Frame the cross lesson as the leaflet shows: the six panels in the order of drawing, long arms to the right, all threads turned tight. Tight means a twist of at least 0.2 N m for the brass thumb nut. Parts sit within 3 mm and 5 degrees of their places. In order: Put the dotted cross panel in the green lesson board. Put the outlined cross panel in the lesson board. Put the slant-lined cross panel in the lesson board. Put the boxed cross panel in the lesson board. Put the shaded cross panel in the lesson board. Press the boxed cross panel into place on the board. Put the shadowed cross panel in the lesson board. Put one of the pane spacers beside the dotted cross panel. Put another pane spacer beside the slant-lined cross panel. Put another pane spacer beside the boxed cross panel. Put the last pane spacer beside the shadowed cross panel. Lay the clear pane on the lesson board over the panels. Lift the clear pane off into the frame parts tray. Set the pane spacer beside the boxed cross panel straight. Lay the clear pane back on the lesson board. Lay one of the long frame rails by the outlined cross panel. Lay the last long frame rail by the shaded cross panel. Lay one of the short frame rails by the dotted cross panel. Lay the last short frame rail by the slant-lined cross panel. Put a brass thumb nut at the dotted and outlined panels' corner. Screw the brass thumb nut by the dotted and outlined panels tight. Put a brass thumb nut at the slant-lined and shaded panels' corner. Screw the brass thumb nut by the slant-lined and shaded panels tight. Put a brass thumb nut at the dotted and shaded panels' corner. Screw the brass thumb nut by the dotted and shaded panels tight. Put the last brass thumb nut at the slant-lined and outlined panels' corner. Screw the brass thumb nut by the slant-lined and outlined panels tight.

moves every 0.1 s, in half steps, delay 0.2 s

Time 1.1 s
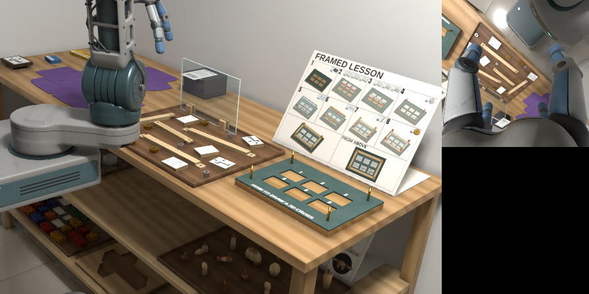C524 R456586606500600500435500576161t500407658i593500658m500593658r407500658e450530537

hold
R500494500
R500480500e500482500
R500464500e500464500
R500454500e500454500
R500458500e500456500
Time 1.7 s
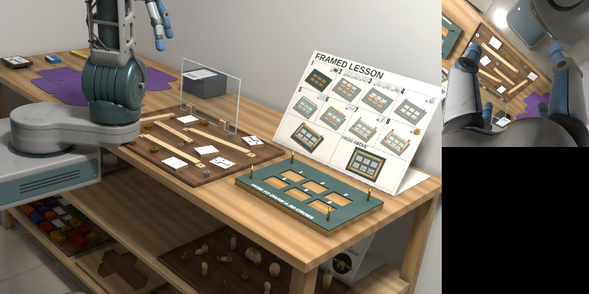C524 R456583606500600500435500576161t500407658i593500658m500593658r407500658e450528537

R500470500e498468500
hold
hold
hold
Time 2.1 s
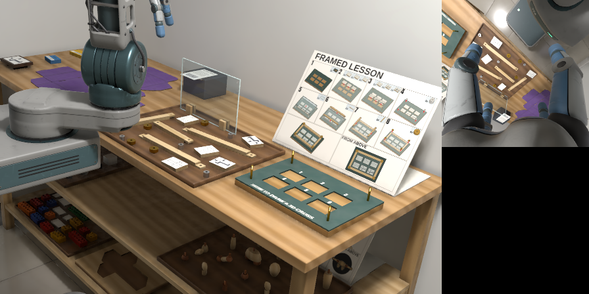C524 R456575606500600500435500576161t500407658i593500658m500593658r407500658e450520537

hold
R506506515e487508511
R511516533e469516527
R514530555498500500500e455516553
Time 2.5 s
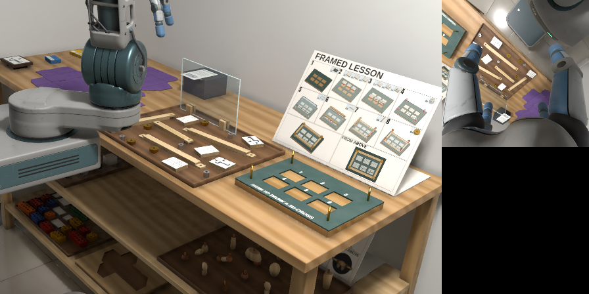C524 R456576606500600500435500576161t500407658i593500658m500593658r407500658e449519537

R517534565498502500500e459506571
R522536574498502502500e483492584
R530544593498504502500
R537558607498504502500
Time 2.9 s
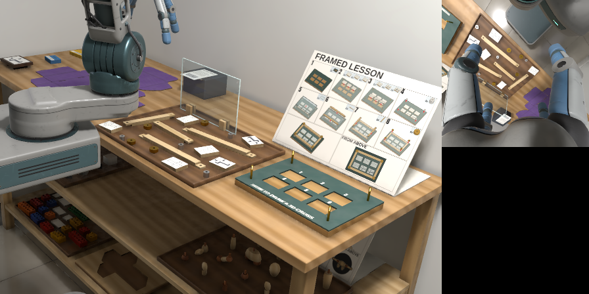C524 R459582616499600499435500576161t500407658i593500658m500593658r407500658e443521547

R536564615498504502500
R536570613498504502500
R535578605498504502500
R532592593498504502500
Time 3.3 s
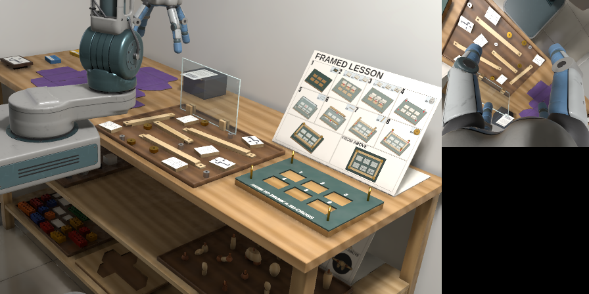C524 R467595640495600496438500578161t500407658i593500658m500593658r407500658e447519571

R526608574500504502500
R522620552500504502500
R517628530500504502500
R512630517500504502500
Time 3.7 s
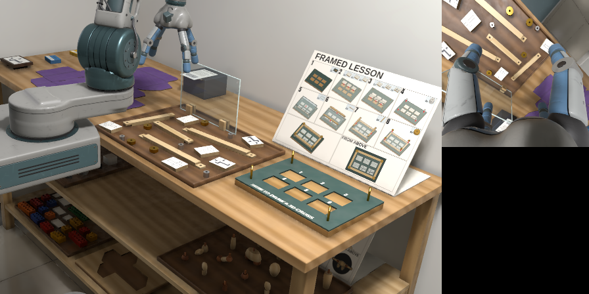C524 R473615658492599494440500580161t500407658i593500658m500593658r407500658e454525596

R509624507500504502500
R509608505500504502500
R506580503
R504550502
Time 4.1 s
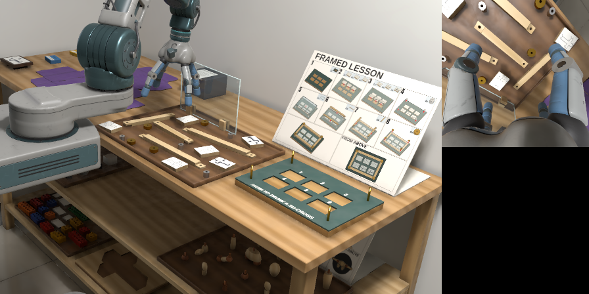C524 R475641661490599492442500581161t500407658i593500658m500593658r407500658e460534610

R500522500
hold
hold
R502506498
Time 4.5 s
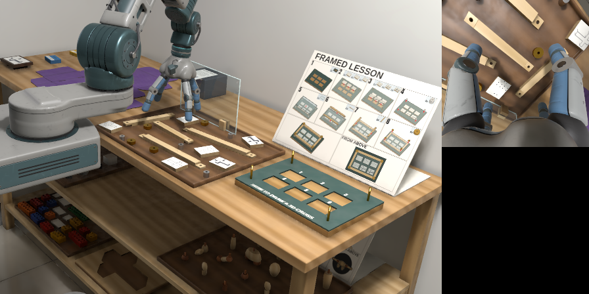C524 R476650661489599492442500582161t500407658i593500658m500593658r407500658e463539615

R504514498
R504520498
R502522500
R500520500
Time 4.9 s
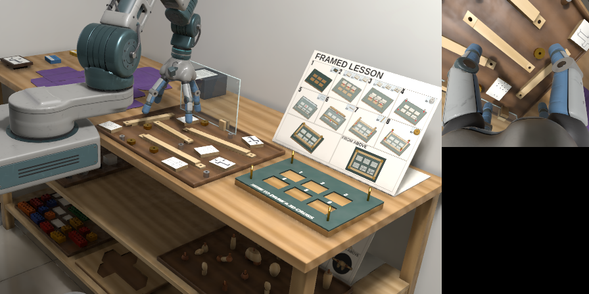C524 R476652661489599493442500582161t500407658i593500658m500593658r407500658e463540616

R500518500
R500510500
R498504498
R491500493
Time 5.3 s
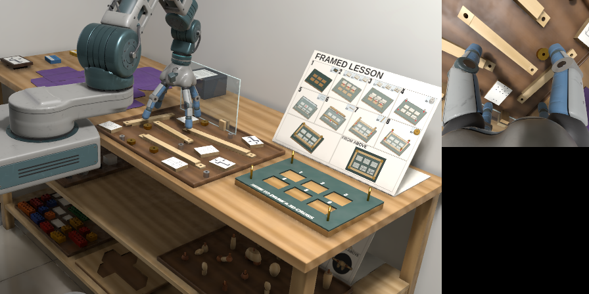C524 R476657661489599493442500582161t500407658i593500658m500593658r407500658e464542617

R484500486
R480498484
R480498482
R478500482
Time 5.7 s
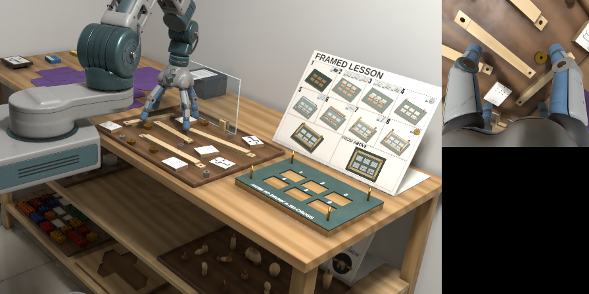C524 R474657660490599493443500582161t500407658i593500658m500593658r407500658e463541617

R480500484
R489500491
R496500496
hold
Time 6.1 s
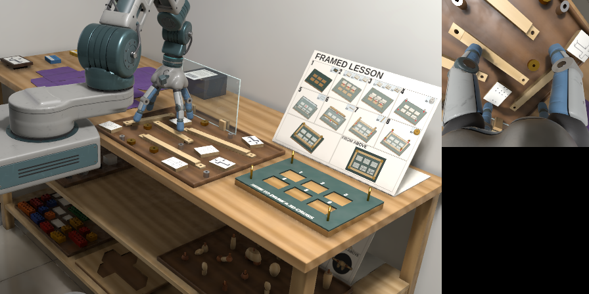C524 R470657656490599493443500582161t500407658i593500658m500593658r406500657e461539615

hold
R502492502
R504486504
R504478504
R502474502
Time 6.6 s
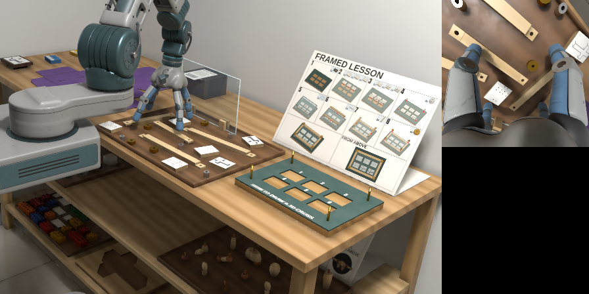C524 R470656656490599493443500582161t500407658i593500658m500593658r406500657e461538615

R500482500
hold
R500500500
hold
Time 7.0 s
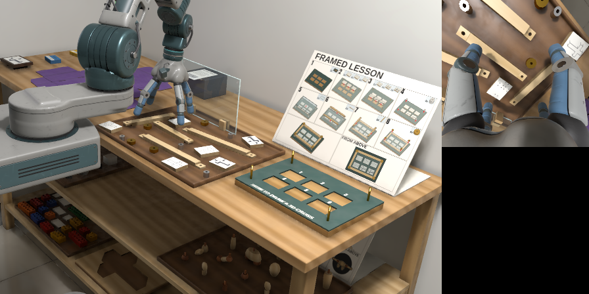C524 R470652656489599493443500582161t500407658i593500658m500593658r406500657e460536613

R498494496500500498500
R490472477507500489500
R484450459514500478500
R486458463512500483500
hold
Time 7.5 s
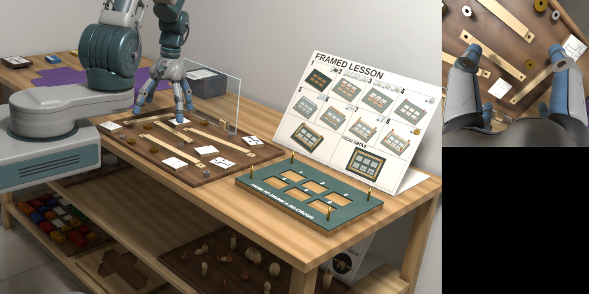C524 R470650655492600494443500582161t500407658i593500658m500593658r406500657e458533610

hold
hold
hold
Ri505500498r495500498
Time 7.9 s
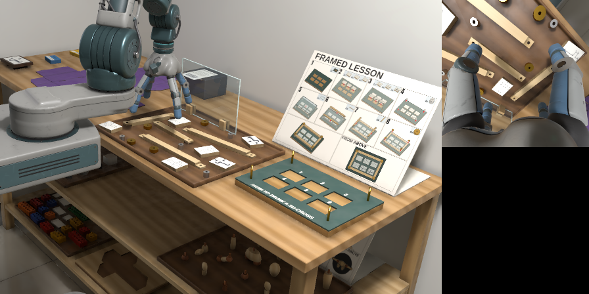C524 R468645650500600500443500582161t500407658i593500658m500593658r406500657e454528602

Ri515500493r486500493
Ri525500485r480500489
Rr477500485
Ri514500490r483500488
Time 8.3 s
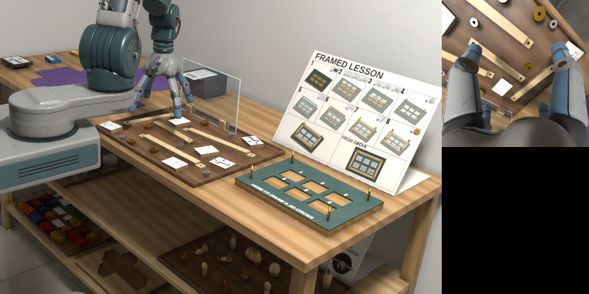C524 R468644650500600500443500582161t500407658i601500654m500593658r399500654e454528602

Ri511500491r488500490
Ri507500494r493500494
hold
Rt500506500m500494500
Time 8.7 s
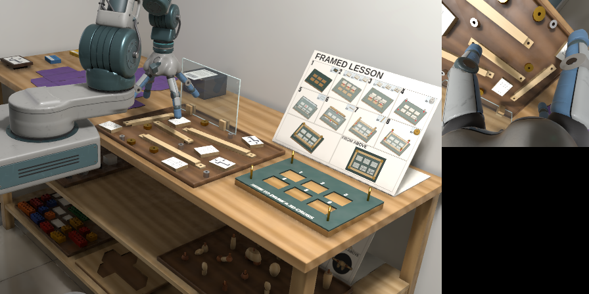C524 R468644650500600500443500582161t500407658i619500642m500593658r380500641e454528602

R500496500t500512500m500488500
R500492500t500512500
R500488500500506500500t500511500m500489500
R500484500500512500500t500511500m500489500
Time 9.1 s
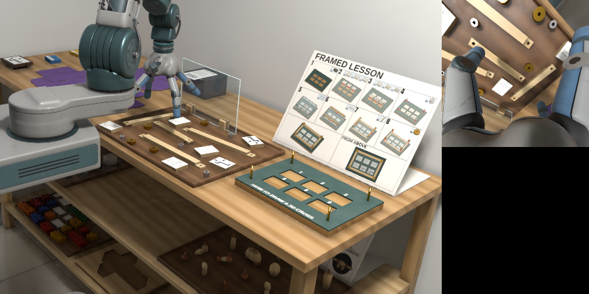C524 R468644650500600500443500582151t500415658i624500638m500585658r376500638e454528602

R502482502500518500500t500511500m500489500
R504480504500526500500t500511500m500490500
R507482507500530500500t500511500m500490500
R507484509500530500500t500511500m500489500
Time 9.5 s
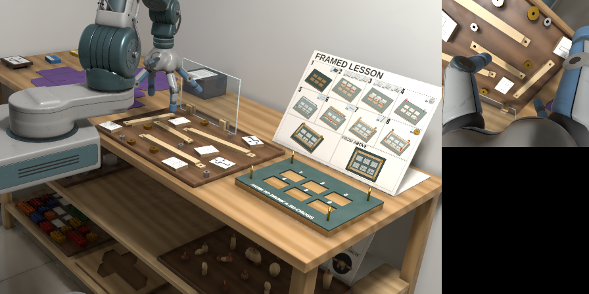C524 R468641650500600500449500586128t500427658i624500638m500574658r376500638e453526600

R509488511500528500500t500511500m500489500
R511490513500528500500t500511500m500489500
R513494513500530500500t500511500m500489500
R516498514500530500500t500512500m500489500
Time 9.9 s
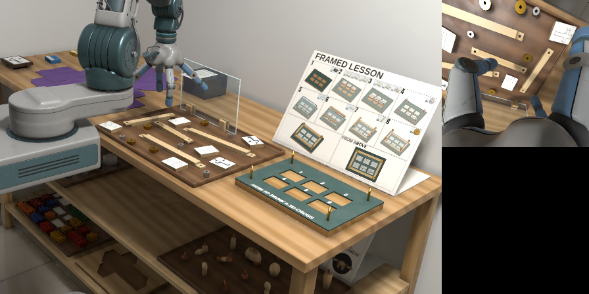C524 R470637653500600500471500596100t500442658i624500638m500561658r376500638e453526600

R516502514500528500500t500512500m500488500
R514506515500528500500t500506499m500488499
R511510513500530500500t500504499m500494499
R511512511500530498500
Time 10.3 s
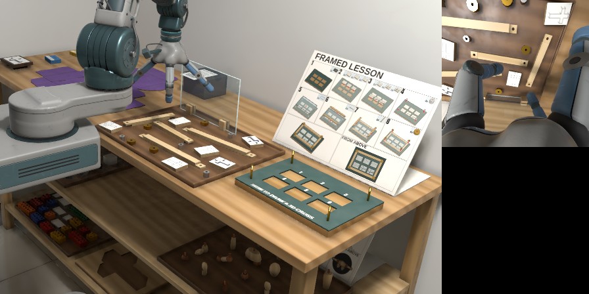C524 R473637656500600500493500600073t500457658i624500638m500548658r376500638e454527602

R513514509500528498500t500506499i498500501m500493498r502500502
R511514511500528500500t500501500i501500500m500497500r500500501
R509514511500530500500t500506499i498500502m500490498r502500502
R509516509500530500500t500498501i501500499m500501501r499500499
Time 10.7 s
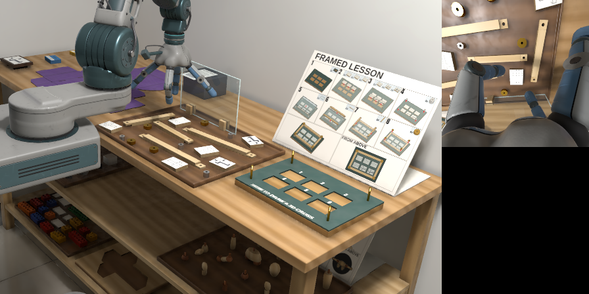C524 R476640658500600500515500599062t500461657i623500639m500541657r376500638e455529606

R509516507502528500500
R509518507502528500500t500496501i501500499r499500499
R507518505500530500500
R507518505500530500500
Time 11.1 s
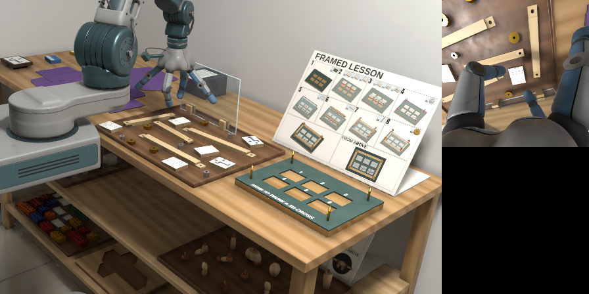C524 R477643660500600500536500593061t500460657i624500638m500540657r376500638e456531609

R509518505500528500500
R509518505500528500500
R507518507500530498500
R505518506500530498500
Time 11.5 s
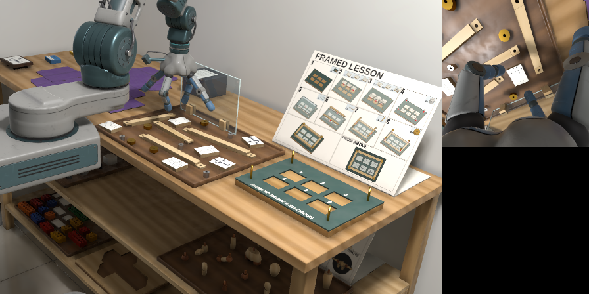C524 R479647661499600500555501583063t500459658i624500638m500541657r376500638e458533612

R507518505500528500500
R507518505500528500500
R507518505500522500500
R504516504502514500500
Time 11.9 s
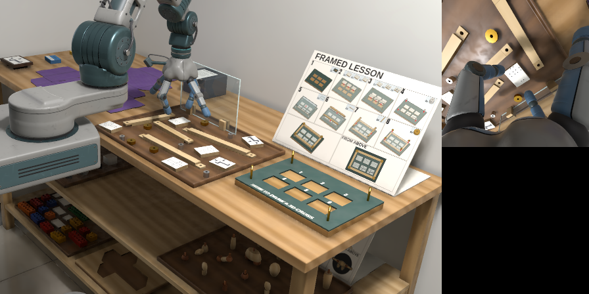C524 R480651662500600500570500571063t500459658i624500638m500541657r376500638e458535616

R504512502502508500500
R502508502
hold
hold
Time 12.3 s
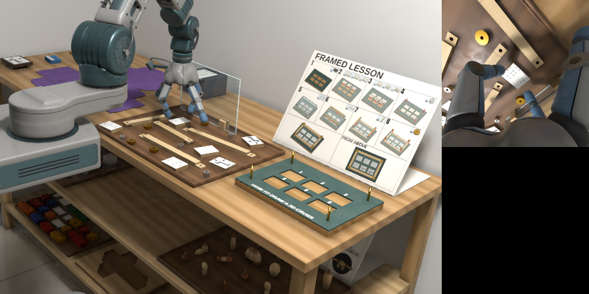C524 R481654663500600500578500562063t500459658i624500638m500541657r376500638e459537618

hold
R500506498
R500514498
R502522498
R502524500
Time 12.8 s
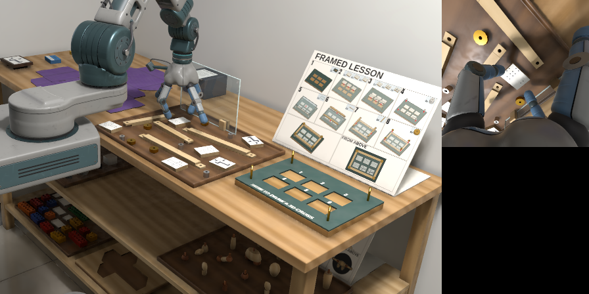C524 R481656663500600500579500562063t500459658i624500638m500541657r376500638e460538618

R500522500
R500520500
hold
R500504500
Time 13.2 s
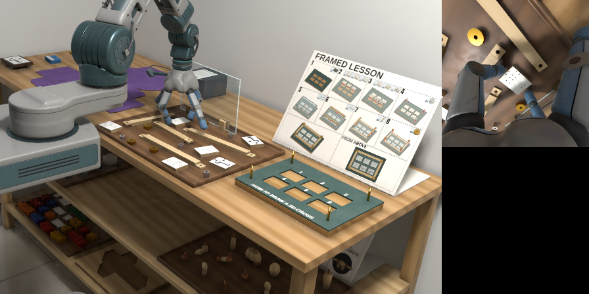C524 R481660663500600500579500562063t500459658i624500638m500541657r376500638e461540620

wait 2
Rt500505500m500495500
hold
Rt500505500
Rm500499500
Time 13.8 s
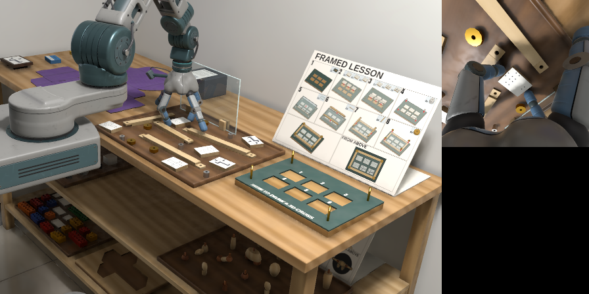C524 R481661663500600500579500562062t500460658i624500638m500540657r376500638e461541621

Rt500503499i498500502m500495499r502500502
Ri495500505r506500505
R498490496t500504499i494500506m500494499r507500506
R493474491i493500506m500494498
R505462471500506500500i497500503r506500505
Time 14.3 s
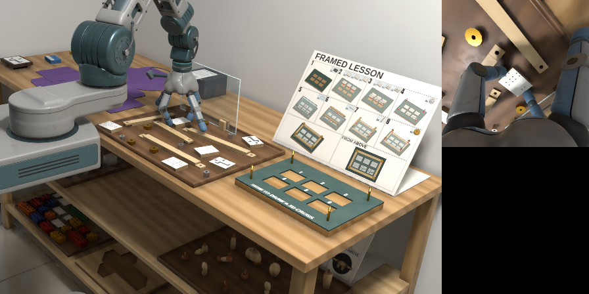C524 R481661663500600500579500562055t500464657i621500640m500537658r379500641e461541621

R528460445500520500500r505500504
R556468422498536500500
R573482408498544500500
R578496401500546500500
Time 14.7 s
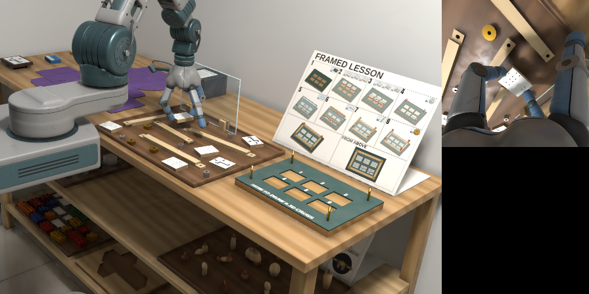C524 R483655657500600500582500557054t500464658i617500644m500537657r385500646e461535614

R576500396500548500500
R569500390500550500500
R561498387498548500500
R556500384498548500500
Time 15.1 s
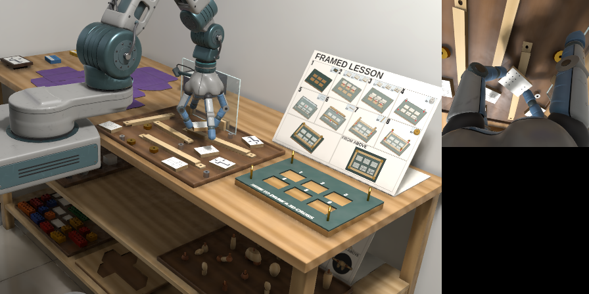C524 R501652634500600500598500522054t500464658i617500644m500537657r386500647e469532602

R554500384500548500500
R556500384500548500500
R558500385498548500500
R569500394498548500500e539506432
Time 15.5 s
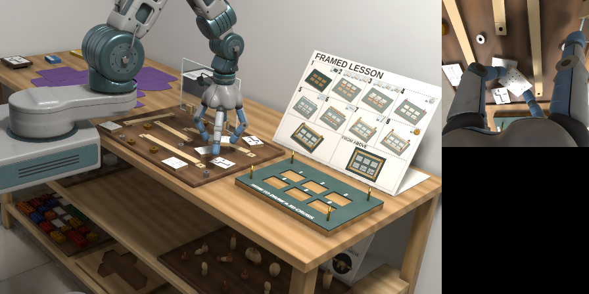C524 R513653610500600500599500487054t500464658i617500644m500537657r387500647e476530588

R583498405500548500500e546514437
R598500419500548500500
R610500440500548498500
R614502458498544498500
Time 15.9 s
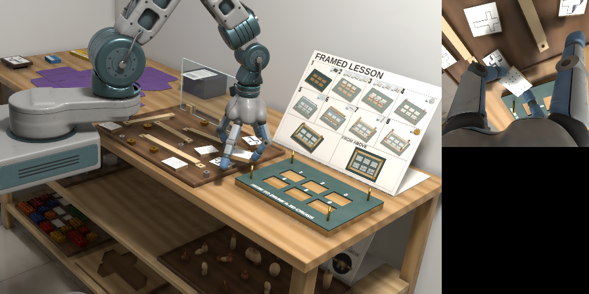C524 R527652590500600500590500457054t500464658i617500644m500537657r387500647e485531574

R612502470500540498500
R592506480500528498500
R565510487500514498500
R536510494
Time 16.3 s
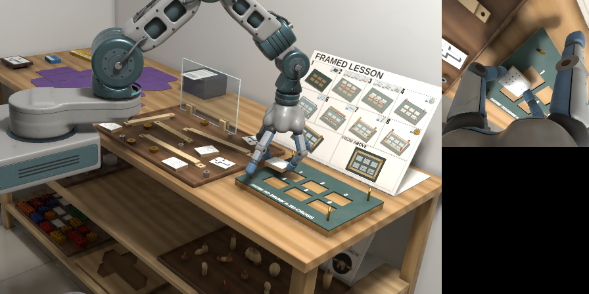C524 R553653580500600500569500428054t500464658i617500644m500537657r387500647e497540569

R514506499
hold
R500498500
hold
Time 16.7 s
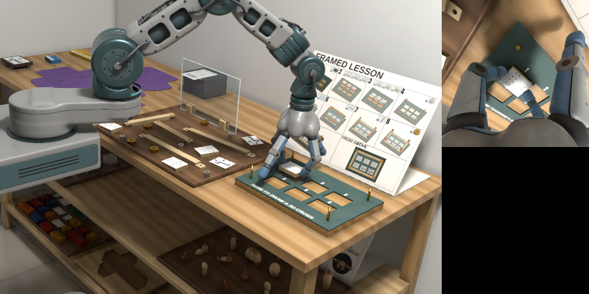C524 R560655578500600500567500425054t500464658i617500644m500537657r387500647e503546568

hold
R502502502
R506506501
R504510502
R502510500
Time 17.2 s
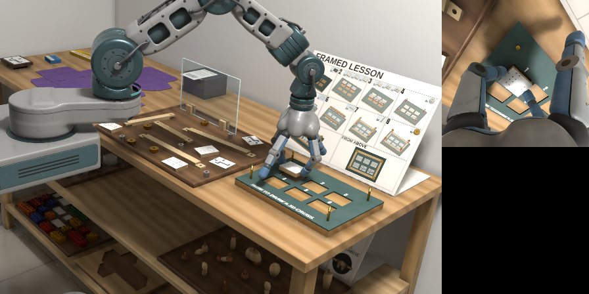C524 R560655579500600500567500426054t500464658i617500644m500537657r387500647e503546568

R500510500
R500508500
R500506500
hold
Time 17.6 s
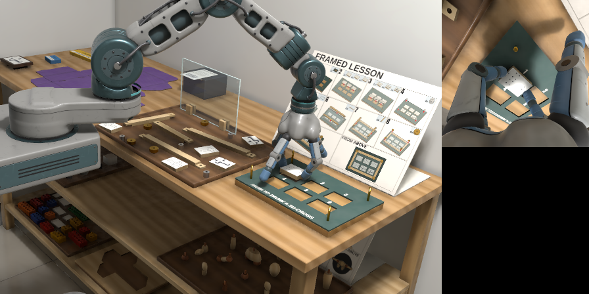C524 R561656579500600500567500426054t500464658i617500644m500537657r387500647e504548568

hold
R498496498
R498494498
R500498498
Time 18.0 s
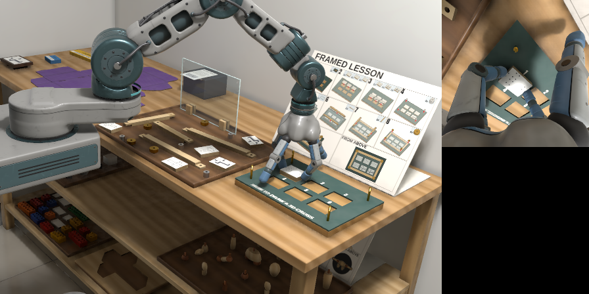C524 R561657579500600500567500426054t500464658i617500644m500537657r387500647e504548568

R500504500
R500504500
hold
hold
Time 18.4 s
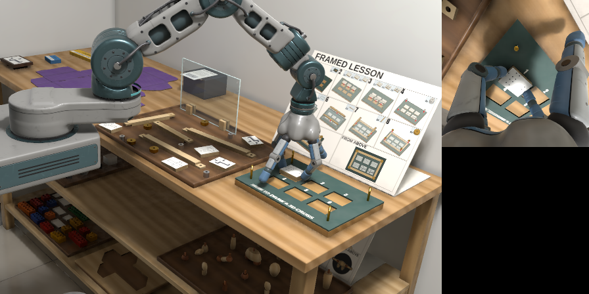C524 R560657578500600500567500426054t500464658i617500644m500537657r387500647e504548568

Rt500502499m500498499
Rt500501500m500501500
Rt500498500m500502500
Rt500496500m500503500
Rt500496500
Rt500497500i501500499r498500499
Ri504500497r494500495
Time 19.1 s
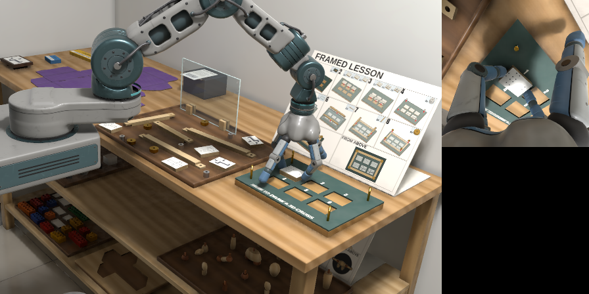C524 R560657578500600500567500426057t500463658i617500644m500539657r387500647e504548568

Ri505500495r492500493
R498500502i505500495r493500494
R495500507r495500495
R493500507i502500498r497500497
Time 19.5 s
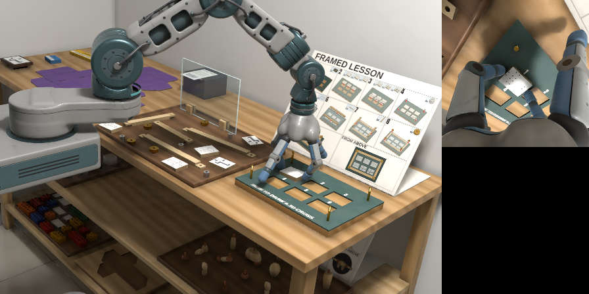C524 R560657578500600500567500426063t500459658i620500642m500541657r382500643e504548568

R494500505r498500498
R498496502i501500499
R502490498
R504484496
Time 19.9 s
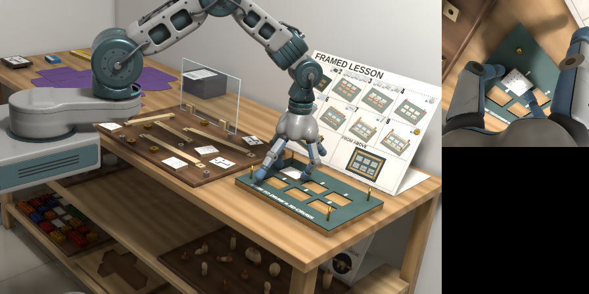C524 R559657579500600500567499426064t500459658i623500639m500542657r377500639e503547569

R502480496
R502484500
hold
R500498500
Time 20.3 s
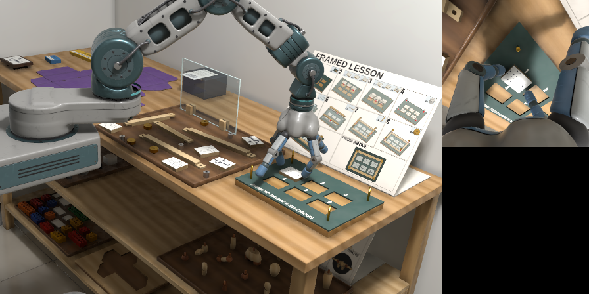C524 R560654579500600500567499426064t500459658i624500639m500541657r376500638e503546568

hold
hold
R494484503t500505500m500495500
R485468510500502500500
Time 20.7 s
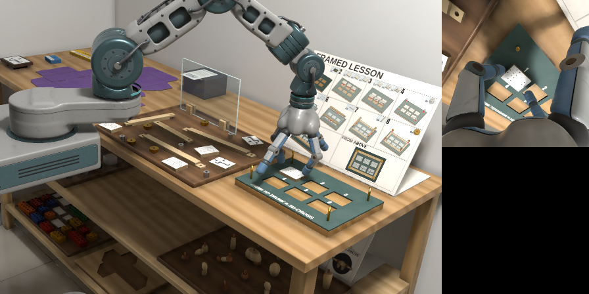C524 R560653579500600500567499426064t500459658i624500639m500541657r376500638e502546568

R457462527500506500500t500505500m500495500
R426470546500508500500t500501500m500499500
R404482560500510502500t500507498i499500501m500490497r502500502
R392492566500512502500t500502500i500500499m500498500r499500500
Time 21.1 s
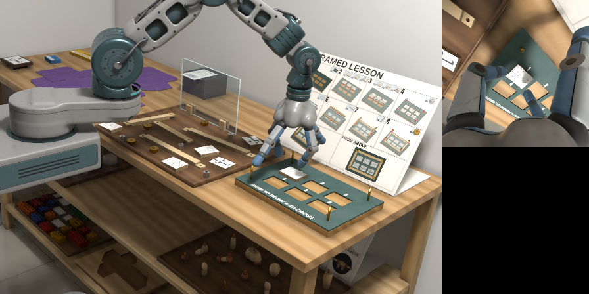C524 R556648581500600500565500424054t500464658i624500639m500537657r376500638e498541569

R388498568500514502500t500507498i499500501m500490497r502500502
R388500568500512502500t500498501i501500499m500502501r499500499
R388502568500512502500m500502501
R390506566500512502500
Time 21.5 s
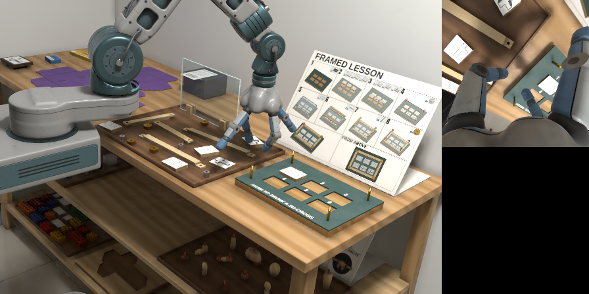C524 R534646594501600500558500419045t500468657i623500639m500532656r377500639e484531577

R398516561500510500500
R413528553500510500500
R445536534
R477538514500502502500
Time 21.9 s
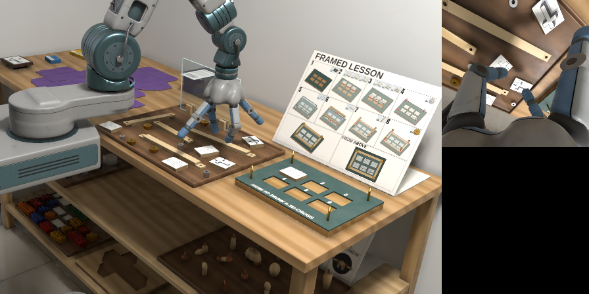C524 R513647607500600500552500415048t500466658i624500638m500533657r376500638e471526586

R494526503
hold
R500500500500500500500
hold
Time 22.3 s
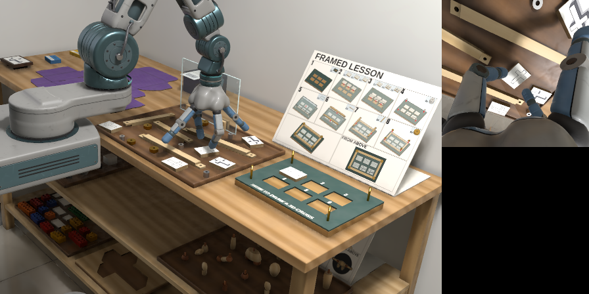C524 R503655612500600500549500413049t500466658i624500638m500533657r376500638e471528591

hold
R502506500
R504514498
R504522498
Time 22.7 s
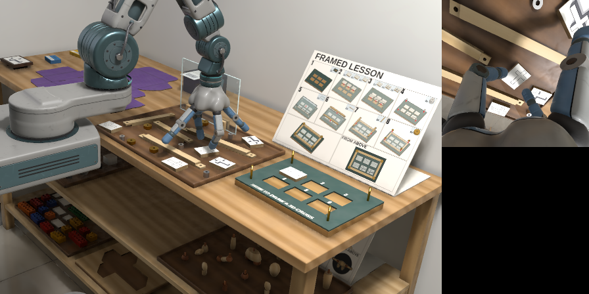C524 R503655613500600500549500413049t500466658i624500638m500533657r376500638e471528591

R502526500
R500524500
R500518500
R500510500
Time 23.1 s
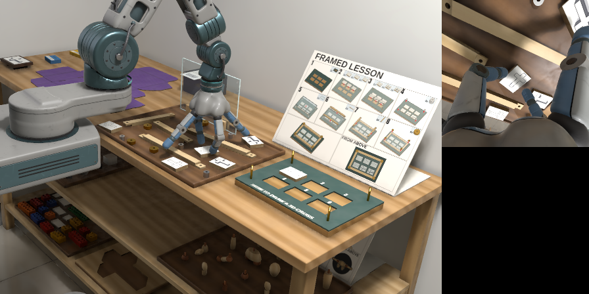C524 R504659612500600500549500413049t500466658i624500638m500533657r376500638e474531593

hold
hold
hold
Rt500505500m500496500
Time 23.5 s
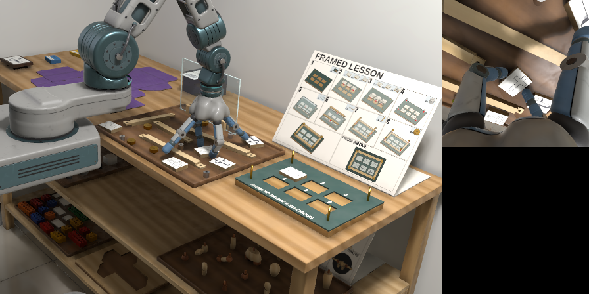C524 R504661612500600500549500413049t500466658i624500638m500533657r376500638e476532594

hold
Rt500505500m500496500
Rm500496500
Rt500503499i499500501m500496499r501500500
Ri497500503r503500503
R500492500t500505498i495500504m500494498r505500504
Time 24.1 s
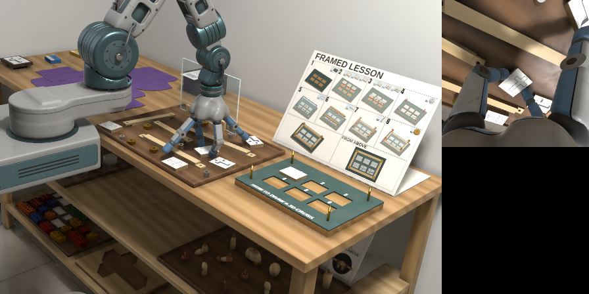C524 R504661612500600500549500413042t500470658i624500638m500531658r376500638e476532594

R502476498i495500504r507500506
R519464486t500504499i496500504r507500505
R543462467i493500505r507500505
R569470451
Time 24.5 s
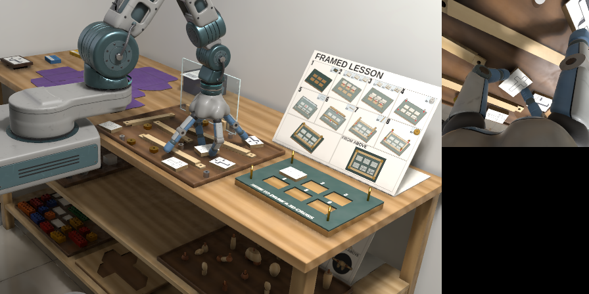C524 R504659612500600500549500413040t500471657i620500642m500530658r381500642e474531593

R584482441i496500503r503500503
R592492436500478500500i497500502r502500502
R594498434500440500500
R594500434500412500500r499500499
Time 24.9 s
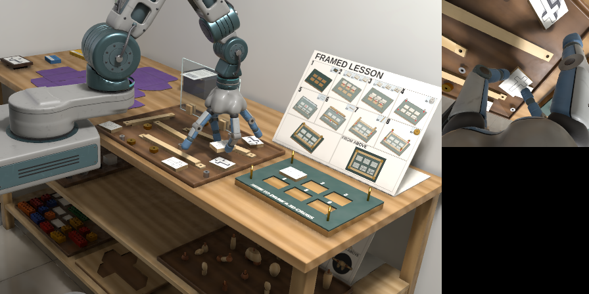C524 R517653603500600500549500413040t500471658i613500646m500530658r387500647e478530585

R594500434500400500500
R594500434500398500500r500500499
R592500434502398500500r502500501
R592500434502398498500
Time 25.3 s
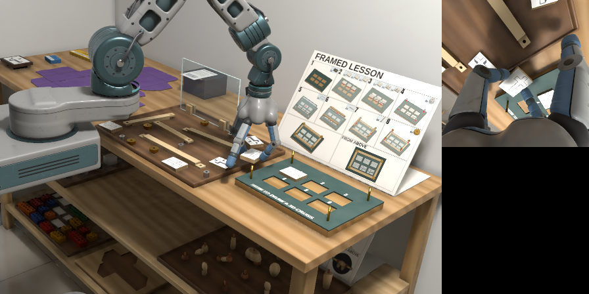C524 R537652590499600500588500452040t500471658i612500648m500530658r387500647e490535575

R594500434502398498500
R590502438500402498500
R584504441500410498500
R567506453500432498500
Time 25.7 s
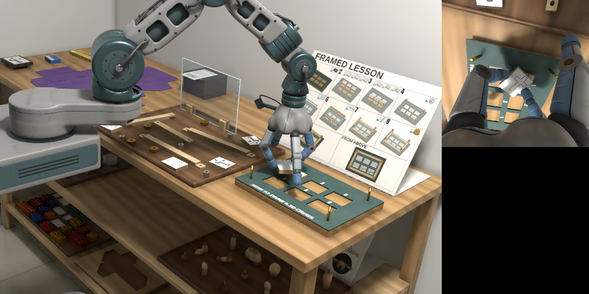C524 R554652578500600500599500516040t500471658i612500648m500530658r389500648e501543564

R547510467500468498500
R526510483500492498500
hold
hold
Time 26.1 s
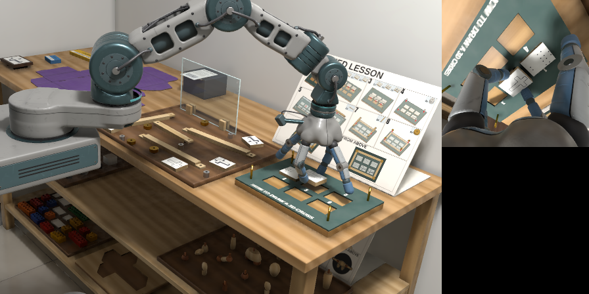C524 R571654566500600500574500567040t500471658i612500648m500530658r389500648e509553557

hold
hold
R500504500
R500506500
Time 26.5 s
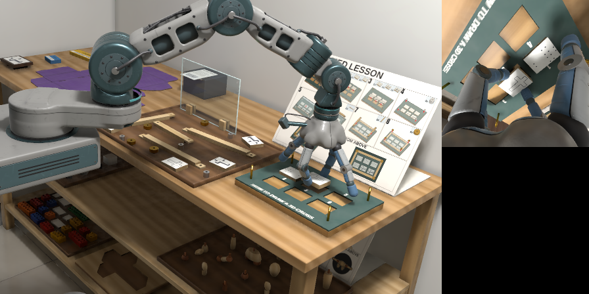C524 R572654565500600500574500567040t500471658i612500648m500530658r389500648e510555557

R500508500
R500510500
R500510500
R500508500
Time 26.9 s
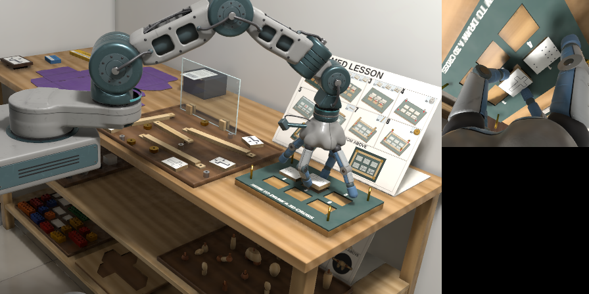C524 R573656565500600500574500567040t500471658i612500648m500530658r389500648e510555557

hold
R500502500
hold
hold
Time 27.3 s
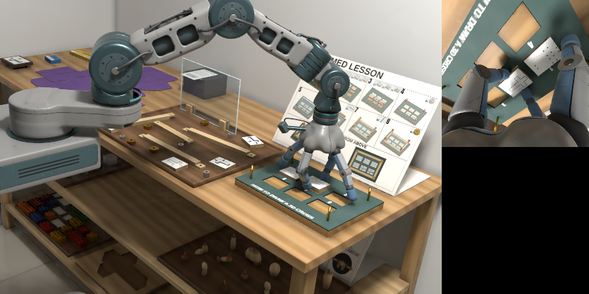C524 R573657565500600500574500567040t500471658i612500648m500530658r389500648e510556557

Rt500502499m500496498
Rt500501500m500499500
Rt500499500m500501500
Rt500497500m500503500
Rt500496500m500504500
hold
Rt500497500m500501500
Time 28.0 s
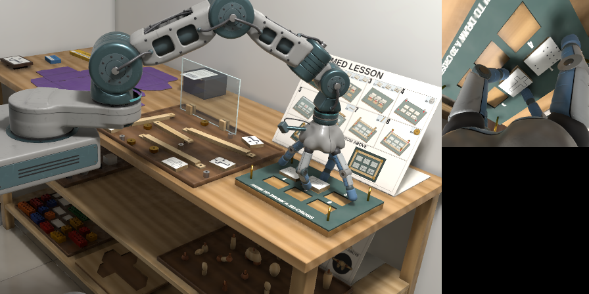C524 R573657565500600500574500567042t500470658i612500648m500531658r389500648e510556557

hold
hold
R496500496
R491500493
R491500493
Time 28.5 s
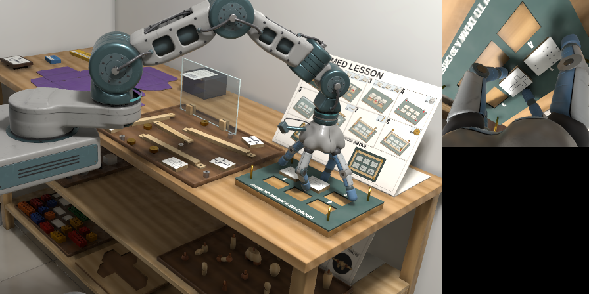C524 R573657565500600500574500567049t500466658i612500648m500534658r389500648e510556557

R496498496
R500494502
R502486504
R499472506
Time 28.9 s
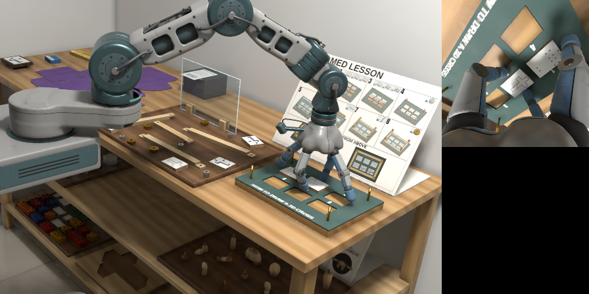C524 R571657564500600500574500567050t500466658i612500648m500535658r389500648e510555556

R487462509i505500497r495500497
R453464527i508500494r491500494e466448506
R416472547500502502500i509500493r490500492
R391482558i507500494r492500494
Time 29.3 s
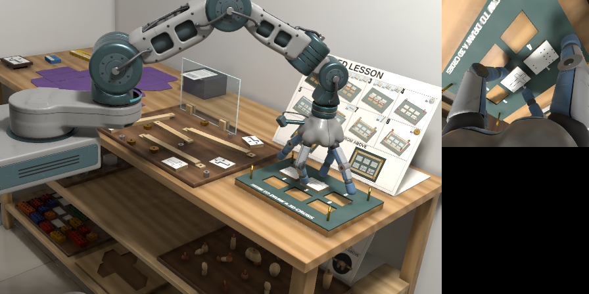C524 R570652565500600500574500567049t500466658i613500647m500534658r388500648e508551557

R382492565500504500500i505500495r495500495
R378498567
R376500565500504502500i502500498r498500498
R376500565
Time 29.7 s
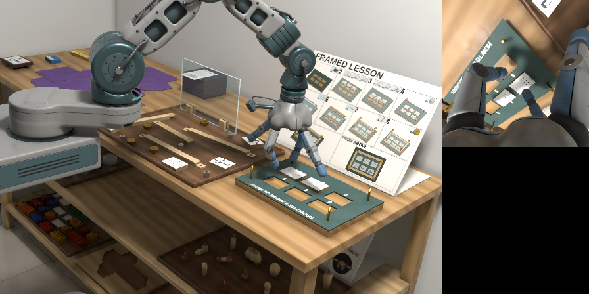C524 R550648576501600500576499565049t500466658i622500640m500534658r378500640e496537561

R378500567498504502500
R378500567498504502500
R378500565500504502500
R378500565
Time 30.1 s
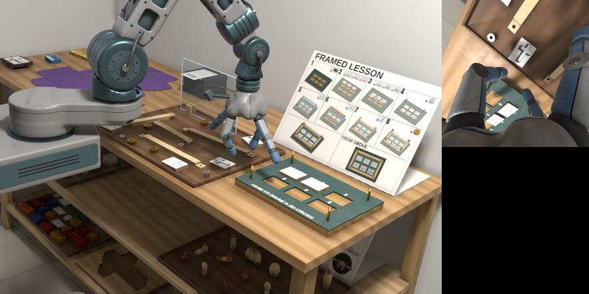C524 R524648590501600500577499563049t500466658i624500638m500534658r376500638e481528569

R378500565500502502500
R378500567500504502500
R378500567500504502500e441490530
R378500565500502502500e450494525
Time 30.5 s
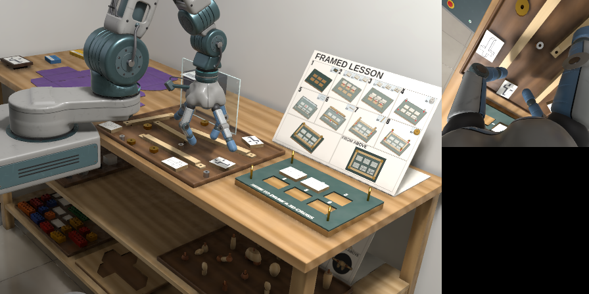C524 R498648603501600500579499561049t500466658i624500638m500534658r376500638e467523577

R380500563500502502500e456498523
R378500565500504502500e457500529
R378498567500504502500e459504532
R378498567500504502500e462508536
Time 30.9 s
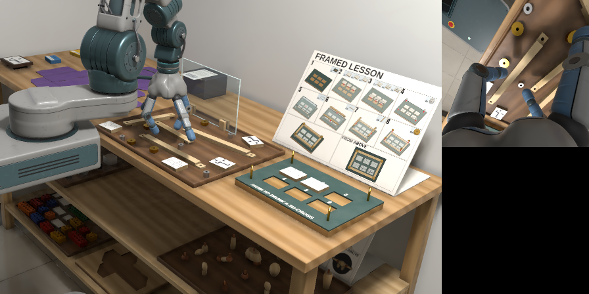C524 R472648617501600500581499559049t500466658i624500638m500534658r376500638e455521583

R380500565e462512538
R380500565500504502500e456516543
R380502565e449516550
R386506562502502502500
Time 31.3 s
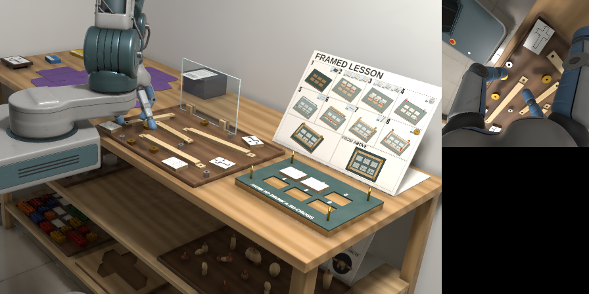C524 R446648631501600500582500557049t500466658i624500638m500534658r376500638e446523591

R397510557502502500500
R428518540
R460524522
R487518507
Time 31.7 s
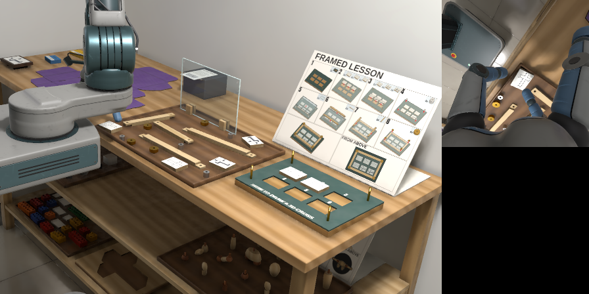C524 R424649642500600500583500555049t500466658i624500638m500534658r376500638e434526602

hold
hold
hold
hold
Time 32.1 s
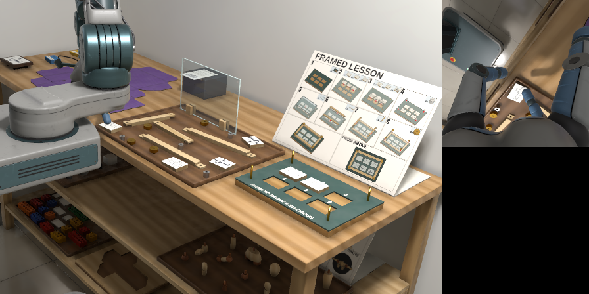C524 R416653646501600500584500555049t500466658i624500638m500534658r376500638e430529607

R500508500
R502514502
R502520502
R500522500
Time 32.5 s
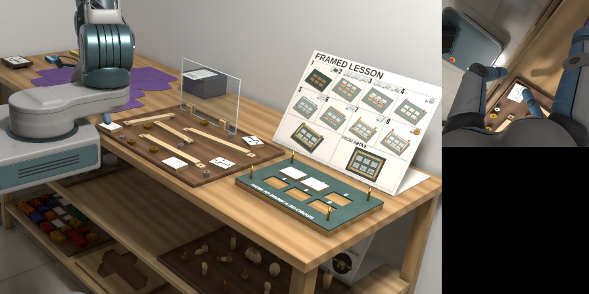C524 R416653646500600500584500555049t500466658i624500638m500534658r376500638e430529607

R500522498
R500518500
R502512500
R502504498
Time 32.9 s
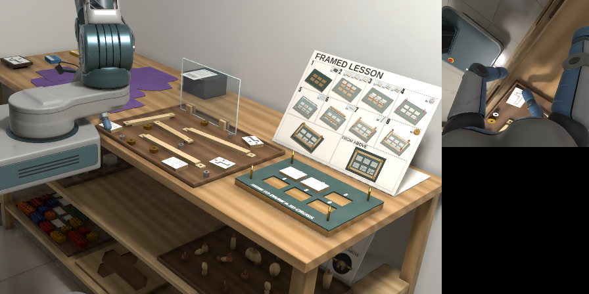C524 R416658646500600500584500555049t500466658i624500638m500534658r376500638e429531611

R507500493
R515498488
R518500484
R518500484
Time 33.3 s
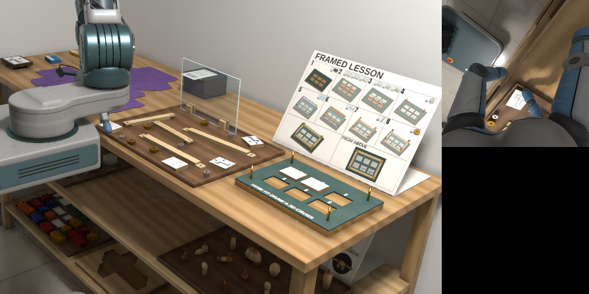C524 R417659646500600500584500555049t500466658i624500638m500534658r376500638e429532611

R518500484
R518500484
R520500482
R518500484
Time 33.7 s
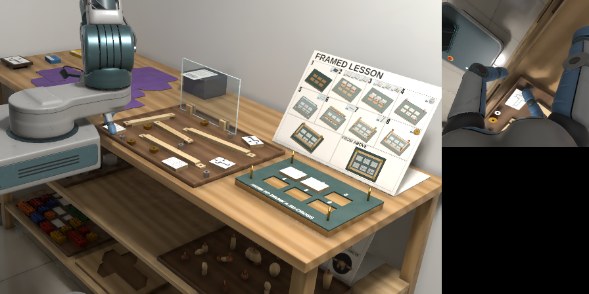C524 R421659643500600500584500555049t500466658i624500638m500534658r376500638e431531609

R511500491
hold
hold
R498492502t500501500m500499500
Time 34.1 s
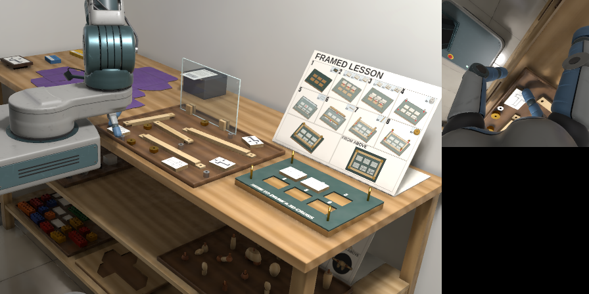C524 R424659640500600500584500555049t500466658i624500638m500534658r376500638e433530608

R496484504t500506498i498500502m500490497r501500501
R496478502t500503500i501500500m500497500r500500499
R502472500500498500500t500508497i498500502m500488496r501500501
R528460495500490500500t500498501i501500499m500502501r499500499
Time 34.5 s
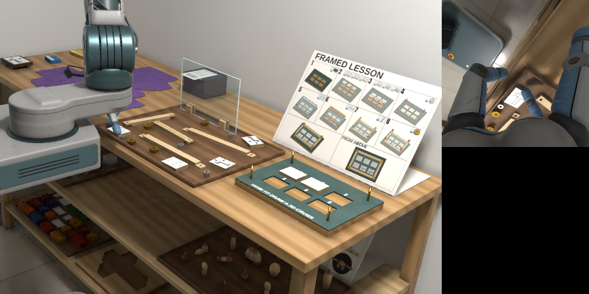C524 R424657640500600500584500555042t500469657i623500639m500530657r376500639e433529606

R554458492500480502500t500499501
R567492489498476502500
R563530489498478500500
R538532496500486498500
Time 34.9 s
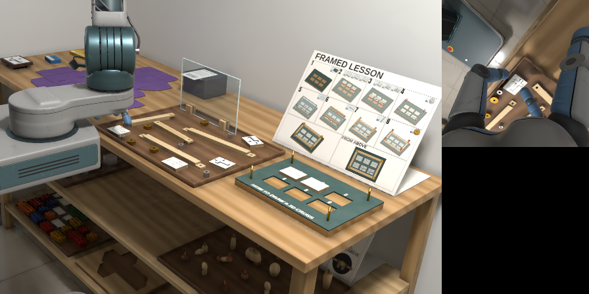C524 R431650639500600501578500563041t500469657i624500638m500529657r376500638e438526599

hold
hold
R500500498500500500500
hold
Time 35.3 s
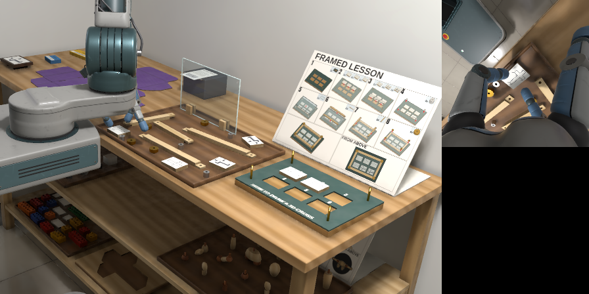C524 R438655638500600500572500569042t500469658i624500638m500530657r376500638e442528601

R500500500
hold
R500504500
R500510500
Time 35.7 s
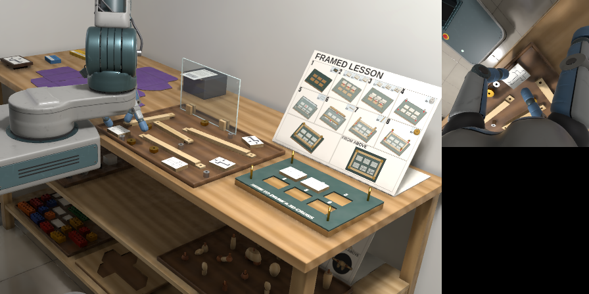C524 R438655638500600500572500569042t500469658i624500638m500530657r376500638e442528601

R500514500
R500516500
R500516500
R500514500
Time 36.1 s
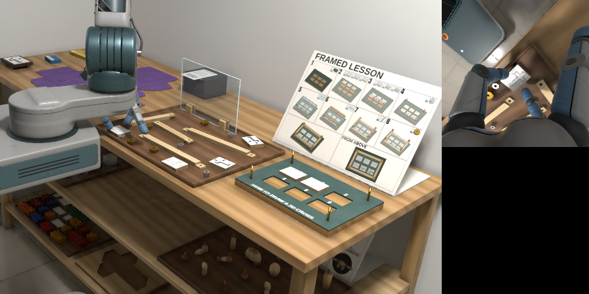C524 R438656638500600500572500569042t500469658i624500638m500530657r376500638e442529603

R502508500
R502502502
R507500505
R511500509
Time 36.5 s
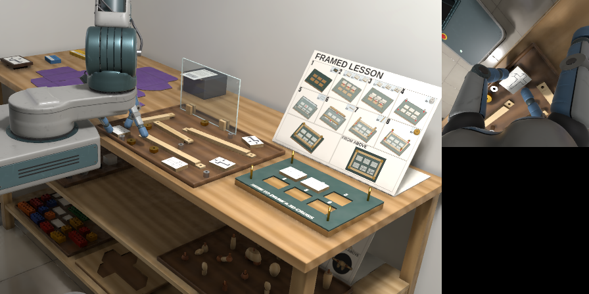C524 R438659638500600500572500569042t500469658i624500638m500530657r376500638e442530605

R513500511
R513500513
R513500513
R513500513
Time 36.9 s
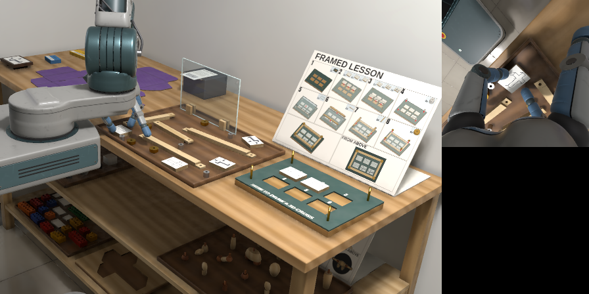C524 R440659640500600500572500569042t500469658i624500638m500530657r376500638e443531606

hold
hold
hold
R500502498t500497500m500504500
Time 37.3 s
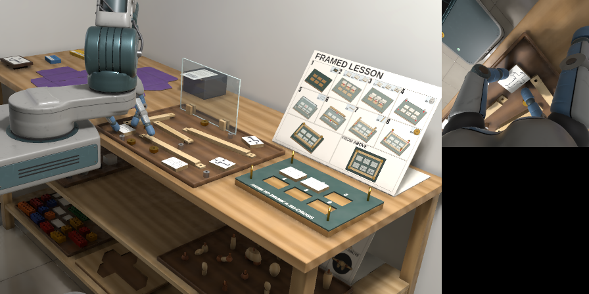C524 R442659642500600500572500569042t500469658i624500638m500530657r376500638e444531607

R498504496
R497506494t500497500m500503500
R496506496
R498508498
R500508500
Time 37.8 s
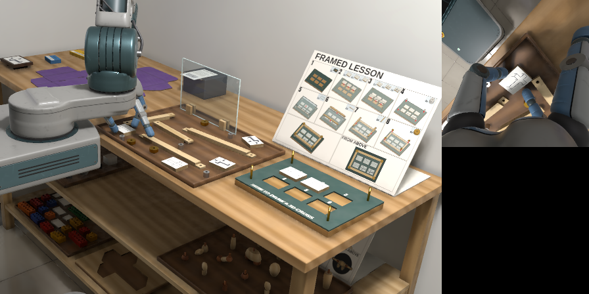C524 R442660642500600500572500569048t500467658i624500638m500534657r376500638e444532607

hold
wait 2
Rt500505500m500495500
hold
Rt500505500
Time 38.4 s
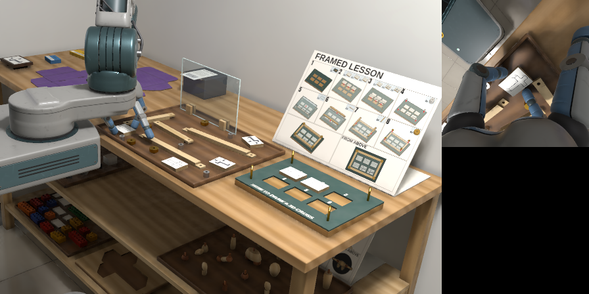C524 R442661641500600500572500569049t500466658i624500638m500534657r376500638e444532608

Rm500499500
Rt500503498i499500501m500495498r501500501
Ri497500503r504500503
R500490500t500504499i495500504m500494498r505500505
R500470500i495500504r506500505
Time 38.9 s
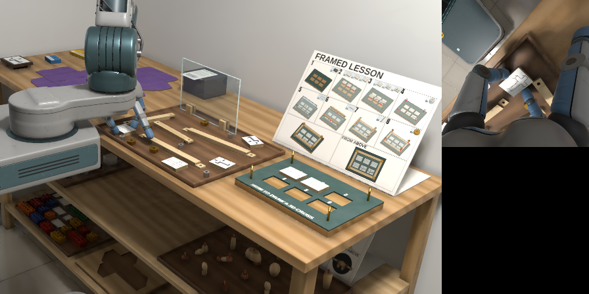C524 R442661641500600500572500569041t500470658i624500638m500531658r376500638e444532608

R521452492i496500503r507500505
R554442482i494500505r505500504
R591450470i494500505r505500504
R617472462
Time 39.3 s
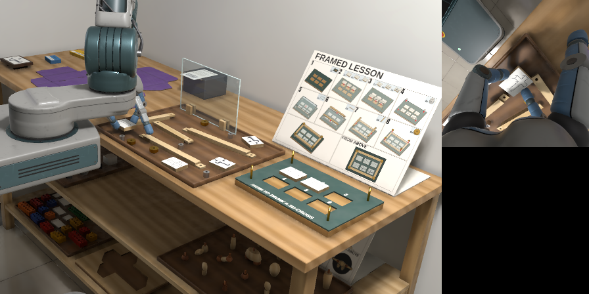C524 R442657641500600500572500569041t500471658i619500642m500530657r381500643e445529603

R628490456i498500501r503500502
R630498454500502500500
R630500450
R627500445i499500501r501500500
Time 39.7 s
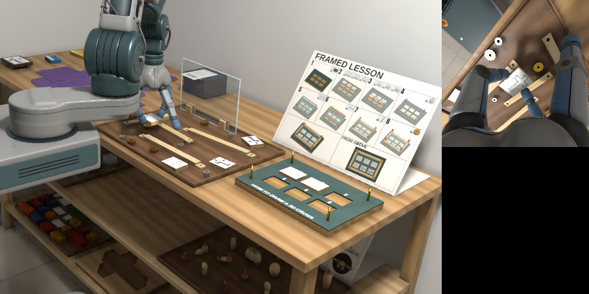C524 R466649634500600500572500569040t500471658i613500647m500530657r387500647e456526591

R624500439e560514456
R622500433e559516454
R619500427500502500500e556514454
R617500427i501500499e554516456
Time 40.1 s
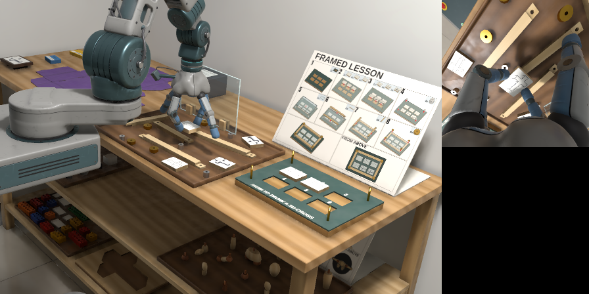C524 R490649624500600500572500569040t500471658i613500647m500530657r389500648e469528583

R615500426500502498500
R617500423
R617500425i499500501
R617500425
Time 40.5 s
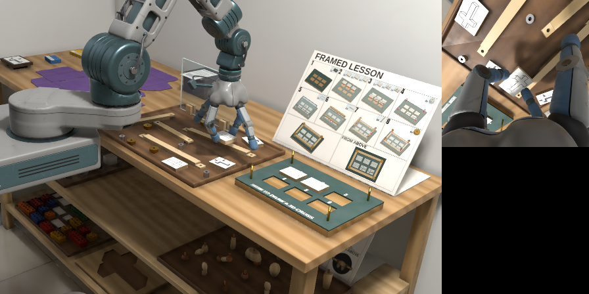C524 R515649610499600500573500569040t500471658i612500648m500530657r389500648e481532573

R615500424
R612500420500502498500i502500499
R610500416i503500497
R605500411500502498500
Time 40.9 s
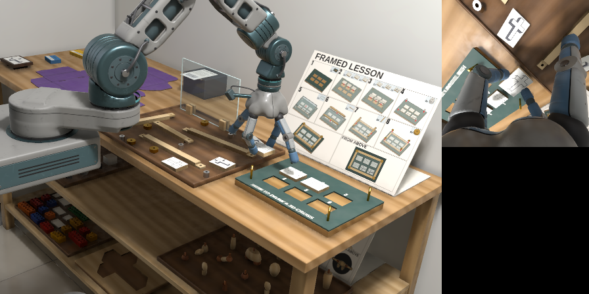C524 R543649592499600500573500568040t500471658i612500648m500530657r389500648e493539565

R600500403i503500497
R594500400
R588504400500502498500
R583512405
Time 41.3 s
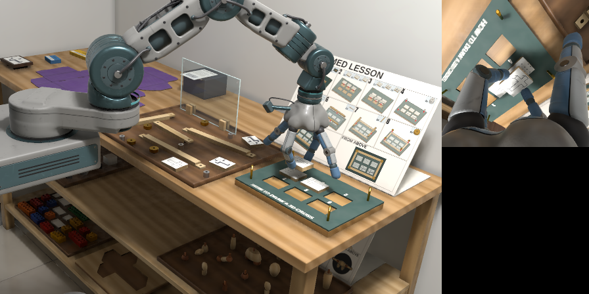C524 R563649576499600500574500568040t500471658i615500646m500530657r389500648e505549557

R565520427
R538530456
R516526482
R508514497
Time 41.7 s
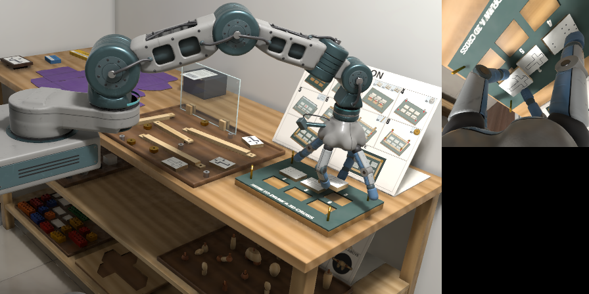C524 R582651553499600500574500567040t500471658i616500645m500530657r389500648e514565548

R504502502
hold
hold
hold
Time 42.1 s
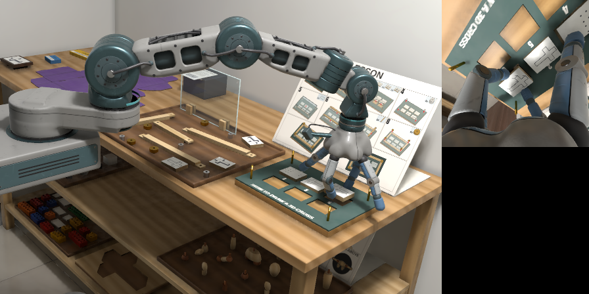C524 R585655551500600500574500567040t500471658i616500645m500530657r389500648e516569547

R500502500
R500506500500498500500
R500508500
R500510500
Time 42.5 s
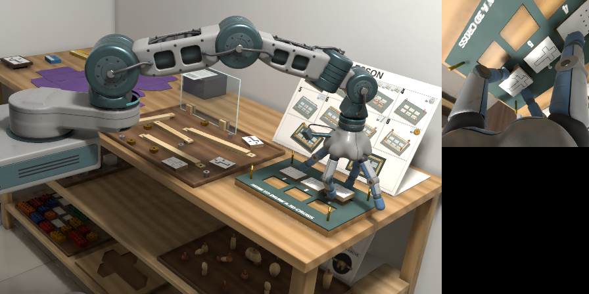C524 R585655551500600500574500567040t500471658i616500645m500530657r389500648e516569547

R500510500
R500508500
R500504500
hold
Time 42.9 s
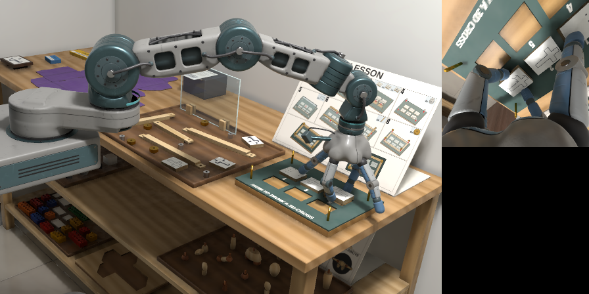C524 R585657551500600500574500568040t500471658i616500645m500530657r389500648e516571547

hold
Rt500502499m500497499
Rt500500499m500499500
Rt500498500m500502500
Rt500496500m500504500
hold
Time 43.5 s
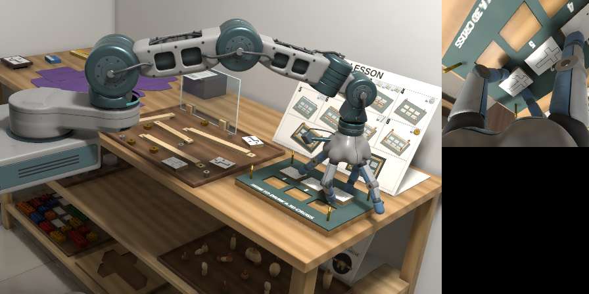C524 R585657551500600500574500568042t500470657i616500645m500531658r389500648e516571547

Rt500496500i501500499m500502500r498500499
Rt500498500i504500496r493500495
Ri506500495r492500494
R498500498i506500495r492500494
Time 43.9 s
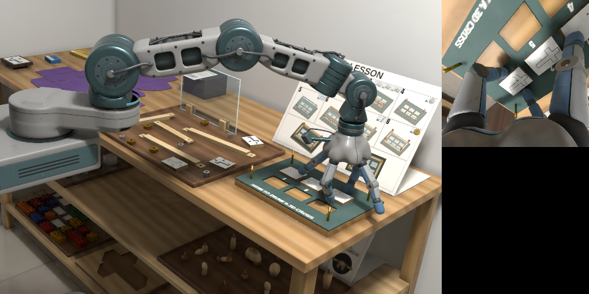C524 R585657551500600500574500568049t500467658i617500645m500534658r388500648e516571547

R493500495r494500495
R491500495i502500498r495500496
R493500495
R498496500
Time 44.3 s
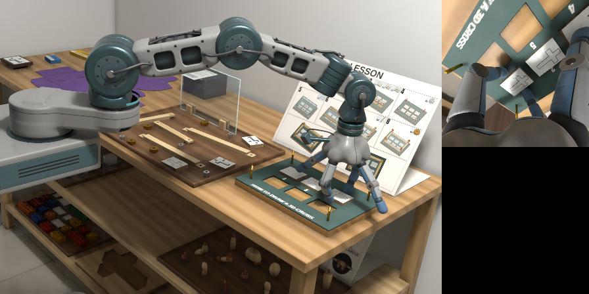C524 R584657550500600500574500568050t500466658i623500639m500534658r379500641e516570547

R502490502
R504484504
R502480502
R500484502
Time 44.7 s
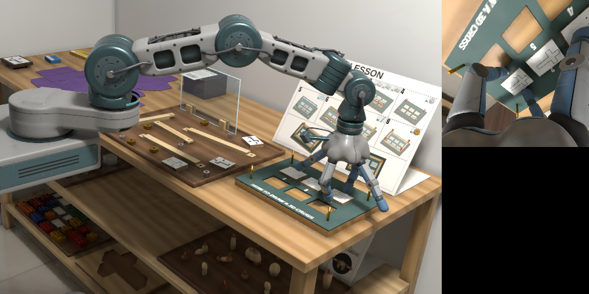C524 R584656550500600500574500568050t500466658i623500639m500535658r377500639e515568546

R500492500r499500500
Ri501500499
hold
hold
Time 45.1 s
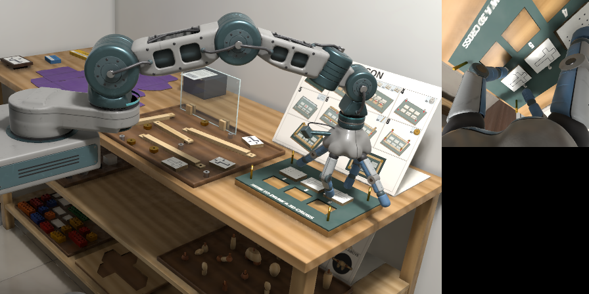C524 R584653551500600500574500568050t500466658i623500639m500534658r376500638e515567547

R494482503t500493500m500507500
R485466506500504500500
R454462519500516500500m500506500e472430497
R421472530500532502500
R395482539500544502500
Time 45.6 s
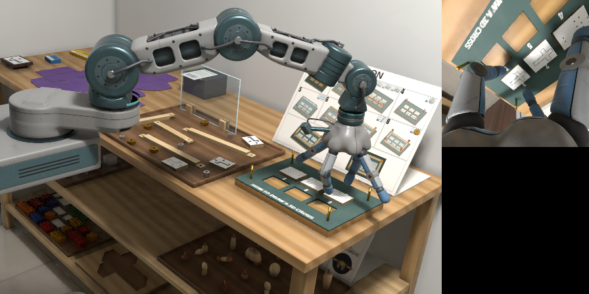C524 R583650551500600500574500567059t500461658i624500638m500539658r376500638e514563547

R382490546500550500500
R377496551500552500500
R376498549500554502500
R376500549500554504500
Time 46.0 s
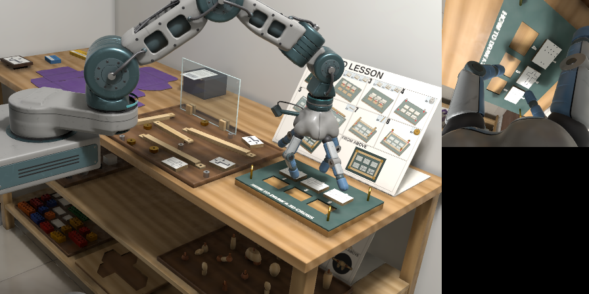C524 R563646559501600500590499543064t500459658i624500638m500541658r376500638e502543548

R376500549500554504500
R376500549500554502500
R376500547500554502500
R376500549500552502500
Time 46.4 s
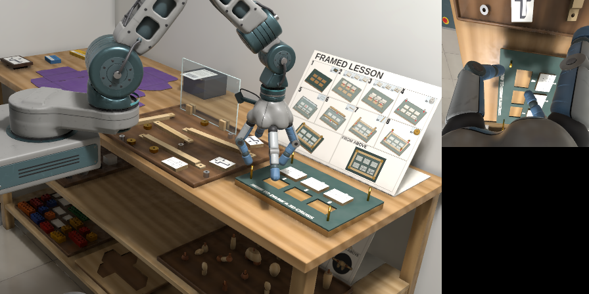C524 R540646567501600500600499509064t500459658i624500638m500541658r376500638e487530553

R376500549500552502500
R382502546500550502500e439480512
R390504542500548502500e450486499
R401510536500544502500e467496491
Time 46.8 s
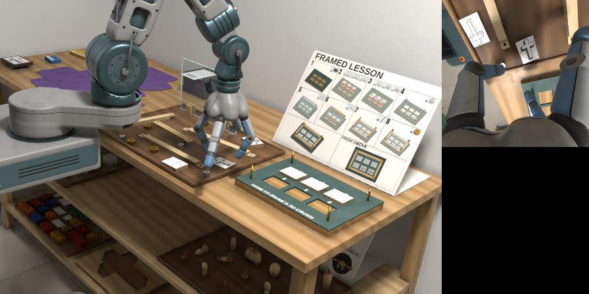C524 R511646579501600500594499465064t500459658i624500638m500541658r376500638e472523559

R411518533500540502500e483504496
R424528528500532502500e495510507
R454536517502518502500e508514519
R481536508e516518522
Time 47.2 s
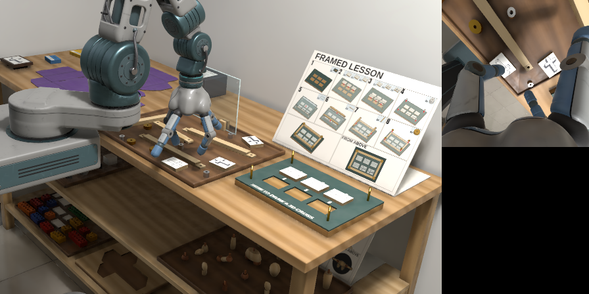C524 R489648587501600499578499437064t500459658i624500638m500541658r376500638e464521558

R496522502
hold
hold
R500506502
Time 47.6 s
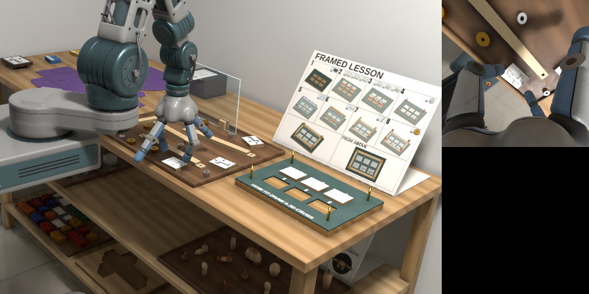C524 R483655589501600500572499431064t500459658i624500638m500541658r376500638e465524563

R500514502
R500522502e511516511
R500524500
R500522500
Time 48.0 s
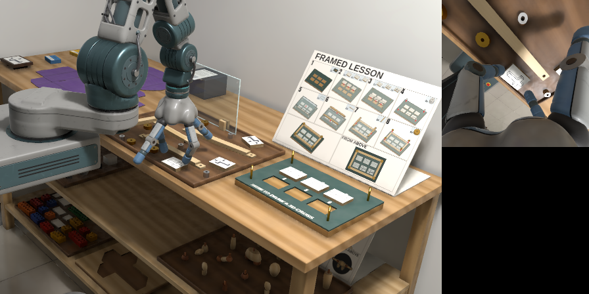C524 R483656589500600500572500431064t500459658i624500638m500541658r376500638e466525564

R500520502
hold
hold
hold
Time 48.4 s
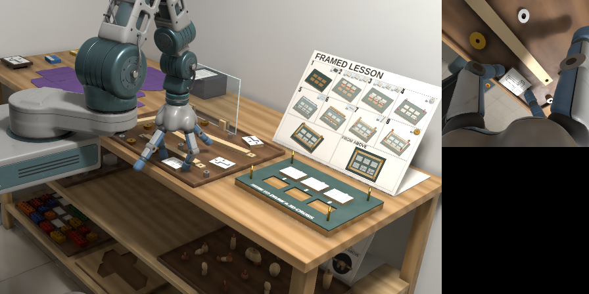C524 R483661589500600500572500431064t500459658i624500638m500541658r376500638e469528567

R500500500
Rt500505500m500494500
R500502500e497504490
Rt500505500
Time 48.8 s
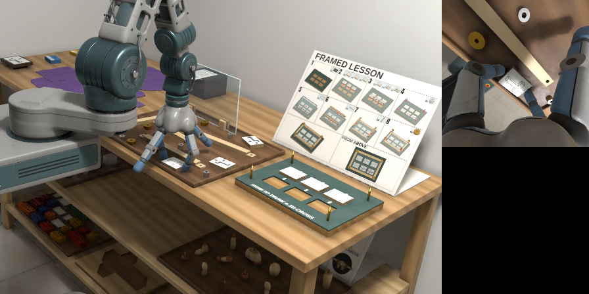C524 R483661589500600500572500431064t500459658i624500638m500541658r376500638e469529567

Rm500498500
Rt500504499i499500501m500495498r501500501
Ri496500503m500494498r504500503
R500498500t500504499i495500504m500493498r505500504
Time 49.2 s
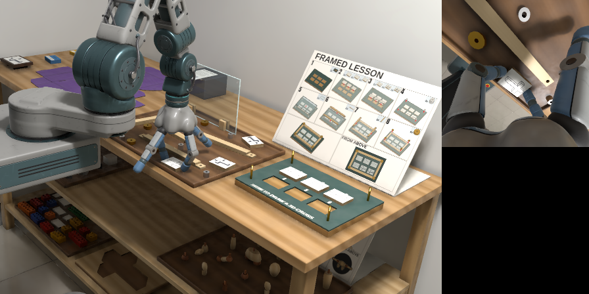C524 R483661589500600500572500431056t500463658i624500638m500537658r376500638e469529566

R500488500i495500505r505500505
R502474500500494500500i493500505r507500505e485494469
R506454497500470500500i493500505r507500505e472488441
R514438495500442502500e471482431
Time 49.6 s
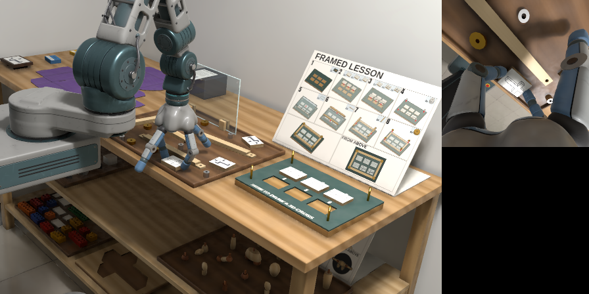C524 R483660589500600500573500431054t500463658i619500642m500537658r381500642e468529565

R533438489500420502500i496500503r504500503e481480438
R556448482500408500500
R572464476500402500500
R578478474498402500500
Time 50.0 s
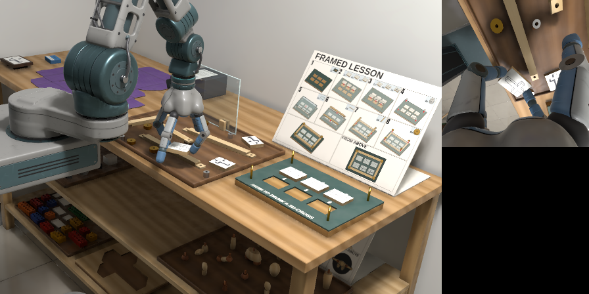C524 R488648588500600500596500471054t500463658i612500647m500537658r388500647e463525553

R582492473498402500500
R584498473500402500500
R583500471500402500500
R581500471500402500500
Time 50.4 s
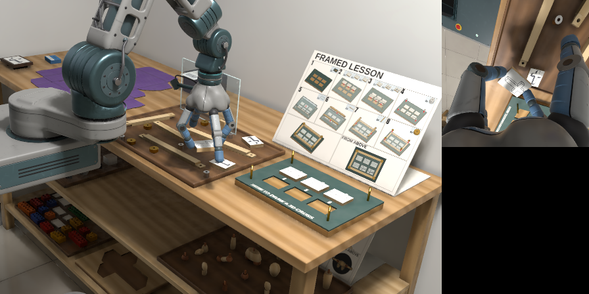C524 R505644582499600500591501541054t500463658i611500648m500537658r389500648e467526548

R581500471500402498500
R581500471502402498500
R581502471500402498500
R583504471500400498500
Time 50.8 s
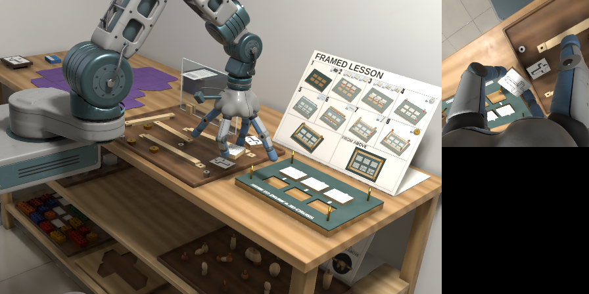C524 R522644576499600500541500591054t500463658i611500648m500537658r389500648e476530547

R582508473500400498500
R578516474500404498500e543542491
R564532479500414498500
R548544483500428498500
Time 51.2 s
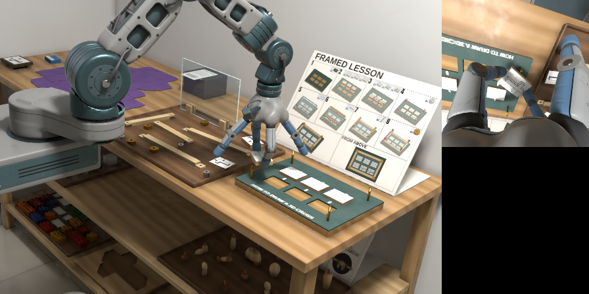C524 R540645570499600500470500595054t500463658i611500648m500537658r389500648e486536546

R527542493500456498500
R508532499
R500518502
hold
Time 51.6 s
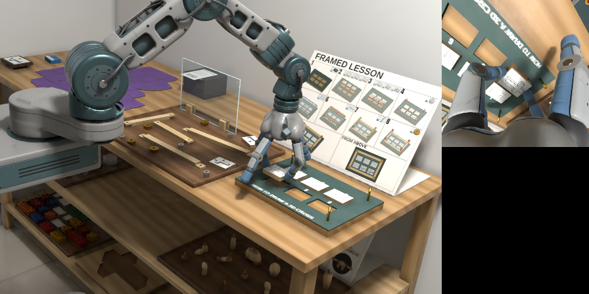C524 R548653568499600500433500574054t500463658i611500648m500537658r389500648e494545545

hold
R498498500
hold
R500502498
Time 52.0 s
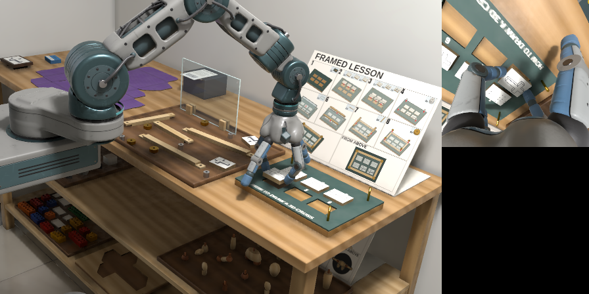C524 R548655568500600500433500574054t500463658i611500648m500537658r389500648e495546546

R500506498
R500508498500502500500
R500508500
R500510500
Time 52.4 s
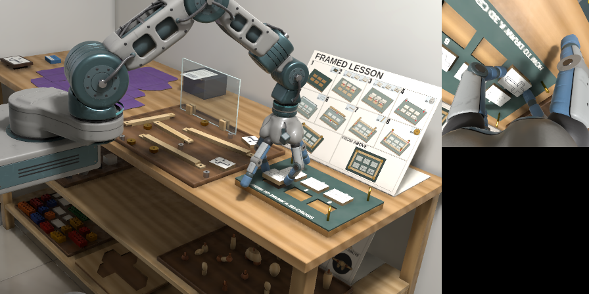C524 R548655567500600500433500575054t500463658i611500648m500537658r389500648e495546546

R500510500
R500506500
hold
hold
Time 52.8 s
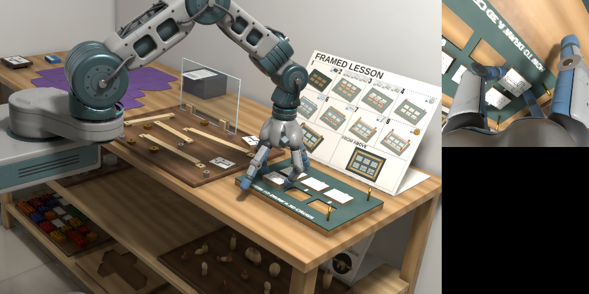C524 R548657567500600500434500575054t500463658i611500648m500537658r389500648e496547546

Rt500503499m500496499
Rt500501500m500499500
Rt500499500m500501500
Rt500496500m500503500
Rt500496500m500504500
hold
Ri506500496r494500496
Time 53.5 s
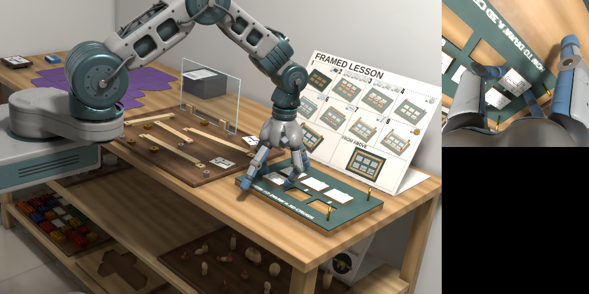C524 R548657567500600500434500575058t500462658i611500648m500538658r389500648e496547546

Ri509500493r491500493
Ri510500492r490500492
R496500504i507500494r493500494
R493500509i505500496r495500496
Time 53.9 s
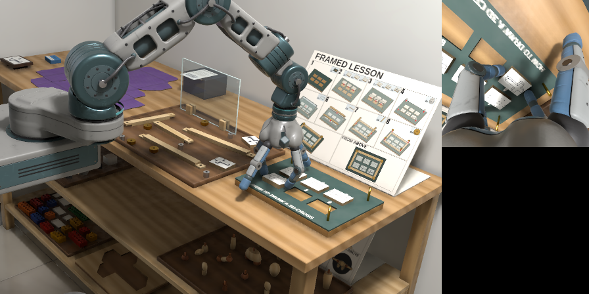C524 R548657567500600500434500575063t500459658i616500645m500541658r384500645e496547546

hold
R496498502
R500494500
R502486498t500501499
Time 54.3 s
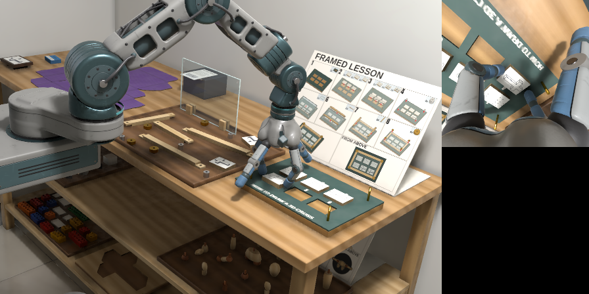C524 R547657568500600500434500575064t500458658i623500639m500541658r377500639e495547547

R504482498
R502480498
hold
hold
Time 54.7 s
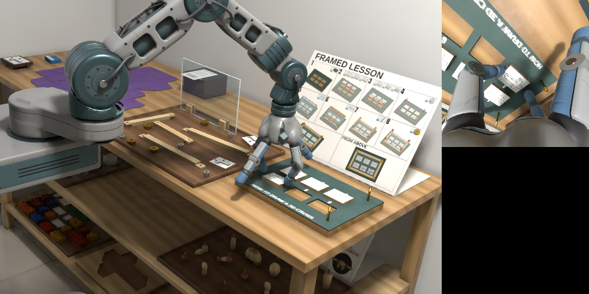C524 R548655568500600500434500575063t500459657i624500638m500541658r376500638e495546546

R500500500
hold
R500496500t500504501m500494500
R498484502500504500500
R491472507500514500500t500504500m500494499
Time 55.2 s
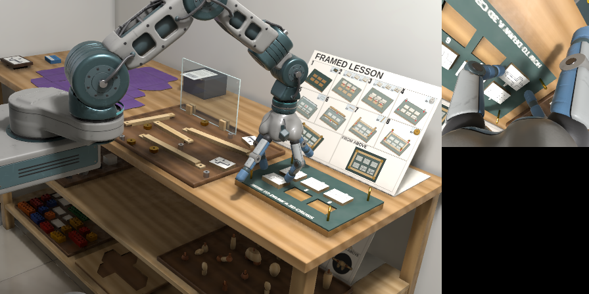C524 R548653568500600500434500575063t500459657i624500638m500541658r376500638e494545546

R468468525500542500500t500503499m500495499
R444470544500568500500t500510497i498500502m500486495r502500502
R428480560500586500500t500504499i500500499m500494498r500500499
R418490565500594502500t500508498i498500502m500487496r503500502e458474524
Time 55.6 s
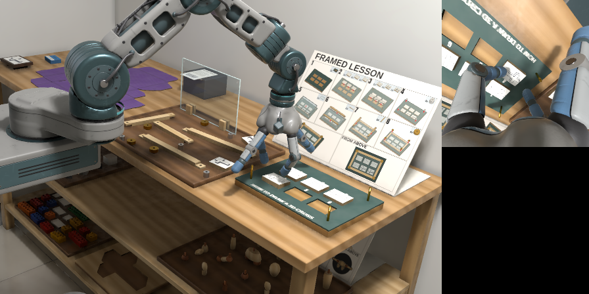C524 R545649570500600500445500584053t500464657i624500638m500535657r376500638e491541546

R417500567500598502500t500496502i501500499m500506503r499500499
R416506565500598502500i501500499m500507503
R424520562500592500500t500495502
R435532551500580500500
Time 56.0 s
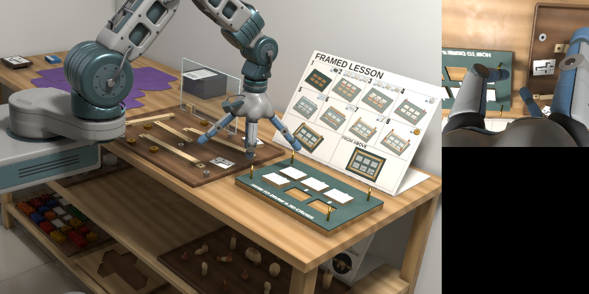C524 R528646583500600500509500600035t500471656i623500640m500525655r378500640e482535552

R461536528500554502500
R483534512500528502500
R498522502
R500508500
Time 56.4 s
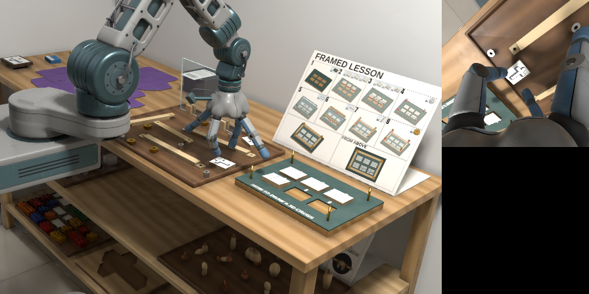C524 R515652593501600499561500579048t500466658i624500638m500533658r376500638e479534560

R500500500502500500500
hold
hold
R500506500
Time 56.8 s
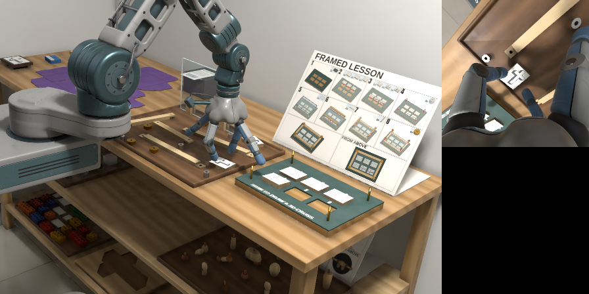C524 R515655594500600500565500576049t500466658i624500638m500533658r376500638e480535561

R500514498500498500500
R502522498
R500526498
R500524500
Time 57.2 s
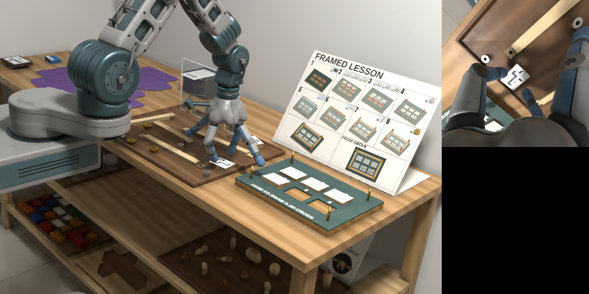C524 R515656594500600500564500577049t500466658i624500638m500533658r376500638e480536561

R500518500
R500510500
R500504500
hold
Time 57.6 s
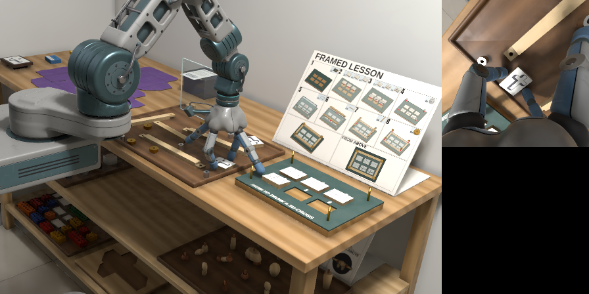C524 R515661593500600500564500577049t500466658i624500638m500533658r376500638e483538563

hold
Rt500506500m500495500
hold
Rt500506500m500494500
Rt500501499m500498499
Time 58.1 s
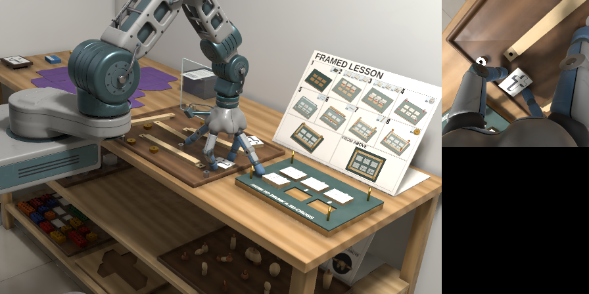C524 R515661593500600500564500577048t500466658i624500638m500533658r376500638e483539563

Rt500503498i499500501m500494497r503500503
Ri497500503r505500505
R500498500t500505499i495500504m500494498r506500505
R502482502t500504499i495500504r504500503
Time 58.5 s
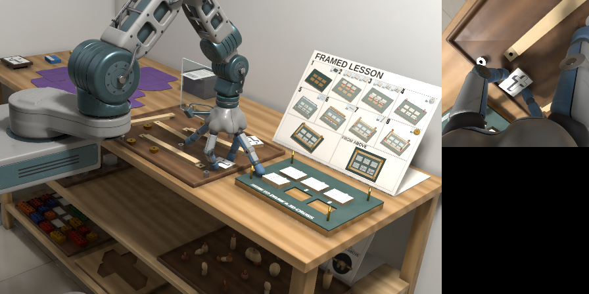C524 R515661593500600500564500577041t500470657i624500639m500530658r376500639e483539563

R512464503
R547458507500504500500i494500505r505500503
R583462507500506500500i494500505r506500504
R610478495500508500500e546530493
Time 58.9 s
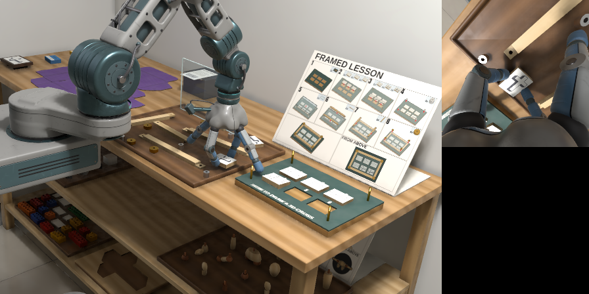C524 R516658594500600500564500577040t500471657i618500643m500530657r382500643e482537562

R616492472500508500500i499500500e555540486
R595500432500508500500i502500498e547530467
R570500398500508500500e530514445
R552500378500508498500i498500501r501500501e517508430
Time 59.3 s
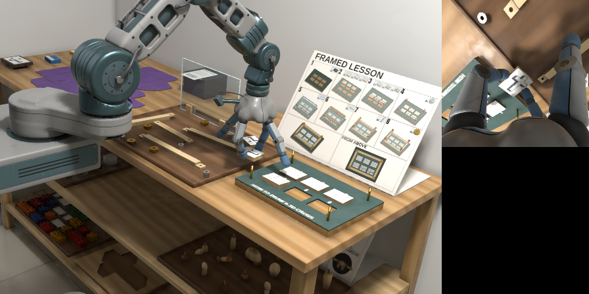C524 R536652592500600500568500573040t500471657i613500647m500530657r388500647e490542560

R547500374500508498500
R555502390500508498500
R563500409500508500500
R552508438500504500500
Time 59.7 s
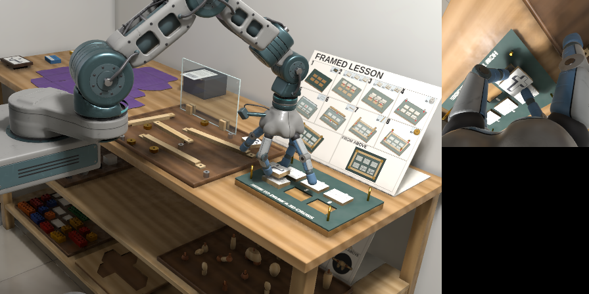C524 R549653569500600500572500570040t500471657i613500647m500530657r388500648e496545547

R534514464
R517510486
hold
hold
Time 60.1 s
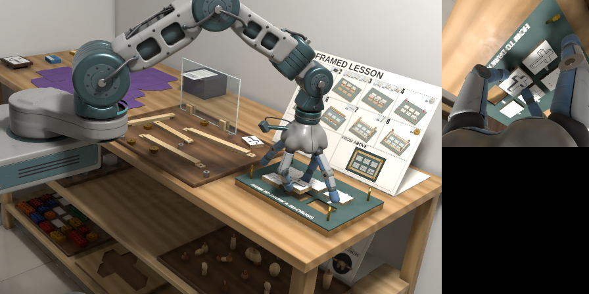C524 R560654554499600500574500567040t500471657i612500647m500530657r389500648e501550541

hold
R500500500
hold
R500502500
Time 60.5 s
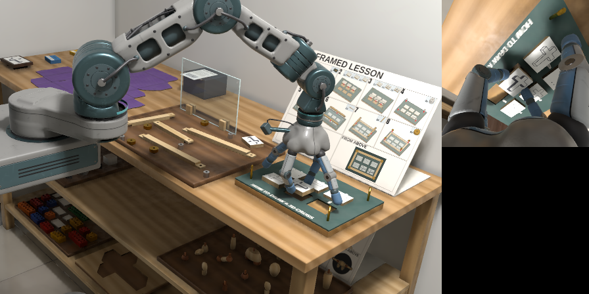C524 R561655554500600500574500567040t500471657i612500647m500530657r389500648e502550541

R498506500
R498508502
R498510500
R500510500
R500510500
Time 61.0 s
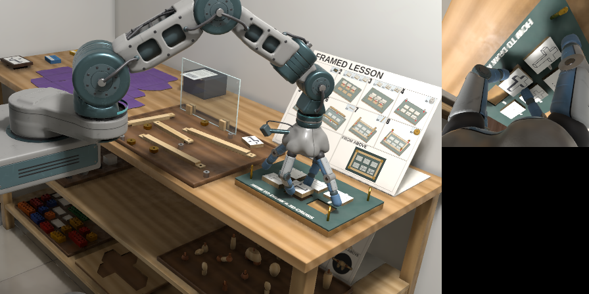C524 R561656554500600500574500567040t500471657i612500647m500530657r389500648e502551541

hold
hold
R500500500
hold
Rt500503500m500495499
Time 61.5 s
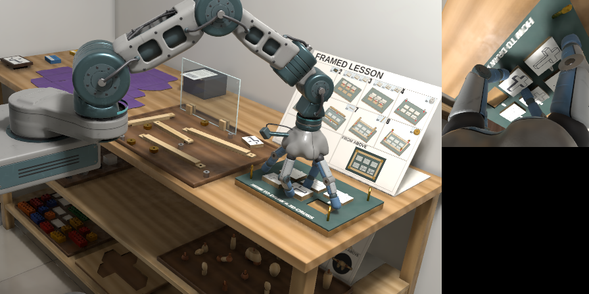C524 R561657554500600500574500567040t500471657i612500647m500530657r389500648e503552541

Rt500501500m500499500
Rt500499500m500501500
R500500500t500498500m500503500
hold
hold
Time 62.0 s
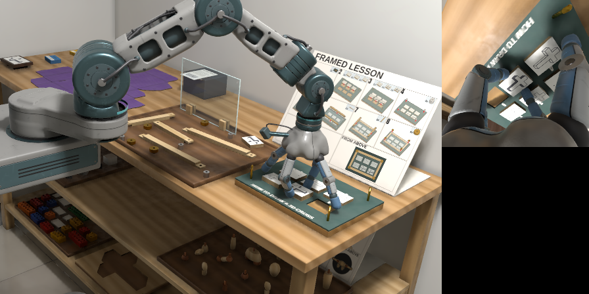C524 R561657554500600500574500567042t500470658i612500647m500531658r389500648e503552541

hold
R498500498
R493500495
R493500495
hold
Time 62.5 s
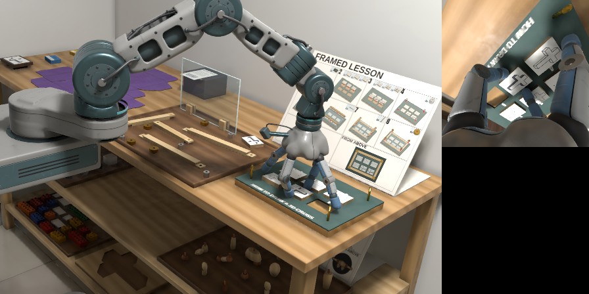C524 R561657554500600500574500567045t500469658i612500647m500533658r389500648e503551541

R500494500
R499484506m500499499
R483462526t500499499i501500499m500498499r499500499
R465448548i506500496m500499500r493500495
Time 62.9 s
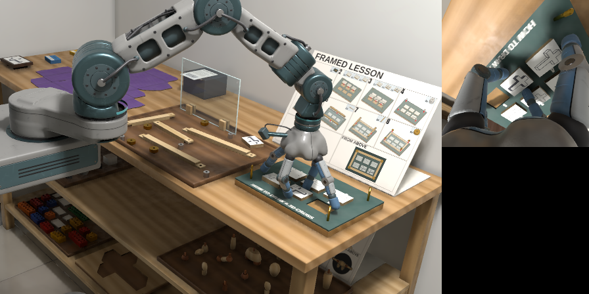C524 R560657553500600500574500567046t500469658i612500647m500534658r389500648e502551540

R449472566t500499500i509500494r491500493
R443508568i508500494r491500493
R463518546i506500495r493500494
R486506518i504500496r495500496
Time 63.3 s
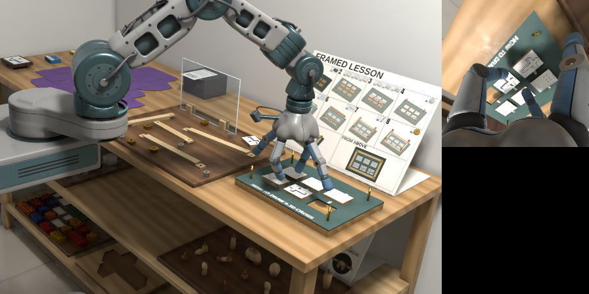C524 R553649562500600500574500567046t500468657i617500644m500533657r384500644e496544544

R498500500
hold
hold
R502506500i501500499
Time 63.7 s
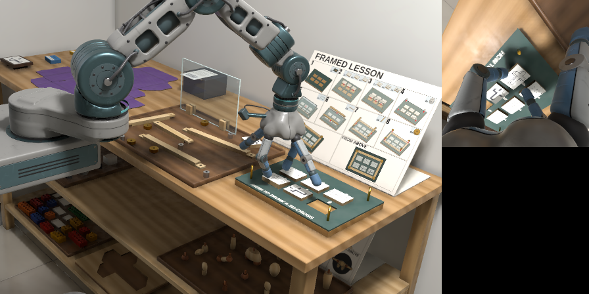C524 R548652568500600500574500567046t500467658i622500640m500533658r377500639e495543547

R502512498
R502516500
R500518500
R498520500
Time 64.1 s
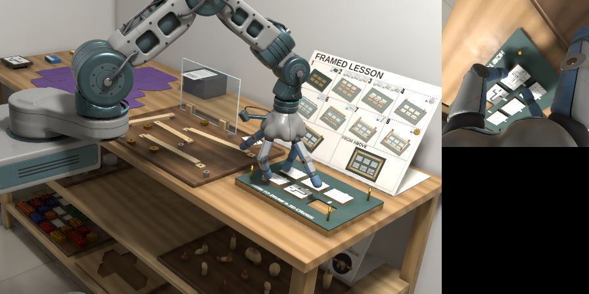C524 R548653568500600500574500567046t500467658i624500638m500533658r376500638e495543547

R500518500
R500510500
hold
hold
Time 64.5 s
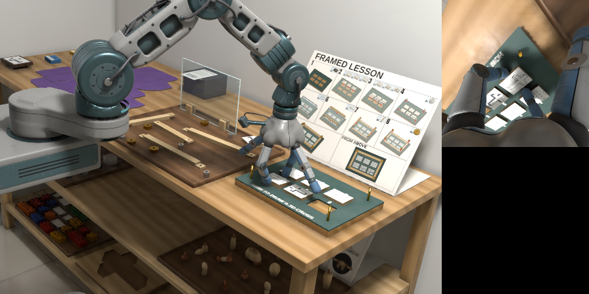C524 R549657568500600500574500567046t500467658i624500638m500533658r376500638e497545548

hold
Rt500506500m500495500
hold
Rt500506500m500494500
Rt500502499m500497499
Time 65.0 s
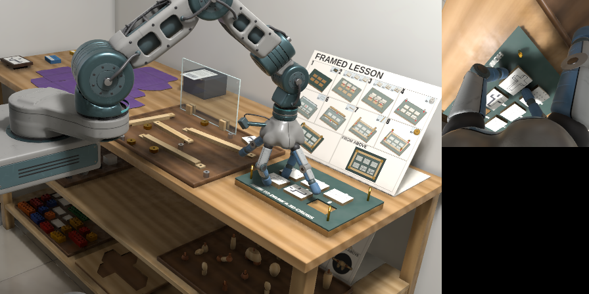C524 R548657568500600500574500567045t500469658i624500638m500532658r376500638e497545548

Rt500503498i496500503m500494497r503500502
R502502500i494500505r505500504
R502502502t500505498i493500506m500493497r506500505e500508496
R502500502t500505499i494500505m500493498r506500505
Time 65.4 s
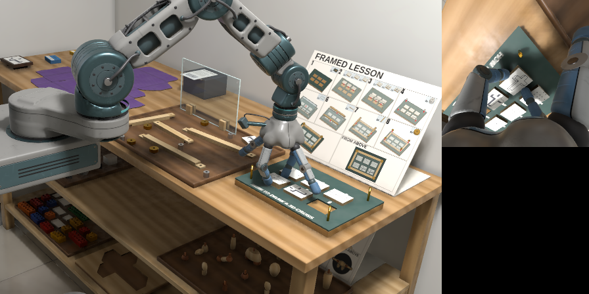C524 R548657568500600500574500567040t500471658i624500639m500530658r377500639e497545548

R502500502i494500505r505500504
Ri495500504r506500504
hold
hold
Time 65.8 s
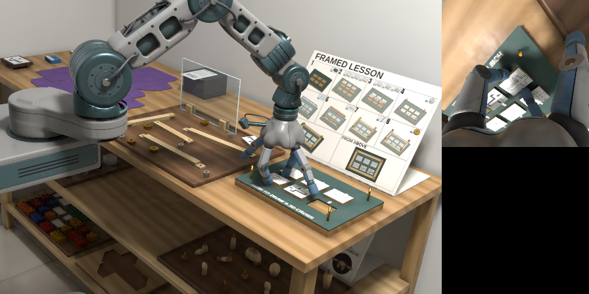C524 R549657568500600500574500567039t500471658i616500645m500529657r383500644e497546548

Rt500503499i500500499m500497499r500500501
Rt500501500i501500499m500501500r497500498
Rt500498500m500502500r498500498
Rt500496500m500504500
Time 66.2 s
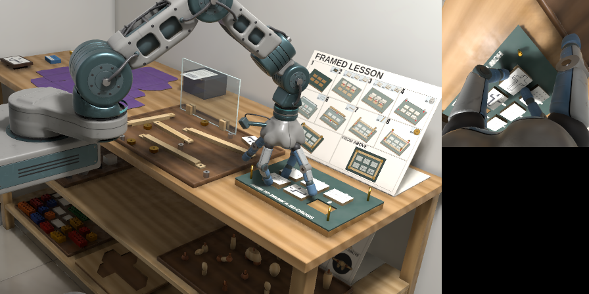C524 R549657568500600500574500567039t500471658i613500647m500529657r387500647e497546548

Rm500503500r499500499
R500500500t500498500m500501500r499500500
Rm500501500
hold
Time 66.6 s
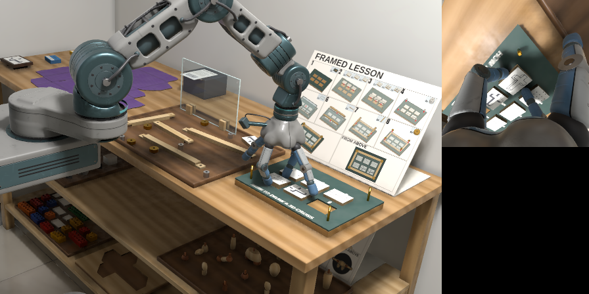C524 R549657568500600500574500567045t500468658i614500646m500531657r385500645e497546548

Rr500500499
R500498500r498500498
R500484500
R500464500r498500498
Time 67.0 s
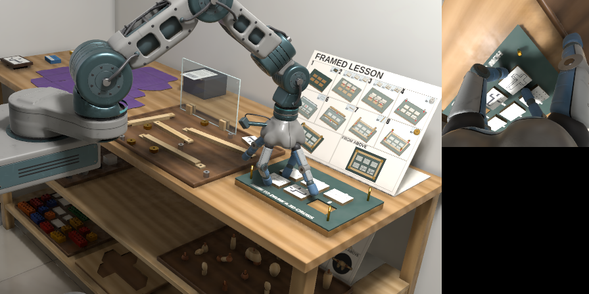C524 R549657568500600500574500567046t500467658i614500646m500532657r384500645e497546548

R500462500i505500496r496500497
R498480500i507500494r496500496
Ri508500493r495500496
R500500500t500500499i506500495r496500496
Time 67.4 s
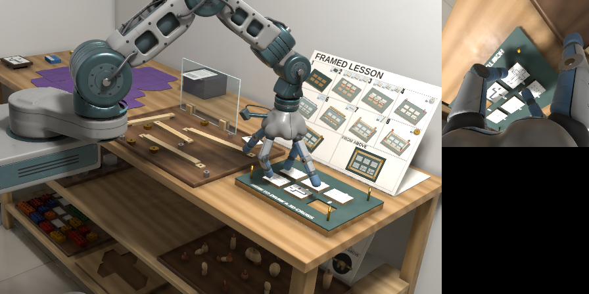C524 R549651568500600500574500567046t500467658i616500645m500532657r381500643e495543547

hold
R498492502500502500500t500499499m500502500
R497476506500504500500t500499500i501500499r499500499
R482466524498518498500
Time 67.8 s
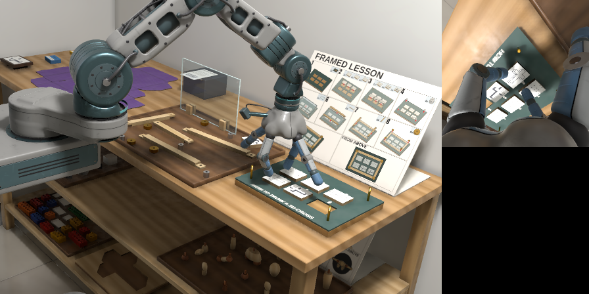C524 R549651568500600500574500567046t500467657i623500639m500532657r377500639e495543547

R461468552493540495500
R444476578489558495500
R433486593487568495500
R430496598488572497500
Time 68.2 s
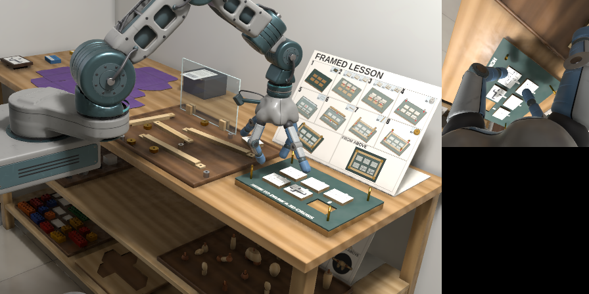C524 R545645573501600498583500555049t500466657i623500638m500534657r376500639e490539550

R428500598488574499500
R428500598486574499500e482510576
R430504600486572501500
R440514595488570503500
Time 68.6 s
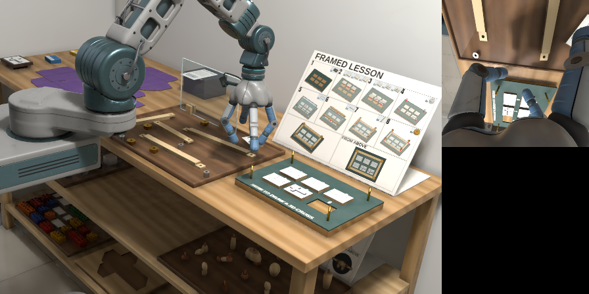C524 R528644595500599488600500500049t500466657i624500638m500534657r376500639e484535565

R453530587488566505500
R471540567492550505500
R492542539496528502500
R503530514
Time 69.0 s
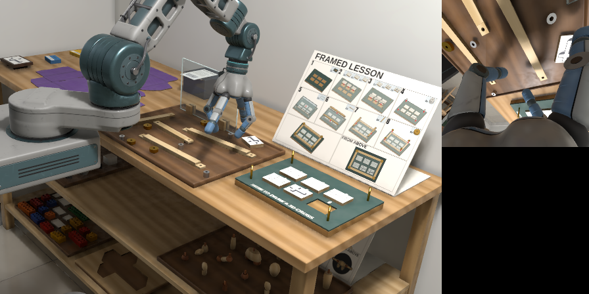C524 R517647612491598481590500457049t500466657i624500638m500534657r376500639e483540582

R504514504502502500500
R502504500
hold
hold
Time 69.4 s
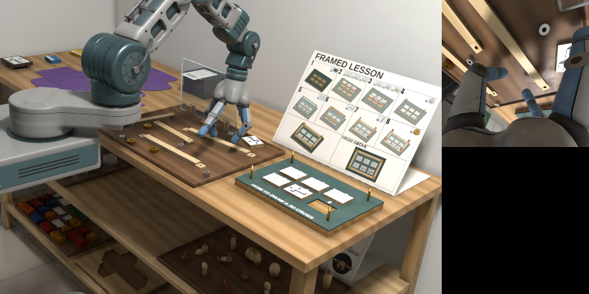C524 R516653618488597481584500445049t500466657i624500638m500534657r376500639e486545588

R502506500
R504514500
R504520500
R500522500
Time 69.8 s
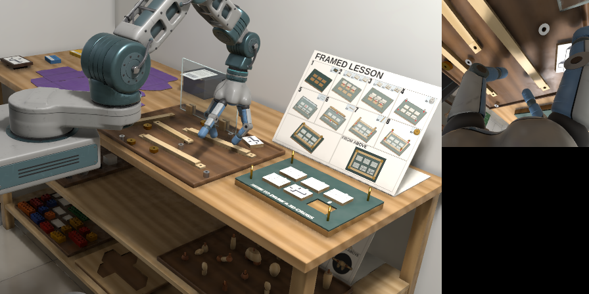C524 R516654618488597481584500446049t500466657i624500638m500534657r376500639e486545588

R500522500
R500520500
hold
R502502498
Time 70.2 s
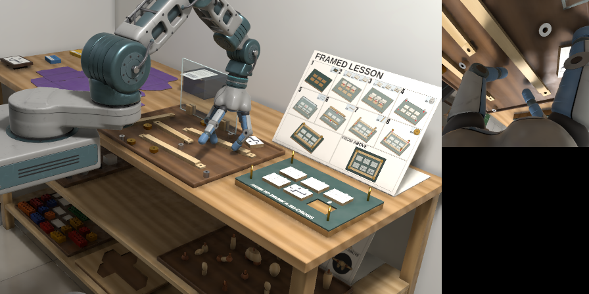C524 R516659617488597481584500446049t500466657i624500638m500534657r376500639e487548589

R503500492
R507500485
R508500481
R508500481
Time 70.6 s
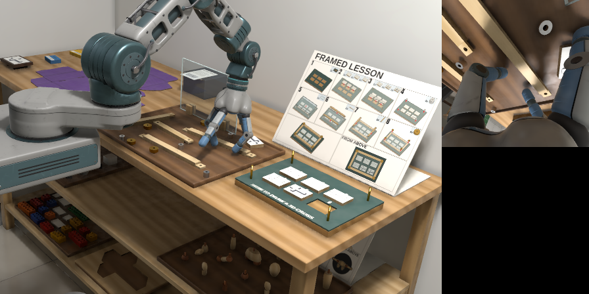C524 R517660616488597481584500446049t500466657i624500638m500534657r376500639e488548589

R508500481
R508500481
hold
hold
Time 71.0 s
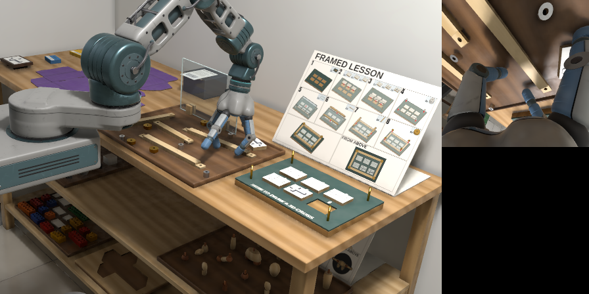C524 R519660613488597481584500446049t500466657i624500638m500534657r376500639e489548587

hold
R498492502
R498484504
R498476504
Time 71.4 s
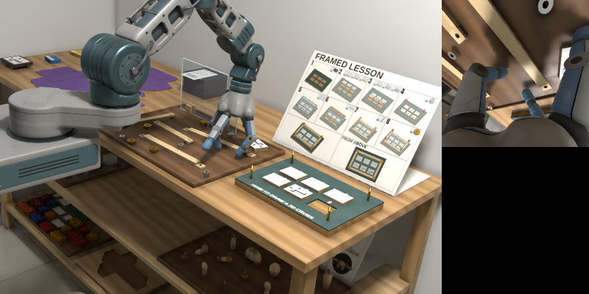C524 R519660612488597481584500446049t500466657i624500638m500534657r376500639e489548586

R498472502
R500468502502494500500
R506466503502484500500
R530466517508460497500
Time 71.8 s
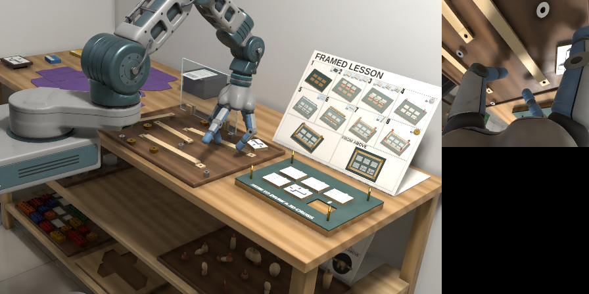C524 R519654612488598481584500446049t500466657i624500638m500534657r376500639e488545585

R554470535514436495500
R573480545518420496500
R582494550520412498500e526532501
R577514548520416500500e534542500
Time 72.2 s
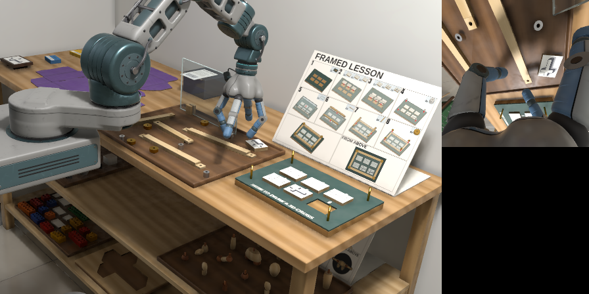C524 R527648617496599486598501478049t500466657i624500638m500534657r376500639e486543584

R560528540518424500500e537546504
R531536525512448501500
R503534510506472501500
R494520499504488500500
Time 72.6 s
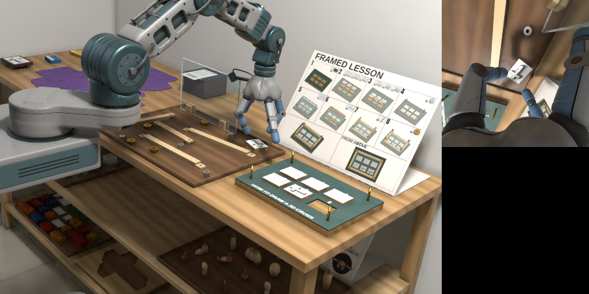C524 R541651627500600498594501535049t500466657i624500638m500534657r376500639e493551585

R496506498
hold
hold
R502508496
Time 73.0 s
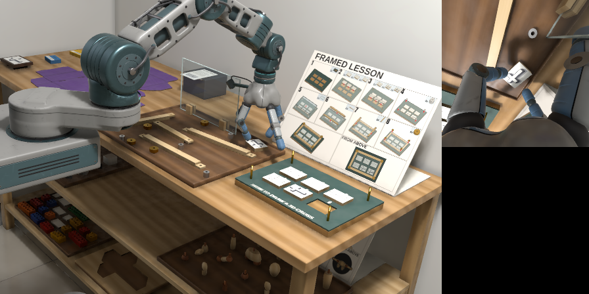C524 R540655627500600500590500543049t500466657i624500638m500534657r376500639e494554585

R503516492
R503522494
R500524498
R500524500
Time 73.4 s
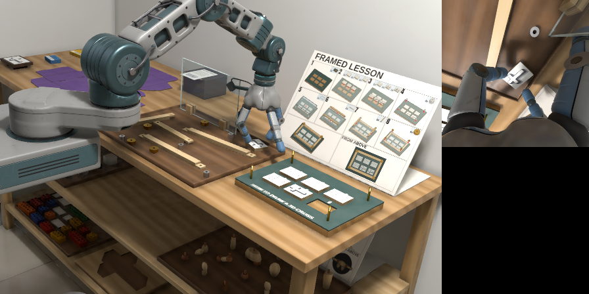C524 R541657626500600500590500543049t500466657i624500638m500534657r376500639e495554585

R500518500
R500510500
hold
hold
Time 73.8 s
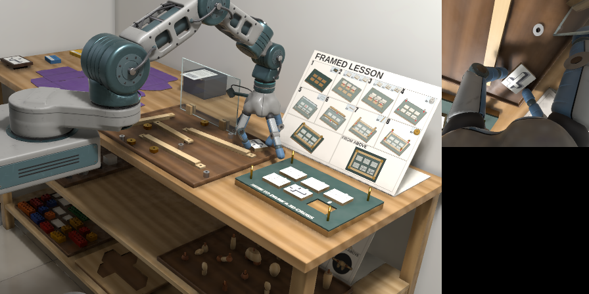C524 R541661626500600500590500543049t500466657i624500638m500534657r376500639e496556586

Rt500505500m500495500
R500502500m500491500
Rt500505500m500496500
Rt500501500m500500499
Rt500503498i498500502m500497498r501500501
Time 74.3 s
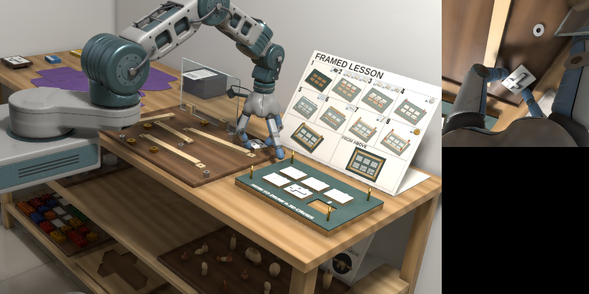C524 R541661626500600500590500543042t500470657i624500638m500531657r376500639e496557586

Ri496500503m500496498r503500503
Rt500503499i495500504m500494499r505500504
R504490504i495500504r505500504
R506478503500504500500m500495499r504500503
R509464491500524500500i497500503r506500504
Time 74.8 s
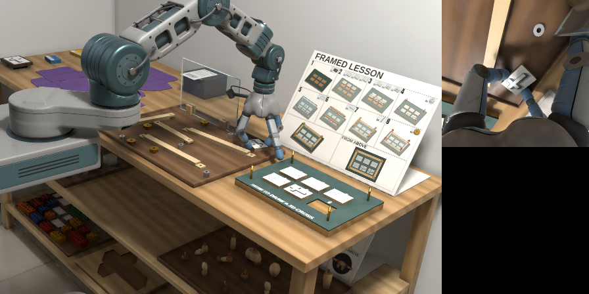C524 R541661626500600500590500543041t500471657i620500641m500530657r379500641e496557586

R509458473500550500500i497500503r506500505
R507466449500576500500i496500503r505500504
R501482432500594500500i495500504
R498492424500604502500r501500500e499472452
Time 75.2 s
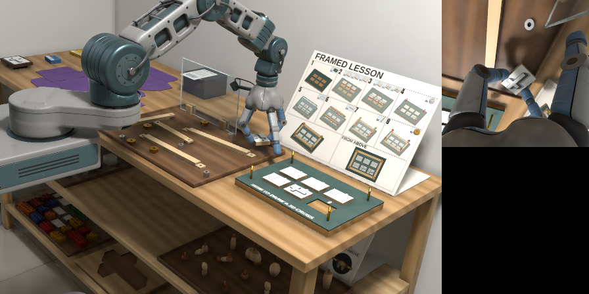C524 R542655625500600500597500526041t500470657i617500644m500530657r385500646e495553584

R496496424500604502500e497476450
R498500424498604500500r501500500e497482454
R502500425498604500500e498480458
R508500425500604500500
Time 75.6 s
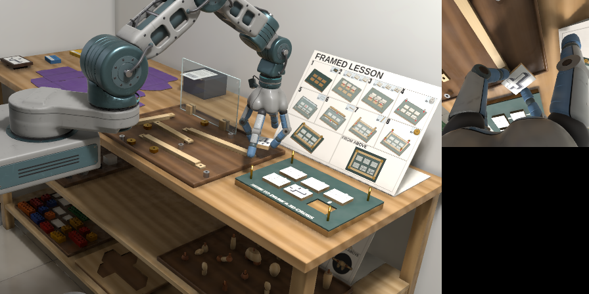C524 R543652611500600500593500464041t500470657i613500647m500530657r388500648e495546574

R512500424500602500500
R514500424500602500500
R516500426498604502500
R518500426498604500500
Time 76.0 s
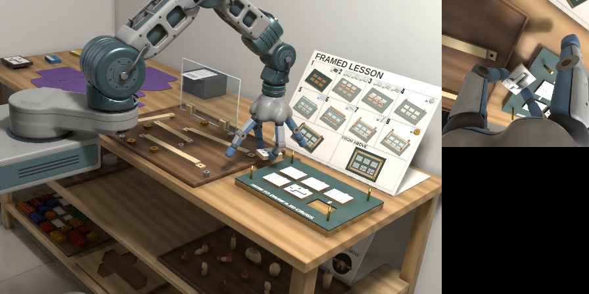C524 R544653593500600500534500406041t500470657i612500648m500530657r389500648e495542565

R521500427498602500500
R523498427500598500500
R525500427500586500500e510502457
R527500427500552498500
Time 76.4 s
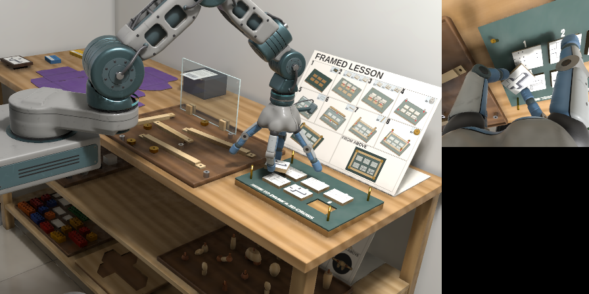C524 R547653580500600500468500405041t500470657i612500648m500530657r389500648e497541558

R529500429500520500500
R533500432
R538500436
R544500437
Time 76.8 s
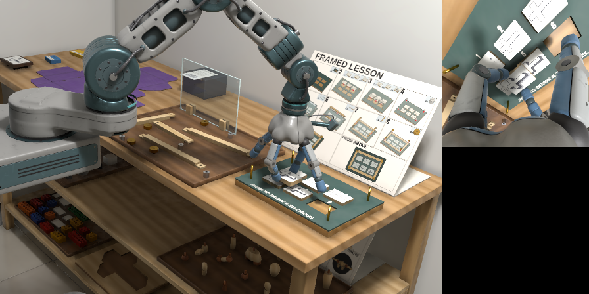C524 R554652562500600500426500433041t500470657i612500648m500530657r389500648e499542549

R550500442
R551502450
R548504459
R535508472
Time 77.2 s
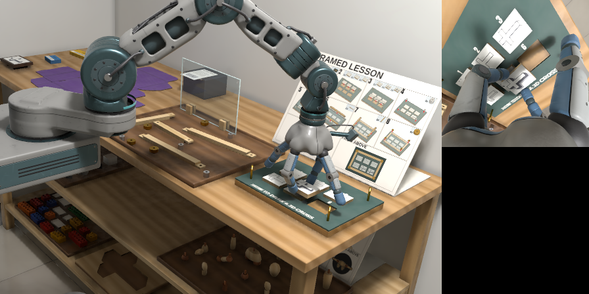C524 R563653549499600500426500433041t500470657i612500648m500530657r389500648e504547543

R520510484
R509508493
hold
R500500502500500498500
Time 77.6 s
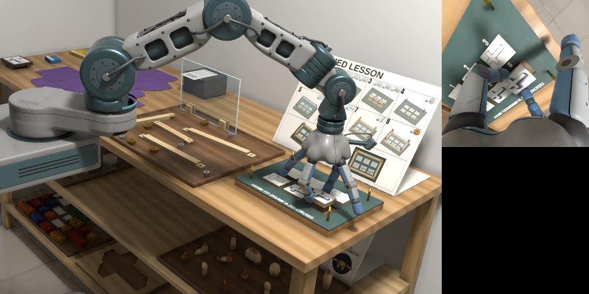C524 R570654543499600500426500433041t500470657i612500648m500530657r389500648e509553540

hold
hold
R502502498
R502506496
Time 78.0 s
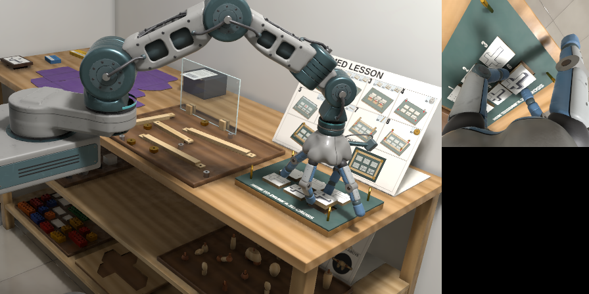C524 R571655543500600500426500433041t500470657i612500648m500530657r389500648e509554540

R502508498
R500510500
R500510500
R500508500
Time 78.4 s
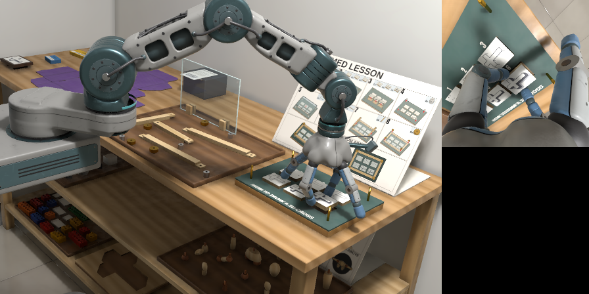C524 R571656542500600500426500433041t500470657i612500648m500530657r389500648e509554539

R500504500
hold
hold
hold
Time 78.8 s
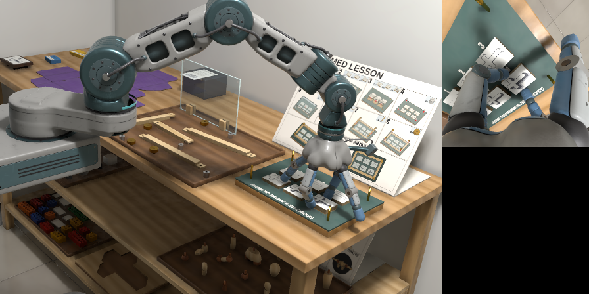C524 R572657542500600500426500433041t500470657i612500648m500530657r389500648e509555540

Rt500501500m500497499
Rt500499500m500499500
Rt500498500m500502500
Rt500497500m500504500
hold
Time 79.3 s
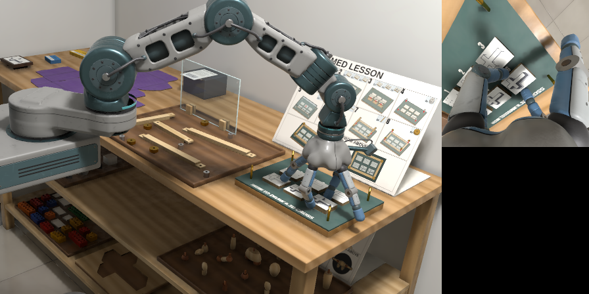C524 R571657542500600500426500433042t500470658i612500648m500530657r389500648e509555540

Ri503500498r497500498
Ri505500496r495500496
Ri505500496r494500496
R498500498
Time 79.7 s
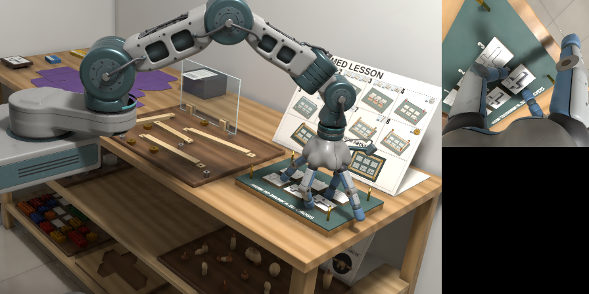C524 R571657542500600500426500433048t500467658i613500647m500534657r388500647e509555540

R493500495
R491500493i503500498r497500498
R495500494500502500500i504500497r496500497
R498496498
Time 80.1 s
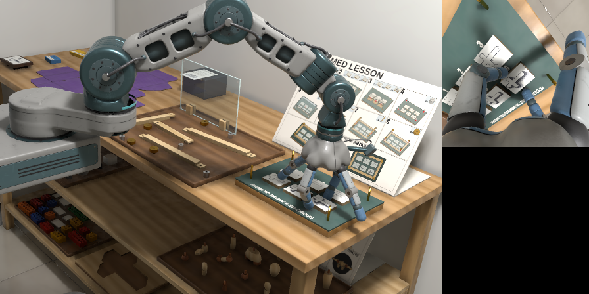C524 R571657542500600500426500433049t500466658i617500644m500534657r383500644e509555539

R502490502
R502484504
R502482502
R500484500i501500499r499500499
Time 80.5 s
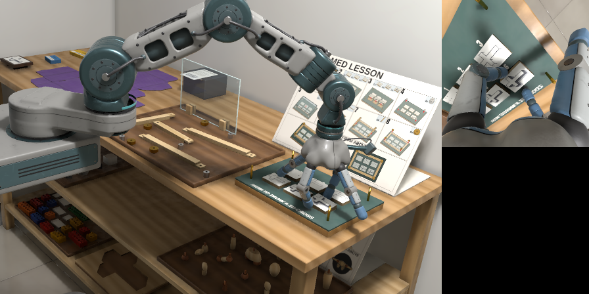C524 R571656541500600500425500434049t500466658i621500641m500534657r379500641e509554539

Ri502500498r498500498
R500498500
Ri502500498r498500498
hold
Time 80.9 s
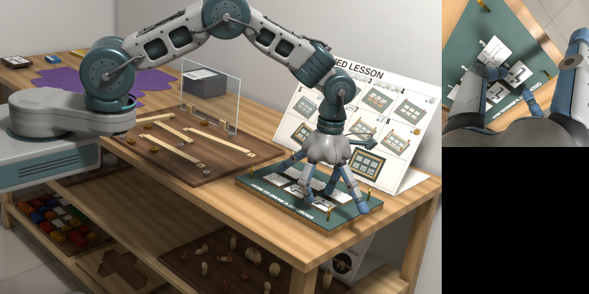C524 R571653541500600500425500434049t500466658i622500640m500534657r378500639e508552539

R498490504t500512500m500488500r499500499
R493474507i501500499
R472464525500490500500t500511500m500488500e474466505
R445466552500476500500t500507497i499500500m500490496r501500501e457450517
R419476575500464500500t500502500i500500499m500497500r499500500e449442527
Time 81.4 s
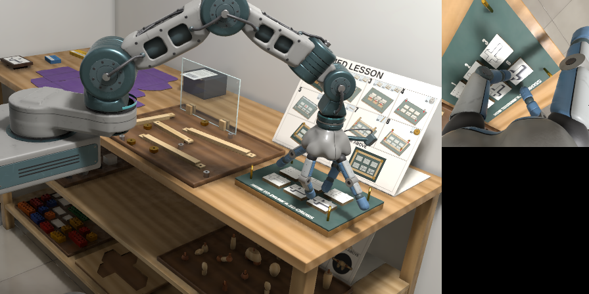C524 R570650543500600500426500433029t500476658i624500639m500525658r376500638e507551539

R405488588500456500500
R399496591500452502500i501500499
R397498593500450502500i500500501
R397500595500450502500i501500500
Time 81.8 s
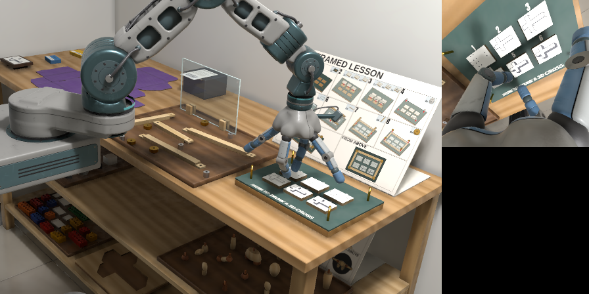C524 R552646558501600500447501415022t500480658i623500638m500520657r376500638e496539544

R397500593500450502500
R397500593500450502500
R399500593500452502500e454482539
R397500593500460502500e456486539
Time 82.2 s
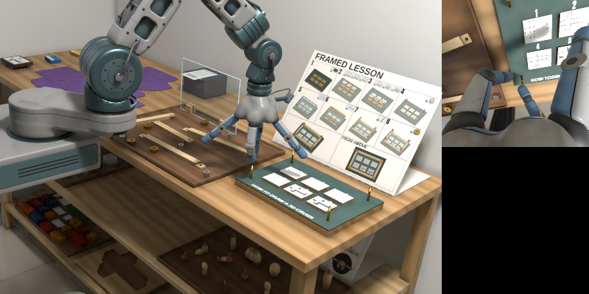C524 R533646576501600500477500403022t500479658i624500638m500520658r376500638e485531553

R397500593500474502500e456488545
R397500595500486502500e459490551
R399502595e461492552
R405508588
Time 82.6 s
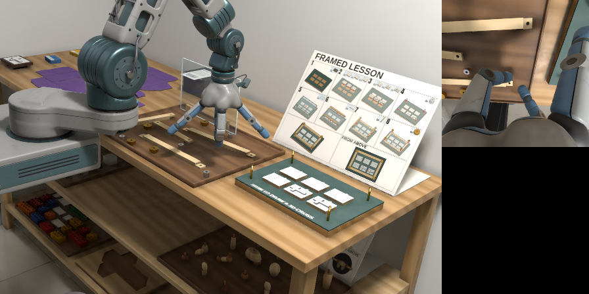C524 R511646595501600500505500400022t500479658i625500638m500520658r376500638e475527562

R410520580
R432532561
R463542532
R489534511
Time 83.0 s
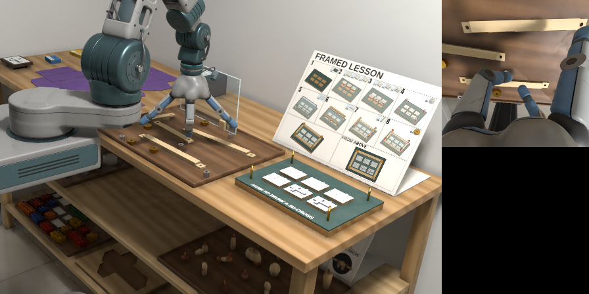C524 R490648614500600500508500400022t500479658i625500638m500520658r376500638e467527575

R498516502
hold
R500500500
hold
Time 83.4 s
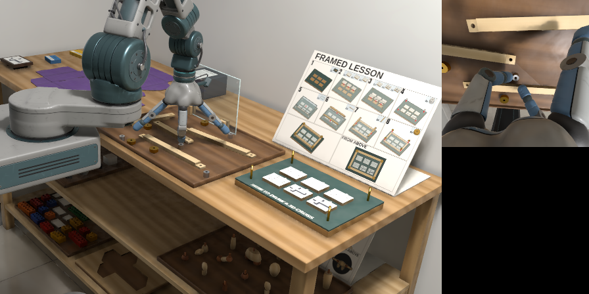C524 R485654618500600500508500400022t500479658i624500638m500520658r376500638e467529582

R502504500
R502510500
R504518500
R502526500
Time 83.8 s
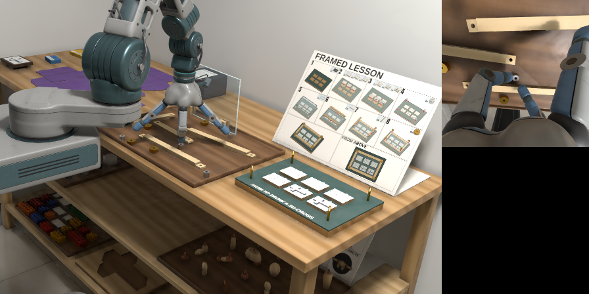C524 R485655618500600500508500400022t500479658i624500638m500520658r376500638e468529582

R500526500
R500522500
R500514500
hold
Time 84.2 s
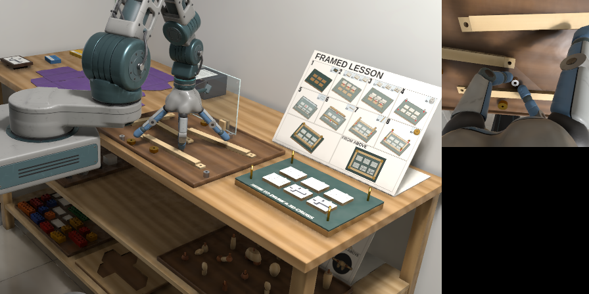C524 R486660618500600500508500400022t500479658i624500638m500520658r376500638e469532586

hold
hold
Rt500506500m500495500
hold
Rt500506500m500495500
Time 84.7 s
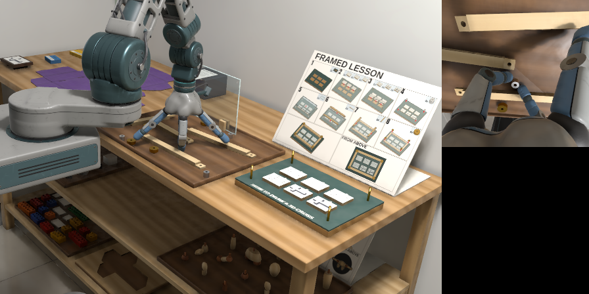C524 R486661618500600500508500400022t500480658i624500638m500520658r376500638e470533587

Rt500506500m500494500
Rt500503498i499500501m500496498
Rt500503498i497500503m500494497r503500503
R500492500i495500504r505500504
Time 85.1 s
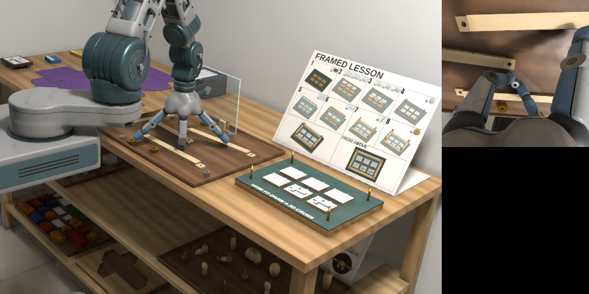C524 R486661618500600500508500400012t500486659i624500638m500516659r376500638e470533587

R500472500i495500504r505500505
R512446497i496500504m500495497r505500504
R533424489i493500505r506500505
R566426481
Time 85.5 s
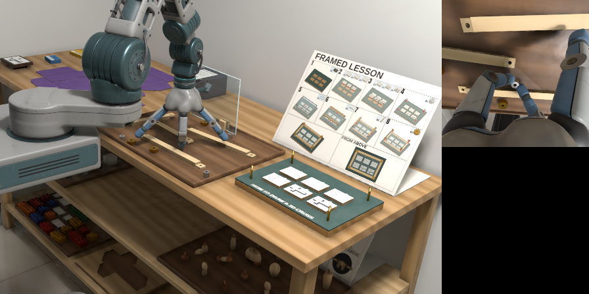C524 R486657618500600500508500400012t500485658i619500642m500516658r380500642e469531585

R599450470
R623474465i497500502m500496498
R631492462e558526478
R631498460e565534483
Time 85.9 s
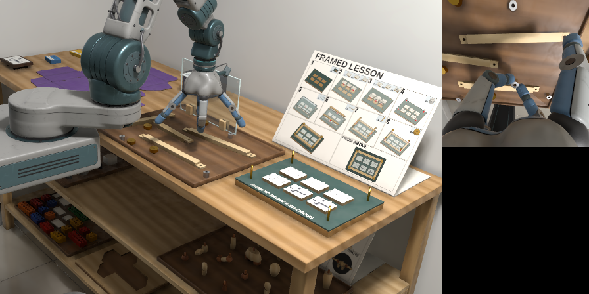C524 R502644613500600500508500400012t500485658i613500647m500516657r385500646e470527574

R631500460e565536487
R631500462e565540489
R629502462
R625502461
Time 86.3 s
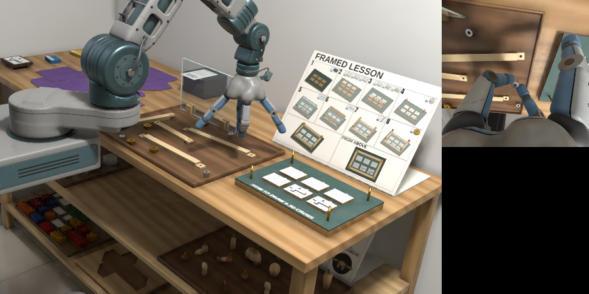C524 R526644607499600500508500400012t500485658i612500647m500516657r386500646e483533571

R617504466
R596506472
R566510481
R537510490
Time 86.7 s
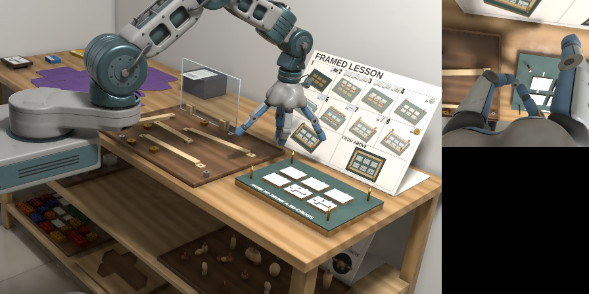C524 R555644598499600500508500400012t500485658i612500648m500516657r386500646e497544569

hold
hold
hold
R500500502500500498500
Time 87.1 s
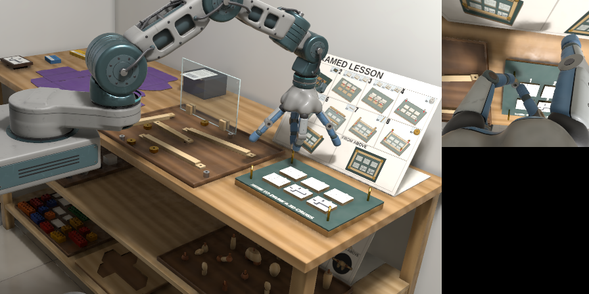C524 R562646596499600500508500400012t500485658i612500648m500516657r386500646e503550569

hold
hold
R500502502
R500504504
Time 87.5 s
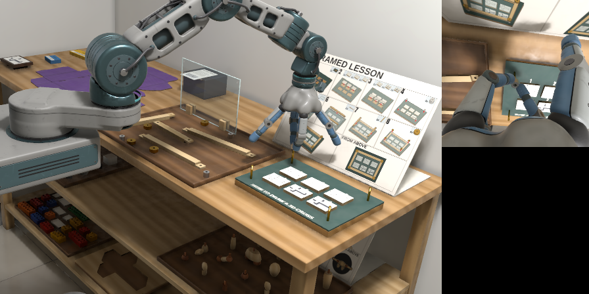C524 R562646596500600500508500400012t500485658i612500648m500516657r386500646e503550569

R500504504
R500506502
R500512500
R500518500
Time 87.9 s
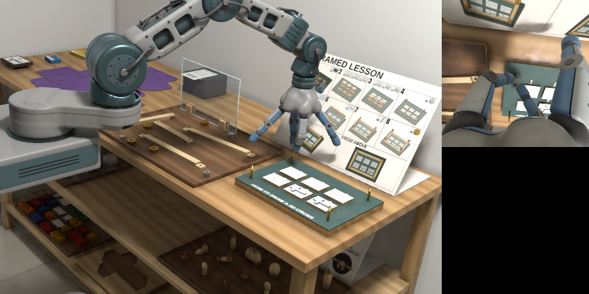C524 R562647597500600500508500400012t500485658i612500648m500516657r386500646e503550570

R498524500
R500530500
R500534500
R500532500
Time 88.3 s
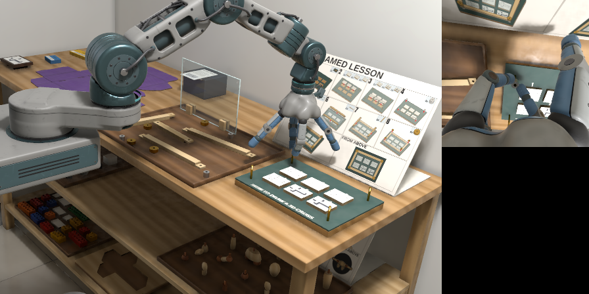C524 R562651597500600500508500400012t500485658i612500648m500516657r386500646e504552570

R500524500
R500516500
hold
hold
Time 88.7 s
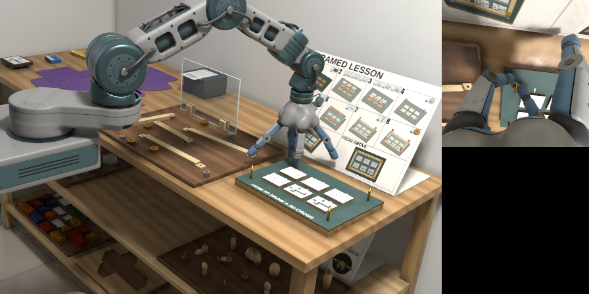C524 R562656597500600500508500400012t500486658i612500648m500516657r386500646e505555571

hold
Rt500501499m500498499
Rt500501500m500501500
Rt500498500m500502500
Rt500496500m500504500
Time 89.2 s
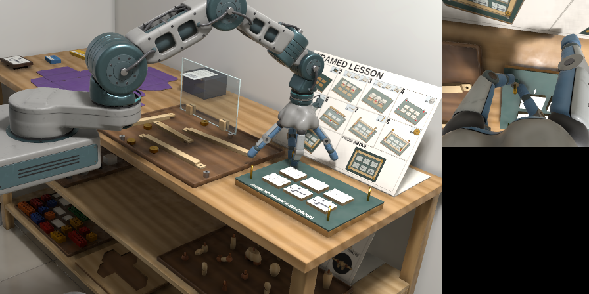C524 R562657597500600500508500400012t500486658i612500648m500516657r386500646e505555571

Rt500495500m500504500
Rt500495500i503500498m500502500r498500498
Rt500497500i507500495r494500495
Ri509500493r493500494
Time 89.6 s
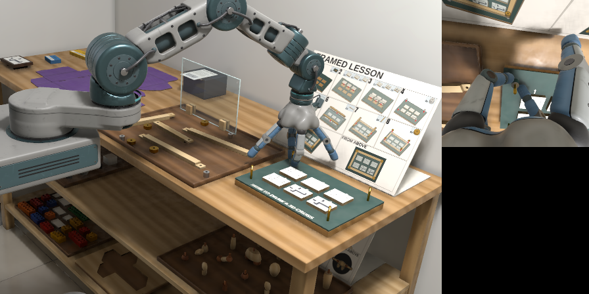C524 R562657597500600500508500400019t500482657i612500648m500520658r386500646e505555571

Ri508500493r493500494
R500498500i506500495r495500496
R500490500i504500497
R500480500
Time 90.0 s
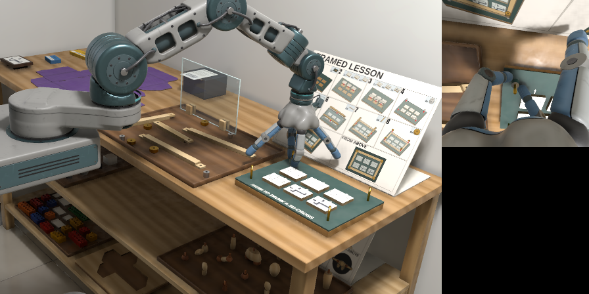C524 R562657597500600500508500400023t500479658i620500642m500521658r379500641e505555571

R498466502i501500499r499500499
R494450505
R479450506
R455466511e469462491
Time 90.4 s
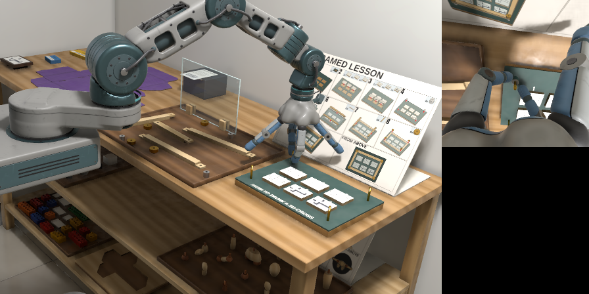C524 R562653597500600500508500400023t500479658i624500638m500521658r376500638e504553571

R434484505500492502500
R427494494500478502500
R424498482500452502500
R423500478500424500500
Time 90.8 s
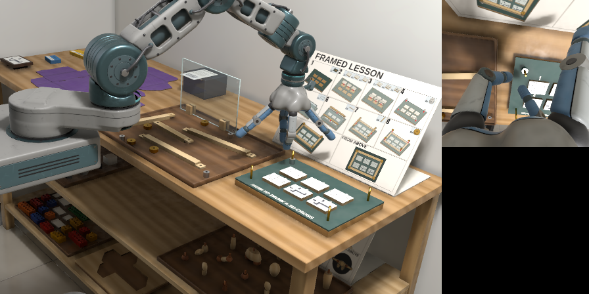C524 R554646598501600500510500400023t500479658i624500638m500521658r376500638e498545569

R425500474500408500500
R427500473500402502500
R429500471498402502500
R428500469498402502500
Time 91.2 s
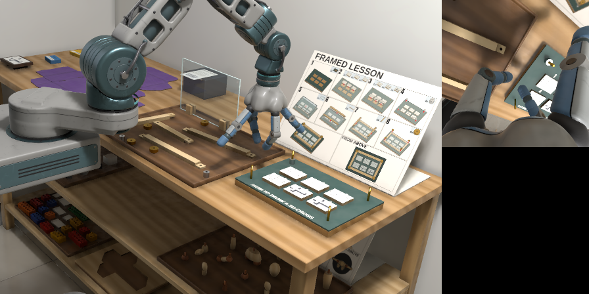C524 R540646595501600500548500412023t500479658i624500638m500521658r376500638e489536563

R428498469500402502500e458478462
R430500467500400502500e458482460
R430502463500402502500
R432506463498402502500
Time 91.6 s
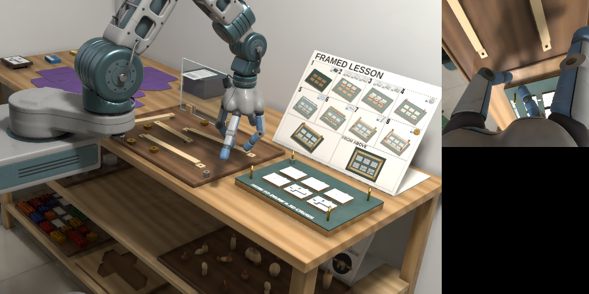C524 R525646588501600500594499466023t500479658i624500638m500521658r376500638e480531556

R440516466498408502500
R451532473500418502500
R468538483500440502500
R485534492500472500500
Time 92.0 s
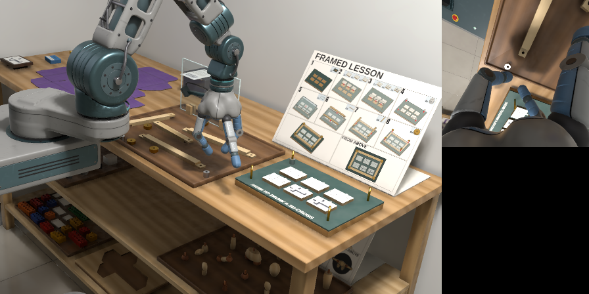C524 R509647580500600500590500545023t500479658i624500638m500521658r376500638e472527550

R496524496
hold
hold
hold
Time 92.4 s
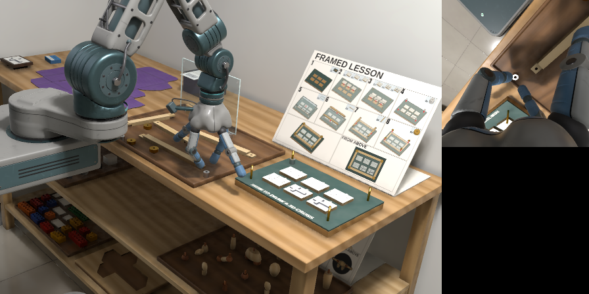C524 R504654577500600500574500567023t500479658i624500638m500521658r376500638e474529551

R500506500
R498514502
R498522502
R500524500
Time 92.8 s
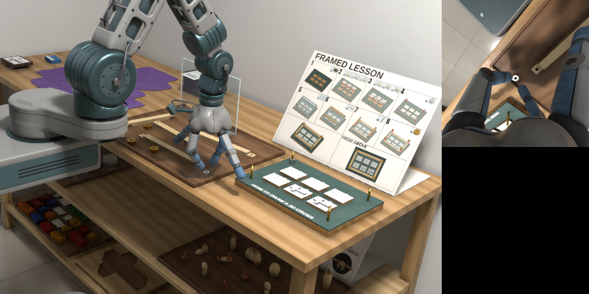C524 R504655577500600500575500567023t500479658i624500638m500521658r376500638e474529551

R500522500
R500518500
R500510500
R500504500
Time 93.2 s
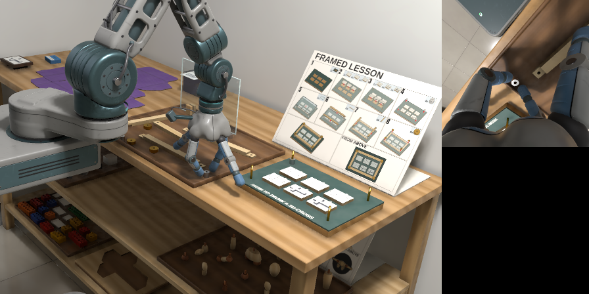C524 R504660577500600500575500567023t500479658i624500638m500521658r376500638e477532554

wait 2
Rt500505500m500495500
hold
Rt500505500m500495500
Rt500505500m500494500
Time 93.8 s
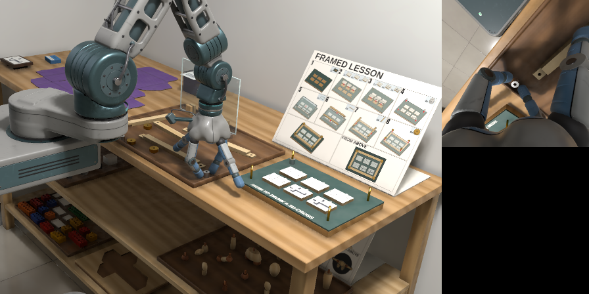C524 R504661577500600500575500567021t500480658i624500638m500520658r376500638e478533555

Rt500501499m500498499
Rt500503498i498500502m500495497r502500502
R500498500i496500504r504500504
R500480500500498500500t500505498i495500504m500493497r505500504
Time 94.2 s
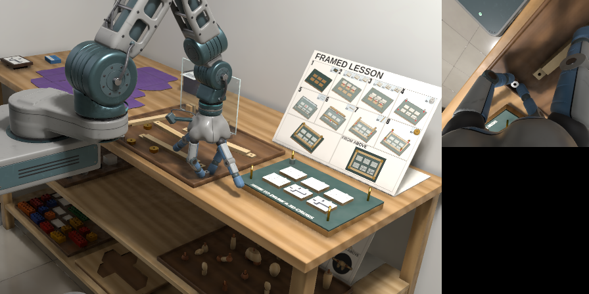C524 R504661577500600500575500567013t500484658i624500638m500516659r376500638e478533555

R498458504500496500500i496500504r504500504
R495434525500488500500
R489424553500480500500t500504499i495500504r505500504
R483440590498476500500i497500502r503500502
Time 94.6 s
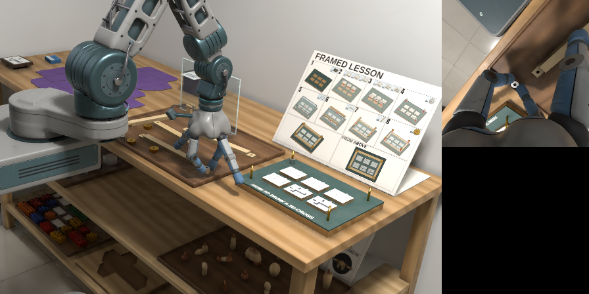C524 R504657578500600500574500567012t500485657i619500642m500516658r381500642e475530553

R476464617498474500500
R474486633498472502500i498500501r502500501e500512572
R472496634500470502500i496500503r504500503e504520578
R472500632500472500500e503524586
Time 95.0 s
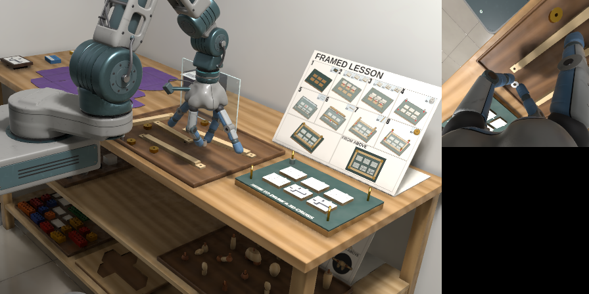C524 R501644594501600500562500579012t500485658i616500645m500516658r384500645e469526557

R472502634502472500500
R473502627502474500500
R478504613502476500500
R482508582502484500500
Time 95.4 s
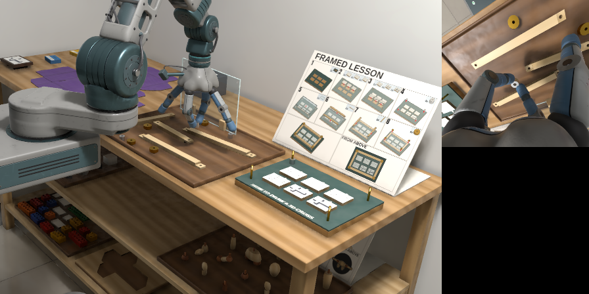C524 R494644623500600499544501590012t500485658i612500648m500516658r388500648e469531575

R489512551
R494508523
hold
R500500502
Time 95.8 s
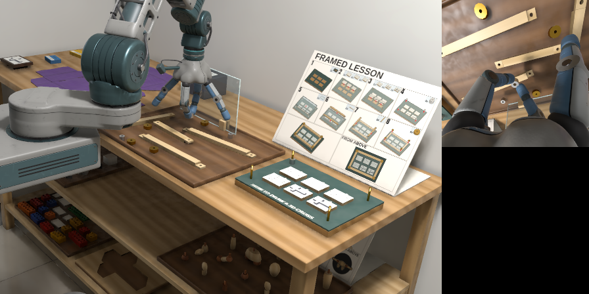C524 R490645640499600500533501594012t500485658i612500648m500516658r388500648e469536588

hold
B500500499
B498500492
R500500498 B494500479
B489500464
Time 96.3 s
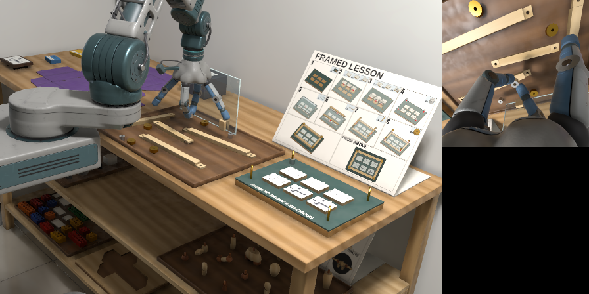C524 R490646642500600500533500594012t500485658i612500648m500516658r388500648e469536589

R502498496 B485501451
B481501440
R502500498 B479501433
R500500498 B478501430
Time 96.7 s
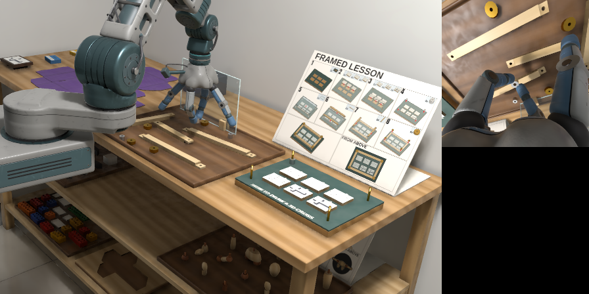C524 R495646633500600500540500592012t500485658i612500648m500516658r388500648e470536579

B478502428
B478502429
B479501434
B482501444
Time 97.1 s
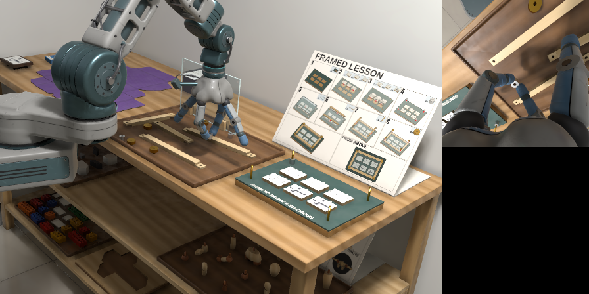C524 R506646602500600500560500580012t500485658i612500648m500516658r388500648e469536558

B485501453
R500500502498500500500 B489500466
B494500481
B499500492
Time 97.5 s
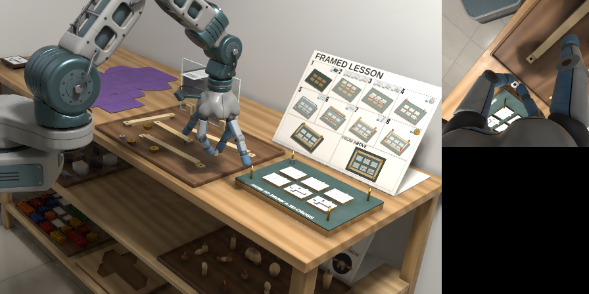C524 R509646577500600501574500568012t500485658i612500648m500516658r388500648e465536540

R500502504 B506500488
B515500475
R504502498 B523499458
B530499445
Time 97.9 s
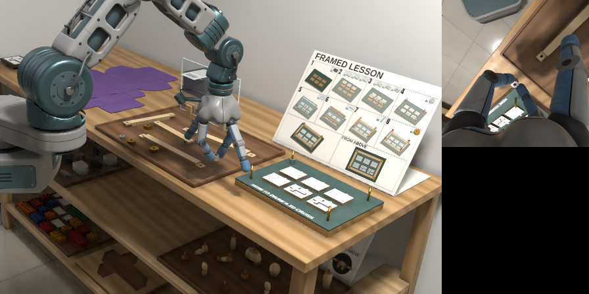C524 R510646571500600500577500564012t500485658i612500648m500516658r388500648e465536537

B536498437
R502500498 B539498431
R502500498 B541497428
B541497428
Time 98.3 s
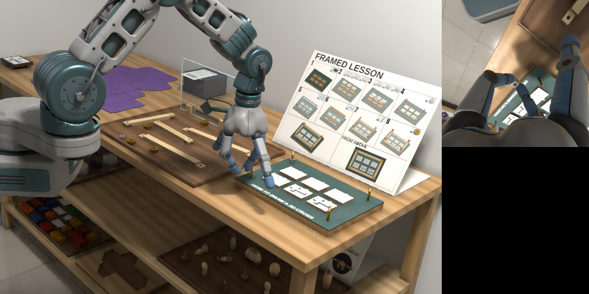C524 R528646552500600500585500552012t500485658i612500648m500516658r388500648e478536525

B539498433
B534498441
B528499451
B521499463
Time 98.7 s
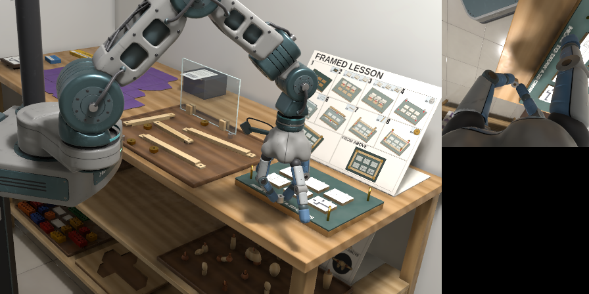C524 R547646521500600500595500533012t500485658i612500648m500516658r388500648e493536505

R498498504 B513499479
hold
R498498504
hold
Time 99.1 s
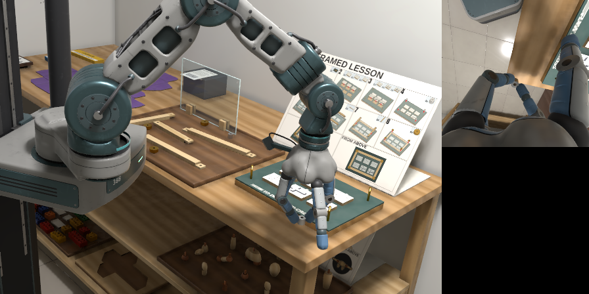C524 R555646502500600500598500521012t500485658i612500648m500516658r388500648e499536493

hold
hold
hold
R504482504 B500500500
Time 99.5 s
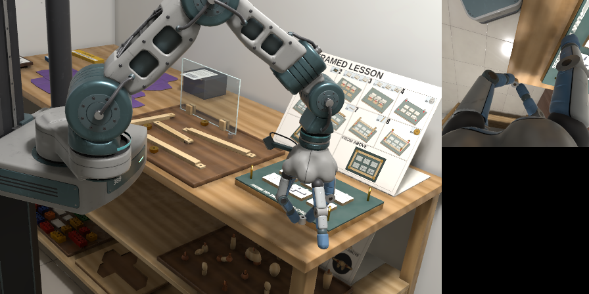C524 R555646503500600500598500521012t500485658i612500648m500516658r388500648e499536493

R513466513
R538464536
R563472562
R583486582
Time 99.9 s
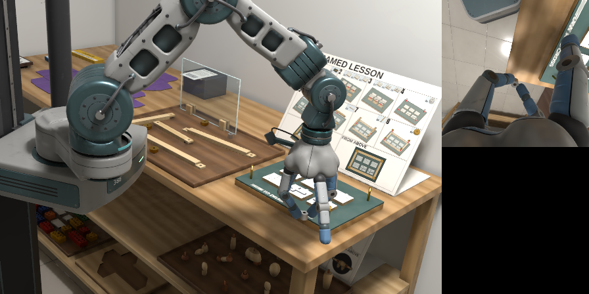C524 R556642504500600500598500521012t500485658i612500648m500516658r388500648e498535494

R592494591
R594498593
R594500593
R594502593
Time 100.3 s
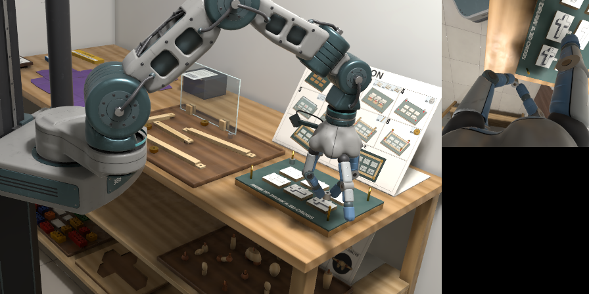C524 R571638520499600500598501521012t500485658i612500648m500516658r388500648e510540504

R592506591
R587514585
R578522574
R551532549
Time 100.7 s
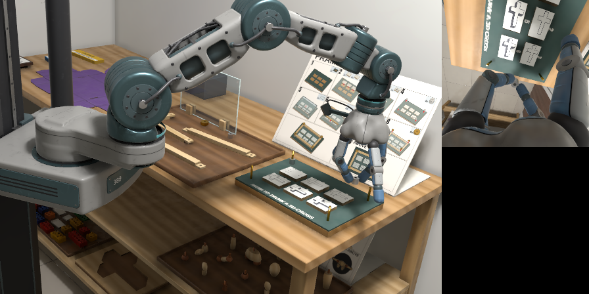C524 R591639539499600500598501521012t500485658i612500648m500516658r388500648e525553519

R525536524
R509524505
hold
hold
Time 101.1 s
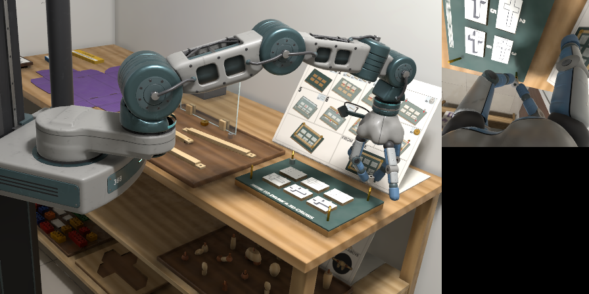C524 R602645551499600500598501521012t500485658i612500648m500516658r388500648e534567531

hold
hold
hold
R502504500
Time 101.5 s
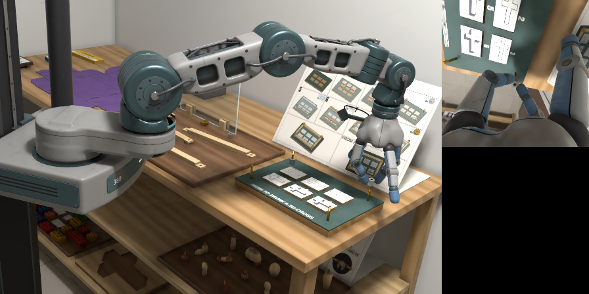C524 R602646551500600500598500521012t500485658i612500648m500516658r388500648e534567531

R504508498
R502514500
R500518500
R500524500
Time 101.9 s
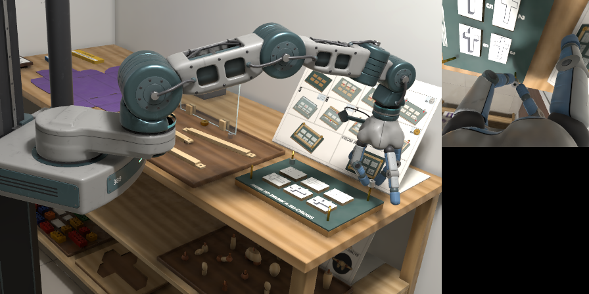C524 R603647551500600500598500521012t500485658i612500648m500516658r388500648e535568531

R500532500e500522496
R500534498e504522498
R500532498e504518500
R500524500
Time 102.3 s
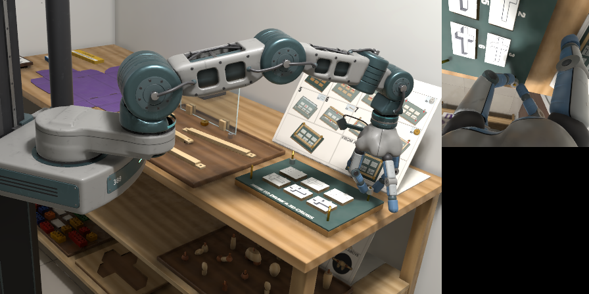C524 R603653551500600500598500521011t500485658i612500648m500515658r388500648e535571531

R500516498
hold
R500502500
hold
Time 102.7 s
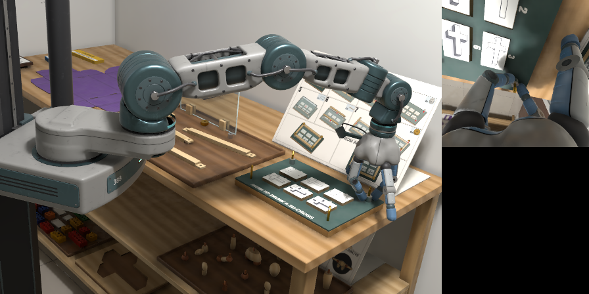C524 R603657551500600500598500521011t500485658i612500648m500515658r388500648e536574531

hold
Rt500503498m500496498
Rt500501499m500499499
Rt500499500m500501500
Rt500497500m500503500
Rt500495500m500505500
Rt500494500i506500496m500506500r494500496
Rt500497500i509500493r491500493
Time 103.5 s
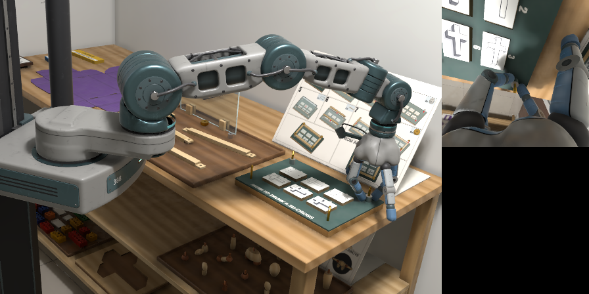C524 R603657551500600500598500521015t500483658i612500648m500517658r388500648e536574531

Ri510500492m500504500r491500492
Ri507500494r493500494
R500498500
R500492500i503500497m500499500r497500497
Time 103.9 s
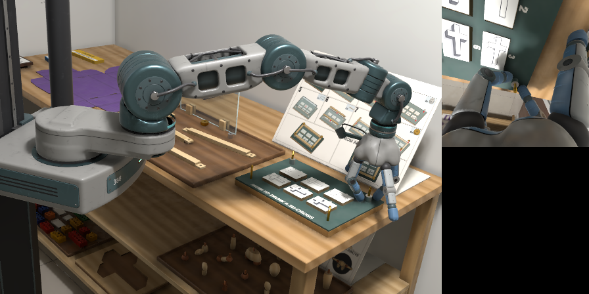C524 R603657551500600500598500521024t500479658i620500642m500522657r380500642e536574531

R500474500t500502499m500497499
R500454500t500506497i499500501m500491496r501500501
R500442500t500502499i500500499m500497499r500500499
R500442500t500498501m500501501r499500499
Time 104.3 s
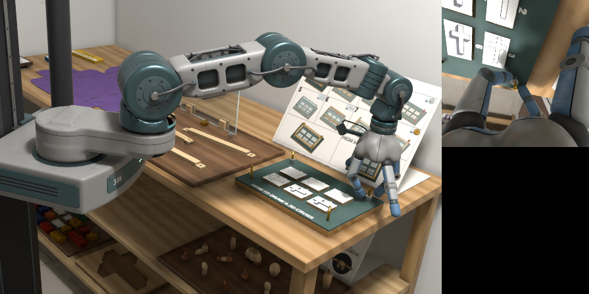C524 R603654551500600500598500521022t500480657i624500638m500521657r377500639e536573531

R500464500i501500499
Rr499500499
R498500498
hold
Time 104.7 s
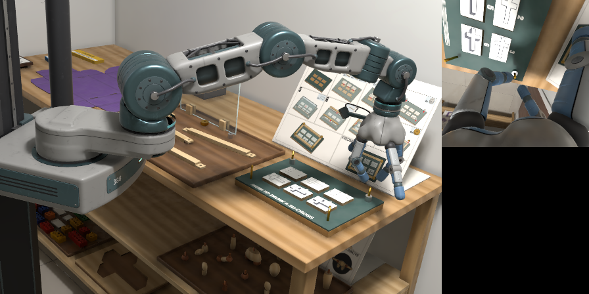C524 R603644551500600500598500521020t500480657i623500638m500519657r376500638e535568531

hold
hold
Rt500490504i496500504m500511504r504500504
Rt500466507i487500510m500534507r513500510
Rt500450505i476500516m500558504r524500516
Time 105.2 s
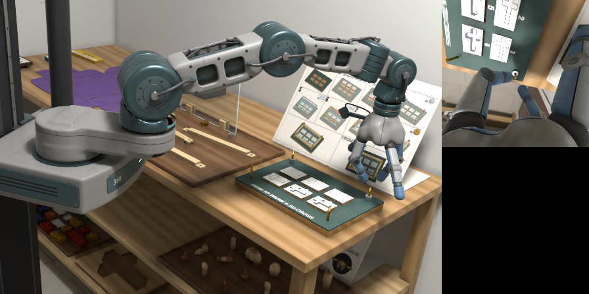C524 R603644551500600500598500521022t500479657i624500638m500520657r376500638e534567531

Rt500442497i474500516m500562497r526500516
Rt500457493i480500511m500545493r520500511
Ri489500505
hold
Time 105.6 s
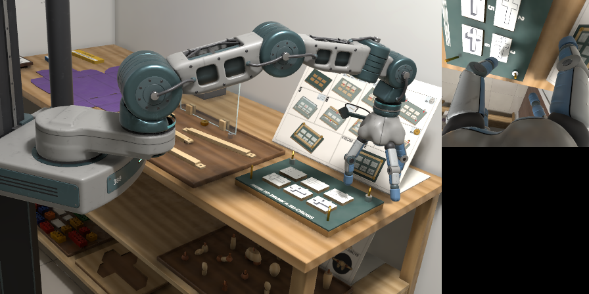C524 R603644551500600500598500521120t500431664i604500652m500569664r396500652e534568531

hold
R500488500t500505500i494500500m500495500r507500500
R496476502t500512500i488500500m500488500r512500500
R477468512i488500500m500488500r512500500
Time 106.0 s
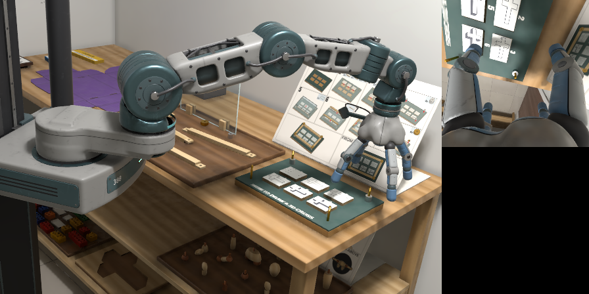C524 R603644551500600500598500521161t500407658i593500657m500592657r406500657e534568531

R456468521t500510500i489500500m500489500r511500500
R439476529500502500500t500511500i489500500m500489500r511500500
R431486531500504500500t500511500i489500500m500489500r511500500e455452493
R427494536500504502500t500510500i489500500m500489500r511500500
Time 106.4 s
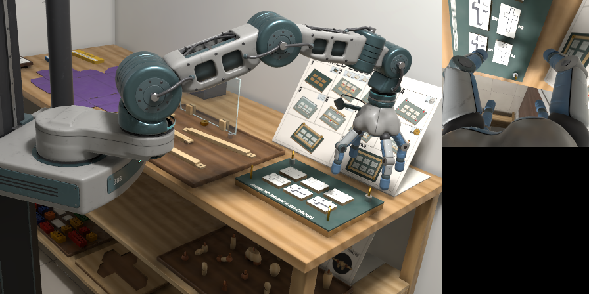C524 R598639553500600500598500521142t500419658i581500658m500580658r419500658e531561530

R427496534500504502500t500510500i489500500m500489500r511500500
R427498536t500511500i489500500m500489500r511500500
R427498536500502502500t500511500i489500500m500489500r511500500
R427500534500504502500t500511500i489500500m500489500r511500500
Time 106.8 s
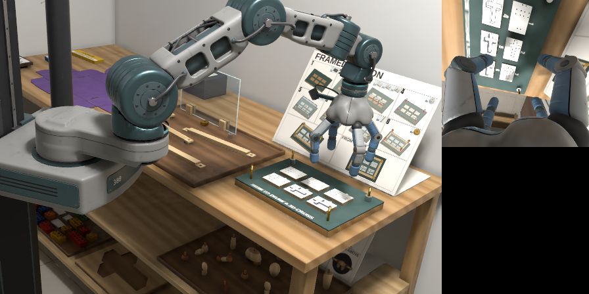C524 R583637560500600500598500518117t500432658i568500658m500568658r432500658e521551529

R427500536t500511500i488500500m500489500r511500500
R427500536500504500500t500512500i488500500m500488500r512500500
R425498536t500513500i488500500m500488500r512500500
R425498534500504502500t500513500i488500500m500487500r512500500
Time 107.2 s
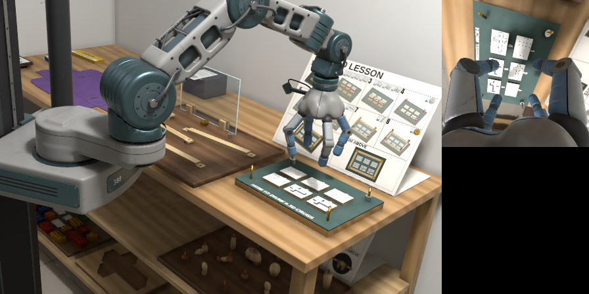C524 R568637567500600500599500516090t500446658i556500658m500555658r444500658e512544531

R427498536t500513500i487500500m500487500r513500500
R427500536500504502500t500513499i487500499m500487499r513500499e464488506
R427500536t500514499i487500499m500487499r513500499
R427500534500504500500t500513500i487500500m500487500r513500500
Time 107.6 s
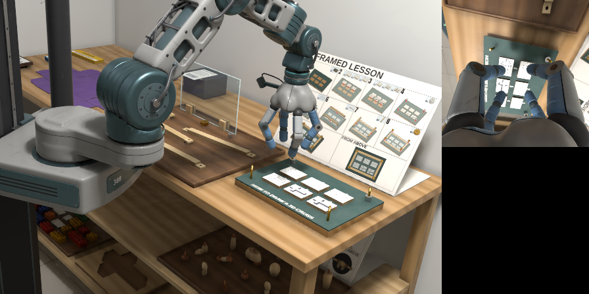C524 R552637575500600500599500514060t500462658i542500658m500541658r458500658e504539532

R427500536t500512500i488500500m500488500r512500500
R427500536500502502500t500505500i489500500m500488500r512500500
R427498536500504502500t500504500i495500500m500494500r506500500
R427500536t500502500i495500500m500495500r505500500
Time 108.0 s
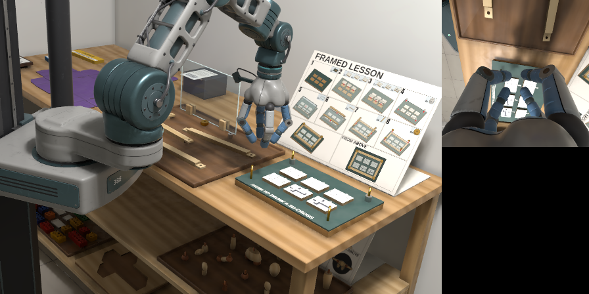C524 R536637582501600500599500511029t500478658i527500658m500526658r473500658e496536534

R427500534500504500500t500503498i496500498m500496498r504500498
R427500534t500509496i487500494m500487494r513500494
R427500536500504500500t500503499i496500498m500496498r504500498
R427500536t500506498i491500496m500491496r509500496
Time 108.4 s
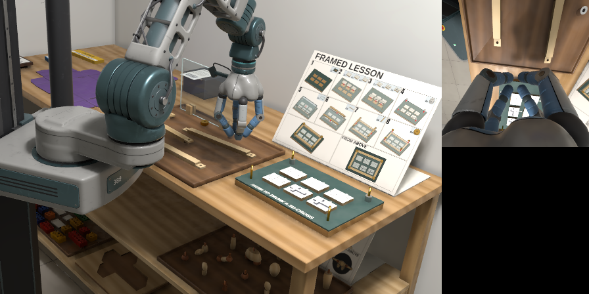C524 R523637589500600500600500509018t500482658i520500657m500519658r480500658e490533537

R427498536500502502500t500508496i487500493m500487493r513500493
R427500534500504502500t500496502i504500503m500505503r496500503
R427500536t500494503
R427500536500504500500e474504521
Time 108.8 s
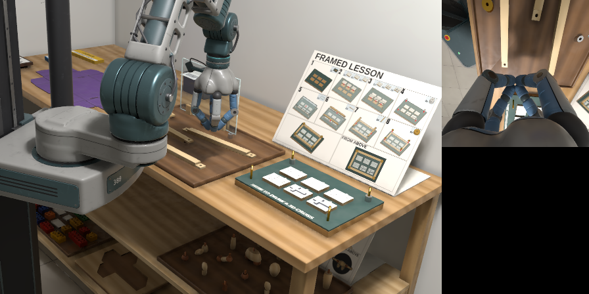C524 R505637597500600500600500506003t500489655i511500653m500510654r489500654e484532540

R427498536e474504521
R427498536500502500500e474504523
R427500536500504500500e474504525
R427502534e474506525
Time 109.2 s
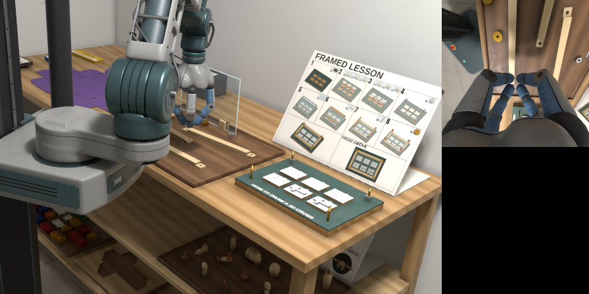C524 R490637604500600500600500503014t500483657i517500657m500516657r484500657e478532545

R427500536502504502500
R427500536
R427500536500504500500
R427500534
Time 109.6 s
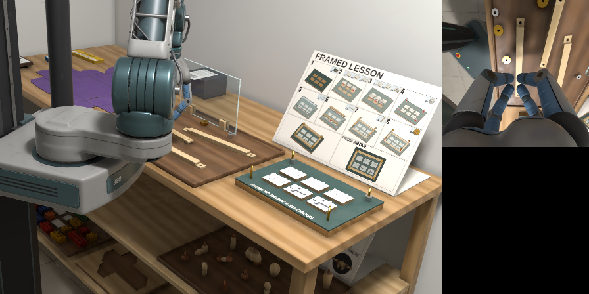C524 R476637610500600499600500501015t500483657i517500657m500517657r483500657e473533550

R427502536500502500500
R429508536500504500500
R429516536
R437530531502504500500
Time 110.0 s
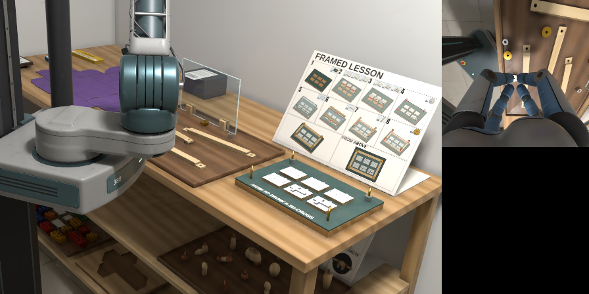C524 R458637619500600499600500498015t500483657i517500657m500517657r483500657e467535557

R446544526
R463556516
R481562508
R494550503
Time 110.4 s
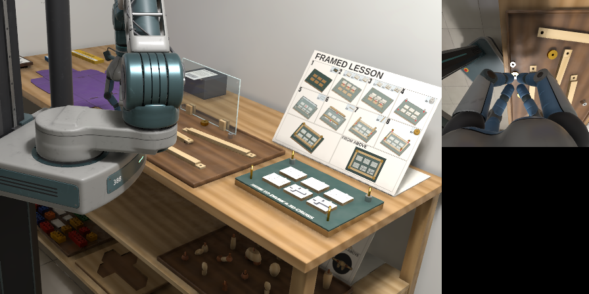C524 R446642625501600500600499496015t500483657i517500657m500517657r483500657e461540566

R498534500
R500516500
hold
R500500500
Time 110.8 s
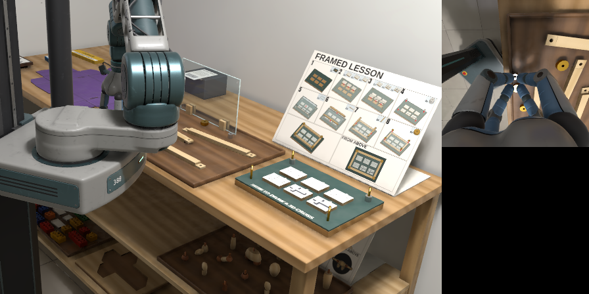C524 R442654626500600500600500496015t500483657i517500657m500517657r483500657e459545571

hold
hold
R500504500
R500510500
R500516500
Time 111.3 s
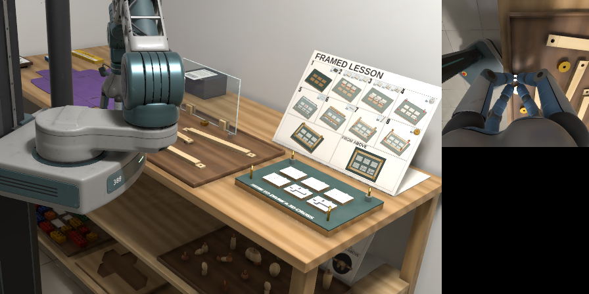C524 R442654626500600500600500496015t500483657i517500657m500517657r483500657e458545571

R500518500
R500516500
R498514500
R498508502e498512500
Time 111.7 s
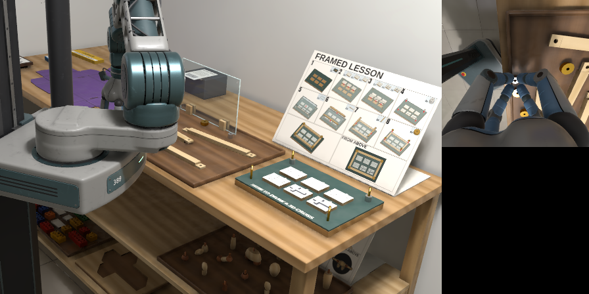C524 R442658626500600500600500496015t500483657i517500657m500517657r483500657e458547573

R500502504
R503500510
R502500518
R501500524
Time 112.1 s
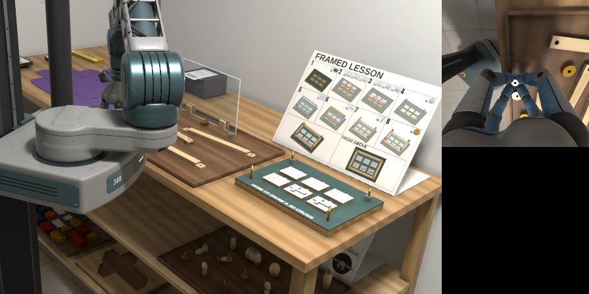C524 R442659627500600500600500496015t500483657i517500657m500517657r483500657e458549573

R501498524
R502500524
R502500524
R499500514
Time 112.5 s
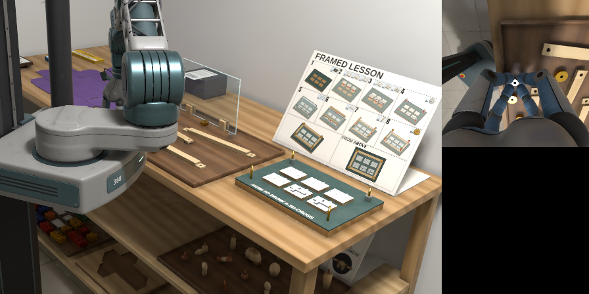C524 R442659632500600500600500496015t500483657i517500657m500517657r483500657e458550576

R501500506
R500500500
hold
hold
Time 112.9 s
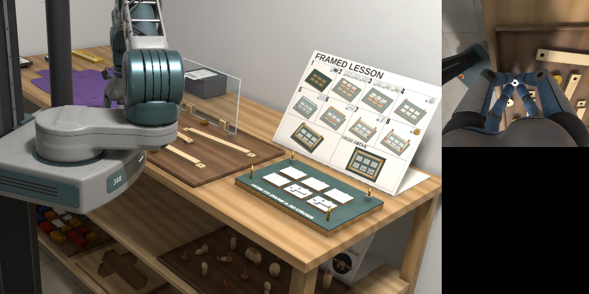C524 R443659635500600500600500496015t500483657i517500657m500517657r483500657e458552578

Rt500496500i504500500m500504500r496500500
R500500500
Rt500497500
hold
hold
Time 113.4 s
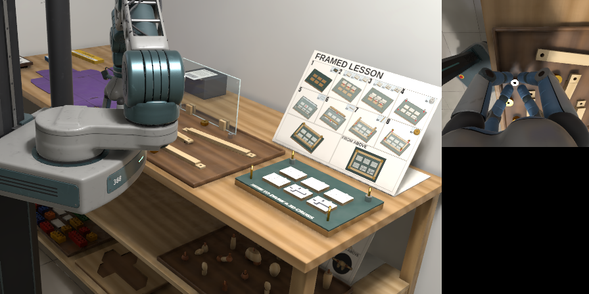C524 R442659635500600500600500496021t500480657i520500657m500520657r480500657e458552578

R498504500
R500508498
R500510498
R500508498
hold
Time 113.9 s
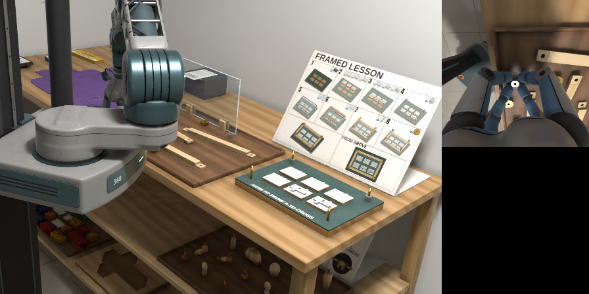C524 R442660635500600500600500496022t500479657i521500657m500521657r479500657e458552579

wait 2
Rt500505500i496500500m500496500r504500500
hold
Rt500505500i496500500m500495500r505500500
Rt500505500i496500500m500495500r505500500
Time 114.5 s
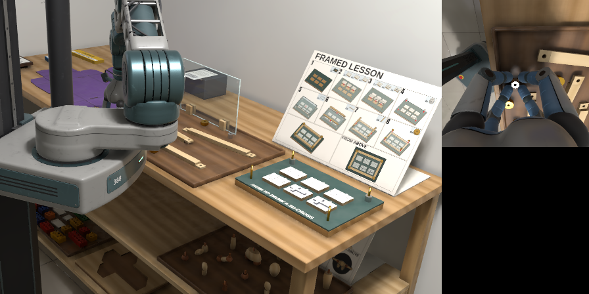C524 R442661634500600500600500496021t500480658i520500657m500520657r480500657e458552579

Rt500505500i496500500m500495500r505500500
Rt500500499i496500501m500501500r499500500
Rt500502499i499500500m500497499r502500499
Rt500505498i496500498m500493497r506500497
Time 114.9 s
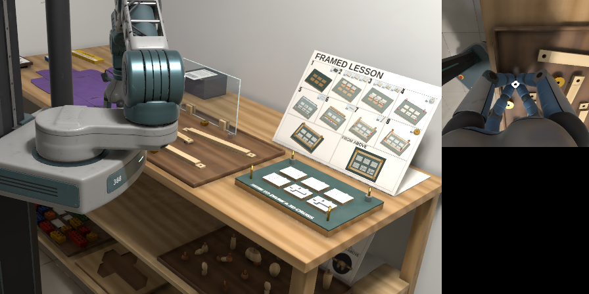C524 R442661634500600500600500496012t500485658i516500657m500516658r484500658e458552579

R500490500m500493497
R500472500i496500497
R511446491500498500500t500504498
R530424477500494500500
R558426458498490500500
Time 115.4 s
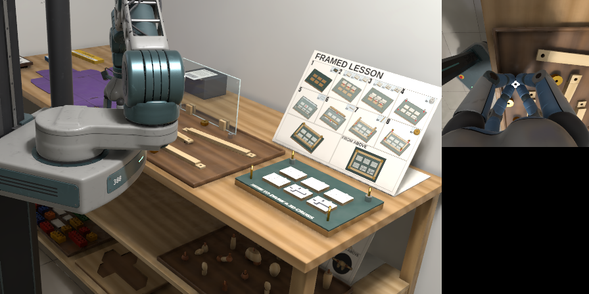C524 R442659635500600500600500496011t500486658i515500658m500516658r485500658e458551578

R586450439498486500500
R605476425498484500500
R612490418500484500500
R612498418500486500500
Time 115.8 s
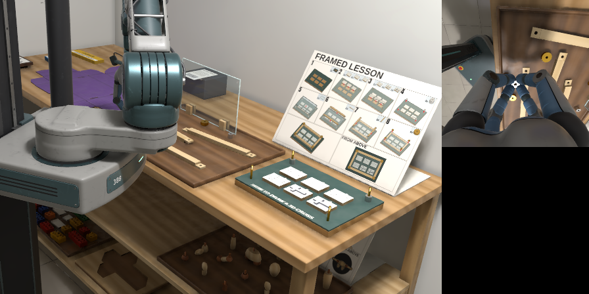C524 R454645627500600500600500503011t500486658i515500657m500516658r485500658e465541567

R612500418498486500500
R612500418498486500500e540490438
R610498420498486500500
R610500418498484500500
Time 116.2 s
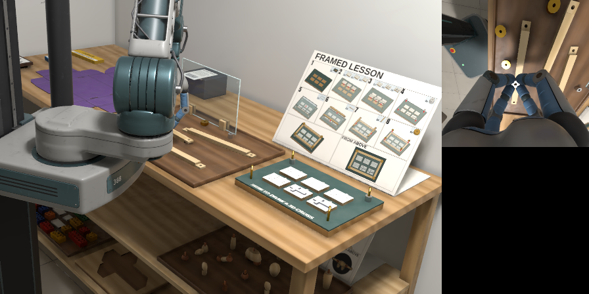C524 R478644609500600500599500514011t500486658i515500657m500516658r485500658e474535552

R610500420500484500500
R612500420500486500500
R612498420500486498500
R607500423500486498500
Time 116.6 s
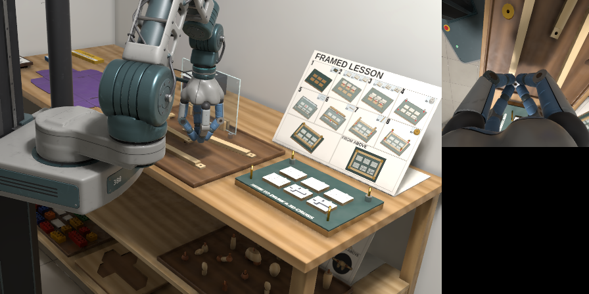C524 R501644593499600500597501525011t500486658i515500657m500516658r485500658e483533540

R599502427500486500500
R582506439498490500500
R558512458
R530512479
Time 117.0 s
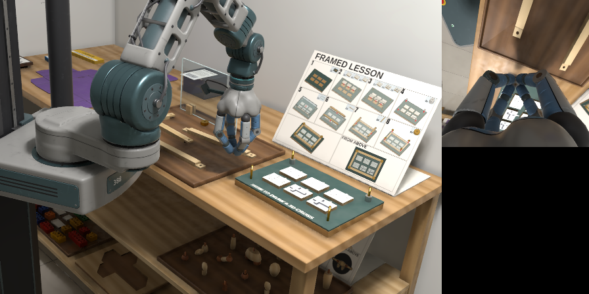C524 R524644577499600501594500535011t500486658i515500657m500516658r485500658e491533531

R511506491
R502500498
hold
hold
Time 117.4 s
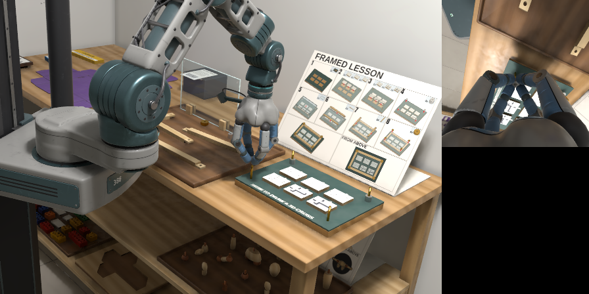C524 R533646571499600500593501537011t500486658i515500657m500516658r485500658e495535529

hold
R498506500
R498510500
R498514500
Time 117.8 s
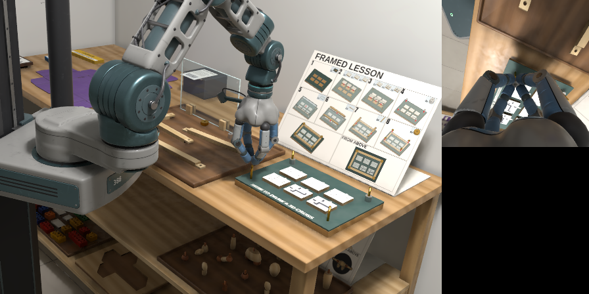C524 R533646571500600499593500536011t500486658i515500657m500516658r485500658e495535529

R498518500
R500526500
R500534498
R500538498e509524507
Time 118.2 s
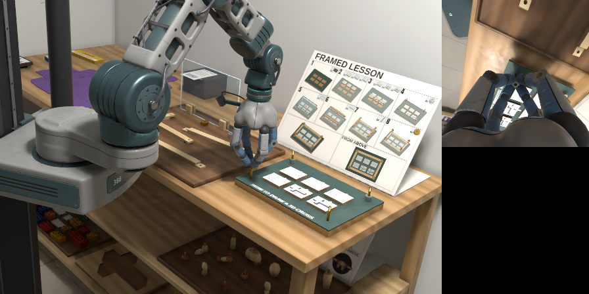C524 R532648571500600500593500536011t500486658i515500657m500516658r485500657e496536530

R500534500
R500524500
R500516500
hold
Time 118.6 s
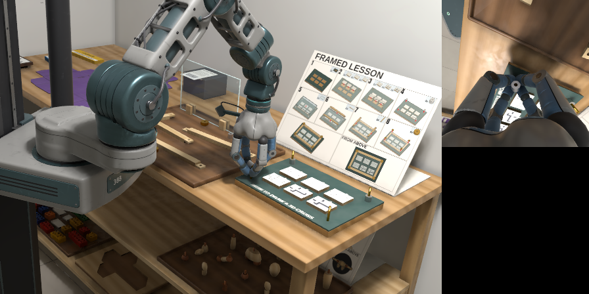C524 R532655571500600499593501536005t500489657i513500656m500512656r488500656e498540532

hold
R498500500
hold
Rm500498499
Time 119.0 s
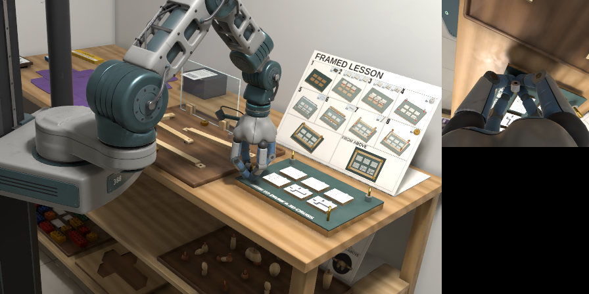C524 R532657571500600499593500536005t500489657i513500656m500512656r488500656e499541533

Rt500499499i501500500m500500499r500500499
Rt500494500i505500501m500505500r495500500
Rt500491501i507500502m500508501r492500501
hold
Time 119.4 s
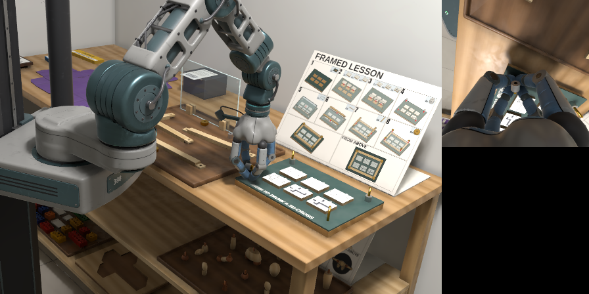C524 R532657571500600499593500536005t500489657i513500656m500512656r487500656e498541533

Ri504500501
hold
R502498500i502500500
R500494500i502500500
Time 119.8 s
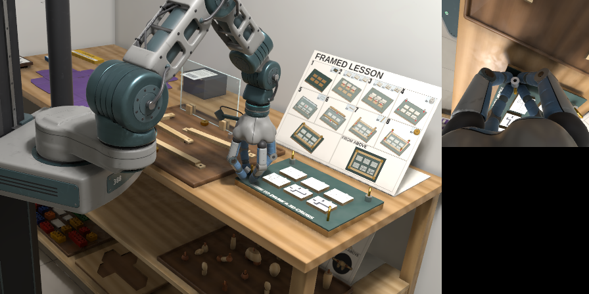C524 R532657571500600499593501536021t500480658i519500657m500520657r480500657e498541533

R500484500i501500500
R500476500
R500482498
R500492500
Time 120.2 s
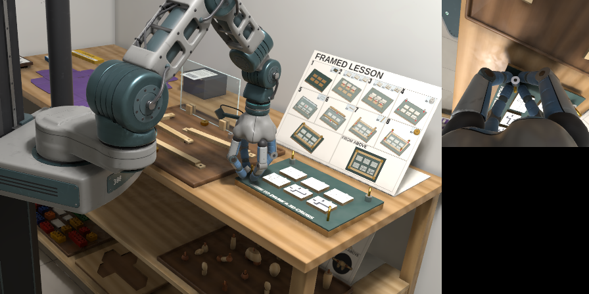C524 R532656571500600500593500536022t500479658i521500657m500520657r479500657e498540532

hold
hold
hold
R500494498t500494500i505500500m500506500r494500500
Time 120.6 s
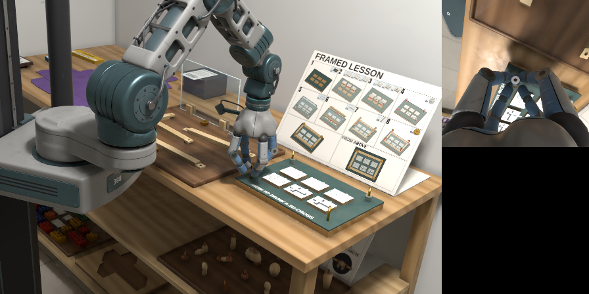C524 R532653571500600499593500536022t500479658i521500657m500520657r479500657e497539532

R500488500t500482500i517500500m500518500r482500500
R498478500t500477500i529500500m500529500r471500500
R498470504t500465500i536500500m500536500r464500500
R495468511t500463500i539500500m500539500r461500500
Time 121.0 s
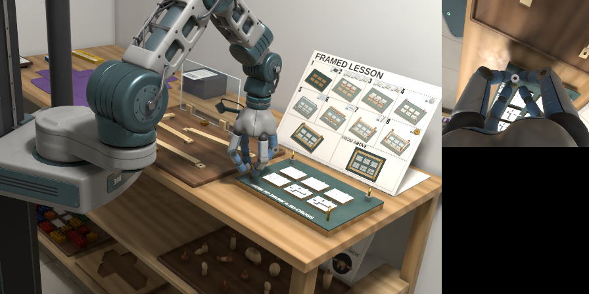C524 R532653571500600500593500536028t500477658i523500657m500523657r477500657e497538531

R490472519500502500500t500461499i540500499m500540499r460500499
R487476528500504500500t500467500i535500500m500536500r465500500
R483482532i524500499m500524499r476500499
R481486534500502502500t500489499i513500499m500513499r487500499
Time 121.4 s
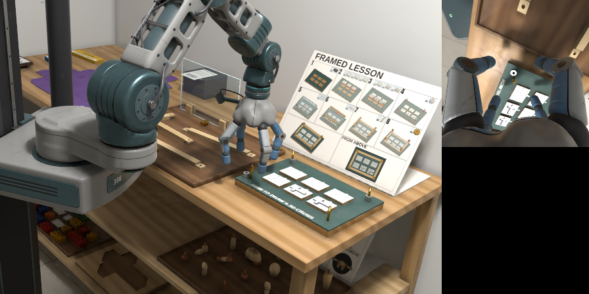C524 R531647572500600500593500536109t500436658i563500658m500563658r437500658e495536530

R481490534500502502500t500496499
R481494534500504502500
R481496534
R482498536500502500500
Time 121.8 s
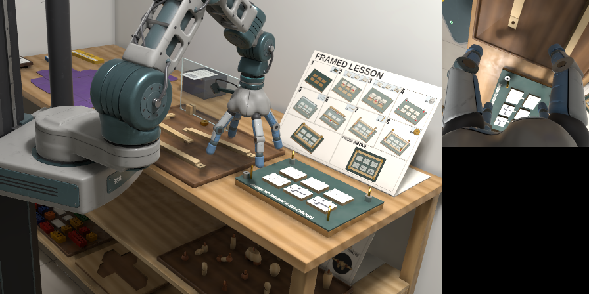C524 R527643580499600500594501534161t500408658i593500658m500593657r407500658e493535533

R481498534498502500500
R482498536498502502500
R482500536500504502500
R481502534
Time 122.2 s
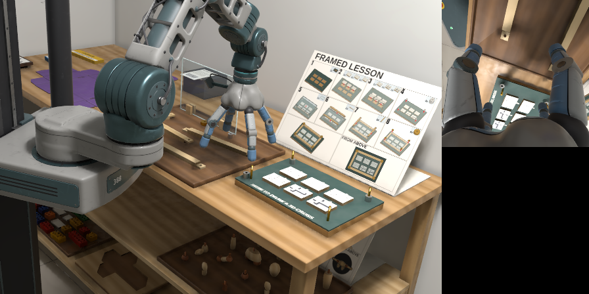C524 R523642587499600499595502532161t500407657i594500657m500594657r406500657e492535538

R481500534500502500500
R481498534500502500500
R481500534500504502500
R481500534
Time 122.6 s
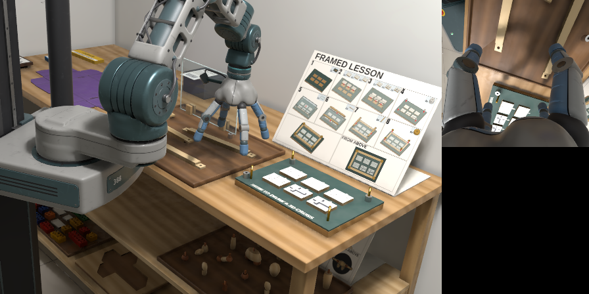C524 R519642594498600499595502530161t500407657i594500657m500594657r406500657e492537543

R484500536500502500500
R482500536500502500500
R482500536500504502500
R481500534
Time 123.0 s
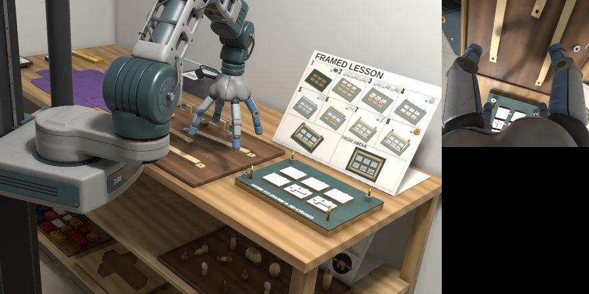C524 R515642602497600499596503528161t500407657i594500657m500594657r406500657e491538548

R481500534500502500500
R481500534500502500500
R481500534
R482500536500502502500
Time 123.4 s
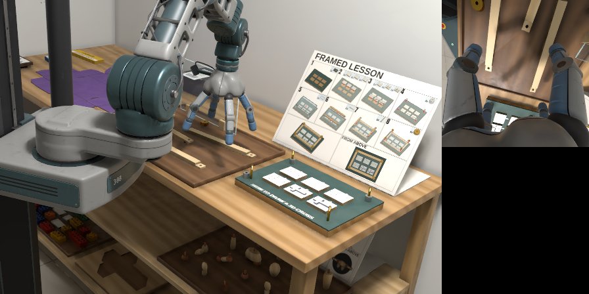C524 R511642609496600499597504526161t500407657i594500657m500594657r406500657e491539553

R481500534500504502500
R481500534
R481500534500504500500
R482500536
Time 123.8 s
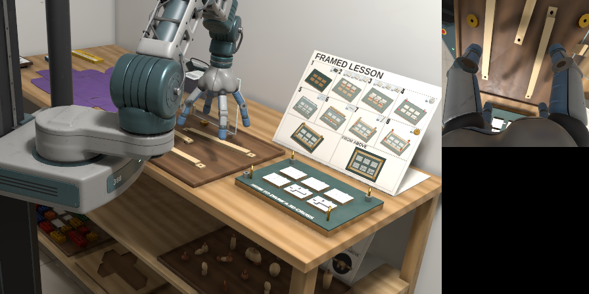C524 R507642617495600498597505524161t500407657i594500657m500594657r406500657e490541559

R482500536500502500500
R482500536502502502500e496514519
R483500534
R483504534500502500500
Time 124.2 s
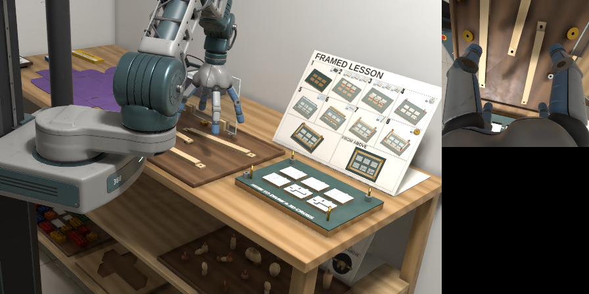C524 R503642624495600498598505522161t500407657i594500657m500594657r406500657e489543564

R484504536500504500500
R482506536
R485508534500504502500
R485512534
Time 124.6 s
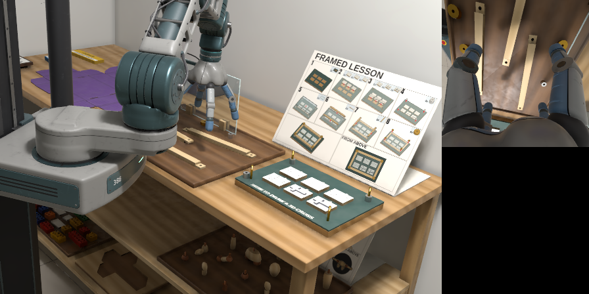C524 R500643631495600498598506520161t500407657i594500657m500594657r406500657e488546570

R487518533500502500500
R491522531500502500500
R497526524500504500500
R502530518
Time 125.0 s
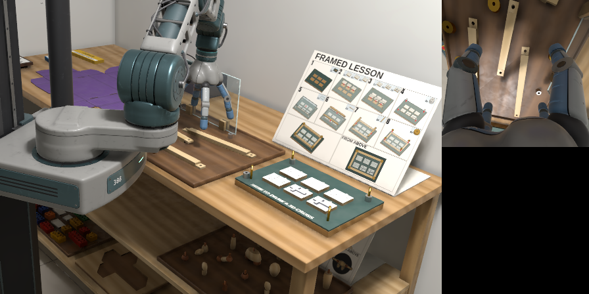C524 R496645638493600498598507518161t500407657i594500657m500594657r406500657e487549576

R505530512
R505524508
R504514504
R502506502
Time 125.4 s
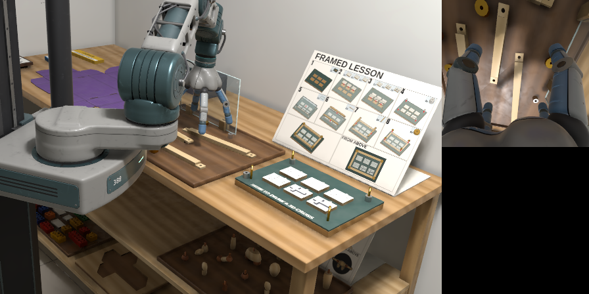C524 R496652643493600498599507516161t500407657i594500657m500594657r406500657e487554581

R500502500
hold
hold
R502506500
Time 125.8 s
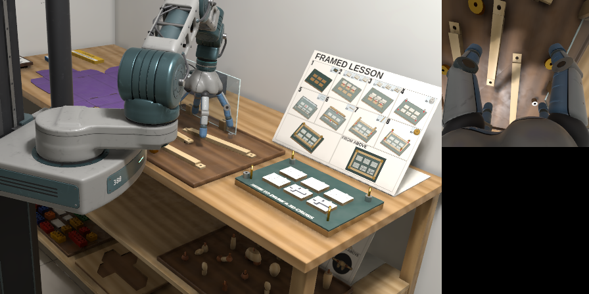C524 R497654644493600498599507516161t500407657i594500657m500594657r406500657e488555582

R502512502
R502518502
R500522500
R500522498
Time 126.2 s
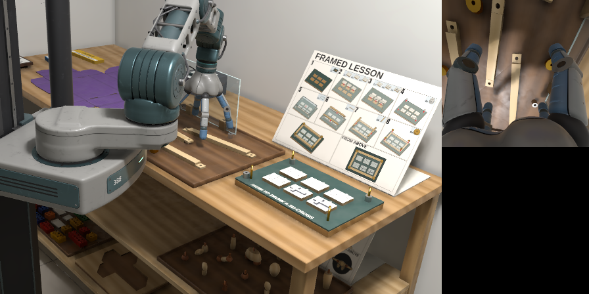C524 R497655644494600498599507516161t500407657i594500657m500594657r406500657e488556583

R500518498
hold
R502504498
R503500490
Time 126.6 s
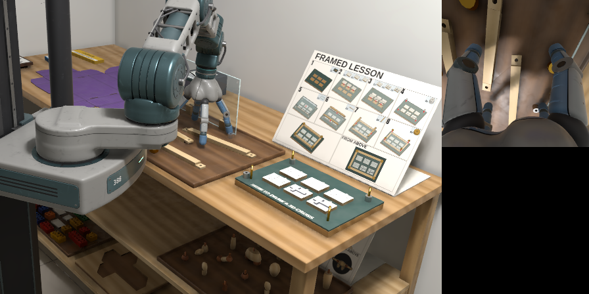C524 R497660644494600498598507516161t500407657i594500657m500594657r406500657e488558584

R504500479
R503498476
R503500476
R504500477
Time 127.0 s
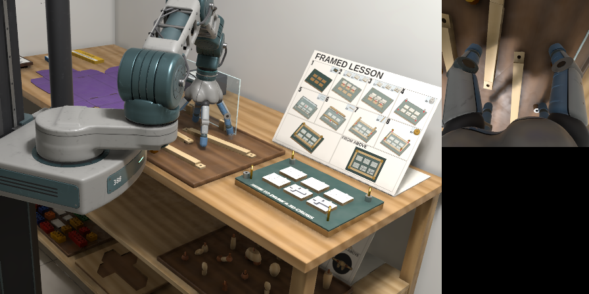C524 R497660641494600498599507516161t500407657i594500657m500594657r406500657e488557582

R503500476500500502500
R503498474
R503500476e504500477
R501500486e501502486
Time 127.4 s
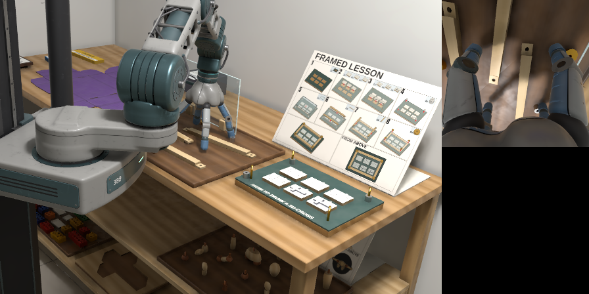C524 R498660636493600499599507516161t500407657i594500657m500594657r406500657e489555579

hold
hold
hold
hold
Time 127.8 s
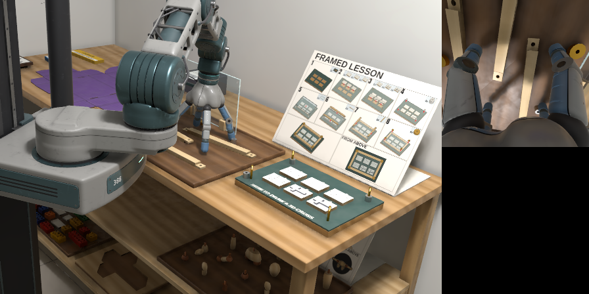C524 R499660634493600499598507516161t500407657i594500657m500594657r406500657e489555576

hold
R500494502
R500484504
R500476504
R500474502
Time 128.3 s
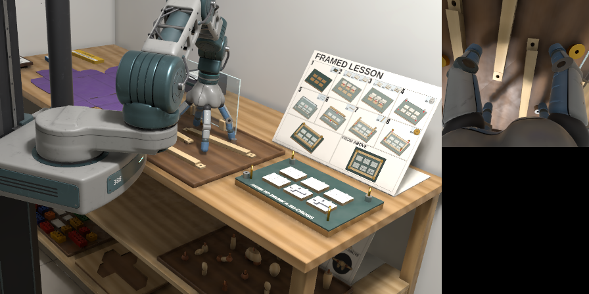C524 R499659634493600499598507516161t500407657i594500657m500594657r406500657e489555576

R500482500
hold
hold
hold
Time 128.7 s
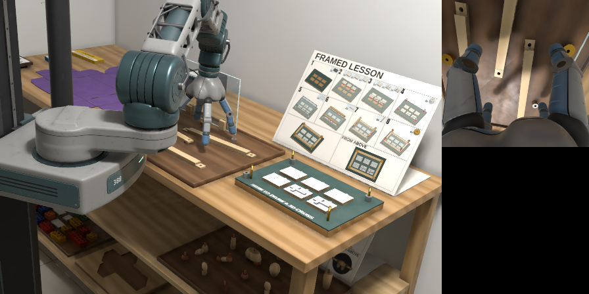C524 R499655634493600499598507516161t500407657i594500657m500594657r406500657e489553575

R500470500502500496500
R506442497501500492500
R521444490501500490500
R537466486501500490500
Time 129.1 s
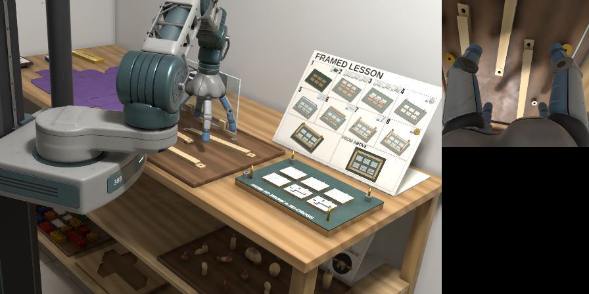C524 R499651635495600500599505516161t500407657i594500657m500594657r406500657e488551574

R531486489
hold
hold
hold
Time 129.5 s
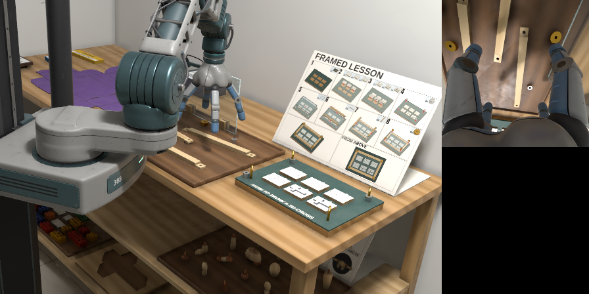C524 R504644632500600500599500516161t500407657i594500657m500594657r406500657e488547570

Ri502500499r498500499
R500498500i510500495r490500495
Ri518500490r485500492
Ri518500490r479500488
Ri519500487r482500488
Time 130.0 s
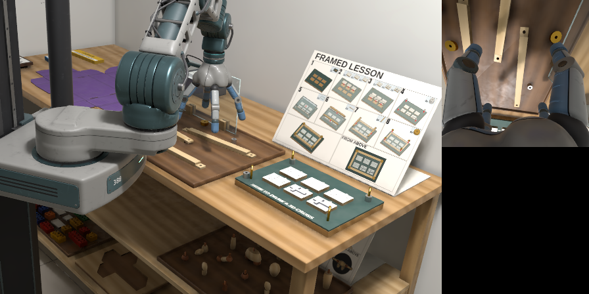C524 R504644632500600500599500516161t500407657i598500655m500594657r402500655e488547570

Ri516500488r486500490
Ri511500492r489500491
Ri506500495
hold
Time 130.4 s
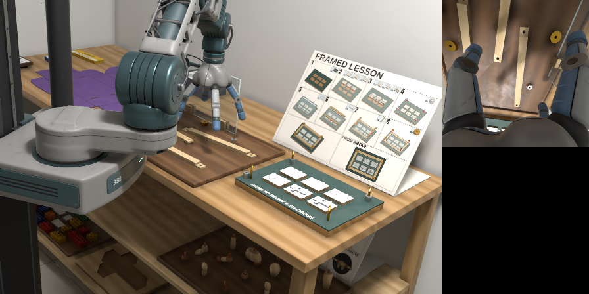C524 R505644632500600500599500516161t500407657i620500641m500594657r381500643e488546570

R500498500t500512500i501500499m500488500r499500499
R500496500
R500490500t500511500m500489500
R500486500500498500500t500511500m500489500
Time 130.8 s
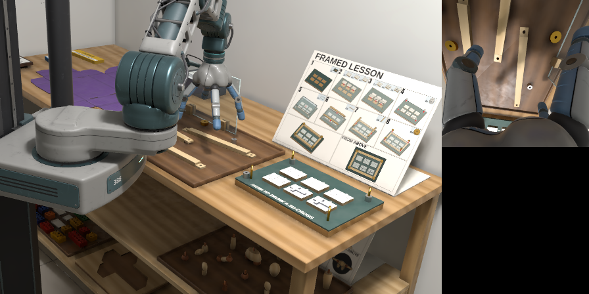C524 R505644632500600500599500516156t500413658i624500638m500588658r376500638e488546570

R500482498500490500500t500511500m500489500
R498480496500478500500t500511500m500489500
R495480494500468500500t500511500m500489500
R495482490500466500500t500511500m500489500
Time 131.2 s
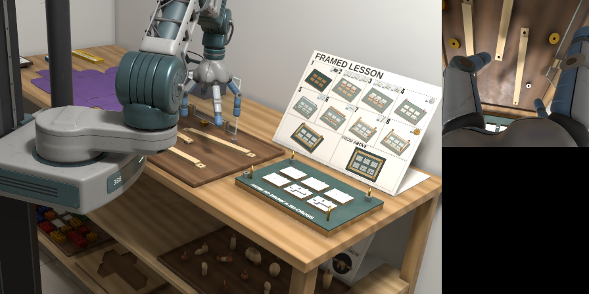C524 R505642632500600500598500519132t500426658i624500638m500577658r376500638e487545569

R493486487500466500500t500511500m500489500
R490488485500466500500t500511500m500489500
R490492483500466500500t500512500m500489500
R490498481498466500500t500512500m500489500
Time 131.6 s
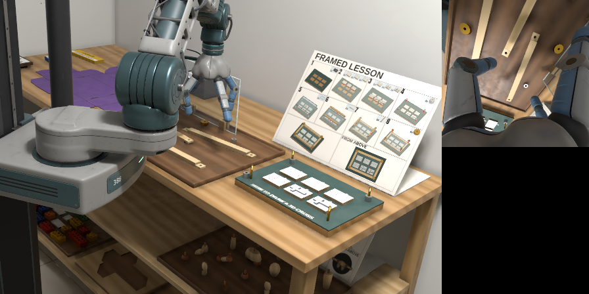C524 R503638630500600500589500545103t500441658i624500638m500562658r376500638e487543566

R492500481498466500500t500512500m500488500
R494500481500466500500t500513500m500488500
R498498480500466500500t500513500m500487500
R506498483500468500500t500513500m500487500
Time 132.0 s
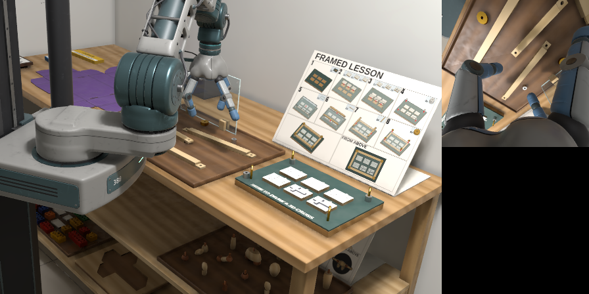C524 R501637626500600500575500566076t500455658i624500638m500550658r376500638e485541563

R515500488500468500500t500513499m500487499
R519502494498466502500t500513499m500487499
R522500498498466502500t500506500m500487500
R523500504500466500500t500504500m500488500
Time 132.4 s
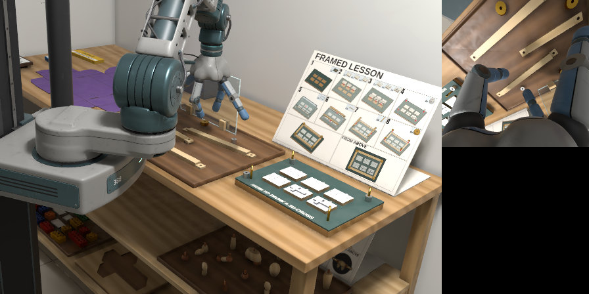C524 R503637623500600500557500582044t500472657i624500638m500535658r376500638e486539560

R521500504500466500500t500502499m500497499
R521500506500466500500t500513495i498500502m500486493r504500503e508510501
R521500508500466500500t500504498i499500500m500493497r501500500e508512501
R521498508500468500500t500510495i497500503m500480491r505500504
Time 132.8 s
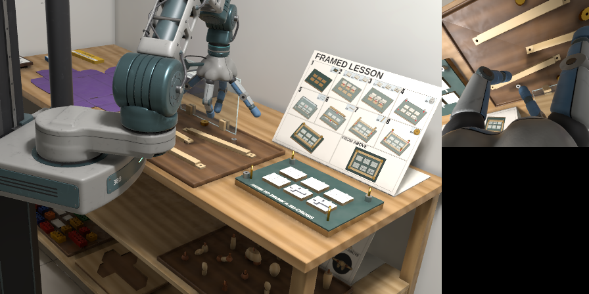C524 R507637623500600500537500593028t500477657i624500638m500524658r376500638e488541561

R519498508500468500500t500514492i495500505m500474485r505500504
R517502510500466500500t500497502i501500499m500504502r498500499
R517500512502466498500t500501501i499500500m500500501r501500501
R519500510502466498500t500490506i504500496m500516509r495500496
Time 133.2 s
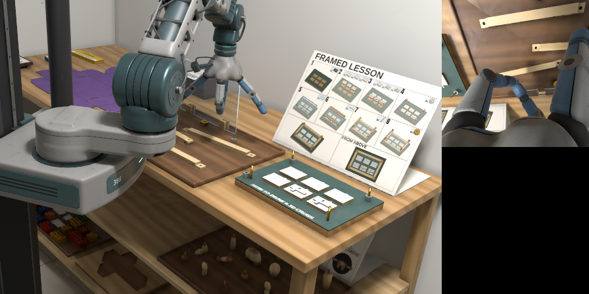C524 R512637625499600500510501600000t500490651i620500641m500504648r381500642e490543563

R519502510500466500500
R517506510500466500500
R517510510500472500500
R515512508500480500500
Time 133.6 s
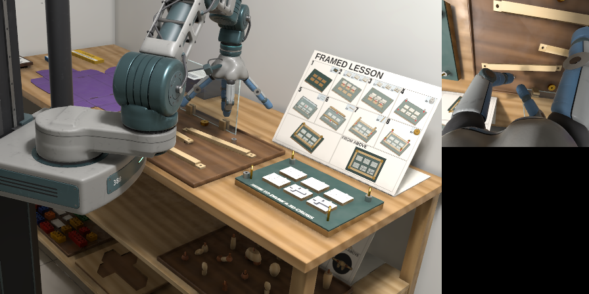C524 R515637627500600500487500599015t500482656i623500639m500516655r377500639e492545565

R513514509500488500500
R511514509
R511516507
R511518505
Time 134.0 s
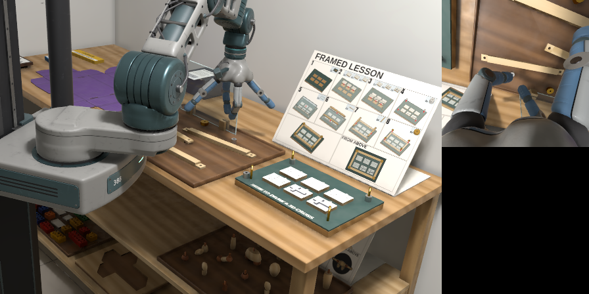C524 R519640630500600500471500596022t500480657i624500638m500521657r376500638e494547568

R509518505
R507518505
R507520505
R507520505
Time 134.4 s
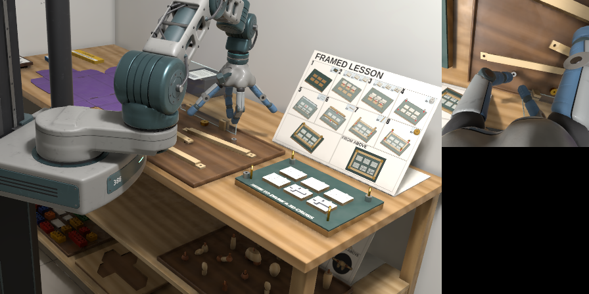C524 R521644631500600500471500596022t500480657i624500638m500521657r376500638e495550570

R506520503
R504520504
R502522502
R502520502
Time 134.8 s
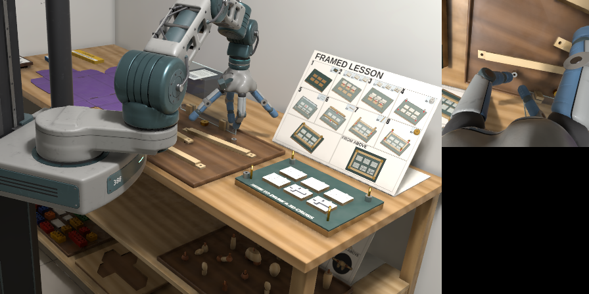C524 R522648632500600500471500596022t500480657i624500638m500521657r376500638e496552572

R504518502
R502518502
R502516504
R502512504
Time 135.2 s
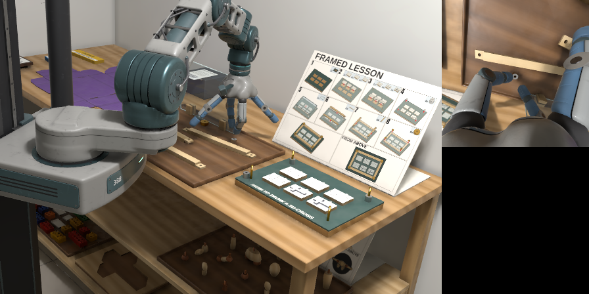C524 R523652633500600500471500596022t500480657i624500638m500521657r376500638e497555573

hold
hold
R500500498
hold
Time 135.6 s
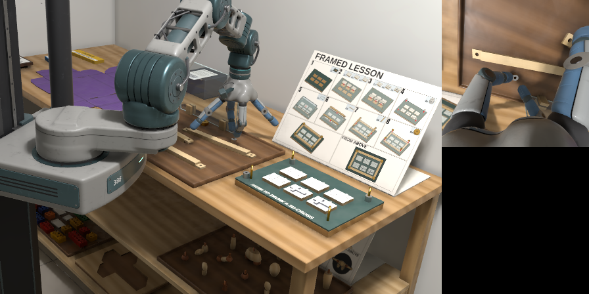C524 R523655633500600500471500596022t500480657i624500638m500521657r376500638e498556574

hold
R500506500
R500516498
R500522498
R500524498
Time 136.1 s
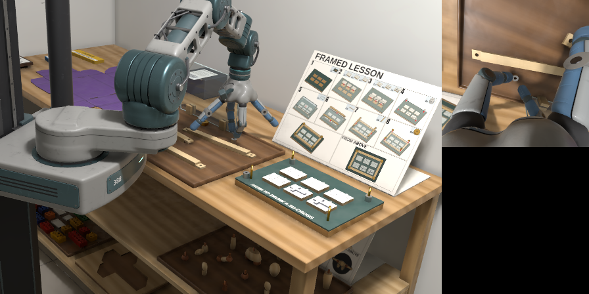C524 R523656633500600500471500596022t500480657i624500638m500521657r376500638e498556574

R500522500
R500520500
R500512500
hold
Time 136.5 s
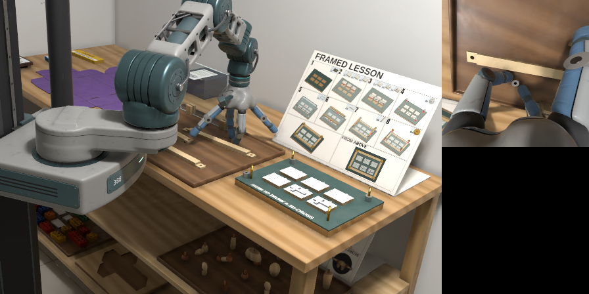C524 R523660633500600500471500596022t500480657i624500638m500521657r376500638e498559576

R500500500
hold
Rt500505500m500495500
hold
Rt500505500
Rt500505500m500495500
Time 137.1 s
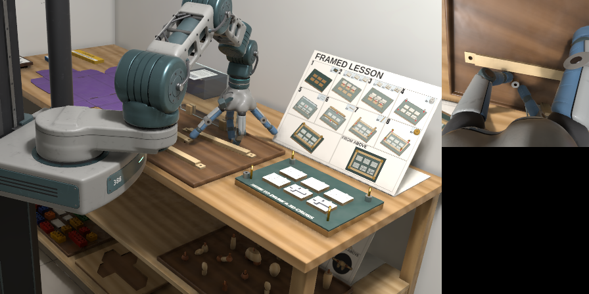C524 R523661633500600500471500596021t500481658i624500638m500520657r376500638e498560576

Rt500501500m500499500
Rt500503498i497500503m500495497r502500502
R500498498i496500504r504500503
R500482496t500505498i494500505m500493497r505500504e497494486
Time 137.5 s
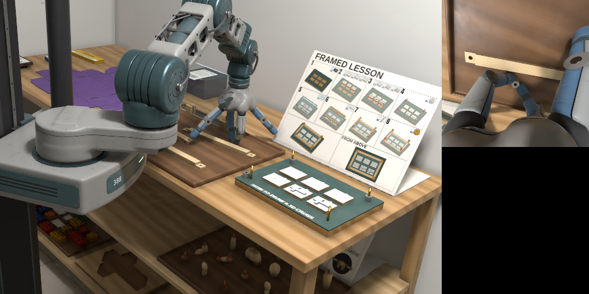C524 R523661633500600500471500596012t500485658i624500638m500516658r376500638e498560576

R499462490i493500505m500494498r505500504
R503436470500498500500t500504499i495500504r507500505
R511424447i494500505
R527434417500496500500i496500503r505500504
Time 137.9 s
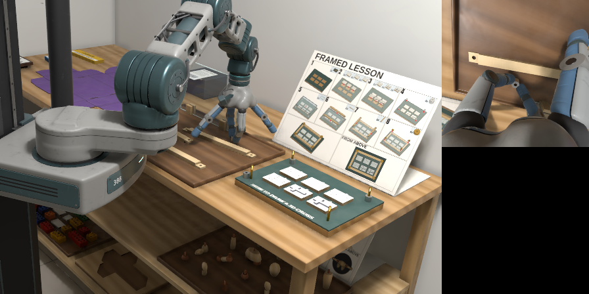C524 R523658632500600500471500596011t500486657i618500643m500516657r381500642e498558574

R543458395500494500500
R552480384498494502500r503500502
R554492382498494502500
R554500382498494500500i499500501
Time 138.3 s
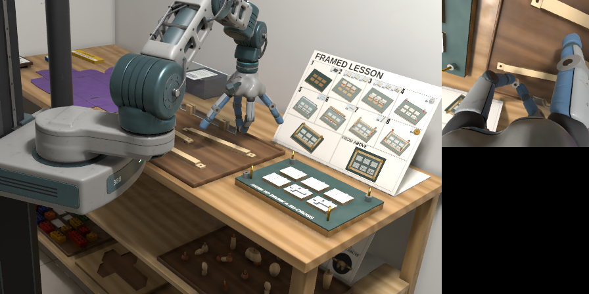C524 R529645616501600501468500595011t500486658i613500647m500516658r386500646e498547559

R554500382500494500500
R554500382500496500500
R556500382498496500500
R556500382498496500500
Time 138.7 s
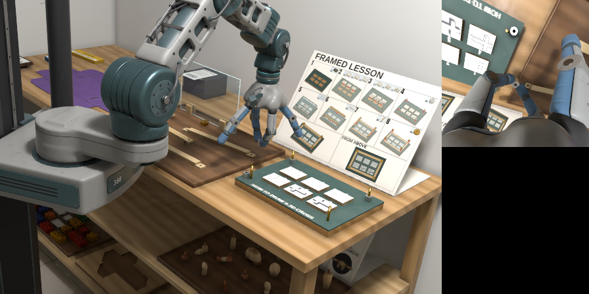C524 R539644594500600500464500593011t500486658i612500648m500516658r389500648e501542542

R556500382500494500500e513502428
R554500382500494500500
R554498382498496500500
R556500384498496500500
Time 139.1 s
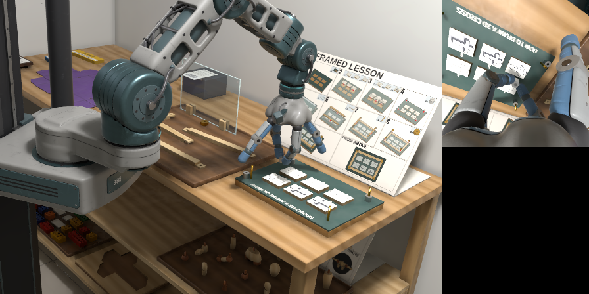C524 R553644566500600500460500592011t500486658i612500648m500516658r389500648e505541528

R556500384500496500500
R551502388500496500500
R546504401500496498500
R535508428
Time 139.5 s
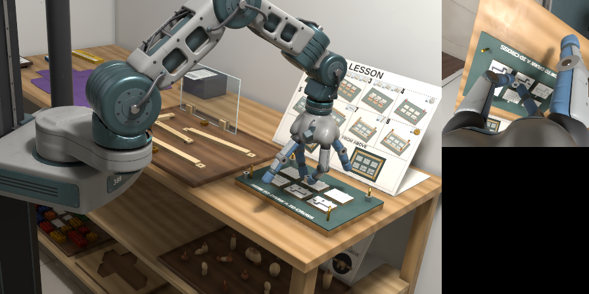C524 R563644545500600500457500590011t500486658i611500648m500516658r389500648e509542515

R521510454
R508508479
R503502494
hold
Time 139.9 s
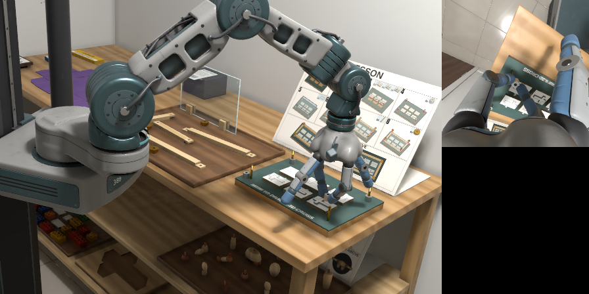C524 R572645525500600500455500589011t500486658i611500648m500516658r389500648e512544507

hold
R504502500
R508504497
R508506497
R502508500
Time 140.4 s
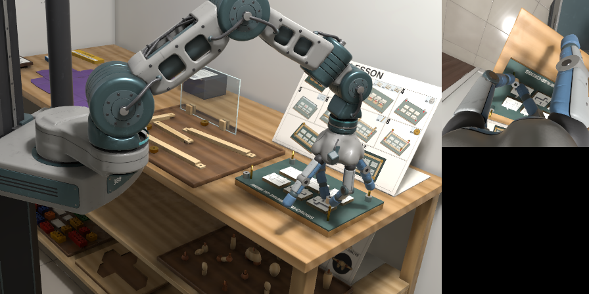C524 R573646524500600500455500590011t500486658i611500648m500516658r389500648e513545507

R500512502
R498516500
R500524500
R500532500
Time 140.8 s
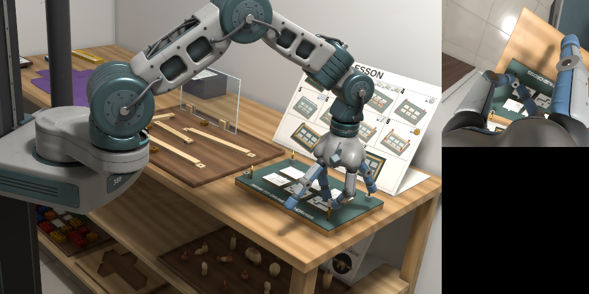C524 R574648524500600500456500590011t500486658i611500648m500516658r389500648e514546507

R500534500
R500532500
R500524500
R500516500
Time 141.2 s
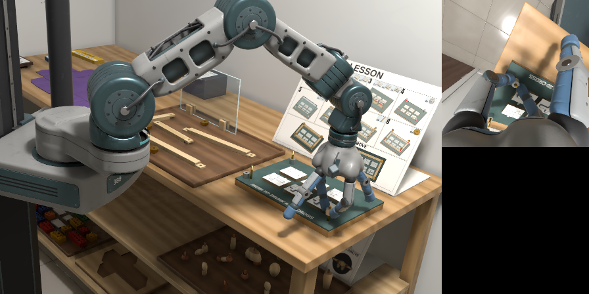C524 R574654524500600500455500590011t500486658i611500648m500516658r389500648e516549508

hold
hold
hold
Rt500503499m500495498
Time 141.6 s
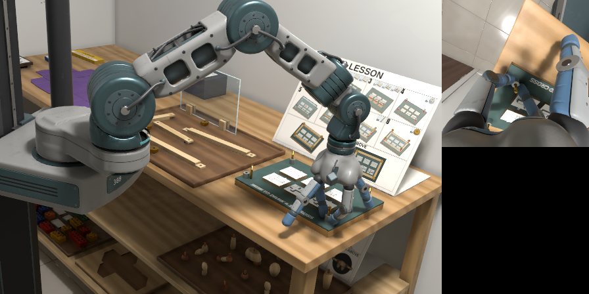C524 R574657524500600500455500590011t500486658i611500648m500516658r389500648e517551508

Rt500501499m500498499
Rt500499500m500501500
Rt500497500m500503500
Rt500495500m500506500
Rt500493500i506500496m500506500r494500496
Rt500495500i509500493m500505500r492500494
Ri510500492m500504500r490500492
Ri507500494m500502500r492500494
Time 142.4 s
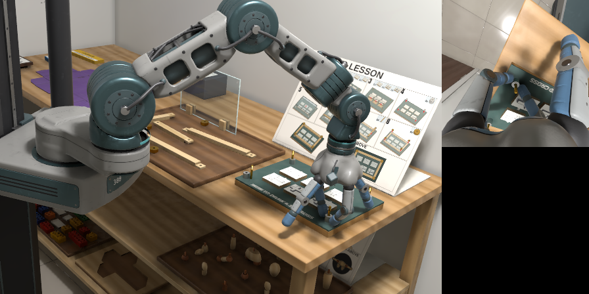C524 R574657524500600500456500590020t500481658i612500648m500520658r388500647e517551508

R500498500i505500496m500499500
R500494500t500502499m500496499r497500498
R500474500t500507497i499500500m500490496r502500502
R500454500t500511495i495500504m500485493r505500504
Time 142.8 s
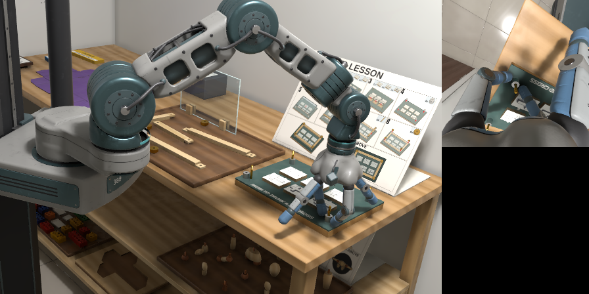C524 R574657524500600500456500590026t500478658i622500640m500523658r377500639e517550508

R500440500t500499501i501500499m500501501r499500499
R500444500
R500464500
hold
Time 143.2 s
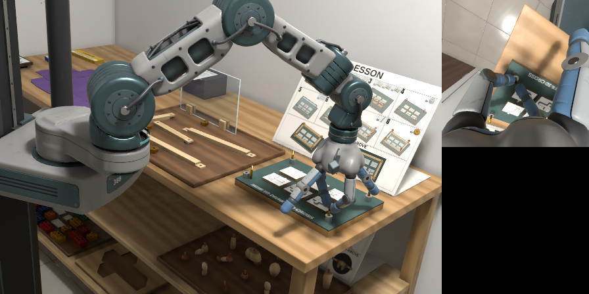C524 R574649524501600500456500590007t500486654i620500641m500512653r380500642e514546507

hold
hold
Rt500496502i499500501m500504502r501500501
Rt500478506i492500507m500521506r508500507
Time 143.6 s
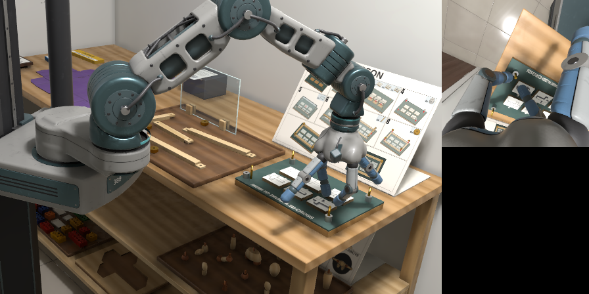C524 R574645524500600500456500590021t500480658i623500639m500520657r376500638e513544507

Rt500456506i481500514m500547507r519500514
Rt500441501i474500517m500560501r526500517
Rt500448494i477500513m500555494r524500513
Rt500468493i485500507m500535492
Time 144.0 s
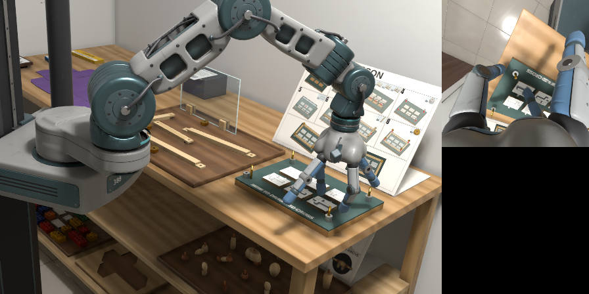C524 R574645524500600500455500590080t500449664i613500647m500548665r387500647e513544507

Rt500486495
hold
hold
Ri500500499r501500499
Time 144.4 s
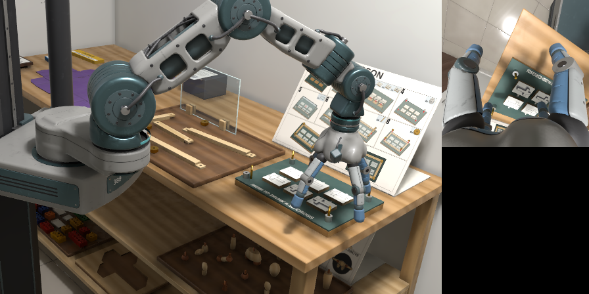C524 R574645524500600500456500590161t500407658i594500657m500592658r406500657e513544507

Ri484500505r516500505
hold
Ri484500504r516500504
Ri484500503r516500503
Ri484500503r516500503
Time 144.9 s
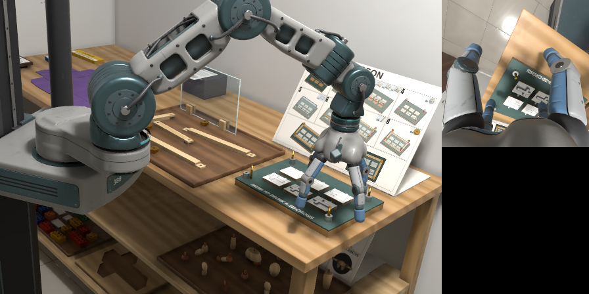C524 R574645524500600500456500590161t500407657i584500660m500593657r417500660e513544507

Ri484500502r516500502
Ri484500501r514500501
Ri484500500
Ri484500500r507500499
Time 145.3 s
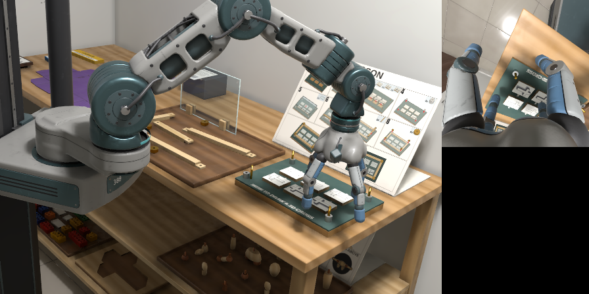C524 R574645524500600500456500590161t500407657i564500664m500593657r437500664e513544507

Ri484500499r506500499
Ri484500498r505500499
R500496500i484500498r505500499
R500480500i484500497r505500499
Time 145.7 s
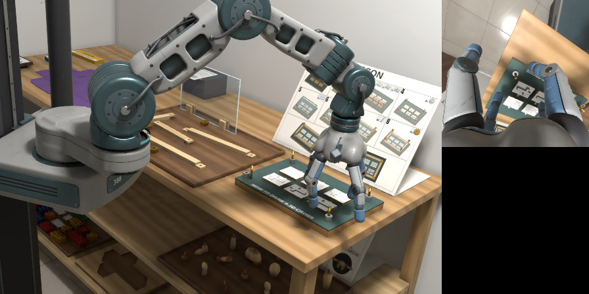C524 R574645524500600500456500590161t500407657i548500664m500593657r445500663e513544507

R500458500i485500496r505500498
R500426502502498498500i485500495r505500498e475478489
R497402506504496496500i485500495r504500498
R483390526503494494500i485500494r505500498
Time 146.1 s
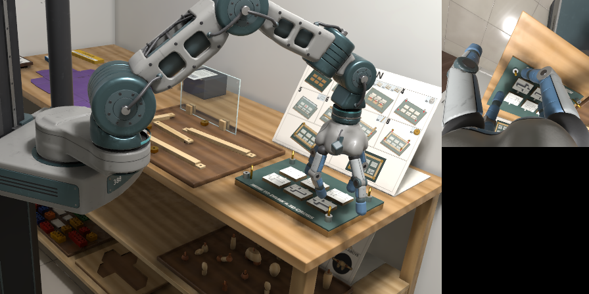C524 R574640524500600500455500590161t500407657i529500661m500593657r451500662e512542507

R469396553505494491500i486500493r505500498
R455426585505494489500i486500493r505500498
R443460605505494489500i487500492r505500498
R438484617505492491500i487500491
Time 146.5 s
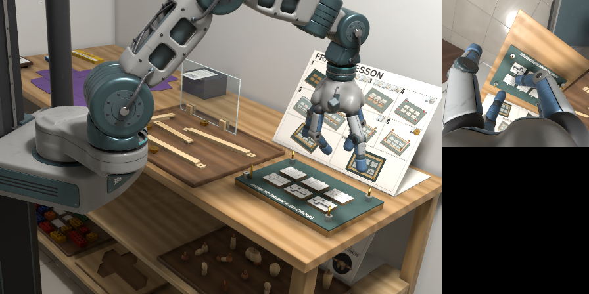C524 R571619530506600503453500588161t500407657i512500655m500593657r456500660e502534505

R438496619507492491500i488500491r502500499
R438500617507494491500i488500490
R436500615507494491500i489500490
R436500617507494489500i489500490
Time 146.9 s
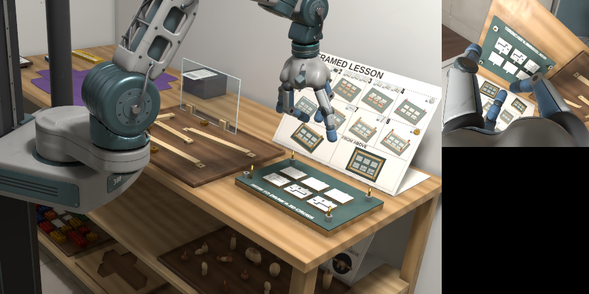C524 R557613556514599508448500585161t500407657i495500644m500593657r461500658e491528511

R436500617507492489500i492500491
R436500617507492489500i494500492
R436500617507494491500i497500494
R436500617509494491500i498500495e483510550
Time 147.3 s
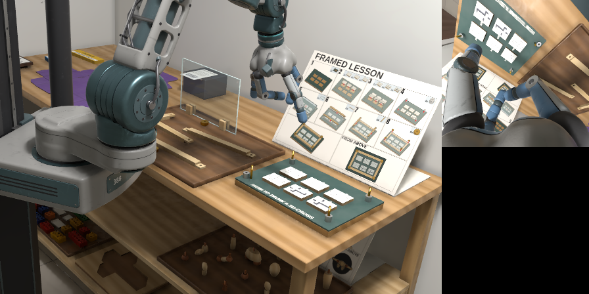C524 R543613581521597514444501583161t500407657i484500633m500593657r461500658e486526519

R438500617509492489500i498500495
R438500615507492489500i498500495
R436500617507494489500i499500495
R436502619509494489500i499500495
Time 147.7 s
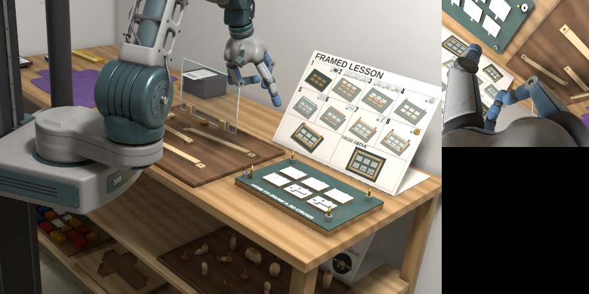C524 R529613606527594520440500580161t500407657i481500626m500593657r461500658e482528530

R436502617509492489500i499500495
R438500617509492491500i499500496
R438500617509494491500
R438500615509494489500
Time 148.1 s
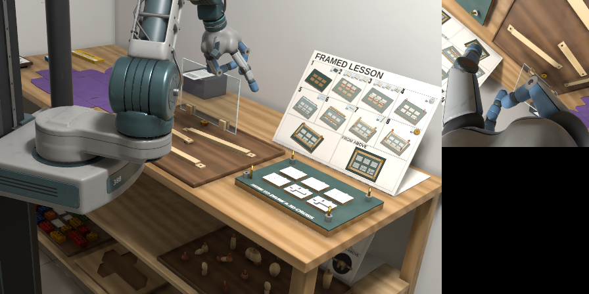C524 R516613631532591527436500577161t500407657i480500620m500593657r461500658e478531546

R438502615509494489500
R443502612507494491500e469538584
R454506603505496493500e473542583
R476508577
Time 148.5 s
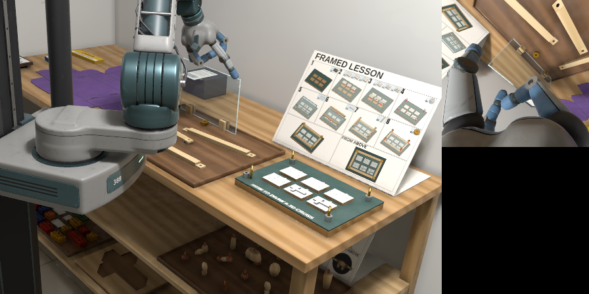C524 R502614655537587533433500574161t500407657i479500619m500593657r461500658e473537564

R495510551
R506506523
R503504506
hold
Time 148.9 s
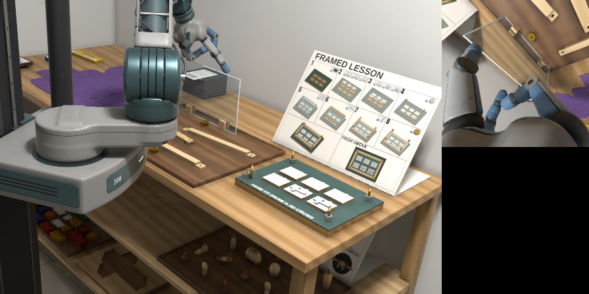C524 R498615670538586535432501574161t500407657i479500619m500593657r461500658e468544579

hold
R502498500502500500500
hold
R502500498
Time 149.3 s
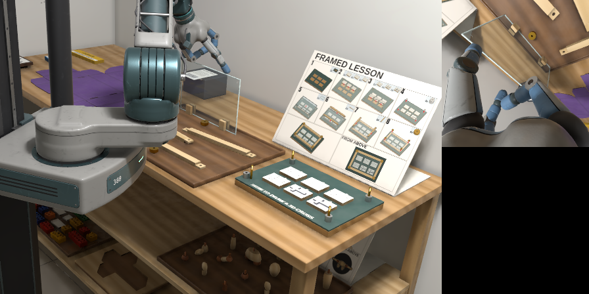C524 R498616670538585535432500573161t500407657i479500619m500593657r461500658e468544580

R504504498
R506514497
R504530498
R502546500
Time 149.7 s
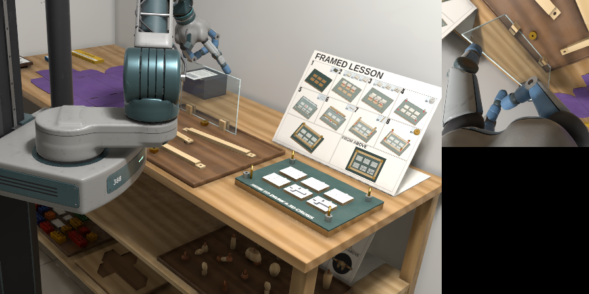C524 R499616670538585536432500573161t500407657i479500619m500593657r461500658e469544579

R502558502
R502558500
R500550500
R500534500
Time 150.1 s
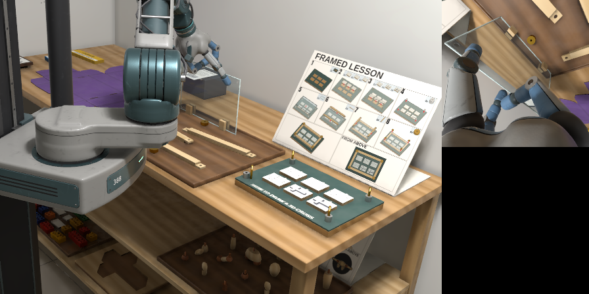C524 R499625670538585536432500573161t500407657i479500619m500593657r461500658e469548581

R502520502
R502510502
hold
hold
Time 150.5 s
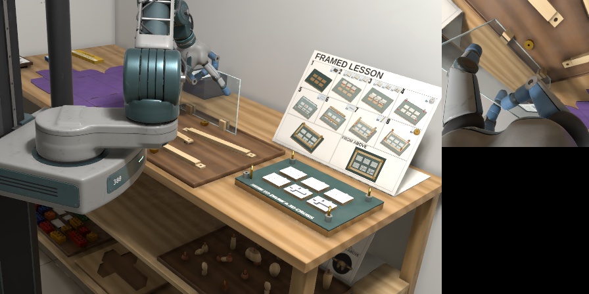C524 R500633671538585536432500573161t500407657i479500619m500593657r461500658e470551582

hold
Rr508500501
Rr506500502
Rr513500497
Rr515500495
Rr515500495
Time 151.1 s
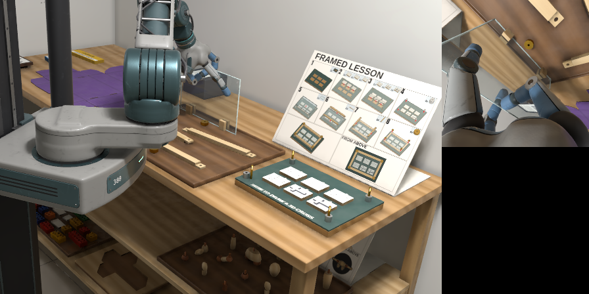C524 R500633671538585536432500573161t500407657i479500619m500593657r466500659e470551582

Rr512500496
Rm500501500r512500495
Ri500500499r513500494
Rm500500501
Ri499500498
hold
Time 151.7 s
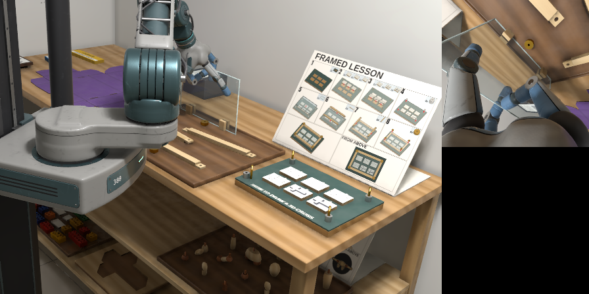C524 R500633671538585536432500573161t500407657i480500619m500593657r477500656e470551582

Ri498500498
hold
R500496500
R500490500
R500476500
R500466498
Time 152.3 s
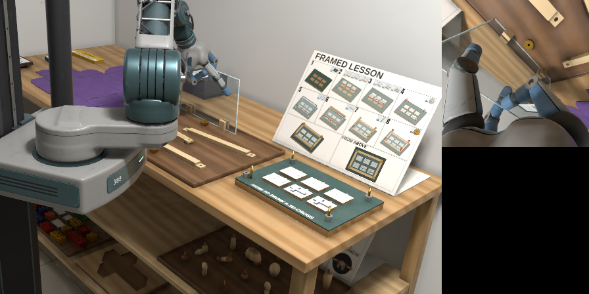C524 R500633671538585536432500573161t500407657i480500618m500593658r477500655e470551582

R500454498
R500450500
R500462500
R500476500
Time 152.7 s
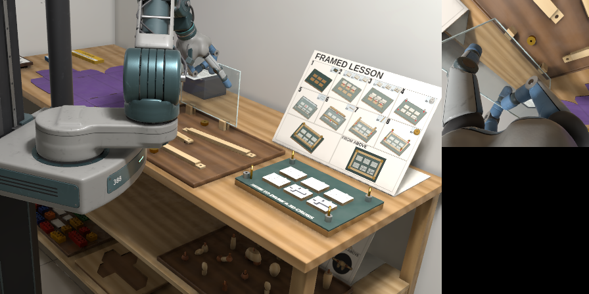C524 R500625671538585536432500573161t500407657i480500618m500593658r478500655e470548581

R503478494e501500492
R507472487e503496486
R513474472e507486471
R517480466e508478465
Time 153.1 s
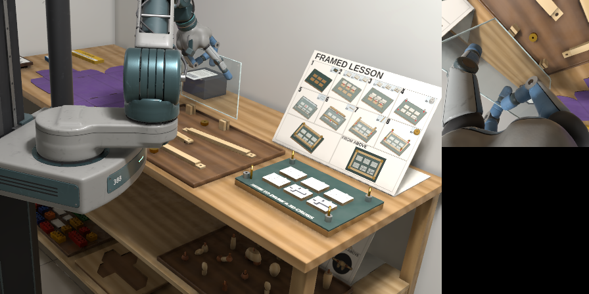C524 R500619670538585536432500573161t500407657i479500618m500593658r478500655e470546580

R520486458
R520490458
R520494456
R521496456
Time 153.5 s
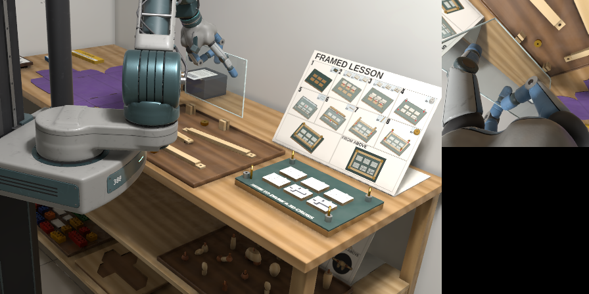C524 R504616663538585536432500573161t500406657i479500618m500593658r478500655e471542573

R521496456
R521498456
R521498456
R521498456
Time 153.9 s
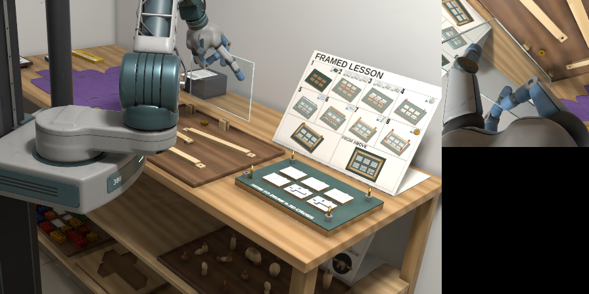C524 R508615654538585536432500573161t500406657i479500618m500593658r478500655e474539565

R521500456
R522498458
R521498456
R520498456
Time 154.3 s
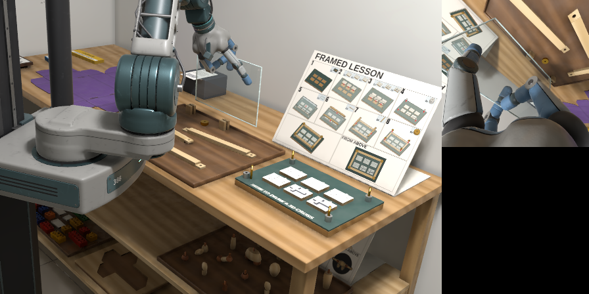C524 R513615644538585536432500573161t500406657i479500618m500593658r478500655e475536557

R521500456
R522498458500502502500
R522498458509516505500
R521498456519534510500
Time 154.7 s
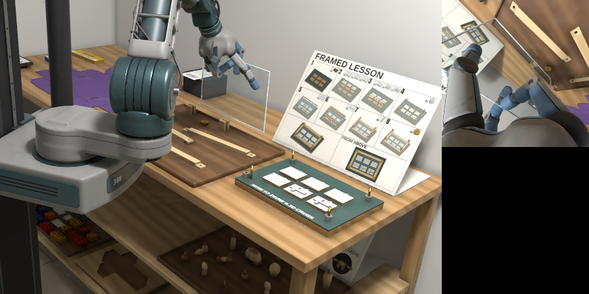C524 R518615635538585536432500573161t500406657i479500618m500593658r478500655e477533549

R519500454528546513500
R520500456532554517500
R520500456536556518500
R521500456536556518500
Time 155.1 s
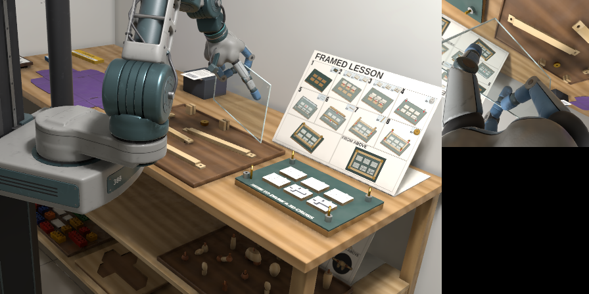C524 R522615627541583538449486585161t500406657i479500618m500593658r478500655e477531541

R521498454536554520500e490500459
R520500456538554520500
R520500456539552522500
R518500460536548520500
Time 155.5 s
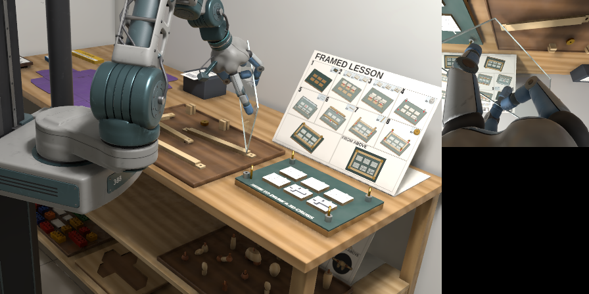C524 R527615617546578542496455589161t500406657i479500618m500593658r478500655e475530532

R513500472524530514500
hold
R500498500502502500500
hold
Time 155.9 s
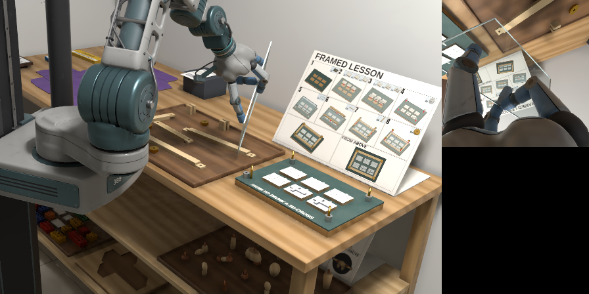C524 R531615610549575545525438574161t500406657i479500618m500593658r478500655e473529526

hold
R508498481517520508500
R518500464534542519500
R521498454543550524500
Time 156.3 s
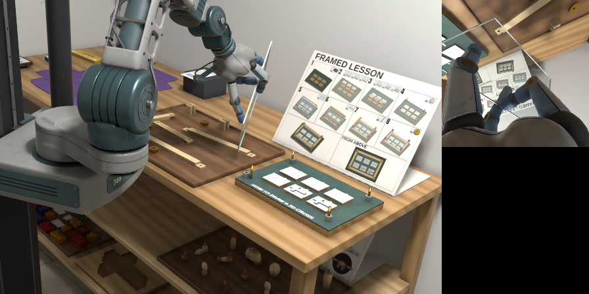C524 R531615610549574545527437573161t500406657i479500618m500593658r478500655e473529525

R520500456543548526500
R520500456543548526500
R521500456545546525500
R521498456545546525500i500500501m500501498
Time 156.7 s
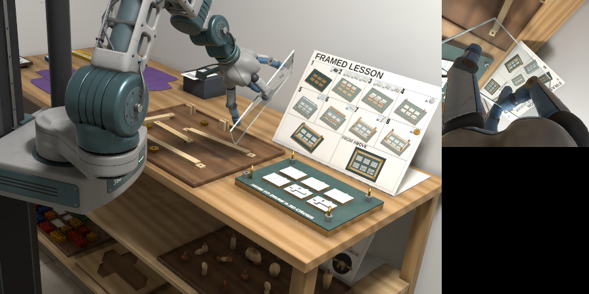C524 R535615602553570548556428542161t500406657i479500618m500593658r477500655e472528519

R520500456545544525500m500505496
R520500456547544527500i500500502
R521500456547542527500t500501501m500505497
R521500456547542527500m500502499
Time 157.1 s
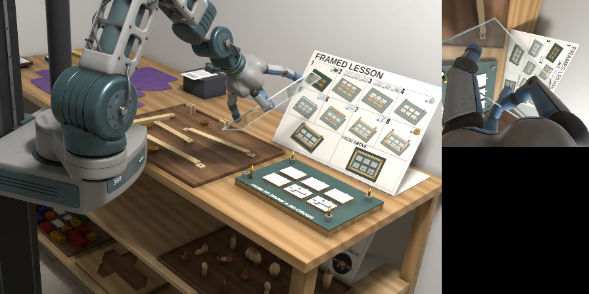C524 R540615593557564551576436496161t500406657i479500618m500593657r478500655e470528514

R521500456547540529500i500500502m500497502
R520500456549540529500
R521500456549538529500
R520500456543534526500
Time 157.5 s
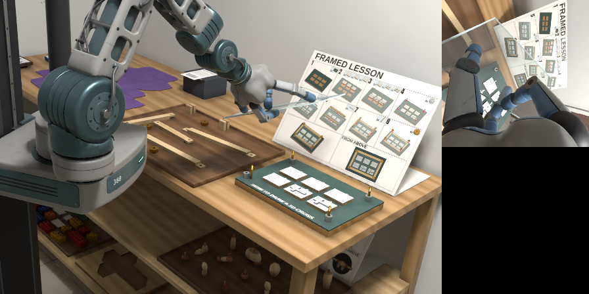C524 R544615584560558555580462453161t500407658i479500618m500597655r478500655e470528509

R521500456536526520500
R521500456521514512500
R521500456
R520502458
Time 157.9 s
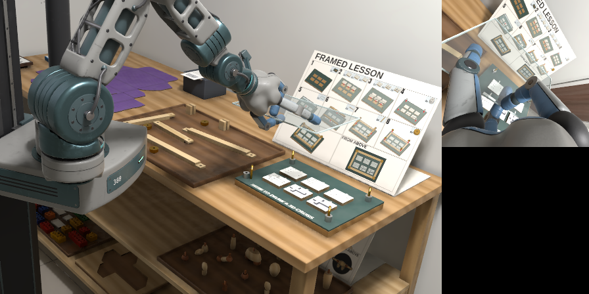C524 R549615574563552557568499427161t500407658i479500618m500595657r477500656e470529504

R520506458500500498500
R522510458
R520514460
R518522462502500500500
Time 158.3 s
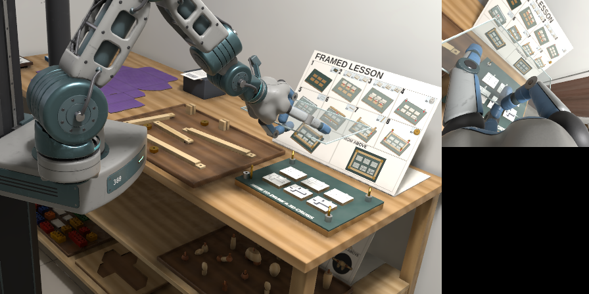C524 R554616564564552557567499426161t500407658i479500618m500595657r477500656e472529499

R517528466
R515534470
R511538475500500500500
R508542481
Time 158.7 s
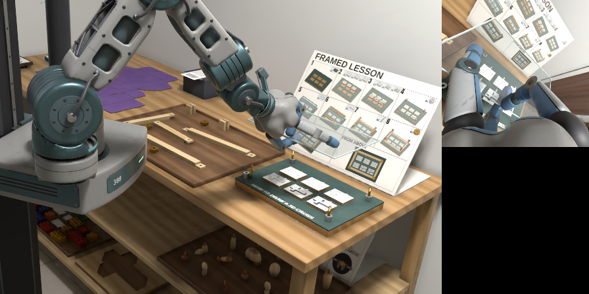C524 R557620558564552557567500426161t500407658i479500618m500595657r477500656e477532496

R505544487
R503546494
R502548498
R500548498
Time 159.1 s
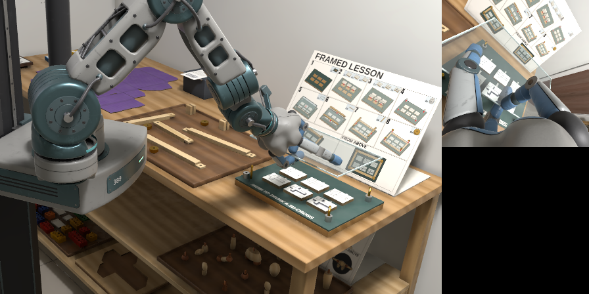C524 R560630553563552557567500426161t500407658i479500618m500595657r477500656e483537496

R500546498
R500540498
R498534500
R498526500
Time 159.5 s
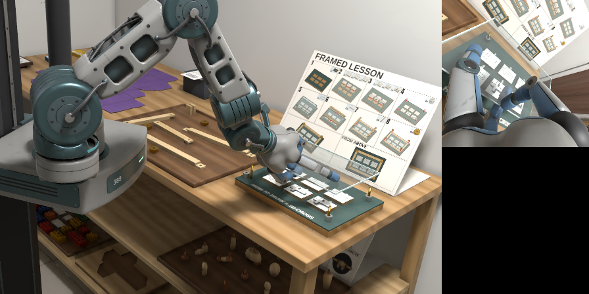C524 R560639553563552557567500426161t500407658i479500618m500595657r477500656e489543497

R500516500
R500508500
hold
hold
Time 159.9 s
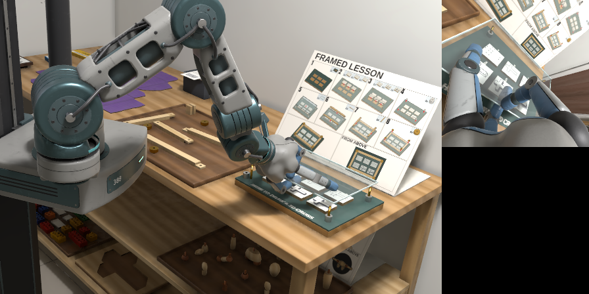C524 R560645553564552557567500426161t500407658i479500618m500595657r477500656e493547498

hold
R500502500502502500500
R500504500502502502500
R500506500
R500508500
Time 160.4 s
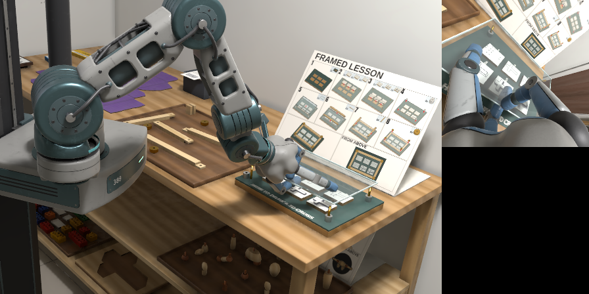C524 R560646553564552557567500426161t500407658i479500618m500595657r477500656e493548499

R498512500
R500514500
R500514498
R500514498t500500499i501500500m500498501
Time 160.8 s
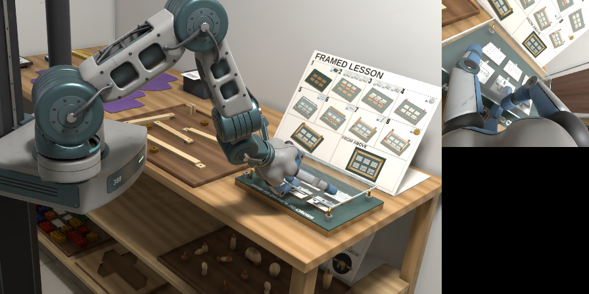C524 R560647553563552557566501425161t500407658i479500618m500595657r477500656e494549499

R500514498t500499499m500497502
R502506500t500499498m500496503
Rm500496503
Ri499500501m500496502
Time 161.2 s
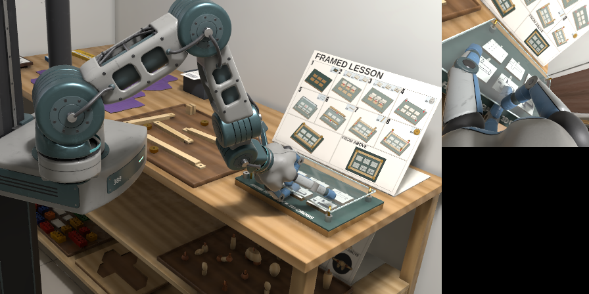C524 R560651553563552557566501425161t500407657i480500618m500594657r477500656e496551500

Rt500500501i498500501
hold
Rt500501502i497500492m500505497r493500500
Ri496500490r494500499
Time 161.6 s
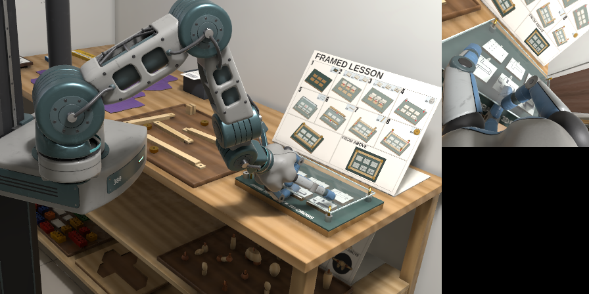C524 R560651553564552557566501425161t500406656i480500618m500592659r477500656e496552500

Rm500505497r494500499
Rm500501499r494500498
R498502500m500498501r494500499
Rt500500499r494500500
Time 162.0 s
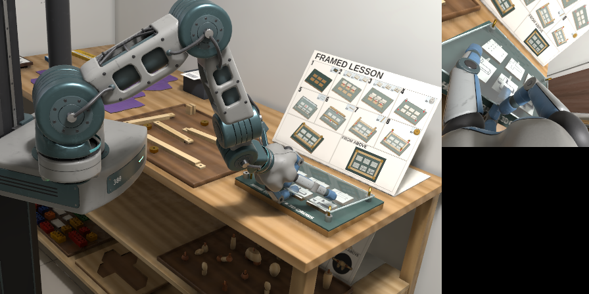C524 R560651553564552557566501425161t500407658i476500610m500596657r472500655e496552499

Rr495500502
Rr499500503
Rr504500502
Rr506500501
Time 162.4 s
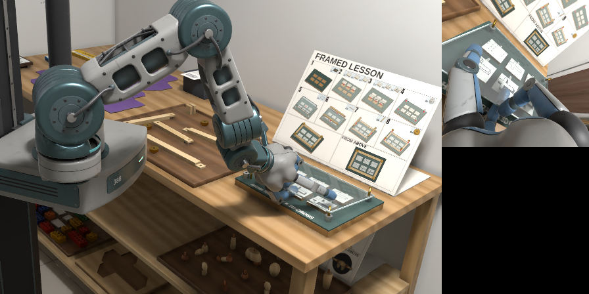C524 R560651553564552557566501425161t500407658i475500609m500594657r470500653e496552499

Rr506500501
Rr503500502
Rr499500502
R500498500r496500500
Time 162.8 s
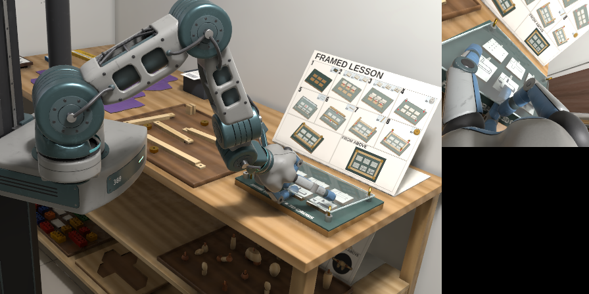C524 R560651553563552557566501425161t500407657i475500609m500594657r474500655e496552499

R496500496r494500499
R489500489r494500499
R482502484r494500499
R478502482r494500499
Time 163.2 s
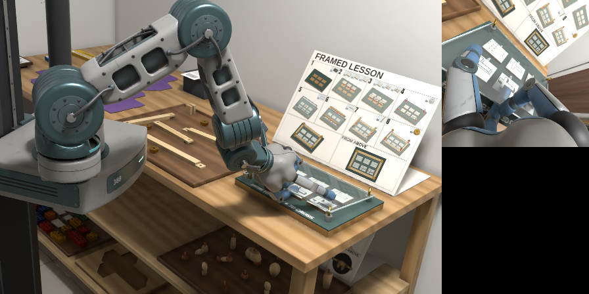C524 R559651553564552557566501425161t500407657i475500609m500594657r473500656e496552499

R478504482
R478504482r501500499
R478506480r504500500
R480504480r506500501
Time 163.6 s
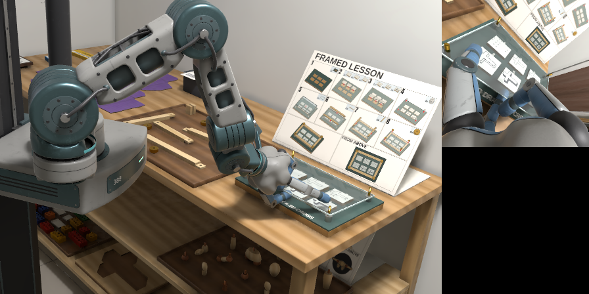C524 R555651549564552557566501425161t500407657i475500609m500594657r467500655e494551497

R480500482r506500501
R478498484r506500501
R478500482r501500502e482502484
R480498482r498500502
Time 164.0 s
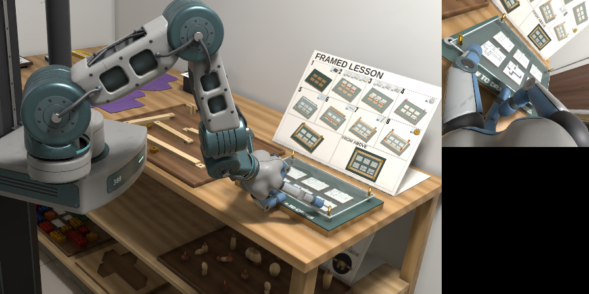C524 R552652545564552557566501425161t500407657i475500609m500594657r471500655e493552493

R486484485
R491470493
R498456498
R498452500
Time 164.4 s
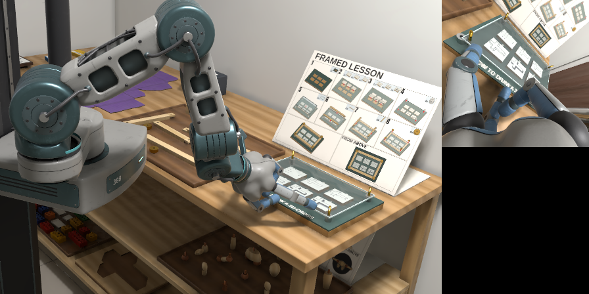C524 R547651541564552557566501425161t500407657i475500609m500594657r473500657e489551490

R500468500
hold
hold
hold
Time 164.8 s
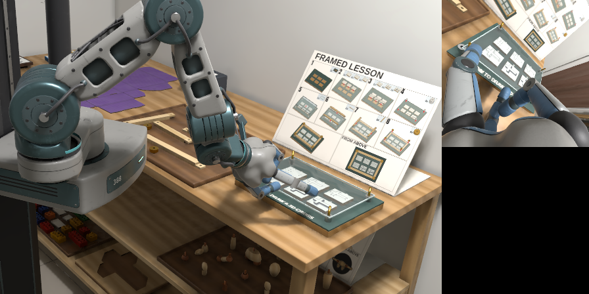C524 R546642541564552557566501425161t500407657i475500609m500594657r472500657e484543489

R500492500
R502482502498494502500
R513472509487472511500
R526466517474448523500
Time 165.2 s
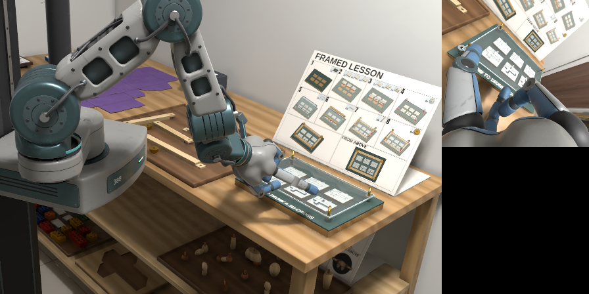C524 R547642541564552557566501425161t500407657i475500609m500594657r472500657e484543489

R539470526464434526500
R546478533458428522500
R550486539454424519500
R551492541451424513500
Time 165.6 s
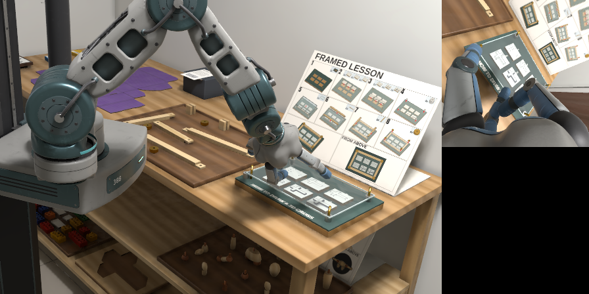C524 R551636546532571563589500455161t500407657i475500609m500594658r472500657e486538487

R551500543448424505500
R549504545447426497500e582542594
R545514544451426491500e562546596
R538522540452426485500
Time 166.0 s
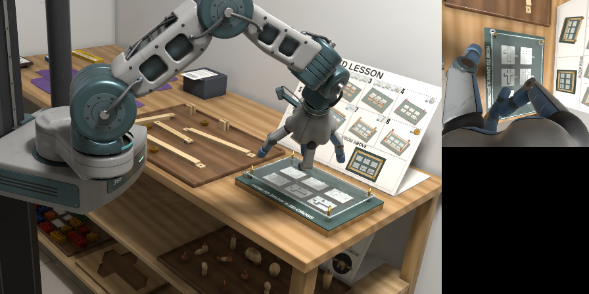C524 R561635554496591541600500509161t500407657i475500609m500594658r472500657e505542498

R527534531456430479500
R515540525463438478500
R503534510476460484500
R500524504
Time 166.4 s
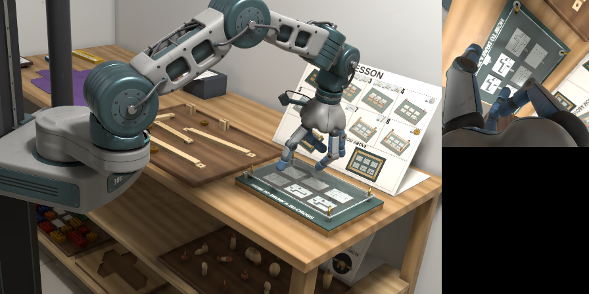C524 R568641560495600508582500557161t500407657i475500609m500594658r472500657e513551518

R500514500
R500504500498500498500
R500500500
hold
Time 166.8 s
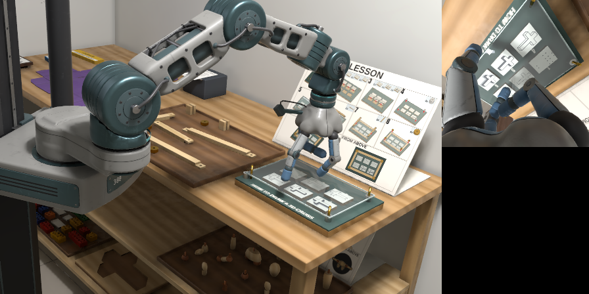C524 R568645561499600500575500567161t500407657i475500609m500594658r472500657e512554524

Ri500500501r499500500
Rt500495498i511500517m500504498r485500504
Rt500486493i556500550m500514492r454500504
Rt500477486i615500545m500523486r428500494
Rt500477485i630500517m500524484r425500482
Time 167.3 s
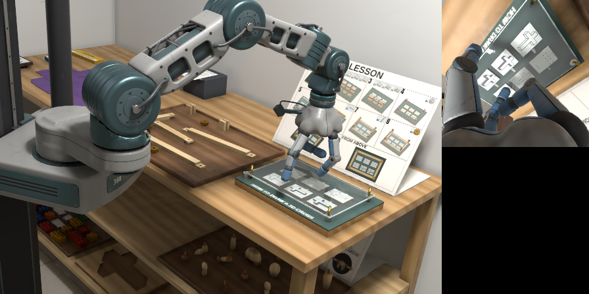C524 R568645561500600500575500567161t500406657i477500612m500594657r470500658e512553524

Rt500484489i603500487r444500477
Rt500493494i556500477m500509493r469500482
hold
hold
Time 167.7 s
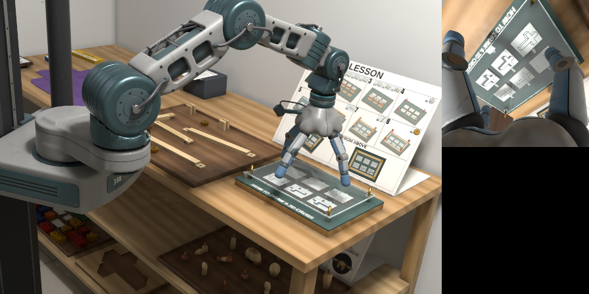C524 R568645561500600500575500567161t500380641i599500654m500618642r392500649e512553524

R498508500
R498518500
R498524498
R498528498
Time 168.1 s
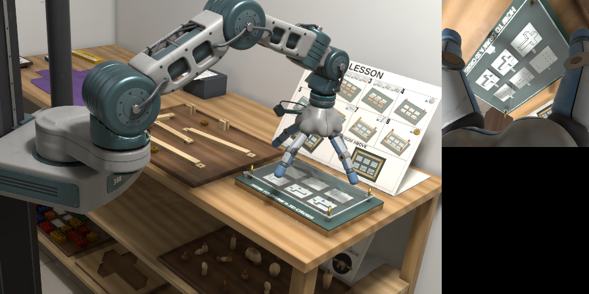C524 R568646561500600500575500567161t500380640i621500640m500622640r379500640e512554524

R500536500
R500542500
R500536500
R500522500
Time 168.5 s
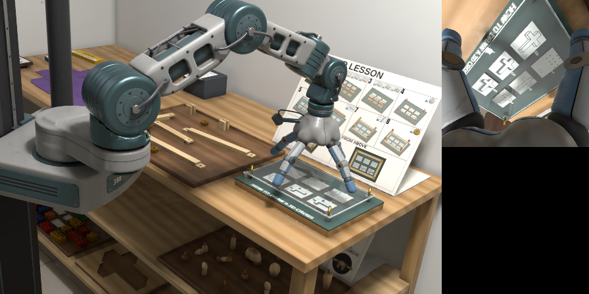C524 R568652561500600500575501567161t500380640i621500640m500622640r379500640e513556525

R500510500
hold
hold
hold
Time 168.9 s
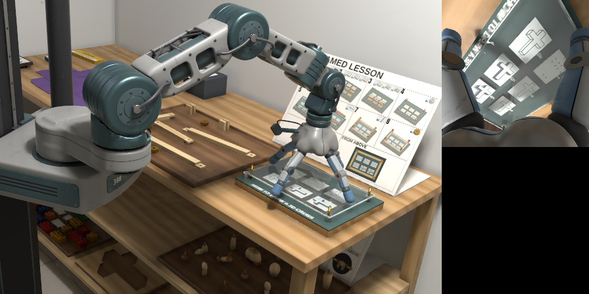C524 R568657561500600500575501567161t500380640i621500640m500622640r379500640e514559526

R500500500t500509507m500487509
Rt500517512m500486510
Rt500525515m500486510
Rt500522510m500486508
Rt500516506m500487507
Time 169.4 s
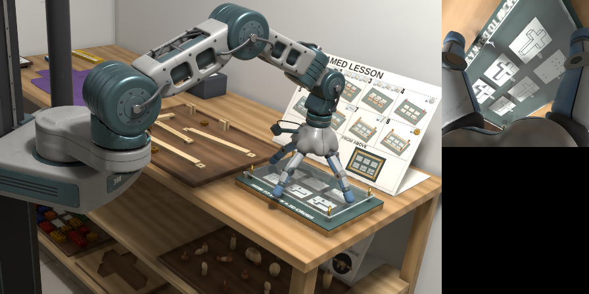C524 R568658561500600500575500567161t500387646i621500640m500614646r379500640e514559526

Rt500513503
Rt500517504m500492504
Rt500520504m500491503
Rt500525505m500490504
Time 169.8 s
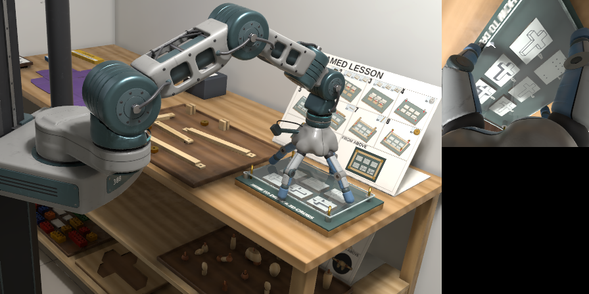C524 R567658560499600500575501567161t500406655i621500640m500600654r379500640e514559526

Rt500528505
Rt500528504
Rt500528504
Rt500528503
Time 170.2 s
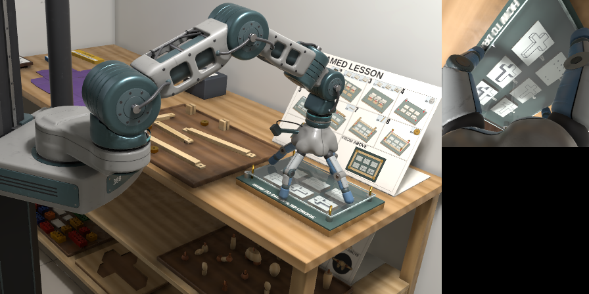C524 R567658560499600499575501567161t500413656i621500640m500604652r379500640e514559526

hold
hold
hold
hold
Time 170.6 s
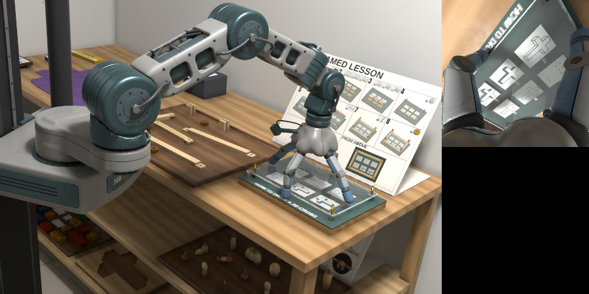C524 R567657560499600499575501567161t500421658i621500640m500610648r379500640e514559526

Rt500509503m500499501
Rt500489499m500503498
Rt500488499m500503498
Rt500484496
Rt500485496m500501500
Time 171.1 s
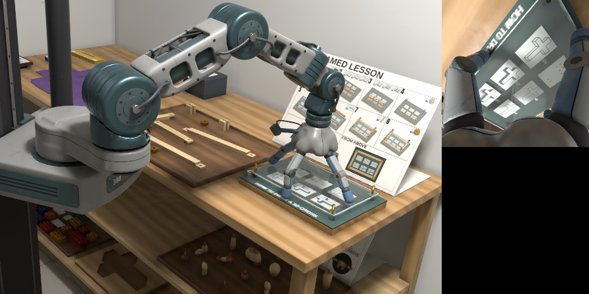C524 R567657560499600500575501567161t500420659i621500640m500612647r379500640e514559526

Rt500487496m500499501
Rt500490496m500499501
Rt500495498
Rt500498499
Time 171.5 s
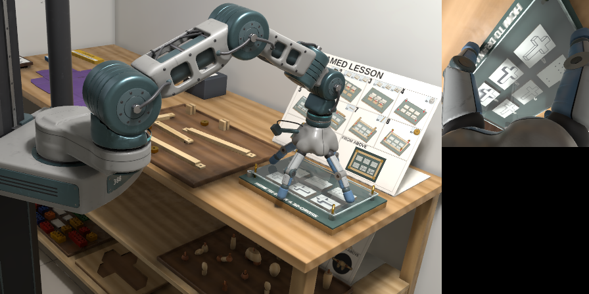C524 R568658561500600500575500567161t500401655i621500640m500614646r379500640e514559526

hold
hold
R504500504
R509500507
R511500509
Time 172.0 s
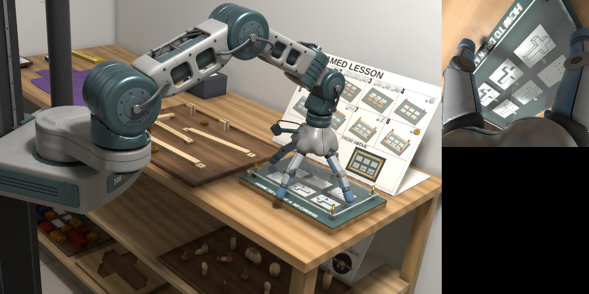C524 R568658561500600500575500567161t500396653i621500640m500613647r379500640e514559526

R509500509
R507500505
hold
hold
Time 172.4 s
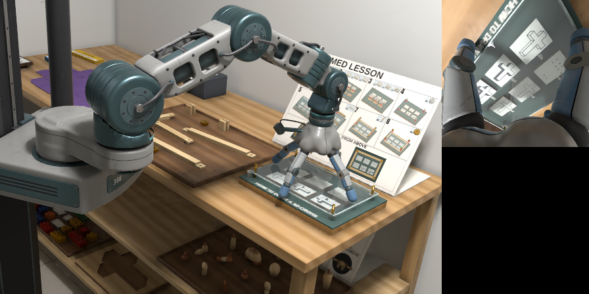C524 R570657563500600500575500567161t500396653i621500640m500613647r379500640e516560527

hold
Rt500508504m500487508
Rm500488507
Rm500489506
Rm500493503
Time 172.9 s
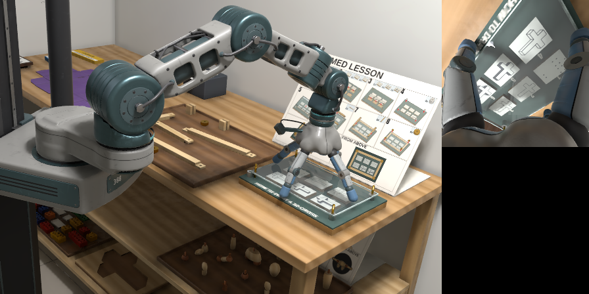C524 R570658563500600500575500567161t500397653i621500640m500611648r379500640e516560528

Rm500494502
Rm500494502
Rt500501500m500492503
Rt500502501m500490504
Rt500503501m500488505
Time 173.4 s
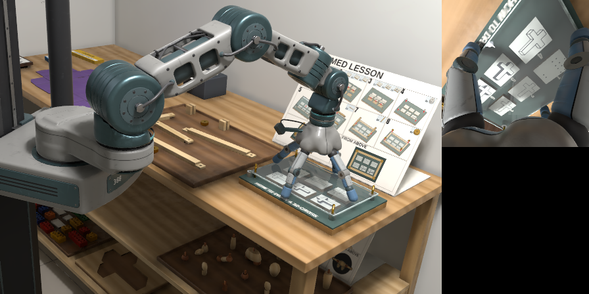C524 R570658563500600500575500567161t500403656i621500640m500599654r379500640e516560528

Rt500504502m500486505
Rt500506502
Rt500507503
Rt500510504
Rt500513505
R500502500t500516506
Rt500518507
Rt500519507
Rt500520507
hold
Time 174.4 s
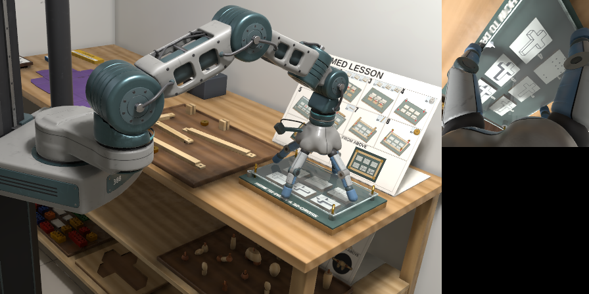C524 R570657562499600500575501567161t500406658i621500640m500599654r379500640e516560528

hold
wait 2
R500500502
R500498500
R500496500
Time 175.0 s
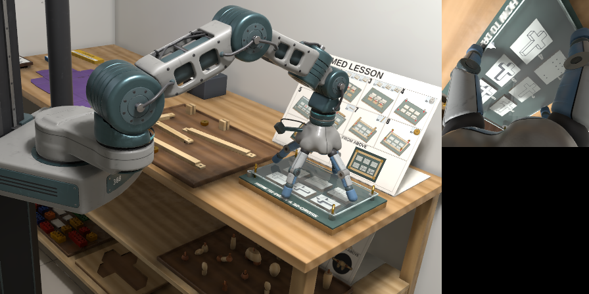C524 R570657562499600499575502567161t500408659i621500640m500600653r379500640e516560528

R500496500
R502492502
R502490502
hold
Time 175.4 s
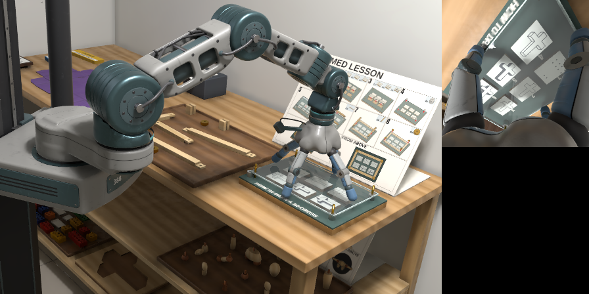C524 R569657562499600499575501567161t500410660i621500640m500601653r379500640e515559527

hold
hold
hold
Rt500484493i504500497m500511494r496500497
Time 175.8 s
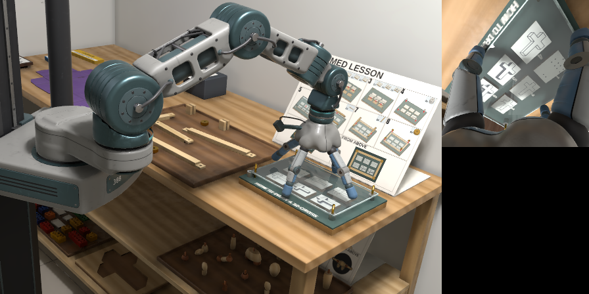C524 R569655562500600500575500567161t500411660i621500640m500599653r379500640e515559527

Rt500477488m500514492
Rt500476487
R500500500500500500500t500487491i502500498m500507496
Rt500499499i503500497m500499501
Rt500504502i503500497m500496503
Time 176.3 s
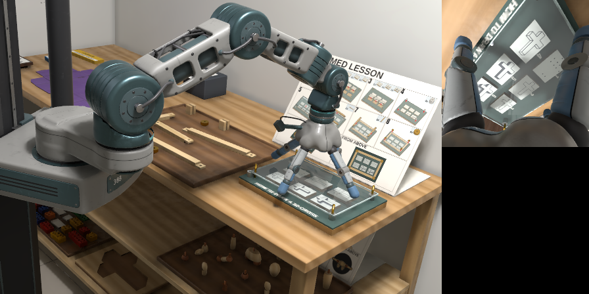C524 R569656562500600500574500567161t500389649i625500637m500611647r375500637e515559527

Rt500505502
Rr500500499
Ri501500499m500499501
Rr501500500
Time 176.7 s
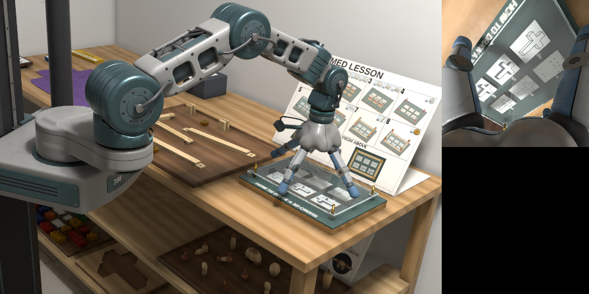C524 R569656562500600500574500567161t500392650i628500634m500608649r374500637e515559527

hold
Rr498500498
hold
R502504500
R504510502e502516500
R502512502e502512502
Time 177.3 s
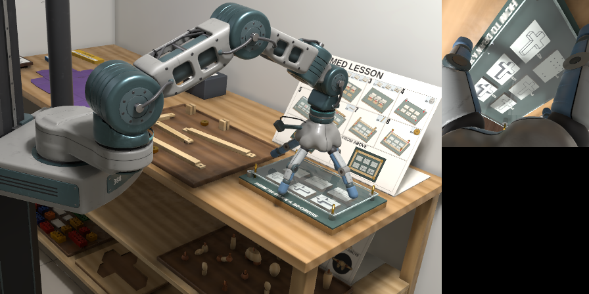C524 R569656562500600500574500567161t500393650i629500634m500608650r378500639e515559527

R500512500e502506502
R500506500e500502500
hold
hold
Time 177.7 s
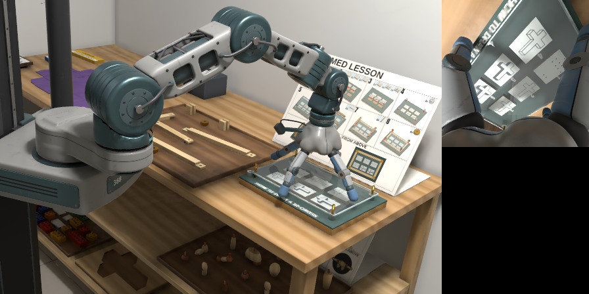C524 R570658563500600500574500567161t500393650i629500634m500608650r377500638e516561527

hold
Rt500502502m500494504
Rt500508505m500489505
Rt500508505m500490505
Rm500493503
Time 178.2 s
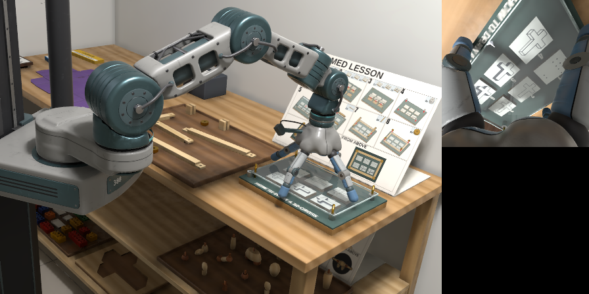C524 R570658563500600500574500567161t500393650i629500634m500608650r377500638e516561527

Rm500492503
Rm500491503
hold
hold
Rt500502501
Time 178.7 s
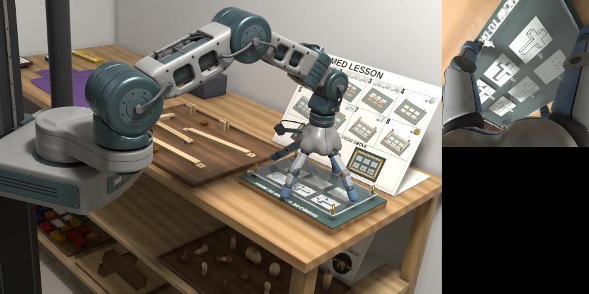C524 R570658563500600500574500567161t500400655i629500634m500597655r377500638e516561527

hold
Rt500503502
Rt500503502
Rt500504502
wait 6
Rt500504502m500492503
Rt500506502
Rt500508502
Rt500509503
Rt500509503
Rm500491503
hold
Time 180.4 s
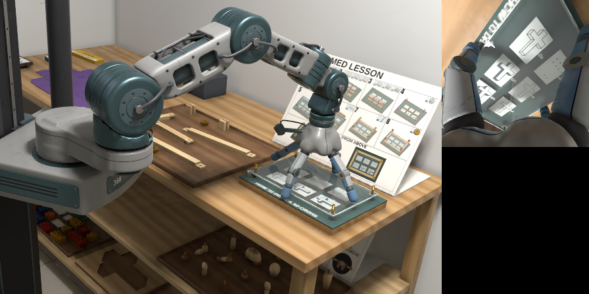C524 R570658562500600500574500567161t500404656i629500634m500598654r377500638e516561527

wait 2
R500498500
hold
R500496500
hold
R500494500
R500494500
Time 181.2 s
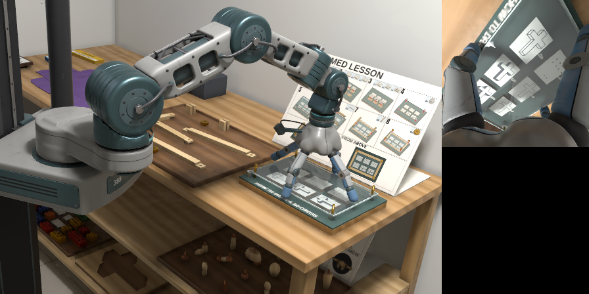C524 R570658563500600500574500567161t500405656i629500634m500599653r377500638e516561527

R500494500
hold
hold
hold
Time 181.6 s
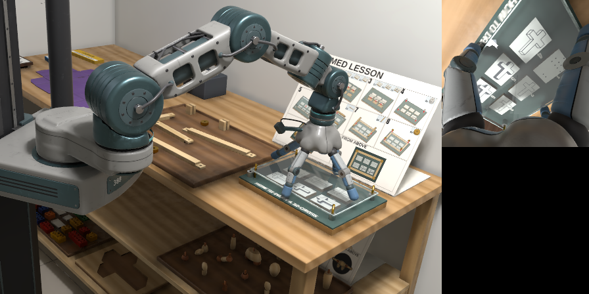C524 R570657563500600500574500567161t500405656i629500634m500599653r377500638e515560527

R500496500
R500494500
R500492500
R500490500
R500488500
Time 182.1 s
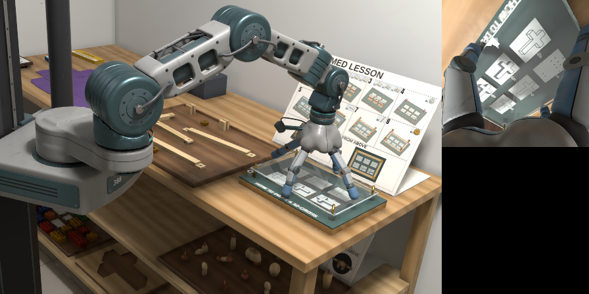C524 R570656563500600500574500567161t500405656i629500634m500599653r377500638e515560527

R500488500
R500490500
hold
R500496500
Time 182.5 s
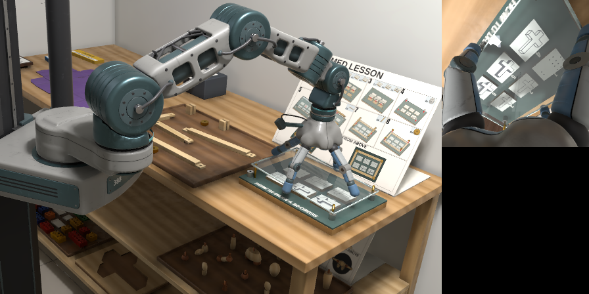C524 R570654563500600500574500567161t500405656i629500634m500599653r377500638e515559527

hold
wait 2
R498498500
R498494500
R500492500
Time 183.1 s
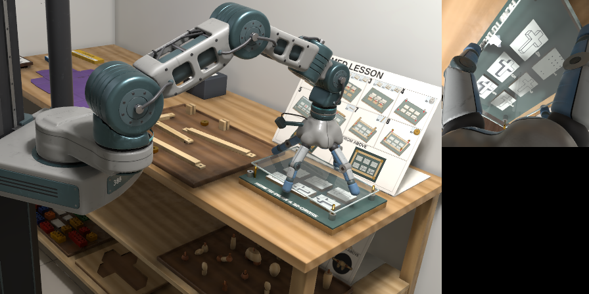C524 R570653563500600500575500567161t500405656i629500633m500599653r377500638e515559527

R500490498
R500488500
R500488500
R500488500
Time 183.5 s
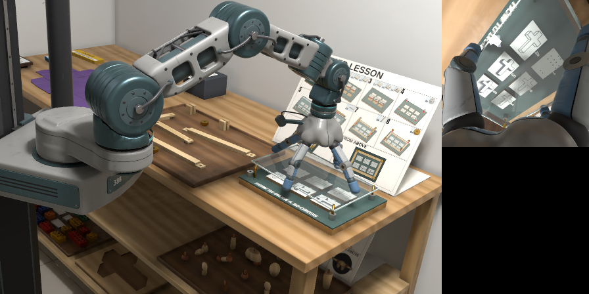C524 R570652563500600500574500567161t500405656i629500633m500599653r377500638e515558527

R500486500
R500486500
R500488500
R500490500
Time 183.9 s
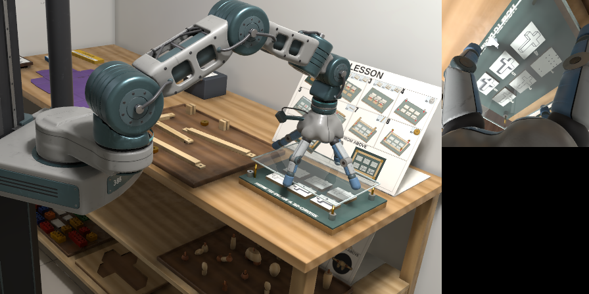C524 R570649563500600500574500567161t500405656i629500633m500599653r377500638e514557526

R500490500
hold
hold
hold
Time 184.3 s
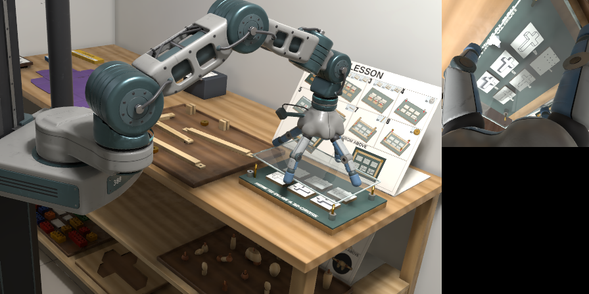C524 R570648563500600500574500567161t500405656i629500633m500599653r377500638e514556526

R494492503
R489486507
R478486516
R467490528
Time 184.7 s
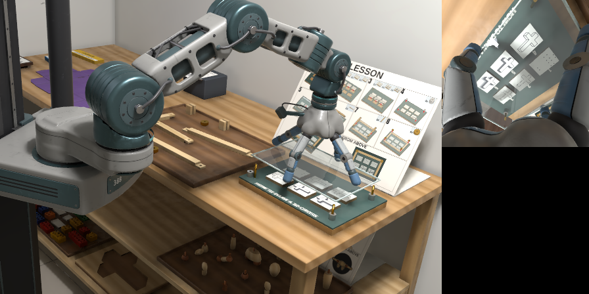C524 R569647563500600500574500567161t500405656i629500633m500599653r377500638e513555526

R454494537
R442496544
R435498551e466494518
R431498555e466496522
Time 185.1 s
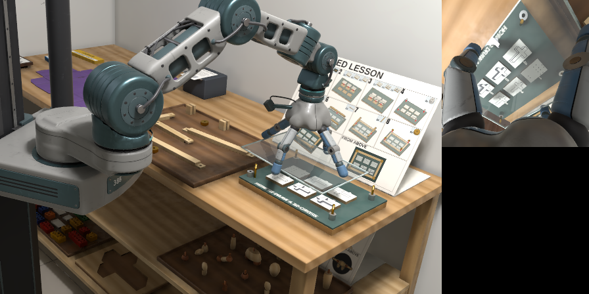C524 R561645569500600500575500567161t500405656i629500633m500599653r377500638e509552528

R429498556
R430498558
R430500558
R430498558
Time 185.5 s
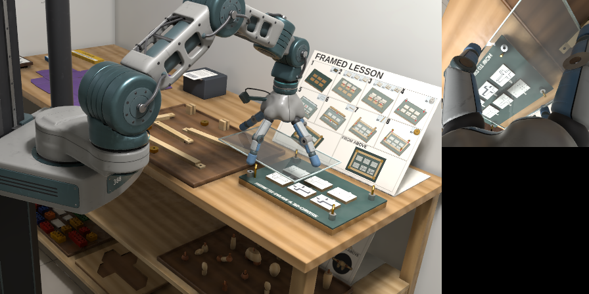C524 R547645581500600500575500567161t500405656i629500633m500599653r377500638e502550532

R429498556
R429498556
R429500556
R429500556
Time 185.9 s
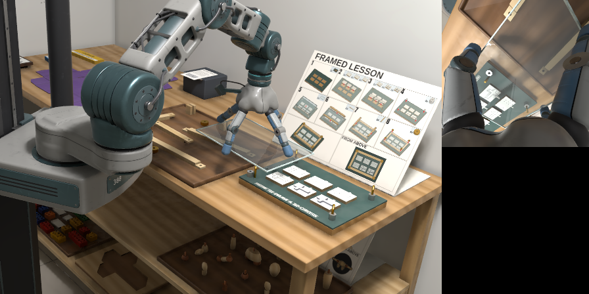C524 R532645592500600500575500567161t500405656i629500633m500599653r377500638e496548538

R429502556e473506531
R429506556e473512533
R431514555
R433520553
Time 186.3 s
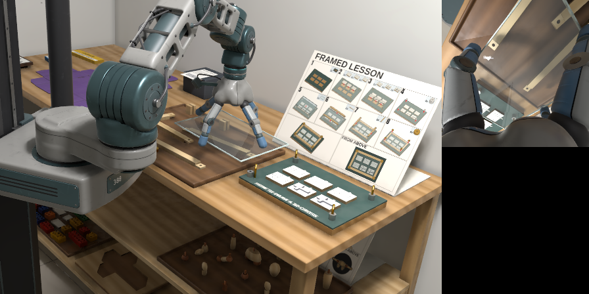C524 R518645603500600500575500567161t500405656i629500633m500599653r377500638e490548545

R437526549
R444528544
R454526537
R463522532
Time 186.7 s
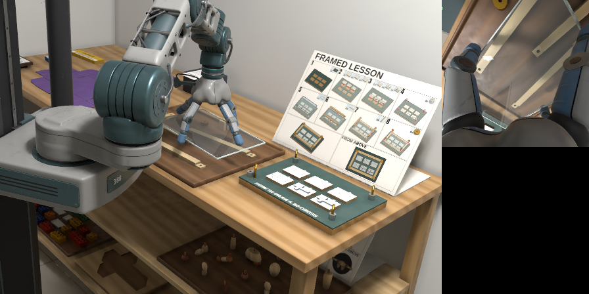C524 R504650614500600500575500567161t500405656i629500633m500599653r377500638e485551553

R472516521
R481510514
R491504507
hold
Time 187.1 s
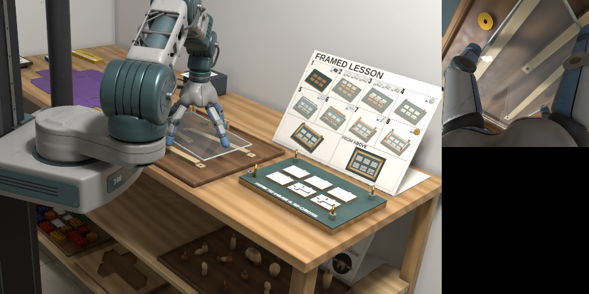C524 R496655621500600500575500567161t500405656i629500633m500599653r377500638e482554559

hold
hold
hold
R498506498
R498516498
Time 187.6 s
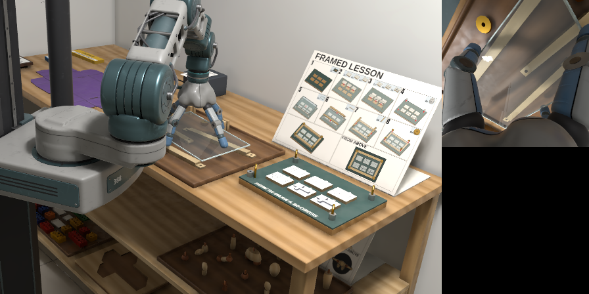C524 R494655622500600500574500567161t500405656i629500633m500599653r377500638e482555560

R498520498
R500520500
R500516500
R500512500
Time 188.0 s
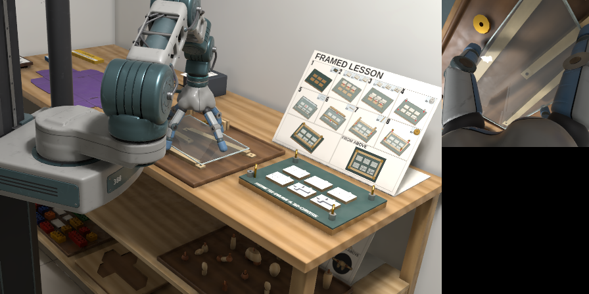C524 R494658621500600500574500567161t500405656i629500633m500599653r377500638e482556560

R500508500
R500506500
R500504500
hold
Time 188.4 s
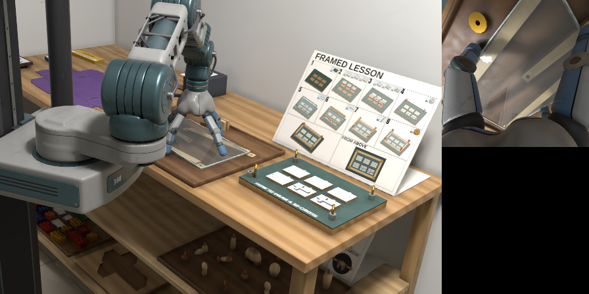C524 R494661621500600500574500567161t500405656i629500633m500599653r377500638e482557561

hold
hold
R500500500
R500502500
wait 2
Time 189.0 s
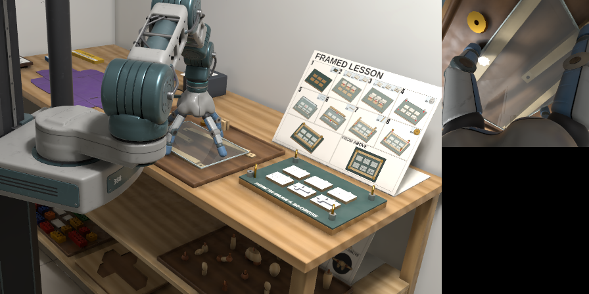C524 R494662621500600500574500567161t500405656i629500633m500599653r377500638e482558562

hold
Rt500483491m500513492
Rt500475485m500514492
Rt500475484m500514491
Rt500488492m500507497
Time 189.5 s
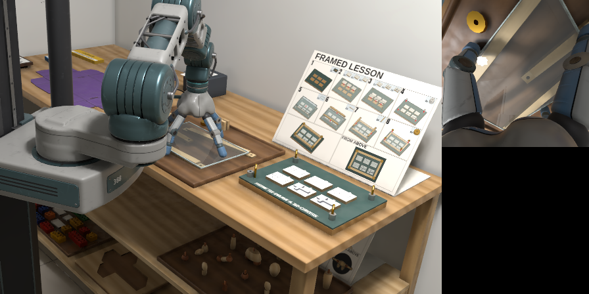C524 R494662622500600500574500567161t500398653i629500633m500603651r377500638e482558562

Rt500503502m500500501
Rt500508506m500497503
Rt500508506m500498503
hold
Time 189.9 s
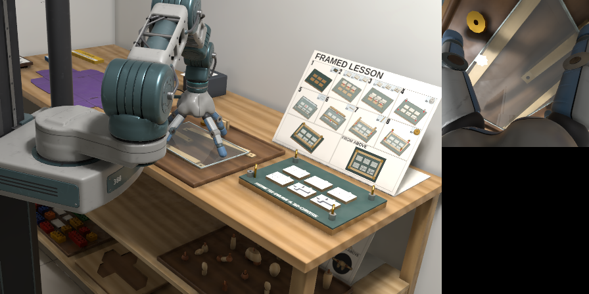C524 R494662621500600500574500567161t500381642i629500633m500613646r377500638e482558562

Rt500502502m500500501
Rt500501501m500499500
Rm500499500
hold
hold
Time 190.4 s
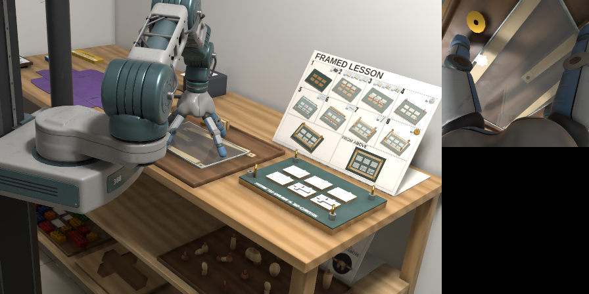C524 R494662621500600500574500567161t500389648i629500633m500611648r377500638e482558562

R500492498
R500482498
R500462500e497488488
R500446500
R500436500
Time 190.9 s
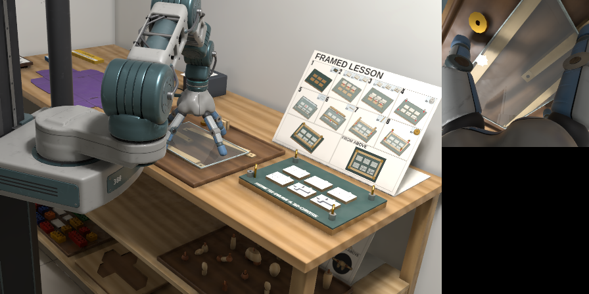C524 R494661621500600500574500567161t500389648i629500633m500610648r377500638e482557561

R500438500
R500456500
R500474500
R500488500
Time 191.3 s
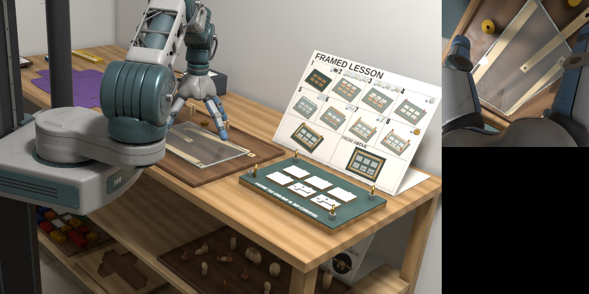C524 R494650621500600501574500567161t500389648i629500633m500610648r377500638e481551557

hold
hold
hold
Rt500501501m500499501
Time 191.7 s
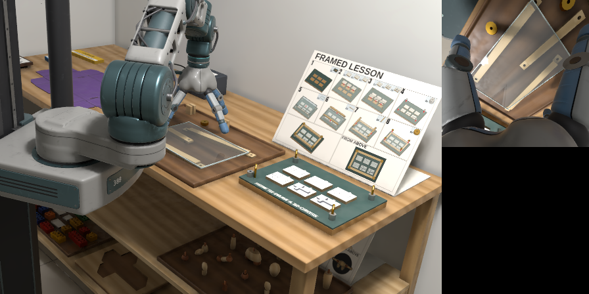C524 R494645621500600500574500567161t500389648i629500633m500610648r377500638e481550557

Rt500505503i499500501m500495503r498500499
Rt500511506i497500503m500489506r499500500
Rt500515508i496500504m500486508r501500501
Rt500512506m500487506r501500501
Rm500492504
Rt500503501
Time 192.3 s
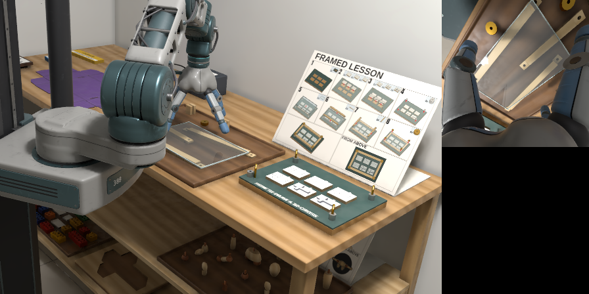C524 R494645621500600500574500567161t500402655i626500636m500599655r376500638e481550557

Ri499500501
hold
R500498500t500512500m500487500
R500494500
R500486498t500511500m500489500
R502480496t500511500m500489500
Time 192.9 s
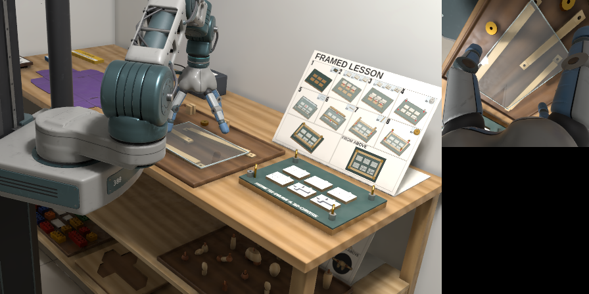C524 R494645621500600500574500567161t500409658i624500638m500592658r376500638e481550557

R505478491t500512500m500489500
R511480487t500511500m500489500
R514484480t500511500m500489500
R518490476t500511500m500489500
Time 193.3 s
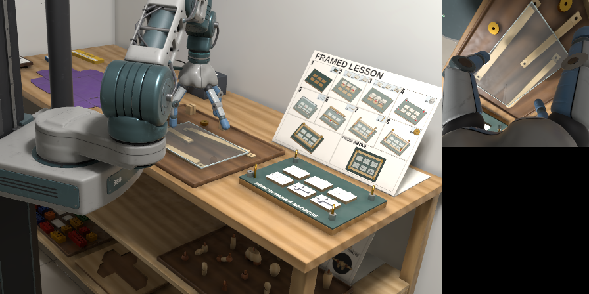C524 R495641621500600500574500567132t500426658i624500638m500576658r376500638e481548555

R520492476t500511500m500489500
R518494478t500511500m500489500
R518494476t500512500m500489500
R518494476t500512500m500488500
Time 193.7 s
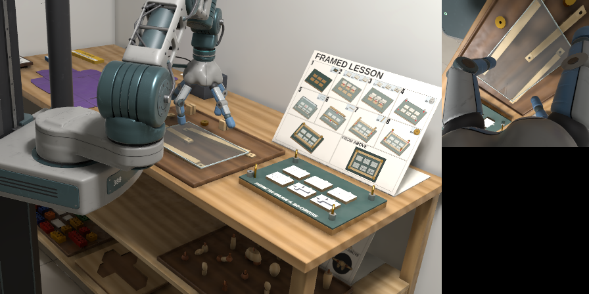C524 R498639617500600500574500567109t500437658i624500638m500565658r376500638e482546551

R520496476t500512500m500488500
R520500476t500512500m500488500
R520500476t500513500m500487500
R519498474t500513500m500487500
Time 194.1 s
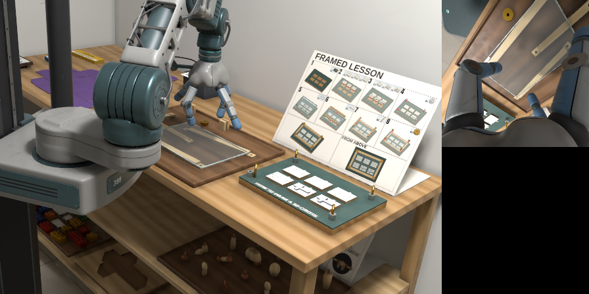C524 R502637612500600500574500567082t500452658i624500638m500552658r376500638e483544547

R518498476t500513500m500487500
R518500476t500513500m500487500
R520500476t500506500m500487500
R520500476t500506499m500489499
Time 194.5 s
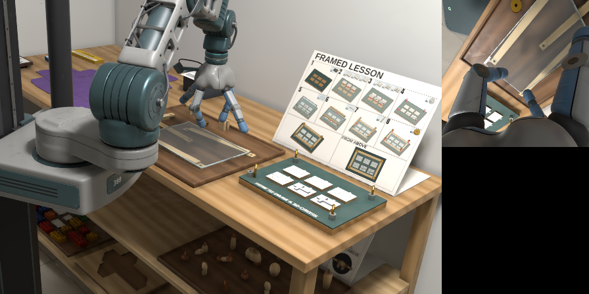C524 R506637607500600500574500567051t500467658i624500638m500538658r376500638e484543544

R520500476t500508497i498500501m500490496r501500501
R518500476t500503500i499500500m500496500r499500500e503502486
R518498476t500507497i498500502m500488495r502500502e500502482
R517498474t500498501i501500499m500500501r499500499
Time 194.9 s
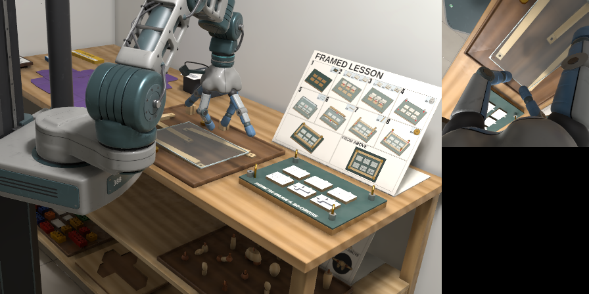C524 R510637601500600500574500567024t500479657i624500638m500522657r376500638e485542541

R518500476
R520500476r499500499
R520500476m500503502
R520500476
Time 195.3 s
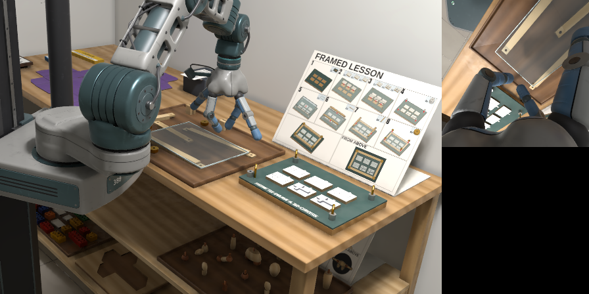C524 R514637596500600500574500567018t500481657i623500639m500518656r376500638e485542537

R520500476
R520500476
R517500474
R517502474
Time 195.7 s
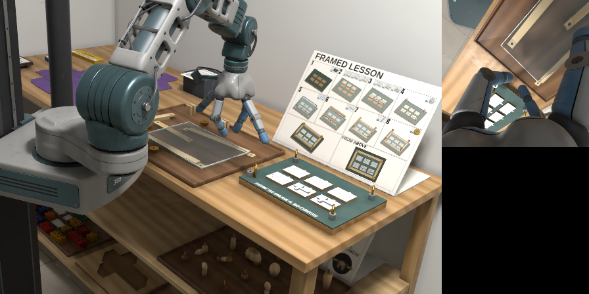C524 R518637591500600500574500567022t500480657i624500638m500521658r376500638e486541534

R518502476
R518502478
R520502476
R520504476
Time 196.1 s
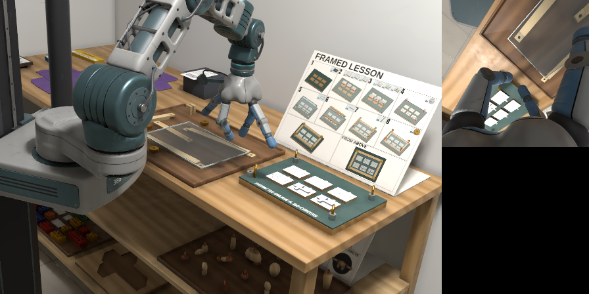C524 R522638586500600500574500567022t500480657i624500638m500521658r376500638e487540531

R520506476
R518508476
R516510476
R516514478
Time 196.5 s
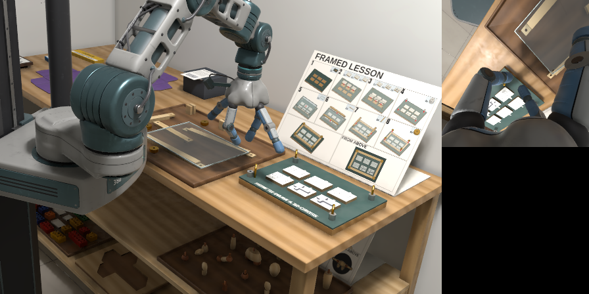C524 R527638581500600500574500567022t500480657i624500638m500521658r376500638e489540529

R516518480
R514520482
R511522487
R507526491
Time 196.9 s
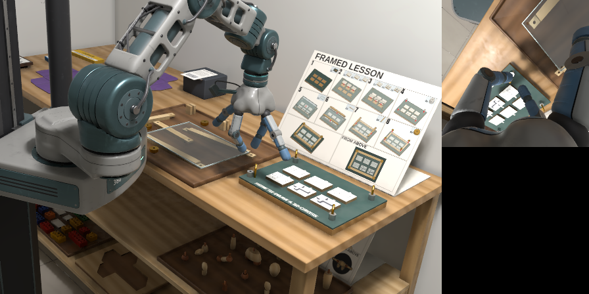C524 R530641576500600500574500567022t500480657i624500638m500521658r376500638e490541527

R503528494
R502528496
R500522500
R500516500
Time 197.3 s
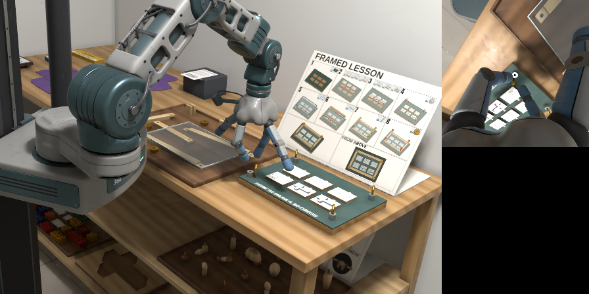C524 R532646574500600500574500567022t500480657i624500638m500521658r376500638e492543528

R500508500
hold
hold
R500508500
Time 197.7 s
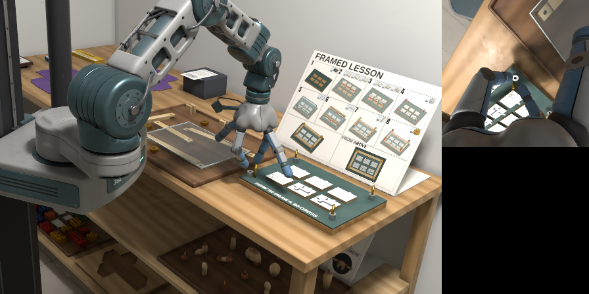C524 R532650574500600500574500567022t500480657i624500638m500521658r376500638e493545528

R500516500e500514502
R500522500
R500524500
R500524500
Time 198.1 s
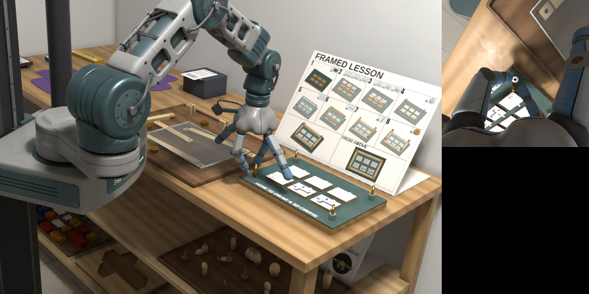C524 R532653574500600500574500567022t500480657i624500638m500521658r376500638e493546529

R500520500
hold
hold
hold
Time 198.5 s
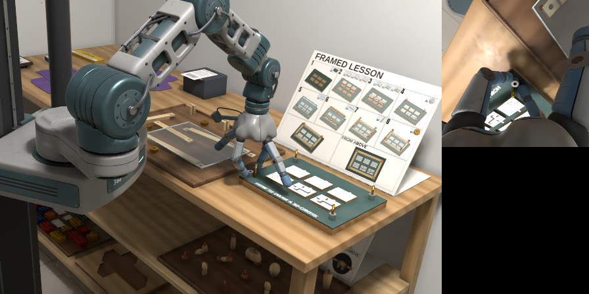C524 R532657574500600500574500567022t500480657i624500638m500521658r376500638e494549530

Rt500504501m500494500
R500502500
Rt500505500m500494500
Rt500506500m500494500
Rt500504500m500496500
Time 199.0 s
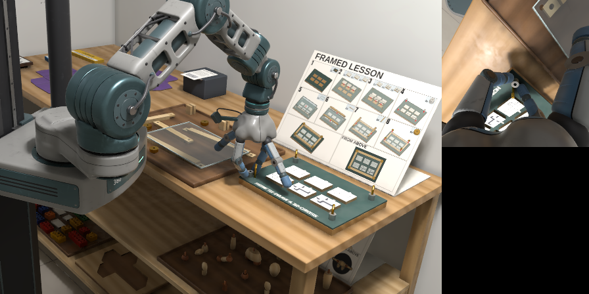C524 R532657574500600500574500567015t500483658i624500638m500516658r376500638e494549530

Rt500503498i500500501m500494497r502500502
Rt500503497i498500502r506500505
Ri496500504r507500506
Ri493500506r506500505
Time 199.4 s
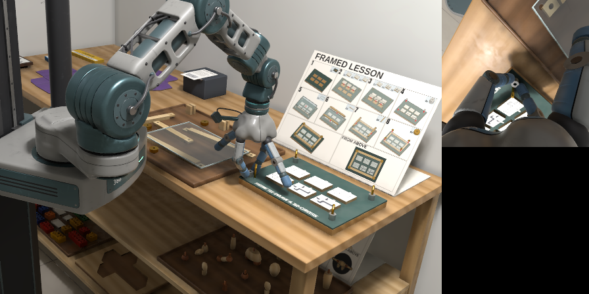C524 R532657574500600500574500567011t500485658i624500638m500515659r377500639e494549530

Ri493500505r507500505
Ri494500505
R500496500i494500504r505500503
R500490500
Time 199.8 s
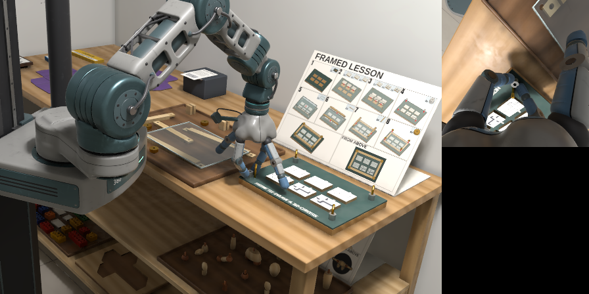C524 R532657574500600500574500567011t500485657i617500644m500515658r385500645e494549530

R500480500
R498468500
R500458500
R500454500
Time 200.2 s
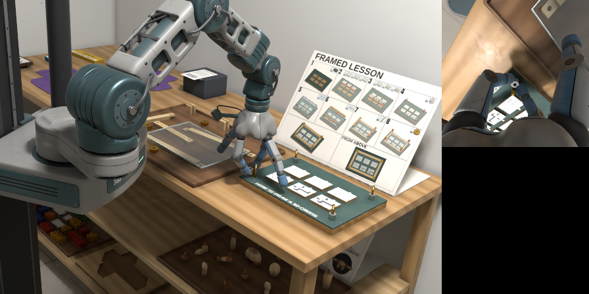C524 R532654574500600500574500567011t500485657i612500647m500515658r388500647e494548530

R504462498
R508480495
R514494495
R515498494
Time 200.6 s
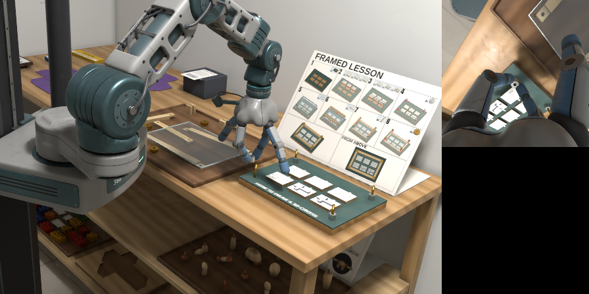C524 R532646574500600500574500567011t500485657i612500647m500515658r388500647e492543527

R512500495
hold
hold
hold
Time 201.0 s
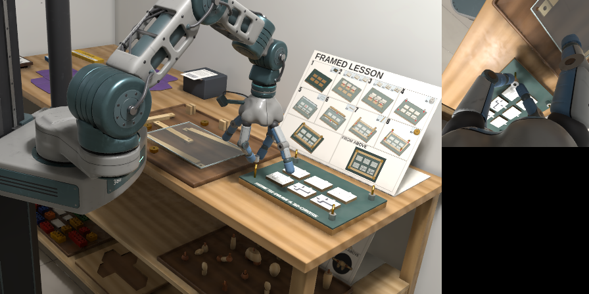C524 R535646573500600500574500567011t500485657i612500647m500515658r388500647e493544527

R500504500
R500508502
R500514502
R500518502
R500524500
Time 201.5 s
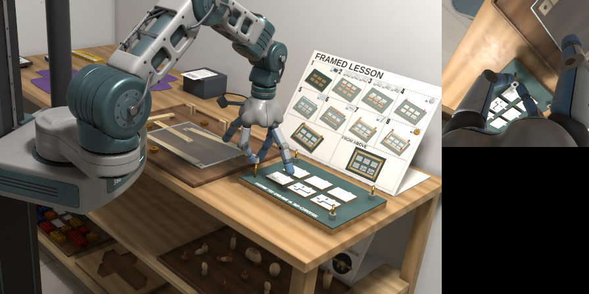C524 R535647573500600500574500567011t500485657i612500647m500515658r388500647e494544527

R500530500
R500534500
R500532500
R500524500
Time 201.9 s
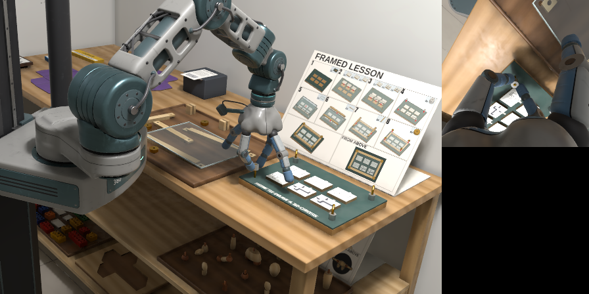C524 R535653573500600500575500567011t500485657i612500647m500515658r388500647e495546529

R500514500
R500506500
hold
hold
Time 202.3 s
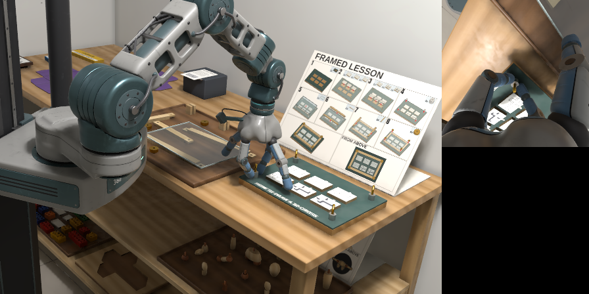C524 R535657573500600500574500567011t500485657i612500647m500515658r388500647e496549530

Rt500502499i500500501m500496498
Rt500501500i500500501m500499499
Rt500499500i499500500m500501500
Rt500497500i502500498m500503500
Rt500495500m500505500
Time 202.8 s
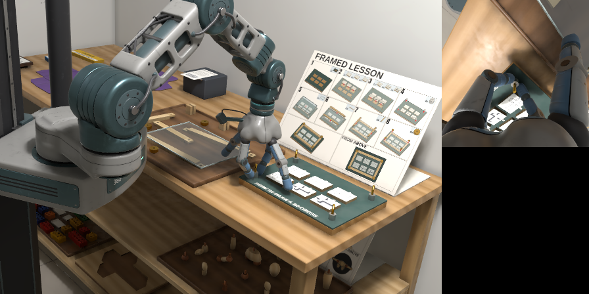C524 R535657573500600500574500567012t500484658i612500648m500515658r388500647e496549530

Ri500500499
Rt500498500i504500497r495500497
Ri507500495r492500495
Ri507500495r492500494
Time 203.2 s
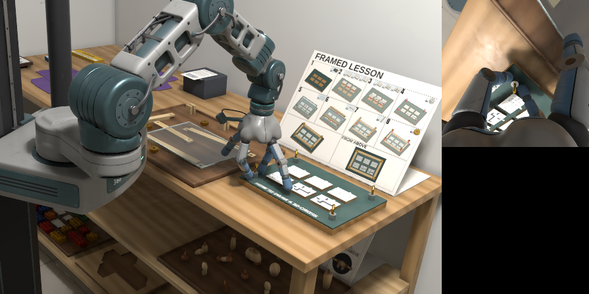C524 R535657573500600500574500567020t500480658i613500646m500519658r388500647e496549530

Ri507500494r493500494
R500494500r495500495
R500476500i504500497e489492489
R500460498
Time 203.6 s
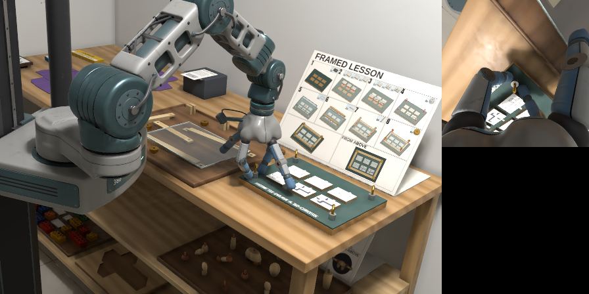C524 R535657573500600500574500567022t500480658i620500641m500520658r380500642e496549530

R500448500
R500450500
R500468500
hold
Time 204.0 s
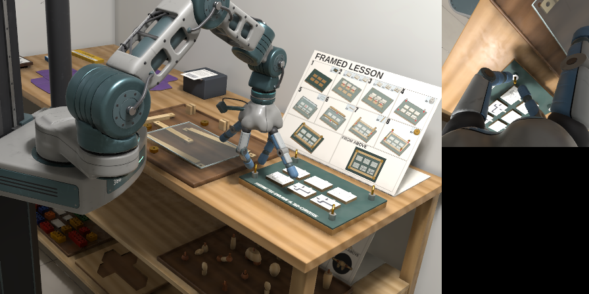C524 R535650573500600500574500567022t500480658i624500638m500520658r377500639e494546528

hold
hold
R496482504
R489466513
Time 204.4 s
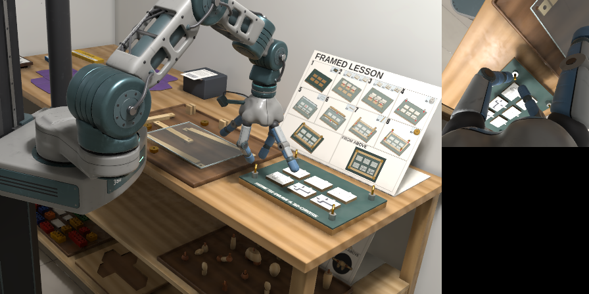C524 R535646573500600500574500567022t500480658i624500638m500520658r377500639e493544527

R466464542
R443472568
R427484590
R420492599e475508553
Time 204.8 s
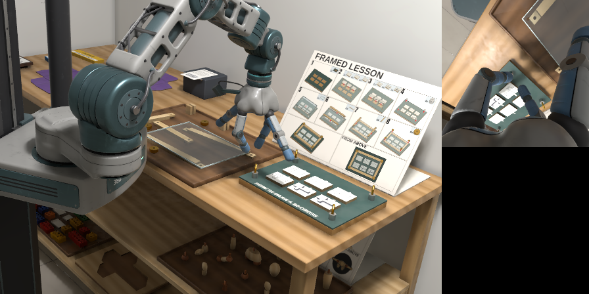C524 R530640579500600500574500567022t500480658i624500638m500520658r376500639e491542527

R418498601e476518557
R416500601e478516561
R418504601e481518564
R420512599
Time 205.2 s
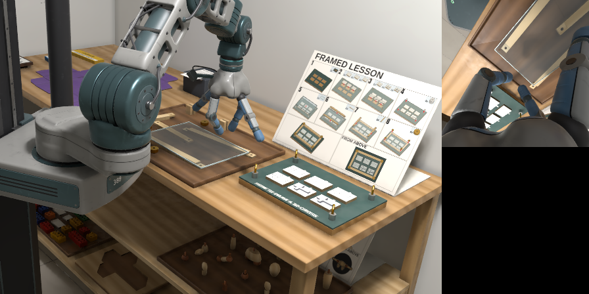C524 R513638599500600500575500567022t500480658i624500638m500520658r376500639e486543538

R428532584
R443550568
R470554539
R489546513
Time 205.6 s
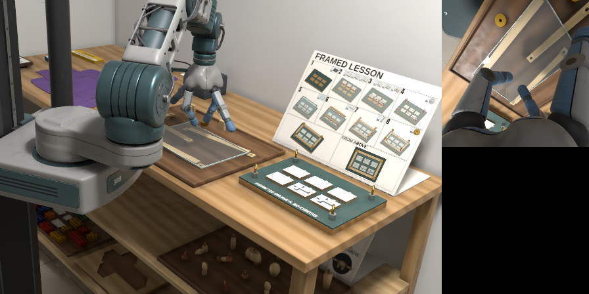C524 R498641616500600499575500567022t500480658i624500638m500520658r376500639e482547552

R500526500
hold
hold
hold
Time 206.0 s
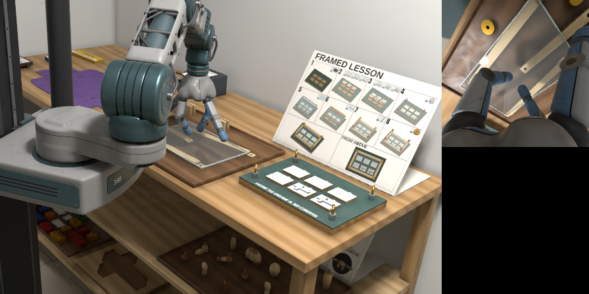C524 R494651621500600500575500567022t500480658i624500638m500520658r376500639e481553559

Rt500495502m500505502
Rt500469506m500531506
Rt500436502i499500501m500568500r501500500
Rt500420488i498500501m500587485
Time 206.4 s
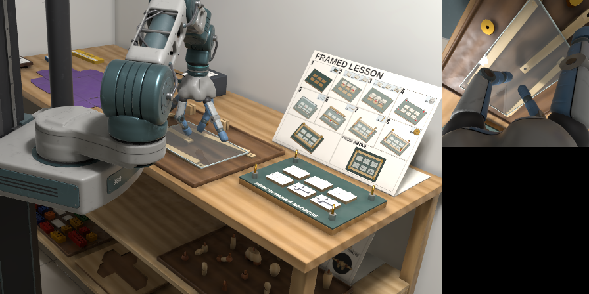C524 R494651621500600500574500567023t500479658i624500638m500521658r376500639e481552558

Rt500436481m500569481r502500500
Rt500459479m500546477r501500500
R500502500t500479486
Rm500510492
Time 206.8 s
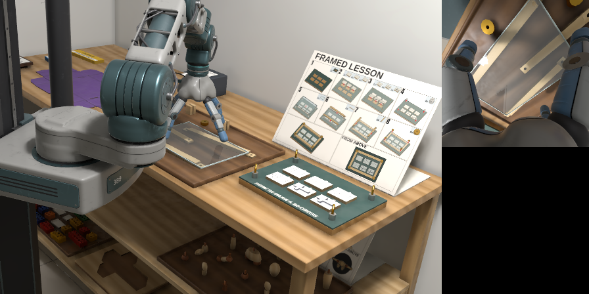C524 R494651621500600500574500567161t500393649i622500640m500607650r378500639e481552558

R500500500
R500510500
R500530498
R500544498
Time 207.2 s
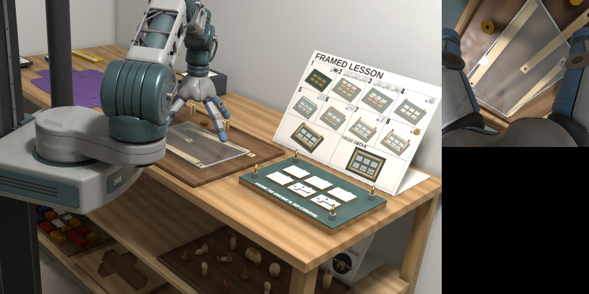C524 R494651621500600500574500567161t500379639i622500639m500621640r379500640e481553558

R500544500
R500536500
R500526500
R500514500
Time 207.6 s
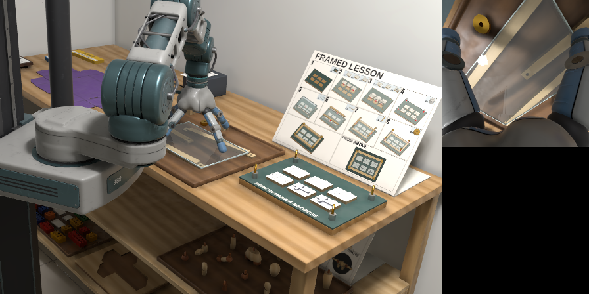C524 R494659621500600500574500567161t500379639i622500639m500622639r379500640e482556561

hold
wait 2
Rt500510508m500490508
Rt500518513m500486510
Rt500518513m500486510
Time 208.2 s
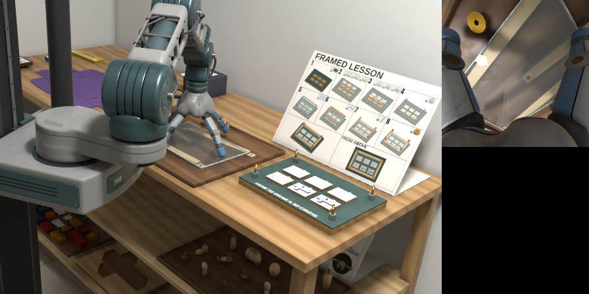C524 R494662621500600500574500567161t500379639i622500639m500622639r379500640e482558562

Rt500517510m500486509
Rm500485508
hold
hold
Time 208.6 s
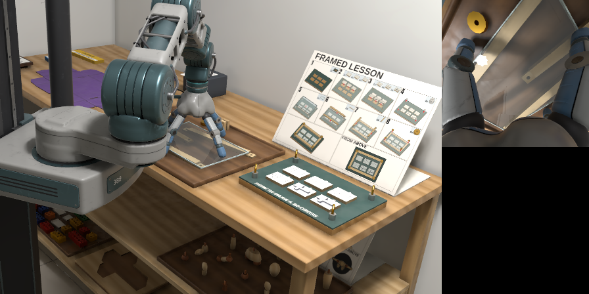C524 R494662621500600500574500567161t500398653i622500639m500607650r379500640e482558562

Rm500491503
Rt500502501m500490504
Rt500503502m500490504
Rt500505503
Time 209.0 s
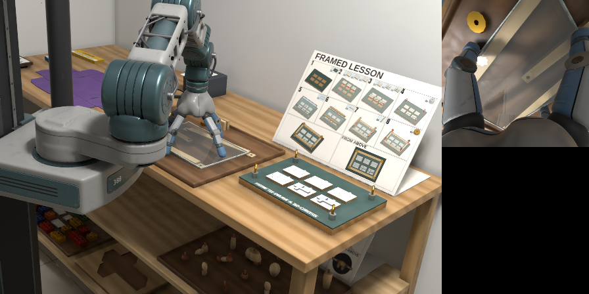C524 R494662621500600500574500567161t500403656i622500639m500598654r379500640e482558562

Rt500507504
Rt500508504m500491503
R500502500t500509504m500492503
Rt500509503
Rt500504500
Rt500501498
Rt500502499
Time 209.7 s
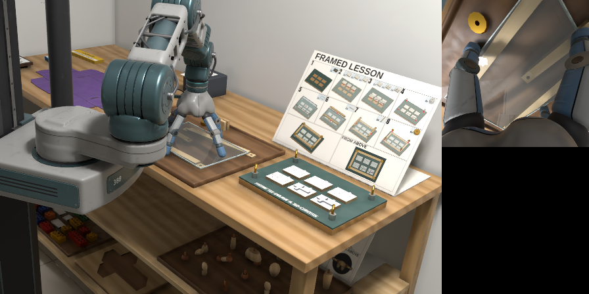C524 R494662621499600500574500567161t500404657i622500639m500597655r379500640e482558562

Rt500503501
hold
hold
hold
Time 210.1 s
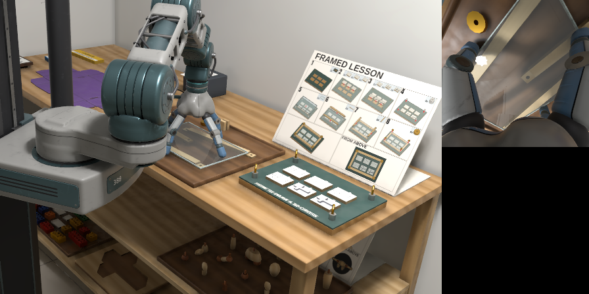C524 R494662621500600500574500567161t500403654i622500639m500597655r379500640e482558562

hold
Rt500508505m500494502
Rt500507505m500493502
hold
Rt500511506
Rt500515506
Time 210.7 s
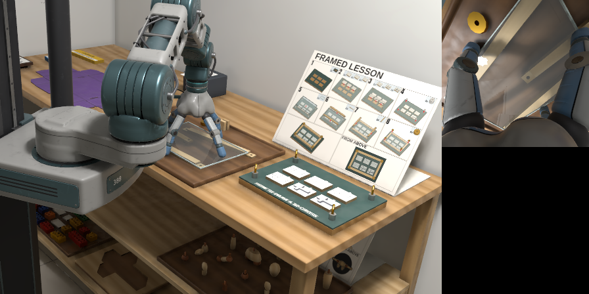C524 R494662621500600500574500567161t500403656i622500639m500597654r379500640e482558562

Rt500517506
Rt500505501
R502504502502500498500
hold
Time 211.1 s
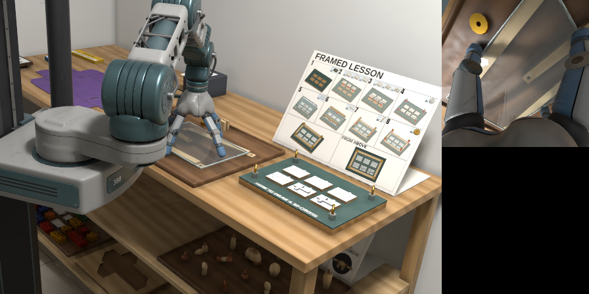C524 R494662621499600499574501567161t500407659i622500639m500600653r379500640e482558562

Rt500502500
Rt500504501
Rt500506502
Rt500508503m500491504
R500500500t500510504m500489504
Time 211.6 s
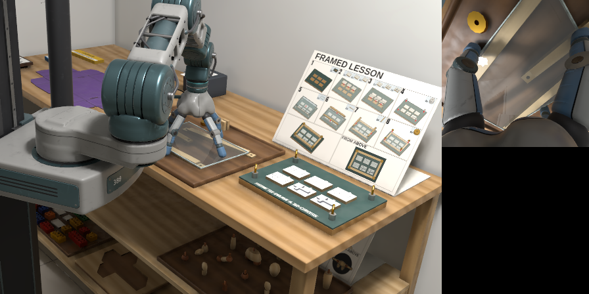C524 R494662621500600500574500567161t500405656i622500639m500599653r379500640e482558562

Rt500511504
Rt500512505
Rt500512505
Rt500513505
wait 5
R502500502
R502498500
R500496500
R500494500
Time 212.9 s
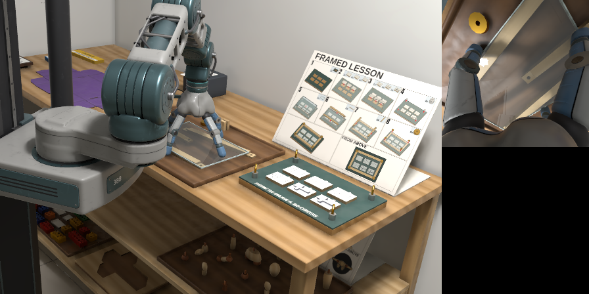C524 R494662621499600499574501567161t500407658i622500639m500600652r379500640e482558562

R500490502
R500488502
R500488500
R500492500
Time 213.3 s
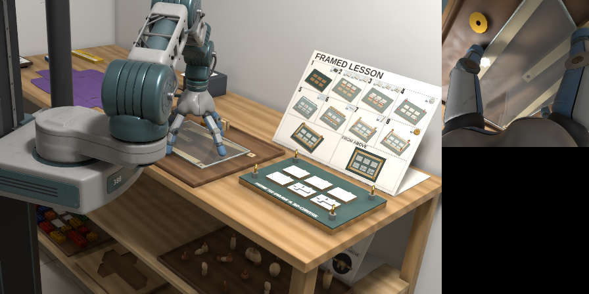C524 R494661621500600500574500567161t500409659i622500639m500601652r379500640e482557561

R500494500
hold
hold
R505494493
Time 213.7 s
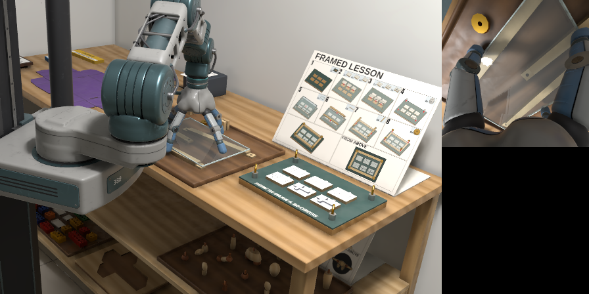C524 R494659621500600500574500567161t500409659i622500639m500601652r379500640e482556561

R511486489
R518474484e504490479
R524464479
R535456472
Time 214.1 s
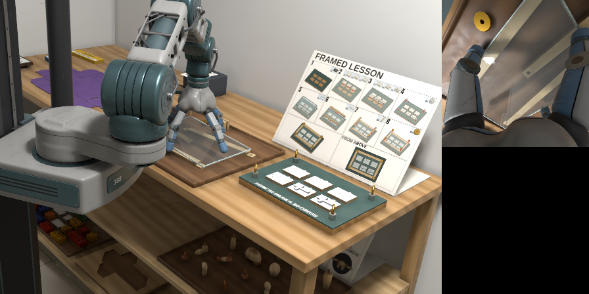C524 R495658621500600500574500567161t500409659i622500639m500601652r379500640e482555560

R546454463498500500500
R558460456
R563470449
R568484443
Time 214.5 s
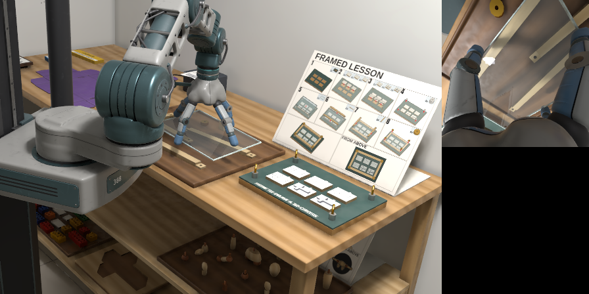C524 R501651616500600500574500567161t500409659i622500639m500601652r379500640e484551553

R572492442498500500500
R572498442e527502467
R570500442e527504469
R570500440e527506469
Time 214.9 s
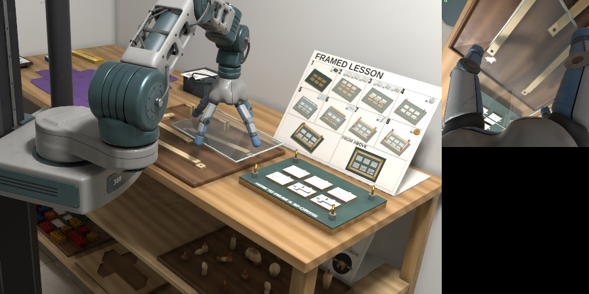C524 R517646603500600499574501567161t500409659i622500639m500601652r379500640e489548546

R570498442498500500500
R572498442
R572500442
R570500442498502500500
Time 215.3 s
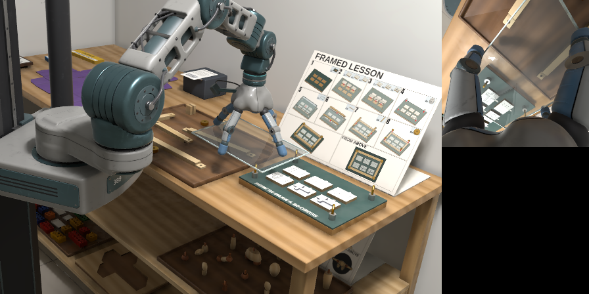C524 R532646591499600498574501567161t500410659i622500639m500601652r379500640e495549539

R570498442
R571498444
R570500442500500500500
R567502447e532518477
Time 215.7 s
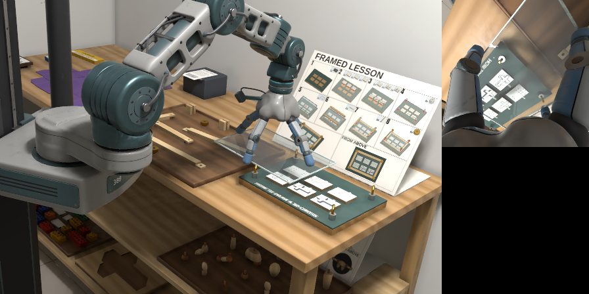C524 R547646579499600497574503567161t500410659i622500639m500601652r379500640e503550534

R561504451498500500500e528520481
R552506458e527520487
R541508468
R530510475
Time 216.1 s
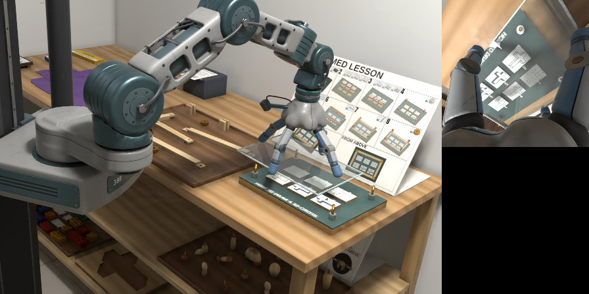C524 R560646569498600497574503567161t500410659i622500639m500601652r379500640e510553529

R518506484
R509504493
hold
hold
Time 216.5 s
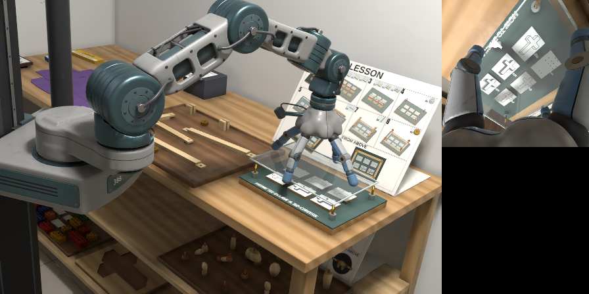C524 R569648562498600497574504567161t500410659i622500639m500601652r379500640e514556528

hold
R498500498498500500500t500492497
R498502496496502500500m500493503
R498502496496502500500t500490496m500492502
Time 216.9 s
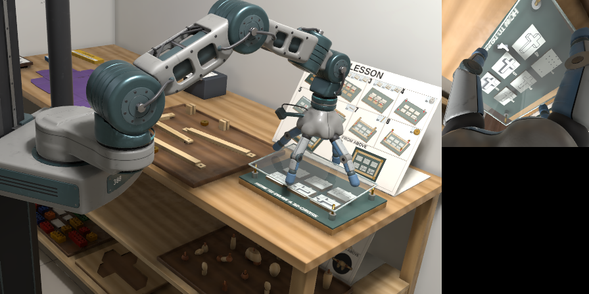C524 R569648563499600497574503567157t500418662i622500639m500594655r379500640e514556528

hold
Rm500491503
R500500500500500500500m500491503
hold
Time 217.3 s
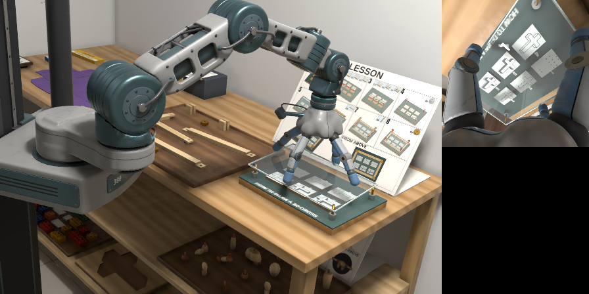C524 R569648563499600495574504567161t500407658i622500639m500593655r379500640e514556529

Rm500491502
Rm500492502
Rm500492502
Rm500492502
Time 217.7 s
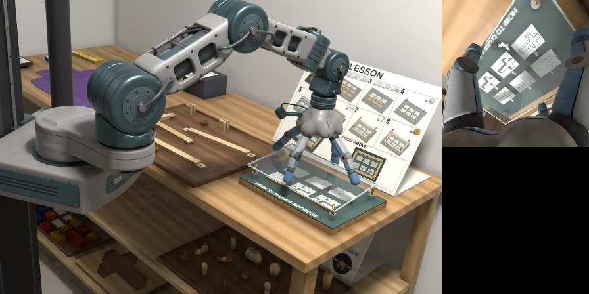C524 R569648563499600495574504568161t500407657i622500639m500590656r379500640e514556529

R499500492m500491502
R497502490498504502500
R497504486m500491502
R497504490498504502500m500492502
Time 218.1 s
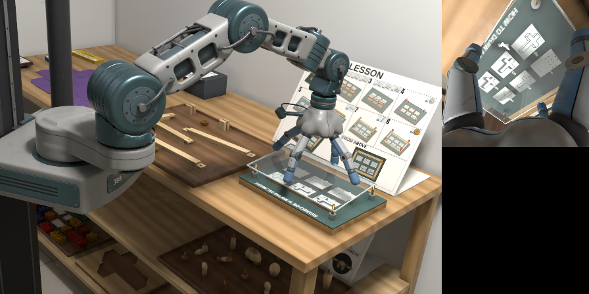C524 R569648563499600495573504568161t500407657i622500639m500589656r379500640e514556529

R500500498496502500500
R500502502
R498504502
R498506500
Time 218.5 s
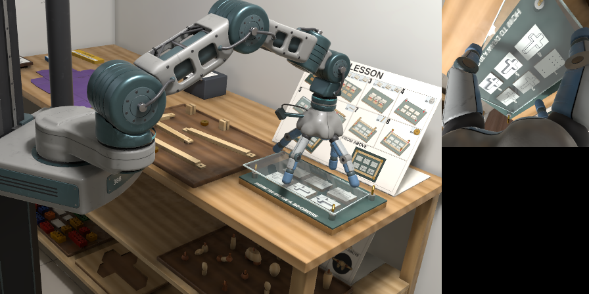C524 R569648561498600494575506566155t500407657i622500639m500580658r379500640e514556529

R500506500
R500508500
R500508500
R500510498
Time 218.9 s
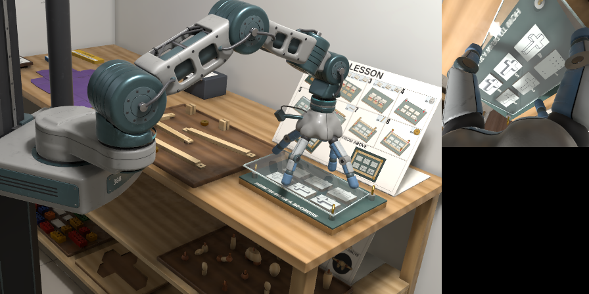C524 R569650561498600493575506566154t500407657i622500639m500580658r379500640e514557530

R500510500
hold
R500502500
Rm500497500
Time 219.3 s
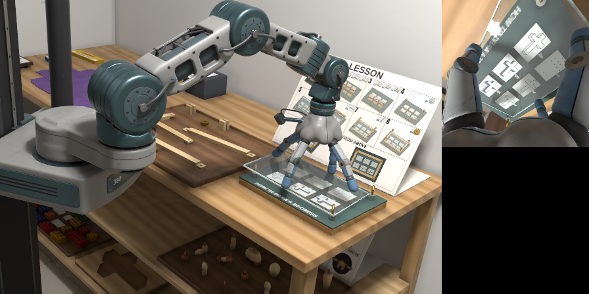C524 R569652561498600493575506566154t500407657i622500639m500580658r379500640e515558530

Rm500495501
R500498500t500501501m500494501
R500492500m500494501
R498480500502500500500m500494501
R498464498506500499500
R500458498508500497500t500500499
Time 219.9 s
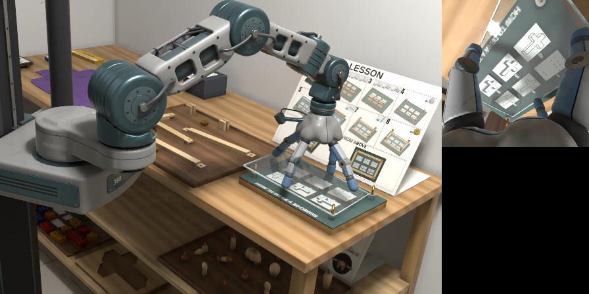C524 R569651561498600493575506566149t500407658i622500639m500575659r379500640e515558530

R502474498t500499499
hold
R500500502
hold
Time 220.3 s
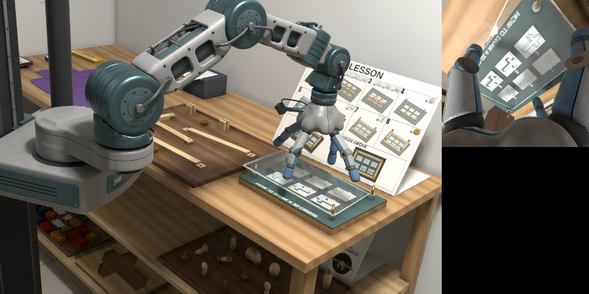C524 R569644561500600497575503566145t500407658i622500639m500571660r379500640e513554527

hold
R500500502
R500498504500498500500
R500486502504498500500
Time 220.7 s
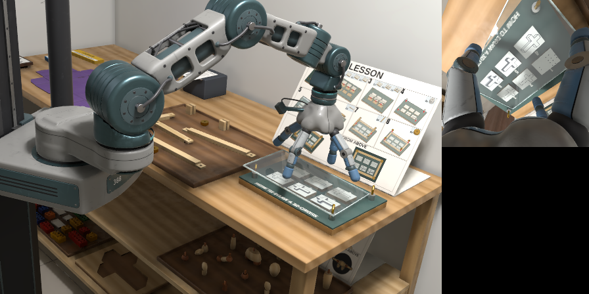C524 R569644561499600497575503566146t500406657i622500639m500571660r379500640e513554527

R500474500506500499500
R500478498506500497500
hold
hold
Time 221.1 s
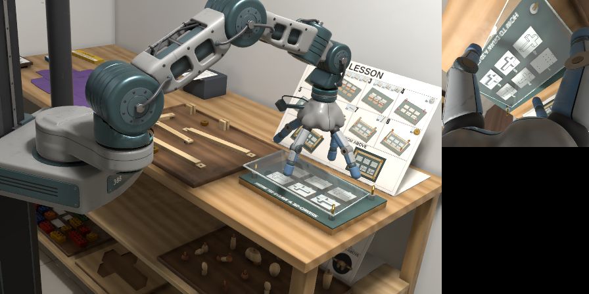C524 R569642562500600499574501567146t500406657i622500639m500571660r379500640e512552526

hold
Ri499500501m500501500r501500501
Ri493500505m500506500r507500505
Ri483500512m500514500r516500512
Ri476500516m500519498r523500515
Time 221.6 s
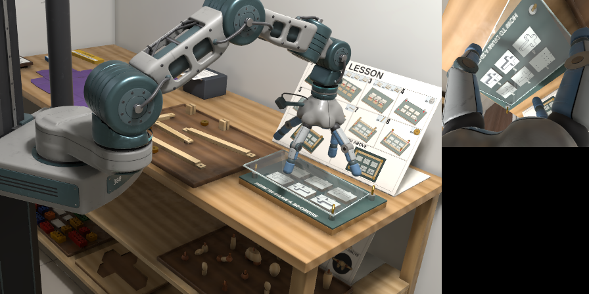C524 R569641562501600500574500567146t500406657i622500640m500571660r379500640e512551525

Ri478500513m500517497r522500513
Ri485500508m500511498
hold
hold
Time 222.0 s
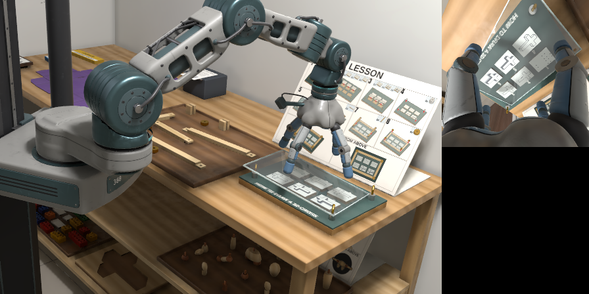C524 R569641562500600500574500567161t500406657i599500655m500590658r402500655e512551525

hold
Ri500500499r501500499
Ri484500505r516500505
hold
Ri484500505r516500505
Ri484500503r516500503
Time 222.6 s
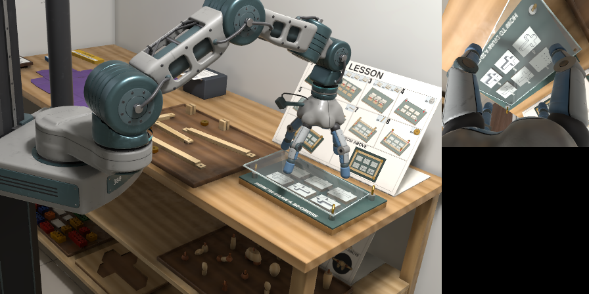C524 R569641562500600500574500567161t500406657i592500657m500594658r409500657e512551525

Ri484500503r516500503
Ri484500502r516500502
Ri484500501r514500501
Ri484500500
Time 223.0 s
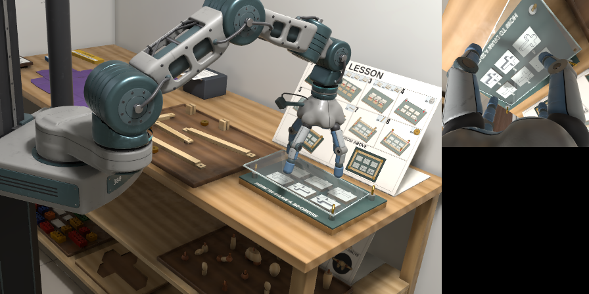C524 R569641562501600500574500567161t500406657i571500663m500594658r430500663e512551525

Ri484500500r507500499
Ri484500499r506500499
Ri484500498r505500499
R500498500i484500498r506500499
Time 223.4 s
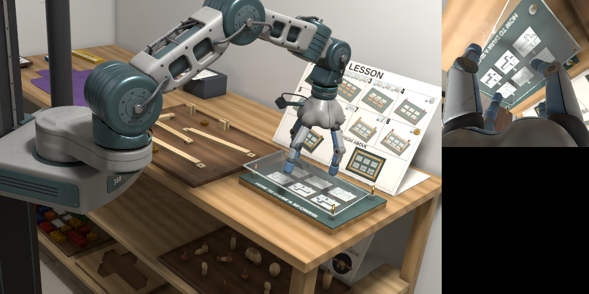C524 R569641562500600500574500567161t500406657i553500664m500594658r443500664e512551525

R500488500500502502500i484500497r505500499
R498476496505510506500i485500496r505500498
R486468481518534514500i485500495r504500498
R472468463531558523500i485500495r504500498
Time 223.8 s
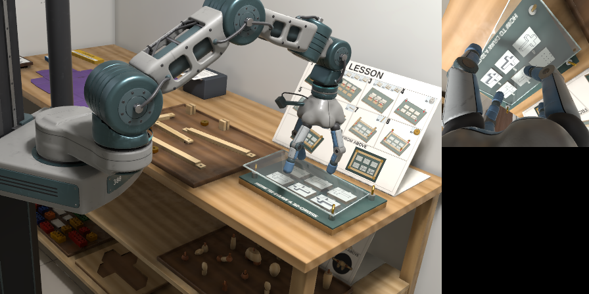C524 R569640562500600500575500567161t500406657i534500662m500594658r449500663e512551525

R458478446543574526500i485500494r505500498
R447490439551582525500i486500493r505500498
R439498436556584518500i486500493r505500498
R437506438557584510500i487500492r505500498
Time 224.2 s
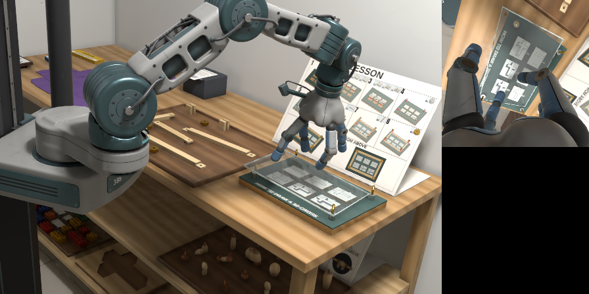C524 R564634556491598520593501536161t500406657i517500656m500594658r454500660e511546511

R440524446559584502500i487500491
R447540453558584494500i488500491
R462556468553580486500i488500490e449526451
R476562480544570481500i489500490e484548478
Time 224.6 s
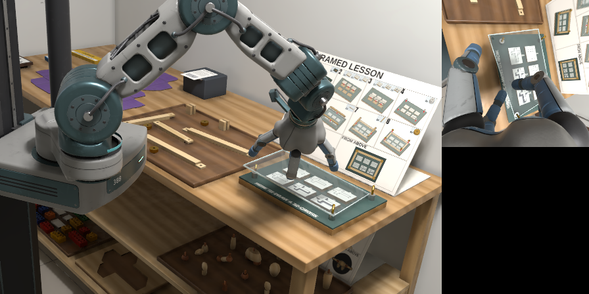C524 R554635546504584554599505484161t500406657i503500649m500594658r460500658e496539489

R487552489527546485500i489500490e507550493
R495538494513524493500i491500490e514534501
R498518498i493500492e508522499
Ri496500493
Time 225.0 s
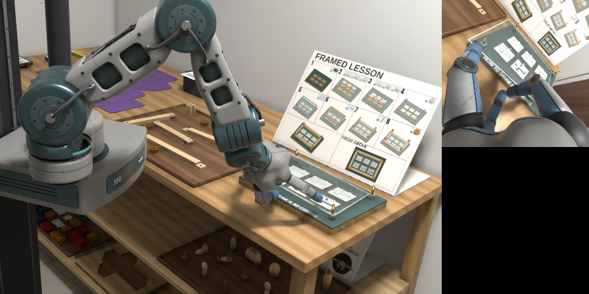C524 R548645541544560567578511439161t500406657i489500638m500594658r461500658e491546483

R500502500i498500494
Ri499500495
Ri499500495
Ri499500495
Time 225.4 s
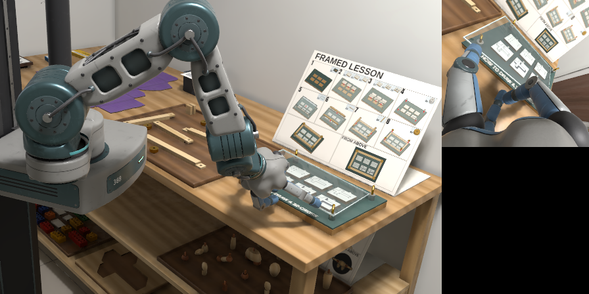C524 R548648540550557566575511434161t500406657i481500627m500594658r461500658e492549483

R504500504i499500495
R513500513i499500496
R522502522500500498500
R525502530
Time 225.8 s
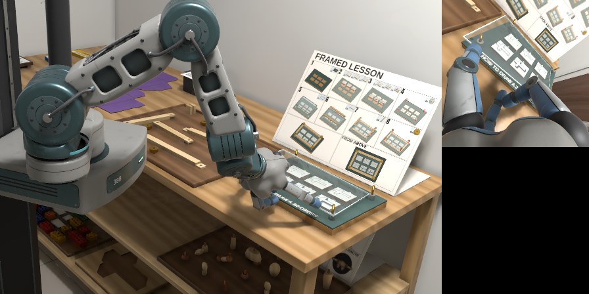C524 R548649540550557566575511434161t500406657i480500621m500594658r461500658e493549483

R527502529
R525502530
R525500528
R521500524
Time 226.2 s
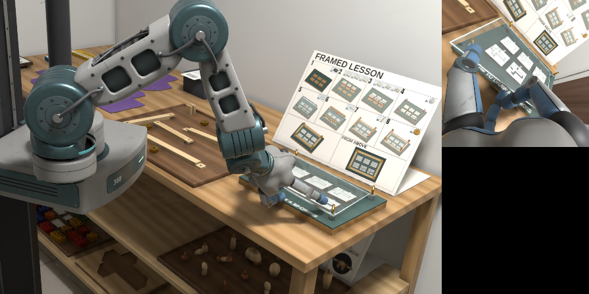C524 R553649546550556566575511434161t500406657i480500619m500594658r461500658e496550487

R518500520
R516500516
R511498511
R507498509
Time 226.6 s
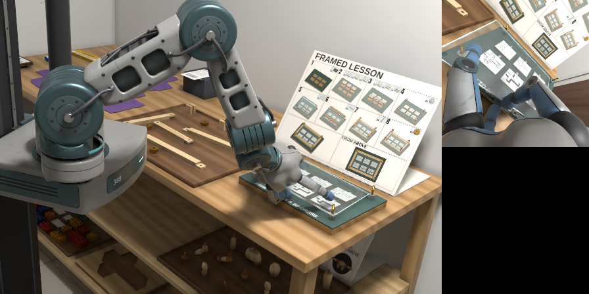C524 R557649551550556566575511434161t500406657i480500619m500594658r461500658e499550492

R505498506
hold
hold
hold
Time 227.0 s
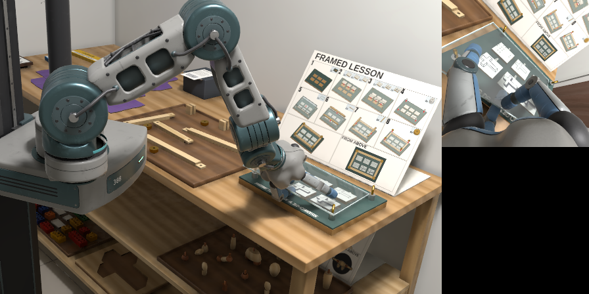C524 R560649553550556566575510434161t500406657i480500619m500594658r461500658e500551493

Rr506500502
Rr511500498
Rr513500497
Rr515500495
Rr513500495
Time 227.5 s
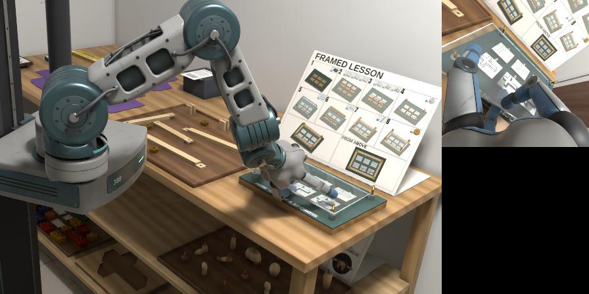C524 R560649553550556566575510434161t500406657i480500619m500594658r465500659e500550493

Rr514500494
Ri499500499m500499500r514500494
Ri499500498
Ri498500498
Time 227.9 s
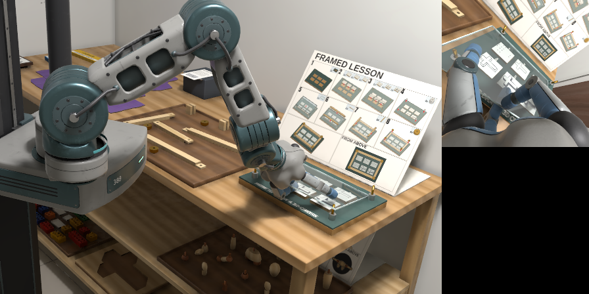C524 R560649553550556566575510434161t500406657i480500619m500594658r474500656e500551493

Ri498500497
R500498500500500500500t500501501i497500497m500501500
hold
hold
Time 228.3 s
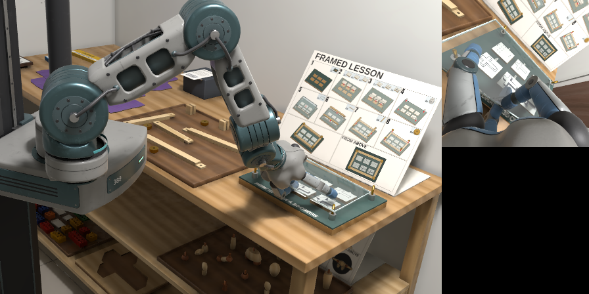C524 R560649553550556566575510434161t500406657i480500619m500593657r477500655e500551493

hold
R500496500500500498500
R498494500500500496500
R498492500499500494500
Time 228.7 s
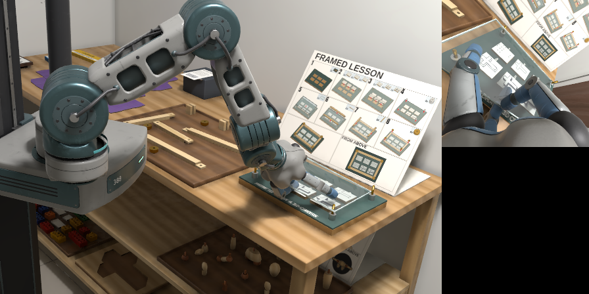C524 R560649553550557566575510434161t500407658i479500618m500594658r477500655e500550493

R498492498499500490500
R498492498499500488500
R498492500501500490500
R498492500501500490500
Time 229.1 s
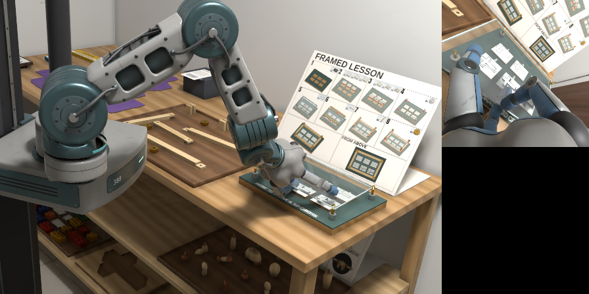C524 R559648553552555565575507434161t500407658i479500618m500594658r477500655e499550493

R498494500499502492500
R500492502499502494500
R505494506500506496500
R507496505500508498500
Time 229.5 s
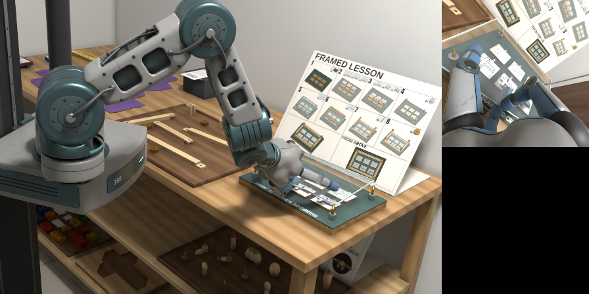C524 R559646553556551565575501434161t500407658i478500618m500594657r476500655e498550494

R507500505500510500500
R509500505502510500500
R509502505502510498500
R506502503500508498500
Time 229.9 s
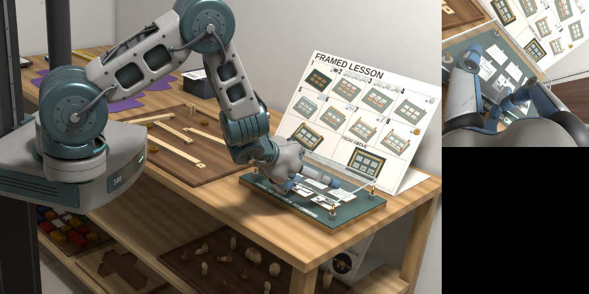C524 R560645554560551562572500431161t500407658i478500618m500594657r477500655e497549497

hold
hold
hold
R500502502500500502500
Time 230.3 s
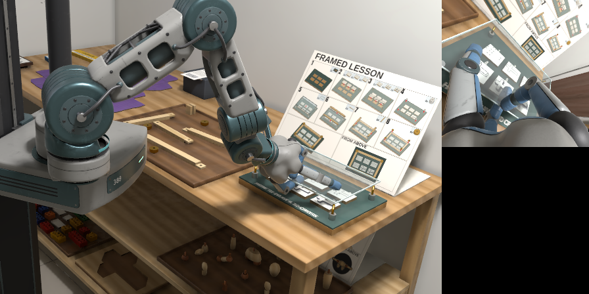C524 R562646555564550559568500427161t500407658i478500618m500594657r477500655e498548500

R502504504
R502506504498500502500
R500508500
R500512500
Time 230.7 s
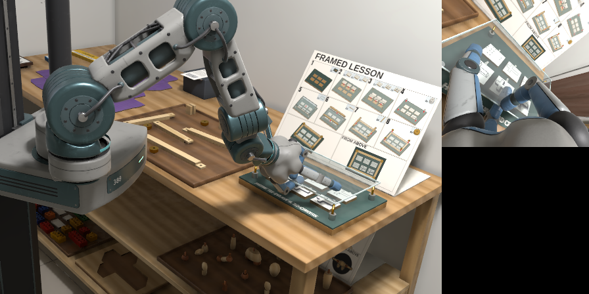C524 R562647555563551559568500427161t500407658i478500618m500594657r477500655e498548500

R500514500
R500514500
R500512500
R500510500
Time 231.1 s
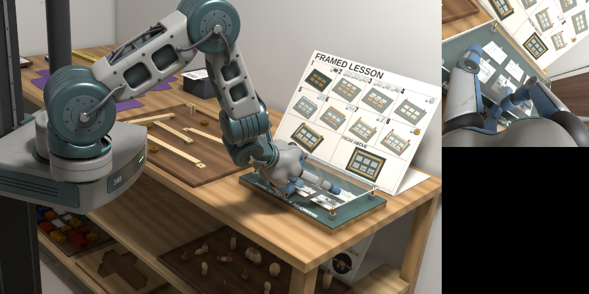C524 R562649555563552558568500427161t500407658i478500618m500594657r477500655e499550501

R500506500
Re495506494
hold
hold
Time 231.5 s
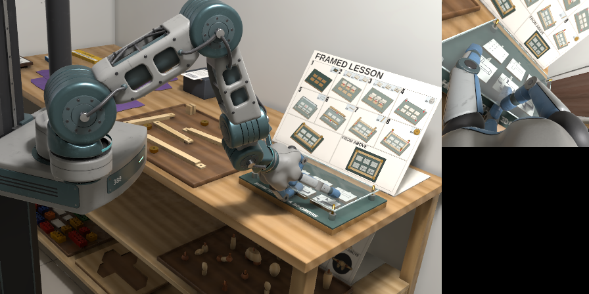C524 R562651555563552558568500427161t500407658i478500617m500594657r476500655e501552501

Rt500500499i498500493m500499500r495500500
Rt500499499i497500492r493500500
Rr494500499
Rr494500499
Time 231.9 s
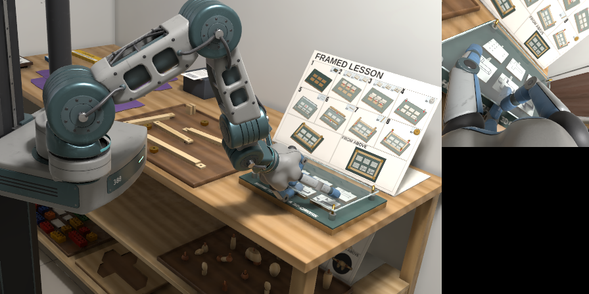C524 R563651555563552558568500427161t500407658i478500615m500594658r474500655e500552501

Ri499500498
Rr494500501
Ri500500499r495500503
Rr499500503
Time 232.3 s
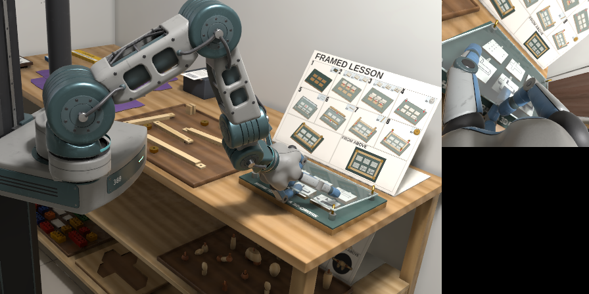C524 R563651556563551558568500427161t500406657i476500610m500593658r472500653e500552501

Rr502500502
Rr503500502
Rr502500502
Rr500500502
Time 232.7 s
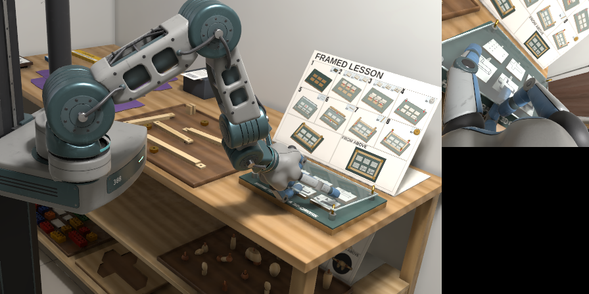C524 R562651555563552558568500427161t500406657i475500609m500593658r474500655e500552501

Rr497500501
Rr495500500
R500500500r494500499
R494502497r494500499
R487502489r494500499
R482500484
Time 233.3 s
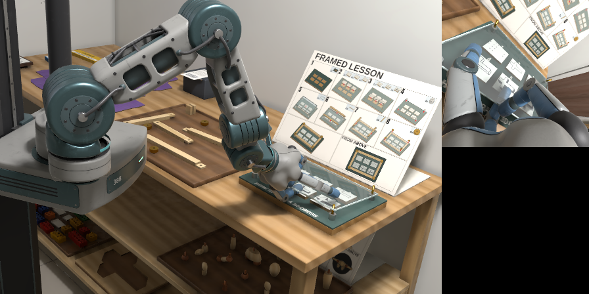C524 R562651555563551558568500427161t500406657i475500609m500593658r473500655e500552501

R480500482r494500501
R480502482r497500502
R478504482r503500502
R478504480r506500501
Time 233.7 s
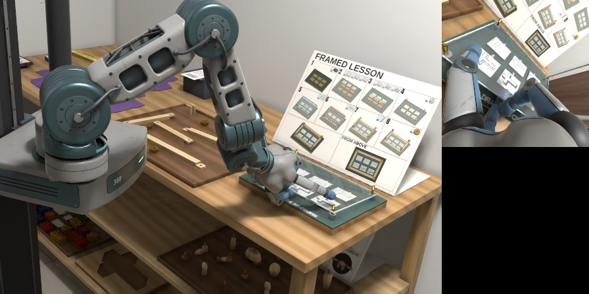C524 R559651553563552558568500427161t500406657i475500609m500593658r468500654e499551499

R478504480r506500501
R480502482r508500500
R480500482r508500498
R478500482r502500499
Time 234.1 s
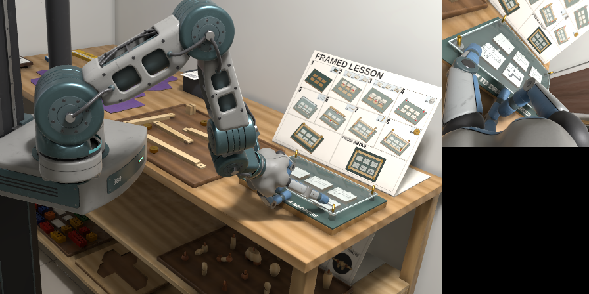C524 R555652548563552558568500426161t500406657i475500609m500593658r471500656e497552496

R480498482r497500501
R485486488r495500502
R491470493r495500502e473476489
R498456498
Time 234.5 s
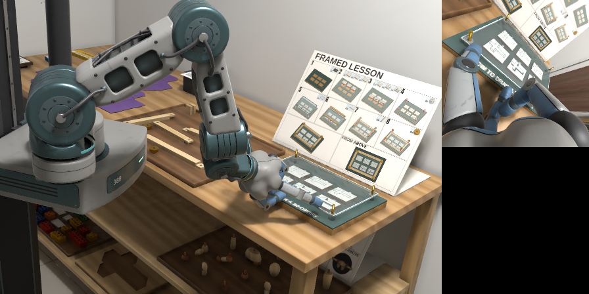C524 R550652545563552558568500426161t500406657i475500609m500593658r476500655e495552492

R500452498
R500468500
R500488500
hold
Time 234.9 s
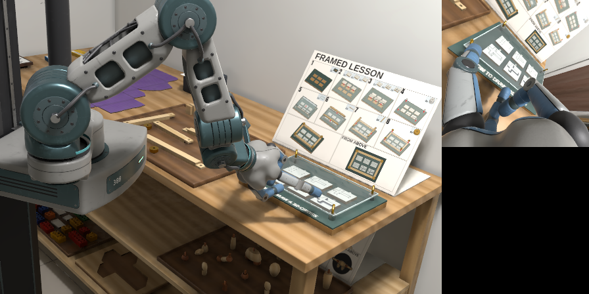C524 R549645544563551558568500427161t500406657i475500609m500593658r472500657e489545491

hold
Rt500504500i504500509m500502498r496500500
Rt500513503i507500512m500492502
Rt500528507i507500512m500484505r496500500
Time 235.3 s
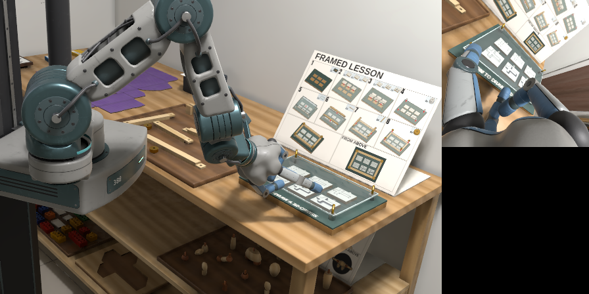C524 R549642544563552558568500427161t500406657i476500609m500593658r472500657e488543491

Rt500528505i508500512m500484505
Rt500529503i508500511m500484504
Rt500527500i509500511m500484503
Rt500523497i509500510m500484502
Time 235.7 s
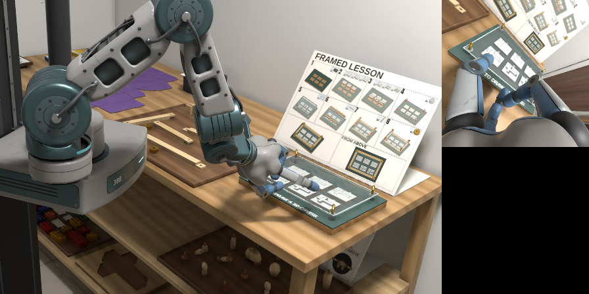C524 R549642544563552558568500427132t500430663i482500621m500582661r468500657e488543491

Rt500517496i510500510m500484501
Rt500512495i511500510m500484501
Ri511500509m500484500
Rt500504498i512500509m500485499
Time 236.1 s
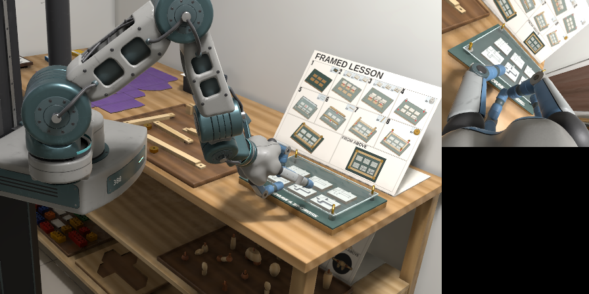C524 R549642544563552558568500427081t500461660i494500635m500562664r467500657e488543491

Rt500502499i512500508
R500498500t500502499i529500515m500481493r501500500
R496482504t500502500m500485494
R487468513500498502500t500501500i520500509
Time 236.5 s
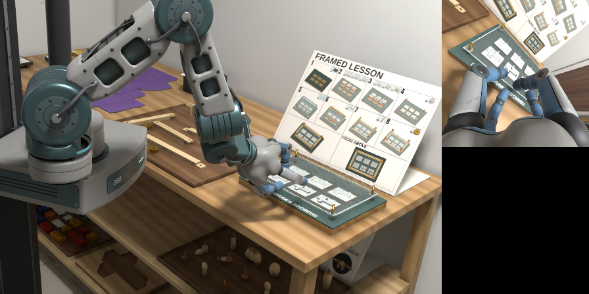C524 R549642544563552558568500427060t500467658i508500646m500546663r467500657e488543491

R462464540493490509500
R436470565484482516500
R418480585476474521500
R409490592472472523500
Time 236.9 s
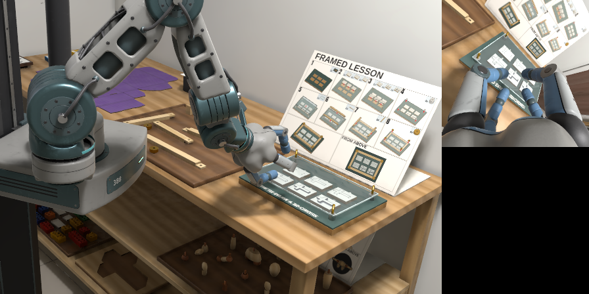C524 R543636549558556560571501430045t500468657i531500657m500532658r468500657e484537492

R407496596468472523500
R406498598466470522500
R406496600466470520500e479488546
R406496598466470520500e489498551
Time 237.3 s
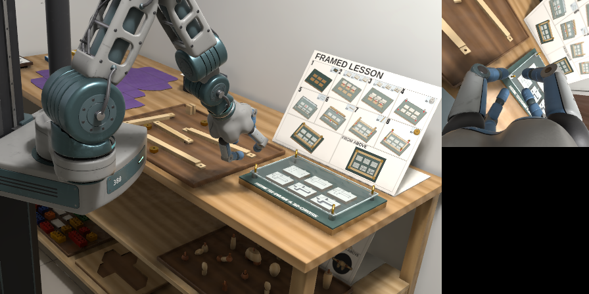C524 R526635565539573557582500443045t500468657i531500657m500532657r468500657e473527502

R406496598465470516500
R406498598465470514500
R406500598465470512500
R406502598465470512500
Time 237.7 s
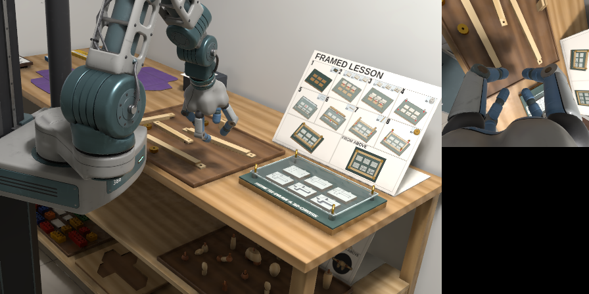C524 R503635588515590540594500465045t500468657i531500657m500532657r468500657e471526513

R405514596463472510500
R413532592462472506500
R433562571466472504500
R456584545472476503500
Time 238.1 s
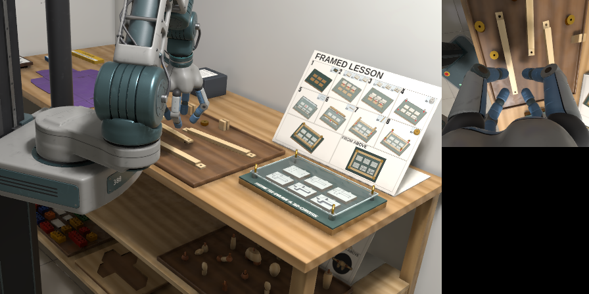C524 R483637608502599517599500486045t500468657i531500657m500532657r468500657e473530535

R480578520484486502500
R495556507
R500528498
hold
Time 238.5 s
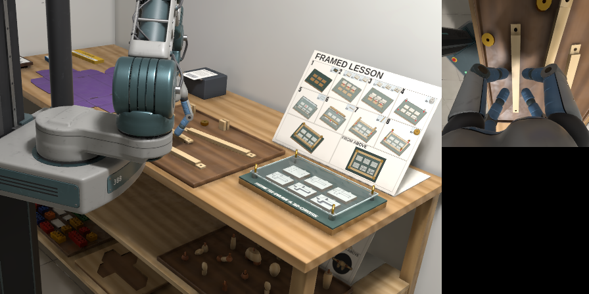C524 R474652616500600499600500500045t500468657i531500657m500532657r468500657e473542559

hold
hold
R502506500
R504516502
R504522502
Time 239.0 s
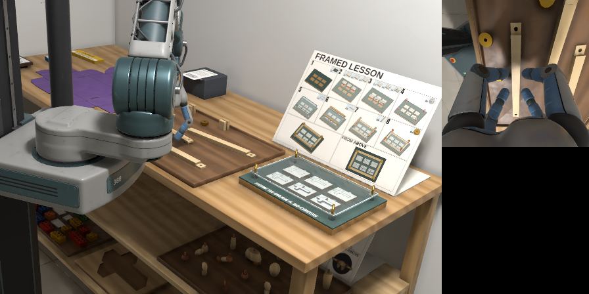C524 R474654616500600500600500500045t500468657i531500657m500532657r468500657e473543560

R502524500
R500522500e498518502
R498520498e498514504
R500512498e500504502
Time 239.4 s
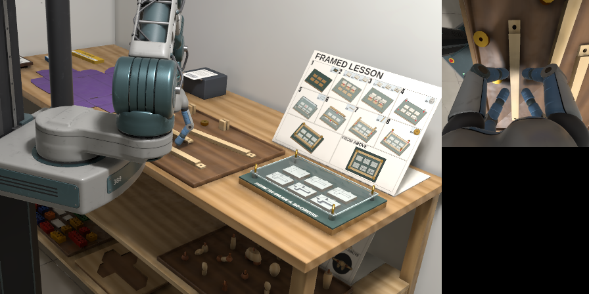C524 R475658616500600500600500500045t500468657i531500657m500532657r468500657e474545562

Re500502502
hold
hold
Rt500506500i495500500m500494500r506500500
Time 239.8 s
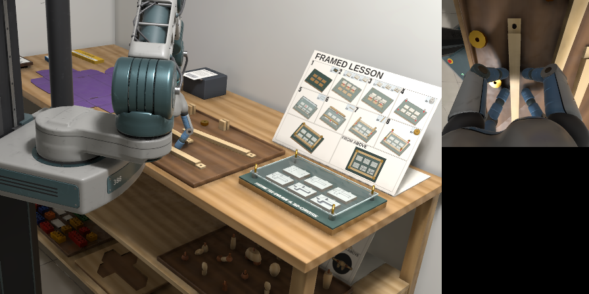C524 R475661616500600500600500500045t500468657i531500657m500532657r468500657e474547563

Rt500512500i489500500m500488500r512500500
Ri489500500m500488500
Rt500503498i495500498m500495498r505500498
Rt500503497i492500496m500492496r507500496
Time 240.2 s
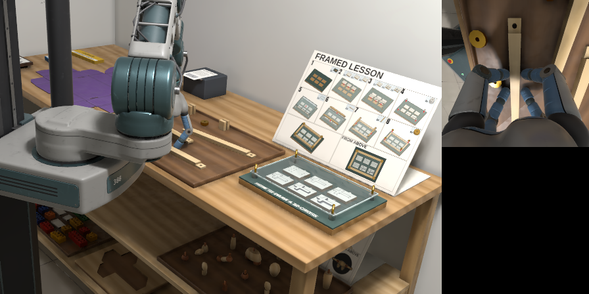C524 R475661616500600500600500500035t500473658i528500657m500528658r473500657e474547563

Rt500506496i489500494m500489494r510500494
R500496500
R500480500m500490495
R504458498i491500496
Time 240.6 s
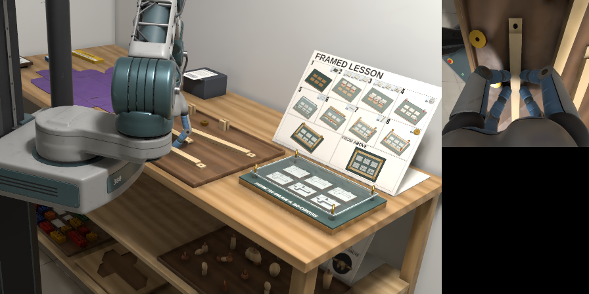C524 R475661616500600500600500500030t500476657i525500657m500525657r476500657e474547562

R525434489
R552422480
R589438469500502500500
R616464460
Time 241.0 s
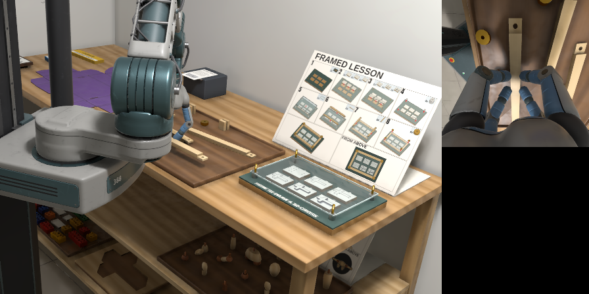C524 R476655616500600500600500500030t500476657i524500657m500524657r476500657e474543559

R630486454498502500500
R632496452498502500500
R632500452
R632502454500502498500e554520474
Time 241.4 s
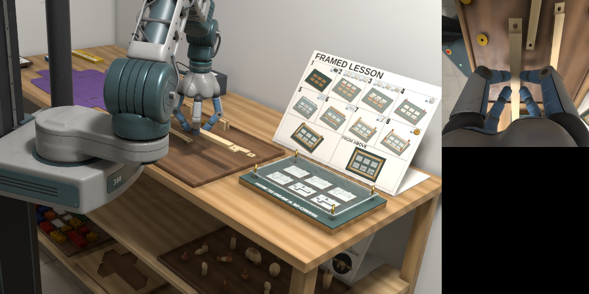C524 R499644608500600500600500499030t500476657i524500657m500524657r476500657e483538550

R632502454500504498500e554526474
R632500452
R632500452500502500500
R632502454500502500500
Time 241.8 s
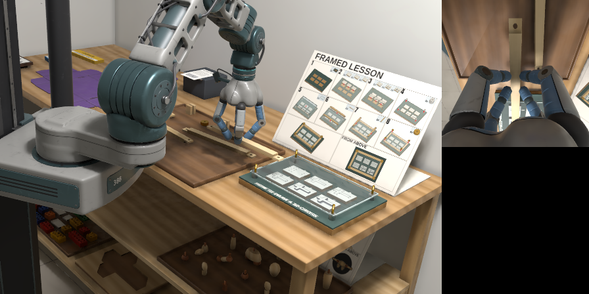C524 R524644599500600500600500498030t500476657i524500657m500524657r476500657e495542545

R632500454
R630500454500502498500
R622500457
R611504462500502498500
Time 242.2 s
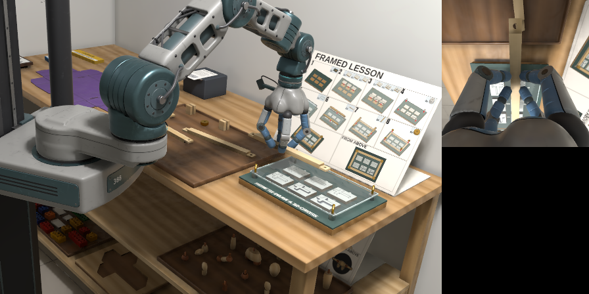C524 R552644590499600500600501496030t500476657i524500657m500524657r476500657e510548542

R581508471
R552512482e526536499
R523508492
hold
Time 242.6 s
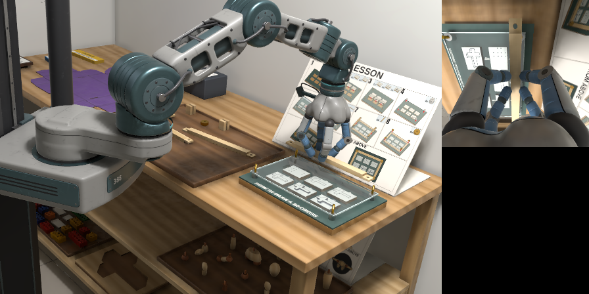C524 R578645580499600500600501495030t500476657i524500657m500524657r476500657e522557542

hold
hold
R500502502502502500500
R498502502504502502500t500505498i490499496r509499496
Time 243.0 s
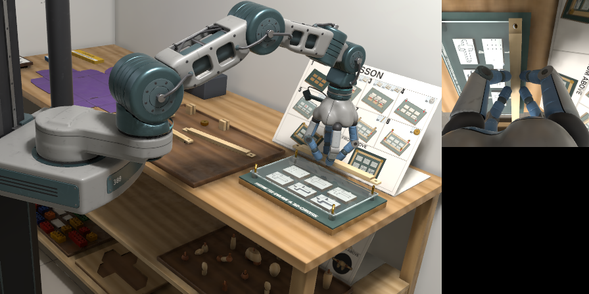C524 R582646579500600500600500495030t500476657i524500657m500524657r476500657e524560542

R498504500
R500504500
R500508500i491499496r509499496
R500512502i490499496r509499496
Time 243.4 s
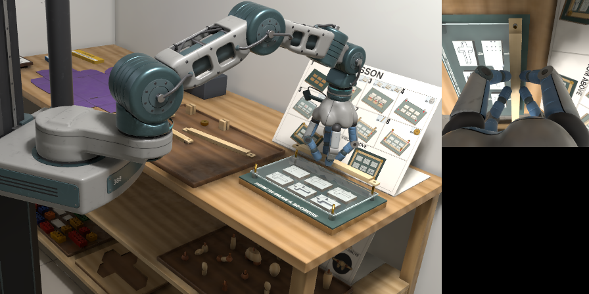C524 R581647580499600501600501494030t500476657i524500657m500524657r476500657e524560541

R500518502i490499496r509499496
R500520502i490499496r509499496
R500520500i491499496r509499496
R500518500i491499496m500491496r509499496
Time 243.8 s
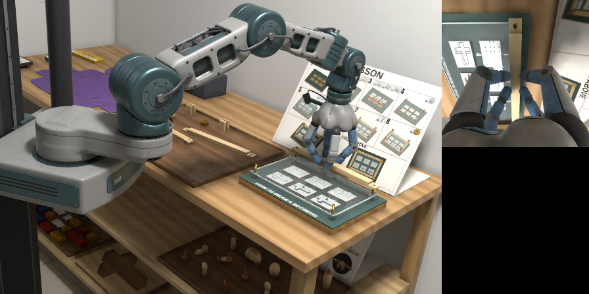C524 R581649580499600502600501494030t500476657i524500657m500524657r476500657e524561542

R502512500i491499496r509499496
Ri491498496r509498496
Ri491498495r509498496
Ri491498495r509498496
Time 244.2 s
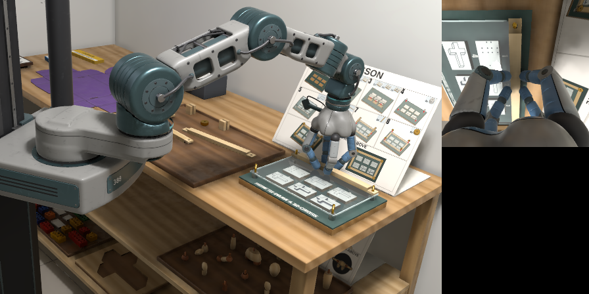C524 R581653580499600501600501494030t500476657i524500657m500524657r476500656e525563542

Rt500504498i493499497m500493497r507499497
Rt500501499i498500499m500498499r502500499
Rt500499500i501500501m500501500r499500500
Rt500497500i503500500m500503500r497500500
Rt500496500i505500500m500504500r496500500
Ri504500500
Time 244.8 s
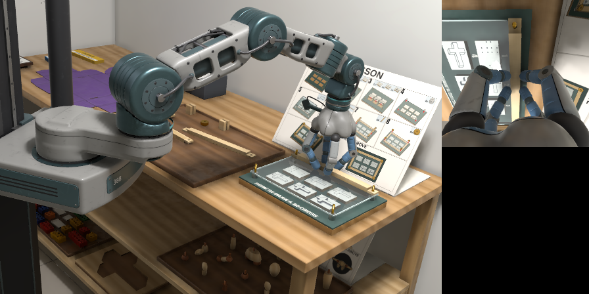C524 R582653580499600501600501494032t500474657i525500656m500525657r475500657e525563542

Rt500498500r498500500
R498500500
Rm500501500
R500498500t500499500i501500500m500502500r499500500
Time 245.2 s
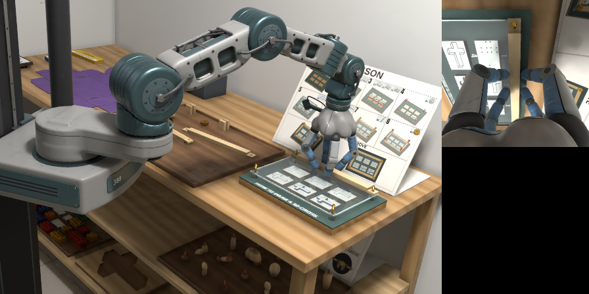C524 R582653580499600502600501494039t500471657i529500657m500528657r471500657e525563542

R500494500i502500501r498500501
R496480502t500498501m500502501
R485466510
R459464530500498500500r499500500
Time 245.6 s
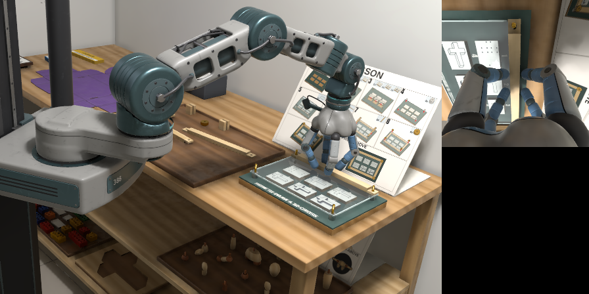C524 R582653580499600502600501494042t500470657i530500657m500530657r470500657e525563542

R431470553500496500500
R411482570498494500500
R401492575498494500500
R397498577500494500500e451482533
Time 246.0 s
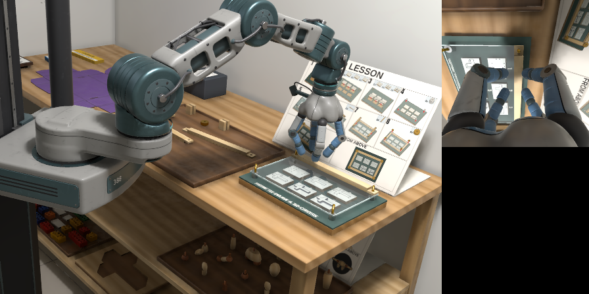C524 R571646588500600502600501496045t500468658i531500657m500532658r469500657e520556544

R395500577500494502500
R395500577500494502500
R396500579500492500500
R396500579500492500500
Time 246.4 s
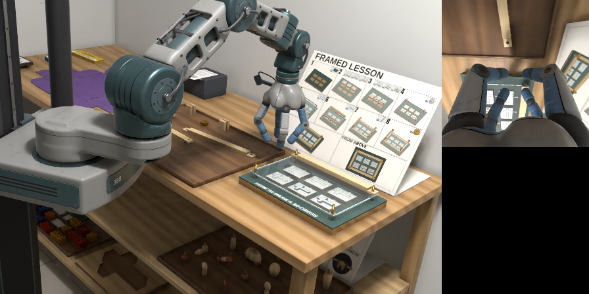C524 R552645602500600501600500500045t500468658i531500657m500532658r469500657e509552551

R397498577500494500500
R397500577498494500500
R399506577498494500500e457512551
R407520570500494500500
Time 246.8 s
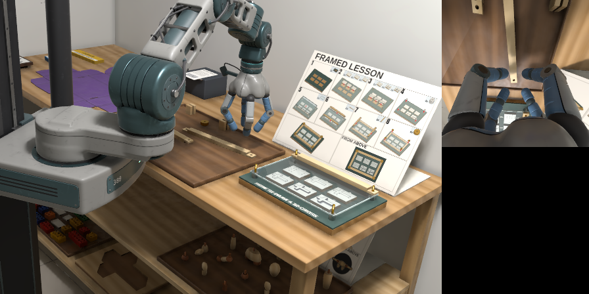C524 R527645620500600501600500505045t500468658i531500657m500532658r469500657e499549560

R422532558500494500500
R452540537
R480540516
R498524502
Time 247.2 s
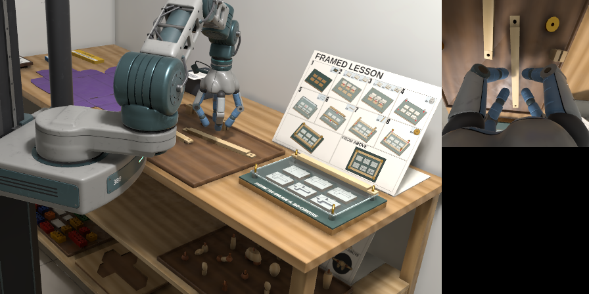C524 R508650634500600500600500510045t500468658i531500657m500532658r469500657e491552571

R500508498
hold
hold
R500508500
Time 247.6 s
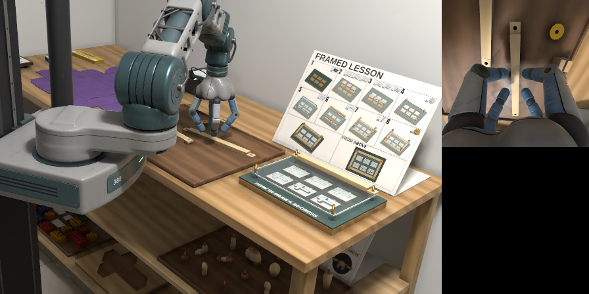C524 R507654635500600500600500510045t500468658i531500657m500532658r469500657e490555574

R500516500
R500522500
R500524500
R500524500
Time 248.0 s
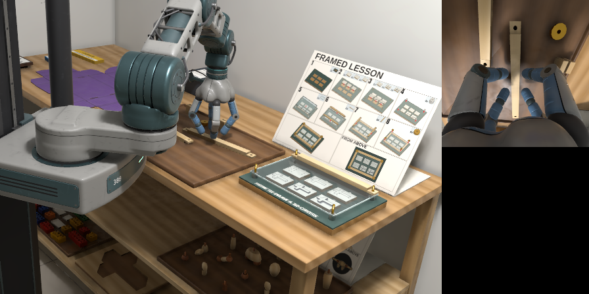C524 R507657635500600500600500510045t500468658i531500657m500532658r469500657e490556574

R502520500
hold
hold
R500500500
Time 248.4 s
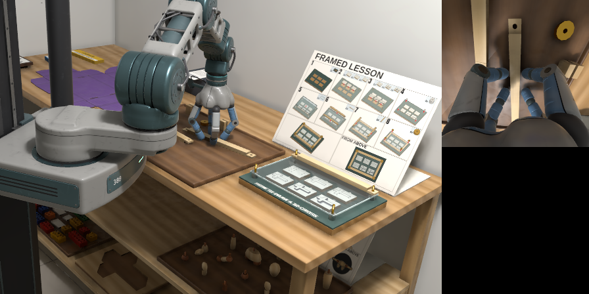C524 R507661635500600500600500510045t500468658i531500657m500532658r469500657e490558576

hold
Rt500507500i494500500m500493500r506500500
Rt500503499i498500499m500498499r502500499
Rt500505498i493500498m500493498r507500498
R500502500t500507497i488500496m500488496r512500496
Rt500508497i487500495m500487495r513500495
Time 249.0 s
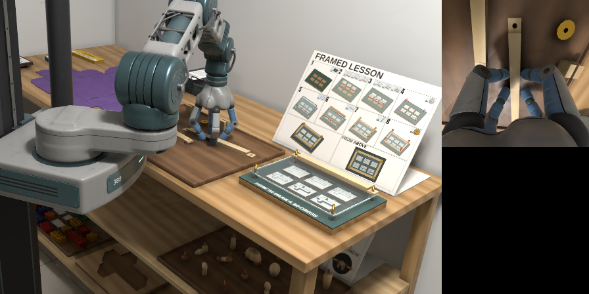C524 R507661635500600500600500510037t500472658i528500657m500528658r472500657e490558576

Rr510500496
R498496500i491500496m500491496r510500496
R500480498
R502460496
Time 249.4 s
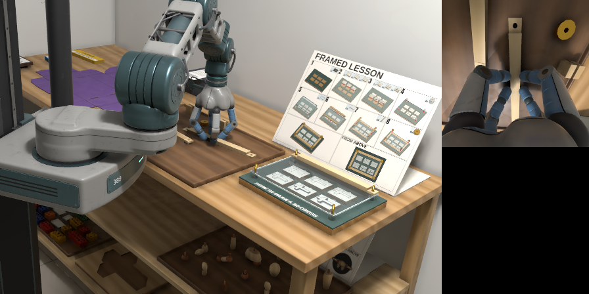C524 R507662635500600500600500510030t500475656i524500656m500524656r475500656e491559576

R512436479500502500500
R524420457500504500500
R540434423500506500500
R554462398500506500500e515466416
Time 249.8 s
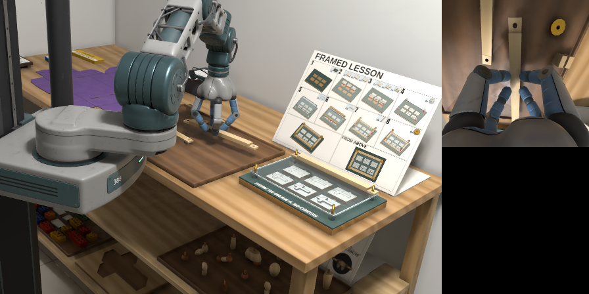C524 R509652632500600500600500509030t500475656i524500656m500524656r475500656e490554572

R562484383500506500500
R564494381500506500500
R562500383498506502500
R562500383498506502500
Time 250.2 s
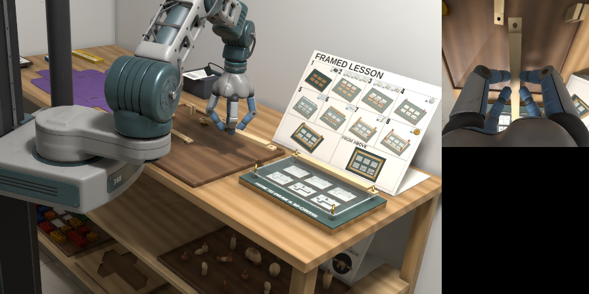C524 R519644614500600501600499505030t500475656i524500656m500524656r475500656e493545555

R564500383498506500500
R564500381500506500500
R564500383500506500500
R562500383498506500500
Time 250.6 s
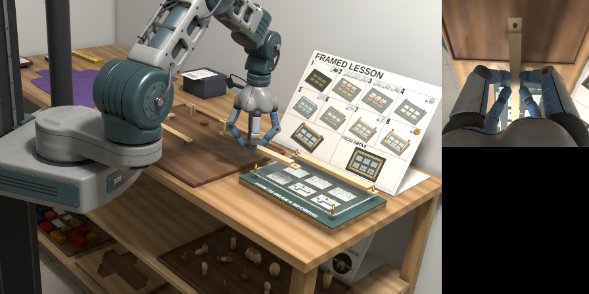C524 R534644586500600500600500500030t500475656i524500656m500524656r475500656e497541539

R559500391498506500500
R552504402500506500500
R538508426
R525510453
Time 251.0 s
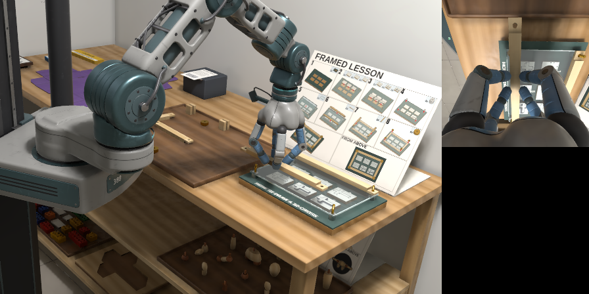C524 R546644565500600500600500497030t500475656i524500656m500524656r475500656e501539526

R512508481
hold
hold
hold
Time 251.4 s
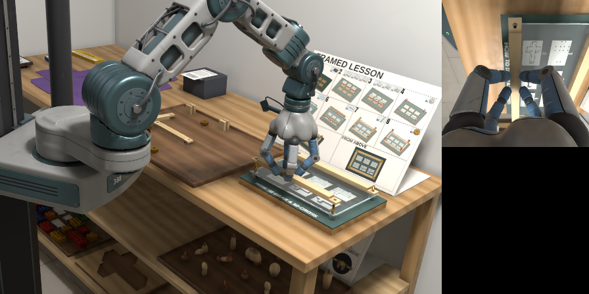C524 R553646554500600501600500495030t500475656i524500656m500524656r475500656e503540520

R498500500498502498500e494506501
R498502500
R498504500
R502506500
R500510500
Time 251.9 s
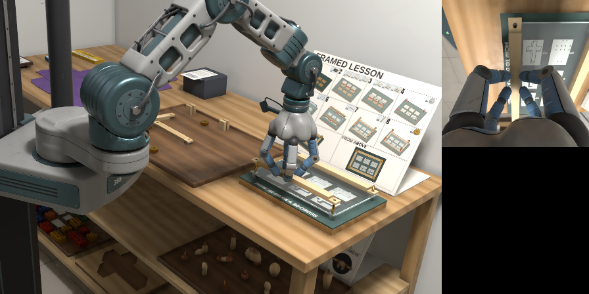C524 R552647553500600500600500494030t500475656i524500656m500524656r475500656e503541520

R500512500
R500516500
R500520500
R498520500
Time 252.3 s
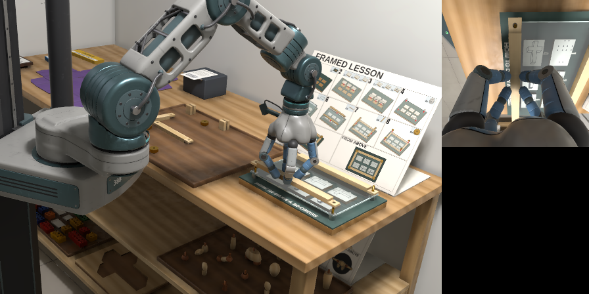C524 R552649554500600500600500494030t500475656i524500656m500524656r475500656e503542520

R498518498
R500510500
R500504498
hold
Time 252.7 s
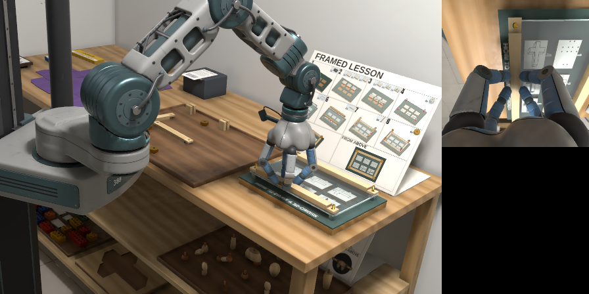C524 R552653554501600500600499494030t500475656i524500656m500524656r475500656e505543521

hold
Rt500504499i494499498m499493498r507499498
Rt500501499i498500499m500498499r503500499
Rt500499500i501500500m500501500r499500500
Rt500497500i503500500m500503500r497500500
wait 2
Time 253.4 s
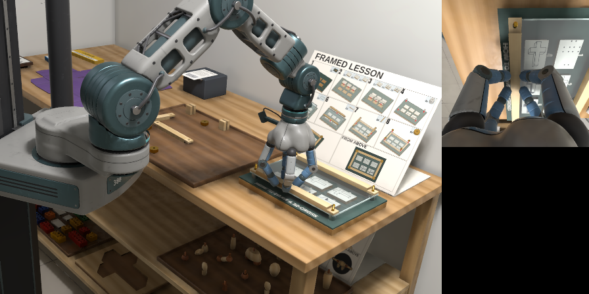C524 R552653553501600500600499494031t500475656i525500656m500525656r475500656e505544521

hold
R500498500
R498494502
R495478507
R488466515
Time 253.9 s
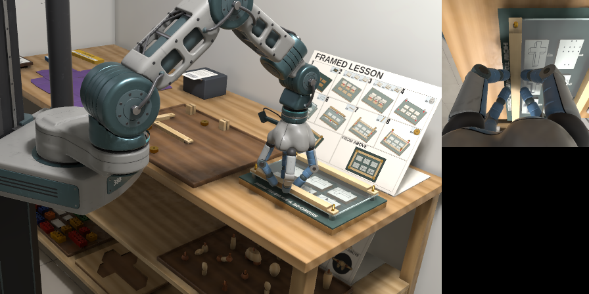C524 R552653553501600500600499494037t500472656i527500656m500528657r472500656e505544521

R464464544t500499500i502500500m500502500r499500500
R439472575t500498501i503500501m500503501r498500501
R422484599t500497501i503500501r497500501
R414494605i503500501m500502501
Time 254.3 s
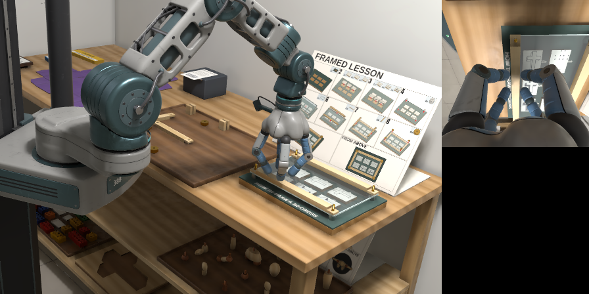C524 R547647560501600500600499494038t500471656i528500656m500528657r472500656e501540522

R413498608m500502500
R411498610
R409500610m500501500r499500500
R411500610
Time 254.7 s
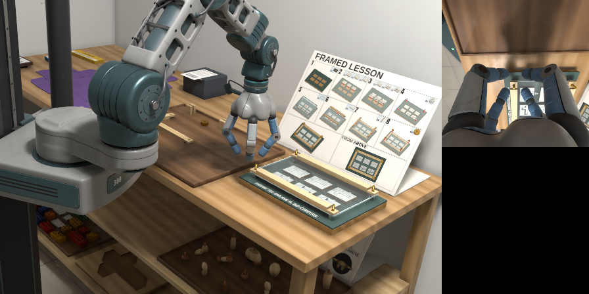C524 R531645579501600500600499494043t500469657i531500657m500530657r470500657e494538533

R411500610
R411500608e469524566
R411500608
R411500608502502502500
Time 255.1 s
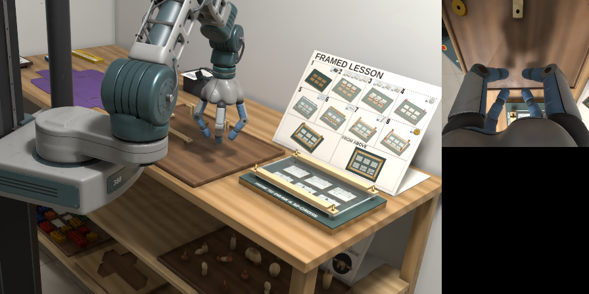C524 R512645602501600499600499494044t500469657i531500657m500531657r469500657e488539547

R411502612
R415504607
R420516597
R431532586
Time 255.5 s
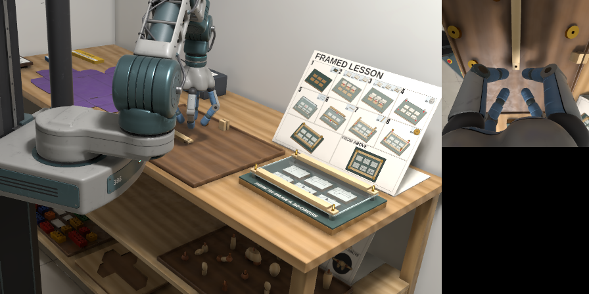C524 R490645628500600500600500493044t500469657i531500657m500531657r469500657e482545563

R455542553
R482542522
R498526504
R502510500
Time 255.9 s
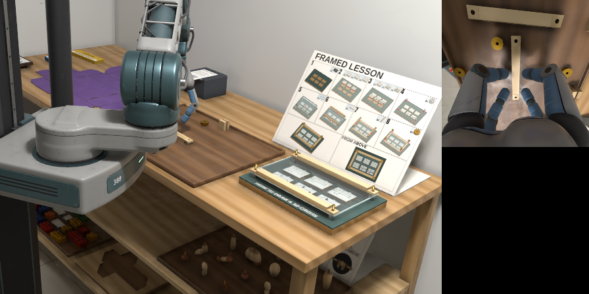C524 R478651642500600499600500493044t500469657i531500657m500531657r469500657e476552579

hold
hold
hold
hold
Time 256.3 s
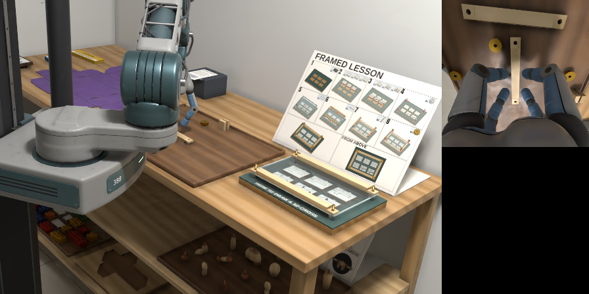C524 R477655643500600500600500493044t500469657i531500657m500531657r469500657e476554580

R500508500
R500516502
R500522502
R500524500
R500522498
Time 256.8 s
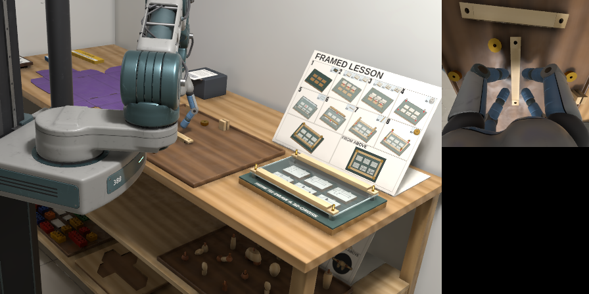C524 R477656643500600500600500493044t500469657i531500657m500531657r469500657e476555580

R500518498
R500510500
R500504500
hold
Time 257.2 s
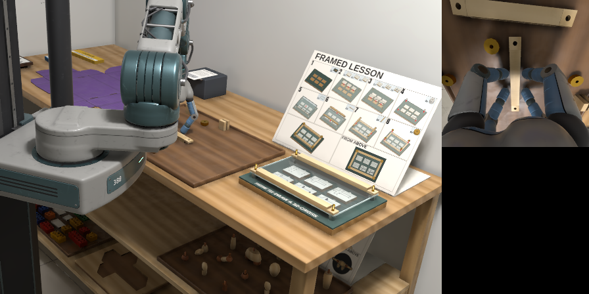C524 R477660643500600500600500493044t500469657i531500657m500531657r469500657e476557582

hold
Rt500505500i495500500m500494500r506500500
Rt500511500i489500500m500488500r512500500
Rt500509500i491500500m500491500r508500500
Rt500502499i495500498m500495498r505500498
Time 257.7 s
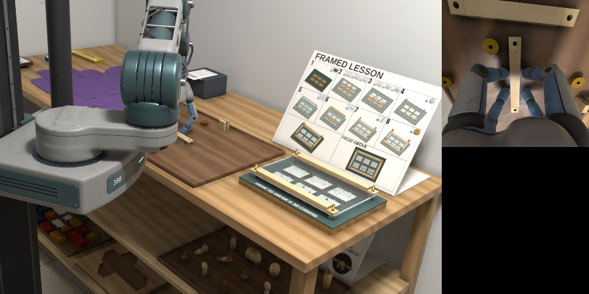C524 R477661643500600500600500493042t500470657i531500657m500531657r469500657e476557582

Rt500503497i492500495m500492495r508500495e498510498
Rt500506496i488500494m500488494r511500494
R500496500t500506497i490500495m500490495
R500480500i491500496
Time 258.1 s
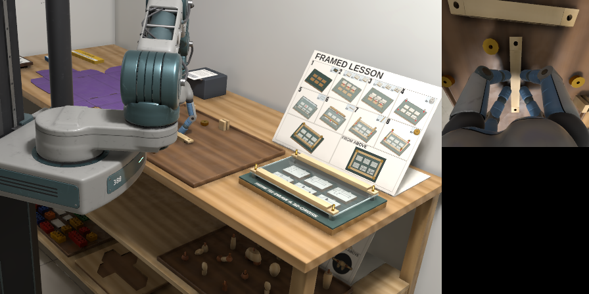C524 R477661643500600500600500493032t500475657i526500658m500525658r475500658e476557582

R504460498500504500500
R519436486500522500500
R539424468500542500500
R567438445500554500500
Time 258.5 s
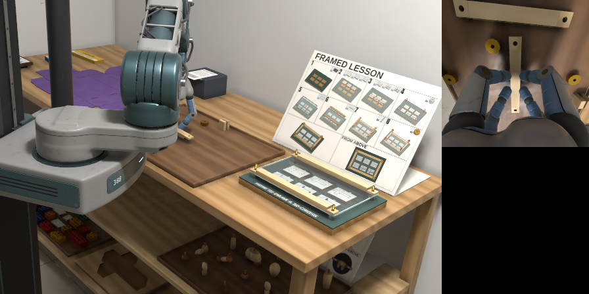C524 R478657643500600500600500492030t500476656i524500656m500524656r476500657e476555580

R589462426498560500500
R602484419498564500500
R604496417498564500500
R602500415498564500500
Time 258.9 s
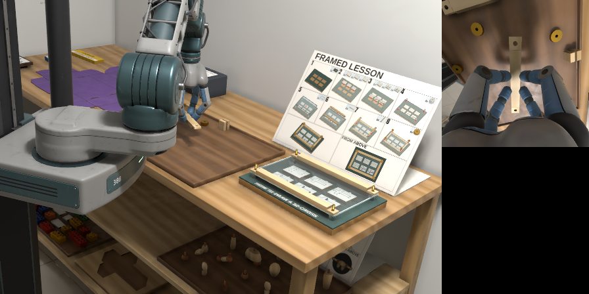C524 R491645632500600501590500457030t500476656i524500656m500524656r476500657e481546569

R602500417500562500500e540500438
R602500417500562500500
R602500415498562500500
R602500417498564498500
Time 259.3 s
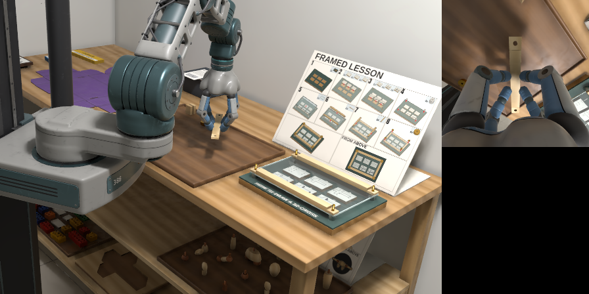C524 R513644615500600500561501421030t500476656i524500656m500524656r476500657e490544556

R602500417500562498500
R596500422500558500500
R587504431500552500500
R563510449500532500500
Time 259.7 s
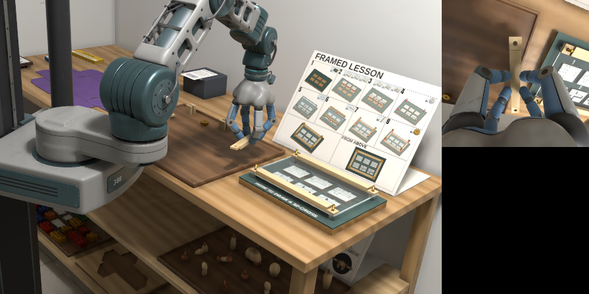C524 R534644598500600500519500402030t500476656i524500656m500524656r476500657e499544546

R541510468
R518506484
hold
hold
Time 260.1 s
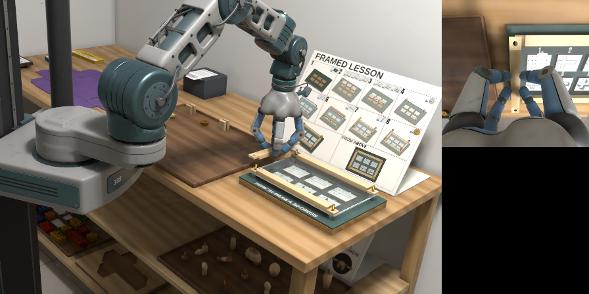C524 R548646587499600500494500400030t500476656i524500656m500524656r476500657e506546540

hold
R502504502498500500500
R502508502
R502510502
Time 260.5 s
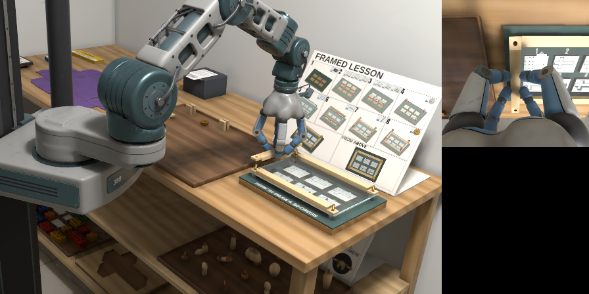C524 R550646586500600500495500400030t500476656i524500656m500524656r476500657e506546540

R500510500
R500512500e500512498
R500512500
R498510500
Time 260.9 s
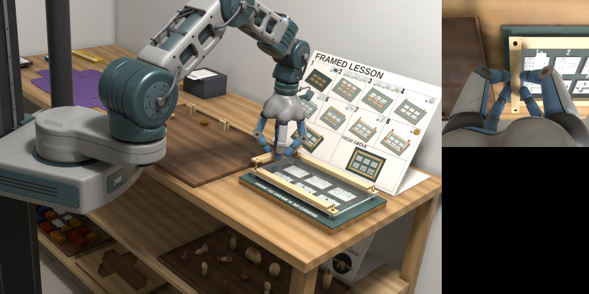C524 R550648586500600500495500400030t500476656i524500656m500524656r476500657e507547541

R498508500
R498512500
R500518500
R500518502
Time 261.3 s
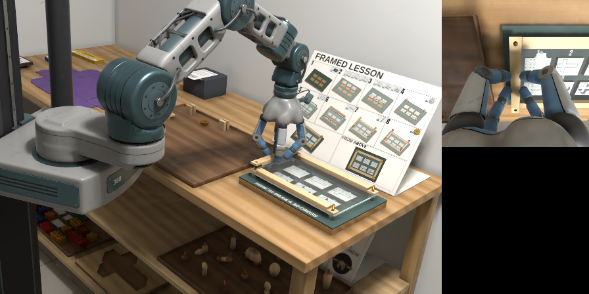C524 R550650586500600500495500400030t500476656i524500656m500524656r476500656e507549541

R500508502
hold
R500502502
hold
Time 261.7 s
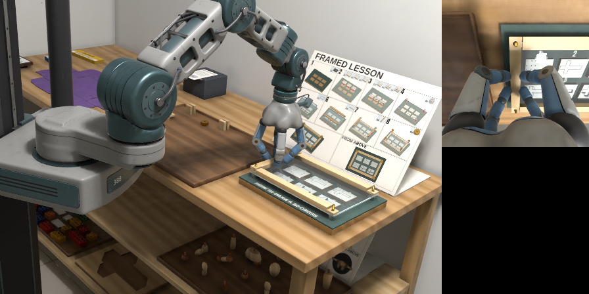C524 R550653586500600499495499400030t500476656i524500656m500524656r476500656e508550542

hold
Rt500503499i493499498m499493497r507499497
Rt500501499i498500499m500498499r502500499
Rt500499500i501500500m500501500r499500500
Rt500497500i503500500m500503500r497500500
Rt500496500i503500500m500503500r497500500
Rt500497500
Rt500499500i501500500
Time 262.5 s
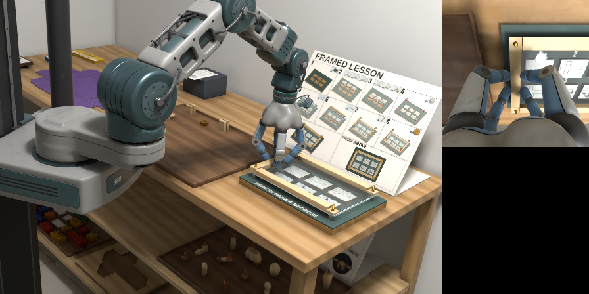C524 R550653586500600499495499400032t500475656i526500657m500526657r475500657e508550542

Rm500501500r499500500
hold
R500498498i501500499
R498494500
R494480503
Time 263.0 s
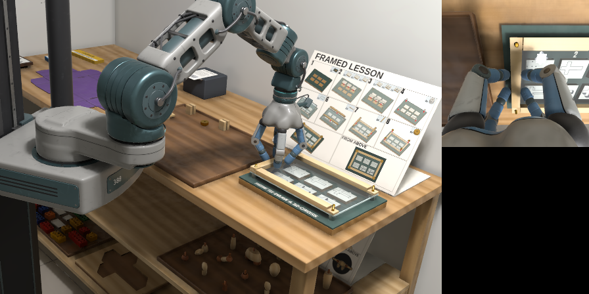C524 R550653586500600500495500400038t500472656i528500657m500529657r472500657e508550542

R487466511500496500500
R463464534500472500500t500499500i500500501r499500500
R434472557500442500500t500498501i501500501m500501500r498500500
R411484576500420500500t500497501m500502500r497500500
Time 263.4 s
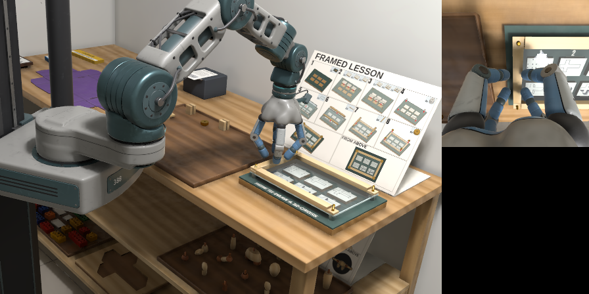C524 R549649587500600500496500400038t500472656i529500656m500529657r472500657e506548542

R404492584500408500500i502500501m500502501r498500501
R402498585498404500500r498500501
R402500587500402500500e461510552
R402500587500402502500
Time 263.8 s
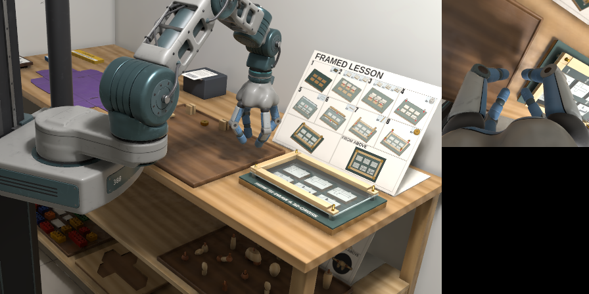C524 R532645602500600500547500412042t500469657i530500657m500530657r470500657e498545549

R402500585500402502500
R400500587500402502500
R400500587500404500500
R402500585502404500500
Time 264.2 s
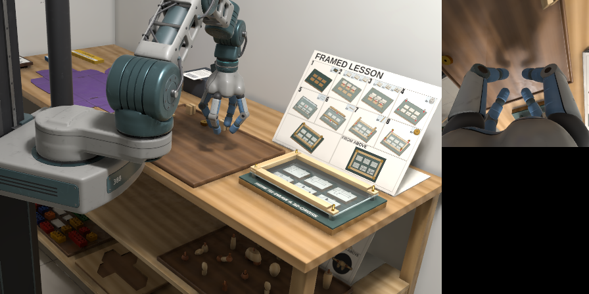C524 R514645617500600499590499456043t500469657i531500657m500531658r469500658e490546560

R402500587502402502500
R402500587500402502500
R402500587500402500500e455530569
R402502587502402500500e453534569
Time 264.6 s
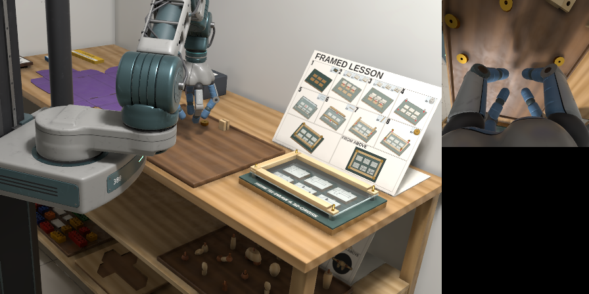C524 R490645638500600500594500535043t500469657i531500657m500531658r468500658e481549573

R404506584502404500500e451534569
R412518578500414500500e453540567
R422532566500428500500
R452540541502458500500
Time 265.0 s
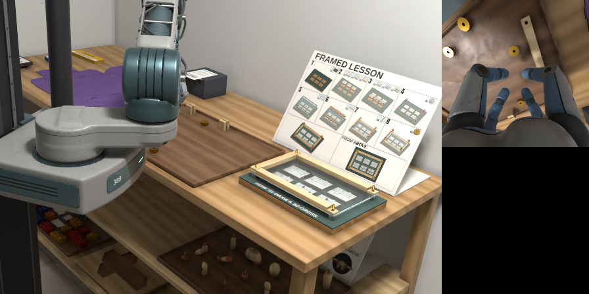C524 R469646656500600500547500588043t500469657i531500657m500531658r468500658e471556588

R482540518
R498526502
hold
R500500498500500502500
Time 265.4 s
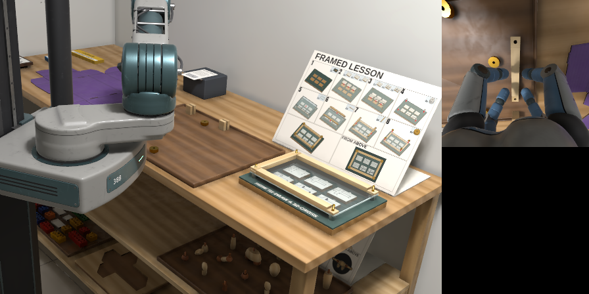C524 R458653665501600500515500599043t500469657i531500657m500531658r468500658e464563598

hold
R502500500500500500500
hold
hold
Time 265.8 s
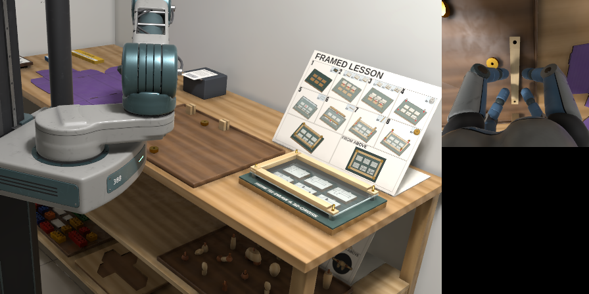C524 R458655665500600500515500599043t500469657i531500657m500531658r468500658e465564598

R500506498
R500514498
R500520498
R500522500
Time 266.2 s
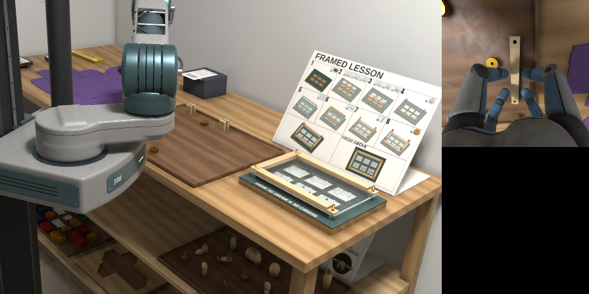C524 R458655665500600500515500599043t500469657i531500657m500531658r468500658e465564598

R500522498
R500520498
R500512500
hold
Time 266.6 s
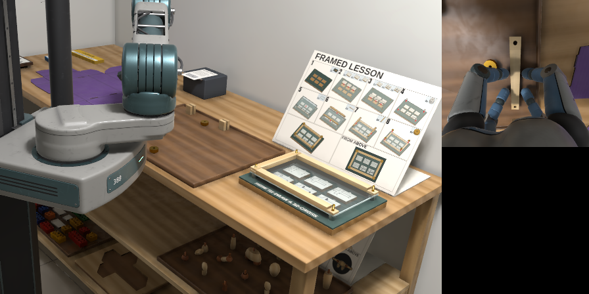C524 R458660665500600500515500599043t500469657i531500657m500531658r468500658e464566599

hold
hold
Rt500511501i489500500m500488500r512500500
Ri488500500
Rt500503500i497500500m500497499r503500499
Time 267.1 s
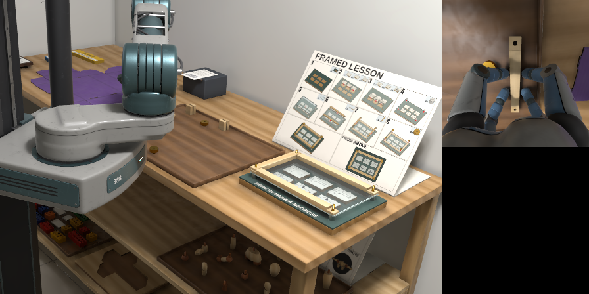C524 R458661665500600500515500599043t500469657i531500657m500531658r468500658e464567599

Rt500502498i494500497m500494497r506500497
Rt500505496i490500494m500489494r510500494
Rt500507496i487500494m500487494r512500494
R500488500i489500495r511500495
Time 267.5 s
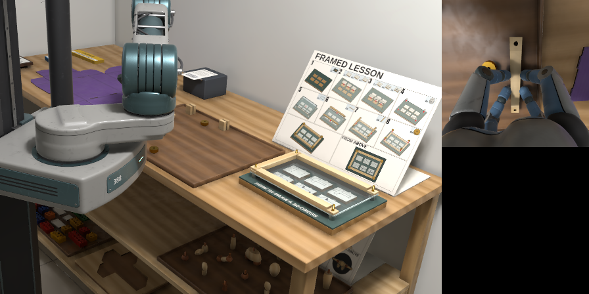C524 R458661665500600500515500599032t500475658i526500658m500526658r474500658e464567599

R500470500
R511446489
R527426473
R553428448500498500500
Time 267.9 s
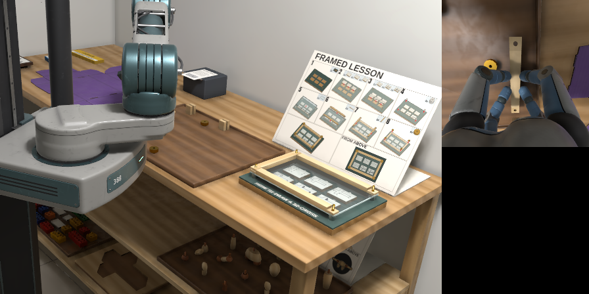C524 R458657665500600500515500599029t500476656i524500657m500524657r476500657e464566599

R577450426
R593476410e550464416
R599492405498498500500
R599498405
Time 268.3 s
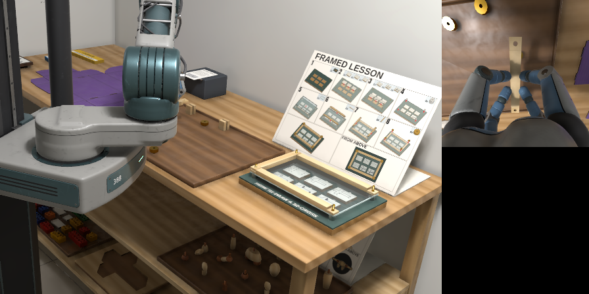C524 R471645653500600501514499599029t500476656i524500657m500524657r476500657e471555587

R599500405498498500500
R599500405500498500500
R599498405500498500500
R599498405498498500500
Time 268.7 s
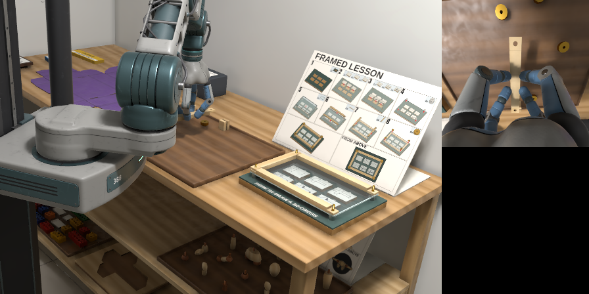C524 R489644635500600500513500599029t500476656i524500657m500524657r476500657e481549570

R599500405498498500500
R599500405498498500500e538494436
R599500405500498500500
R599500405500498500500
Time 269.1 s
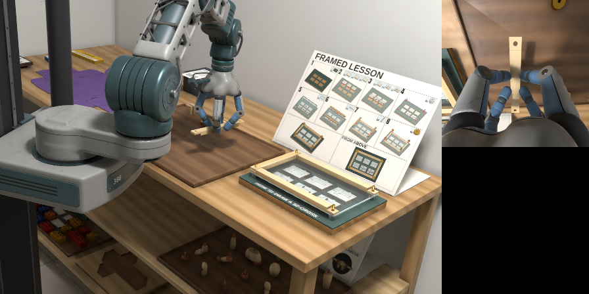C524 R511644616500600500511500599029t500476656i524500657m500524657r476500657e489544556

R599500405
R599500405498498500500
R599500407
R599500407500498500500
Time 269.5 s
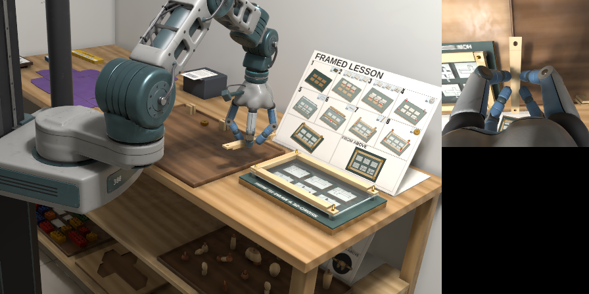C524 R534644593500600500510500600029t500476656i524500657m500524657r476500657e497543543

R599500405e539518448
R599498405500498498500
R599500405500498498500
R599500407500498498500
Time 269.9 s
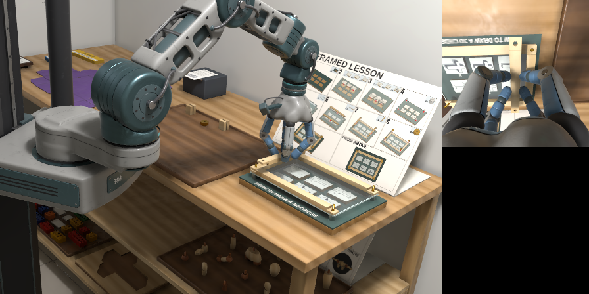C524 R556644574499600500508500600029t500476656i524500657m500524657r476500657e506545533

R599500405500498500500
R595500408500498500500
R590504416
R573508432
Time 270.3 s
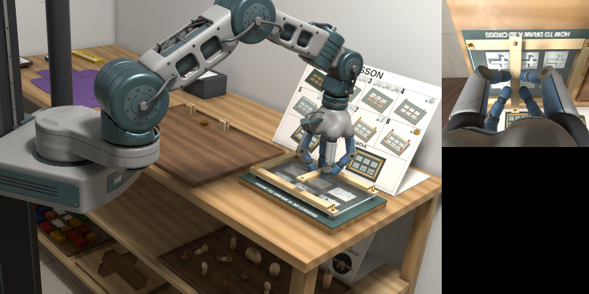C524 R577644554499600500506500600029t500476656i524500657m500524657r476500657e517550524

R549510453
R528510475
R511504491
hold
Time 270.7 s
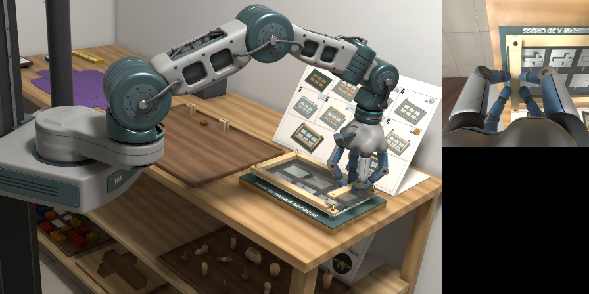C524 R590646542499600501506500600029t500476656i524500657m500524657r476500657e526557519

Rt500505498i489499495r510499496
R500500500500500498500
Ri489499495r510499496
Ri489499495r510499496
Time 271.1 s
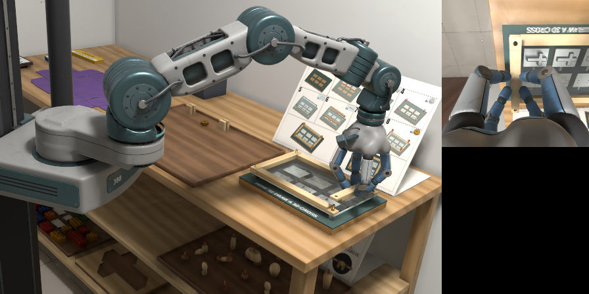C524 R591646540500600500506500600029t500476656i524500657m500524657r476500657e527558519

R498502500i490499495r510499496
R496504496500498500500i490499495r510499496
R495508494i490499496r510499496
R498510496i490498496r510498496
R500512498i490498496r510498496
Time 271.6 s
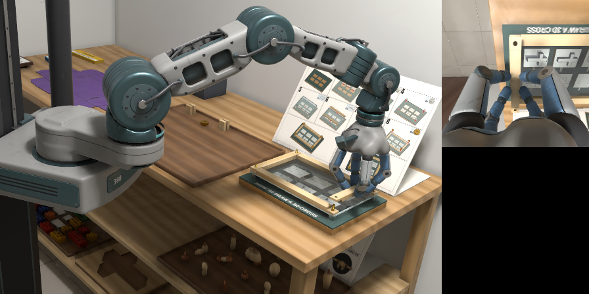C524 R591647540500600500505500600029t500476656i524500656m500524657r476500657e526558519

R500512500i489498496r510498496
R500510500i489498496r510498496
R500508498i489498496r510498496
R502508498i490498495r510498496
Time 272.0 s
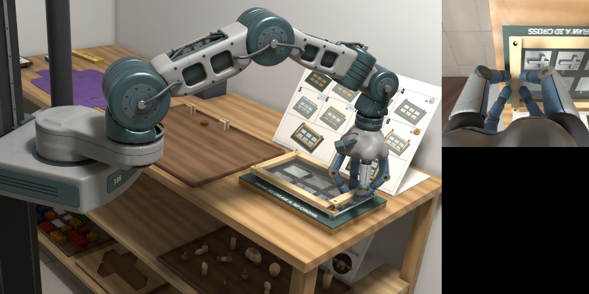C524 R591649540500600500505500600029t500476656i524500656m500524657r476500657e526559519

R502512498i489498495r510498496
R500514500i489498495r511498496
R500512500i489498495r511498495
R500508500i490498495r511498495
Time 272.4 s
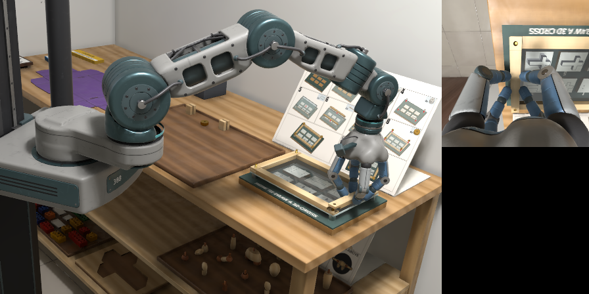C524 R591651540500600500505500600029t500476656i524500656m500524657r476500657e527560519

Ri490498495r511498495
Ri490498496r510498496
Ri489498496r510498496
Ri489498496r510498496
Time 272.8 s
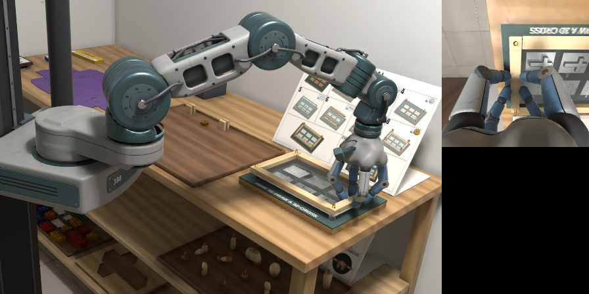C524 R591653540500600500505500600029t500476656i524500656m500524657r476500657e527561519

Rt500503499i495499498m500495498r505499498
Rt500501500i500500499m500500499r501500500
Rt500498500i502500500m500502500r498500500
Rt500496500i504500500m500504500r496500500
Rt500496500
Rt500497500
Rm500503500r498500500
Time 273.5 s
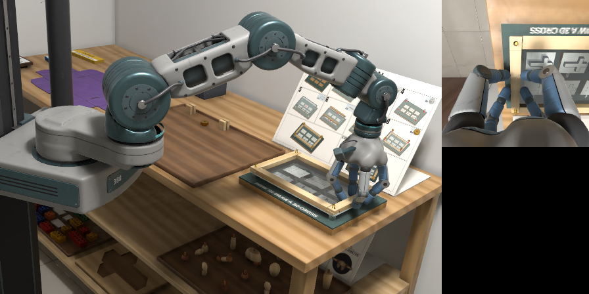C524 R591653540500600500505500600036t500473657i527500657m500527657r473500657e527561519

Rt500498500i502500500r498500500
R500498500r498500500
Rt500498501i502500501
R500490500i502500501m500501501
R500478500r499500501
R500476500m500501500e493498495
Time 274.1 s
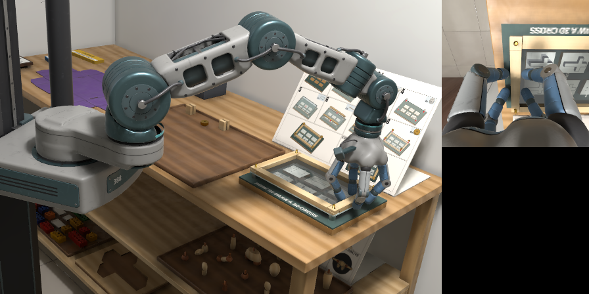C524 R591653540500600500505500600043t500469657i530500657m500530657r470500657e527561519

Rr499500500e496502496
R498498498
hold
hold
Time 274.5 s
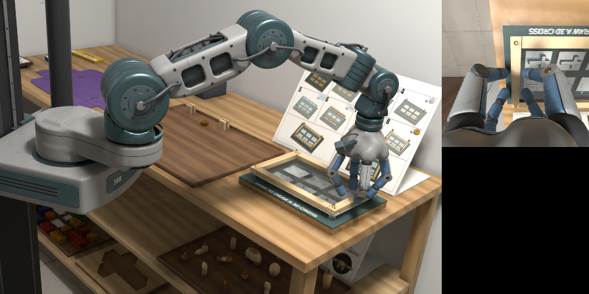C524 R591649539500600500505500600044t500468658i531500658m500531657r469500658e526560518

R496482504t500505500i495500500m500496500r504500500
R490466515
R469462546m500496500r504500500
R446472576500498500500t500503499i495500499m500496499r504500499
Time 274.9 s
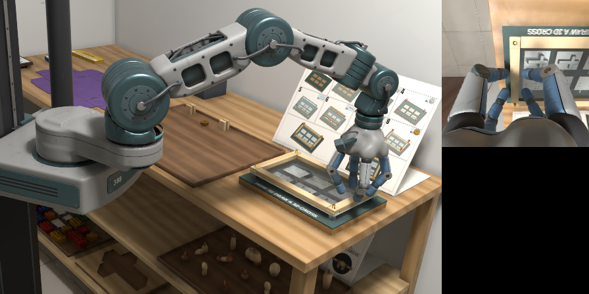C524 R590647540500600500505500600041t500471658i530500658m500530657r470500657e526559518

R432482600t500508497i489500496m500489496r511500496
R425492608498496502500t500501500i501500500m500499500r501500500
R421498613t500498501i503500501
R421500613500496502500
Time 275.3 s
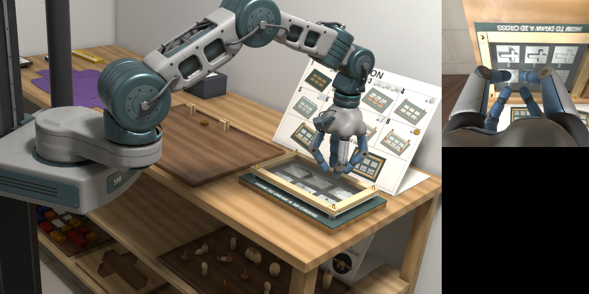C524 R579642557501600500504500600027t500477656i522500656m500523655r477500655e519552524

R419500613500496500500e463496552
R419500611500496500500e468498558
R421500613e468498558
R421500613502496502500
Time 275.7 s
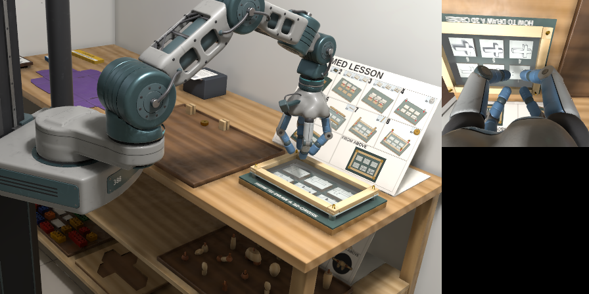C524 R561642581501600499501501600033t500474658i526500657m500526657r474500657e512549536

R421500613
R421500613500496500500
R421500613500496500500
R421500613500496500500
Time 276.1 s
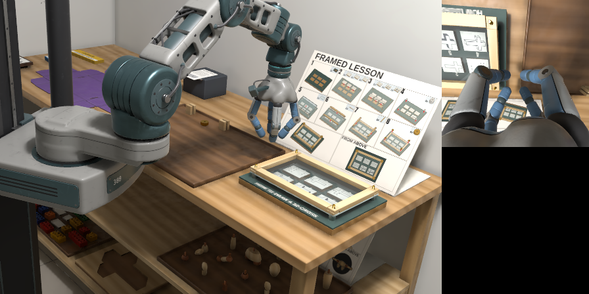C524 R544642604500600500499500600034t500473658i526500657m500526657r474500657e505549549

R423500611500496500500
R423500613500496500500
R421500613502496500500
R421500613502496500500e466530578
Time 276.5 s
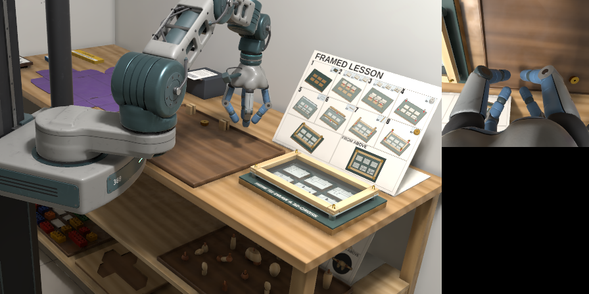C524 R530642625500600499496501600034t500473658i526500657m500526657r474500657e499551565

R421504611500496500500e465540584
R423512609500496500500
R432532596
R446550576502498500500
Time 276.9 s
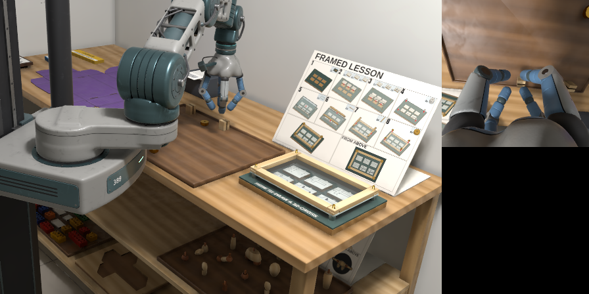C524 R510642651500600499493501600034t500473658i526500657m500526657r474500657e492558583

R470556543
R492548517
R502528500
R502510498
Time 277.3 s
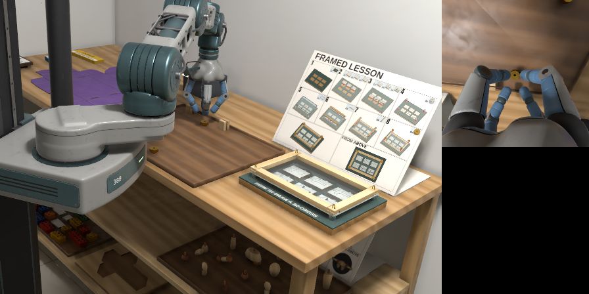C524 R500652665500600499492501600034t500473658i526500657m500526657r474500657e485567597

hold
hold
R502506498
R502514496
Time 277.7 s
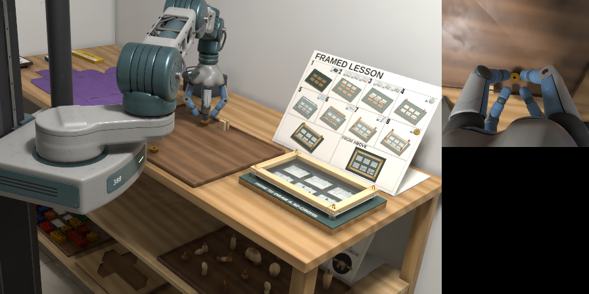C524 R501655665500600500492500600034t500473658i526500657m500526657r474500657e485568598

R500522496
R500524498
R500522500
R500518500
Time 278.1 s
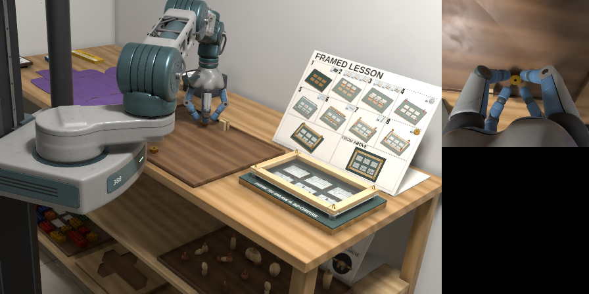C524 R501658664500600500492500600034t500473658i526500657m500526657r474500657e486569598

R500510500
hold
hold
Rt500505500i495500500m500496501r504500501
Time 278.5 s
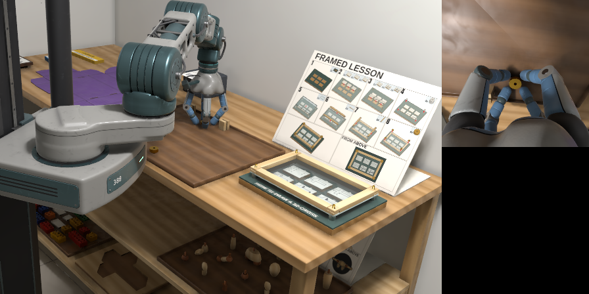C524 R501661664500600500492500600034t500473658i526500657m500526657r474500657e486571598

hold
R500500500t500506500i495500500m500496500r504500500
Rt500506500i495500500m500495500r506500500
Rt500502499i497500499m500497499r503500499
Rt500504498i493500497m500493497r507500497
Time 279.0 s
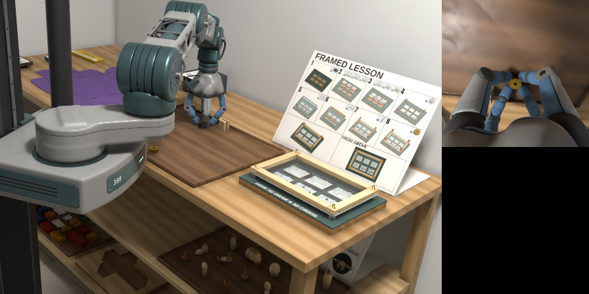C524 R501661664500600500492500600026t500478658i522500658m500523658r477500658e486571598

Rt500506496i489500494m500489494r511500494
Ri490500495
R500498498t500506497
R500482498
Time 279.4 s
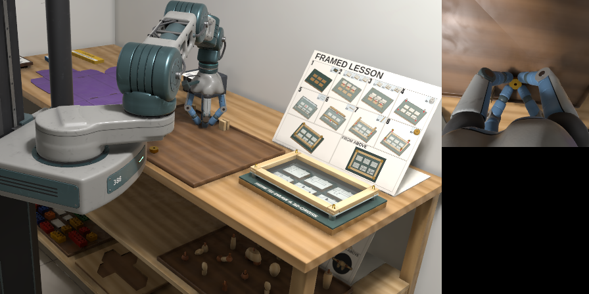C524 R501661664500600500492500600021t500480657i520500657m500520657r480500657e486571598

R504460496500496500500i490500495
R516434484500482500500t500506497m500490495
R532422464500464500500m500489495r510500495
R558436438500452500500r511500495e530462439
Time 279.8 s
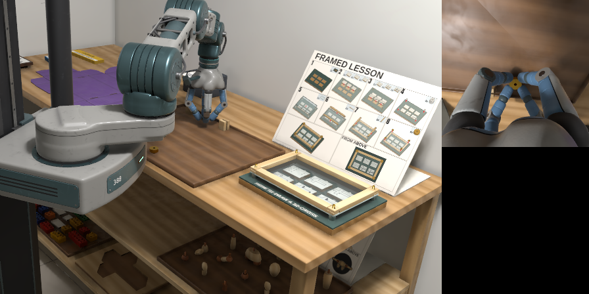C524 R501657664500600500491500600021t500480657i520500657m500520657r480500657e486569597

R578462415500448500500
R589484406500448500500
R589494404498446500500
R588498402498446500500
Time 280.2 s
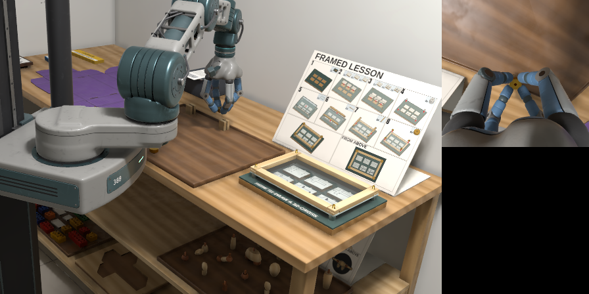C524 R515645650500600501456500590021t500481656i520500657m500520657r480500657e492561585

R591500404500446502500
R590500402500446502500
R589500404498446500500e538498440
R589500404498446498500e534504440
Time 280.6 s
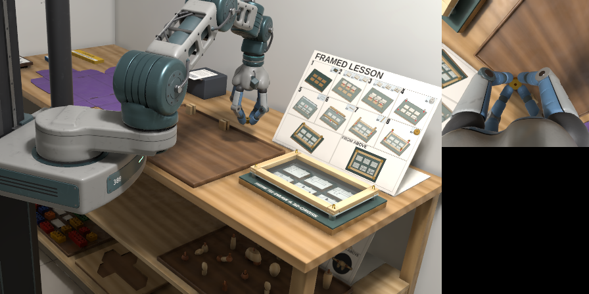C524 R532644632500600501428500570021t500481656i520500657m500520657r480500657e501557571

R589500404500448500500
R585500409500450500500
R576502420500456500500
R554508442500472498500
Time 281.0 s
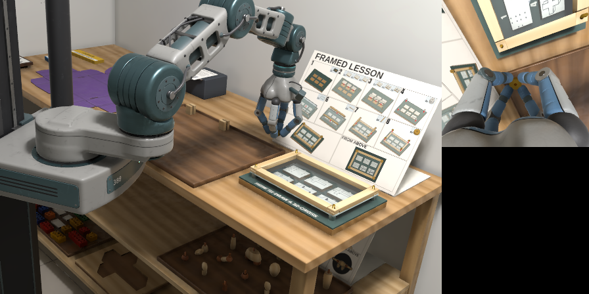C524 R551644612500600500407500537021t500481656i520500657m500520657r480500657e509557558

R534512462
R516508482
hold
R500500500
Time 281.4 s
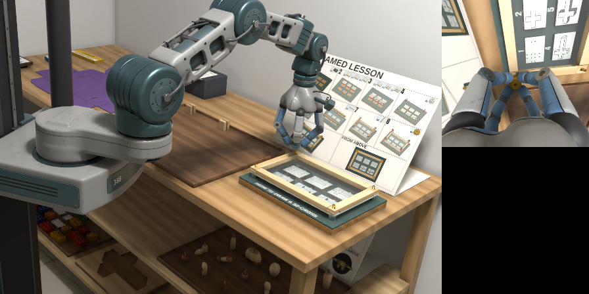C524 R563646599500600500401500516021t500481656i520500657m500520657r480500657e515558551

hold
R500500500500496500500
R500506500500468500500
R500510500500436500500
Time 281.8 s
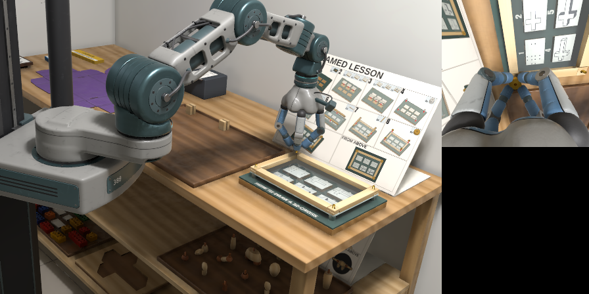C524 R564646598500600500401500516021t500481656i520500657m500520657r480500657e515558551

R500512500500422500500
R500510500500424500500e502514500
R500508500500452500500
R498508500
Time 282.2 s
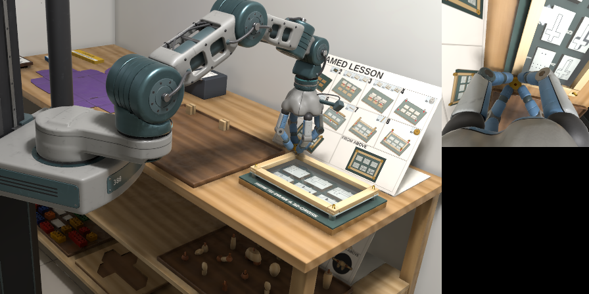C524 R564648599500600500404500472021t500481656i520500657m500520657r480500657e515559551

hold
R498502500500500500500
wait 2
R500502500500540500500
R500502500500580500500
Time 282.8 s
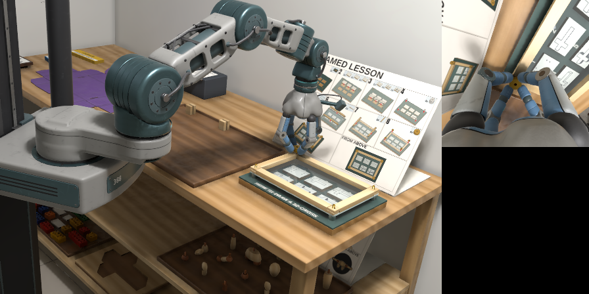C524 R564649599500600500409500458021t500480656i520500657m500520657r480500657e515561551

R498502500500606500500t500506498i489499495m501490496r511499495
R498502500500616500500
R500502500500622500500e502498504
R500502502500622500500
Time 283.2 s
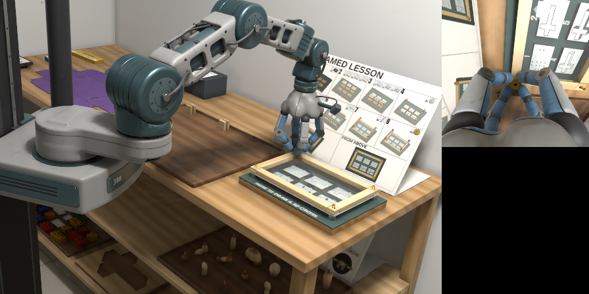C524 R564650599500600500400500494021t500480656i520500657m500520657r480500657e515560551

R500502502500622500500
R500502502500622500500
R500502502500622500500e502502504
R502502500500622500500i489499495m501489495r511499495
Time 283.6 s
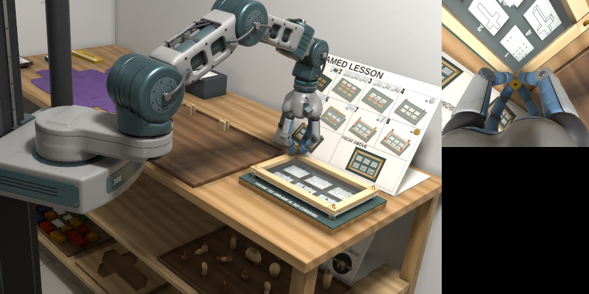C524 R564650599500600500440500580021t500480657i520500657m500520657r480500657e516559552

R502502500500622500500i489499495m501490495r511499495
R502502500500622500500i489499495m501490495r511499495
R502502500500622500500i489499495m501490495r511499495
R502502500500622500500i489499495m501490495r511499495
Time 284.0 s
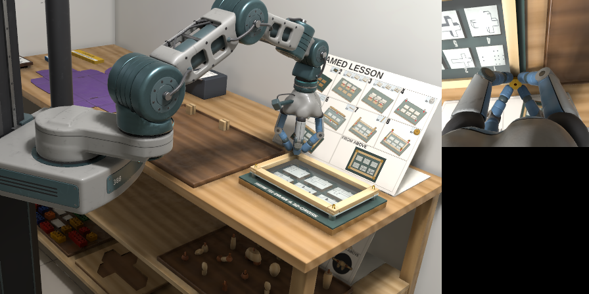C524 R564650599500600500524500597021t500480657i520500657m500520657r480500657e516558552

R502502500500622500500i489498495m501490495r511498495e500498498
R502502500500622500500i489498495m501490496r511498495
R502502498500622500500i489498495m501490496r511498495
R502502498500622498500i489498495m501490496r511498495
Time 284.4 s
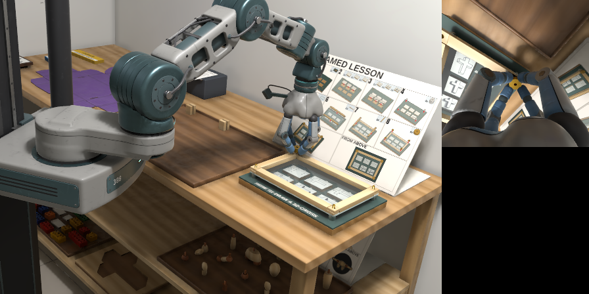C524 R564650599500600500585500552021t500480657i520500657m500520656r480500657e516556553

R502502498500622498500i489498495m501490495r511498495
R500502498500622500500i489498495m501490495r511498495e500498498
R500502498500622500500i489498495m501490495r511498495
R500502498500622500500i489498495m501490496r511498495
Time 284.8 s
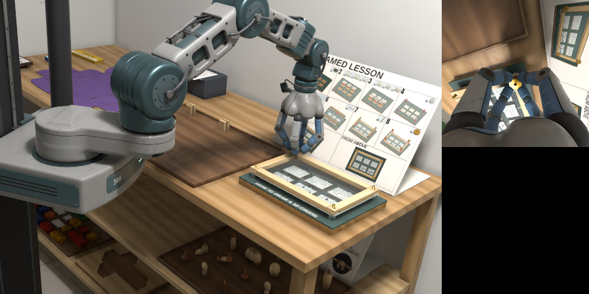C524 R564650599500600500594500467021t500480657i520500657m500520657r480500657e516555554

R500502498500622500500i489498495m501490496r511498495
R500502498500620500500i489498495m501490496r511498495
R500502498500620500500i489498495m501490495r511498495
R500502498498614500500i489498495m501490495r511498495e498496502
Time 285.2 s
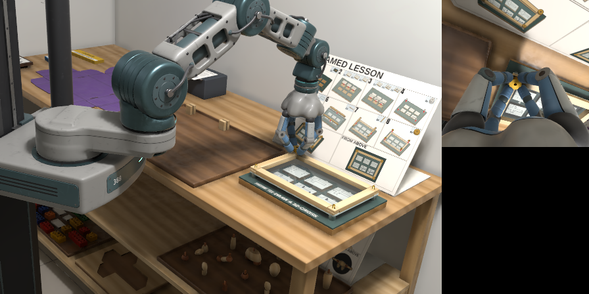C524 R564650599500600500533500406021t500480657i520500657m500520657r480500657e516554554

R498502498498574500500i489498495m501490495r511498495
Ri489498495m501490496r511498495
R500502498500504500500i489498495m501490496r511498495
Rt500507497i489498495m501490496r511498495
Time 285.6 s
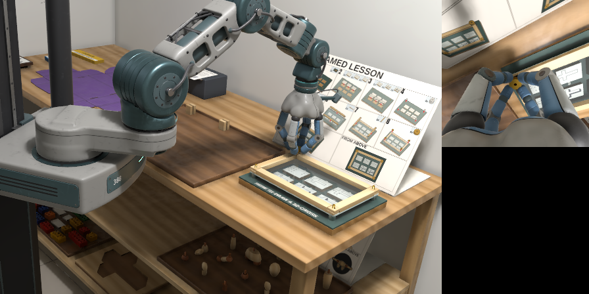C524 R564650599500600500451500413021t500480657i520500657m500520657r480500657e516552555

R500502498500498500500t500505498i492498497m501492497r508498497
R500502498500496500500t500502499i497499499m500497499r503499499
R500500500500488500500t500499500i501500500m500501500r499500500
R500500500500448500500t500497500i503500500m500503500r497500500
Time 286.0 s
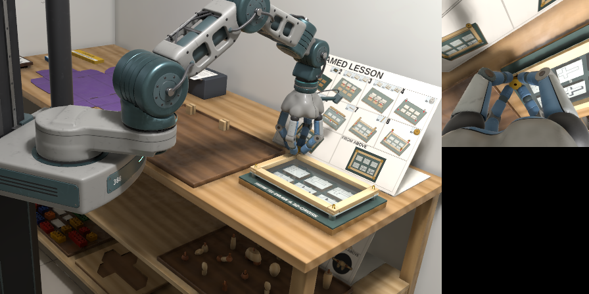C524 R564650599500600500449500414021t500480657i520500657m500520657r480500657e516552555

R500500500500406500500t500496500i504500500m500504500r496500500
R502500500500384500500
R502498500500382500500t500497500
R500498502500382500500i502500500m500502500r498500500e497512492
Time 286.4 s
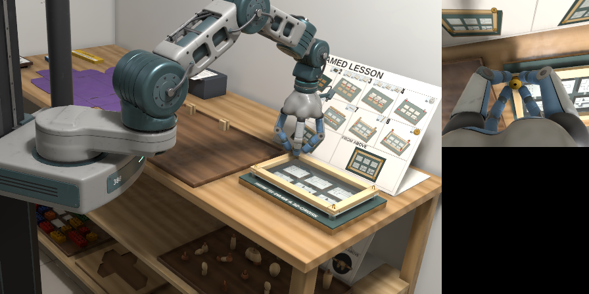C524 R564650599500600500493500400028t500477657i523500657m500523657r477500657e516553555

R500498500500380500500t500498500i502500500
R500500500500380500500m500502500
R500500500500382500500r499500500
R500500500500382502500
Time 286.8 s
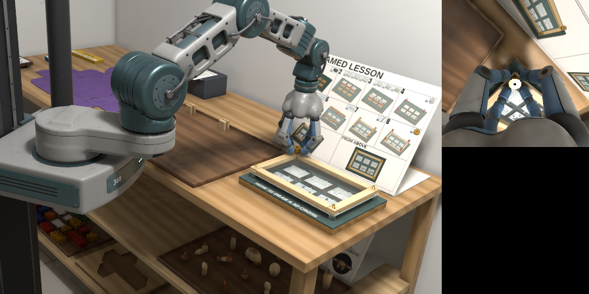C524 R564649599500600500572500431033t500474657i525500657m500525657r474500657e516555554

R500498500500380502500
R500500500500380500500
R500500500502382500500e501512494
R500500500500382500500
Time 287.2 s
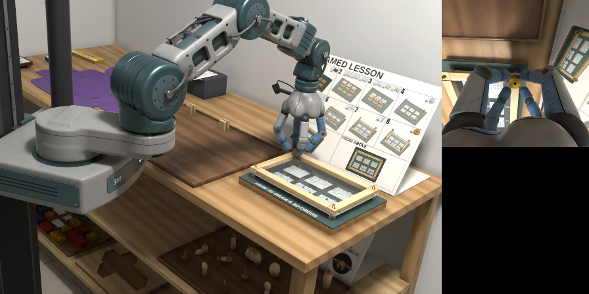C524 R564649599500600500599500510034t500474657i526500657m500527657r474500657e516556553

R500500498500382500500
R500500500500382500500
R500500500500382500500
R500500500500380500500
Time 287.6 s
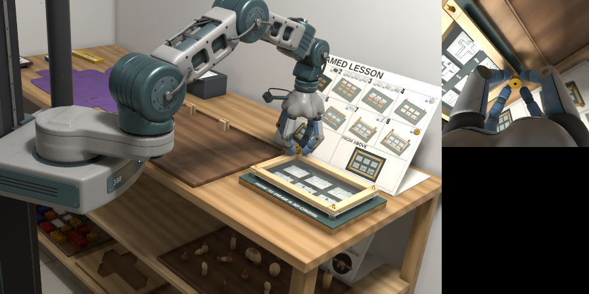C524 R564649599500600500557500582034t500474657i526500657m500527657r474500657e516557552

R498500500500380500500e500514496
R500500500500382500500
R500500498500382500500
R500500500500380500500
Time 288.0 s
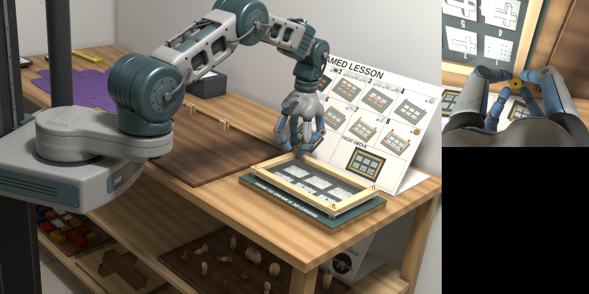C524 R564649599500600500484500599034t500474657i526500657m500527657r474500657e516558552

R500500500500380500500
R500500500500382500500
R500500500500382500500
R500500500500382500500e498510496
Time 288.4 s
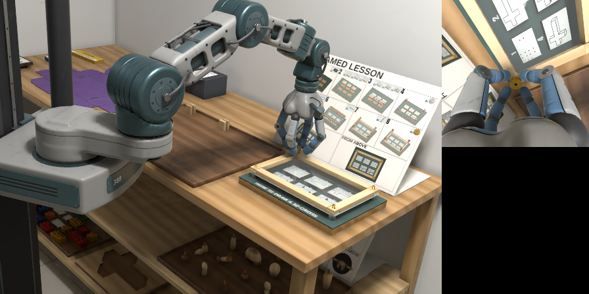C524 R565649599500600500409500541034t500474657i526500657m500527657r474500657e516560551

R500500500502390500500
R500500500502430500500
R500498500500472500500
hold
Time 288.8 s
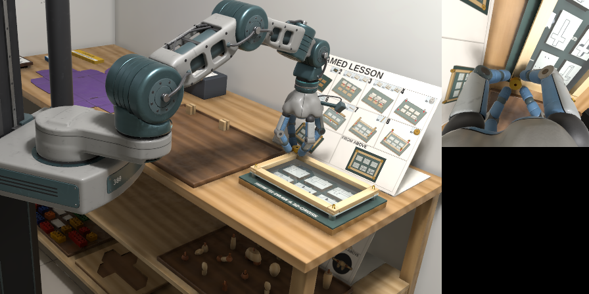C524 R565650599500600500407500463034t500474657i526500657m500527657r474500657e516561551

hold
Rt500504500i496500500m500495500r505500500
R500500500500502500500
R500500500500504500500t500504500
R500500500500506500500t500504500i496500500m500495500r505500500
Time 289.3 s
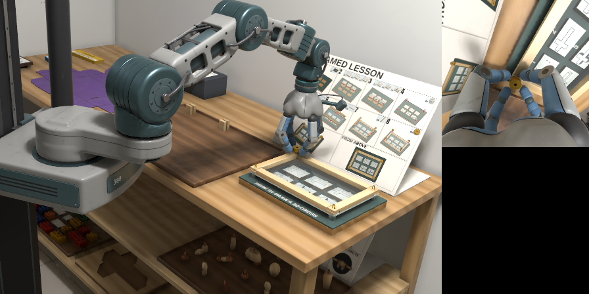C524 R565649599500600500409500458033t500474657i525500657m500526657r474500657e516561551

R500500500500516500500t500504500i496500500m500495500r505500500
R500500500500532500500t500504500i496500500m500500499r500500499
R500500500500566500500t500501499i498500499m500496498r503500498
R500500500500598498500t500503498i494500497m500491496r508500496
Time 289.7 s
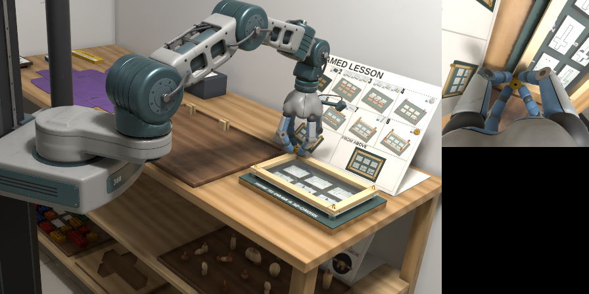C524 R564649599500600500408500461024t500479657i521500657m500522658r479500658e516561551

R500500500500612498500t500506496i489500494m500486494r514500494e498498500
R500500500500616500500
R502500500500616500500r511500495
R502498500500616500500r511500495
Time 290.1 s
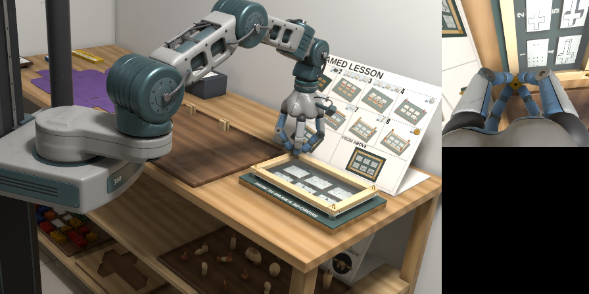C524 R564650599500600500403500525021t500480657i520500657m500521657r480500657e516560551

R502498500500618500500
R502498500500618500500e502500502
R502498500500616500500
R500498500500616500500
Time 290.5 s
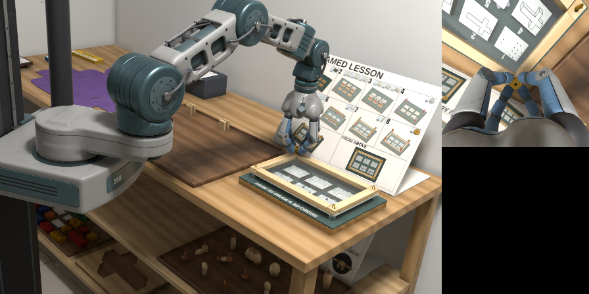C524 R564650599500600500455500589021t500481656i520500657m500520657r480500657e516558552

R502498500500616500500
R502498500500616500500
R502498500500618500500
R500498500500618500500e502498504
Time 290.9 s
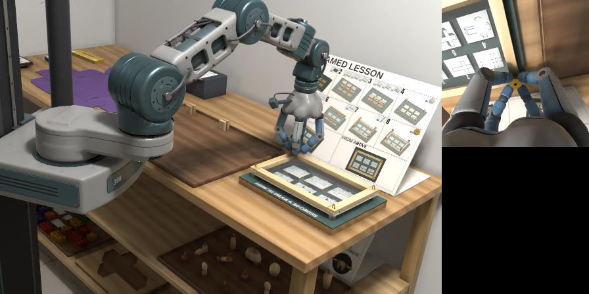C524 R564650599500600500537500593021t500480656i520500657m500520657r480500657e516558552

R500498500500616500500
R500498500500616500500
R500498500500616500500
R500498500500616500500
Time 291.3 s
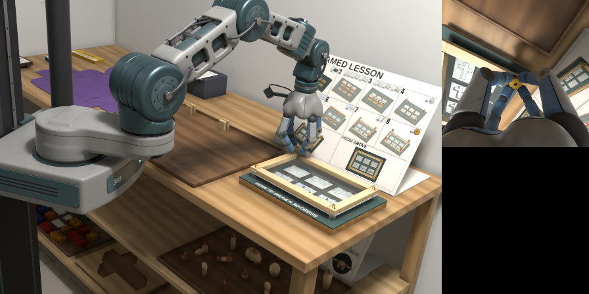C524 R564650599500600500594500533021t500480656i520500657m500520657r480500657e516556553

R500498500500616500500e500498500
R500498500500616500500
R500498498500616500500
R500498500500618500500
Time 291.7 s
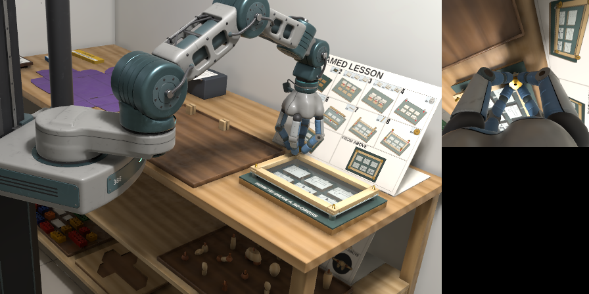C524 R564650599500600500587500451021t500480656i520500657m500520657r480500657e516555554

R500498500500618500500
R500498498500616500500e500496500
R500498498500616500500
R500498498500608500500
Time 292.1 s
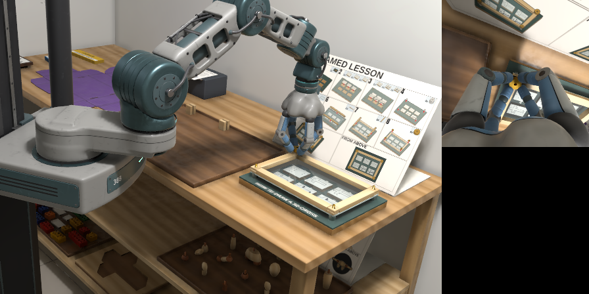C524 R564650599500600500530500405021t500480656i520500657m500520657r480500657e516553555

R500498500498570500500
hold
R500498500500504500500
Rt500503499i493500497m500493497r507500497
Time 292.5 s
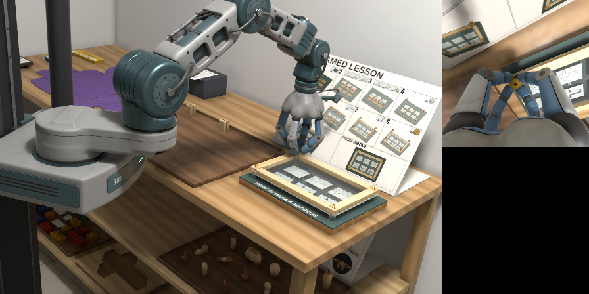C524 R565650599500600500454500411021t500480656i520500657m500520657r480500657e517553555

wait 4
R500496498
hold
hold
R500496500500498500500t500503499i494500498m500494498r506500498
R500498500500488500500t500501499i498500499m500498499r502500499
R500498500500450500500t500499500i501500500m500501500r499500500
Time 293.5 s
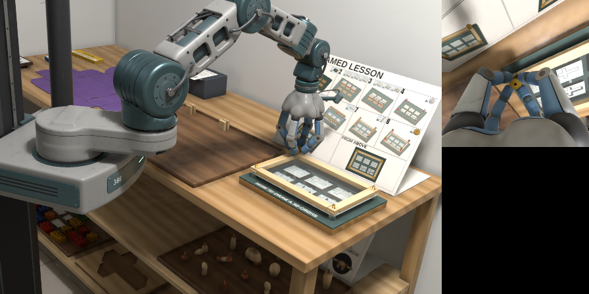C524 R565650599500600500449500414022t500480657i520500657m500520657r480500657e517553555

R500498500500408500500t500496500i503500500m500503500r497500500
R500498500500386500500t500496500i504500500m500504500r496500500
R500500500502380500500e501512492
R500500500502380500500m500503500r497500500
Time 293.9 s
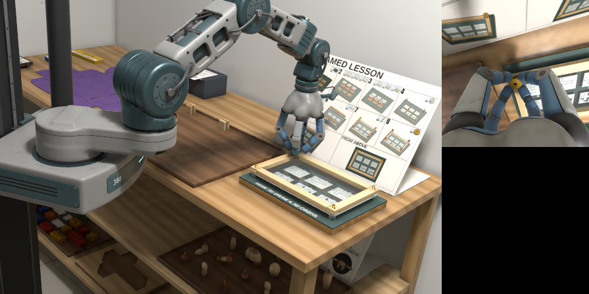C524 R565649599500600500482500402025t500478657i522500657m500522658r478500658e517553555

R500500500500382500500t500499501i502500500
R498500500500382500500t500498501i502500500
R500500500500380500500r499500500
R502498498500380500500
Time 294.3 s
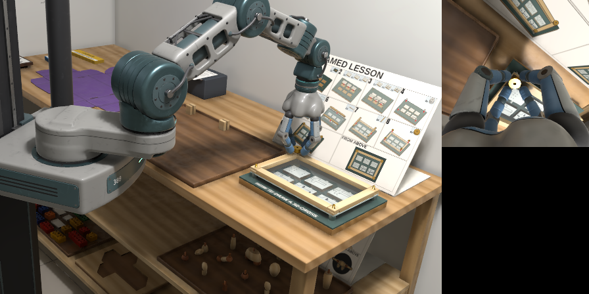C524 R565649599500600500564500423032t500475657i525500657m500526658r474500658e516555554

R500500500500382500500e499514494
R498500502500382500500
R500500500500382500500
R500500500500380500500
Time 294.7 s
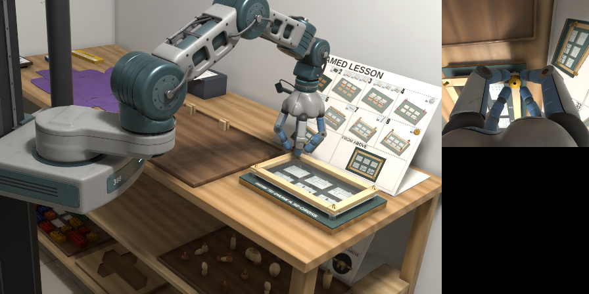C524 R565649599500600500600500499034t500474658i526500657m500526658r474500658e516556553

R500500500500380502500
R500500498500382502500
R500500500500382500500
R500500500500382500500e498508496
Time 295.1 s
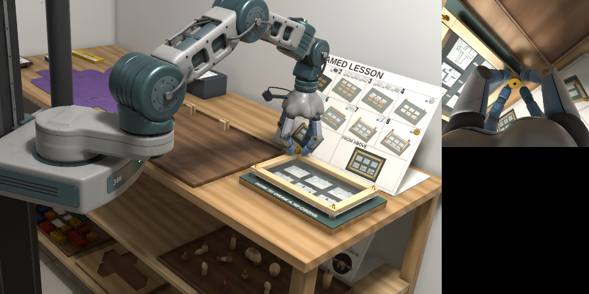C524 R565649599500600500573500569034t500474658i526500657m500526658r474500658e516557553

R500500500500382500500
R500500500500380500500
R500500500500380500500
R500498500500382500500e498510496
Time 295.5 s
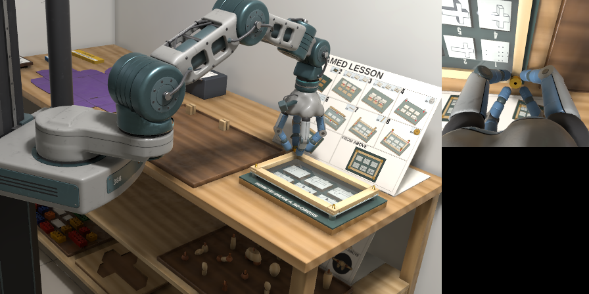C524 R565649599500600500495500600034t500474658i526500657m500526658r474500658e516559552

R500498500502382500500
R500500500502382500500
R500500500500380500500
R498500500500380500500
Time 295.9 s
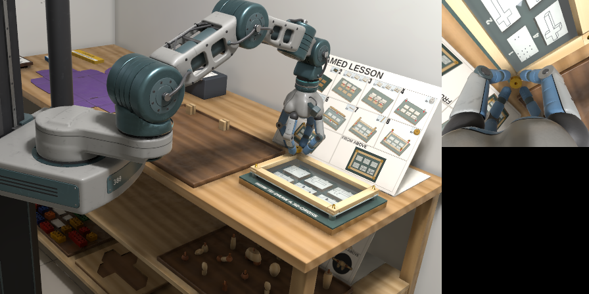C524 R565649599500600500414500551034t500474658i526500657m500526658r474500658e516560551

R498500500500390500500
R500500498500430500500
hold
hold
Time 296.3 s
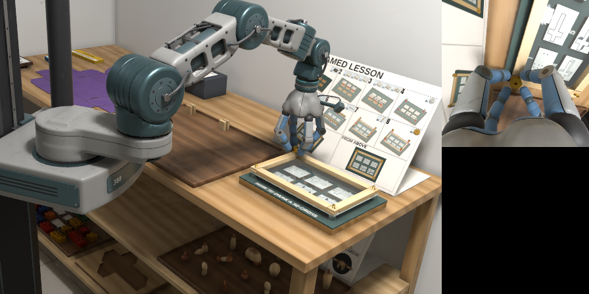C524 R565649599500600500405500469034t500474658i526500657m500526658r474500658e516561551

hold
Rt500505500i496500500m500494500r506500500
hold
Rt500505500i496500500
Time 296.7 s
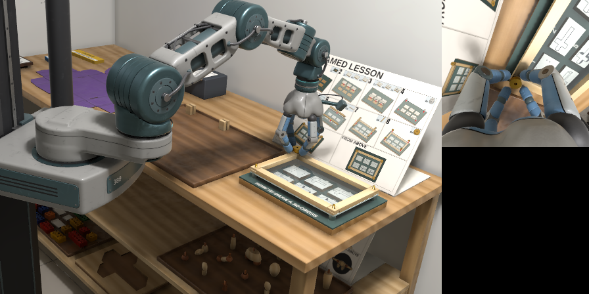C524 R565649599500600500409500459033t500474658i526500657m500526658r474500658e516561551

R500500500500504500500t500505500i496500501m500495500r505500500
R500500500500516500500i496500501m500499500r501500500
R500500500500534500500t500500499i495500500m500500499e500504498
R500500500500566498500t500503498i496500497m500493496r506500497
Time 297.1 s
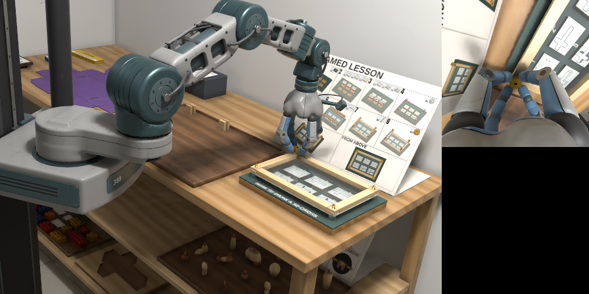C524 R565649599500600500408500460024t500479658i522500657m500522658r479500658e516561551

R500500500500598498500t500506497i492500495m500487494r511500495
R500500502500612500500t500508496i489500493m500485493r515500493
R500498500500616500500r513500494
R500498500500616500500i489500495m500487494e502498502
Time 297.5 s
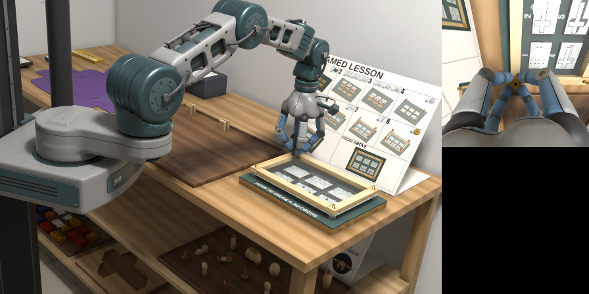C524 R565649599500600500401500515021t500480657i520500657m500520657r480500657e516560551

R500498500500618500500t500507497
R500498500500616500500
R500498502500616500500
R500498502500616500500e502498504
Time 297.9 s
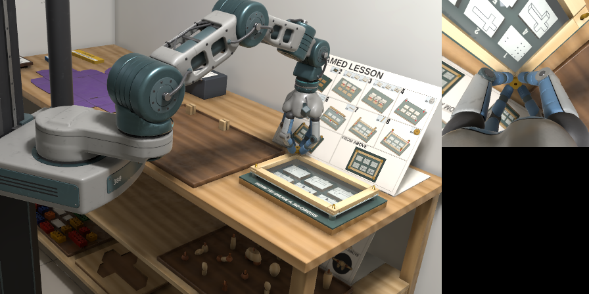C524 R565650599500600500446500584020t500481657i520500657m500520657r481500657e516559552

R500498500500616500500
R500498502500616500500
R500498502500618500500
R500498502500618500500e500500500
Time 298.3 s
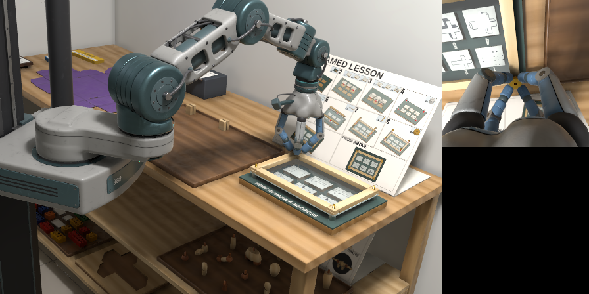C524 R565650599500600500527500596020t500481657i520500657m500520657r481500657e516558552

R502498502500616500500
R502498500500616500500
R500498500500616500500
R500498500500616500500
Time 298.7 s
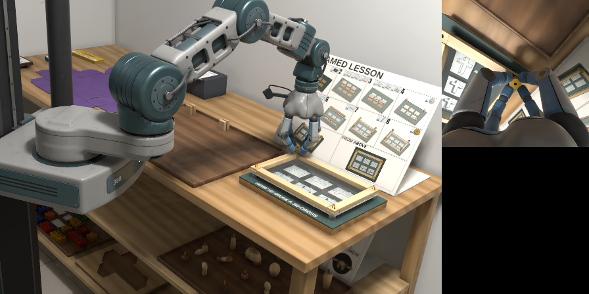C524 R565650599500600500590500543020t500480657i520500657m500520657r481500657e516557553

R500498500500616500500
R500498500500616500500e502498502
R500498500500616498500
R500498500500616498500
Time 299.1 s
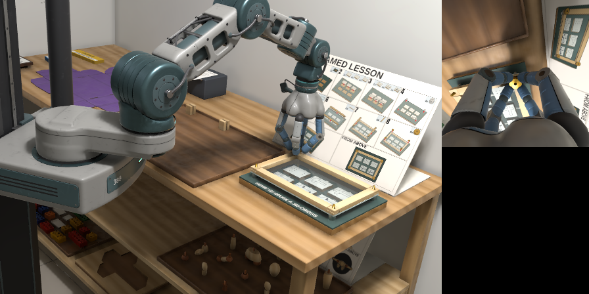C524 R565650599500600500592500460020t500481657i520500657m500520657r481500657e516555554

R500498500500618500500
R500498500500618500500
R500498500500616500500
R500496500500616500500e500498498
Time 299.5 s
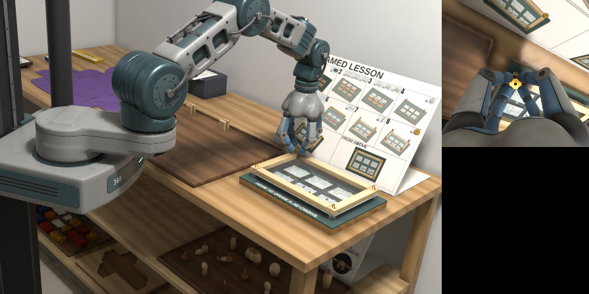C524 R565650599500600500540500409020t500481657i520500657m500520657r481500657e516554554

R500496500500608500500
R500498500500570498500
hold
R500496500500504500500
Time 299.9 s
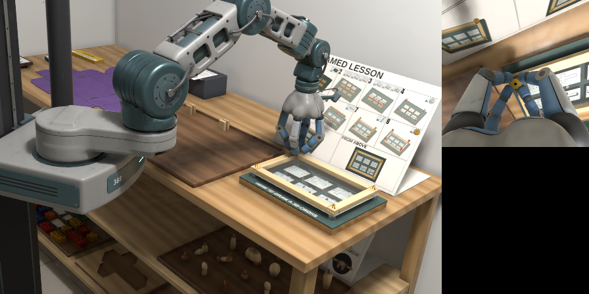C524 R565650599500600500454500411020t500481657i520500657m500520657r481500657e517553555

hold
Rm499488495r513500494
hold
hold
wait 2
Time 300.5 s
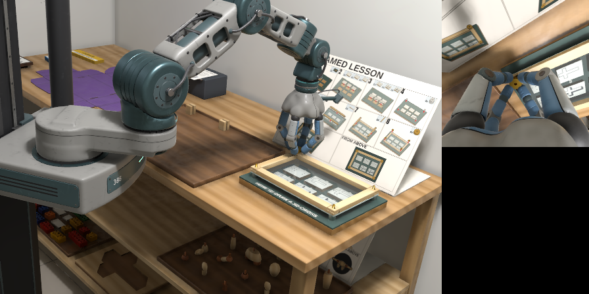C524 R565650599500600500449500414021t500481657i520500657m500520658r481500657e517553555

R500496500
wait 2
R500496500500498500500t500503499i494500497m500494497r507500497
R500496498500488500500t500499500i500500499m500499500r501500500
R500496498500448500500t500498500i502500500m500502500r498500500
R500498498500408500500t500496500i504500500m500504500r496500500
R500500498500386500500t500495500i506500500m500506499r494500499
R500502498500382500500t500495500i504500500r494500499
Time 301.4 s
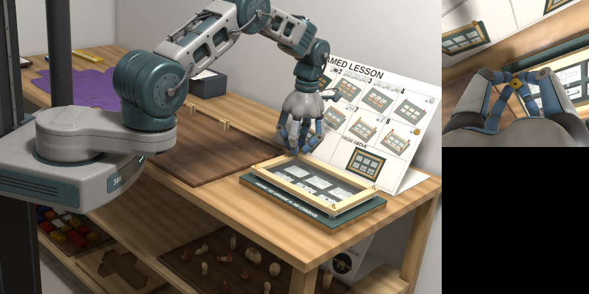C524 R565649599500600500464500407023t500479657i521500657m500521658r479500658e516553555

R500500500500380500500r497500499
R500500500500380500500m500501500r499500500e499512494
R500500500500382500500
R500502498500382502500
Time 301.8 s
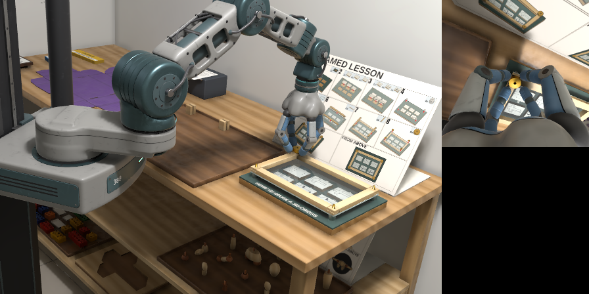C524 R565649599500600500536500407033t500474657i526500657m500526657r474500657e516554554

R500500500500380502500
R500500500500380500500
R498500500500382500500
R498500500500382500500e497510494
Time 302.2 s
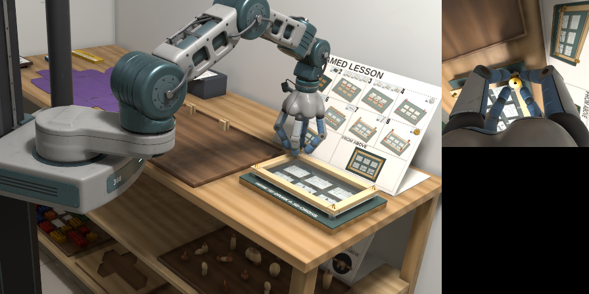C524 R565649599500600500594500467035t500473657i526500657m500527657r473500657e516556553

R500500500500382500500
R500500498500382500500
R500500500500382502500
R500500500500380502500
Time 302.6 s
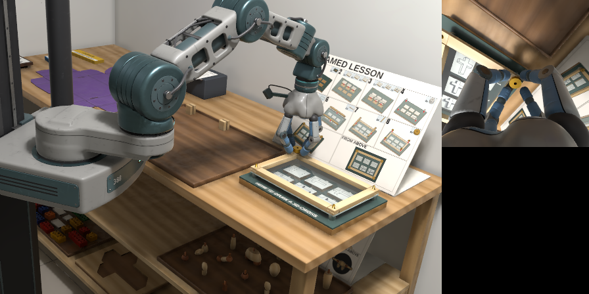C524 R565649599500600500586500551035t500473657i526500657m500527657r473500657e516557552

R500500500500380500500e498508496
R500498500500382500500
R500500500500382500500
R500500500500382500500
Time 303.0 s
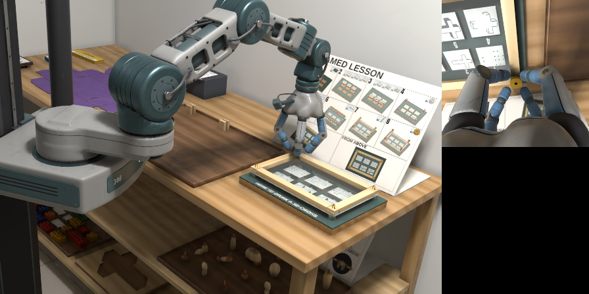C524 R565649599500600500505500600035t500473657i526500657m500527657r473500657e516558552

R500500500500382500500e498506498
R500498500500380500500
R500500500502380500500
R500500500502382500500e499510494
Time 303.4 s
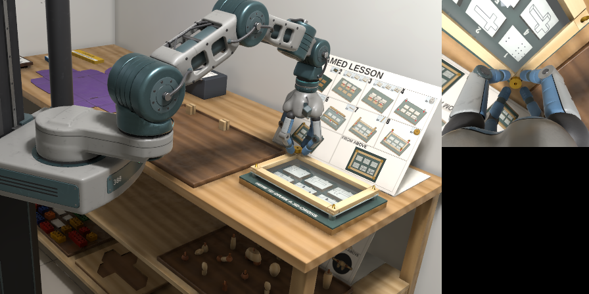C524 R565649599500600500428500569035t500473657i526500657m500527657r473500657e516559552

R500500500500382500500
R500500500500390500500
R500500500500430500500
R500500498500472500500
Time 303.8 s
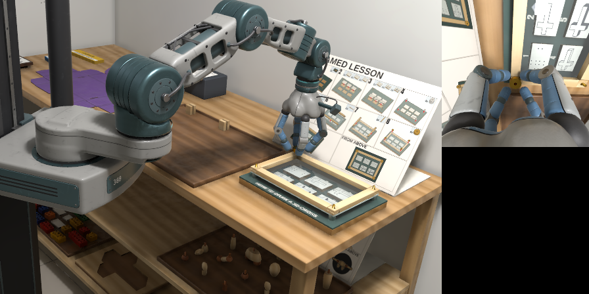C524 R565649599500600500401500489035t500473657i526500657m500527657r473500657e516561551

hold
hold
hold
hold
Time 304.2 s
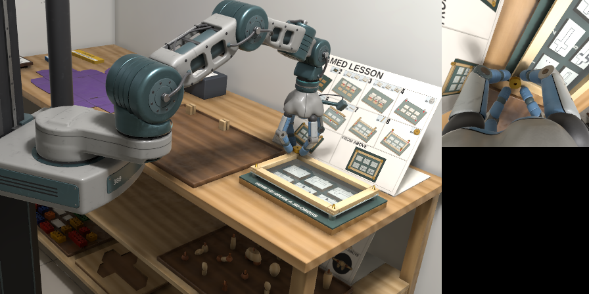C524 R565649599500600500409500458035t500473657i526500657m500527657r473500657e516561551

hold
R500502500
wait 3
Rt500509500i496500500m500495500r505500500
R500500500500502500500
Rt500504500m500495500r505500500
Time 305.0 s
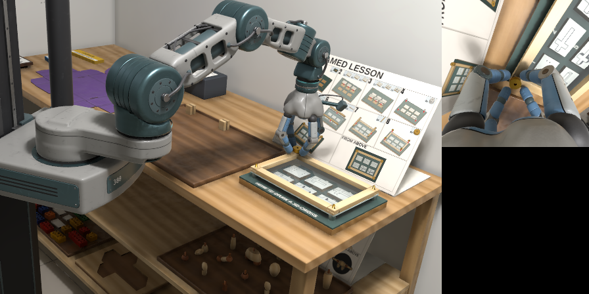C524 R565650599500600500409500458035t500473657i526500657m500527657r473500657e516561551

R498500500500506500500i496500501m500495500r505500500
R498500498500516500500i496500501m500495500r505500500
R500500498500532500500i496500500m500501500r500500499
R500500500500566500500t500503499i497500498m500497498r504500498
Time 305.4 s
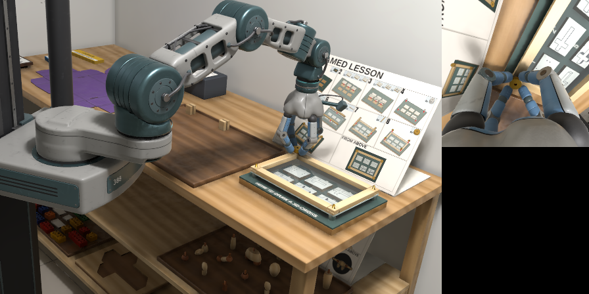C524 R565650599500600500408500460024t500479657i522500657m500522658r478500658e516561551

R500500500500598500500t500506498i494500496m500492496r509500496
R500500500500612498500t500509496i490500494m500487494r514500494e498498500
R500498500500616498500
R500498500500618500500t500507497i490500495
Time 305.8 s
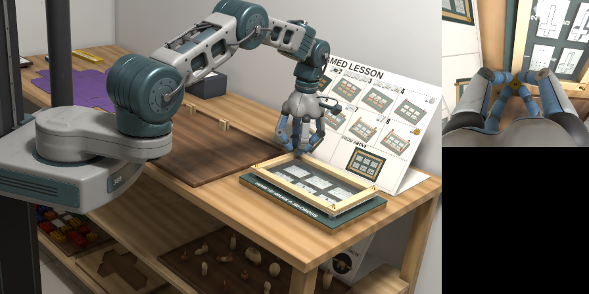C524 R565650599500600500400500504022t500480657i520500657m500521657r479500657e516560551

R500498500500616500500
R500498500500616500500
R500498500500616500500e502498504
R500498500500616500500
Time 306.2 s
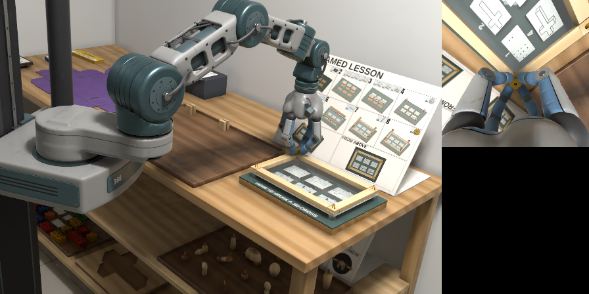C524 R565650599500600500437500578021t500481657i520500657m500520657r480500657e516559552

R500498500500616500500
R502498500500618500500
R502498500500618500500e500498500
R500498498500616500500
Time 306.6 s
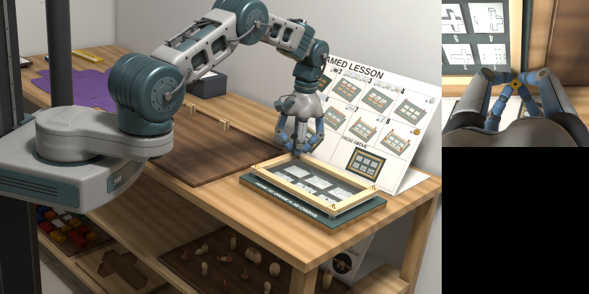C524 R565650599501600500506500600021t500480657i520500657m500520657r480500657e516558552

R500498498500616500500
R500498500500616500500
R500498500500616500500
R500498498500616500500
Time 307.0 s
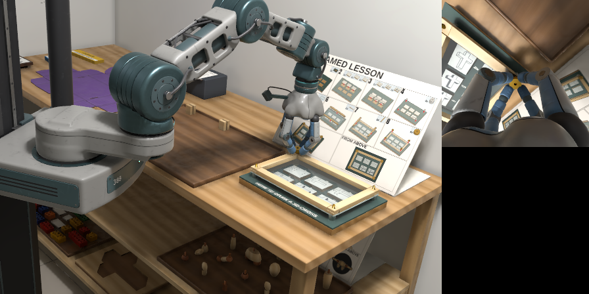C524 R565650599500600500585500552020t500480657i520500657m500520657r480500657e516557553

R500498498500616500500e500498498
R500498498500618500500
R500498498500618500500
R500498500500616500500
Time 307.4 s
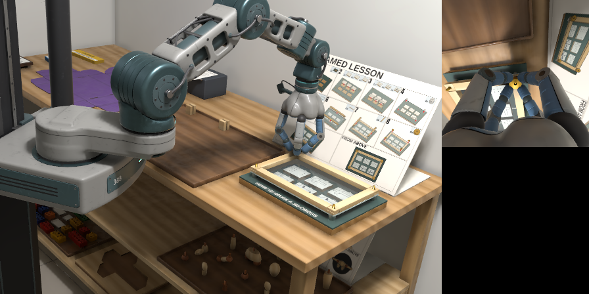C524 R565650599500600500596500470020t500480657i520500657m500520657r480500657e516556554

R500496498500616498500
R500496498500616498500
R500498500500616500500e500496500
R500498498500616500500
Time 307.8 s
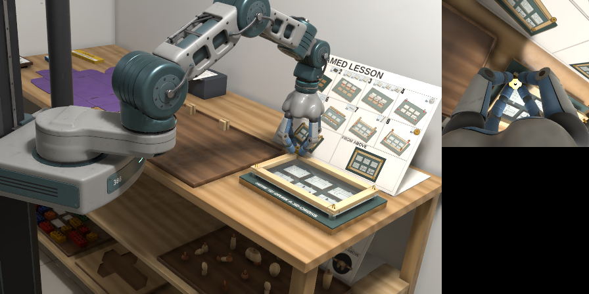C524 R565650599500600500541500409021t500480657i520500657m500520657r480500657e516554554

R500496498500610500500
R500496500500570500500
R500498500500526500500
hold
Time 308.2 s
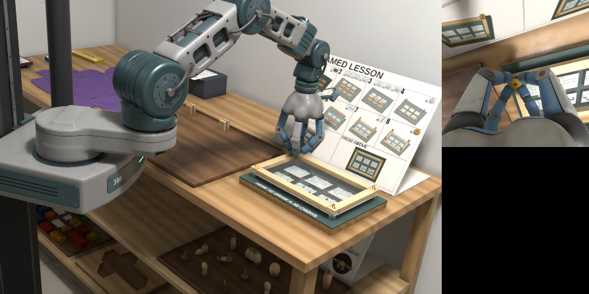C524 R565650599500600500469500405021t500480657i520500657m500520657r480500657e517553555

hold
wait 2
R500496498
hold
hold
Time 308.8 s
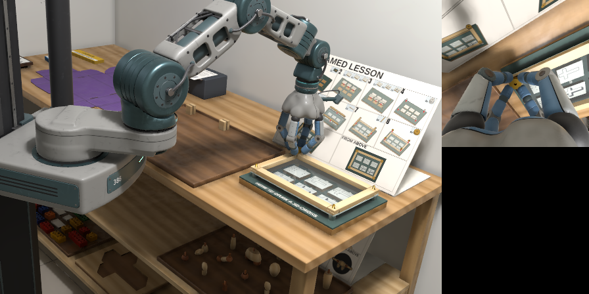C524 R565650599500600500449500414021t500480657i520500657m500520657r480500657e517553555

R500496500500498500500t500505498i492499497m500492497r509499496
R500496500500490500500t500502499i497500499m500497499r503500499
R500498500500450500500t500499500i501500500m500501500r499500500
R500498498500406500500t500497500i503500500m500503500r497500500
R500500498500384500500t500495500i505500500m500504500r496500500e499510494
R500500498500382500500
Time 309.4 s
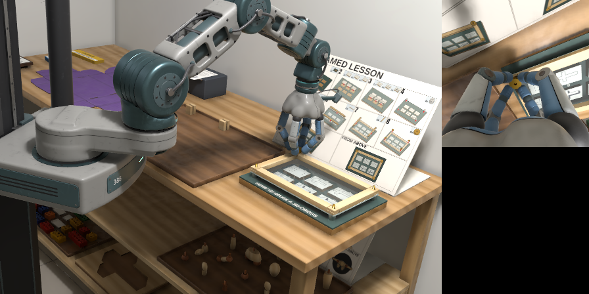C524 R565650599500600500463500407022t500480657i520500657m500521657r479500658e517553555

R498502500500382500500i502500500r497500500
R500502502502380500500i501500500m500502500
R500500500500380500500t500499500i501500500
R500500498500382500500r499500500e499512494
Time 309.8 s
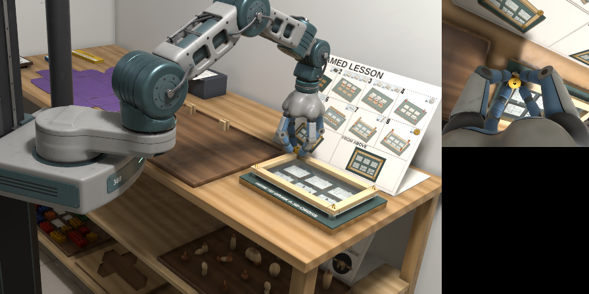C524 R565650599500600500545500411031t500475657i525500657m500524657r475500658e516554554

R498500500500382500500i501500500m500501500
R500500498500382500500
R500500500500380500500
R500500500500380502500
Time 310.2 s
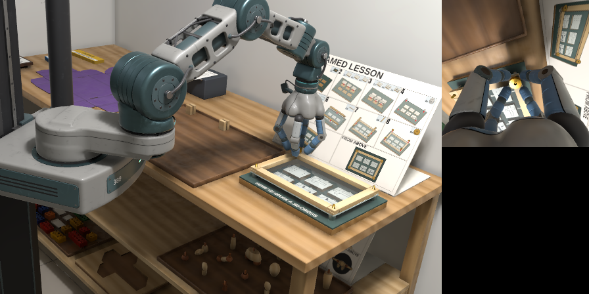C524 R565650599500600500597500477033t500474657i526500657m500526657r474500658e516556553

R500500500500382502500
R500500500500382500500e500512496
R500498502500380500500
R500498500500382500500
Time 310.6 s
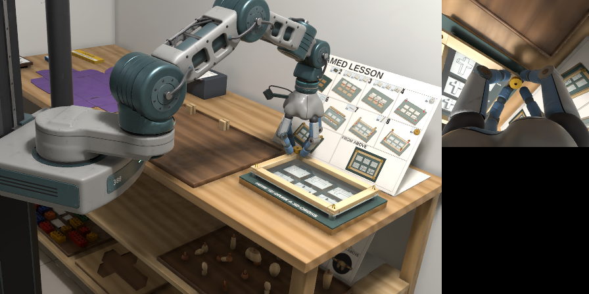C524 R565650599500600500586500551033t500474657i526500657m500526658r474500658e517557553

R500500500500382500500
R498500500500382500500
R500500500500382500500
R500500500500380500500e498510496
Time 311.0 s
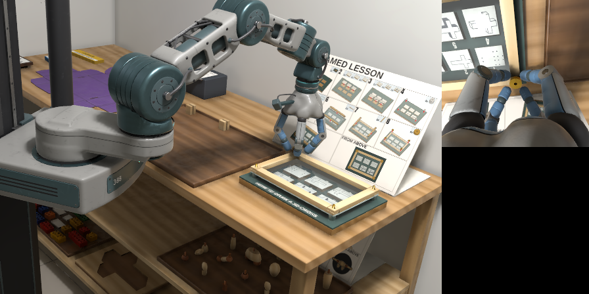C524 R565650599500600500517500599033t500474657i526500657m500526658r474500658e516558552

R500500498500380500500
R500500498500382500500
R500500500500382500500
R500500502502382500500
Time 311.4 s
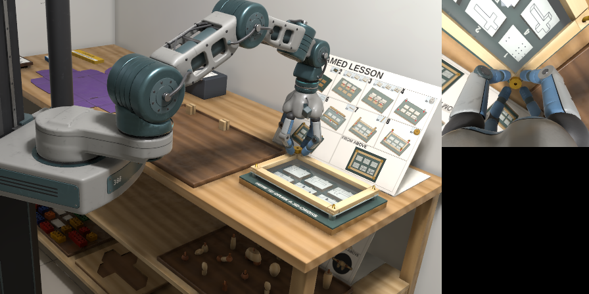C524 R565650599500600500427500568033t500474657i526500657m500526658r474500658e516560552

R500500500502380500500e499508494
R500500498500388500500
R500500500500430500500
R500498502500474500500
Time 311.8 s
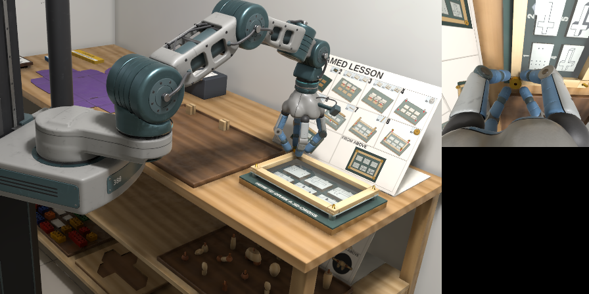C524 R565650599500600500400500500033t500474657i526500657m500526658r474500658e516561551

hold
hold
hold
hold
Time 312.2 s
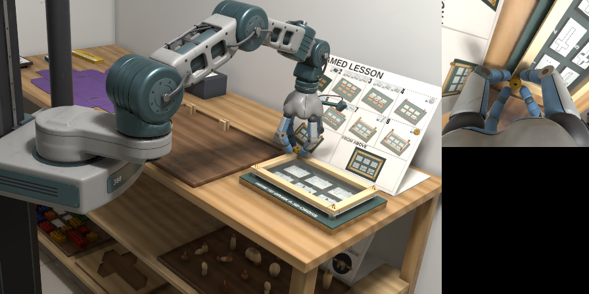C524 R565650599500600500409500458033t500474657i526500657m500526658r474500658e516561551

R500502498
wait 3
Rt500504501i496500501m500495500r506500500
hold
R500500500500502500500t500505500i496500500m500495500
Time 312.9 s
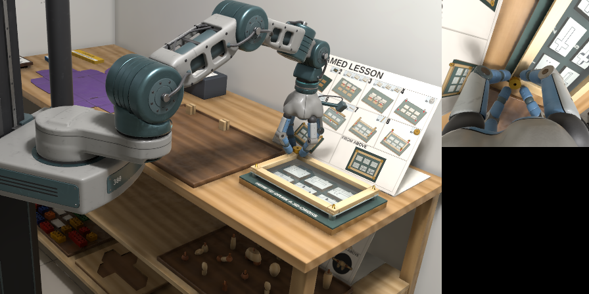C524 R565650599500600500409500459033t500474657i526500657m500526658r474500658e516561551

R500500500500506500500t500506500i494500500m500495500
R500500500500516500500t500503498i496500498m500496498r505500498
R500500500500532500500t500507496i489500494m500489494r513500493
R500500500500566500500t500511493i483500490m500482490r520500489
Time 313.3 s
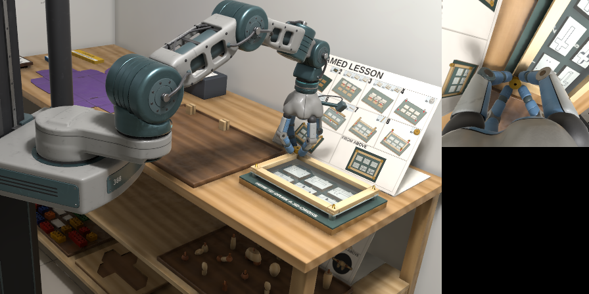C524 R565650599500600500408500460024t500479658i522500658m500522658r478500658e516561551

R500500500500598500500t500513494i482500490m500481490r521500489e500502498
R500498500500614500500t500513493i480500489m500479488r522500488
R500498500500616500500t500515493i478500488m500477487r524500487
R500498500500616500500t500515492i477500487m500476486r525500486
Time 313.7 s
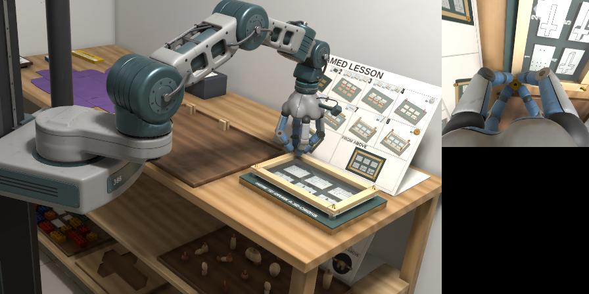C524 R565650599500600500400500504020t500481656i519500656m500520656r480500657e516561551

R500498500500616500500
R500498500498616500500
R500498500498616500500e498496502
R500498500500616500500
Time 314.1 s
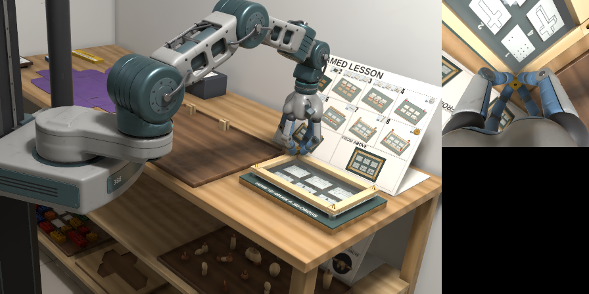C524 R565650599500600501429500571020t500481656i519500656m500519656r481500657e516560551

R500498498500618500500
R500498500500618500500
R500498498498618500500e498498500
R498498496500618500500t500518491m500482489
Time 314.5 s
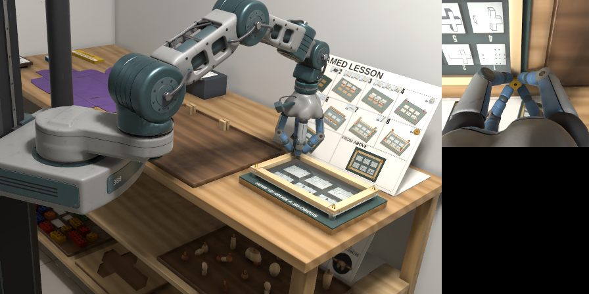C524 R565650599500600500506500600019t500481656i519500656m500519656r481500657e516558552

R498498496500616500500
R498498498500616502500
R498498498500616502500
R498498500500616500500
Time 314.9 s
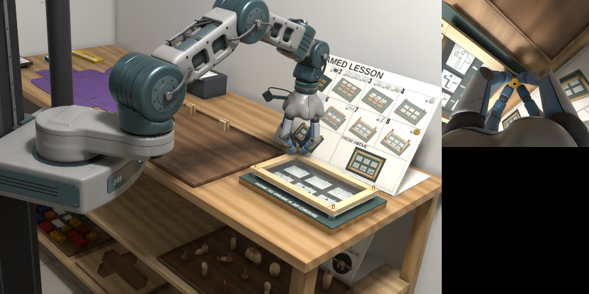C524 R565650599501600500585499552019t500479657i519500656m500517655r481500657e516557553

R498498500500616500500e500498500
R498498500500616500500
R498498502500616500500t500518491i477499487r525499485
R498498502500618500500i477498486r525498485
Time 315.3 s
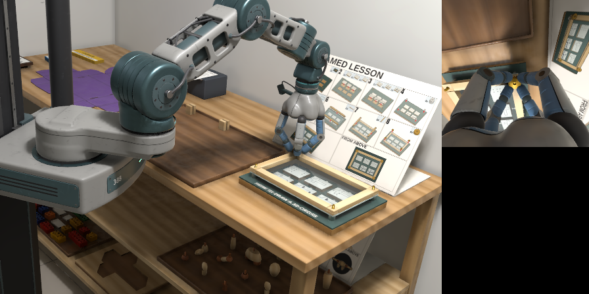C524 R565650598500600500598500481019t500479657i519500656m500517655r481500657e517556553

R500498502500618498500i477498487r525498485
R500498502500616498500i477498486r525498485
R500498504500616498500i477498487r525498485e498498502
R502498502500616500500i477498486r525498485
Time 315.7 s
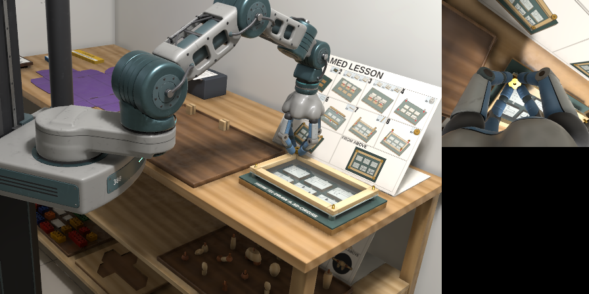C524 R565650598500600500540500408019t500479657i519500656m500517655r481500657e517554554

R502498502500610500500i477498487r524498486
R502498502500570498500i477498487r525498486
R500498500500528498500i477497487r525497486
Ri477497487r525497486
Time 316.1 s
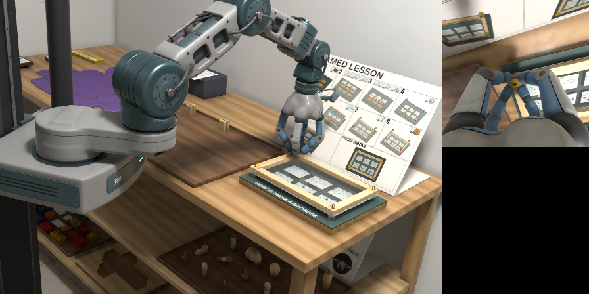C524 R565650598499600500469500405019t500480656i519500656m500518656r481500657e517554555

Ri476497486r524497485
Ri476497486r524497485
Ri476497486r525497485
Ri476497486r524497485
R500496500i476497486r524497485
Ri476497486r524497485
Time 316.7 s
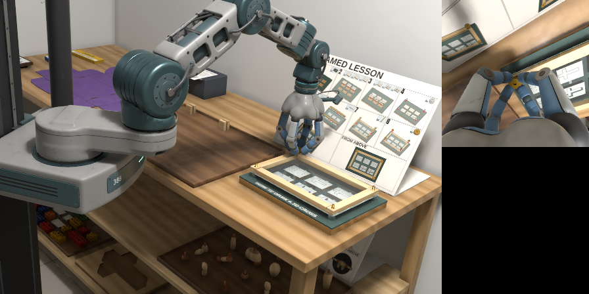C524 R565650599500600500450500414019t500480656i519500656m500518656r481500657e517553555

Ri476497486m500480489r524497485
Ri476497486r524497485
Ri476497486r524497485
R500496500502500500500t500509496i488498494m500490495r513498494
R500496500502498500500t500499500i501500500m500500499r500500501
R500496502500474500500t500498500i502500500m500502500r498500500
R502498502500432500500t500496500i504500500m500504500r496500500
R500498502500402500500
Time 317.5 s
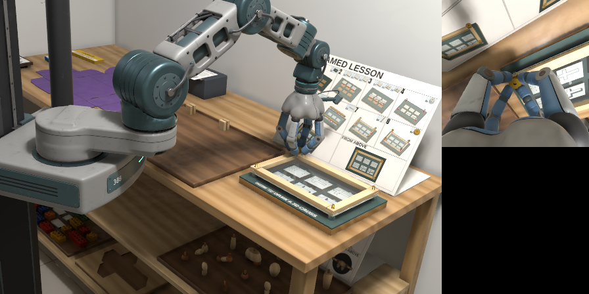C524 R565650599500600500452500412022t500478657i521500657m500519656r480500658e517553555

R500500500500392500500t500498500
R500502500500390500500e499512494
R500502498500390500500
R500500498500390500500
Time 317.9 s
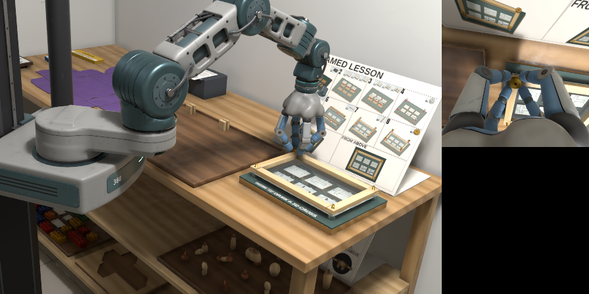C524 R565650599500600500520500402028t500475657i524500656m500523656r477500657e517554555

R500498500500390500500i501500500m500501500r498500500
R500500500500390500500t500499501i502500501m500502501
R500500500500390502500m500503501r498500500
R500500500500390502500t500498501i502500501e504512498
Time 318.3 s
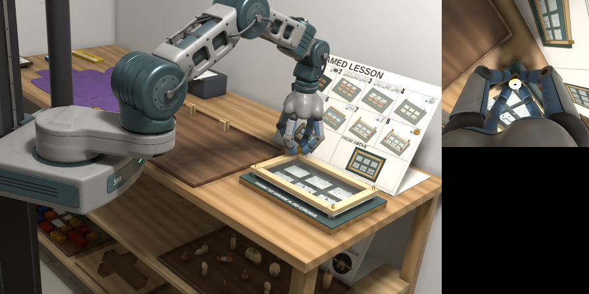C524 R565650599500600500585500447029t500475657i524500657m500523656r476500657e516555554

R500500500500390500500t500499500m500502501r499500500
R500500498500390500500
R500500500500390500500
R500500502500414500500
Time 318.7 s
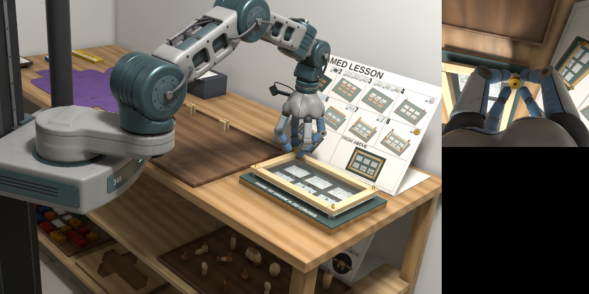C524 R565650599500600500597500524033t500474658i526500657m500526657r474500657e517557553

R498500500500456500500
hold
hold
hold
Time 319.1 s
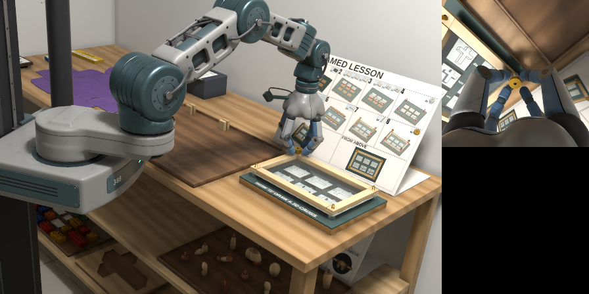C524 R565650599500600500573500568034t500474657i526500657m500526657r474500657e517557553

hold
Rt500505500i495500500m500495500r504500500
hold
R500500500500502500500t500505500i495500500m500495500r504500500
R500500500500506500500t500505500i495500500m500495500r505500500
R500500500500516500500i496500500m500496500
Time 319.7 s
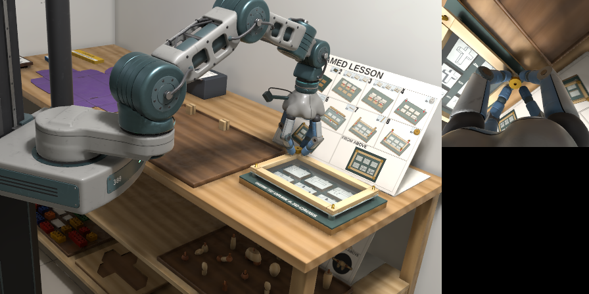C524 R565650599500600500574500568030t500476657i524500658m500524658r475500657e516557553

R500498500500532500500t500501500i499500500m500499500r501500500e500506496
R500500500500562500500t500507496i489500494m500489494r510500495
R500500500500590500500t500513492i480500488m500480488r519500489
R502500500500604500500t500516491i476500486m500476486r523500487
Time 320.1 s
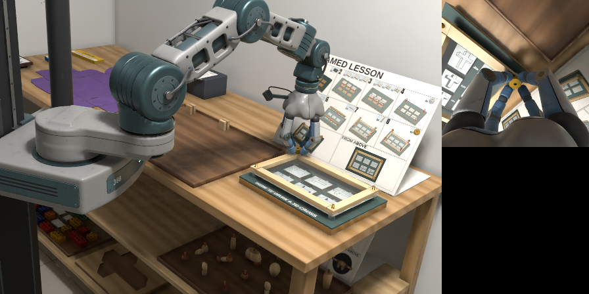C524 R565650599500600500582500558023t500479658i520500658m500521658r478500658e516558553

R502498500500608500500t500516491i476500486m500475485r525500485
R500498498500608498500i476500486m500475485
R500498498500608498500t500516492m500474485r526500485
R500498498500608500500e502498502
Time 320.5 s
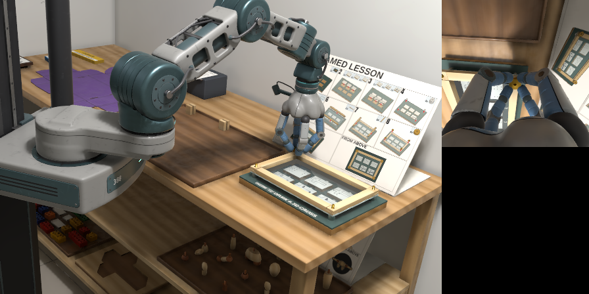C524 R565650599500600500600500492020t500481656i518500656m500519657r479500657e517557554

R500498498500610500500
R500498498500610500500
R500498498500604500500
R498498498500580500500
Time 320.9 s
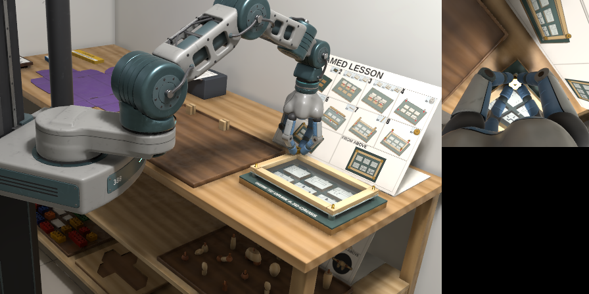C524 R565650599500600500572500431019t500481656i518500656m500519657r480500657e517555554

R498498500500554500500
R498498500500540500500
R498500500500538500500
R500500500500496500500
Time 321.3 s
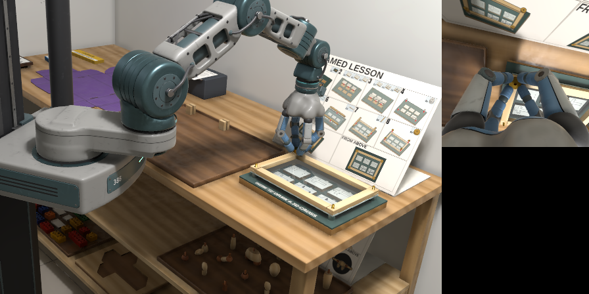C524 R565650599500600500512500401019t500481656i518500657m500519657r480500657e517554555

hold
hold
hold
hold
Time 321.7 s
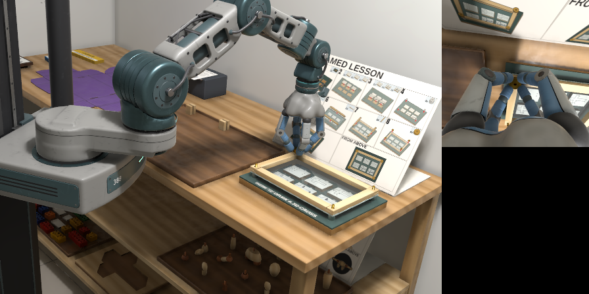C524 R565650599500600500508500400019t500481656i518500657m500519657r480500657e517554555

Rt500512494i481500489m499479488r521500489
R500498500t500505498i492500496m500492496r508500496
R498496500t500499500i501500500m500501500r499500500
R498492500t500497500i503500500m500503500r497500500
R492478501t500496500i504500500m500504500r496500500
R480464502500498500500
R444462506500480500500i503500500m500503500
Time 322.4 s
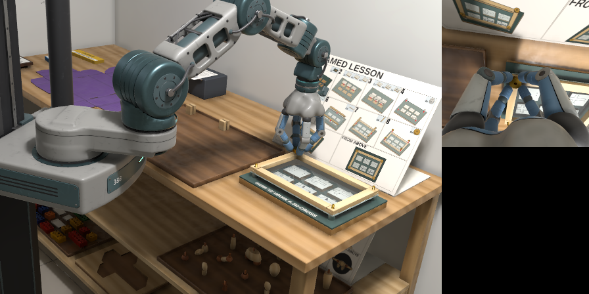C524 R565649599500600500508500400025t500479657i521500657m500522657r478500657e517553555

R407470512500460500500t500498500i503500500r498500500
R377482515500448500500t500498500i503500500m500502500
R365492516500444502500
R361498517500442502500t500498501
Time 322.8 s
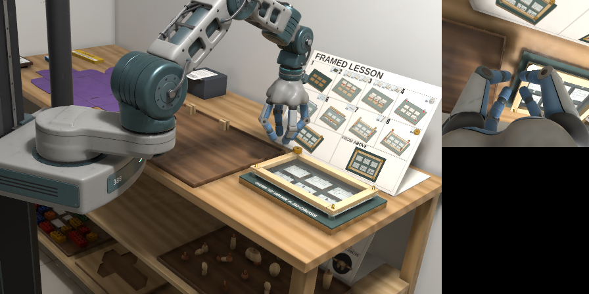C524 R550642601501600501527500404031t500476657i524500657m500525657r475500657e509545552

R361498517500440502500e434472489
R359498517498440500500
R361500515498442502500
R361500517498442502500
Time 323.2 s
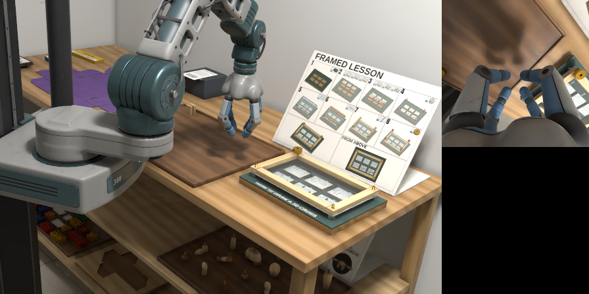C524 R525642604500600501561501420034t500474657i526500657m500526657r474500657e495537550

R361500517500442502500
R359502517500442502500
R363510518500442502500
R381530514498444500500
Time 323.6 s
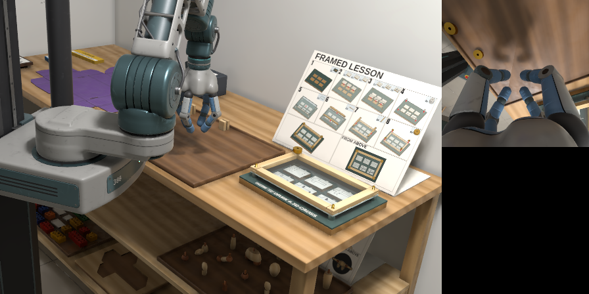C524 R491642607500600501591500458034t500473658i526500657m500526657r474500657e482532550

R405550512500452500500
R444556506500472502500
R480548502500490502500
R498528500
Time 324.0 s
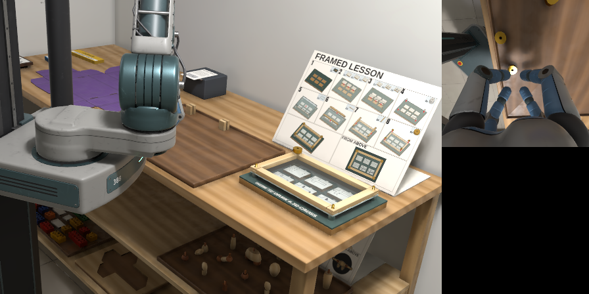C524 R468649609500600500600500494034t500473658i526500657m500526657r474500657e472533556

R500510500
hold
hold
R502508500
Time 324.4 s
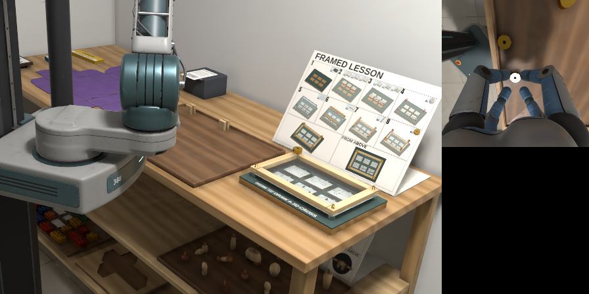C524 R467654610500600500600500496034t500473658i526500657m500526657r474500657e470536561

R502516500
R500524500
R500526500
R500524500
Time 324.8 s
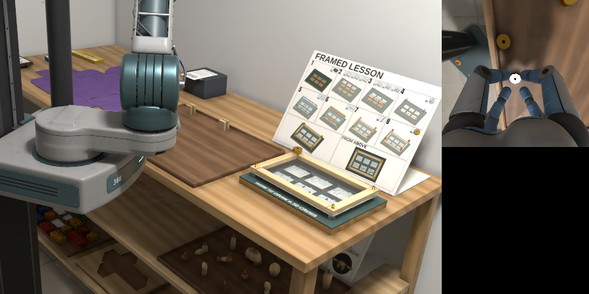C524 R467657609500600500600500496034t500473658i526500657m500526657r474500657e470537562

R500518500e499516506
R500510500
hold
hold
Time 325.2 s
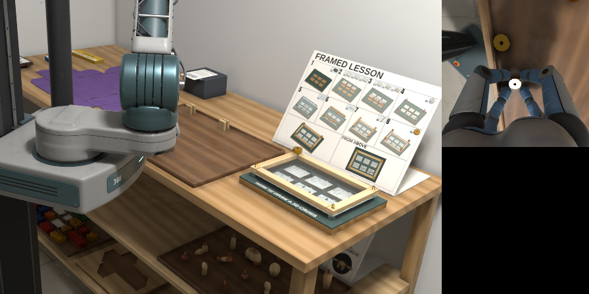C524 R467661610500600500600500496034t500473658i526500657m500526657r474500657e470540564

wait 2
Rt500505500i496500500m500495500r504500500
R500502500
Rt500505500
Rt500505500i496500500m500495500r504500500
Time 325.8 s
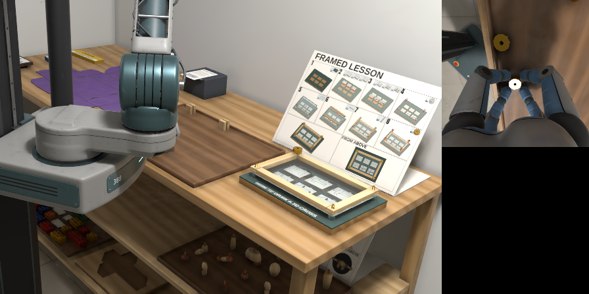C524 R467661610500600500600500496030t500476658i525500657m500524657r475500657e470540564

Rt500505500i496500500m500495500r504500500
Rt500501500m500499500r499500501
Rt500503498i499500499m500497498r502500499
Rt500506497i495500497m500492496r507500497
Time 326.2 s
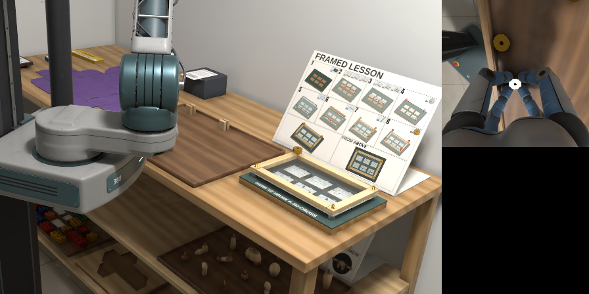C524 R467661610500600500600500496023t500480658i521500657m500521658r478500658e470540564

Rt500509496i491500495m500488494r512500494
Rt500507497r511500495
R500490500i492500497r510500496
R500470500t500507497
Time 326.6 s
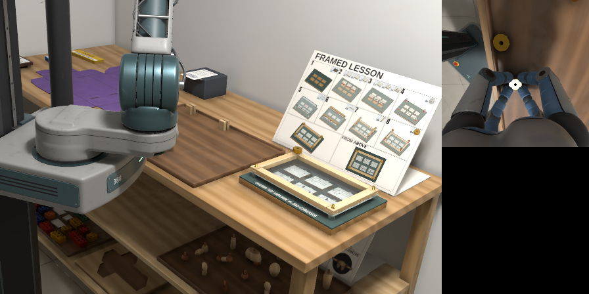C524 R467661610500600500600500496021t500481657i520500656m500521657r479500657e470540564

R511446491500490500500
R530424477500470500500
R556428458500450500500i491500496m500488495r511500495
R582450437500436500500t500508496m500487494
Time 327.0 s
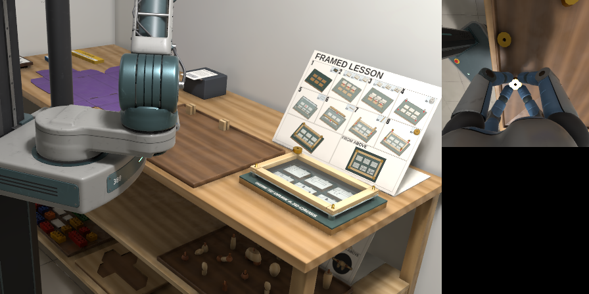C524 R469654608500600500600500501021t500481657i519500657m500520657r480500657e471537560

R601476423500428500500
R606492417500426500500
R606498417498426500500
R606500419498426500500
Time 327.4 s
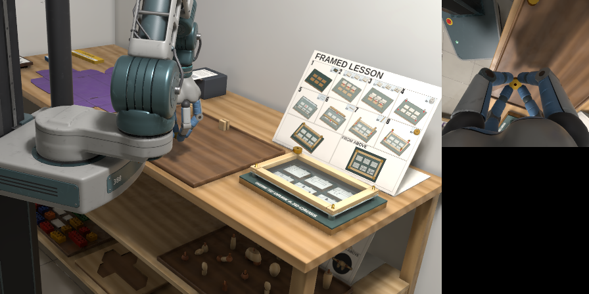C524 R487644595500600501588500547020t500481657i519500657m500520657r480500657e477529545

R606500417500426500500
R606500417500426498500
R606500417500426498500
R606500419500426498500
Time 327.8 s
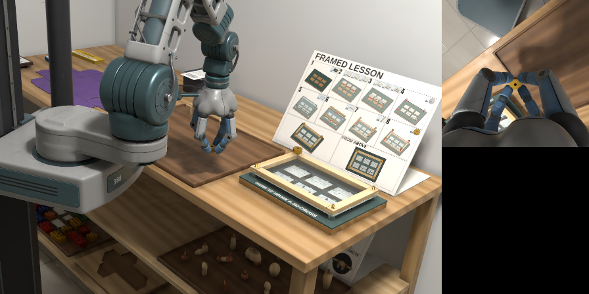C524 R509644578499600501552500585020t500481657i519500657m500520657r480500657e485528534

R608500418500426500500
R608500416500426498500e540524458
R606500417500426498500
R606500417500426498500
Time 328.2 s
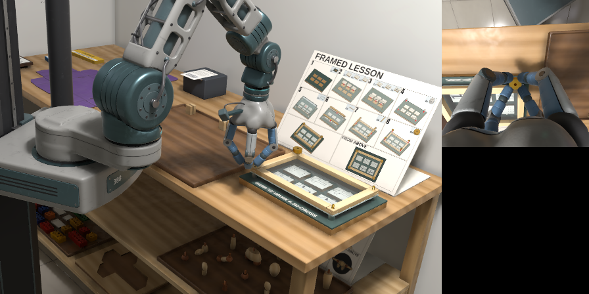C524 R532644560499600501501499600020t500481657i519500657m500520657r480500657e493530525

R606500421500424498500
R606500421500424498500
R602500421500432498500
R597502426500442498500
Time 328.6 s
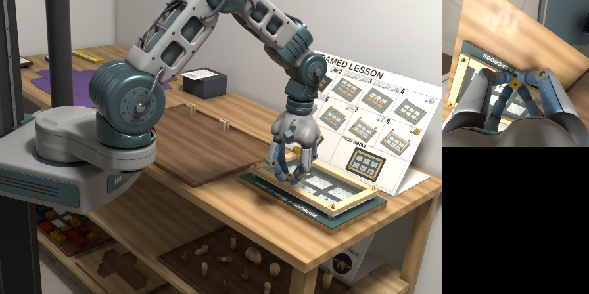C524 R555645543499600500449499586020t500481657i519500657m500520657r480500657e503535517

R580506439500458498500t500507497i490501495r512501494
R554512458500478498500
R528510479
R511504493
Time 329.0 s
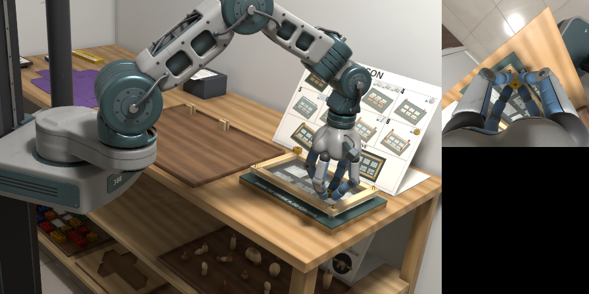C524 R573645530499600500422499563020t500481657i519500656m500520657r480500657e514543511

hold
R500500502
hold
hold
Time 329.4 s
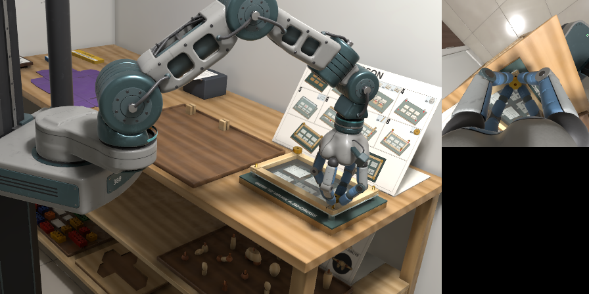C524 R576646527500600500420499560020t500481657i519500656m500520657r480500657e517545510

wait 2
R500502502
hold
R500500500
hold
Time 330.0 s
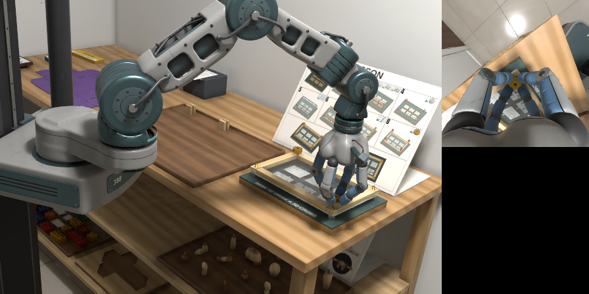C524 R576647527500600500420500561020t500481657i519500656m500520657r480500657e517545510

R498500498500498500500
R498500496500478500500
R495502494500458500500
R498504496500448500500i491501496r512501494
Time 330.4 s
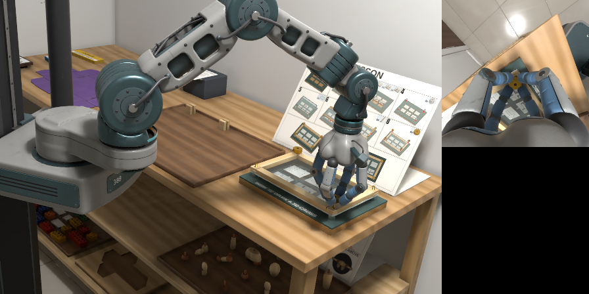C524 R576647527500600500419500559020t500481657i519500656m500520657r480500657e516545510

R498506498500446500500
R500508500500446500500
R500508500500450500500
R500508500500470500500
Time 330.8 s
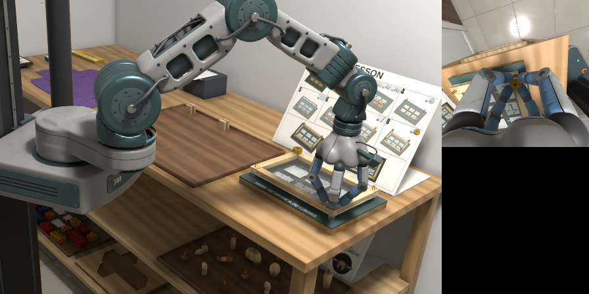C524 R576648527500600500403500525020t500481657i519500656m500520657r480500657e516545510

R500508500500490500500
hold
R498500500500500500500
hold
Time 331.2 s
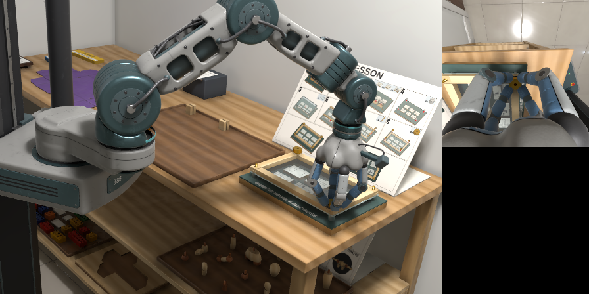C524 R576649527500600500400500506020t500481657i519500656m500520657r480500657e517547510

hold
R498502500500538500500
R500502500500578500500
R500502500500604500500
R500502500500612500500e502498502
R500502500500616500500i490501495m500488495r512501494
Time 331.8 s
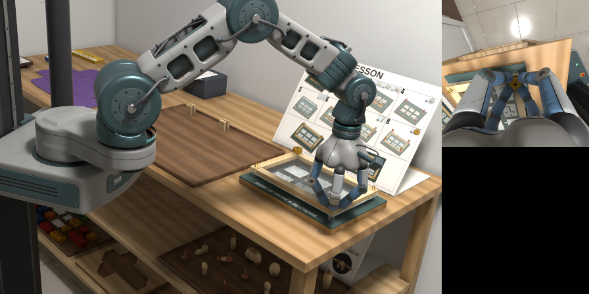C524 R576649527500600500405500532020t500481657i519500656m500520657r480500657e517546510

R500502500500616500500i490501495r512501494
R502502500500616500500i491501496r512501494
R502502500500616500500i491501495r512501494
R502502500500616500500i491501495r511501494
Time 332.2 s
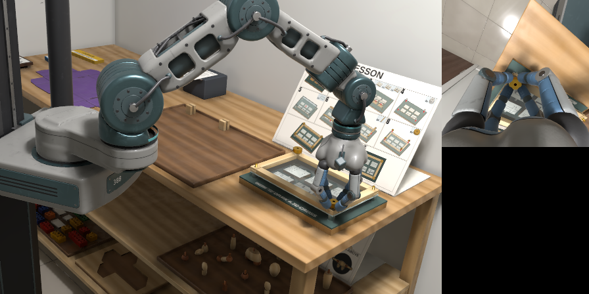C524 R576649527500600500460500592020t500481657i519500656m500520657r480500657e517545511

R502502500500616500500i490501495r511501494e502500502
R502502500500616502500i490501496r511501495
R502502498500616500500
R502502498500616500500
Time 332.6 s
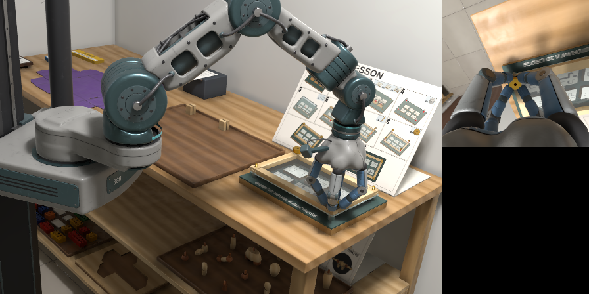C524 R576650527500600500542500591020t500481657i520500656m500520657r480500656e518544512

R502500498500616500500
R502502498500616500500
R502502498500616500500
R502500496500616500500
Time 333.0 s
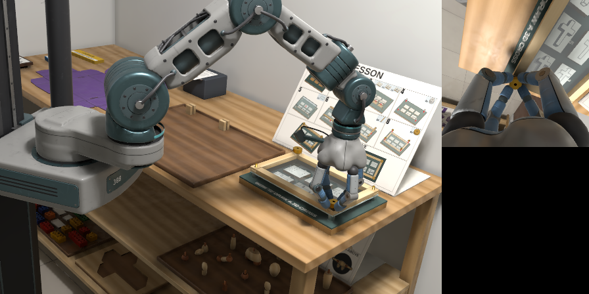C524 R576650527500600500596500529020t500481657i520500656m500520657r480500656e519543513

R502502496500616500500
R502502496498618500500
R500500496498618500500
R500500496500616500500e502498502
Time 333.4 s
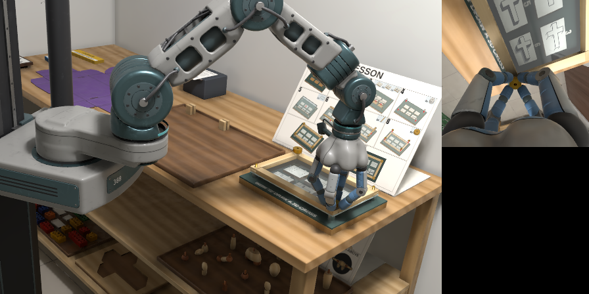C524 R576650527500600500590500457020t500481657i520500656m500520657r480500656e519541514

R500502496500616500500
R500502496500616500500
R500500498500616500500
R498500498500616500500
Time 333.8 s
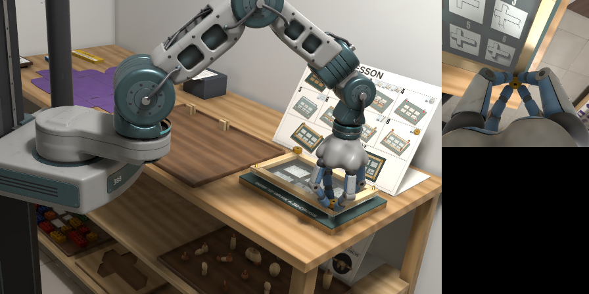C524 R576650527500600500517500401020t500480657i520500656m500520657r480500657e520541516

R498500498498616500500
R498500498498616502500
R498502498500608500500
R498502498500568500500
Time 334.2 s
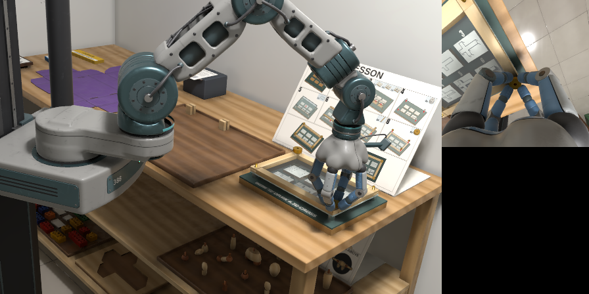C524 R576650527500600501446501416020t500480657i519500656m500520657r480500657e520539518

R498500498500526500500
hold
hold
R498500500498496500500t500506498i493501497m500491496r509501496
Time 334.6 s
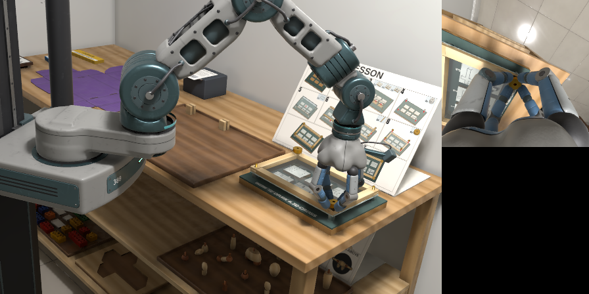C524 R576650527500600501407501464020t500480657i519500656m500520657r480500657e520539519

R498500500498488500500t500502499i498500499m500497499r503500499
R498498500500450502500t500499500i501500500m500501500r499500500
R500498500500408502500t500497500i503500500m500503500r497500500
R500498500500388500500t500495500i505500500m500505500r495500500e496506482
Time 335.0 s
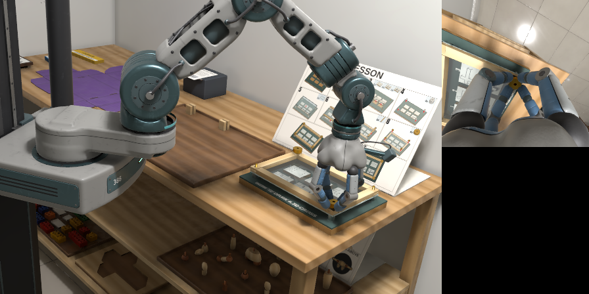C524 R576650527500600500407500463021t500480658i519500657m500520657r480500657e520539520

R498498500502384500500
R500498498502386500500i502500500r498500500
R502498500502386500500i501500500m500502500r499500500
R500500502500386500500t500499500i501500500
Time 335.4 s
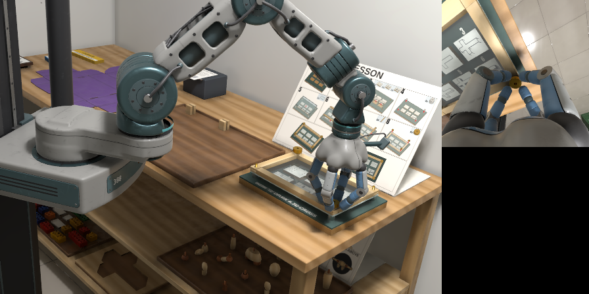C524 R576649527500600500448500415029t500476658i523500657m500523658r476500657e520540517

R500500500500386500500m500501500
R500500500500386500500i501500501
R500500500502386500500
R500500500502386500500r499500501
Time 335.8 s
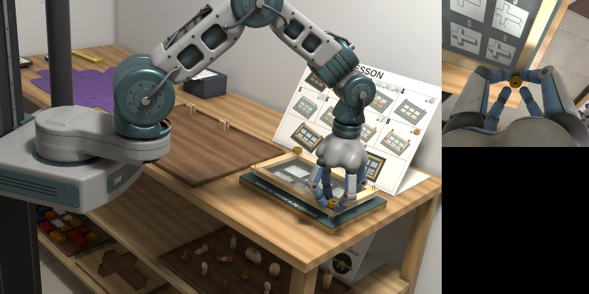C524 R576649527500600500539500408033t500474658i525500657m500526658r474500657e519541515

R500500500500386500500r499500500
R500500500500386500500
R500500500500388500500
R500500500500388500500
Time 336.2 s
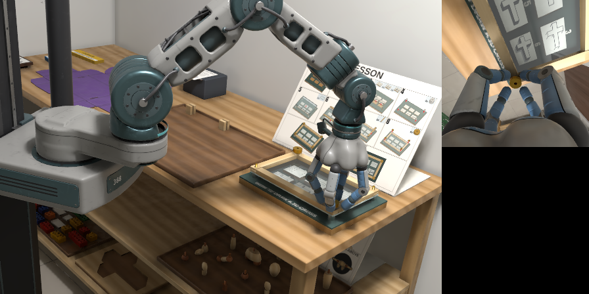C524 R576649527500600500590500457034t500474658i526500658m500526658r474500657e519541514

R500500500500386500500
R500500500500386500500
R500500500500386500500e495512490
R500498500500386500500
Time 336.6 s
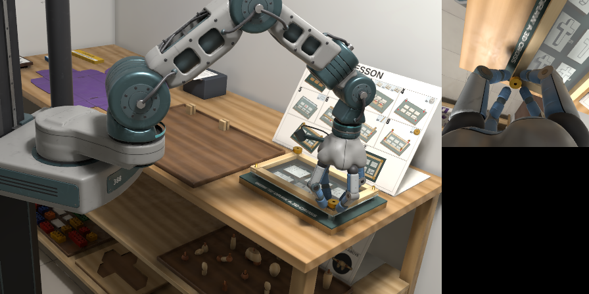C524 R576649527500600500593500538034t500474658i526500658m500526658r473500657e518542513

R498500498500386500500
R500500500502386500500
R500500500500388500500
R500500500500388500500
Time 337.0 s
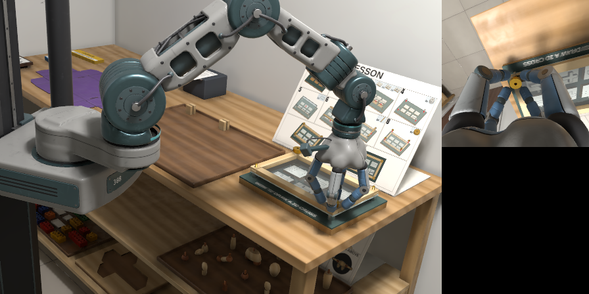C524 R576649527500600500534500594034t500474658i526500658m500526658r473500657e517544511

R500500500500386500500
R500500500500386500500
R500500500500386500500
R500500500500386500500
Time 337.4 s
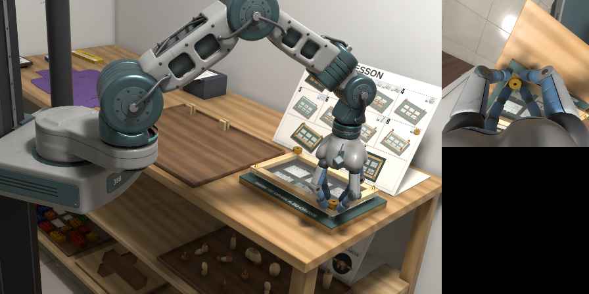C524 R576649527500600500454500589034t500474658i526500658m500526658r473500657e517545510

R500500500502394500500
R500498500502434500500
R500498500500474500500
R500500500
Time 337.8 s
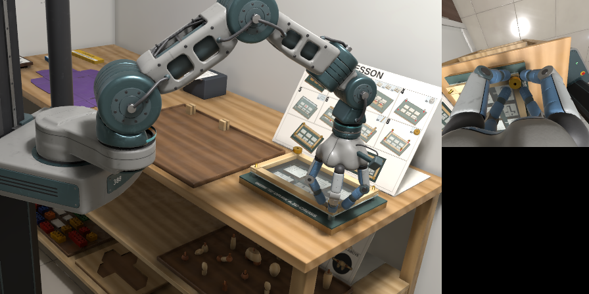C524 R576649527500600500403500526034t500474658i526500658m500526658r473500657e517546510

hold
hold
hold
hold
hold
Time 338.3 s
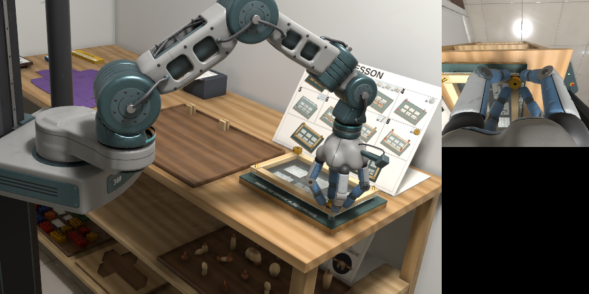C524 R576649527500600500400500506034t500474658i526500658m500526658r473500657e517546510

R500500498
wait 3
Rt500506500i494500500m500495500r504500501
R500500500500502500500
Rt500506500i494500500m500495500r505500500
R500500500500506500500t500505500i495500500m500494500r506500500
R498500500500516500500t500502499i497500499m500498499r503500499
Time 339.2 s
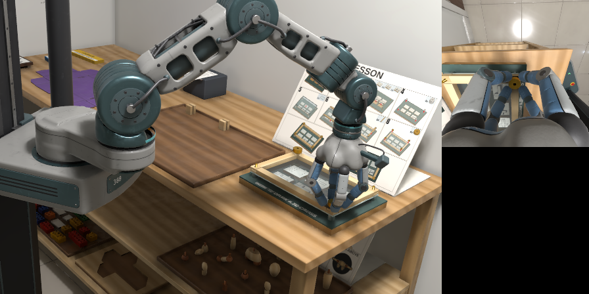C524 R576649526500600500400500507025t500478658i522500658m500522658r476500658e517546509

R498500500500532500500t500505497i493500496m500494496r507500496
R500500500500566500500t500506496i492500495m500492495r509500495e498500498
R500500500500600500500t500507497i491500496m500491496r510500495
R500498500500616500500t500507497i491500496m500490496r511500496
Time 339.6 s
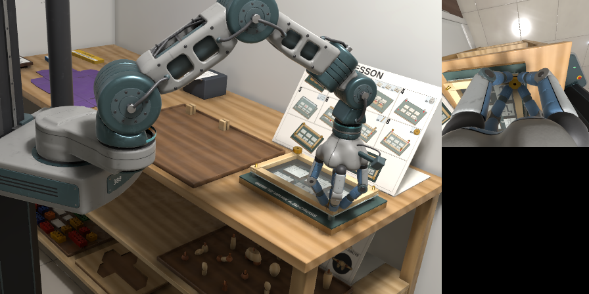C524 R576649526500600500403500524022t500480658i519500657m500520657r478500657e517546510

R500498500498620500500t500508496i490500495m500489495r512500494
R500498500498622500500r512500495
R500498500500622500500t500507497
R500498498500620500500r511500495
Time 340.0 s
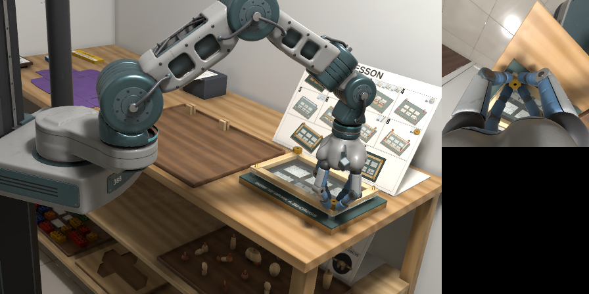C524 R576649527500600500453500588021t500481657i519500657m500520657r479500657e517545510

R502498498500620500500
R502498498500620500500e500498500
R500498498500620500500
R500498498500620500500
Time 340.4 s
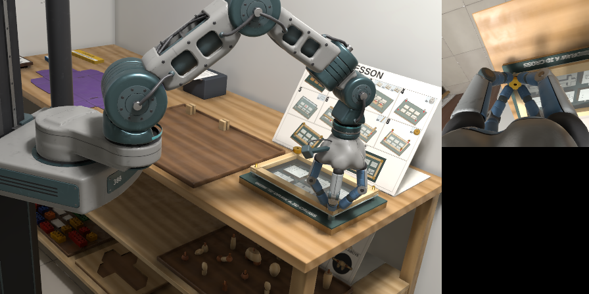C524 R576649527500600500528500596021t500481657i519500657m500520657r479500657e518544512

R500498498498620502500
R500498496500620502500
R500498496500622500500
R500496496500622500500
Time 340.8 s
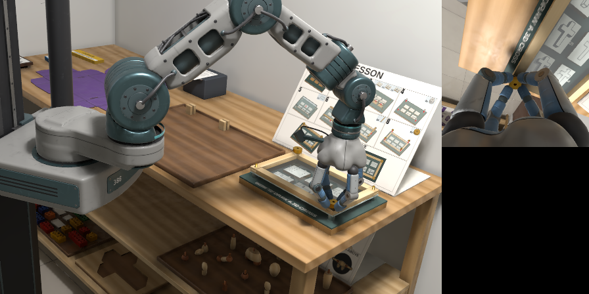C524 R576649527500600500595500530021t500480657i519500657m500520657r479500657e518543513

R500498496498620500500
R500498496498620500500
R500496496500620500500
R498496496500620500500e500496500
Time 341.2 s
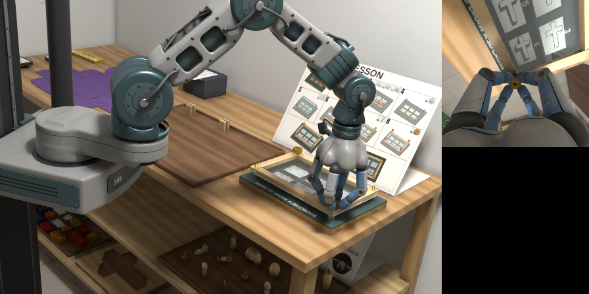C524 R576649527500600500589500455021t500480657i519500657m500520657r479500657e519541514

R498498498500620500500
R498498498500622500500
R500496498500622500500
R500496498500620500500
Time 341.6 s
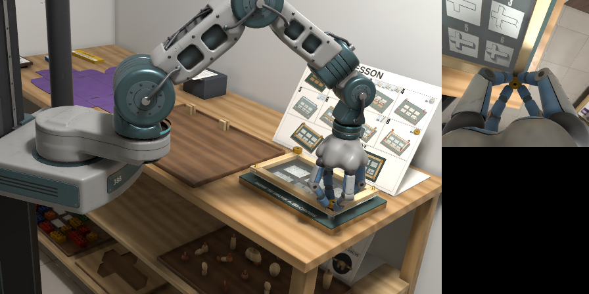C524 R576649527500600500512500401021t500480657i519500657m500520657r479500657e519541515

R500496498498620500500
R500496500498620500500
R500496500500612500500
R500496500500570500500
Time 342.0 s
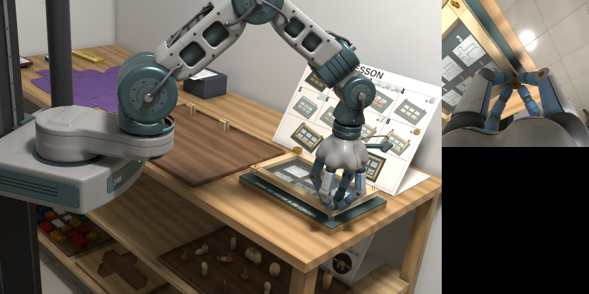C524 R576649526500600500431500428021t500480657i519500657m500520657r479500657e520539518

R500496500500526500500
Rt500506497i492499496m501492496r509499496
Rt500505498i493499497m501493497r507499497
Rm501493497
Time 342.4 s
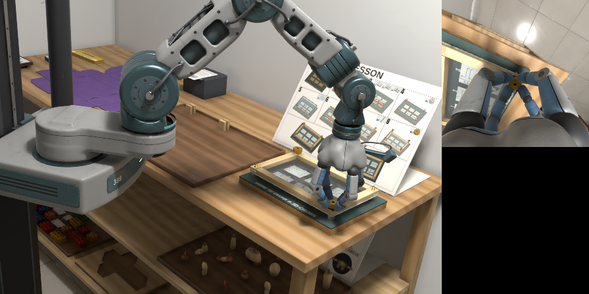C524 R576649526500600500407500463021t500480657i519500657m500520657r479500657e520539519

Rm501493497
Rm501493497
R500494502
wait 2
Rt500506497i492499496m501491496r509499496
Rt500507496i490499495m501490495r510499495
Rt500504499i495500498m500495498r505500498
R498494500500498500500t500500501i501500500m500501500r499500500
R498494500500472500500t500497500i502500500m500502500r497500500
R498496500500430500500t500496500i504500500m500504500r496500500
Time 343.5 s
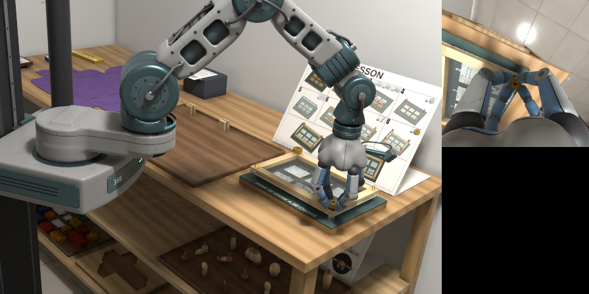C524 R576649526500600500407500463022t500480657i519500657m500520657r479500657e520539519

R500500500500398500500t500495500i504500500m500505500r495500500
R500502500500388500500t500496500m500503500r497500500
R498500498500386500500i503500500m500502500e496508484
R498500498500386500500
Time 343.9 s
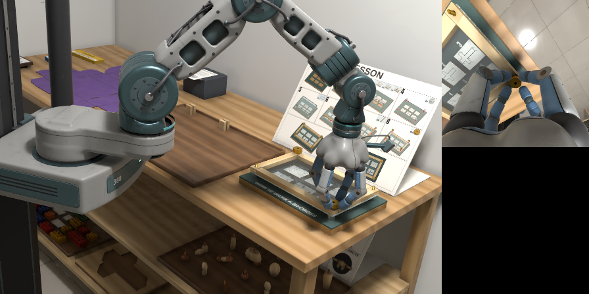C524 R576649527500600500432500427029t500476658i523500657m500524657r475500657e520539518

R500500498502386500500i502500500m500501500
R500500502502386500500
R500500500500386500500
R500500498500386500500
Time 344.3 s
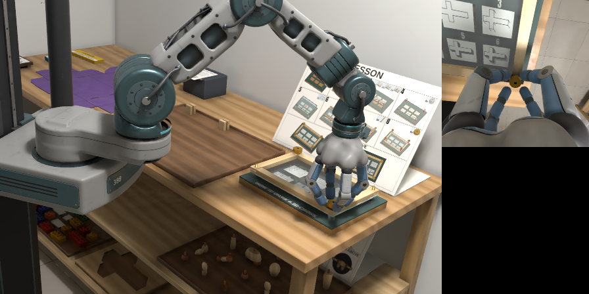C524 R576649527500600500519500402033t500474657i526500657m500526657r474500657e519540516

R500500500500388500500
R500500500500388500500
R500500500500386500500
R500500500500386500500
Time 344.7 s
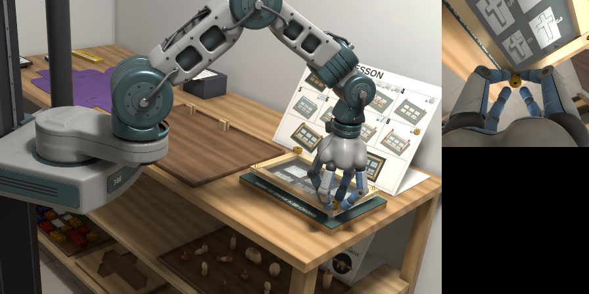C524 R576649527500600500585500448034t500474657i526500657m500526657r474500657e519541514

R500500500500386500500
R500498500500386500500
R500500500500386500500
R500500498500388500500e497512488
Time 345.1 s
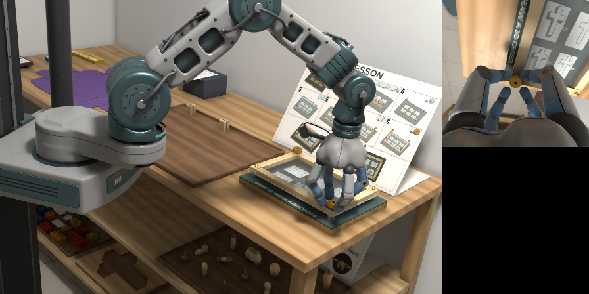C524 R576649527500600500596500528034t500474657i526500657m500526657r474500657e518542513

R500500500500388500500
R500500500500386500500
R500500502500386500500
R500500500500386500500
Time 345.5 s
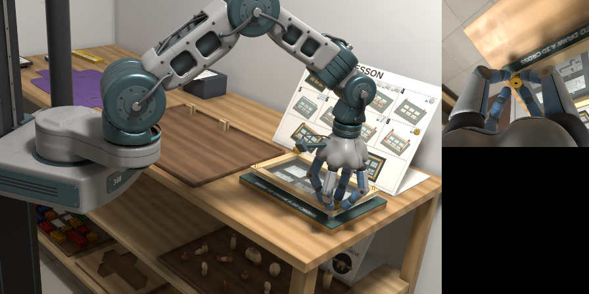C524 R576649526500600500544500590034t500474657i526500657m500526657r474500657e517544511

R500498498500386500500
R498500500500386500500
R500500500500386500500
R500500500500386500500
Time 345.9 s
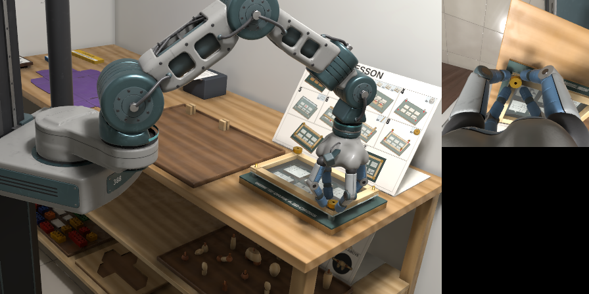C524 R576649526500600500473500596034t500474657i526500657m500526657r474500657e517545510

R500500500500388500500
R500500500500388500500
R500500500502412500500
R500500500502454500500
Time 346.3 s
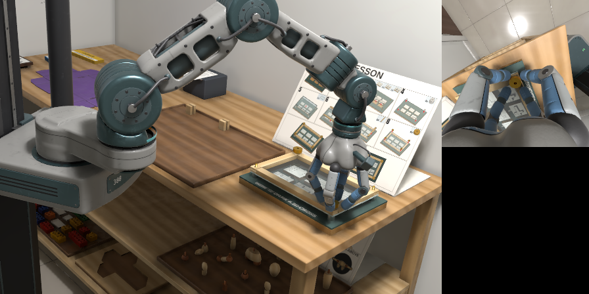C524 R576649527500600500407500535034t500474657i526500657m500526657r474500657e517546510

hold
hold
hold
hold
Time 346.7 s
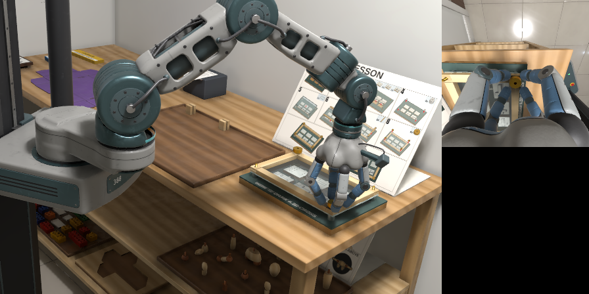C524 R576649527500600500400500505034t500474657i526500657m500526657r474500657e517546509

hold
R500502498
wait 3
Rt500505500i495500500m500496500r505500500
R500500500500502500500
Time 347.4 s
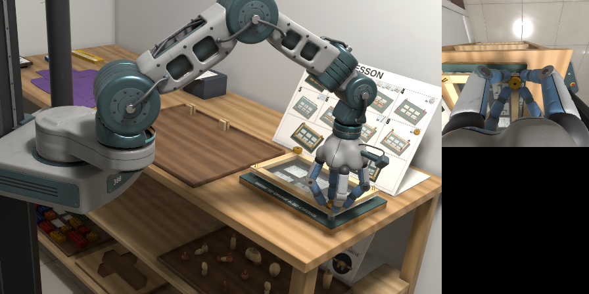C524 R576649526500600501400500506034t500474657i526500657m500526657r474500657e517546509

Rt500505500i495500500m500496500
R500500500500504500500t500505500i495500500m500496500r505500500
R500500500500516500500i495500500m500496500r500500499
R500500500498534500500t500500499m500496500r499500500e496506498
R498500500498568500500t500503498i496500498m500496498r505500498
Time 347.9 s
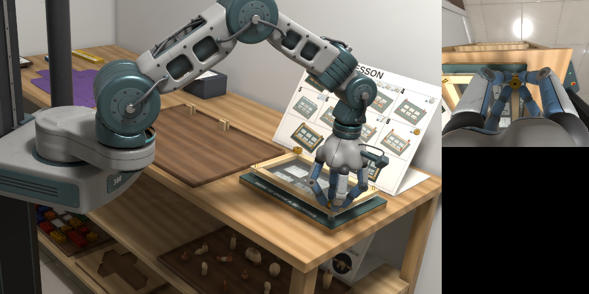C524 R576649526500600501400500508024t500479658i521500658m500522657r478500658e517546509

R498500500500600500500t500506497i492500495m500492496r510500496
R500500502500616500500t500509496i489500494m500489494r514500494
R500500500500620500500
R500500500500620500500
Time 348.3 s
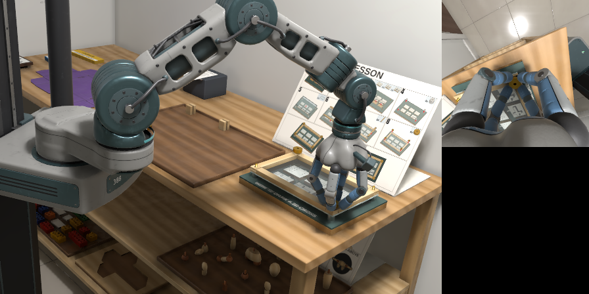C524 R576649526500600500414500552022t500480657i519500657m500521657r479500657e516546509

R500500500500620500500
R502500500498620500500
R502500500498620500500
R502498500500620500500
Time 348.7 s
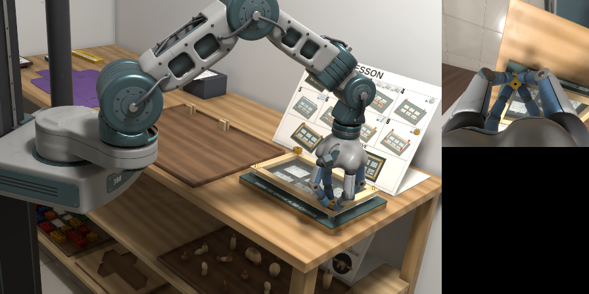C524 R576649526500600500485500599021t500481657i519500657m500520657r479500657e517545510

R502498498500620500500
R502500498500620500500
R502500498500622500500
R502498498500622500500
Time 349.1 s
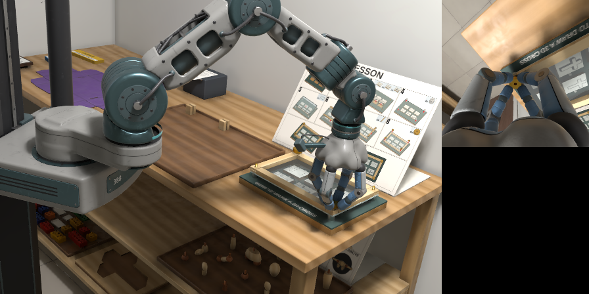C524 R576649527500600500557500582020t500481657i519500657m500520657r480500657e518543512

R502498498500620500500e500498500
R502500498500620500500
R500500498500620500500
R500498498500620500500
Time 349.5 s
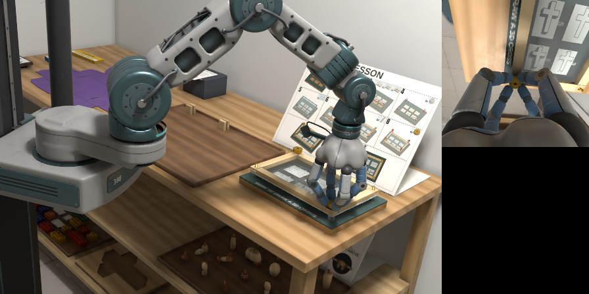C524 R576649527500600500600500497020t500481657i519500657m500520657r480500657e519542513

R500498496500620500500
R500498496500620500500
R500498498498622500500
R500500498498622500500
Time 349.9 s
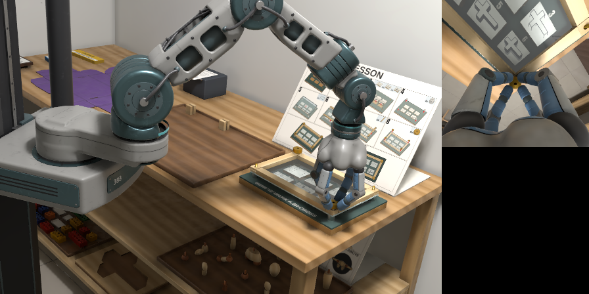C524 R576649527500600500570500429020t500481657i519500657m500520657r480500657e519541515

R498500498500620500500
R498498498500620500500
R498498498500620500500
R498498498498620500500e501498506
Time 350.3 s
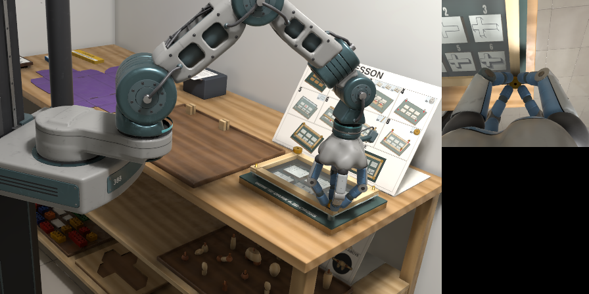C524 R576649527500600500478500402020t500481657i519500657m500520657r480500657e520540517

R498498498498612500500
R498498498500572500500
hold
R500498500
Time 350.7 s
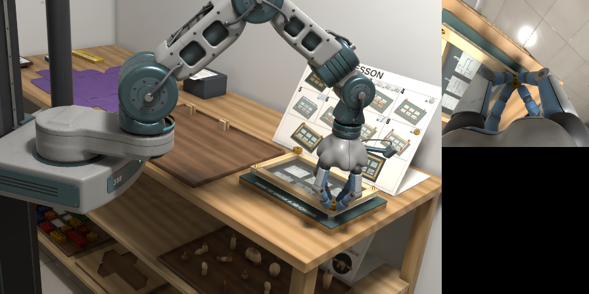C524 R576649526500600500412500452020t500481657i519500657m500520657r480500657e520539518

hold
Rt500505498i492499496m501492496r509499496
R498498500500498500500t500502500i497500499m500497499r503500499
R498500500500488500500t500499500i501500500m500501500r499500500
R498500500500450500500t500497500i503500500m500503500r497500500
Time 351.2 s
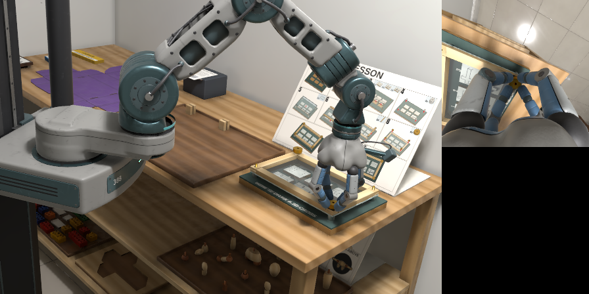C524 R576649526500600500407500463021t500481657i519500657m500520657r480500657e520539518

R498500500500410500500t500495500i505500500m500505500r495500500
R498500498500390500500t500496500
R500500498500388500500m500502500r498500500
R500500500500386500500i502500500m500501500r499500500
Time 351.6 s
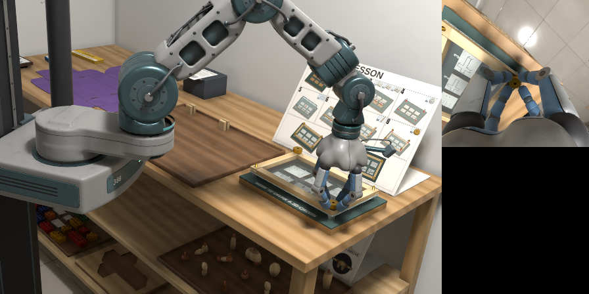C524 R576649526500600500425500434027t500477657i522500657m500523657r477500657e520539518

R500500500500386500500t500499500i502500500m500501500
R500500500500386500500t500499500
R500500500502386500500
R500500500502386502500
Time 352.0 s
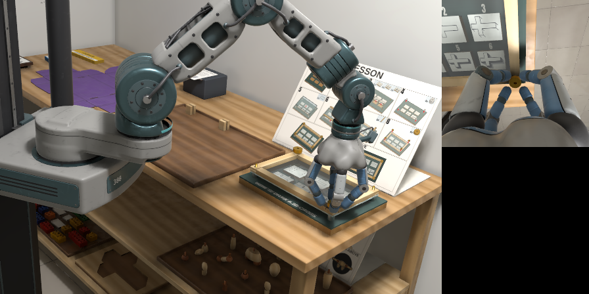C524 R576649526500600500498500400032t500475657i525500657m500525657r474500657e519540516

R500498500500386500500
R500500500500386500500e495510488
R500500500500388500500
R500500498500388500500
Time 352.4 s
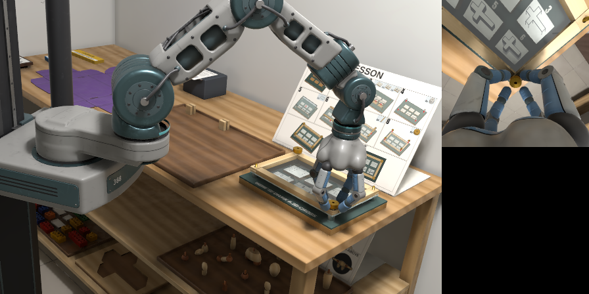C524 R576649526500600500573500432033t500474657i526500657m500526657r474500657e519541515

R500500500500386500500
R500500500500386500500
R500500498500386500500
R500500500500386500500
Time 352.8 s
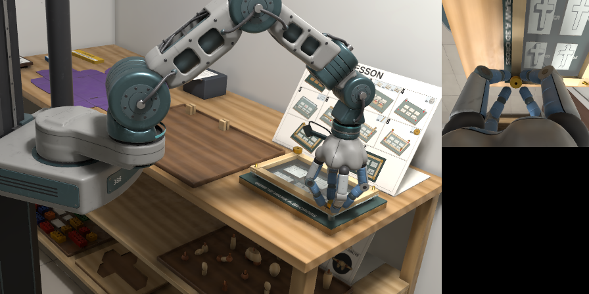C524 R576649526500600500600500508033t500474657i526500657m500526657r474500657e518542513

R500500502500386500500
R500500500500388500500
R500500500500388500500
R500498500500386500500
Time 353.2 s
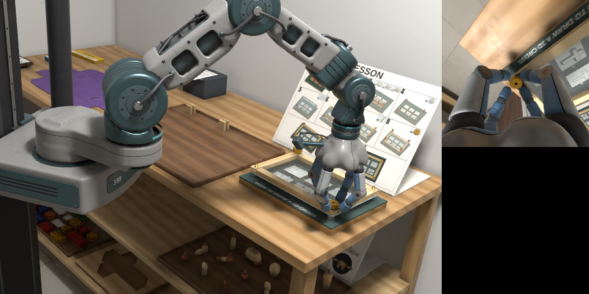C524 R576649526500600500561500579033t500474657i526500657m500526657r474500657e518543512

R500500500500386500500
R500500498500386500500
R500500500500386500500e495512492
R500498502500386500500
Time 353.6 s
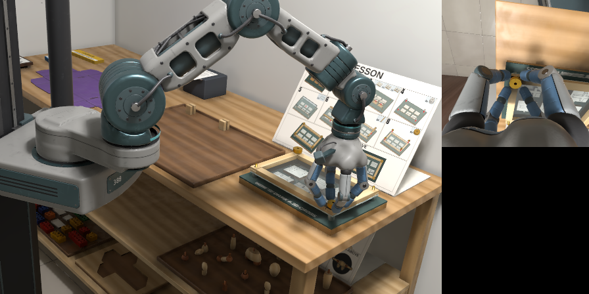C524 R576649526500600500483500599033t500474657i526500657m500526657r474500657e517544511

R498500500500386500500
R500500500500386500500
R500500500500394500500
R500500498500434500500
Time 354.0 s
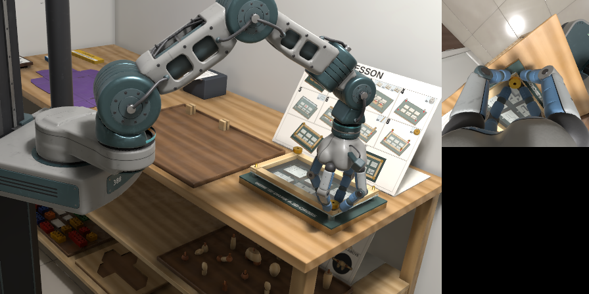C524 R576649526500600500416500554033t500474657i526500657m500526657r474500657e516546510

R500500500500476500500
hold
hold
Rt500505500i495500500m500496500r505500500
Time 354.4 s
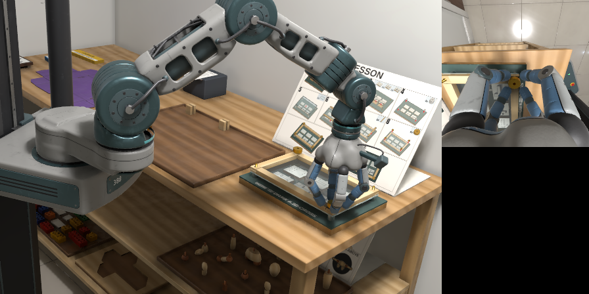C524 R576649526500600500400500506033t500474657i526500657m500526657r474500657e516547509

hold
R500500498500502500500t500505500i495500500r505500500
R500500498500506500500t500505500i495500500m500496500r505500500
R500500500500516500500t500501500i496500500m500496501r501500500
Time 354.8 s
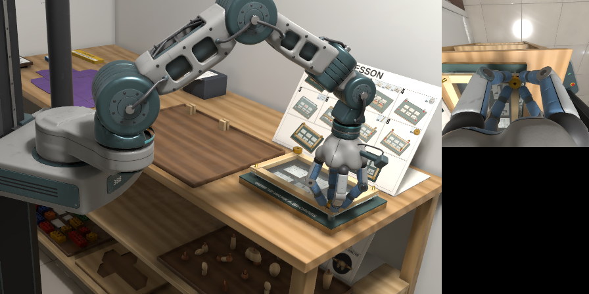C524 R576649526500600500400500506026t500478658i522500657m500523657r478500658e516547509

R500500500500532500500
R500500498500568500500t500503498i497500498m500498499r504500498
R500500500500600500500t500507497i493500496m500494496r509500496
R500500500500616500500t500510496i489500494m500490494r514500494
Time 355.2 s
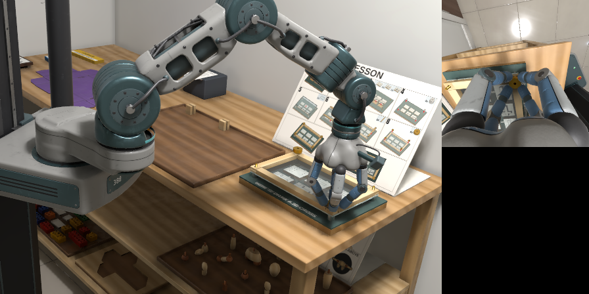C524 R576649526500600500403500524023t500479658i520500658m500521658r478500658e516546509

R500500500500620500500i488500494m500489494r514500493
R500500500500620500500r514500494e500498500
R500498500500620500500r513500494
R500498498500620500500
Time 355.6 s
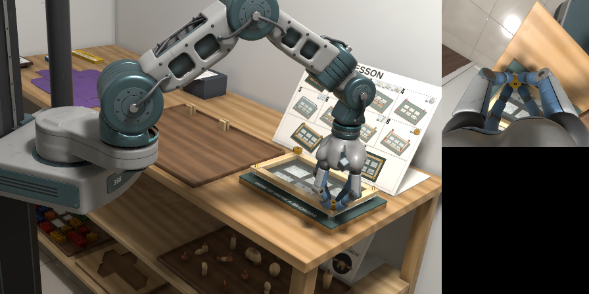C524 R576649526500600500453500588020t500481657i519500657m500520657r480500657e517545510

R500500498500622502500m500489495
R500498498500622500500
R500498498498620500500
R500500498500620500500
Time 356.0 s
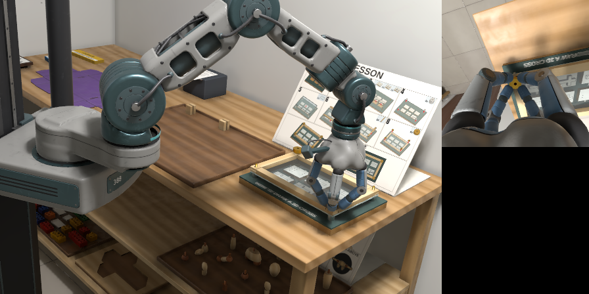C524 R576649526500600500528500596020t500481657i519500657m500520657r480500657e517544511

R500500498500620500500
R500498498500620500500
R500498498500620502500
R500498498500620500500e500498500
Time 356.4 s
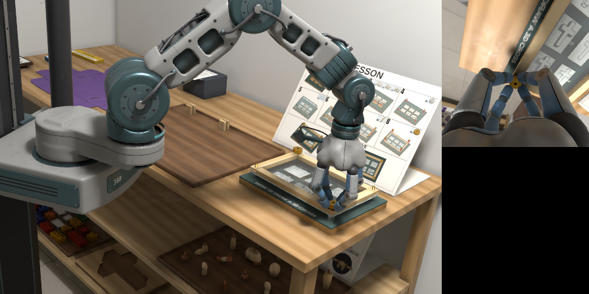C524 R576649527500600500596500530020t500481657i519500657m500520657r480500657e518542513

R500500498500620500500
R500498496500620500500
R500498496500622500500
R498498496500622500500
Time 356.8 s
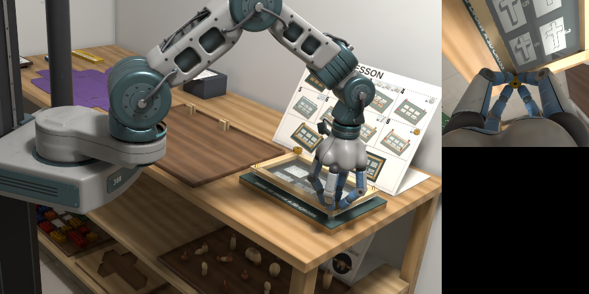C524 R576649527500600500589500455020t500481657i519500657m500520657r480500657e519542513

R498498496500620500500
R500500498498620502500
R500498498498620502500
R500498498500620500500
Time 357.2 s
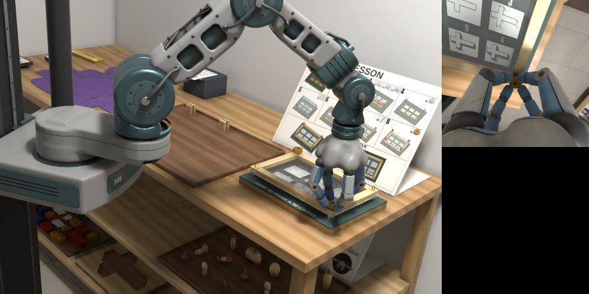C524 R576649526500600500511500401020t500481657i519500657m500520657r480500657e519540515

R498498498500620498500
R498498500498620500500
R500498500498612500500
R500498500500572500500
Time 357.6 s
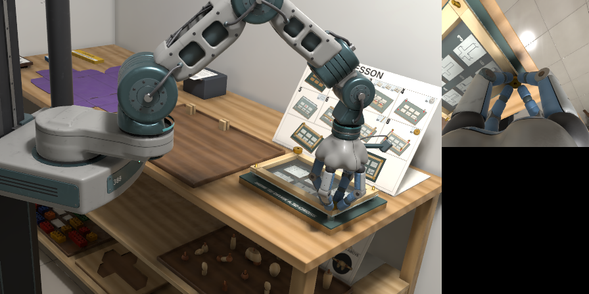C524 R576649526500600501431501428020t500481657i519500657m500520657r480500657e520539517

hold
R500498500500504500500
hold
hold
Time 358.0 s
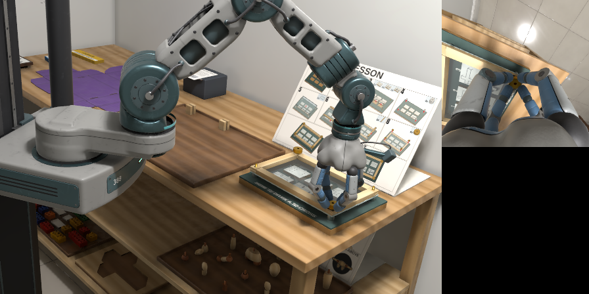C524 R576649526500600500407500463020t500481657i519500657m500520657r480500657e520539519

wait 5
R498498500500498500500t500504498i494500497m500494497r506500497
R498498500500488500500t500499500i499500500m500499500r499500500
R498500500500450500500t500498500i502500500m500502500r498500500e497504488
R498500500500412500500t500496500i504500500m500504500r496500500
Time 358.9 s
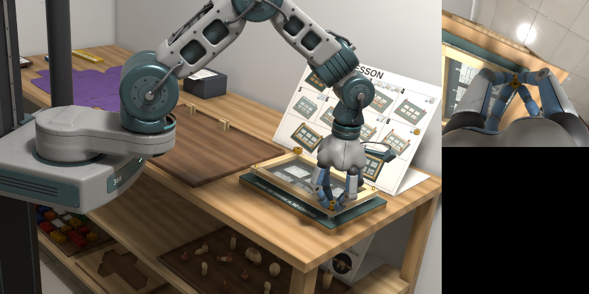C524 R576649526500600500407500463020t500481657i519500657m500520657r480500657e520538519

R498500500500392500500t500494500i506500500m500506500r495500500
R498502502500386500500t500494500i506500500r495500500
R500502500500386500500t500497500i504500500r497500500
R500500498500386500500r499500500
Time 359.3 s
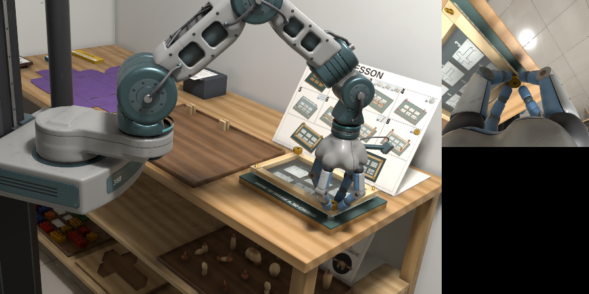C524 R575649526500600500439500420029t500476658i523500657m500523657r476500658e520539517

R500498498502386500500
R500500500502386502500
R500500500500386500500
R500500500500386500500
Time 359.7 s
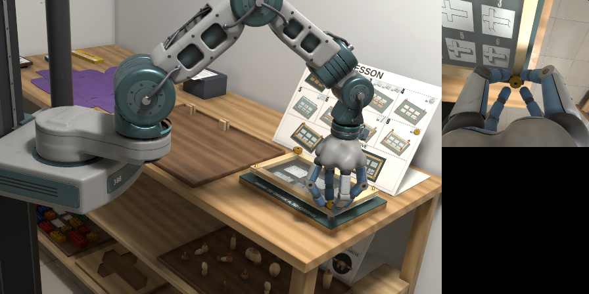C524 R575650526500600500519500402035t500473658i527500657m500527657r473500658e519540515

R498500500500386500500
R500500498500388500500
R502500500500388500500
R500500500500386500500e497510490
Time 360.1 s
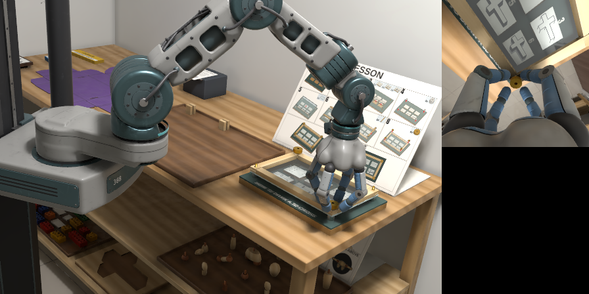C524 R575650526500600500580500439035t500473658i527500657m500527657r473500658e519541514

R498500500500386500500
R500500500502386500500
R500500502500386500500
R500500500500386500500
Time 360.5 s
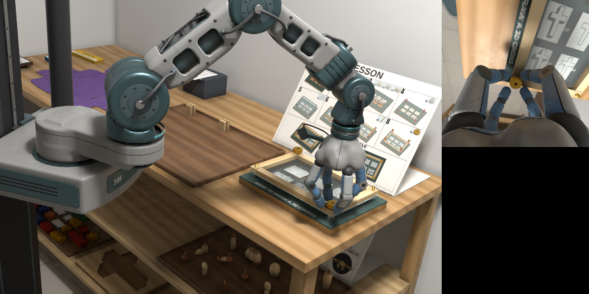C524 R575650526500600500596500528035t500473658i527500657m500527657r473500658e518543512

R500498500500386500500
R500500498500388500500
R500500500500386500500
R500500500500386500500
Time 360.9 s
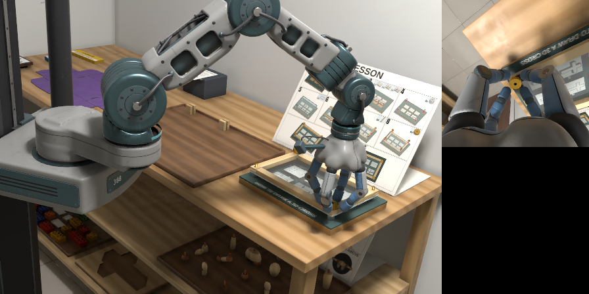C524 R575649526500600500544500590035t500473658i527500657m500527657r473500658e517544511

R500500500500386500500
R500500500500388500500e493510493
R500500500500388500500
R498500498500386500500
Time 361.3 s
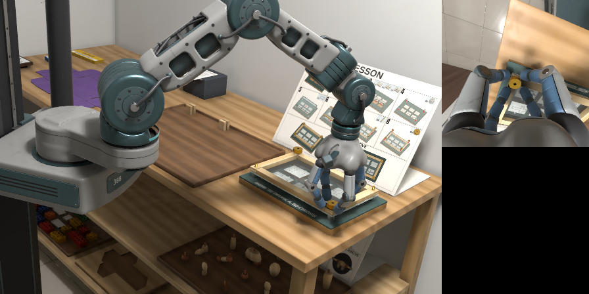C524 R575650526500600500473500596035t500473658i527500657m500527657r473500658e517545511

R500500502502386500500
R500500500502394500500
R500498498500432500500
R500500500
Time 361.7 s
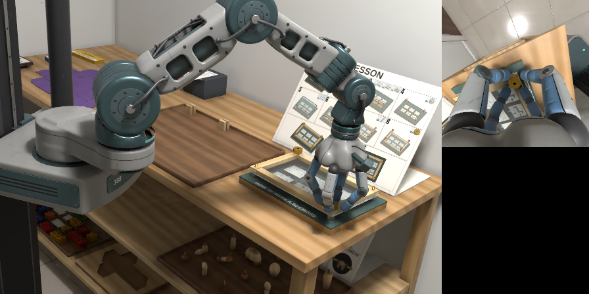C524 R575650526500600500411500545035t500473658i527500657m500527657r473500658e516547509

R500500502
hold
hold
hold
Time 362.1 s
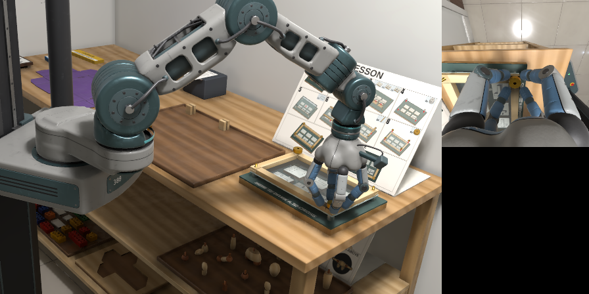C524 R575650526500600500400500506035t500473658i527500657m500527657r473500658e516547509

hold
R500502500
hold
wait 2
Rt500505500i496500500m500496500r505500500
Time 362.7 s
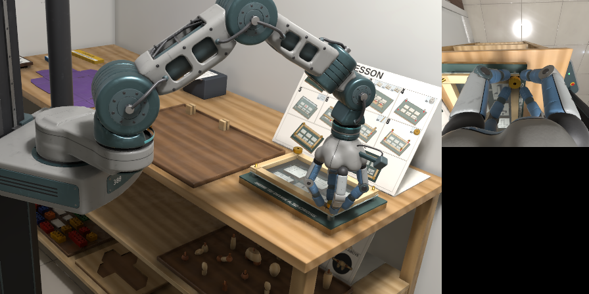C524 R575650526500600500400500506035t500473658i527500657m500527657r473500658e516547509

hold
R500500500500502500500t500505500i496500500m500496500r506500500
R500500500500504500500t500506500i496500500m500496500r506500500
R500500500500516500500i496500500m500496500
R498500498500532500500t500500499i496500500m500496500r501500499
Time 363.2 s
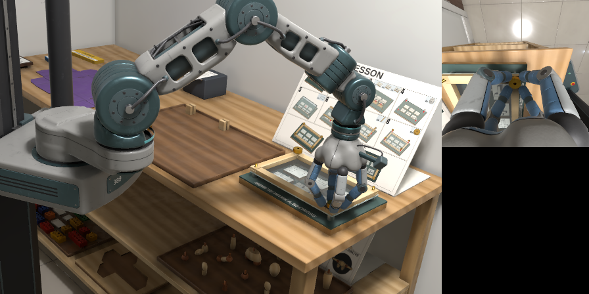C524 R575650526500600500400500507026t500478658i523500657m500523657r478500658e516547509

R498500498500568500500t500505497i496500498m500496498r506500497
R498500498500600500500t500512494i487500493m500487493r516500491
R500500498500616500500t500518491i478500487m500479488r525500486
R498498498500620500500t500519490i476500486m500476486r528500484
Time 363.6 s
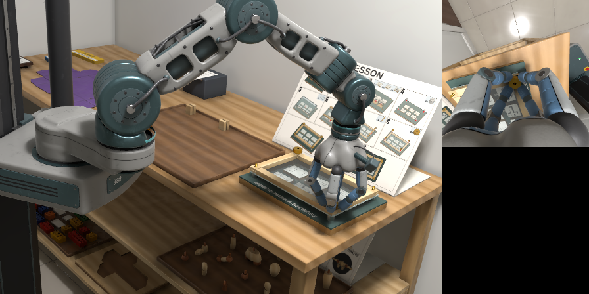C524 R575650526500600500409500542022t500479657i520500657m500520657r479500658e517546510

R498498500498622500500e500498504
R500498500498622500500
R500498500500620500500
R500498500500620500500
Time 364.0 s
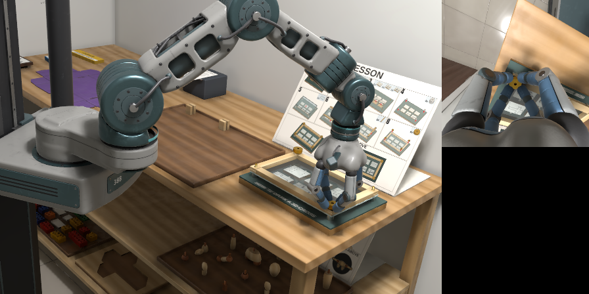C524 R575650526500600500474500597019t500481657i519500656m500519656r481500657e517545510

R500498500500620500500
R500498500500620500500
R500498500500620500500
R500498500500620500500
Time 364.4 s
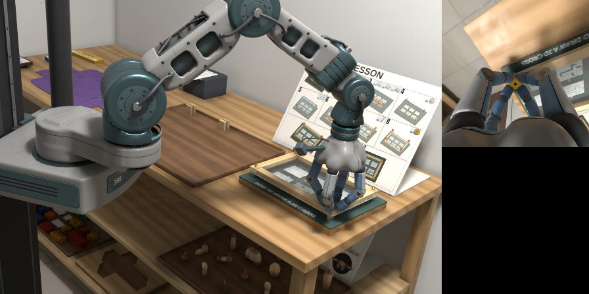C524 R575650526500600500548500587019t500481657i519500656m500519656r481500657e518544511

R500498500500620500500
R500496500500620500500
R500496500500620500500e500498500
R500498500500620500500
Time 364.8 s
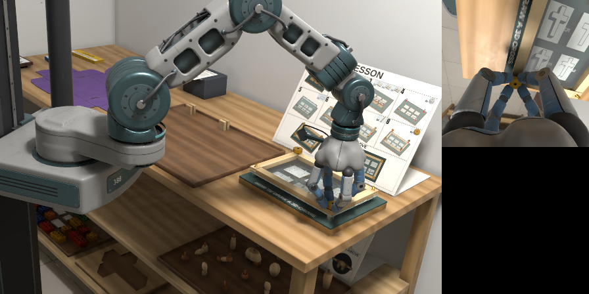C524 R575650526500600500600500508019t500481657i519500656m500519656r481500657e518542513

R500498500500620500500
R500498500500622500500t500513494i483499491m499484491r520499490
R500496500500622500500i483499491m499483491r521499489
R500496500500622500500t500515493i480499489m499480489r524499487
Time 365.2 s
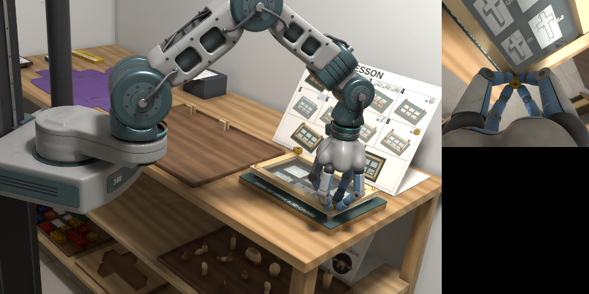C524 R575650526500600500570500429019t500481657i519500656m500519656r481500657e519542514

R500498500500622500500t500517491i477499487m499477487r526499485
R500498500500622498500t500515493i479499489m499479489r524499487
R500498500500622500500t500516492i477499487m499477487r526499485
R500498500500622500500t500517491i476499486m499476486r527499484
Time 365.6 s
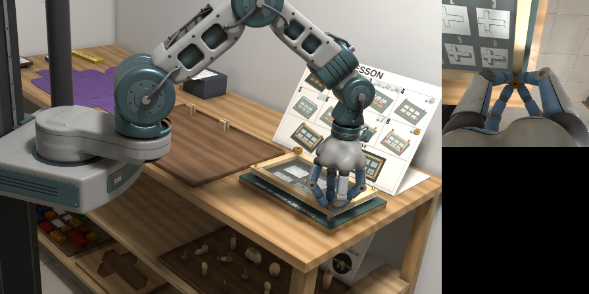C524 R575650526500600500501500400019t500481657i519500656m500519656r481500657e520540516

R500500500498622500500i476499486m499475486r527499484
R500500498498614500500i475499486m499475485r527499484
R498504498500574502500t500512494i480499489m499477487r523499487
R500510498500530502500i486500492m500486492r515500491
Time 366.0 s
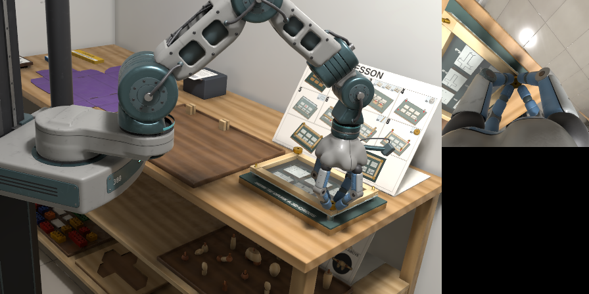C524 R575649527500600500418500443008t500488654i513500653m500514654r487500655e520539518

Rt500509496i485500491m500485491r517500490
R500500500500500500500t500510495i484500490m500484490r518500489
Ri483500489m500483489r519500488
hold
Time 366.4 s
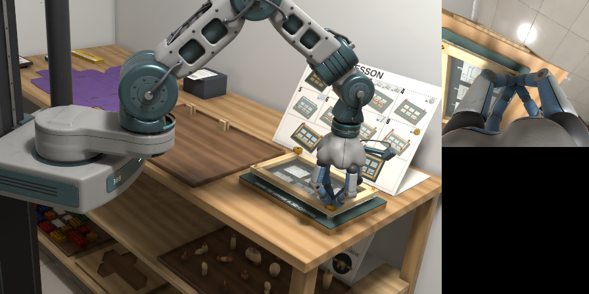C524 R575648527500600501407500463008t500488654i514500654m500514654r488500654e520538519

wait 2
R500504500500498500500t500511494i482500489m500482489
R500506500500490500500t500507496i487500492m500487492r514500491
R500508498500452500500t500496500i499500499m500499499r500500498
R500510498500410500500t500488503i510500503m500510503r488500502
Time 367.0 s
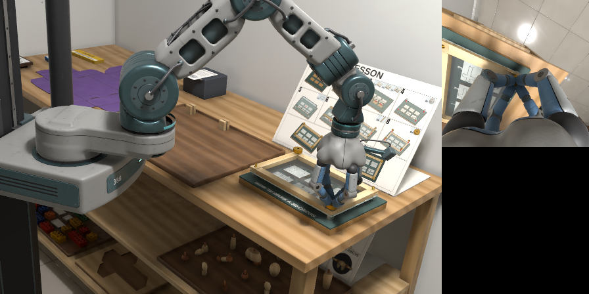C524 R575648527500600501408501462008t500488654i514500654m500514654r488500655e519538519

R500512498500390500500t500486504i513500504m500513504r486500504
R500512500500384500500t500486504i516500505m500516505r484500505
R502512498500384500500t500494502i513500504m500517506r490500503
R502510498500384500500t500499500i505500501m500516505r497500500
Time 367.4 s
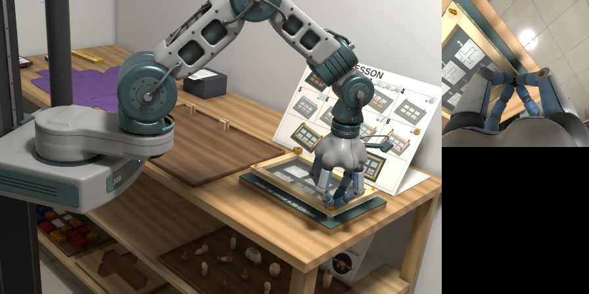C524 R575649527500600501440501420018t500478656i519500655m500515653r481500655e519538518

R500500500502386500500i499500500m500504501
R498498500502386500500i497500499m500497499
R500500500500386500500r501500500
R500500500500394498500m500496499
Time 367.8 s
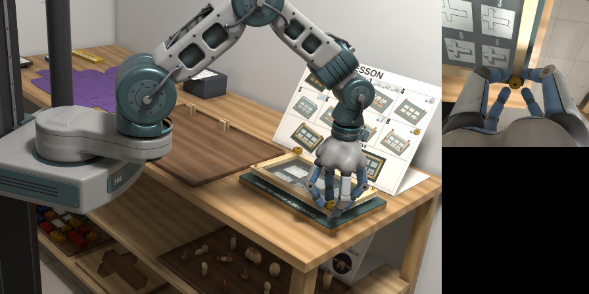C524 R575650526500600501519501402040t500473658i530500658m500532659r472500658e520540516

R500500502500432498500
R500500500
R500500500
hold
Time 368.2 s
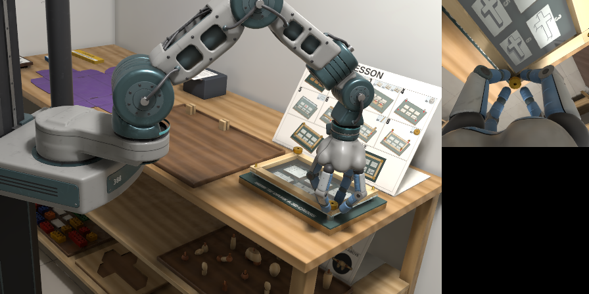C524 R575650526501600500578500438036t500473658i527500658m500527658r473500657e519541515

Rt500505500i495500500m500495500r505500500
hold
Rt500505500i495500500m500495500r505500500
R500500500500502502500t500505500i495500500m500495500r505500500
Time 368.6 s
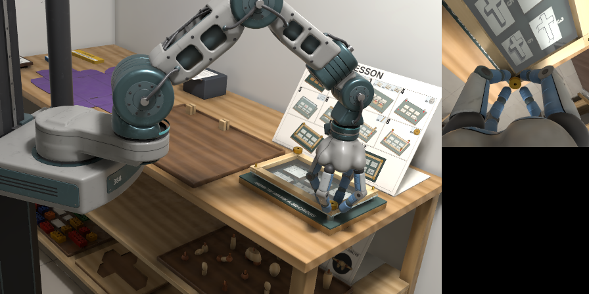C524 R575650526501600500579500438031t500475658i525500658m500525658r475500658e519541515

R500500500500506502500t500505500i495500500m500495500r505500500
R500500500500516500500t500504498i493500497m500493497r507500497
R500500500500532500500t500508495i487500493m500486493r514500493
R500500500500564500500t500510494i484500491m500483490r518500490
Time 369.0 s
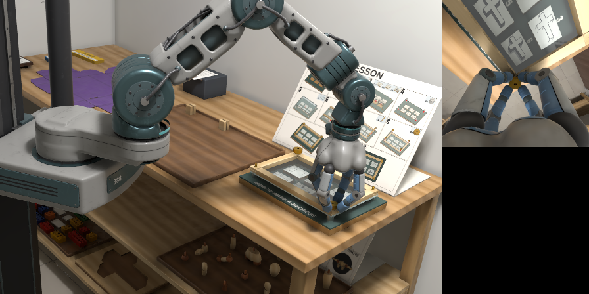C524 R575650526500600500577501436023t500480658i521500658m500521658r479500658e519541515

R500500500500594500500t500510494e500498500
R500498500500608500500t500510495i484500492m500484491
R500498500500612500500t500512494i482500490m500481490r520500489
R500498500500614500500t500513494i479500488m500478488r523500487
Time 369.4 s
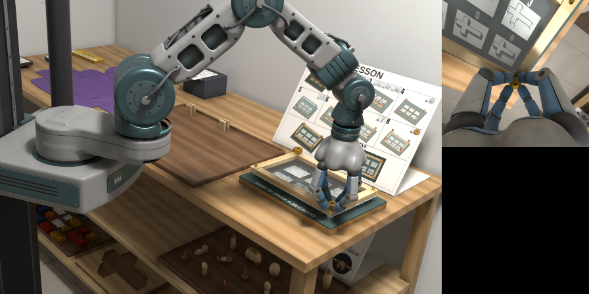C524 R575650526500600501535501406021t500481656i519500657m500520657r480500657e520540515

R500500500500614500500t500511495i482500490m500481490r520500489
R500500500500614500500t500513493i479500488m500477487r523500487
R500500500500612502500t500511495i481500490m500480489r520500489
R500500500500612502500t500513494i479500488m500478487r522500487
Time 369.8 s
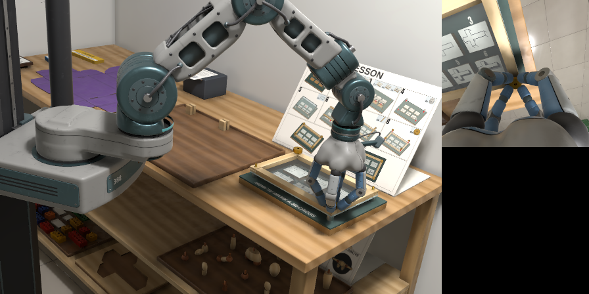C524 R575650526500600501465501406020t500481656i519500656m500520657r480500657e520539517

R498500500498606502500t500510495i481500489m500479488r520500488
R500500500498568500500t500512494i479500488m500477487r522500487
R498500500500528500500t500514493i476500486m500474486r524500486
R498500498500506500500i475500485m500474485
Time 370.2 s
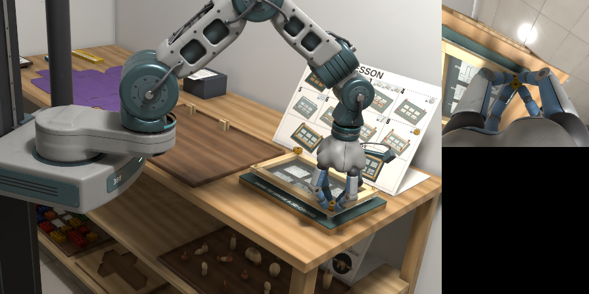C524 R576650526500600501406500465020t500482656i520500657m500521657r481500656e520539519

hold
Rt500510495i481500489m500480489r517500490
R498500500500498500500t500503498i493500497m500493497r506500497
R498500500500490500500t500499500i501500500m500501500r499500500
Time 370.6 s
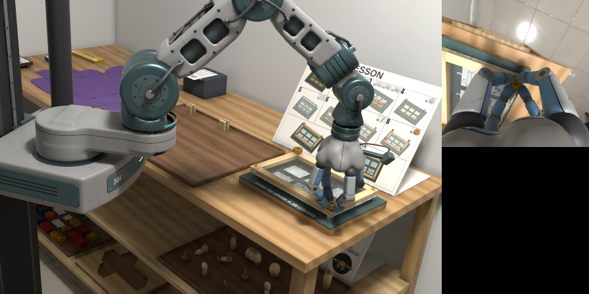C524 R575650527500600501404500471020t500482656i520500657m500520657r482500656e520538520

R498500500500452500500t500497500i503500500m500503500r497500500
R500500500500412500500t500497500i503500500m500504500r496500500
R500500498500390500500
R500500498500386500500t500498500i502500500e496506482
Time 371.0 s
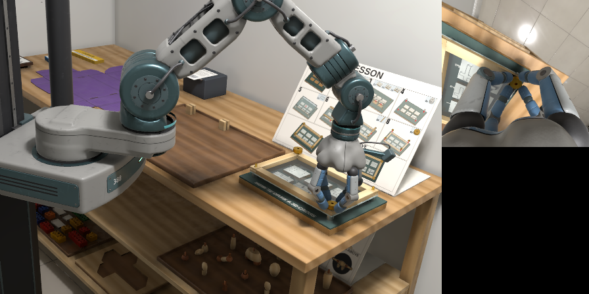C524 R575650527500600501414500449025t500479656i523500657m500523657r479500656e520538519

R500500500502386498500t500498501i502500500r498500501
R500500500502388498500t500497501i502500500m500501500r498500501
R502500502500388498500r498500501
R502500502500386500500t500498501r498500501
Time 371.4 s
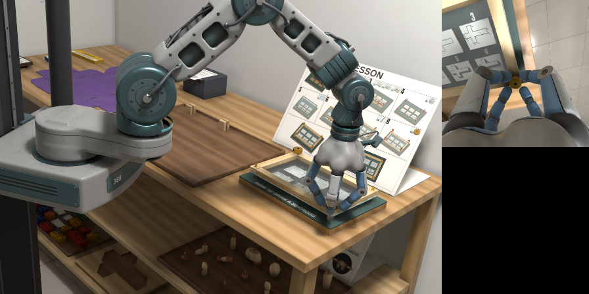C524 R575650526500600501480501402030t500477656i525500657m500525657r476500657e520540516

R500500498500386500500
R498500498500394500500i501500500
R500498500500432500500t500499500r499500500
hold
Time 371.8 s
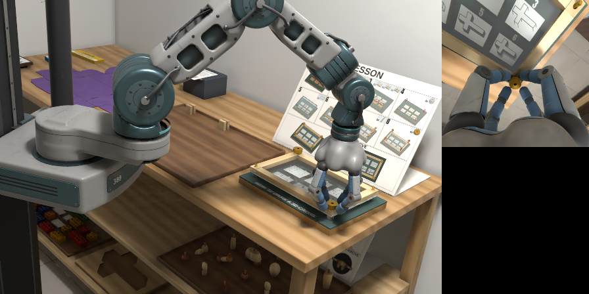C524 R575650526500600500550500413033t500474657i526500657m500526657r475500657e519540515

hold
hold
Rt500505500i496500500m500496500r505500500
hold
R500500500500502500500t500505500i496500500r505500500
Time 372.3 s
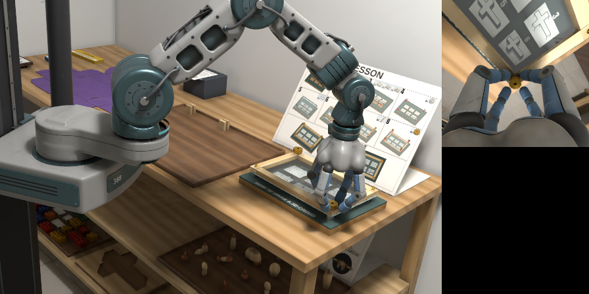C524 R575650526500600500573500432034t500473657i527500657m500526657r474500658e519541515

R500500500500506500500t500505500i496500500m500496500r505500500
R500500500500516500500t500504500i496500500m500496500r502500500
R500500500500530500500t500500499i496500501r500500499
R500500500500560500500t500504498i496500498m500496498r506500497
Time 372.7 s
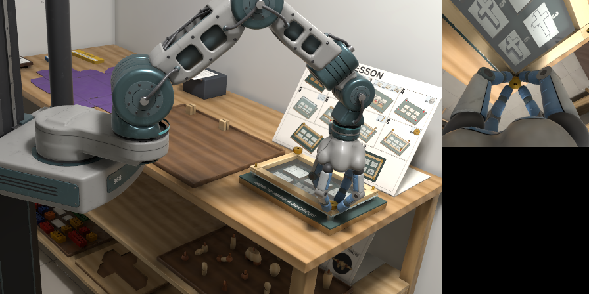C524 R575650526500600500572500430024t500479658i522500657m500522657r478500658e519541515

R500500500500588500500t500510495i488500493m500487493r516500492
R500500500500600500500t500516493i479500488m500478488r525500488
R500500500500602500500t500518490i475500485m500474484r528500484
R500500500500602500500t500517491i476500486
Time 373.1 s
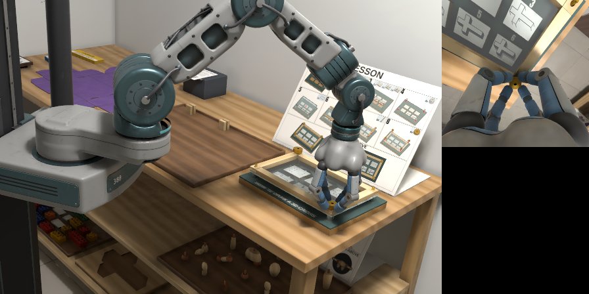C524 R575650526500600501546500411022t500480657i520500658m500521657r479500657e520540516

R502500500500602500500t500515493i478500488m500477487r523500487
R500500498500604502500t500515492i476500486m500473485r526500485e500500502
R500498498500604502500t500512494i479500488m500475486r523500487
R500500498500604500500t500514493i477500487m500474486r525500486
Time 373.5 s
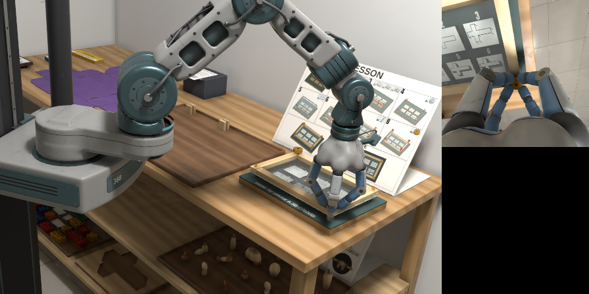C524 R575650527500600501466501406019t500483656i519500656m500521657r481500657e520539518

R498500498498598500500t500514493i476500486m500472484r526500485
R498500500498562500500t500509496i483501491m500479489r519501490
R500500500500526502500t500511494i481501489m500478488r521501489
Rt500512493i478501487m500474485r522501487
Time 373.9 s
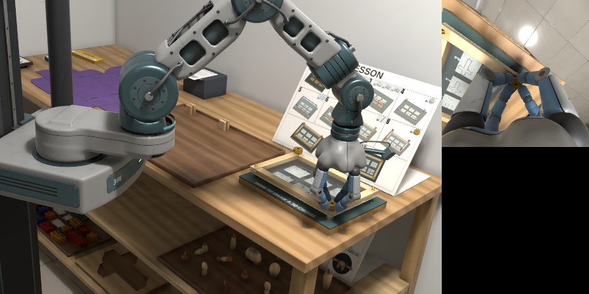C524 R575650526501600501412501452020t500483656i519500656m500521657r481500657e520539519

R498500498500502500500t500514493i474501485m500471483r524501486
Ri474501485m500470482r524501486
Ri475501485m500471483r524501486
Ri475502485m500472483r523502486
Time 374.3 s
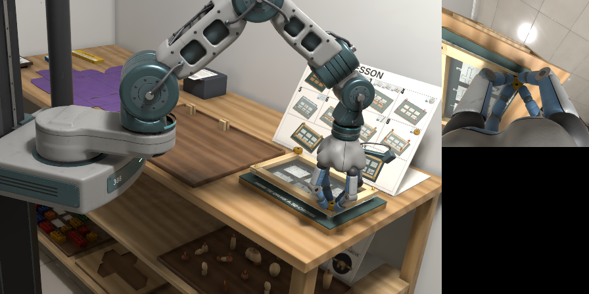C524 R576650527500600501407500462020t500483656i520500657m500522657r482500657e520539519

Rt500510495i480501489m500478488r518501490
R498500498500498500500t500503499i493500497m500492497r506500497
R498500498500490500500t500499500i501500500m500501500r499500500
R498500496500452500500t500497500i503500500m500503500r496500500
R498500496500412500500t500495500i504500500m500505500r495500500
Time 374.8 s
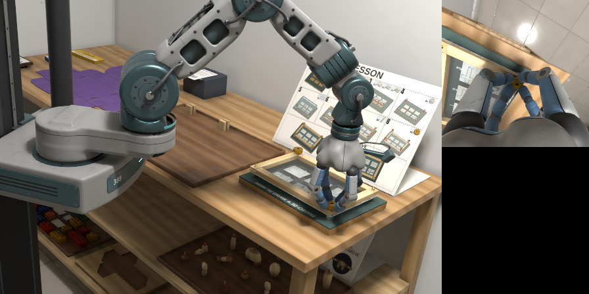C524 R575650527500600501408501461020t500483656i521500657m500522658r483500656e520539519

R498500498500390500500
R500500500500386500500i501500500m500502500
R500500502500386500500
R500500500502386500500t500498500i501500500r498500500
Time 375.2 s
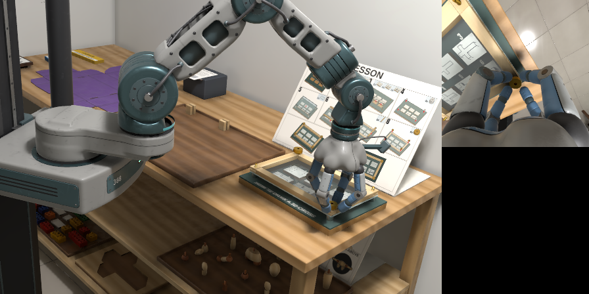C524 R575650526500600501440500420030t500478656i525500657m500527658r478500657e520539518

R500500500502386498500t500497501r497500501
R500500500502386498500t500497501
R500500500500388500500e497508486
R502500500500394500500t500498500
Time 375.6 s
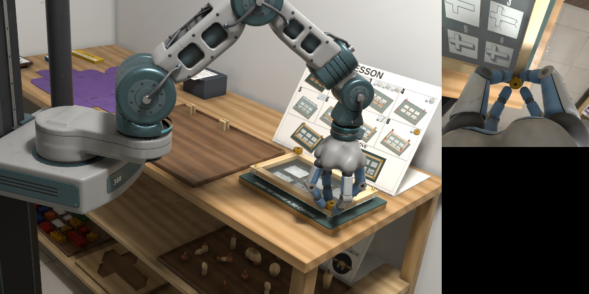C524 R575650526500600501529501404033t500476657i526500657m500527658r475500657e520540516

R500500498500432500500t500499500r499500500
hold
hold
R500500500
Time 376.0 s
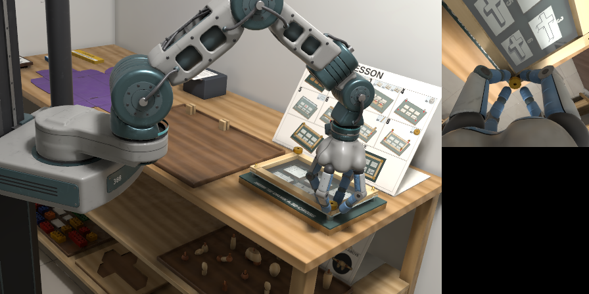C524 R575650526500600501579500439035t500474657i526500657m500527658r474500658e519541514

Rt500504500i496500500m500494500r505500500
hold
Rt500504500i496500500m500494500r505500500
R500500500500502500500t500504501i496500501m500494500r505500500
R500500500500506500500t500504500i496500500r500500499
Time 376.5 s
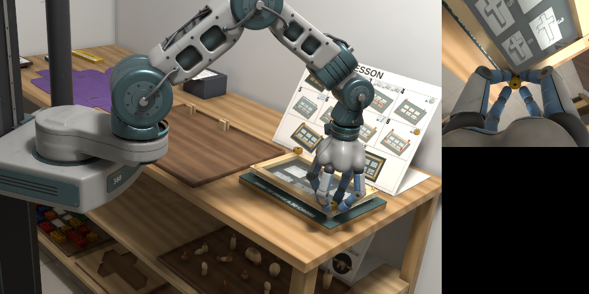C524 R575650526500600500579500438031t500475657i525500657m500525658r475500658e519541514

R500500500500516500500t500502500i498500500m500498499r502500499
R500500500500532500500t500506496i491500495m500488494r512500494
R500500500500564500500t500511494i484500491m500480489r520500490
R500500500500594500500t500512493i482500490m500478488r522500489
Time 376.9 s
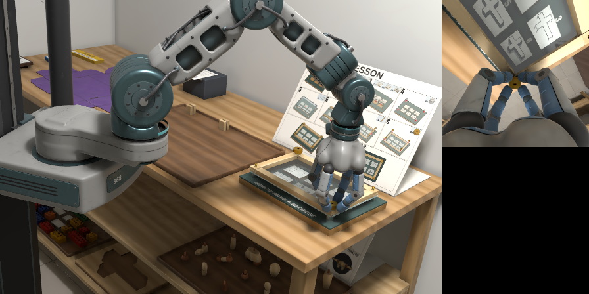C524 R575650526500600501575500434023t500479658i520500658m500521659r477500658e519541514

R500498502500608500500t500511495i484500492m500481490r519500491
R500498502500612500500t500513494i482500490m500478488r521500489
R498498502500612502500t500514493i480500489m500476486r524500487
R500498502500612502500t500515492i477500487m500473484r526500485
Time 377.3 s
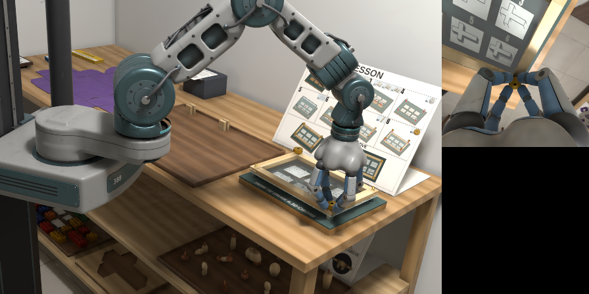C524 R575650526500600501525501403020t500481656i518500656m500519657r479500657e520540516

R500500502500614500500
R500500502500614500500
R500500502500614500500
R498500502500606502500e500500504
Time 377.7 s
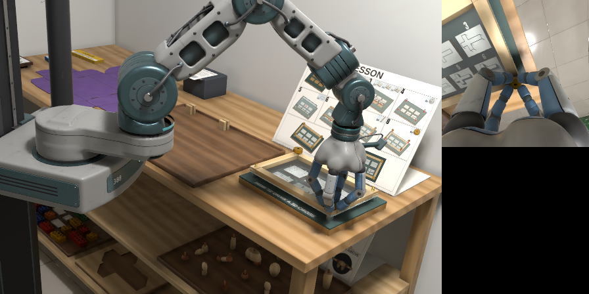C524 R575650526500600501447501415020t500481656i519500656m500520658r480500657e520539518

R498500500498568500500t500513493i477500486m500471482
Rt500512494i476501486m500471483r524501486
R498502498500506502500
R498502498i475501485r522501487
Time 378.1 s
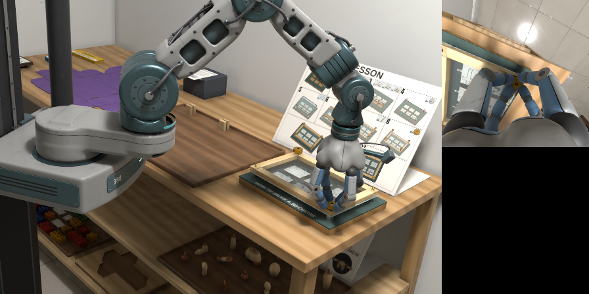C524 R575650527500600501406501465019t500483655i520500657m500522658r482500656e520538519

Ri474501485m500470482r522501488
Rt500508496i480501489m500477487r517501491
Rt500503499i493500497m500492497r506500498
R498500498t500499500i501500500m500501500r499500500
R496498496t500497500i503500500m500503500r497500500
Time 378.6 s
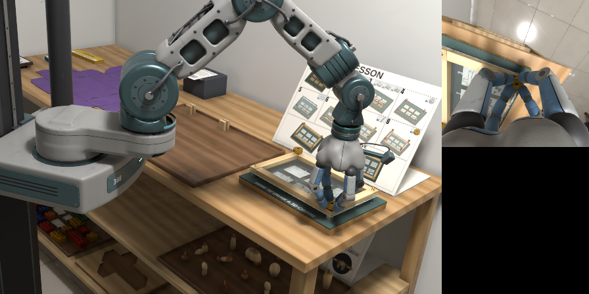C524 R575650527500600501405500470019t500484655i521500657m500522658r483500656e520539519

Rt500496500i504500500m500504500r496500500
Rr497500499
R500500498
hold
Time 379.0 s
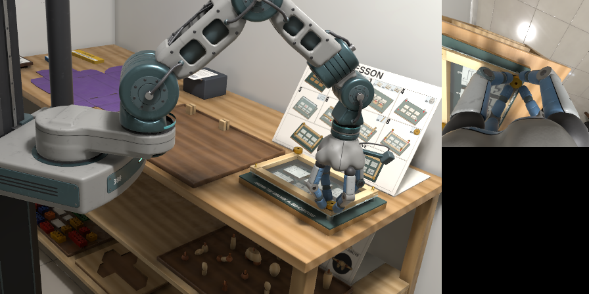C524 R575650526500600501404500470026t500480655i524500658m500524658r479500656e520538519

hold
R500500500500498500500
R500500500500488498500
R500502500500452498500
R500502500500412500500
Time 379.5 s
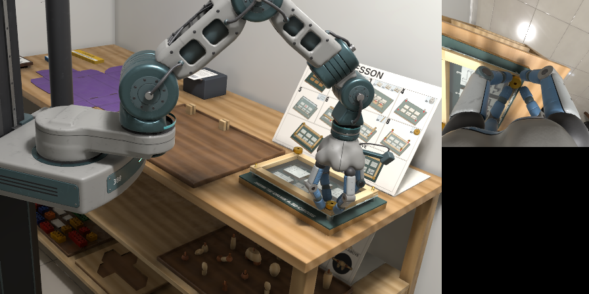C524 R575650526500600501405500469029t500478655i526500658m500527659r478500656e520538519

R500502500500390500500
R500500500500386500500
R500500500500386498500
R500500500502386498500
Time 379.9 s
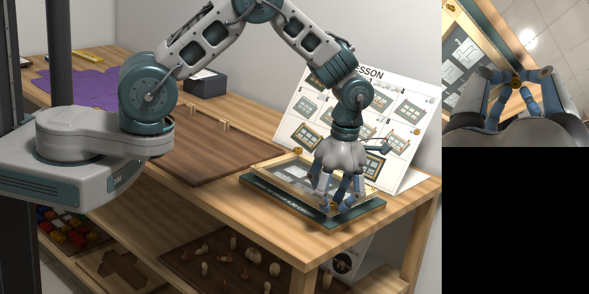C524 R575650526500600501442500419029t500478655i526500658m500527659r478500656e520539518

R500500498502388500500t500499501m500501500r498500501
R500500498500388500500m500501499
R500500500500386500500
R500500500500394500500
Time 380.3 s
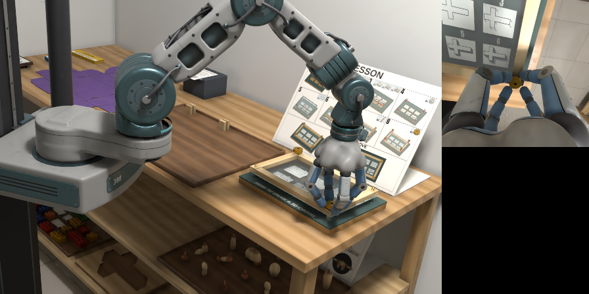C524 R575650526500600501521501402030t500478656i526500658m500527659r477500656e520540516

R500500500500432500500t500498501r499500501
Rt500497501i501500500r498500501
Rm500499500
hold
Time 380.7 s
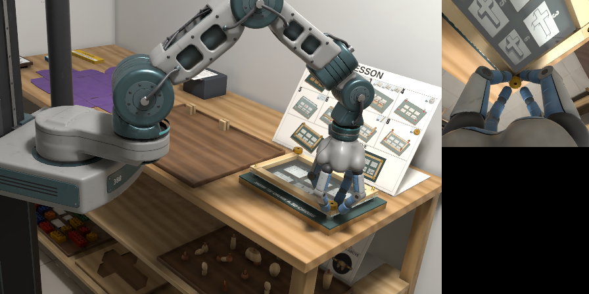C524 R575650526500600500572500431032t500477657i526500658m500527658r476500657e519541515

Rt500504500i495500500m500495500r505500500
Rm500495500r505500500
Rt500505500i495500500m500494500r505500500
R500500500500502500500t500505500i495500500m500494500r505500500
R500500500500506500500t500501499i498500499m500498499r502500499
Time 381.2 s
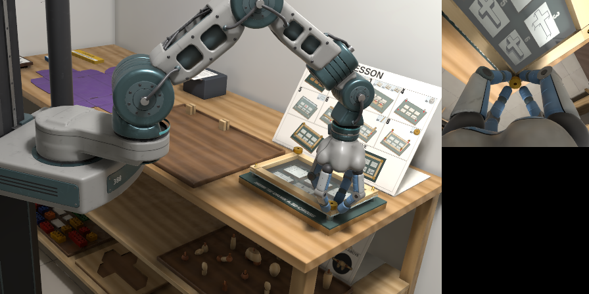C524 R575650526500600500573500432028t500477657i523500658m500524658r477500657e519541515

R500500500500516500500t500506497i489500495m500490495r511500495
R500500500500530500500t500513493i480500489m500480489r521500489
R500500500500560500500t500517491i474500485m500475485r526500485e498500498
R500498500500586500500r525500485
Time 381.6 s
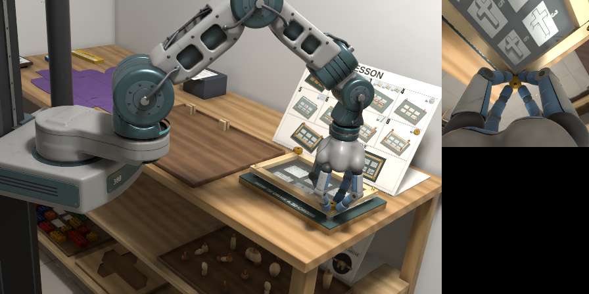C524 R575650526500600500571500429023t500479658i521500658m500521658r479500658e519540515

R500498500500600500500i476500486
R500498500500600500500
R500498500500576500500t500515492
R500498500500550500500
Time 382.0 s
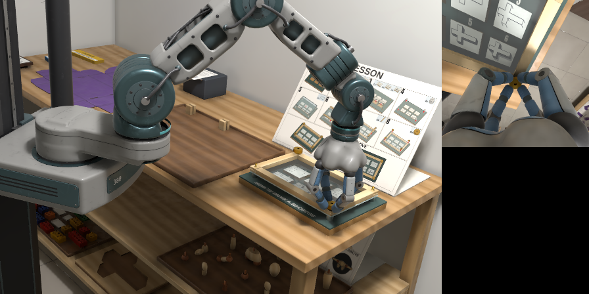C524 R575650526500600501521501402019t500481656i519500657m500519657r481500657e519540515

R500498500500540500500
R500500500500488500500
hold
hold
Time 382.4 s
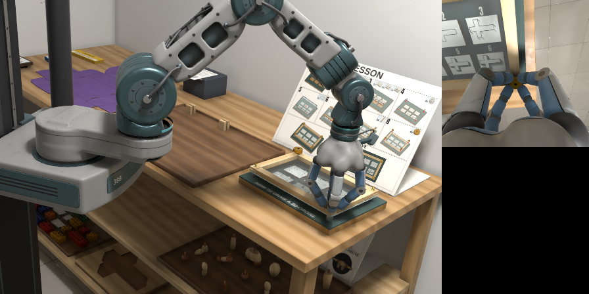C524 R575650526500600501482501402020t500481656i519500657m500520657r481500657e520539516

hold
hold
R500500498500512500500
R500500498500522500500
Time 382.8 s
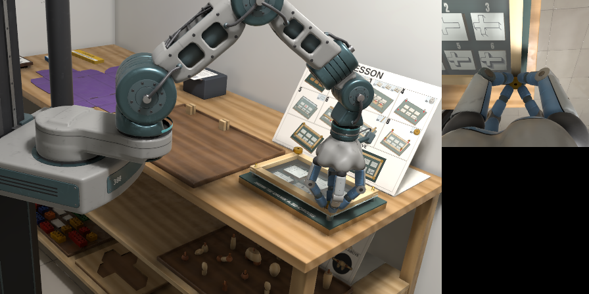C524 R575650526500600501491501400020t500481656i519500657m500520657r481500657e520540516

R500500498500528500500
R500500498500536500500
R500500498500556500500
R498500500500570500500t500514493r526500484
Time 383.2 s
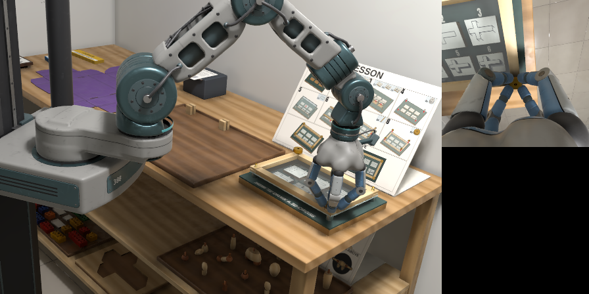C524 R575650526500600501480501402020t500481656i519500657m500520657r481500657e520539517

R500500500500550500500t500511494i479501488m499479488r522501487
Rt500513494i477501487m499477487r524501486
R500500500500506500500t500514493i476501486m499476486r525501485
hold
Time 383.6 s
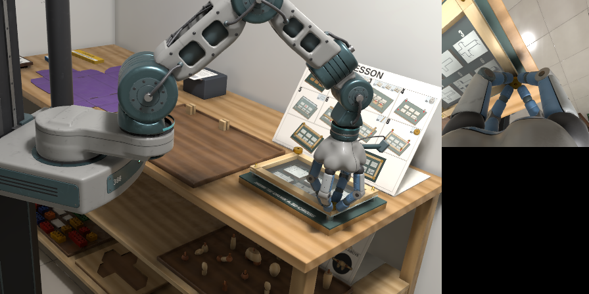C524 R575650526500600501443501418020t500481656i519500657m500520656r481500657e520539518

Ri476501486r525501485
Rt500511495i481500490m500482490r519500489
R500498500t500504498i494500497m500494497r507500497
Rt500499500i501500500m500501500r499500500
Rt500497500i503500500m500503500r497500500
Rt500496500i504500500m500504500r496500500
hold
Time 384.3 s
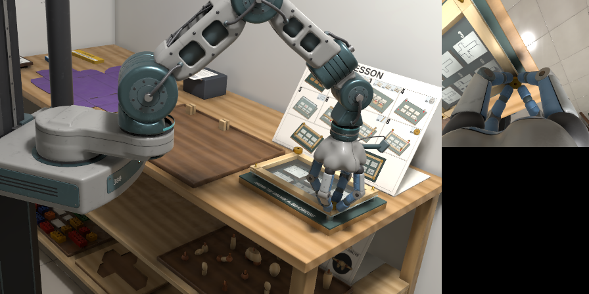C524 R575650526500600501443501418022t500480656i520500657m500521657r480500657e520539518

Rt500499500
Rt500499500i502500500r498500500
Rt500498500i502500500m500502500r498500500
R500498500t500498501
R498492500t500498501
R494478505m500501501
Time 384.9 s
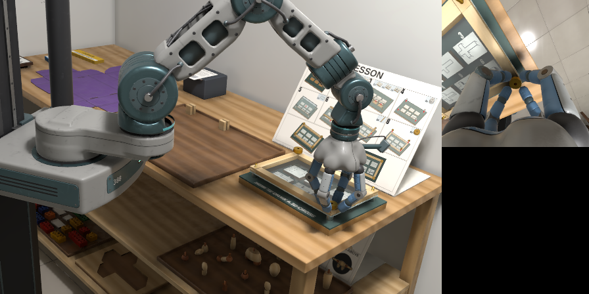C524 R575650526500600501442501419030t500476656i525500657m500525657r475500657e520539518

R487466513500496500500
R462464540500482500500i501500500r499500500
R437472569500466502500
R417484591498448502500
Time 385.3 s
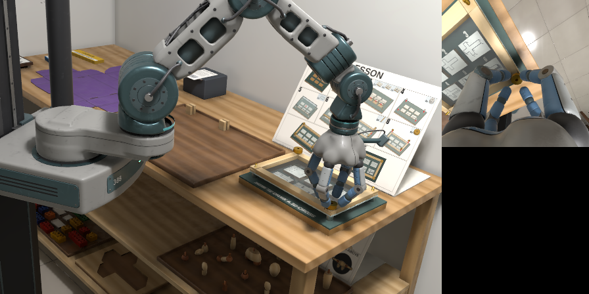C524 R574646527501600501443501418034t500474657i526500657m500526657r474500657e517536518

R410494600498436500500
R406498600500432500500
R406500600500430502500
R406500600500430502500
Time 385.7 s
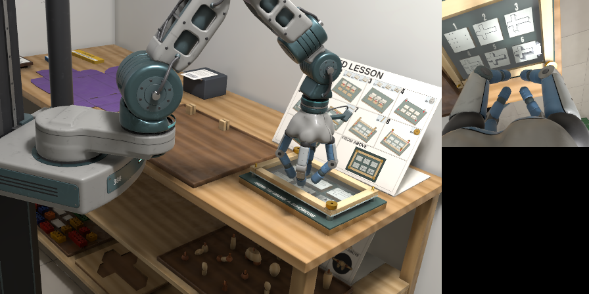C524 R558642545500600500474500403034t500474657i527500657m500527658r474500657e507529526

R406500602500430502500e462492540
R406500602500430502500
R406500600500430500500
R406502602500430500500
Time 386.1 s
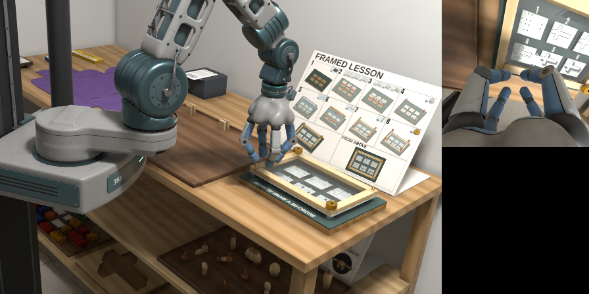C524 R537642566500600500525500403034t500474657i527500657m500527658r473500657e497526535

R406500602500430502500
R406500600500432502500
R406500600500432500500
R406500602500430500500
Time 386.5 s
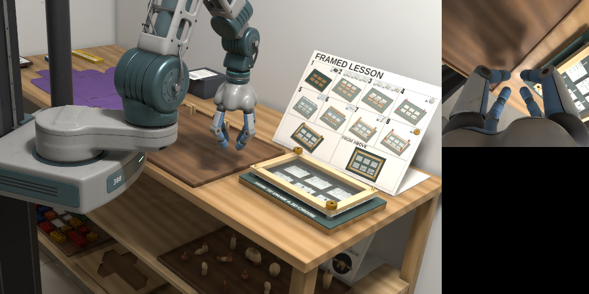C524 R520642585500600500565499424034t500474657i527500657m500527658r473500657e489525546

R406500602500430502500
R406500602500430502500
R406500600502430500500
R406500600502430500500
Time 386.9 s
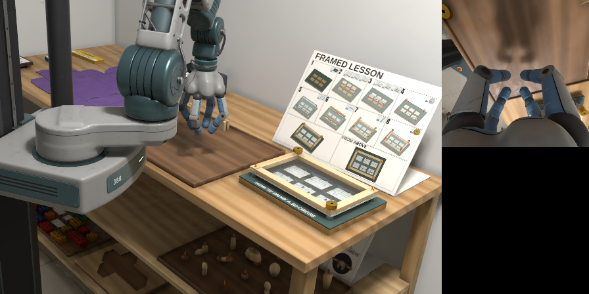C524 R499642606501600499594499466034t500474657i527500657m500527658r473500657e482526560

R406502600500432502500
R406504602500432502500
R410510600502432500500
R421530587502442500500
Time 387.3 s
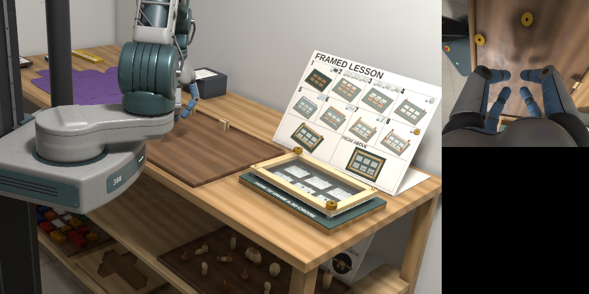C524 R477642630500600499597500523034t500474657i527500657m500527658r473500657e473531575

R437550569502456500500
R462556540502476500500
R488548515
R500528500
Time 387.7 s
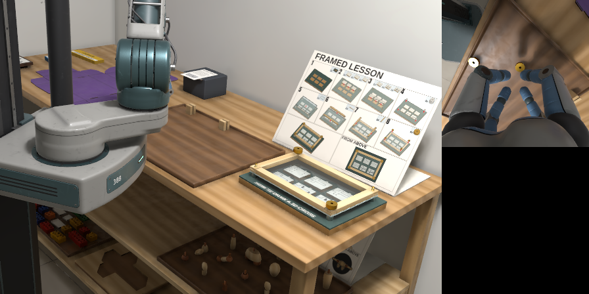C524 R459648648501600499579500561034t500474657i527500657m500527658r473500657e463539591

hold
hold
R502500498
R502502500
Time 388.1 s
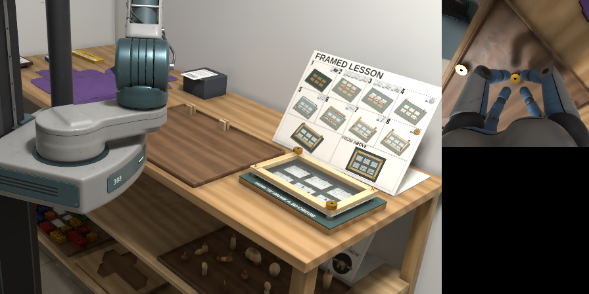C524 R457655650501600500577500564034t500474657i527500657m500527658r473500657e462543595

R502506500500500502500
R502512500
R504520500
R502524500
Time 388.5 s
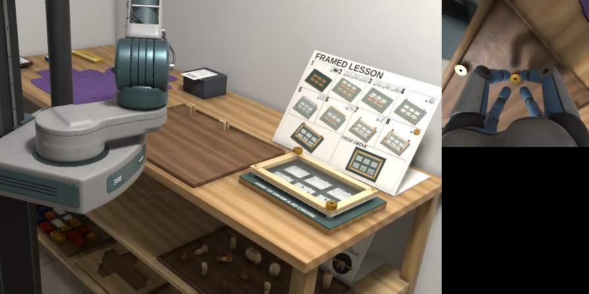C524 R458656650500600500577500564034t500474657i527500657m500527658r473500657e462543596

R500522500
R500518500
hold
hold
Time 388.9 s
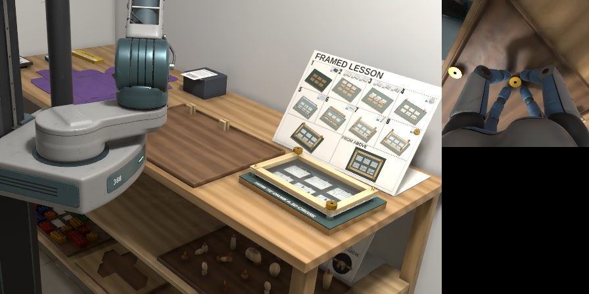C524 R458660650500600500577500564034t500474657i527500657m500527658r473500657e462545597

hold
Rt500504500i491500500m500495500r504500500
hold
Rt500504500i496500500m500495500r504500500
Rt500504500i496500500m500495500r504500500
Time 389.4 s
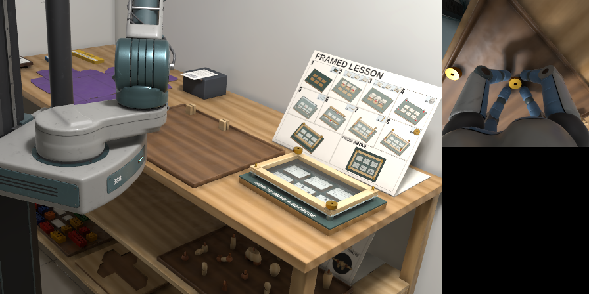C524 R458661650500600500577500564033t500474657i527500657m500526658r473500657e462546598

Rt500504500i500500501m500495500r504500500
Rt500501499i498500499m500498499r502500499
Rt500503498i493500497m500494497r506500497
R500502500t500506497i488500494m500489494r510500495
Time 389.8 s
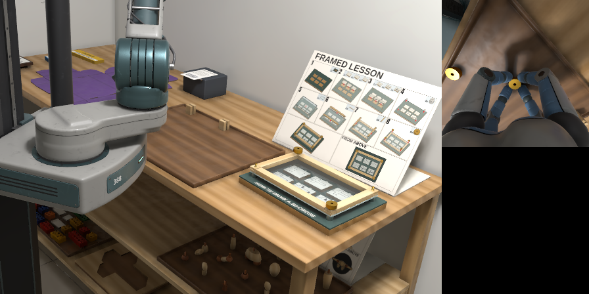C524 R458661650500600500577500564023t500479658i520500658m500521658r478500658e462546598

R500490500t500507497i488500494m500488494r511500495
R500470500
R509446489500486500500t500505498i492500496m500492496r509500496
R525426471500462500500t500504498i494500497m500494497r507500497
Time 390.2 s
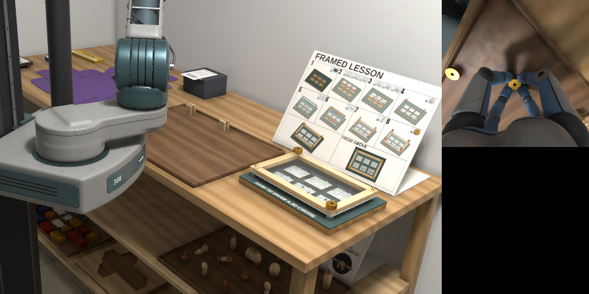C524 R458661650500600500577500564021t500479657i518500657m500519657r478500657e462546598

R551428448498440500500i493500497m500493497r508500497
R575450426498428500500t500505498i492500496m500491496r509500496
R591476410498422500500t500506497i490500495m500490495r510500495
R596492401500420500500m500489495r511500495
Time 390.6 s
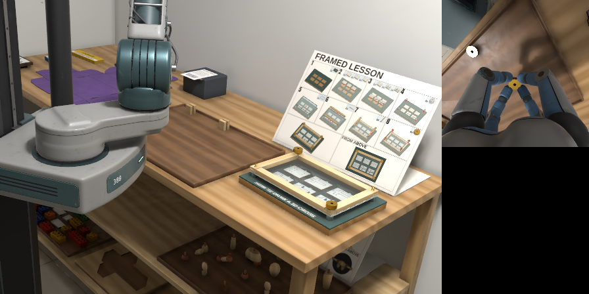C524 R463648644500600500559500581021t500479657i519500657m500520657r478500657e466537588

R594498402500420500500
R595500404498420500500
R595500404498420500500
R596500401498420500500
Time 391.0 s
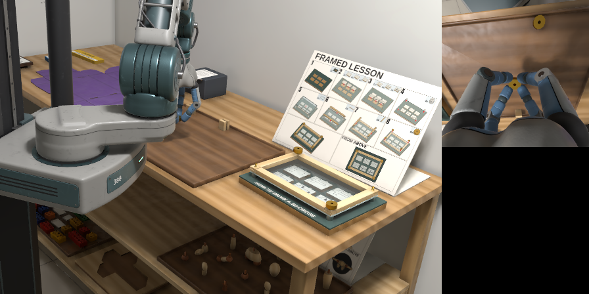C524 R483644625500600501505499600021t500480656i518500657m500519657r479500657e477531571

R594498402498420500500
R595498404500420500500
R595500404500420500500
R595500404500420500500
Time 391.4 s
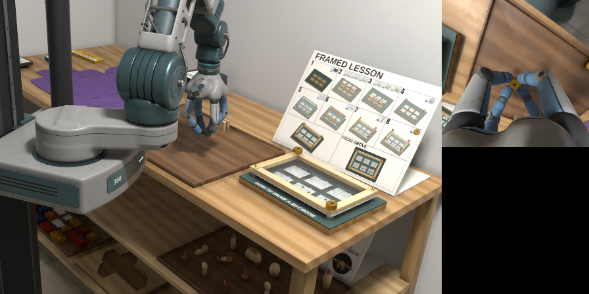C524 R504644605500600500449500586021t500480656i518500657m500519657r479500657e486529556

R591500406500422500500
R587502412500430498500
R571506428500448498500
R547510451
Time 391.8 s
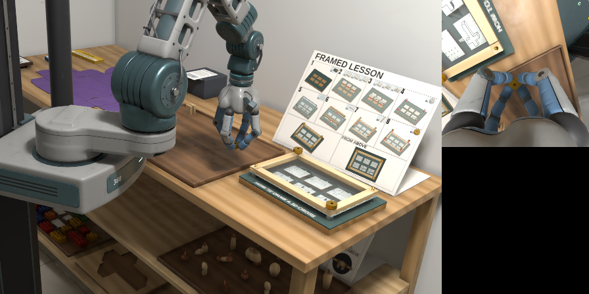C524 R522644587499600500414499551021t500480656i518500657m500519657r479500657e494529542

R525510473
R511504491
hold
R500500500
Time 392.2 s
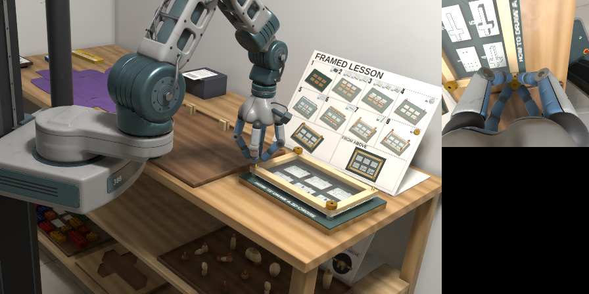C524 R535646573499600500403499523021t500480656i518500657m500519657r479500657e499531537

hold
R498502500500476500500
R496508498500436500500
R498512498500406500500
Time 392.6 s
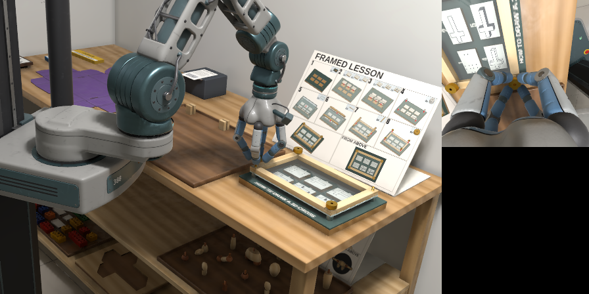C524 R536646573500600500402500522021t500480656i518500657m500519657r479500657e499531537

R500512498500396500500
R500508500500418500500
R500508500500458500500
hold
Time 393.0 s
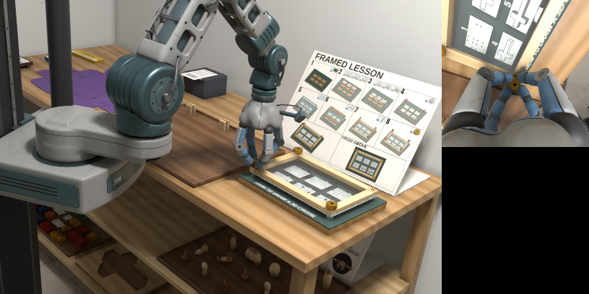C524 R535649573500600500409500458021t500480656i518500657m500519657r479500657e500532537

hold
hold
R498502498500540500500
R498502500500580500500
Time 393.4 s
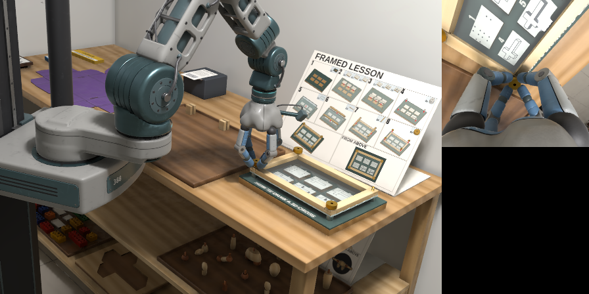C524 R535649573500600500414500448021t500480656i518500657m500519657r479500657e500533537

R498502500500604500500
R498502500500614500500e500502500
R498502502500620500500
R500502502500622500500t500506498i490499495m499490496r511499495
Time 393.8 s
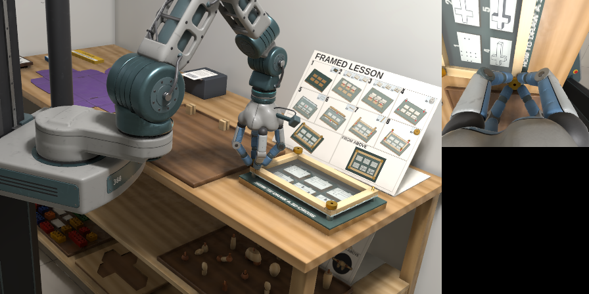C524 R535650573500600500400500503021t500479656i518500657m500519657r479500657e500532537

R500502502498622500500i490499495m499490496r511499495
R500502502498620500500i490499495m499490495r511499495
R502502502500620500500i489499495m499490495r511499495
R502502502500620500500i489499495m499490495r511499495
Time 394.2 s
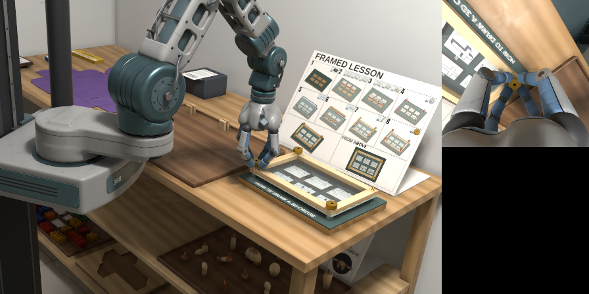C524 R535650573500600500431500572021t500480657i518500657m500519657r479500657e500532538

R502502502500620500500i489499495m499490495r511499495
R504502502500620500500i489499495m499490495r511499495
R504502500500620500500i489499495m499490495r511499495
R504502500500620500500i489498495m499490495r511498495
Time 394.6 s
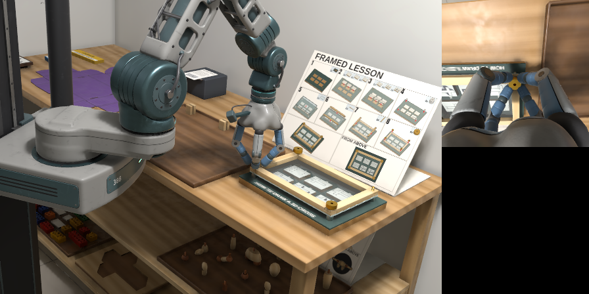C524 R535650574500600500521500598021t500480657i518500657m500519657r479500656e500531540

R504502500500620498500i489498495m499490496r510498496
R504502498498620498500i489498495m499490496r510498496
R504502498500620500500i489498495m499491496r510498495
R504502498500620500500i489498495m499490495r510498495
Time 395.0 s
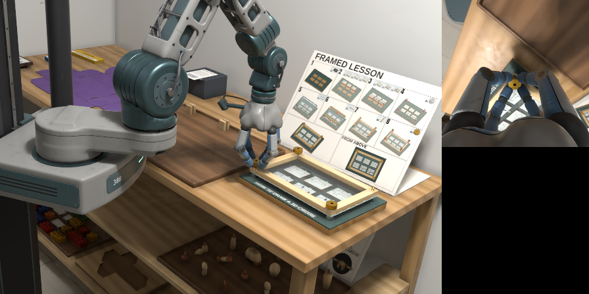C524 R535650574500600500589500547021t500479657i519500657m500519657r479500656e501530542

R504502496500620500500i489498495m499490495r511498495
R504502496500620500500i489498494r510498495
R502502496500620500500i489498495m499491496r510498495
R502502496498620500500i489498495m499491496r510498495e500498504
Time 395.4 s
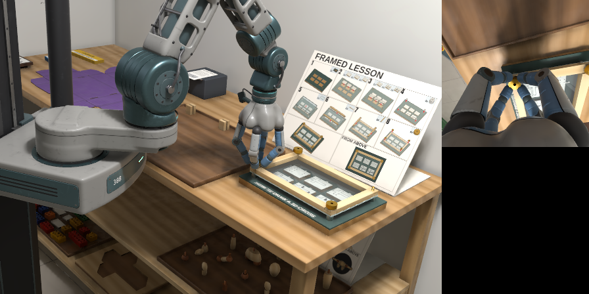C524 R536650574500600500593500462021t500479657i519500657m500519657r479500656e501529544

R500502496498620500500i489498495m499491496r511498495
R500502496498620498500i489498495m499491496r511498495
R500502496498620498500i489498495m499491496r511498495
R500502496500620500500i489498495m499491496r511498495
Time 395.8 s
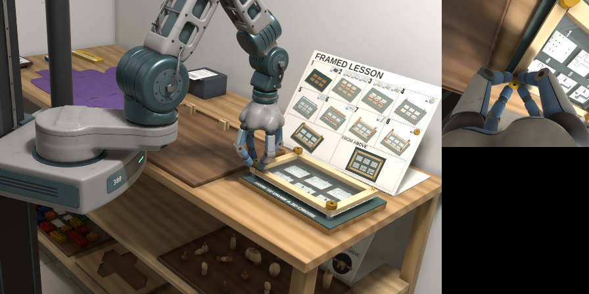C524 R536650573500600500541500409021t500479657i518500657m500519657r479500656e501528545

R498502496500620500500i490498495m499491496r511498495
R498502498498612500500i490498495m499491496r511498495
R498502498498572500500i490498495m499491496r511498495
R498500498500528500500i490498495m499491496r511498495
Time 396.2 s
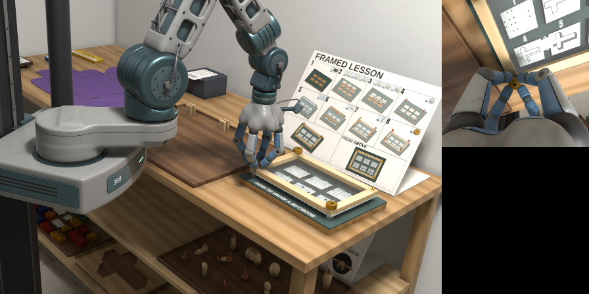C524 R536650573500600500456500410021t500479657i518500657m500519657r479500656e500527547

Rt500507497i490498495m499491496r511498495
Ri490498495m499491496r511498495
R500502498t500505498i492498497m499493497r508498497
R500500498498496500500t500502499i497499499m500498499r503499499
R500500500500488500500t500499500i501500500m500501500r499500500
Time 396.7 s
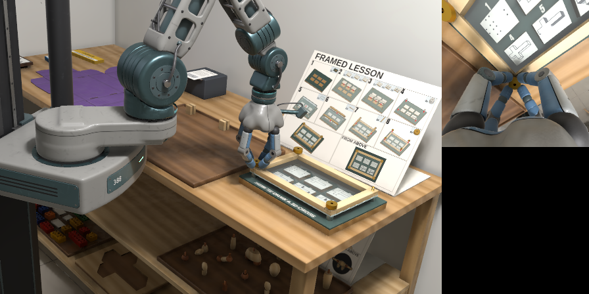C524 R535650573500600500430500429021t500479657i518500657m500519657r479500656e499527548

R500500500500450500500t500497500i503500500m500503500r497500500
R500500500500408500500t500496500i504500500m500504500r496500500
R500498502500386500500m500503500
R500498502500382500500i503500500m500503500r499500500
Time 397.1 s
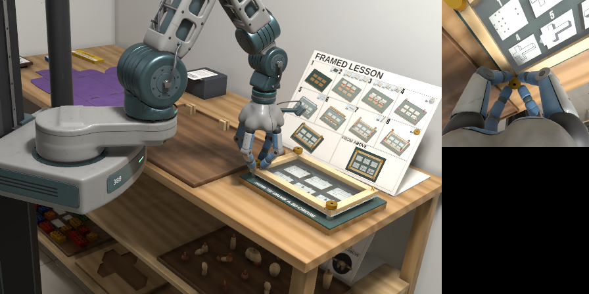C524 R535650573500600500450500414025t500477657i521500657m500521657r477500657e499527548

R500498502500382502500t500499500i503500500m500503500
R500500502500384502500i503500500r499500500
R500500500502384500500t500499500
R500500500502382500500
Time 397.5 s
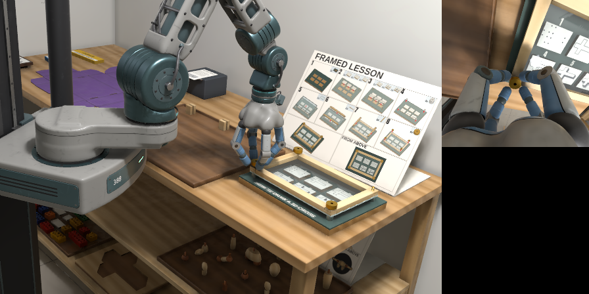C524 R535649573500600499533499405031t500475657i524500657m500525657r475500657e500528546

R500498500500382500500r499500501
R500500500500384502500t500499501
R500500500500384502500
R502500498500382500500
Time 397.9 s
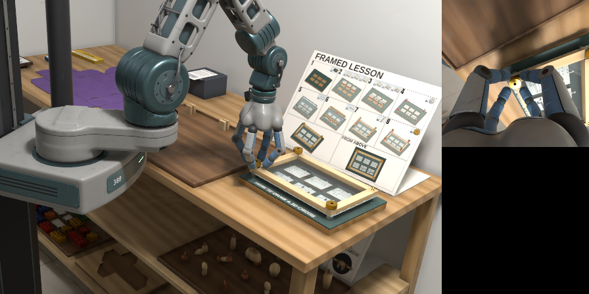C524 R535649573500600500588500453033t500474657i526500657m500526657r474500657e500528544

R500500500500382500500
R500500500502384500500
R500500500500384502500
R500500498500384500500
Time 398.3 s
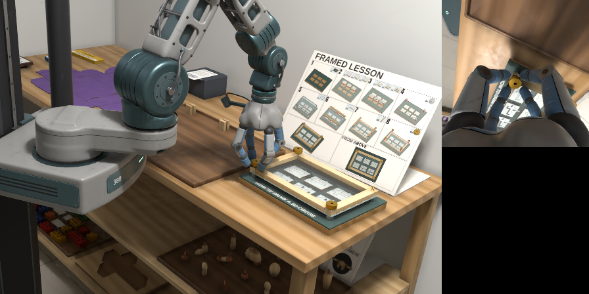C524 R535649574500600500589500546034t500473658i526500657m500526657r473500658e500529542

R500500500500382500500
R500500500500382500500
R500500500500384500500
R500500502500384500500
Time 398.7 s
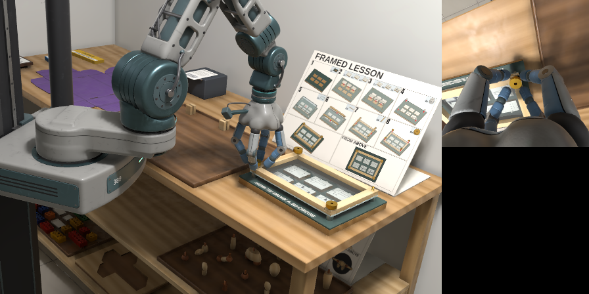C524 R536649573500600500523500597034t500473658i526500657m500526657r473500658e501530540

R500500500500382502500
R500500498500382502500
R500500500500384500500
R498498500502384500500
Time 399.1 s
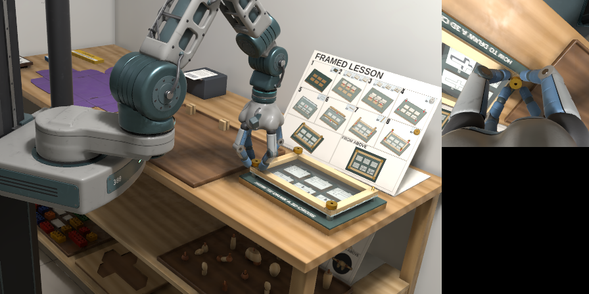C524 R536650573499600500442500581034t500473658i526500657m500526657r473500658e501531539

R500498500502382500500
R500500500500382500500
R500500500500384500500
R498500500500392500500
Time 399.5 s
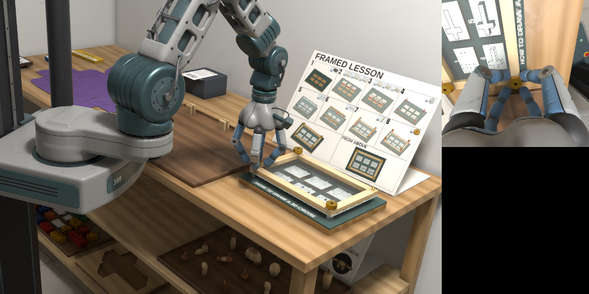C524 R536649573500600500400500509034t500473658i526500657m500526657r473500658e500532538

R500500498500430500500
hold
hold
hold
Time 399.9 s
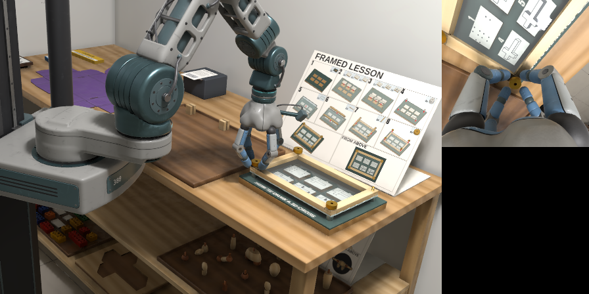C524 R535649573500600499414500449034t500473658i526500657m500526657r473500658e500533537

Rt500506500i496500501m500496501r506500500
hold
R500500500500502500500t500506499i496500500m500496500
R500500500500506500500t500505500i494500500m500494500r506500500
R500500500500516500500t500503499i496500498m500496498r504500498
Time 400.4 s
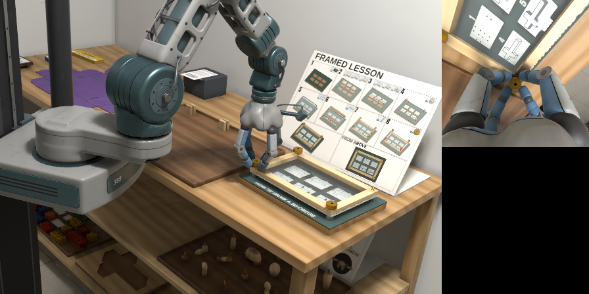C524 R535649573500600499414500449028t500477658i524500658m500524658r477500658e500533537

R500500500500532500500t500505497i492500496m500492496r508500496
R500500500500564500500t500506496i492500495m500491495r509500495
R500498500500596500500t500506497i492500496
R500498500500612498500i491500496m500490496r510500496e498500496
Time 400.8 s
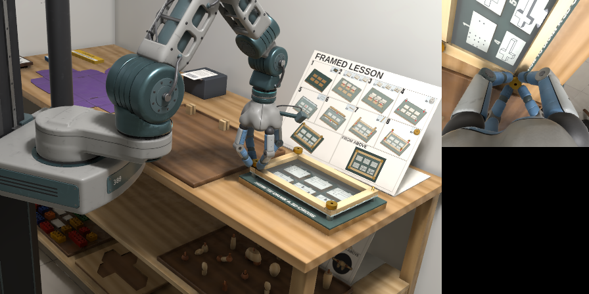C524 R535650573500600500406500465022t500480657i520500657m500521657r480500657e500533537

R500498500500616498500t500507497i490500495m500489495r511500495
R500498500500616500500i489500495
R500498500500614500500
R500498500500614500500
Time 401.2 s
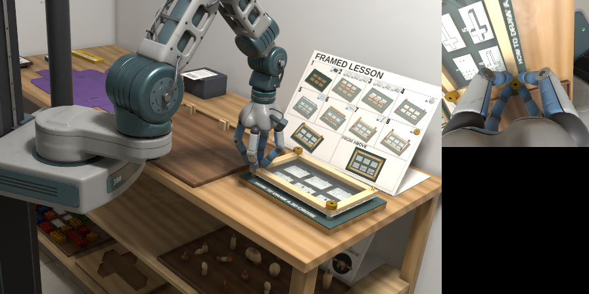C524 R535650573500600500406500534021t500480657i520500657m500520657r480500657e500533537

R500498500500616500500
R500498500500616500500
R500498500498614500500
R502498500498614500500
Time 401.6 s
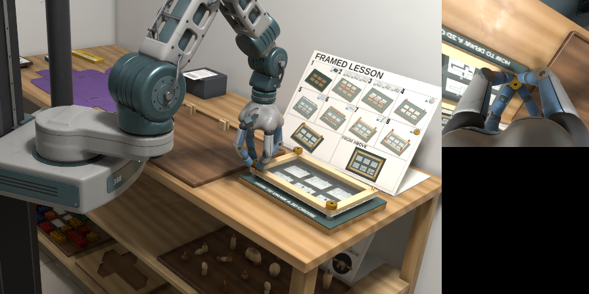C524 R535650573500600500473500596021t500481657i520500657m500520657r480500657e501532538

R502498500500614500500
R500498500500616500500
R500498500500616500500
R502498500500614500500
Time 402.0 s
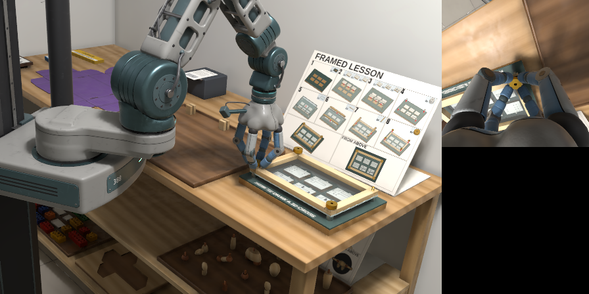C524 R535650573500600500553500585021t500481657i520500657m500520657r480500657e501531540

R502496500500614498500
R502496500500616498500
R502498500500616500500
R502498500500614500500
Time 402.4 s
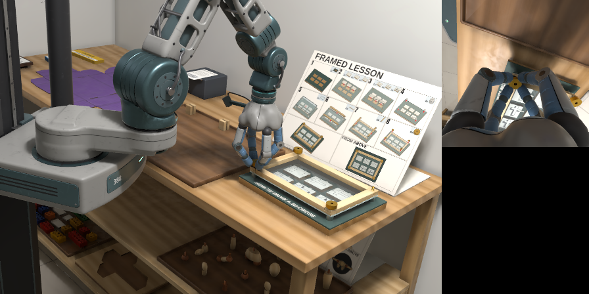C524 R535650573500600500598500517021t500480657i520500657m500520657r480500657e501530542

R502496500500614500500
R500496500500616500500
R500498500500616500500
R500498500498614500500
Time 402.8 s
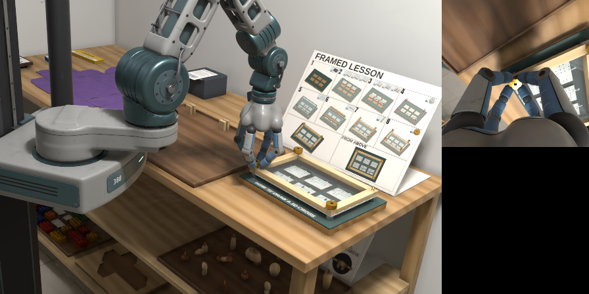C524 R535650574500600500585500447021t500480657i520500657m500520657r480500657e501529544

R500496500498614498500
R500496498500616498500
R500496498500616498500
R502496500500614500500
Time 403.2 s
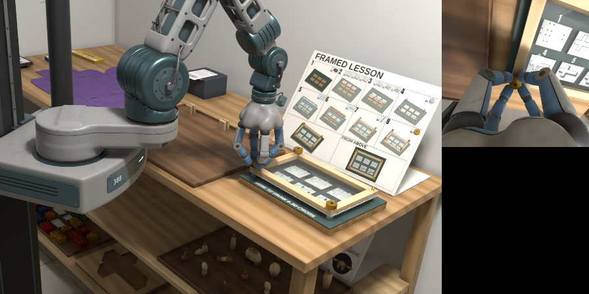C524 R535650574500600500506500400021t500480657i520500657m500520657r480500657e500528546

R500496500500606500500
R500496500500568500500e498500500
R500496498498526500500i490499496r512499494
hold
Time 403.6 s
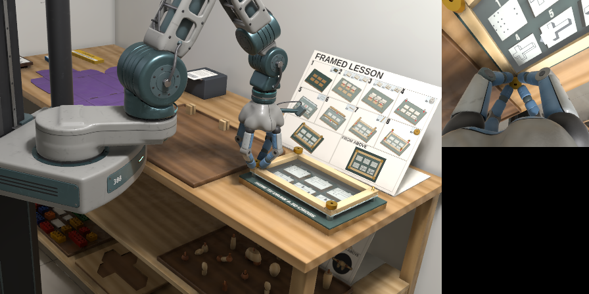C524 R535650574500600500434500425021t500481657i520500657m500520657r480500657e499527549

hold
R500498500500498500500t500505498i493499497m500492497r509499496
R500498500502488500500t500502499i497500499m500497499r503500499
R500496500502450500500t500499500i501500500m500501500r499500500
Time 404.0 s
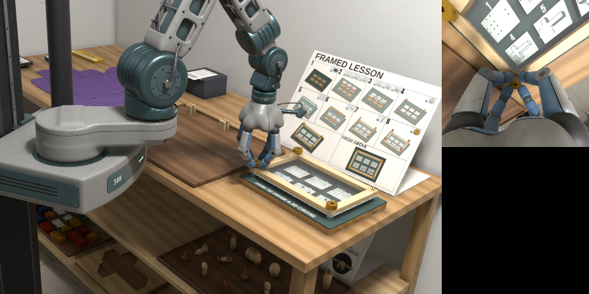C524 R535650573500600499431499428021t500481657i520500657m500520657r480500657e500527548

R500498500500408500500t500497500i503500500m500503500r497500500
R500498498500386500500t500495500i505500500m500504500r495500500
R498500498500382500500
R498500498500382500500
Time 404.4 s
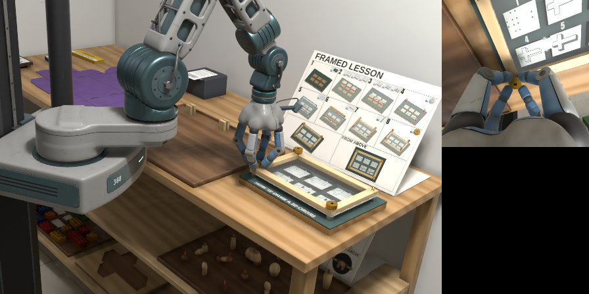C524 R535649573500600500469500405026t500478657i522500657m500523658r478500658e500527547

R500500500500384502500t500498500m500502500r498500500
R500500500500384502500i501500500
R500500500502382500500
R498500500502382500500
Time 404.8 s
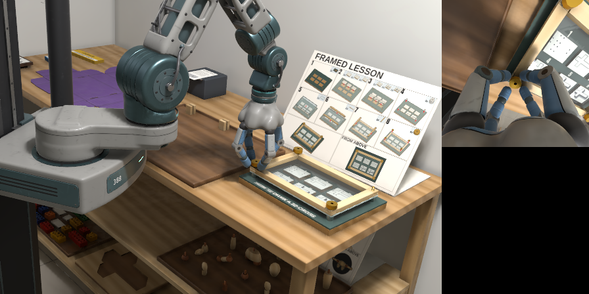C524 R535649573500600499542499409032t500475657i525500657m500525658r474500658e500528545

R500500498500384502500
R500500498500384502500
R500500500500382500500
R500500500500382500500
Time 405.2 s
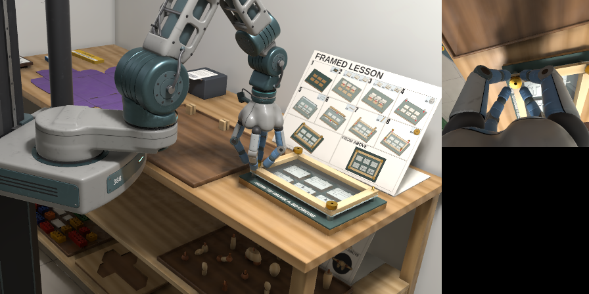C524 R535650573500600500599500483034t500474657i526500657m500526658r474500658e500529543

R500500500500384500500
R500500500500384500500
R500500500500384500500
R500498500500382502500
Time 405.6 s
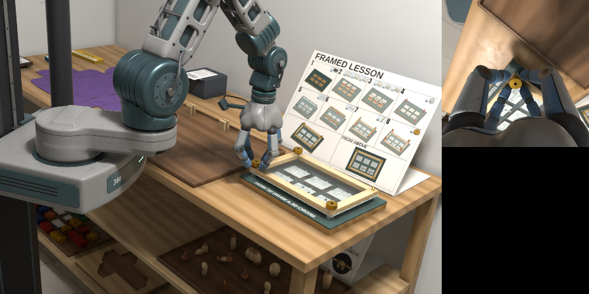C524 R535650573500600500577500564034t500474657i526500657m500526658r474500658e501530541

R500498500500382502500
R500500500502384500500
R500500500502384500500
R500500500500382500500
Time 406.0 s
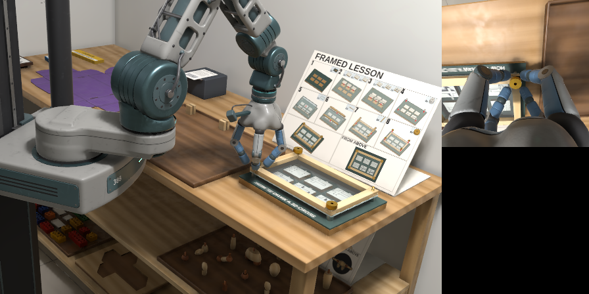C524 R535649573500600500502500600034t500474657i526500657m500526658r474500658e501531540

R500500500500382500500
R500500500500384500500
R500500498500384500500
R500500500500382500500
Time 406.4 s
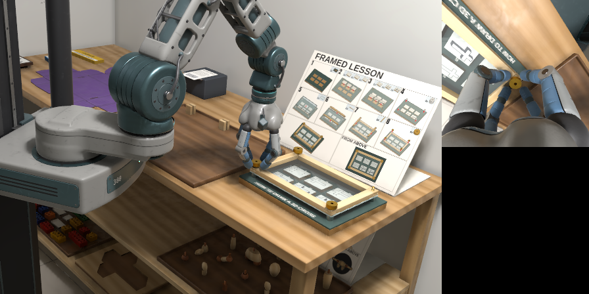C524 R535650573500600500426500567034t500474657i526500657m500526658r474500658e501532539

R500500500500382500500
R500500500500384500500
R500498500502392500500
R500498500502430500500
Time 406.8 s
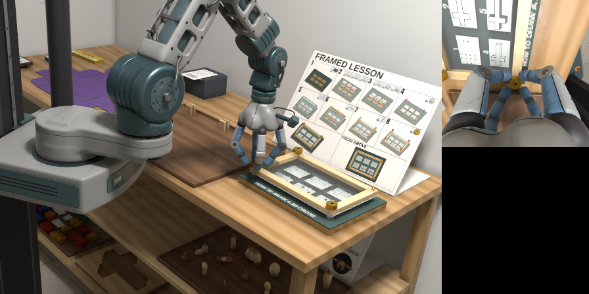C524 R535650573500600499401500488034t500474657i526500657m500526658r474500658e500532538

hold
R500500500500496500500
hold
hold
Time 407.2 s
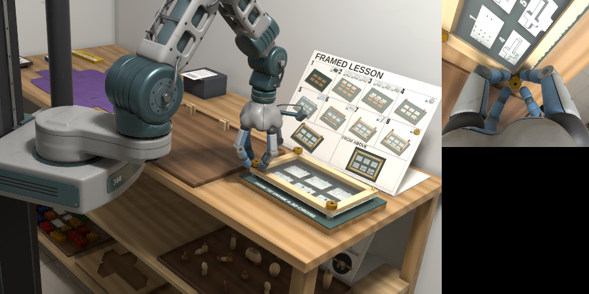C524 R535649573500600500414500448034t500474657i526500657m500526658r474500658e500533537

Rt500504501i495500500m500495500r505500500
R500500500500502500500
Rt500504500i495500500m500495500r505500500
R500500500500506500500t500506500i495500500m500495500r506500500
R500500500500516500500t500503499i497500499m500497499r503500499
R500500500500532500500t500505498i493500497m500493497r507500497
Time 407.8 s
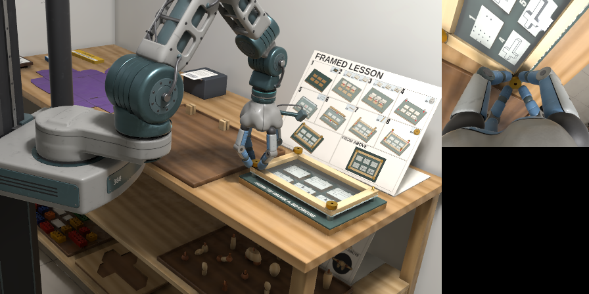C524 R535649573500600500414500449027t500477658i522500657m500523658r477500658e500533537

R500500498500566500500t500507496i489500494m500488494r511500494
R500500500500596500500i489500494m500488494r512500494
R500500500498612500500e500500500
R500498500498614500500
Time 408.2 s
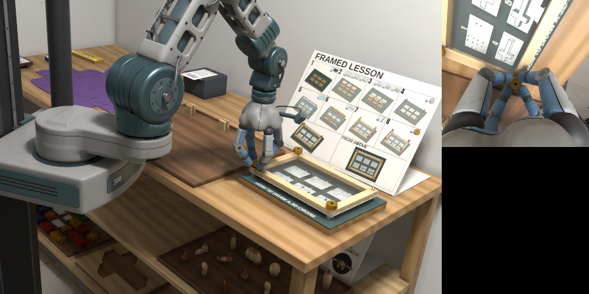C524 R535650573500600500406500465022t500480657i520500657m500521658r480500658e500532537

R500498500500616500500r510500495
R500498500500616500500
R500498500500614500500
R500498500500614500500
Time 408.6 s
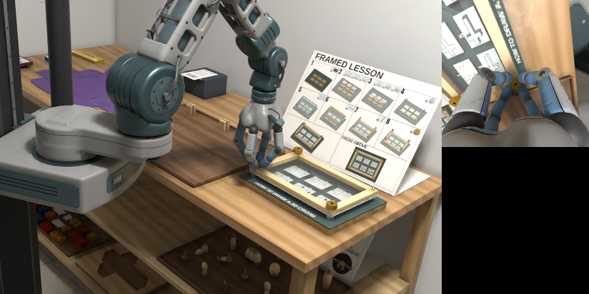C524 R535650573500600500415500553021t500480657i520500657m500520657r480500657e501532538

R500498500498616500500
R500498500498616500500
R500498500500614500500
R500498500500614498500
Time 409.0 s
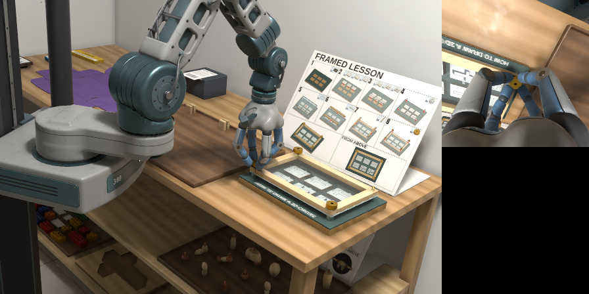C524 R535650573500600500483500598021t500480657i520500657m500520657r480500657e501531539

R500498500500614500500
R500498500500616500500
R500498500500616500500
R500498500500614500500
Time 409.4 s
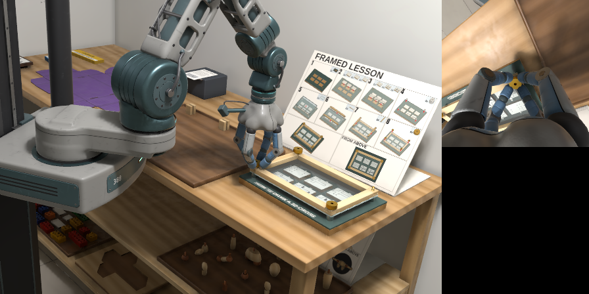C524 R535650573500600500561500579021t500480657i520500657m500520657r480500657e501530540

R500498500500614500500
R500498500500614500500
R500498500500616500500
R500498500500616500500
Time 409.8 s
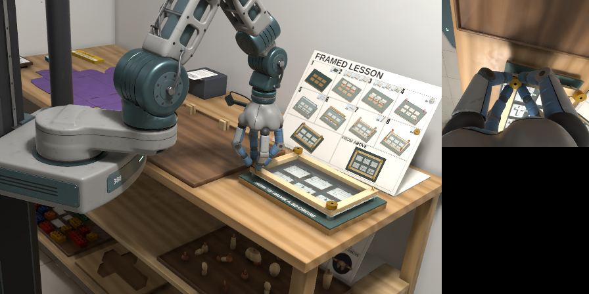C524 R535650573500600500600500507021t500480657i520500657m500520657r480500657e501529542

R500498500498614500500
R500498500498614500500
R500498500500614498500
R500498498500616498500
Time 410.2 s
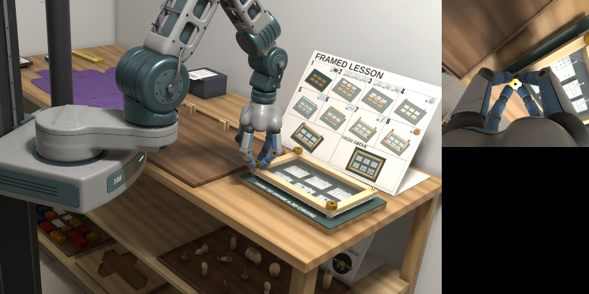C524 R535650573500600500572500430021t500480657i520500657m500520657r480500657e501528544

R500498500500616500500e496498502
R500498500500614500500
R500496500500614500500
R500498500498608500500
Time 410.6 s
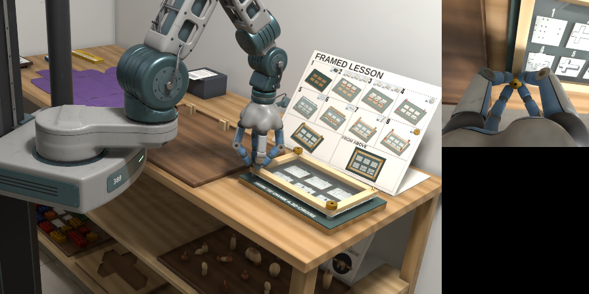C524 R535650573500600500506500400021t500480657i520500657m500520657r480500657e500528546

R500498500498568500500
R500496500500526498500
hold
hold
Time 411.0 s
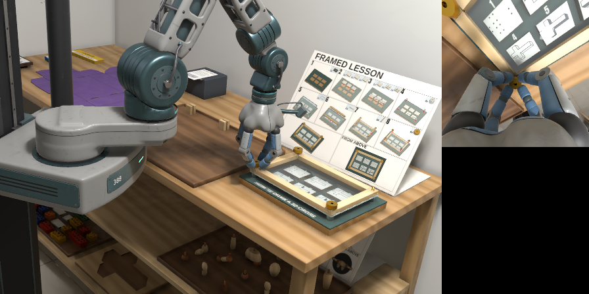C524 R535650573499600500432499427021t500480657i520500657m500520657r480500657e500527548

R500498500
hold
R500498500500498500500t500503498i495500498m500494497r505500497
R500498498500496500500t500501500i499500500m500501500r499500500
R500498498500472500500t500498500i502500500m500502500r498500500
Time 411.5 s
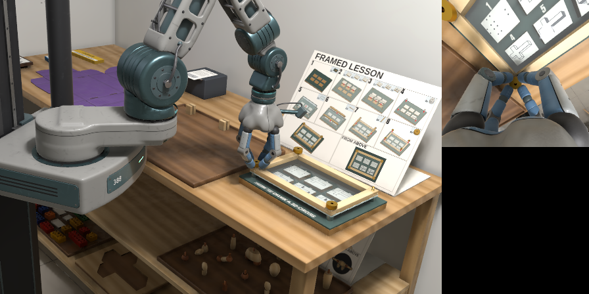C524 R535650573500600500430500428021t500480657i520500657m500520657r480500657e499527548

R500498498500428500500t500496500i504500500m500504500r496500500
R500498498500394502500t500496500i504500500m500504500
R500500498500384502500t500497500i503500500
R500502500500384500500t500498500i502500500r498500500
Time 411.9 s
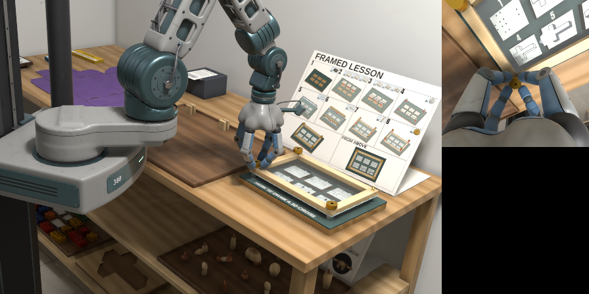C524 R535650573500600500442500419024t500479657i521500657m500522657r478500657e499527547

R500500500500382500500t500498500i502500500m500501500
R500500500500382500500m500501500r498500500
R500500500502384502500
R500500500502384502500
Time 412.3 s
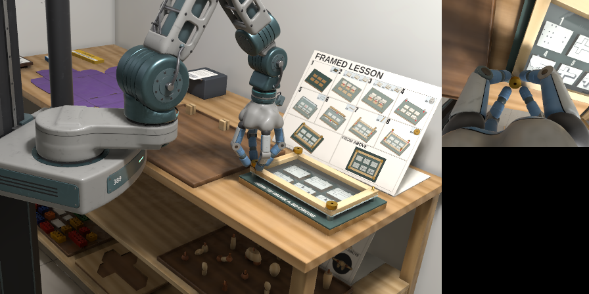C524 R535650573500600499533499405032t500475657i525500657m500525657r475500657e500528545

R500500498500382500500
R500500500500382500500
R500500500500384500500
R500500500500384500500
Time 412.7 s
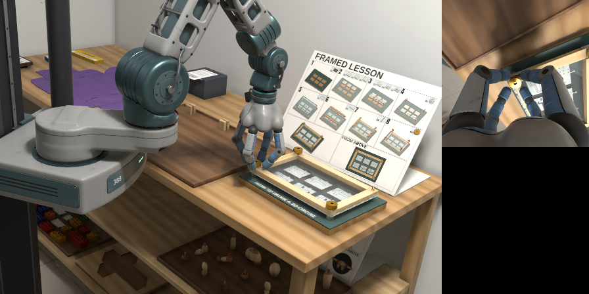C524 R535650573500600500588500453034t500474657i526500657m500526657r474500657e501529543

R500498500500382500500
R500498500500382502500
R500500498500384502500
R500500500500384500500
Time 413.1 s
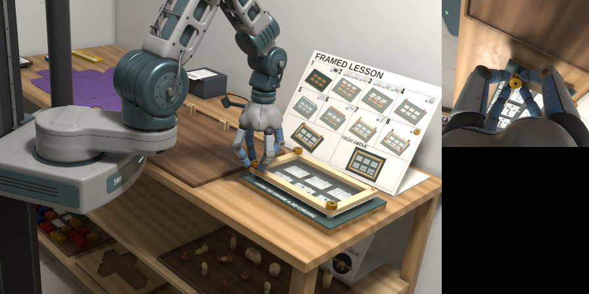C524 R535650573500600500589500546034t500474657i526500657m500526657r473500657e500530542

R500500500500384500500
R500500500500382500500
R500500500500382502500
R500500500500384502500
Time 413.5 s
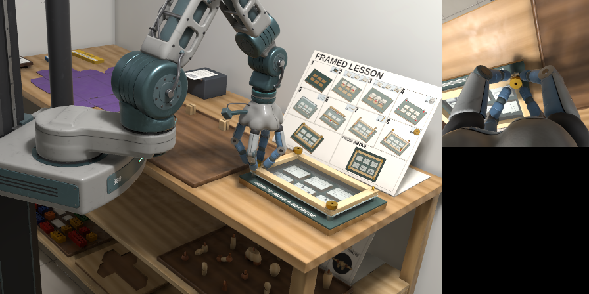C524 R535650573500600500534500594034t500474657i526500657m500526657r473500657e501531540

R500500500500384500500
R500500500502382500500
R498500500502382500500
R500500498500384500500
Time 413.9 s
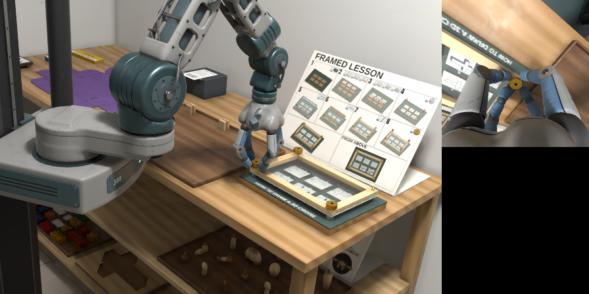C524 R536650573500600500442500581034t500474657i526500657m500526657r473500657e501532539

R500500500500384500500
R500500500500384500500
R500500500500382500500
R500498500500408500500
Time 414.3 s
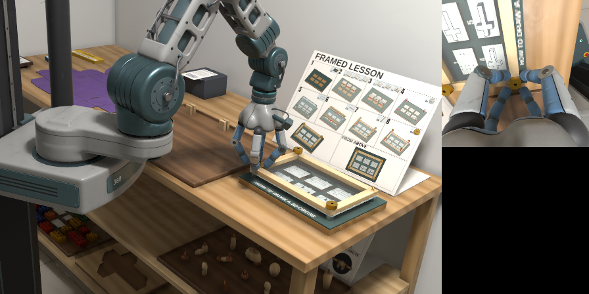C524 R535650573500600500402500520034t500474657i526500657m500526657r473500657e500532538

R500498500502454500500
hold
R500500498500500500500
hold
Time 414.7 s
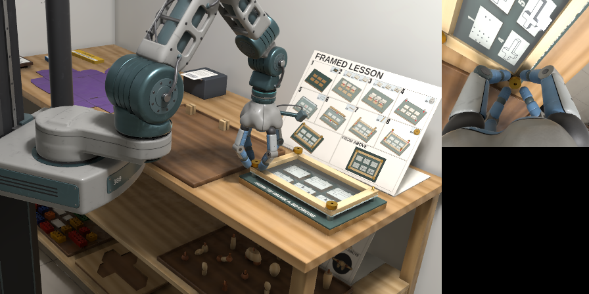C524 R535650573500600500414500449034t500474657i526500657m500526657r473500657e500533537

Rt500504500i496500500m500495500r509500500
hold
R500500500500502500500t500504500m500495500r504500500
R500500500500504500500t500504500i496500500m500495500r499500500
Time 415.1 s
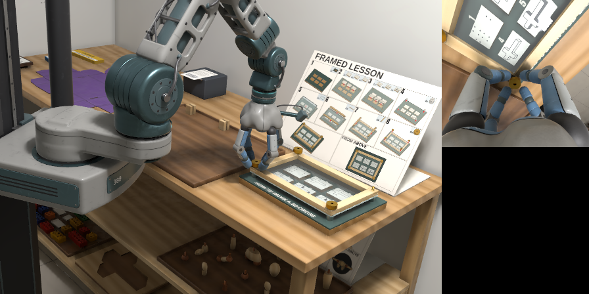C524 R535650573500600500414500449030t500476657i525500657m500524657r477500657e500533537

R500500498500510500500t500504500i496500500m500495500
R500500498500522500500t500500501m500499500
R500500500500548500500t500502499i498500499m500496498r505500498
R500500500500582500500t500505497i494500497m500492496r510500496
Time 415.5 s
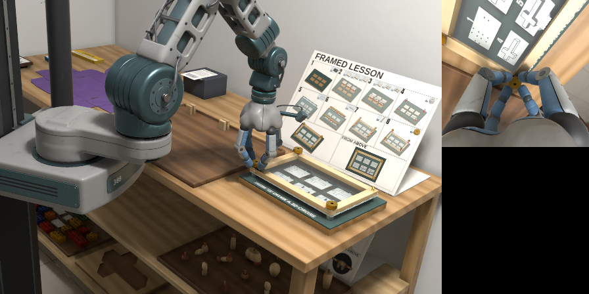C524 R535650573500600500412500452023t500479658i521500657m500521658r477500658e500533537

R500500502500606500500t500508495i491500495m500487493r514500494e500502498
R500500500500614500500i491500495
R502498500500614500500t500507497r511500495
R502498500498616500500
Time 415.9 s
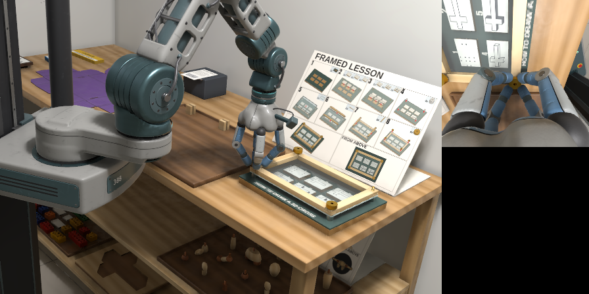C524 R535650573500600500401500513021t500480656i519500656m500519657r479500657e500533537

R502498500498616500500
R502498500500616498500
R502498500500614498500
R502498498500614500500
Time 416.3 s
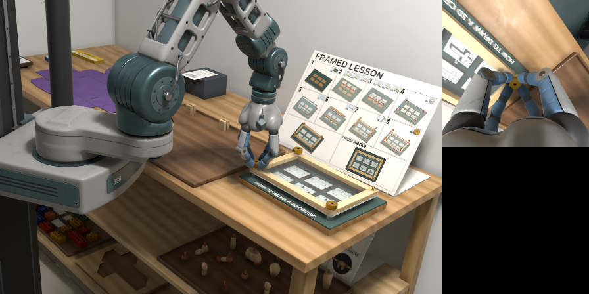C524 R535650573500600500444500583021t500480657i519500656m500520657r479500657e501532538

R502498498500616500500
R502498498498616500500
R502498498498616500500
R502498498500616500500
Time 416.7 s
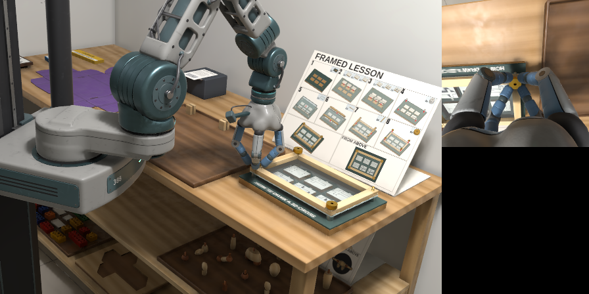C524 R535650573500600500524500597021t500480657i519500656m500520657r480500657e501531539

R502498498500616500500
R502498498500614500500
R500498498500614500500
R500498496500616500500
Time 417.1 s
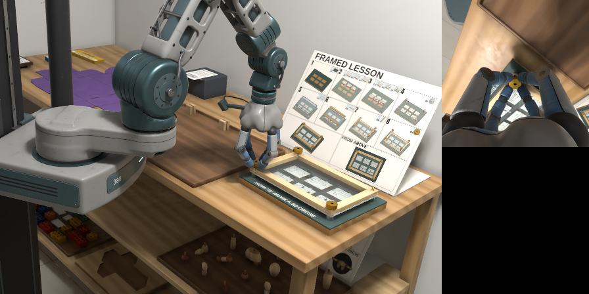C524 R535650573500600500588500547020t500480657i519500656m500519657r480500657e501530541

R500498496498616500500
R500498498498614500500
R500498498500614500500
R500498498500616498500
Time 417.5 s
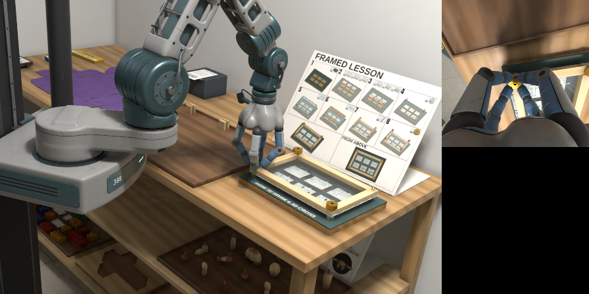C524 R535650573500600500594500465020t500480657i519500656m500519657r480500657e501529543

R500498498498616498500
R500498500498614500500
R500498500500614500500e498498502
R500498500500614498500
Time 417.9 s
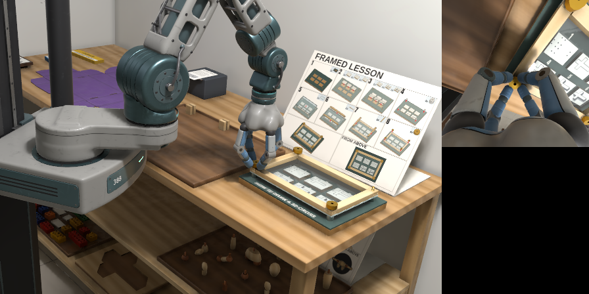C524 R535650573500600499536500407020t500480657i519500656m500519657r480500657e500528545

R500496500500614498500
R500498500500616500500
R500498500500590500500m501488495
R500496500500546500500m501488495
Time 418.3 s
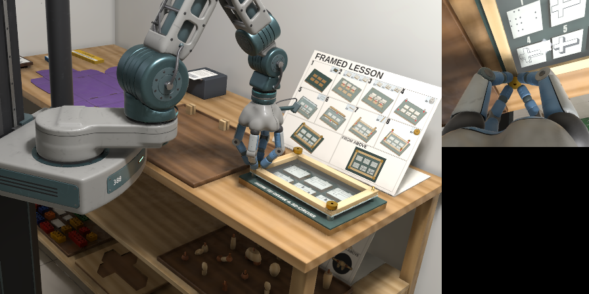C524 R535650573500600500455500411021t500480657i519500656m500519657r480500657e500528547

Rm501488495
Rt500504498i495500498m501492496r507500497
Rt500505498i494500498m501490496r508500497
Rt500506497i493500497m501489495r510500496
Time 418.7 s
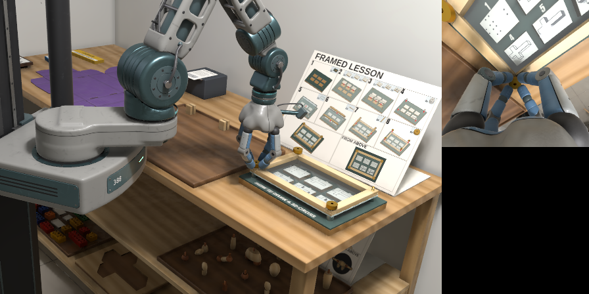C524 R535650573500600500430500428021t500480657i519500656m500520657r479500657e500527548

Rt500505498i494500497m501491496r508500497
R500498500500498500500t500502499i498500499m500497499r503500499
R500500500500488500500t500499500i501500500m500501500r499500500
R500500500500450500500t500497500i503500500m500503500r497500500
R498500500500408500500t500496500i504500500m500504500r496500500
R498502500500388500500
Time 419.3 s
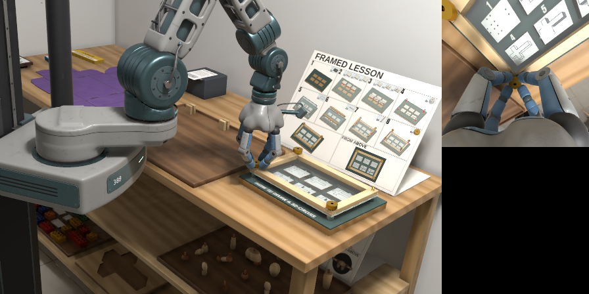C524 R535650573500600500431500427022t500480657i520500656m500520658r479500658e500527548

R500502500500384500500
R500500500500382500500t500498500i502500500m500503499
R500500498502382500500i502500501m500502500r499500500
R500500498502382502500i502500501m500502500
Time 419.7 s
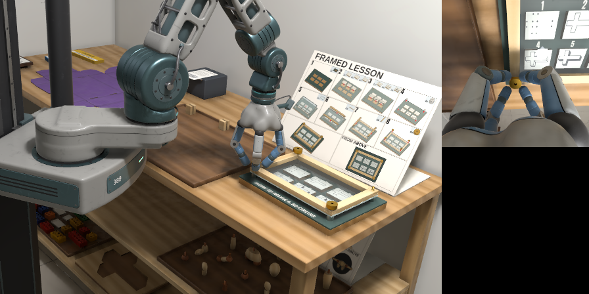C524 R535650573500600499501499400030t500475657i524500657m500524658r475500658e500528546

R500500500500384502500r499500500
R500500500500384500500i501500500
R500500500500382500500i501500500
R500500500500382500500
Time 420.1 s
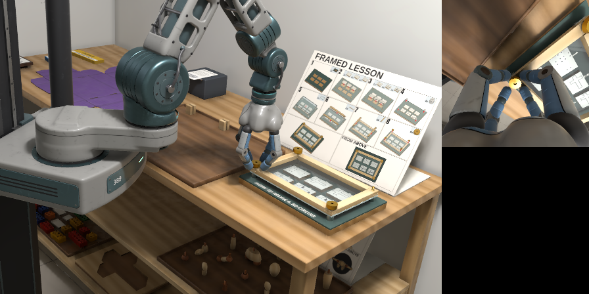C524 R535650573500600500576500435033t500474657i525500657m500526658r474500658e501529544

R500500500500384502500
R500500500500384502500
R500500500502384500500
R498500502500382500500
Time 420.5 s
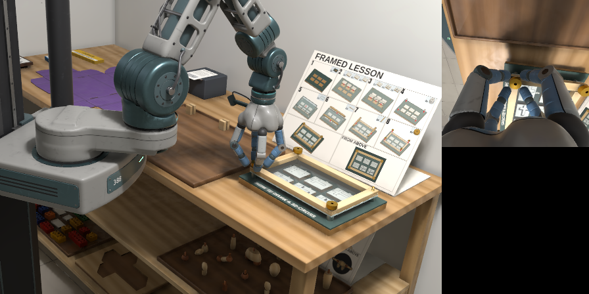C524 R535650573500600500599500515033t500474657i526500657m500526658r474500658e501530542

R498500500500382500500
R500500500500382502500
R500500498500384502500
R500500500500384500500
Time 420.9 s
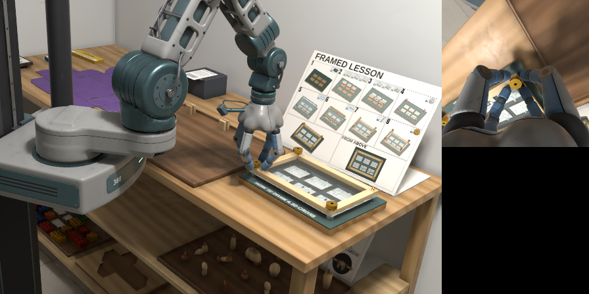C524 R535650573500600500562500579034t500474657i526500657m500526658r474500658e501530541

R500500500500382500500
R500500500500382500500
R498500504502382500500
R495500507502382500500
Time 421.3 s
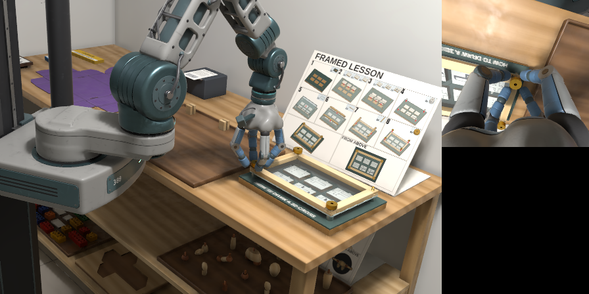C524 R535650572500600499471501596034t500474657i526500657m500526658r473500658e501532539

R494500505500380500500m500490497
R496498502500380500500m500484495
R502500498500382500500m500486495
R504500498500382500500m500487496
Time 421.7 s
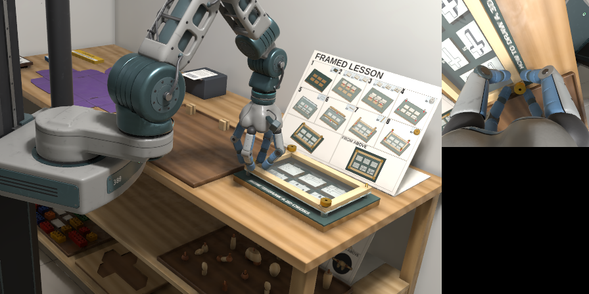C524 R535650573500600500409500540043t500474657i526500657m500535660r475500657e500532538

R502500498500390500500m500489496
R498502496500430500500
Rr505500498
Rm500494498r506500498
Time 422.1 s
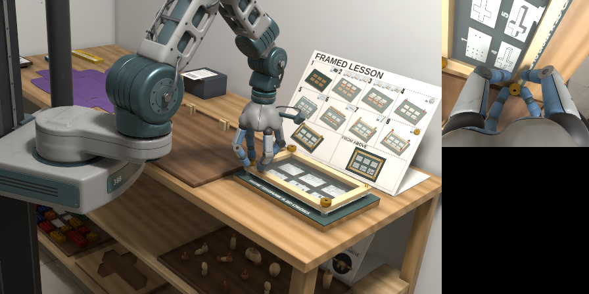C524 R535650574500600500405500467034t500474657i526500657m500527657r470500658e500533537

R500500496r507500497
Rt500504501i495500500m500499500r505500498
Rm500501500r504500498
Rt500504500m500502501r503500499
Rt500506500i495500500
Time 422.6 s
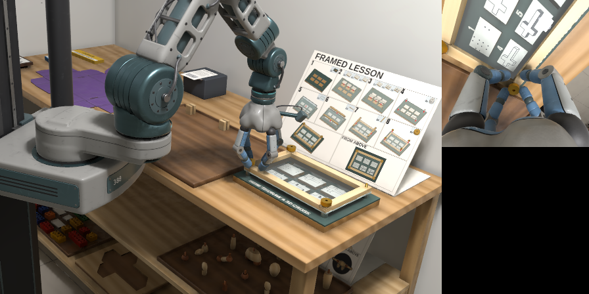C524 R535650574500600500414500449031t500475657i526500657m500525657r469500659e500533537

R498500496498506500500t500501500i499500500m500499500
R498500496498518502500t500504498i493500497m500492497r511500496
R498500496500534502500t500509494i485500492m500483492r520500491
R500500496500566500500t500515491i477500486m500475487r529500486
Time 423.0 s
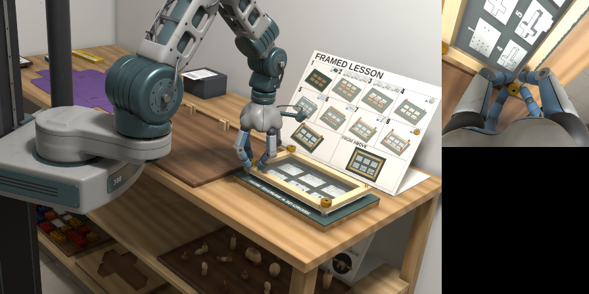C524 R535650573500600500414501449028t500480658i521500657m500526658r468500659e500533537

R502500498500598498500t500513493i481500488m500476487r529500486
R506498501500614498500t500505497i491500494m500480489r525500488e500498500
R506498499500618500500t500503499i494500497m500484492r524500489
R508500497498620500500t500508496i494500497m500485492r531500485
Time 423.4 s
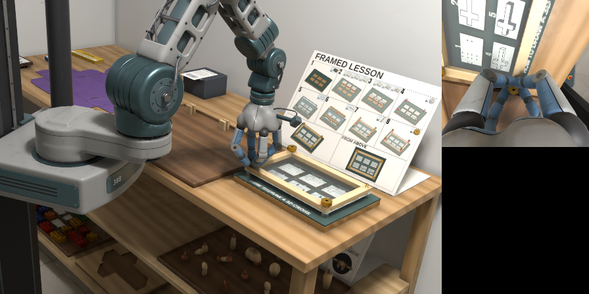C524 R534650573499600500402499481014t500489652i508500651m500522656r470500658e500533537

R508504495498616500500i494500497m500488494r531500484
R508504495498590498500r531499484
R510506495500562498500i494500496m499488494r530499484
R509506493498548498500m499488494r530499485
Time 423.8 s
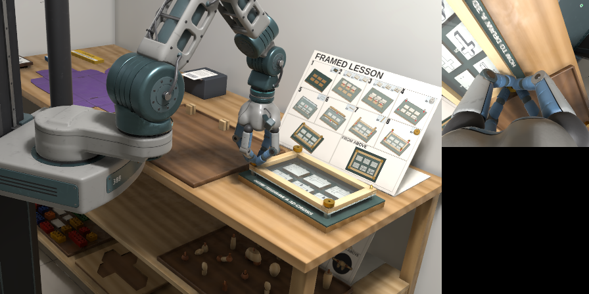C524 R534650574499600500419499559008t500488653i504500649m500515652r470500658e500532538

R507506493498544498500m499488494r529499485
R505506493498542500500m500485492r527500487
R506508495498546500500
R505508493498574500500
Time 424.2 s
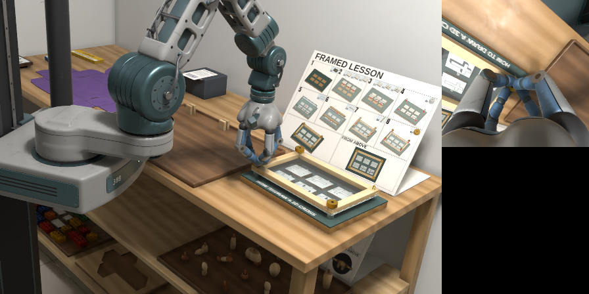C524 R535649574500600500454500589009t500488653i505500649m500515653r472500657e500531538

R507506493498602498500
R507508491498616498500
R505508491498620500500
R503508494498620500500
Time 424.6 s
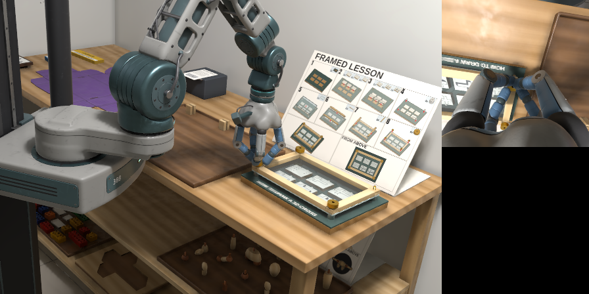C524 R534649574500600501501499600009t500488653i505500649m500515653r472500657e500531539

R501508494498620502500
R499508490498620502500
R499508488498620502500e504502504
R497508490498620502500
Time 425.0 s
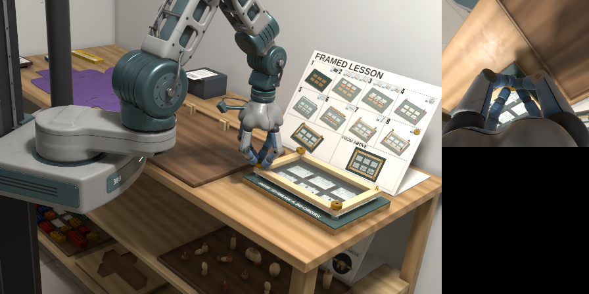C524 R535649574501600501575499566009t500488653i505500649m500515653r472500657e500530541

R497508494498618502500
R495508492498618502500
R493508493498618502500
R491508495498620502500
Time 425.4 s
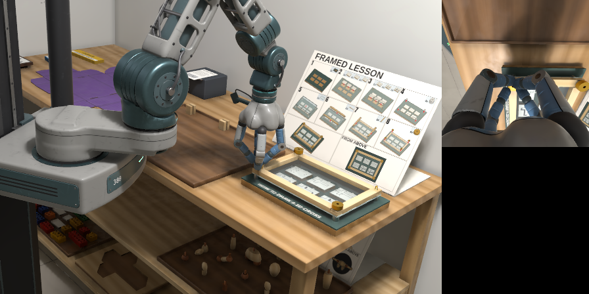C524 R536649574501600501599499487009t500488653i505500649m500515653r472500657e500529542

R490508499500618502500
R490510505502616502500t500507496i495500497m500486493r515500492
R491510507502618502500t500508496i494500497m500485492
R493512511500618502500
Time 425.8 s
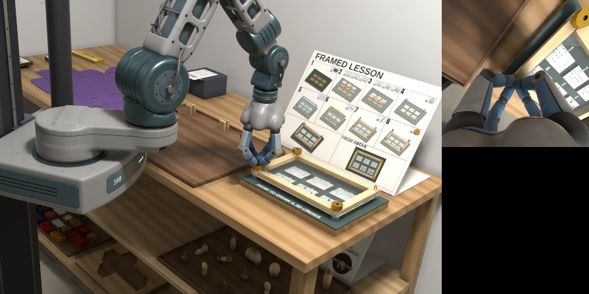C524 R536649572501600499556499417009t500488653i504500648m500515653r483500653e500528543

R495512511500618500500
R497512510500618500500i494500496
R499512508500610500500
R501510508500570500500
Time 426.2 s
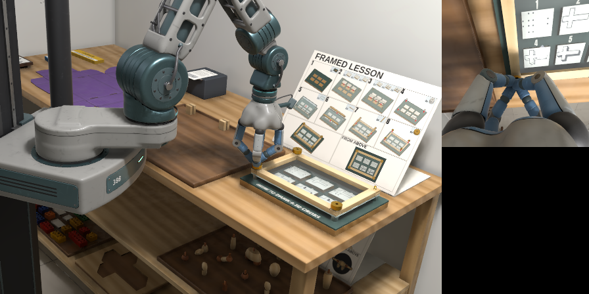C524 R536649572500600499486499401009t500488653i504500649m500515653r488500650e499527546

R502510504500528500500
hold
hold
R500510502t500506497i497500498m500488493r506500497
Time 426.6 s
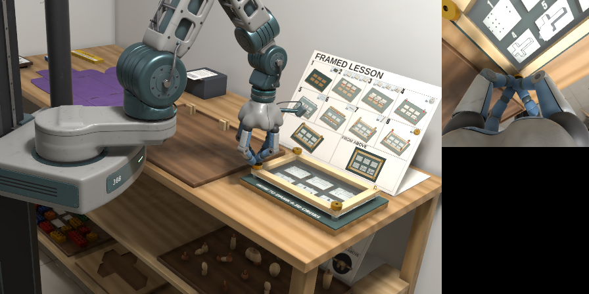C524 R535649573500600499431499427008t500488653i504500648m500515653r489500650e499527548

R498508502t500498501i507500504m500497499r498500502
R496508502t500489504i518500508m500508504r488500506
R494506503500502500500t500486505i522500509m500512505r485500507
Rt500486504i521500508m500513505
Rt500493502i522500509
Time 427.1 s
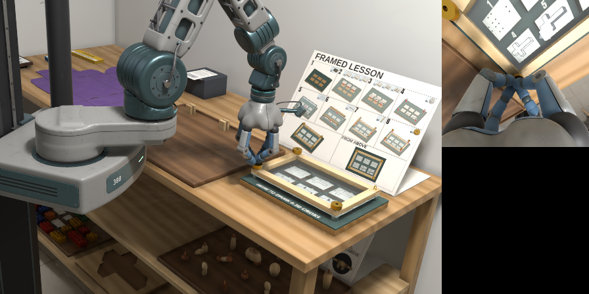C524 R535649573500600500431500427011t500485654i507500650m500515653r486500652e499527548

Rt500498500i524500509m500503501
Rt500501500i527500510r499500500
Ri529500510
R501508494500502500500t500501500i532500511
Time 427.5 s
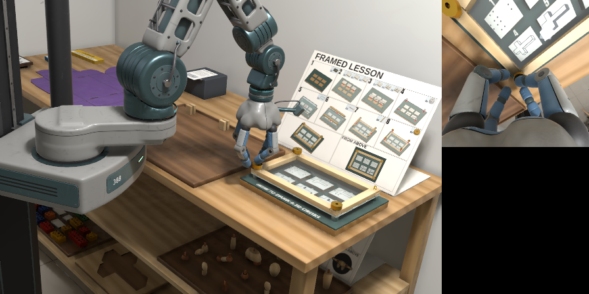C524 R534649574500600500431500427036t500472658i512500651m500527657r474500658e498526548

R501510494500492500500i532500511
R503512494500454500500i534500511e511508489
R505512493500412502500i536500510
R506514495500392502500i538500510
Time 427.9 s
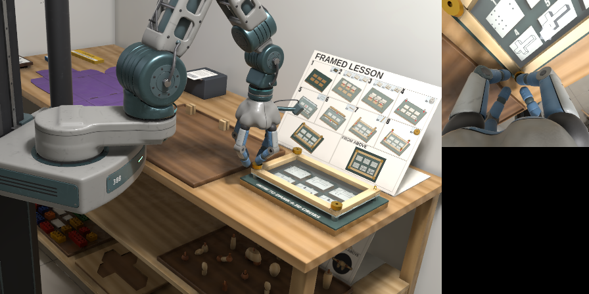C524 R533648574500600500433500425035t500473658i516500652m500527658r474500657e498526548

R506516501500388502500i539500510
R507516505502386502500i540500510
R507516507502384502500i540500510
R503518510502384504500i535500509
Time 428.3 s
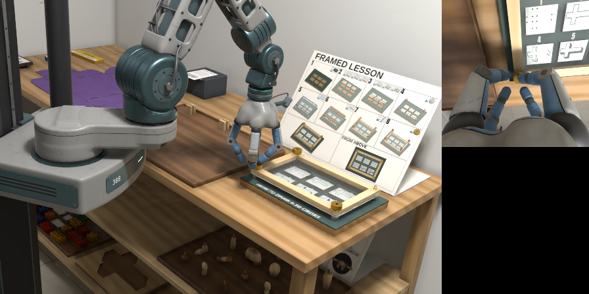C524 R533648572500600499487499401035t500473658i519500653m500527658r474500657e498527545

R496506504500384504500i492500499
R496506502498384504500i480500497m500498499
R496506502498392502500i474500495m500497499
R498502502500432502500i482500495
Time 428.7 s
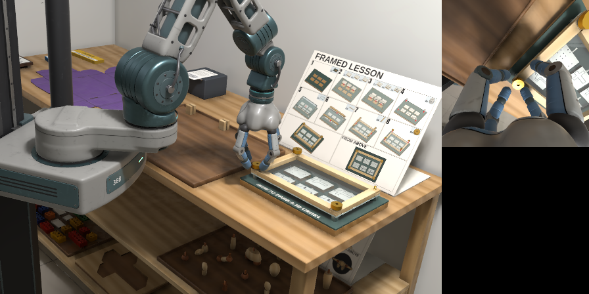C524 R534649573501600500565499424036t500473658i553500663m500529658r473500657e500528543

R498500500i491500497m500496499
R500500500500496502500
Rm500495499
Rm500495498
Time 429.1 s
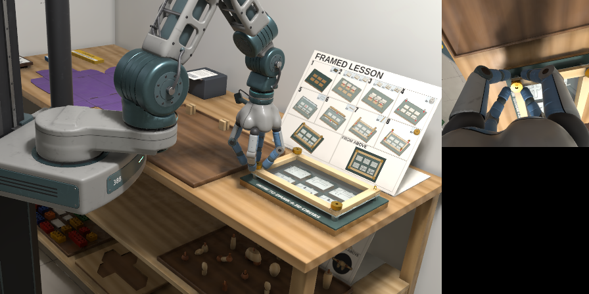C524 R534650573500600500597500476037t500473658i527500658m500529658r473500657e500529542

Rt500506500i495500500m500497499r505500500
Rm500498499
R498500500500502500500t500506500i495500500r505500500
Rt500505500i495500500r500500499
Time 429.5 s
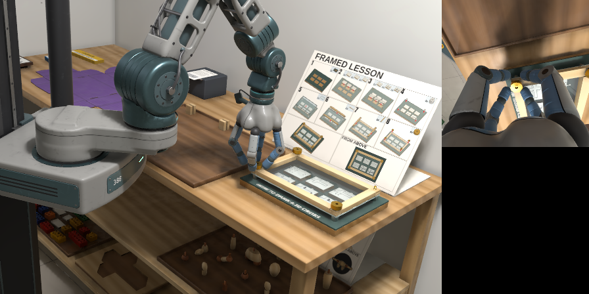C524 R534650573500600500597500476035t500474658i526500658m500528658r474500657e500529542

R500500500500506500500t500502499i497500499m500495498r504500498
R500500500500516500500t500506497i490500495m500486495r512500495
R498500500500532500500t500511493i482500490m500477490r522500490
R498500500500560500500t500515491i477500486m500471485r527500485
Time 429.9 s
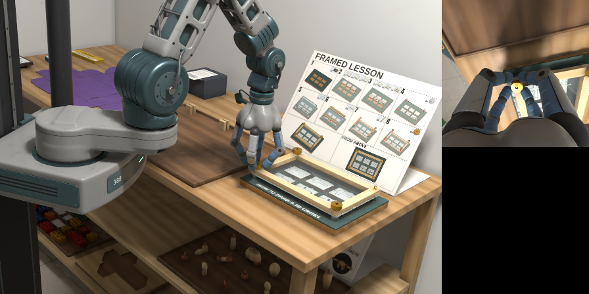C524 R534650573500600500597500475029t500481658i520500658m500529658r476500658e500529542

R496500502500586500500
R496500500498600500500t500507496m500472485r526500485
R494500499498604500500i482500489
R494502497498604500500t500503499i484500491
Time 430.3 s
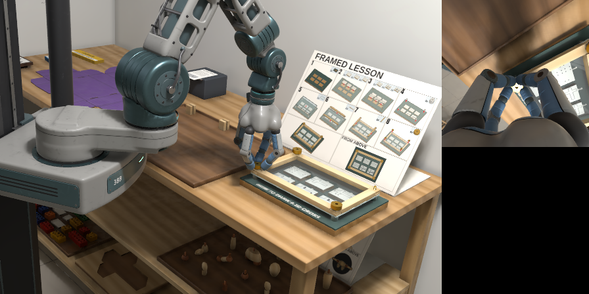C524 R535650573500600500579500438018t500490652i514500654m500527657r479500657e500529543

R494504497500604500500t500504498m500472485
R492510499500604502500i485500491m500474487r518500490
R490512499500604502500i484500490m500480490
R488512501500604502500e505502510
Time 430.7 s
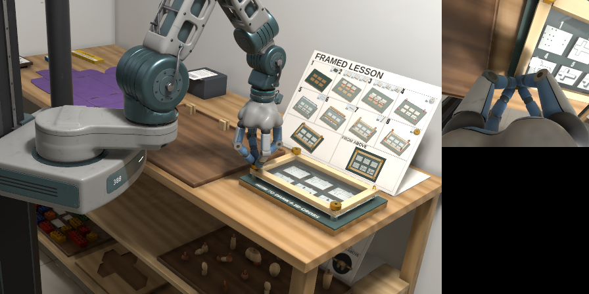C524 R535649573501600500516500401008t500493651i513500654m500520654r486500653e499527545

R488512503500598504500t500503498e505504510
R490512503500564504500r517500490e505504510
Rm500485491
R494512505m500486492
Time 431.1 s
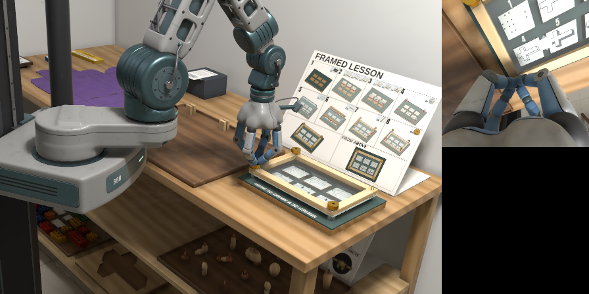C524 R535649573501600500453501412004t500493651i513500654m500516653r486500653e499527546

R500500500500500500500
hold
hold
hold
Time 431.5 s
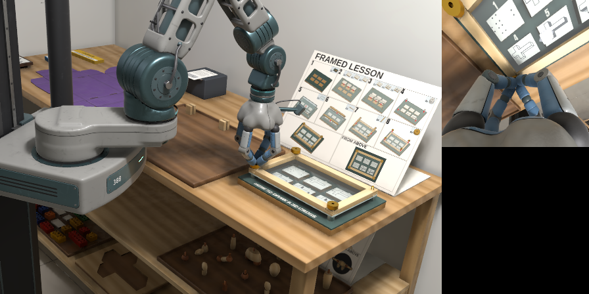C524 R535649572501600500438500421003t500493651i513500653m500515653r487500653e498527546

hold
Rt500501499i485500491m500488493r514500491
Rt500496502i493500496m500496497r506500496
Rt500491505i502500501m500505502r497500501
Rt500490505i505500502m500508503r494500502
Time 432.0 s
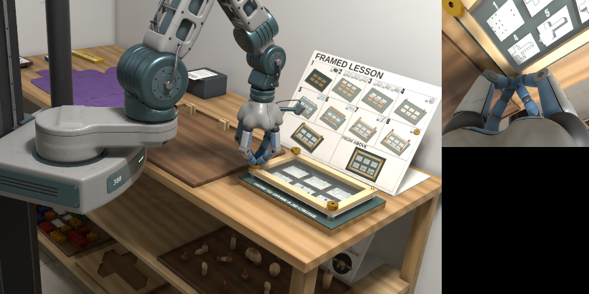C524 R535649572501600500438500421003t500493651i513500653m500514653r487500653e498526546

hold
R502502500t500496502i498500499m500499500r502500499
R504502500t500495503i499500500m500499500r501500500
R506502497t500490504i505500502m500502501r496500502
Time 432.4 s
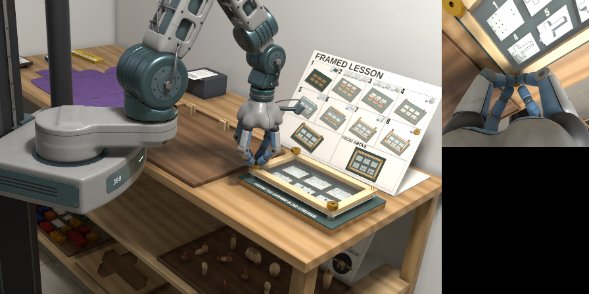C524 R534648572501600500438500422014t500488653i517500655m500521655r482500655e498526546

R506502497t500486504i511500503m500507502r490500503
Rt500490502m500507503r490500503
Rm500505502r491500502
Rr496500501
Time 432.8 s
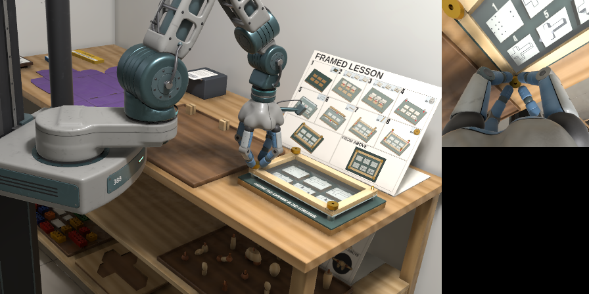C524 R535648572500600500438500422027t500477657i522500657m500523656r478500656e499527546

Rr499500500
R500502498500498500500
R498504500500488500500
R498506500500452500500
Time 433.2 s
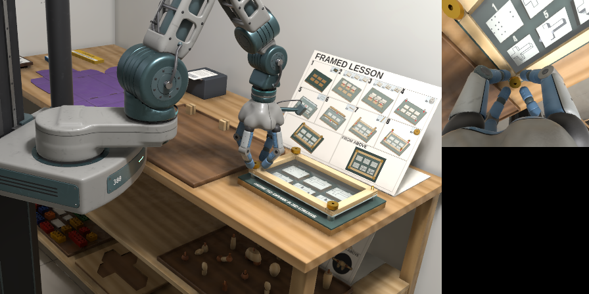C524 R535648572501600500438500422034t500474657i526500657m500526658r473500657e499527546

R498504500500412500500
R500504500500390500500
R500504498500386500500
R500504500500386500500
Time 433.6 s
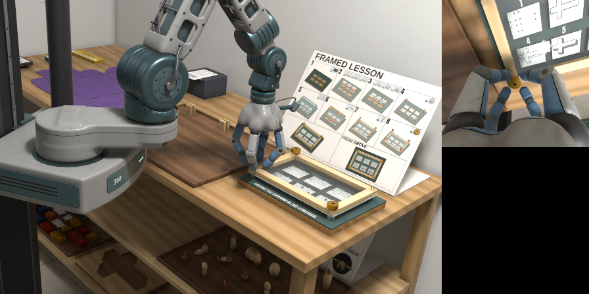C524 R535649572501600500477500403034t500474657i526500657m500526658r473500657e499527546

R498500500500386502500
R498500500500388502500
R500500500500388500500
R502500500500386500500
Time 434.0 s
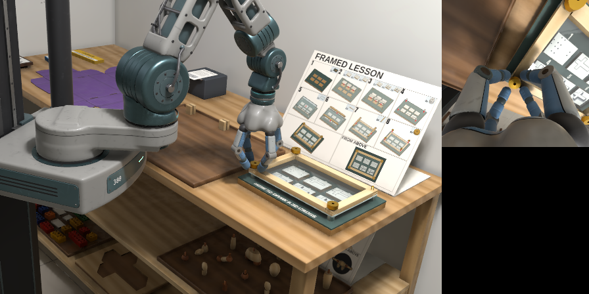C524 R535650572500600500557500418034t500474657i526500657m500526658r473500657e500528544

R500500500500394500500
R500500498500434500500
R500500500500474500500
hold
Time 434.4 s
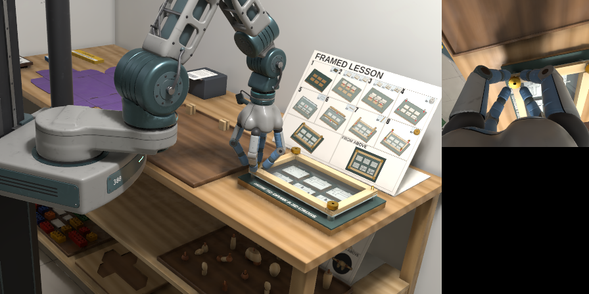C524 R535650572501600500598499481034t500474657i526500657m500526658r473500657e500529542

hold
R500498500500502500500t500505500i495500500m500495500r505500500
hold
R500500500500504500500m500494500
R500500500500506500500t500500501i495500500m500494500r505500500
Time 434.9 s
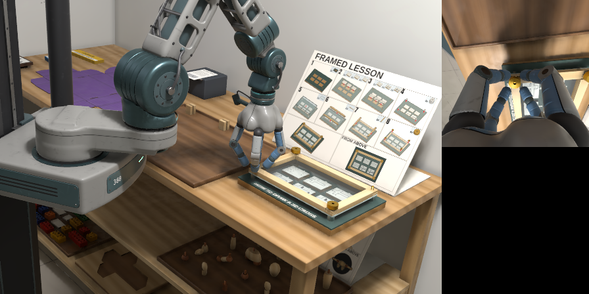C524 R535650572501600500599499486034t500474657i526500657m500526658r473500657e500529542

R500500500500516500500t500499500i495500500r505500500
R500500498500532500500t500502499i499500499m500498499r501500499
R500500498500564500500t500509496i490500495m500489494r510500495
R500500500500594500500t500515493i480500488m500480488r520500489
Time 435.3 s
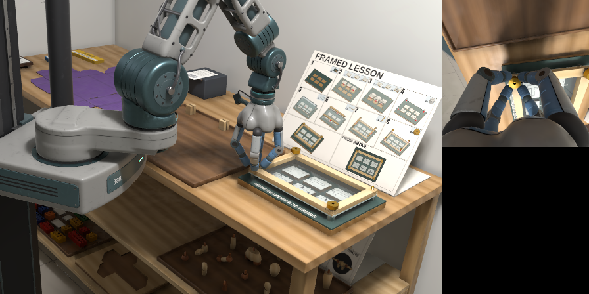C524 R535650572501600500598499480024t500477658i521500658m500520658r479500658e500529542

R500500500500608500500t500518490i473500484m500474484r526500485
R500500500500612500500t500517491i475500485
R500500500500612498500t500516492i476500486
R498498502500608498500i478500487m500477486
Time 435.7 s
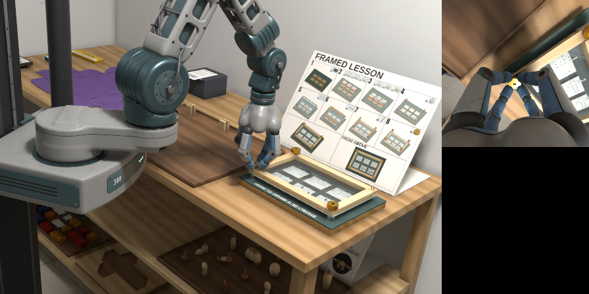C524 R535650572500600500569500428020t500480657i519500656m500518657r480500657e500528544

R500500502500584500500e500500500
R500500502500556500500
R498500502500540500500i480500489m500478487
R498500504500538500500
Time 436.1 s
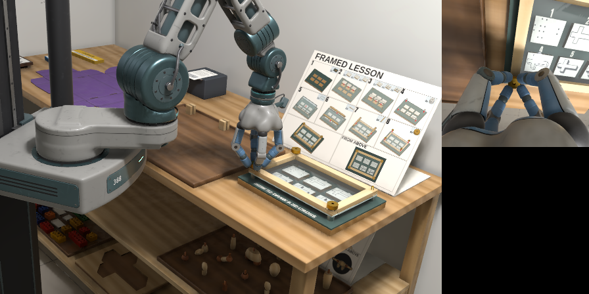C524 R535650572501600499509499400019t500479657i517500656m500517656r479500657e500528545

R500502502502538500500t500519490i482500490m499480488r527500484
R502508498500544500500t500513494m500485491r520500489
R502510500500568500500i485500490m500484490r517500490
R502500500500492500500t500510495i484500490m500483489r518500489
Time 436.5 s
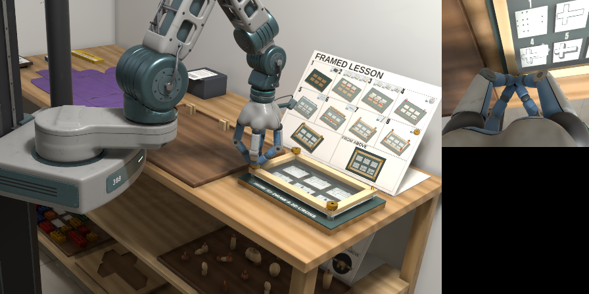C524 R535649572501600500479500402007t500486654i512500653m500512653r486500654e499527545

hold
R502502500m500482489
hold
hold
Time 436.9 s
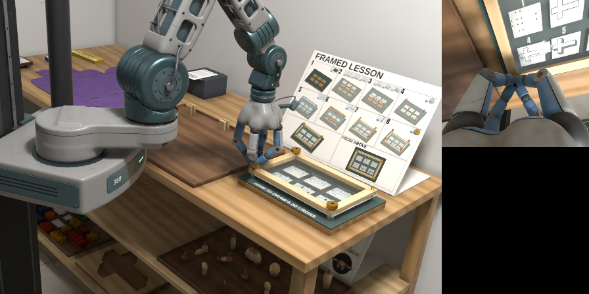C524 R535649572500600500469500405008t500486654i512500653m500512654r486500654e499527545

R500502500m500482489r518500489
Rt500505497i490500494m500489493r511500493
R500500500t500495501i503500500m500503500r498500499
R502496500t500489503i513500504m500513503r489500503
R502484500t500487504i515500504m500515504r487500504
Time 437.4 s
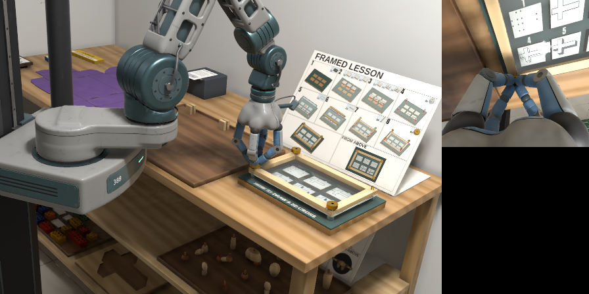C524 R535648572500600500470500405008t500485654i512500654m500512654r486500654e499527545

R500476500
R498482500t500497501i506500502m500506502r495500502
hold
R500500500
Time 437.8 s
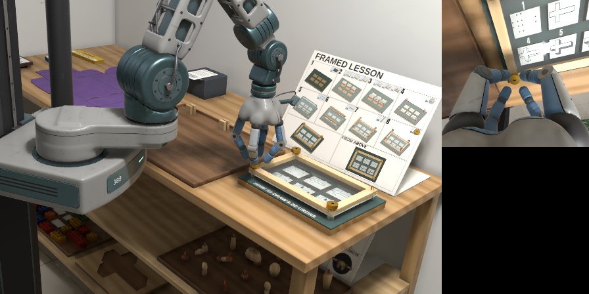C524 R535646572500600500471500404032t500474657i525500657m500525657r475500657e497526544

hold
R500496500t500504500i495500500m500496500r504500500
R496484502t500507497i489500496m500490496r511500496
R487470507500496500500t500503500i496500500m500496500r504500500
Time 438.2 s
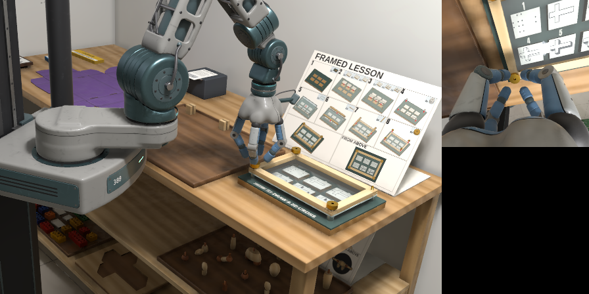C524 R535645572500600500471500404034t500473658i527500658m500527658r473500658e497525543

R456466525500482500500t500508496i487500494m500487494r513500494
R426470542500466500500t500498501i502500501m500502501r498500501
R403482556500452500500t500498501i503500501r497500501
R394492561500446500500m500506503
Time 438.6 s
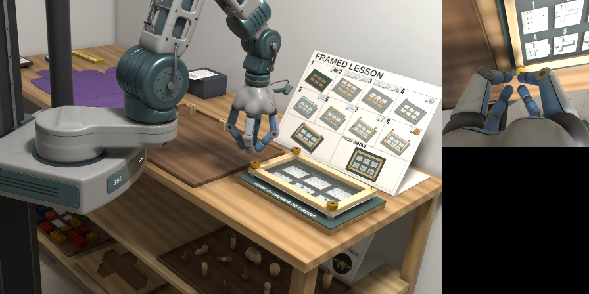C524 R531640574500600500476500403022t500479656i519500656m500520656r481500656e492523542

R390498564500444502500t500499501
R390500564498444502500r498500501
R390500564498444502500
R390500564500444502500
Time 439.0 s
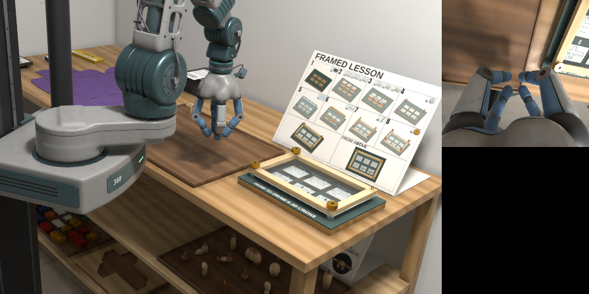C524 R506637588501600500519500402026t500477657i522500657m500522657r478500657e481520544

R390500564500444502500
R390500564500444500500
R390500564500444500500
R390502564500446502500
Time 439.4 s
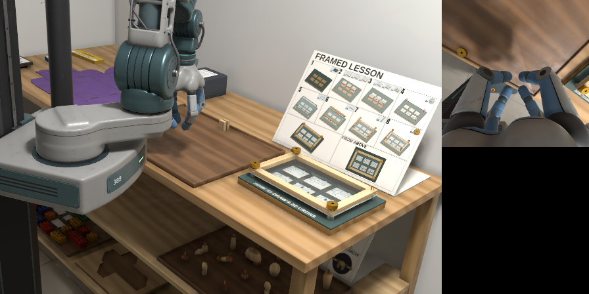C524 R483637601500600500557500418026t500478657i522500657m500522657r478500658e473520552

R392512562500446502500
R398526559500446502500
R418554547500448502500
R445574532502456502500
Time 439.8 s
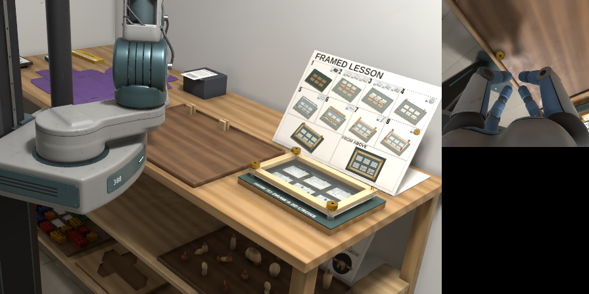C524 R459639614500600499585499447026t500478657i522500657m500522657r478500658e464521563

R475570515502474500500
R494550505
R502526498
hold
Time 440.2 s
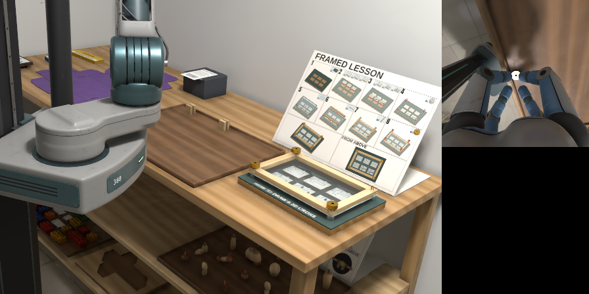C524 R449653620501600499596499471026t500478657i522500657m500522657r478500658e456527580

hold
R500500500
Rt500503500i497500500m500497500r503500500
R502504500t500506498i491500497m500491497r510500496
R502508500t500503500i497500500m500497500r503500500
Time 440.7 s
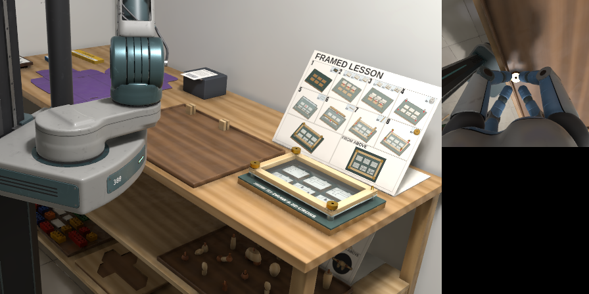C524 R449655620500600500595500470026t500478657i522500657m500522657r478500658e456528583

R502512500t500507497i489500495m500489495r512500495
R500514500t500498501i502500501m500502501r498500501
R500514500t500499501r497500501
R500514500t500497502i505500503r494500503
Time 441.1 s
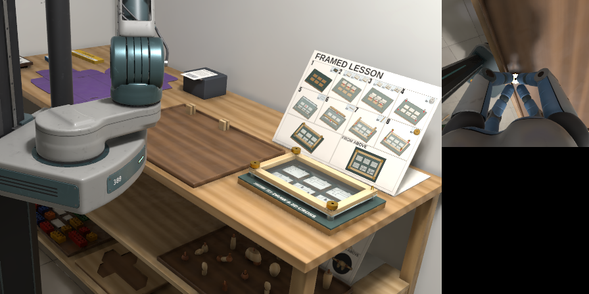C524 R450656620500600500595500470015t500482656i516500656m500516656r484500656e456529584

Ri503500502m500503502
R500502502
R503500508
R505500514
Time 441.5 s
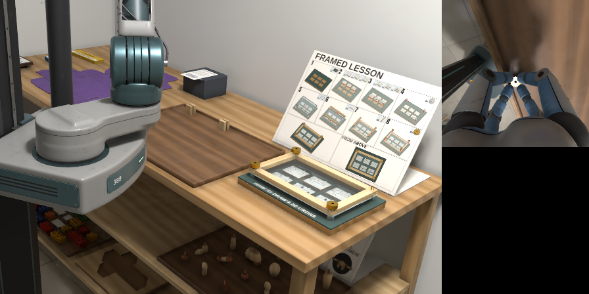C524 R450659620500600500595500470018t500481657i518500657m500518657r482500657e455531586

R506500517
R506500515
R506500515
R506500515
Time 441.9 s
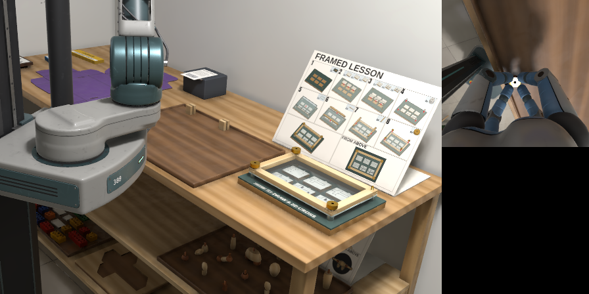C524 R450659622500600500595500470019t500481657i519500658m500519658r481500658e456531587

R504500516
R504500516
R506500515r501500499
R505500514
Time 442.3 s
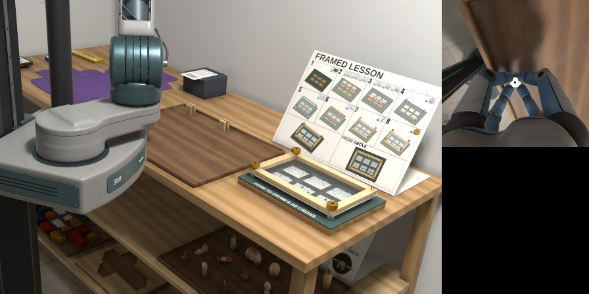C524 R451659626500600500595500470019t500481657i519500658m500519658r481500658e456532589

hold
R500500502
hold
Rr499500501
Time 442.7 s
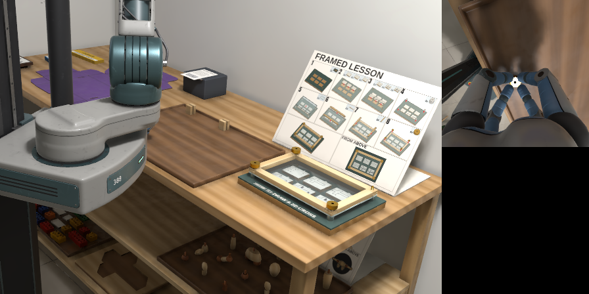C524 R452659629500600500595500470019t500481657i519500658m500519658r481500657e457533590

Rt500494500i506500500m500506500r494500501
R500500496t500492500i507500500m500507500r491500501
R497500492i507500500m500507500r492500500
R497502492t500497500r496500500
R499504494
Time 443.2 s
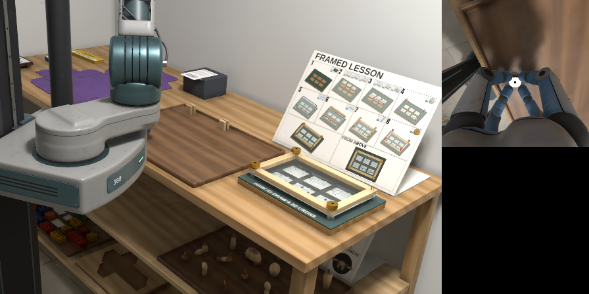C524 R452659629500600500595500470027t500477657i523500658m500523658r477500658e457533590

R500506496
R500508498500500502500
R498508500
R500506502
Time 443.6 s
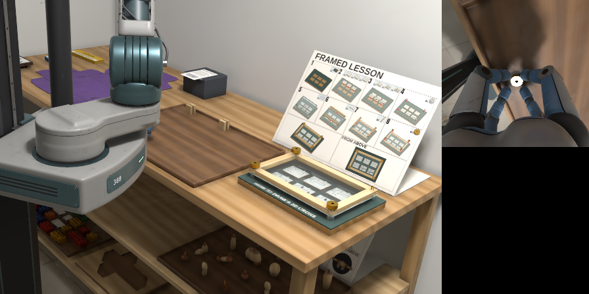C524 R452660627500600500595500470034t500474658i527500658m500527658r473500658e457533590

R500504500
hold
hold
hold
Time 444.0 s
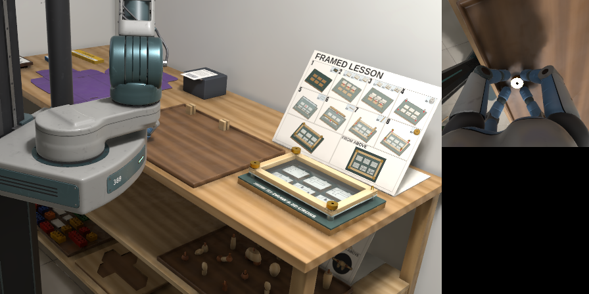C524 R452661627500600500595500470034t500474658i527500658m500527658r473500658e457534591

Rt500505500i495500500m500494500r506500500
hold
Rt500505500i495500500r506500500
Rt500505500i494500500m500494500r506500500
Rt500501499i498500499m500497499r502500499
Rt500503498i494500497m500493497r506500497
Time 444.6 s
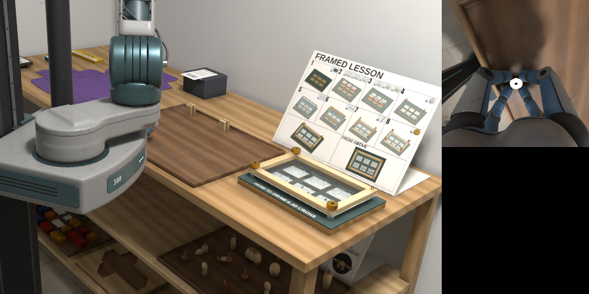C524 R452661627500600500595500470026t500478658i523500658m500522658r478500658e457534591

Rt500506496i489500494m500489494r510500494
Rt500507497i488500494m500488494r511500495
R500496500i489500495m500489495r510500495
R500478500t500504499i493500497m500493497r506500497
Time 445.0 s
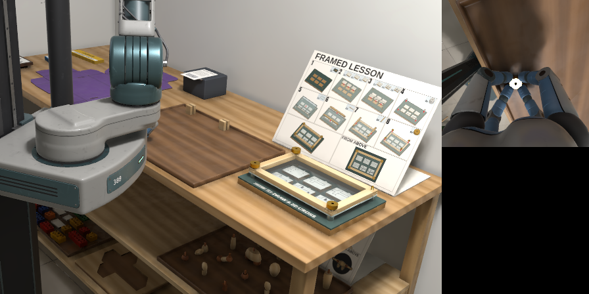C524 R452661627500600500595500470022t500479657i521500657m500520658r481500657e457534591

R504458498500498500500
R525436487500484500500
R550424475500466500500i492500497m500492496r507500497
R582438457500448500500t500505497i491500496m500491495r508500496
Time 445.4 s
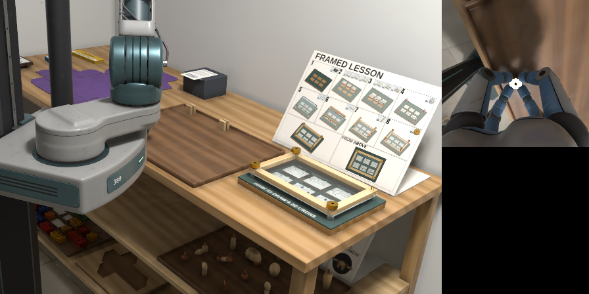C524 R452657627500600500596500471021t500480657i521500657m500520657r481500657e457531588

R609464444500434500500t500506497i490500495m500490495r510500496
R622486437498428500500i489500495m500489495r510500495
R624496437498428500500
R624500437500428500500
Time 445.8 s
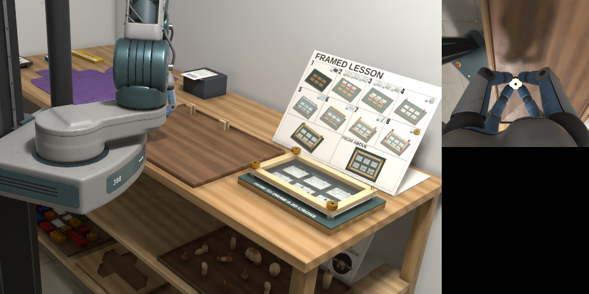C524 R468645619500600501600500505021t500480656i521500657m500520657r481500657e467525572

R624502437500428500500
R624500437500428500500
R622500439500428498500
R624500439500428498500
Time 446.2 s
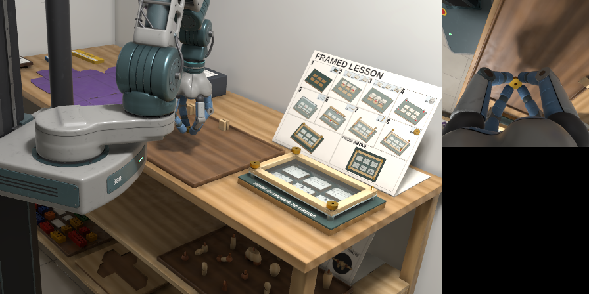C524 R495644606499600500584500555021t500480656i521500657m500520657r481500657e480525561

R624500437500428500500
R624500437500428500500
R622500437500428500500
R622500439500428498500
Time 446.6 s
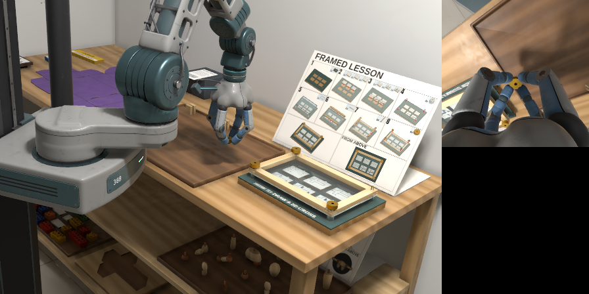C524 R521644594499600500545500589021t500480656i521500657m500520657r481500657e493528552

R624500437502428498500
R624500437502428498500
R624500437500430498500
R622500439500430498500
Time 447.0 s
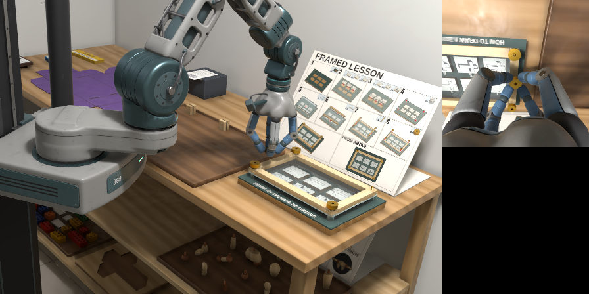C524 R547645581499600500494500600021t500480656i521500657m500520657r481500657e505533545

R622500439500428498500
R624500437502428498500
R622500439502430498500
R617502444500440498500
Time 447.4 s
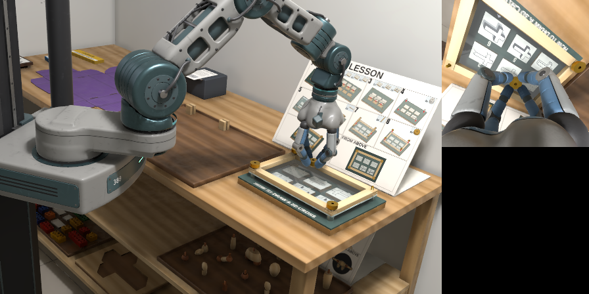C524 R570645569499600500451500587021t500480656i521500657m500520657r481500657e519543539

R605504451500454498500
R577510464500474498500
R548512477
R523508494
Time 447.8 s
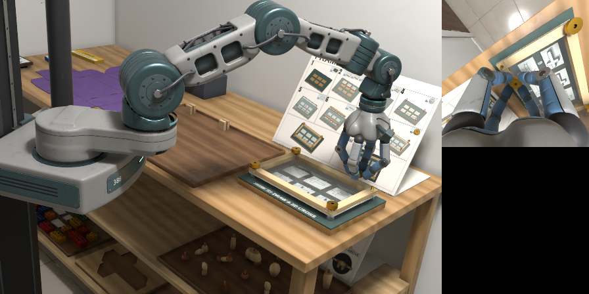C524 R598645555499600500415499553021t500480656i521500657m500520657r481500657e532560535

R508502501500500498500t500505498i491499496m500491496r507499497
R502500502t500504499i493499497m500493497r505499498
Ri493499497r505499498
Ri493499497r506499498
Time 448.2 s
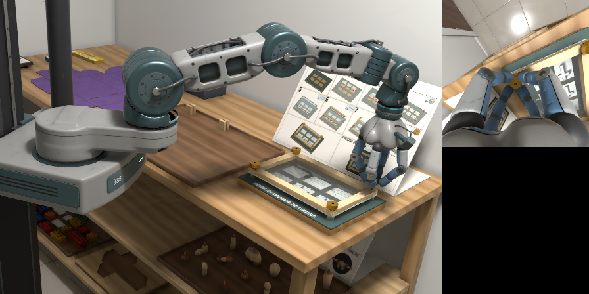C524 R605647552499600500413499549021t500480656i521500657m500520657r481500657e536569535

Rt500504498i493499497r506499497
hold
R498502498500488500500i492499497r507499497
R498506498500466500500
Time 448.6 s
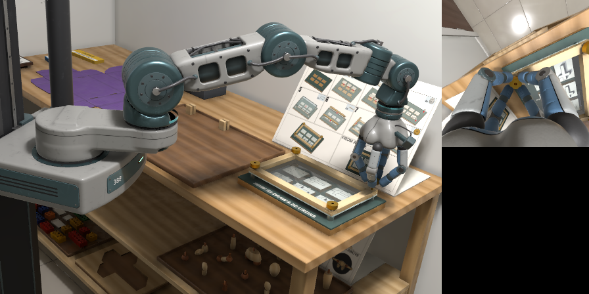C524 R605647552500600500413500549021t500480657i521500657m500520657r481500657e536569535

R498508498500450500500t500505498i492499496m500492496r507499497
R498510500500444500500i490499495m500490495r508499496
R500508500500454500500t500506497i489499495m500489495r509499496
R500508498i489499495r510499496
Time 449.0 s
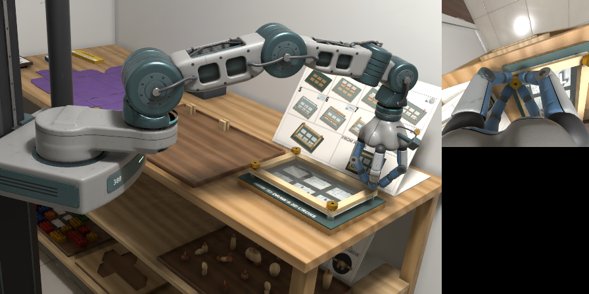C524 R605647552500600500406500535021t500480657i521500657m500520657r481500657e536569535

Ri489499495r509499496
R500502500i489499495r510499496
R500500500500500500500t500504499i493499497m500493497r506499498
Ri493499497r506499498
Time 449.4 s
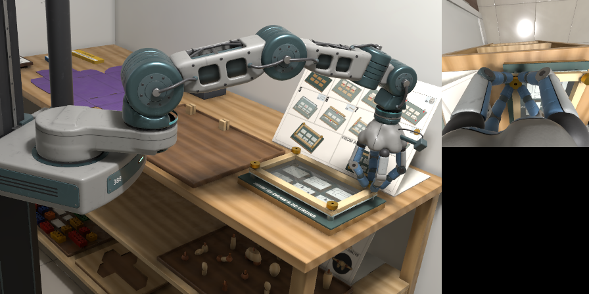C524 R604649552500600500400500510021t500480656i520500657m500520657r481500657e536570535

Ri493499497r506499497
R500500500500520500500t500504498i493499497r506499497
R500502500500558500500i493499497r506499497
R502502500500590500500i493499497r506499497
R502502500500608500500t500505498i491499496m500491496r507499497
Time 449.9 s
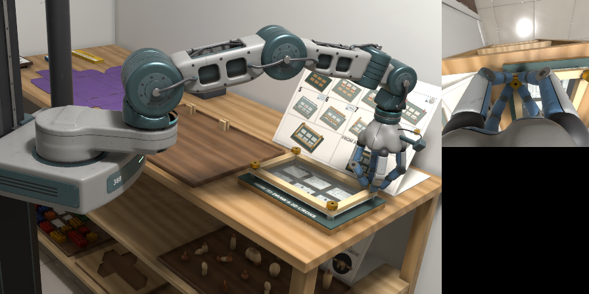C524 R605649552500600500402500520021t500480657i521500657m500520657r481500657e536570535

R502502500500614500500i490499495m500490495r508499496
R502502500500616500500t500506498i489499495m500488495r509499496
R502502500498616500500i489499495r509499496
R502500498498614500500t500506497i489499495m500489495r509499496
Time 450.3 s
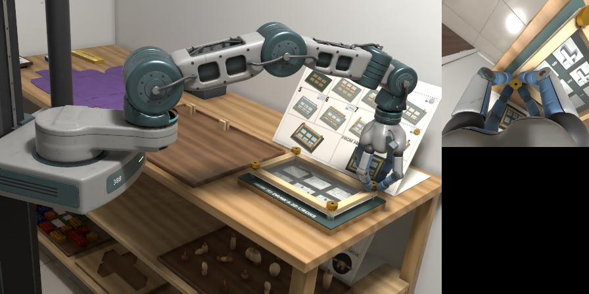C524 R605649552500600500445500584021t500480657i521500657m500520657r481500657e536569536

R504500498500614500500i489499495r509499496
R504502498500616500500i489499495r509499496
R502500498500616500500i488499495r509499496
R502500498498616500500i488498495r508498496
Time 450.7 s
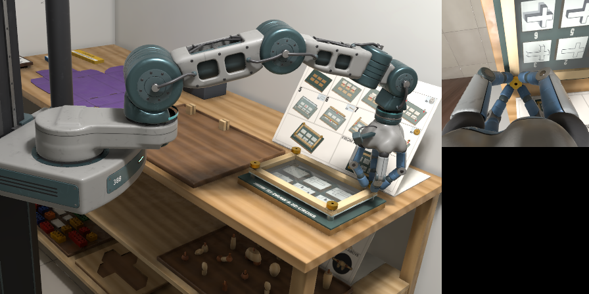C524 R605649552500600500515500599020t500480657i521500657m500520657r482500657e536568538

R502500498498616500500i488498495r508498496
R502500498500616500500i488498494r508498496
R502500498500616498500i488498494r509498496
R502500496500616498500i489498495r509498496
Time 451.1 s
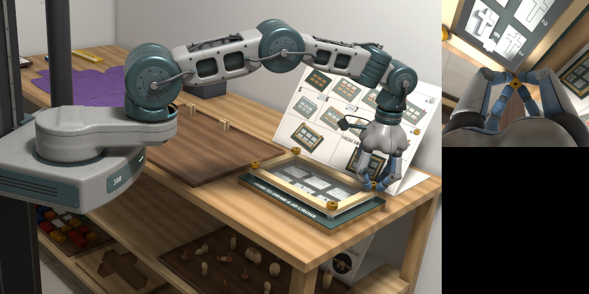C524 R605650552499600500584501554021t500480657i521500657m500519657r481500657e536568540

R502500496500616500500i489498495r509498496
R502500498500616500500i489498495r509498496
R502500498498616500500i489498495r509498496
R500500498498616500500i489498495r509498496
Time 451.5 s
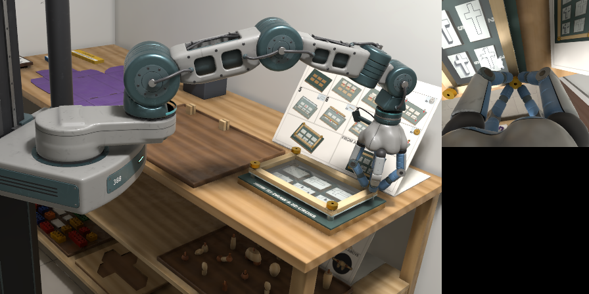C524 R605650552500600500593500463021t500480657i521500657m500519657r481500657e535567541

R500500498500616500500i489498495r509498496
R500500498500616498500i489498495r509498496
R500500498500616498500i489498495r509498496
R500500498500616500500i489498495r509498496
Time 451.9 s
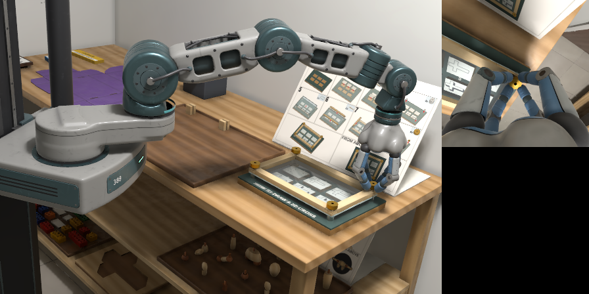C524 R604650552499600500544500410020t500480657i521500657m500519657r481500657e535568543

R500500498500616500500t500507497i489498495r509498496
R500500500498616500500i489498495r509498496
R500500500498616500500i489498495r509498496
R502500500500616500500i489498495r509498496e497518508
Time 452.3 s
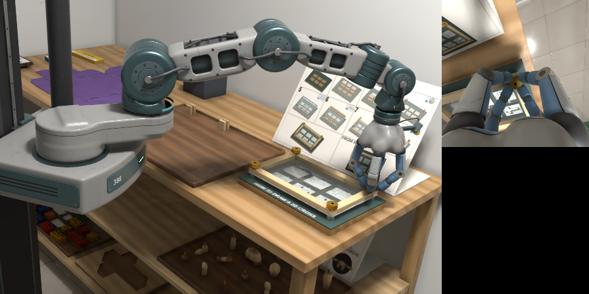C524 R604650552500600500462500408020t500480657i520500657m500519657r481500657e534569544

R500500500500592500500i489498495m500490495r509498496
R500500500500546500500i489498495r510498495
R500500498500512500500i489498495r510498495
Ri489498495r510498495
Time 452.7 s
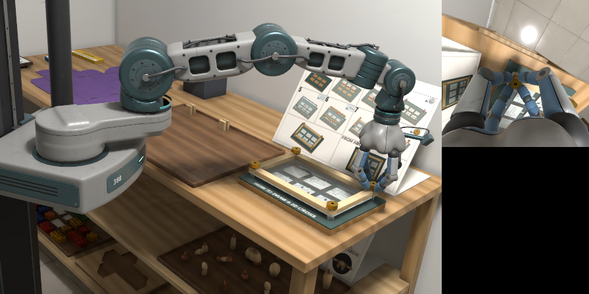C524 R604650552500600500406500466021t500480656i520500657m500519657r481500657e534572545

Ri489498495r510498495
R500500498500498500500t500503499i495499498m500495498r505499498
R500500500500496500500t500501500i501500500m500501500r500500501
R500498500500470500500t500498500i502500500m500502500r498500500
R500498498500428500500t500496500i504500500m500504500r496500500
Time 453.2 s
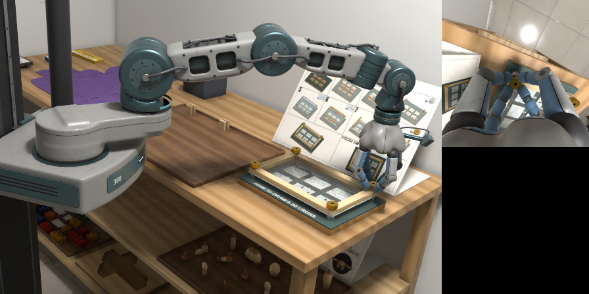C524 R604650552500600500406500466021t500480657i521500657m500520657r481500657e534572545

R500498500500396500500
R500498500500384500500
R500498500500382500500t500499500m500502500r497500500
R500500500500382500500t500498500i501500500m500502500
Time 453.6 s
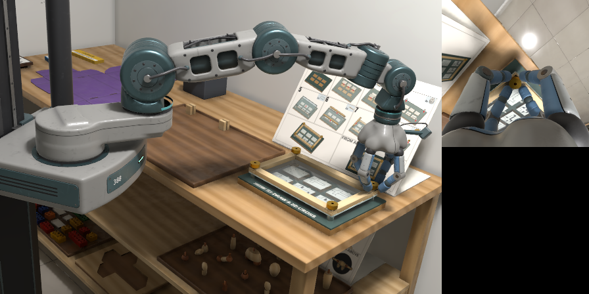C524 R604649552500600500438500422029t500476657i524500657m500523657r477500657e534570545

R500500502502382500500i501500500m500502500e502498496
R500500500502382500500
R500500500500382500500i501500500r499500500
R500498498500384500500
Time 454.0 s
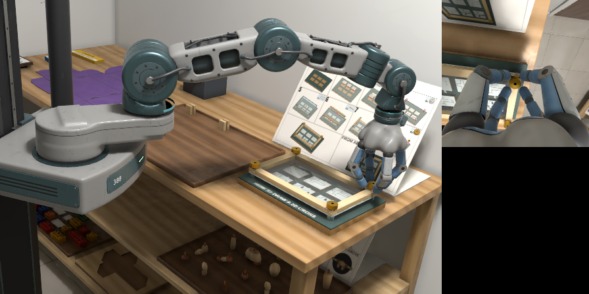C524 R605649552500600500508500400032t500474657i525500657m500525657r475500657e534568544

R500500498500384500500
R498500500500382500500
R500498502500382500500
R500498500500384502500
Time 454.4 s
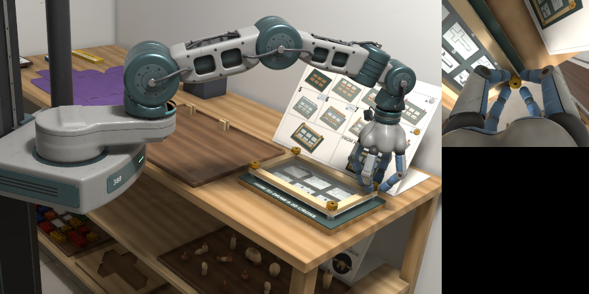C524 R604649552500600500581500441033t500474657i526500657m500526657r474500657e535567542

R500500498500384502500
R500502498502384500500
R500500500502382500500
R500498500500382500500
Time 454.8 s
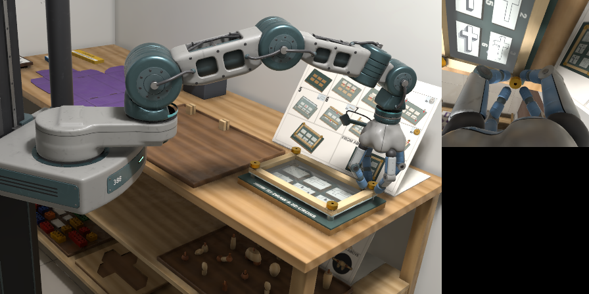C524 R604649552500600500594500533033t500474657i526500657m500526657r474500657e536567540

R500500502500384500500
R500500500500384500500
R500500498500382500500
R500500500500382500500
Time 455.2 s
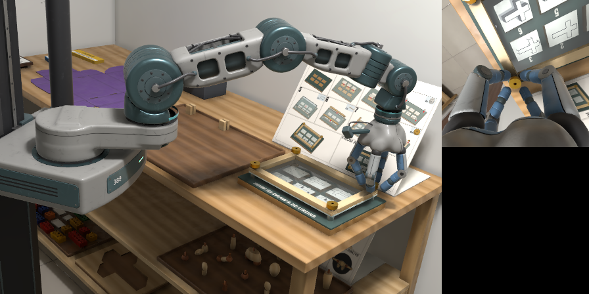C524 R604649552500600500537500593033t500474657i526500657m500526657r474500657e536567538

R498500500500384500500
R498500500500384500500
R500500500502384500500
R500500500502382500500
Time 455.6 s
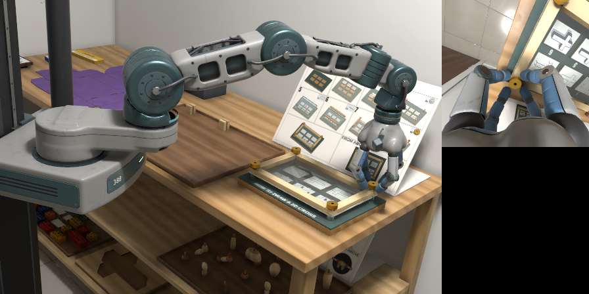C524 R604649552500600500454500589033t500474657i526500657m500526657r474500657e536568536

R500500500500382500500
R500498500500382500500
R500500500500408500500
R502500498500454500500
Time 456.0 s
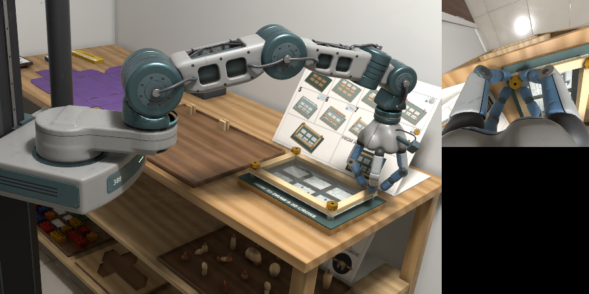C524 R604649552500600500406500533033t500474657i526500657m500526657r474500657e536570534

hold
hold
hold
Rt500509500i496500500m500496500r505500500
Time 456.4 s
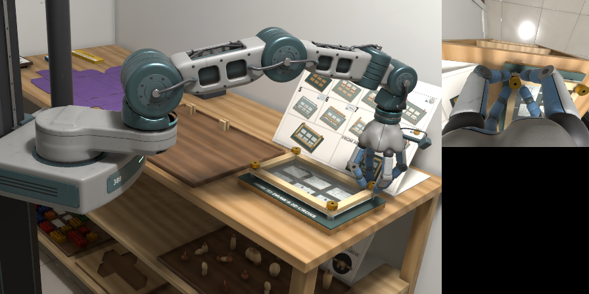C524 R604649552500600500400500492033t500474657i526500657m500526657r474500657e536571534

R500500500500502500500
R500500500500504500500t500504500m500496500
R498500500500506500500t500498500i496500500m500496500r505500500
R498500500500516500500i496500500m500496500r505500500
R500500500500532500500i496500500m500495500r501500500
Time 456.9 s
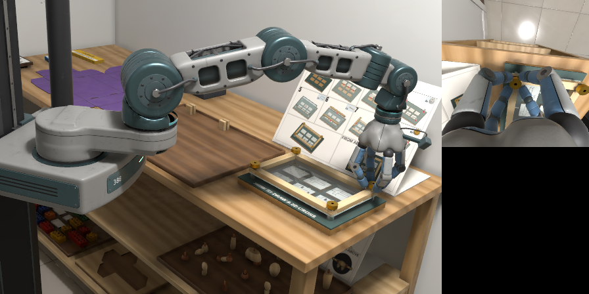C524 R605649552500600500400500493024t500480658i523500657m500523657r478500657e536571534

R500500500500564500500t500503499i498500499m500498499r503500498
R500500498500596500500t500506498i493500497m500494497r508500496
R500500500500612500500t500508497i489500494m500489494r512500494
R500500500500614500500t500507497r513500494
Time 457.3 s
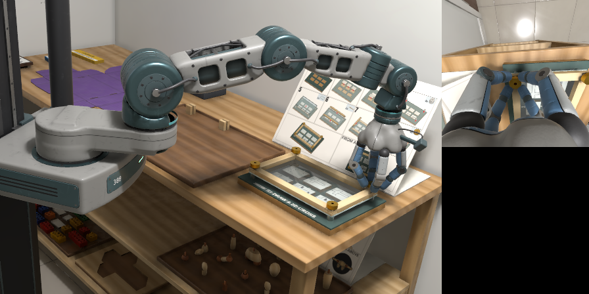C524 R604649552500600500401500511024t500478657i521500658m500520658r479500658e536570534

R500498500498614500500
R500498500498616500500
R500498500500616500500
R500498500500616500500
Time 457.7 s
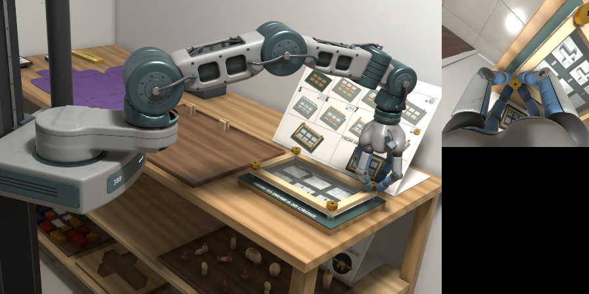C524 R604649552500600500447500585021t500480657i520500657m500520657r480500657e536568536

R500498500500614500500
R500498500498614500500
R500498500500614500500
R500498500500616500500
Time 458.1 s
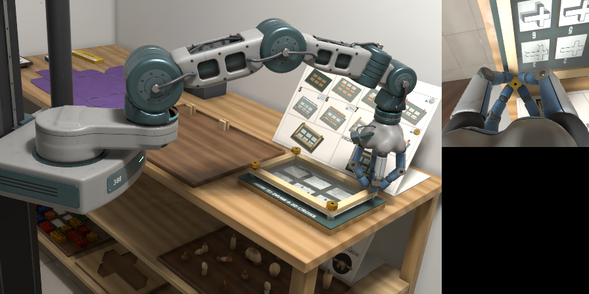C524 R604650552500600500518500598021t500480657i520500657m500519657r480500657e536567537

R500498500500616500500
R500498500500614500500
R500498500500614500500
R500498500500614500500
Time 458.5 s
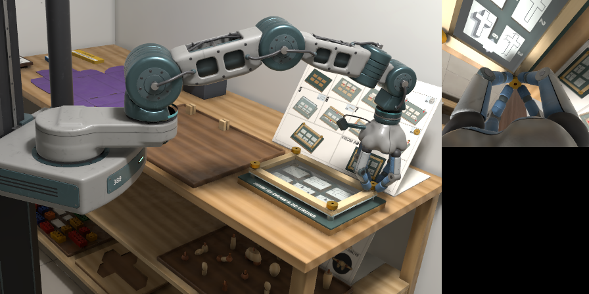C524 R605650552500600500586500552021t500480657i520500657m500519657r480500657e536567539

R500498500500616500500
R500498500500616500500
R500498500500614500500
R500498500500614500500
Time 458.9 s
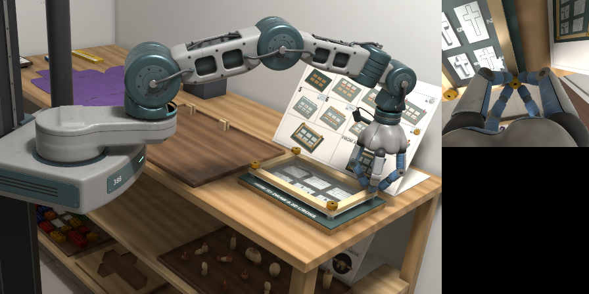C524 R605650552500600500592500461021t500480657i520500656m500519657r480500657e535567541

R500498500498614500500
R500498500498616500500
R500496500500616500500
R500496500500614498500e495508513
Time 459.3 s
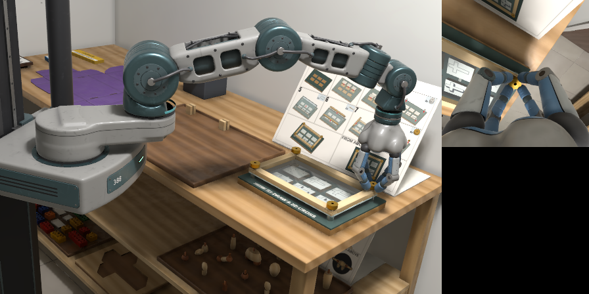C524 R605650552500600500542500409021t500480657i520500656m500519657r480500657e535568543

R500498500500614500500
R500498500500616500500
R500496500498616500500
R500496500498606500500
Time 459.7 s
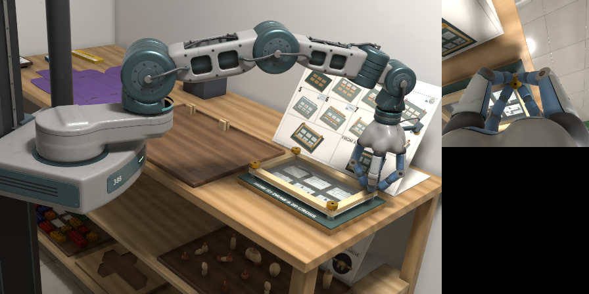C524 R604650552500600500452500413021t500480657i520500657m500520657r480500657e534570544

R500498500500568500500
hold
Ri493501496m500492496r510501495
Rt500504498i495501498m500494497r508501496
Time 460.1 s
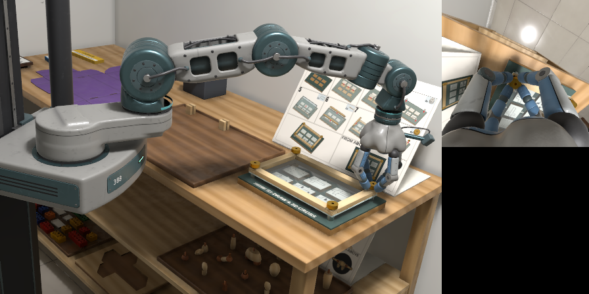C524 R604650552500600500406500465021t500480657i520500656m500520657r480500657e534572545

Ri496501498m500495498r506501497
Rt500501499i498500499m500498499r502500499
R500498498500490500500t500499500i501500500m500501500r499500500
R500498500500450500500t500497500i503500500m500503500r497500500
R498498500500408500500t500496500i504500500m500504500r496500500
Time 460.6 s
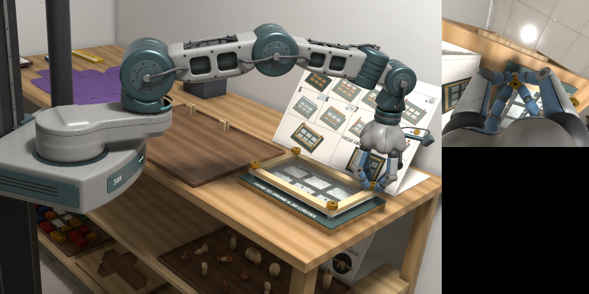C524 R605650552500600500406500466022t500479656i521500657m500521657r479500657e534572545

R498500498500386500500e500494500
R500500500500382500500r497500500
R500500500502382500500t500498500i502500500m500502500r498500500
R500500498502384500500t500499501i502500501
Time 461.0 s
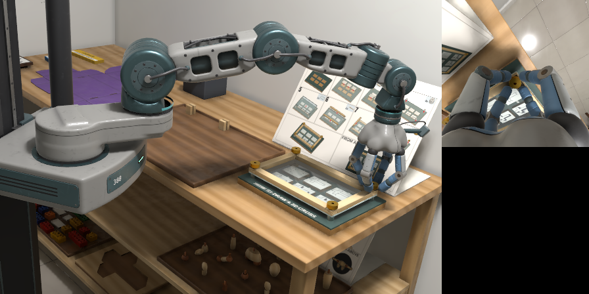C524 R604649552500600500447500415030t500476657i524500657m500524657r476500657e534570545

R498500498500384500500t500499501r499500500
R500498502500382500500t500499501m500501500
R500498500500382500500
R500500498502384500500
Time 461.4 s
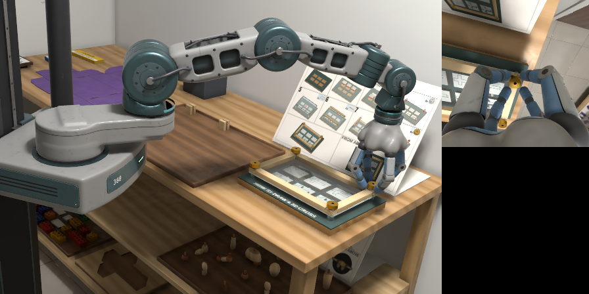C524 R604649552500600500529500404033t500474657i526500657m500526657r474500657e535568543

R498500500502384500500
R500500500500382500500
R500500500500382500500
R500500500500384502500
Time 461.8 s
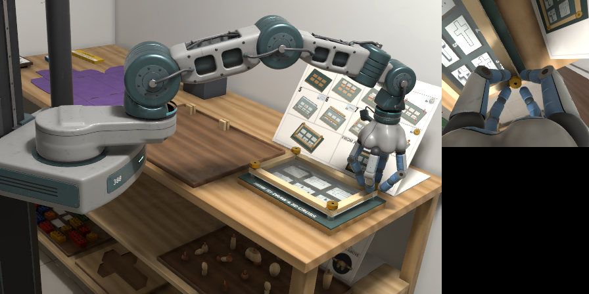C524 R604649552500600500591500459034t500474658i526500658m500526657r474500657e535566541

R500500500500384500500e502502498
R500500500500382500500
R498498500500382500500
R500500498500384500500
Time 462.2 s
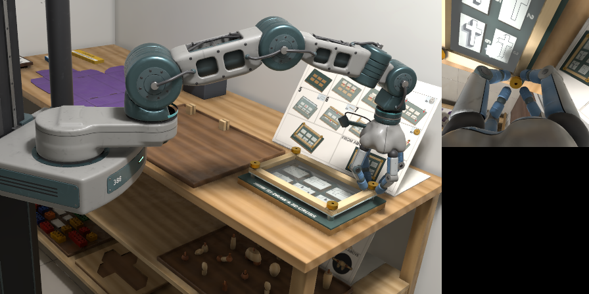C524 R605649552500600500590500543034t500474658i526500658m500526657r474500657e536567539

R500500498500384500500
R500500502500382500500
R500498500500382500500
R500500500500384500500
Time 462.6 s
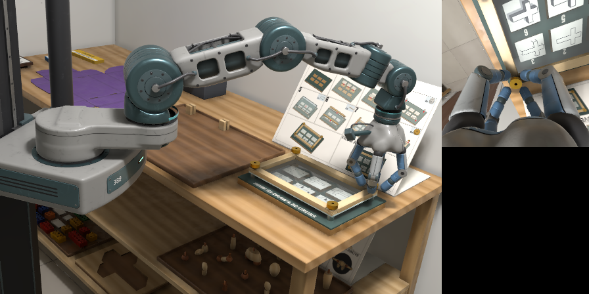C524 R604649552500600500527500596034t500474658i526500658m500526657r474500657e536567538

R500500500500384500500
R500500500500382500500
R500500498500382502500
R500500500500384502500
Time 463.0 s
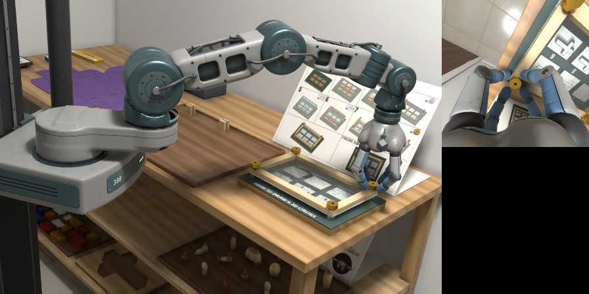C524 R605649552500600500445500583034t500474658i526500658m500526657r474500657e536568536

R500500500502384500500
R498500500502390500500
R500500498500430500500
R500500502500474500500
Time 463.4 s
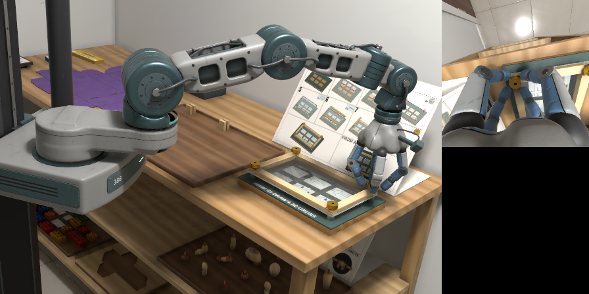C524 R604649552500600500403500523034t500474658i526500658m500526657r474500657e536570534

hold
hold
hold
hold
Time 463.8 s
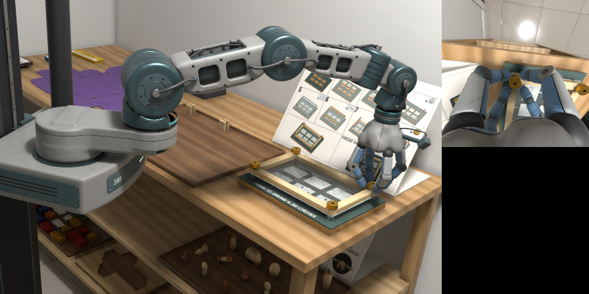C524 R604649552500600500400500492034t500474658i526500658m500526657r474500657e536570534

Rt500505500i495500500m500496500r505500500
hold
R500500500500502500500t500506500i494500500m500496500r505500500
R500500500500506500500t500505500i494500500m500495500r505500500
R500500500500516500500t500501500r505500500
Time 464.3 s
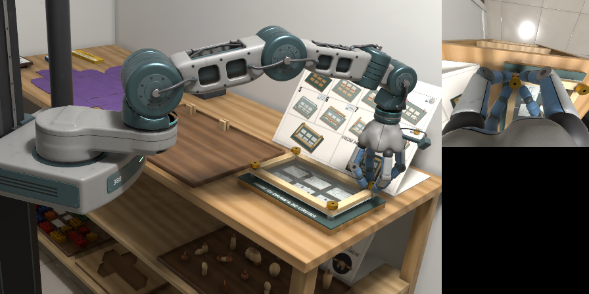C524 R604649552500600500400500493027t500478658i523500658m500523657r477500658e536570534

R500500500500532500500i499500499m500495500r500500499
R500500500500564500500t500505498i494500497m500496498r505500497
R500500500500596500500t500508496i490500495m500492496r510500495
R500500500500612500500t500510496i487500494m500489494r514500494
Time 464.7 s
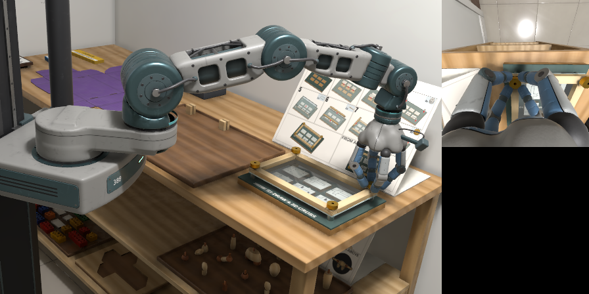C524 R604649552500600500401500511023t500479658i521500658m500521658r478500658e536570534

R500498500498616500500
R500498500498616500500
R500498500500614500500
R500498500500614500500
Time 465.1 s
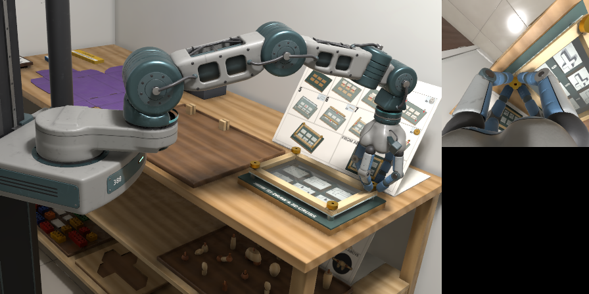C524 R605649552500600500431500572020t500481657i519500657m500520657r480500657e536568536

R500498500500614500500
R500498500498616500500
R500498500498616500500
R500498500500614500500
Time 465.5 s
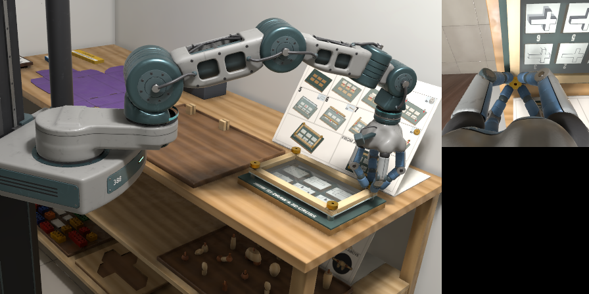C524 R604650552500600500508500600020t500481657i519500657m500520657r480500657e536567537

R500498500500614500500
R500498498500616500500
R500498498500616500500
R500498498500614500500
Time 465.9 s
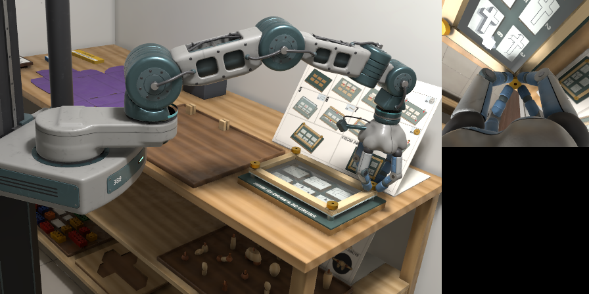C524 R604650552500600500579500561020t500481658i519500657m500520657r480500657e536567539

R500498498500614500500
R500498498498616500500
R500498498498616500500
R500498498500614500500
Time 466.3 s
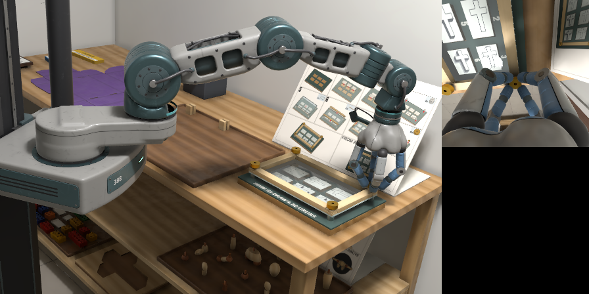C524 R604650552500600500598500482020t500481658i519500657m500520657r480500657e535567541

R500498498500614500500
R500498498500616500500
R500498500500616500500
R498498500498614500500
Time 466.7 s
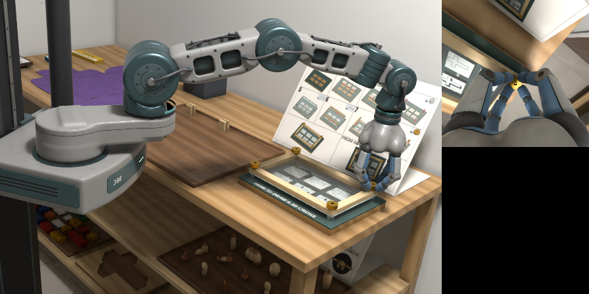C524 R605650552500600500543500410020t500481658i519500657m500520657r480500657e535568543

R498498498498614500500
R498498500500614500500
R498498500500616500500e495510509
R498498500498616500500
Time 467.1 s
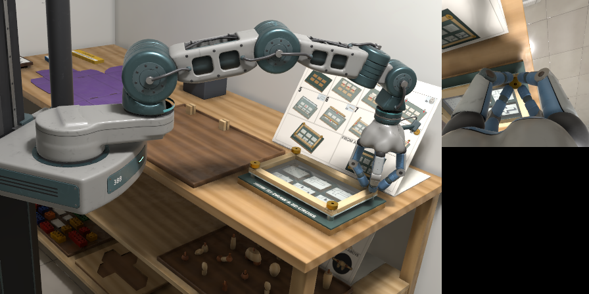C524 R605650552500600500461500408020t500481658i519500657m500520657r480500657e535569544

R498498500498606500500
R498498500500568500500
R498498500500526500500
hold
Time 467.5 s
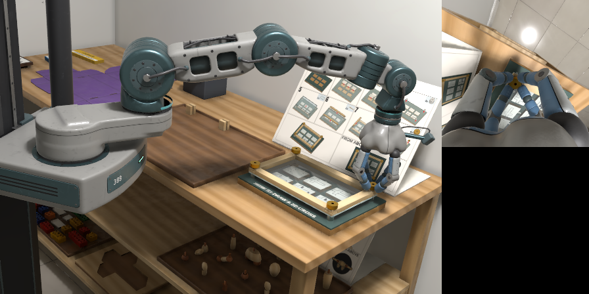C524 R605650552500600500407500462020t500481658i519500657m500520657r480500657e534571545

Rt500508496m500489494r512500494
Rt500506497i491500496m500491496r509500496
R498498500500498500500t500502499i497500499m500497499r503500499
R498498500500488500500t500499500i501500500m500501500r499500500
R498498500500448500500t500497500i503500500m500503500r497500500
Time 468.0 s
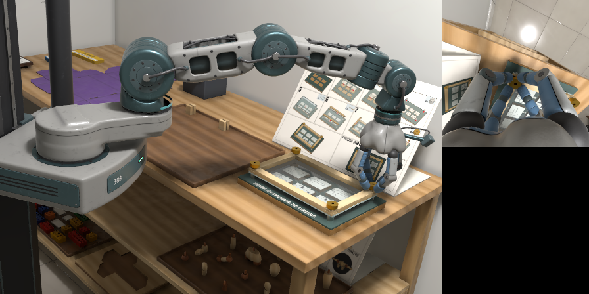C524 R605650552500600500406500467021t500480658i519500657m500520657r480500657e534571545

R498498500500408500500t500495500i505500500m500505500r495500500
R500500500500388500500t500494499i506500499m500507500r494500499
R500500498500384500500i505500499m500504500r496500499e500496498
R500500498500382500500t500498500i503500500r498500500
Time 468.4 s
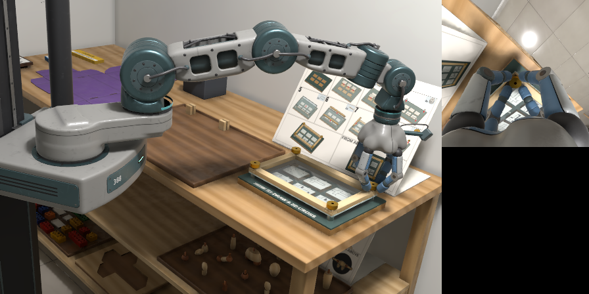C524 R604649552500600500430500429029t500476658i523500658m500524657r476500658e534570545

R500500500502382500500i501500500
R500500500502382500500
R500500498500382500500
R500498500500382500500
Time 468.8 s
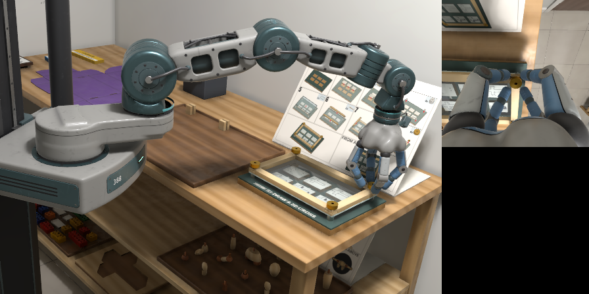C524 R604650552500600500498500400035t500473657i527500657m500527657r473500657e534569544

R500500500500384500500
R500500498500384500500
R498498500500384500500
R500498500500384502500
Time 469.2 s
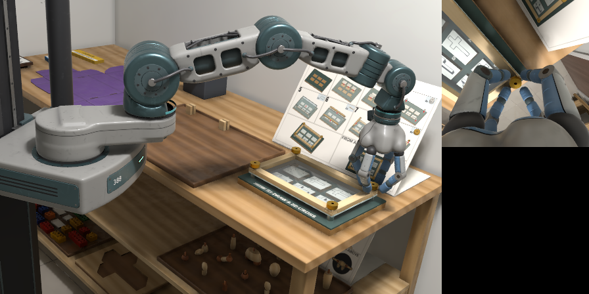C524 R604650552500600500581500441035t500473658i527500657m500527657r473500657e535567542

R500500500500382502500
R500502500502382500500
R500500500502384500500
R500498498500384500500
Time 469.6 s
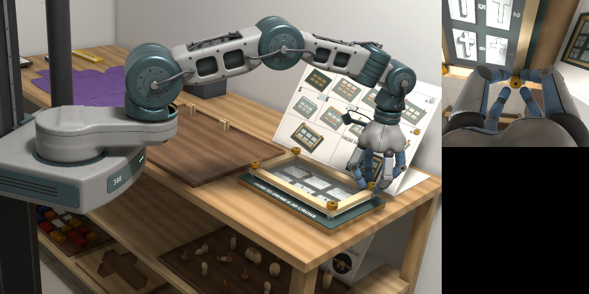C524 R604650552500600500597500523035t500473658i527500657m500527657r473500657e536566540

R500500500500382500500
R500500500500382500500e498500496
R498500500500384500500
R500500502500384500500
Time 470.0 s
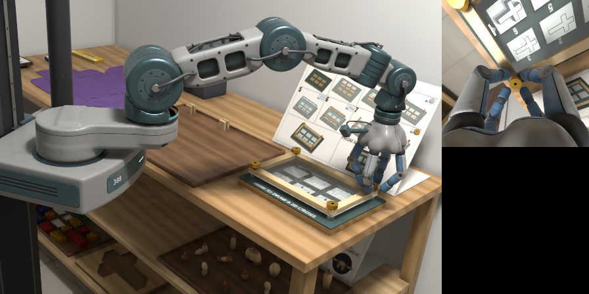C524 R604650552500600500546500589035t500473658i527500657m500527657r473500657e536566537

R500500500500384500500
R500500498500382500500
R500498500500382500500
R500500500500384500500
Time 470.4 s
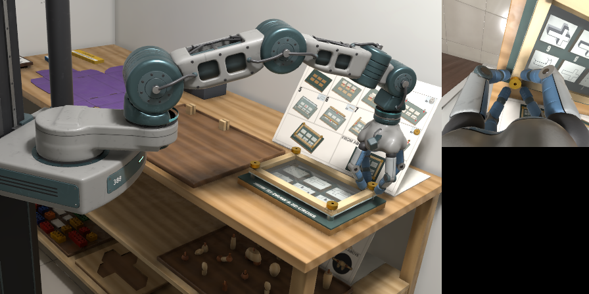C524 R604650552500600500464500593035t500473658i527500657m500527657r473500657e536567536

R500500500502384500500
R500500500502382500500
R500500498500390500500
R500500500500430500500
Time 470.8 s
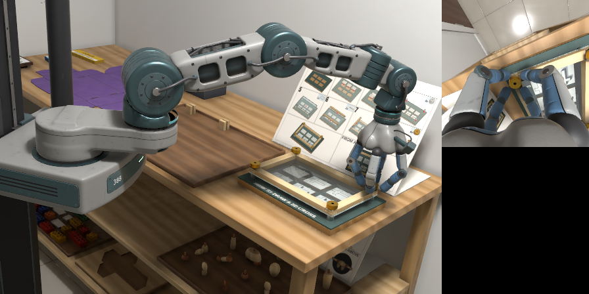C524 R604650552500600500410500544035t500473658i527500657m500527657r473500657e536569535

R500500500500474500500
hold
hold
Rt500505500i495500500m500496500r505500500
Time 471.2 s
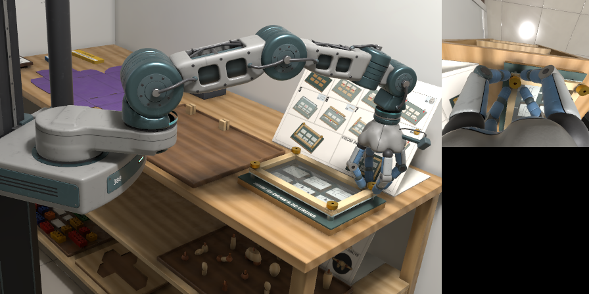C524 R604650552500600500400500492035t500473658i527500657m500527657r473500657e536570534

R500500500500502500500i490500500
Rt500505500i496500500m500496500r505500500
R500500500500506500500t500505500i495500500m500496500r505500500
R498500500500516500500t500505500i499500500m500496500r505500500
R498500500500532500500t500500499m500496500r500500499
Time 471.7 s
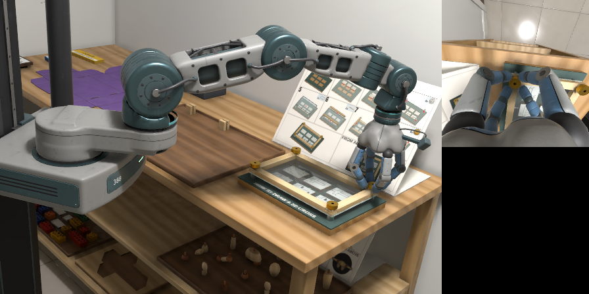C524 R604650552500600500400500493027t500478658i521500658m500523657r477500658e536570534

R498500500500566500500t500503498i497500498m500498499r504500498
R500500500500596500500t500507497i492500496m500495497r508500496
R500498500500610500500t500510496i488500494m500491495r513500494
R500498500500614500500m500490495r513500494
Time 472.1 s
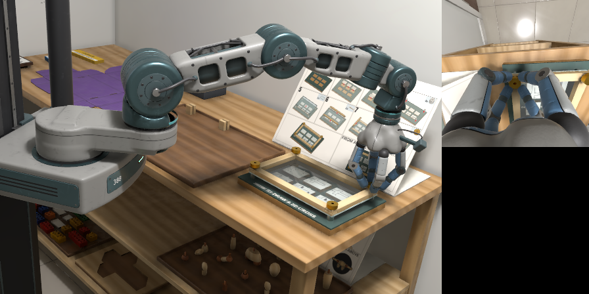C524 R604650552500600500402500519023t500478658i521500658m500520657r478500658e536569534

R500498500498616500500
R500498500498616500500i489500495
R500498500500616500500
R498498498500614500500
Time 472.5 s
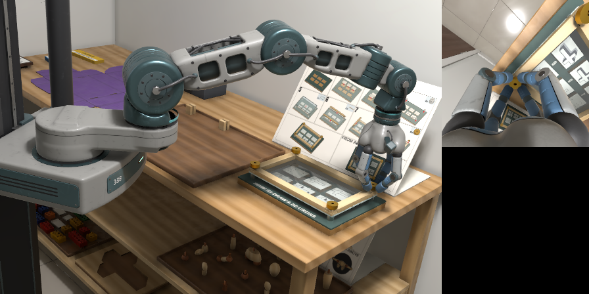C524 R604650552500600500447500585021t500480657i519500657m500520657r480500657e536568536

R498498498500614500500
R500498498500616500500
R500496498500616500500
R498498498500614500500
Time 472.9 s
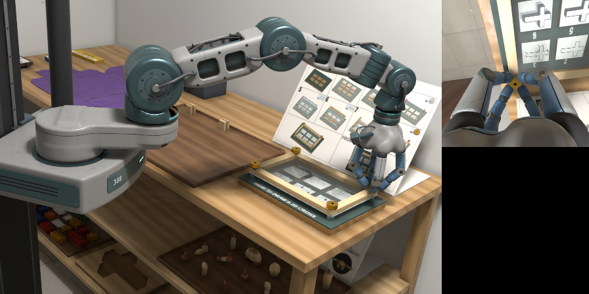C524 R604650552500600500528500596021t500480657i519500657m500520656r480500657e536566538

R498498498500614500500
R498496498500616502500
R500498500500616502500
R498498500500614500500
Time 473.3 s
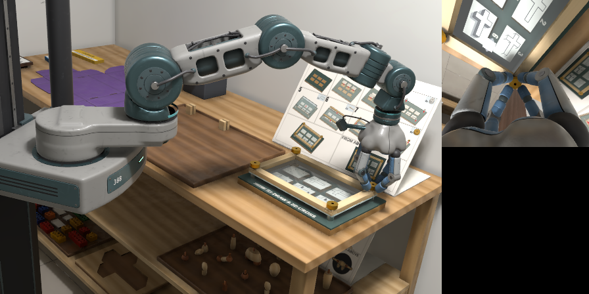C524 R604650552500600500590500543021t500480657i519500657m500520657r480500657e535566540

R498496500498614500500
R498496500500614500500
R498498500500614500500
R498496500500616500500
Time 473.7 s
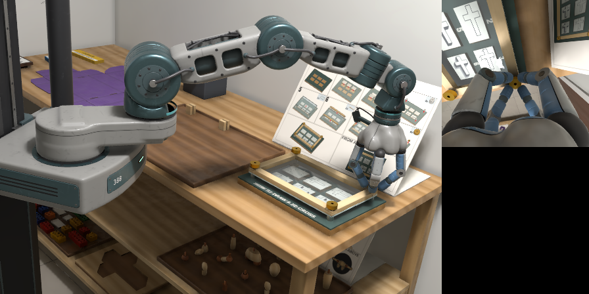C524 R604650552500600500592500461021t500480657i519500657m500520657r480500657e535567541

R500496500500616500500
R498496500498614500500
R498496500498614500500e495512515
R498498500500614500500
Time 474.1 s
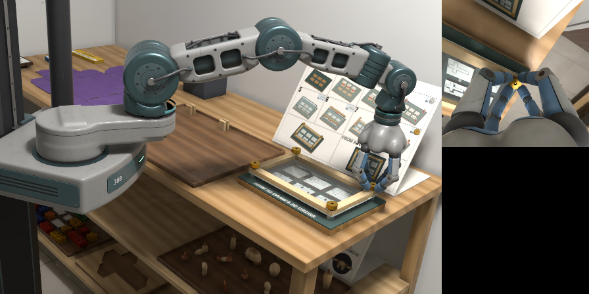C524 R604650552500600500532500405021t500480657i520500657m500520657r480500657e535568542

R498496500500616500500
R498496500500614500500
R498496500498614500500
R498496502498608500500
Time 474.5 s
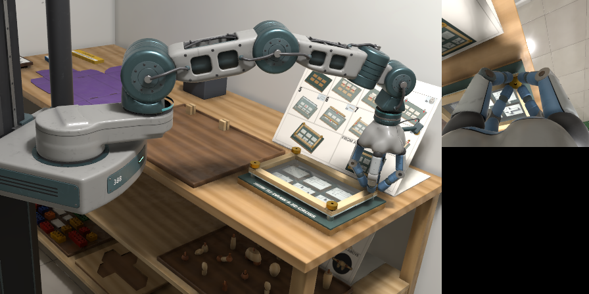C524 R604650552500600500451500413021t500480657i520500657m500520657r480500657e534570544

R500496500500568500500i488499495r511499495
R500496500500526500500
hold
hold
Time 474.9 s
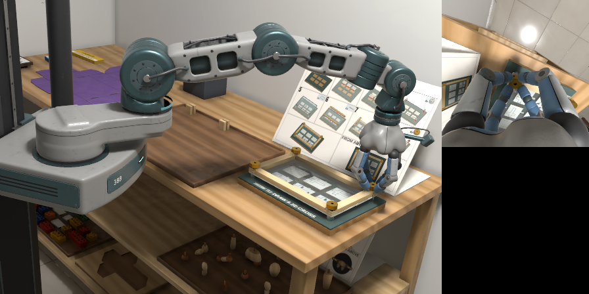C524 R604650552500600500406500465021t500480657i520500657m500520656r480500657e534571545

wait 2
R498494502
hold
Ri488499494r511499495
Ri488499494r511499495
Ri488499494r511499495
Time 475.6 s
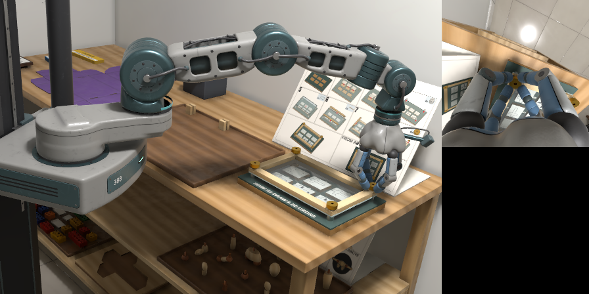C524 R604650552500600500406500467021t500480657i520500657m500520657r480500657e534571545

Ri488499494r511499495
Rt500504499i494499498m500495498r506499498
R498494500500498500500t500501500i501500500m500501500r501500500
R498496500500470500500t500498500i502500500m500502500r498500500
R500498500500426500500t500496499i504500499m500504500r496500499e500498500
R500500498502396500500t500494499i505500499m500506500r494500499
R500502500502384500500r495500500
R500502498500382500500m500503500
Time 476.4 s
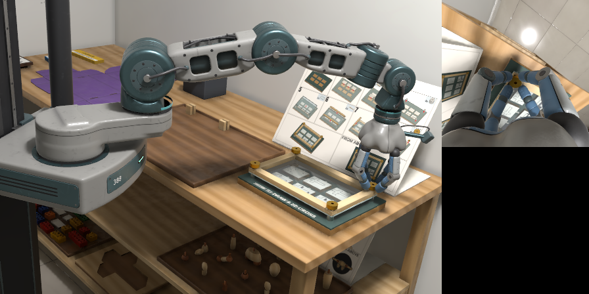C524 R604649552500600500417500444025t500478658i522500658m500522657r478500657e534571545

R498502500500382500500
R500500500500384500500
R500498498502384500500e500498496
R500498500502382500500
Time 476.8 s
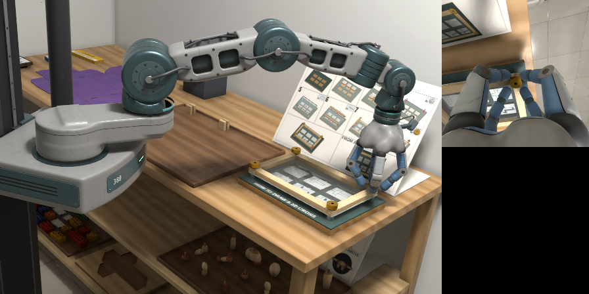C524 R604650552500600500477500403034t500473657i526500657m500526657r474500657e534568544

R498500500500382500500
R500500500500384500500
R500500498500384500500m500500501
R500500500500382500500
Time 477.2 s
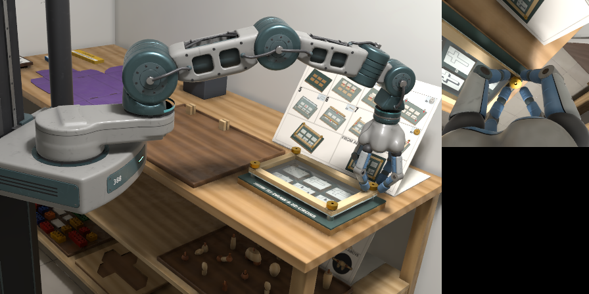C524 R604649552500600500567500426035t500473657i527500657m500526657r474500657e535567543

R500500500500382500500
R500500498500384502500
R500500498500384500500
R500500500500384500500
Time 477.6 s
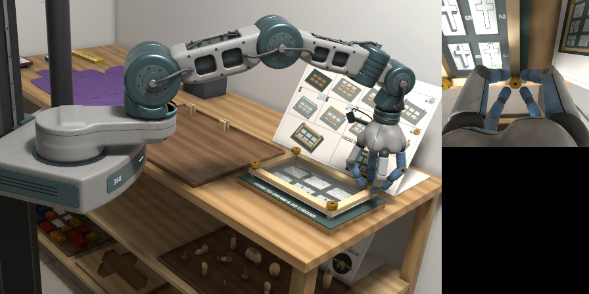C524 R604650552500600500600500502035t500473657i527500657m500526658r474500657e535566541

R498498500500382500500
R500500500500382502500
R500500500502384500500
R500500500502384500500
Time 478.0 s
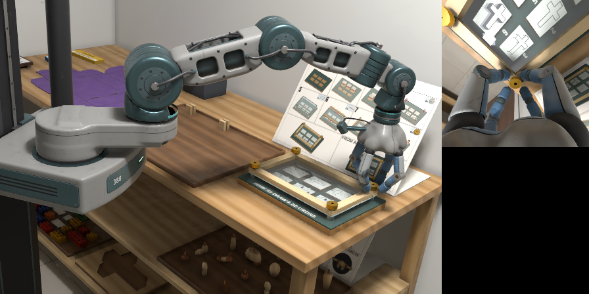C524 R604650552500600500564500577035t500473657i527500657m500526658r474500657e536566539

R500498500500384500500
R500500500500382500500
R500500502500382500500
R498500498500384500500
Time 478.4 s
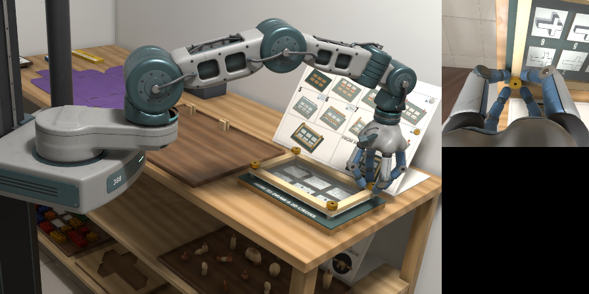C524 R604649552500600500485500599035t500473657i527500657m500526658r474500657e536567536

R500500500500384500500
R500500500502382500500
R500500500502382500500
R500498498500408500500
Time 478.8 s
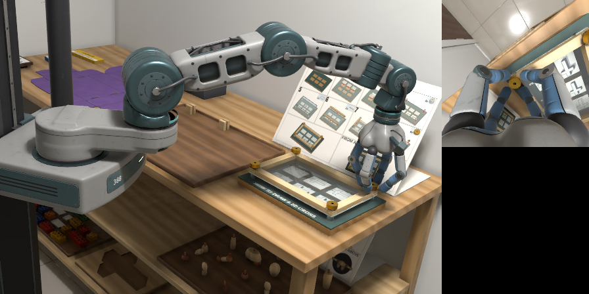C524 R604650552500600500415500553035t500473657i527500657m500526658r474500657e536569535

R500500500500454500500
hold
hold
hold
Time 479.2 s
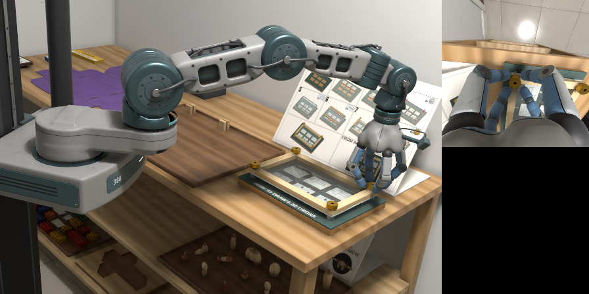C524 R604650552500600500400500492035t500473657i527500657m500526658r474500657e536570534

hold
hold
R500502500
hold
hold
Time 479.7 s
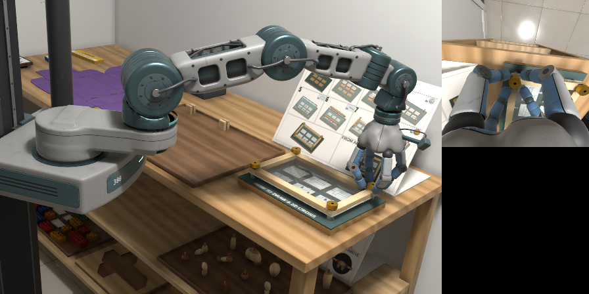C524 R604650552500600500400500492035t500473657i527500657m500526658r474500657e536570534

hold
Rt500505500i495500500m500494499r504500500
Rt500510500i491500500
R500500500500502500500t500504500i496500500m500495500r504500500
R500500500500506500500t500504500i496500500m500496500r504500500
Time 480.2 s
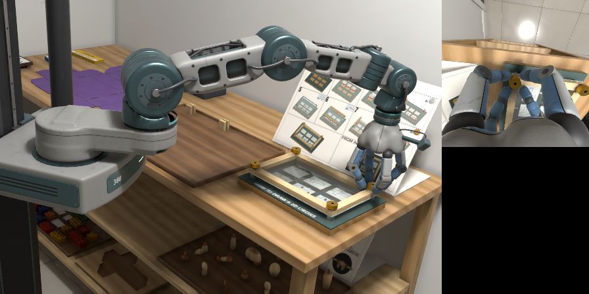C524 R604650552500600500400500492030t500475657i525500657m500524657r475500657e536570534

R498500500500516500500t500499500i501500500m500501500r504500500
R500500500500532500500r504500500
R500500500500566500500t500504498i494500498m500494498r505500498
R500500498500596500500t500512494i483500492m500483492r515500492
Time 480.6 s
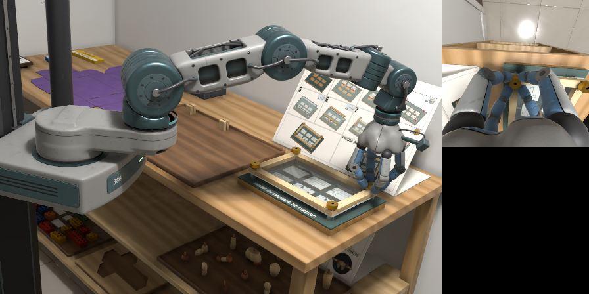C524 R604650552500600500400500498024t500478658i521500658m500521658r479500657e536570534

R500500498500610500500t500517491i475500486m500474486r524500486
R500500500498614500500t500517491i474500485m500475486r525500485
R500498500498616500500m500475486
R500498500500616500500
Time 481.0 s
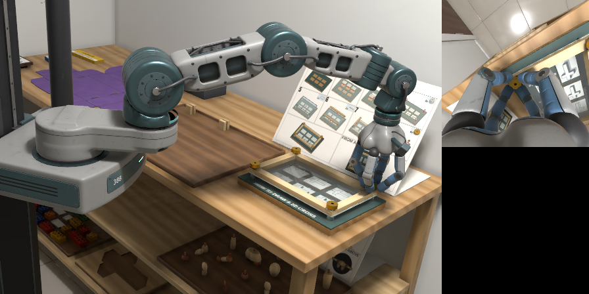C524 R604650552500600500423500564020t500481656i519500657m500519656r481500657e536569535

R500498498500616500500
R498498498498614500500
R498498498498614500500
R498498498500616500500
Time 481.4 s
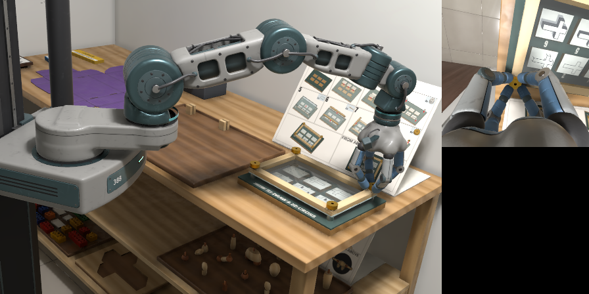C524 R604650552500600500487500599019t500481656i519500657m500519656r481500657e536567537

R498498498500616500500
R498498500500616500500
R500498500500614500500
R498498500500614502500
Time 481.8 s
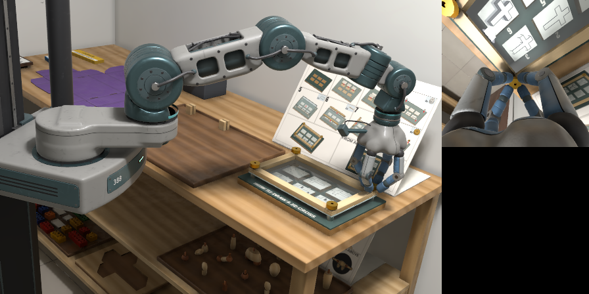C524 R604650552500600500573500569019t500481656i519500657m500519657r481500657e536566539

R498498500500616502500
R498498500500616500500
R498498500498614500500
R498498500498614500500
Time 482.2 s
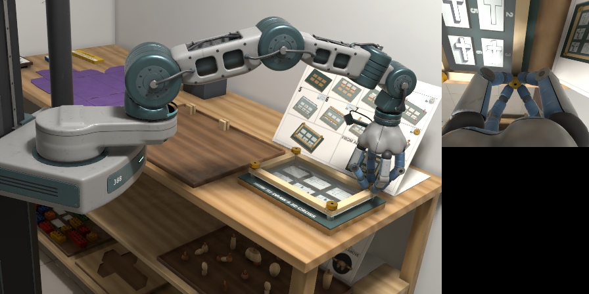C524 R604650552500600500600500491019t500481656i519500657m500519657r481500657e536567540

R500498500500616500500
R500496500500616500500
R500498500500614500500m499475485
R498498500500616500500
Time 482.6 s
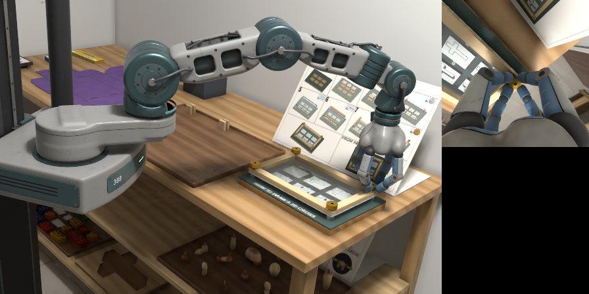C524 R604650552500600500560500420019t500481656i519500657m500519657r481500657e535567542

R498496500500616500500e493512513
R500498500500616500500
R500498502498616500500
R500498500498612500500
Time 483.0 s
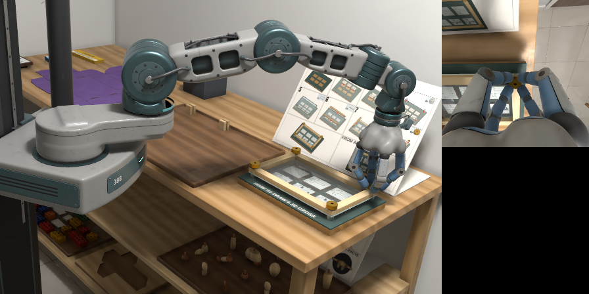C524 R604650552500600500482500402020t500480656i520500657m500519657r481500657e534569544

R500498500500586500500
R500498500500558498500
R500500500500496500500
Rt500515492m499474484r524500486
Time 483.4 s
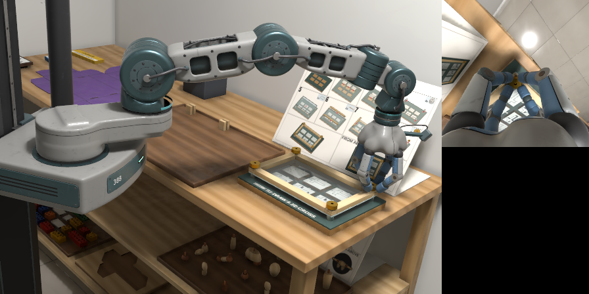C524 R604650552499600500427500432020t500481656i520500657m500519657r481500657e534571545

hold
hold
hold
R500500500500510500500m499474484
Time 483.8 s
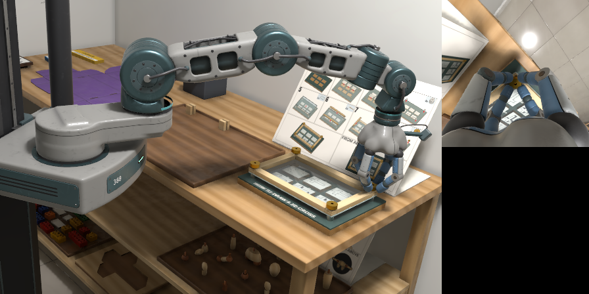C524 R604650552500600500428500430020t500480656i520500657m500519657r481500657e534571545

R500500500500520500500m499474484
R500500500500528500500t500515493m499474484
R500500500500536500500m499474485
R500500500500546500500m499474485
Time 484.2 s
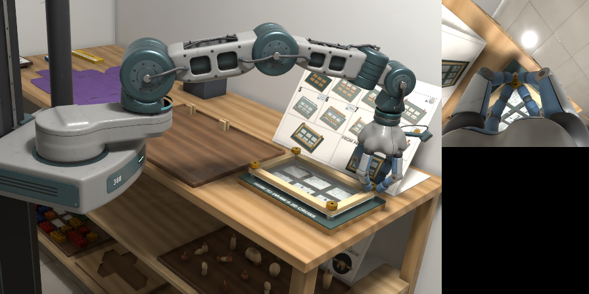C524 R604650552500600500424500435020t500480656i520500657m500519657r481500657e534571545

R500500500500552500500m499474485
R500500500500536500500m499474485
Rm499474484
R500500500500504500500i475499485m498474484r523499486
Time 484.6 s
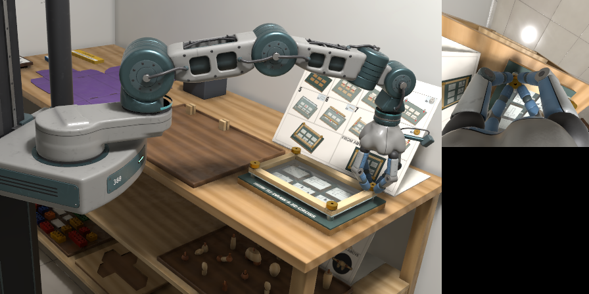C524 R604650552500600500406500465019t500480656i519500657m500519656r481500657e534571545

Ri475499485m498474484r523499486
Ri475499485m498474485
Rt500512495i481499490m499480489r518499491
R500498500t500504498i493500497m500493497r506500497
Rt500499500i501500500m500501500r499500500
R500498500t500497500i503500500m500503500r497500500
Rt500495500i505500500m500505500r495500500
Rt500492500i509500500m500509500r492500500
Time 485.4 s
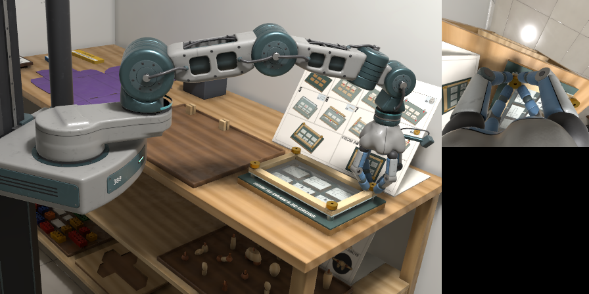C524 R604650552500600500406500467023t500479657i521500657m500520657r479500657e534571545

hold
Ri505500500
Rm500502500
R500498500
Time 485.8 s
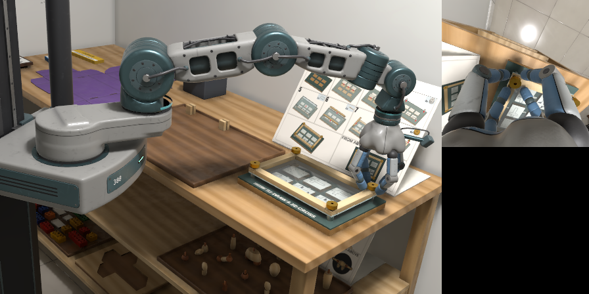C524 R604650552500600500405500468038t500471657i529500657m500528657r472500657e534571545

R500494500
R500480500
R498462500
R496434500
R488412499e484458504
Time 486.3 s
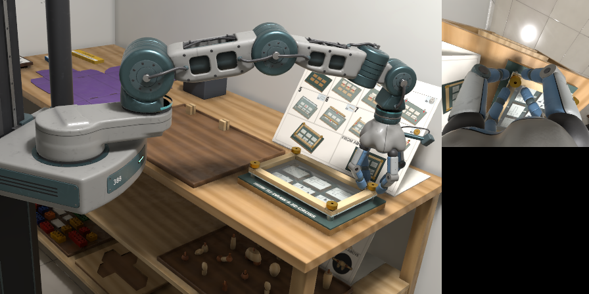C524 R604648552500600500405500468040t500470657i529500657m500529657r471500657e534571545

R464408500e465434514
R436418501e442414522
R414448503
R408482502
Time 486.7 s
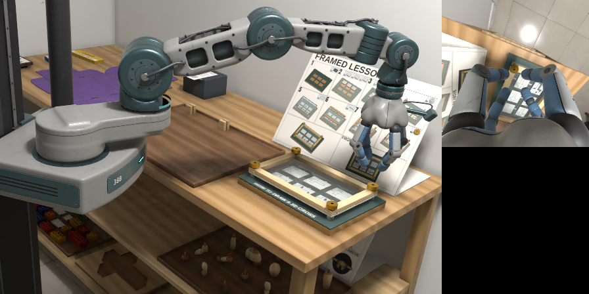C524 R601632552500600501405500468040t500470657i529500657m500529657r471500657e529561546

R426506500
R454512499
R478510498
hold
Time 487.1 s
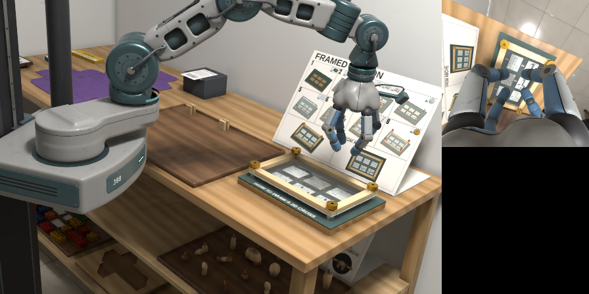C524 R584626552501600501405501468040t500470657i529500657m500529657r471500657e514545551

hold
hold
hold
hold
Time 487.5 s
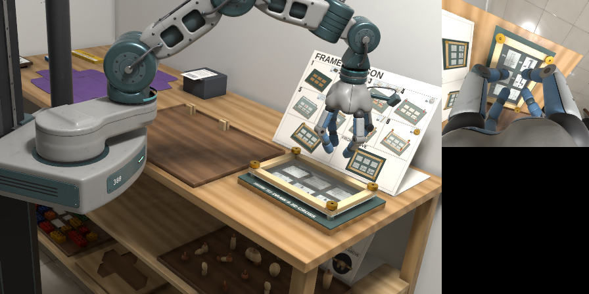C524 R581627552500600500405500468040t500470657i529500657m500529657r471500657e512543551

hold
hold
hold
hold
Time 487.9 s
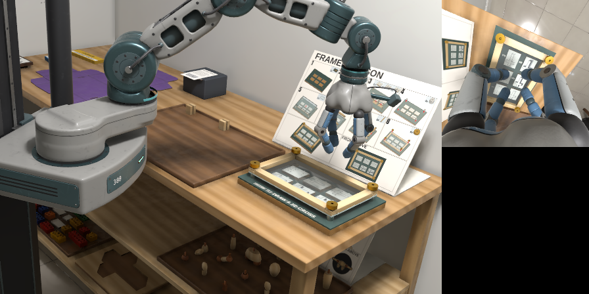C524 R581627552500600500405500468040t500470657i529500657m500529657r471500657e512543551

hold
hold
hold
hold
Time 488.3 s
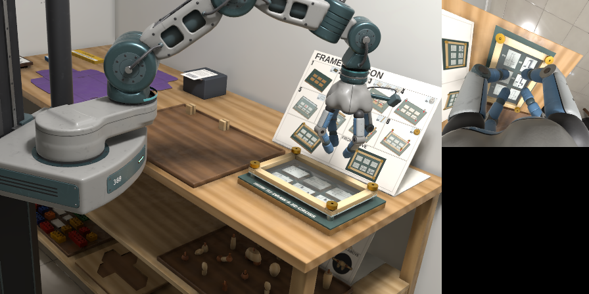C524 R581627552500600500405500468040t500470657i529500657m500529657r471500657e512543551

done
